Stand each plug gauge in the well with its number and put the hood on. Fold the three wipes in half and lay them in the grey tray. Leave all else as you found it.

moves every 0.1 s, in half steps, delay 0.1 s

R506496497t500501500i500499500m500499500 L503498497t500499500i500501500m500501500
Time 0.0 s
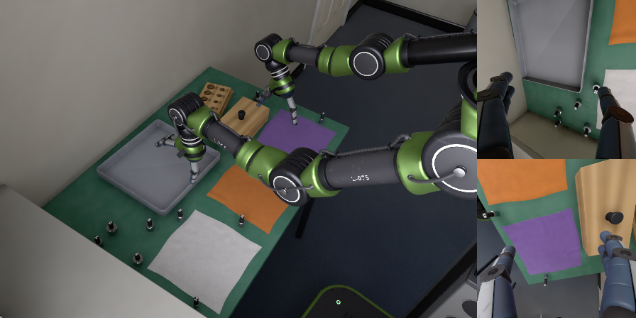C547 R557741526500600500423500564126t500425646i512574647m488574647e608655487 L476737458463588531567548443126t500575645i512426647m488426647e551674395

R507500495501504501500t500509500i500491500m500491500 L503500494500504500500t500491500i500509500m500509500
R507506495503508503500t500512500i500488500m500488500 L505500486499508499500t500488500i500512500m500512500
R508514494507518504500t500511500i500489500m500489500 L506502476494516497500t500489500i500511500m500511500
R510520495512526505500t500510499i500490499m500490499 L510506466493524496500t500489500i500511500m500511500
R514528491513532506500t500511500i500489500m500489500 L510508456491532495500t500489500i500511500m500511500
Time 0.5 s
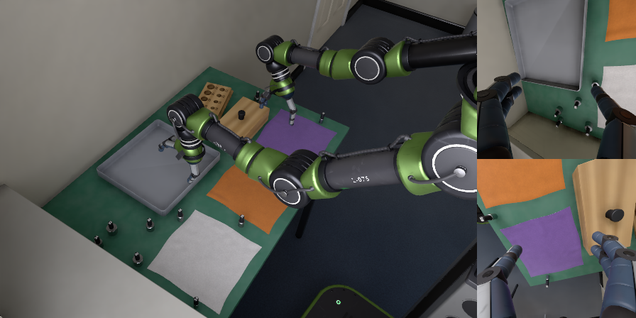C547 R557743526499600502428498569107t500437646i512561647m488561647e609658486 L476737456466589531564546439107t500563646i512438647m488438647e551675394

R514534491516538509500t500511500i500489500m500489500 L512510448491536495500t500489500i500511500m500511500
R516536488516542509500t500512500i500488500m500488500 L513510444490538493500t500489500i500511500m500511500
R518534486515544508500t500511500i500489500m500489500 L514512443488540492500t500489500i500511500m500511500
R518532484512544508500t500511500i500489500m500489500 L513512444487540494500t500489500i500511500m500511500
R519530482509546508500t500511500i500488500m500488500 L513510444487540494500t500489500i500512500m500511500
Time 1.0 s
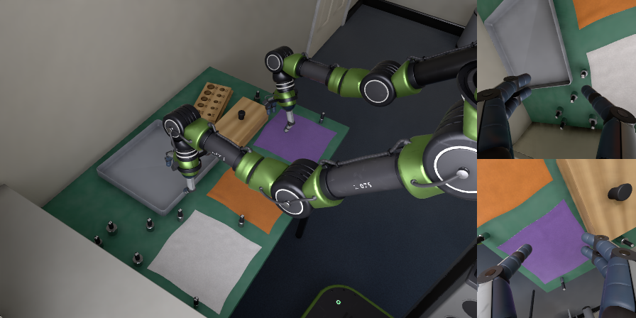C547 R560751524496599515454485587071t500456646i512543647m488543647e620673479 L479740444480593532545538419071t500545646i512456647m488456647e552678389

R522528479509546508500t500512500i500488500m500488500 L513512444488540495500t500489500i500512500m500512500
R526526475506546508500t500512500i500488500m500488500 L514512443490540493500t500488500i500512500m500512500
R527522470505546507500t500501500i500499500m500499500 L515512436487540494500t500492500i500507500m500508500
R529520467502546507500t500510498i500492499m500492499 L517512427486540495500t500490498i500507499m500507499
R529516465502546507500t500505500i500495500m500495500 L521514414484538497500t500496500i500504500m500504500
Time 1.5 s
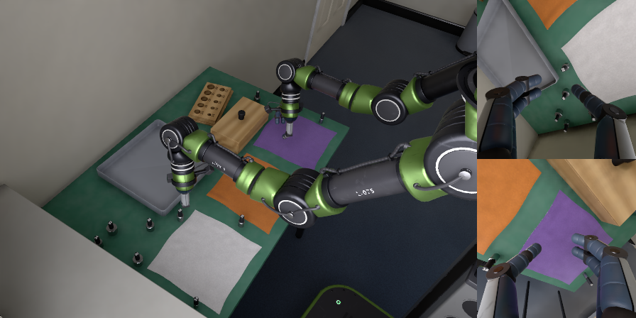C547 R564756520497598520483479596048t500467646i512532647m488532647e628681473 L481743433492596529523530407044t500531646i512470647m488470647e553680386

R532514462499546507500t500511497i500492498m500492498 L525516401483536498500t500490497i500508498m500508498
R533510457496546507500t500520494i500483496m500483496 L527518392483534501500t500482494i500515496m500515496
R535508456495546506500t500505499i500496499m500496499 L528518388482532502500t500495499i500504499m500504499
R534504453493546505500t500494502i500503501m500503501 L528518388482532502500t500506502i500496501m500496501
R537500450492546506500 L528518388482532502500
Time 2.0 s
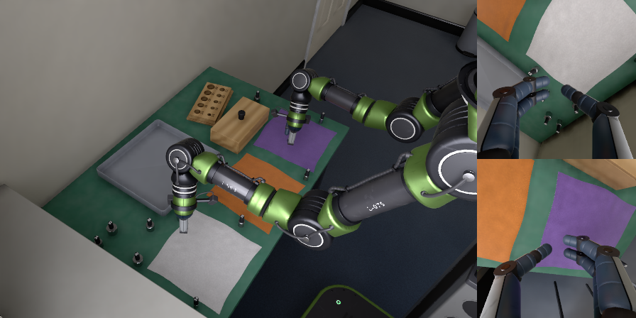C547 R570759511500598519517481597019t500483642i512519645m488519645e639689464 L486746411499598518498518402019t500517642i512481644m488481644e561687377

R537498447489546506500 L528518388482532502500
R538496443488546505500 L530518389482532502500t500503501i500498501m500498501
R537492441485544505500 L530520389482532502500
R538486437485544505500 L528524391482530502500
R535486437483542504500 L525532398486524501500
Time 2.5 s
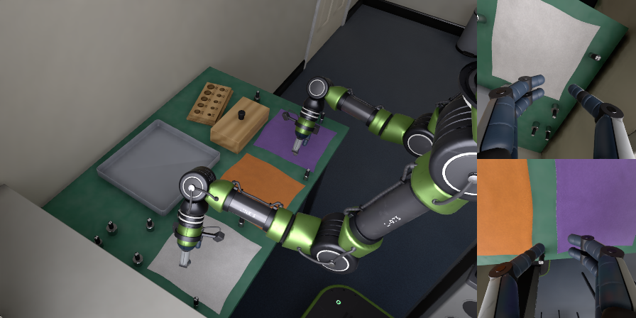C547 R577758500502599511549490587036t500473645i512526646m488526646e651695455 L491751387500600506474506404036t500527645i512474647m488474647e573694367

R534488439483538504500 L521544411
R533504446486532504500 L515548427494506500500
R529522456492524503500 L511548443
R524534468494516503500 L509538457
R517532478497510500500 L507530468
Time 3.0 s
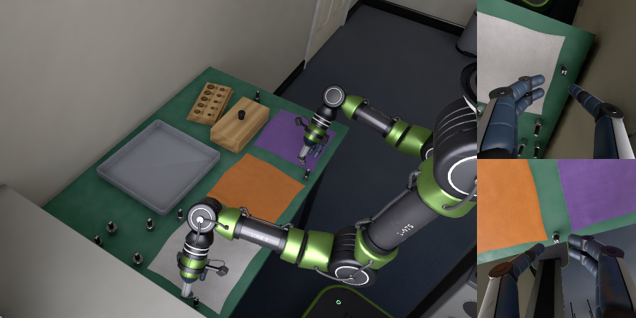C547 R584759488500600501568499573036t500473645i512526646m488526646e662698446 L494760371501600500466500406036t500527646i512474647m488474647e581697360

R512524487 L506518481
R507512493500502500500
hold
hold
hold
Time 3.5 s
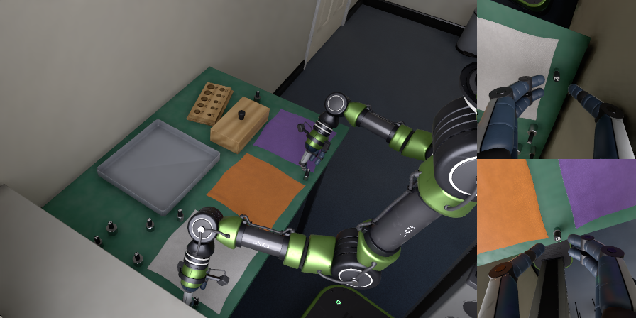C547 R585763485500600500571500571036t500473645i512526646m488526646e665698444 L495763367500600500466500406036t500527646i512474647m488474647e583697359

hold
hold
R503498500
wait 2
R503506500t500504500i500496500m500496500 L503506497t500495500i500505500m500505500
R503516500 L503514497t500492498i500506499m500506499
R503530500t500504500 L504528496500502500500t500497500i500503500m500503500
R501540499t500503500 L504536496t500492498i500506499m500506499
R501540499t500511497i500492498m500492498 L504538496t500485494i500513496m500513496
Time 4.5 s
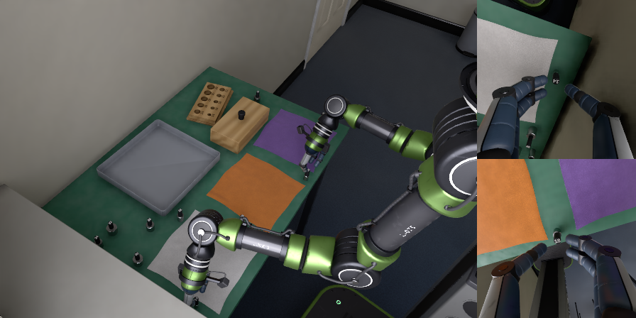C547 R586766486500600500571500571028t500477645i512522646m488522646e665698444 L495766367500600500466500406026t500522645i512478646m488478646e583697359

R501534499t500503499i500498500m500498500 L503534497t500497499i500503499m500503499
R503526497t500508497i500493498m500493498 L503526497t500506502i500497501m500497501
R501518499t500495502i500503501m500503501 L503518497501500501500
hold
R503504500
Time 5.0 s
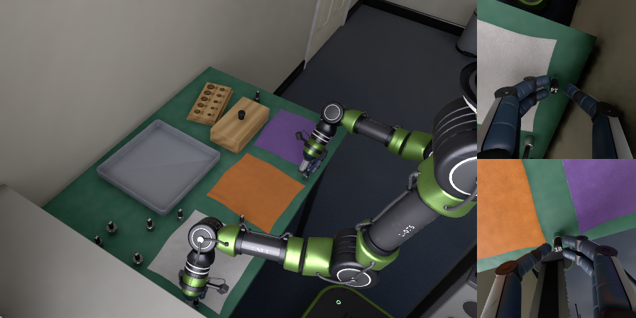C547 R585772485500600500571500571019t500482644i512518645m488518645e664698445 L495773366500600500465500406023t500521645i512480646m488480646e582697359

Ri500502501m500502501
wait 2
Rt500504500i500496500m500496500 Lt500496500i500504500m500504500
Rt500505500i500495500m500495500
Rt500505500i500495500m500495500 Lt500496500i500505500m500505500
Rt500505500i500495500m500495500 Lt500496500i500505500m500505500
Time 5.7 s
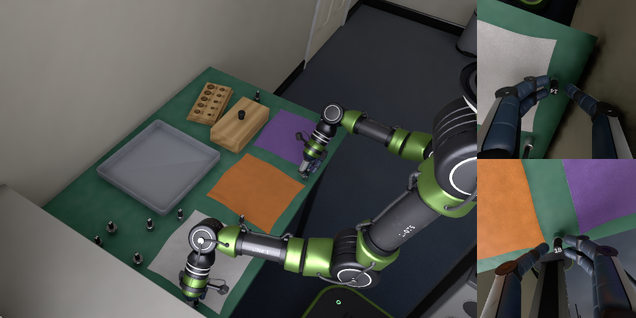C547 R586773485500600500571500571021t500481646i512518647m488518647e664698445 L495773366500600500465500406020t500520645i512482646m488482646e582697359

Rt500505500i500495500m500495500 Lt500496500i500505500m500505500
Rt500505500i500495500m500495500 Lt500496500i500505500m500505500
Rt500505500i500495500m500495500 Lt500496500i500505500m500505500
Rt500505500i500495500m500495500 Lt500496500i500505500m500505500
Rt500501500i500495500m500495500 Lt500496500i500505500m500505500
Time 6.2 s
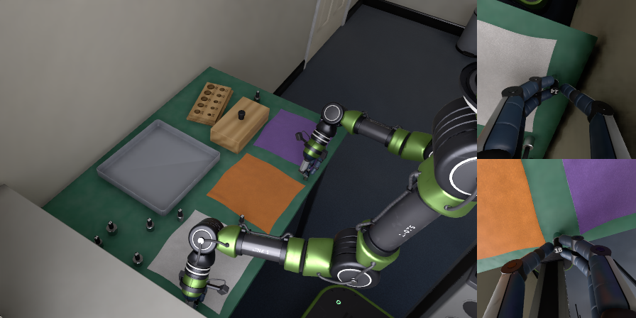C547 R586773485500600500571500571007t500488646i512512647m488512647e664698445 L495773366500600500465500406008t500514645i512488647m488488647e582697359

Rt500501499i500499499m500499499 Lt500501500i500505500m500505500
Rt500507497i500495498m500496498 Lt500495498i500504498m500504498
Rt500514494i500491496m500492496 Lt500489495i500507496m500507496
Rt500517492i500488495m500489495 Lt500483492i500510495m500510495
Ri500487494 Li500510495
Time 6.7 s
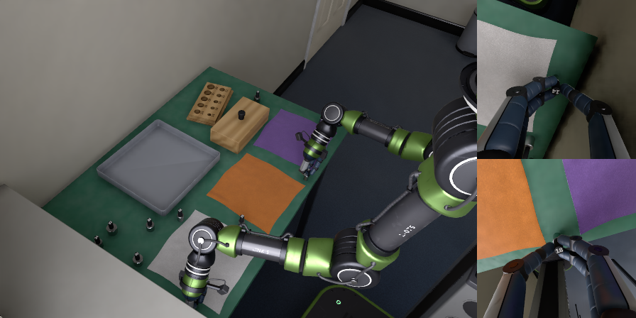C547 R586773485500600500571500571002t500491645i512510647m488509646e664698445 L495773366500600500465500406002t500512645i512492646m488493646e582697359

Ri500485493 Li500512495m500510496
Ri500486494m500493497 Lm500510495
Li500511495
hold
hold
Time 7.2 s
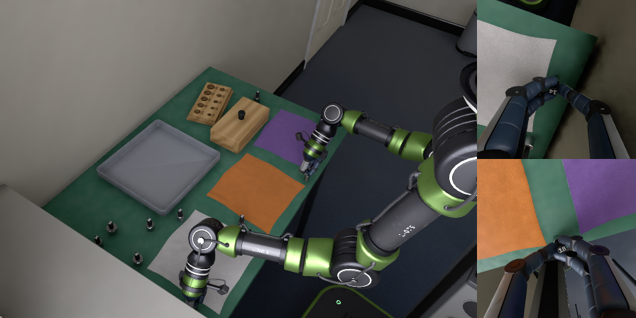C547 R586773485500600500571500571000t500494644i512511647m488502643e664698445 L495773366500600500465500406000t500509644i512493646m488493646e582697359

R501486499 L501484501
R501472499 L503468503
R501454499 L506446505499504501500
R501440501499504501500 L509434511500508500500
R499432504499512501500 L514430523500518500500
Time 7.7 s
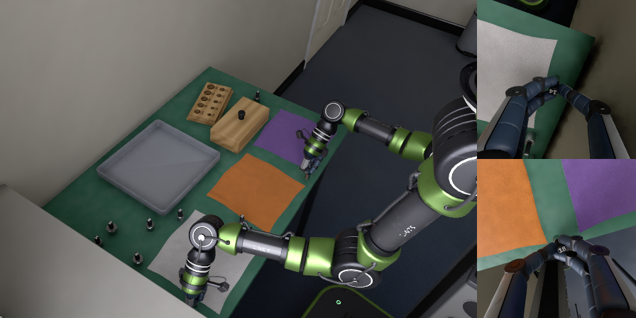C547 R586769485500600500571500571000t500494644i512511647m488502643e664698444 L495769367500600500465500406000t500509644i512493646m488493646e583697359

R496430504500522500500 L519436536500528500500
R495434506500528500500 L522444544500536500500
R493438505500532500500 L524450548500538500500
R495444506500530500500 L522454547500536500500
R495450506500528500500 L521458543500532500500
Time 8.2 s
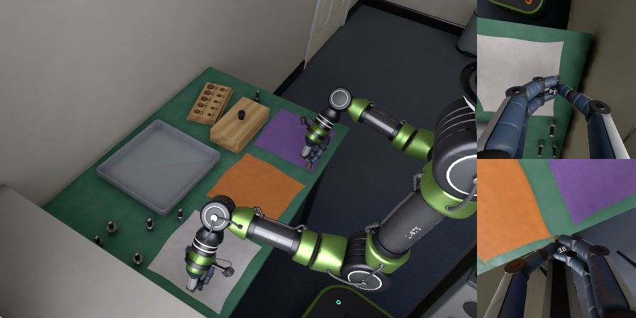C547 R584756486500600500580500559000t500494644i512511647m488502643e666698443 L499756374500600500447500415000t500509644i512493646m488493646e589698358

R495458506500524500500 L517464535500528500500
R494464503500520500500 L516470528500524500500
R496474502500516500500 L511478521500518500500
R499480501 L508484515500512500500
R500488500500506500500
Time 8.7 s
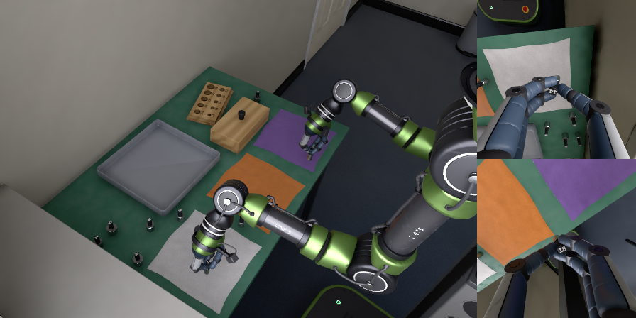C547 R583747488500600500589500545000t500494644i512511647m488502643e667698442 L502749381500600500431499427000t500509644i512493646m488493646e593698358

L503494503
hold
hold
hold
B502500499
B507499497
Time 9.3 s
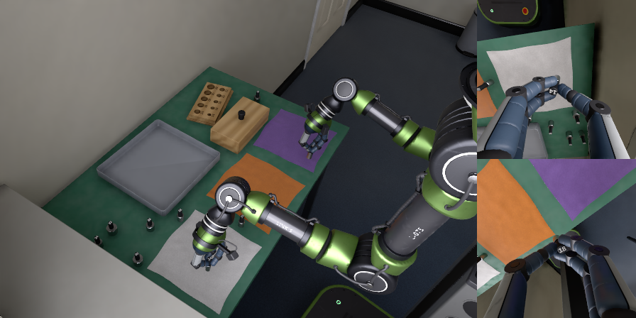C547 R583746488500600500591500542000t500494644i512511647m488502643e667698442 L503747383500600500429499429000t500509644i512493646m488493646e593698358

B515498493
B524497489
B532496486
B539495483
B544494480
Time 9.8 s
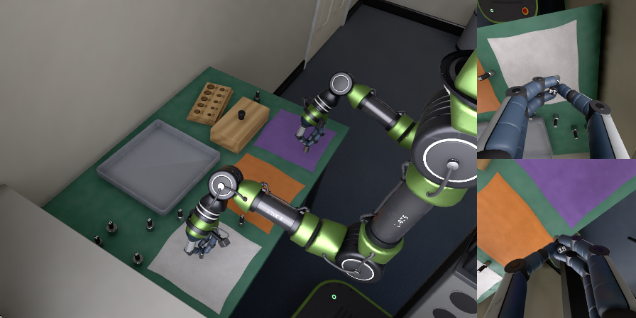C547 R580745496500600500592500539000t500494644i512511647m488502643e662698449 L496747394499600500427500431000t500509644i512493646m488493646e585698367

B549493478
B553492476
B555492475
B557492474
B558492474
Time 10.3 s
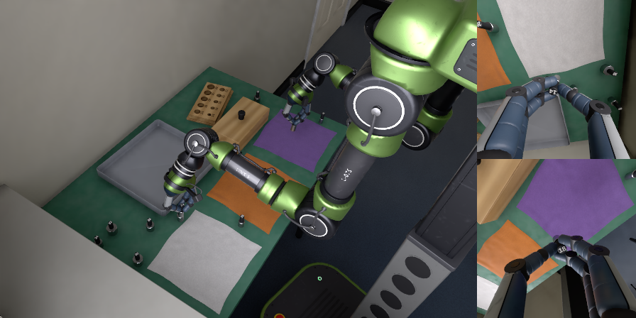C547 R571746523500600500595500531000t500494644i512511647m488502643e649698469 L479748428500600500422500438000t500509644i512493646m488493646e566698393

B557492474
B554492475
B551493477
B547494479
B541494481
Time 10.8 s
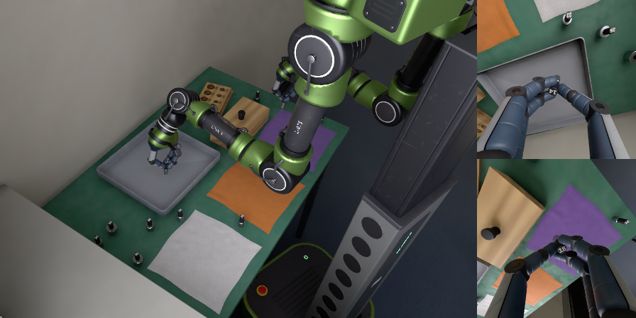C547 R565746554500600500598500522000t500494644i512511647m488502643e638698491 L464748468500600500416499446000t500509644i512493646m488493646e548698424

R503498497 B535495484
B528496487
B521497491
B513499494
hold
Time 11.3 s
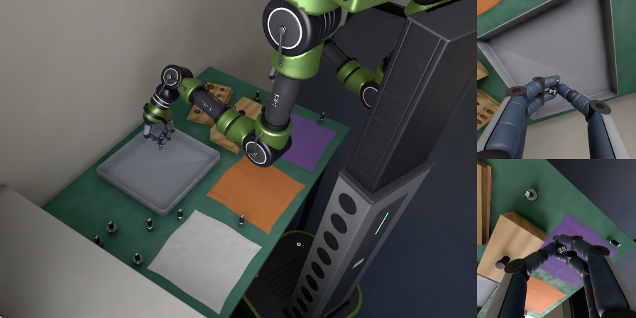C547 R563746572500600500599500517000t500494644i512511647m488502643e632698505 L458748492500600499413499450000t500509644i512493646m488493646e538698444

hold
hold
hold
R500498503e496508504 L500498503e496508504
Re496516504 Le496516504
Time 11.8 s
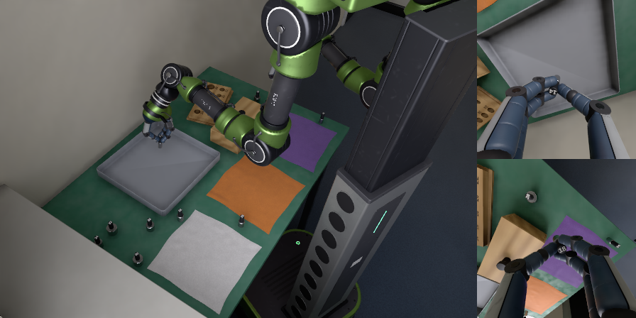C547 R563745572500600500599500516000t500494644i512511647m488502643e631698506 L457747493499600500413500451000t500509644i512493646m488493646e538698445

Re496526504 Le497526503
Re496534504 L501496499e496534504
Re495540506 Le495540506
Re493546507 Le492544506
Re492548512 Le490548508
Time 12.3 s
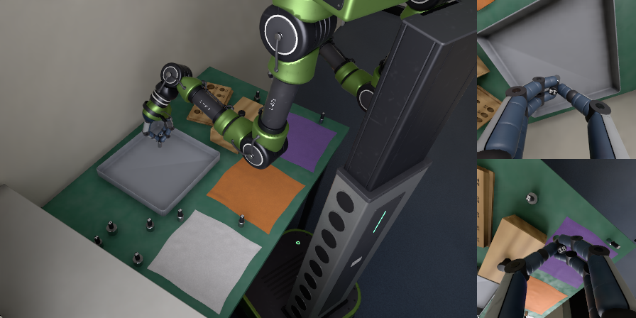C547 R563746573500600500599500516000t500494644i512511647m488502643e631704507 L457747494500600500413499451000t500509644i512493646m488493646e537704445

Re491550513 Le489550509
Re491550513 Le489550509
Re491548513 Le489548509
R501498499e491544513 Le489544509
Re491538513 Le489538509
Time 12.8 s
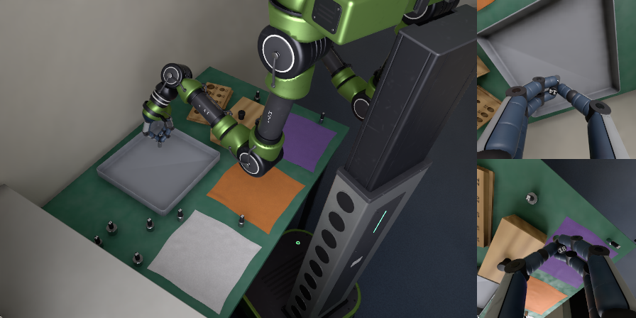C547 R563746573500600500599500516000t500494644i512511647m488502643e629714509 L457747494499600500413499451000t500509644i512493646m488493646e535714447

R501500499e492530512 L501500499e490530508
Re493522507 Le492520506
hold
hold
hold
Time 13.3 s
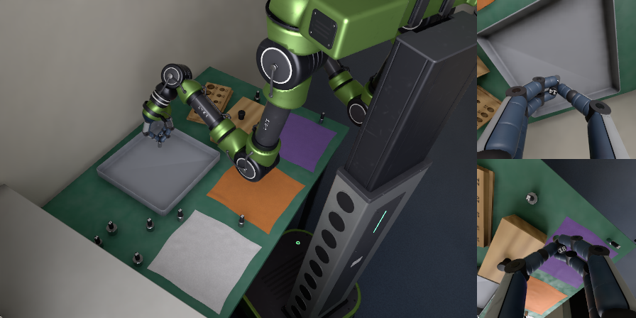C547 R563746573500600500599500516000t500494644i512511647m488502643e628720511 L457747494500600500413499451000t500509644i512493646m488493646e534720448

R486502498501502499500
R467504500
R439508502504504496500
R418510504505506494500
R398512505507508493500
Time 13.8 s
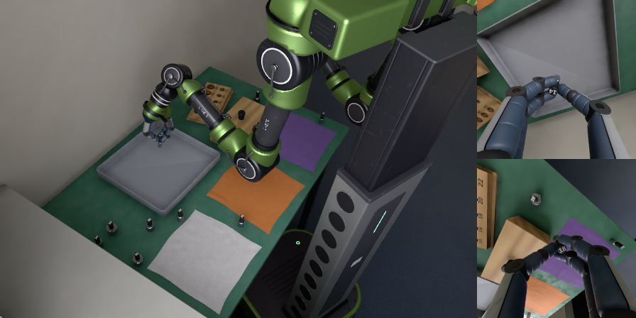C547 R558746573501600501599499515000t500494643i512511647m488502643e626720513 L457747493500600500413499451000t500509644i512493646m488493646e534720448

R384512506510510492500
R377512505510510492500
R376512504510510492500
R376512506510510492500
R376514506510510492500
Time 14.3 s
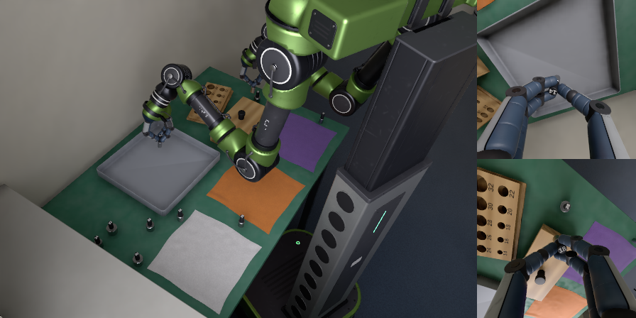C547 R534749575508599506599491508000t500494643i512511647m488502643e612716521 L457748494500600500413499451000t500509644i512493646m488493646e534720448

R376514506510510492500
R380518505508510494500
R398534505507508495500
R422552503
R449562503503502500500
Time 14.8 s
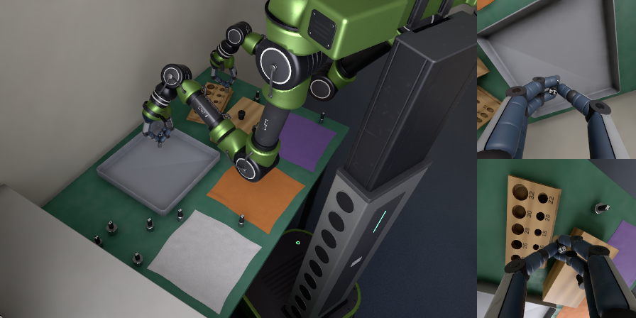C547 R509754577515598510599484500000t500494643i512511647m488502643e591707528 L457748493500600500413499451000t500509644i512493646m488493646e534720448

R470562503
R485550502
R492536500
R496520499501500501500
hold
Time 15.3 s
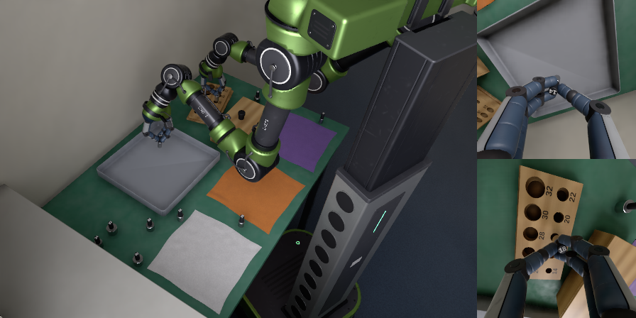C547 R501765578516598511599484499000t500494643i512511647m488502643e585702530 L457748493500600500413500451000t500509644i512493646m488493646e534720448

R503502500501500501500
R503498500
hold
R503498500
hold
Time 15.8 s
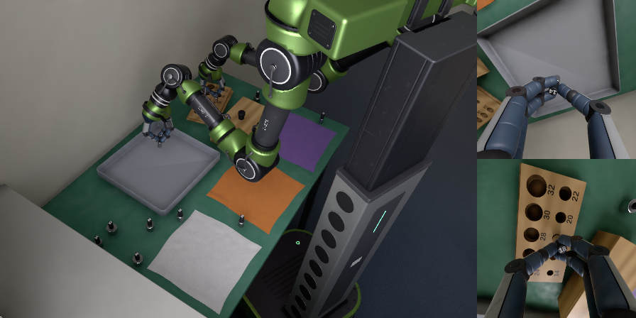C547 R500767578516598512599484499000t500494643i512511647m488502643e585702529 L457748493500600500413500451000t500509644i512493646m488493646e534720448

hold
hold
hold
R504498501
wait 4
R500498500499500499500
R499500501497500497500
R499502501
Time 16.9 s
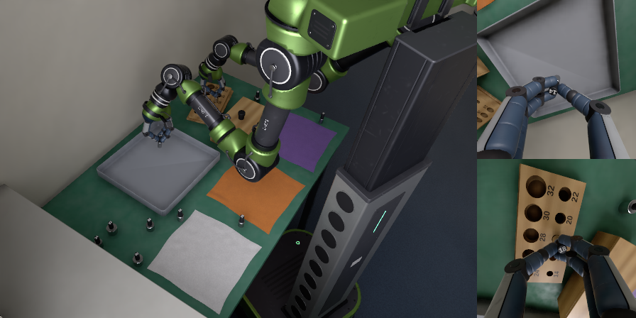C547 R501767578516598512599484499000t500494643i512511647m488502643e585702530 L457748493500600500413500451000t500509644i512493646m488493646e534720448

R500504500
R503506500499500499500
R503506500
R503506500
R503506500
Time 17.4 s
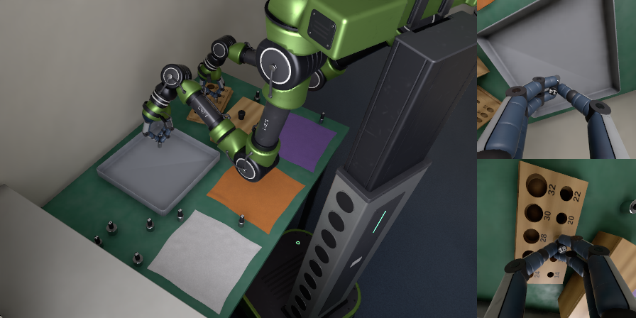C547 R500768579518598510598482499000t500494643i512511647m488502643e583700531 L457748493500600500413500451000t500509644i512493646m488493646e534720448

R503506500
R503506500
R503506500
R501506499
R501508499
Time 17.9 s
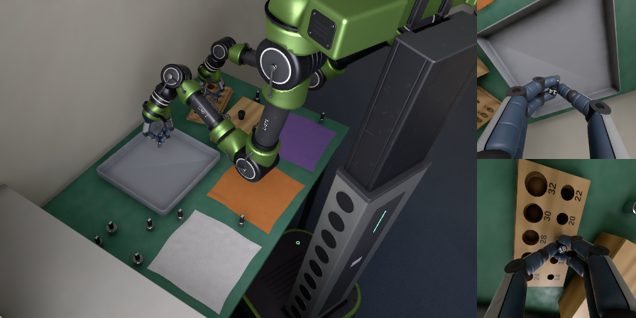C547 R500770579518598510598482499000t500494643i512511647m488502643e583700531 L457748493500600500413500451000t500509644i512493646m488493646e534720448

R501508499
R503506500
R503506500
hold
hold
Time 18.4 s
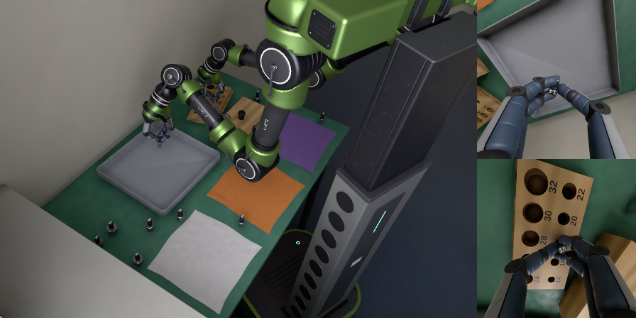C547 R500772579518598510598482499000t500494643i512511647m488502643e582700531 L457748493500600500413500451000t500509644i512493646m488493646e534720448

R503498500
hold
hold
hold
hold
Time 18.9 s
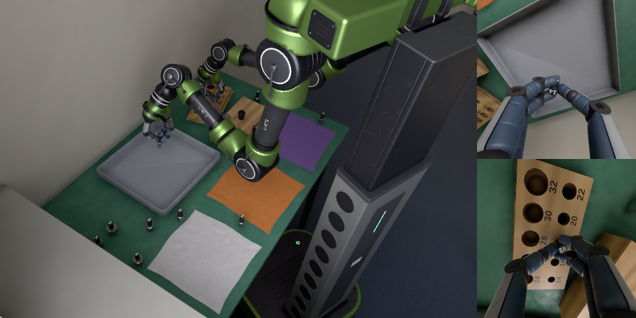C547 R500772579518598510598482499000t500494643i512511647m488502643e582700531 L457748493500600500413500451000t500509644i512493646m488493646e534720448

hold
Rt500511495i500486494
R504498501t500505497i500491496m500502500
Rt500494500i500500498m500510502
Rt500487502i500506499m500516503
Rt500486502i500506499m500517504
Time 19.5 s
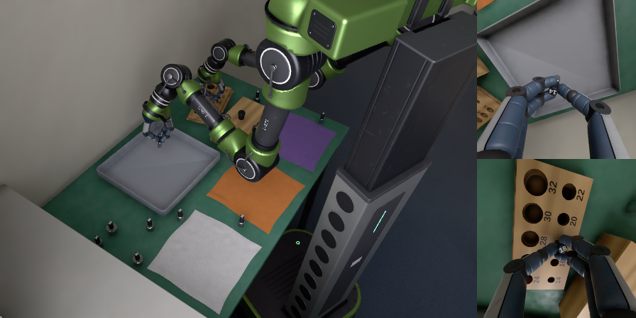C547 R500772579518598510598482499000t500492643i512513647m488503643e582700531 L457748493500600500413500451000t500509644i512493646m488493646e534720448

R503498500t500490502i500505499m500518504
Rt500496501m500516504
Rm500515504
Ri500497499m500514504
Rt500501500m500513504
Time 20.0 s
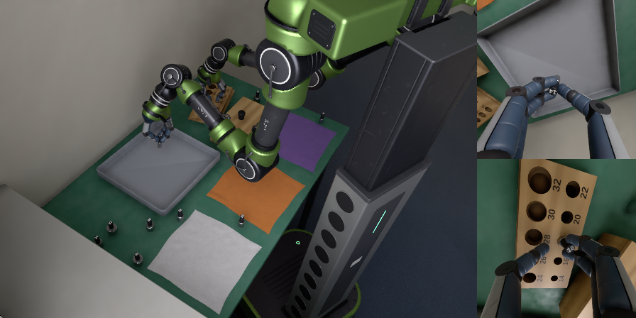C547 R500772579517598510598483499022t500480645i512523647m488516645e582700531 L457748493500600500413500451000t500509644i512493646m488493646e534720448

Ri500494499m500513503
Ri500493499m500512503
Ri500492498
Rm500499500
Ri500497499m500492498
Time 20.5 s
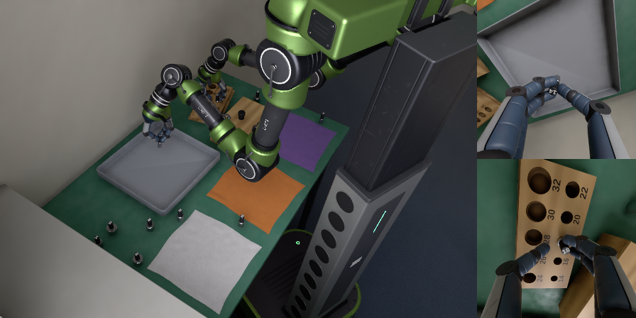C547 R500772579518598510598482499025t500481645i512517646m488528649e583700531 L457748493500600500413500451000t500509644i512493646m488493646e534720448

Rm500491498
Ri500499500
R501498496m500496499
hold
R501498496i500499500m500496499
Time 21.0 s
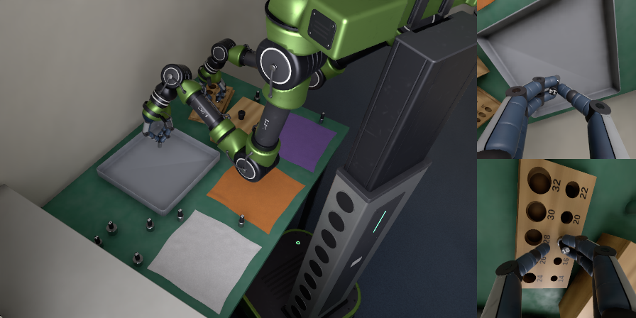C547 R500772579518598510598482499021t500481645i512517646m488520647e582700531 L457748493500600500413500451000t500509644i512493646m488493646e534720448

hold
Ri500500501m500496499
Rm500496499
Rt500499500i500501500m500497499
R501500499t500494500i500506500m500503499
R501502499i500507499m500504499
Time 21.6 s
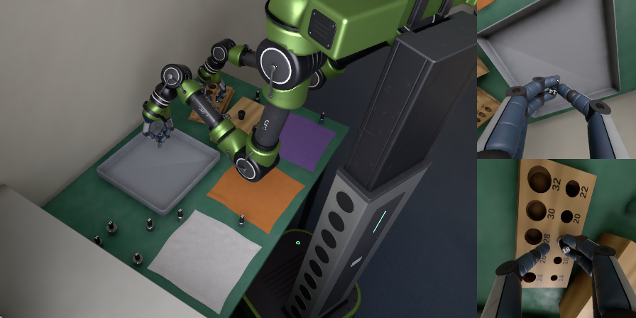C547 R500772579518598510598482499021t500481645i512518647m488519647e583700531 L457748493500600500413500451000t500509644i512493646m488493646e534720448

R501504499i500507499m500504499
Ri500505500m500503500
R503502500i500501500
R503500500i500499500
Ri500498500
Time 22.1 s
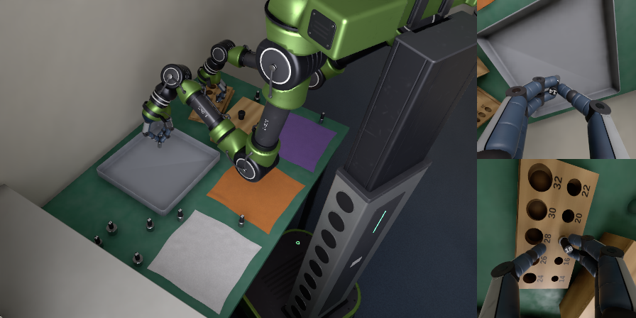C547 R500773578518598510598482499033t500475645i512526646m488524646e582700531 L457748493500600500413500451000t500509644i512493646m488493646e534720448

hold
hold
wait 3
R504498501
hold
hold
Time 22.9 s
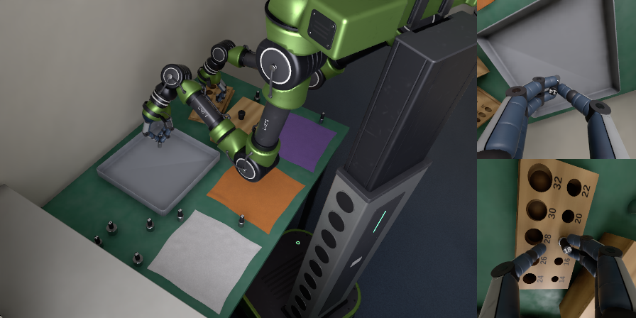C547 R500773579518598510598482499032t500475645i512524646m488524646e582700531 L457748493500600500413500451000t500509644i512493646m488493646e534720448

hold
R504482498 L509498508500504500500
R507464498 L517498520501508499500
R514438499 L524498536501514496500
R526424502499502504500 L532496548503520494500
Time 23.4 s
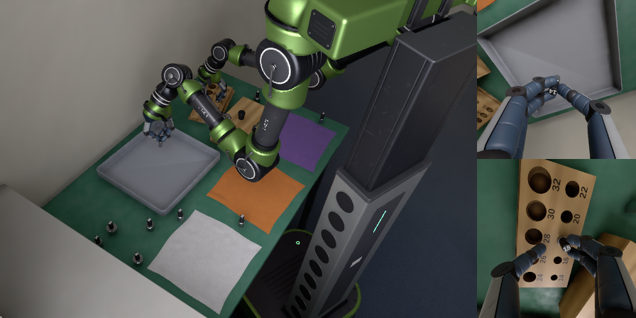C547 R500770579518598510598482499032t500475645i512524646m488524646e583700531 L458748495500600500412500452000t500509644i512493646m488493646e534720448

R558426504495504509500 L539496562503524494500
R590440508491504516500 L543498569503528494500
R615452510488504519500 L548498573502530491500
R624460509487504520500 L548498573502530491500
R628468505488504516500 L548496573502530491500
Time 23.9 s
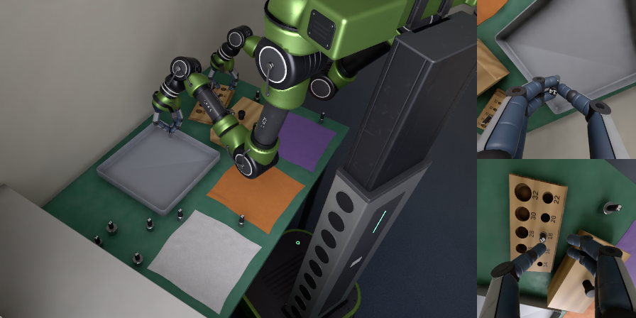C547 R512757580510599506600491498032t500475645i512524646m488524646e596709528 L466748507505600501405504468000t500509644i512493646m488493646e534720451

R626478498491504513500 L546498574504530493500
R627490488493504507500 L545500573504530493500
R626500479 L545502573504528493500
R625506475499502501500 L545506573501526496500
R625508472500502500500 L545508573501524499500
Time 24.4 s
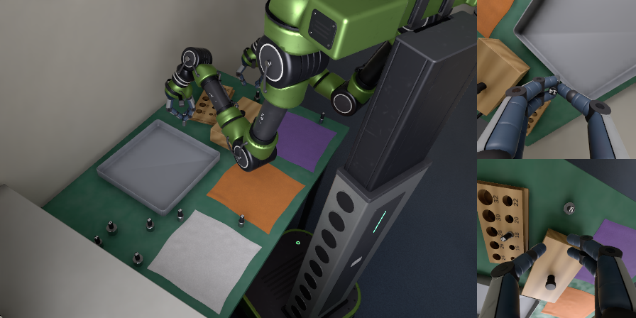C547 R538753578500600501600500495032t500475645i512524646m488524646e617718519 L475748523510599500401510490000t500509644i512493646m488493646e532719456

R625508472 L543512574503524500500
R625508472499504499500 L545514573503522500500
R623508471 L543514574501522499500
R623508471 L545514573500522500500
R622508473 L545512573500522500500
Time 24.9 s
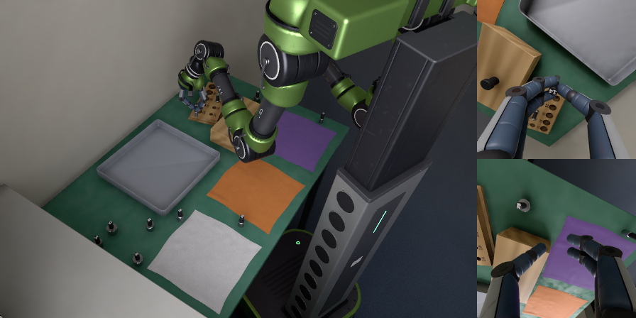C547 R565754573499600500600501493032t500475645i512524646m488524646e633721504 L485750539511599499401511507000t500509644i512493646m488493646e532717463

R622508473501502499500 L543514571501524501500
R622508473501504499500 L543516571503522500500
R620510471 L542522567501522499500
R612514472 L532534554501516499500
R602520474499502499500 L523546537
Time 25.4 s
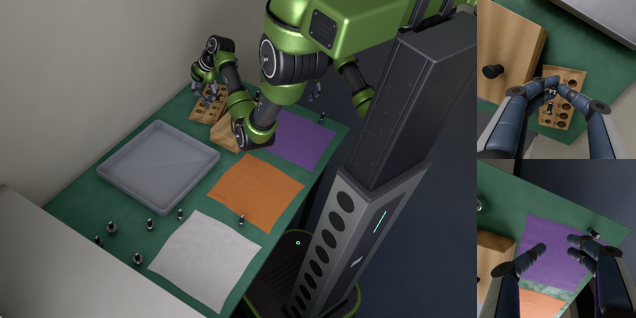C547 R590756567499600501600501491032t500475645i512524646m488524646e641719487 L494754554511599497403511523000t500509644i512493646m488493646e532715472

R581526476 L514550521
R564530480 L509546511501502501500
R544528484 L506536503
R533520487 L504524501
R518512492 L503514500
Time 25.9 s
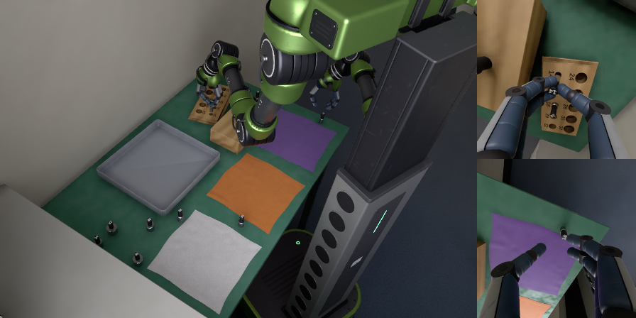C547 R607762562499600500600501491032t500475645i512524646m488524646e639717476 L497764559511599497404511527000t500509644i512493646m488493646e533714474

R510504495
hold
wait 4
R499500499 L500498497
hold
hold
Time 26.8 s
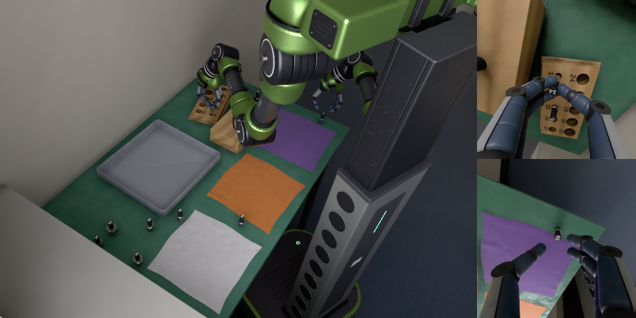C547 R609763561500600500600500491032t500475645i512524646m488524646e638717474 L498766560510599497405511528000t500509644i512493646m488493646e533714474

hold
L500500497
L498502496499500499500
L496504496
hold
L499504499
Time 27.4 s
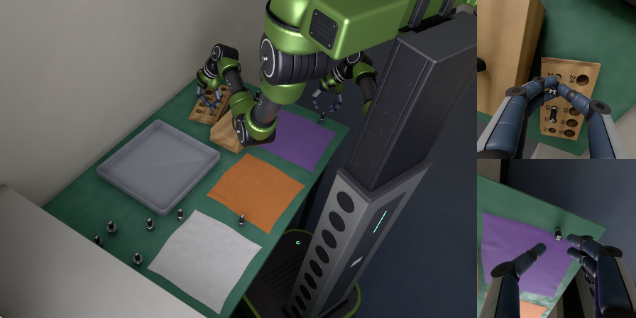C547 R609763561500600500600500491032t500475645i512524646m488524646e638717474 L497766559511599496405512528000t500509644i512493646m488493646e533714474

L499504499
L501506499
L501506499
L501508499
L500508497
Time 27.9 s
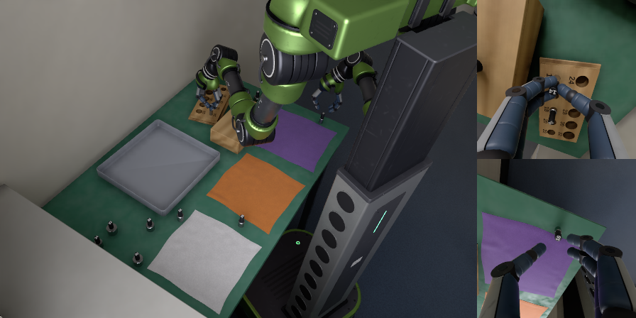C547 R609763561500600500600500491032t500475645i512524646m488524646e638717474 L497767559511599496405512528000t500509644i512493646m488493646e533714474

L500508497
L500508497
L501508499
L501508499
L501508499
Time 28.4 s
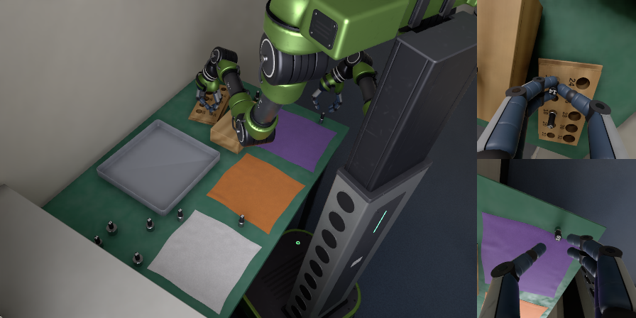C547 R609763561500600500600500491032t500475645i512524646m488524646e638717474 L497769559511599496405512528000t500509643i512493646m488493646e533714474

L501506499
L500508497
L500508497
L500508497
hold
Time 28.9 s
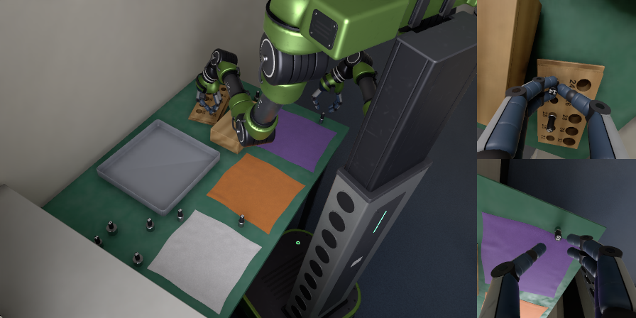C547 R609763561500600500600500491032t500475645i512524646m488524646e638717474 L497771559511599496405512528000t500509643i512493646m488493645e533714474

hold
hold
R499508499t500501500i500499500 L501508499t500490496i500508496m500508497
R500516500t500507498i500495499m500496499 L501510499t500499499i500500499m500499499
R500528500t500502500i500499500m500500501 Lt500510502i500490501m500490501
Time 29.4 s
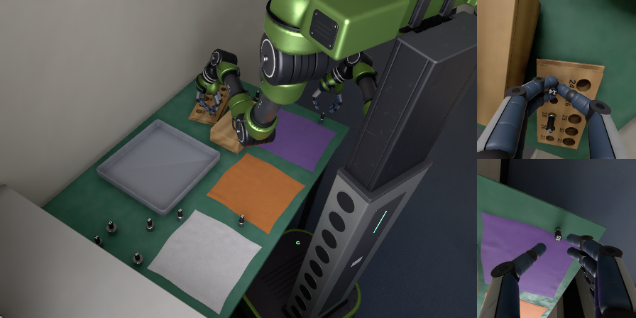C547 R609764561500600500600500491031t500476645i512524646m488524646e638717475 L497772559511599496405512528000t500509643i512493646m488493645e533714474

R501536501501498499500t500507498i500495499m500495499 L501512496t500513502i500487501m500487501
R500538503t500499501i500499501m500499501 Lt500514502i500486501m500486502
R500534500t500503499i500497499m500497499 Lt500508501i500492501m500492501
R501524499t500497502i500501501m500500501 Lt500503500i500497500m500497500
R501516499t500498501
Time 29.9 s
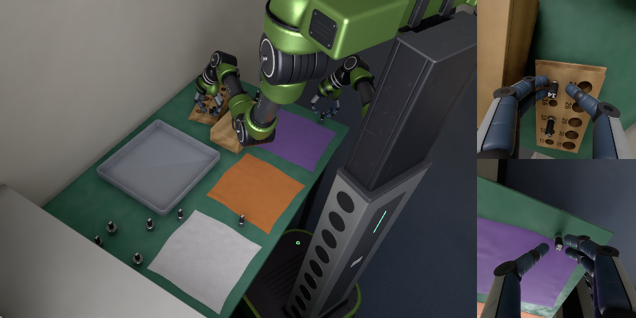C547 R609771562500600500600500491023t500480645i512520646m488520646e638717475 L497773559511599496405512528027t500523645i512478647m488479647e533714474

Lt500499500
hold
L500498500
hold
R500500497
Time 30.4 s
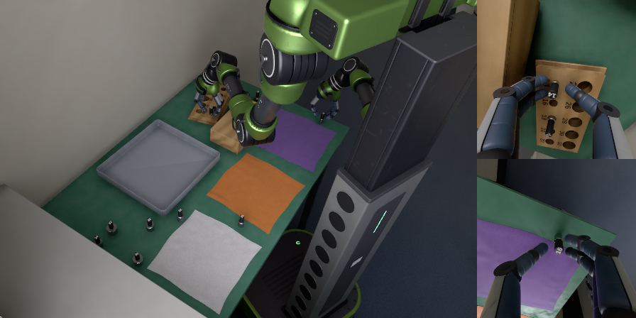C547 R609773562500600500600500492026t500478646i512521647m488521647e638717475 L497773559511599496405512528026t500522645i512479646m488479646e533714474

hold
Rt500505500i500494500m500494500
hold
Rt500505500i500494500m500494500
Rt500505500i500494500m500494500
Rt500505500i500494500m500494500
Rt500505500i500494500m500494500
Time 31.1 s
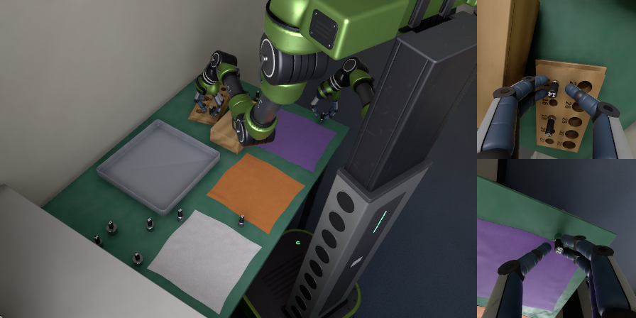C547 R609773562500600500600500492014t500484646i512515647m488514647e638717474 L497773559511599496405512528026t500522645i512479646m488479646e533714474

Rt500506500i500494500m500494500
Rt500506500i500494500m500494500
Rt500502499i500498499m500498499
Rt500505497i500495497m500496497
Rt500507496i500493496m500494496
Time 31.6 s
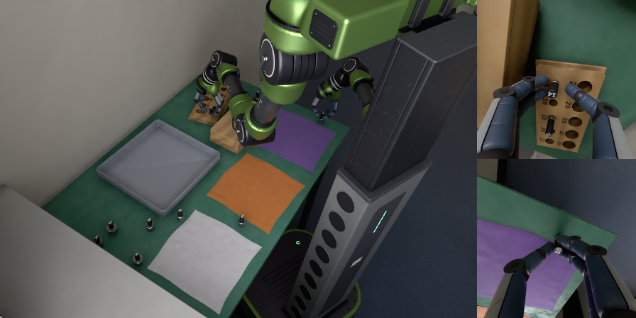C547 R609773562500600500600500491004t500489647i512510648m488509648e638717474 L497773559511599496405512528026t500522645i512479646m488479646e533714474

Rm500494497
Rt500507497i500493497
R501498499
hold
hold
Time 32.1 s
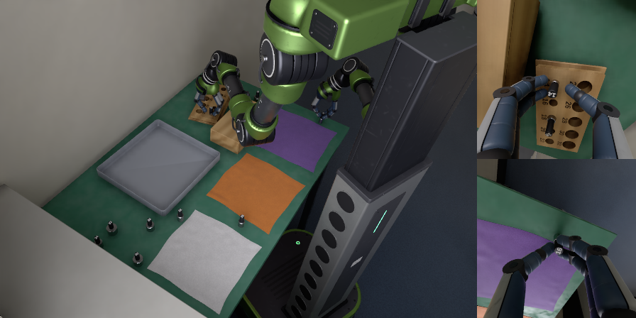C547 R609773562500600500600500491002t500490645i512509647m488508646e638717474 L497773559511599496405512528026t500522645i512479646m488479646e533714474

R501482499 L501482499
R499464499 L500462497
R493442499 L500436494500498500500
R479428500 L496420483500496500500
R449432503 L489426452500490503500
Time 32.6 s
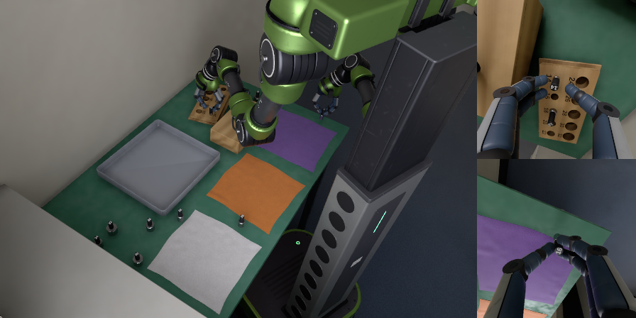C547 R608767562500600500600500491002t500490645i512509647m488508646e638717475 L497766559511599496404512527026t500522645i512479646m488479646e533714474

R417444506499500499500 L482442416502482507500
R394456507 L475458391502476510500
R386460507 L471468380501474511500
R383462505500500500500 L471472377501472511500
R384464506501500499500 L472476375501472511500
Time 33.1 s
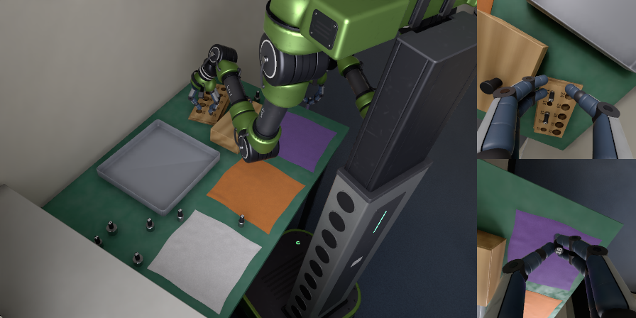C547 R590756564502600500600498491002t500490645i512509647m488508646e642719484 L492755541506600499401506513026t500522645i512479646m488479646e535718462

R384464506 L475482375500472508500
R384468506 L479488374499470507500
R381476506 L482496371499470504500
R380486505 L485500370499470501500
R378492503 L488504370499470501500
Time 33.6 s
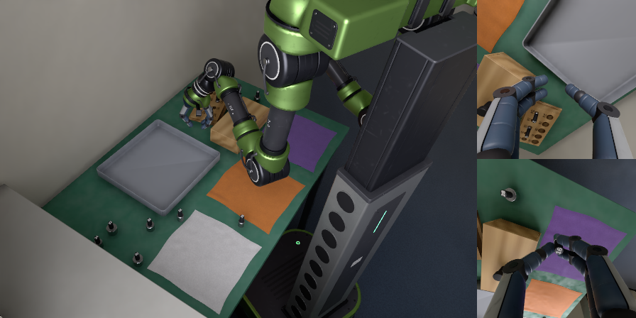C547 R565750566503600500600497491002t500490645i512509647m488508646e636721501 L486753514500600501400500492026t500522645i512479646m488479646e541721444

R380494502 L489504372497470500500
R380496502 L489506372497468500500
R381498503 L488506370499468499500
R380498502 L488506370500468500500
R381498503i500492497m500496499 L489506372499470501500
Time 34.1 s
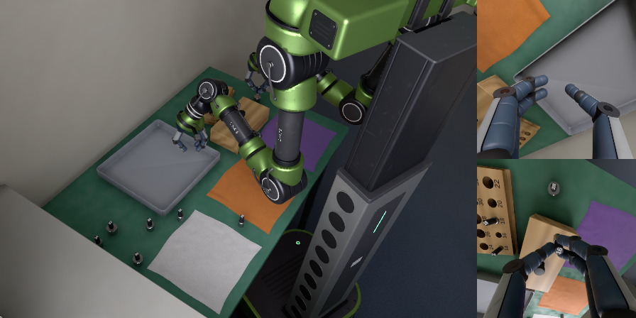C547 R539749567503600500600497492002t500490645i512509647m488508646e621719513 L483754487501600500405501470026t500522645i512479646m488479646e552720429

R380496502 L489506372499470501500
R381498503 L489506372499470501500
R381500503 L491506382499472501500
R390504503 L494504417499480501500
R422504503
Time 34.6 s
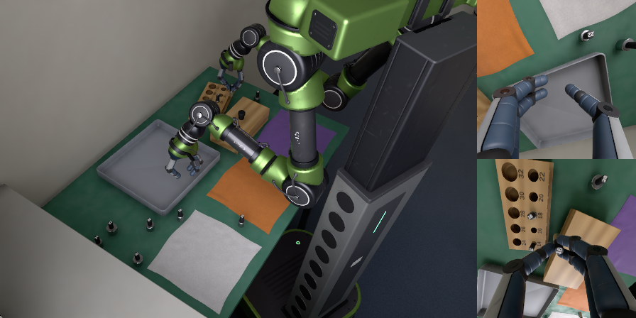C547 R514750568503600500600497491002t500490645i512509647m488507646e603713522 L480755461501600501413501450026t500522645i512479646m488479646e566717425

R459502501 L501500484
L501498496
hold
hold
hold
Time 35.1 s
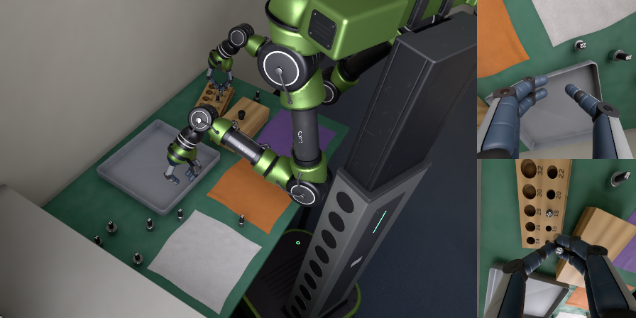C547 R506750569503600500600497491002t500490645i512509647m488507646e596710525 L480755458500600500415500447026t500522645i512479646m488479646e569716426

hold
hold
R504500501 L501500501
hold
hold
hold
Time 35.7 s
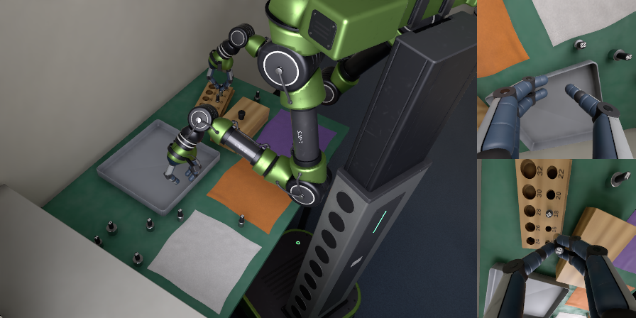C547 R506751569503600500600497491002t500490645i512509647m488507646e596710525 L480756458500600500415500448026t500522645i512479646m488479646e569716426

hold
R499500499 L503500497500494500500
R494502500499502499500 L503500494500488500500
R490506499 L500502492500480500500
R486510501 L499502489500474500500
R482512500 L499504486500466500500
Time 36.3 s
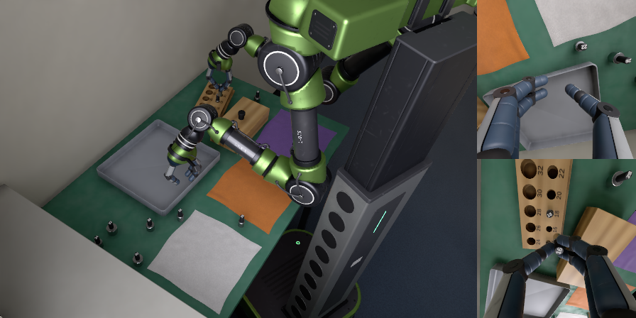C547 R505751569503600500600497491002t500490645i512509647m488507646e595709525 L480756458500600500418500443026t500522645i512479646m488479646e568717426

R482516500500500497500 L498504485500462500500
R482518500 L498502485499460501500
R484522499 L498502485499460501500
R490524499 L498506482497460500500
R496526499 L497508476499460499500
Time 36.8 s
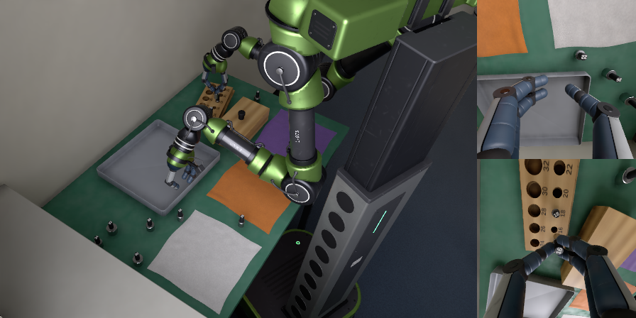C547 R501756569505600499599495491002t500490645i512509647m488507646e591707526 L479757454500600500438500421026t500522645i512479646m488479646e564718429

R499526499 L499512462500458500500
R501528499 L502518448500458500500
R503526500 L504522442500462500500
R503524500 L504522442500466500500
R503520500 L503518449500470500500
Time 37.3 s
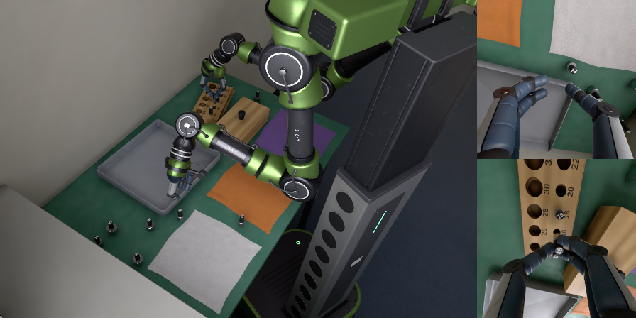C547 R500761569505600499599495491002t500490645i512509647m488507646e591707526 L478760447500600500462500408026t500522645i512479646m488479646e564718432

R501516499 L503514457499476501500
R501512499 L501510469499482501500
R501508499 L502508477497488500500
hold
R503500500 L503502494500496500500
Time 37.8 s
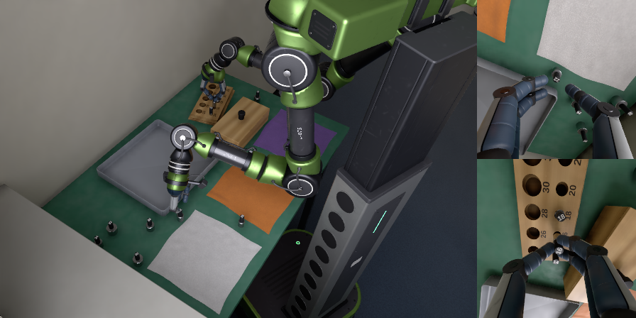C547 R500765569505600499599495491002t500490645i512509647m488507646e591707526 L478763438500600500478500402026t500522645i512479646m488479646e565718435

hold
hold
Ri500491496m500497499
hold
hold
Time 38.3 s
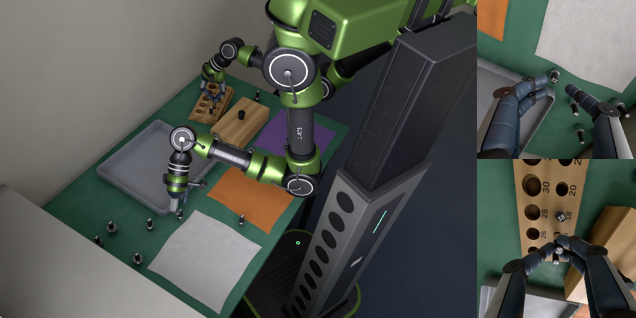C547 R500765569505600499599495491002t500490645i512509647m488508646e591707526 L478764437500600500480500402026t500522645i512479646m488479646e565718435

R501500499 L503500500
R503502497t500505498i500492496 L503504500
R504506498500498500500t500504499i500493497m500498500 L503508500
R504506498t500505498i500495498m500496498 L503510500
R503508500 L503510500
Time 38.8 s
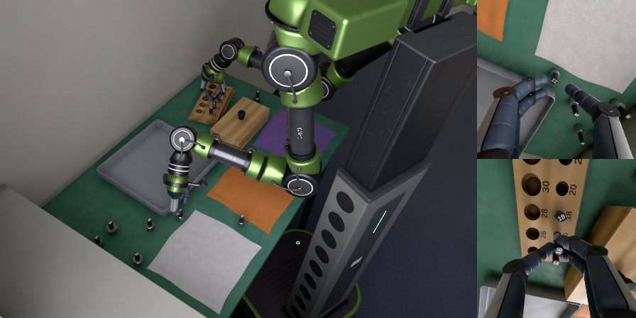C547 R500766569505600499599495491002t500489645i512509646m488508647e591707526 L478765437500600500480500402026t500522645i512479646m488479646e565718435

R503506500 L503510500
R501506499 L503510500
R501506499 L503510500
R501508499 L501510499
R503508500 L501510499
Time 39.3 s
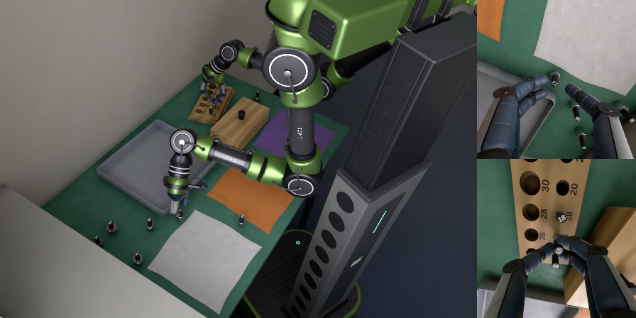C547 R500768569505600499600495492002t500489645i512509647m488507646e591707526 L478767438500600500479500402026t500522645i512479646m488479646e566718435

R503508500m500497499 L501510499
R503506500t500506498 L503512500
R503506500i500494498 L503512500
R503506500 L503510500
R503508500m500496499 L501510499
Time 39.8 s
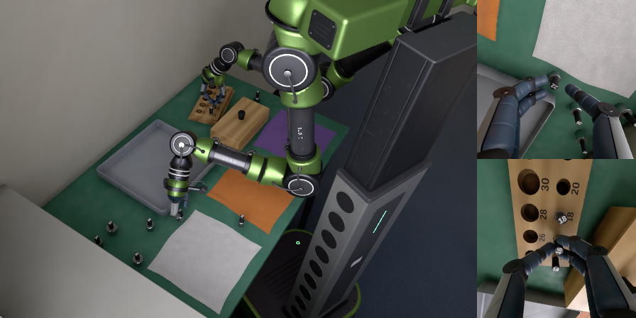C547 R500769569505600499600495491002t500490645i512509647m488507646e591707526 L478770438500600500480500402026t500522645i512479646m488479646e566718435

R503508500 L501510499
R501508499i500493497m500496498 L501510499
R501506499t500506497 L503510500
R501506499 L503508500
Rt500507497
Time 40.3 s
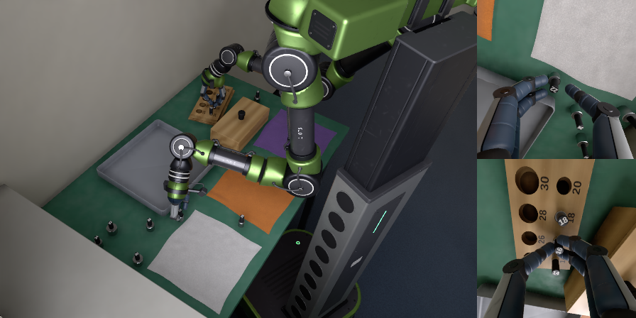C547 R500771569505600499600495491002t500490645i512509647m488507646e591707526 L478772438500600500479500402026t500522645i512479646m488479646e566718435

Rm500495498
hold
hold
R503498500
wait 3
R501500499t500506498i500494498m500496499 Lt500495500i500505500m500504500
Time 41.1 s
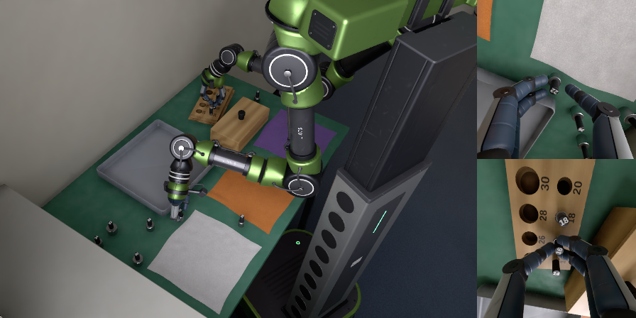C547 R500771569505600499600495492001t500490645i512509647m488507646e590706526 L478773438500600500479500402026t500522645i512479646m488479646e566718435

R501502499t500500499i500500499m500501500
R503504500t500493500i500507499m500509500 Lt500495500m500504500
R504504498t500489501i500511500m500512501 Lt500495500i500505500m500505500
Rt500489501i500511500m500513500 Lt500495500i500505500
Rt500494501i500507501m500508501 Lt500495500i500505500m500504500
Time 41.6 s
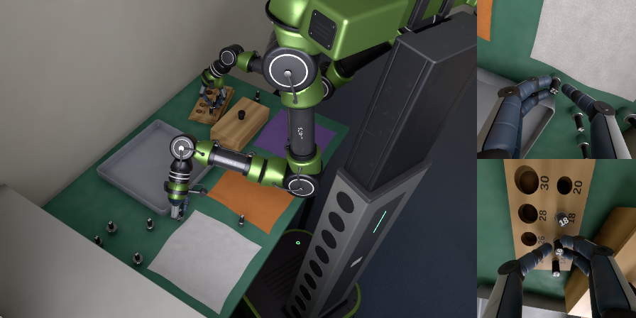C547 R500772569505600499600495492016t500483645i512516646m488516647e590706526 L478773438500600500479500402014t500516645i512485647m488484646e566718435

Rt500498500i500502500m500503500 Lt500495500i500505500m500505500
Lt500495500i500505500
Lt500495500i500505500m500505500
Lt500501500i500500499m500505500
Lt500497499i500502499m500501500
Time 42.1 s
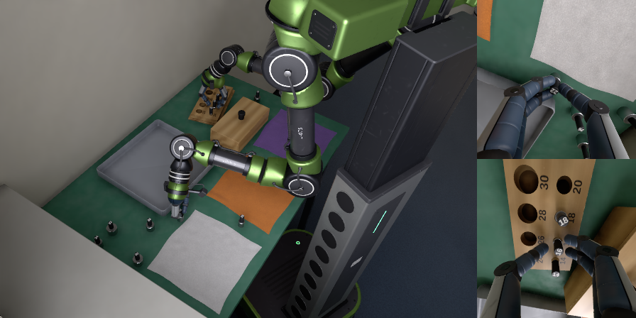C547 R500772569505600499600495492025t500479645i512520646m488521647e591707526 L478773438500600500479500402004t500510646i512489647m488489647e566718435

R501500501 Lt500494497i500505498m500503498
Lt500493497
R503500500 Lt500493497
Lt500494498m500503499
Lm500504499
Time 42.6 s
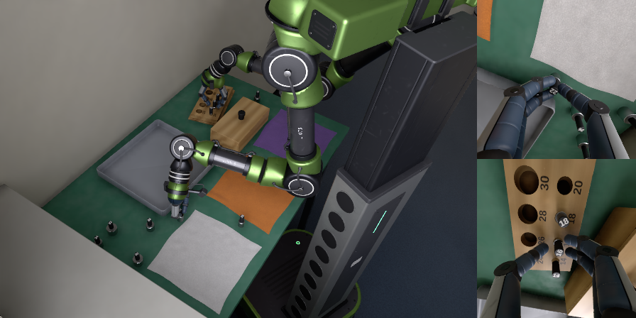C547 R500772569505600499600495492025t500479645i512520646m488521647e590706527 L478773438500600500479500402003t500509645i512490647m488490646e566718435

hold
hold
R501486499 L501484499
R501470499 L500464500500502500500
R503450500 L497438506
R508434500 L494422516500506500500
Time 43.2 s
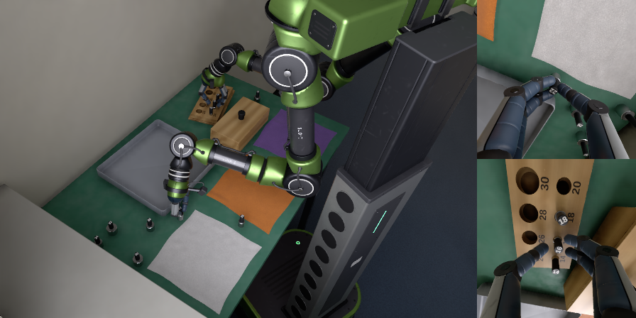C547 R500770569505600499600495491025t500479645i512520646m488521647e591707526 L478769438500600500479500402002t500509645i512490647m488490647e566718435

R531434496 L482426543500516500500t500494497i500506498
R555442493499498501500 L471442574500528500500t500493497m500505498
R579460490500496503500 L461460600500536500500i500507498
R593474490500496503500 L457470610500540500500t500493497i500507497
R600486488500496503500 L456474614500542500500
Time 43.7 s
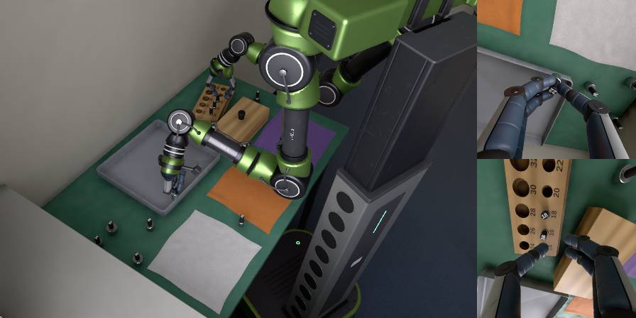C547 R509758568503600500600497493025t500479645i512520646m488521647e597711524 L472757451500600499463499407002t500509645i512490647m488490647e558720434

R603490488499496501500 L459476614500542500500
R601492489499494501500 L472480618503544500500
R603492488 L486484617503546500500
R603492488500494500500 L502488617503546500500
R601492486501494501500 L510490614501546499500
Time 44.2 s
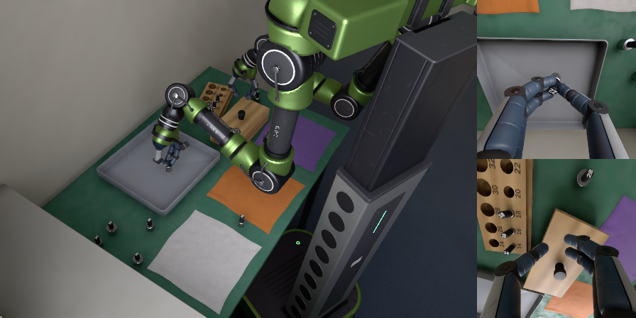C547 R530756565501600500600499496025t500479645i512520646m488521647e614718516 L466753475500600499436499423001t500509645i512491646m488490647e545721439

R600492482500494503500 L514492615501546499500
R598494478500494503500 L514492615501546499500
R589498461499492501500 L516492617503546500500
R579504445500488500500 L516490617504546498500
R569510430500486500500 L516492614503546497500
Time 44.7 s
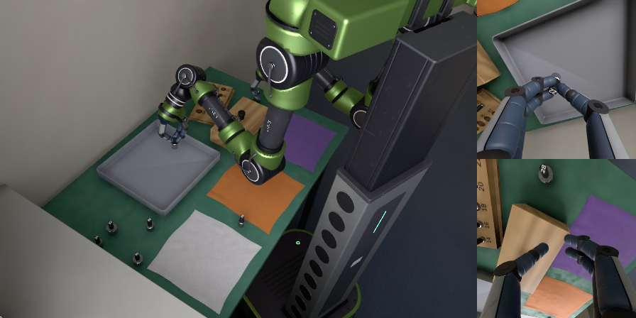C547 R550755560499600500600501501025t500479645i512520646m488521647e630721506 L469752500501600499414500449001t500509645i512491646m488490647e538721446

R561512420500484500500 L516490614501546499500
R558512418499482499500 L514492615501546499500
R557512416499482499500 L516492617501544499500
R558514418499482499500 L522492616501544499500
R557514416500484500500 L530492616503542500500
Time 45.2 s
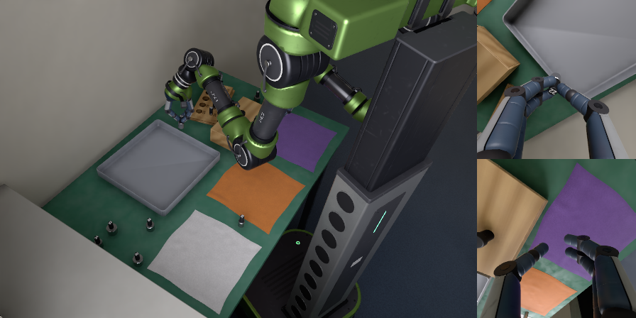C547 R563758543500600500599500513025t500479645i512520646m488521647e645720494 L472750525502600499402502480001t500509645i512491646m488490647e532719457

R554514417500484500500 L543494614503538500500
R551512414500482500500 L552498612503534500500
R532510411500482500500 L557498610503530500500
R514510407499480499500 L559500610501530499500
R492508404499480499500 L559500610501530499500
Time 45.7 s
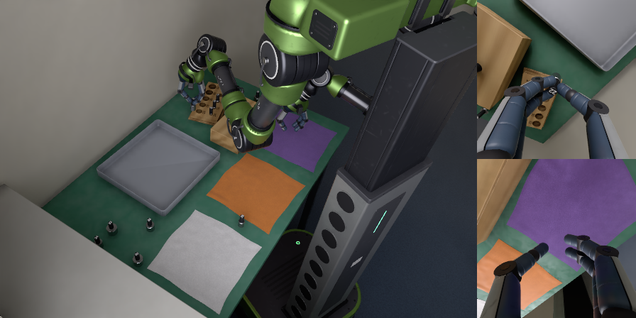C547 R572760525500600501597500526025t500479645i512520646m488521647e661715485 L482750549502600499400502506001t500509645i512491646m488490647e530715470

R478506405499480501500 L561500609501530499500
R471504404499480501500 L561500609503530500500
R470504402499480501500 L561498609501530501500
R468502401499480501500 L561498609501530501500
R468502401499480501500 L561498609501530499500
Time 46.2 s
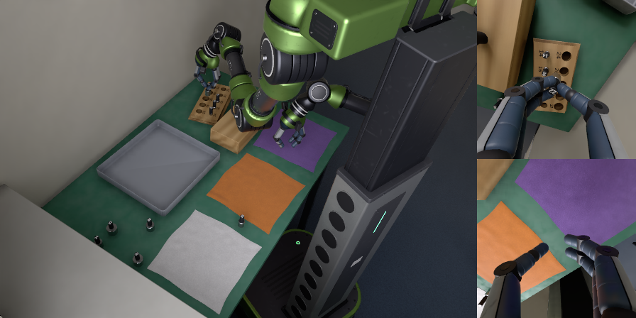C547 R567762506500600501592500540025t500479645i512520646m488521647e667715495 L495751572502600498404502528001t500509645i512491646m488490647e531709484

R467502403499482501500 L559500607501528499500
R467504405499482499500 L558506603501528499500
R467504405499480499500 L550528588503522500500
R467504403499480499500 L539550567503514500500
R465502401499480501500 L526562543
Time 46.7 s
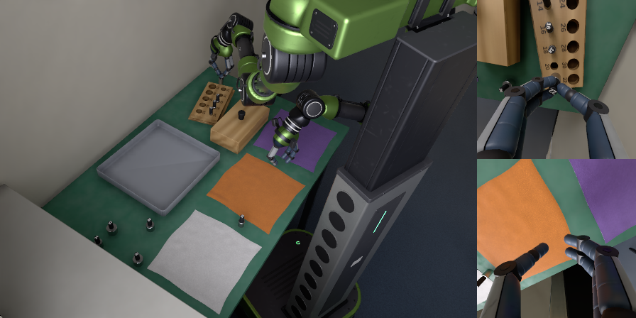C547 R559763484500600501584499554025t500479645i512520646m488521647e658718506 L507755595502600497412503547001t500509645i512491646m488490647e534696503

R464502403499480501500 L517560526
R457502407499478501500 L511548515
R452502410499478499500 L506534508
R446500414499478499500 L503520503
R445500415499476499500
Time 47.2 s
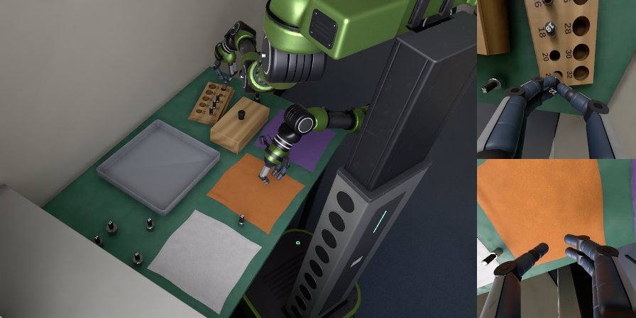C547 R550763467500600501576500565025t500479645i512520646m488521647e646720506 L510765600502600498412503547001t500509645i512491646m488490647e535692508

R443500417499476501500
R443500417499476501500
R442498418499476501500
R442498418499476501500
R446498422500478500500
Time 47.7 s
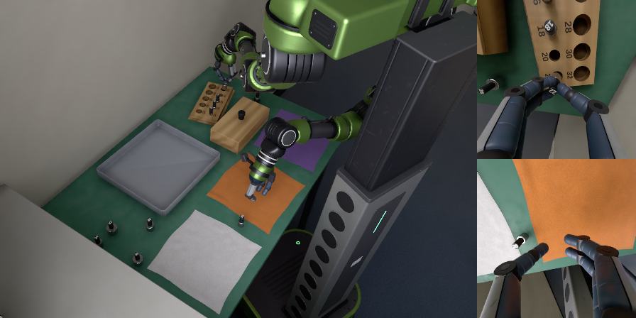C547 R538764450500600500563500577025t500479645i512520646m488521647e628721499 L510765600502600498412502547001t500509645i512491646m488490647e535691508

R451500429500480500500
R460500440500482500500
R466500451499486501500
R476498464499490501500
R483498474499492501500
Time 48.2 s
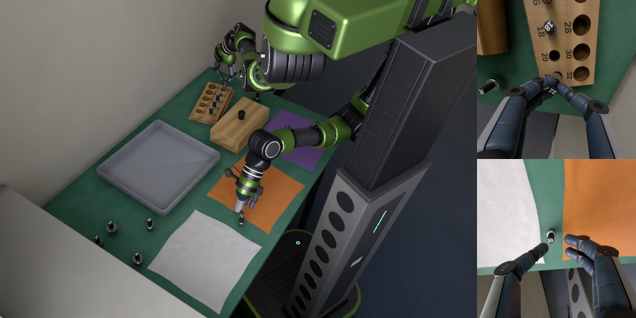C547 R528764437500600501553500585025t500479645i512520646m488521647e614718491 L510765600502600498412502547001t500509645i512491646m488490647e535691508

R492498485
R497500492
hold
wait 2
L500498500500500497500
R503504500 L494500500498500493500
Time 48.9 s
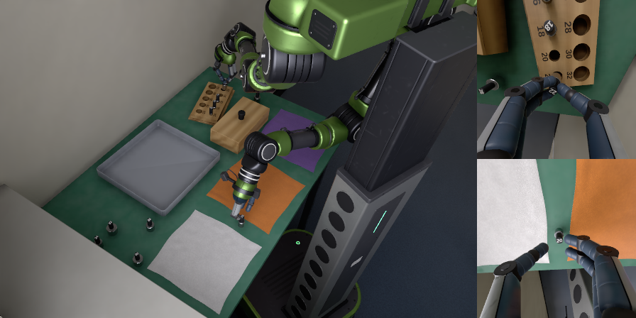C547 R526764434499600500550500587025t500479645i512520646m488521647e611717490 L510765600502600498412502547001t500509645i512491646m488490647e535691508

R503508500 L492500500500498492500
R504512498 L494502500
R504512498499500499500 L499504499500500497500
R504512498 L501504499
R504512498 L501506499
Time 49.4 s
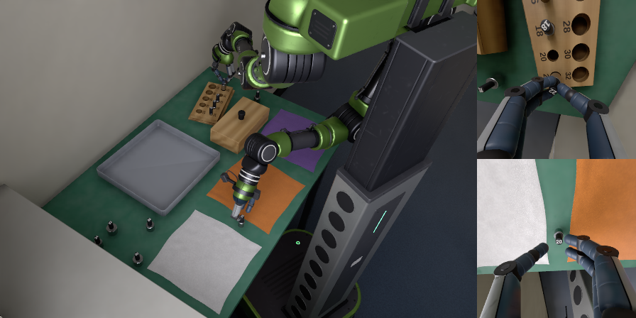C547 R527765434500600500550500587025t500479645i512520646m488521647e611717490 L509766600506600498412506547001t500509645i512491646m488490647e533690510

R503512500 L501506499
R501510499 L501506499
R501510499 L501506499
R501510499 L501506499
R501512499 L501506499
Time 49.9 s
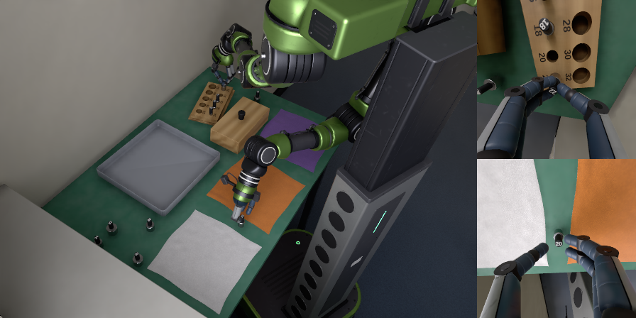C547 R527768434500600499550500587025t500479645i512520646m488521647e612717490 L509768600506600498412506547001t500509645i512491646m488490647e533689510

R501512499 L503506497
R501512499 L503508497
R501510499 L503508497
R501512499 L501506499
R503512500 L501506499
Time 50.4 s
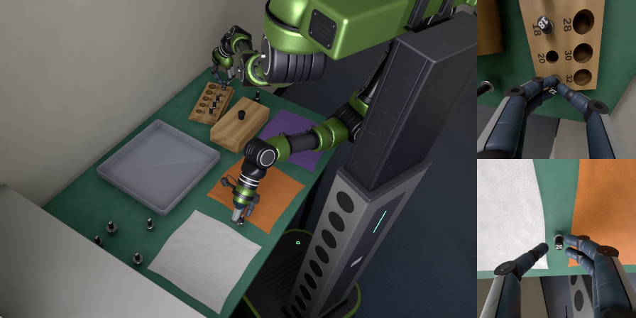C547 R527771434500600499550501587025t500479645i512520646m488521647e612717490 L509770600506600498412506547001t500509645i512491646m488490647e533688511

R503512500 L501506499
R501510499 L501504499
L501502499
hold
hold
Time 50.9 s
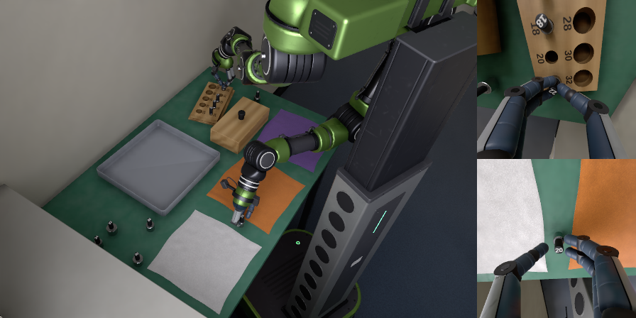C547 R527773434500600499550500587025t500479645i512520646m488521647e612717490 L509771600506600498412506547001t500508645i512491646m488490647e533687512

hold
Rt500505500i500495500m500495500 L503504497t500495497i500504498
Lt500501499i500499499m500499499
Rt500505500m500495500 L503504497t500509500i500492500m500493500
Rt500505500i500495500m500495500 L503504497t500512501i500489501m500490500
Rt500505500i500495500m500495500 Lt500512501i500489501m500491500
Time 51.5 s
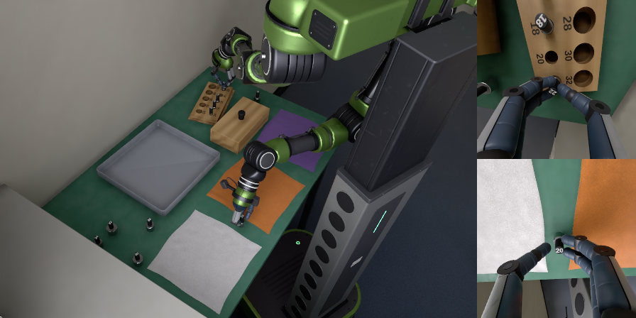C547 R527773434500600499550500587016t500483645i512516646m488516647e612717490 L509771600506600498412506547005t500511644i512489645m488488646e533687512

Rt500505500i500495500m500495500 L501500499t500507501i500494501
Rt500505500i500495500m500495500 Lt500502500i500498500m500498500
Rt500505500i500495500m500495500
Rt500501499i500499499m500498499
Rt500504498i500497498m500497498
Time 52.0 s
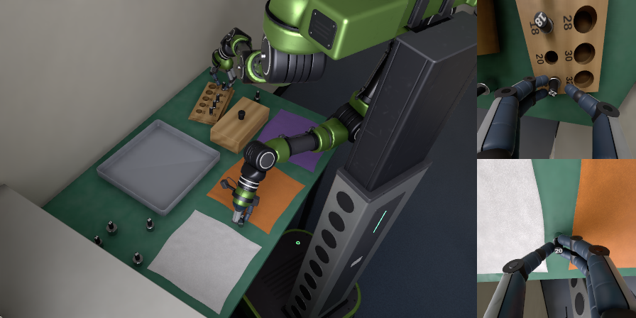C547 R527773434500600499550501587005t500489646i512511647m488511647e612717490 L509772600506600498412506547024t500521645i512480647m488480646e533686512

Rt500507496i500495497m500494497
hold
Ri500495498
hold
hold
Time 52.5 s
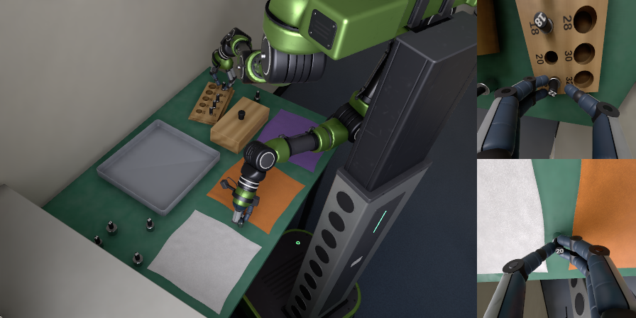C547 R527773434500600499550500587002t500491644i512510646m488510646e612717490 L509772600506600498412506547024t500521645i512480647m488480646e533686512

hold
L503496497
hold
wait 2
R506482503
R510466509501502499500
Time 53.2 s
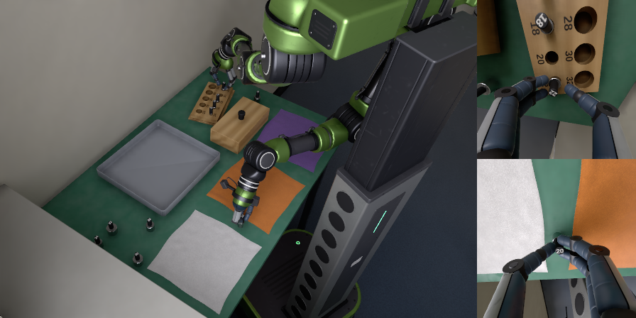C547 R527773434500600499550501587002t500491644i512510646m488510646e612717490 L509772600506600498412506547024t500521645i512480647m488480646e533687512

R521454527501506499500
R535454548501512499500
R552466571500518500500
R563478589501524501500 L503498497
R570488598501528501500
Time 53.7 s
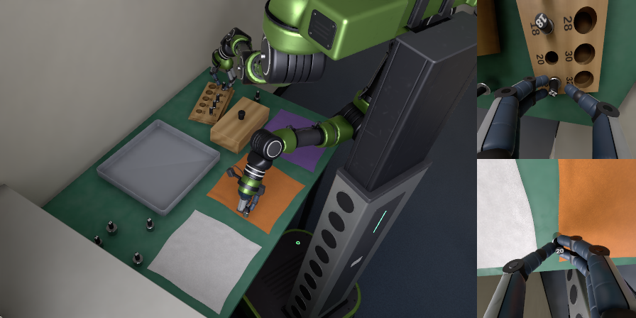C547 R532765441500600499555500583002t500491644i512510646m488510646e618719494 L509772600506600498412506547024t500521645i512480647m488480646e533687512

R572492603503530500500 L503496497
R573494601501530499500 L501484499
R572494603501530499500 L500466497
R569494603503530500500 L498444496
R565492604503528500500 L497430489500498500500
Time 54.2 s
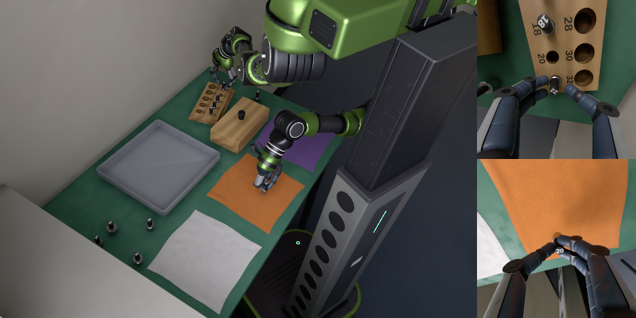C547 R547763462500600500571500570002t500491644i512510646m488510646e639721504 L509770600506600498412506547024t500521645i512480647m488480646e533688511

R556490608503528500500 L483434465499490501500
R547486612501528499500 L467448438500484503500
R540484617501528499500 L452466416500478503500
R537482617503526500500 L446480405502476504500
R534482617503526500500 L444488401499474504500
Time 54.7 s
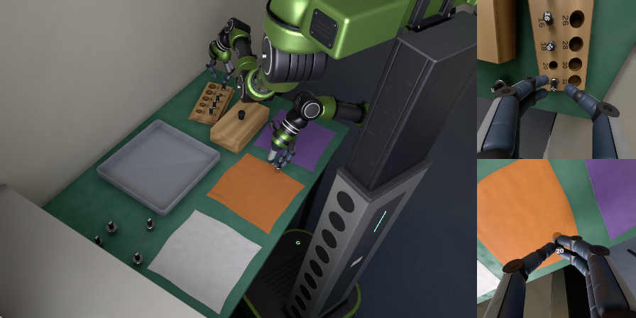C547 R559761486500600499584500554002t500491644i512510646m488510646e658718505 L504758592505600499409505540024t500521645i512480647m488480646e533698501

R534482617503526500500 L442492400500472506500
R534482617503526500500 L444494401499472504500
R534482620503526500500 L444494401500472506500
R529480620503526500500 L447494401499472504500
R522480619501526499500 L448496399499472504500
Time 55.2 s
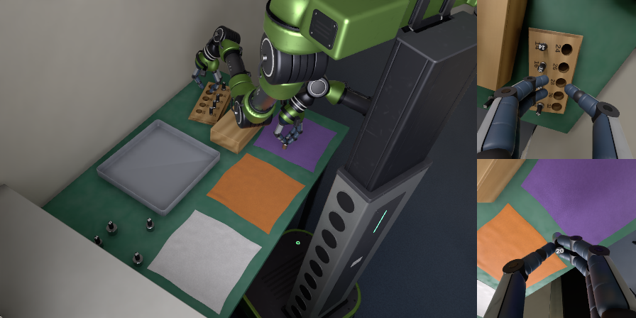C547 R567757511500600500593500536002t500491644i512510646m488509646e665716493 L492756572502600500402502522024t500521645i512480647m488480646e531709485

R496480618503526497500 L449498398499472501500
R472480615501524496500 L452500398499472501500
R451480614503524494500 L454500396499472501500
R442480612501524493500 L455502395499470501500
R441478611500524494500 L455502395500470500500
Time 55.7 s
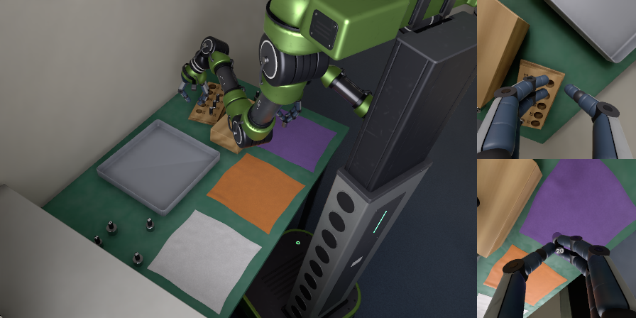C547 R565753536501600500598499518002t500491644i512510646m488509646e650719491 L481756551500600500400500501024t500521645i512480647m488480646e530715472

R439478609501522496500 L456502396500470500500
R435478605501522496500 L456500396500470500500
R427482599501520496500 L456500396497470500500
R417488586501516499500 L456500396497470500500
R405494576501512499500 L456502396497470500500
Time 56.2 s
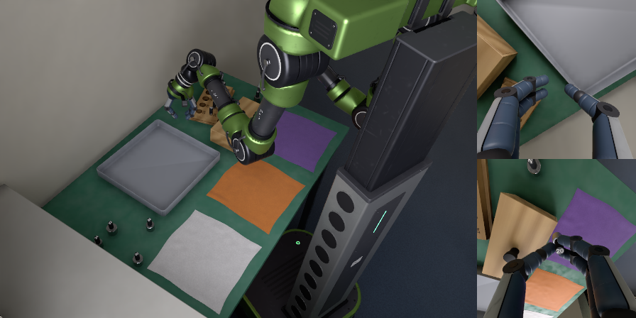C547 R552750559505600498600495502002t500491644i512510646m488509646e629721507 L471756529500600501402500479024t500521645i512480647m488480646e531718460

R397496569501508501500 L458502395500470500500
R394498563501508501500 L461502394500470500500
R394498563501508501500 L470500392499472501500
R393498562501508501500 L480500391499472501500
R394500563501508501500 L490502389499472501500
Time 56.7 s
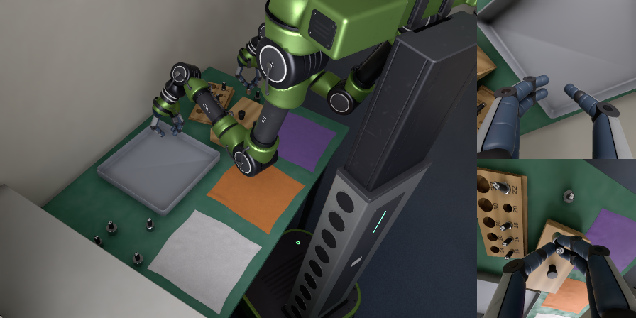C547 R531749575506600498600494495002t500491644i512510646m488509646e610715522 L462757507500600500409501458024t500521645i512480647m488480646e533720451

R398506562501508501500 L494502387499474501500
R413528551 L497502387499474501500
R434550537 L499502388500474500500
R457564523 L500504387499474499500
R472562516 L500502387499474499500
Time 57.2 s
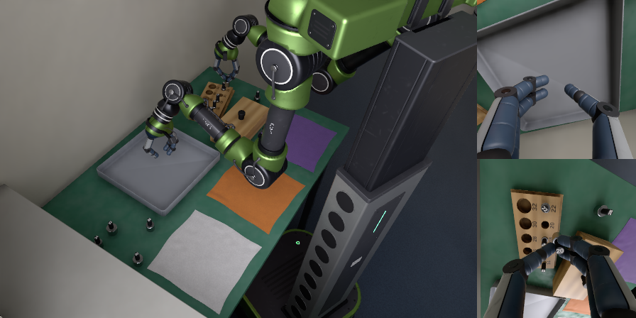C547 R511753587507600497599493490002t500491644i512510646m488509646e593705534 L459757484500600501419500442024t500521645i512480647m488480646e540721442

R483550509 L499502388499474501500
R492536506 L499502388499474501500
R497520503 L499502388499474501500
L499502388497474500500
L497502387497474500500
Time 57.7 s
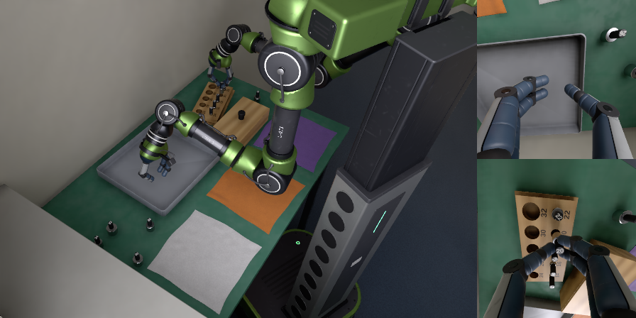C547 R506764589506600498599494490002t500491644i512510646m488509646e589702536 L458758460500600501432501427024t500521645i512480647m488480646e547721438

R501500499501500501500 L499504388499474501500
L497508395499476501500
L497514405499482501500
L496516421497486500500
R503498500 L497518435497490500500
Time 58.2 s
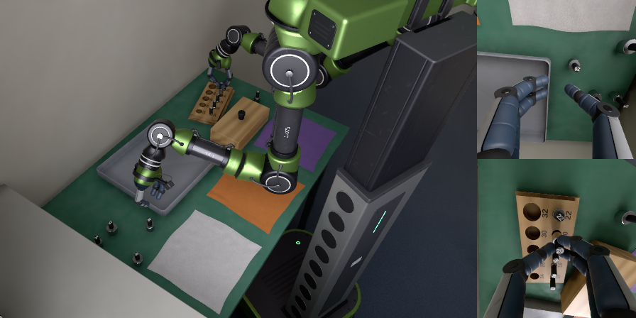C547 R506764589505600499599494490002t500491644i512510646m488509646e589702536 L457760438500600501445500416024t500521645i512480647m488480646e550721439

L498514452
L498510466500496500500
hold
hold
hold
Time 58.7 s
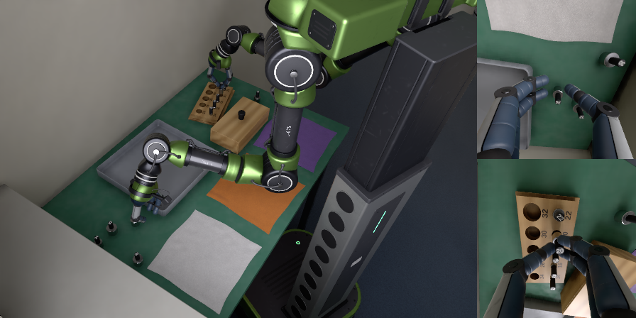C547 R506764590505600499599494490002t500491644i512510646m488509646e589702536 L456763428500600500450500414024t500521645i512480647m488480646e550721440

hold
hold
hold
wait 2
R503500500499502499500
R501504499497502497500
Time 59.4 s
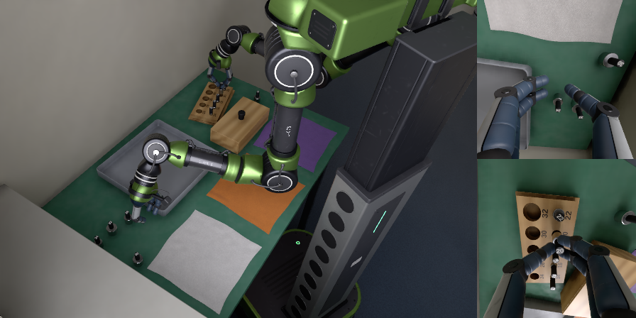C547 R506764590506600499599494490002t500491644i512510646m488509646e589702536 L456763428500600500450500414024t500521645i512480647m488480646e550721440

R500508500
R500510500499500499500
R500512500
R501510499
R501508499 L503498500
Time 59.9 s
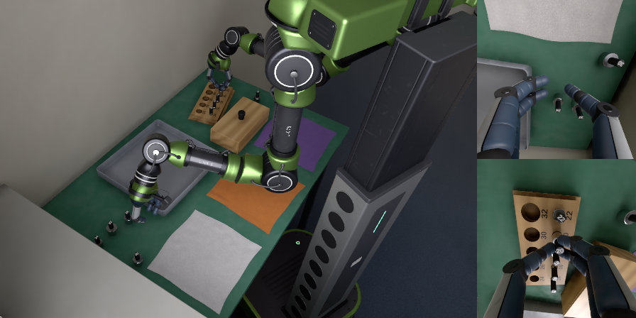C547 R506766590507600497599493489002t500491644i512510646m488509646e588701537 L456763428500600500450500414024t500521645i512480647m488480646e550721440

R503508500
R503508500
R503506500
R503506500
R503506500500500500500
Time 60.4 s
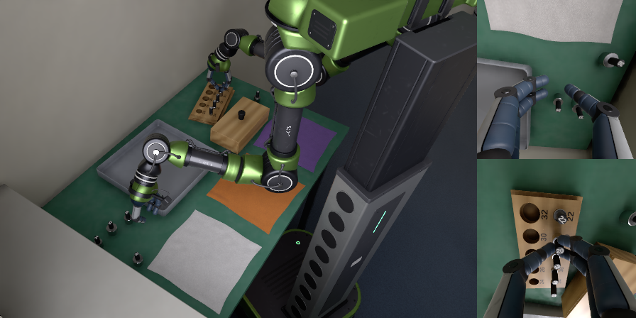C547 R506768590507600497599493489002t500491644i512510646m488509646e588701537 L456763428500600500450500414024t500521645i512480647m488480646e550721440

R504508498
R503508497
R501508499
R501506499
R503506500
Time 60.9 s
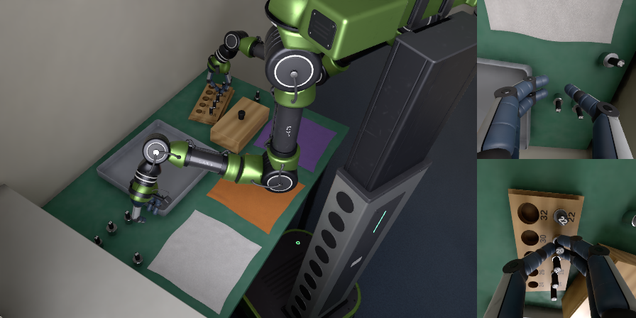C547 R506770590507600497599493489002t500491644i512510646m488509646e588700538 L456763428500600500450500414024t500521645i512480647m488480646e550721440

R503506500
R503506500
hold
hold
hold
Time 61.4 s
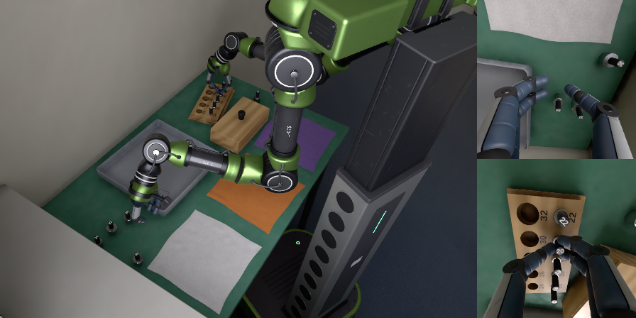C547 R506771590507600497599493489002t500491644i512510646m488509646e587700538 L456763428500600500450500414024t500521645i512480647m488480646e550721440

R503504500t500505498m500496498 L492500503499496501500
Rt500499499i500500499m500501499 L479500508499492501500
Rt500492501i500507500m500507500 L464500513500486500500
R503506500t500488502i500510501m500510501 L451502518500482500500
Rt500488502i500510501m500510501 L442502520500480500500
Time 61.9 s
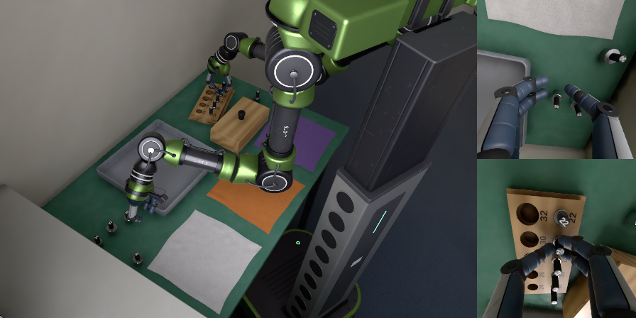C547 R506772590507600497599493489009t500487644i512513646m488513646e587700538 L452763429500600500454500411024t500521645i512480647m488480646e546721440

Rt500493501i500506501 L440502519500480500500
Rt500498500i500502500m500503500 L447500517500482500500
L457500515500484503500
L468500512500488503500
R504498498 L478500507500492500500
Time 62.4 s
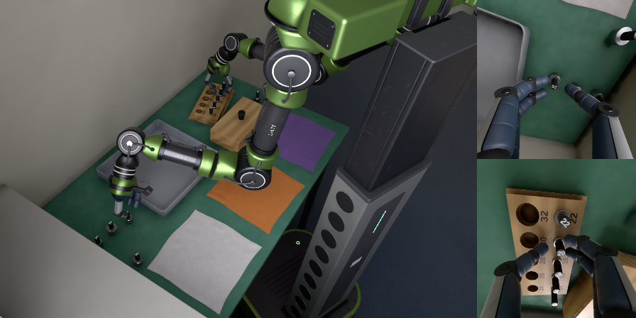C547 R505773590507600497599493489025t500479646i512520647m488520647e587700538 L440764433500600500467500406024t500521645i512480647m488480646e532720441

L489498503500496500500
hold
hold
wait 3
R503482500 L503504500
R504462498 L503510500
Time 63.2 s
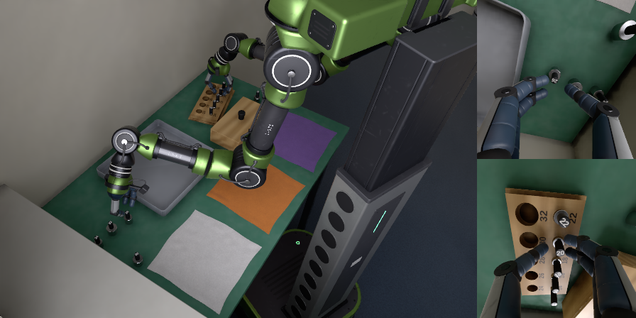C547 R506773590507600497599493489025t500479646i512520646m488521647e587700538 L438764434500600500469499405024t500521645i512480647m488480646e529720442

R511438499 L503518500
R525428499501498501500 L503522500
R560442503502496504500 L503526500
R594466504500494506500 L503526500
R618486504502492507500 L503524500
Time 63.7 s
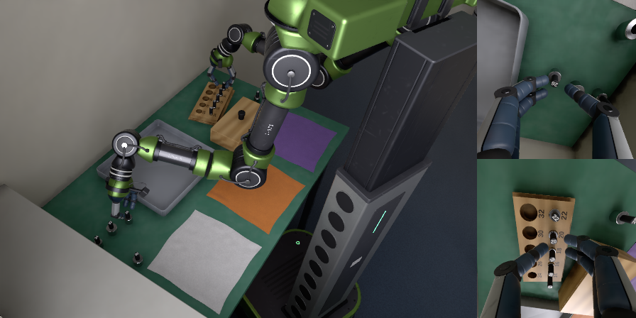C547 R509762590506600498599494490025t500479646i512520646m488521647e592704536 L437768434500600500469500405024t500521645i512480647m488480646e529720442

R626494503502492507500 L503520500
R622500502502492507500 L503514500
R611504503502492504500 L501510499
R591512501500492503500
R572518501501492501500 L501502499
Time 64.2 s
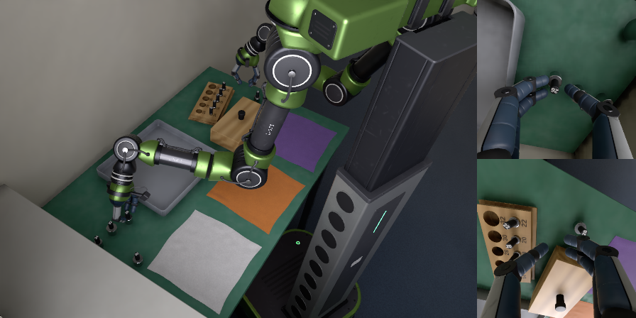C547 R533760590501600500600499496025t500479646i512520646m488521647e610714528 L438773434500600500469500405024t500521645i512480647m488480646e529720442

R554520500500494500500
R538516499500496500500
R524510500
hold
hold
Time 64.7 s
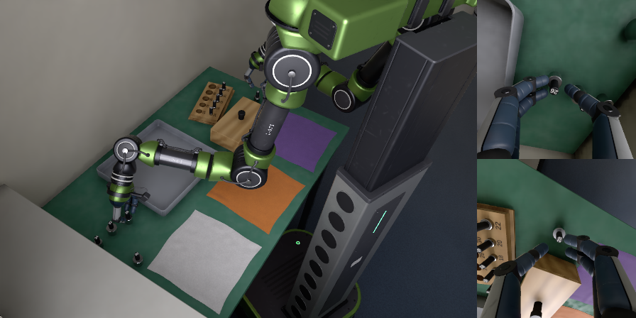C547 R545764590500600500600500500025t500479646i512520646m488521647e617717524 L438773434500600500469499405024t500521645i512480647m488480646e529720442

hold
R501504499 Lt500497500i500504500m500503500
R501510499 Lt500496500i500505500m500504500
R501518499 Lt500496500
R501524499 Lt500496500i500505500m500504500
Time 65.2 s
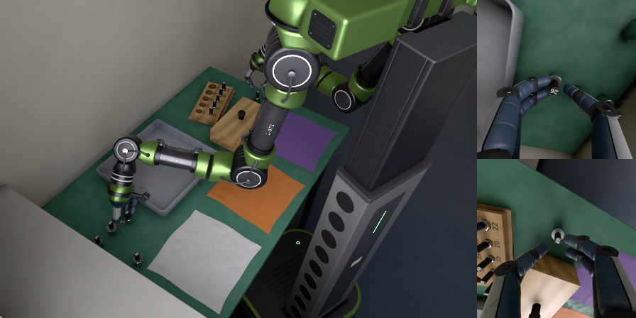C547 R545765590500600500600500500025t500479646i512520646m488521647e617717524 L438773434500600500469499405018t500518645i512483647m488482646e529720442

R501528499 Lt500496500i500505500m500504500
R503530497 Lt500496500i500505500m500504500
R501526499 Lt500496500i500505500m500504500
R504522498 Lt500496500i500505500m500504500
R503516500 Lt500496500i500505500m500504500
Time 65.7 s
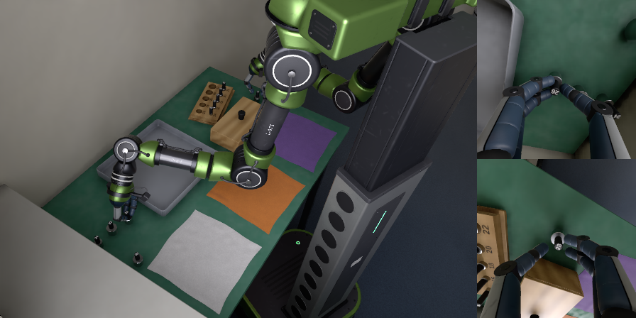C547 R545771590500600500600500500025t500479646i512520646m488521647e617717523 L438773434500600500469499405007t500513645i512489647m488487646e529720442

R503510500 Lt500498500i500500499m500504500
R501506499 Lt500499500i500502499m500499500
Lt500496498i500504498m500502499
Lt500493497i500507498m500504498
Lt500495497i500506498
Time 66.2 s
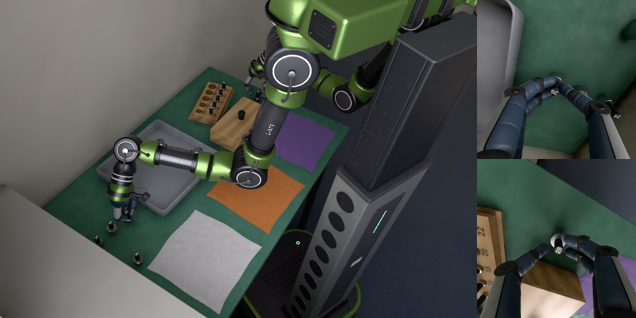C547 R545773590500600500600500500025t500479646i512520646m488521647e617717523 L438773434500600500469499405004t500511645i512491647m488489646e529720442

hold
Lt500496498
Rt500505500i500495500m500495500 L503488500m500503499
L503472500
Rt500505500m500495500 L506450505
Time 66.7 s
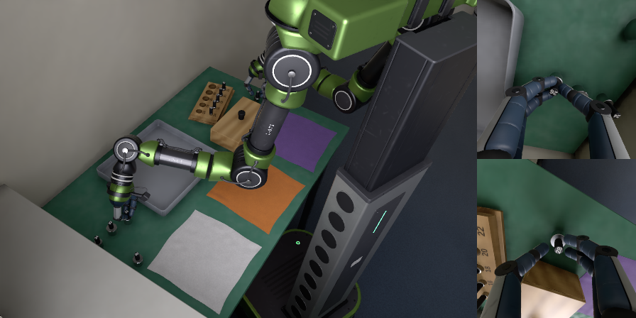C547 R544773590500600500600500500021t500481646i512518647m488519647e617717523 L438772434500600500469499405003t500510644i512492646m488490646e529720442

Rt500505500i500495500m500495500 L508430512501504499500
Rt500505500i500495500m500495500 L513426536501512499500
Rt500505500i500495500m500495500 L521440570500522500500t500494498i500505498m500504498
Rt500505500i500495500m500495500 L528460598500532500500i500506498m500505498
Rt500505500i500499500m500495500 L531474615500536500500t500493497
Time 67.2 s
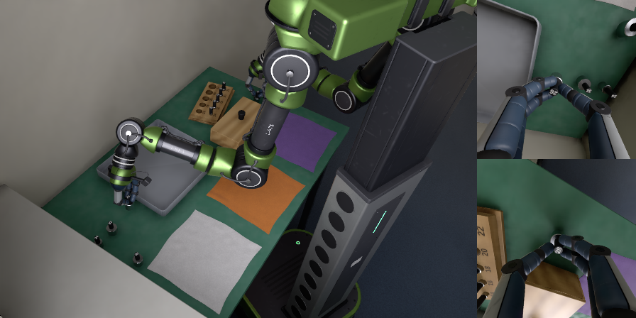C547 R545773590500600500600500500007t500488646i512512647m488512647e617717523 L440760441500600500462500408002t500510644i512492646m488490646e530720442

Rt500500499m500495500 L533480619503538500500
Rt500502499i500498499m500499499 L533480619503540500500
Rt500505497i500494498m500498498 L533482619503540500500t500494498
Rt500508497i500493498m500497498 L533482619501540499500
L533482619501540499500
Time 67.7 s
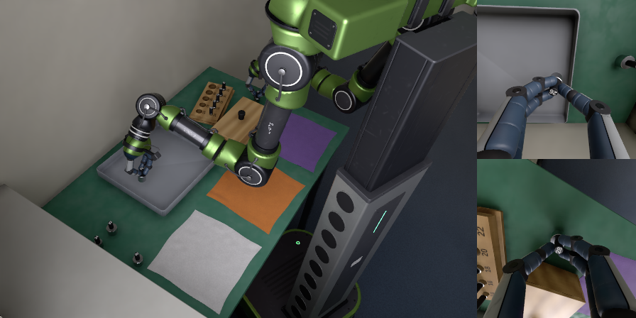C547 R545773590500600500600500500004t500490645i512511647m488509646e617717523 L446756466500600500437500422002t500510644i512492647m488490646e534720444

Rt500506498 L532482620501540499500
Rm500496499 L534482620503540500500
L537484620503540500500
Rt500506498 L541488615503538500500
L544492615501538499500
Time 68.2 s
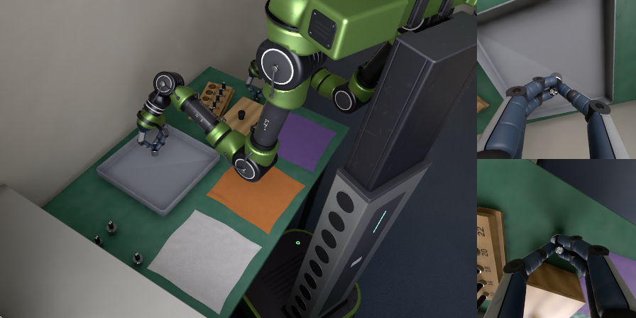C547 R545773590500600500600500500002t500490645i512511647m488508646e617717523 L454753492500600500417500444002t500510645i512492647m488490646e533720448

Ri500493497 L547492615503538497500
L547492615503538497500
Rt500507497 L548492614503538497500
L548494614501540499500
Rm500496498 L548494614501540499500
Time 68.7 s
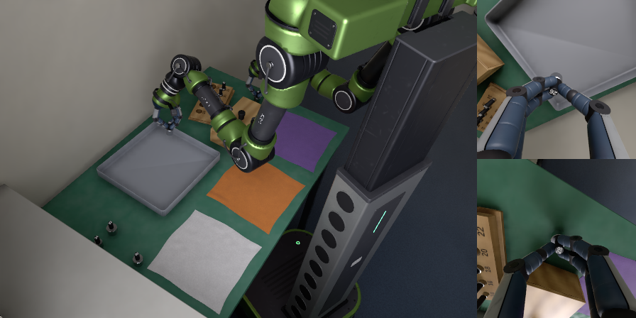C547 R545773590500600500600500500002t500490645i512510647m488508646e617717523 L464752516502600500405502469001t500510645i512492647m488490646e531719455

L548494616503538497500
L548492616501538496500
L548492616503538497500
Ri500492497 L548492614501538499500
Rt500508497 L548494614503538497500
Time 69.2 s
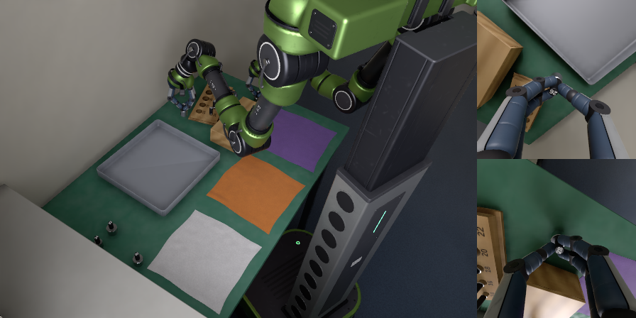C547 R545773590500600500600500500002t500491645i512510647m488508646e617717523 L474751541504600499400503497001t500510645i512492647m488490646e529716466

L548494614503538497500
L548496614503538497500
L545510602501534499500
L537532584501524499500
L529552561501514499500
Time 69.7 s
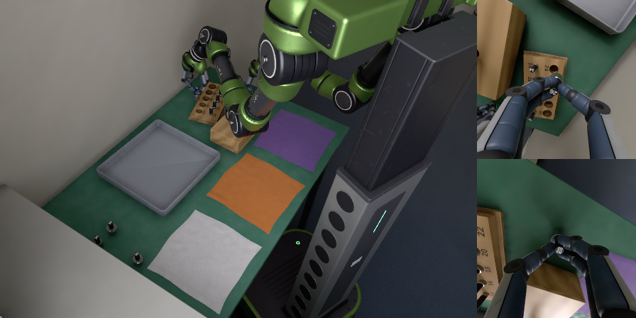C547 R545773590500600500600500500001t500491645i512510647m488508646e617717523 L484752565505600498403505523001t500510645i512492647m488490646e528711480

L521558543
L514552526
L509538517
L506524508
L504512504
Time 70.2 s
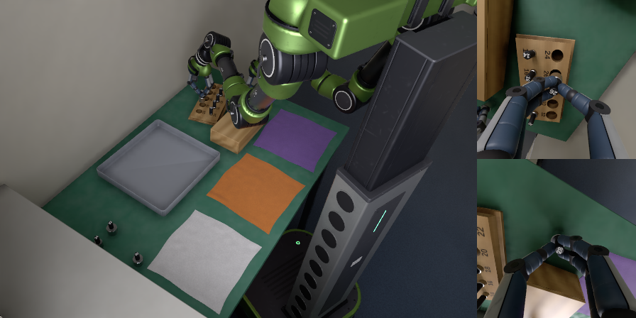C547 R545773590500600500600500500001t500491645i512510647m488508646e617717523 L487762573506600498404506527001t500510645i512492647m488490646e528708486

L503504500501500501500
hold
hold
L500498497
hold
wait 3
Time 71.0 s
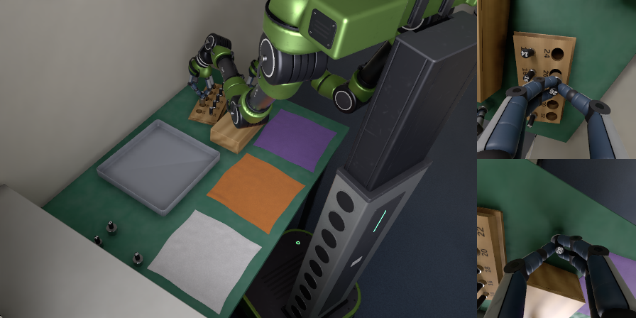C547 R545773590500600500600500500001t500491645i512510647m488508646e617717523 L488764573505600499404505527001t500510645i512492647m488490646e528707486

L500498497
R500498497
hold
L500498497
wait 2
L501500499499500499500
L503504497496500499500
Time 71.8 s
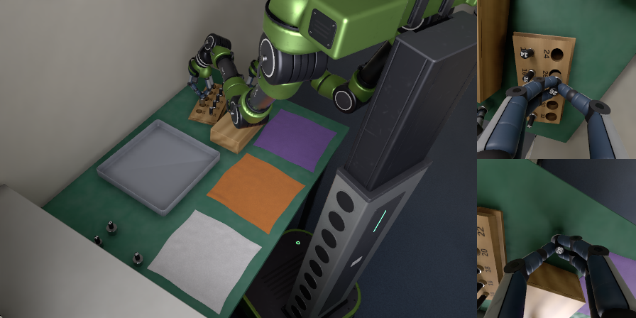C547 R545773590500600500600500500001t500491645i512510647m488508646e617717523 L487764573505600499404505527001t500510645i512492647m488490646e528708486

L506508497494500497500
L506510497
L503510497
L501512499
L501510499
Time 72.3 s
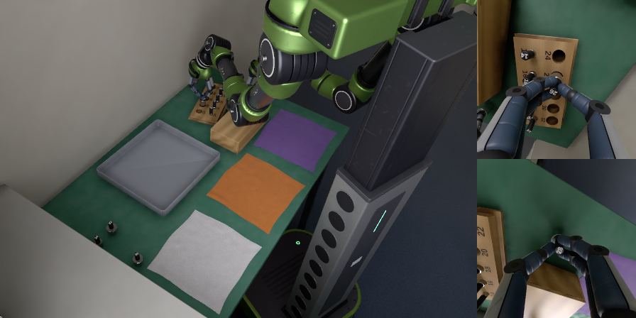C547 R545773590500600500600500500001t500491645i512510647m488508646e617717523 L488766573506600496404507527001t500510645i512492647m488490646e528707487

L500508500
L501506499
L500506497
L500506497
L500508497
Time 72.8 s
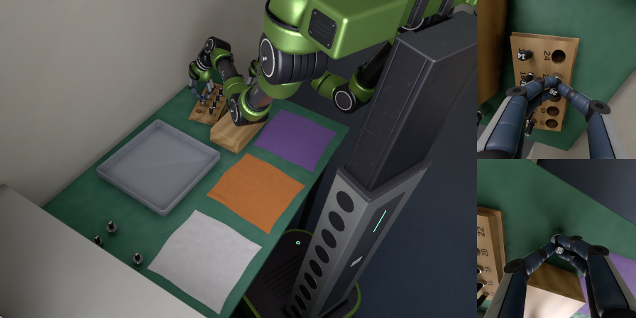C547 R545773590500600500600500500001t500491645i512510647m488508646e617717523 L488768573506600496404507527001t500510645i512492647m488490646e528707488

L501508499
L501506499
L501506499
L500506497
L500506497t500493497i500505498
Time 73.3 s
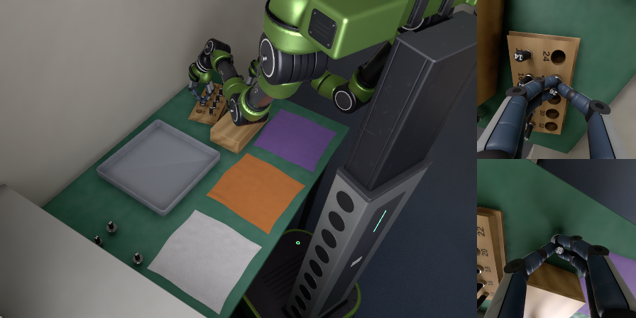C547 R545773590500600500600500500001t500491645i512510647m488508646e617717523 L488770573506600496404507527001t500510645i512492647m488490646e528707488

Rt500507497i500491496 L500506497
L501506499
L501506499
hold
hold
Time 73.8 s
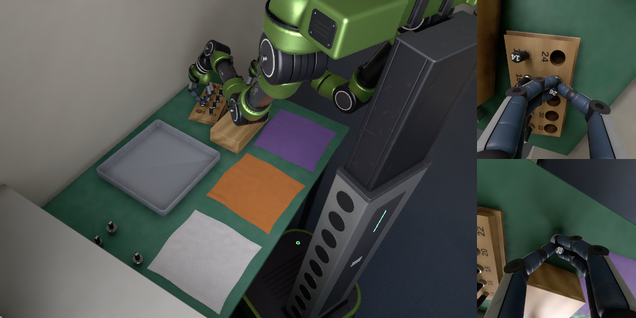C547 R545773590500600500600500500001t500491645i512510647m488508646e617717523 L488771573506600496404507527001t500509644i512492647m488490646e528706488

R501498499
hold
hold
L503506497t500497499i500503499m500502499
Lt500501500i500501500m500501500
L503508497t500502500i500498500m500498500
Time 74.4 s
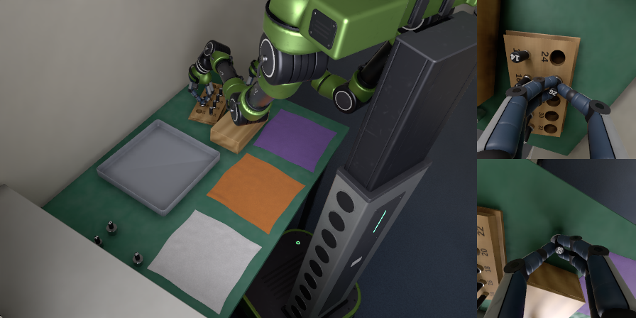C547 R545773590500600500600500500001t500491645i512510647m488508646e617717523 L488772573506600496404507527001t500509644i512492647m488490646e528706488

Lt500503500i500497500m500497500
Lt500503500i500495500m500496500
Lt500507500i500489500m500492500
Lt500507501i500488500
Li500491500m500496501
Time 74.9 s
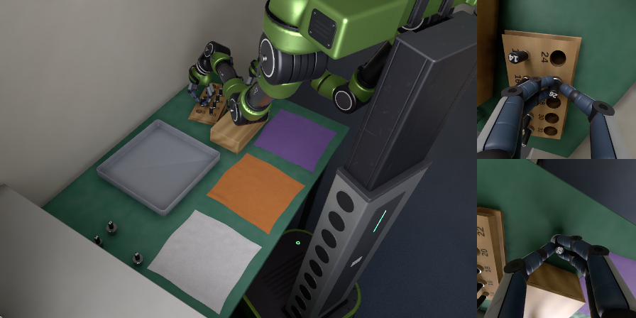C547 R545773590500600500600500500001t500491645i512510647m488508646e617717523 L488773573506600496404507527014t500516644i512485646m488484646e528706488

Li500497500
Li500501500
L500490497t500501500
L500474497
L498450496
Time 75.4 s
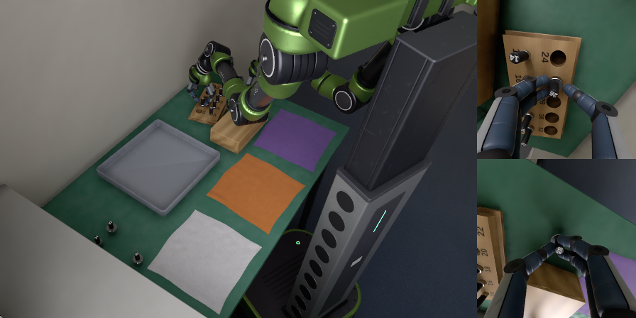C547 R545773590500600500600500500001t500491645i512510647m488508646e617717523 L488772573506600496404507527021t500520645i512481646m488481647e528706488

L498426490500498500500
L488424468499492501500
L475444435500480503500
L464468403500470503500
L456484385500464503500
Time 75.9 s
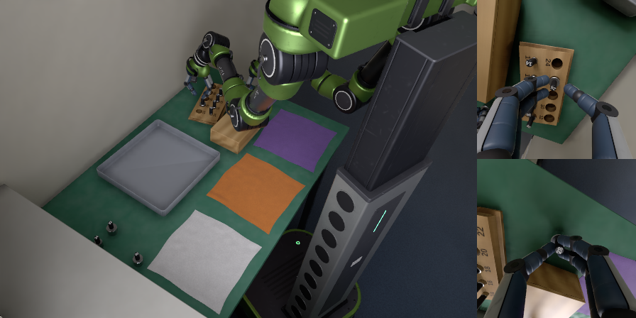C547 R545773590500600500600500500001t500491645i512510647m488508646e617717523 L485760567505600497402506521022t500520645i512481646m488481647e528709484

R500494497 L453490379500464503500
R499484499 L453494379499464504500
R499472499 L453496379499464504500
R497460500 L453496379499462504500
R496448502 L453496379499462504500
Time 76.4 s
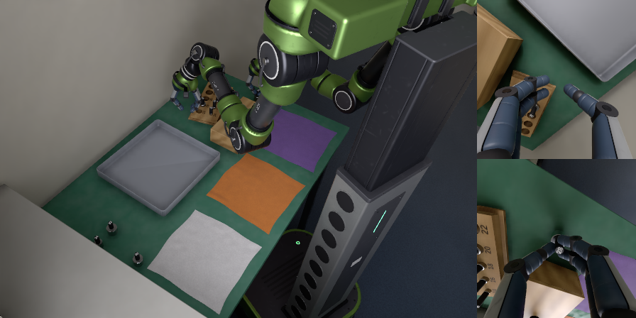C547 R544770590500600500600500500001t500491645i512510647m488508646e617717523 L475758542504600499400503494022t500520645i512481646m488481647e529715469

R494438500 L453494379499462504500
R486436501499500499500 L454494381499464504500
R473442497 L454494381500464506500
R460454496500502497500 L458496379499464504500
R449466494501504496500 L464498376500466503500
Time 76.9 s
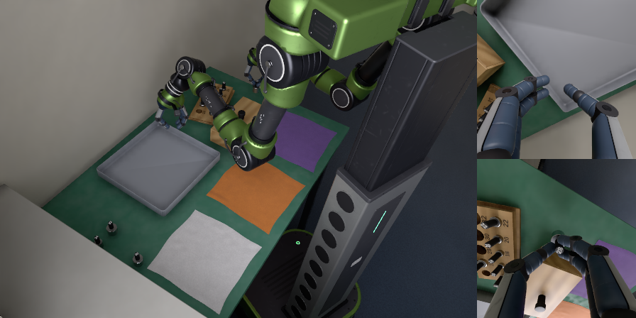C547 R541759590500600499600500500001t500491645i512510647m488508646e615716525 L464757517501600500405501468022t500520645i512481646m488481647e531719456

R442474493501506496500 L474500374499468501500
R437478492500506494500 L484500372499470501500
R436478493500506497500 L489500372499470501500
R437478495500506497500 L492500372499472501500
R437480492500506497500 L493502370499472501500
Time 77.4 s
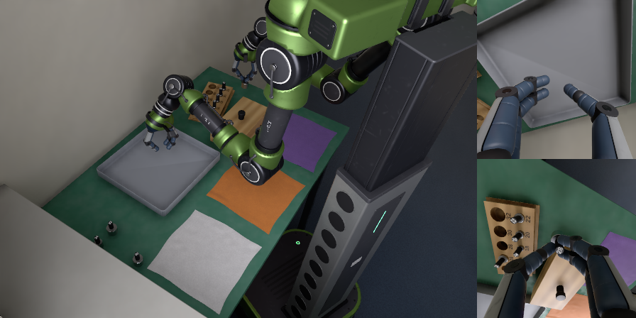C547 R528754589504600499600496496001t500491645i512510647m488508646e606712529 L459757490500600500415500447022t500520645i512481646m488481647e537721446

R437484489 L493502370499472501500
R436488488501504499500 L495502371500472500500
R437492486 L493502373500472500500
R437494486500502500500 L495502371497472500500
R438494485500502500500 L493502370497472500500
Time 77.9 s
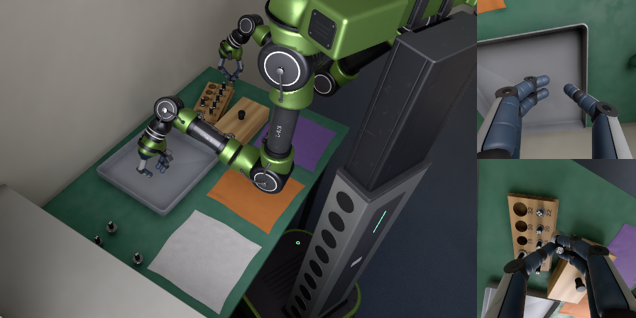C547 R514751587506600499600494493001t500491645i512510647m488508646e597708533 L456758463500600501428501430022t500520645i512481646m488481647e545721439

R437494483 L493502370497472500500
R437496483501502501500 L492500372499472501500
R437498483500504503500 L493500373499472501500
R438500485 L495502371499472501500
R445510486 L493502370497474500500
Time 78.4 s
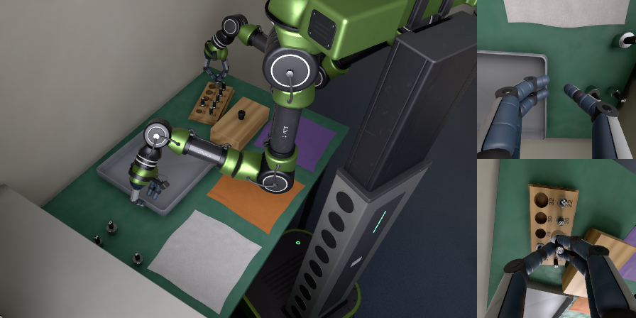C547 R501751584506600499599494491001t500491645i512510647m488508646e587702535 L454758436500600501444501417022t500520645i512481646m488481647e548721439

R454526488 L493502370497474500500
R467540492 L492506377497476500500
R478548494 L491510384499478501500
R489546498m500497499 L491514400499482501500
R494538497 L491514417499486501500
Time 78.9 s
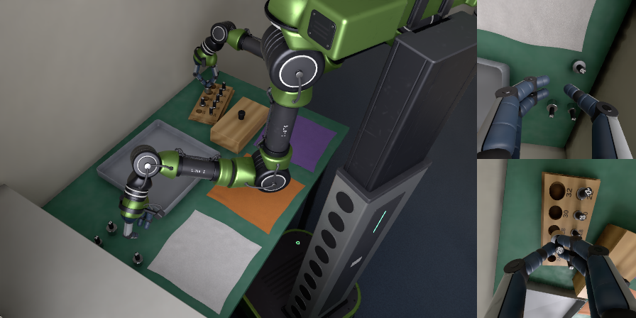C547 R492759583506600499599494490001t500491645i512510647m488508646e580696536 L452760410500600501460500409022t500520645i512481646m488481647e543721440

R497530500 L494514435497490500500
R499522499 L496510453497494500500
R500514500 L498506469
L501502484500498500500
L501500493
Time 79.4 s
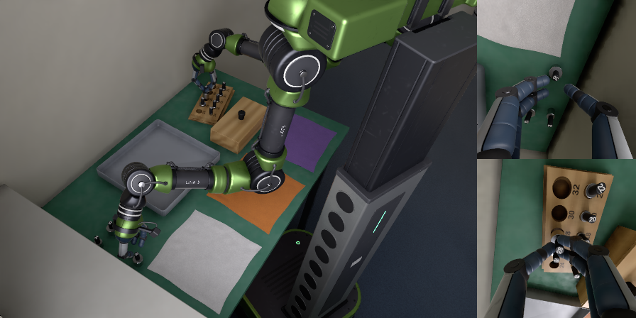C547 R491764583505600499599495490001t500491645i512510647m488508646e578694537 L450763399500600500465500406022t500520645i512481646m488481647e539721439

hold
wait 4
R504496501 L504498501
hold
hold
R504498498
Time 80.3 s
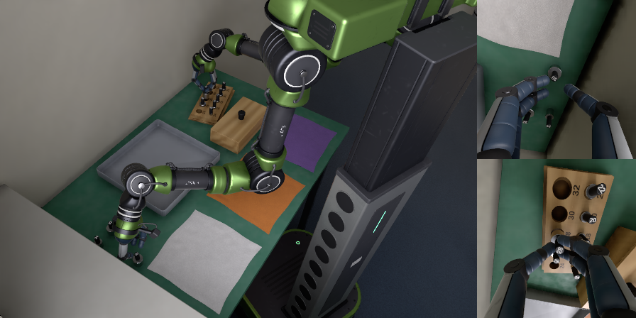C547 R491764583505600499599495490001t500491645i512510647m488508646e578694537 L450763398500600500465500406022t500520645i512481646m488481647e538721439

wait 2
R503500500500502500500 L503500500
R503502500499502501500 L503504500
R503506500 L504508498
R503506500 L506510500
R503508500 L506512500
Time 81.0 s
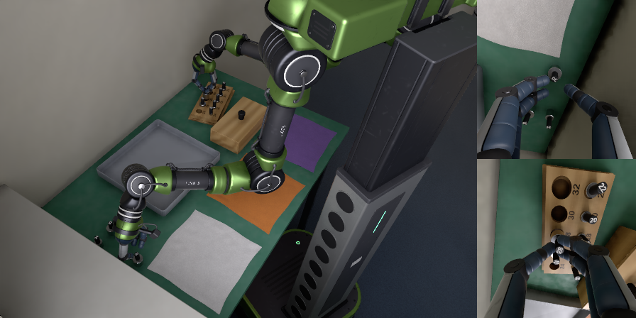C547 R491766583505600499599495490001t500491645i512510647m488508646e579694537 L450764398500600500465500406022t500520645i512481646m488481647e538721439

R503506500 L506512500
R504508498 L504512498
R504506498 L504510498
R503506500 L504510498
R503506500 L503512500
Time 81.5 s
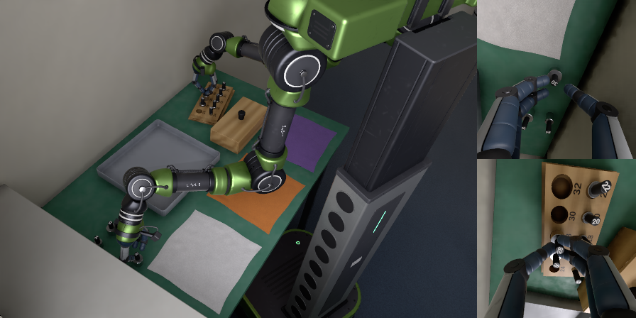C547 R491768583505600498599495490001t500491645i512510647m488508646e578694537 L451767398500600500466500406022t500520645i512481646m488481647e539721439

R503506500 L503512500
R503506500 L503512500
R501506499 L503512500
R503506500t500506498i500490496 L503510500
R504506498 L503510500
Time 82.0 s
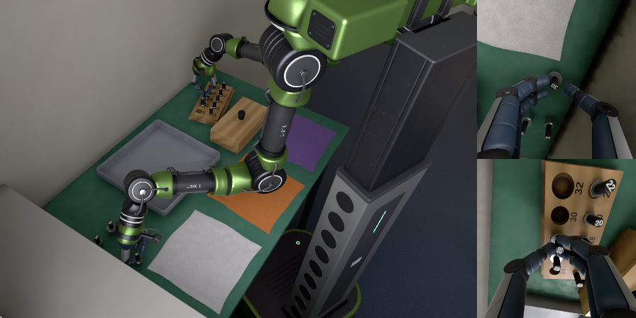C547 R491769583505600498599495489001t500491645i512510647m488508646e578693537 L451770398500600500465500406022t500520645i512481646m488481647e540721439

R504506498 L503510500
R503506500 L503512500
R503508500 L501512499
L501510499
hold
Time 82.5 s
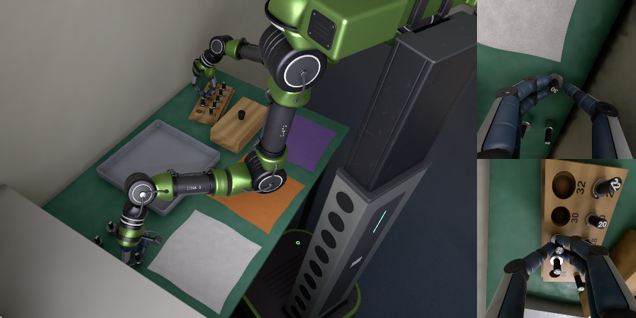C547 R491771583504600499599495490001t500491645i512510647m488508646e577693538 L451772398500600500465500406022t500520645i512481646m488481647e540721439

hold
hold
R503498500
hold
L503498500
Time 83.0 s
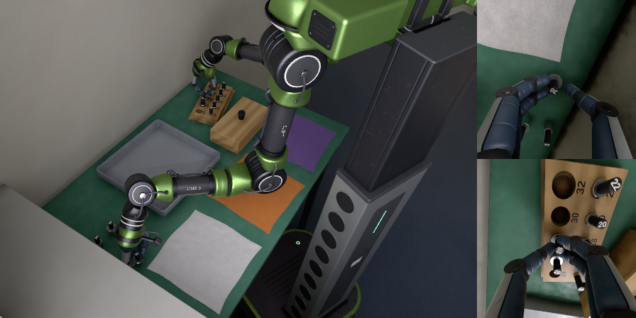C547 R491771583504600499599495490001t500491646i512510647m488508646e577693538 L451773398500600500465500406022t500520645i512481646m488481647e540721439

hold
R503498500
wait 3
Ri500491496 Lm500502499
R504500498t500503499i500496498m500499500 Lt500496500i500505500m500506499
R504504498t500499500i500501500m500501500 Lm500506500
R504506498t500498500i500502500m500502500 Lt500496500
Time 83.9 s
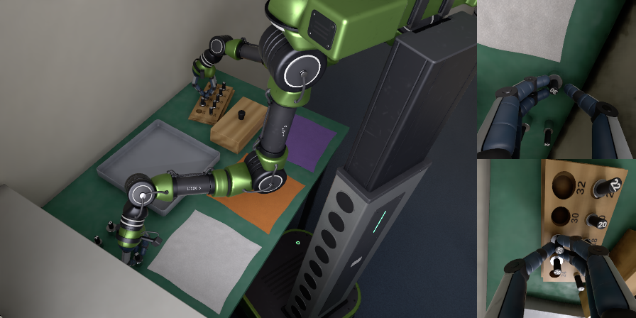C547 R491771583505600498599495489002t500491646i512510647m488508646e577693538 L451773398500600500466500406020t500519645i512482646m488483646e540721439

Rt500497500i500503500m500503500 Lt500496500i500505500m500504500
Rt500496500i500504500m500504500 Lt500496500i500505500m500505500
Rt500491500i500508500m500510500 Lt500496500i500505500m500505500
Ri500508500m500510500 Lt500496500i500500499m500505500
Ri500504500m500507500 Lt500496500i500499500m500505500
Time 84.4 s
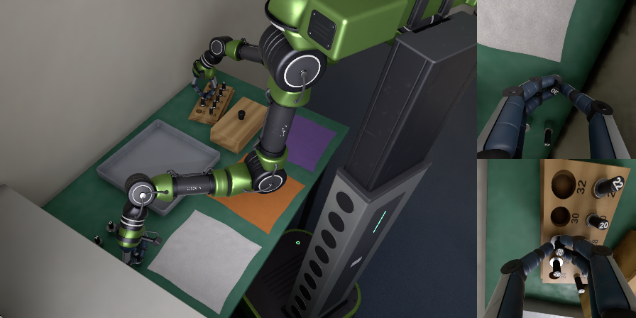C547 R491772583505600498599495489012t500485646i512515647m488513646e577692538 L451773398500600500465500406006t500513645i512489647m488490647e540721439

Rm500502501 Lt500499499i500502499m500502499
Lt500497498i500507498m500503498
Rm500499500 Lt500496498i500508498m500504498
Li500506498
hold
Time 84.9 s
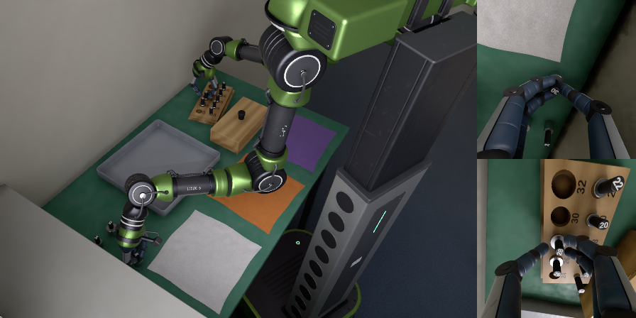C547 R491772583505600499599495489023t500480646i512519647m488519647e577693538 L451773398500600500466500406003t500511645i512490646m488493646e540721439

Lt500495498i500504499
R504500498
hold
hold
Lt500495498i500505498
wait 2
R503482500 L504482501t500494498m500504498
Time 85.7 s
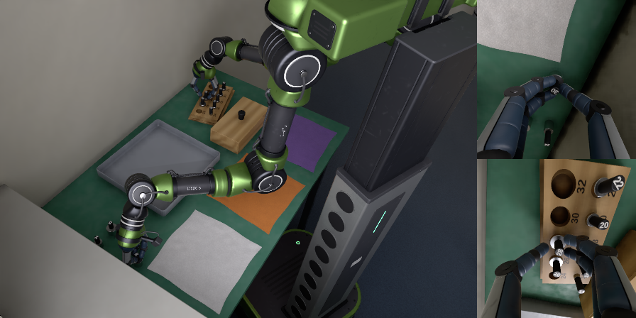C547 R491772583505600499599495489023t500480646i512519647m488519646e577693538 L451773398500600500465500406002t500511645i512490646m488493646e540721439

R503462500 L506462505i500506498
R506436500 L506436511
R518424498 L507420522500502500500
R549430496500500503500 L507426552500508500500t500493497i500507497
R586452494500498503500 L506440583500514500500
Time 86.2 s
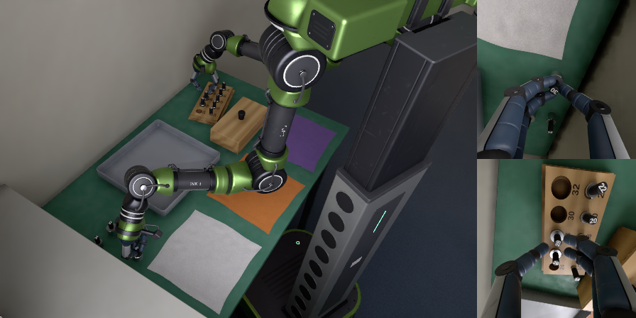C547 R491764583504600499599496489023t500479646i512519647m488519646e580696536 L451765400500600500465500406002t500511645i512490647m488493646e540721439

R613472494500496503500 L504458609500518500500
R624484494500494503500 L503468619500520500500m500504498
R628490492500494503500 L502476623500522500500
R627492491501494501500 L502478623503522500500
R627492491501494501500 L502478623503522500500
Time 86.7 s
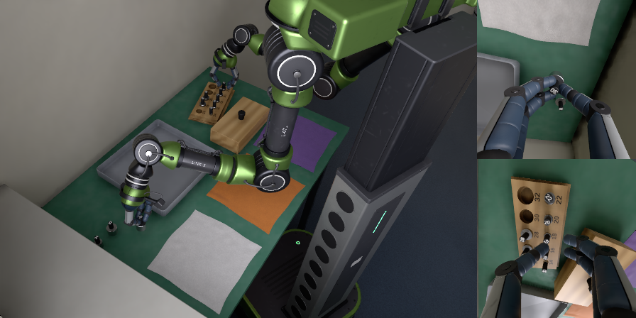C547 R512757581501600499600499492023t500479646i512519647m488519646e598710529 L452755421500600499454499411001t500510645i512490646m488493646e544721440

R627494491500494503500 L503480622503522500500
R625496486499494501500 L509484624501526499500
R625496481500494500500 L514488625500528500500
R623498471500492500500 L519492625500530500500
R623498465500492500500 L521494624503532500500
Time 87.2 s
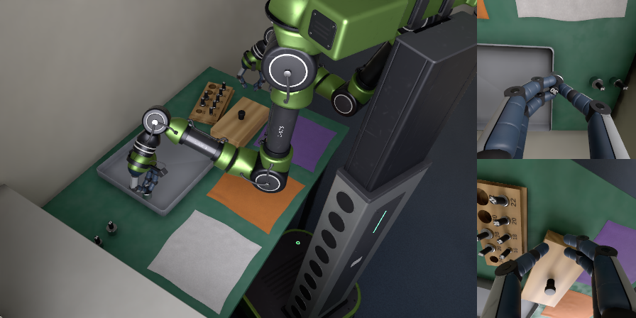C547 R538756579499600500600501496023t500479646i512519647m488519646e617718519 L453752447500600499439499421001t500510645i512490646m488493646e544721440

R621500461499492499500 L522496622503532500500
R620500463499492499500 L522496622503534500500
R618500461499492499500 L523498623503534500500
R618500461499492499500 L523498623501534499500
R611500463500492497500 L523498623501532499500
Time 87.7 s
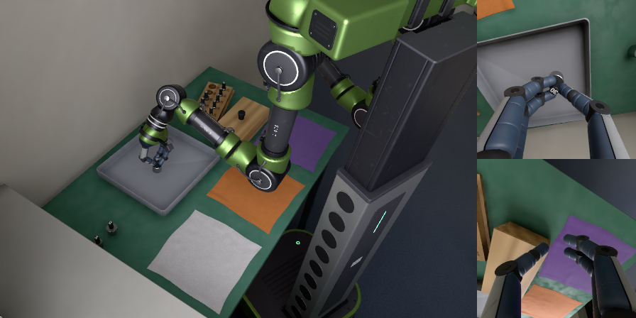C547 R564756571499600500600501502023t500479646i512519647m488519646e633721505 L458751474499600499422499437001t500510645i512490646m488493646e542721441

R602500465 L521496624501532499500
R585500472500494500500 L522496622503532500500
R570500477500496500500 L521496624503534500500
R554500482500496500500 L523496623501534501500
R539500487 L523496623500534500500
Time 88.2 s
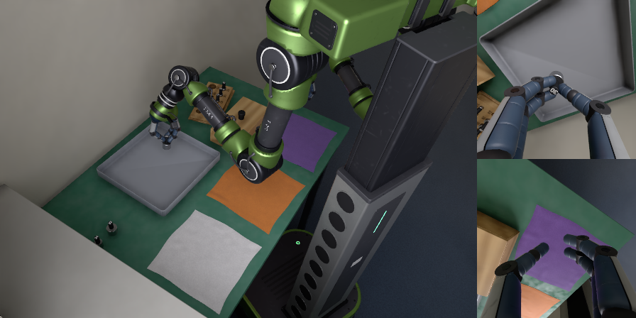C547 R585756564499600500600501507023t500479646i512519647m488519646e641720489 L463751502500600499408499460001t500510645i512490646m488493646e534720450

R524500492 L523496623501532499500
L525496622501532499500
L529496620501534499500
L536498619501534499500
L540498617503534497500
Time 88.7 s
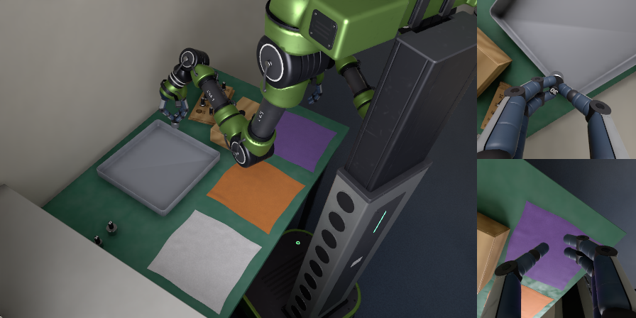C547 R589756563499600500600501508023t500479646i512519647m488519646e641719487 L468751526500600499402500481001t500510645i512490646m488493646e530718460

L543498617503534497500
L544496615503534497500
L544496615500534497500
L544496615500534497500
L544498615501534496500
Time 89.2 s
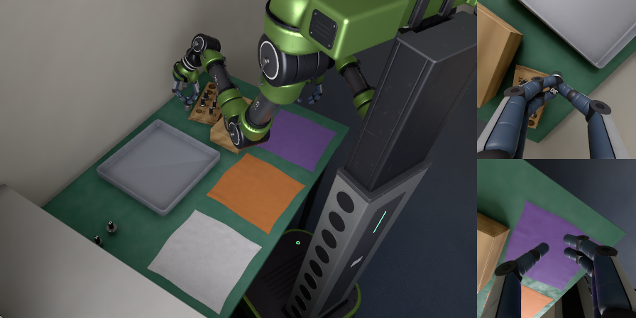C547 R589756562499600500600501508023t500479646i512519647m488519646e641719487 L476751551502600499400502506001t500510645i512490646m488493646e528713474

L546498617503534497500
L544498615503534497500
L544498615503534497500
L543504611503532497500
L537524596501526499500
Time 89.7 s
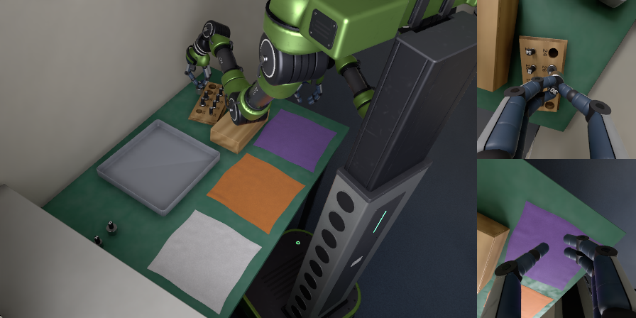C547 R589756563499600500600501508023t500479646i512519647m488519646e641719487 L487752578504600498406504533001t500510645i512490646m488493646e527703493

L532546575501518499500
L522558550i500508497m500503499
L516556533
L509544519
L506532511
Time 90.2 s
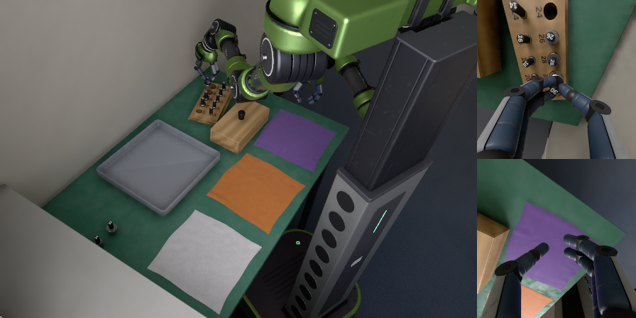C547 R589756563499600500600501508023t500479646i512519647m488519646e641719487 L493760592505600497410505542001t500510645i512491646m488493646e527696502

L504518504
hold
L501500499
hold
hold
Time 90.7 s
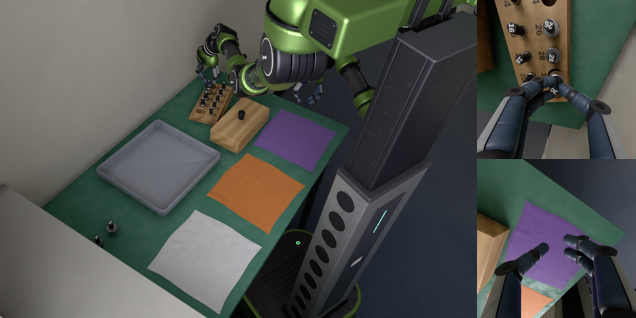C547 R589756563499600500600501508023t500479646i512519647m488519646e641719487 L494765594505600498409505542001t500510645i512491646m488493646e527694505

hold
hold
L498498496
R498500496
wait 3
L500496497
hold
L500498497499500499500
L503500497497500497500
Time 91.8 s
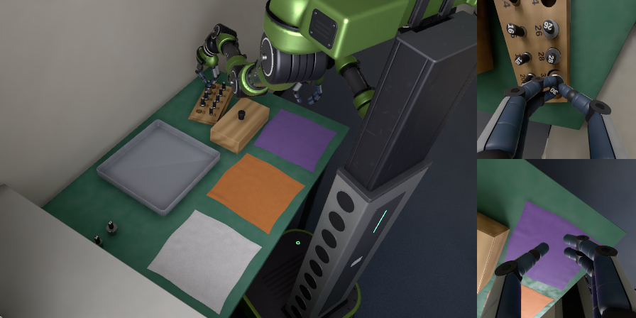C547 R589756562499600500600501508023t500479646i512519647m488519646e641719487 L493765593504600498409505542001t500510645i512491646m488493646e527694504

L506502497497500497500
L504504496
L503504497
L501506496
L500504497
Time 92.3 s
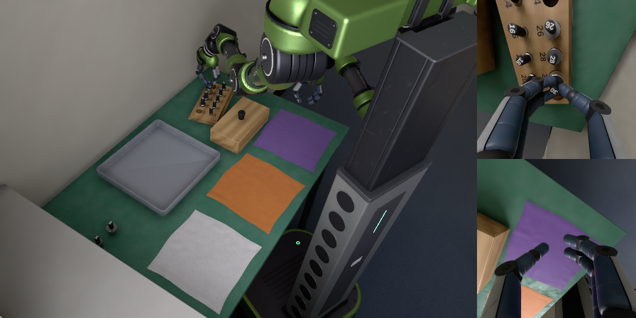C547 R589756562499600500600501508023t500479646i512519647m488519646e641719487 L494766593506600496410507542001t500510645i512491646m488493646e527693505

L500506497
L500506497
L500506497
L500506497
L500506497
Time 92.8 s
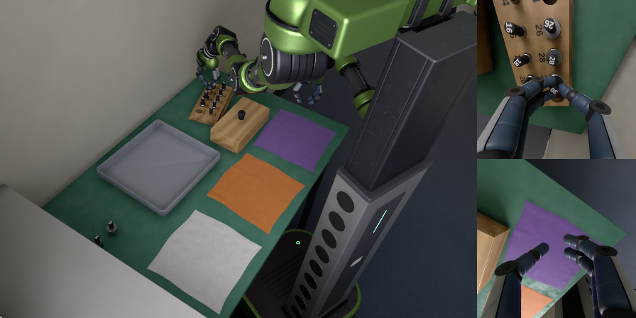C547 R589756562499600500600501508023t500479646i512519647m488519646e641719487 L494768593506600496410507542001t500510645i512491646m488493646e527692506

L500506497
L501506499
L501506499
L501506499
L500506497
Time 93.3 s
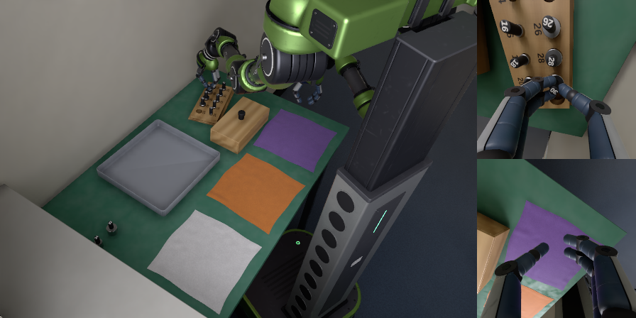C547 R589756562499600500600501508023t500479646i512519647m488519646e641719487 L494770593506600496410507542001t500510645i512491646m488493646e527691507

L500506497
L500504497
hold
Lt500494498i500509496
hold
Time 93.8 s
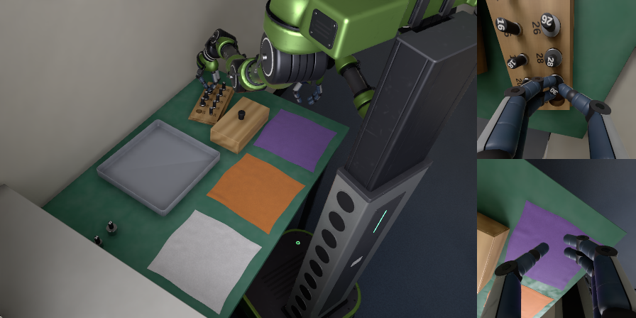C547 R589756562499600500600501508023t500479646i512519647m488519646e641719487 L494771593506600496410507542001t500510644i512491646m488493646e527691507

R500498500
hold
L500502497t500496498i500506497m500502499
Lt500499500i500502499m500501500
L500504497t500501500i500499500m500499500
Lt500502500i500498500m500498500
L501504496t500503500i500497500m500496500
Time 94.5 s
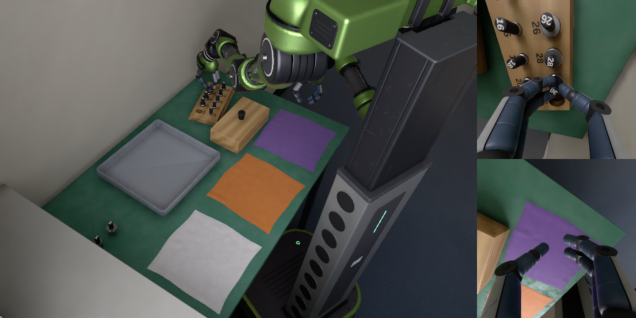C547 R589756562499600500600501508023t500479646i512519647m488519646e641719487 L494771593506600496410507542003t500511645i512489646m488492646e527690507

Lt500504500i500496500m500495500
Lt500508500i500492500m500489500
Lt500506500m500488500
Li500495500m500493500
L500498497i500498500m500498500
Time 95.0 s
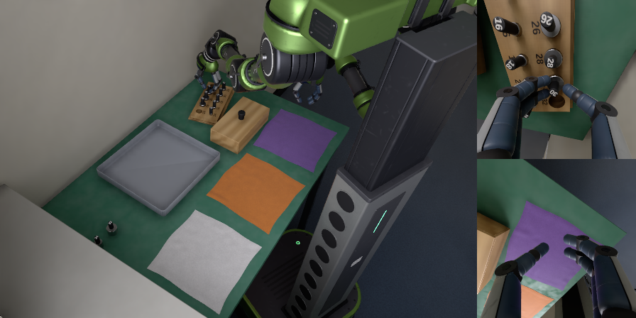C547 R589756563499600500600501508023t500479646i512519647m488519646e641719487 L494772593506600496410507542021t500519645i512481646m488480646e527691507

hold
L500488497
L500472497
L500450494
L497426489500498500500
L487424467500492500500
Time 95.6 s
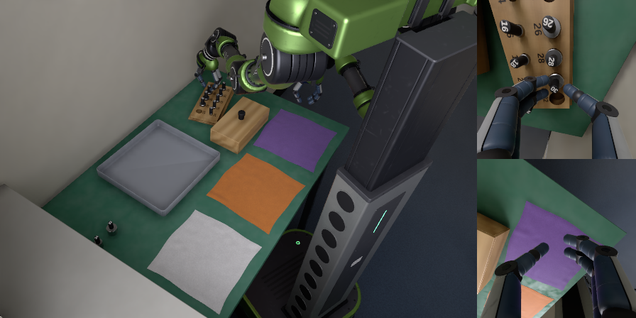C547 R589756563499600500600501508023t500479646i512519647m488519646e641719487 L494769593506600496410507542021t500519645i512481646m488481646e527692506

L472444432500484500500
L460470402500476500500
L452488384500472503500
L450494377500470503500
L450498377500470503500
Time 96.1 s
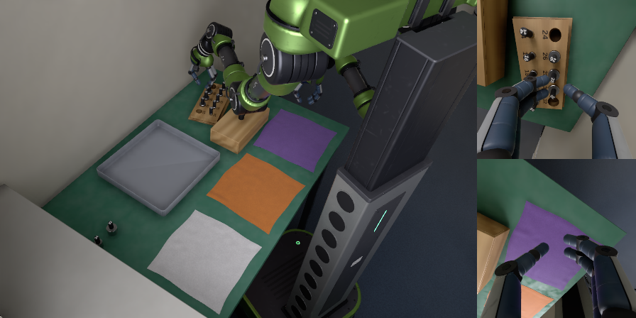C547 R589756563499600500600501508023t500479646i512519647m488519646e641719487 L488758580506600498405506531021t500519645i512481646m488481646e527703493

L450498377499470501500
L450498377497472503500
L450498379499472504500
L450498379499472504500
L450498379500470503500
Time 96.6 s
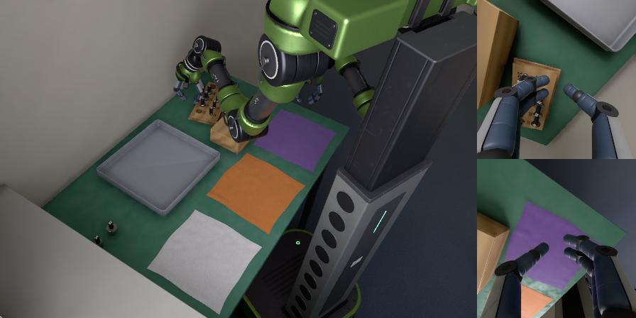C547 R589756562499600500600501508023t500479646i512519647m488519646e641719487 L476758554504600499401504510021t500519645i512481646m488481646e527713475

L451496378500470503500
L451496378500470503500
L451498378499470504500
L450498379499470504500
L451498381499472501500
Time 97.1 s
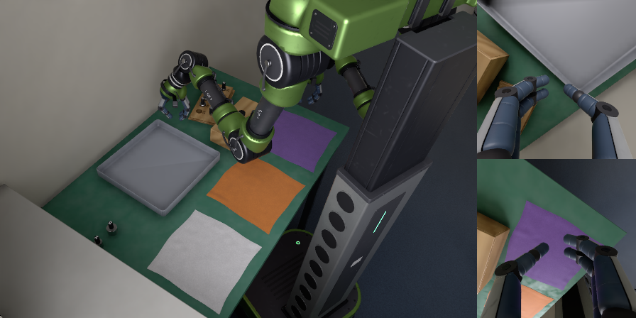C547 R589756562499600500600501508023t500479646i512519647m488519646e641719487 L465757529502600500401502488021t500519645i512481646m488481646e529718461

L453498379499472501500
L457500378499474501500
L461502376499474501500
L461502376499474501500
L461504376499474501500
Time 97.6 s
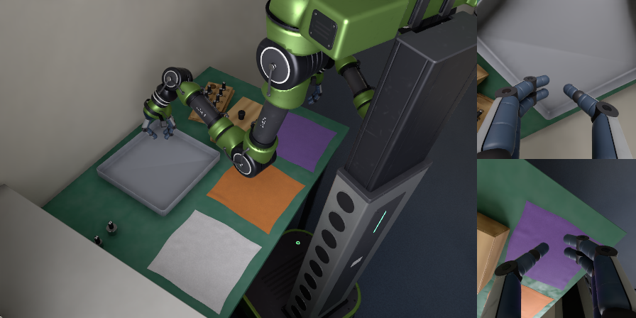C547 R589756562499600500600501508023t500479646i512519647m488519646e641719487 L455757504501600500405501469021t500519645i512481646m488481646e532720451

L461504376499474501500
L462504374499476501500
L461502376499476501500
L461502376499476501500
L461502376497474500500
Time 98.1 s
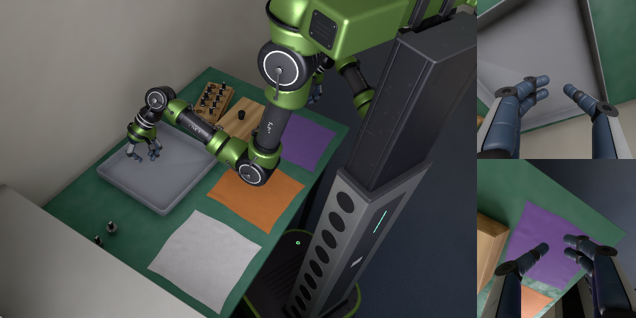C547 R589756562499600500600501508023t500479646i512519647m488519646e641719487 L446758478501600501412501452021t500519645i512481646m488481646e535720445

L462502374497474500500
L461502376499474501500
L461504376499474501500
L461504376499476501500
L463504380499476501500
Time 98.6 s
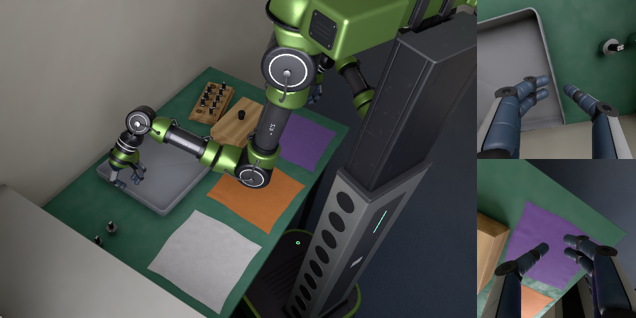C547 R589756562499600500600501508023t500479646i512519647m488519646e641719487 L437759452501600501423501436021t500519645i512481646m488481646e533720443

L465508390500480500500
L467514405499482499500
L471518422497486500500
L477518442499490501500
L482514457499494501500
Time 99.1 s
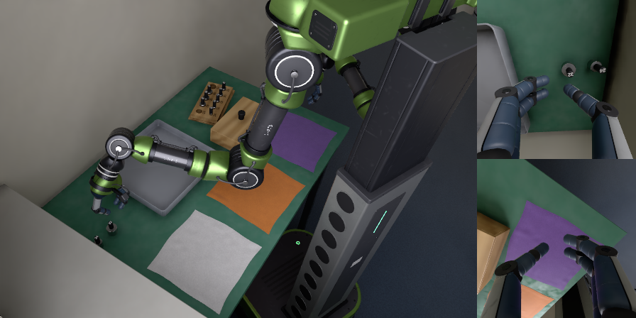C547 R588756562499600500600501508023t500479646i512519647m488519646e641719487 L429762430501600501433501426021t500519645i512481646m488481646e525719440

L490508472499496501500
L496504486
L501500493
hold
hold
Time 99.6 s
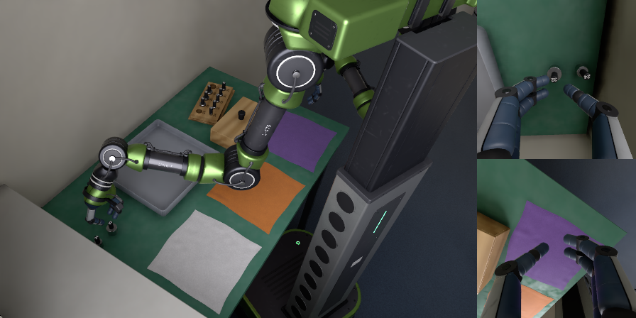C547 R588756562499600500600501508023t500479646i512519647m488519646e641719487 L426764424500600500436500424021t500519645i512481646m488481646e523719440

hold
hold
hold
L503498500
L504498501
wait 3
L503506500
L503514500
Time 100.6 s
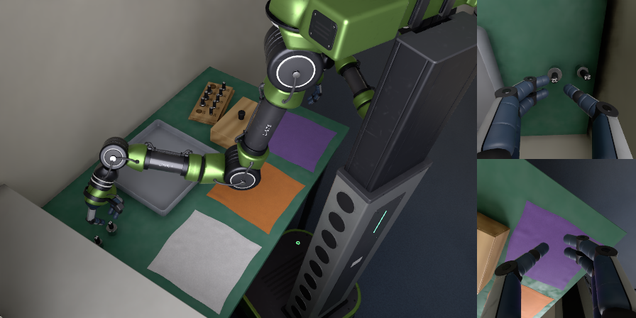C547 R588756562499600500600501508023t500479646i512519647m488519646e641719487 L426764424500600500436500424021t500519645i512481646m488481646e523719440

L503526500
L504532498
L504534498
L504530498501500501500
L501522499
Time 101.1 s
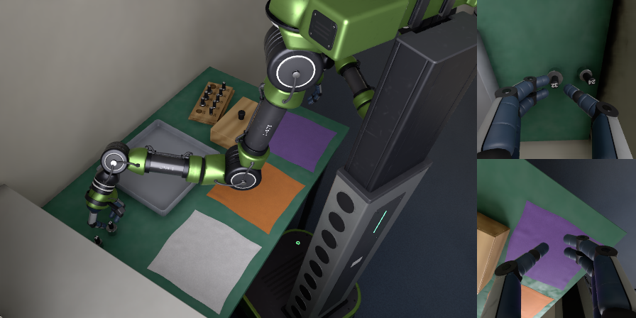C547 R588756562499600500600501508023t500479646i512519647m488519646e641719487 L427769424501600500436500424021t500519645i512481646m488481646e524719440

L501516499
hold
hold
hold
hold
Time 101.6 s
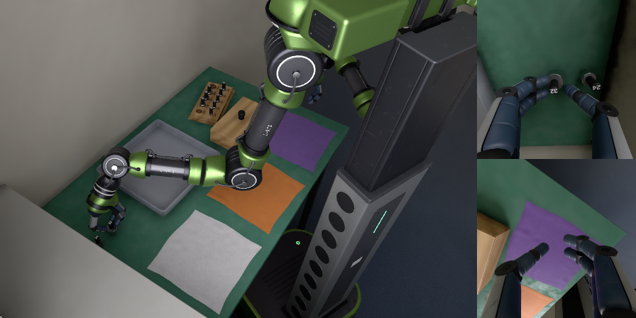C547 R588756562499600500600501508023t500479646i512519647m488519646e641719487 L427773424500600500436500424021t500519645i512481646m488481646e524719440

Lt500497500i500504500m500504500
hold
Li500504500
Lt500497500i500504500m500504500
Lt500497500i500504500m500504500
Lt500497500i500504500
Lt500497500i500505500m500504500
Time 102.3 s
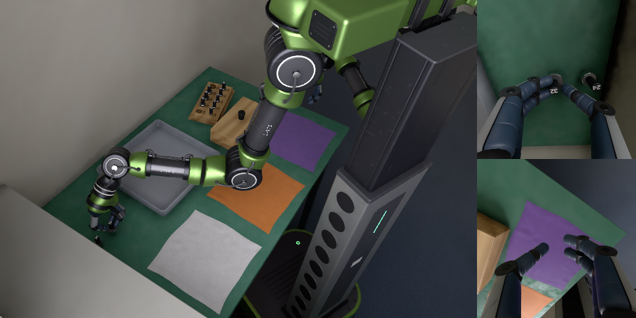C547 R588756562499600500600501508023t500479646i512519647m488519646e641719487 L427773424500600500436500424012t500515645i512486646m488486646e524719440

Lt500497500i500502500m500504500
Lt500497501i500499500m500504501
Lt500497501m500504501
Lt500496501m500499500
Lt500499499i500503499m500502499
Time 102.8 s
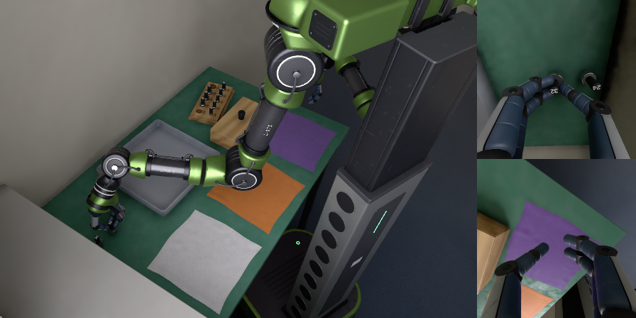C547 R588756562499600500600501508023t500479646i512519647m488519646e641719487 L427773424500600500436500424005t500511646i512487647m488491647e524719440

Lt500496497i500506498m500504497
Lt500495497i500507498m500507498
Lt500496498i500505499m500504499
Lt500496498
L504494498
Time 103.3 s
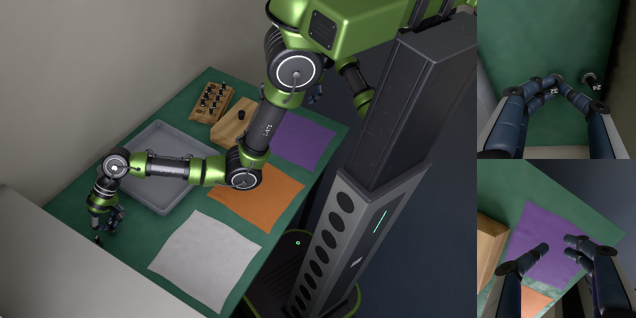C547 R588756562499600500600501508023t500479646i512519647m488519646e641719487 L427773424500600500436500424002t500510645i512489647m488493646e524719440

L504482501t500495498i500505498
L504464504
L506438514
L511422524500504500500
L521430554500510500500i500506498m500503499
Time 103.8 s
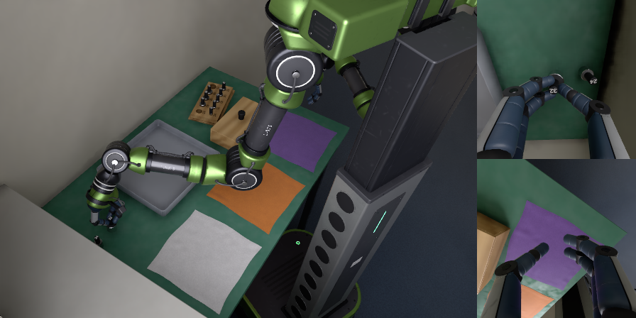C547 R588756562500600500600500508023t500479646i512519647m488519646e641719487 L427767425500600500435500424002t500510645i512488647m488493646e524719440

L531450585500518500500t500495498i500507497
L538470607500524500500t500494498m500504498
L539480616500526500500
L541486618500528500500i500507497
L540486620500528500500m500503499
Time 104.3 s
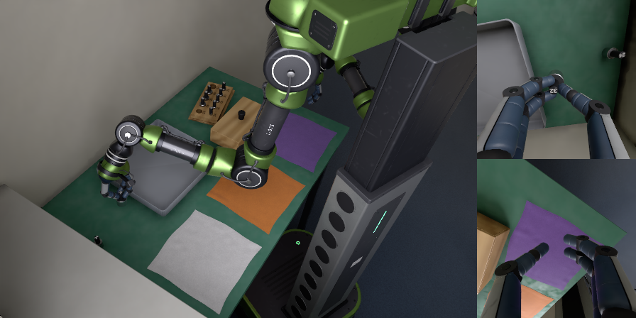C547 R588756562500600500600500508023t500479646i512519647m488519646e641719487 L434758444500600499425499434001t500510645i512489647m488494646e530720442

L541486618501528499500
L540486620501528499500
L539486618503528500500
L541488618501526499500
L541488618501526499500
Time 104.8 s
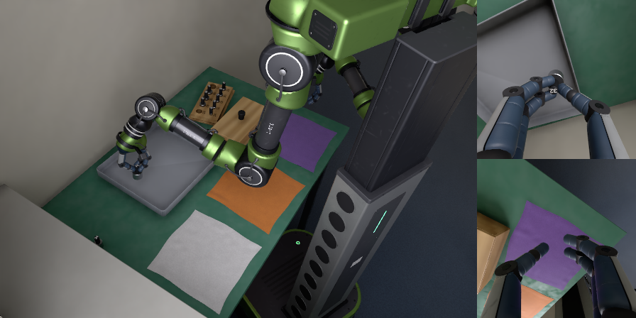C547 R588756562500600500600500508023t500479646i512519647m488519646e641719487 L442756470500600499413499450001t500510645i512489647m488494646e534720444

L540486620501526499500
L540486620503528500500i500508497
L539486618501528501500
L540486617500528500500
L541488618501528499500
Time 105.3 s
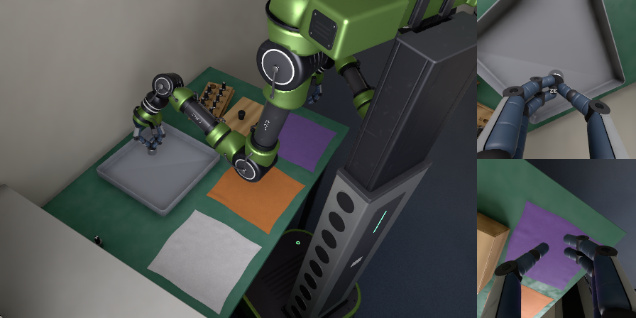C547 R588756562499600500600500508023t500479646i512519647m488519646e641719487 L450753495499600499405499468001t500510645i512489647m488494646e533720448

L544488618501530499500
L546492617501534499500
L548494616501538499500
L550496615501538499500
L550494615500538497500
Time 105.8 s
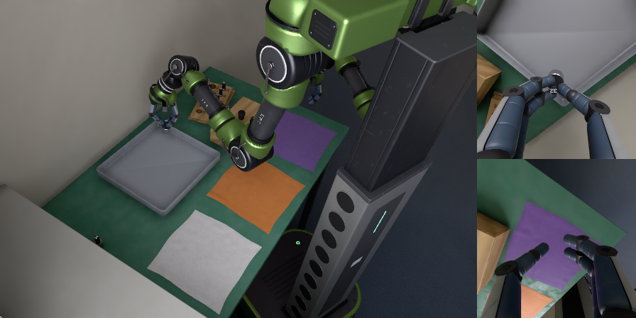C547 R589756562499600500600501508023t500479646i512519647m488519646e641719487 L460752520500600499400500492001t500510645i512489647m488494646e530719456

L551496613501538496500
L550496615501540496500
L550496615501540499500i500509496m500502499
L550494615501540499500
L551494613501538499500
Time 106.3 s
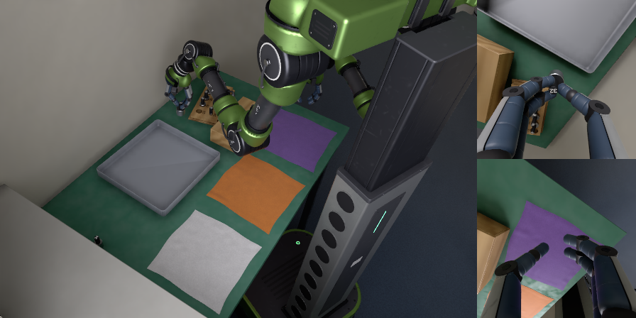C547 R589756562499600500600501508023t500479646i512519647m488519646e641719487 L471752545502600498402502521001t500510645i512489646m488494646e528716467

L551496613500538497500
L551496613500538497500
L550496615501540499500
L550494615503540497500
L551494613503540497500
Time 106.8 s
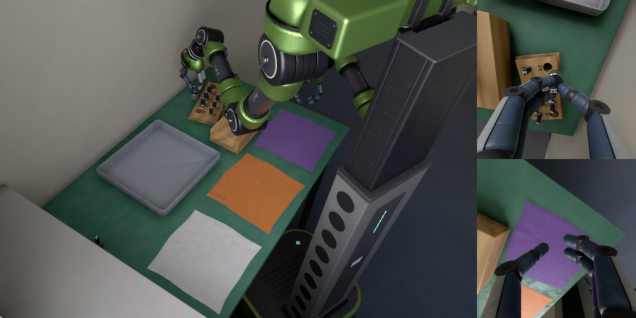C547 R589756563499600500600501508023t500479646i512519647m488519646e641719487 L481752569502600497412504547001t500510645i512489646m488493646e527710481

L551494613503538497500
L551496613500538497500
L548502611501536499500
L542522594501528499500
L535544575501520499500
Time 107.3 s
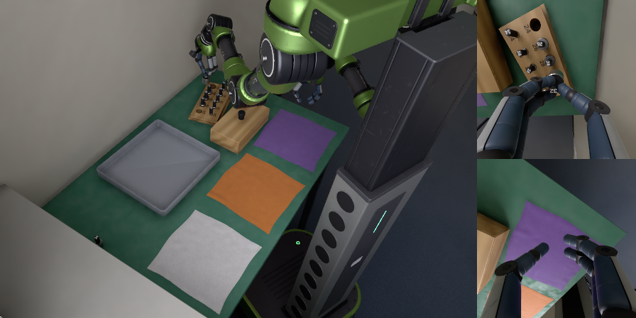C547 R589756563499600500600501508023t500479646i512519647m488519646e641719487 L492752593503600495428505570001t500510645i512489646m488493646e526699498

L525556550
L516556533
L509546519
L506534511
L504518504
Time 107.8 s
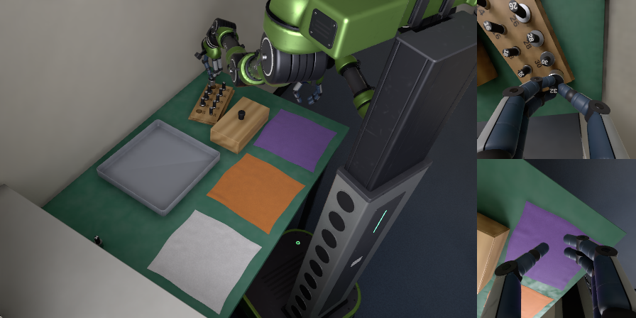C547 R589756563499600500600501508023t500479646i512519647m488519646e641719487 L497763603504600495433506574001t500510645i512489646m488493646e526688510

L501506501
hold
hold
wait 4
L500496494
hold
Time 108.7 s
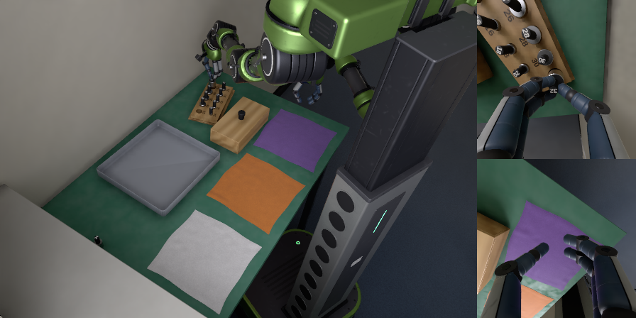C547 R589756563499600500600501508023t500479646i512519647m488519646e641719487 L497765604504600496433506574001t500510645i512489646m488493646e526685512

hold
hold
L500500497
L501500496503500500500
L501502496504500498500
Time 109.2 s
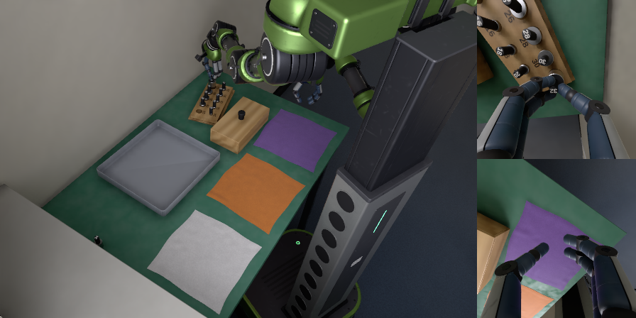C547 R589756563499600500600501508023t500479646i512519647m488519646e641719487 L497765604504600496433506574001t500510645i512489646m488493646e526686511

L501502496
L501502496503500497500
L500500497
hold
hold
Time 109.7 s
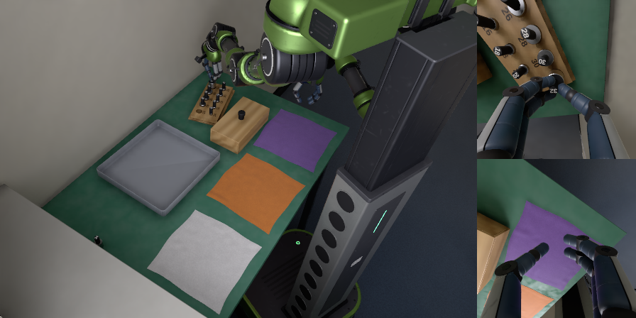C547 R589756563499600500600501508023t500479646i512519647m488519646e641719487 L497766604505600498433505574001t500510645i512489646m488493646e526687510

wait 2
R500500497 L501498496
hold
R500504497 L501502496
R500506497e499508504 L500504497e499504501
R500508497e499512504 L500506497e499508501
R500508497e499514504 L500506497e499510501
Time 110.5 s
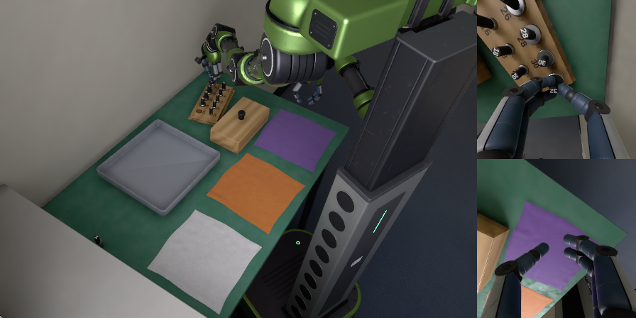C547 R589757562499600500600501508023t500479646i512519647m488519646e641720487 L497767604505600498433505574001t500510645i512489646m488493646e526687510

R500508497e499512504 L500506497e499508501
R500508497e499512504 L500508497e500508503
R501510499e499512504 L500508497e500508503
R501510499e499512504 L500508497e500508503
R501510499e499512504 L500508497e500508503
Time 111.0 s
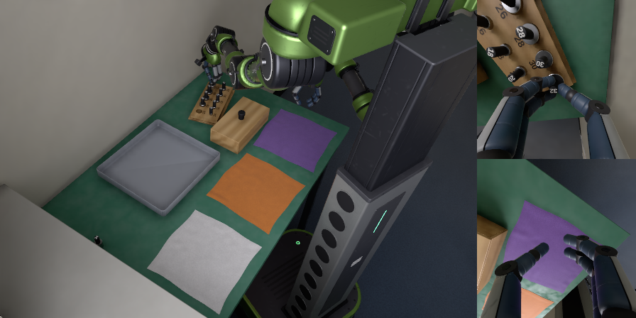C547 R589759563499600500600501508023t500479646i512519647m488519646e641722487 L497769604505600498433505574001t500510645i512489646m488493646e526690510

R500510497e499510504 L500508497e500506503
R500508497e499510504 L500506497e500504503
R500506497 L500504497e500504503
R500504497 L500502497
hold
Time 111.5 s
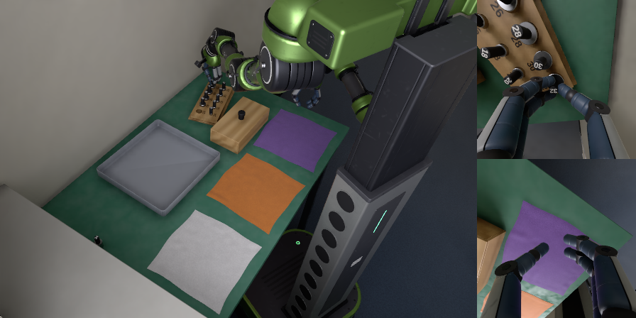C547 R589761563499600500600501508023t500479646i512519647m488519646e641725487 L497771604505600498433505574001t500510645i512489646m488493646e526692510

L501500496
R500500497
hold
hold
L500502497t500497499i500505498m500501500
Lt500499500i500501500m500501500
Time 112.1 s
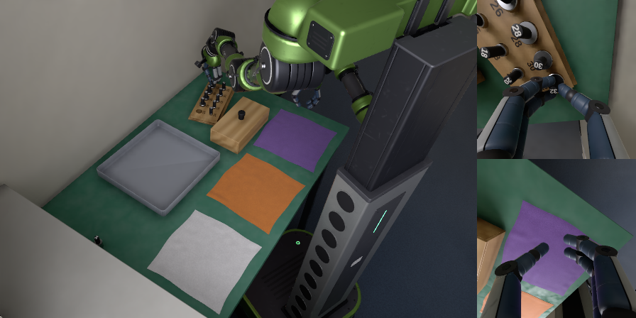C547 R589761562499600500600501508023t500479646i512519647m488519646e641725487 L497771604505600498433505574001t500510645i512490646m488493646e526693510

Lt500501500i500499500m500499500
L501504496t500503500i500498500m500497500
Lt500504500i500496500m500496500
Lt500507500i500493500m500490500
L500498497t500507500i500492500m500488500
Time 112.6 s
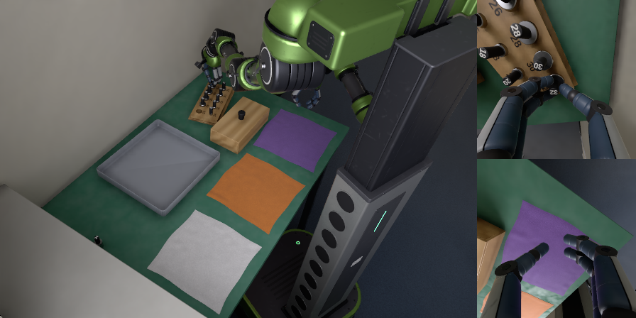C547 R589762562499600500600501508023t500479646i512519647m488519646e641725487 L497772604505600497433505574008t500513645i512486646m488490646e526692511

Li500496500
Lt500503500m500495500
Lm500499500
L500488497
L500472497
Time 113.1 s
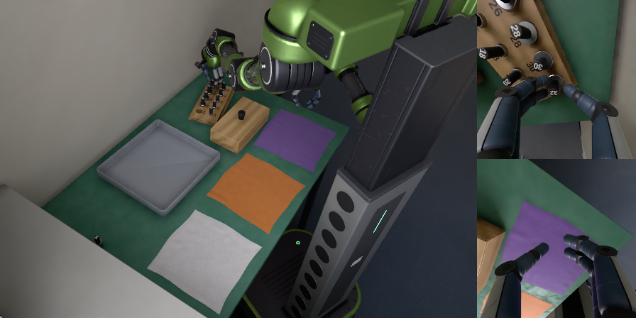C547 R589761562499600500600501508023t500479646i512519647m488519646e641725487 L497772604505600498433505574022t500520645i512481646m488480646e526692510

L498450493
L496430486501496501500
L485430463501488501500
L472448429501476501500
L458474400499466501500
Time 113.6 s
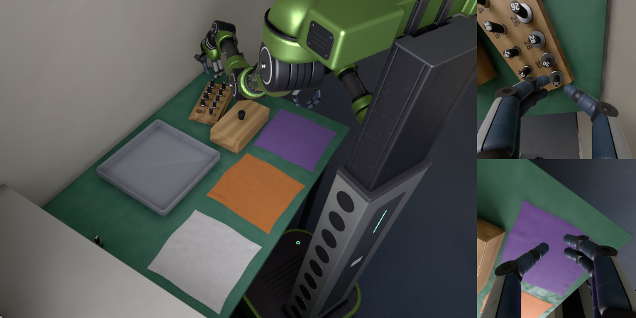C547 R589761562499600500600501508023t500479646i512519647m488519646e641725487 L496761601504600499430504572022t500520645i512481646m488481646e527698506

L452490384499458501500
L450496379497456503500
L448498378499456504500
L450498379499456504500
L448500378500456503500
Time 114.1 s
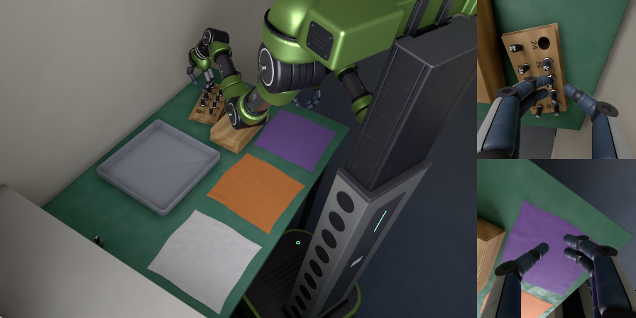C547 R589761562499600500600501508023t500479646i512519647m488519646e641725487 L485758577503600500412502548022t500520645i512481646m488481646e527711489

L448500378499456501500
L450500379497458503500
L450500379497458503500
L450500379499456504500
L453500379500456503500
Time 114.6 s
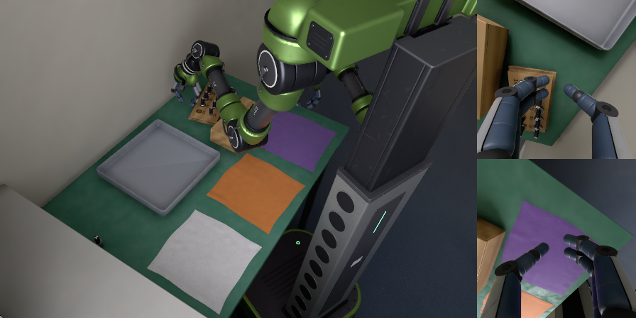C547 R589761562499600500600501508023t500479646i512519647m488519646e641725487 L474758552501600501402501519022t500520645i512481646m488481646e528719474

L456502379499456501500
L457502378497456500500
L458504376497454500500
L460502377500454500500
L458504379500454500500
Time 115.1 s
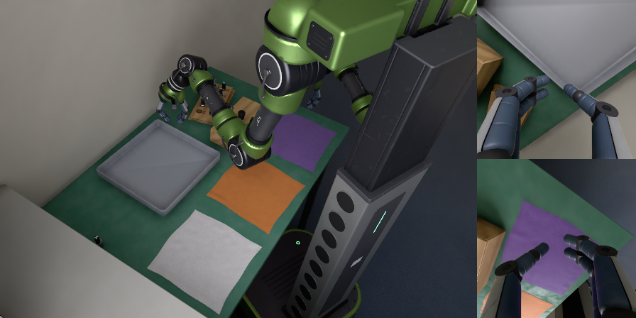C547 R588761562499600500600501508023t500479646i512519647m488519646e641725487 L463759524500600501402500482022t500520645i512481646m488481646e530724459

L458504379500454500500
L458504379497454500500
L460502377497456500500
L460502377497456500500
L460502377499454501500
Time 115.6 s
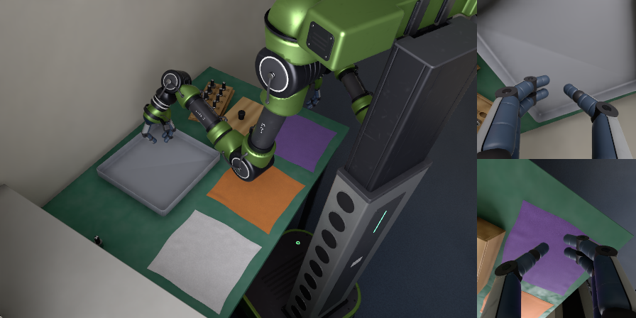C547 R588761562499600500600501508023t500479646i512519647m488519646e641725487 L455760501500600501411501454022t500520645i512481646m488481646e531725452

L458502379500454500500
L460504377500454500500
L458504379500456500500
L460504380497454500500
L461502384497454500500
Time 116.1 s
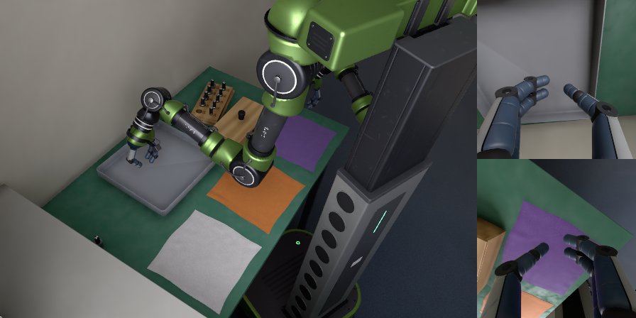C547 R588761562499600500600501508023t500479646i512519647m488519646e641725487 L444761473500600501434501425022t500520645i512481646m488481646e530725447

L465502393496454502500
L468502401497454503500
L470502408497454503500
L471502412497454503500
L470502414497454503500
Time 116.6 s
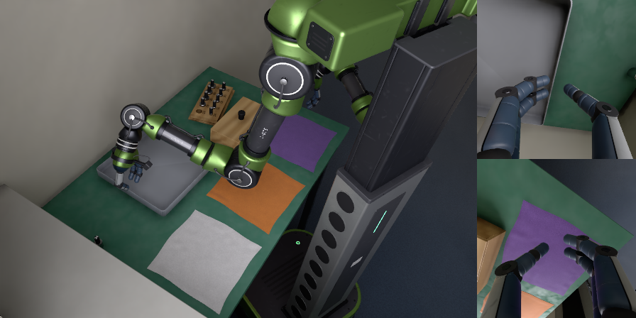C547 R588761562499600500600501508023t500479646i512519647m488519646e641725487 L437761454499600500459500409022t500520645i512481646m488481646e526725446

L473502414497452503500
L472502415497452503500
L473502414496452502500
L471502412496454502500
L471502412497454503500
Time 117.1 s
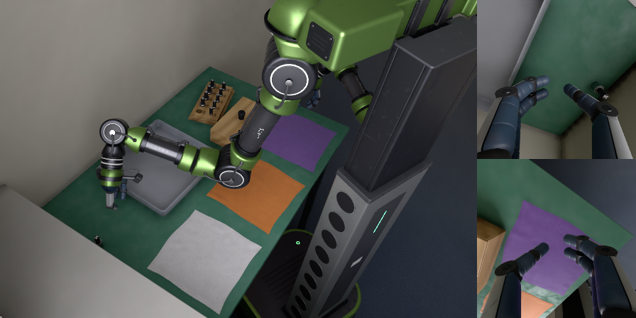C547 R588761562499600500600501508023t500479646i512519647m488519646e641725487 L431762436498600498493498400022t500520645i512481646m488481646e518723444

L471504412497456503500
L469504412497460503500
L469506415497468503500
L471508425497476503500
L477506439497482503500
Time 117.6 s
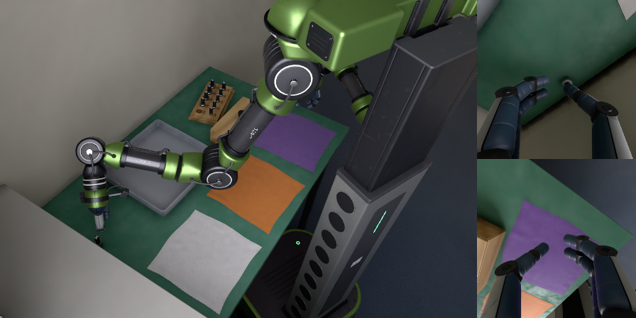C547 R588761562499600500600501508023t500479646i512519647m488519646e641725487 L423764418497600496522497402022t500520645i512481646m488481646e508720440

L484504456497488503500
L490502472499492501500
hold
L500498494
hold
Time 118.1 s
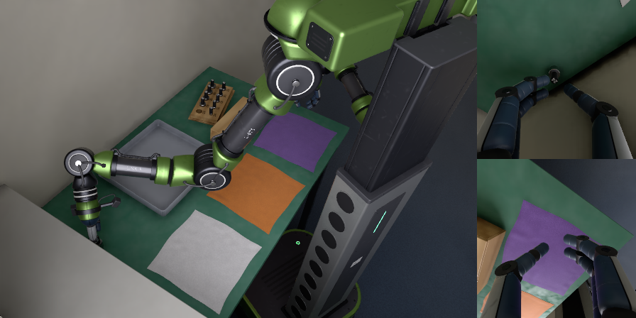C547 R588761562499600500600501508023t500479646i512519647m488519646e641725487 L420765411497600495529496404022t500520645i512481646m488481646e503717437

hold
hold
hold
L504498501
L506498503
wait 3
L501500501
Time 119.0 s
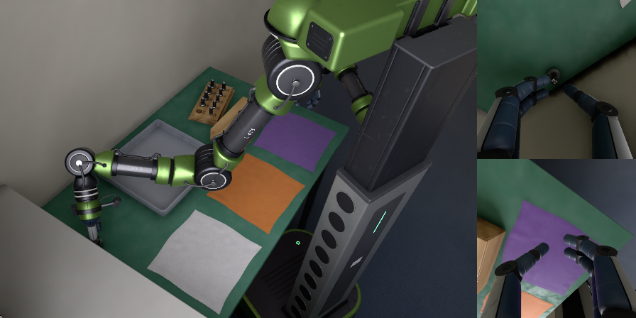C547 R588761562499600500600501508023t500479646i512519647m488519646e641725487 L420765411496600495529496404022t500520645i512481646m488481646e503717437

L503504500
L503508500
L503510500
L501512499
L501512499
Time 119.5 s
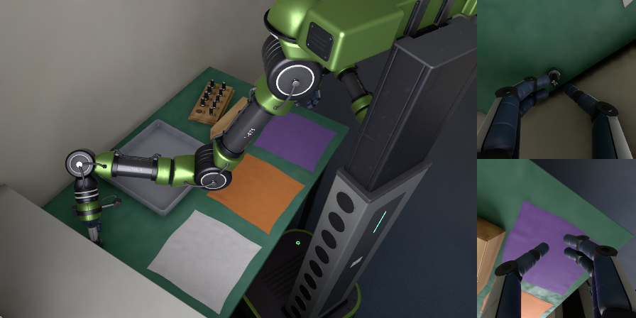C547 R588761562499600500600501508023t500479646i512519647m488519646e641725487 L420767411496600495529496404022t500520645i512481646m488481646e503717437

L503514500
L503512500
L503512500499500501500
L503512500
L503514500
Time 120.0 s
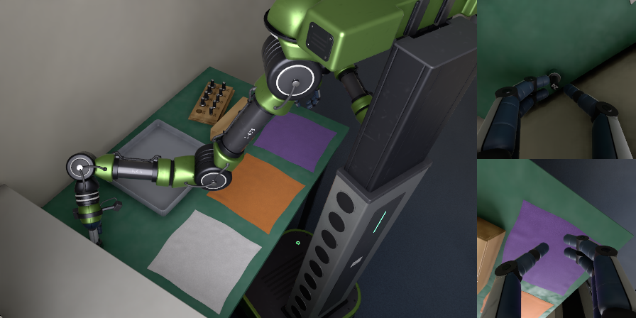C547 R588761562499600500600501508023t500479646i512519647m488519646e641725487 L420770411496600494529496404022t500520645i512481646m488481646e503718437

L503514500
L503512500
L503508500
L501504499
L501502499
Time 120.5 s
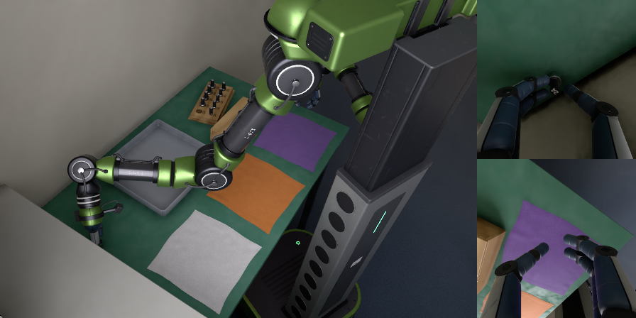C547 R588761562499600500600501508023t500479646i512519647m488519646e641725487 L420773411496600494529495404022t500520645i512481646m488481646e504718437

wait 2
L503498500
hold
Lt500496500i500504500m500504500
hold
Lt500496500i500504500
Lt500496500i500504500m500504500
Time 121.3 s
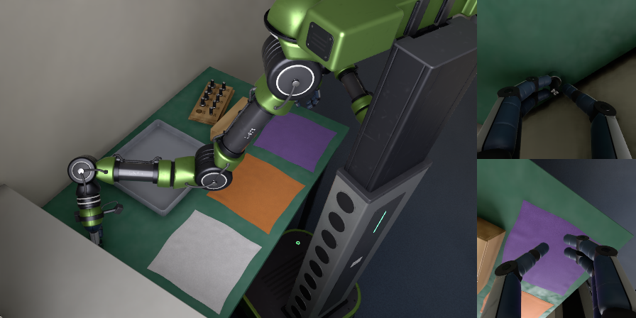C547 R588761562499600500600501508023t500479646i512519647m488519646e641725487 L420773411496600494529495404015t500516645i512484646m488484646e504718437

Lt500496500i500504500
Lt500496500i500504500m500504500
Lt500496500i500505500m500504500
Lt500496500i500505500
Lt500501500i500499500m500504500
Li500499500m500504501
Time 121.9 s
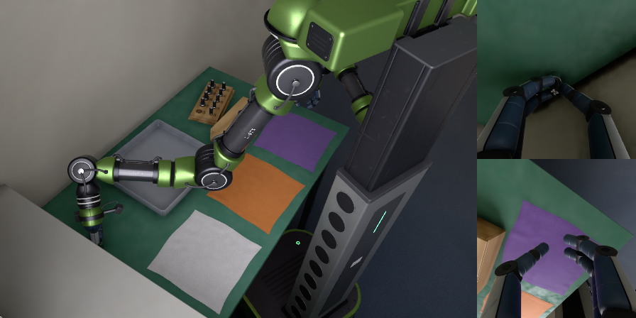C547 R588761562499600500600501508023t500479646i512519647m488519646e641725487 L420773411496600494529495404005t500511645i512489647m488489646e504718437

Lm500501501
Lt500495499i500504499m500501499
Lt500494498i500506498m500501498
hold
Lm500502499
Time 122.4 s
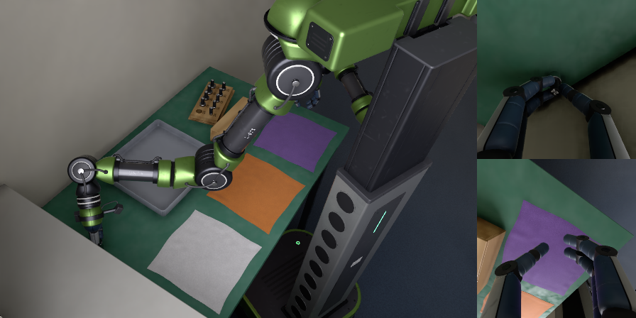C547 R588761562499600500600500508023t500479646i512519647m488519646e641725487 L420773411496600494529495404004t500511645i512489647m488490646e504718437

Lt500495498i500506498m500503499
L503496500
L506484505
L509468514t500495498
L516452530500508500500
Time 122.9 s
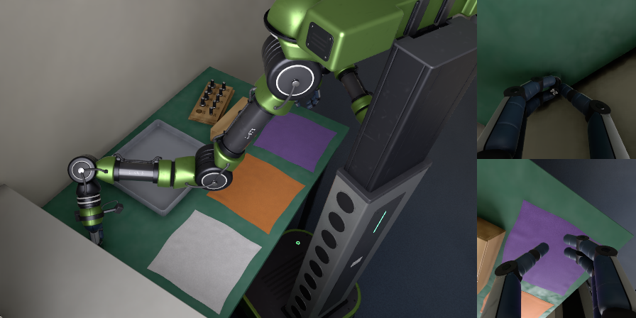C547 R588761562500600500600500508023t500479646i512519647m488519646e641725487 L421772411496600494529495404003t500510645i512490647m488491646e504718437

L521444548500516497500i500506498
L526448567501528496500t500494498i500507498m500503499
L531456579501538496500t500493497i500508497m500504498
L533466586501544496500m500504499
L533474592501546496500
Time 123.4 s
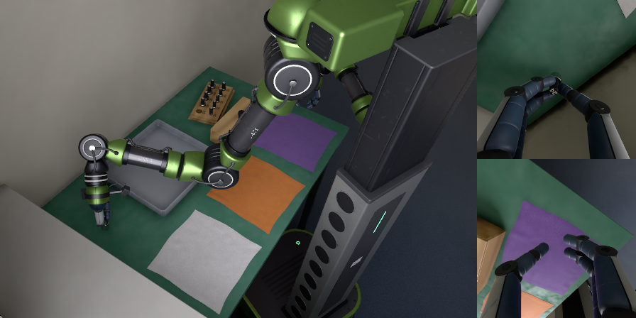C547 R588761562500600500600500508023t500479646i512519647m488519646e641725487 L425762424497600495512495401002t500510645i512490647m488491646e509720441

L535480596503546497500
L535482599503548497500
L536484597503548497500
L535484599503548497500
L535484599503546497500
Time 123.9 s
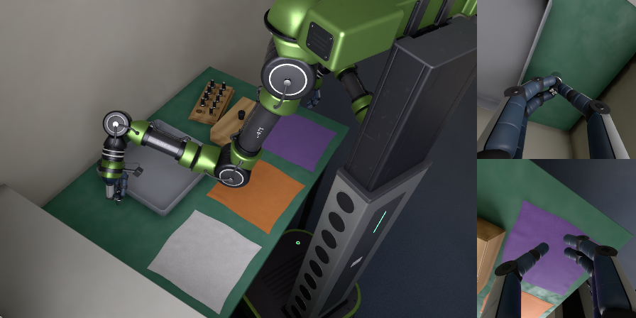C547 R588761562500600500600500508023t500479646i512519647m488519646e641725487 L432758444498600497478496403002t500509644i512490647m488491646e518723445

L536484600503546497500
L535484599503548497500
L536484597503548497500
L536484597503548497500
L535484599504546498500
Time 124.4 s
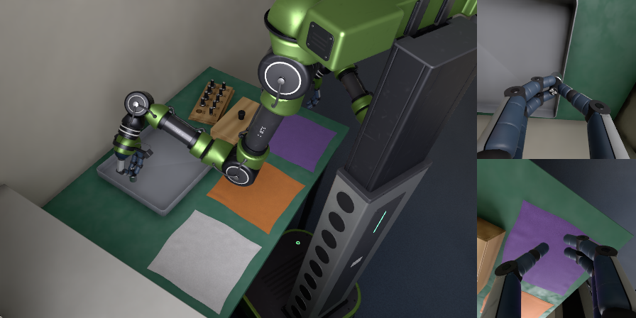C547 R588761562500600500600500508023t500479646i512519647m488519646e641725487 L439755465499600498446498416001t500509644i512490647m488491646e525724448

L538486601504546498500
L542488605503546500500
L548490608503546500500
L552492612503546500500t500494498i500509496m500502499
L555494615503546500500
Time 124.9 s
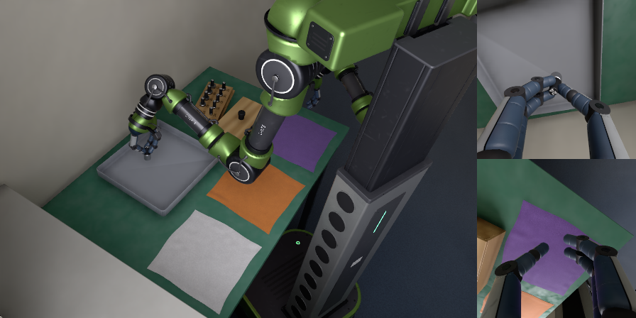C547 R588761562500600500600500508023t500479646i512519647m488519646e641725487 L448753487499600500421499439001t500509644i512490647m488491646e528725450

L557494616503546503500
L557496616503544503500
L557496616503544503500
L558496615504544501500
L558496615504546501500
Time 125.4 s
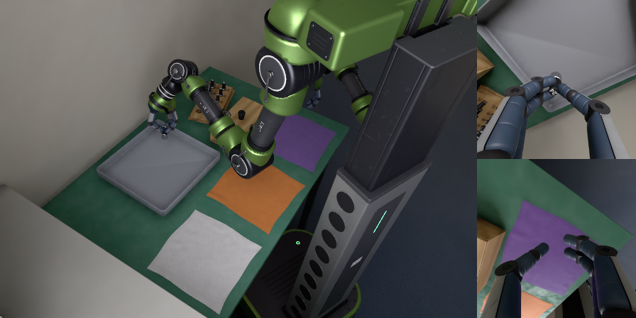C547 R588761562499600500600501508023t500479646i512519647m488519646e641725487 L460752512498600501405498468002t500509645i512490647m488491646e531725454

L557496613504546501500
L555494615503546503500
L555496615501544501500
L557494616503544503500
L555496615504544501500
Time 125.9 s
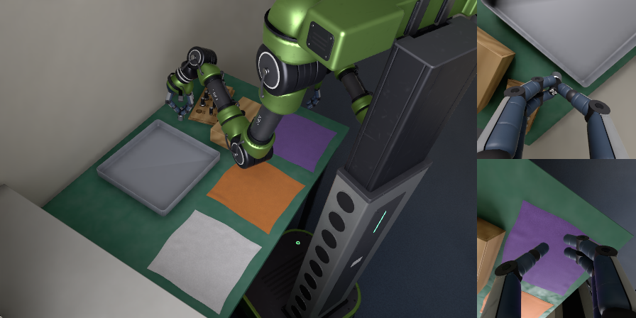C547 R588761562499600500600501508023t500479646i512519647m488519646e641725487 L472752537497600503400497501002t500509645i512490647m488491646e531723462

L557498613504544501500
L550518599503536500500
L541540580501524501500
L530554557
L522556539
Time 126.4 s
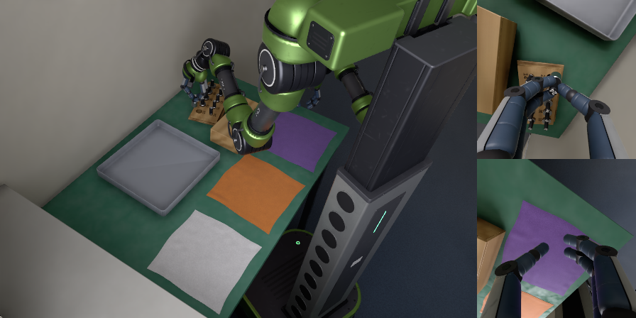C547 R589761562499600500600501508023t500479646i512519647m488519646e641725487 L483756558497600504404496526002t500509645i512490647m488491646e531720472

L515546525503502500500
L511534515
L506520508
hold
hold
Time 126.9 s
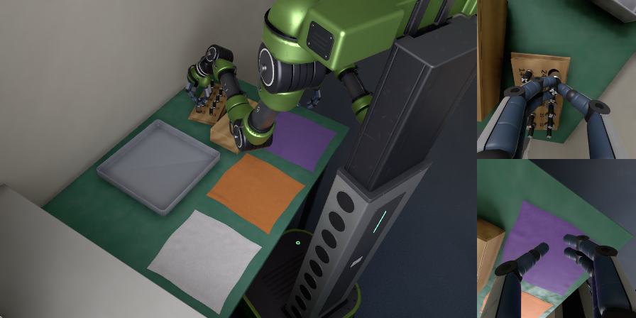C547 R589761562499600500600501508023t500479646i512519647m488519646e641725487 L485764563497600505404496528002t500509645i512490647m488491646e532719474

hold
hold
hold
L500498497
L498498496
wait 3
L500500497498500496500
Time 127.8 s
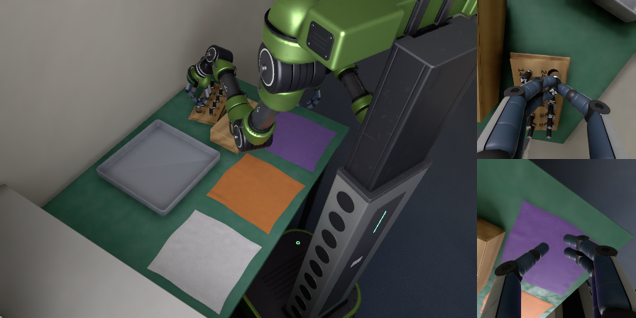C547 R589761562499600500600501508023t500479646i512519647m488519646e641725487 L485765563497600505404496528002t500509645i512490647m488491646e532719474

L500502497497500492500
L499504499495500490500
L499504499497500489500
L499504499495500490500i500510496m500502500
L501502499497500492500
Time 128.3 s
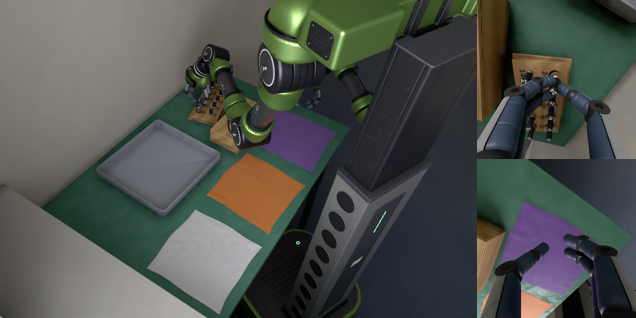C547 R589761562499600500600501508023t500479646i512519647m488519646e641725487 L485766563503600503404502528002t500509645i512490647m488491646e530719475

hold
hold
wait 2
L500500497
L499502499
hold
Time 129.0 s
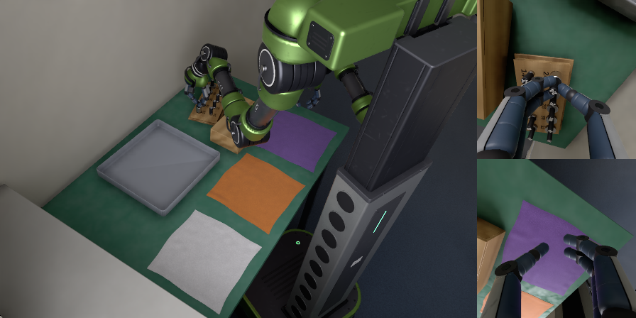C547 R589761562499600500600501508023t500479646i512519647m488519646e641725487 L485766563506600501404505527001t500510645i512491647m488491647e529718477

L501500499
L501502499
L501504499
L501506499
L501508499
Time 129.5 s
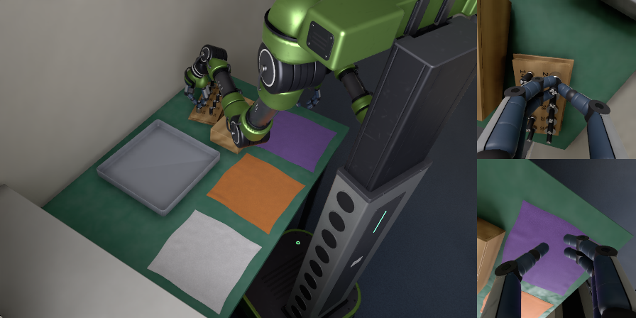C547 R589761562499600500600501508023t500479646i512519647m488519646e641725487 L485767563506600501404505527001t500509645i512491647m488491647e529718477

L500508497
L500508497
L500508497
L501508499i500506497m500504497
L501506499
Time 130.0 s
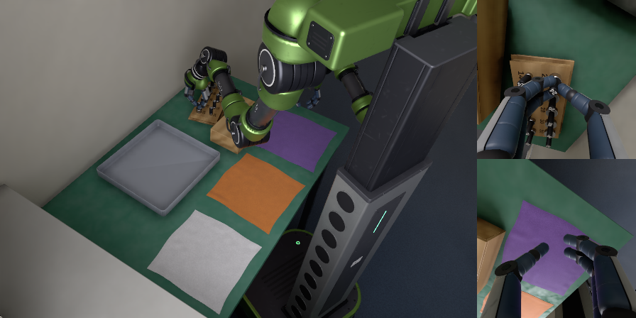C547 R589761562499600500600501508023t500479646i512519647m488519646e641725487 L485769563506600501404505527001t500510645i512491647m488491647e529718476

L501506499
L501506499
L501508499
L501508499
L500506497
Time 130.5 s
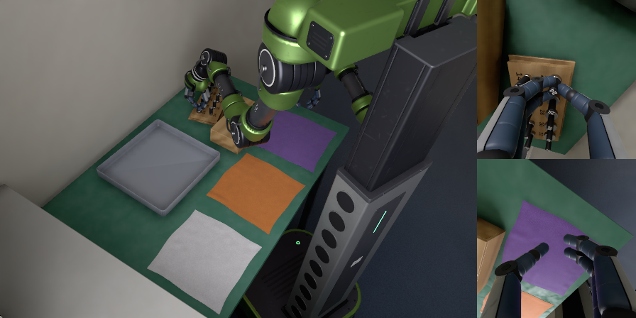C547 R589761562499600500600501508023t500479646i512519647m488519646e641725487 L485771563506600501404505527001t500509645i512490646m488491645e529718476

L500504497
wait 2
L500504497i500506498m500503499
Lt500498499i500503499m500501500
L500506497t500505500i500496500m500494501
Lt500510501i500491500m500491501
Lt500511501i500491500m500490501
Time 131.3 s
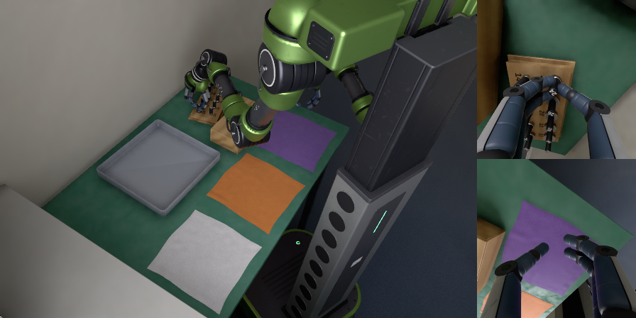C547 R589761562499600500600501508023t500479646i512519647m488519646e641725487 L485772563506600502404505528003t500510644i512489646m488490646e529718476

Li500493501
Lt500503500m500497500
Li500499500
hold
hold
Rt500492500i500508500m500509500 L501482499
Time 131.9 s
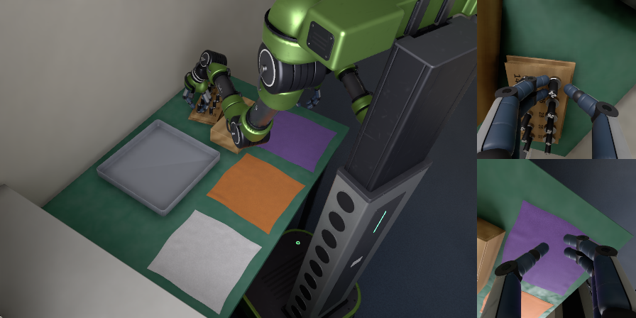C547 R589761562499600500600501508023t500479646i512519647m488519646e641725487 L485772563506600501404505527022t500520645i512481646m488481646e529718476

Rt500489500i500511500m500511500 L501464499
Rm500510500 L500436494
R500498497 L495422485
R488494495 L479426454499498501500
R471488490 L462444423499494504500
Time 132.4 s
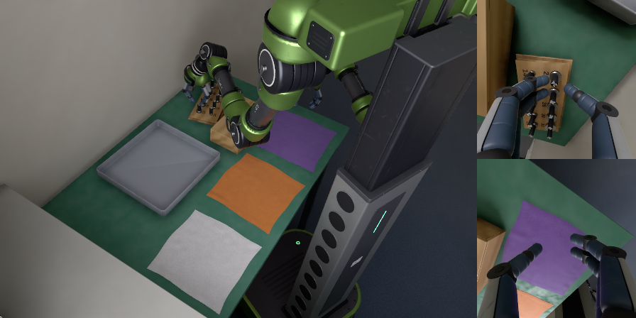C547 R588761562499600500600501508044t500469646i512530647m488529647e641725487 L484762562506600502404505527022t500520645i512481646m488481646e529718476

R448478486 L451462399499492504500
R431470481501500499500 L446472389499492504500
R414464476 L445478385497494503500
R404464472499502499500 L446480387497494503500
R395472470 L448480394499494504500
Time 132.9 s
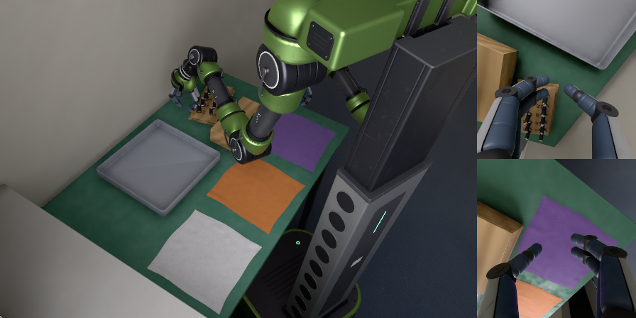C547 R573756559501600500600499508044t500469646i512530647m488530647e640726494 L472754538503600501403502522022t500520645i512481646m488481646e530723462

R392482467 L454482402499492504500
R392490464500502500500 L460484416
R392494464 L468486431497496503500
R392498464500502503500 L476490449497496503500
R392498464500504503500 L484492464
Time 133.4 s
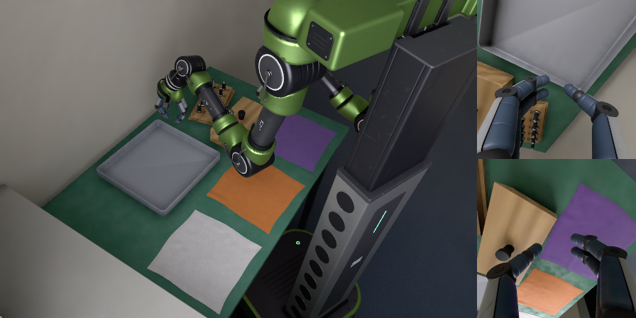C547 R553753553502600500600498506045t500469646i512530647m488530647e634726503 L464751523501600501402501519022t500520645i512481646m488481646e531724455

R398498467 L492496479
R406498469
R422498473
R437498478 L501498499
R454498483500502503500
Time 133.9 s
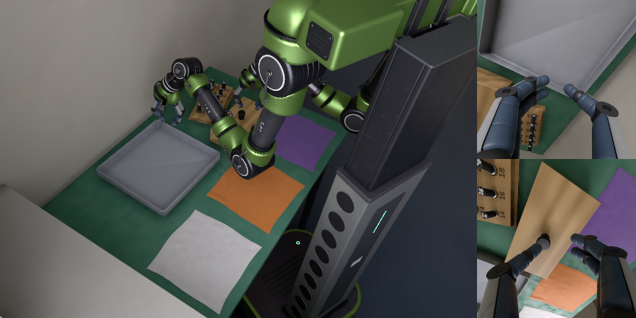C547 R532754547501600500600499505045t500469646i512530647m488530647e622725509 L462751519500600500402500517022t500520645i512481646m488481646e532725454

R468500487
R483500492
hold
R499498499500500500500
hold
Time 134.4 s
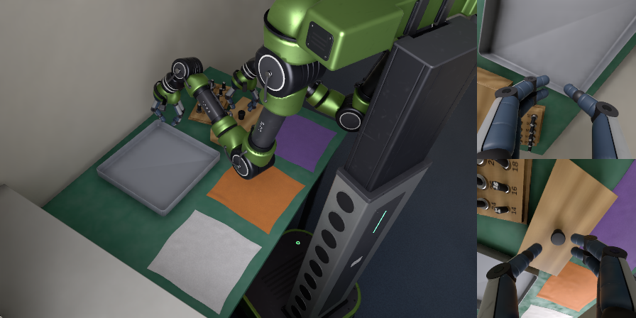C547 R526754545500600500600500504045t500469646i512530647m488530647e618725510 L462751519500600500402500517022t500520645i512481646m488481646e532725454

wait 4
R503500500 L503498500
R504500501
hold
hold
hold
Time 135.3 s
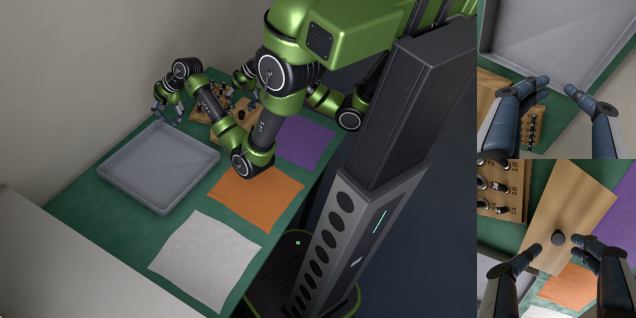C547 R526754545501600500600499504045t500469646i512530647m488530647e618725510 L462751519500600500402500517022t500520645i512481646m488481646e532725454

R503508497
R503518497
R503532497
R504540498
R504542498
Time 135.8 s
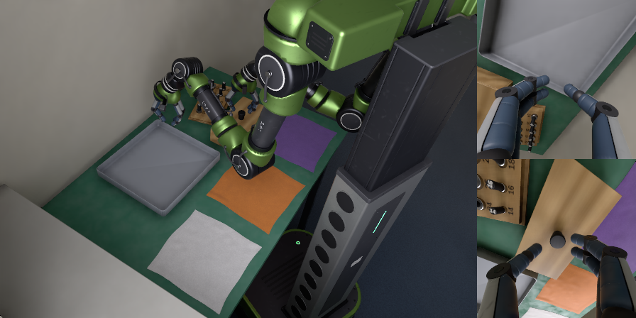C547 R527757545501600500600499504045t500469646i512530647m488530647e619725510 L462751519500600500402500517022t500520645i512481646m488481646e532725454

R504538498
R503528500
R501520499
hold
hold
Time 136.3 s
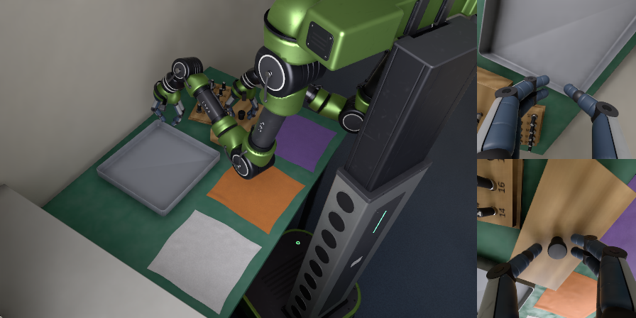C547 R527764545501600500600499504045t500469646i512530647m488530647e620725509 L462751519500600500402500517022t500520645i512481646m488481646e532725454

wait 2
Rt500506500i500495500m500495500
hold
Rt500506500i500495500m500495500
Rt500506500i500495500m500495500
Rt500506500i500495500m500495500
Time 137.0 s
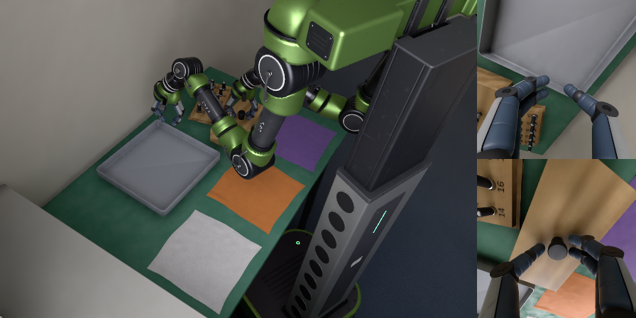C547 R527764545501600500600499504035t500474646i512526647m488526646e621725509 L462751519500600500402500517022t500520645i512481646m488481646e532725454

Rt500506500i500495500m500495500
Rt500506500i500495500m500495500
Rt500506500i500495500m500495500
Rt500506500i500495500m500495500
Rt500501500i500495500m500495500
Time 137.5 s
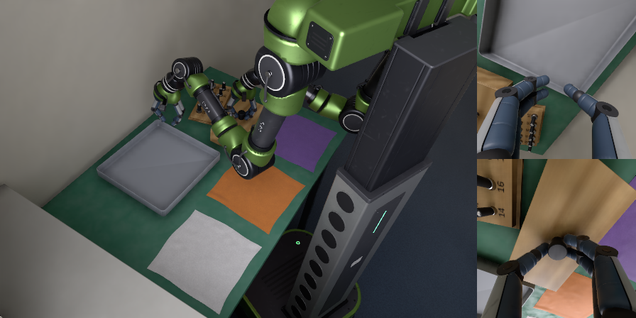C547 R527764545501600500600499504020t500482646i512519647m488519647e621725509 L462751519500600500402500517022t500520645i512481646m488481646e532725454

Ri500495500m500495500
Ri500499500m500495500
Rt500503499i500498499m500499500
Rt500508497i500496498m500498499
Rt500512495i500493497m500495497
Rt500510496m500495498
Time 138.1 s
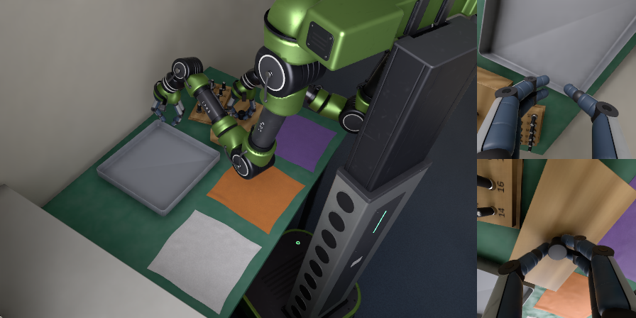C547 R527764545501600500600499504014t500484646i512516647m488514647e621725509 L462751519500600500402500517022t500520645i512481646m488481646e532725454

Rt500509497
hold
R503496500
R503486500
R503472500
R503452500
R503436500
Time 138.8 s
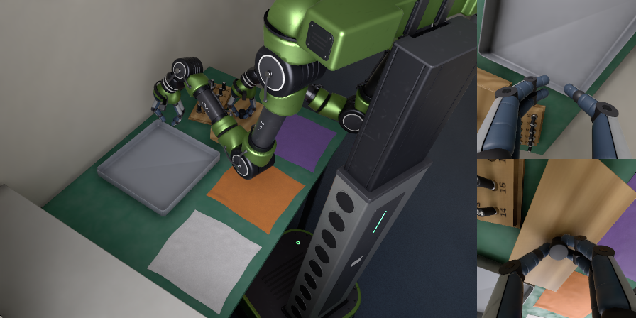C547 R527762545500600500600500504013t500485645i512516647m488514647e620725509 L462751519500600500402500517022t500520645i512481646m488481646e532725454

R501420499i500492497m500494497
R500410500t500510496i500491497m500493497
R492414512499498501500t500511496i500490497m500492497
R482426526500494500500
R464450546500490500500
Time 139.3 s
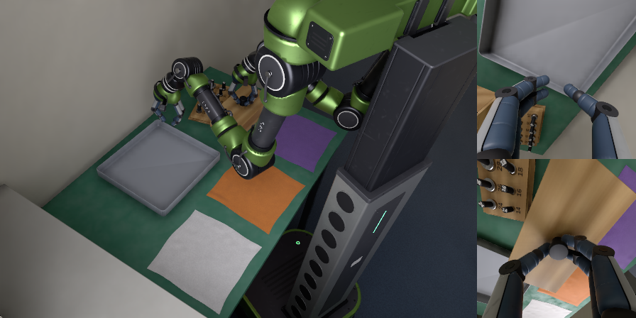C547 R526746546500600500600500504013t500485645i512516647m488514646e616724511 L462751519500600500402500517022t500520645i512481646m488481646e532725454

R452472559500486500500t500510496
R445488567500484500500
R444494571500484500500
R444494571500484500500
R444494571501484501500
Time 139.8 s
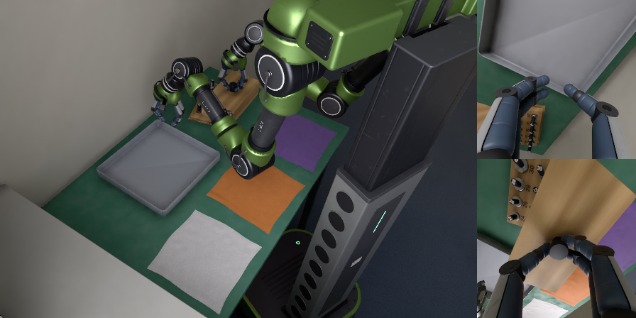C547 R516742559501600500599499515013t500485645i512516647m488514646e603719520 L462751519500600500402500517022t500520645i512481646m488481646e532725454

R444496571501484501500
R444496571501484501500
R444500571501484501500
R448506566500484503500
R462526552500488503500
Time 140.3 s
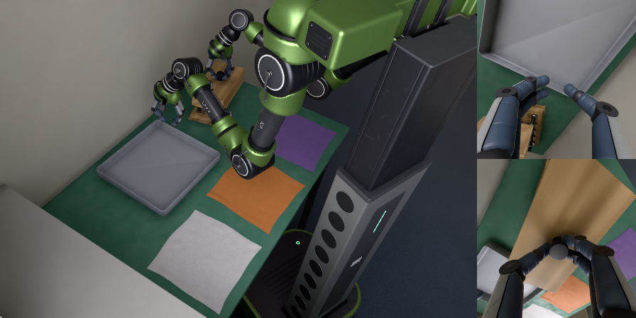C547 R503742575501600500596499526013t500485645i512516647m488514646e590710531 L462751519500600500402500517022t500520645i512481646m488481646e532725454

R476544532
R491552513501496501500
R497548503
R501536499
R501526499
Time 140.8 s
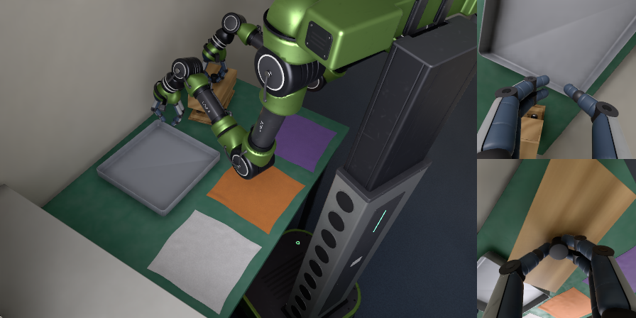C547 R499752580500600500595500531013t500485645i512516647m488514646e586706536 L462751519500600500402500517022t500520645i512481646m488481646e532725454

R503514500
hold
hold
hold
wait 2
R501500499501498499500
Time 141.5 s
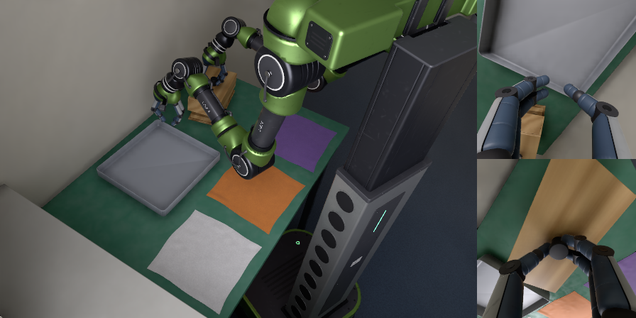C547 R499754580500600500595500531013t500485645i512516647m488514646e586706536 L462751519500600500402500517022t500520645i512481646m488481646e532725454

R500502497503498497500
R500504497503498497500
R500502497503498497500
R500502497503496497500t500509497i500489496m500492497
R501504496
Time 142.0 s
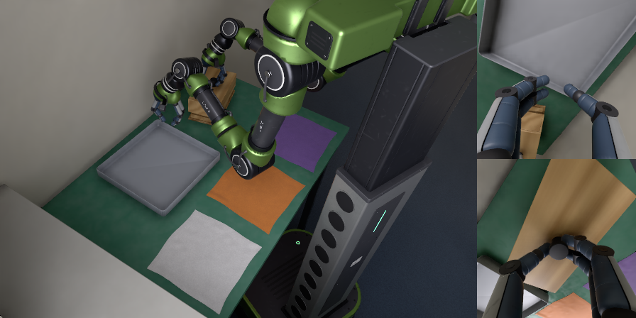C547 R499755580502600502595498532013t500485645i512516647m488514646e586706536 L462751519500600500402500517022t500520645i512481646m488481646e532725454

R501506496501498499500
R503508497
R501508499
R503508500
R503508500
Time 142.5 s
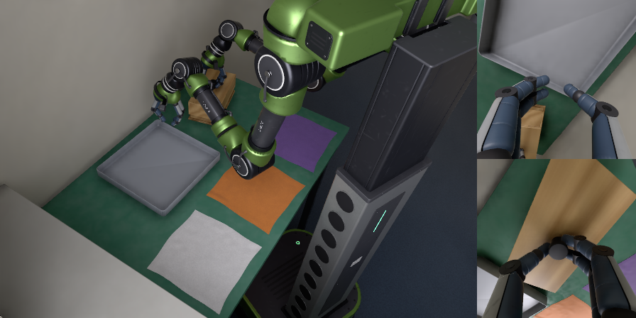C547 R498757580503600503594496533013t500485645i512516647m488513646e585705536 L462751519500600500402500517022t500520645i512481646m488481646e532725454

R503508500
R501508499
R501508499
R501508499
R503508500
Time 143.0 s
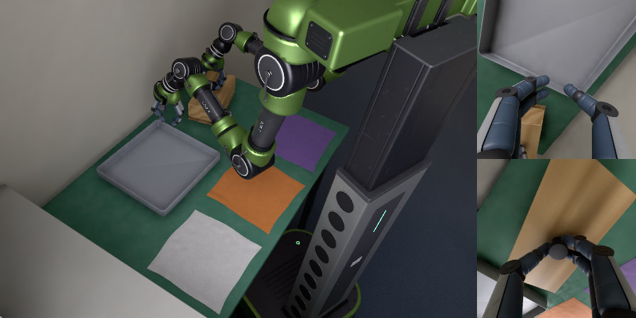C547 R498760580503600503594496533013t500485645i512516647m488513646e585705536 L462751519500600500402500517022t500520645i512481646m488481646e532725454

R504508498
R504506498
R503506497
R501504499
R501504499
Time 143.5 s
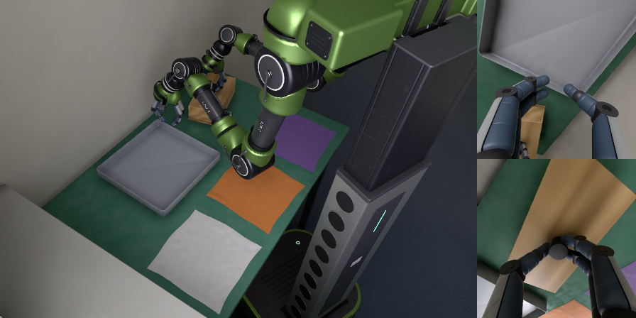C547 R498762580503600503594496533013t500485645i512516647m488513646e585705536 L462751519500600500402500517022t500520645i512481646m488481646e532725454

R503502500
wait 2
R503502500t500505498i500495498m500496498
Rt500501500i500500501m500501500 L503498500
Rt500498500i500502500m500502500
Rt500497500i500503500m500503500
Rt500496500i500504499m500504500
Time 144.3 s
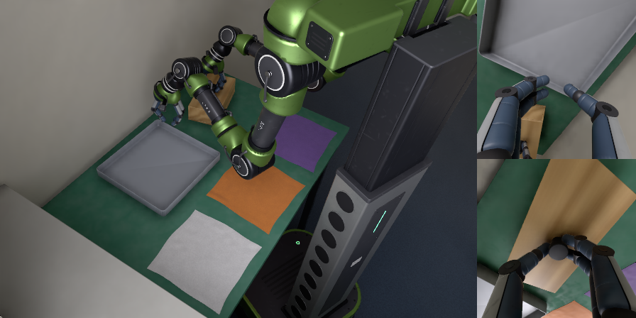C547 R498763580503600503594497533016t500483646i512517647m488515646e585705536 L462751519500600500402500517022t500520645i512481646m488481646e532725454

Rt500492499i500507499m500508500
Rt500484500i500512500m500513501
Rt500485499i500510500
Rt500492500m500508500
Rt500498500
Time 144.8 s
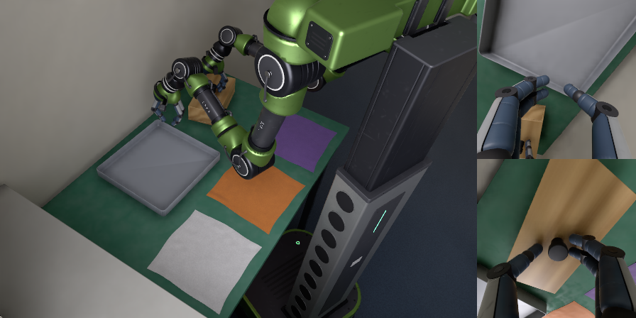C547 R498763580503600503594497533043t500468645i512529647m488527647e585705536 L462751519500600500402500517022t500520645i512481646m488481646e532725454

Rt500501501
hold
Rt500502500
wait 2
R501484499
R503468497
R504446498
R510432498
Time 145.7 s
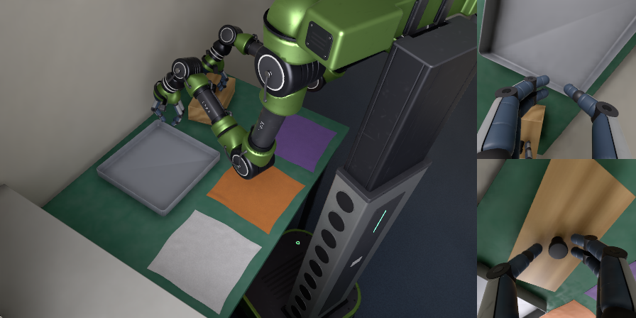C547 R498761580503600503594497533044t500469645i512530647m488530646e585705536 L462751519500600500402500517022t500520645i512481646m488481646e532725454

R531432498
R551442497
R559458497
R556470497
R545478498
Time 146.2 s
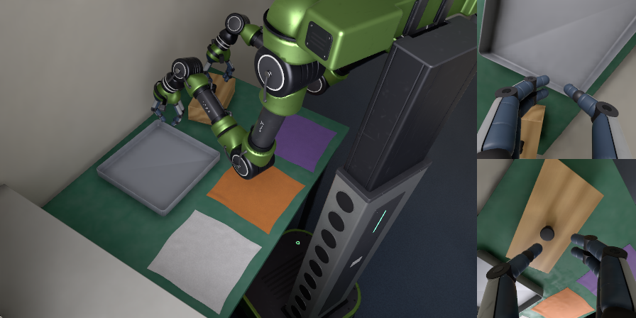C547 R505749580502600503594497533044t500469645i512530647m488530646e589708534 L462751519500600500402500517022t500520645i512481646m488481646e532725454

R531484498
R518492498
hold
hold
hold
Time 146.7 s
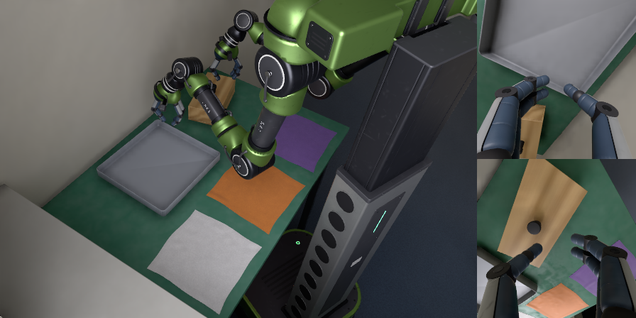C547 R511746579503600503594497533044t500469645i512530647m488530646e593711533 L462751519500600500402500517022t500520645i512481646m488481646e532725454

R503498500
B493501505
B482502514
B469503524
B458504533
B449505540
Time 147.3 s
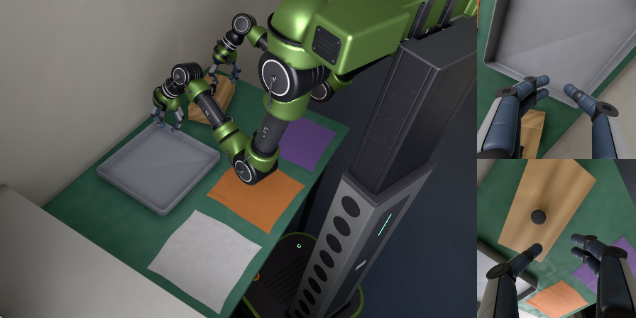C547 R509747571503600502593497537044t500469645i512530647m488530646e594711526 L463751509500600499401500514022t500520645i512481646m488481646e536725444

B443505545
B438505548
B437505549
B439505548
B444505544
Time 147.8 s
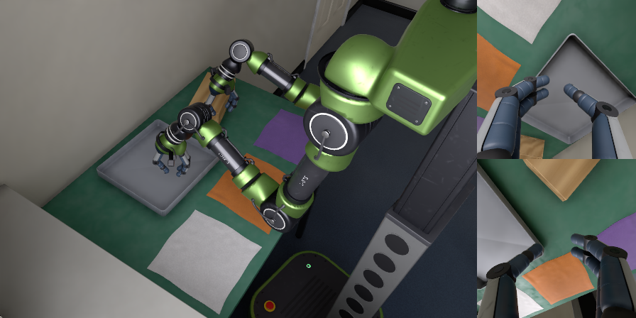C547 R508746525502600503585496552044t500469645i512530647m488530646e598711498 L473751456500600500400500497022t500520645i512481646m488481646e555725407

B451505539
B460504532
B470503523
B483502513
hold
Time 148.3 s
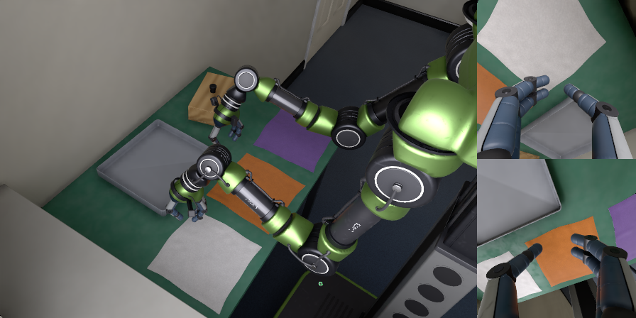C547 R512746490502600504577496563044t500469645i512530647m488530646e604711476 L487751417500600500401500483022t500520645i512481646m488481646e574725380

hold
hold
hold
hold
R508494494
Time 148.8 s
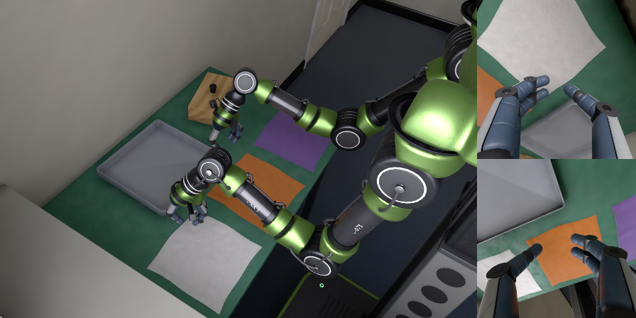C547 R511746490502600503577496564044t500469645i512530647m488530646e605711475 L487751417500600500402500482022t500520645i512481646m488481646e575725379

hold
hold
hold
hold
hold
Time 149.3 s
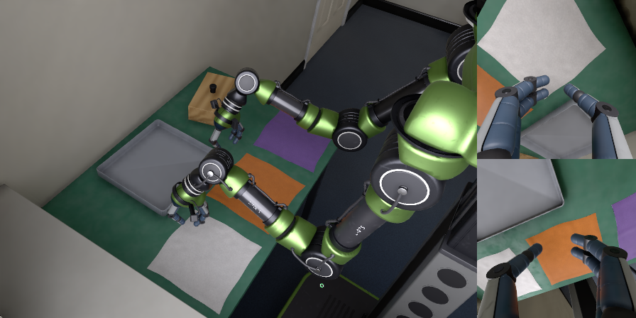C547 R512746489502600503577496564044t500469645i512530647m488530646e605711474 L487751416500600500402500482022t500520645i512481646m488481646e575725379

hold
hold
hold
R501500501501498501500
R500500503503496503500
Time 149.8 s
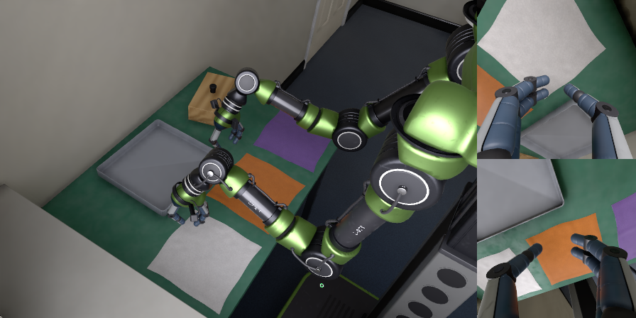C547 R512746489502600503577497564044t500469645i512530647m488530646e605711474 L488751416500600500402500482022t500520645i512481646m488481646e575725379

R500502506507492504500
R499502507510488504500
R499504510513484506500
R498506511517480508500
R495506514520476510500
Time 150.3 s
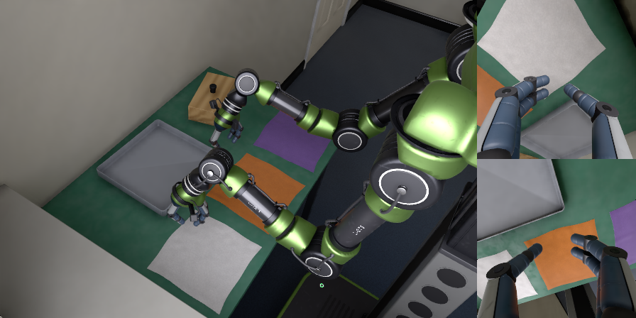C547 R511746490499600509573495568044t500469645i512530647m488530646e605711474 L487751416500600500402500482022t500520645i512481646m488481646e575725379

R494506516525472511500
R492506517528468514500
R490504518532464515500
R487502518535460515500
R484500518538454515500
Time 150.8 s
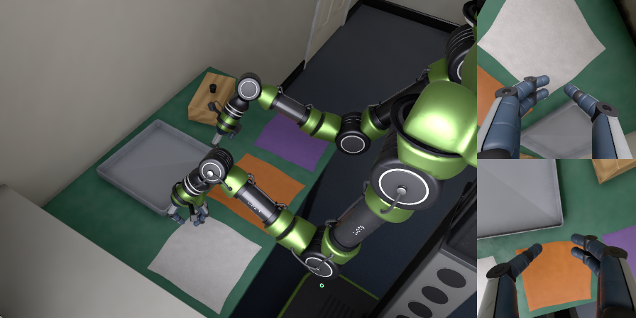C547 R509748495485595527556485582044t500469645i512530647m488530646e609713472 L487751416500600500402500482022t500520645i512481646m488481646e575725379

R484498515540450515500
R481494512542446516500
R481492507545444516500
R477490501548440516500
R477488496552436514500
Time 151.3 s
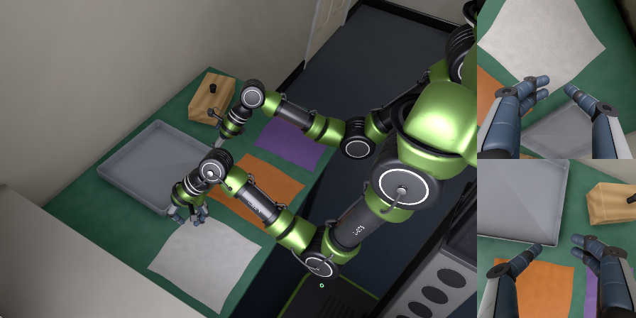C547 R505747498464583543529466590044t500469645i512530647m488530646e612715470 L487751416500600500402500482022t500520645i512481646m488481646e575725379

R478486488553432513500
R481486480553428513500
R482484475554426511500
R484482472554424511500
R487480470554424511500
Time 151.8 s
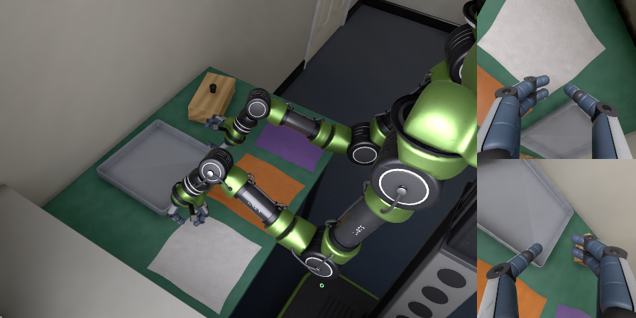C547 R499744496434561545491434575044t500469645i512530647m488530646e617718467 L487751416500600500402500482022t500520645i512481646m488481646e575725379

R493482466556422510500
R498484463556422510500
R505490459557420508500
R513494455558420507500
R522500452560420503500
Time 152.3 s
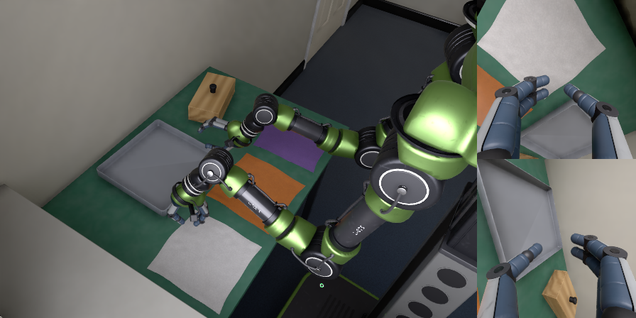C547 R496741488411541521465411529044t500469645i512530647m488530646e623721466 L487751416500600500402500482022t500520645i512481646m488481646e575725379

R529506450559420500500
R536514451561420498500
R543520452559420497500
R550526456559420494500
R558530463558422493500
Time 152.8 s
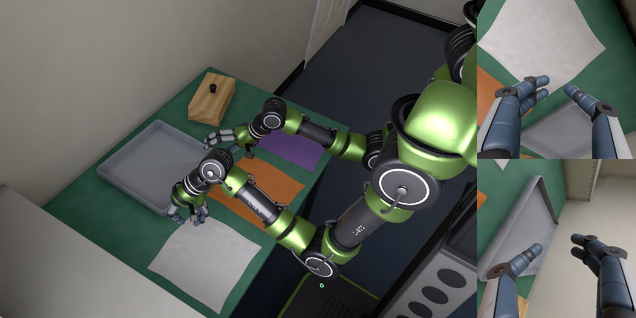C547 R502742477410540484466412467044t500469645i512530647m488530646e629723464 L487751416500600500402500482022t500520645i512481646m488481646e575725379

R562534470559424491500
R567538477558424490500
R570538485557426487500
R573540493556428486500
R572538501556432486500
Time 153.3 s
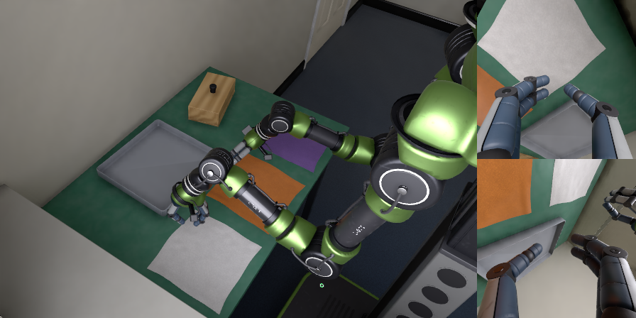C547 R515750470430559459493438422044t500469645i512530647m488530646e635724463 L487751416500600500402500482022t500520645i512481646m488481646e575725379

R573538509554434484500
R570536515553438483500
R569530522549440482500
R566528525546444482500
R562524529544448481500
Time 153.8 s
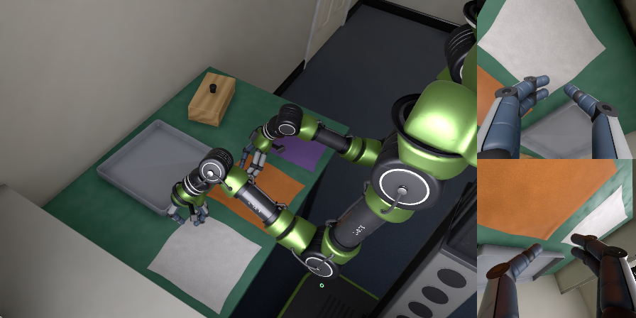C547 R530759472459582460529470409044t500469645i512530647m488530646e641725462 L487751416500600500402500482022t500520645i512481646m488481646e575725379

R558520531543450482500
R554516533540454482500
R548512533536458484500
R543508533533462484500
R538506532529466486500
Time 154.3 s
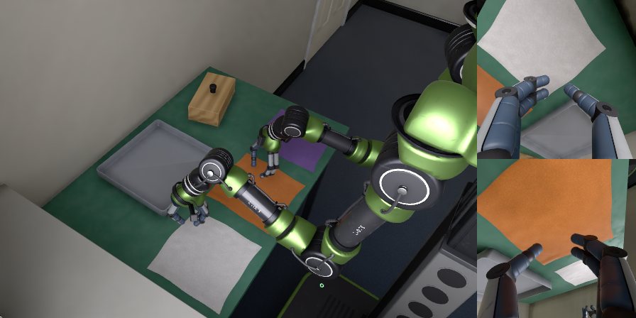C547 R543763478483596477558491419044t500469645i512530647m488530646e645726461 L487751416500600500402500482022t500520645i512481646m488481646e575725379

R535504529528470487500
R531502525524474489500
R525500523521478489500
R521500519517482491500
R516500515514486494500
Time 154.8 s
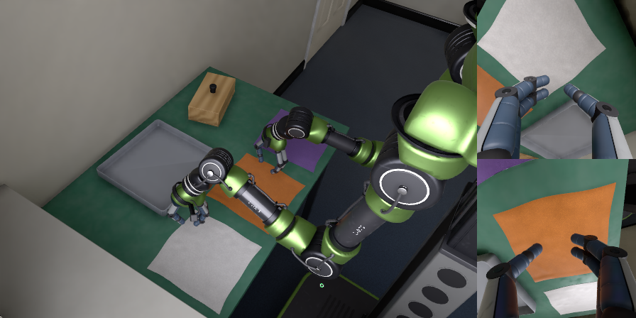C547 R550764485496600493574498433044t500469645i512530647m488530646e648726461 L487751416500600500402500482022t500520645i512481646m488481646e575725379

R510498509510490495500
R506498505
hold
hold
R503500500
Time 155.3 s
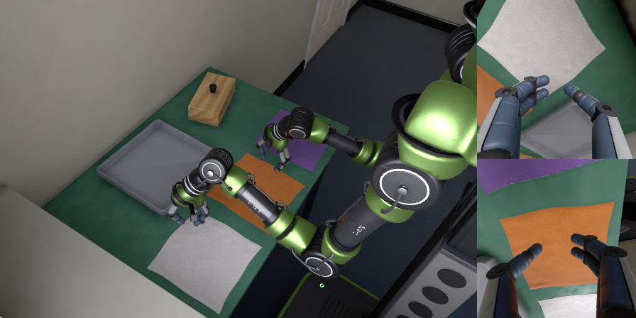C547 R552765487500600500578500438044t500469645i512530647m488530646e649726461 L487751416500600500402500482022t500520645i512481646m488481646e575725379

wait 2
R503502500 L513502509500506500500t500502500i500498500m500498500
R503506500 L525508523500512500500t500511500i500489500m500489500
R503512500 L543514539500522500500
R501516499 L558520552500530500500
R501518499 L573524563500538500500
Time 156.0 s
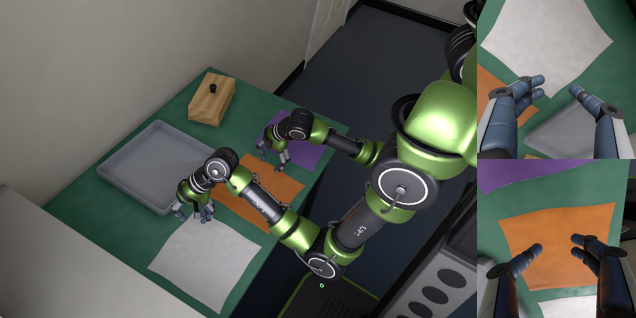C547 R552766487500600500578500438044t500469645i512530647m488530646e649726461 L492752420500600500400500490040t500529645i512472646m488472646e577725378

R501522499 L580528572501542499500
R503524500499498499500 L586530578500544497500
R503524500 L586530578501544499500
R503524500 L588530579501546499500
R501524499 L586530578501546499500
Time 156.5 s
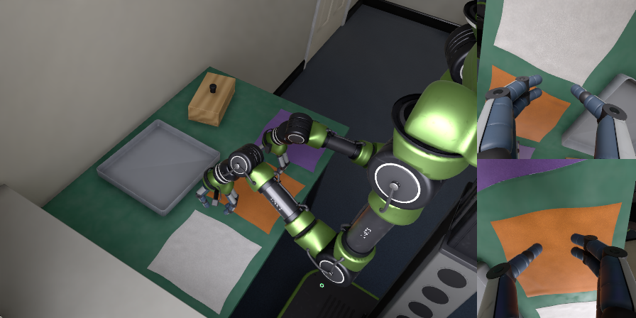C547 R552771487501600499579499439044t500469645i512530647m488530646e650726461 L509759436501600499402501521044t500531645i512470646m488470646e585726375

R501524499 L586532578501546499500
R501524499 L585536576501544499500
R501524499 L571550564501534499500
R500522500500500500500 L555562552501524499500
R501518499 L536566535501514499500
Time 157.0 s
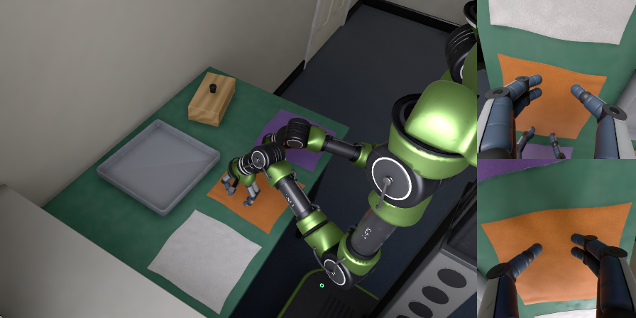C547 R552776487501600499579499439044t500469645i512530647m488530646e650726460 L526767451501600499413501549044t500531645i512470646m488470646e588726373

R500514500 L522562523
R500510500 L513550512
L507536507
L506520503
hold
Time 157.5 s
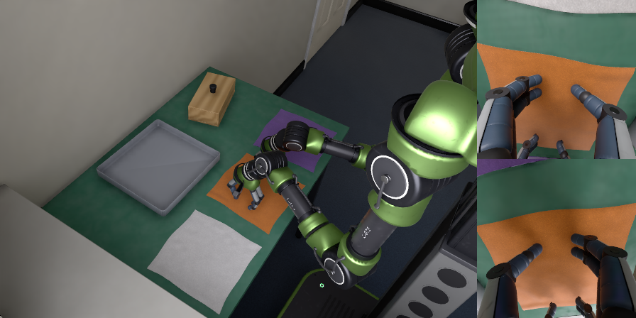C547 R552779487501600499579499439044t500469645i512530647m488530646e650726460 L530778455501600499415502553044t500531645i512470646m488470646e589726373

R501500499 L501502499
hold
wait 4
R503502500 L503502500
R503504500 L501506499
R503506500 L501508499
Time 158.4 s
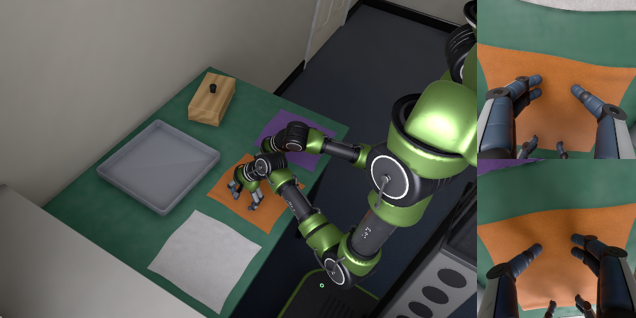C547 R552779487501600499579499439044t500469645i512530647m488530646e650726460 L530779455501600499415502553044t500531645i512470646m488470646e589726373

R501506499 L501506499
R501506499 L501504499
R501504499 L501504501
R501504499
L501502499
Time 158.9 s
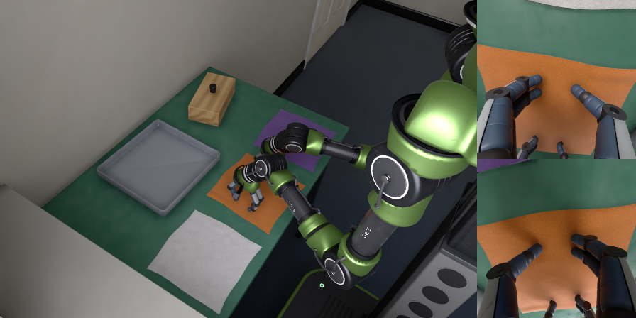C547 R552781487501600499579499439044t500469645i512530647m488530646e650726460 L530781455501600499415502553044t500531645i512470646m488470646e589726373

Rt500499500 L501504499
R501504499
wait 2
Rt500499501
L501504499500500500500t500501501
R501506499500500500500 L501506499501500501500
hold
R501506499500500500500i500499500
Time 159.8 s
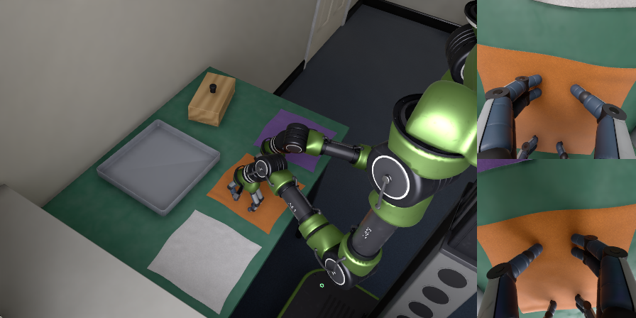C547 R552781487500600500579499438043t500470645i512530647m488530646e650726460 L530781456501600500415501553043t500530645i512470646m488470646e589726373

L501504499
R501504499t500498500 Li500500501m500500501
hold
Lt500502500
Rt500497501
Rm500500501
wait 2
Rt500505500i500495500m500495500 Lt500495500i500505500m500505500
R501506499
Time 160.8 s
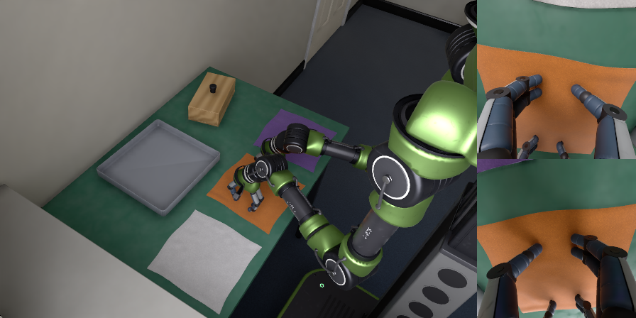C547 R552781487500600500579500438043t500469646i512530646m488530647e650726460 L530781455501600500415501553044t500532646i512470647m488470647e589726372

Rt500505500i500495500m500494500 Lt500495500i500505500m500505500
R501506499500500500500t500506500i500495500m500499500 Lt500495500i500505500m500506500
Ri500495500 Lt500495500i500506500
Rt500506499i500495500 L499504499500500500500t500495500m500506500
Rt500504499i500495500 Lt500494500i500502500m500501500
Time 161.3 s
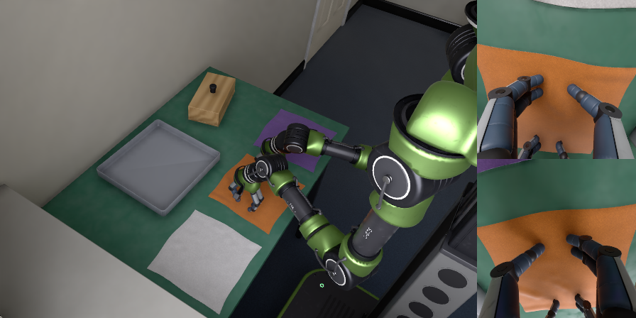C547 R552781487500600500579500439035t500474646i512522646m488530647e650726460 L530781455501600500415501553034t500524646i512472647m488472647e589726372

Rt500501499i500495500 L497504500t500494499i500501499m500501499
Ri500495500m500499500 Lt500494500
Ri500495500 Lt500494500
R501504499i500495500 Lm500501500
Ri500499500m500499500 Lt500494500
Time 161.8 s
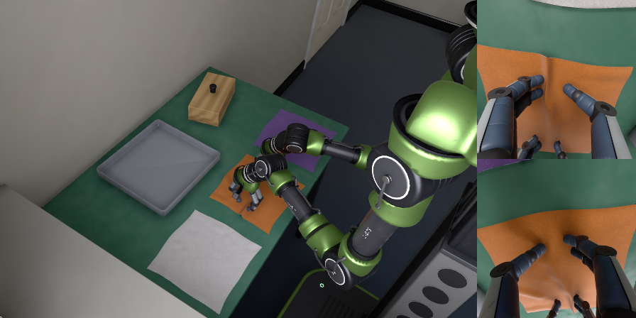C547 R552781487500600499579499438032t500475645i512518647m488529647e650726460 L529781456501600500415501553028t500518646i512473646m488473647e589726373

Rt500504499i500496498m500497499 L504506498t500494499
Rt500507498i500494498m500494499 Lt500493499
Rt500508498i500493498m500493499 Lt500493499
hold
Rt500504499i500497499m500493499 L504506496t500494500
Ri500497500m500492499 Lt500494500
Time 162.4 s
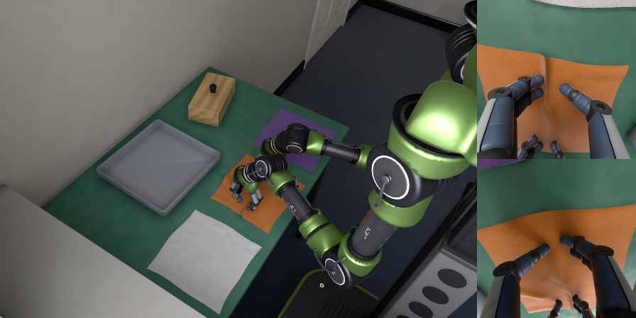C547 R552781487500600499579499439022t500482643i512512645m488528646e651726460 L529781456500600500416500554023t500513646i512473646m488472647e589726373

Rt500502500 Lt500493499
Ri500498500 Lt500495498i500502500m500504499
Rt500502500i500498500m500493499 Lt500492496i500506499m500507499
Rm500492499 Lt500491495i500507498m500508498
Rt500502500i500498500 Li500506499
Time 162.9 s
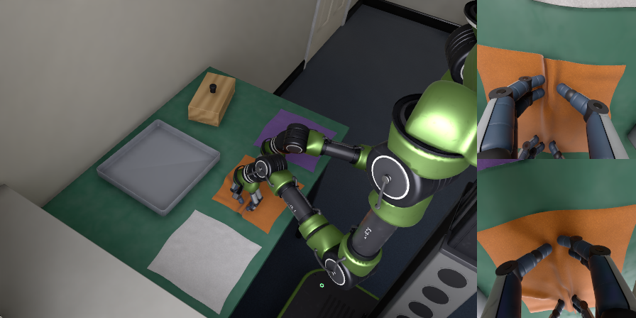C547 R552781487500600499579499439015t500485643i512509645m488525646e651726460 L530781456501600500415500553014t500507644i512475646m488475646e589726373

Rt500502500m500494499 Lt500496498
Rt500502500i500498499
Rt500502500i500498500m500495500 Li500502500m500504500
Li500503500
Ri500498500m500495500
Rt500502500i500498500m500494499 Lt500499501m500502500
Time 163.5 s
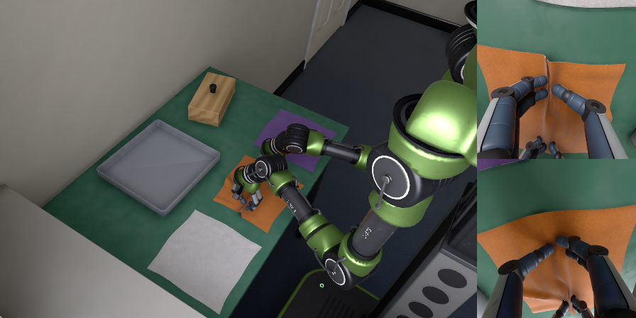C547 R552781487500600499579499438009t500488643i512506645m488521646e651726460 L530781455501600500415501553005t500501642i512478645m488480645e589726373

Rt500506498i500495498m500491498 Lt500495499i500506499m500505499
R501504501t500514494i500489495m500485495 L500504500t500488493i500513496m500512496
R501504501t500518490i500485492m500482493 Lt500483489i500518494m500517494
R500504500t500516492i500486494m500484494 L500504500t500484490i500518494
R501504499
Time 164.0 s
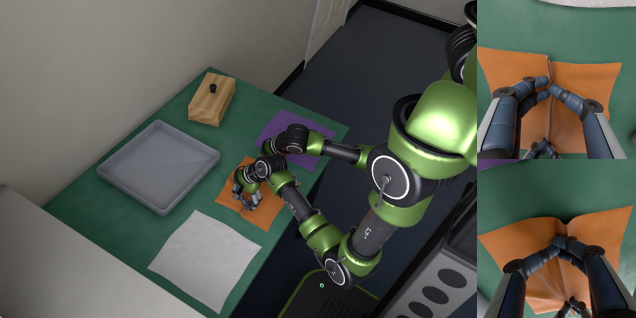C547 R552782487500600500579500438000t500498639i512501643m488506641e651726460 L530781455501600499415501553000t500498641i512481645m488484644e589726373

R501506499i500486494m500493498
R501508499t500512494m500493497 Lm500515495
Ri500486493m500492497 L500506500
R500506500
Rt500512493i500485493
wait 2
R500502500t500513493 L499502499
R500496500 L499496499
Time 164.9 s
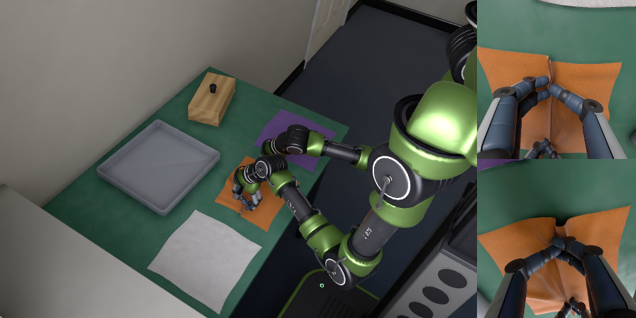C547 R552782487500600500579500438000t500498640i512500643m488504642e651726460 L530781455501600500415501553000t500498641i512481645m488484645e589726373

R500490500 L500490500
R500482500m500491497 L500482500t500484490m500515494
R501474499i500485492m500491496 L501474499
R503468497t500514492 L503470497
R503470497i500484492 L503472497
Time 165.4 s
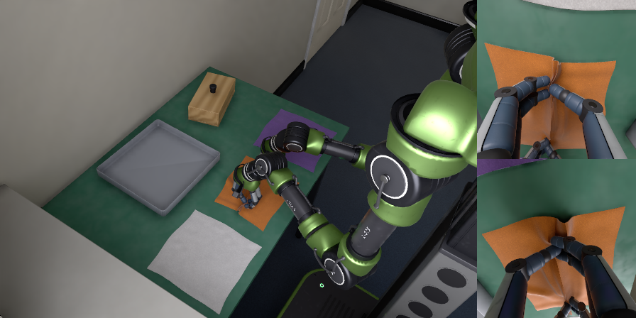C547 R552779487500600500579500438000t500498640i512500644m488504643e651726460 L530778456501600500415501553000t500498641i512482645m488484645e589726373

R501472499 L501474499i500516494
R500476500 L500478500
R500480500m500491496 L500482500
R503486500 L503486500
R503490500 L503490500
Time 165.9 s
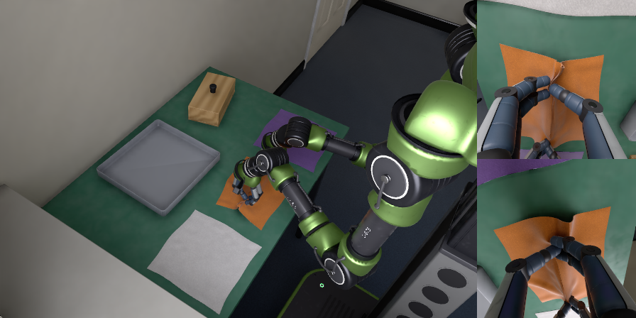C547 R552774487500600500579500438000t500498640i512499644m488504643e650726460 L530774455501600500415501553000t500498641i512482645m488484645e589726373

R503494500
R501496499t500515492 L501496499
hold
Ri500484491m500491495
Rt500515491m500490495 Lm500516494
Ri500483491 Li500516494
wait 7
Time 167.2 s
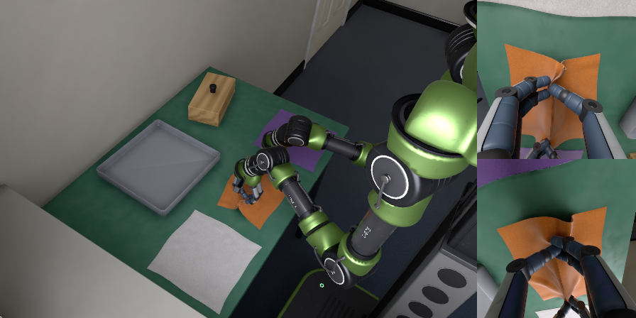C547 R552773487500600500579500438000t500499641i512499645m488504643e650726460 L530773455501600500415501553000t500497641i512483645m488484645e589726373

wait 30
R503492500 L501492499t500484490
R503482500 L501482499
R503470500 L500470500
R501462499 L500462500i500516494
R503454497 L500454500
R503448497 L500448500
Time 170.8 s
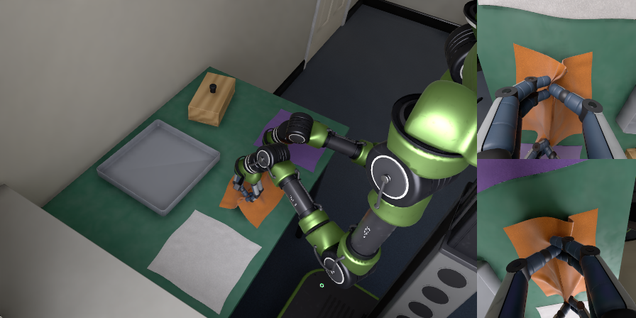C547 R552769487500600500579500438000t500499641i512499645m488504643e650726460 L530769456501600500415501553000t500497641i512483645m488484645e588726373

R503444497 L500444500499498501500
R503442497 L499442501
R503444497 L499444501
R504444498 L500444500t500484490
R504448498 L499448499
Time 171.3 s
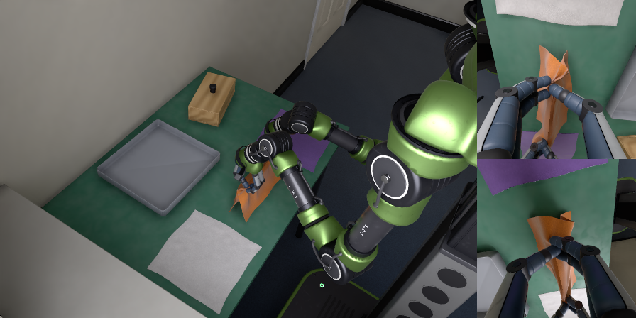C547 R553758487500600500579500438000t500499641i512499645m488504643e648726461 L529758456500600499415500553000t500497641i512484645m488484645e587726376

R504450498 L499450499
R501458499 L500458500
R501466499 L500466500
R501476499 L500474500
R501482499 L500482500
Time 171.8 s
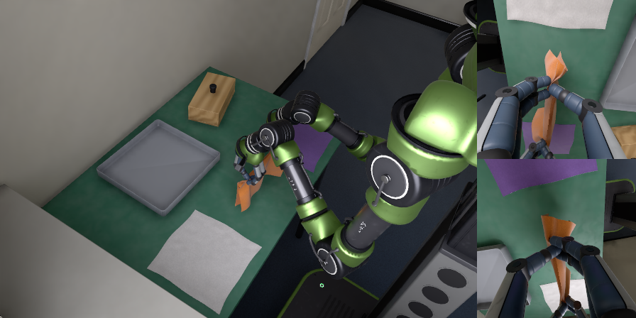C547 R553748487500600500579500438000t500499641i512499645m488504643e645726461 L529748456500600499415501553000t500497641i512483645m488484645e585726379

R503488500 L501488499
L501494499501500501500
hold
R501498499
hold
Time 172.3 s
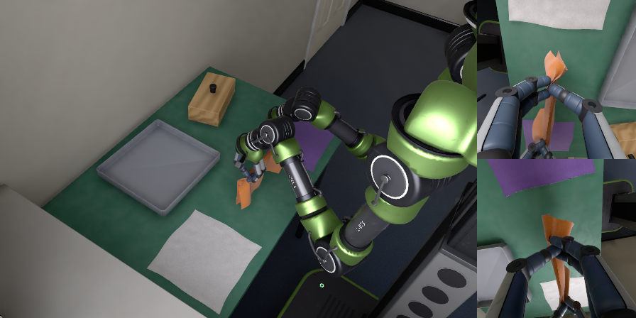C547 R553746487500600500579500438000t500499641i512499645m488504643e644726462 L529746456500600500415500553000t500497641i512483645m488484645e585726380

hold
hold
hold
hold
hold
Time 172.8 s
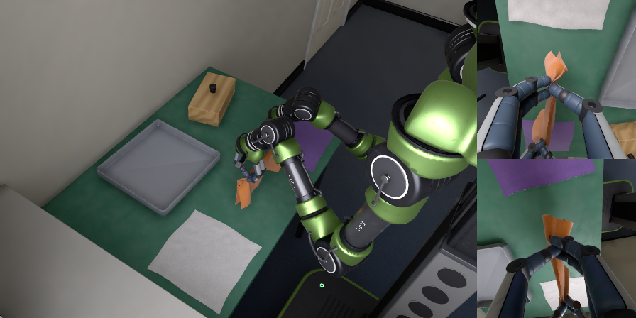C547 R553746487500600500579500438000t500499641i512499645m488504643e644726462 L529746456500600500415500553000t500497641i512483645m488484645e585726380

hold
hold
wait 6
R501486499 L501486499
R501476499 L501474499
R501470499 L501470499
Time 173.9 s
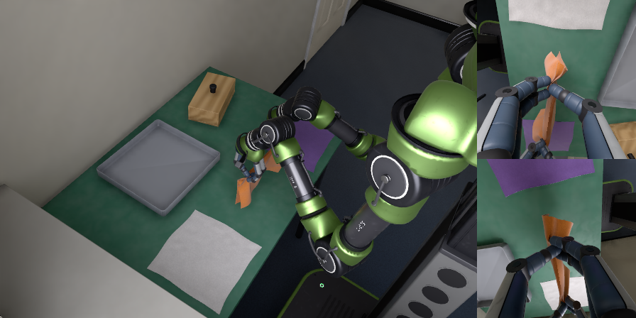C547 R553745487500600500579500438000t500499641i512499645m488504643e644726462 L529745456500600500415500553000t500497641i512483645m488484645e584726380

R504474498 L501474499
R503482500
L503490500
hold
R501498499
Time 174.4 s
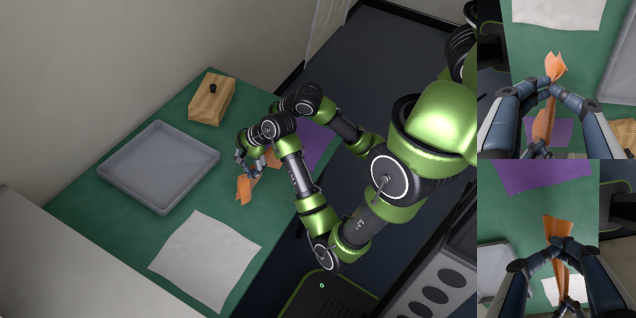C547 R553741487500600500579500438000t500499641i512499645m488504643e642726462 L529741456500600500415500553000t500497641i512483645m488484645e583725382

hold
hold
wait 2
B505502500
B514506501
B524510501
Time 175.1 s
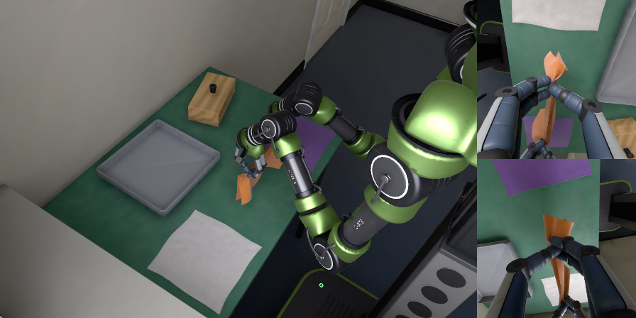C547 R552740487500600500579500438000t500499641i512499645m488504643e641725462 L528740456499600500415500553000t500497641i512483645m488484645e583725382

B534513501
R492502500501500499500 B542516502
R494502500 B548519503
B552521503
B555522502
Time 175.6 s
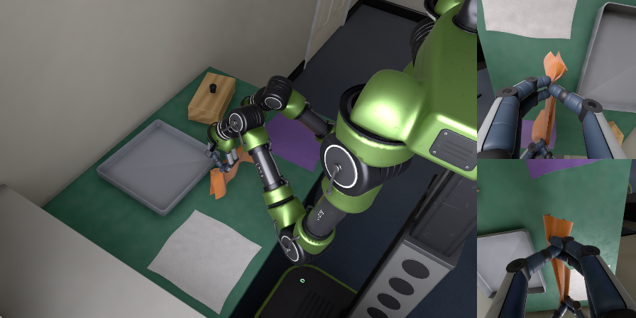C547 R528741492500600500579500439000t500499641i512499645m488504643e620725467 L504741461500600500415500552000t500497641i512483645m488484645e563725387

B556522502
L503498497 B555521503
B552520503
B548519502
B542517502
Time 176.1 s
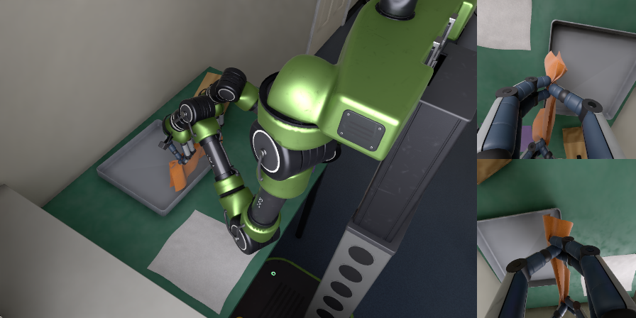C547 R496741498500600500580500440000t500499641i512499645m488504643e589725475 L473741468500600500414500551000t500497641i512483645m488484645e532725393

B534513502
B525509501
B515506501
hold
hold
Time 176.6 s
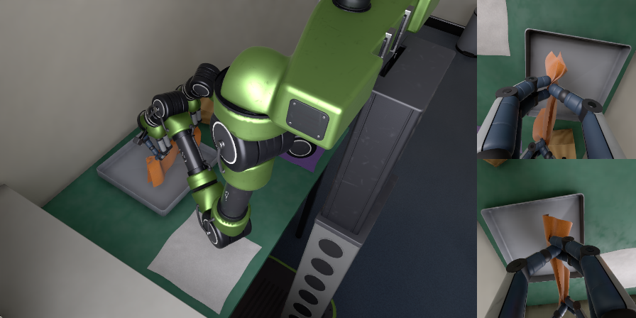C547 R481741501501600500580500440000t500499641i512499645m488504643e571726479 L457741470500600500414500551000t500497641i512483645m488484645e515725397

hold
hold
hold
hold
hold
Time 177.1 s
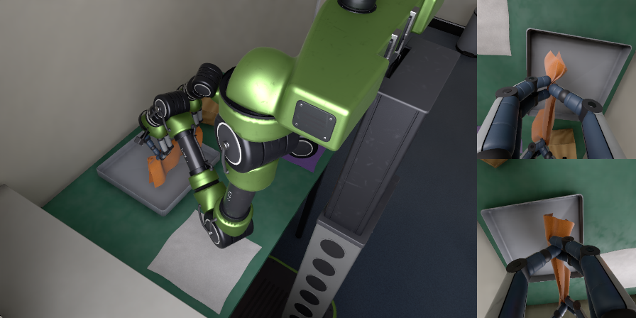C547 R482741501500600500580500440000t500499641i512499645m488504643e571725479 L458741470500600500414500551000t500497641i512483645m488484645e514725397

hold
hold
hold
hold
hold
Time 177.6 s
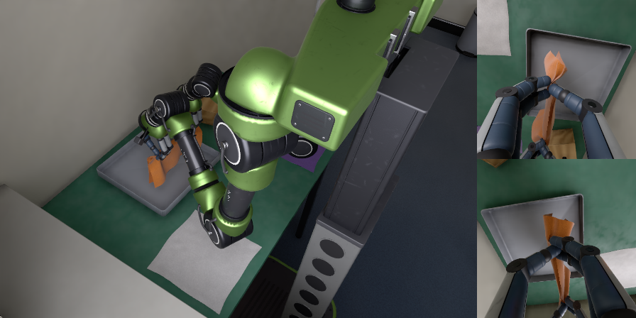C547 R482741501500600500580500440000t500499641i512499645m488504643e571725479 L458741470500600500414500551000t500497641i512483645m488484645e514725397

hold
hold
hold
hold
hold
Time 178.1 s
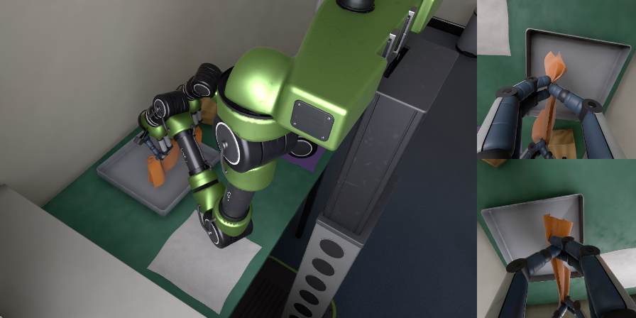C547 R481741501500600500580500440000t500499641i512499645m488504643e571725479 L458741470500600500414500551000t500497641i512483645m488484645e514725397

hold
hold
hold
hold
hold
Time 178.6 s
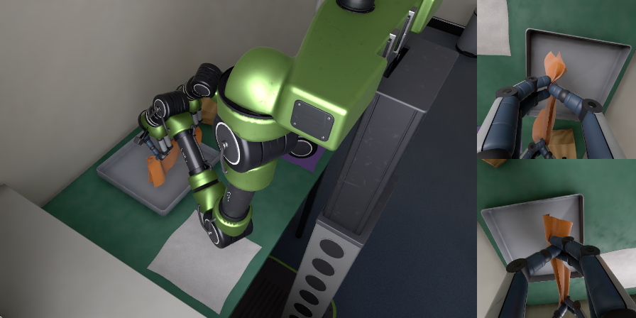C547 R481741501500600500580500440000t500499641i512499645m488504643e571725479 L458741470500600500414500551000t500497641i512483645m488484645e514725397

hold
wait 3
R501504499 L501504499
R501512499 L500512497
R501522496 L500522494
R500530494 L500530494
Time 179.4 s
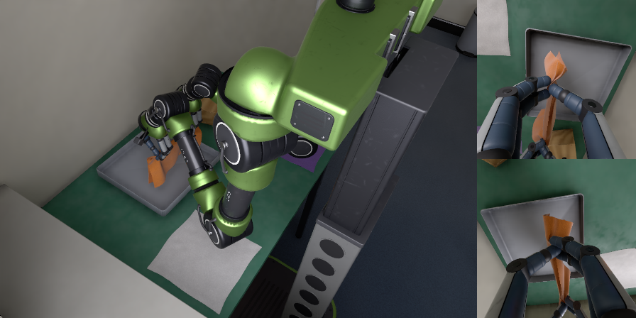C547 R481741501500600500580500440000t500499641i512499645m488504643e571726479 L458742470500600500414500551000t500497641i512483645m488484645e514725397

R498538496 L497538494
R494542497 L496542496
R489542503499500499500 L489540501500500497500
R482538508497500497500 L482538508498500496500
R475532515496500496500 L475534513498500496500
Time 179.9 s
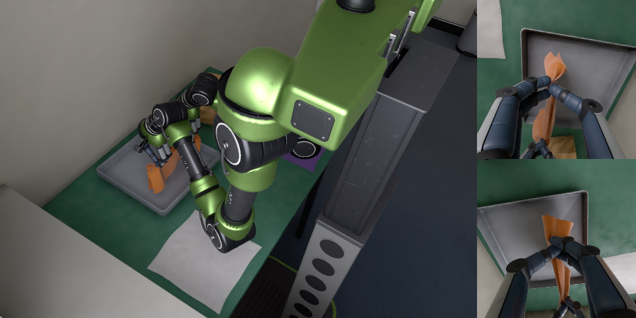C547 R480749501501600500580499440000t500499641i512499645m488504643e573726478 L457749470500600500414500551000t500497641i512483645m488484645e516726394

R473530518496500496500 L471530517497500494500
R468526520496500496500 L468526520497500494500
R468524520497500494500 L468524520497500494500
R468524520497500494500 L468524520497500494500
R468526520497500494500 L468524520497500494500
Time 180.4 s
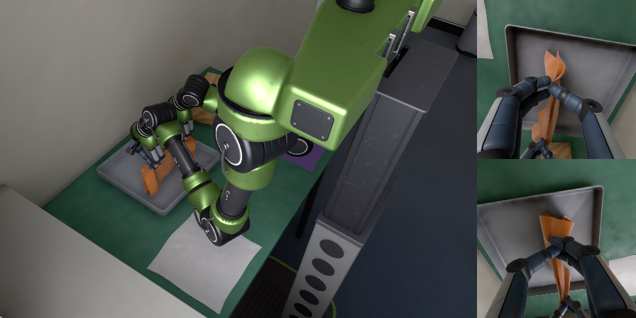C547 R474756504504600497580494440000t500499641i512499645m488504643e567725480 L451756473505600497414505551000t500497641i512483645m488484645e512725399

R470526521495500493500 L468526520495500493500
R470526521494500492500 L468526520495500493500
R470528521494500492500 L470528519495500490500
R473526518495500493500 L471526517495500490500
R481518512496500496500 L479518511
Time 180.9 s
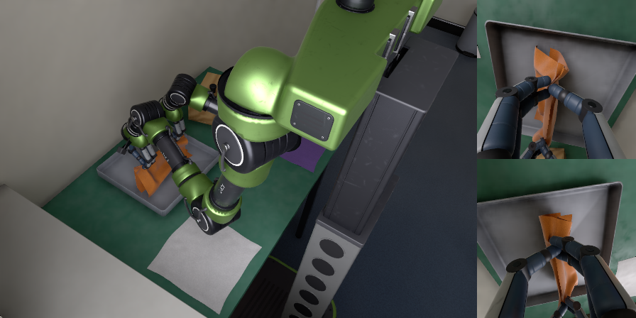C547 R467762509510599493580488441000t500499641i512499645m488504643e558723483 L444762478510599494415512550000t500497641i512484645m488484645e506723406

L490508505
hold
hold
hold
hold
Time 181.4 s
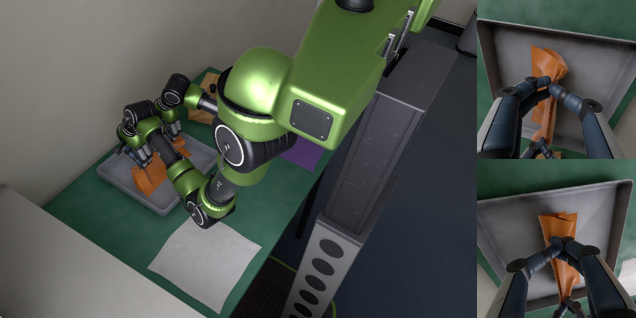C547 R465764511512599491579485441000t500499641i512499645m488504643e555722484 L441764479513599492415515550000t500497641i512484645m488484645e503721409

hold
hold
hold
hold
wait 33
R490508508498500496500 L490508508499500499500
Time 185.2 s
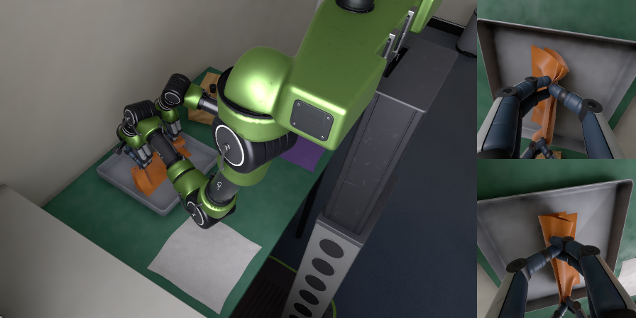C547 R465764511512599491579485441000t500499641i512499645m488504643e555722484 L441764479513599492415515550000t500497641i512484645m488484645e503721409

R479518514497500494500 L479518514497500494500
R471526520495500493500 L470526519495500490500
R468528520494500492500 L468528520495500490500
R468528520494500492500 L468528520495500490500
R471526520494500492500 L470526519495500493500
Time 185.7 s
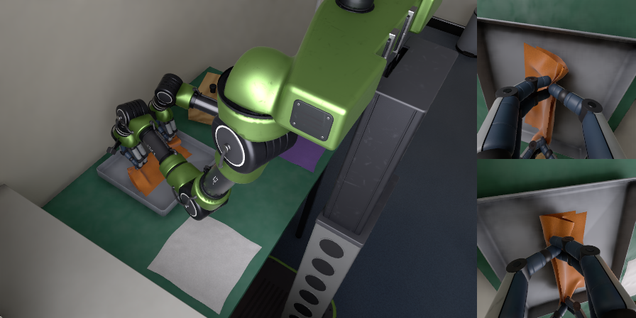C547 R460769514517598488579479442000t500499641i512499645m488504643e549719486 L436769483518598489416521550000t500497641i512484645m488484645e498719413

R471526520494500492500 L470526519495500493500
R471526520495500493500 L471526517495500493500
R471524520495500493500 L471524517497500492500
R475524518497500494500 L474522517495500493500
R478520515496500496500 L478518515497500494500
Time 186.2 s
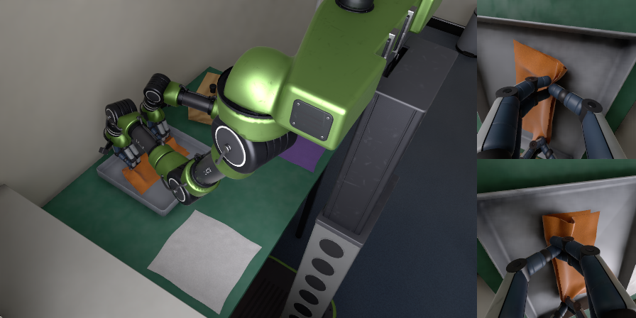C547 R454775518523596483577472443000t500499641i512499645m488504643e538713491 L430775487524596486417528549000t500497641i512484645m488484645e490713421

R485516511497500497500 L485516511
R489510509 L489510506500500497500
R493506505499500499500 L493506505
L496502502
hold
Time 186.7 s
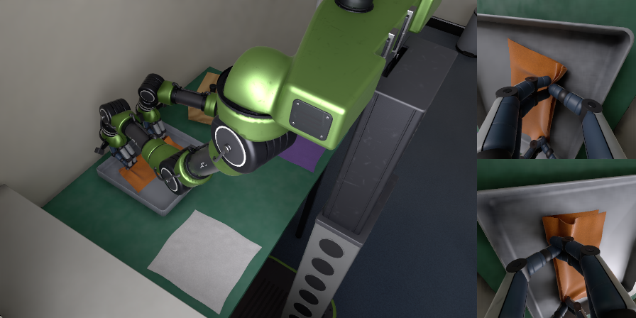C547 R450778520525595481576469443000t500499641i512499645m488504643e532709493 L427778489527595484418531548000t500497641i512484645m488484645e485709426

R500498500
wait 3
Lt500484490
Rt500508495i500491494m500495497 Lt500492494i500512496m500512495
Rt500494502i500507500m500506502 Lt500509501i500504499m500504499
Rt500482504i500517501m500515503 Lt500522504i500497501m500497501
Rt500480505i500518502m500515504 Lt500524505i500495502m500495502
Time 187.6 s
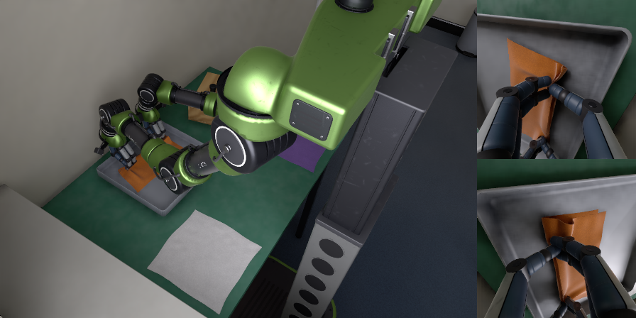C547 R450778521525595481576469443000t500498641i512500645m488505643e532709494 L427778489527595485418531548000t500499641i512485645m488484645e485709426

Ri500516502 Lt500519504m500494502
Rt500493501m500506501 Lt500508501m500497501
R501498499t500497500m500502500 Lt500502500
Rt500498500
R501496499 L500496500
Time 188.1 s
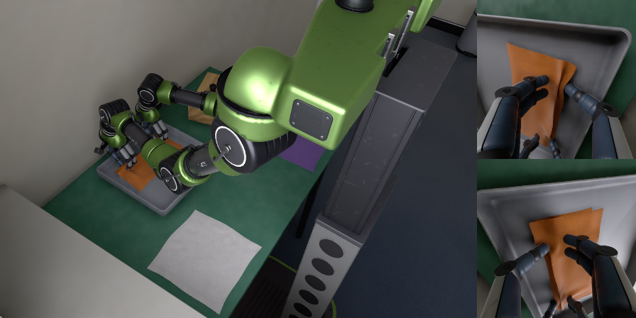C547 R450778521525595481576469443023t500479645i512519646m488520647e532709494 L427778489527595485418531549024t500522645i512480647m488480647e485709426

R500494500 L500494500
R499488501501500501500 L499488501500500503500
R499484501503500503500t500499501 L499484501502500504500
R499478501506500505500 L499478501503500506500
R499472501506500508500t500501500 L499470501505500507500
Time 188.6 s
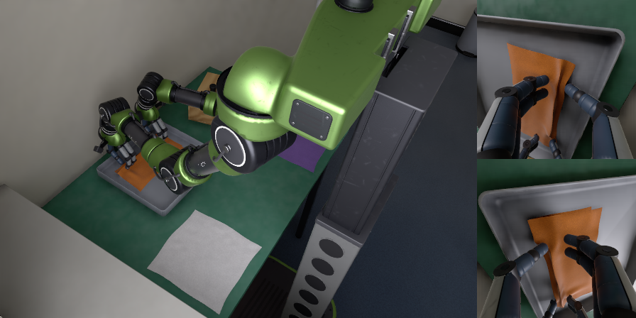C547 R450776521524595482577470443025t500478646i512520647m488520647e532709494 L426776490525596485418529549024t500522645i512480647m488480647e485709426

R500462500508500510500 L500462500506500511500
R504456498508500512500 L504456498506500514500
R508452494509500514500 L508454494508500515500
R511452494511500515500 L511452494508500515500
R512458492511500512500 L512458492509500514500
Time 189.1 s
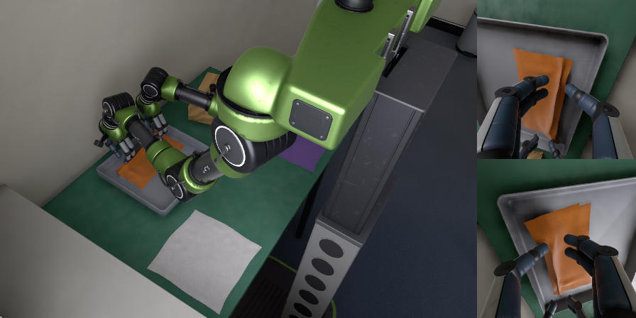C547 R450768521516598488579480442024t500479646i512520647m488520647e537712491 L426768490517598490416520550024t500522645i512480647m488480647e489712422

R512464492509500511500 L512464492506500511500
R508476494 L508476494505500507500
L506488497502500504500
hold
L501498499
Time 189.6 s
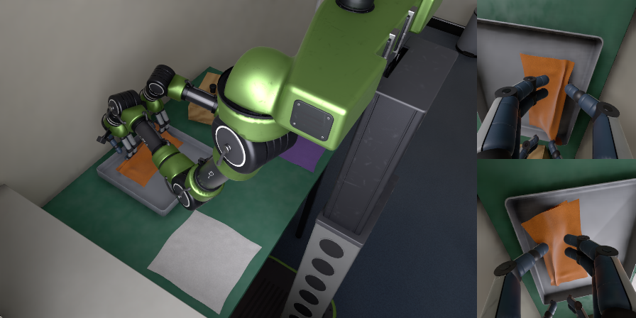C547 R451763520510599493580488441024t500479646i512520647m488520647e542716489 L428763489511599494415512550024t500522645i512480647m488480647e493716418

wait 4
R503498497
hold
hold
R501498499
hold
hold
R500502500
R499508501
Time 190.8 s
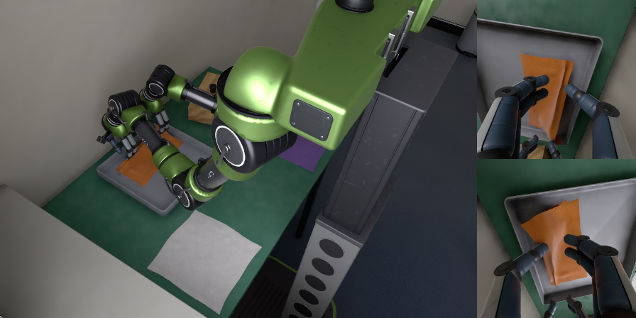C547 R451763520510599493580488441024t500479646i512520647m488520647e542716489 L427763489510599494415512550024t500522645i512480647m488480647e493716418

R496514504
R493520507
R490526508
R492530506500500503500
R492530506
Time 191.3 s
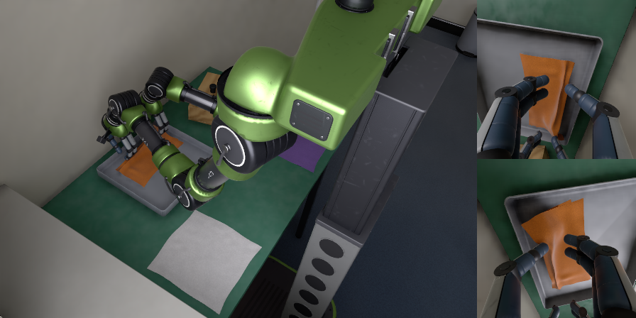C547 R450766521510599493580487441024t500479646i512520647m488520647e541715489 L427763489510599494415512550024t500522645i512480647m488480647e493716418

R494528503
R497524503
R497520503
R499514501
R499510501
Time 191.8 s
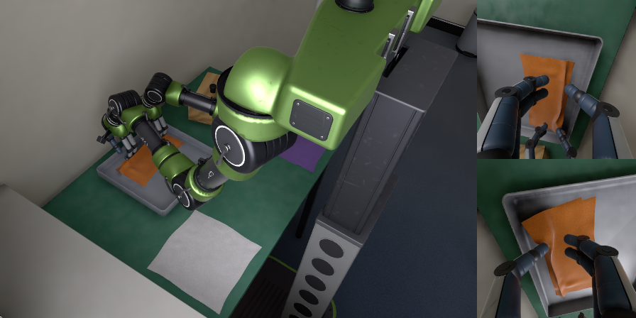C547 R448772522509599493580488441024t500479646i512520647m488520647e540714490 L427763489510599494415512550024t500522645i512480647m488480647e493716418

hold
hold
hold
Rt500496500i500504500m500504500
Rt500488500i500513500m500513500
Rt500483500i500518500m500518500
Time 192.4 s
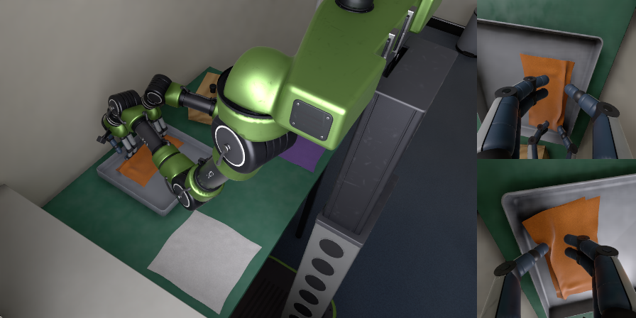C547 R448773522509599493580488441025t500478646i512520647m488520647e540714490 L427763489510599494415512550024t500522645i512480647m488480647e493716418

Rt500486500
hold
hold
hold
hold
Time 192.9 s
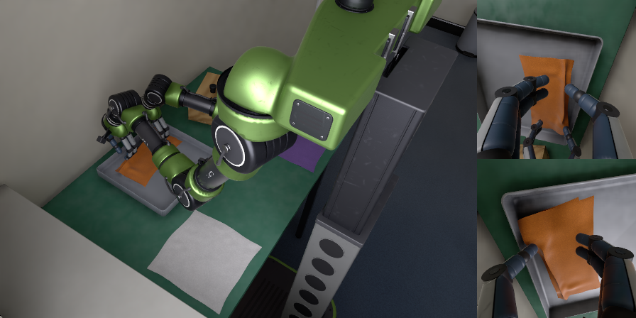C547 R448773522509599493580488441059t500461646i512538646m488538647e540714490 L427763489510599494415512550024t500522645i512480647m488480647e493716418

hold
R504498496
R507496495
R508494494501500501500
R510490495503500503500
R511486494503500503500
R510480492503500506500
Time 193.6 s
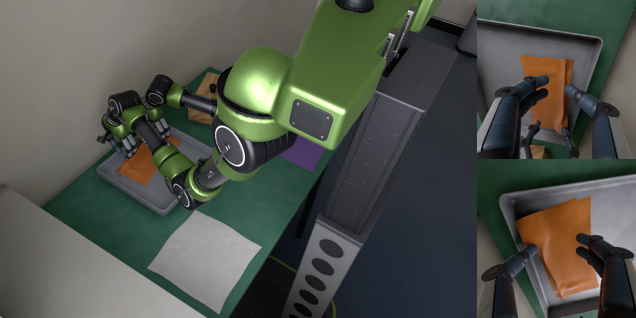C547 R449773521508599494580490441060t500461646i512538646m488538647e541715489 L427763489510599494415512550024t500522645i512480647m488480647e493716418

R508476494503500506500
R508476494503500506500
R506482497
hold
hold
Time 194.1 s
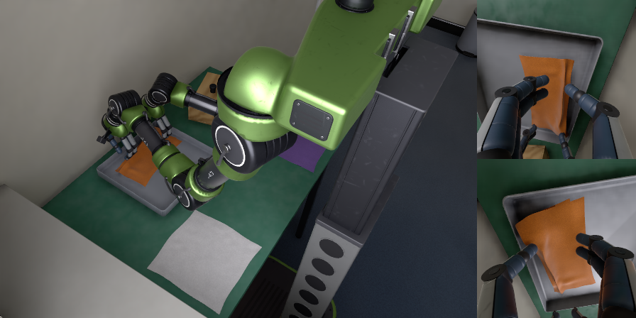C547 R450768521505600496580493440060t500461646i512538646m488538647e544717488 L427763489510599494415512550024t500522645i512480647m488480647e493716418

hold
R501500499503500503500
R503504497506500508500
R504508498511500512500
R504510498514500518500
R504510498517500520500
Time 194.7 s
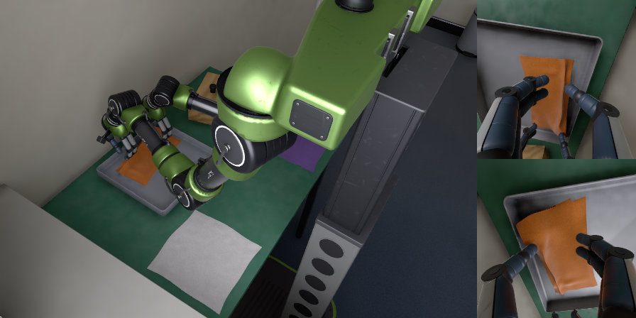C547 R450769521501600500580499440060t500461646i512538646m488538647e547718487 L427763489510599494415512550024t500522645i512480647m488480647e493716418

R507514498517500523500
R506514497518500525500
R506514497520500526500
R506512497518500525500
R506510497517500523500
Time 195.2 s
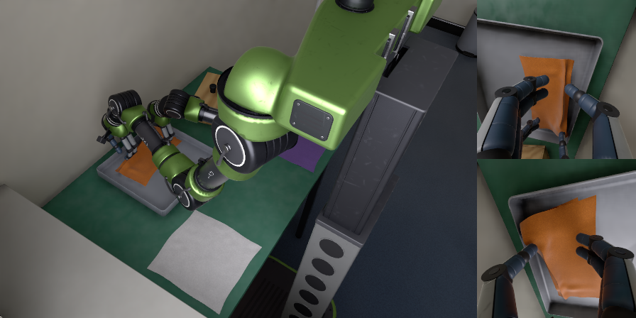C547 R450772521484598513579520442060t500461646i512538646m488538647e556722483 L427763489510599494415512550024t500522645i512480647m488480647e493716418

R506508497514500521500
R503508497512500516500
R503506497509500514500
hold
R501502499503500506500
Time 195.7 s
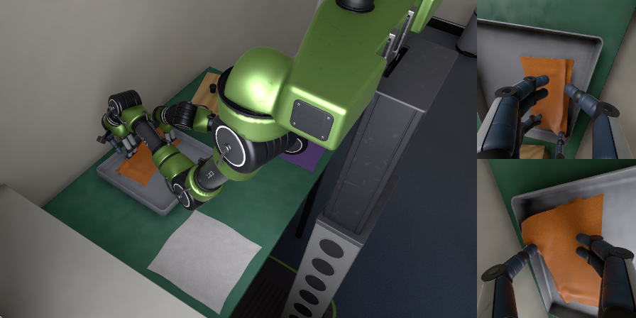C547 R451774520472593522575536444060t500461646i512538646m488538647e564724481 L427763489510599494415512550024t500522645i512480647m488480647e493716418

hold
hold
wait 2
R503502500
R503506500
R503508500
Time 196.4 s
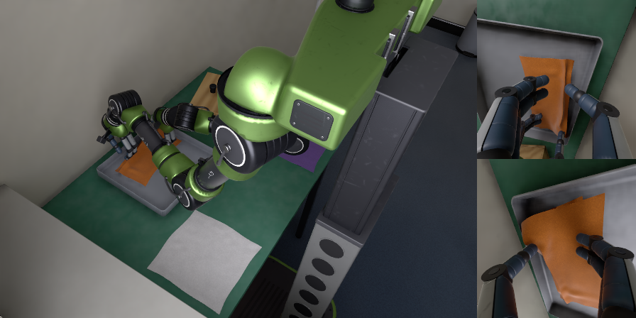C547 R451775520470593522574537444060t500461646i512538646m488538647e565724480 L427763489510599494415512550024t500522645i512480647m488480647e493716418

R501508499
R501506499
R501504499
R501504499
R501504499
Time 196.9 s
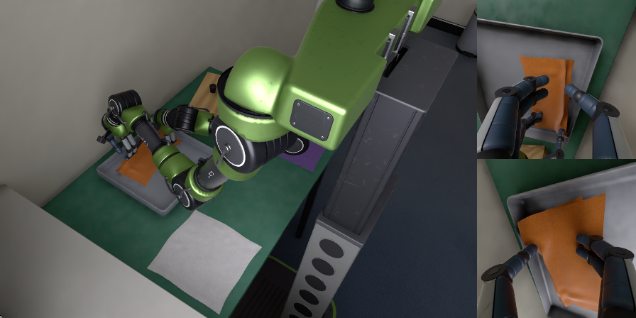C547 R451776520470593522574537444060t500461646i512538646m488538647e565724480 L427763489510599494415512550024t500522645i512480647m488480647e493716418

R503506500
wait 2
R500498500
hold
Ri500502501m500502501
hold
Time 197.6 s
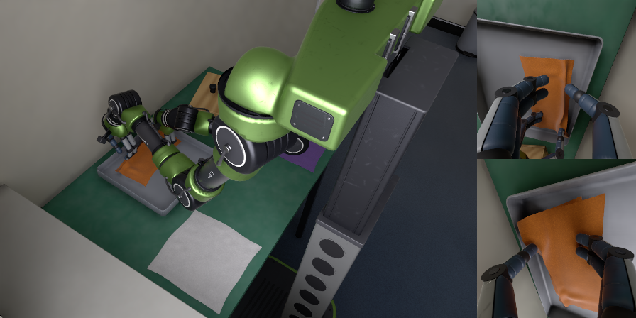C547 R451776520471593522574537444059t500461646i512537646m488537646e565724481 L427763489510599494415512550024t500522645i512480647m488480647e493716418

hold
Rm500501500
Rt500483500
Rt500480500
hold
hold
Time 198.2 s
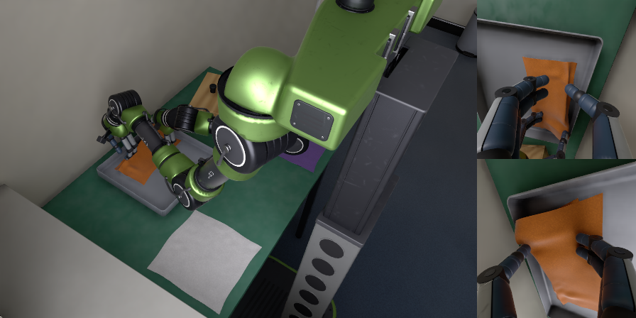C547 R451776520471593522574537444073t500448646i512537647m488538647e565724481 L427763489510599494415512550024t500522645i512480647m488480647e493716418

R503500500
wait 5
R501500499499500499500t500505499i500497500m500496500
R501500499497500494500t500510499
R500498497494500492500t500510500
R501496496492498488500t500512500
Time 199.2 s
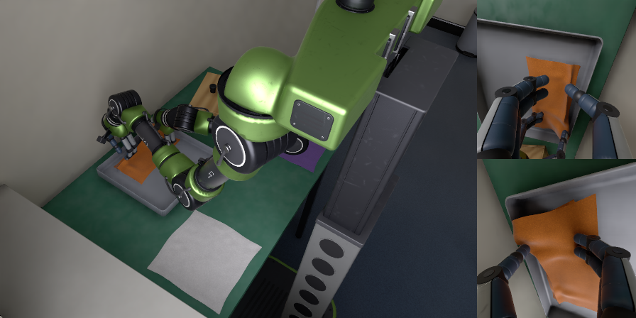C547 R451777520472594521575535444066t500452645i512534647m488534647e564724481 L427763489510599494415512550024t500522645i512480647m488480647e493716418

R503496494491498486500t500512500
R504498493488500484500t500504499i500495499m500495499
R504500490486500482500t500513497i500485497m500485497
R506502487486500482500t500501500i500499500m500499500
R511506485488500484500t500511498i500495499m500495499
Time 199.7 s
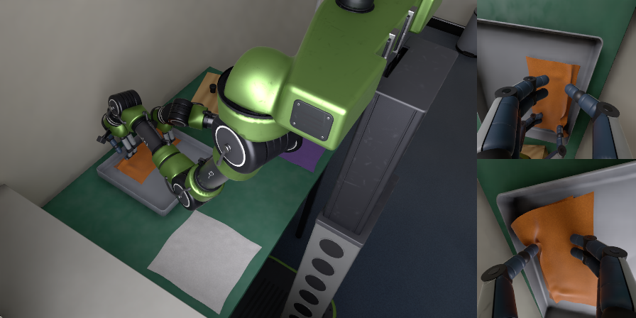C547 R451777519483598513578522442043t500466644i512526645m488526645e560723482 L427763489510599494415512550024t500522645i512480647m488480647e493716418

R513506482489500485500t500499501i500508501m500508501
R513506482491500486500t500499501i500506501m500506501
R513504482491500489500
R511502485494500492500
R509502487495500493500
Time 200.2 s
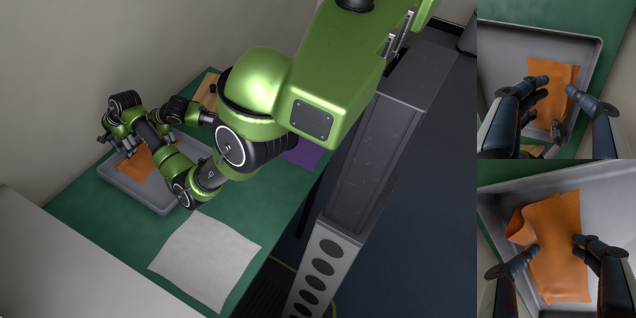C547 R454778515492600506580510441049t500466645i512532647m488532647e557722483 L427763489510599494415512550024t500522645i512480647m488480647e493716418

R507500490
R505500494
R504500496499500499500
hold
hold
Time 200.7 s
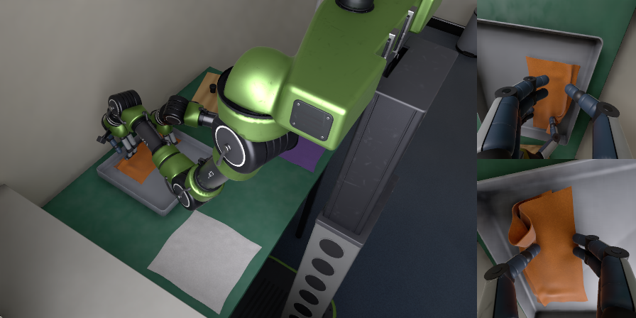C547 R455779514495600504580506441050t500466645i512532647m488533647e556722482 L427763489510599494415512550024t500522645i512480647m488480647e493716418

hold
R500496503503500503500t500505500i500495500m500495500
R499494504503500506500
R496490507506500508500t500505500i500495500m500495500
R493488510506500511500t500506499i500495499m500496499
R492488515509500514500t500515495i500488497m500488497
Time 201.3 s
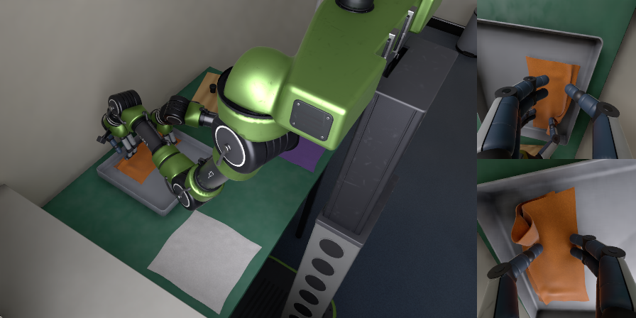C547 R454778515492599506580510441040t500471646i512528647m488528647e557722482 L427763489510599494415512550024t500522645i512480647m488480647e493716418

R490490518511500515500t500501500i500499500m500499500
R488492519512500516500t500497501i500503501
R485492519511500515500
R487494518511500515500t500496501
R487498515509500511500i500501500
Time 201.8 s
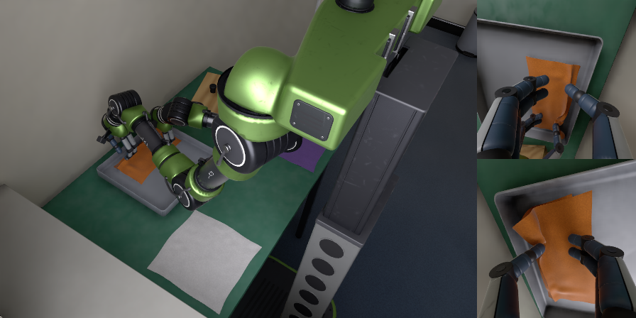C547 R451776519482597513578523442036t500473645i512526647m488526646e560723482 L427763489510599494415512550024t500522645i512480647m488480647e493716418

R488500513508500510500
R489502512506500508500
R495502509
R497500506503500506500
R500500503
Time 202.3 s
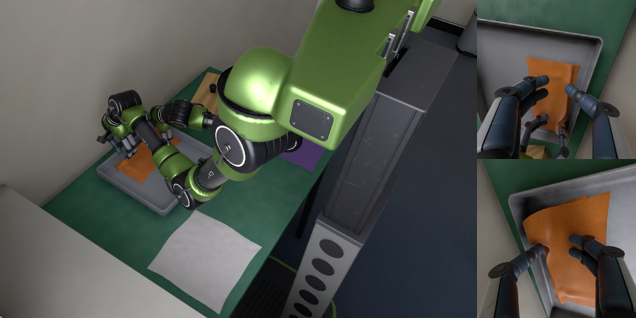C547 R449776522476595518577530443038t500472645i512527647m488526646e560723482 L427763489510599494415512550024t500522645i512480647m488480647e493716418

hold
R501500499500500500500
R501498499
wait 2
R501500499
R501502499
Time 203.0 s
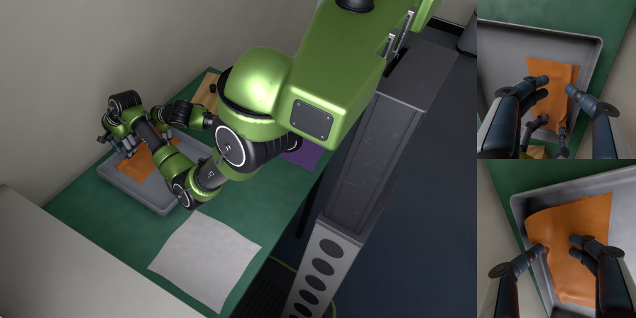C547 R448776522475595518576531443038t500472645i512527647m488526646e560723482 L427763489510599494415512550024t500522645i512480647m488480647e493716418

R501504499
hold
R500502500
R501502501
R503502500
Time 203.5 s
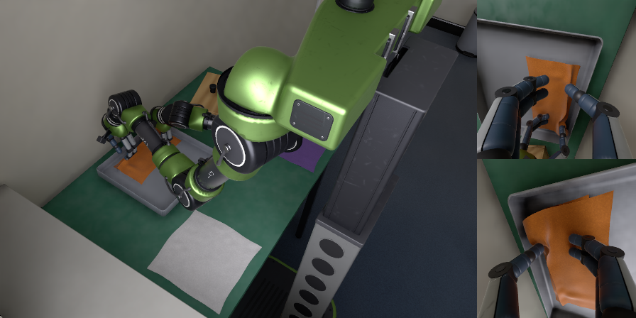C547 R448777522475595518576531443038t500472645i512527647m488526646e560723482 L427763489510599494415512550024t500522645i512480647m488480647e493716418

R503502500
R501502499
R501502499
R501502499
hold
Rm500501500
R501502499
hold
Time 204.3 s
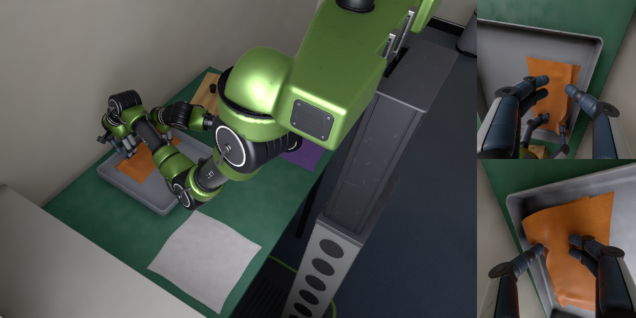C547 R448778522475595518576531443037t500472645i512526646m488526646e560723482 L428763489510599494415512550024t500522645i512480647m488480647e493716418

hold
Ri500502501m500502501
R503504500
hold
R504506498
R505506494m500503501
R508504491
R511504491i500503501
R512504489i500504501m500504501
R514504488
R515506486i500505501m500505501
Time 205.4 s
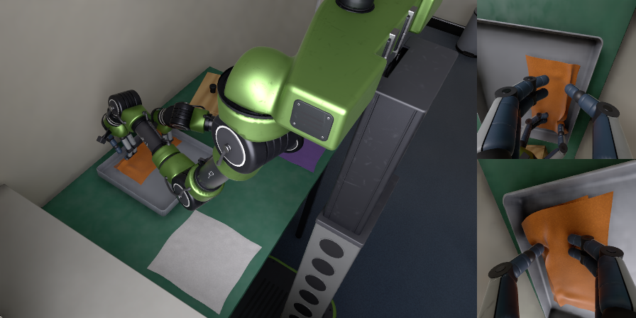C547 R449778521475595518576531443036t500472645i512525646m488525646e561724481 L427763489510599494415512550024t500522645i512480647m488480647e493716418

R514506488
R512506489m500506501
R511504491i500506501
R508506494
R507506495i500506501m500506501
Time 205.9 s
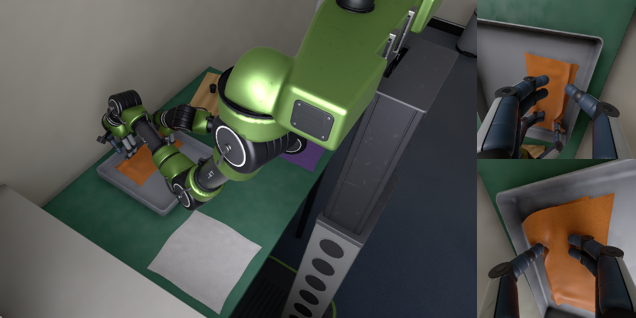C547 R451778519475595518576531443037t500472645i512526646m488526646e563724481 L428763489510599494415512550024t500522645i512480647m488480647e493716418

hold
Ri500506501m500506501
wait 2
Rt500478500
Rt500472501
Rt500473500
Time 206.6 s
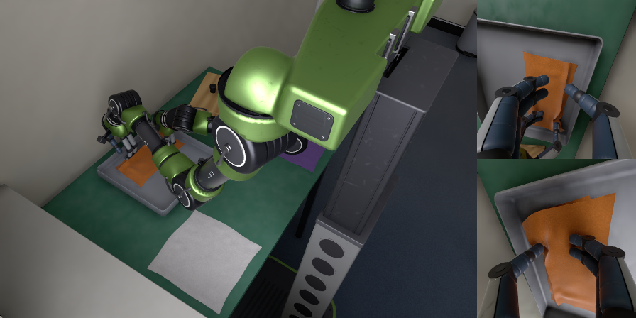C547 R452778518475595518576531443041t500468646i512527646m488527646e563724481 L427763489510599494415512550024t500522645i512480647m488480647e493716418

hold
Rm500506502
hold
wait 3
R503504500499500499500 L507502495t500508500i500491500m500491500
R504502498498500496500 L515504492501500501500t500516500i500483500m500483500
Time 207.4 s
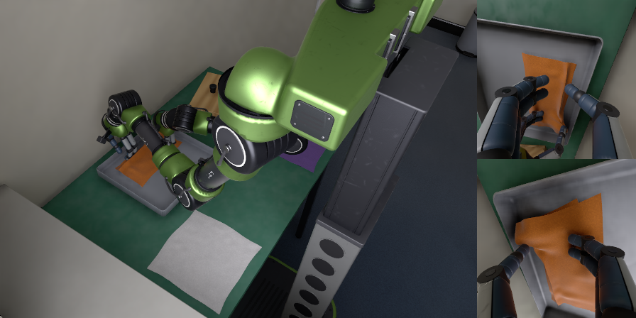C547 R452778518475595518576531443060t500448647i512526646m488525646e564724481 L428763489510599494415512550024t500522645i512480647m488480647e493716418

R504500498495500493500 L526510486t500524500i500476500m500476500
R507496498494500489500 L533512481502500504500t500527500i500473500m500473500
R507494498492500488500 L539514478503500506500t500528500i500471500m500472500
R507492498491500486500 L544518475503500506500t500528500i500476500m500473500
R506492497491500486500 L547520472503500506500t500522499i500477499m500480499
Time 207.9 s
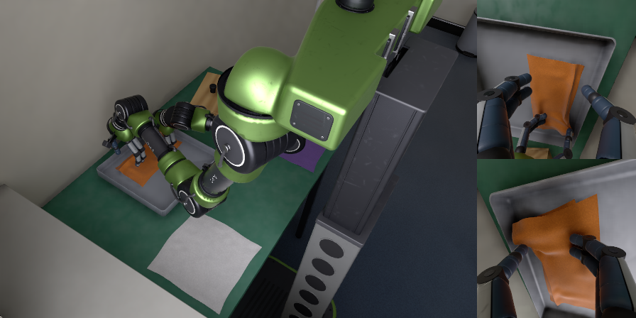C547 R453778518481597515578524442067t500445646i512529647m488528647e562724481 L432765486509600495414510551086t500552646i512449647m488449648e498719414

R506494497489500485500 L547520472t500514499i500485499m500486499
R506496497489500485500 L545524474502500504500m500492499
R504498498489500485500 L541530478503500506500
R504498498489500485500 L533536481
R504500498489500488500 L525538485503500503500
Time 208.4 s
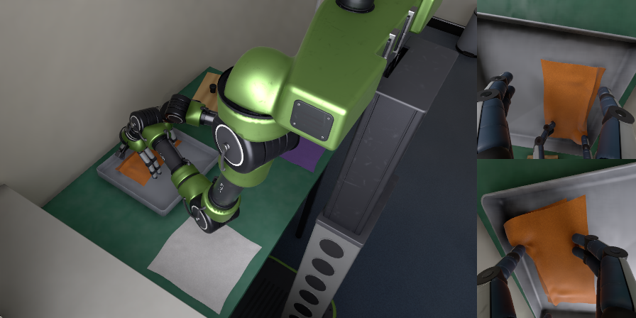C547 R454777517491599507580512441073t500442646i512532647m488532648e557722483 L441770481505600497414506551126t500575645i512426646m488426647e506723405

R501498499500500500500 L500498500500500500500
L493484505
hold
hold
hold
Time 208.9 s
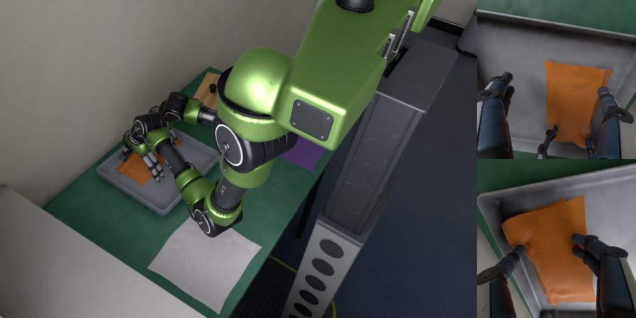C547 R454777517493600505580508441073t500442646i512532647m488532648e556722483 L442771480504600497414505551126t500575645i512426646m488426646e508723404

hold
L503502497
L504506498
L506510497
L507512495501500501500
L507512495
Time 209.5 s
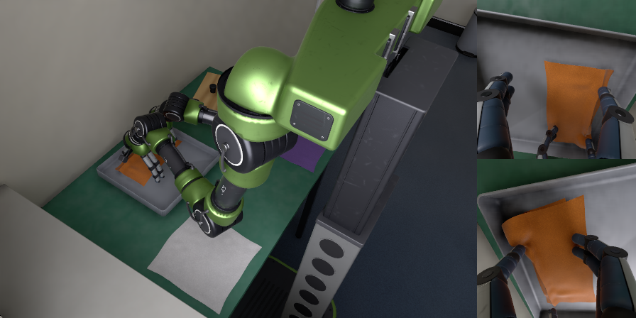C547 R454777517493600506580509441073t500442646i512532647m488532648e556722483 L443772480504600497414505551126t500575645i512426646m488426646e508724403

L507512495
L506512497
L507514495501500501500
L507514495
L507514495
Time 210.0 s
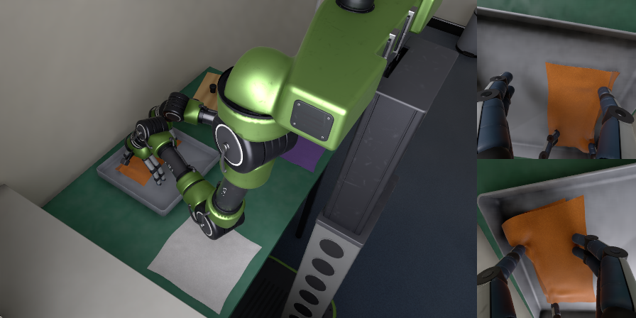C547 R454777517493600506580509441073t500442646i512532647m488532648e556722483 L444775479504600498414504551126t500575645i512426646m488426646e509724402

L506512497
L506512497500500503500
L506512497
L506512497
L504508498
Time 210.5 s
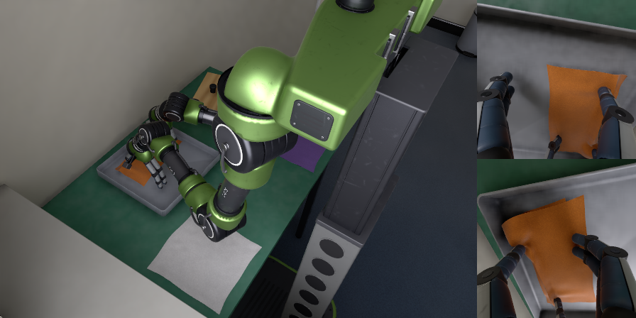C547 R454777517493600506580509441073t500442646i512532647m488532648e556722483 L445778478502600498414503551126t500575645i512426646m488426646e510724401

L504506498
L503506500
hold
L501506499
L501506499
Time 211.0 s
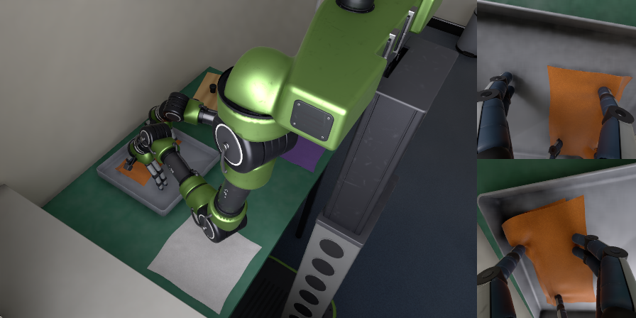C547 R454777517493600506580509441073t500442646i512532647m488532648e556722483 L445780478502600498414502551126t500576645i512426646m488426646e511724401

L501508499
hold
L503510497t500499501
Lt500498501
hold
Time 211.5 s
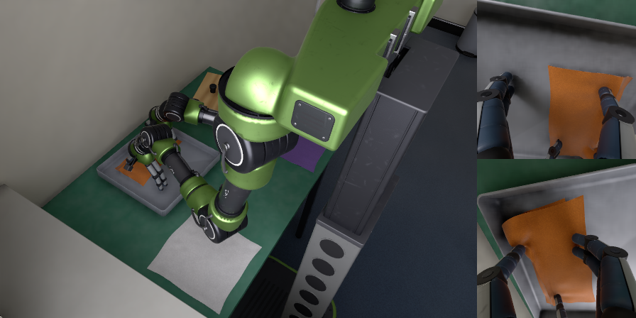C547 R454777517493600506580509441073t500442646i512532647m488532648e556722483 L445780478501600499414501551126t500577645i512426646m488426646e511725400

hold
Lt500496501
R501500501 L501508499497500494500t500496502
R503498503 L501508499495500493500
R506498505 L503508497497500492500t500495502
R506498508 L503510497
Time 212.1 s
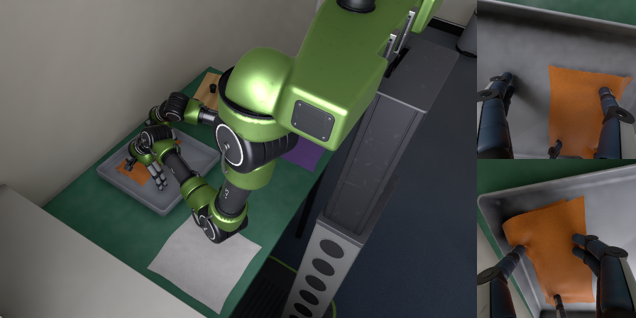C547 R454777517493600506580509441073t500442646i512532647m488532648e556722483 L445780479501600500414501551126t500576645i512426646m488426646e511725400

R508498510 L503510497495500493500t500495502
R508498512 L503510497495500493500
R509496511
R508496512 Lt500495502
R508496512
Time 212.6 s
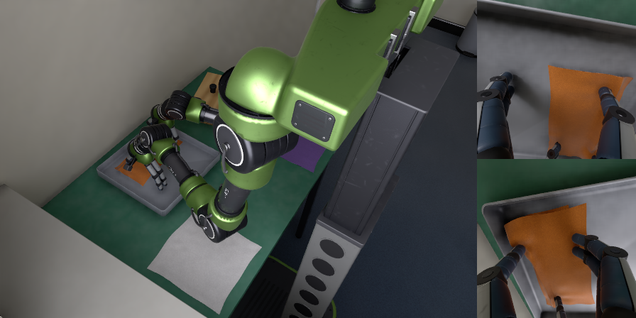C547 R456777519493600505580509441073t500442646i512532647m488532648e557722484 L445780479502600499414502551126t500576645i512426646m488426646e510724401

R508496512 Lt500494503
R509498511
R509498511 Lt500494503
R511498512
R509498511 Lt500493502
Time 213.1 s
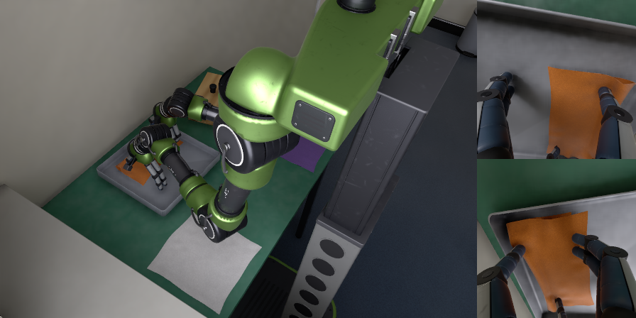C547 R457776522493600506580509441073t500442646i512532647m488532648e558722484 L445780479502600499414502551126t500576645i512426646m488426646e510724401

R506498508
hold
Lt500493503
hold
hold
hold
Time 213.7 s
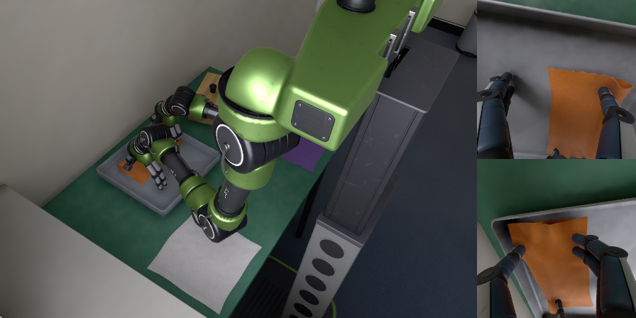C547 R458776523493600505580509441073t500442646i512532647m488532648e558723484 L445780479502600499414502551126t500576645i512426646m488426646e510724401

hold
hold
hold
Lt500492503
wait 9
Lt500492503
hold
hold
hold
L505512494
R503496500 L505512491
R504494501 L504512490
R506492503 L502512486
R507490504 L502512483
R507492504 L502512483t500493504
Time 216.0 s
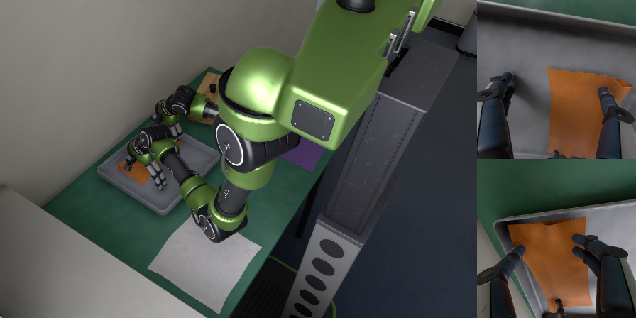C547 R459775524493600506580509441073t500442646i512532647m488532648e559723484 L444780478502600500414502552126t500575645i512426646m488426646e510725400

R507492504 L500512482
R504492504 L500512482
R506490505 L499512480t500492503
R506490505 L499514480
R506490505 L500512479t500491503
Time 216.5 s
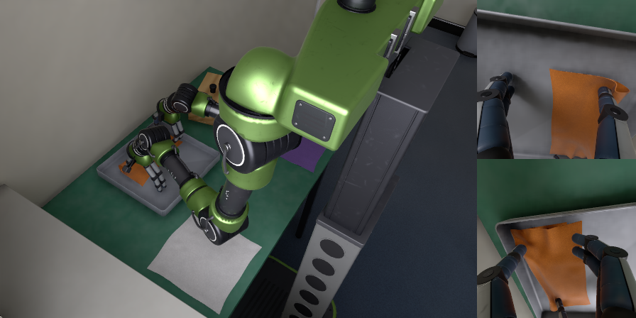C547 R460774524493600505581508442072t500444646i512532647m488532648e560723484 L444780477502600500415501552126t500576646i512426646m488426646e511725399

R506490505 L500512479
R507490507 L500512479
R507490507 L500512479t500491502
R507492507
hold
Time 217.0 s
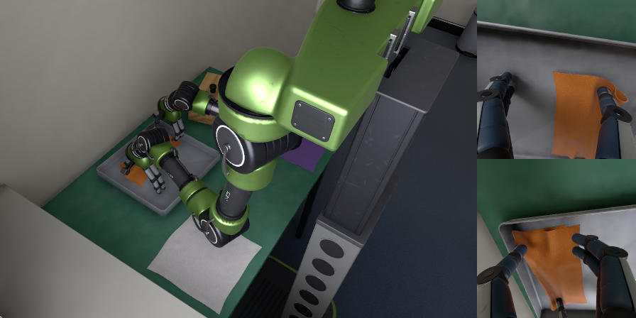C547 R461772525493600505581508442071t500444646i512532647m488532648e561723484 L444780474502600500415502553126t500574646i512426646m488426646e512725398

hold
L502512489t500493503
Lt500494503
hold
hold
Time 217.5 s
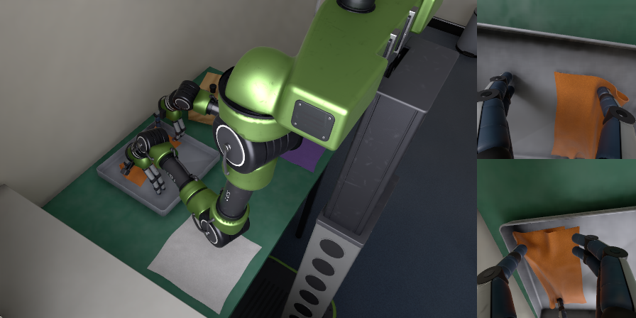C547 R461772525493600505581508442071t500444646i512532647m488532648e561723484 L444780474502600500415502553126t500574646i512426646m488426646e512725398

R502498504
hold
hold
Lt500494502
hold
Lt500495502
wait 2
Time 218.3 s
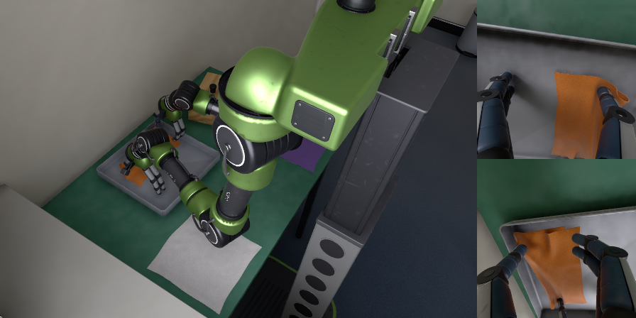C547 R461772525493600505581508442071t500444646i512532647m488532648e561723484 L444780474502600500415502553126t500575645i512426646m488426646e512725398

Lt500495503
hold
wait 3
Lt500495502
Rt500501499i500505500m500505499
R501500501t500503499i500521499m500521498 Lt500495501
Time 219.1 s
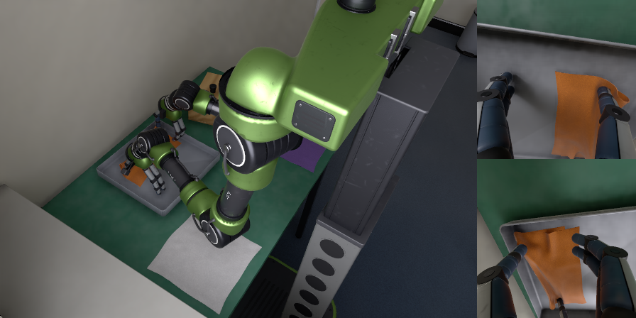C547 R461772525493600505581508442071t500444646i512532647m488532648e561723484 L444780474502600500415501553126t500575646i512426646m488426646e512725398

R503500497t500493499i500529499m500528499
R504504490500504497500t500480499i500532499m500531499
R506506481498504496500t500475499i500522500m500522500
R504510474495502493500t500478497i500513500m500514500
R504514469493502493500t500486497i500508500m500509500
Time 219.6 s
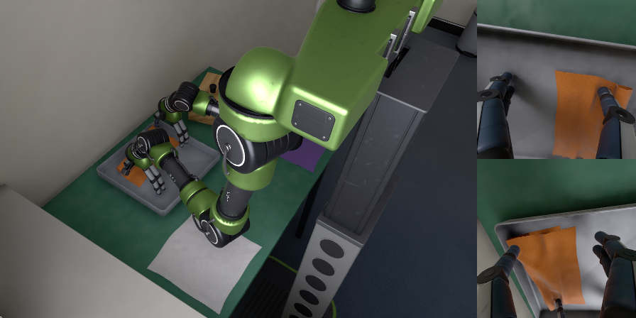C547 R462772523495600504581507441124t500427646i512568647m488568647e561723484 L444780474502600500415502552126t500575645i512426646m488426646e512725398

R501518469494502492500t500499500
R497518473494502492500t500504502
R493518478495500493500
R492516482495500493500
R494512486 Lt500494503
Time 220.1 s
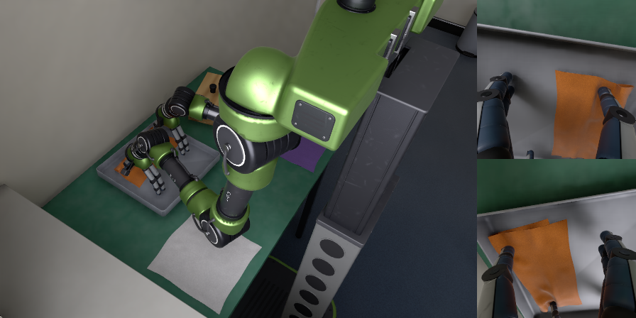C547 R461776518500600500580500440126t500424646i512574647m488574647e559723484 L444780474502600500414502552126t500575645i512426646m488426646e512725398

R497510492497500497500t500501500
R497506494
R497502497499500499500
R499500499
hold
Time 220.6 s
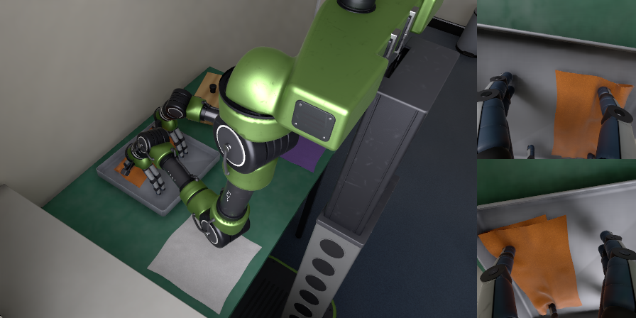C547 R461778516502600498580497440126t500425646i512574647m488574647e557722484 L444780474502600500414502551126t500575646i512426646m488426646e512725398

hold
Lt500495502
hold
hold
R500500500
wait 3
R499502499
R499504499
R499506499
R501508499
R501508499
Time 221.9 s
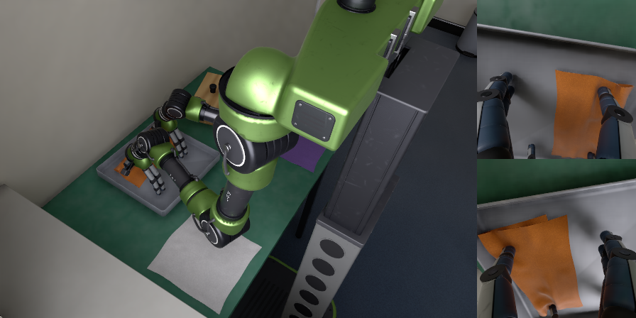C547 R460779516502600498580497440126t500425646i512574647m488574647e556722484 L444780474502600500414502551126t500575646i512426646m488426646e512725398

R501508499
R501508499499500499500
R501510499
R500512500m500500499
R500514500498500496500
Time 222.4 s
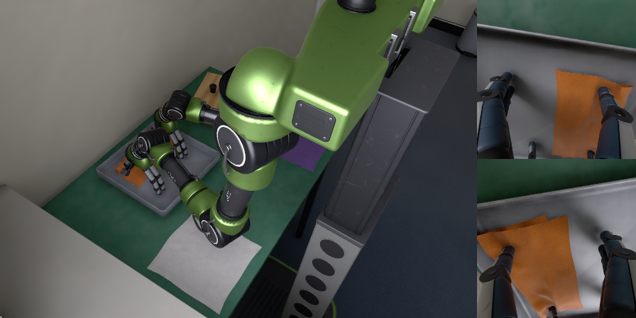C547 R460780516502600498580497440126t500424645i512574647m488574647e556722484 L444780474502600500414502551126t500575645i512426646m488426646e512725398

hold
R503512500497500494500t500502501 Lt500494502
Rt500503501
hold
Rt500504502
hold
Rt500505502
R504506498497500494500 Lt500493503
R504502498498500496500t500505502
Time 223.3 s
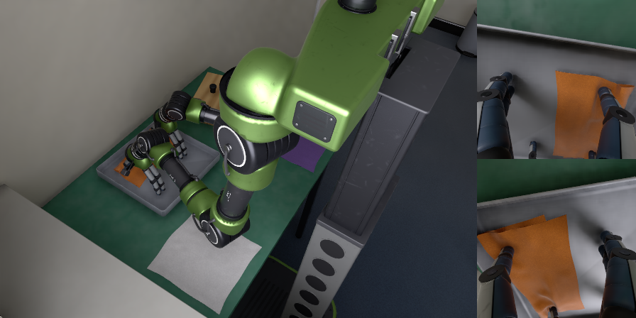C547 R460780516501600499580498440126t500423645i512574647m488574646e556722484 L444780473502600499414502551126t500576645i512426646m488426646e512725398

R506494497499500499500
R506488497t500505503
R504480498500500500500t500504502
R501474499
R500476500t500498499
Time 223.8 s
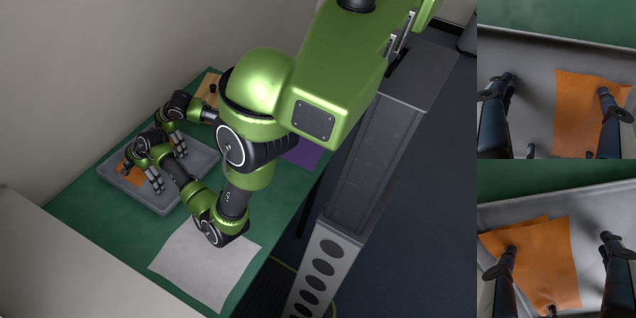C547 R460779516501600499580498440126t500428647i512574647m488574646e557722484 L443780474502600500414502551126t500575645i512426646m488426646e512725398

R501482499t500497498
hold
Rt500498499
hold
R500498500
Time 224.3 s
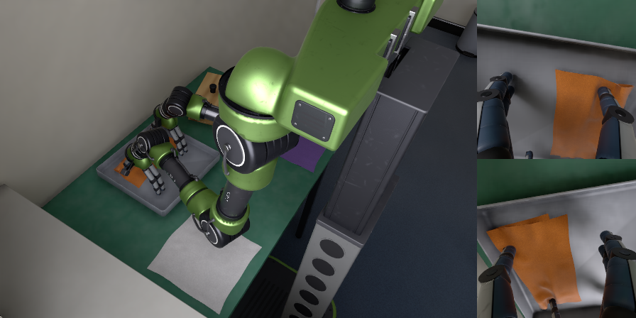C547 R460775516501600499580498440126t500425645i512574647m488574646e557722484 L444780474502600499414502551126t500575645i512426646m488426646e512725398

hold
Rt500501500i500499499m500498500
R497500503t500510500i500491499m500490500 Lt500494503
R490504508501498501500t500512500i500488499m500487500
R482506516t500511500i500489500m500488500
R473510524501496501500t500511500i500488500m500488500
R470512524502494504500t500503501i500497501m500498501
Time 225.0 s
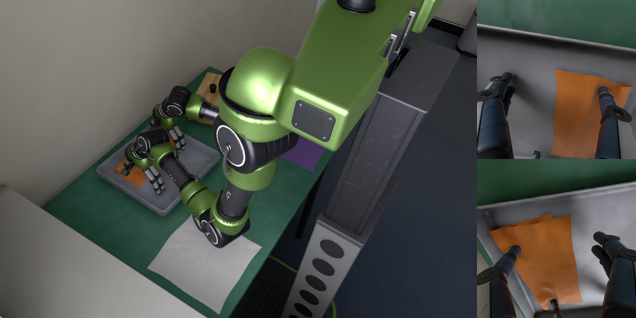C547 R459776517501600499581499441109t500436646i512562646m488562647e556722484 L444780474501600500414502551126t500575646i512426646m488426646e512725398

R474516520502494504500t500513501i500490501m500490501 Lt500494502
R481516515502494504500t500503500i500496500m500497500
R489516509i500497499
R493510505t500501500i500499500m500499500
Rt500513500i500491500m500491500
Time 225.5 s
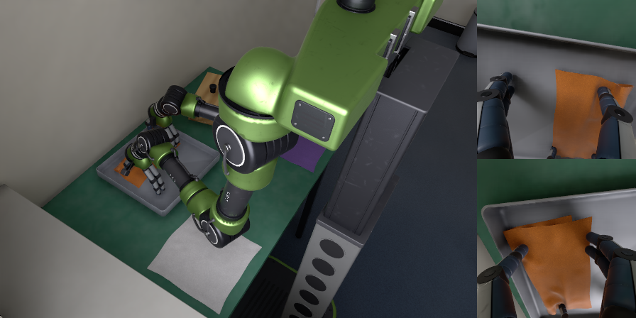C547 R454779522499600500583501444091t500445646i512553647m488553647e552720486 L443780474501600500414501551126t500575646i512426646m488426646e512725398

Rt500500499i500501500m500500499
Rt500503500i500495500m500496500
Rt500506499i500492499m500493499
Rt500506500i500492500m500494500
Rt500502500i500496500m500497500
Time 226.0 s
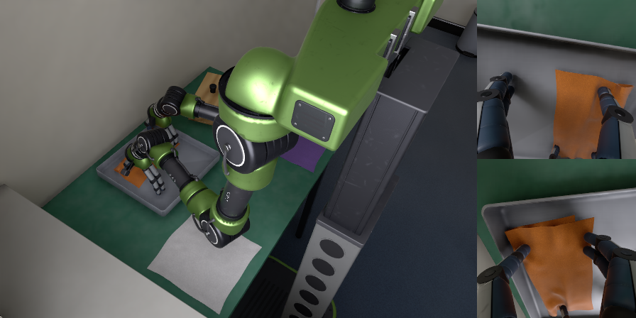C547 R453779522499600500583501444075t500453646i512545647m488546647e551720487 L444780474502600500414502551126t500575646i512426646m488426646e512725398

Rt500502500i500496500m500496500
R500502500i500497500m500497500
Rt500501499i500498500
R500504500t500501500i500498500
Rm500498500
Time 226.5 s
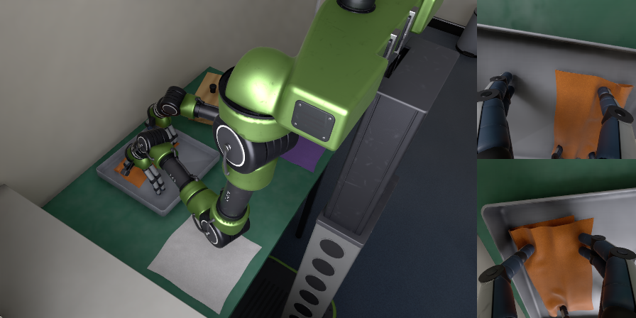C547 R453780522499600500583501444069t500456646i512541647m488542647e551720487 L444780474502600499414502551126t500575646i512426646m488426646e512725398

R501506499
hold
R501508499m500499500
hold
Lt500494502
hold
R503508500
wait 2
R500506500499500499500
R500504500498500496500
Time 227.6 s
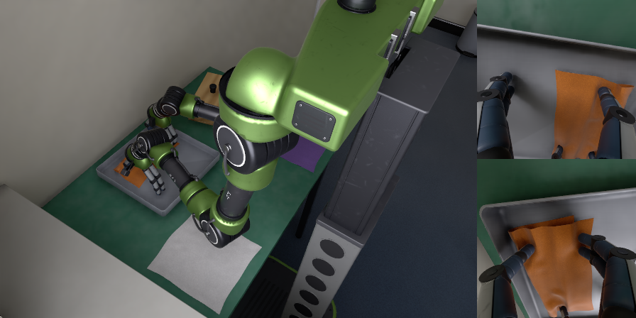C547 R453780522500600500583500444068t500457646i512541646m488542646e550720487 L444780473502600499414502551126t500575645i512426646m488426646e512725398

R500504500497500494500
R500504500495500493500
R500504500495500493500i500499500m500499500 Lt500494503
R501504499495498493500
Ri500499500m500499500
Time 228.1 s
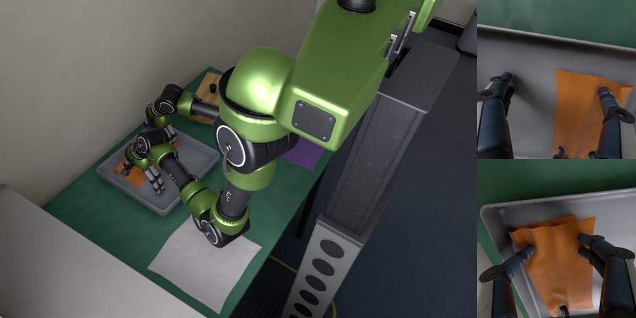C547 R453780522503600498583496444066t500458646i512540647m488541646e548719488 L444780473502600499414502551126t500575645i512426646m488426646e512725398

Rt500492500i500509500m500508500 Lt500493503
R500500500500500500500t500485499i500514500m500513500 L500500500500500500500
Rt500483499
Rt500486499
Rt500492499
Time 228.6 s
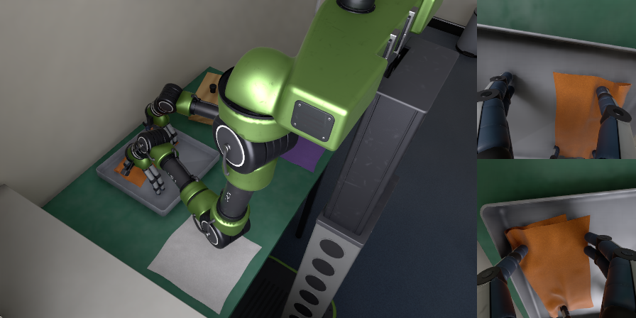C547 R453780522503600497583496445091t500444645i512552647m488552646e548719488 L443780474500600500414500551126t500573647i512426646m488426646e512725397

Lt500497501
Rt500498500
Ri500508500m500507500 Lt500498500
Ri500506501m500506501 Lt500499500
Ri500506501m500505501
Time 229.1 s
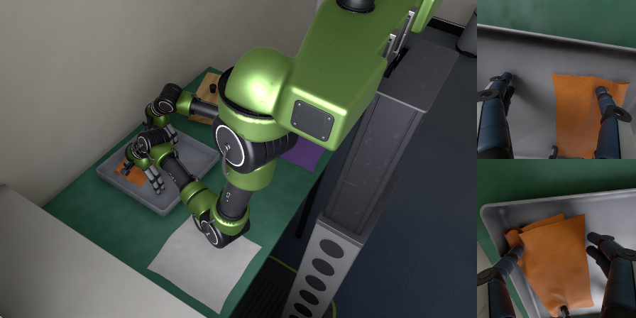C547 R453779522504600497583496445100t500440645i512557647m488556647e548719488 L443780474501600500414501551126t500572646i512426646m488426646e512725397

Ri500505501m500505501 Lt500500501
Ri500506500m500506500 Lt500500501
Ri500507500m500506500 Lt500501500
Ri500507499m500506500
Ri500506499m500506499
Rm500505499 Lt500500499
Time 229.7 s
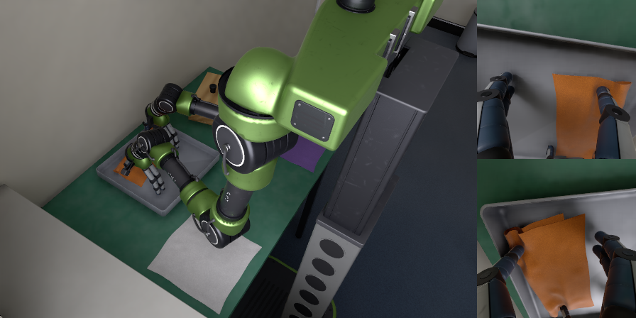C547 R453779522504600497583496445110t500440645i512567647m488566647e548719488 L443780474501600500414501551126t500574646i512426646m488426646e512725397

hold
hold
R501502499501500501500
R503504497 Lt500500501
R506504497503500503500
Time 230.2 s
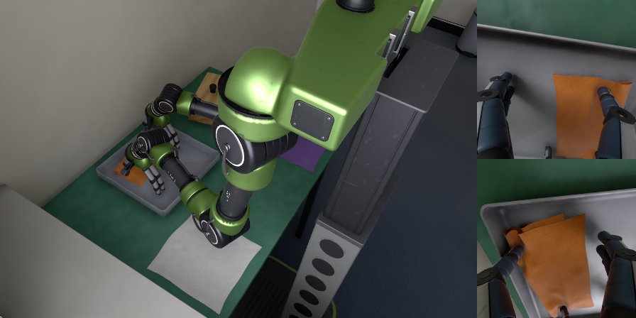C547 R453780522503600498583496445114t500440645i512570647m488571646e548719488 L443780474501600500414501551126t500575645i512426646m488426646e512725397

R506506497503500503500
Lt500499500
R506504497500500503500
hold
hold
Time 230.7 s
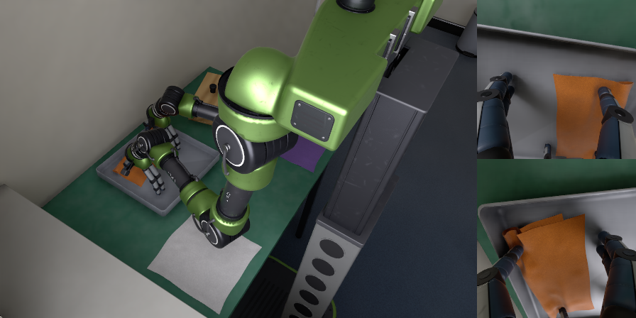C547 R453780522501600500583499445115t500438645i512570647m488571646e550719487 L443780474501600500414501551126t500576645i512426646m488426646e512725397

hold
R501502499
hold
Ri500495500m500494500
Ri500483504m500482504
Ri500480504m500480504
Ri500480503m500480503
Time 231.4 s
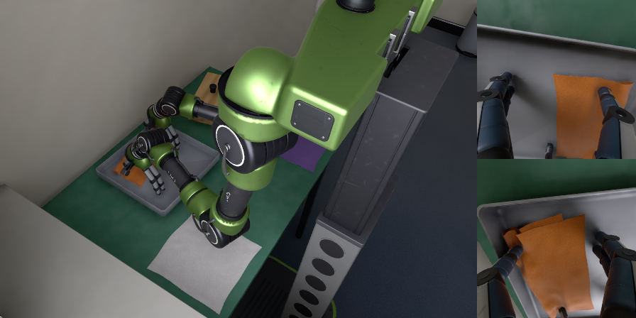C547 R453780522500600499583499445108t500438645i512564648m488563648e550720487 L443780474501600500414501551126t500576645i512426646m488426646e512725397

Ri500480502m500480502
Ri500480501m500480501 Lt500498501
Ri500480500m500480500
Ri500481499m500481499
Ri500481499m500481499
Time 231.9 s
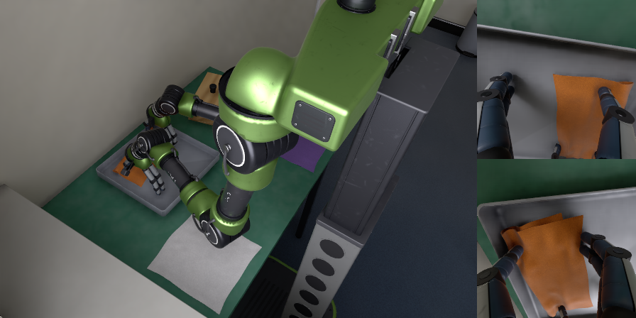C547 R453779521502600498583498445084t500439645i512541650m488539650e549719487 L443780473501600500414501551126t500576645i512426646m488426646e512725397

Ri500481498m500481497 Lt500498501
hold
Ri500490497m500493497
R503506500501500501500i500488496m500499499 Lt500498501
Ri500488496
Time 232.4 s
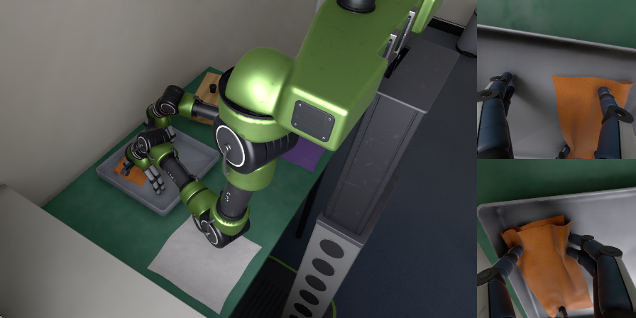C547 R453780522501600499583498445068t500439645i512525647m488522647e550719487 L443780474501600500414501551126t500575645i512426646m488426646e512725397

hold
Ri500501500m500501500
Ri500506502m500502501
Rm500503501
hold
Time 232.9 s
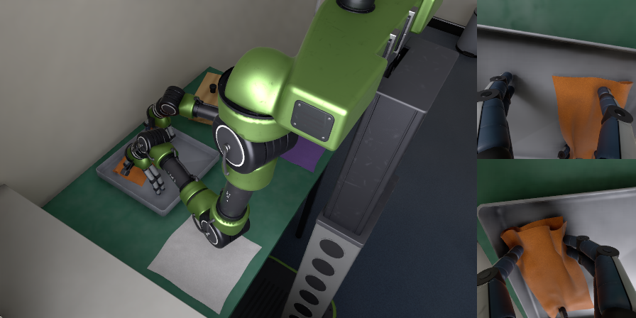C547 R453780522501600499583499445065t500439645i512520645m488522646e550720487 L443780474501600500414501551126t500575646i512426646m488426646e512725397

Ri500502501m500504502
hold
Rm500505502
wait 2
R504504498504500504500m500506501
R504502498508500510500
R506502497511500515500
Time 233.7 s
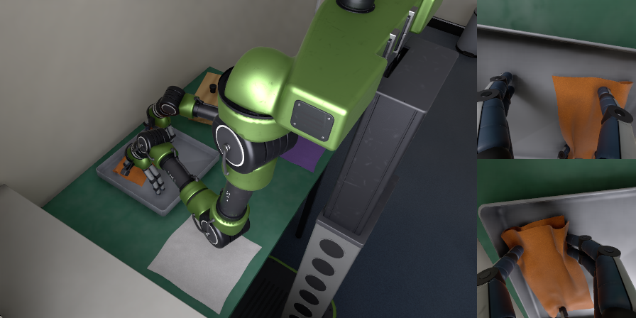C547 R453780522499600500583501445067t500439645i512522647m488523647e550720487 L443780474501600500414501551126t500575646i512426646m488426646e512725397

R507500495511500518500
R507500495511500515500i500501500m500504500
R506500497508500512500m500503500
R504502498506500508500i500502500m500502501
Rm500501501
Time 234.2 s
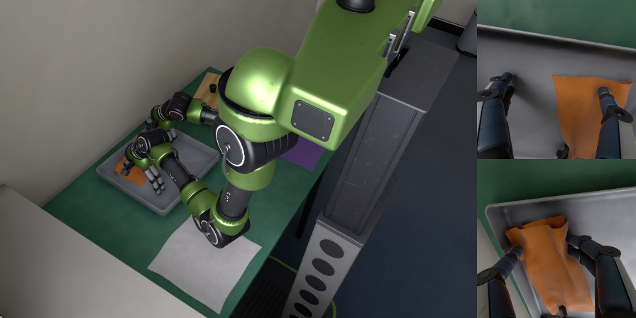C547 R454779522489599507582513445068t500439645i512522646m488524646e557722484 L443780474501600500414501551126t500575646i512426646m488426646e512725397

Ri500503501m500499502
Ri500501501m500498502
Rm500497502
Ri500499500m500496501
Rt500514501m500499500
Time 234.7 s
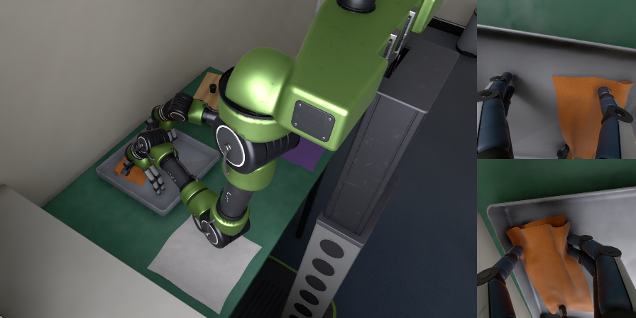C547 R454779521488599508582514445068t500439645i512524647m488523648e558723484 L443780474501600500414501551126t500575646i512426646m488426646e512725397

Rt500528501m500502499
Rt500524502m500502499
Rt500520501i500498500m500503499
Rt500517500i500499500m500503499
Rt500518499
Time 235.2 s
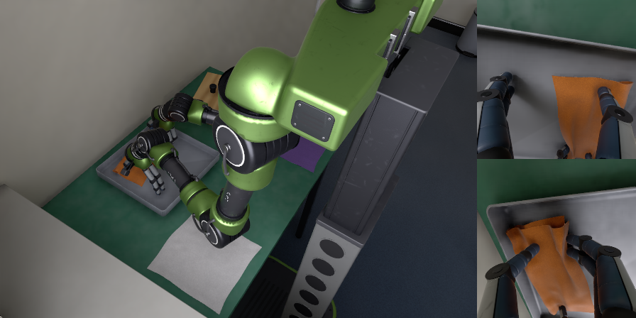C547 R454779522488599508582514445039t500467647i512523646m488523646e558723484 L443780474501600500414501551126t500575646i512426646m488426646e512725397

Rt500517499m500501500
R501502499t500511499m500499501
Ri500501501m500498501
Rm500497502 Lt500498500
Ri500502501m500497502
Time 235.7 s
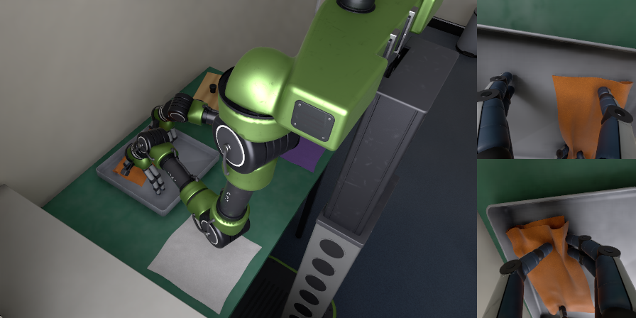C547 R454779521488599508582514445020t500485646i512522646m488523646e558723484 L443780474501600500414501551126t500575646i512426646m488426646e512725397

Ri500503501m500497502
Ri500503501
Ri500503500m500501500 Lt500498501
Rm500503499
R500506500498500496500i500502499m500505498
R500506500494500489500i500501499m500507498
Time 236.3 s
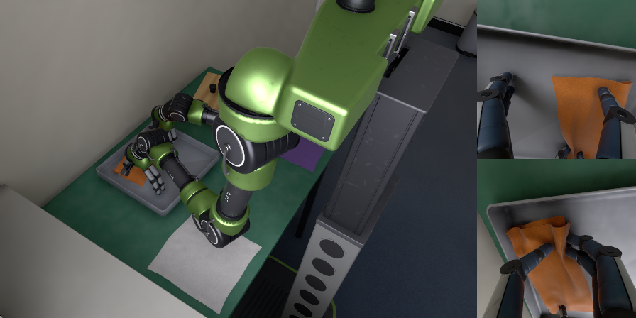C547 R454779521488599508582514445020t500486646i512524647m488521647e558723484 L443780474501600500414501551126t500575645i512426646m488426646e512725397

R500506500489500485500i500500499m500507498
R499506501488500481500i500499501m500506499 Lt500499501
R499504501488500484500
R500506500489500485500m500495502
R504506498494500489500
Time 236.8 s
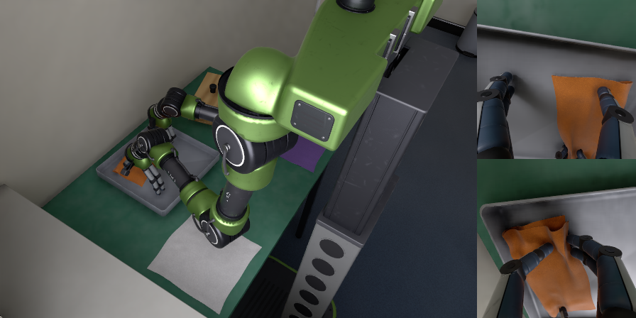C547 R453780522499600501583502444023t500486645i512523647m488529645e552720486 L443780474501600500414501551126t500575646i512426646m488426646e512725397

R507508495
R512508492498500496500
R516508488m500499500
R523508483
R530508479
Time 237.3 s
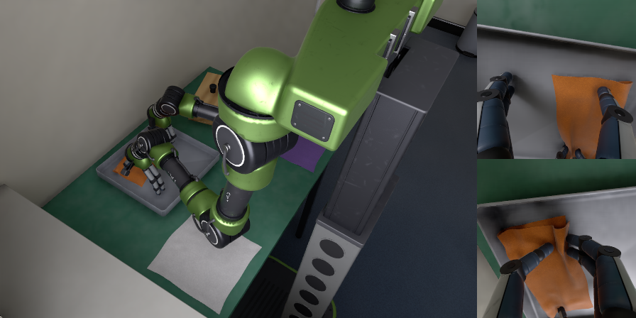C547 R454780521502600499583498444019t500487645i512523647m488523647e550720487 L443780474501600500414501551126t500575646i512426646m488426646e512725397

R533508476
R534508474
R533508476
R533508476
R530508479
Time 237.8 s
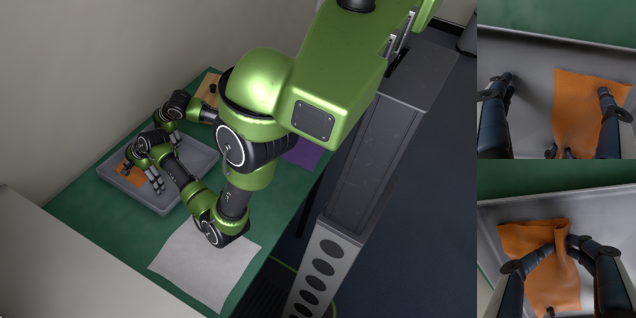C547 R460780516502600499583498444019t500487645i512523647m488523647e556722484 L443780474501600500414501551126t500575646i512426646m488426646e512725397

R525508482 Lt500499500
R521508486
R515508489
Lt500500501
hold
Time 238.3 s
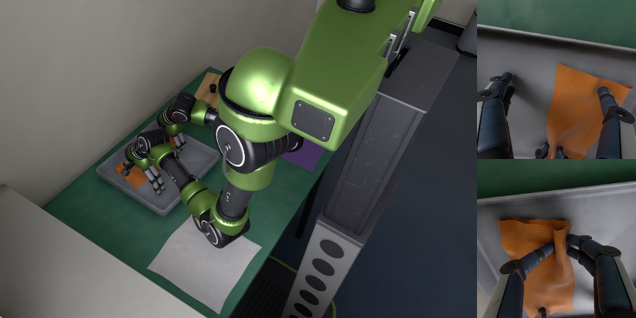C547 R464780513502600499583498444019t500487645i512523647m488523647e561723483 L443780474501600500414501551126t500575645i512426646m488426646e512725397

hold
hold
Lt500498500
hold
R506508497500500500500
R504506498503500506500
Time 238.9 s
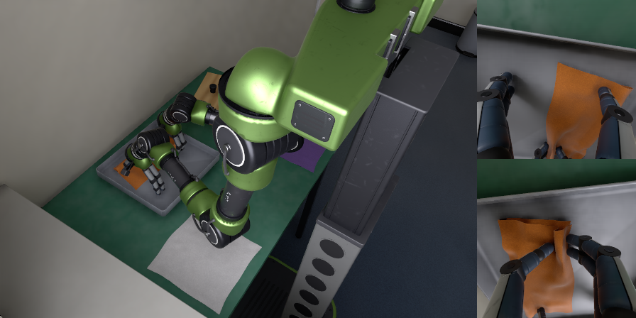C547 R464780513502600499583498444019t500487645i512523647m488523647e561723482 L443780474501600500414501551126t500576645i512426646m488426646e512725397

R506504497506500511500
R506502497511500515500
R506500497511500518500 Lt500498501
R506500497511500518500
R504500498509500514500i500501501m500501501
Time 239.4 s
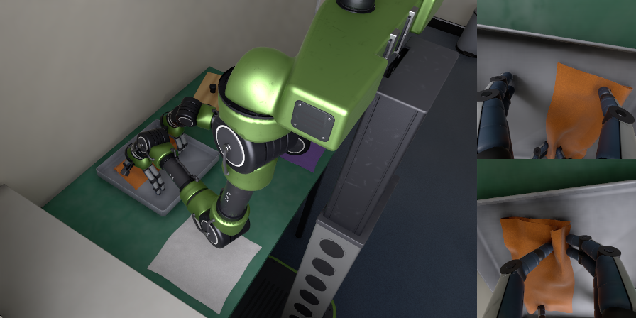C547 R464780513493600505583508444019t500486645i512522646m488522646e566725481 L443780474501600500414501551126t500576645i512426646m488426646e512725397

Ri500502501m500502501
hold
Rm500502501 Lt500497501
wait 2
Rt500506499i500499500m500500499
Rt500511496
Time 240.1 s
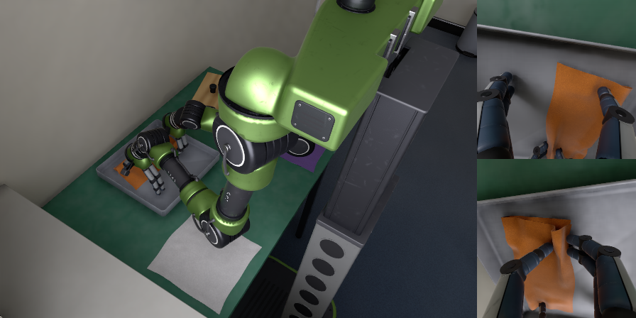C547 R464779513489599508582514445020t500486646i512523647m488523647e569725480 L443780474501600500414501551126t500575645i512426646m488426646e512725397

Rt500511495
Rt500511495
Rt500510495m500500501
Rt500509496i500501500
Rt500507496
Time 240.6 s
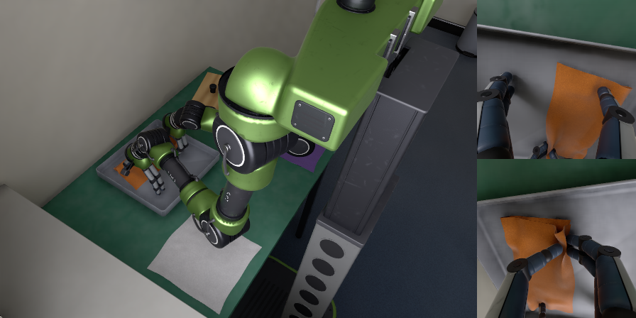C547 R464779513489599508582514445004t500502639i512522646m488523646e569725480 L443780474501600500414501551126t500575645i512426646m488426646e512725397

hold
Ri500502501 Lt500499501
Rm500500501
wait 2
R501502499499498499500i500502501
R501502499497498494500
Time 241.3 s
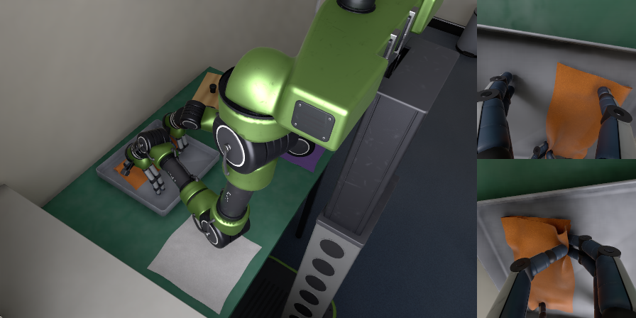C547 R464779513489599508582514445000t500507636i512523647m488523647e569725480 L443780474501600500414501551126t500575646i512426646m488426646e512725397

R501502499495500490500
R503502500492500488500
hold
Ri500500499m500501500
Rm500502499
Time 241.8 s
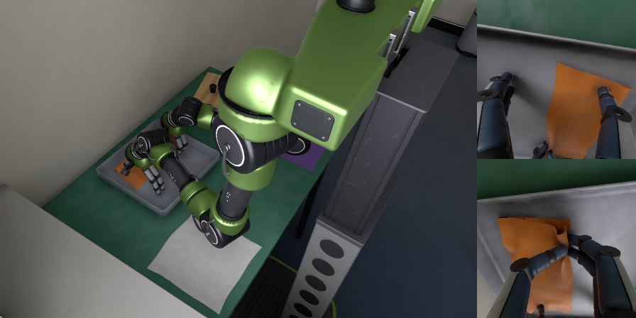C547 R464779513495600504583506445000t500507636i512523647m488522647e566725481 L443780474501600500414501551126t500575646i512426646m488426646e512725397

Rm500503499
Lt500499500
Ri500500501m500501500
Rt500493505i500497501m500497501
R501498499
hold
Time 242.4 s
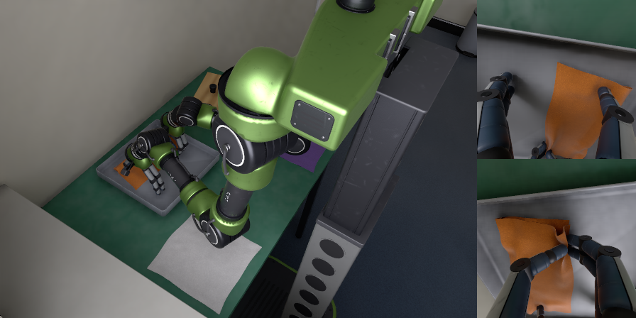C547 R465780513495600503583506445001t500505638i512522647m488523647e566725481 L443780474501600500414501551126t500575645i512426646m488426646e512725397

Rt500497502i500496501m500496501
R501500499i500495500
Ri500494499m500497501
Ri500493498m500495500
Ri500494499
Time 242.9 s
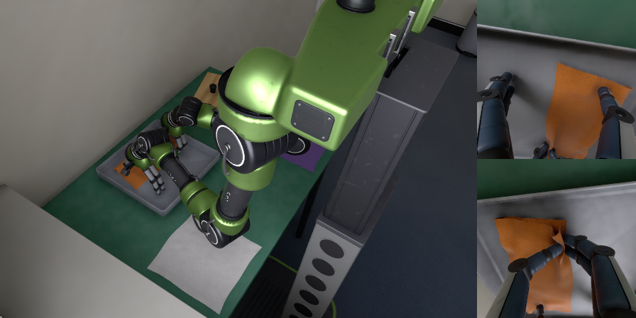C547 R465779513495600503583506445000t500500641i512516647m488519648e566725481 L443780474501600500414501551126t500575645i512426646m488426646e512725397

Ri500494499
Ri500494499
Ri500494499 Lt500498501
Ri500493498m500498500
Rm500497500
hold
Ri500494498m500497500
hold
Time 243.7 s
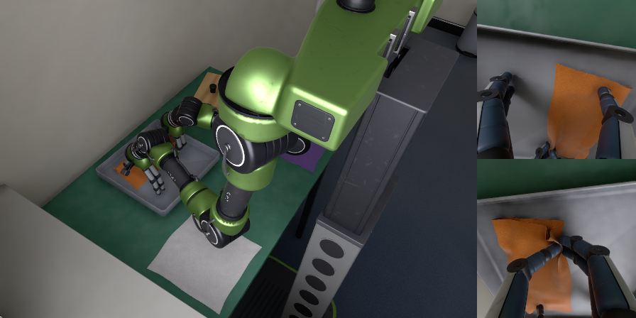C547 R465779513495600503583506445000t500498642i512510647m488515648e566725481 L443780474501600500414501551126t500575645i512426646m488426646e512725397

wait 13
R500496500
R499490501503502503500
R496480502503502506500
R494474500506500508500
R493468502508500512500
R489466503509500514500
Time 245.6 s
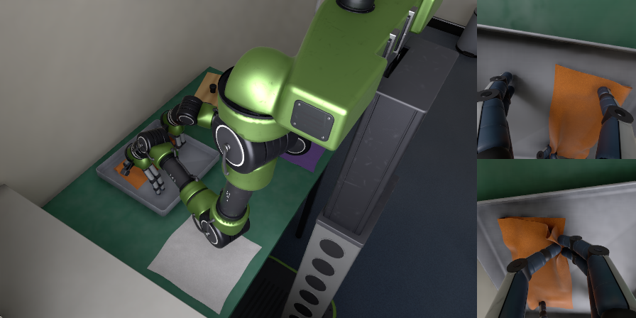C547 R464777513493600505583509444000t500498642i512510647m488514648e567725481 L443780474501600500414501551126t500575646i512426646m488426646e512725397

R485466505511500515500
R482468508511500515500
R479470508509500517500
R478470510508500515500
R476472511509500514500
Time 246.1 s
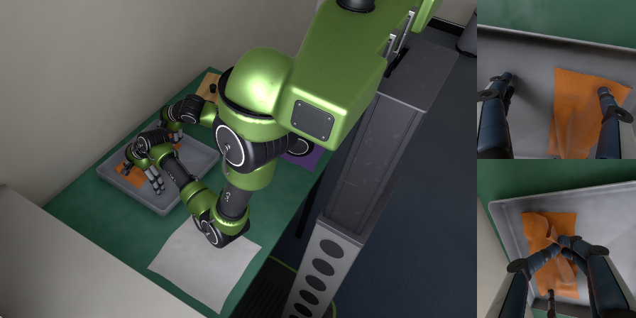C547 R460770515482598512581521446000t500498642i512510647m488514648e569725480 L443780474501600500414501551126t500575646i512426646m488426646e512725397

R475474513509500514500
R475480513511500515500
R475486513511500515500
R479492511509500514500
R482494508508500512500
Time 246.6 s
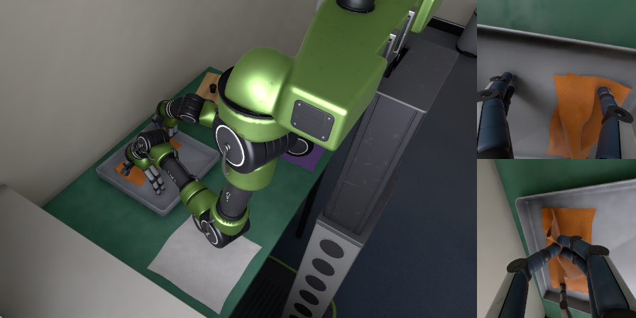C547 R455766518473594519578533448000t500498642i512510647m488514648e568725480 L443780474501600500414501551126t500575646i512426646m488426646e512725397

R486496506505500510500
R492498503505500507500
R496498502
hold
R500498500
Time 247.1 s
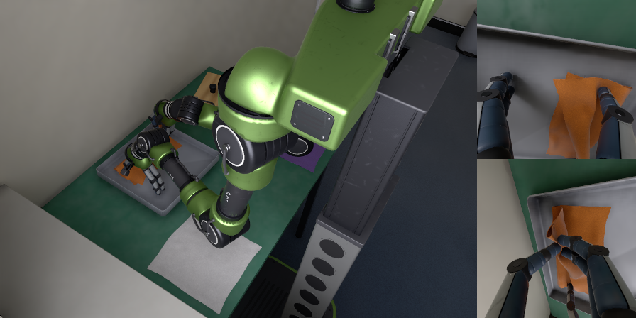C547 R452765519467592523576540449000t500498642i512510647m488514648e568725480 L443780474501600500414501551126t500575646i512426646m488426646e512725397

hold
hold
hold
Lt500499500
hold
hold
hold
hold
hold
Lt500498501
hold
hold
hold
hold
Lt500498501
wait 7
Lt500499501
hold
hold
hold
hold
Lt500498501
hold
hold
hold
R497496500499500499500
R492492503
R485486505496500496500 Lt500499500
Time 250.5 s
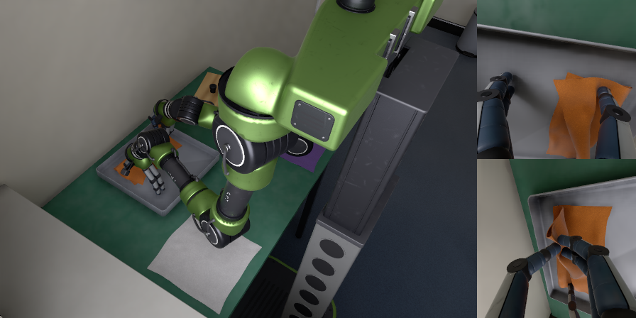C547 R451765519467592523576540449000t500498642i512510647m488514648e568725480 L443780474501600500414501551126t500575646i512426646m488426646e512725397

R479482508495500493500
R474480511495500490500
R470480513495500490500
R465484515494500489500
R464488516491500489500
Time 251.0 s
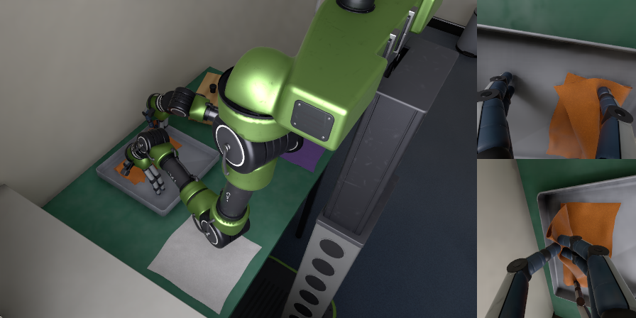C547 R446761522472594519578534448000t500498642i512510647m488514648e560723482 L443780474501600500414501551126t500575646i512426646m488426646e512725397

R463492517491500489500
R464496519492500488500
R468502517494500489500
R475510515494500492500
R481514512495500493500
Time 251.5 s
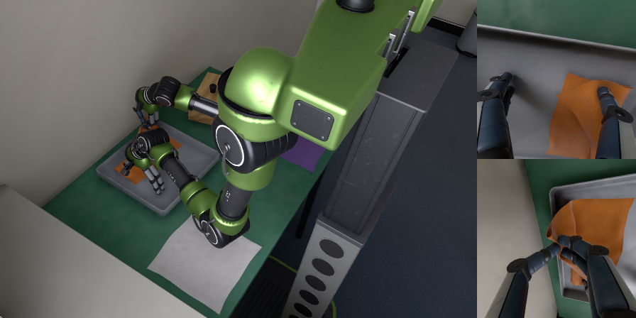C547 R439761525480597514581524446000t500498642i512510647m488514648e548719486 L443780474501600500414501551126t500575646i512426646m488426646e512725397

R486514509
R490510508
R496510504499500499500
R497504503
hold
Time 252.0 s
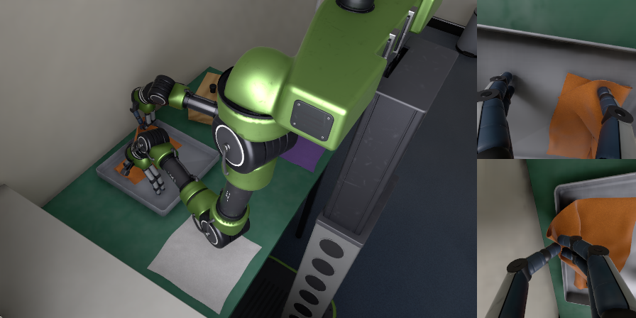C547 R436764527483598512581521445000t500498642i512510647m488514648e543717488 L443780474501600500414501551126t500575645i512426646m488426646e512725397

Lt500498500
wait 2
Lt500498501
hold
R504498498
hold
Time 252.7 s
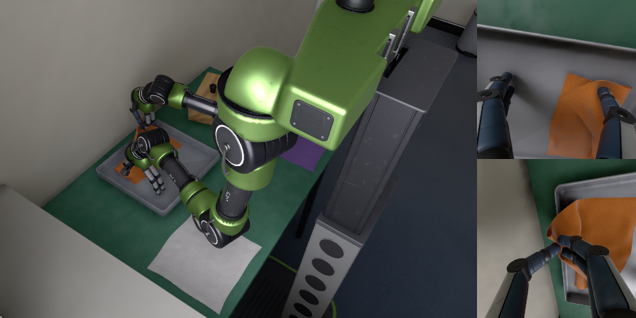C547 R436764527483598512581521445000t500498642i512510647m488514648e543716488 L443780474501600500414501551126t500575645i512426646m488426646e512725397

hold
hold
R507500498
R512500495501500501500
R524500492503500503500
R529502489503500506500 Lt500498501
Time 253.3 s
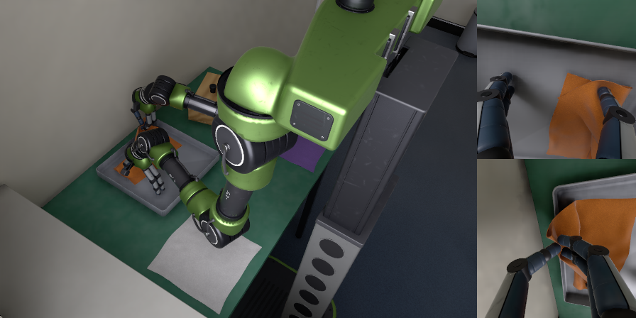C547 R437764527483598512581521446000t500498642i512510647m488514648e544717488 L443780474501600500414501551126t500575645i512426646m488426646e512725397

R537504485505500507500 Lt500498502
R539506484505500510500
R542510484506500511500
R542512484508500510500
R542516484508500510500
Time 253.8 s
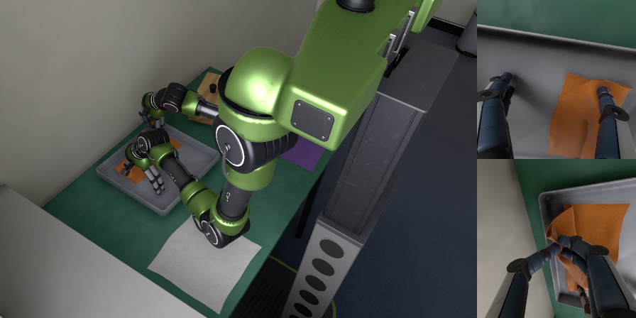C547 R444765524477596516580528446000t500498642i512510647m488514648e554721484 L443780474501600500414501551126t500575646i512426646m488426646e512725397

R540518485506500508500 Lt500498500
R539520487505500510500
R536522487505500510500
R536524487506500508500
R535526485506500508500
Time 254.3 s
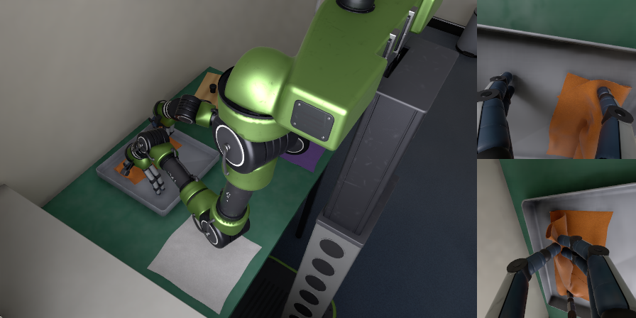C547 R452770521471593520578535448000t500498642i512510647m488514648e565725481 L443780474501600500414501551126t500575646i512426646m488426646e512725397

R532526486505500507500
R528526487503500506500
R522522490503500506500
R518520492
R514514494503500503500
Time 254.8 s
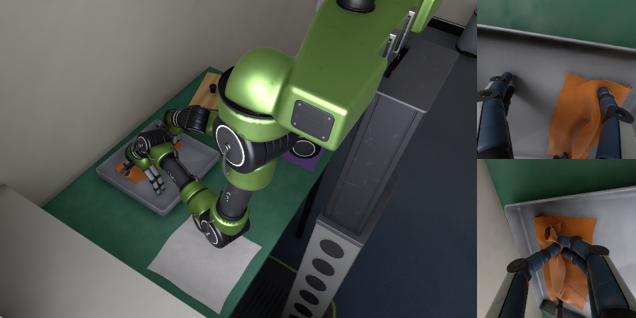C547 R458775519466591523576541449000t500498642i512510647m488514648e574726479 L443780474501600500414501551126t500575645i512426646m488426646e512725397

R510510495
R506506497501500501500
hold
hold
hold
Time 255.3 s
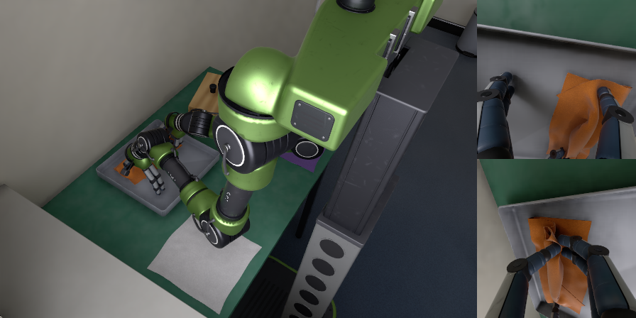C547 R459777518465591524575542449000t500498642i512510647m488514648e576726478 L443780474501600500414501551126t500575645i512426646m488426646e512725397

hold
Lt500499500
L501498499t500492500i500508500m500508500
L500494500499498499500t500488500i500512500m500512500
L496486502t500487500i500512500m500512500
L493478505499496499500t500488500i500511500m500511500
L489474509500492500500t500488500i500511500m500511500
L485474516500488500500t500488500i500511500m500511500
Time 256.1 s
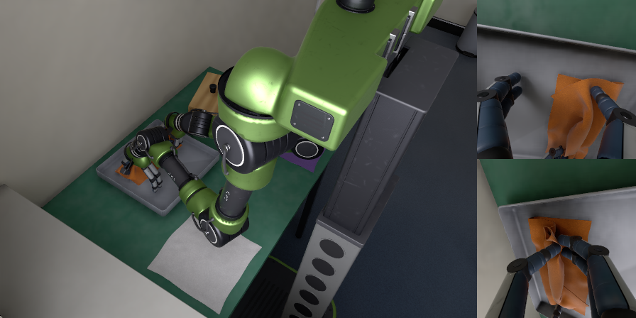C547 R459777518465591524575542449000t500498642i512510647m488514648e576726478 L443778474502600499413502550105t500561645i512440647m488439647e511725398

L481480524500486500500t500488500i500511500m500511500
L479486529500486500500t500488500i500511500m500511500
L479490532500486503500t500488500i500512500m500511500
L479490532500486503500t500488500i500512500m500512500
L479494532500484503500t500498500i500506500m500506500
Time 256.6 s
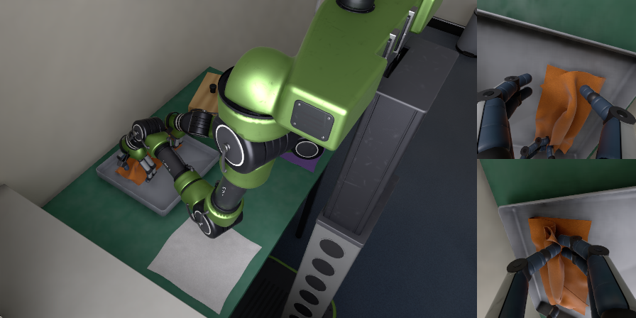C547 R459777518465591524575542449000t500498642i512510647m488514648e576726478 L439775479502600499409502542070t500544646i512456647m488456647e507723404

L478498531500484500500t500496500
L480506528500486500500i500502500m500502500
L486516522500490500500
L491522513500494500500t500493499i500507499m500507499
L496522507501496499500t500499500i500501500m500501500
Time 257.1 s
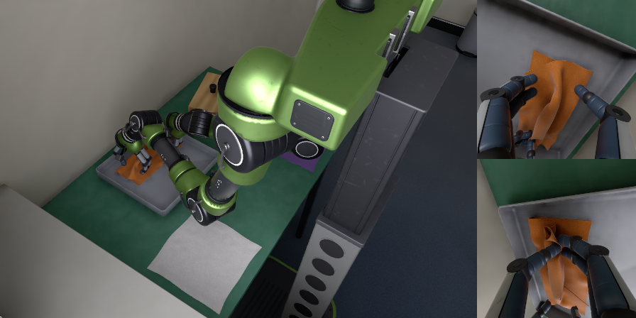C547 R459777518465591524575542449000t500498642i512510647m488514648e576726478 L434775485501600499405501532056t500537646i512463647m488463647e502721411

L499518501t500494499i500504499m500504499
L500514500t500501500i500501500m500501500
L501510499500500500500i500501500
hold
hold
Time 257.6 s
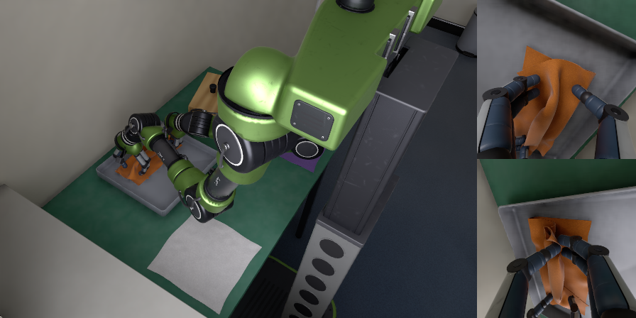C547 R459777518465591524575542449000t500498642i512510647m488514648e576726478 L434779486502600499405502530049t500533645i512467646m488467646e501720412

hold
L503496500t500497500i500503500m500503500
L504494498t500496500i500505500m500505500
hold
Lt500496500i500505500m500505500
Lt500496500i500505500m500505500
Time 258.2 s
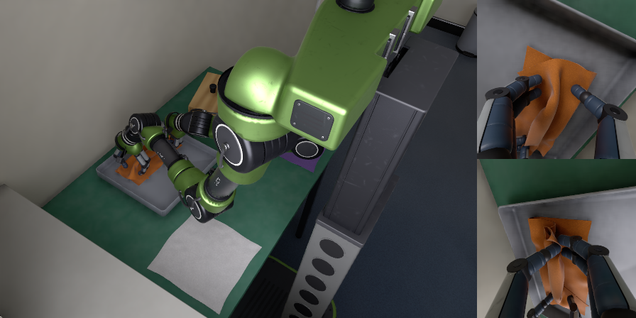C547 R459777518465591524575542449000t500498642i512510647m488514648e576726478 L434779486502600499405502530043t500531645i512471646m488471646e502720412

Lt500496500i500505500m500505500
Lt500496500i500505500m500504500
Lt500496500i500505500m500504500
Lt500496500i500505500m500504500
Lt500496500i500504500m500504500
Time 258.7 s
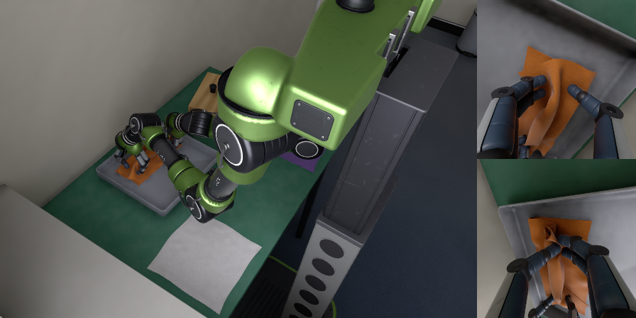C547 R459777518465591524575542449000t500498642i512510647m488514648e576726478 L434779486502600499405502530031t500525645i512477646m488477646e502720412

Lt500496500i500504500m500504500
Lt500496500i500504500m500504500
Lt500496500i500504500m500504500
Lt500496500i500505500m500504500
Lt500496500i500505500m500504500
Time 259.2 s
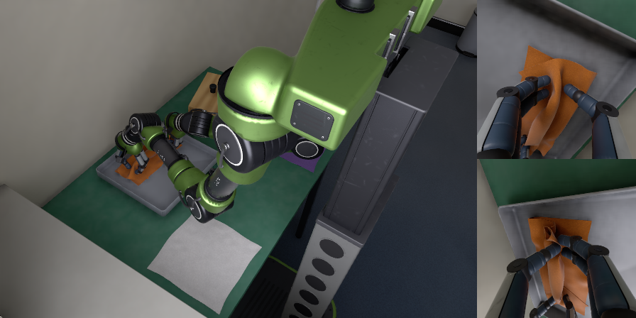C547 R459777518465591524575542449000t500498642i512510647m488514648e576726478 L434779486502600499405502530019t500519645i512483646m488482646e502720412

Lt500496500i500505500m500504500
Lt500496500i500505500m500504500
Lt500496500i500505500m500504500
Lt500496500i500505500m500504500
Lt500496500i500505500m500505500
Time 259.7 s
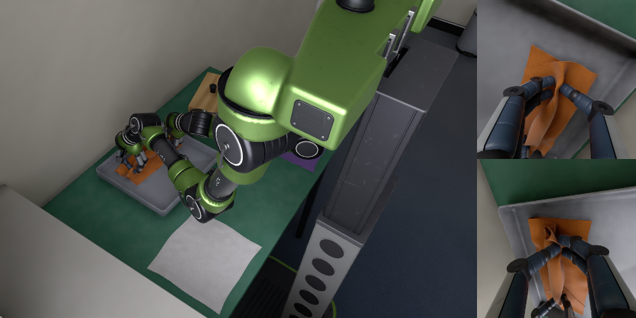C547 R459777518465591524575542449000t500498642i512510647m488514648e576726478 L434779486502600499405502530008t500514645i512490647m488488646e502720412

Lt500496500i500505500m500505500
Lt500496500i500506500m500505500
Lt500495500i500506500m500505500
Lt500495500i500505500m500505500
Lt500494500m500505500
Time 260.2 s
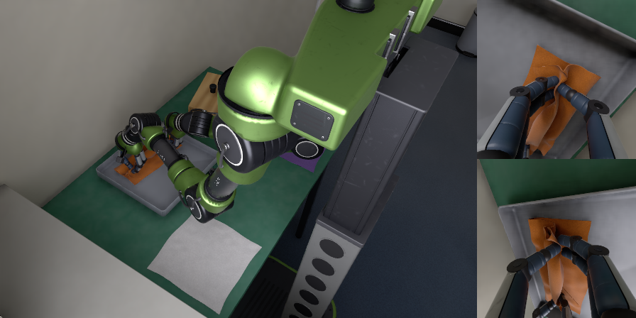C547 R459777518465591524575542449000t500498642i512510647m488514648e576726478 L434779486502600499405502530000t500510646i512496647m488494647e502720412

Lt500496498i500504498m500503499
Lt500490496i500509496m500507497
Lt500485493i500513494m500511495
Lt500483492i500514493m500513494
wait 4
R500492500499500499500 L501494499
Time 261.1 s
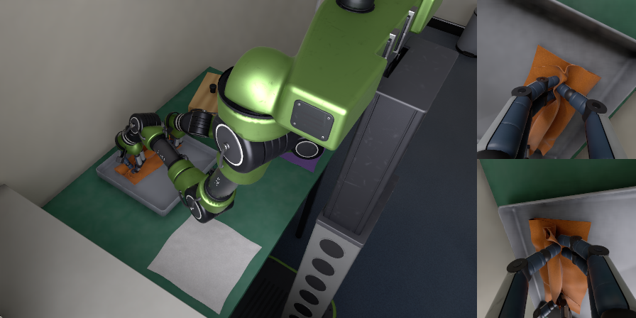C547 R459777518465591524575542449000t500498642i512510647m488514648e576726478 L434779486502600499405502530000t500508646i512496648m488496647e502720412

R497486500497500494500 L501490499500502503500
R493478505494500492500 L499482499
R490472505492498488500 L497478500500504503500
R490466505491498486500 L497472500501504501500
R488460505489498485500 L494468500501506501500
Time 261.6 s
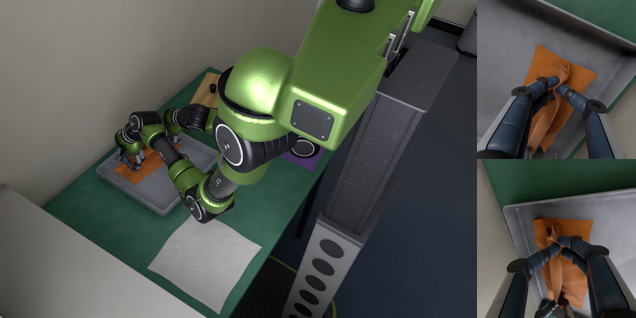C547 R458773519470593520578536448000t500498642i512510647m488514648e573726479 L434776486501600499405501532000t500508646i512496648m488496647e502720412

R485460508489500485500 L492468500501506501500
R482462511489502485500 L490468502500508503500
R481464512489502485500 L489468503500508503500
R479464511491502486500 L488470505500508503500
R478464512491502486500 L486470504502508504500
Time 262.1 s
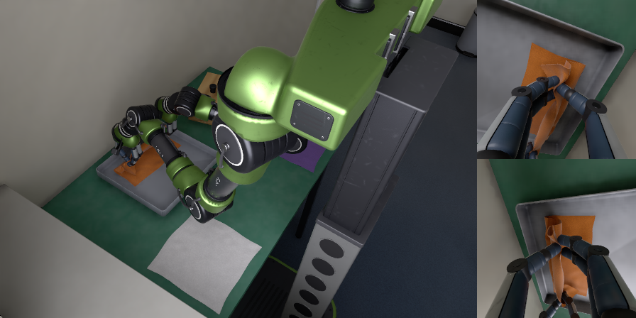C547 R454766521480597513581524446000t500498642i512510647m488514648e564724482 L431770487499600500407499537000t500508646i512496648m488497647e501720412

R478464512492502488500 L486470504502508504500
R481466512492502488500 L486472504502506504500
R484470512494502489500 L489474503503506503500
R486474509494502489500 L492478503501506501500
R488478508495502493500 L493482502
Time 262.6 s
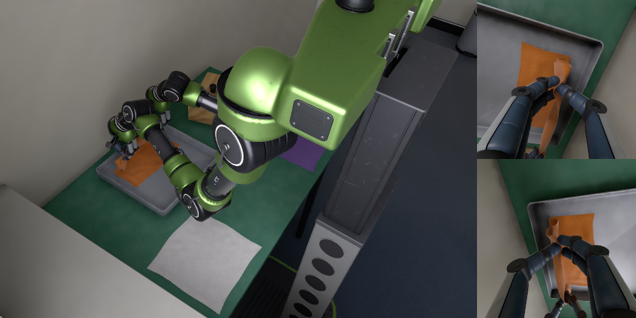C547 R450759524489599507581513443000t500498642i512510647m488514648e553721485 L428764488497600502409496541000t500508646i512496648m488496647e500720413

R492484506497502494500 L496486502500504503500
R494488503 L497490500
hold
R500494500499500499500
hold
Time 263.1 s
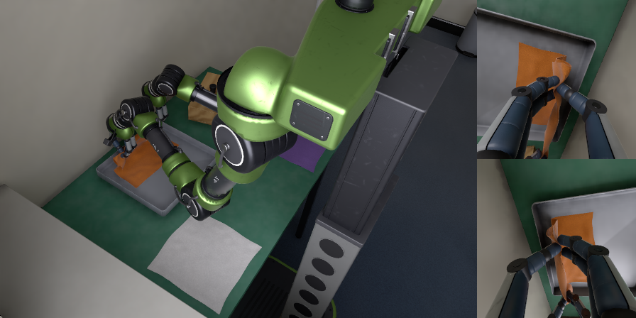C547 R449757525493600505581509442000t500498642i512510647m488514648e549719487 L427762489496600502410495543000t500508646i512496648m488497647e499719413

L501498499
hold
hold
R503494497501500501500 L503494497
R507486495 L504486496501500501500
R511474494503502503500 L510474492502502504500
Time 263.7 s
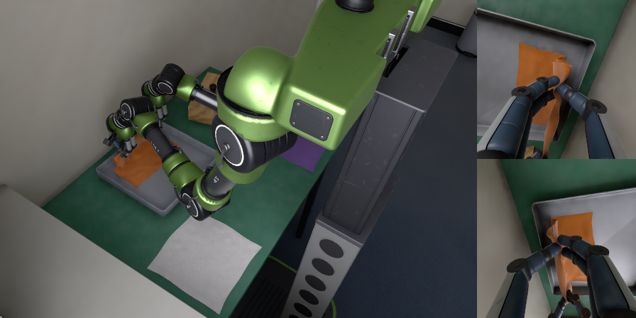C547 R449756525493600505581509442000t500498642i512510647m488514648e548719487 L427762489496600502410495543000t500508646i512496648m488497647e499719413

R514464491503504506500 L512462489503502506500
R518454489505504507500 L515454486505504507500
R522448488505504507500 L516446485505504510500
R523444486505504507500 L520444483505504510500
R526442483503504506500 L525444482505504510500
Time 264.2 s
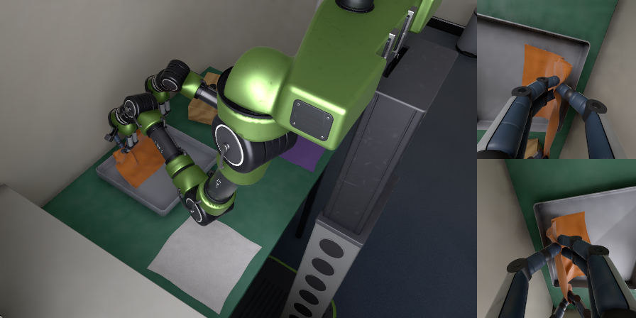C547 R451748523489599508579514441000t500498642i512510647m488514648e551720486 L429753486491599505411490545000t500508646i512496648m488496647e502721410

R530444481504502504500 L527444482503502508500
R534448480504502504500 L530448479503502508500
R537450477504502504500 L531448477
R537450477503502506500 L536450476503502506500
R537450477503502506500 L536450476503502506500
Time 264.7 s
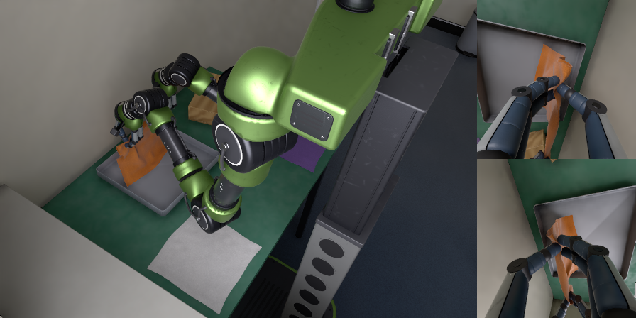C547 R458737519485598511578519440000t500498642i512510647m488514648e555722484 L435742482485599508413483546000t500508646i512496648m488496647e506723406

R537452477504502504500 L536450476505502507500
R538454475504500504500 L537454474503500506500
R543456474504500504500 L538456473503500506500
R547462472 L544464469502500504500
R549472469503502503500 L548472468502502504500
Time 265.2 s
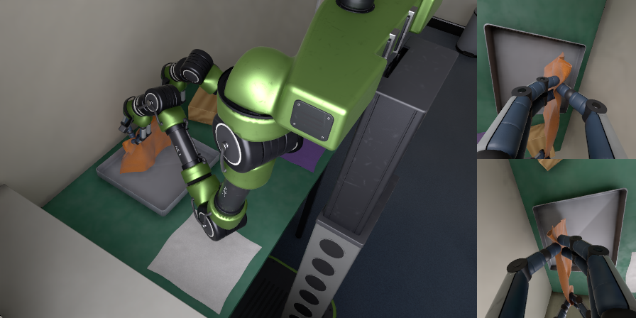C547 R465727514481597514576523440000t500498642i512510647m488514648e560723481 L443732477481598511414478546000t500508646i512496648m488496647e510724402

R554482468 L552482466502500504500
R555490466501500501500 L553490465
R555496466501500501500 L555496466500500503500
R555500466501500501500 L553498465
R555500466 L553498465501500501500
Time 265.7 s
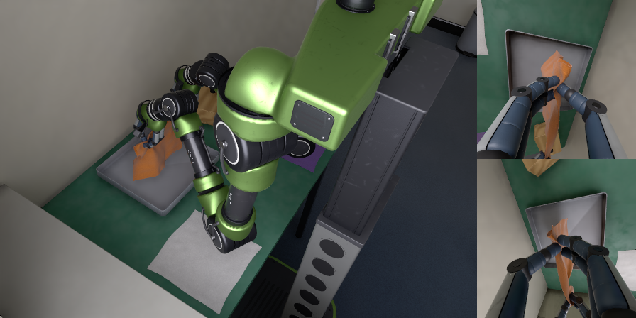C547 R476724507480597516576526440000t500498642i512510647m488514648e569725479 L453729470478597512415475546000t500508646i512496648m488496647e517726394

R556498465501500501500 L553498465501500501500
R553498465 L552500466
R551500468501500501500 L549500466
R544500472 L542500471
R536500478 L537500477501500501500
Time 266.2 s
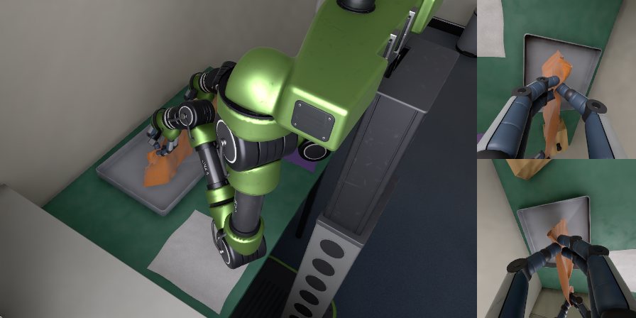C547 R487724499479596517575527440000t500498642i512510647m488514648e580726477 L464729463477597513415474546000t500508646i512496648m488497647e523726384

R529498483 L527500482
R522500488500500500500 L521500486
L512498492
R507500495
hold
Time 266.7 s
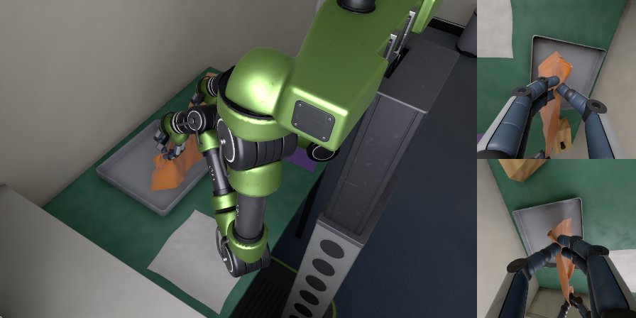C547 R492724496478596517575527440000t500498642i512510647m488514648e586726477 L468729460477596513415473546000t500508646i512496648m488497647e525726378

hold
hold
hold
L503498497
hold
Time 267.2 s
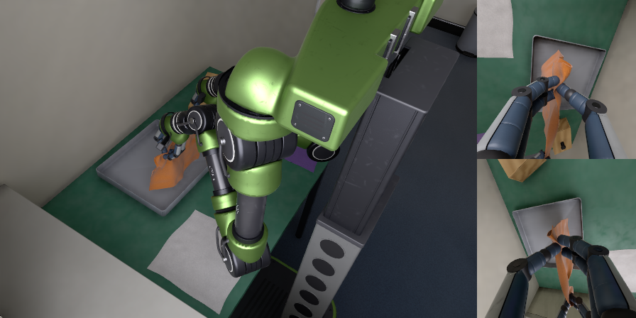C547 R492724496479596517575527440000t500498642i512510647m488514648e586726477 L468729460477596513415473546000t500508646i512496648m488497647e525726378

hold
hold
hold
hold
hold
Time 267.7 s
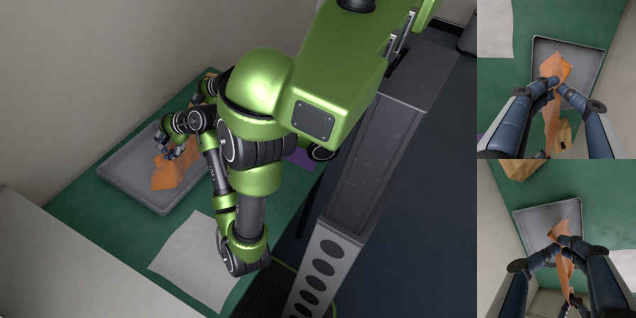C547 R492724496479596517575527440000t500498642i512510647m488514648e586726477 L469729460477596513415473546000t500508646i512496648m488497647e525726378

hold
hold
hold
hold
hold
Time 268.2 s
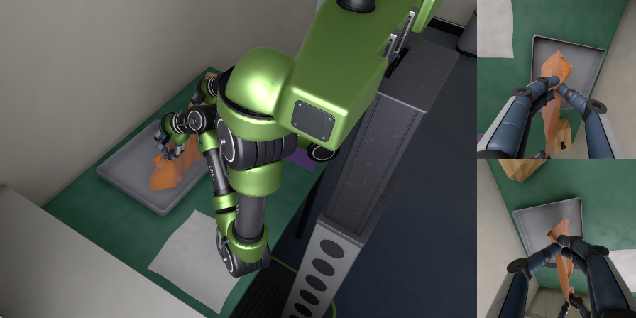C547 R492724496479596517575527440000t500498642i512510647m488514648e586726477 L469729460477596513415473546000t500508646i512496648m488497647e525726378

hold
hold
hold
hold
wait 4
B497500500
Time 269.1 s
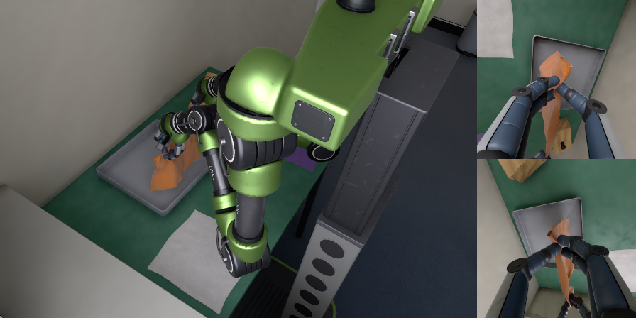C547 R492724496479596517575527440000t500498642i512510647m488514648e586726477 L469729460477596513415473546000t500508646i512496648m488497647e525726378

B487500500
B475500500
B470500500
B477500500
R504498498
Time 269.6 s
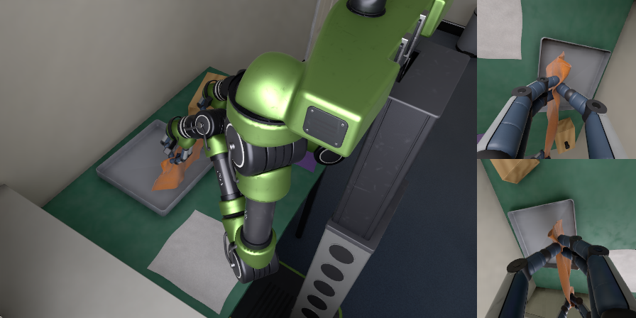C547 R499724491479596517575527440000t500498642i512510647m488514648e594726472 L476729455477596513415473546000t500508646i512496648m488497647e532726372

R490504508
R484508512499500499500
hold
hold
hold
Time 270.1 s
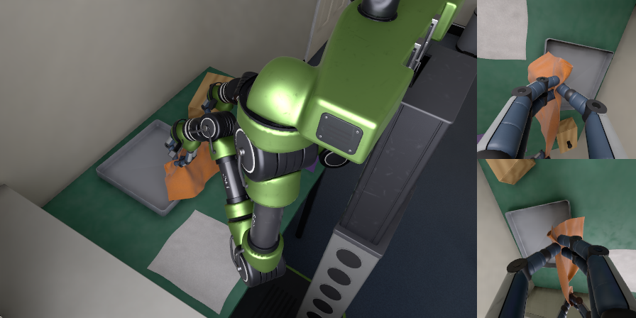C547 R500725491479596517575527440000t500498642i512510647m488514648e595726470 L477729455477596513415474546000t500508646i512496648m488497647e534726371

hold
hold
hold
hold
hold
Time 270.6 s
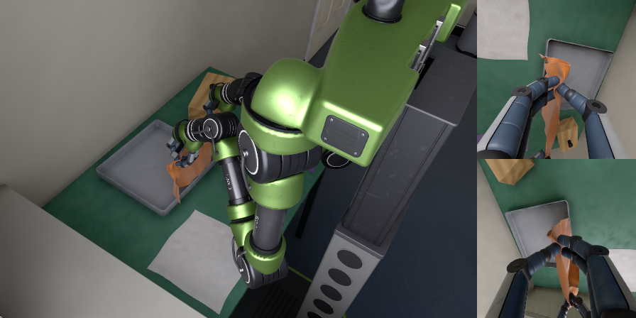C547 R501724490478596517575528440000t500498642i512510647m488514648e596726470 L478729453477596513415473546000t500508646i512496648m488497647e534726371

hold
hold
hold
R496504502499500499500 L496504502499500499500
R489508506 L489508506
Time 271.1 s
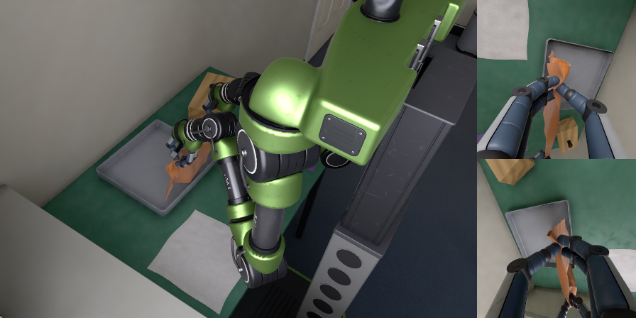C547 R501724490478596517575528440000t500498642i512510647m488514648e596726470 L478729454477596513415473546000t500508646i512496648m488497647e534726371

R481516512497500494500 L482514511498500496500
R475520515495500493500 L479518514497500494500
R468524520494500492500 L474524517497500492500
R464526524494500492500 L468526520497500492500
R463526526492500490500 L464526522495500490500
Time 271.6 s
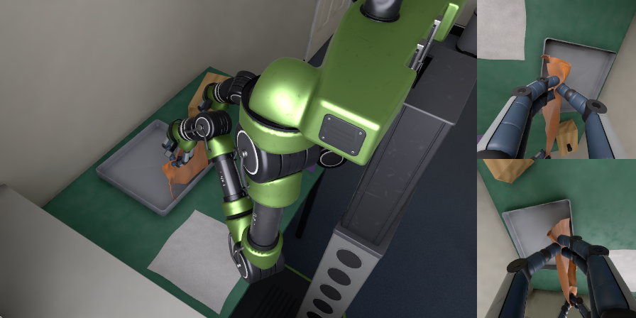C547 R497728492482597514576523439000t500498642i512510647m488514648e591726470 L474732456480597511415477547000t500508646i512496648m488497647e533726375

R462526527492500490500 L463524523494500492500
R460526526492500490500 L463524523494500492500
R460526526492500490500 L464524522495500490500
R462528525494500492500 L464524522495500490500
R463530526494500492500 L464524522495500490500
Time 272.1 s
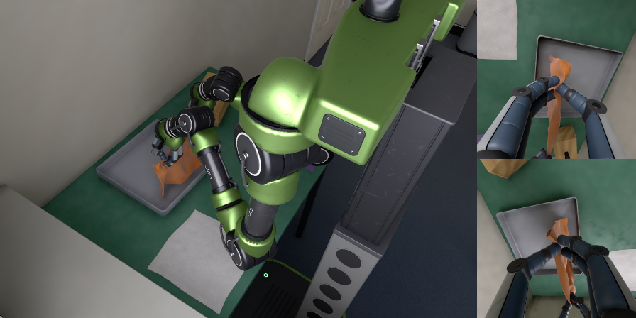C547 R488734498489599508578514438000t500498642i512510647m488514648e581726472 L466738461487599507413485547000t500508646i512496648m488497647e528726384

R464532524495500493500 L464526522497500492500
R466534523495500493500 L467528522497500492500
R466534523496500496500 L468532520497500494500
R467536522496500496500 L468532520497500494500
R467536522496500496500 L468532520497500494500
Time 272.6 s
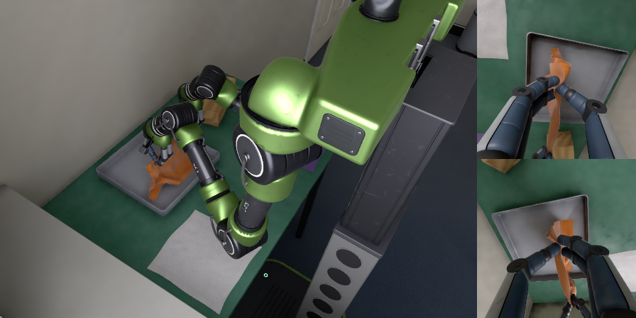C547 R480742504495600504578506438000t500498642i512510647m488514648e572724475 L458745466494600503413493548000t500508646i512496648m488497647e522725392

R467538522497500494500 L468532520497500494500
R466536523497500494500 L468532520497500494500
R467536522497500494500 L470534519497500494500
R467536522496500496500 L470532519497500494500
R467536522496500496500 L470532519498500493500
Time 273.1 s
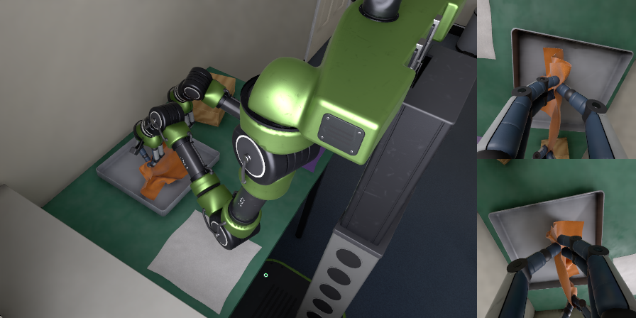C547 R473749508499600501578502438000t500498642i512510647m488514648e566722477 L452751471498600501412498548000t500508646i512496648m488497647e518724396

R467536522496500496500 L468532520498500493500
R467536522496500496500 L468534520497500494500
R467536522496500496500 L468532520497500494500
R469536523497500494500 L470532519497500494500
R469536523497500494500 L470532519497500494500
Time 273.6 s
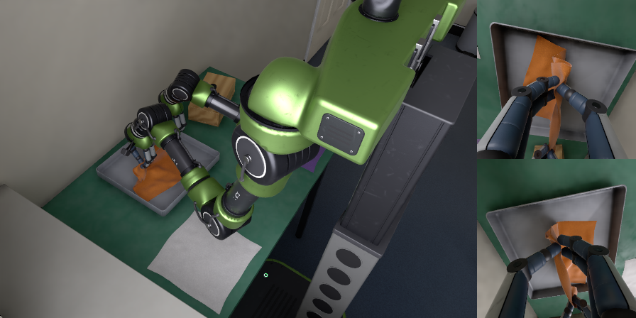C547 R466757513503600497578496438000t500498642i512510647m488514648e559720480 L445759475503600498412503548000t500508646i512496648m488497647e512722402

R467536522497500494500 L470532519497500494500
R467536522496500496500 L470532519497500494500
R466536523496500496500 L468532520497500494500
R466536523496500496500 L468534520498500493500
R467536522497500494500 L468532520498500493500
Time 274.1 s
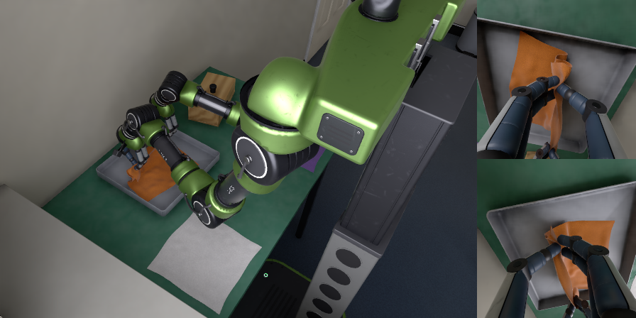C547 R458765518507600494578491438000t500498642i512510647m488514648e551715484 L439766479508600495413509548000t500508646i512496648m488497647e506718408

R467536522497500494500 L468532520498500493500
R466534523495500493500 L467530519495500493500
R467532522494500495500 L470528519495500493500
R470528521494500495500 L473524518495500493500
R475522518494500495500 L477520514497500492500
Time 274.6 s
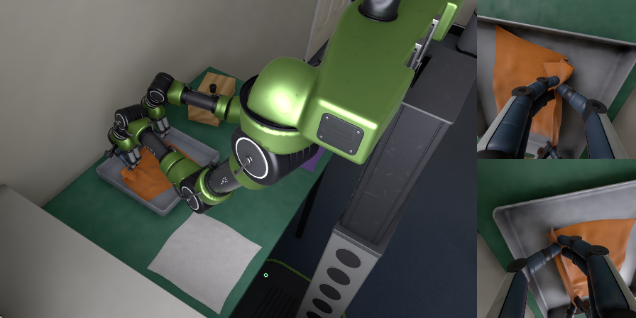C547 R451773523512599491577485439000t500498642i512510647m488514648e540708489 L432773484513599492413515548000t500508646i512496648m488497647e498713416

R481516515497500494500 L481516512
R486512509498500496500 L486512506498500496500
R492508506 L490508505
R496502502499500499500 L496502502499500499500
hold
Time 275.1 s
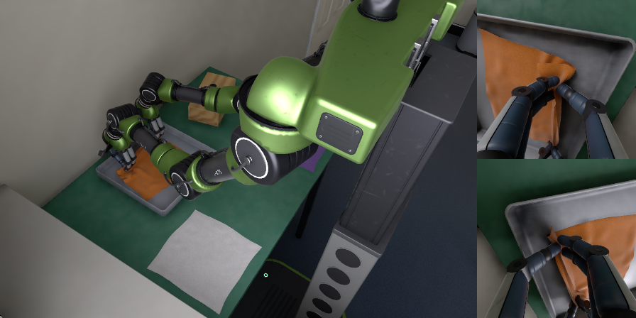C547 R447777526516598488577480439000t500498642i512510647m488514648e531699493 L428777487518598490414520547000t500508646i512496648m488497647e492707421

R503498500
hold
hold
hold
Rt500481504i500508500m500503498 L503498497500498500500t500488494i500510495m500507496
R504496498t500469503i500519500m500513498 Lt500505498i500492499m500490499
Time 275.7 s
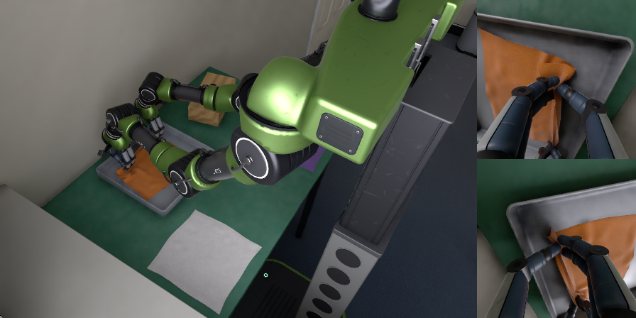C547 R446778526516598487577479439000t500498642i512510647m488514648e530698493 L427777487518598490414521547000t500508646i512496648m488497647e491706422

R507494495501502501500t500458501i500530499m500523498 L504494496501498501500t500524499i500479499m500477500
R512490492503502506500t500472500i500524500m500522500 L508490494503500503500t500531500i500472500m500472501
R515488489505500507500t500480499i500514500 L511486494503500506500t500527500i500474500m500473500
R519482488506500508500t500489499m500506500 L514484494505500510500t500514500i500481500m500482500
R522478485508500510500t500499500i500501500 L515478492506500511500
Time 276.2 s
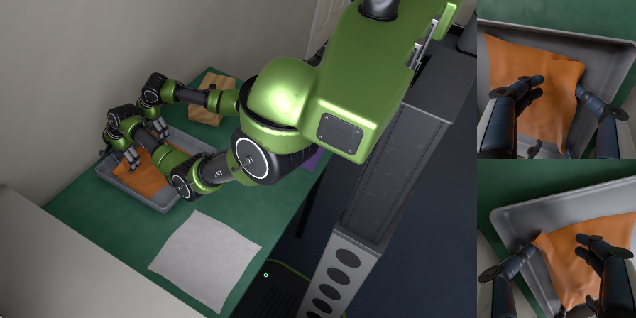C547 R448776525514598489577483438064t500456645i512538647m488537647e534702492 L428776486516598491414518547051t500537646i512470647m488468647e493708420

R526472483509500511500t500505501 L518472489506500514500t500501500m500496500
R529468480511500512500t500507501 L519468488508500515500
R532464480511500515500 L521466486508500515500
R532466480509500514500 L519466488506500514500
R532468480509500511500 L519468488506500511500
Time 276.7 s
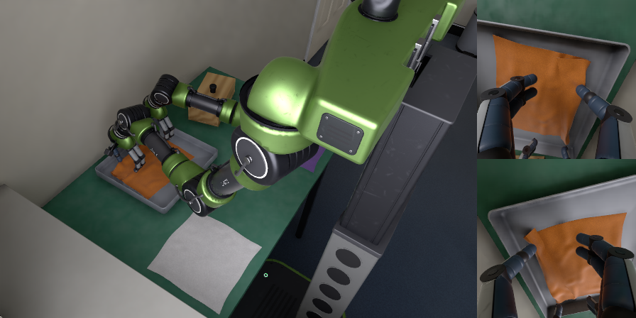C547 R453770522504600496578494438061t500460645i512538647m488538646e545712486 L431770484506600497412507547060t500539646i512462647m488462647e501714413

R526476483506500508500 L517474491505500510500
R521482486504500504500 L514482491505500507500
R512490492503500503500
R507494495
hold
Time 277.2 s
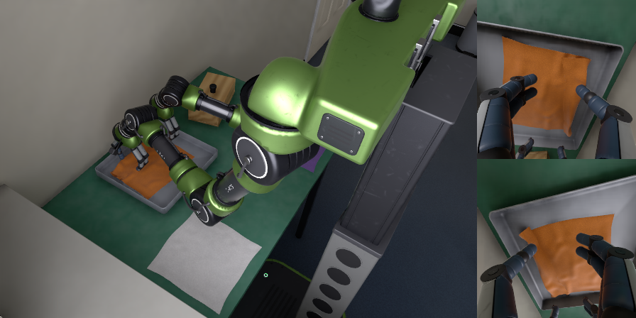C547 R457766519500600500578500437061t500460645i512538647m488538646e553717482 L434766483500600500412500548060t500539646i512462647m488462647e506718409

hold
hold
R501504499t500508500i500492500m500492500 L503502500t500492500i500509500m500509500
R500510497500498500500t500512500i500488500m500488500 L503508503500502500500t500488500i500512500m500512500
R498518496499498499500t500512500i500488500m500488500 L503518506t500488500i500512500m500512500
R498524496499496499500t500502500i500499500m500499500 L502526510500504500500t500499500i500502500m500501500
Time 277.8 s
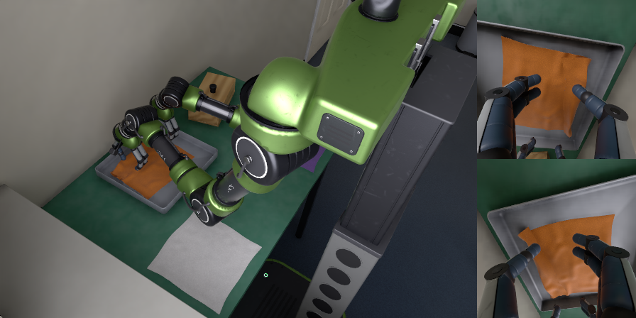C547 R457767519500600500578500438045t500468646i512531647m488530647e554717482 L434767483500600500412500548044t500531646i512470647m488470647e506718409

R497532494499496499500t500509498i500493499m500493499 L502532513500504500500t500491498i500508498m500508498
R497534494499496499500t500504500i500496500m500497500 L504534514499506501500t500496500i500504500m500504500
R497534494499496499500t500505500m500495500 L503534511t500490498i500508498m500508498
R498532496t500504499i500496499m500496499 L505534507t500481493i500515495m500515495
R499528499t500516495i500488497m500487497 L502528504500502500500t500496499i500503499m500503499
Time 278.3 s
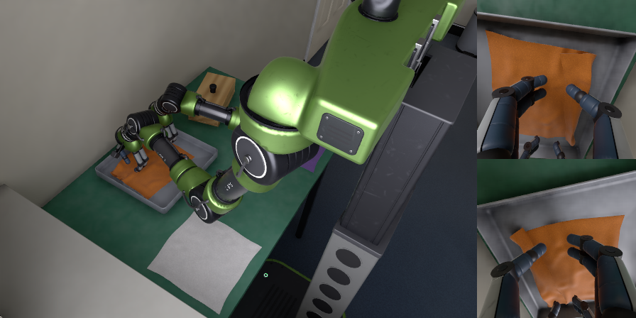C547 R456774518501600499580498440031t500476645i512524646m488524646e553716482 L434774486500600499414500551026t500522644i512479646m488478646e505717410

R501524499t500504499i500497499m500497499 L501524501t500505502i500496502m500497502
R501516499t500508498i500493499m500493499 L500516500i500492503
R501510499t500491503i500505502m500506502 L501512499m500495502
R501506499
hold
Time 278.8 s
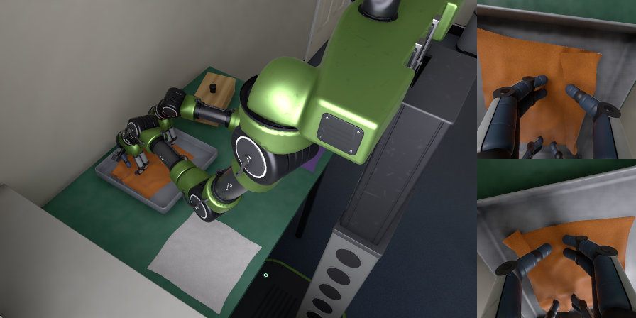C547 R456778518501600499580498440019t500482644i512518646m488518646e552716483 L434778486500600499414501551027t500523645i512478646m488478647e505717411

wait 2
R503498500
hold
L501500499
R501502499 L501502499
R501504499 L501504499
R501506499 L503504500
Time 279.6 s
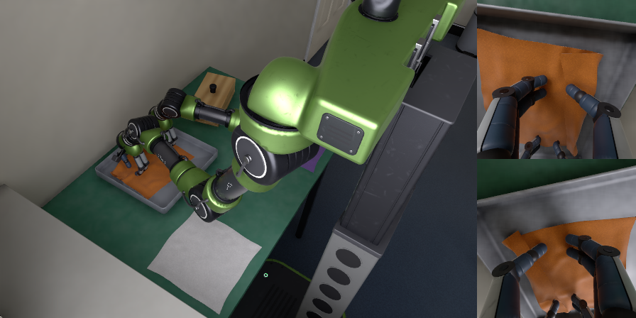C547 R456779518501600499580498440029t500477645i512522647m488522647e552716483 L434779486500600499414501551028t500523645i512478646m488478647e505717411

L503504500
R501504499 L503504500
L501504499
R503504500 L501504499
hold
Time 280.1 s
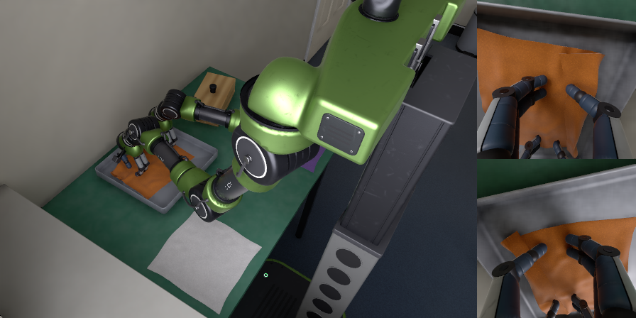C547 R456780518501600499580499440028t500477645i512522647m488522647e552716483 L434780486500600499414500551028t500523645i512478646m488478647e505717411

Lt500501501
hold
Rt500499501 Lt500502501
hold
Ri500501500
hold
Rt500498501 L503506497501500501500t500503501
R503504500500500500500 L503506497503500503500
hold
L501504499501500501500
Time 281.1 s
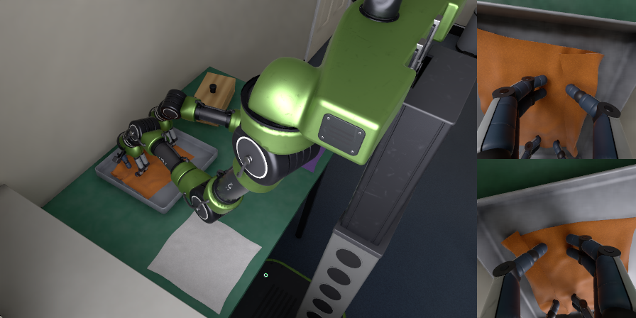C547 R456780518500600499580499440029t500477646i512523647m488522647e552716483 L434780486499600501414498551028t500523645i512478646m488478647e505717410

L501504499
Rt500498500
hold
Lt500503500
Rt500497501
R501504499 Lm500499500
hold
Lt500501501i500499501
Rt500503500i500496500m500496500 Lt500497501i500503501m500503501
R503504500500500500500t500504500i500495500m500495500 Lt500496500i500504500m500504500
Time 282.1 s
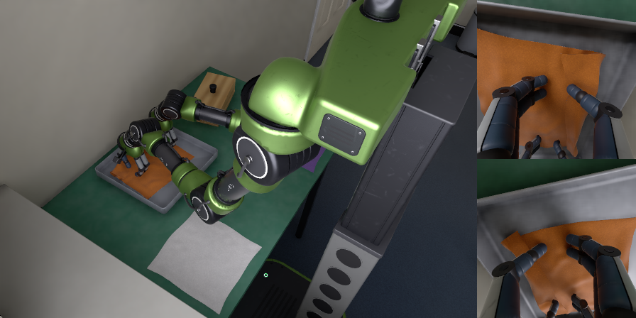C547 R456780518500600499580499440029t500477645i512523647m488522647e552716483 L434780486498600501414498551029t500525646i512478646m488478646e505717410

Rt500505500 Lt500494500i500505500m500505500
Rt500505500i500495500m500495500 Lt500494500i500505500m500505500
R504504498500500500500t500504500i500495500m500495500 Lt500495500i500505500m500505500
Rt500504500i500495500m500495500 L504506498t500495500i500505500m500505500
Rt500504500i500495500m500495500 Lt500495500i500505500m500505500
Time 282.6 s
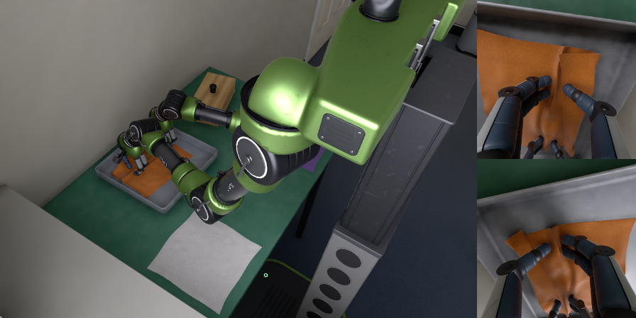C547 R456780518500600500580500440015t500483645i512515646m488515646e552716483 L434780486498600501414497551016t500518646i512485647m488484647e506717410

Rt500504500i500495500m500495500 L504504498t500495500i500505500m500505500
Rt500504500i500496500m500495500 Lt500495500i500505500m500505500
Rt500504500i500496500m500495500 Lt500495500i500505500m500505500
Ri500496500m500496500 L503506497t500495500i500505500m500505500
Rt500504500i500496500m500496500 Lt500496500i500505500m500505500
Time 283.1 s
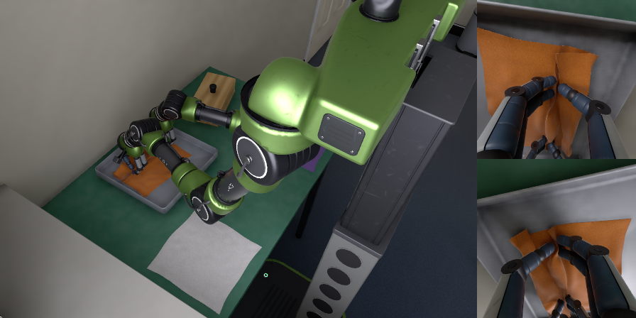C547 R456780518500600500580500440003t500489645i512509646m488508646e552716482 L434780486498600501414497551002t500510645i512491647m488491647e506718410

Ri500496500m500496500 Lt500496500i500505500m500505500
Rt500504500i500496500m500495500 L503504497t500495500i500506500m500506500
Rt500499500i500495500m500495500 Lt500501500i500506500m500506500
Ri500494500m500494500 L501506499t500496498i500504498m500504498
Ri500494499 Lt500490496i500508496m500508496
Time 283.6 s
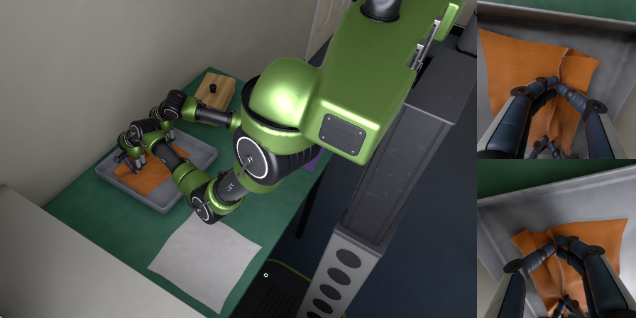C547 R456780518500600500580500440000t500489646i512506647m488505647e552716482 L434779486498600501414498551000t500509646i512496648m488495648e506718410

Rt500506498i500497498m500496498 Lt500485494i500510495m500510495
R500504500t500512496i500494496m500494496 L501504499i500511495m500511495
Rt500515494i500491495m500491495 Lt500487494
hold
hold
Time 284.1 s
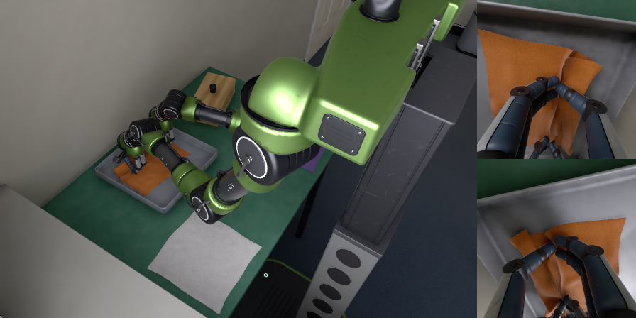C547 R456780518500600500580500440000t500489645i512505647m488504647e552716483 L434780486498600501414498551000t500507645i512496647m488496647e506717410

hold
R504500498 L503500497
R504496498 L501496499
R503490500 L501490499
R501484499 L501484499
R501476499 L501476499
R501472499 L501472499
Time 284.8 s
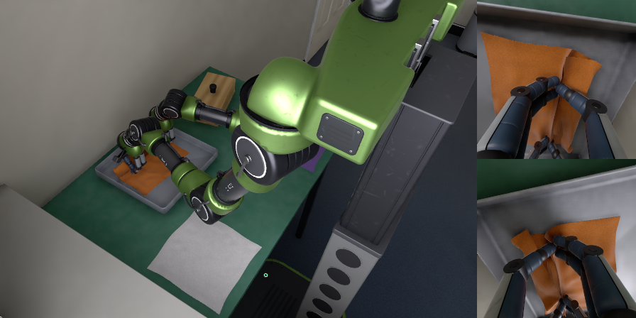C547 R456779518500600500580500440000t500491645i512504646m488503647e553717482 L434779486498600501414498551000t500507645i512496647m488496647e506718410

R501468499 L501468499
R501470499 L503470500
R501474499 L503472500
R503478500 L503478500
hold
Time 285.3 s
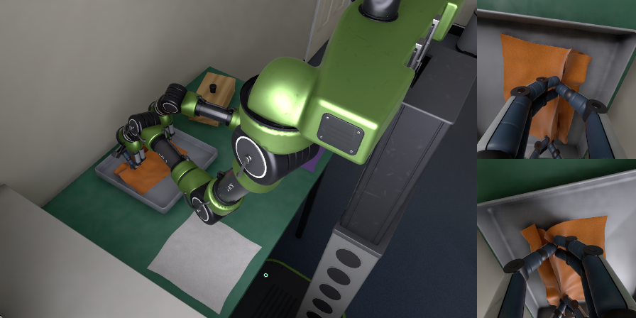C547 R456773518500600500580500440000t500491645i512504646m488503647e553717482 L434773486498600501414498551000t500507645i512496647m488496647e506718410

L501492499
R501496499
hold
hold
hold
R501494499 L501494499
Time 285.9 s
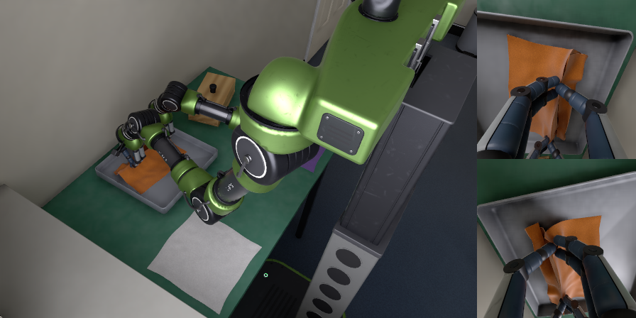C547 R456771518500600500580500440000t500491645i512504646m488503647e553717482 L434771486498600501414498551000t500507645i512496647m488496647e506718410

R504488498 L503486497
R504478498 L504478498
R506470497 L506470497499500499500
R506462497 L507464495
R507460495 L507460495
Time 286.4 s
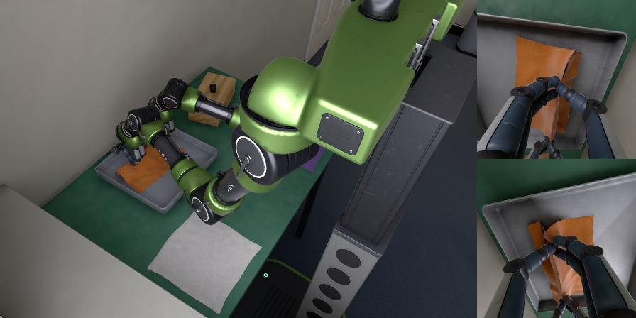C547 R456768517500600500580500440000t500491645i512504646m488503647e553717482 L435768486499600501414498551000t500507645i512496647m488496647e506718409

R508458494 L508458494499500499500
R510458492 L511458494
R512458492 L512458492499498499500
R514458491 L515458489
R517458491 L518458489
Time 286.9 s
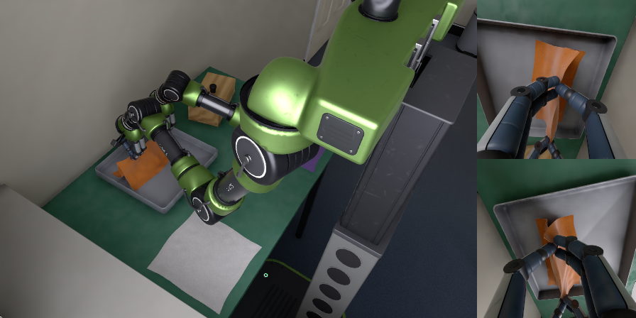C547 R458759516500600500580500440000t500491645i512504646m488503647e554717482 L437759485499600500414499551000t500507645i512496647m488496647e506718409

R518460489 L518460489
R521462486 L519462488
R522462485 L521464486
R523464486 L525464485
R525466485 L526466483
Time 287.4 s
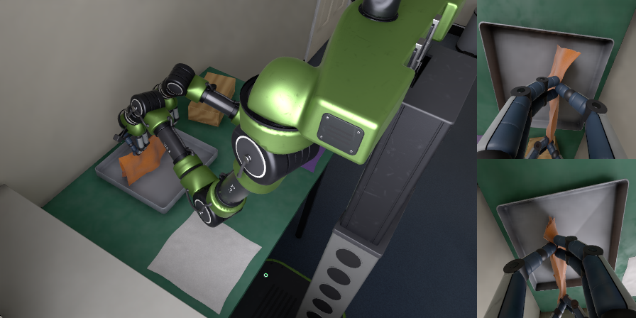C547 R461751514500600500580500440000t500491645i512504646m488503647e556718481 L440751482499600500414500550000t500507645i512496647m488496647e508719408

R526470483 L526470483
R525474485 L525474485
R523480486 L522480488
R519484488 L519484488
R514488491 L514488491
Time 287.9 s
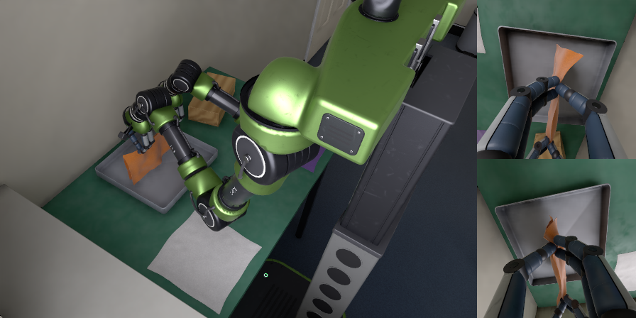C547 R466745511500600500580500440000t500491645i512504646m488503647e559719479 L445745479499600500414500551000t500507645i512496647m488496647e510720406

R510490492 L510490492
R507494495
hold
hold
hold
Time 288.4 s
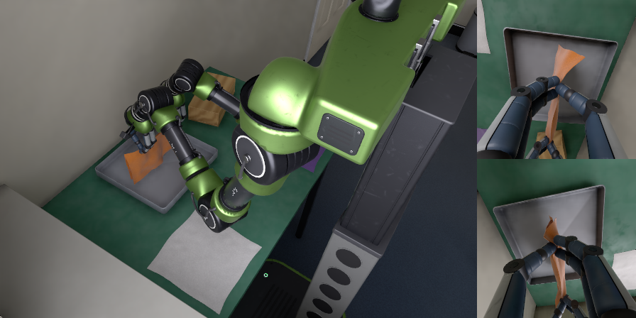C547 R468744510500600500580500440000t500491645i512504646m488503647e560720479 L446744478500600500414500551000t500507645i512496647m488496647e511720405

hold
hold
hold
hold
R501498499501500501500
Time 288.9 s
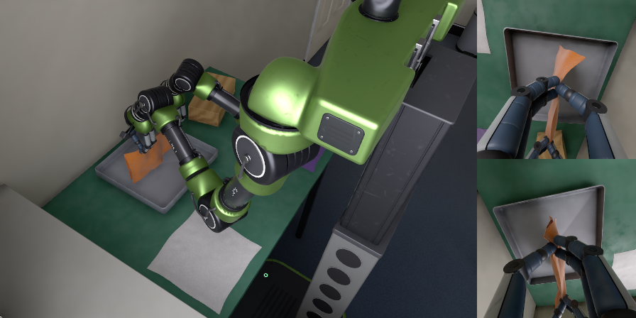C547 R468744510500600500580500440000t500491645i512504646m488503647e560720479 L446744478500600500414500551000t500507645i512496647m488496647e511720405

hold
hold
hold
hold
hold
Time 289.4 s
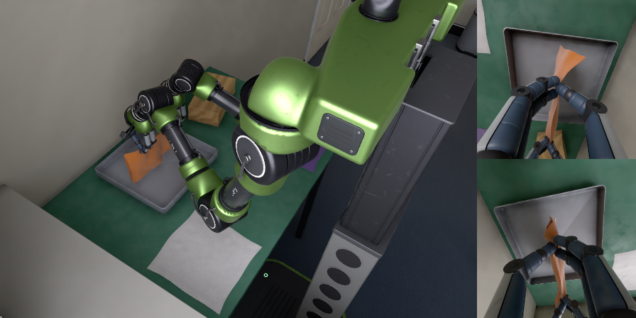C547 R468744510500600500580500440000t500491645i512504646m488503647e560720479 L446744478500600500414500551000t500507645i512496647m488496647e511720406

hold
R511498497 L512498495
R521496492 L522496490
R536496484 L536496484
R546494479 L547494478
R555494475 L558492474
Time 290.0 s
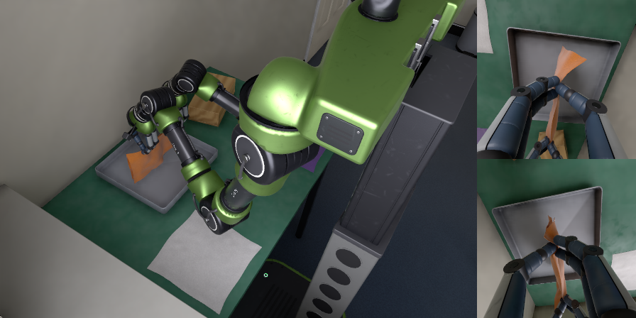C547 R470744509500600500580500440000t500491645i512504646m488503647e562721478 L449744477500600500414500550000t500507645i512496647m488496647e512721404

R562492473 L565492470
R566492471 L568492470
R568492470 L569494468
R568494470 L569494468
R568494470 L569494468
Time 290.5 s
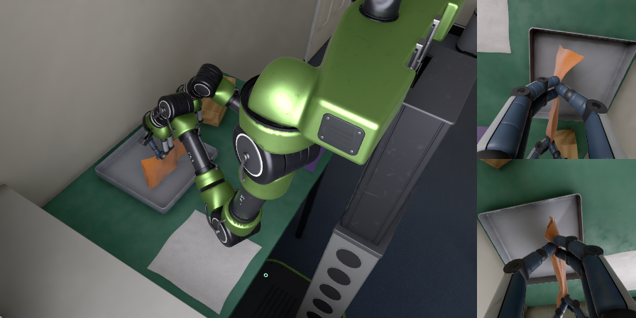C547 R483742503499600500580501440000t500491645i512504646m488503647e573724475 L462742471499600500414499550000t500507645i512496647m488496647e520724396

R566498468 L568496467
R566500465 L566500465
R565504464 L566504463
R562508464 L563508463
R552518469 L555518466
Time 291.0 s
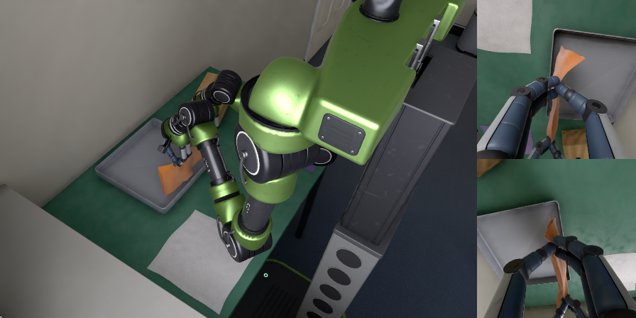C547 R496742496499600500580501440000t500491645i512504646m488503647e586726472 L476742464499600500414499550000t500507645i512496647m488496647e527726387

R543526474 L544526472
R526532483 L529532483
R514534491 L514534491
R506530497 L506530497
R500522500 L500524500
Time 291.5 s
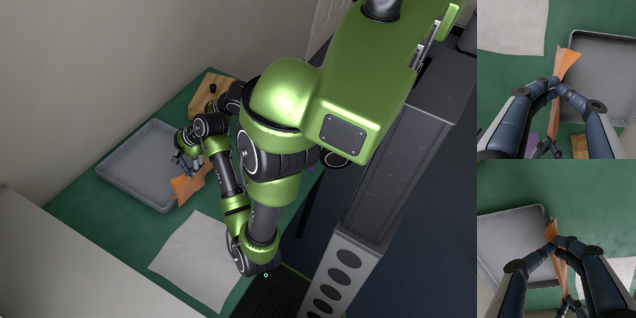C547 R504748491500600500580501440000t500491645i512504646m488503647e597726470 L484747459499600500414500551000t500507645i512496647m488496647e532726378

R489514506499500499500 L490514505499500499500
R481510512 L479510511
R471506517498500496500 L471506517498500496500
R467506519 L467506519
R467506519498500496500 L467506519498500496500
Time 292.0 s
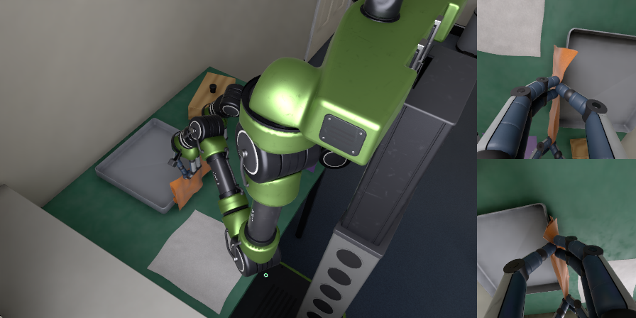C547 R501751493501600499580499440000t500491645i512504646m488503647e594726470 L481751460501600499414501551000t500507645i512496647m488496647e531726380

R468508520497500497500 L467508519498500496500
R470510519496500496500 L470510519498500496500
R470512519496500496500 L470512519497500494500
R470514519497500494500 L468514517
R470516519497500494500 L470514519497500494500
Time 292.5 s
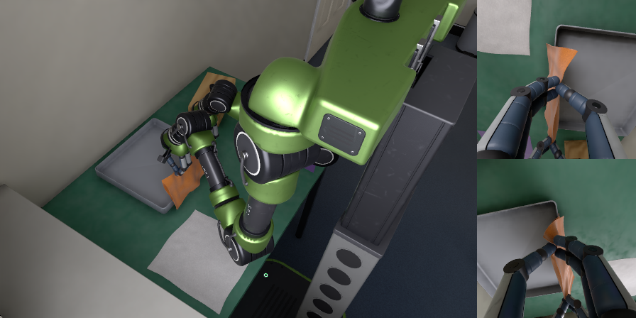C547 R494753497504600497580495440000t500491645i512504646m488503647e586726472 L474753465504600497414505550000t500507645i512496647m488496647e527726386

R470516519497500494500 L470516519497500494500
R470516519496500496500 L470518519497500494500
R471518517496500496500 L471520517497500494500
R471518517496500496500 L472520516497500494500
R472520516497500494500 L471520514497500494500
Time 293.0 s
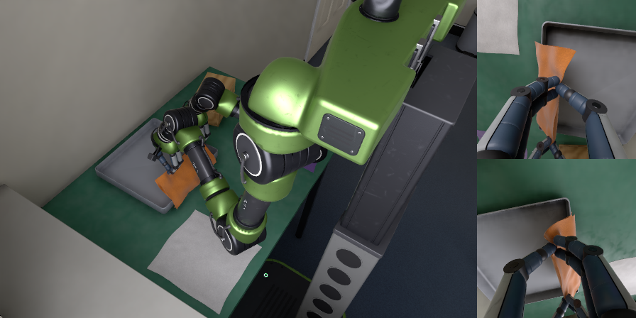C547 R488757501508599494580490441000t500491645i512504646m488503647e578725474 L468757469509599494414510550000t500507645i512496647m488496647e522725393

R471520517497500494500 L472520516497500494500
R472522516497500494500 L472520516497500494500
R471522517 L471520517497500494500
R472520516497500497500 L471520517
R474520517496500496500 L471520517498500496500
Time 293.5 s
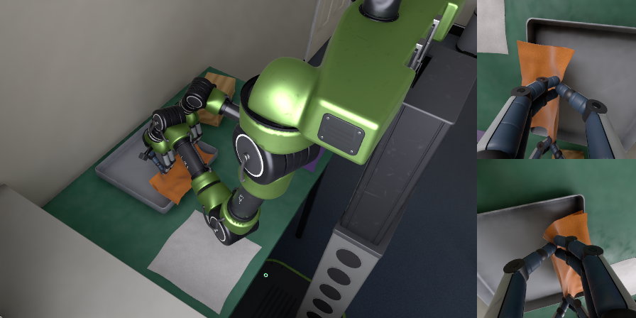C547 R482762505512599491579485441000t500491645i512504646m488503647e570723477 L462762472513599492415516550000t500507645i512496647m488496647e517723399

R471518517 L471518517498500496500
R471518517497500494500 L471518517498500496500
R470516519 L471516517498500496500
R470516519498500496500 L471516517498500496500
R470514519497500497500 L468514517498500496500
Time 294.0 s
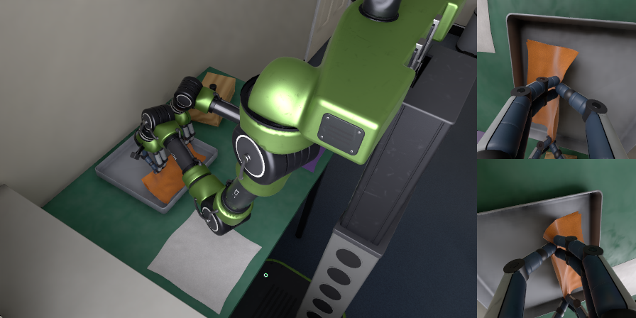C547 R475766509516598488579480442000t500491645i512504646m488503647e562721480 L455766476517598490415519550000t500507645i512496647m488496647e512721404

R470512519497500497500 L468514517497500497500
R470510519497500497500 L467510519497500497500
R467508519 L470508519497500497500
R467506519499500499500 L467506519
R467504519498500496500 L467506519500500497500
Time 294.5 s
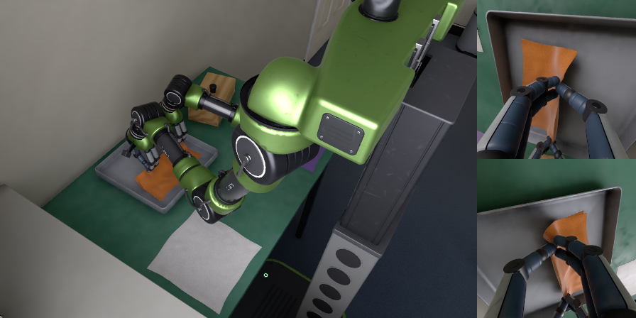C547 R469769513518597486578477442000t500491645i512504646m488503647e554717483 L448769480520597488416523549000t500507645i512496647m488496647e506717411

R467504519 L467504519500500497500
R468504520 L467504519
R468504520499500499500 L467502519499500499500
R468504520499500499500 L467504519499500499500
R467504522497500497500 L468506520498500496500
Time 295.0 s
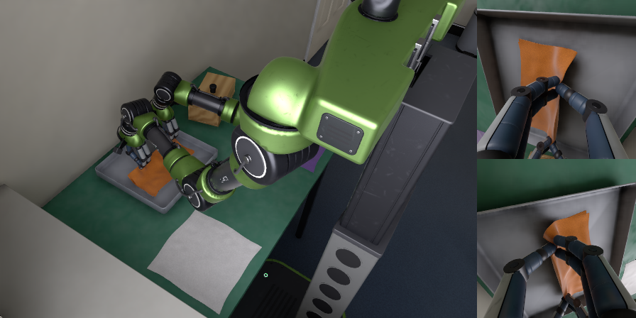C547 R461771517521597485578474442000t500491645i512504646m488503647e546712487 L441771485522597487417525549000t500507645i512496647m488496647e500713417

R468508520 L468508520498500496500
R470512519497500497500 L470512519498500496500
R472516516497500497500 L472516516498500496500
R475520513497500497500 L475520513
R479520511 L479520511499500499500
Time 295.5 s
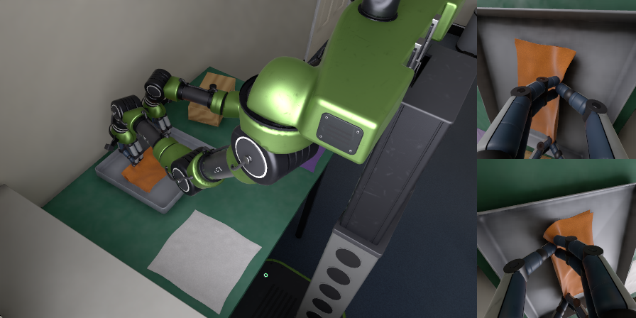C547 R454773522523596483577471443000t500491645i512504646m488503647e536704491 L434773489525596485418529549000t500507645i512497647m488496647e492705424

R485518508499500499500 L485518508499500499500
R489514506 L489514506
R493512505 L492512503
R497508503 L496508502
hold
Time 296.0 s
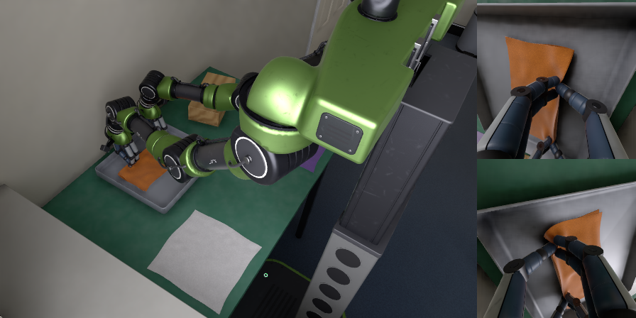C547 R451777524525595482577469444000t500491645i512504646m488503647e530698494 L431777491526595484418531548000t500507645i512497647m488496647e487699428

hold
hold
Ri500492496m500491496 L501498499500500500500i500510495
R501496499t500502498i500502499m500502499 L501496499t500498497i500499498m500499498
R501494499t500484501i500520501m500520501 L501494499501500501500t500517500i500483500m500482500
R501490499503500503500t500471501i500531501m500533500 L504490498502500504500t500528500i500469500m500469500
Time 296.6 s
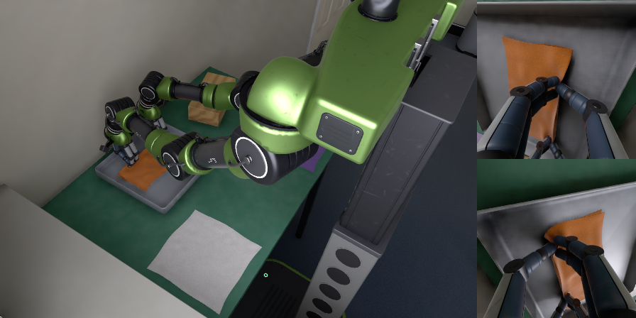C547 R450778524524595482577470443000t500491645i512505646m488504646e529697494 L430778492526595484418531548000t500508645i512495646m488495646e486698429

R504484498t500472501i500526501 L504486498t500530501i500472501m500472501
R504480498504500504500i500520499m500520499 L504480498503500506500i500478500m500478500
R504474498506500508500i500510499 L503474497506500508500
R506468497508500512500 L506468497508500512500
R508458494511500515500t500499500m500502500 L508460494509500517500m500498500
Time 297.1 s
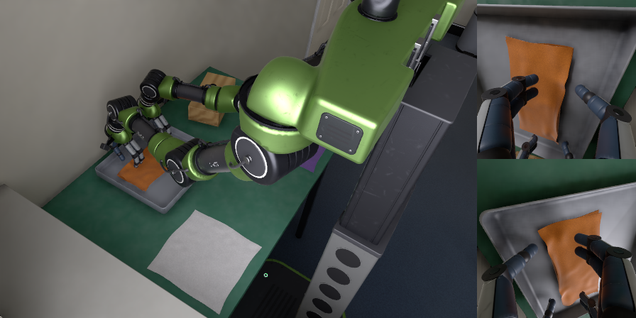C547 R450775524521597485578474443058t500462646i512536647m488537647e532700493 L430775492522597487417526549058t500538645i512463647m488463647e489702427

R511452491512500516500 L512454492511500518500
R515448489514500518500 L514448491511500521500
R518448489514500518500 L518446489511500521500
R521450489514500518500 L521450489511500518500
R522454488511500515500 L522454488508500515500
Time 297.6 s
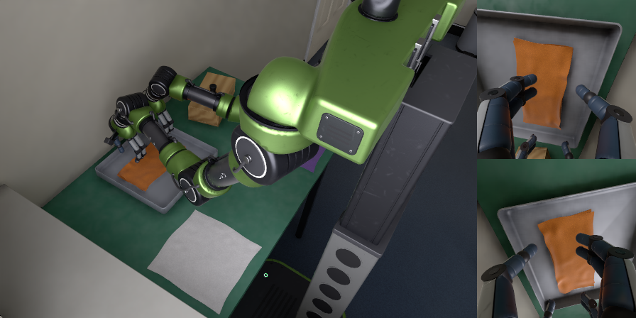C547 R452765523509599494580490441060t500461646i512538646m488538647e543710488 L432765490508600495414510550060t500539645i512462647m488462647e498711419

R519464488508500512500 L519464488506500511500
R515474492506500508500 L515474489503500508500
R510486495
R506492497 L506492497
hold
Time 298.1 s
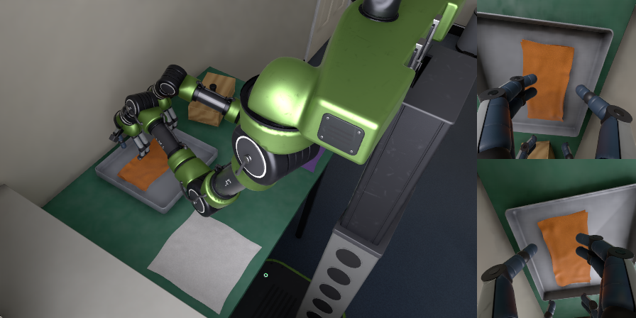C547 R455759521501600499580499441060t500461646i512538646m488538647e550715484 L435759489501600498414502551060t500539645i512462647m488462647e503715414

hold
hold
R512500492t500508500i500492500m500492500 L511498494t500492500i500509500m500509500
R523500486t500512500i500488500m500488500 L522500485t500488500i500512500m500512500
R538502475t500512500i500488500m500488500 L534502474501500501500t500488500i500512500m500512500
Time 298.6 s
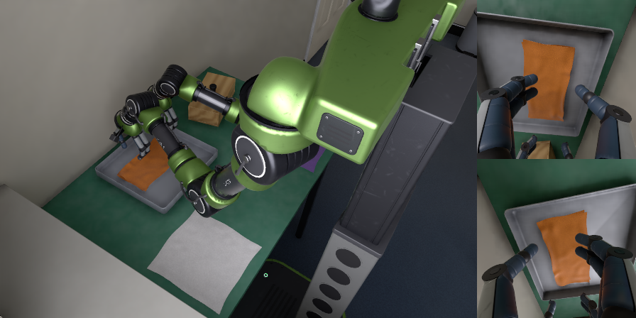C547 R456759521502600499580498441053t500464646i512535647m488535647e551715484 L436759488501600498414502551053t500536645i512466647m488465647e504716413

R551500468t500501500i500499500m500499500 L546502464t500499500i500502500m500502500
R563502460501502501500t500505499i500496499m500496499 L556502456t500495499i500505499m500505499
R571504457t500504500i500497500m500496500 L563502451t500499500i500501500m500501500
R576504455t500504499i500497499m500497499 L565504448500502500500t500493499i500505499m500505499
R576504455t500507498i500495499m500494499 L567504447t500498500i500503500m500503500
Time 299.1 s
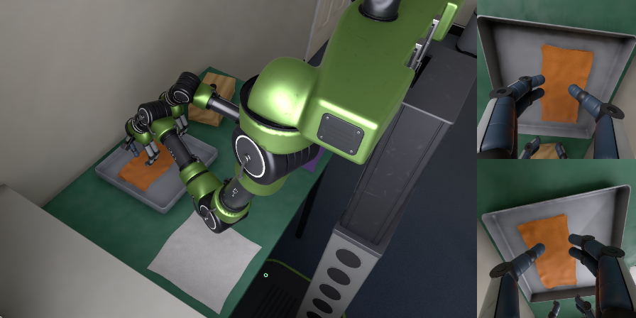C547 R468759513501600500580500440034t500475645i512526646m488525646e561720480 L446759480501600499414501551035t500527645i512474647m488474647e511721405

R576504455t500501500i500499500m500499500 L567504447t500498500
R574504454500500500500t500505499i500497500m500497500 L565504448t500494499i500506499m500506499
R571504457t500498501i500499501m500500501 L563504451500500500500t500499500i500501500m500501500
R566504460t500502500i500498500m500498500 L557504455t500495499i500504499m500504499
R556502467500502500500t500498501i500500501m500500501 L549502461t500502501i500498501m500498501
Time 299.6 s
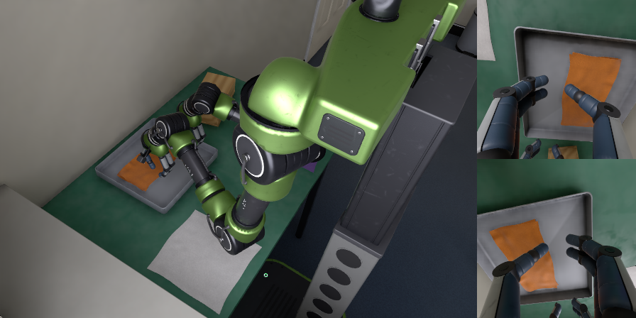C547 R483760504500600500580500440027t500478645i512523646m488522646e577725474 L459760469500600500414500551025t500522645i512479646m488479646e521725393

R544502472 L539502468500502500500t500502501
R533502478m500501500 L530502476
R523502486 L522502485i500499500m500499500
R515500492t500499500 L514500491
hold
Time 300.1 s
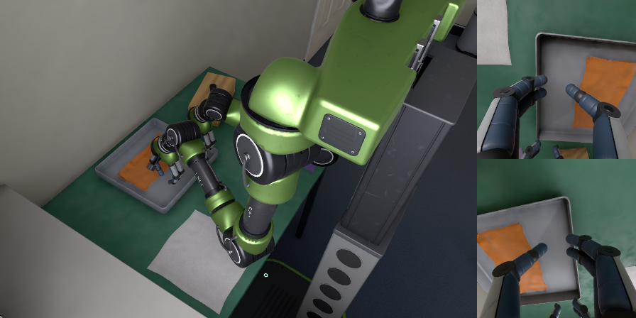C547 R491761499500600500579500439029t500477645i512523647m488523647e586726472 L466761464500600500415500552028t500523645i512478647m488478647e527726385

hold
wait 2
B499498500
B497493501
B493486501
B489478502
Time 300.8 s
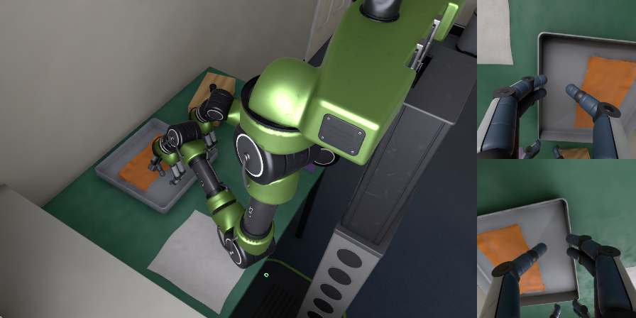C547 R492761499500600500579500439030t500476645i512523647m488523646e588726472 L467761464500600500415500552028t500523645i512478647m488478647e529726385

B485471503
B482464504
B479458504
B477453504
B474449505
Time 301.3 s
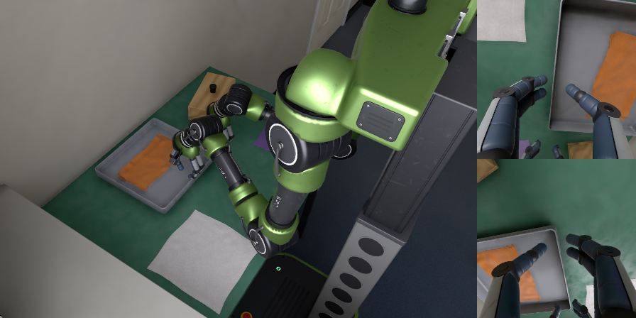C547 R508761507500600500580500440030t500476645i512523647m488523646e604726482 L484761472500600500414500551028t500523645i512478647m488478647e546726393

B472445505
B471441505
B470439506
B469438506
B469437506
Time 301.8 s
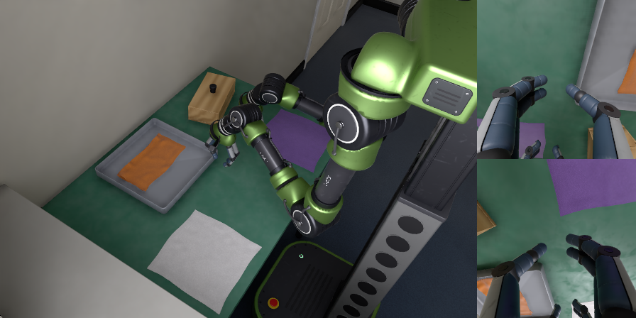C547 R536761523500600500581500442030t500476645i512523647m488523646e632726499 L512761487500600500413500549028t500523645i512478647m488478647e576726410

B469438506
B469439506
B471442505
B473445505
B475449505
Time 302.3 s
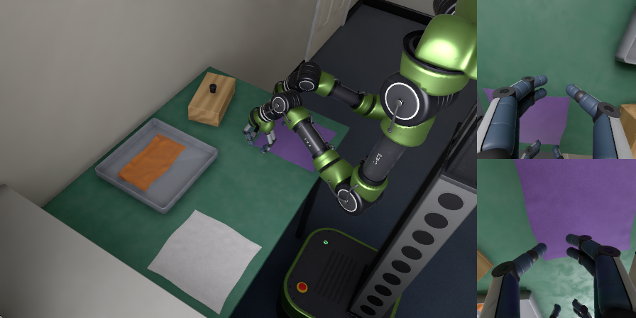C547 R566761541500600500583500444030t500476645i512523647m488523646e663726519 L544761504500600500412500547028t500523645i512478647m488477647e608726428

B477454505
B480460504
B483466503
B486473502
B490480502
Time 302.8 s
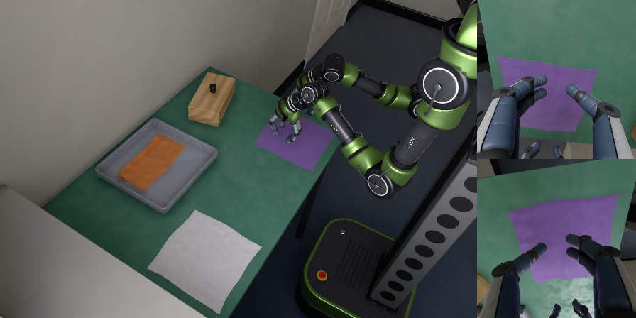C547 R587761554500600500583500445030t500476645i512523647m488523646e685726533 L566761517500600499411500546028t500523645i512478647m488477647e631726442

B494487501
hold
hold
hold
hold
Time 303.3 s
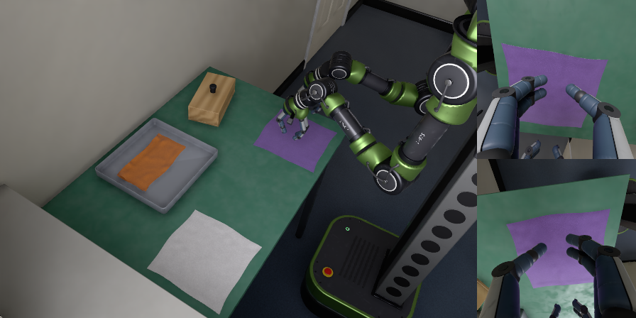C547 R593761557500600500584500445030t500476645i512523647m488523646e690726537 L571761520500600499411500546028t500523645i512478647m488477647e637726446

hold
hold
hold
hold
hold
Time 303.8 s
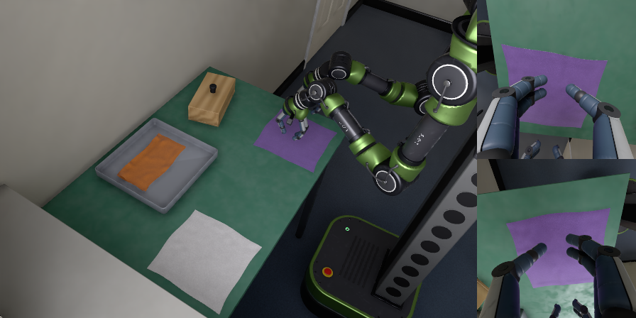C547 R593761557500600500584500445030t500476645i512523647m488523646e690726537 L571761520500600500411500546028t500523645i512478647m488477647e637726446

R501506499 L501508499
R503516497 L503516497
R503530497 L503528497
R503540497 L503538497
R503548497 L503548497
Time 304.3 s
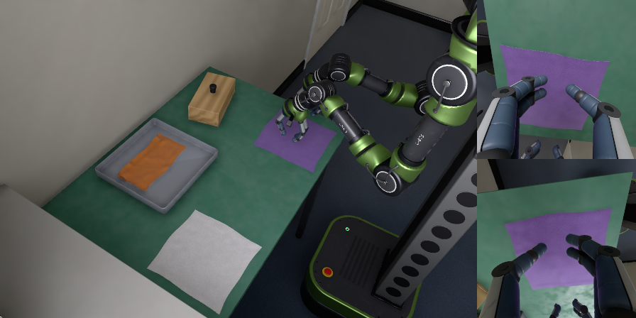C547 R592763557500600500584500445030t500476645i512523647m488523646e691726537 L571763520500600500411500546028t500523645i512478647m488477647e638726445

R501554496 L501556496
R501554496 L501554496
R501550496499500499500 L501552496
R503544497 L503544497
R503536497 L503536497
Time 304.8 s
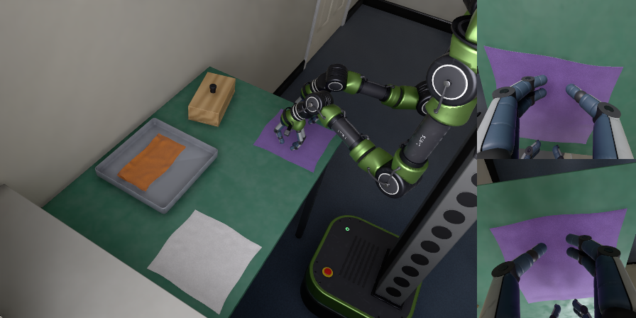C547 R592774556501600500584499445030t500476645i512523647m488523646e692726537 L571774519500600499411501546028t500523645i512478647m488477647e639726443

R504526498 L501524499
R503518497 L501518499501500499500
hold
R501504499
hold
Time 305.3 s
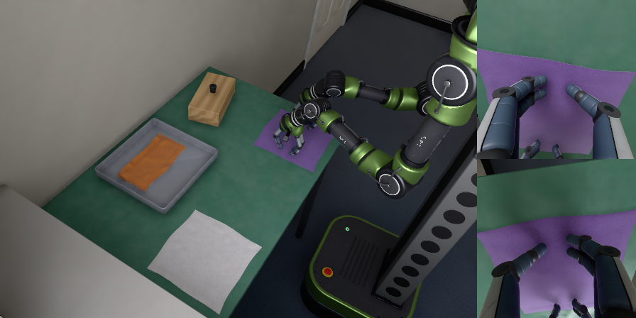C547 R593780556501600499584499445030t500476645i512523647m488523646e693726537 L571780519501600500411501546028t500523645i512478647m488477647e639726443

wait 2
L501500499
R500500500
R500502500 L501502499
R501504499 L501504499
hold
R503502500 L503502500
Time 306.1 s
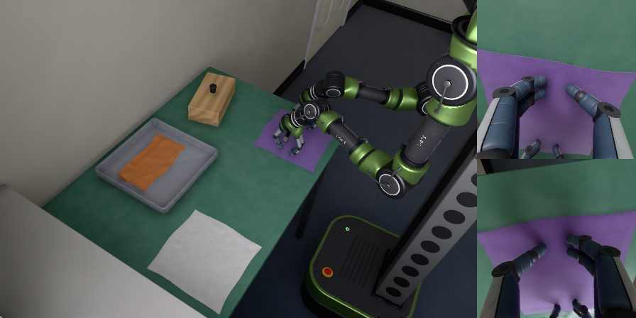C547 R593781556501600499584499445030t500476645i512523647m488523646e692726537 L571781519501600500411501546028t500523645i512478647m488477647e639726443

R503502500 L503504500
hold
R501500499 L501500499t500501500
hold
hold
Ri500501500
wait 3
R503500500 L503500500t500501501
R503502500501500501500
L503502500
hold
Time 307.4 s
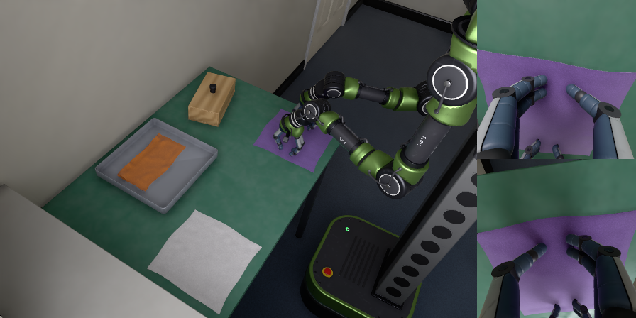C547 R593781556501600500584499445029t500476645i512522646m488523646e693726537 L571781519501600500411501546029t500524646i512478647m488478647e639726443

hold
R501504501
hold
Rm500500501 Lt500501500
hold
Rt500501501
R503504500
Rt500500501
Rt500506500i500496500m500494500 Lt500496500i500505500m500505500
R503504500i500495500 Lt500495500
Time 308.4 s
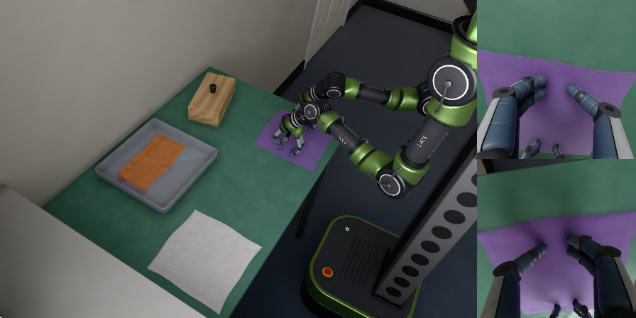C547 R593781556500600500584500445029t500477646i512523647m488523647e693726537 L571781519501600500411501546029t500524645i512478647m488478647e639726443

Rt500507499 Lm500505500
R503504500t500507499i500495500m500499499 Lt500495500i500505500m500505500
R503502500t500506499i500495500 Lt500500499i500505500m500505500
Rt500505500i500495500 Lt500500499i500505500m500505500
Rt500505500i500495500 Li500505500m500505500
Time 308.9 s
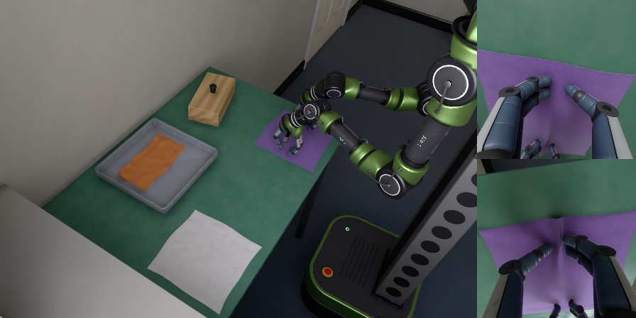C547 R593781556501600500584499445017t500486645i512517647m488522646e693726537 L571781519501600500411500546019t500522646i512485647m488485647e639726443

R500502500t500504500i500499500 Li500505500m500505500
Rt500505500 Lt500501501i500505500m500505500
Rt500505500 Li500506500m500506500
Rt500505500 L499504501m500506499
Rt500505500 Li500506499m500502499
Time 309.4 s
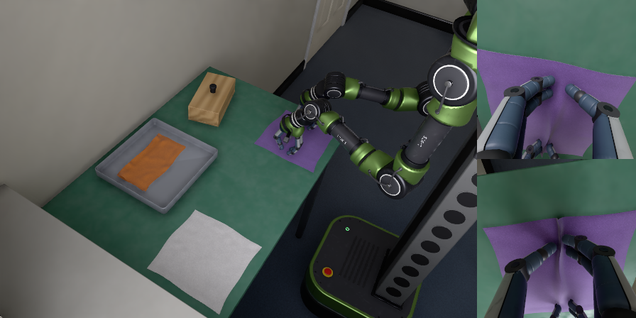C547 R593781556501600500584499445010t500492646i512517647m488521646e693726537 L571781519501600500411501546016t500522646i512490647m488488648e639726443

R500504500t500505500 L499502501i500506500
Rt500501499i500498499 Li500506500
Rt500505497i500494498m500495499 Lt500501500i500505500
Rt500510495i500489497m500491498 L500502500t500496499i500503498m500503499
Rt500511494i500488496m500489497 Lt500490497i500507496m500507498
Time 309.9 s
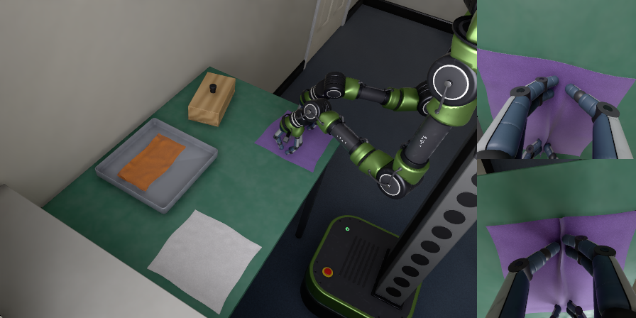C547 R593781556501600500584499445004t500498644i512516646m488521646e693726537 L571780519501600500411501546012t500522646i512495648m488490647e639726443

Lt500486495i500510495m500510496
Ri500491497 Lt500488496i500508496
R501500501 Li500506497m500506497
Lt500495499i500505498m500504499
hold
hold
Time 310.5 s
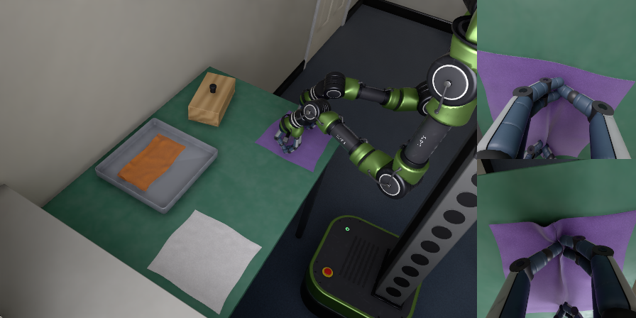C547 R593781556501600500584499445000t500500643i512513645m488517645e693726537 L571781519501600500411501546000t500510642i512502644m488500643e639726443

L501496499t500498499i500501499m500499500
L501492499t500506501i500488501m500488502
L501490501499500501500t500513503i500479502m500480503
L504490504t500514503i500481502m500479503
L506492505i500482502m500485502
L506494505
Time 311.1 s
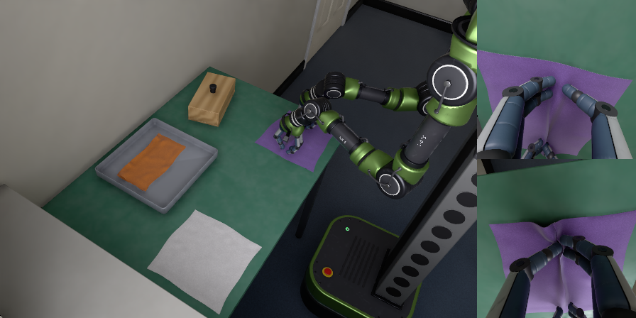C547 R593781556501600500584499445000t500500643i512513645m488517645e693726537 L571779519501600500411501546021t500522645i512485646m488482646e639726443

L504500504
L503504503
L501506501
L501506499
L501506499
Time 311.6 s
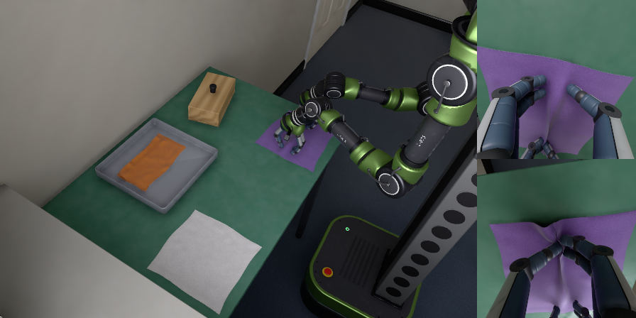C547 R593781556501600500584499445000t500500643i512513645m488517645e693726537 L572780520501600499411501546030t500524645i512476647m488477647e639726443

L501506499
L501504499
L501502499
L501502499
hold
hold
Lt500501500
L501504499
L501506499i500501500
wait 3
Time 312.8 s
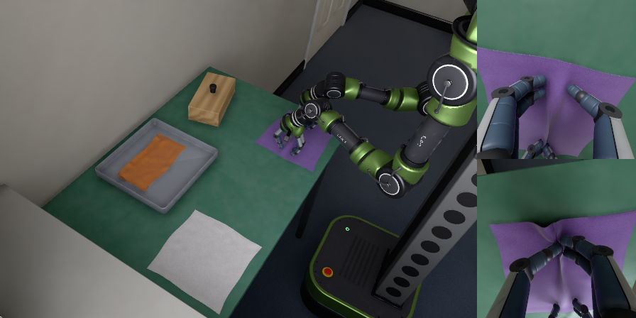C547 R593781556501600500584500445000t500500643i512513645m488516645e693726537 L572781520500600500411501546031t500524645i512476647m488477647e639726443

Lt500501501
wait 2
Lt500496501i500506500m500505500
Lt500495500
L501504499t500495500
Lt500499500i500506500m500505500
L504506498i500506500m500505500
Li500506500m500505500
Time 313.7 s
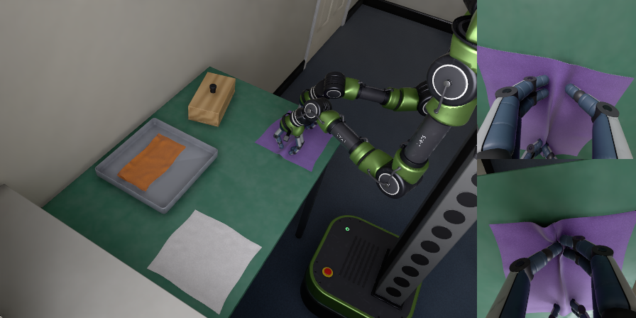C547 R593781556501600500584499445000t500500643i512513645m488516645e693726537 L571781520500600500411500546024t500522646i512481647m488481647e639726443

Li500507499m500505500
Li500502499m500505500
Lt500498499m500505500
L503506497500500500500m500505500
Lm500506500
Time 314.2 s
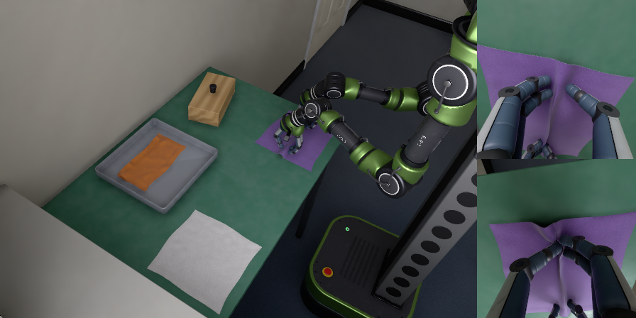C547 R593781556501600500584499445000t500500643i512513645m488516645e693726537 L571781520500600500411500546020t500523646i512483647m488488647e639726443

Lt500499500
Lt500498499i500502499m500502499
Lt500492497i500506498m500506497
Lt500486495i500510496m500510495
Lt500486495i500511496m500512495
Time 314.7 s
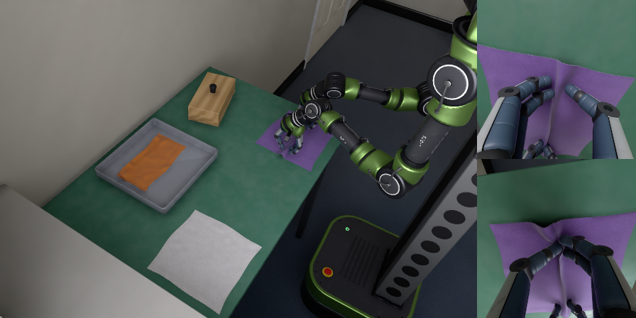C547 R593781556501600500584500445000t500500643i512513645m488516645e693726537 L572781520500600500411500546015t500521645i512485646m488491646e639726443

hold
Lt500494498i500505499m500506498
hold
Li500503500m500506498
Lm500507498
L500498500t500494498
R500498500 L500496500
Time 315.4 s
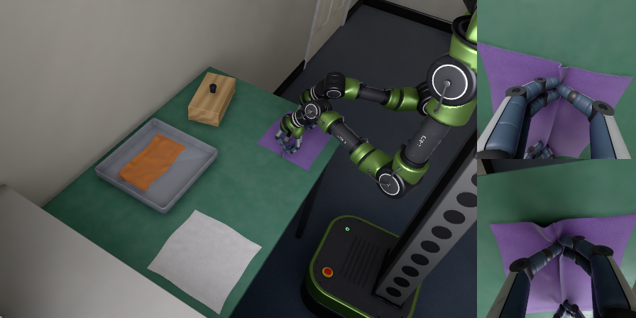C547 R593781556501600500584499445000t500500643i512513646m488516645e693726537 L572781520500600500411500546000t500510642i512496643m488499644e639726443

R500494500 L500494500t500494498
R501488499 L501488499i500503499
R501482499 L501482499t500494498
R503476497 L503476500
R503472500 L503472500
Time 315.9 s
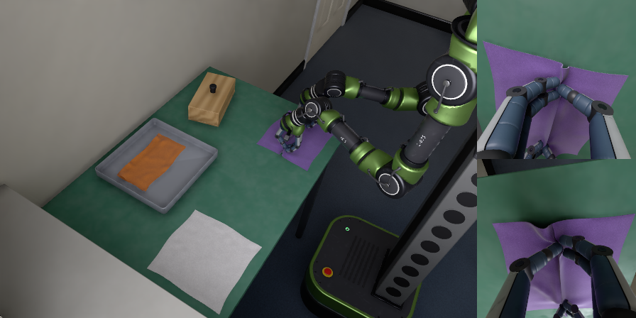C547 R593779556501600500584500445000t500500643i512513645m488516645e693726537 L572779520500600500411500546000t500510642i512496643m488499645e639726443

R503468500 L503468500
R503468500 L501466499m500507497
R500468500 L501468499
R501472499 L501472499
R501480499 L501480499
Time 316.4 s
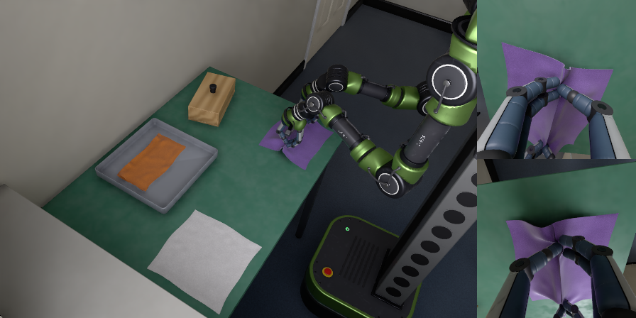C547 R593773556501600500584500445000t500500643i512513645m488516645e693726537 L572773520500600500411500546000t500510642i512496643m488499645e639726443

hold
hold
hold
hold
R508500494t500501500i500498500m500499501 L501502499
R516502488t500472509i500522506m500522506 L501504499
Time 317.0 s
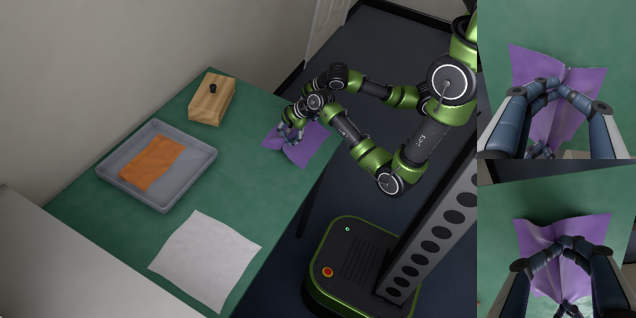C547 R593771556501600500584500445000t500500643i512513645m488516645e692726537 L572771520500600500411500546000t500510642i512496643m488499645e639726444

R523506483497500500500t500440507i500546504m500545504 L503506500
R526508483t500437503i500552501m500553500 L503508500
R525510485499500499500t500449494i500540496m500537496 L503510500
R525512485t500473493i500525495m500521495 L501512499
R523514483500500497500 L500512500
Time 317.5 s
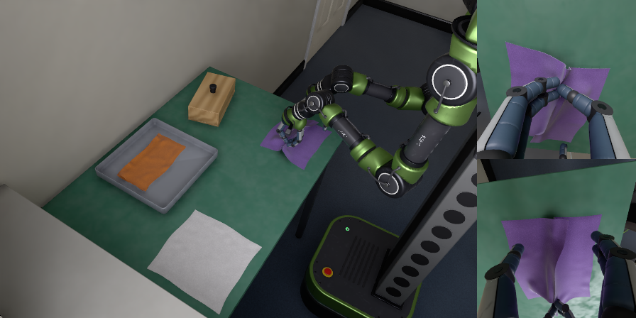C547 R597773553501600499584499445116t500433648i512565649m488568648e697726536 L572773520500600499411500546000t500510642i512496643m488499645e639726444

R523514483 L500514500
R525514482497500497500 L501512499
R526514483m500501500 L501512499
R525512482 L501512499
R526510483499500499500 L501510499
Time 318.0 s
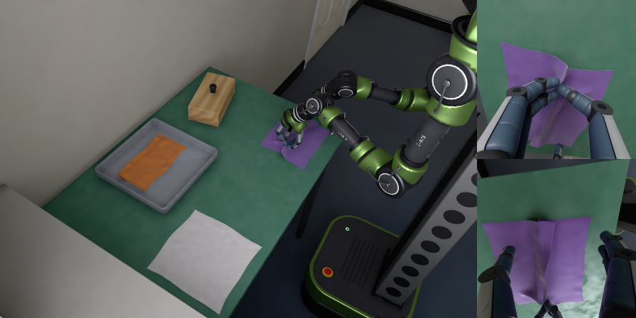C547 R602776549502600498584497445126t500425645i512574647m488574646e701726536 L572776520500600499411500546000t500510642i512496643m488499645e639726443

R523508483 L501508499
R519506488 L503506500
R514504491 L503504500
hold
L501500499
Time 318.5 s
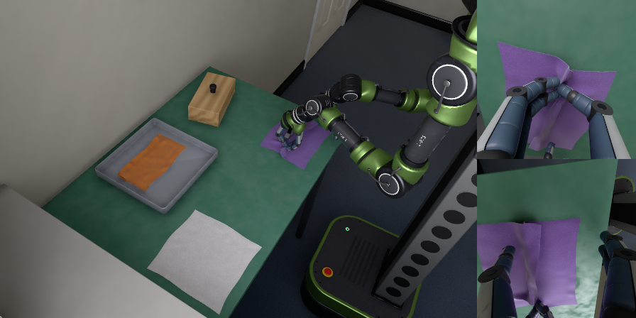C547 R606777547503600497584496445126t500425645i512574647m488574646e705726536 L572777520500600499411500546000t500510642i512496643m488499645e639726443

R501500499
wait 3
R500500500
R500500503
R497502506
R495504506
R492506506
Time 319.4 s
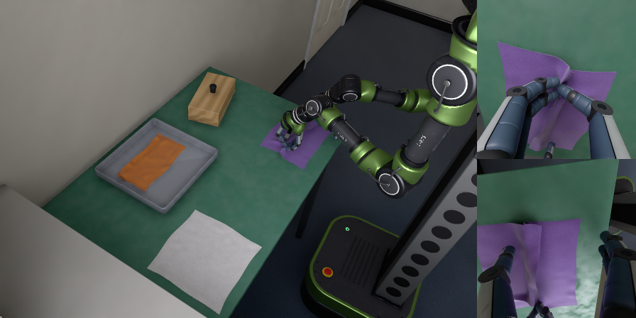C547 R606778547503600497584496445126t500425645i512574647m488574646e705726536 L572778520500600499411500546000t500510642i512496643m488499645e639726443

R493508505
R494508503
hold
R500504500
R500504500
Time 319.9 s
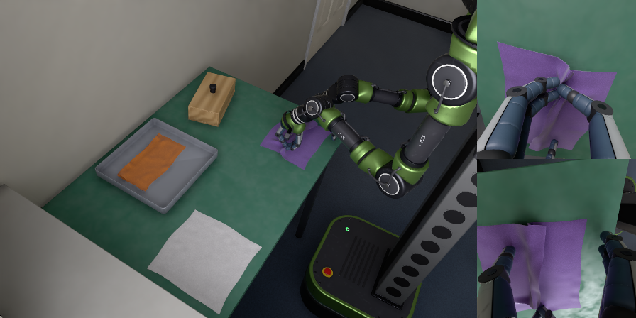C547 R604780548503600497584496445126t500425645i512574647m488574646e703726536 L572778520500600499411500546000t500510642i512496643m488499645e639726443

hold
R501502499
R501502499
hold
hold
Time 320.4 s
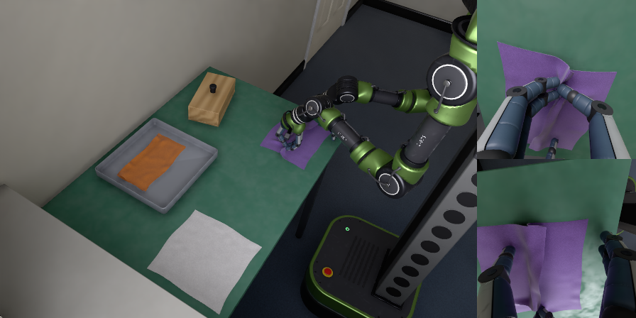C547 R604780548503600497584496445126t500425645i512574647m488574646e703726536 L572778520500600499411500546000t500510642i512496643m488499645e639726443

hold
hold
L500500500
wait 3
R500502500t500499500
hold
R497502500
R494500503500498497500
R489502506t500499500
R483502509t500499500
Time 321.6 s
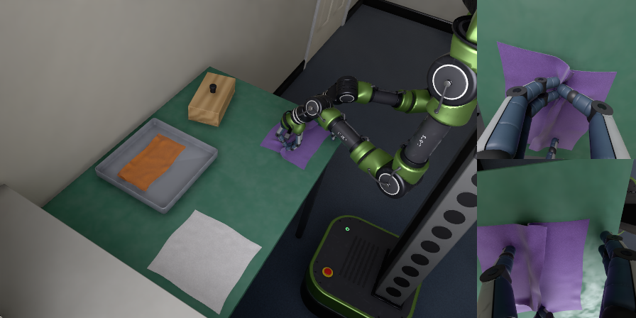C547 R604780548503600498584496446126t500425646i512574647m488574646e703726536 L572778520500600500411500546000t500510642i512496643m488499645e639726443

R481502509499500499500
R479502511t500497499
R478502512
R476502511t500496498
R479502511
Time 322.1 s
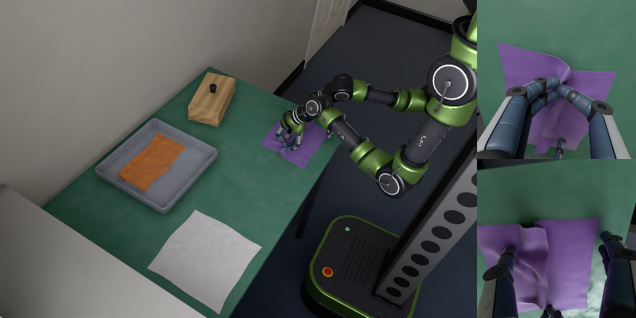C547 R599780551503600498584496446126t500426646i512574647m488574646e699726536 L572778520500600500411500546000t500510642i512496643m488499645e639726443

R481502509t500497498
R483502509t500496498
R489500506
R493498505
Rt500499500
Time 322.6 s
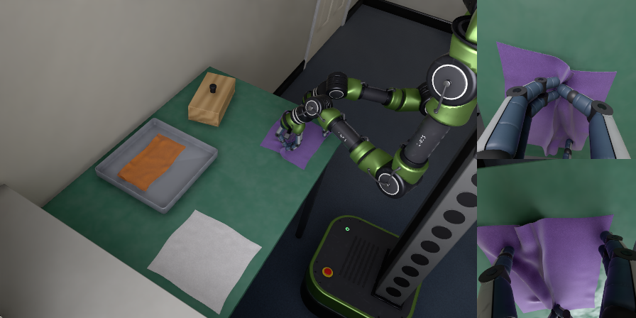C547 R596781553504600497584495446126t500423645i512574647m488574646e695726536 L571778520500600500411500546000t500510642i512496643m488499645e639726443

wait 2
R501500499t500501500
hold
Rt500505500i500497500m500496500
R497494500t500513501i500488500m500488500
R494488503501500501500t500514501i500488500m500488500
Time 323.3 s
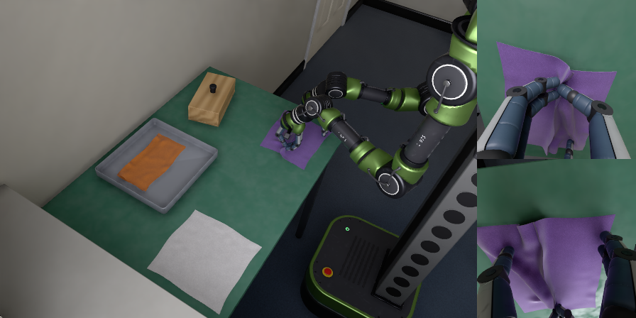C547 R595780553504600497584495446126t500425645i512572647m488572647e694726537 L572778520500600499411500546000t500510642i512496643m488499645e639726443

R490478508t500513501i500489500m500489500
R486474512503502503500t500511500i500489500m500489500
R485474514502502504500t500511500i500489500m500489500
R487478515502500504500t500510500i500489500m500489500
R489484512502500504500t500511500i500489500m500489500
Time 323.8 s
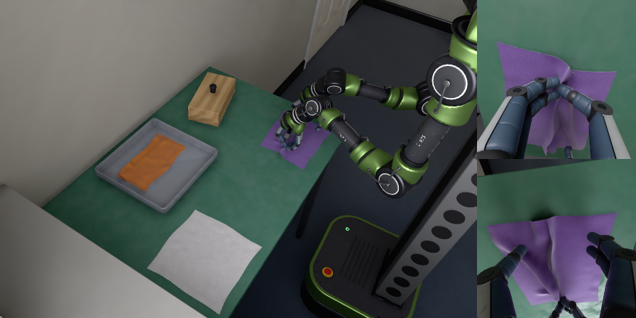C547 R593776555502600498583498445091t500445646i512553647m488553647e692726537 L572778520500600500411500546000t500510642i512496643m488499645e639726443

R493490507503500503500t500511500i500489500m500488500
Rt500511500i500489500m500488500
R499498501t500511500i500488500m500488500
R501502501t500511500i500488500m500488500
R501504501t500512500i500488500m500488500
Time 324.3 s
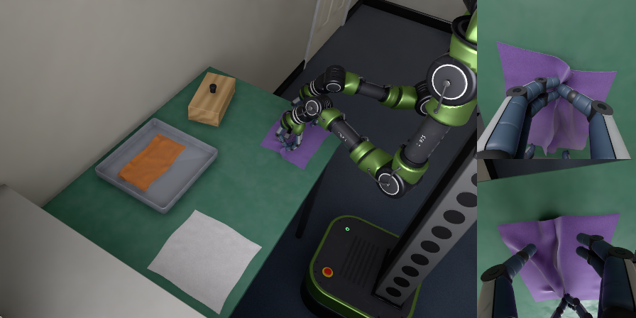C547 R591775557501600500584499445059t500461646i512537647m488536647e691726537 L572778520500600500411500546000t500510642i512496643m488499645e639726443

R503506500t500513500i500488500m500488500
R501506499t500513500i500487500m500487500
R501508499t500503499i500498499m500498499
R501508499t500507498i500494499m500495499
Rt500503500i500498500m500499500
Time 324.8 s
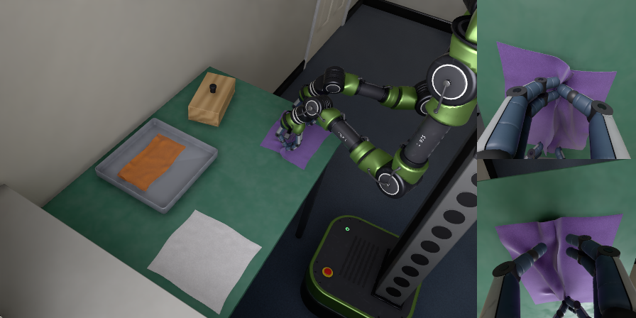C547 R591776557501600500583499445030t500476646i512523647m488522646e691726537 L572778520500600499411500546000t500510642i512496643m488499645e639726443

Rt500507498i500494499m500495499
Rt500509497i500493498m500492498
Rt500500501i500499500m500499500
Rt500502500i500498500m500498500
Rt500497502i500501501m500501501
R501500499t500502500i500498500m500498500
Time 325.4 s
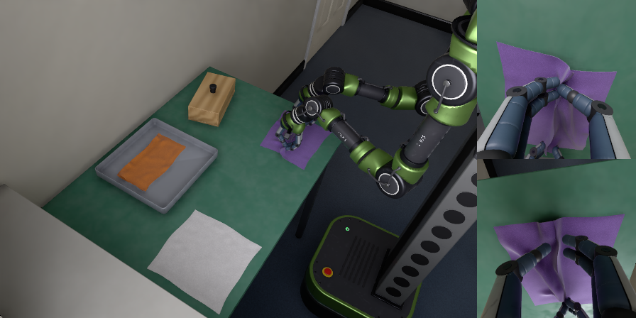C547 R591777557501600500584499445018t500483645i512517646m488517646e691726537 L572778520500600499411500546000t500510642i512496643m488499645e639726443

R501504499t500500501i500500501m500501500
R501508499499500499500t500499501m500500501
R504512498m500501501
R504512498
R504512498
R503510500
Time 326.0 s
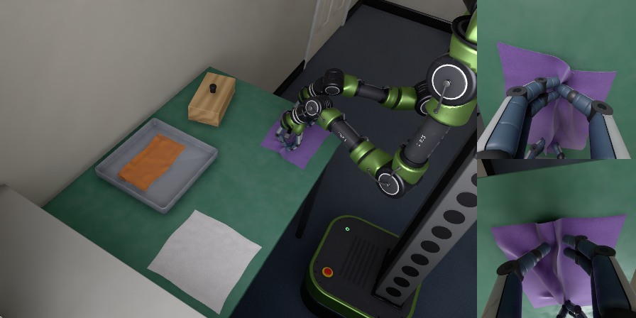C547 R591779557501600499584498445019t500482646i512517647m488518647e691726537 L572778520500600499411500546000t500510642i512496643m488499645e639726443

R501506499
R501504499
hold
hold
hold
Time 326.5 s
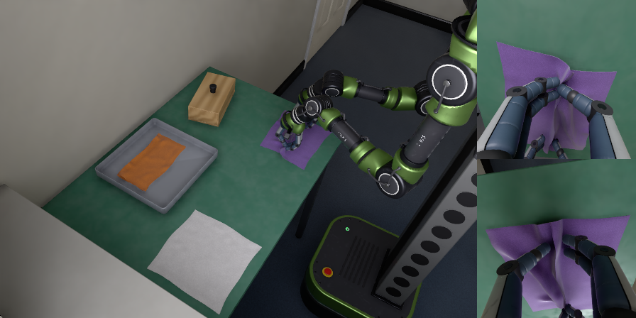C547 R592780557501600499584498445019t500482646i512517647m488518647e691726537 L572778520500600499411500546000t500510642i512496643m488499645e639726443

hold
Rt500502500i500498500m500498500
Rt500506500i500494500m500495500
Rm500495500
Rt500506500i500494500m500494500
Rt500506500i500494500m500494500
Rt500506500i500494500m500494500
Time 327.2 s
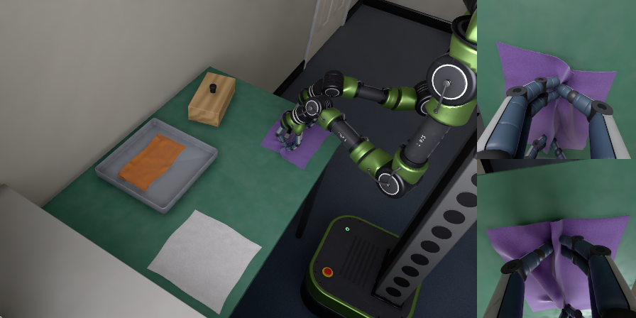C547 R592780556501600499584498445008t500487646i512512647m488513647e691726537 L572778520500600499411500546000t500510642i512496643m488499645e639726443

Rt500506500i500494500m500494500
Rt500506500i500494500m500494500
Rt500506499i500494499m500494499
Rt500503499i500493499m500492499
Rt500507497i500494497m500494497
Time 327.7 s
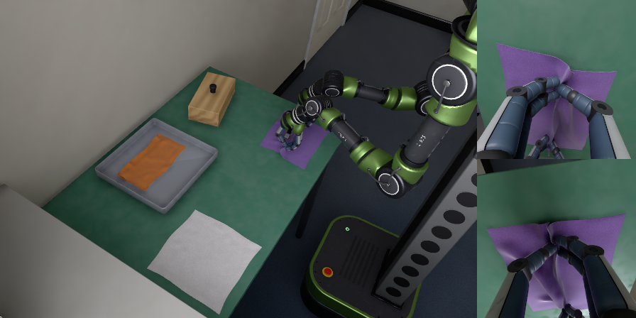C547 R592780556501600499584498445000t500493647i512506648m488507648e691726537 L572778520500600500411500546000t500510642i512496643m488499645e639726443

Rt500512495i500490496m500490496
Rt500517492i500487494m500487494
Rt500517492i500487494m500487494
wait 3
R500494500 L501492499
R500486500 L501486499
R500474500 L503476500
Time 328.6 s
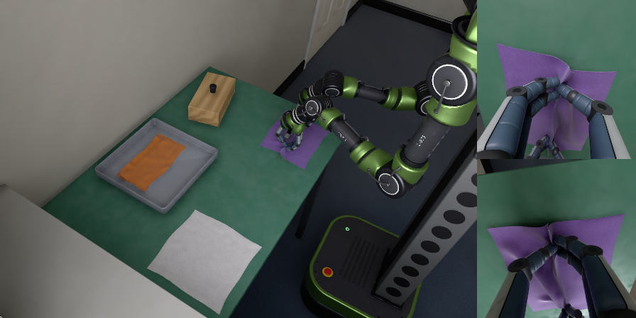C547 R592780556501600499584498445000t500493647i512505648m488507648e691726537 L572777520500600500411500546000t500510642i512496643m488499645e639726443

R501466499 L503470500
R503458500 L503462500
R504454498 L504458498
R504450498 L506454497
R506450497 L507454495
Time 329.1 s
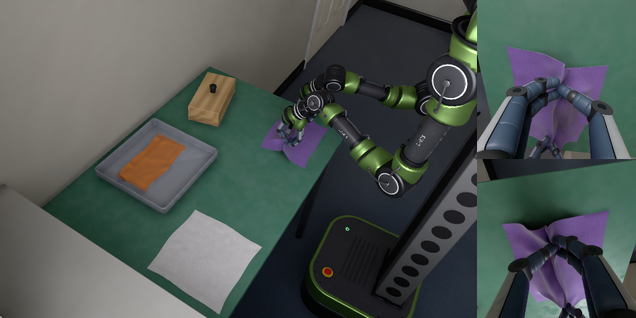C547 R592773557501600499584499445000t500493647i512505648m488506648e691726537 L572771520500600500411500546000t500510642i512496643m488499645e639726444

R507450495 L507454495
R511452494501500501500 L510456495
R514452494 L511456494
R515452492 L514454494500498500500
R518452492 L515456492
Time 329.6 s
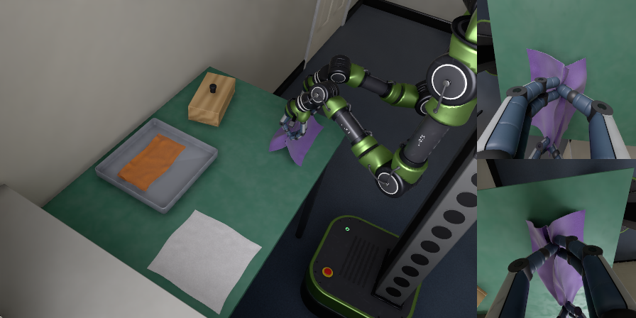C547 R593763556500600500584499445000t500493647i512505648m488506648e691726537 L573762519500600500411500546000t500510642i512496643m488499645e639726444

R518454492500498500500 L515456492
R519456491 L517458491
R521456489 L519460491
R522460488 L521464489
R522464488 L521466489
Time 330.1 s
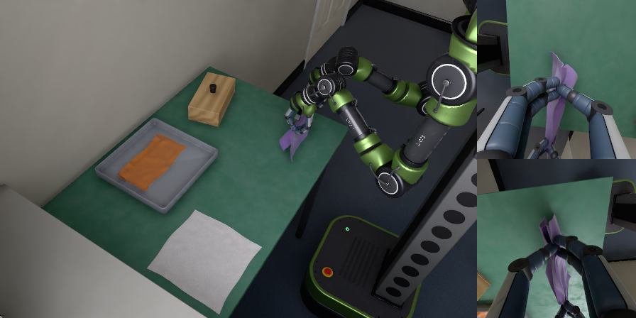C547 R597754554500600500584500446000t500493647i512505648m488506648e692726537 L576753518500600500411500545000t500510642i512496643m488499645e639726444

R521470489 L518472489
R518476489 L517478491
R512482492 L511484494
R510488495 L510488495
R506492497
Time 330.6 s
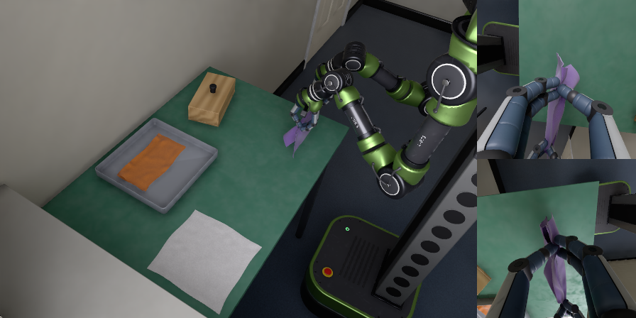C547 R600748552500600500584500446000t500493647i512505648m488506648e694726537 L580747516500600500411500545000t500510642i512496643m488499645e640726443

hold
hold
L501498499
hold
hold
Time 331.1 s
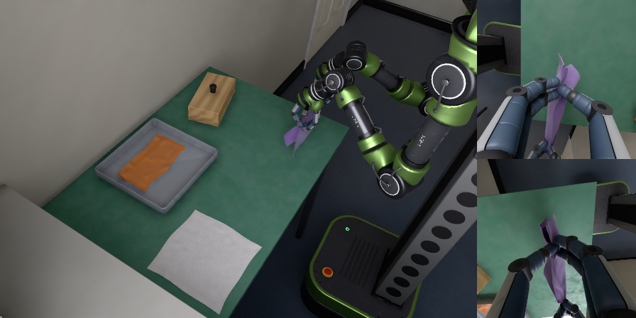C547 R601747552500600500584500446000t500493647i512505648m488506648e694726536 L580747515500600500411500545000t500510642i512496643m488499645e640726442

hold
hold
hold
hold
hold
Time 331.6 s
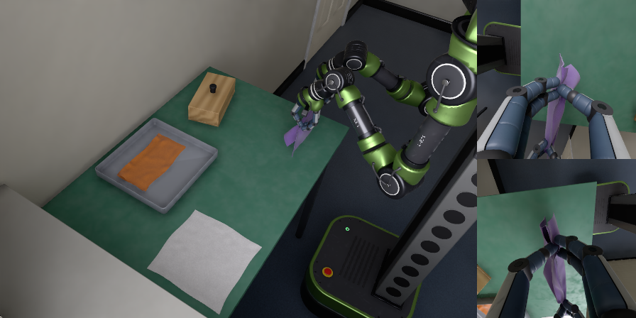C547 R601747552500600500584500446000t500493647i512505648m488506648e694726537 L580746515500600500411500545000t500510642i512496643m488499645e640726443

hold
hold
hold
hold
hold
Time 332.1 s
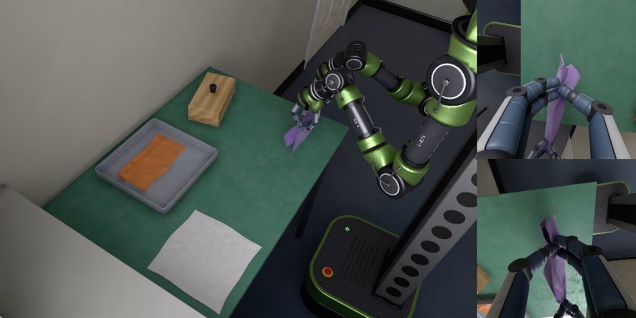C547 R601747552500600500584500446000t500493647i512505648m488506648e694726537 L580747515500600500411500545000t500510642i512496643m488499645e640726443

hold
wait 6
B501503500
B504510500
B508518499
B512526499
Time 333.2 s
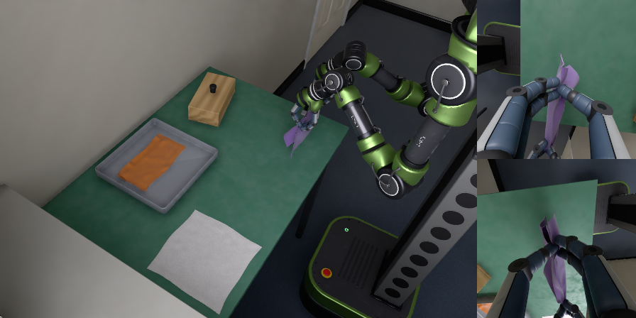C547 R599747550500600499584500446000t500493647i512505648m488506648e692726535 L579746514500600499411500545000t500510642i512496643m488499645e638726441

B515534499
B518541498
B521546498
B523551498
B524556498
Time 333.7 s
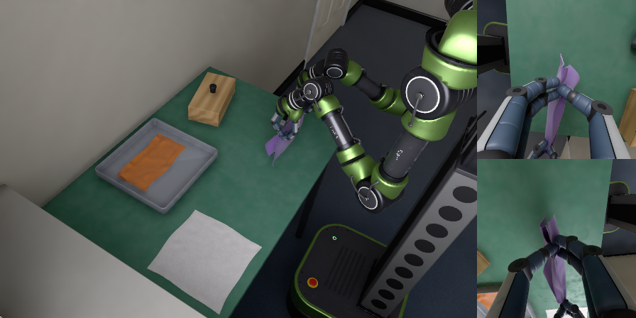C547 R580747537500600500584500445000t500493647i512505648m488506648e675726523 L559746501500600500411500545000t500510642i512496643m488499645e621726429

B526560497
R501498496 B528562497
B528563498
B528563498
B528562498
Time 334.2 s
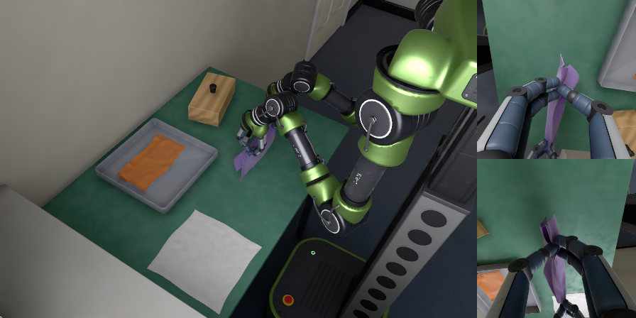C547 R551747516500600500583499444000t500493647i512505648m488506648e647726502 L530747480500600500411500546000t500510642i512496643m488499645e591726409

B527560497
B525557497
B523554498
B521549499
B519543499
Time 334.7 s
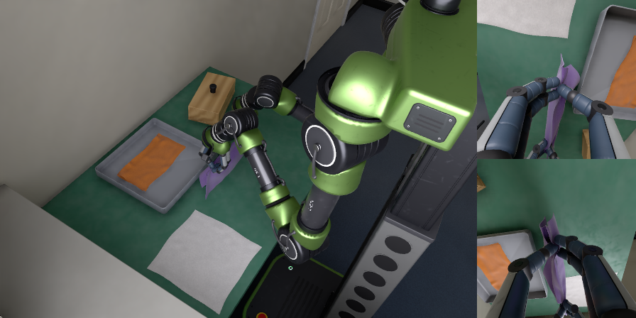C547 R523747497500600500583500444000t500493647i512505648m488506648e619726481 L502747461500600500412500547000t500510642i512496643m488499645e562726389

B516536498
B513529498
B509521499
B506513500
hold
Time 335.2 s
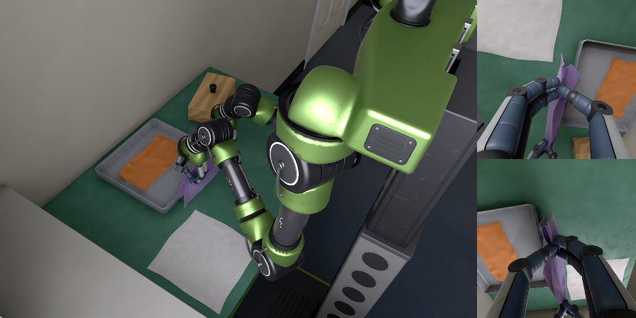C547 R509747487501600500582499443000t500493647i512505648m488506648e603726470 L487747451500600500412500547000t500510642i512496643m488499645e546726378

hold
hold
hold
hold
hold
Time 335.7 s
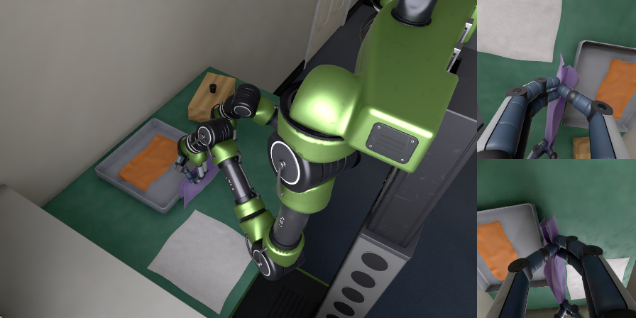C547 R509747487500600500582500443000t500493647i512505648m488506648e601726469 L487746452500600500412500547000t500510642i512496643m488499645e545726377

hold
hold
hold
hold
hold
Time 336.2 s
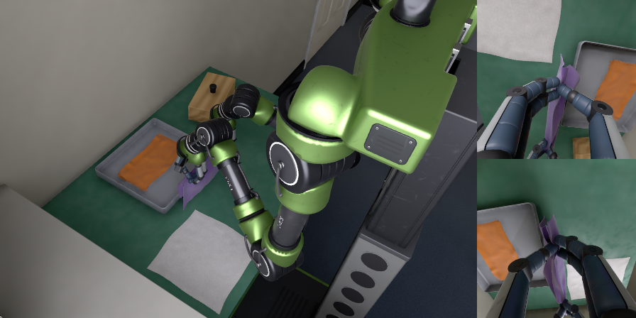C547 R509747487500600500582500443000t500493647i512505648m488506648e601726469 L487746451500600500412500547000t500510642i512496643m488499645e544726377

hold
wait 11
R504504498 L503504497
R506510497 L504510498
R507518495 L507518495
R506524497 L507524495
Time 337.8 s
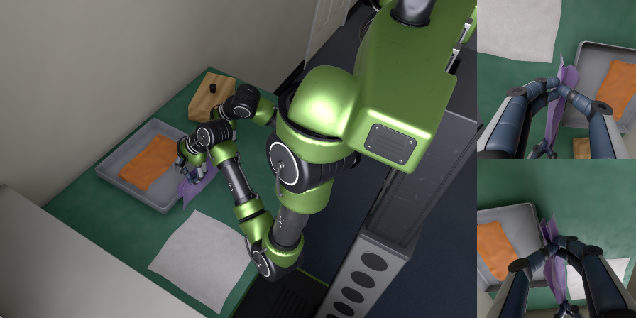C547 R509747487500600500582500443000t500493647i512505648m488506648e602726469 L487747451500600500412500547000t500510642i512496643m488499645e545726376

R501528501 L500528497
R495528506 L493528502
R483522509 L482522511
R475514515 L475514515
R470506519 L470508519501502501500
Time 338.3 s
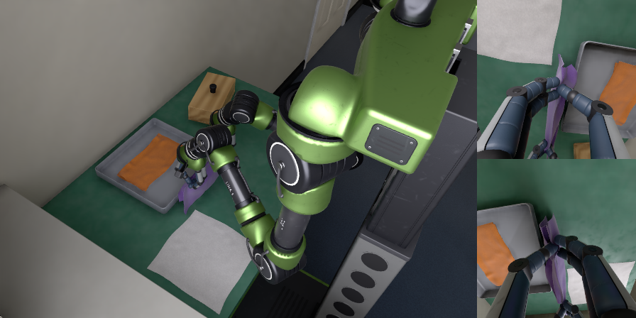C547 R508753487500600500582499443000t500494647i512505648m488506648e603726469 L486753451500600499412500547000t500510642i512496643m488499645e546726375

R468504520501500501500 L467504519
R467500519 L467502519
R467500519 L467500519
R466502520 L467502519
R468504520 L467502519
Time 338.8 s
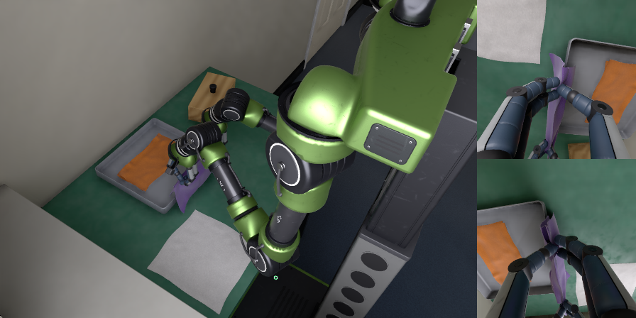C547 R501754492500600500582500443000t500494647i512505648m488506648e595726470 L479754456500600500412500548000t500510642i512496643m488499645e541726382

R468506520 L468506520
R470510519 L468508520
R468510517 L470512519
R470512519 L470512519
R470512519 L470514519
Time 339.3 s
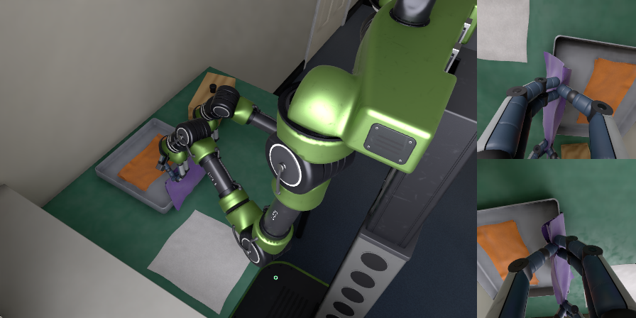C547 R494756496500600500582500443000t500494647i512505648m488506648e590725471 L472756460500600500412500548000t500510642i512496643m488499645e538725386

R470514519 L470512519
R470516519 L471514517
R471516517 L470516516
R471518517 L470518516
R472518516 L471518517
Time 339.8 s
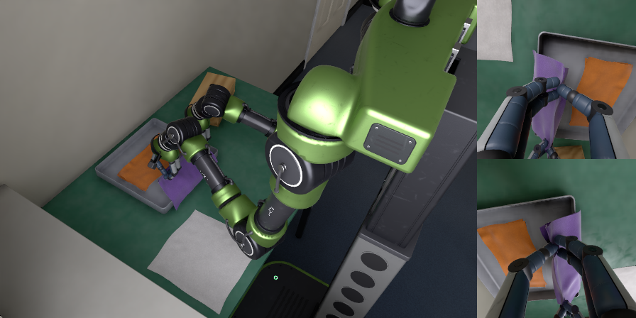C547 R488759500500600500582500443000t500494647i512505648m488506648e584724473 L466759464500600500412500548000t500510642i512496643m488499645e533724390

R475518515 L475518515
R477516514 L477516514
R481512512 L481514512
R483510509 L483510509
R489508506 L489508506
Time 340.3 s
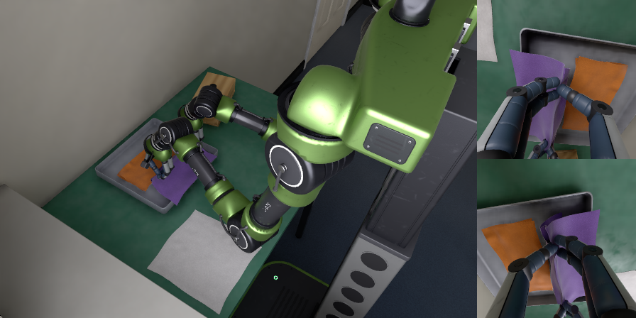C547 R482763504500600500582500443000t500494647i512505648m488506648e579723474 L460763468500600500412500548000t500510642i512496643m488499645e530723394

R493504505 L493504505
R496502502
hold
hold
hold
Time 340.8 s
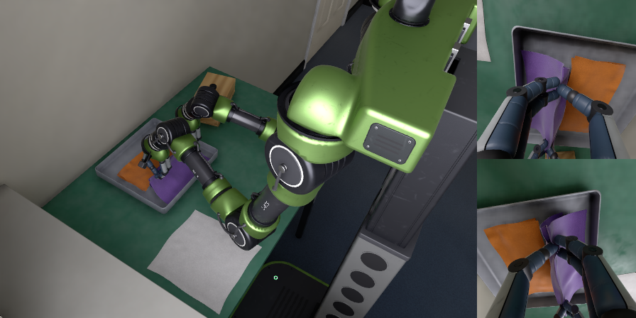C547 R480764505500600500582500443000t500494647i512505648m488506648e578723475 L458764469500600500412500548000t500510642i512496643m488499645e529723395

L501500499
hold
hold
R501498499 L501498499
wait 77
Rt500515492i500488494
Rt500514493i500489495m500489495
Rt500512494i500490495m500490495
Rt500511495i500491496m500491496
hold
Rt500510496i500492497m500492497
hold
hold
hold
R503490500m500492497 L501492499
R504482498t500509496 L503482497
R504470498 L504470498
R506462497 L506462497
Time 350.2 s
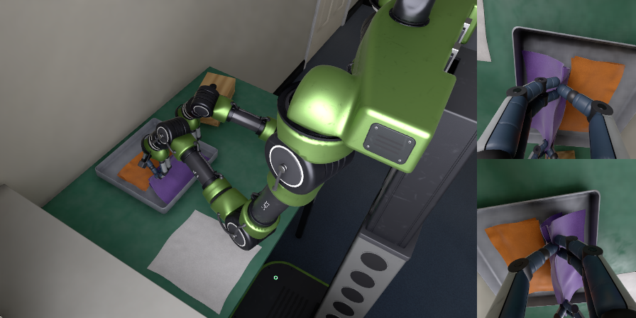C547 R480763505500600500582500443000t500493647i512505648m488507648e578723475 L458763469500600500412500548000t500510642i512496643m488499645e529723395

R504454498 L504454498
R500448500 L500448500
R493446505i500493497 L493446505
R486448509 L485448508
R475456515 L474456514
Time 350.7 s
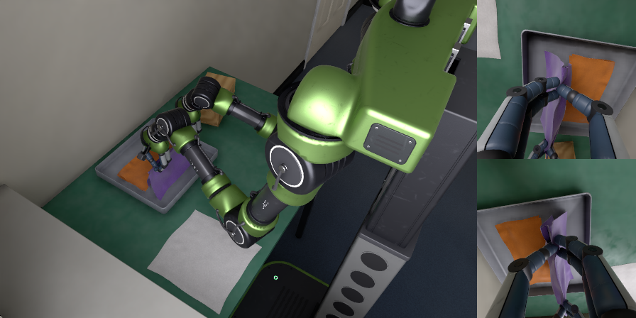C547 R480754505500600500582500443000t500493647i512505648m488507648e576722475 L458754469500600500412499548000t500510642i512496643m488499645e527722397

R467466519 L467466519
R460476523 L460476523
R457484526 L457484526
R456488528 L455488526
R455490526 L455492526
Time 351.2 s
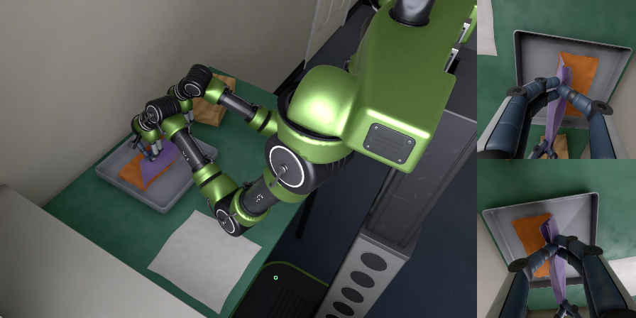C547 R473748509500600500582500443000t500493647i512506648m488507648e567719478 L451747473500600500412500548000t500510642i512496643m488499645e521719403

R455494526 L455494526
R453496528 L455496526
R453498528 L453498528
R455500526 L456500528
R457500526 L457500526
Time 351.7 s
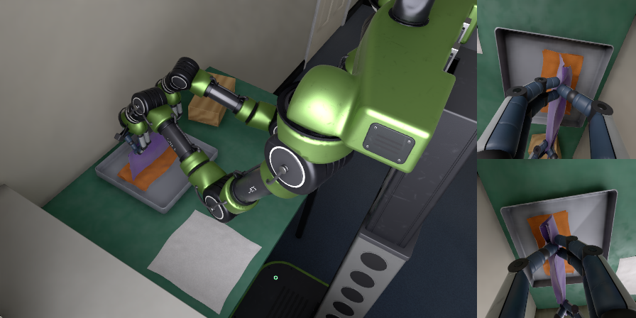C547 R463747515500600500582500443000t500493647i512506648m488507648e558713482 L441747479500600500412500548000t500510642i512496643m488499645e513714410

R463502523 L463500523
R468500520 L467500519
R475500515 L474500514
R481498512 L481500509
R488498508 L488498508
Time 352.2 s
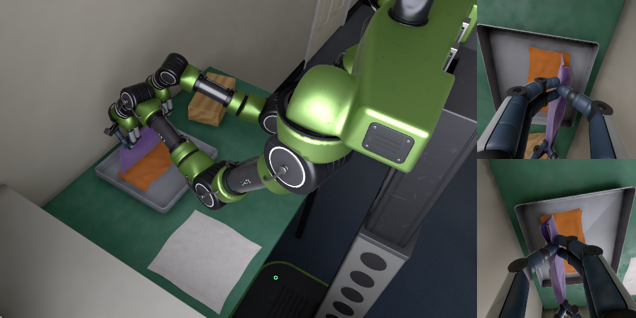C547 R455747520500600500582500443000t500493647i512506648m488507648e551708485 L433747484500600500412500548000t500510642i512496643m488499645e507709415

R493498505 L493498505
R497498500
L500498500
hold
hold
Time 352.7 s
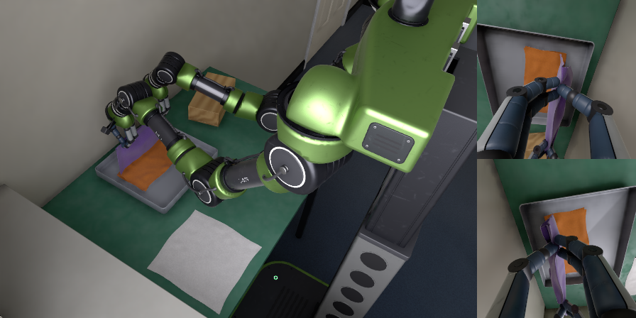C547 R453747522500600500582500443000t500493647i512506648m488507648e549707486 L431747486500600500412500548000t500510642i512496643m488499645e506707416

hold
hold
L501498499
hold
L500498497
hold
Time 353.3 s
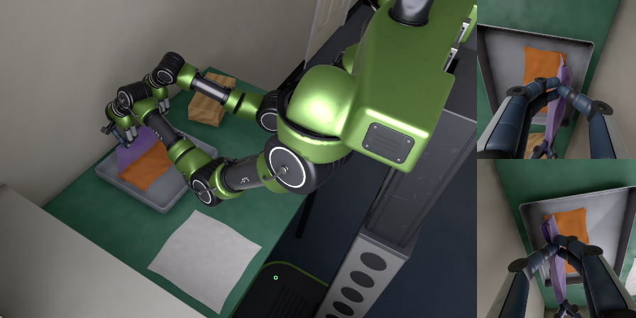C547 R453747521500600500582500443000t500493647i512506648m488507648e549707486 L431747486500600500412500548000t500510642i512496643m488499645e506707416

hold
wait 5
R503502500 L504502498500498500500
R503506500500498500500 L506506497
R503510500500494500500 L511510494500494500500
R501512499500492500500 L517512491500488500500
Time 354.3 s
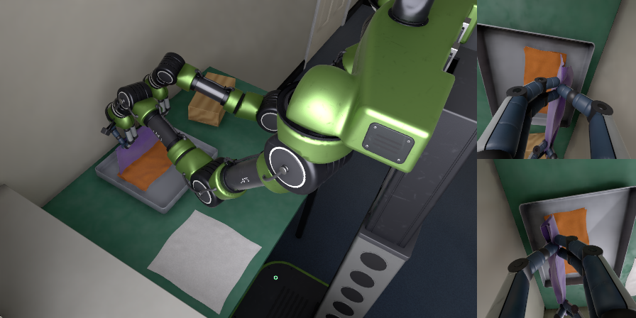C547 R453748522500600500583500444000t500493647i512506648m488507648e549707486 L431748485500600500412500547000t500510642i512496643m488499645e506707416

R501514499500490500500 L524514489500484500500
R504516498 L526514486500482500500
R504516498 L526516486500482500500
R506516497 L525516487500486500500
R506516497 L519518491500490500500
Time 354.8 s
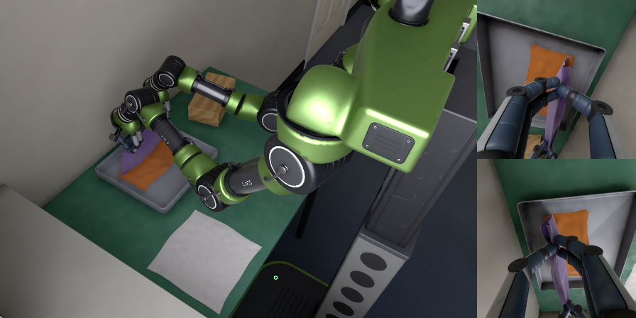C547 R453751521500600500585500448000t500493647i512506648m488507648e550708486 L435751483500600500407500537000t500510642i512496643m488499645e509710414

R507518495 L515518492
R507518495 L511518494
R507518495 L508518497
R506514497 L506514497
R504510498 L504510498
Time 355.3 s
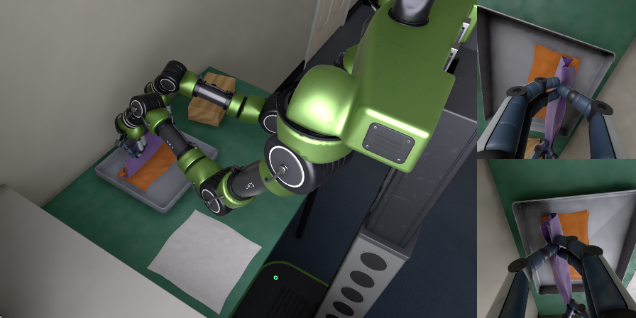C547 R454756521500600500585500448000t500493647i512506648m488507648e551709485 L438756482500600500406500534000t500510642i512496643m488499645e512712412

L503504497
hold
hold
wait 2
R503498497 L506500497500498500500
R504500496 L508500494500496500500
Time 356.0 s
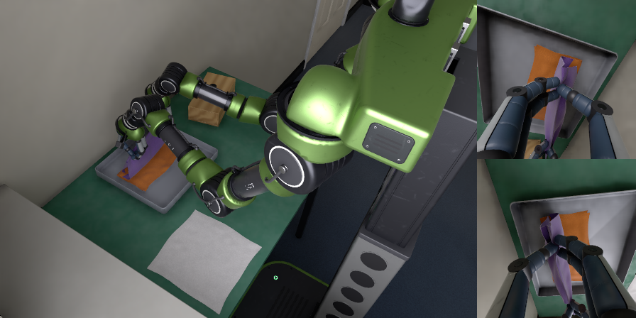C547 R454757521500600500585500448000t500493647i512506648m488507648e551709485 L438757482500600500406500534000t500510642i512496643m488499645e512712412

R507502493500498503500 L515502492500496503500
R511504491502498504500 L521504489
R518506489503500506500 L526506486502498504500
R522508488503500506500 L529506483502500507500
R526508486503500506500 L530508481502500507500
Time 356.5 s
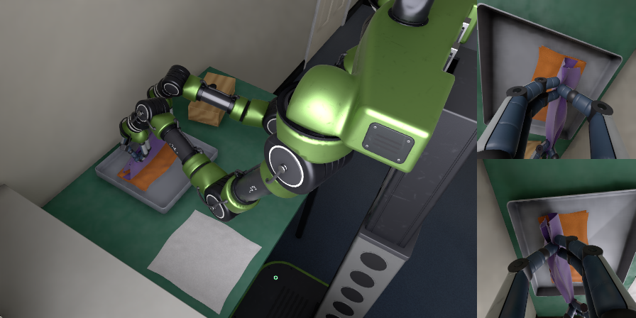C547 R456758519498600501586503448000t500493647i512506648m488507648e554711484 L441758480498600501405498532000t500510642i512496643m488499645e515714410

R529508483503500506500 L533510481502500507500
R529510483505500507500 L532510483503500508500
R529512483505500507500 L532510483503500508500
R528512484505500507500 L526510483502500507500
R523508486503500506500 L521510486500500506500
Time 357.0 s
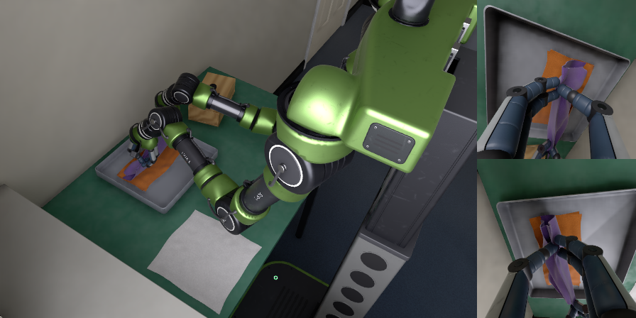C547 R461760516493600504585508449000t500493647i512506648m488507648e562716481 L447760476492600503406492532000t500510642i512496643m488499645e522719404

R518506489502500504500 L514508491502500504500
R511504494 L510506495
R506502497
L504500498
hold
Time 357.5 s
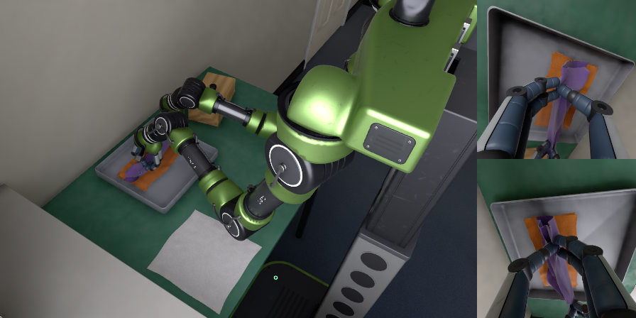C547 R464761515491599505585511449000t500493647i512506648m488507648e567718479 L449761475490599503406489532000t500510642i512496643m488499645e525721400

hold
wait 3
R501498499 L500496500
R500496500 L497492500
R497496500499500499500 L492484503499500499500
R494494503 L486478506498500496500
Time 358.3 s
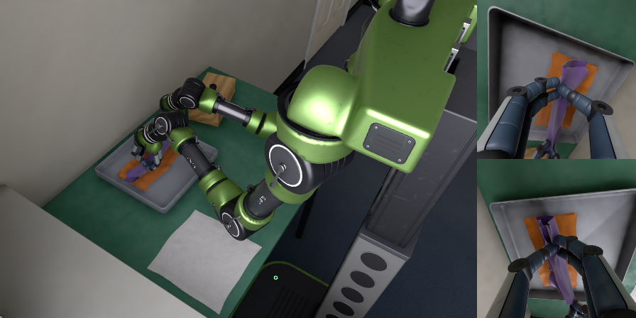C547 R464761515491599505585510449000t500493647i512506648m488507648e567718479 L449761475490599503406490532000t500510642i512496643m488499645e525721401

R493492505498500496500 L479470511498504496500
R492490506497500494500 L475466513498508496500
R490490505497500494500 L475464513498510496500
R493492505497500494500 L477466514498512496500
R493492505498500496500 L481470512498510496500
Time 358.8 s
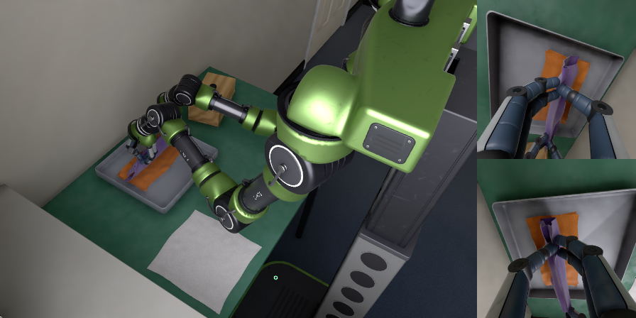C547 R462760516494600503586507449000t500493647i512506648m488507648e563716481 L445755477493600502407493535000t500510642i512496643m488499645e520718405

R494494503 L486476509498508496500
R497496503 L492484506500506497500
R499496501 L494490503
R500496500 L499494501
hold
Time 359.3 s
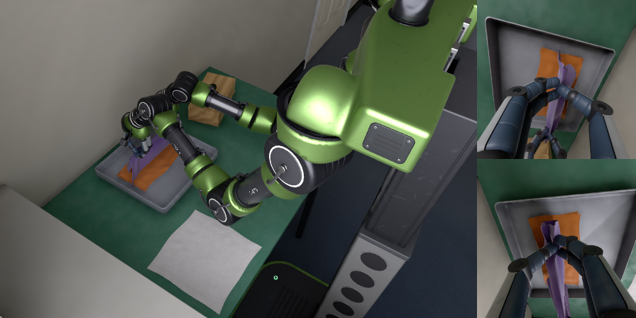C547 R461759516496600502586505449000t500493647i512506648m488507648e561715482 L442751479496600502409495541000t500510642i512496643m488499645e517715408

hold
hold
hold
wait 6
R499492501499502499500 L496494502
R493484505 L488490505499502499500
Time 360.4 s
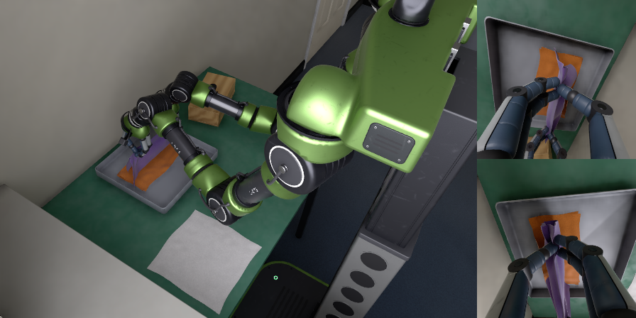C547 R460759516496600502586505449000t500493647i512506648m488507648e560715482 L442751479496600502409495541000t500510642i512496643m488499645e516715408

R485474511498504496500 L475484513498506496500
R477466514498504496500 L464480516497510494500
R471460517497506494500 L456482522497512494500
R471456517497508494500 L452482524498514496500
R475460515498510496500 L456486525500514497500
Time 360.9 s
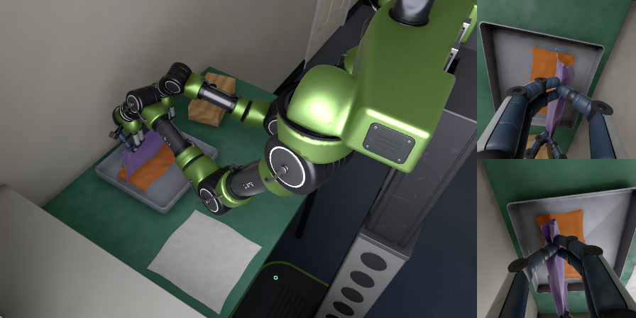C547 R456753519499600501584501446000t500493647i512506648m488507648e555711484 L435748483499600500411499546000t500510642i512496643m488499645e511711412

R482466511499510499500 L463490520500514500500
R489478506500508500500 L474494514500512500500
R494486503500506500500 L483496509
L493498505500506500500
hold
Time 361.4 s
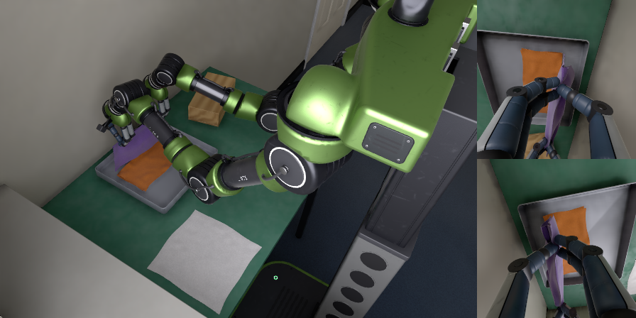C547 R453748521500600500581500441000t500493647i512506648m488507648e549707486 L428747487500600500415500553000t500510642i512496643m488499645e504706417

hold
L501498499501500501500
hold
hold
hold
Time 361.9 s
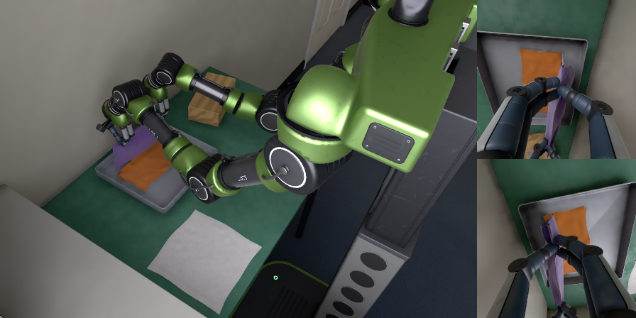C547 R452748521500600500580500441000t500493647i512506648m488507648e548707486 L428747487500600500416500554000t500510642i512496643m488499645e504705417

hold
hold
hold
hold
hold
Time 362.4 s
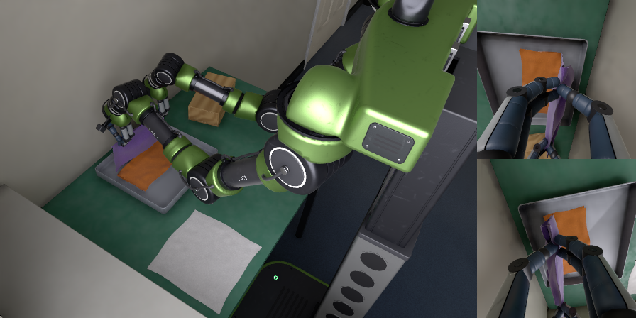C547 R452748521500600500580500441000t500493647i512506648m488507648e548707486 L428747487500600500416500554000t500510642i512496643m488499645e504705417

hold
hold
hold
R503502500 L503502497500498500500
R503506500 L506504497500496500500
R503512500500498500500 L511508494500494500500
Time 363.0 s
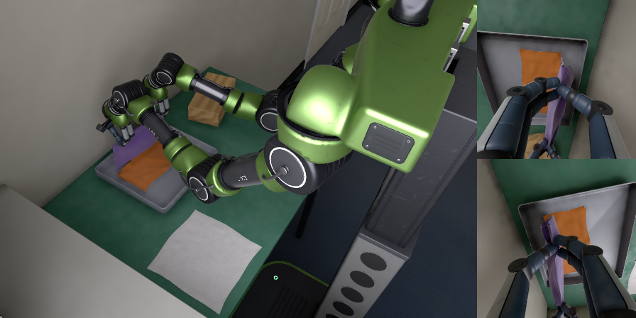C547 R452748521500600500580500441000t500493647i512506648m488507648e548707486 L428747487500600500416500554000t500510642i512496643m488499645e504705417

R501514499501496501500 L514510491500490500500
R503516497501492501500 L519512488500486500500
R503518497500490500500 L523514486500484500500
R504518498499490501500 L528512484500482500500
R506520497499490501500 L530512484500482500500
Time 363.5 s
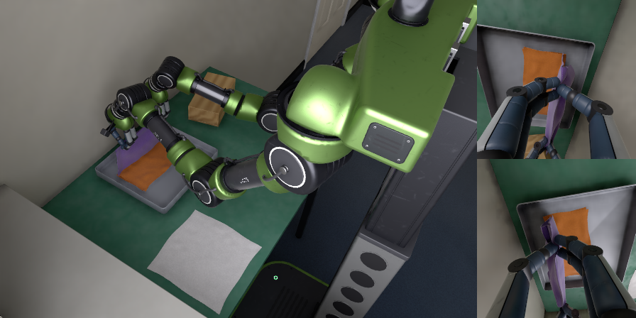C547 R453751521500600500583500444000t500493647i512506648m488507648e549707486 L431749485500600500412500547000t500510642i512496643m488499645e506708415

R507520495500492503500 L533512484499480501500
R507518495503494503500 L533512484500480503500
R510516495503496503500 L536512484502484504500
R510514495503498506500 L536510484502488504500
R512512492 L537510483502494504500
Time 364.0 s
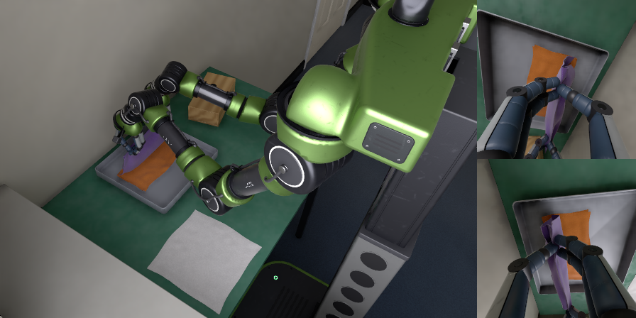C547 R454756521499600501586501448000t500493647i512506648m488507648e552709485 L437752482499600500406498535000t500510642i512496643m488499645e512712412

R518510489503500506500 L537512483500496506500
R523508486 L536514481500498506500
R529510483503500506500 L533516481502500504500
R532512480 L532516480502500504500
R534512480502500504500 L529518480502500504500
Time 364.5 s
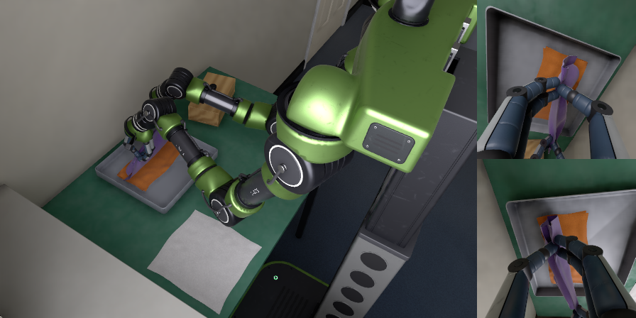C547 R457758519495600503586505449000t500493647i512506648m488507648e557713483 L444755478495600501405495532000t500510642i512496643m488499645e519717407

R533512481502500504500 L527518482502500504500
R532512483503500503500 L522516485502500504500
R523510486504500504500 L516514488502500504500
R515506489 L510508492500500506500
L506504497502500504500
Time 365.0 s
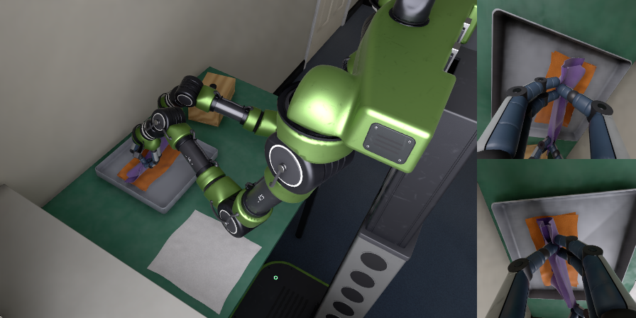C547 R463761515492600505585509449000t500493647i512506648m488507648e565718480 L449759475492600503406491532000t500510642i512496643m488499645e524720402

R503500497500500503500
hold
hold
hold
R508500497 L504502496
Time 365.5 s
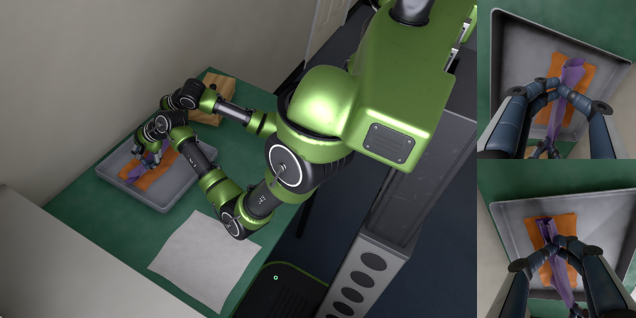C547 R464762514491599505585511449000t500493647i512506648m488507648e567718479 L449760475490599503406490532000t500510642i512496643m488499645e525720401

R512500492501500501500 L508504494500500503500
R521504489502500504500 L512510489502502504500
R526508486505500507500 L518514489502502507500
R530512484506500508500 L521520486502504510500
R533516481506500508500 L525524485503504511500
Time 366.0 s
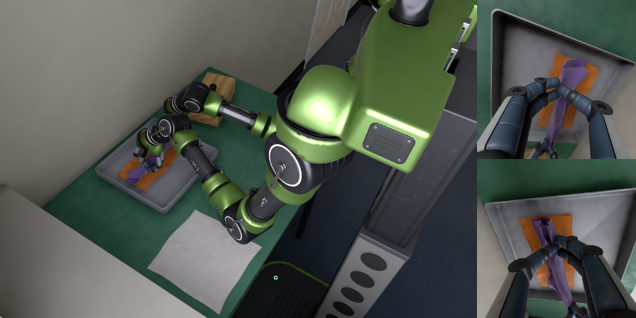C547 R467763513488599507585513449000t500493647i512506648m488507648e571720478 L451762473488599504406487532000t500510642i512496643m488499645e527722398

R533522481505500510500 L528530484505504512500
R532526483506500511500 L530534484505502512500
R530532484506500511500 L530538484503500511500
R528534484506500511500 L529540483503500511500
R525536487506500511500 L526538486503498511500
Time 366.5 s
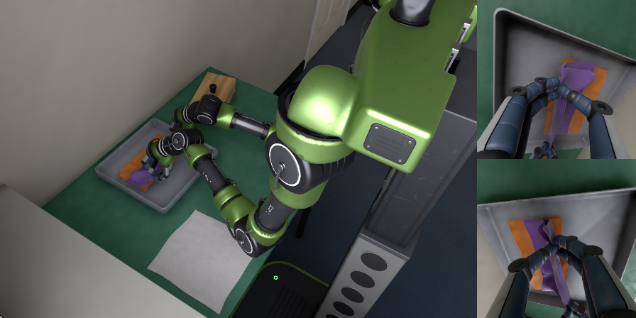C547 R473768509481598511584522450000t500493647i512506648m488507648e581724474 L457769470479598507408478533000t500510642i512496643m488499645e534724391

R519536491506500511500 L524536489505498510500
R515532492505500510500 L517532493505498510500
R512528495505500507500 L514528494503498508500
R508520497503500506500 L508520497503500508500
R507514498503500506500 L507512498
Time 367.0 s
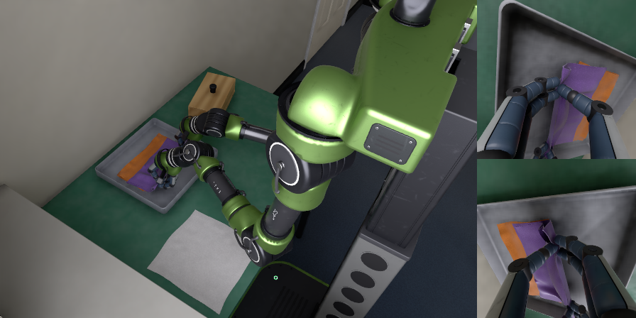C547 R476775508475596515582529451000t500493647i512506648m488507648e589725472 L460776468472596509410471532000t500510642i512496643m488499645e539726386

L504506498
hold
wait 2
Rt500505497i500496498m500496498 L501498499t500498499i500499500m500503498
R501496499t500490500i500511500m500510500 L501496499t500510502i500486503m500487502
R501494499500500497500t500474499i500522499m500526499 L501494499499498499500t500524503i500472503m500473502
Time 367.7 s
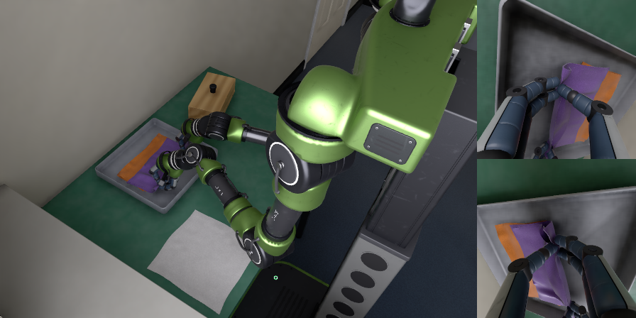C547 R477776508473595516581531451000t500493647i512506648m488507648e591725472 L461777468471595510410469532000t500510642i512496643m488499645e540726384

R500490500498500496500t500471499i500527499 L501492499498498496500t500529503i500472503m500467502
R500486500495500493500t500476499i500525499m500524499 L500486500498500493500i500476501m500473501
R500480500494500492500 L500480500497500492500i500487500
R500472500494500489500 L500472500497500489500m500493499
R500466500494500486500 L501466499495500485500t500501500
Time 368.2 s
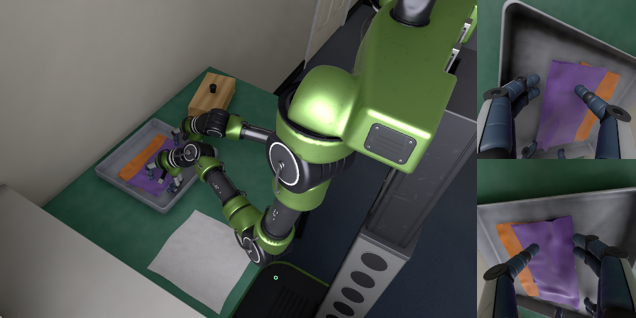C547 R477774508476596514582528450055t500463646i512535647m488535647e589725472 L461775468474596509409472532056t500538645i512465647m488465647e539726386

R500458500491500483500 L500458500495500482500
R500450500489500482500 L500450500493500481500m500499500
R501448499489500479500 L500448500493500478500
R501450499489500479500 L503450497492500476500
R506456497488500481500 L506456497492500479500
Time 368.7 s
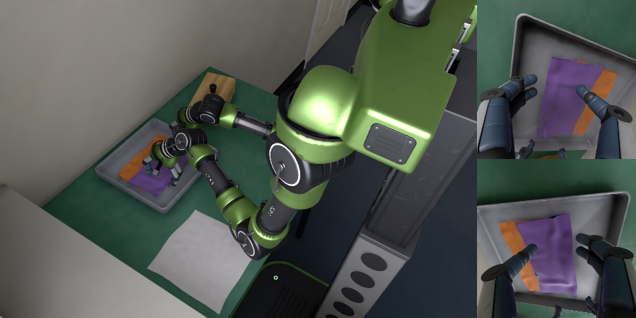C547 R477766508487599507585515449060t500461646i512538647m488538647e582724474 L461767468486599505406485532060t500539645i512462647m488462647e535725390

R506462497489500482500 L507464495493500481500
R506472497492500488500 L507474495
R506482497495500490500 L504480498497500492500
L504490498
hold
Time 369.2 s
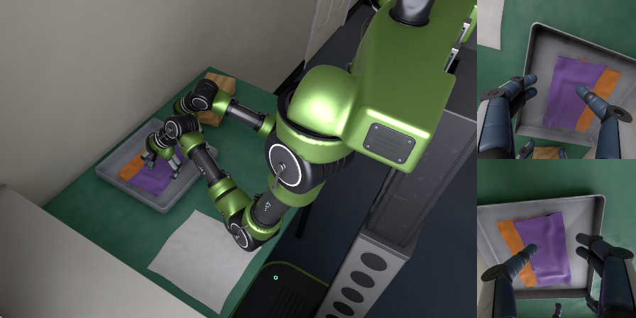C547 R478759507499600500586501448060t500461646i512538647m488538647e575722476 L462760468498600501405498533060t500539645i512462647m488462647e531723395

hold
R501498499 L501498499
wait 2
R505498488t500508500i500492500m500492500 L501498490t500492500i500508500m500508500
R507500477t500512500i500488500m500488500 L503500479500502500500t500488500i500512500m500512500
R511502461500502500500t500512500i500488500m500488500 L505500464t500488500i500512500m500512500
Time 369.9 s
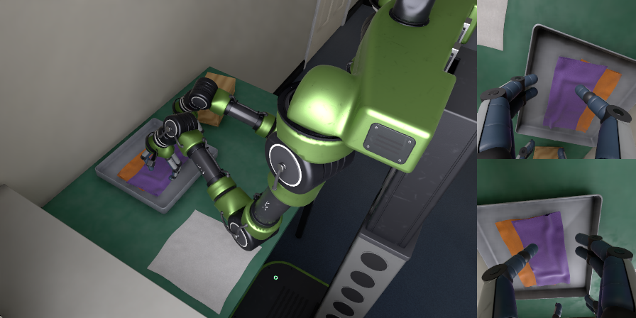C547 R478759506500600500586500448053t500464646i512535647m488535647e575722476 L462759467499600500405499533053t500536645i512465647m488465647e530723395

R514502448t500503499i500498499m500497499 L507500453501504499500t500497500i500502500m500502500
R518500435t500507498i500494499m500494499 L507500442500504500500t500493499i500506499m500506499
R519502428500502500500t500502500i500498500m500498500 L508502434500504500500t500498500i500502500m500502500
R522502425500504500500t500507499i500494499m500494499 L508502432500504500500t500493499i500506499m500506499
R520502424t500510497i500492498m500492498 L508502432500506500500t500499500i500501500m500501500
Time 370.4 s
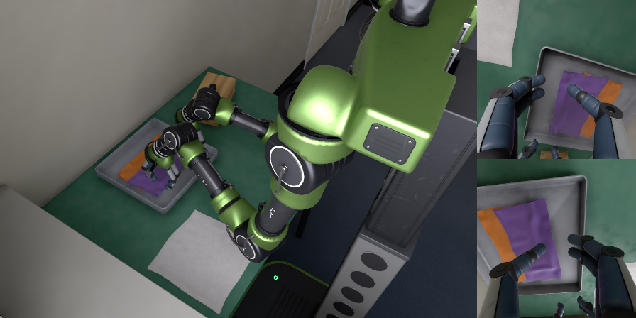C547 R481759494500600500585500447033t500475645i512525646m488525646e579723473 L463760456500600500406499535033t500525645i512475646m488475646e534725388

R522504422t500501500i500499500m500499500 L508502432t500501500
R520504424500502500500t500496501i500502501m500502501 L508502432500506500500
R519504428 L507500436
R518502435499504499500 L507500439499504499500
R517502445t500498501 L506500449
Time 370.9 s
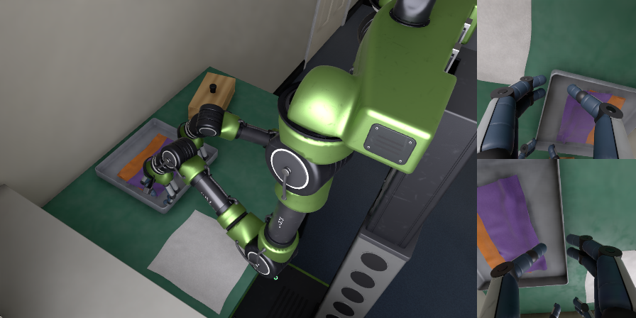C547 R484760478500600501584501446031t500476645i512524646m488523646e583724469 L464760442500600501408500539032t500525645i512476646m488476646e541726379

R513500455 L505500459499504501500
R511500467m500501500 L506502470
R509500475 L503500479
R505500486 L504500487
hold
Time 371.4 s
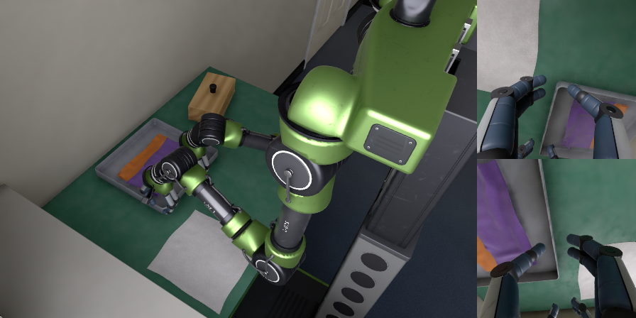C547 R487760470500600500583500445033t500474646i512524646m488524646e585725467 L464761434499600500409499540032t500526645i512476646m488476646e546726375

hold
hold
B500501500
B494504500
B482510501
B469517502
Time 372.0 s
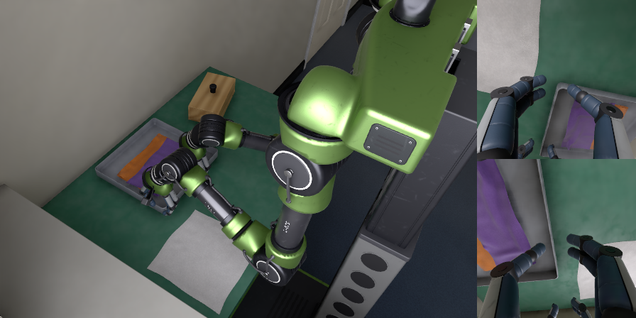C547 R487761469500600500583499445033t500474646i512524646m488525646e585725466 L464761433499600500409500540032t500526645i512476646m488476646e547726374

B459522502
B452526502
R503498494501500501500 B448528503
B448529503
B451527502
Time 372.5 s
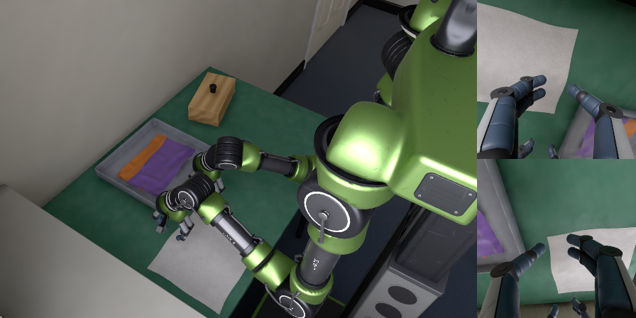C547 R500760445500600500584500445033t500474646i512524646m488525646e598725444 L478760409499600500408499540032t500526645i512476646m488476646e560726351

B457523502
B466518502
B477513501
B489506501
L497502506499500499500
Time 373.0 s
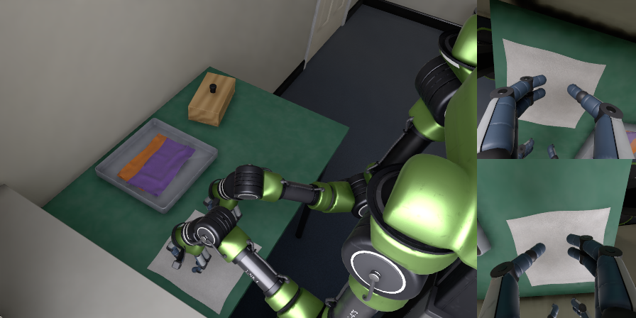C547 R511760423500600501584501446033t500474646i512524646m488525646e609725423 L490760387499600500408499539032t500526645i512476646m488476646e572726330

hold
hold
hold
hold
hold
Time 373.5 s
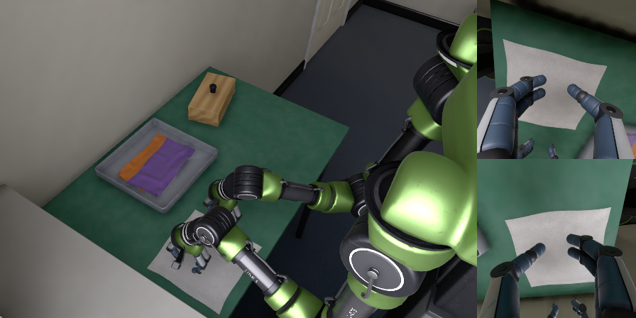C547 R511761424500600500584500446033t500474646i512524646m488525646e610725423 L489761388500600499408500539032t500526645i512476646m488476646e572726330

hold
hold
hold
hold
hold
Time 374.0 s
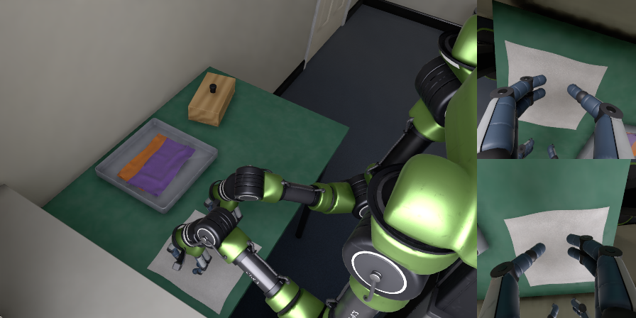C547 R511761424500600500584500446033t500474646i512524646m488525646e610725423 L490761387500600500408500539032t500526645i512476646m488476646e572726330

hold
R503506500 L503506500
R501516501 L501516501
R501532501 L501530501
R503542503 L501542501
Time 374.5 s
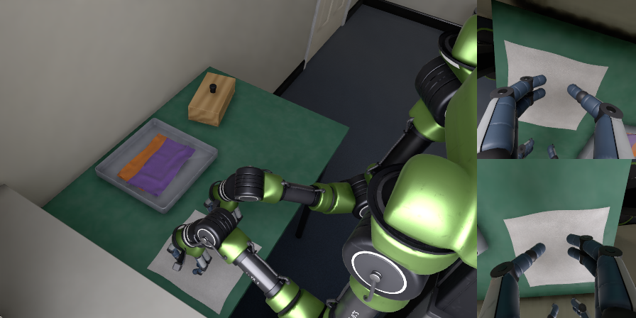C547 R511762424500600500584500446033t500474646i512524646m488525646e610725423 L490762387500600500408500539032t500526645i512476646m488476646e572726329

R504550501 L501550501
R504556501 L501556501
R504556501 L501556501
R504552501 L501552501
R504544501 L501544501501500499500
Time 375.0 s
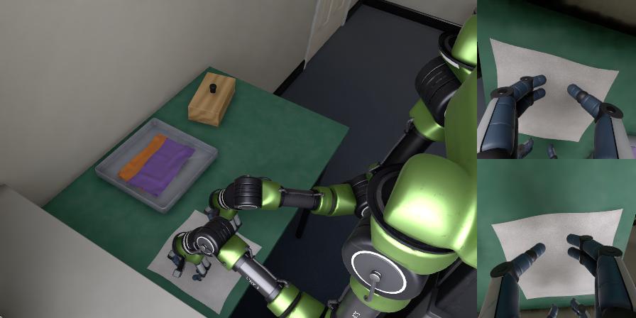C547 R511772424500600500584500446033t500474646i512524646m488525646e612725423 L489772388500600499408500539032t500526645i512476646m488476646e573726329

R503536500 L503536500
R501526501 L503528500
R501518501 L503518500
R501510501 L503510500
hold
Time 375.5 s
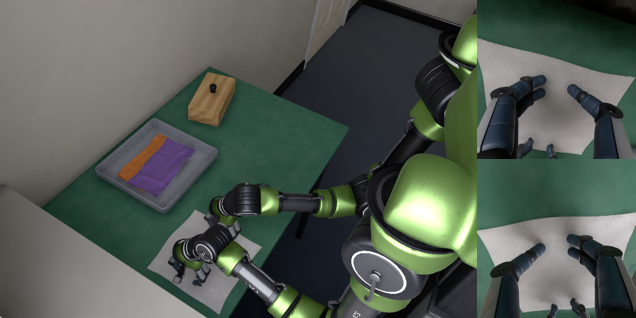C547 R512780424500600500584500446033t500474646i512524646m488525646e612725423 L489780388501600500408501539032t500526645i512476646m488476646e574726328

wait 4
R503498500 L501500501
hold
hold
hold
R503500500
R503502500 L503500500
R503506500 L503504500
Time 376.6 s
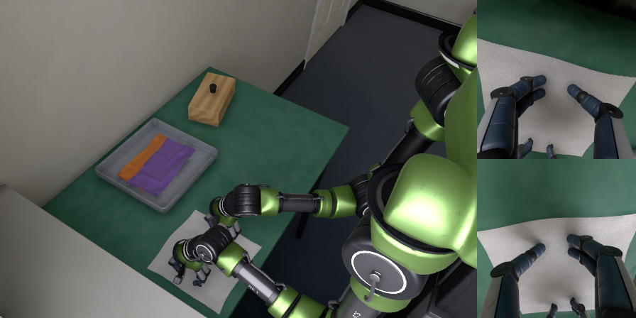C547 R512781424500600500584500446033t500474646i512524646m488525646e613725423 L489781388501600500408501539032t500526645i512476646m488476646e574726328

R501508501 L503506500
R501508501 L503508500
Lt500500501
Ri500501501
Rm500500501 Li500499501
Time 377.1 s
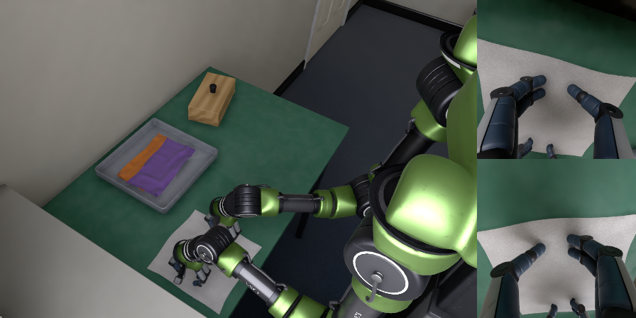C547 R512781424500600500584500446033t500474646i512524646m488525646e612725423 L489781388500600500408500539032t500525645i512476646m488476646e574726328

L503506500m500500501
hold
Lt500501501
Rm500499501
Ri500501501 Lt500501500
Rt500505500i500496500m500495500 Lt500494500i500505500m500506500
R503506500500500500500i500495500 L503506500
Rt500505500m500495500 Li500505500
R501504501t500506500i500495500m500495500 L503506500t500500499i500506499m500507499
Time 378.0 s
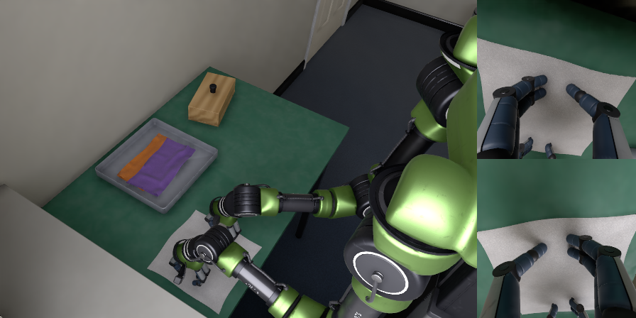C547 R512781424500600499584500446029t500477646i512523647m488524647e612725423 L489781388500600500408500539028t500523646i512479647m488478647e574726329

Ri500495500m500495500 Li500505500m500507499
Rt500506500i500494500m500499500 Li500505500
Rt500506500i500499500 L503504500i500505500m500503500
R500506503500500500500t500506500 Li500505500m500501500
Rt500506499i500499499 Li500505500
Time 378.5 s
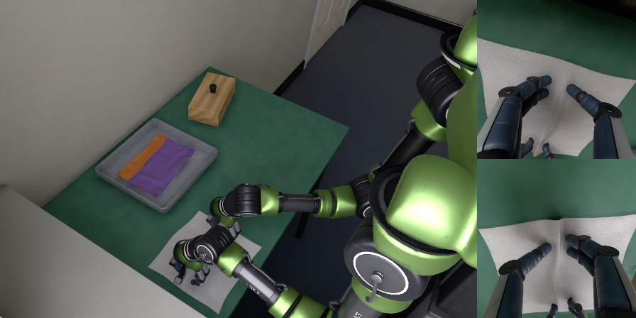C547 R512781424500600499584499446021t500485646i512522647m488523647e612725423 L490781388501600500408501539024t500524645i512484647m488482647e574726328

Rt500506500 L500506500i500503500
R501504501t500506500 Lt500495499i500505498m500505499
Rt500505500i500499500 L500504500t500489497i500510496m500510497
R501506501t500506500 Lt500485495i500513495m500513496
Rt500506500 Li500511496
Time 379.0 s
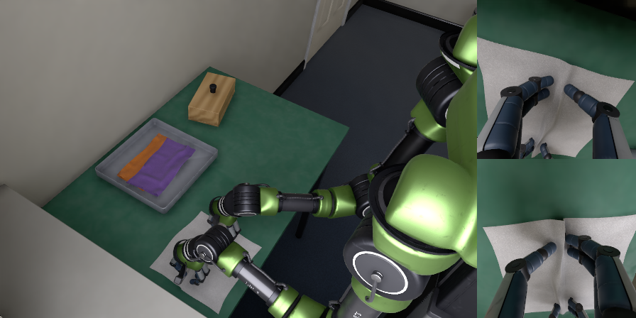C547 R512781424500600499584499446014t500492646i512522647m488524647e612725423 L490781388501600500408501539013t500518644i512490645m488485646e574726329

Rt500506500 L500502500t500491497i500507498m500509497
Rt500505498i500496499m500495499 Li500505499m500506498
Rt500510495i500491498m500490498 Lt500496499i500505499
Rt500515491i500487496m500487496 Lt500496499m500504499
Rt500513492i500489496m500488496 Lt500495499
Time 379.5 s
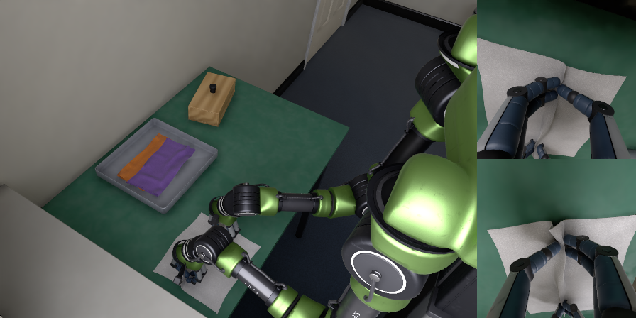C547 R512781425500600499584499446002t500500644i512518646m488520646e612725423 L489781388501600500408501539000t500509641i512497643m488495643e574726328

Rt500508495i500491497 Li500505498m500504499
R500502500i500492498 Lt500494498
Rm500492498 Li500506498m500505498
Rt500507496 L503498500
R500498500t500507497i500493498 L503496500t500495498
R500494500m500493498 L503492500i500505498
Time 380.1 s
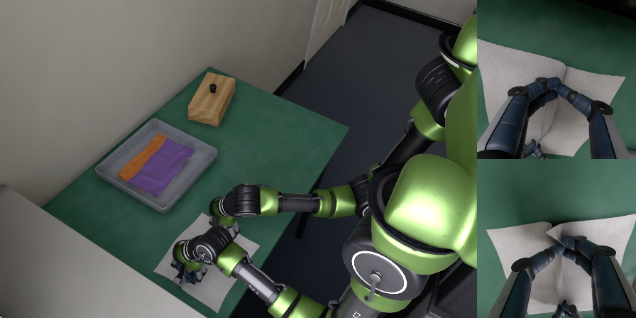C547 R512781424501600499584499446000t500503642i512515645m488516645e612725423 L490781388501600500408501539000t500509642i512498644m488496644e574726328

R500488500t500507497 L503486500m500504499
R503480500 L503480500
R504472498 L503472500
R504468498 L503468500
R501466499 L501466499
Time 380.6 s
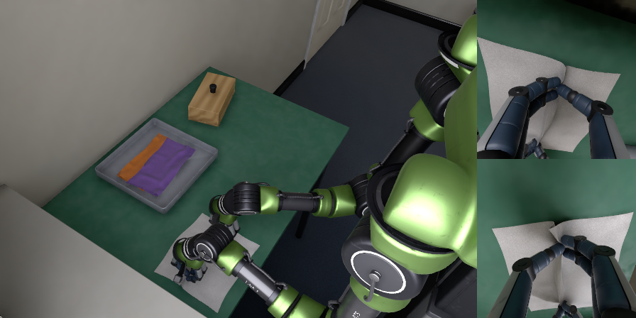C547 R512778424500600499584499446000t500503642i512515645m488516645e612725423 L490778388501600500408501539000t500509642i512498644m488496644e574726328

R503466500 L500466500
R500468500 L500468500
R501474501 L501474501
L503484500
Lt500495499
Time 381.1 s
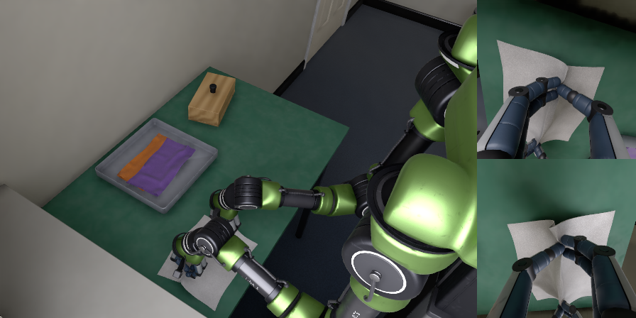C547 R512772424500600499584499446000t500503642i512515645m488516645e612725423 L490772388501600500408501539000t500509642i512498644m488496644e573726329

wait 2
Lt500495498i500506498m500505498
R501498499 Lt500494498
R501492499 L501492499
R503484500 L503484500
R503474500 L503474500i500507497
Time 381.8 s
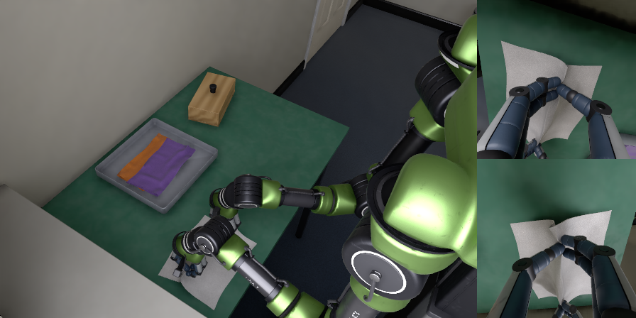C547 R512771424501600499584499446000t500503642i512515645m488516645e612725423 L490771388501600500408501539000t500509643i512498645m488496644e573726329

R503464500 L504464501m500506498
R504456501 L504456501
R506452503 L509450502
R509448505 L513448504499502501500t500493497
R513448506 L519448503
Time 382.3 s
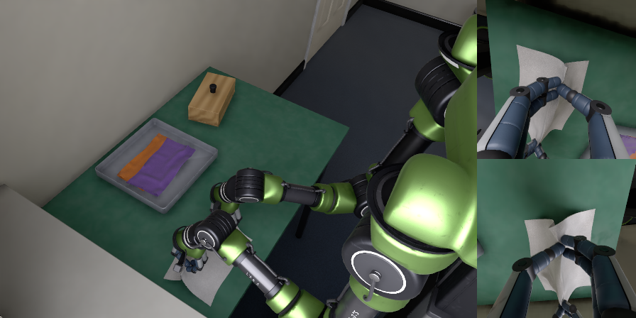C547 R512764425500600499584499446000t500503642i512515645m488516645e611725423 L490764388501600500408501539000t500509643i512498645m488497645e572726329

R516448509501502499500 L523450504500504500500
R519452512 L527452506
R522454514501502501500 L530456511500504500500
R527458521 L533460517
R533466527 L537468522500504500500
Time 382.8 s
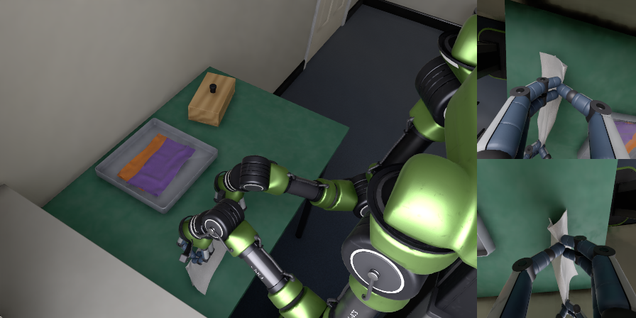C547 R515753427500600500584500445000t500503642i512515645m488516645e611725423 L495753390500600500409500541000t500509643i512498645m488497645e572726329

R534474531 L540474528
R537484533 L541482532500504500500
R539488535 L541488535500504500500
R540490536 L541490535500504500500
R540490536 L541490535
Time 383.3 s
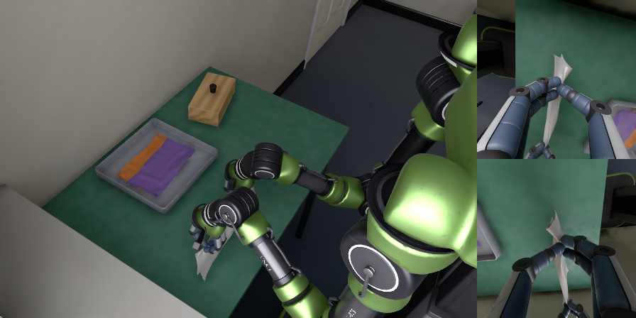C547 R522748433500600500584500445000t500503642i512515645m488516645e616726424 L503748395500600500410500543000t500509643i512498645m488497645e572726329

R537490533 L538490532500504500500
R534492531501502499500 L535492529
R530494527 L531494525
R525494523 L527494521501502499500
R521496516 L521496516
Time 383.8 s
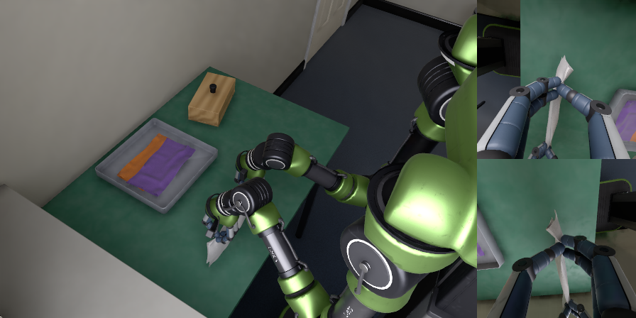C547 R529746440500600500583500445000t500503642i512515645m488516645e622726425 L510747402499600500411500545000t500509643i512498645m488497645e572726330

R515496511 L515496511
L509498505
hold
hold
hold
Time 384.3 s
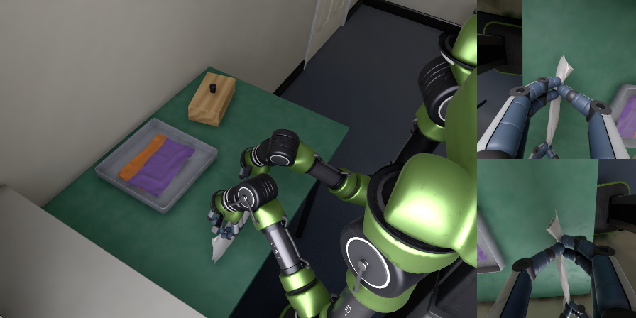C547 R532746442500600500583500444000t500503642i512515645m488516645e624726425 L513746404500600500411500546000t500509643i512498645m488497645e571726331

hold
hold
hold
hold
L501498499499500501500
B503498500
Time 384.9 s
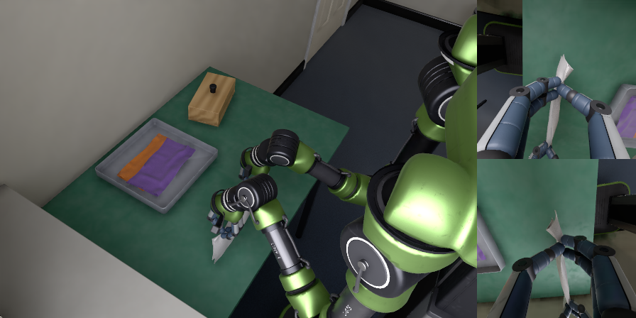C547 R532746442501600500583500444000t500503642i512515645m488516645e624726425 L513746404500600500411500546000t500509643i512498645m488497645e571726331

B512494499
B524489498
B535484498
B544479497
B551476497
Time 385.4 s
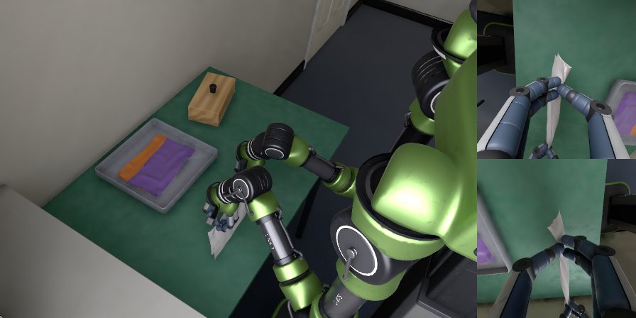C547 R527745450500600501583500444000t500503642i512515645m488516645e619726433 L508746412499600500411499546000t500509643i512498645m488497645e565726339

B554474496
B553474496
B550476497
B545479497
B538482497
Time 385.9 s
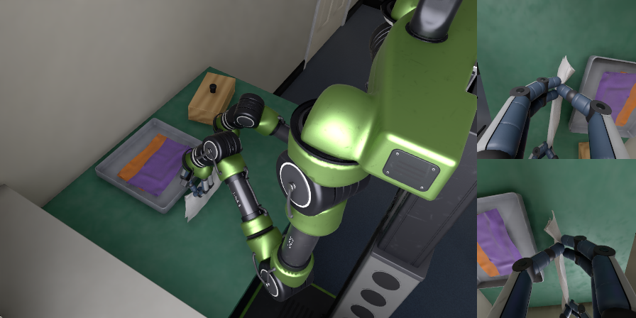C547 R510746479501600500582500443000t500503642i512515645m488516645e602726460 L490746442500600499412500547000t500509643i512498645m488497645e548726366

B528487498
L504498496 B516493499
hold
hold
hold
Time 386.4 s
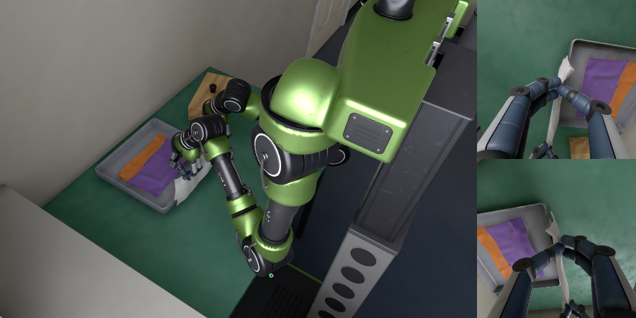C547 R503746492501600500582499442000t500503642i512515645m488516645e595726471 L483746454500600499412500548000t500509643i512498645m488497645e540726378

hold
hold
hold
hold
hold
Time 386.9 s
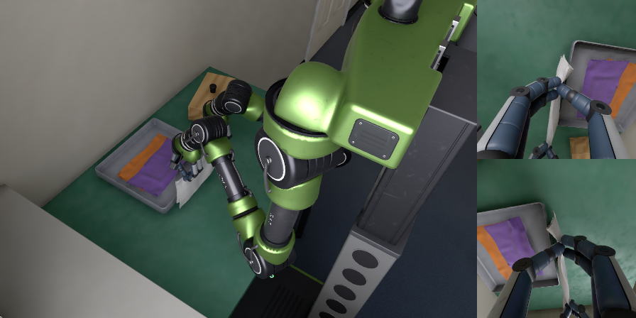C547 R503746491501600500582500442000t500503642i512515645m488516645e595726471 L483746454500600499412500548000t500509643i512498645m488497645e540726378

hold
hold
hold
hold
hold
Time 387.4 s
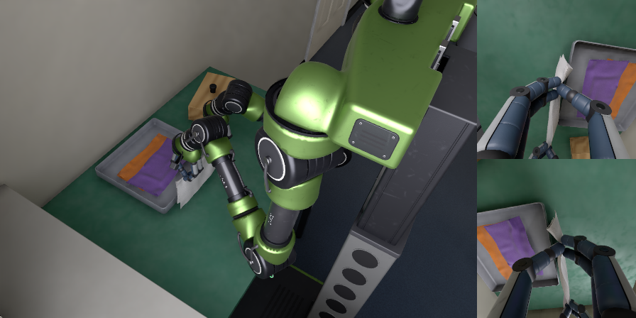C547 R503746491500600500582500442000t500503642i512515645m488516645e595726471 L483746453500600500412500548000t500509643i512498645m488497645e540726378

hold
hold
hold
hold
hold
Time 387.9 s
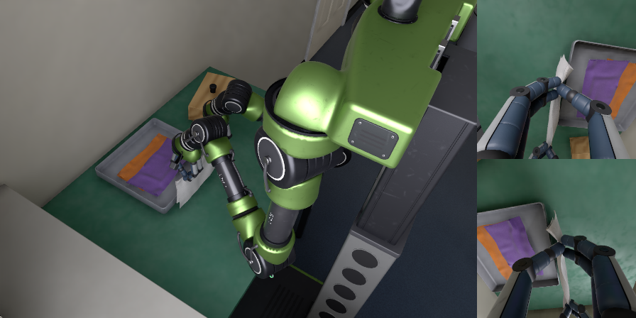C547 R503746491500600500582500442000t500503642i512515645m488516645e595726471 L483746453500600500412500548000t500509643i512498645m488497645e540726378

hold
hold
hold
hold
hold
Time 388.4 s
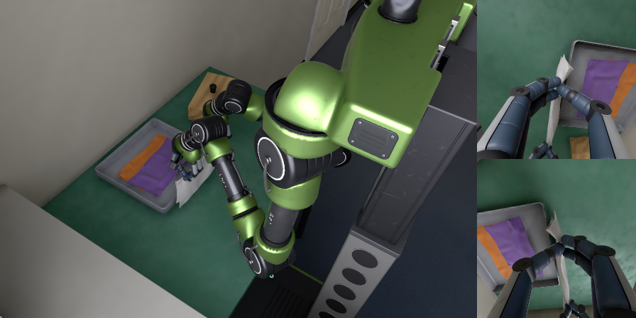C547 R503746491501600500582500442000t500503642i512515645m488516645e595726471 L483746453500600500412500548000t500509643i512498645m488497645e540726378

R500490500 L500490500
R496480502 L497480500
R492466503 L492466500
R485458505499498501500 L486458504
R474458511 L475456510
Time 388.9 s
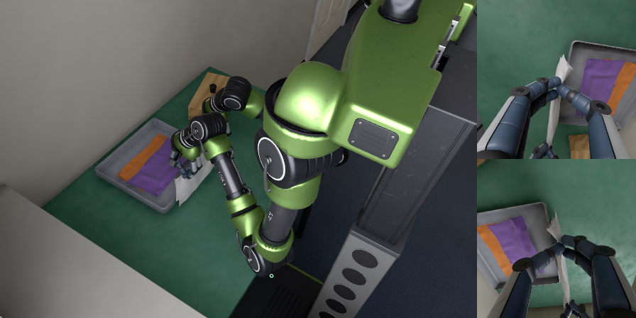C547 R502742491500600500582500442000t500503642i512515645m488516645e593726472 L482743454500600500412500548000t500509643i512498645m488497645e539726380

R464462519 L464462516
R453474525 L453474522
R446486530 L446488530
R443496530 L442496531
R442498531 L442498531
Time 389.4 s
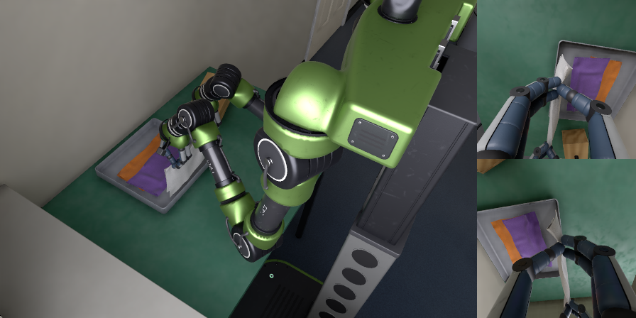C547 R493737496500600500582500443000t500503642i512515645m488516645e582725474 L473737458500600499412500548000t500509643i512498645m488497645e533725388

R444500533 L442498531
R444498533 L444500533
R444498533 L444500533
R444498533 L442500531
R444500533 L442500531
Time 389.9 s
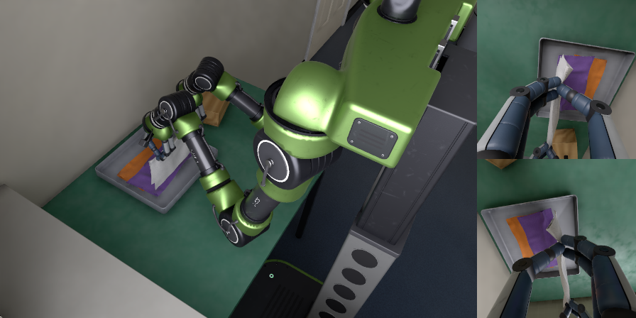C547 R481737503500600500582500443000t500503642i512515645m488516645e571722477 L461737465500600499412500548000t500509643i512498645m488497645e525723397

R442500531 L445500531
R442498531 L444500533
R444498533 L442498531
R444498533 L442500531
R445500531 L442500531
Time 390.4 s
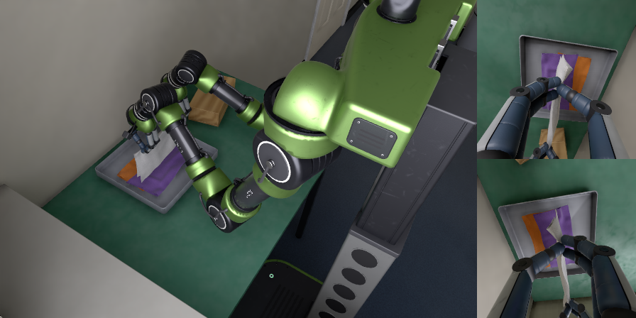C547 R468737511500600500582499443000t500503642i512515645m488516645e560717481 L448738473500600499412500548000t500509643i512498645m488497645e516719405

R443504530 L445506531
R445508531 L445508531
R449510530 L449512530
R455512526 L455514526
R461510522 L461514522
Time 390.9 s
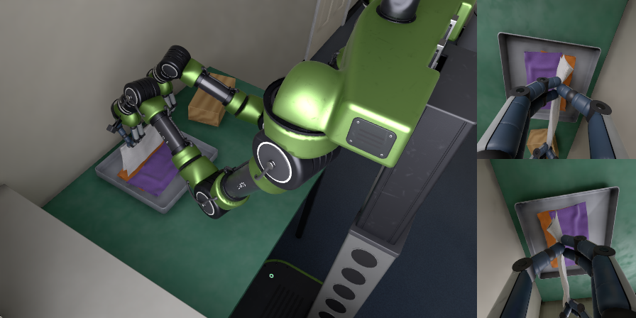C547 R456739517500600500582499443000t500503642i512515645m488516645e550712485 L436739480500600499412500548000t500509643i512498645m488497645e508714412

R468508517 L470510516
R478506512 L478506512
R483504509 L485504508
hold
hold
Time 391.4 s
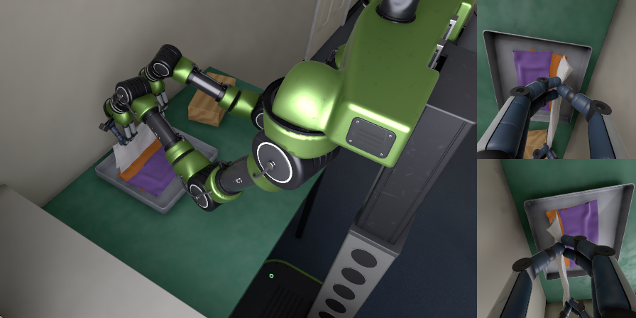C547 R450741521500600500582500443000t500503642i512515645m488516645e545708487 L431742483500600499412500548000t500509643i512498645m488497645e504711415

L500498500
hold
hold
hold
hold
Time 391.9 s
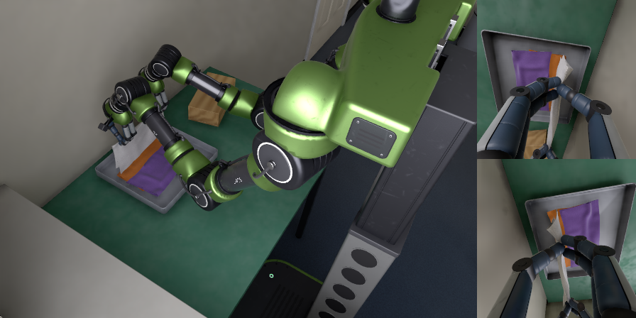C547 R450741521500600500582500443000t500503642i512515645m488516645e545708487 L430742483500600500412500548000t500509643i512498645m488497645e504710415

hold
hold
hold
hold
R501502499 L503502500
R501506499 L504508498
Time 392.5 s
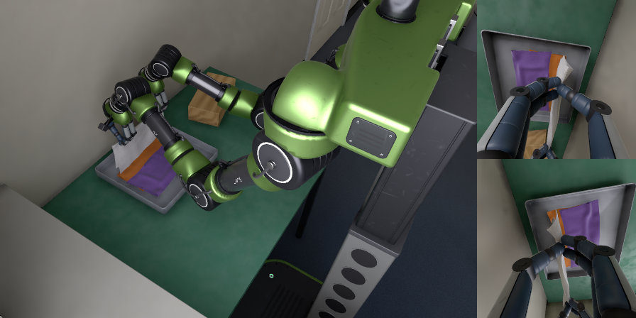C547 R450741521500600500582500443000t500503642i512515645m488516645e545708487 L430742483500600500412500548000t500509643i512498645m488497645e504710415

R503512500 L506514497
R504516498 L510520495
R504520498 L511524494
R506524500 L514526494
R507524501 L514528496
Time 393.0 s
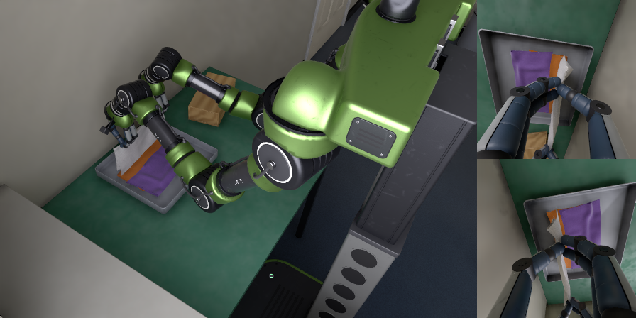C547 R450744521500600500582500443000t500503642i512515645m488516645e545708487 L431745483500600500412500548000t500509643i512498645m488497645e505711414

R509524502 L511528499
R509524502 L509526502
R507522501 L506524503
R508520500 L507520501
R513518498 L508518500
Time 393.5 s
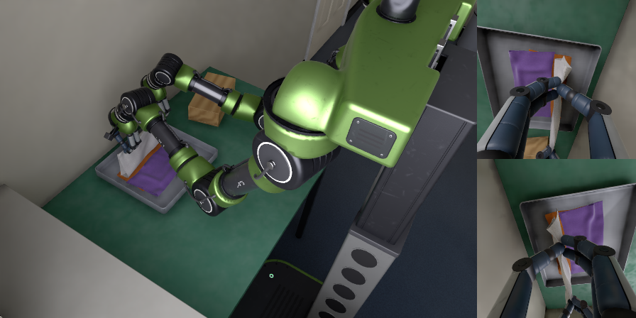C547 R451749521500600500582500443000t500503642i512515645m488516645e547709487 L433751483500600499412500548000t500509643i512498645m488497645e507713413

R518516492501500501500 L514514494501500501500
R525514487503500503500 L521512489503500503500
R529514483503500506500 L526510483503500506500
R533514481505500507500 L530512481505500507500
R534516480505500507500 L534514480505500507500
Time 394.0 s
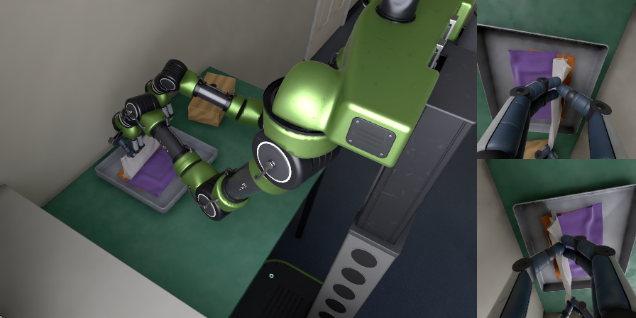C547 R455753520499600501582502443000t500503642i512515645m488516645e552713485 L436754482498600501412498548000t500509643i512498645m488497645e510715410

R536518478505500507500 L534518480505500507500
R533520478505500507500 L533518481503500508500
R530520481505500507500 L529518483503500508500
R523518486505500507500 L522514488503500506500
R517512491 L515512489502500504500
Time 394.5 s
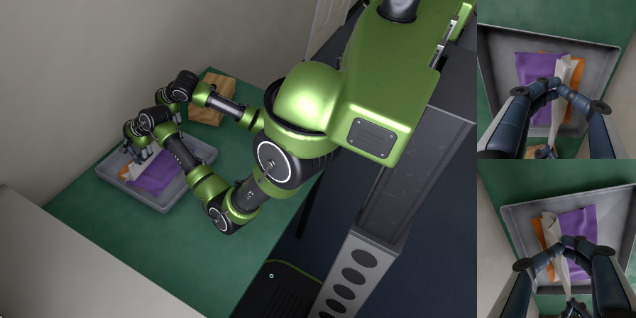C547 R461757516494600504582508443000t500503642i512515645m488516645e562718481 L442758478493600504413492548000t500509643i512498645m488497645e518720403

R511508494
L506502497501500501500
hold
hold
hold
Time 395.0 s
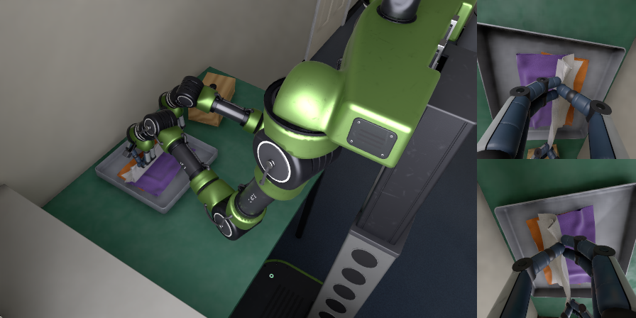C547 R463759515492599506582510443000t500503642i512515645m488516645e565720480 L444760477491599505413490548000t500509643i512498645m488497645e520721401

R500496500 L497498500
R494494503499500499500 L492494503499500499500
R489490506498500496500 L483490509498500496500
R482486511497502494500 L475486515497502494500
R478482515495504493500 L470482519495502493500
R477480517495506493500 L466480523495502493500
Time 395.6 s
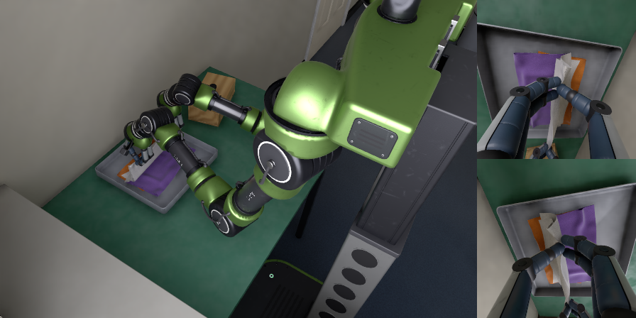C547 R462758516493600505582508443000t500503642i512515645m488516645e562718481 L442759478493600504413492548000t500509643i512498645m488497645e517720403

R475478518495506493500 L464478524495504493500
R475480518495506493500 L464478524497504492500
R477482517495504493500 L464478524495504493500
R480484517496504496500 L467482524497502494500
R484486512497504497500 L471484520498502496500
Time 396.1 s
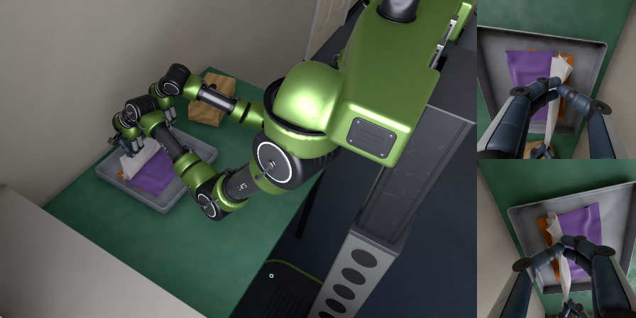C547 R456754520499600501580502440000t500503642i512515645m488516645e553713484 L434755483498600501414498550000t500509643i512498645m488497645e508714412

R489490509499506499500 L478488515
R493492505 L486490509500504500500
R497496503500504500500 L493494505
R500496500
hold
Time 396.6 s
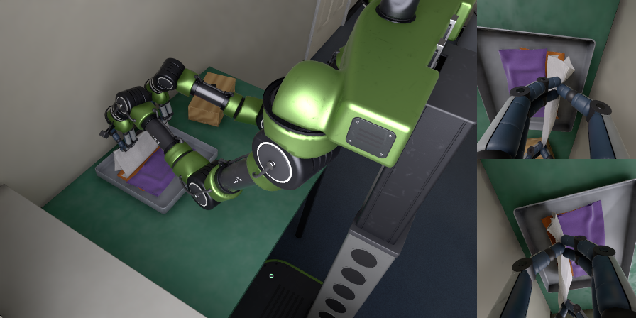C547 R454752522500600500578500437000t500503642i512515645m488516645e549711486 L429753487500600500415500552000t500509643i512498645m488497645e504710416

hold
hold
hold
hold
hold
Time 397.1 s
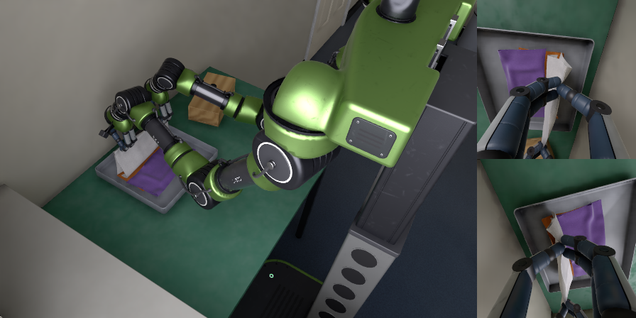C547 R453752522500600500577500437000t500503642i512515645m488516645e549711486 L429753487500600500415500552000t500509643i512498645m488497645e504710416

hold
R504500498 L504502498
R507502495 L507504495
R512506492501502501500 L512508492501500501500
R517508491503502503500 L517510491502500504500
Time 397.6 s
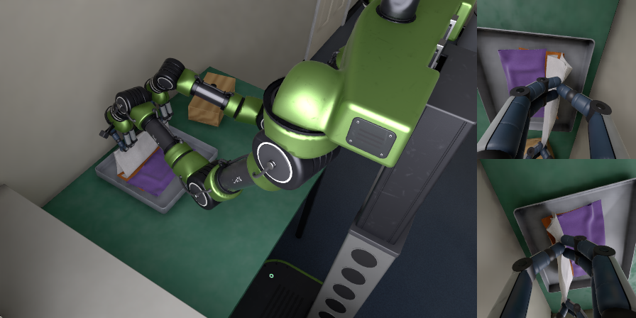C547 R454752522500600500577500437000t500503642i512515645m488516645e549711486 L429753487500600500415500552000t500509643i512498645m488497645e504710416

R524510489504500504500 L521514489503500506500
R528512484503500506500 L525516487503500506500
R532516483503500506500 L529518486503500506500
R534520480503500506500 L529520486503500506500
R536522481504500504500 L530522484503500506500
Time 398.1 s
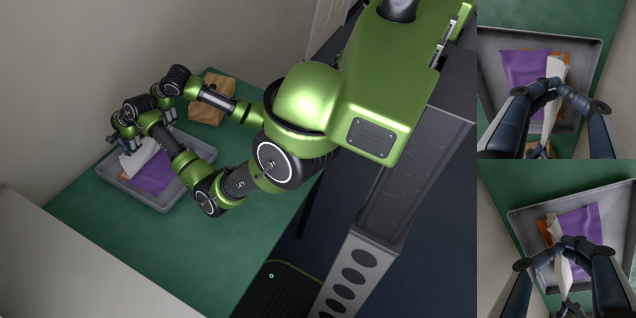C547 R458755519497600502577503436000t500503642i512515645m488516645e555715483 L433756484497600502415497552000t500509643i512498645m488497645e509714412

R536524481504500504500 L532524486503500506500
R535526483504500504500 L532524486
R533528484504500504500 L530524487503500506500
R530526484503500506500 L528524487503500506500
R525524487 L525524487
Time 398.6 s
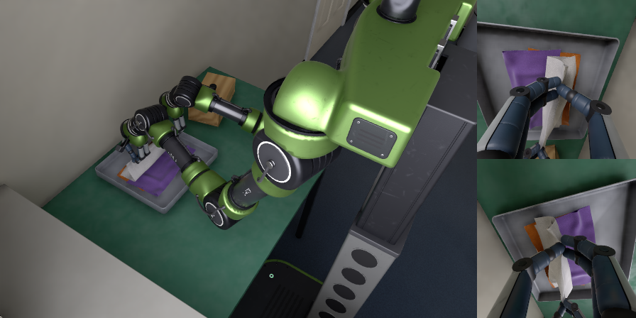C547 R465760515494600505577508436000t500503642i512515645m488516645e565719480 L439761482493600504415492552000t500509643i512498645m488497645e515718406

R521520489503500503500 L519518491503500503500
R514514494501500501500 L514514491
hold
R504502498
hold
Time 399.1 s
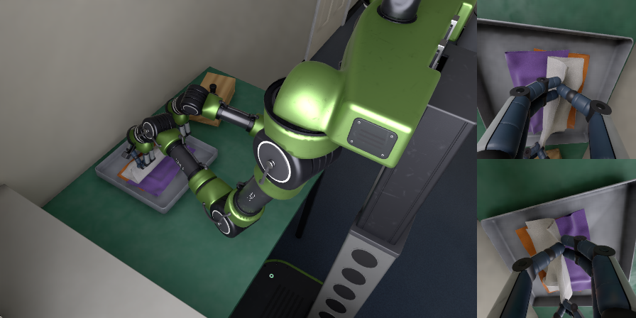C547 R469764514492599507577510437000t500503642i512515645m488516645e570722478 L443765480491599506415489552000t500509643i512498645m488497645e519720402

hold
L503498500
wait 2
R504500498 L504500498
R507504495501500501500 L507504495501500501500
R511510494503500503500 L511510494502500504500
R517516491504500504500 L517516491
R521518492503500506500 L524520489503500506500
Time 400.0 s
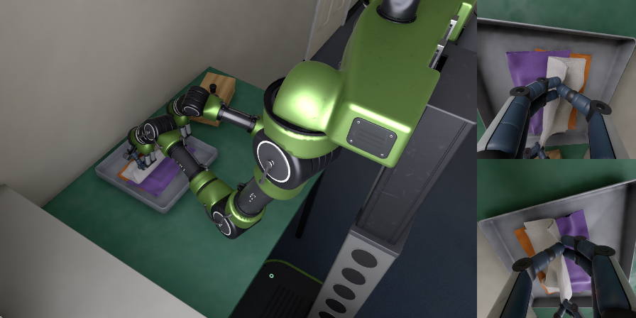C547 R469765513492599507577511437000t500503642i512515645m488516645e571722478 L444766479491599506415489552000t500509643i512498645m488497645e520721401

R522520490505500507500 L526522489505500507500
R522524490505500507500 L529526486505500507500
R521524492506500508500 L526526486505500507500
R519524493505500507500 L525524487505500507500
R517522493506500505500 L522522490505500507500
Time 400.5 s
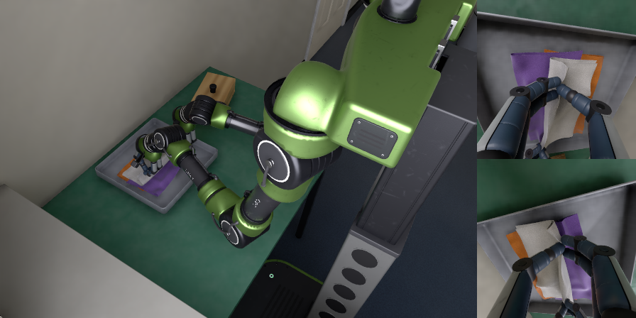C547 R473770511487599510576516437000t500503642i512515645m488516645e578724476 L448771477486599509416484552000t500509643i512498645m488497645e525723396

R512518495504500504500 L517516493503500506500
R508514497 L512514492502500504500
R506508497 L507508495
hold
hold
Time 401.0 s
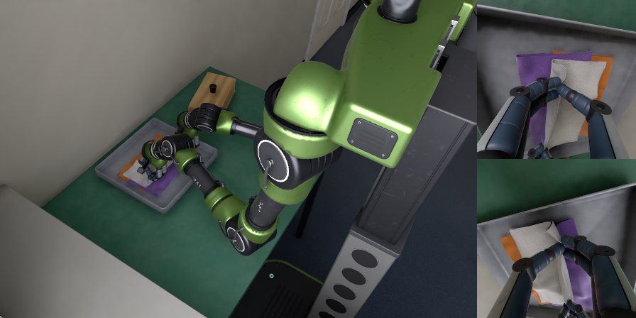C547 R476774511485598513575520437000t500503642i512515645m488516645e582725474 L451775475483598511417480551000t500509643i512498645m488497645e529725392

hold
R504498498505500507500 L503500497505500507500
R506498497509500514500 L506500497508500512500
R510500495515500519500 L508502494512500519500
R511500494518500522500 L511502494514500523500
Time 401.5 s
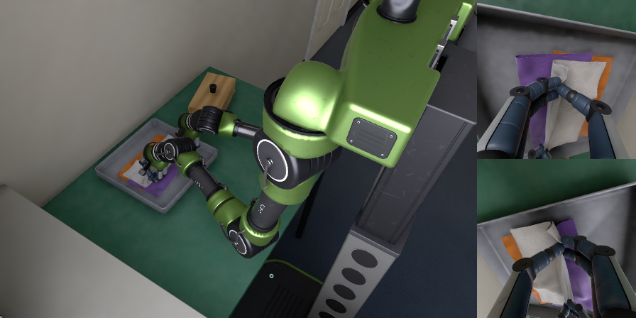C547 R476774511480597516574525438000t500503642i512515645m488516645e584725474 L452776475479597513417475551000t500509643i512498645m488497645e530725391

R508500494517500520500 L511502494514500523500
R508500494514500518500 L508500497511500521500
L504500498508500512500
hold
hold
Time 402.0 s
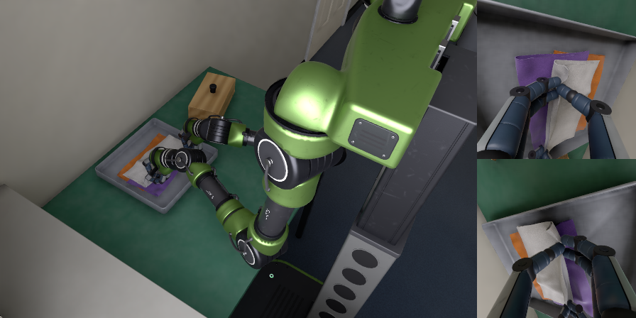C547 R477774510469592525570540441000t500504642i512515645m488516645e592726472 L453776475466592521422460548000t500509643i512498645m488497645e535726384

L501500499
hold
R501498499
Rt500502498i500495499m500496499 Lt500496498i500503498m500502498
R501496499t500484503i500506501m500506501 L501496499t500510502i500487502m500488502
R501492499t500467504i500519502m500518502 L501492499499500499500t500525502i500470502m500471502
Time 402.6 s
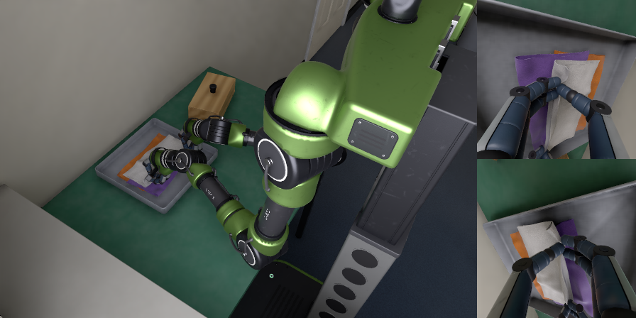C547 R477774510469592526570540441000t500503642i512515646m488516645e592726472 L453776475465591521422459548000t500509643i512498645m488496645e536726384

R500488500498500496500t500463503i500523501m500522501 L500488500497500494500t500530503i500466502
R500484500494500492500t500470501 L500482500494500492500t500522501i500474500m500475500
R499478501491500489500m500509500 L500478500494500489500
R500474500488500486500 L500474500491500486500
R501470501488500484500 L500470500489500482500
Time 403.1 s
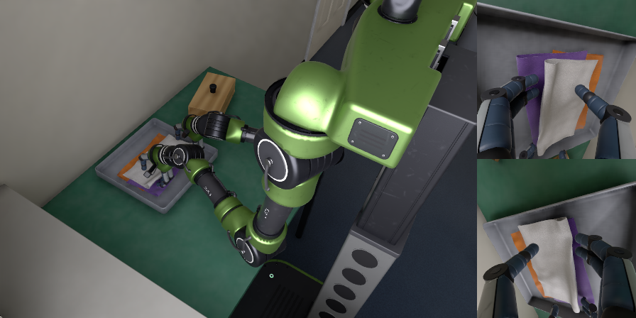C547 R477771510474594521572534440059t500462646i512537647m488537647e589726473 L453773475471594518420466549058t500539645i512463646m488463646e534726386

R501464501486500482500 L500464500489500479500i500499500
R500456500483498480500 L500458500486500477500
R501454499482498478500 L503454500485500475500
R503450497480498477500 L506452500485502475500
R506456497482500478500 L506454497485502475500
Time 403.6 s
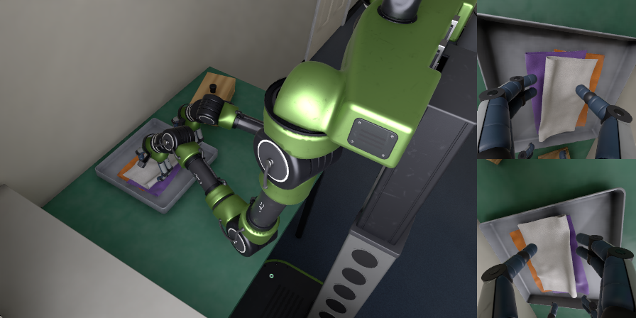C547 R477764510486598511576518437060t500461646i512538647m488538647e583725474 L453765475485598509416482551059t500539645i512462646m488462646e529725392

R508460494482500478500 L507460495486500477500
R508468494486500482500 L508468494488500481500
R508476497491500486500 L510478495494500486500
R508486497 L507486495497500492500
L506492497
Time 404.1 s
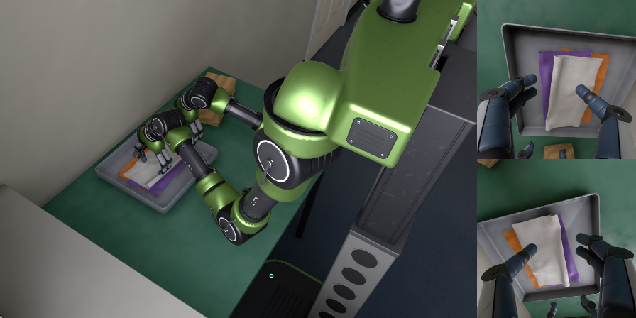C547 R479757509499600501577501436060t500461646i512538647m488538647e574723477 L454759474499600501415499553059t500539645i512462646m488462646e524722398

L503496497499500499500
hold
hold
R510496495t500496500i500504500m500504500 L508494491t500504500i500496500m500496500
R521490492t500488500i500513500m500513500 L518490484500498500500t500513500i500487500m500487500
R536484484t500480500i500521500m500521500 L530482470500496500500t500521500i500479500m500479500
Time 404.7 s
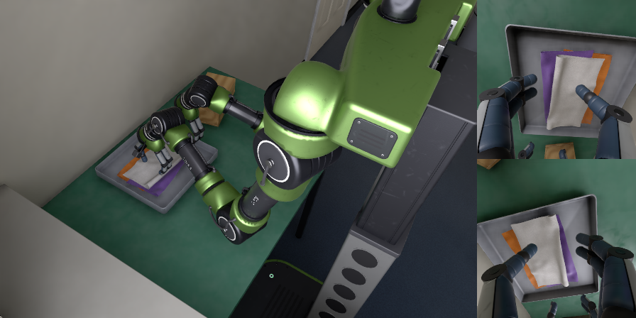C547 R479756509500600500577500436061t500460646i512538647m488538647e574723477 L455758473500600500415500553060t500539645i512462646m488462646e523722399

R548478479t500475500i500526500m500526500 L539476460500494500500t500526500i500477500m500477500
R560476476t500477500i500525500m500522500 L547472451500494500500t500525500i500474500m500474500
R565472475m500514500 L552470445500494500500m500482500
R569470474t500490499i500509499m500509499 L554468443500494500500
R571470472 L555466442500494500500
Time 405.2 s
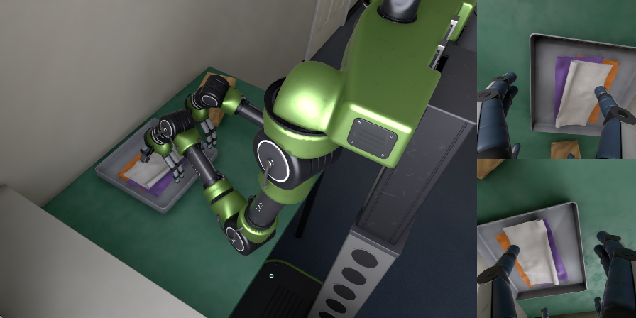C547 R489752505500600500577501436124t500429646i512572647m488569647e582725475 L463753465500600500413500549126t500573646i512428647m488428647e529725392

R571470472499500499500 L554466441499494499500
R571470472 L555466439499494499500
R571470472m500501500 L555468439499492499500
R571470472 L555468442
R567472474 L552470445500494500500
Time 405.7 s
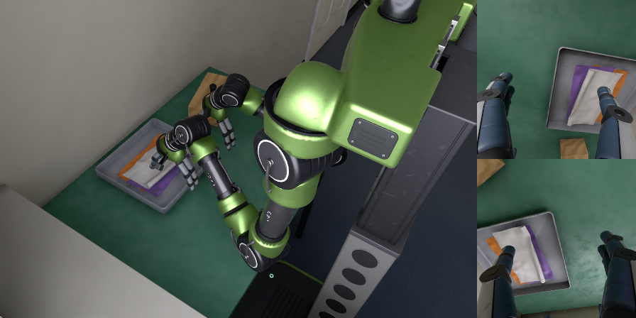C547 R503746499500600500577500436126t500424645i512574646m488574646e594726472 L474746452500600500411500545126t500575646i512426647m488426647e537726382

R561474474 L548472449500494500500
R551478479 L542476457
R542482484 L532480464499496499500
R532486488500502500500 L524484473
R522490490 L517490481
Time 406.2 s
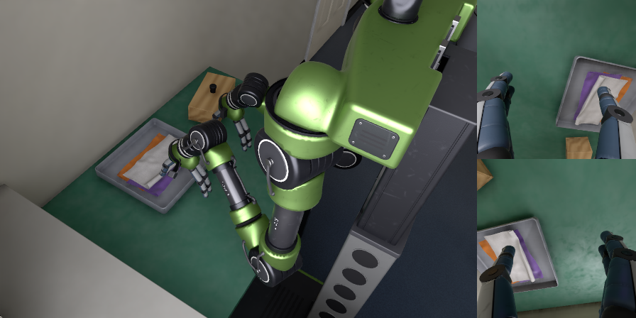C547 R515741494500600500577500436126t500424645i512574646m488574647e604726470 L483741442500600501409500542126t500575646i512426647m488426647e544726373

R514494494 L511494488500498500500
hold
hold
hold
hold
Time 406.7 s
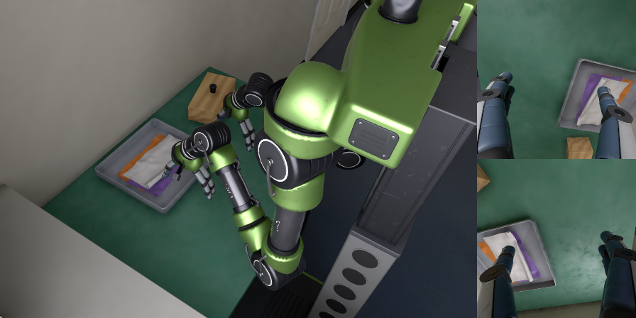C547 R518739493500600500577500436126t500424645i512574646m488574647e606726470 L485740440500600500409500541126t500575646i512426647m488426647e545726371

hold
hold
hold
hold
hold
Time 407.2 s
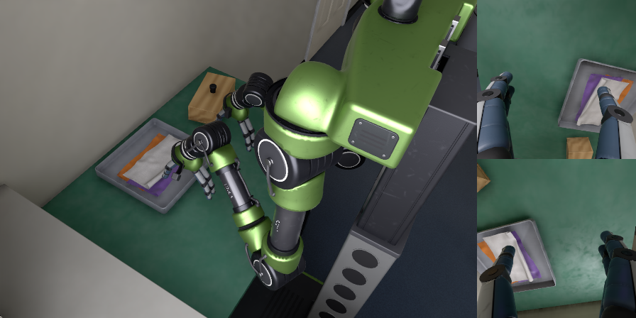C547 R518739493500600500577500436126t500424645i512574646m488574647e606726470 L485740440500600500409500541126t500575646i512426647m488426647e545726371

hold
hold
hold
hold
hold
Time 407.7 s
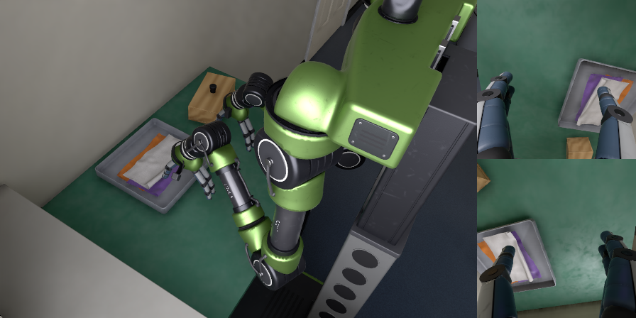C547 R518739493500600500577500436126t500424645i512574646m488574647e606726470 L485740440500600500409500541126t500575646i512426647m488426647e545726371

done
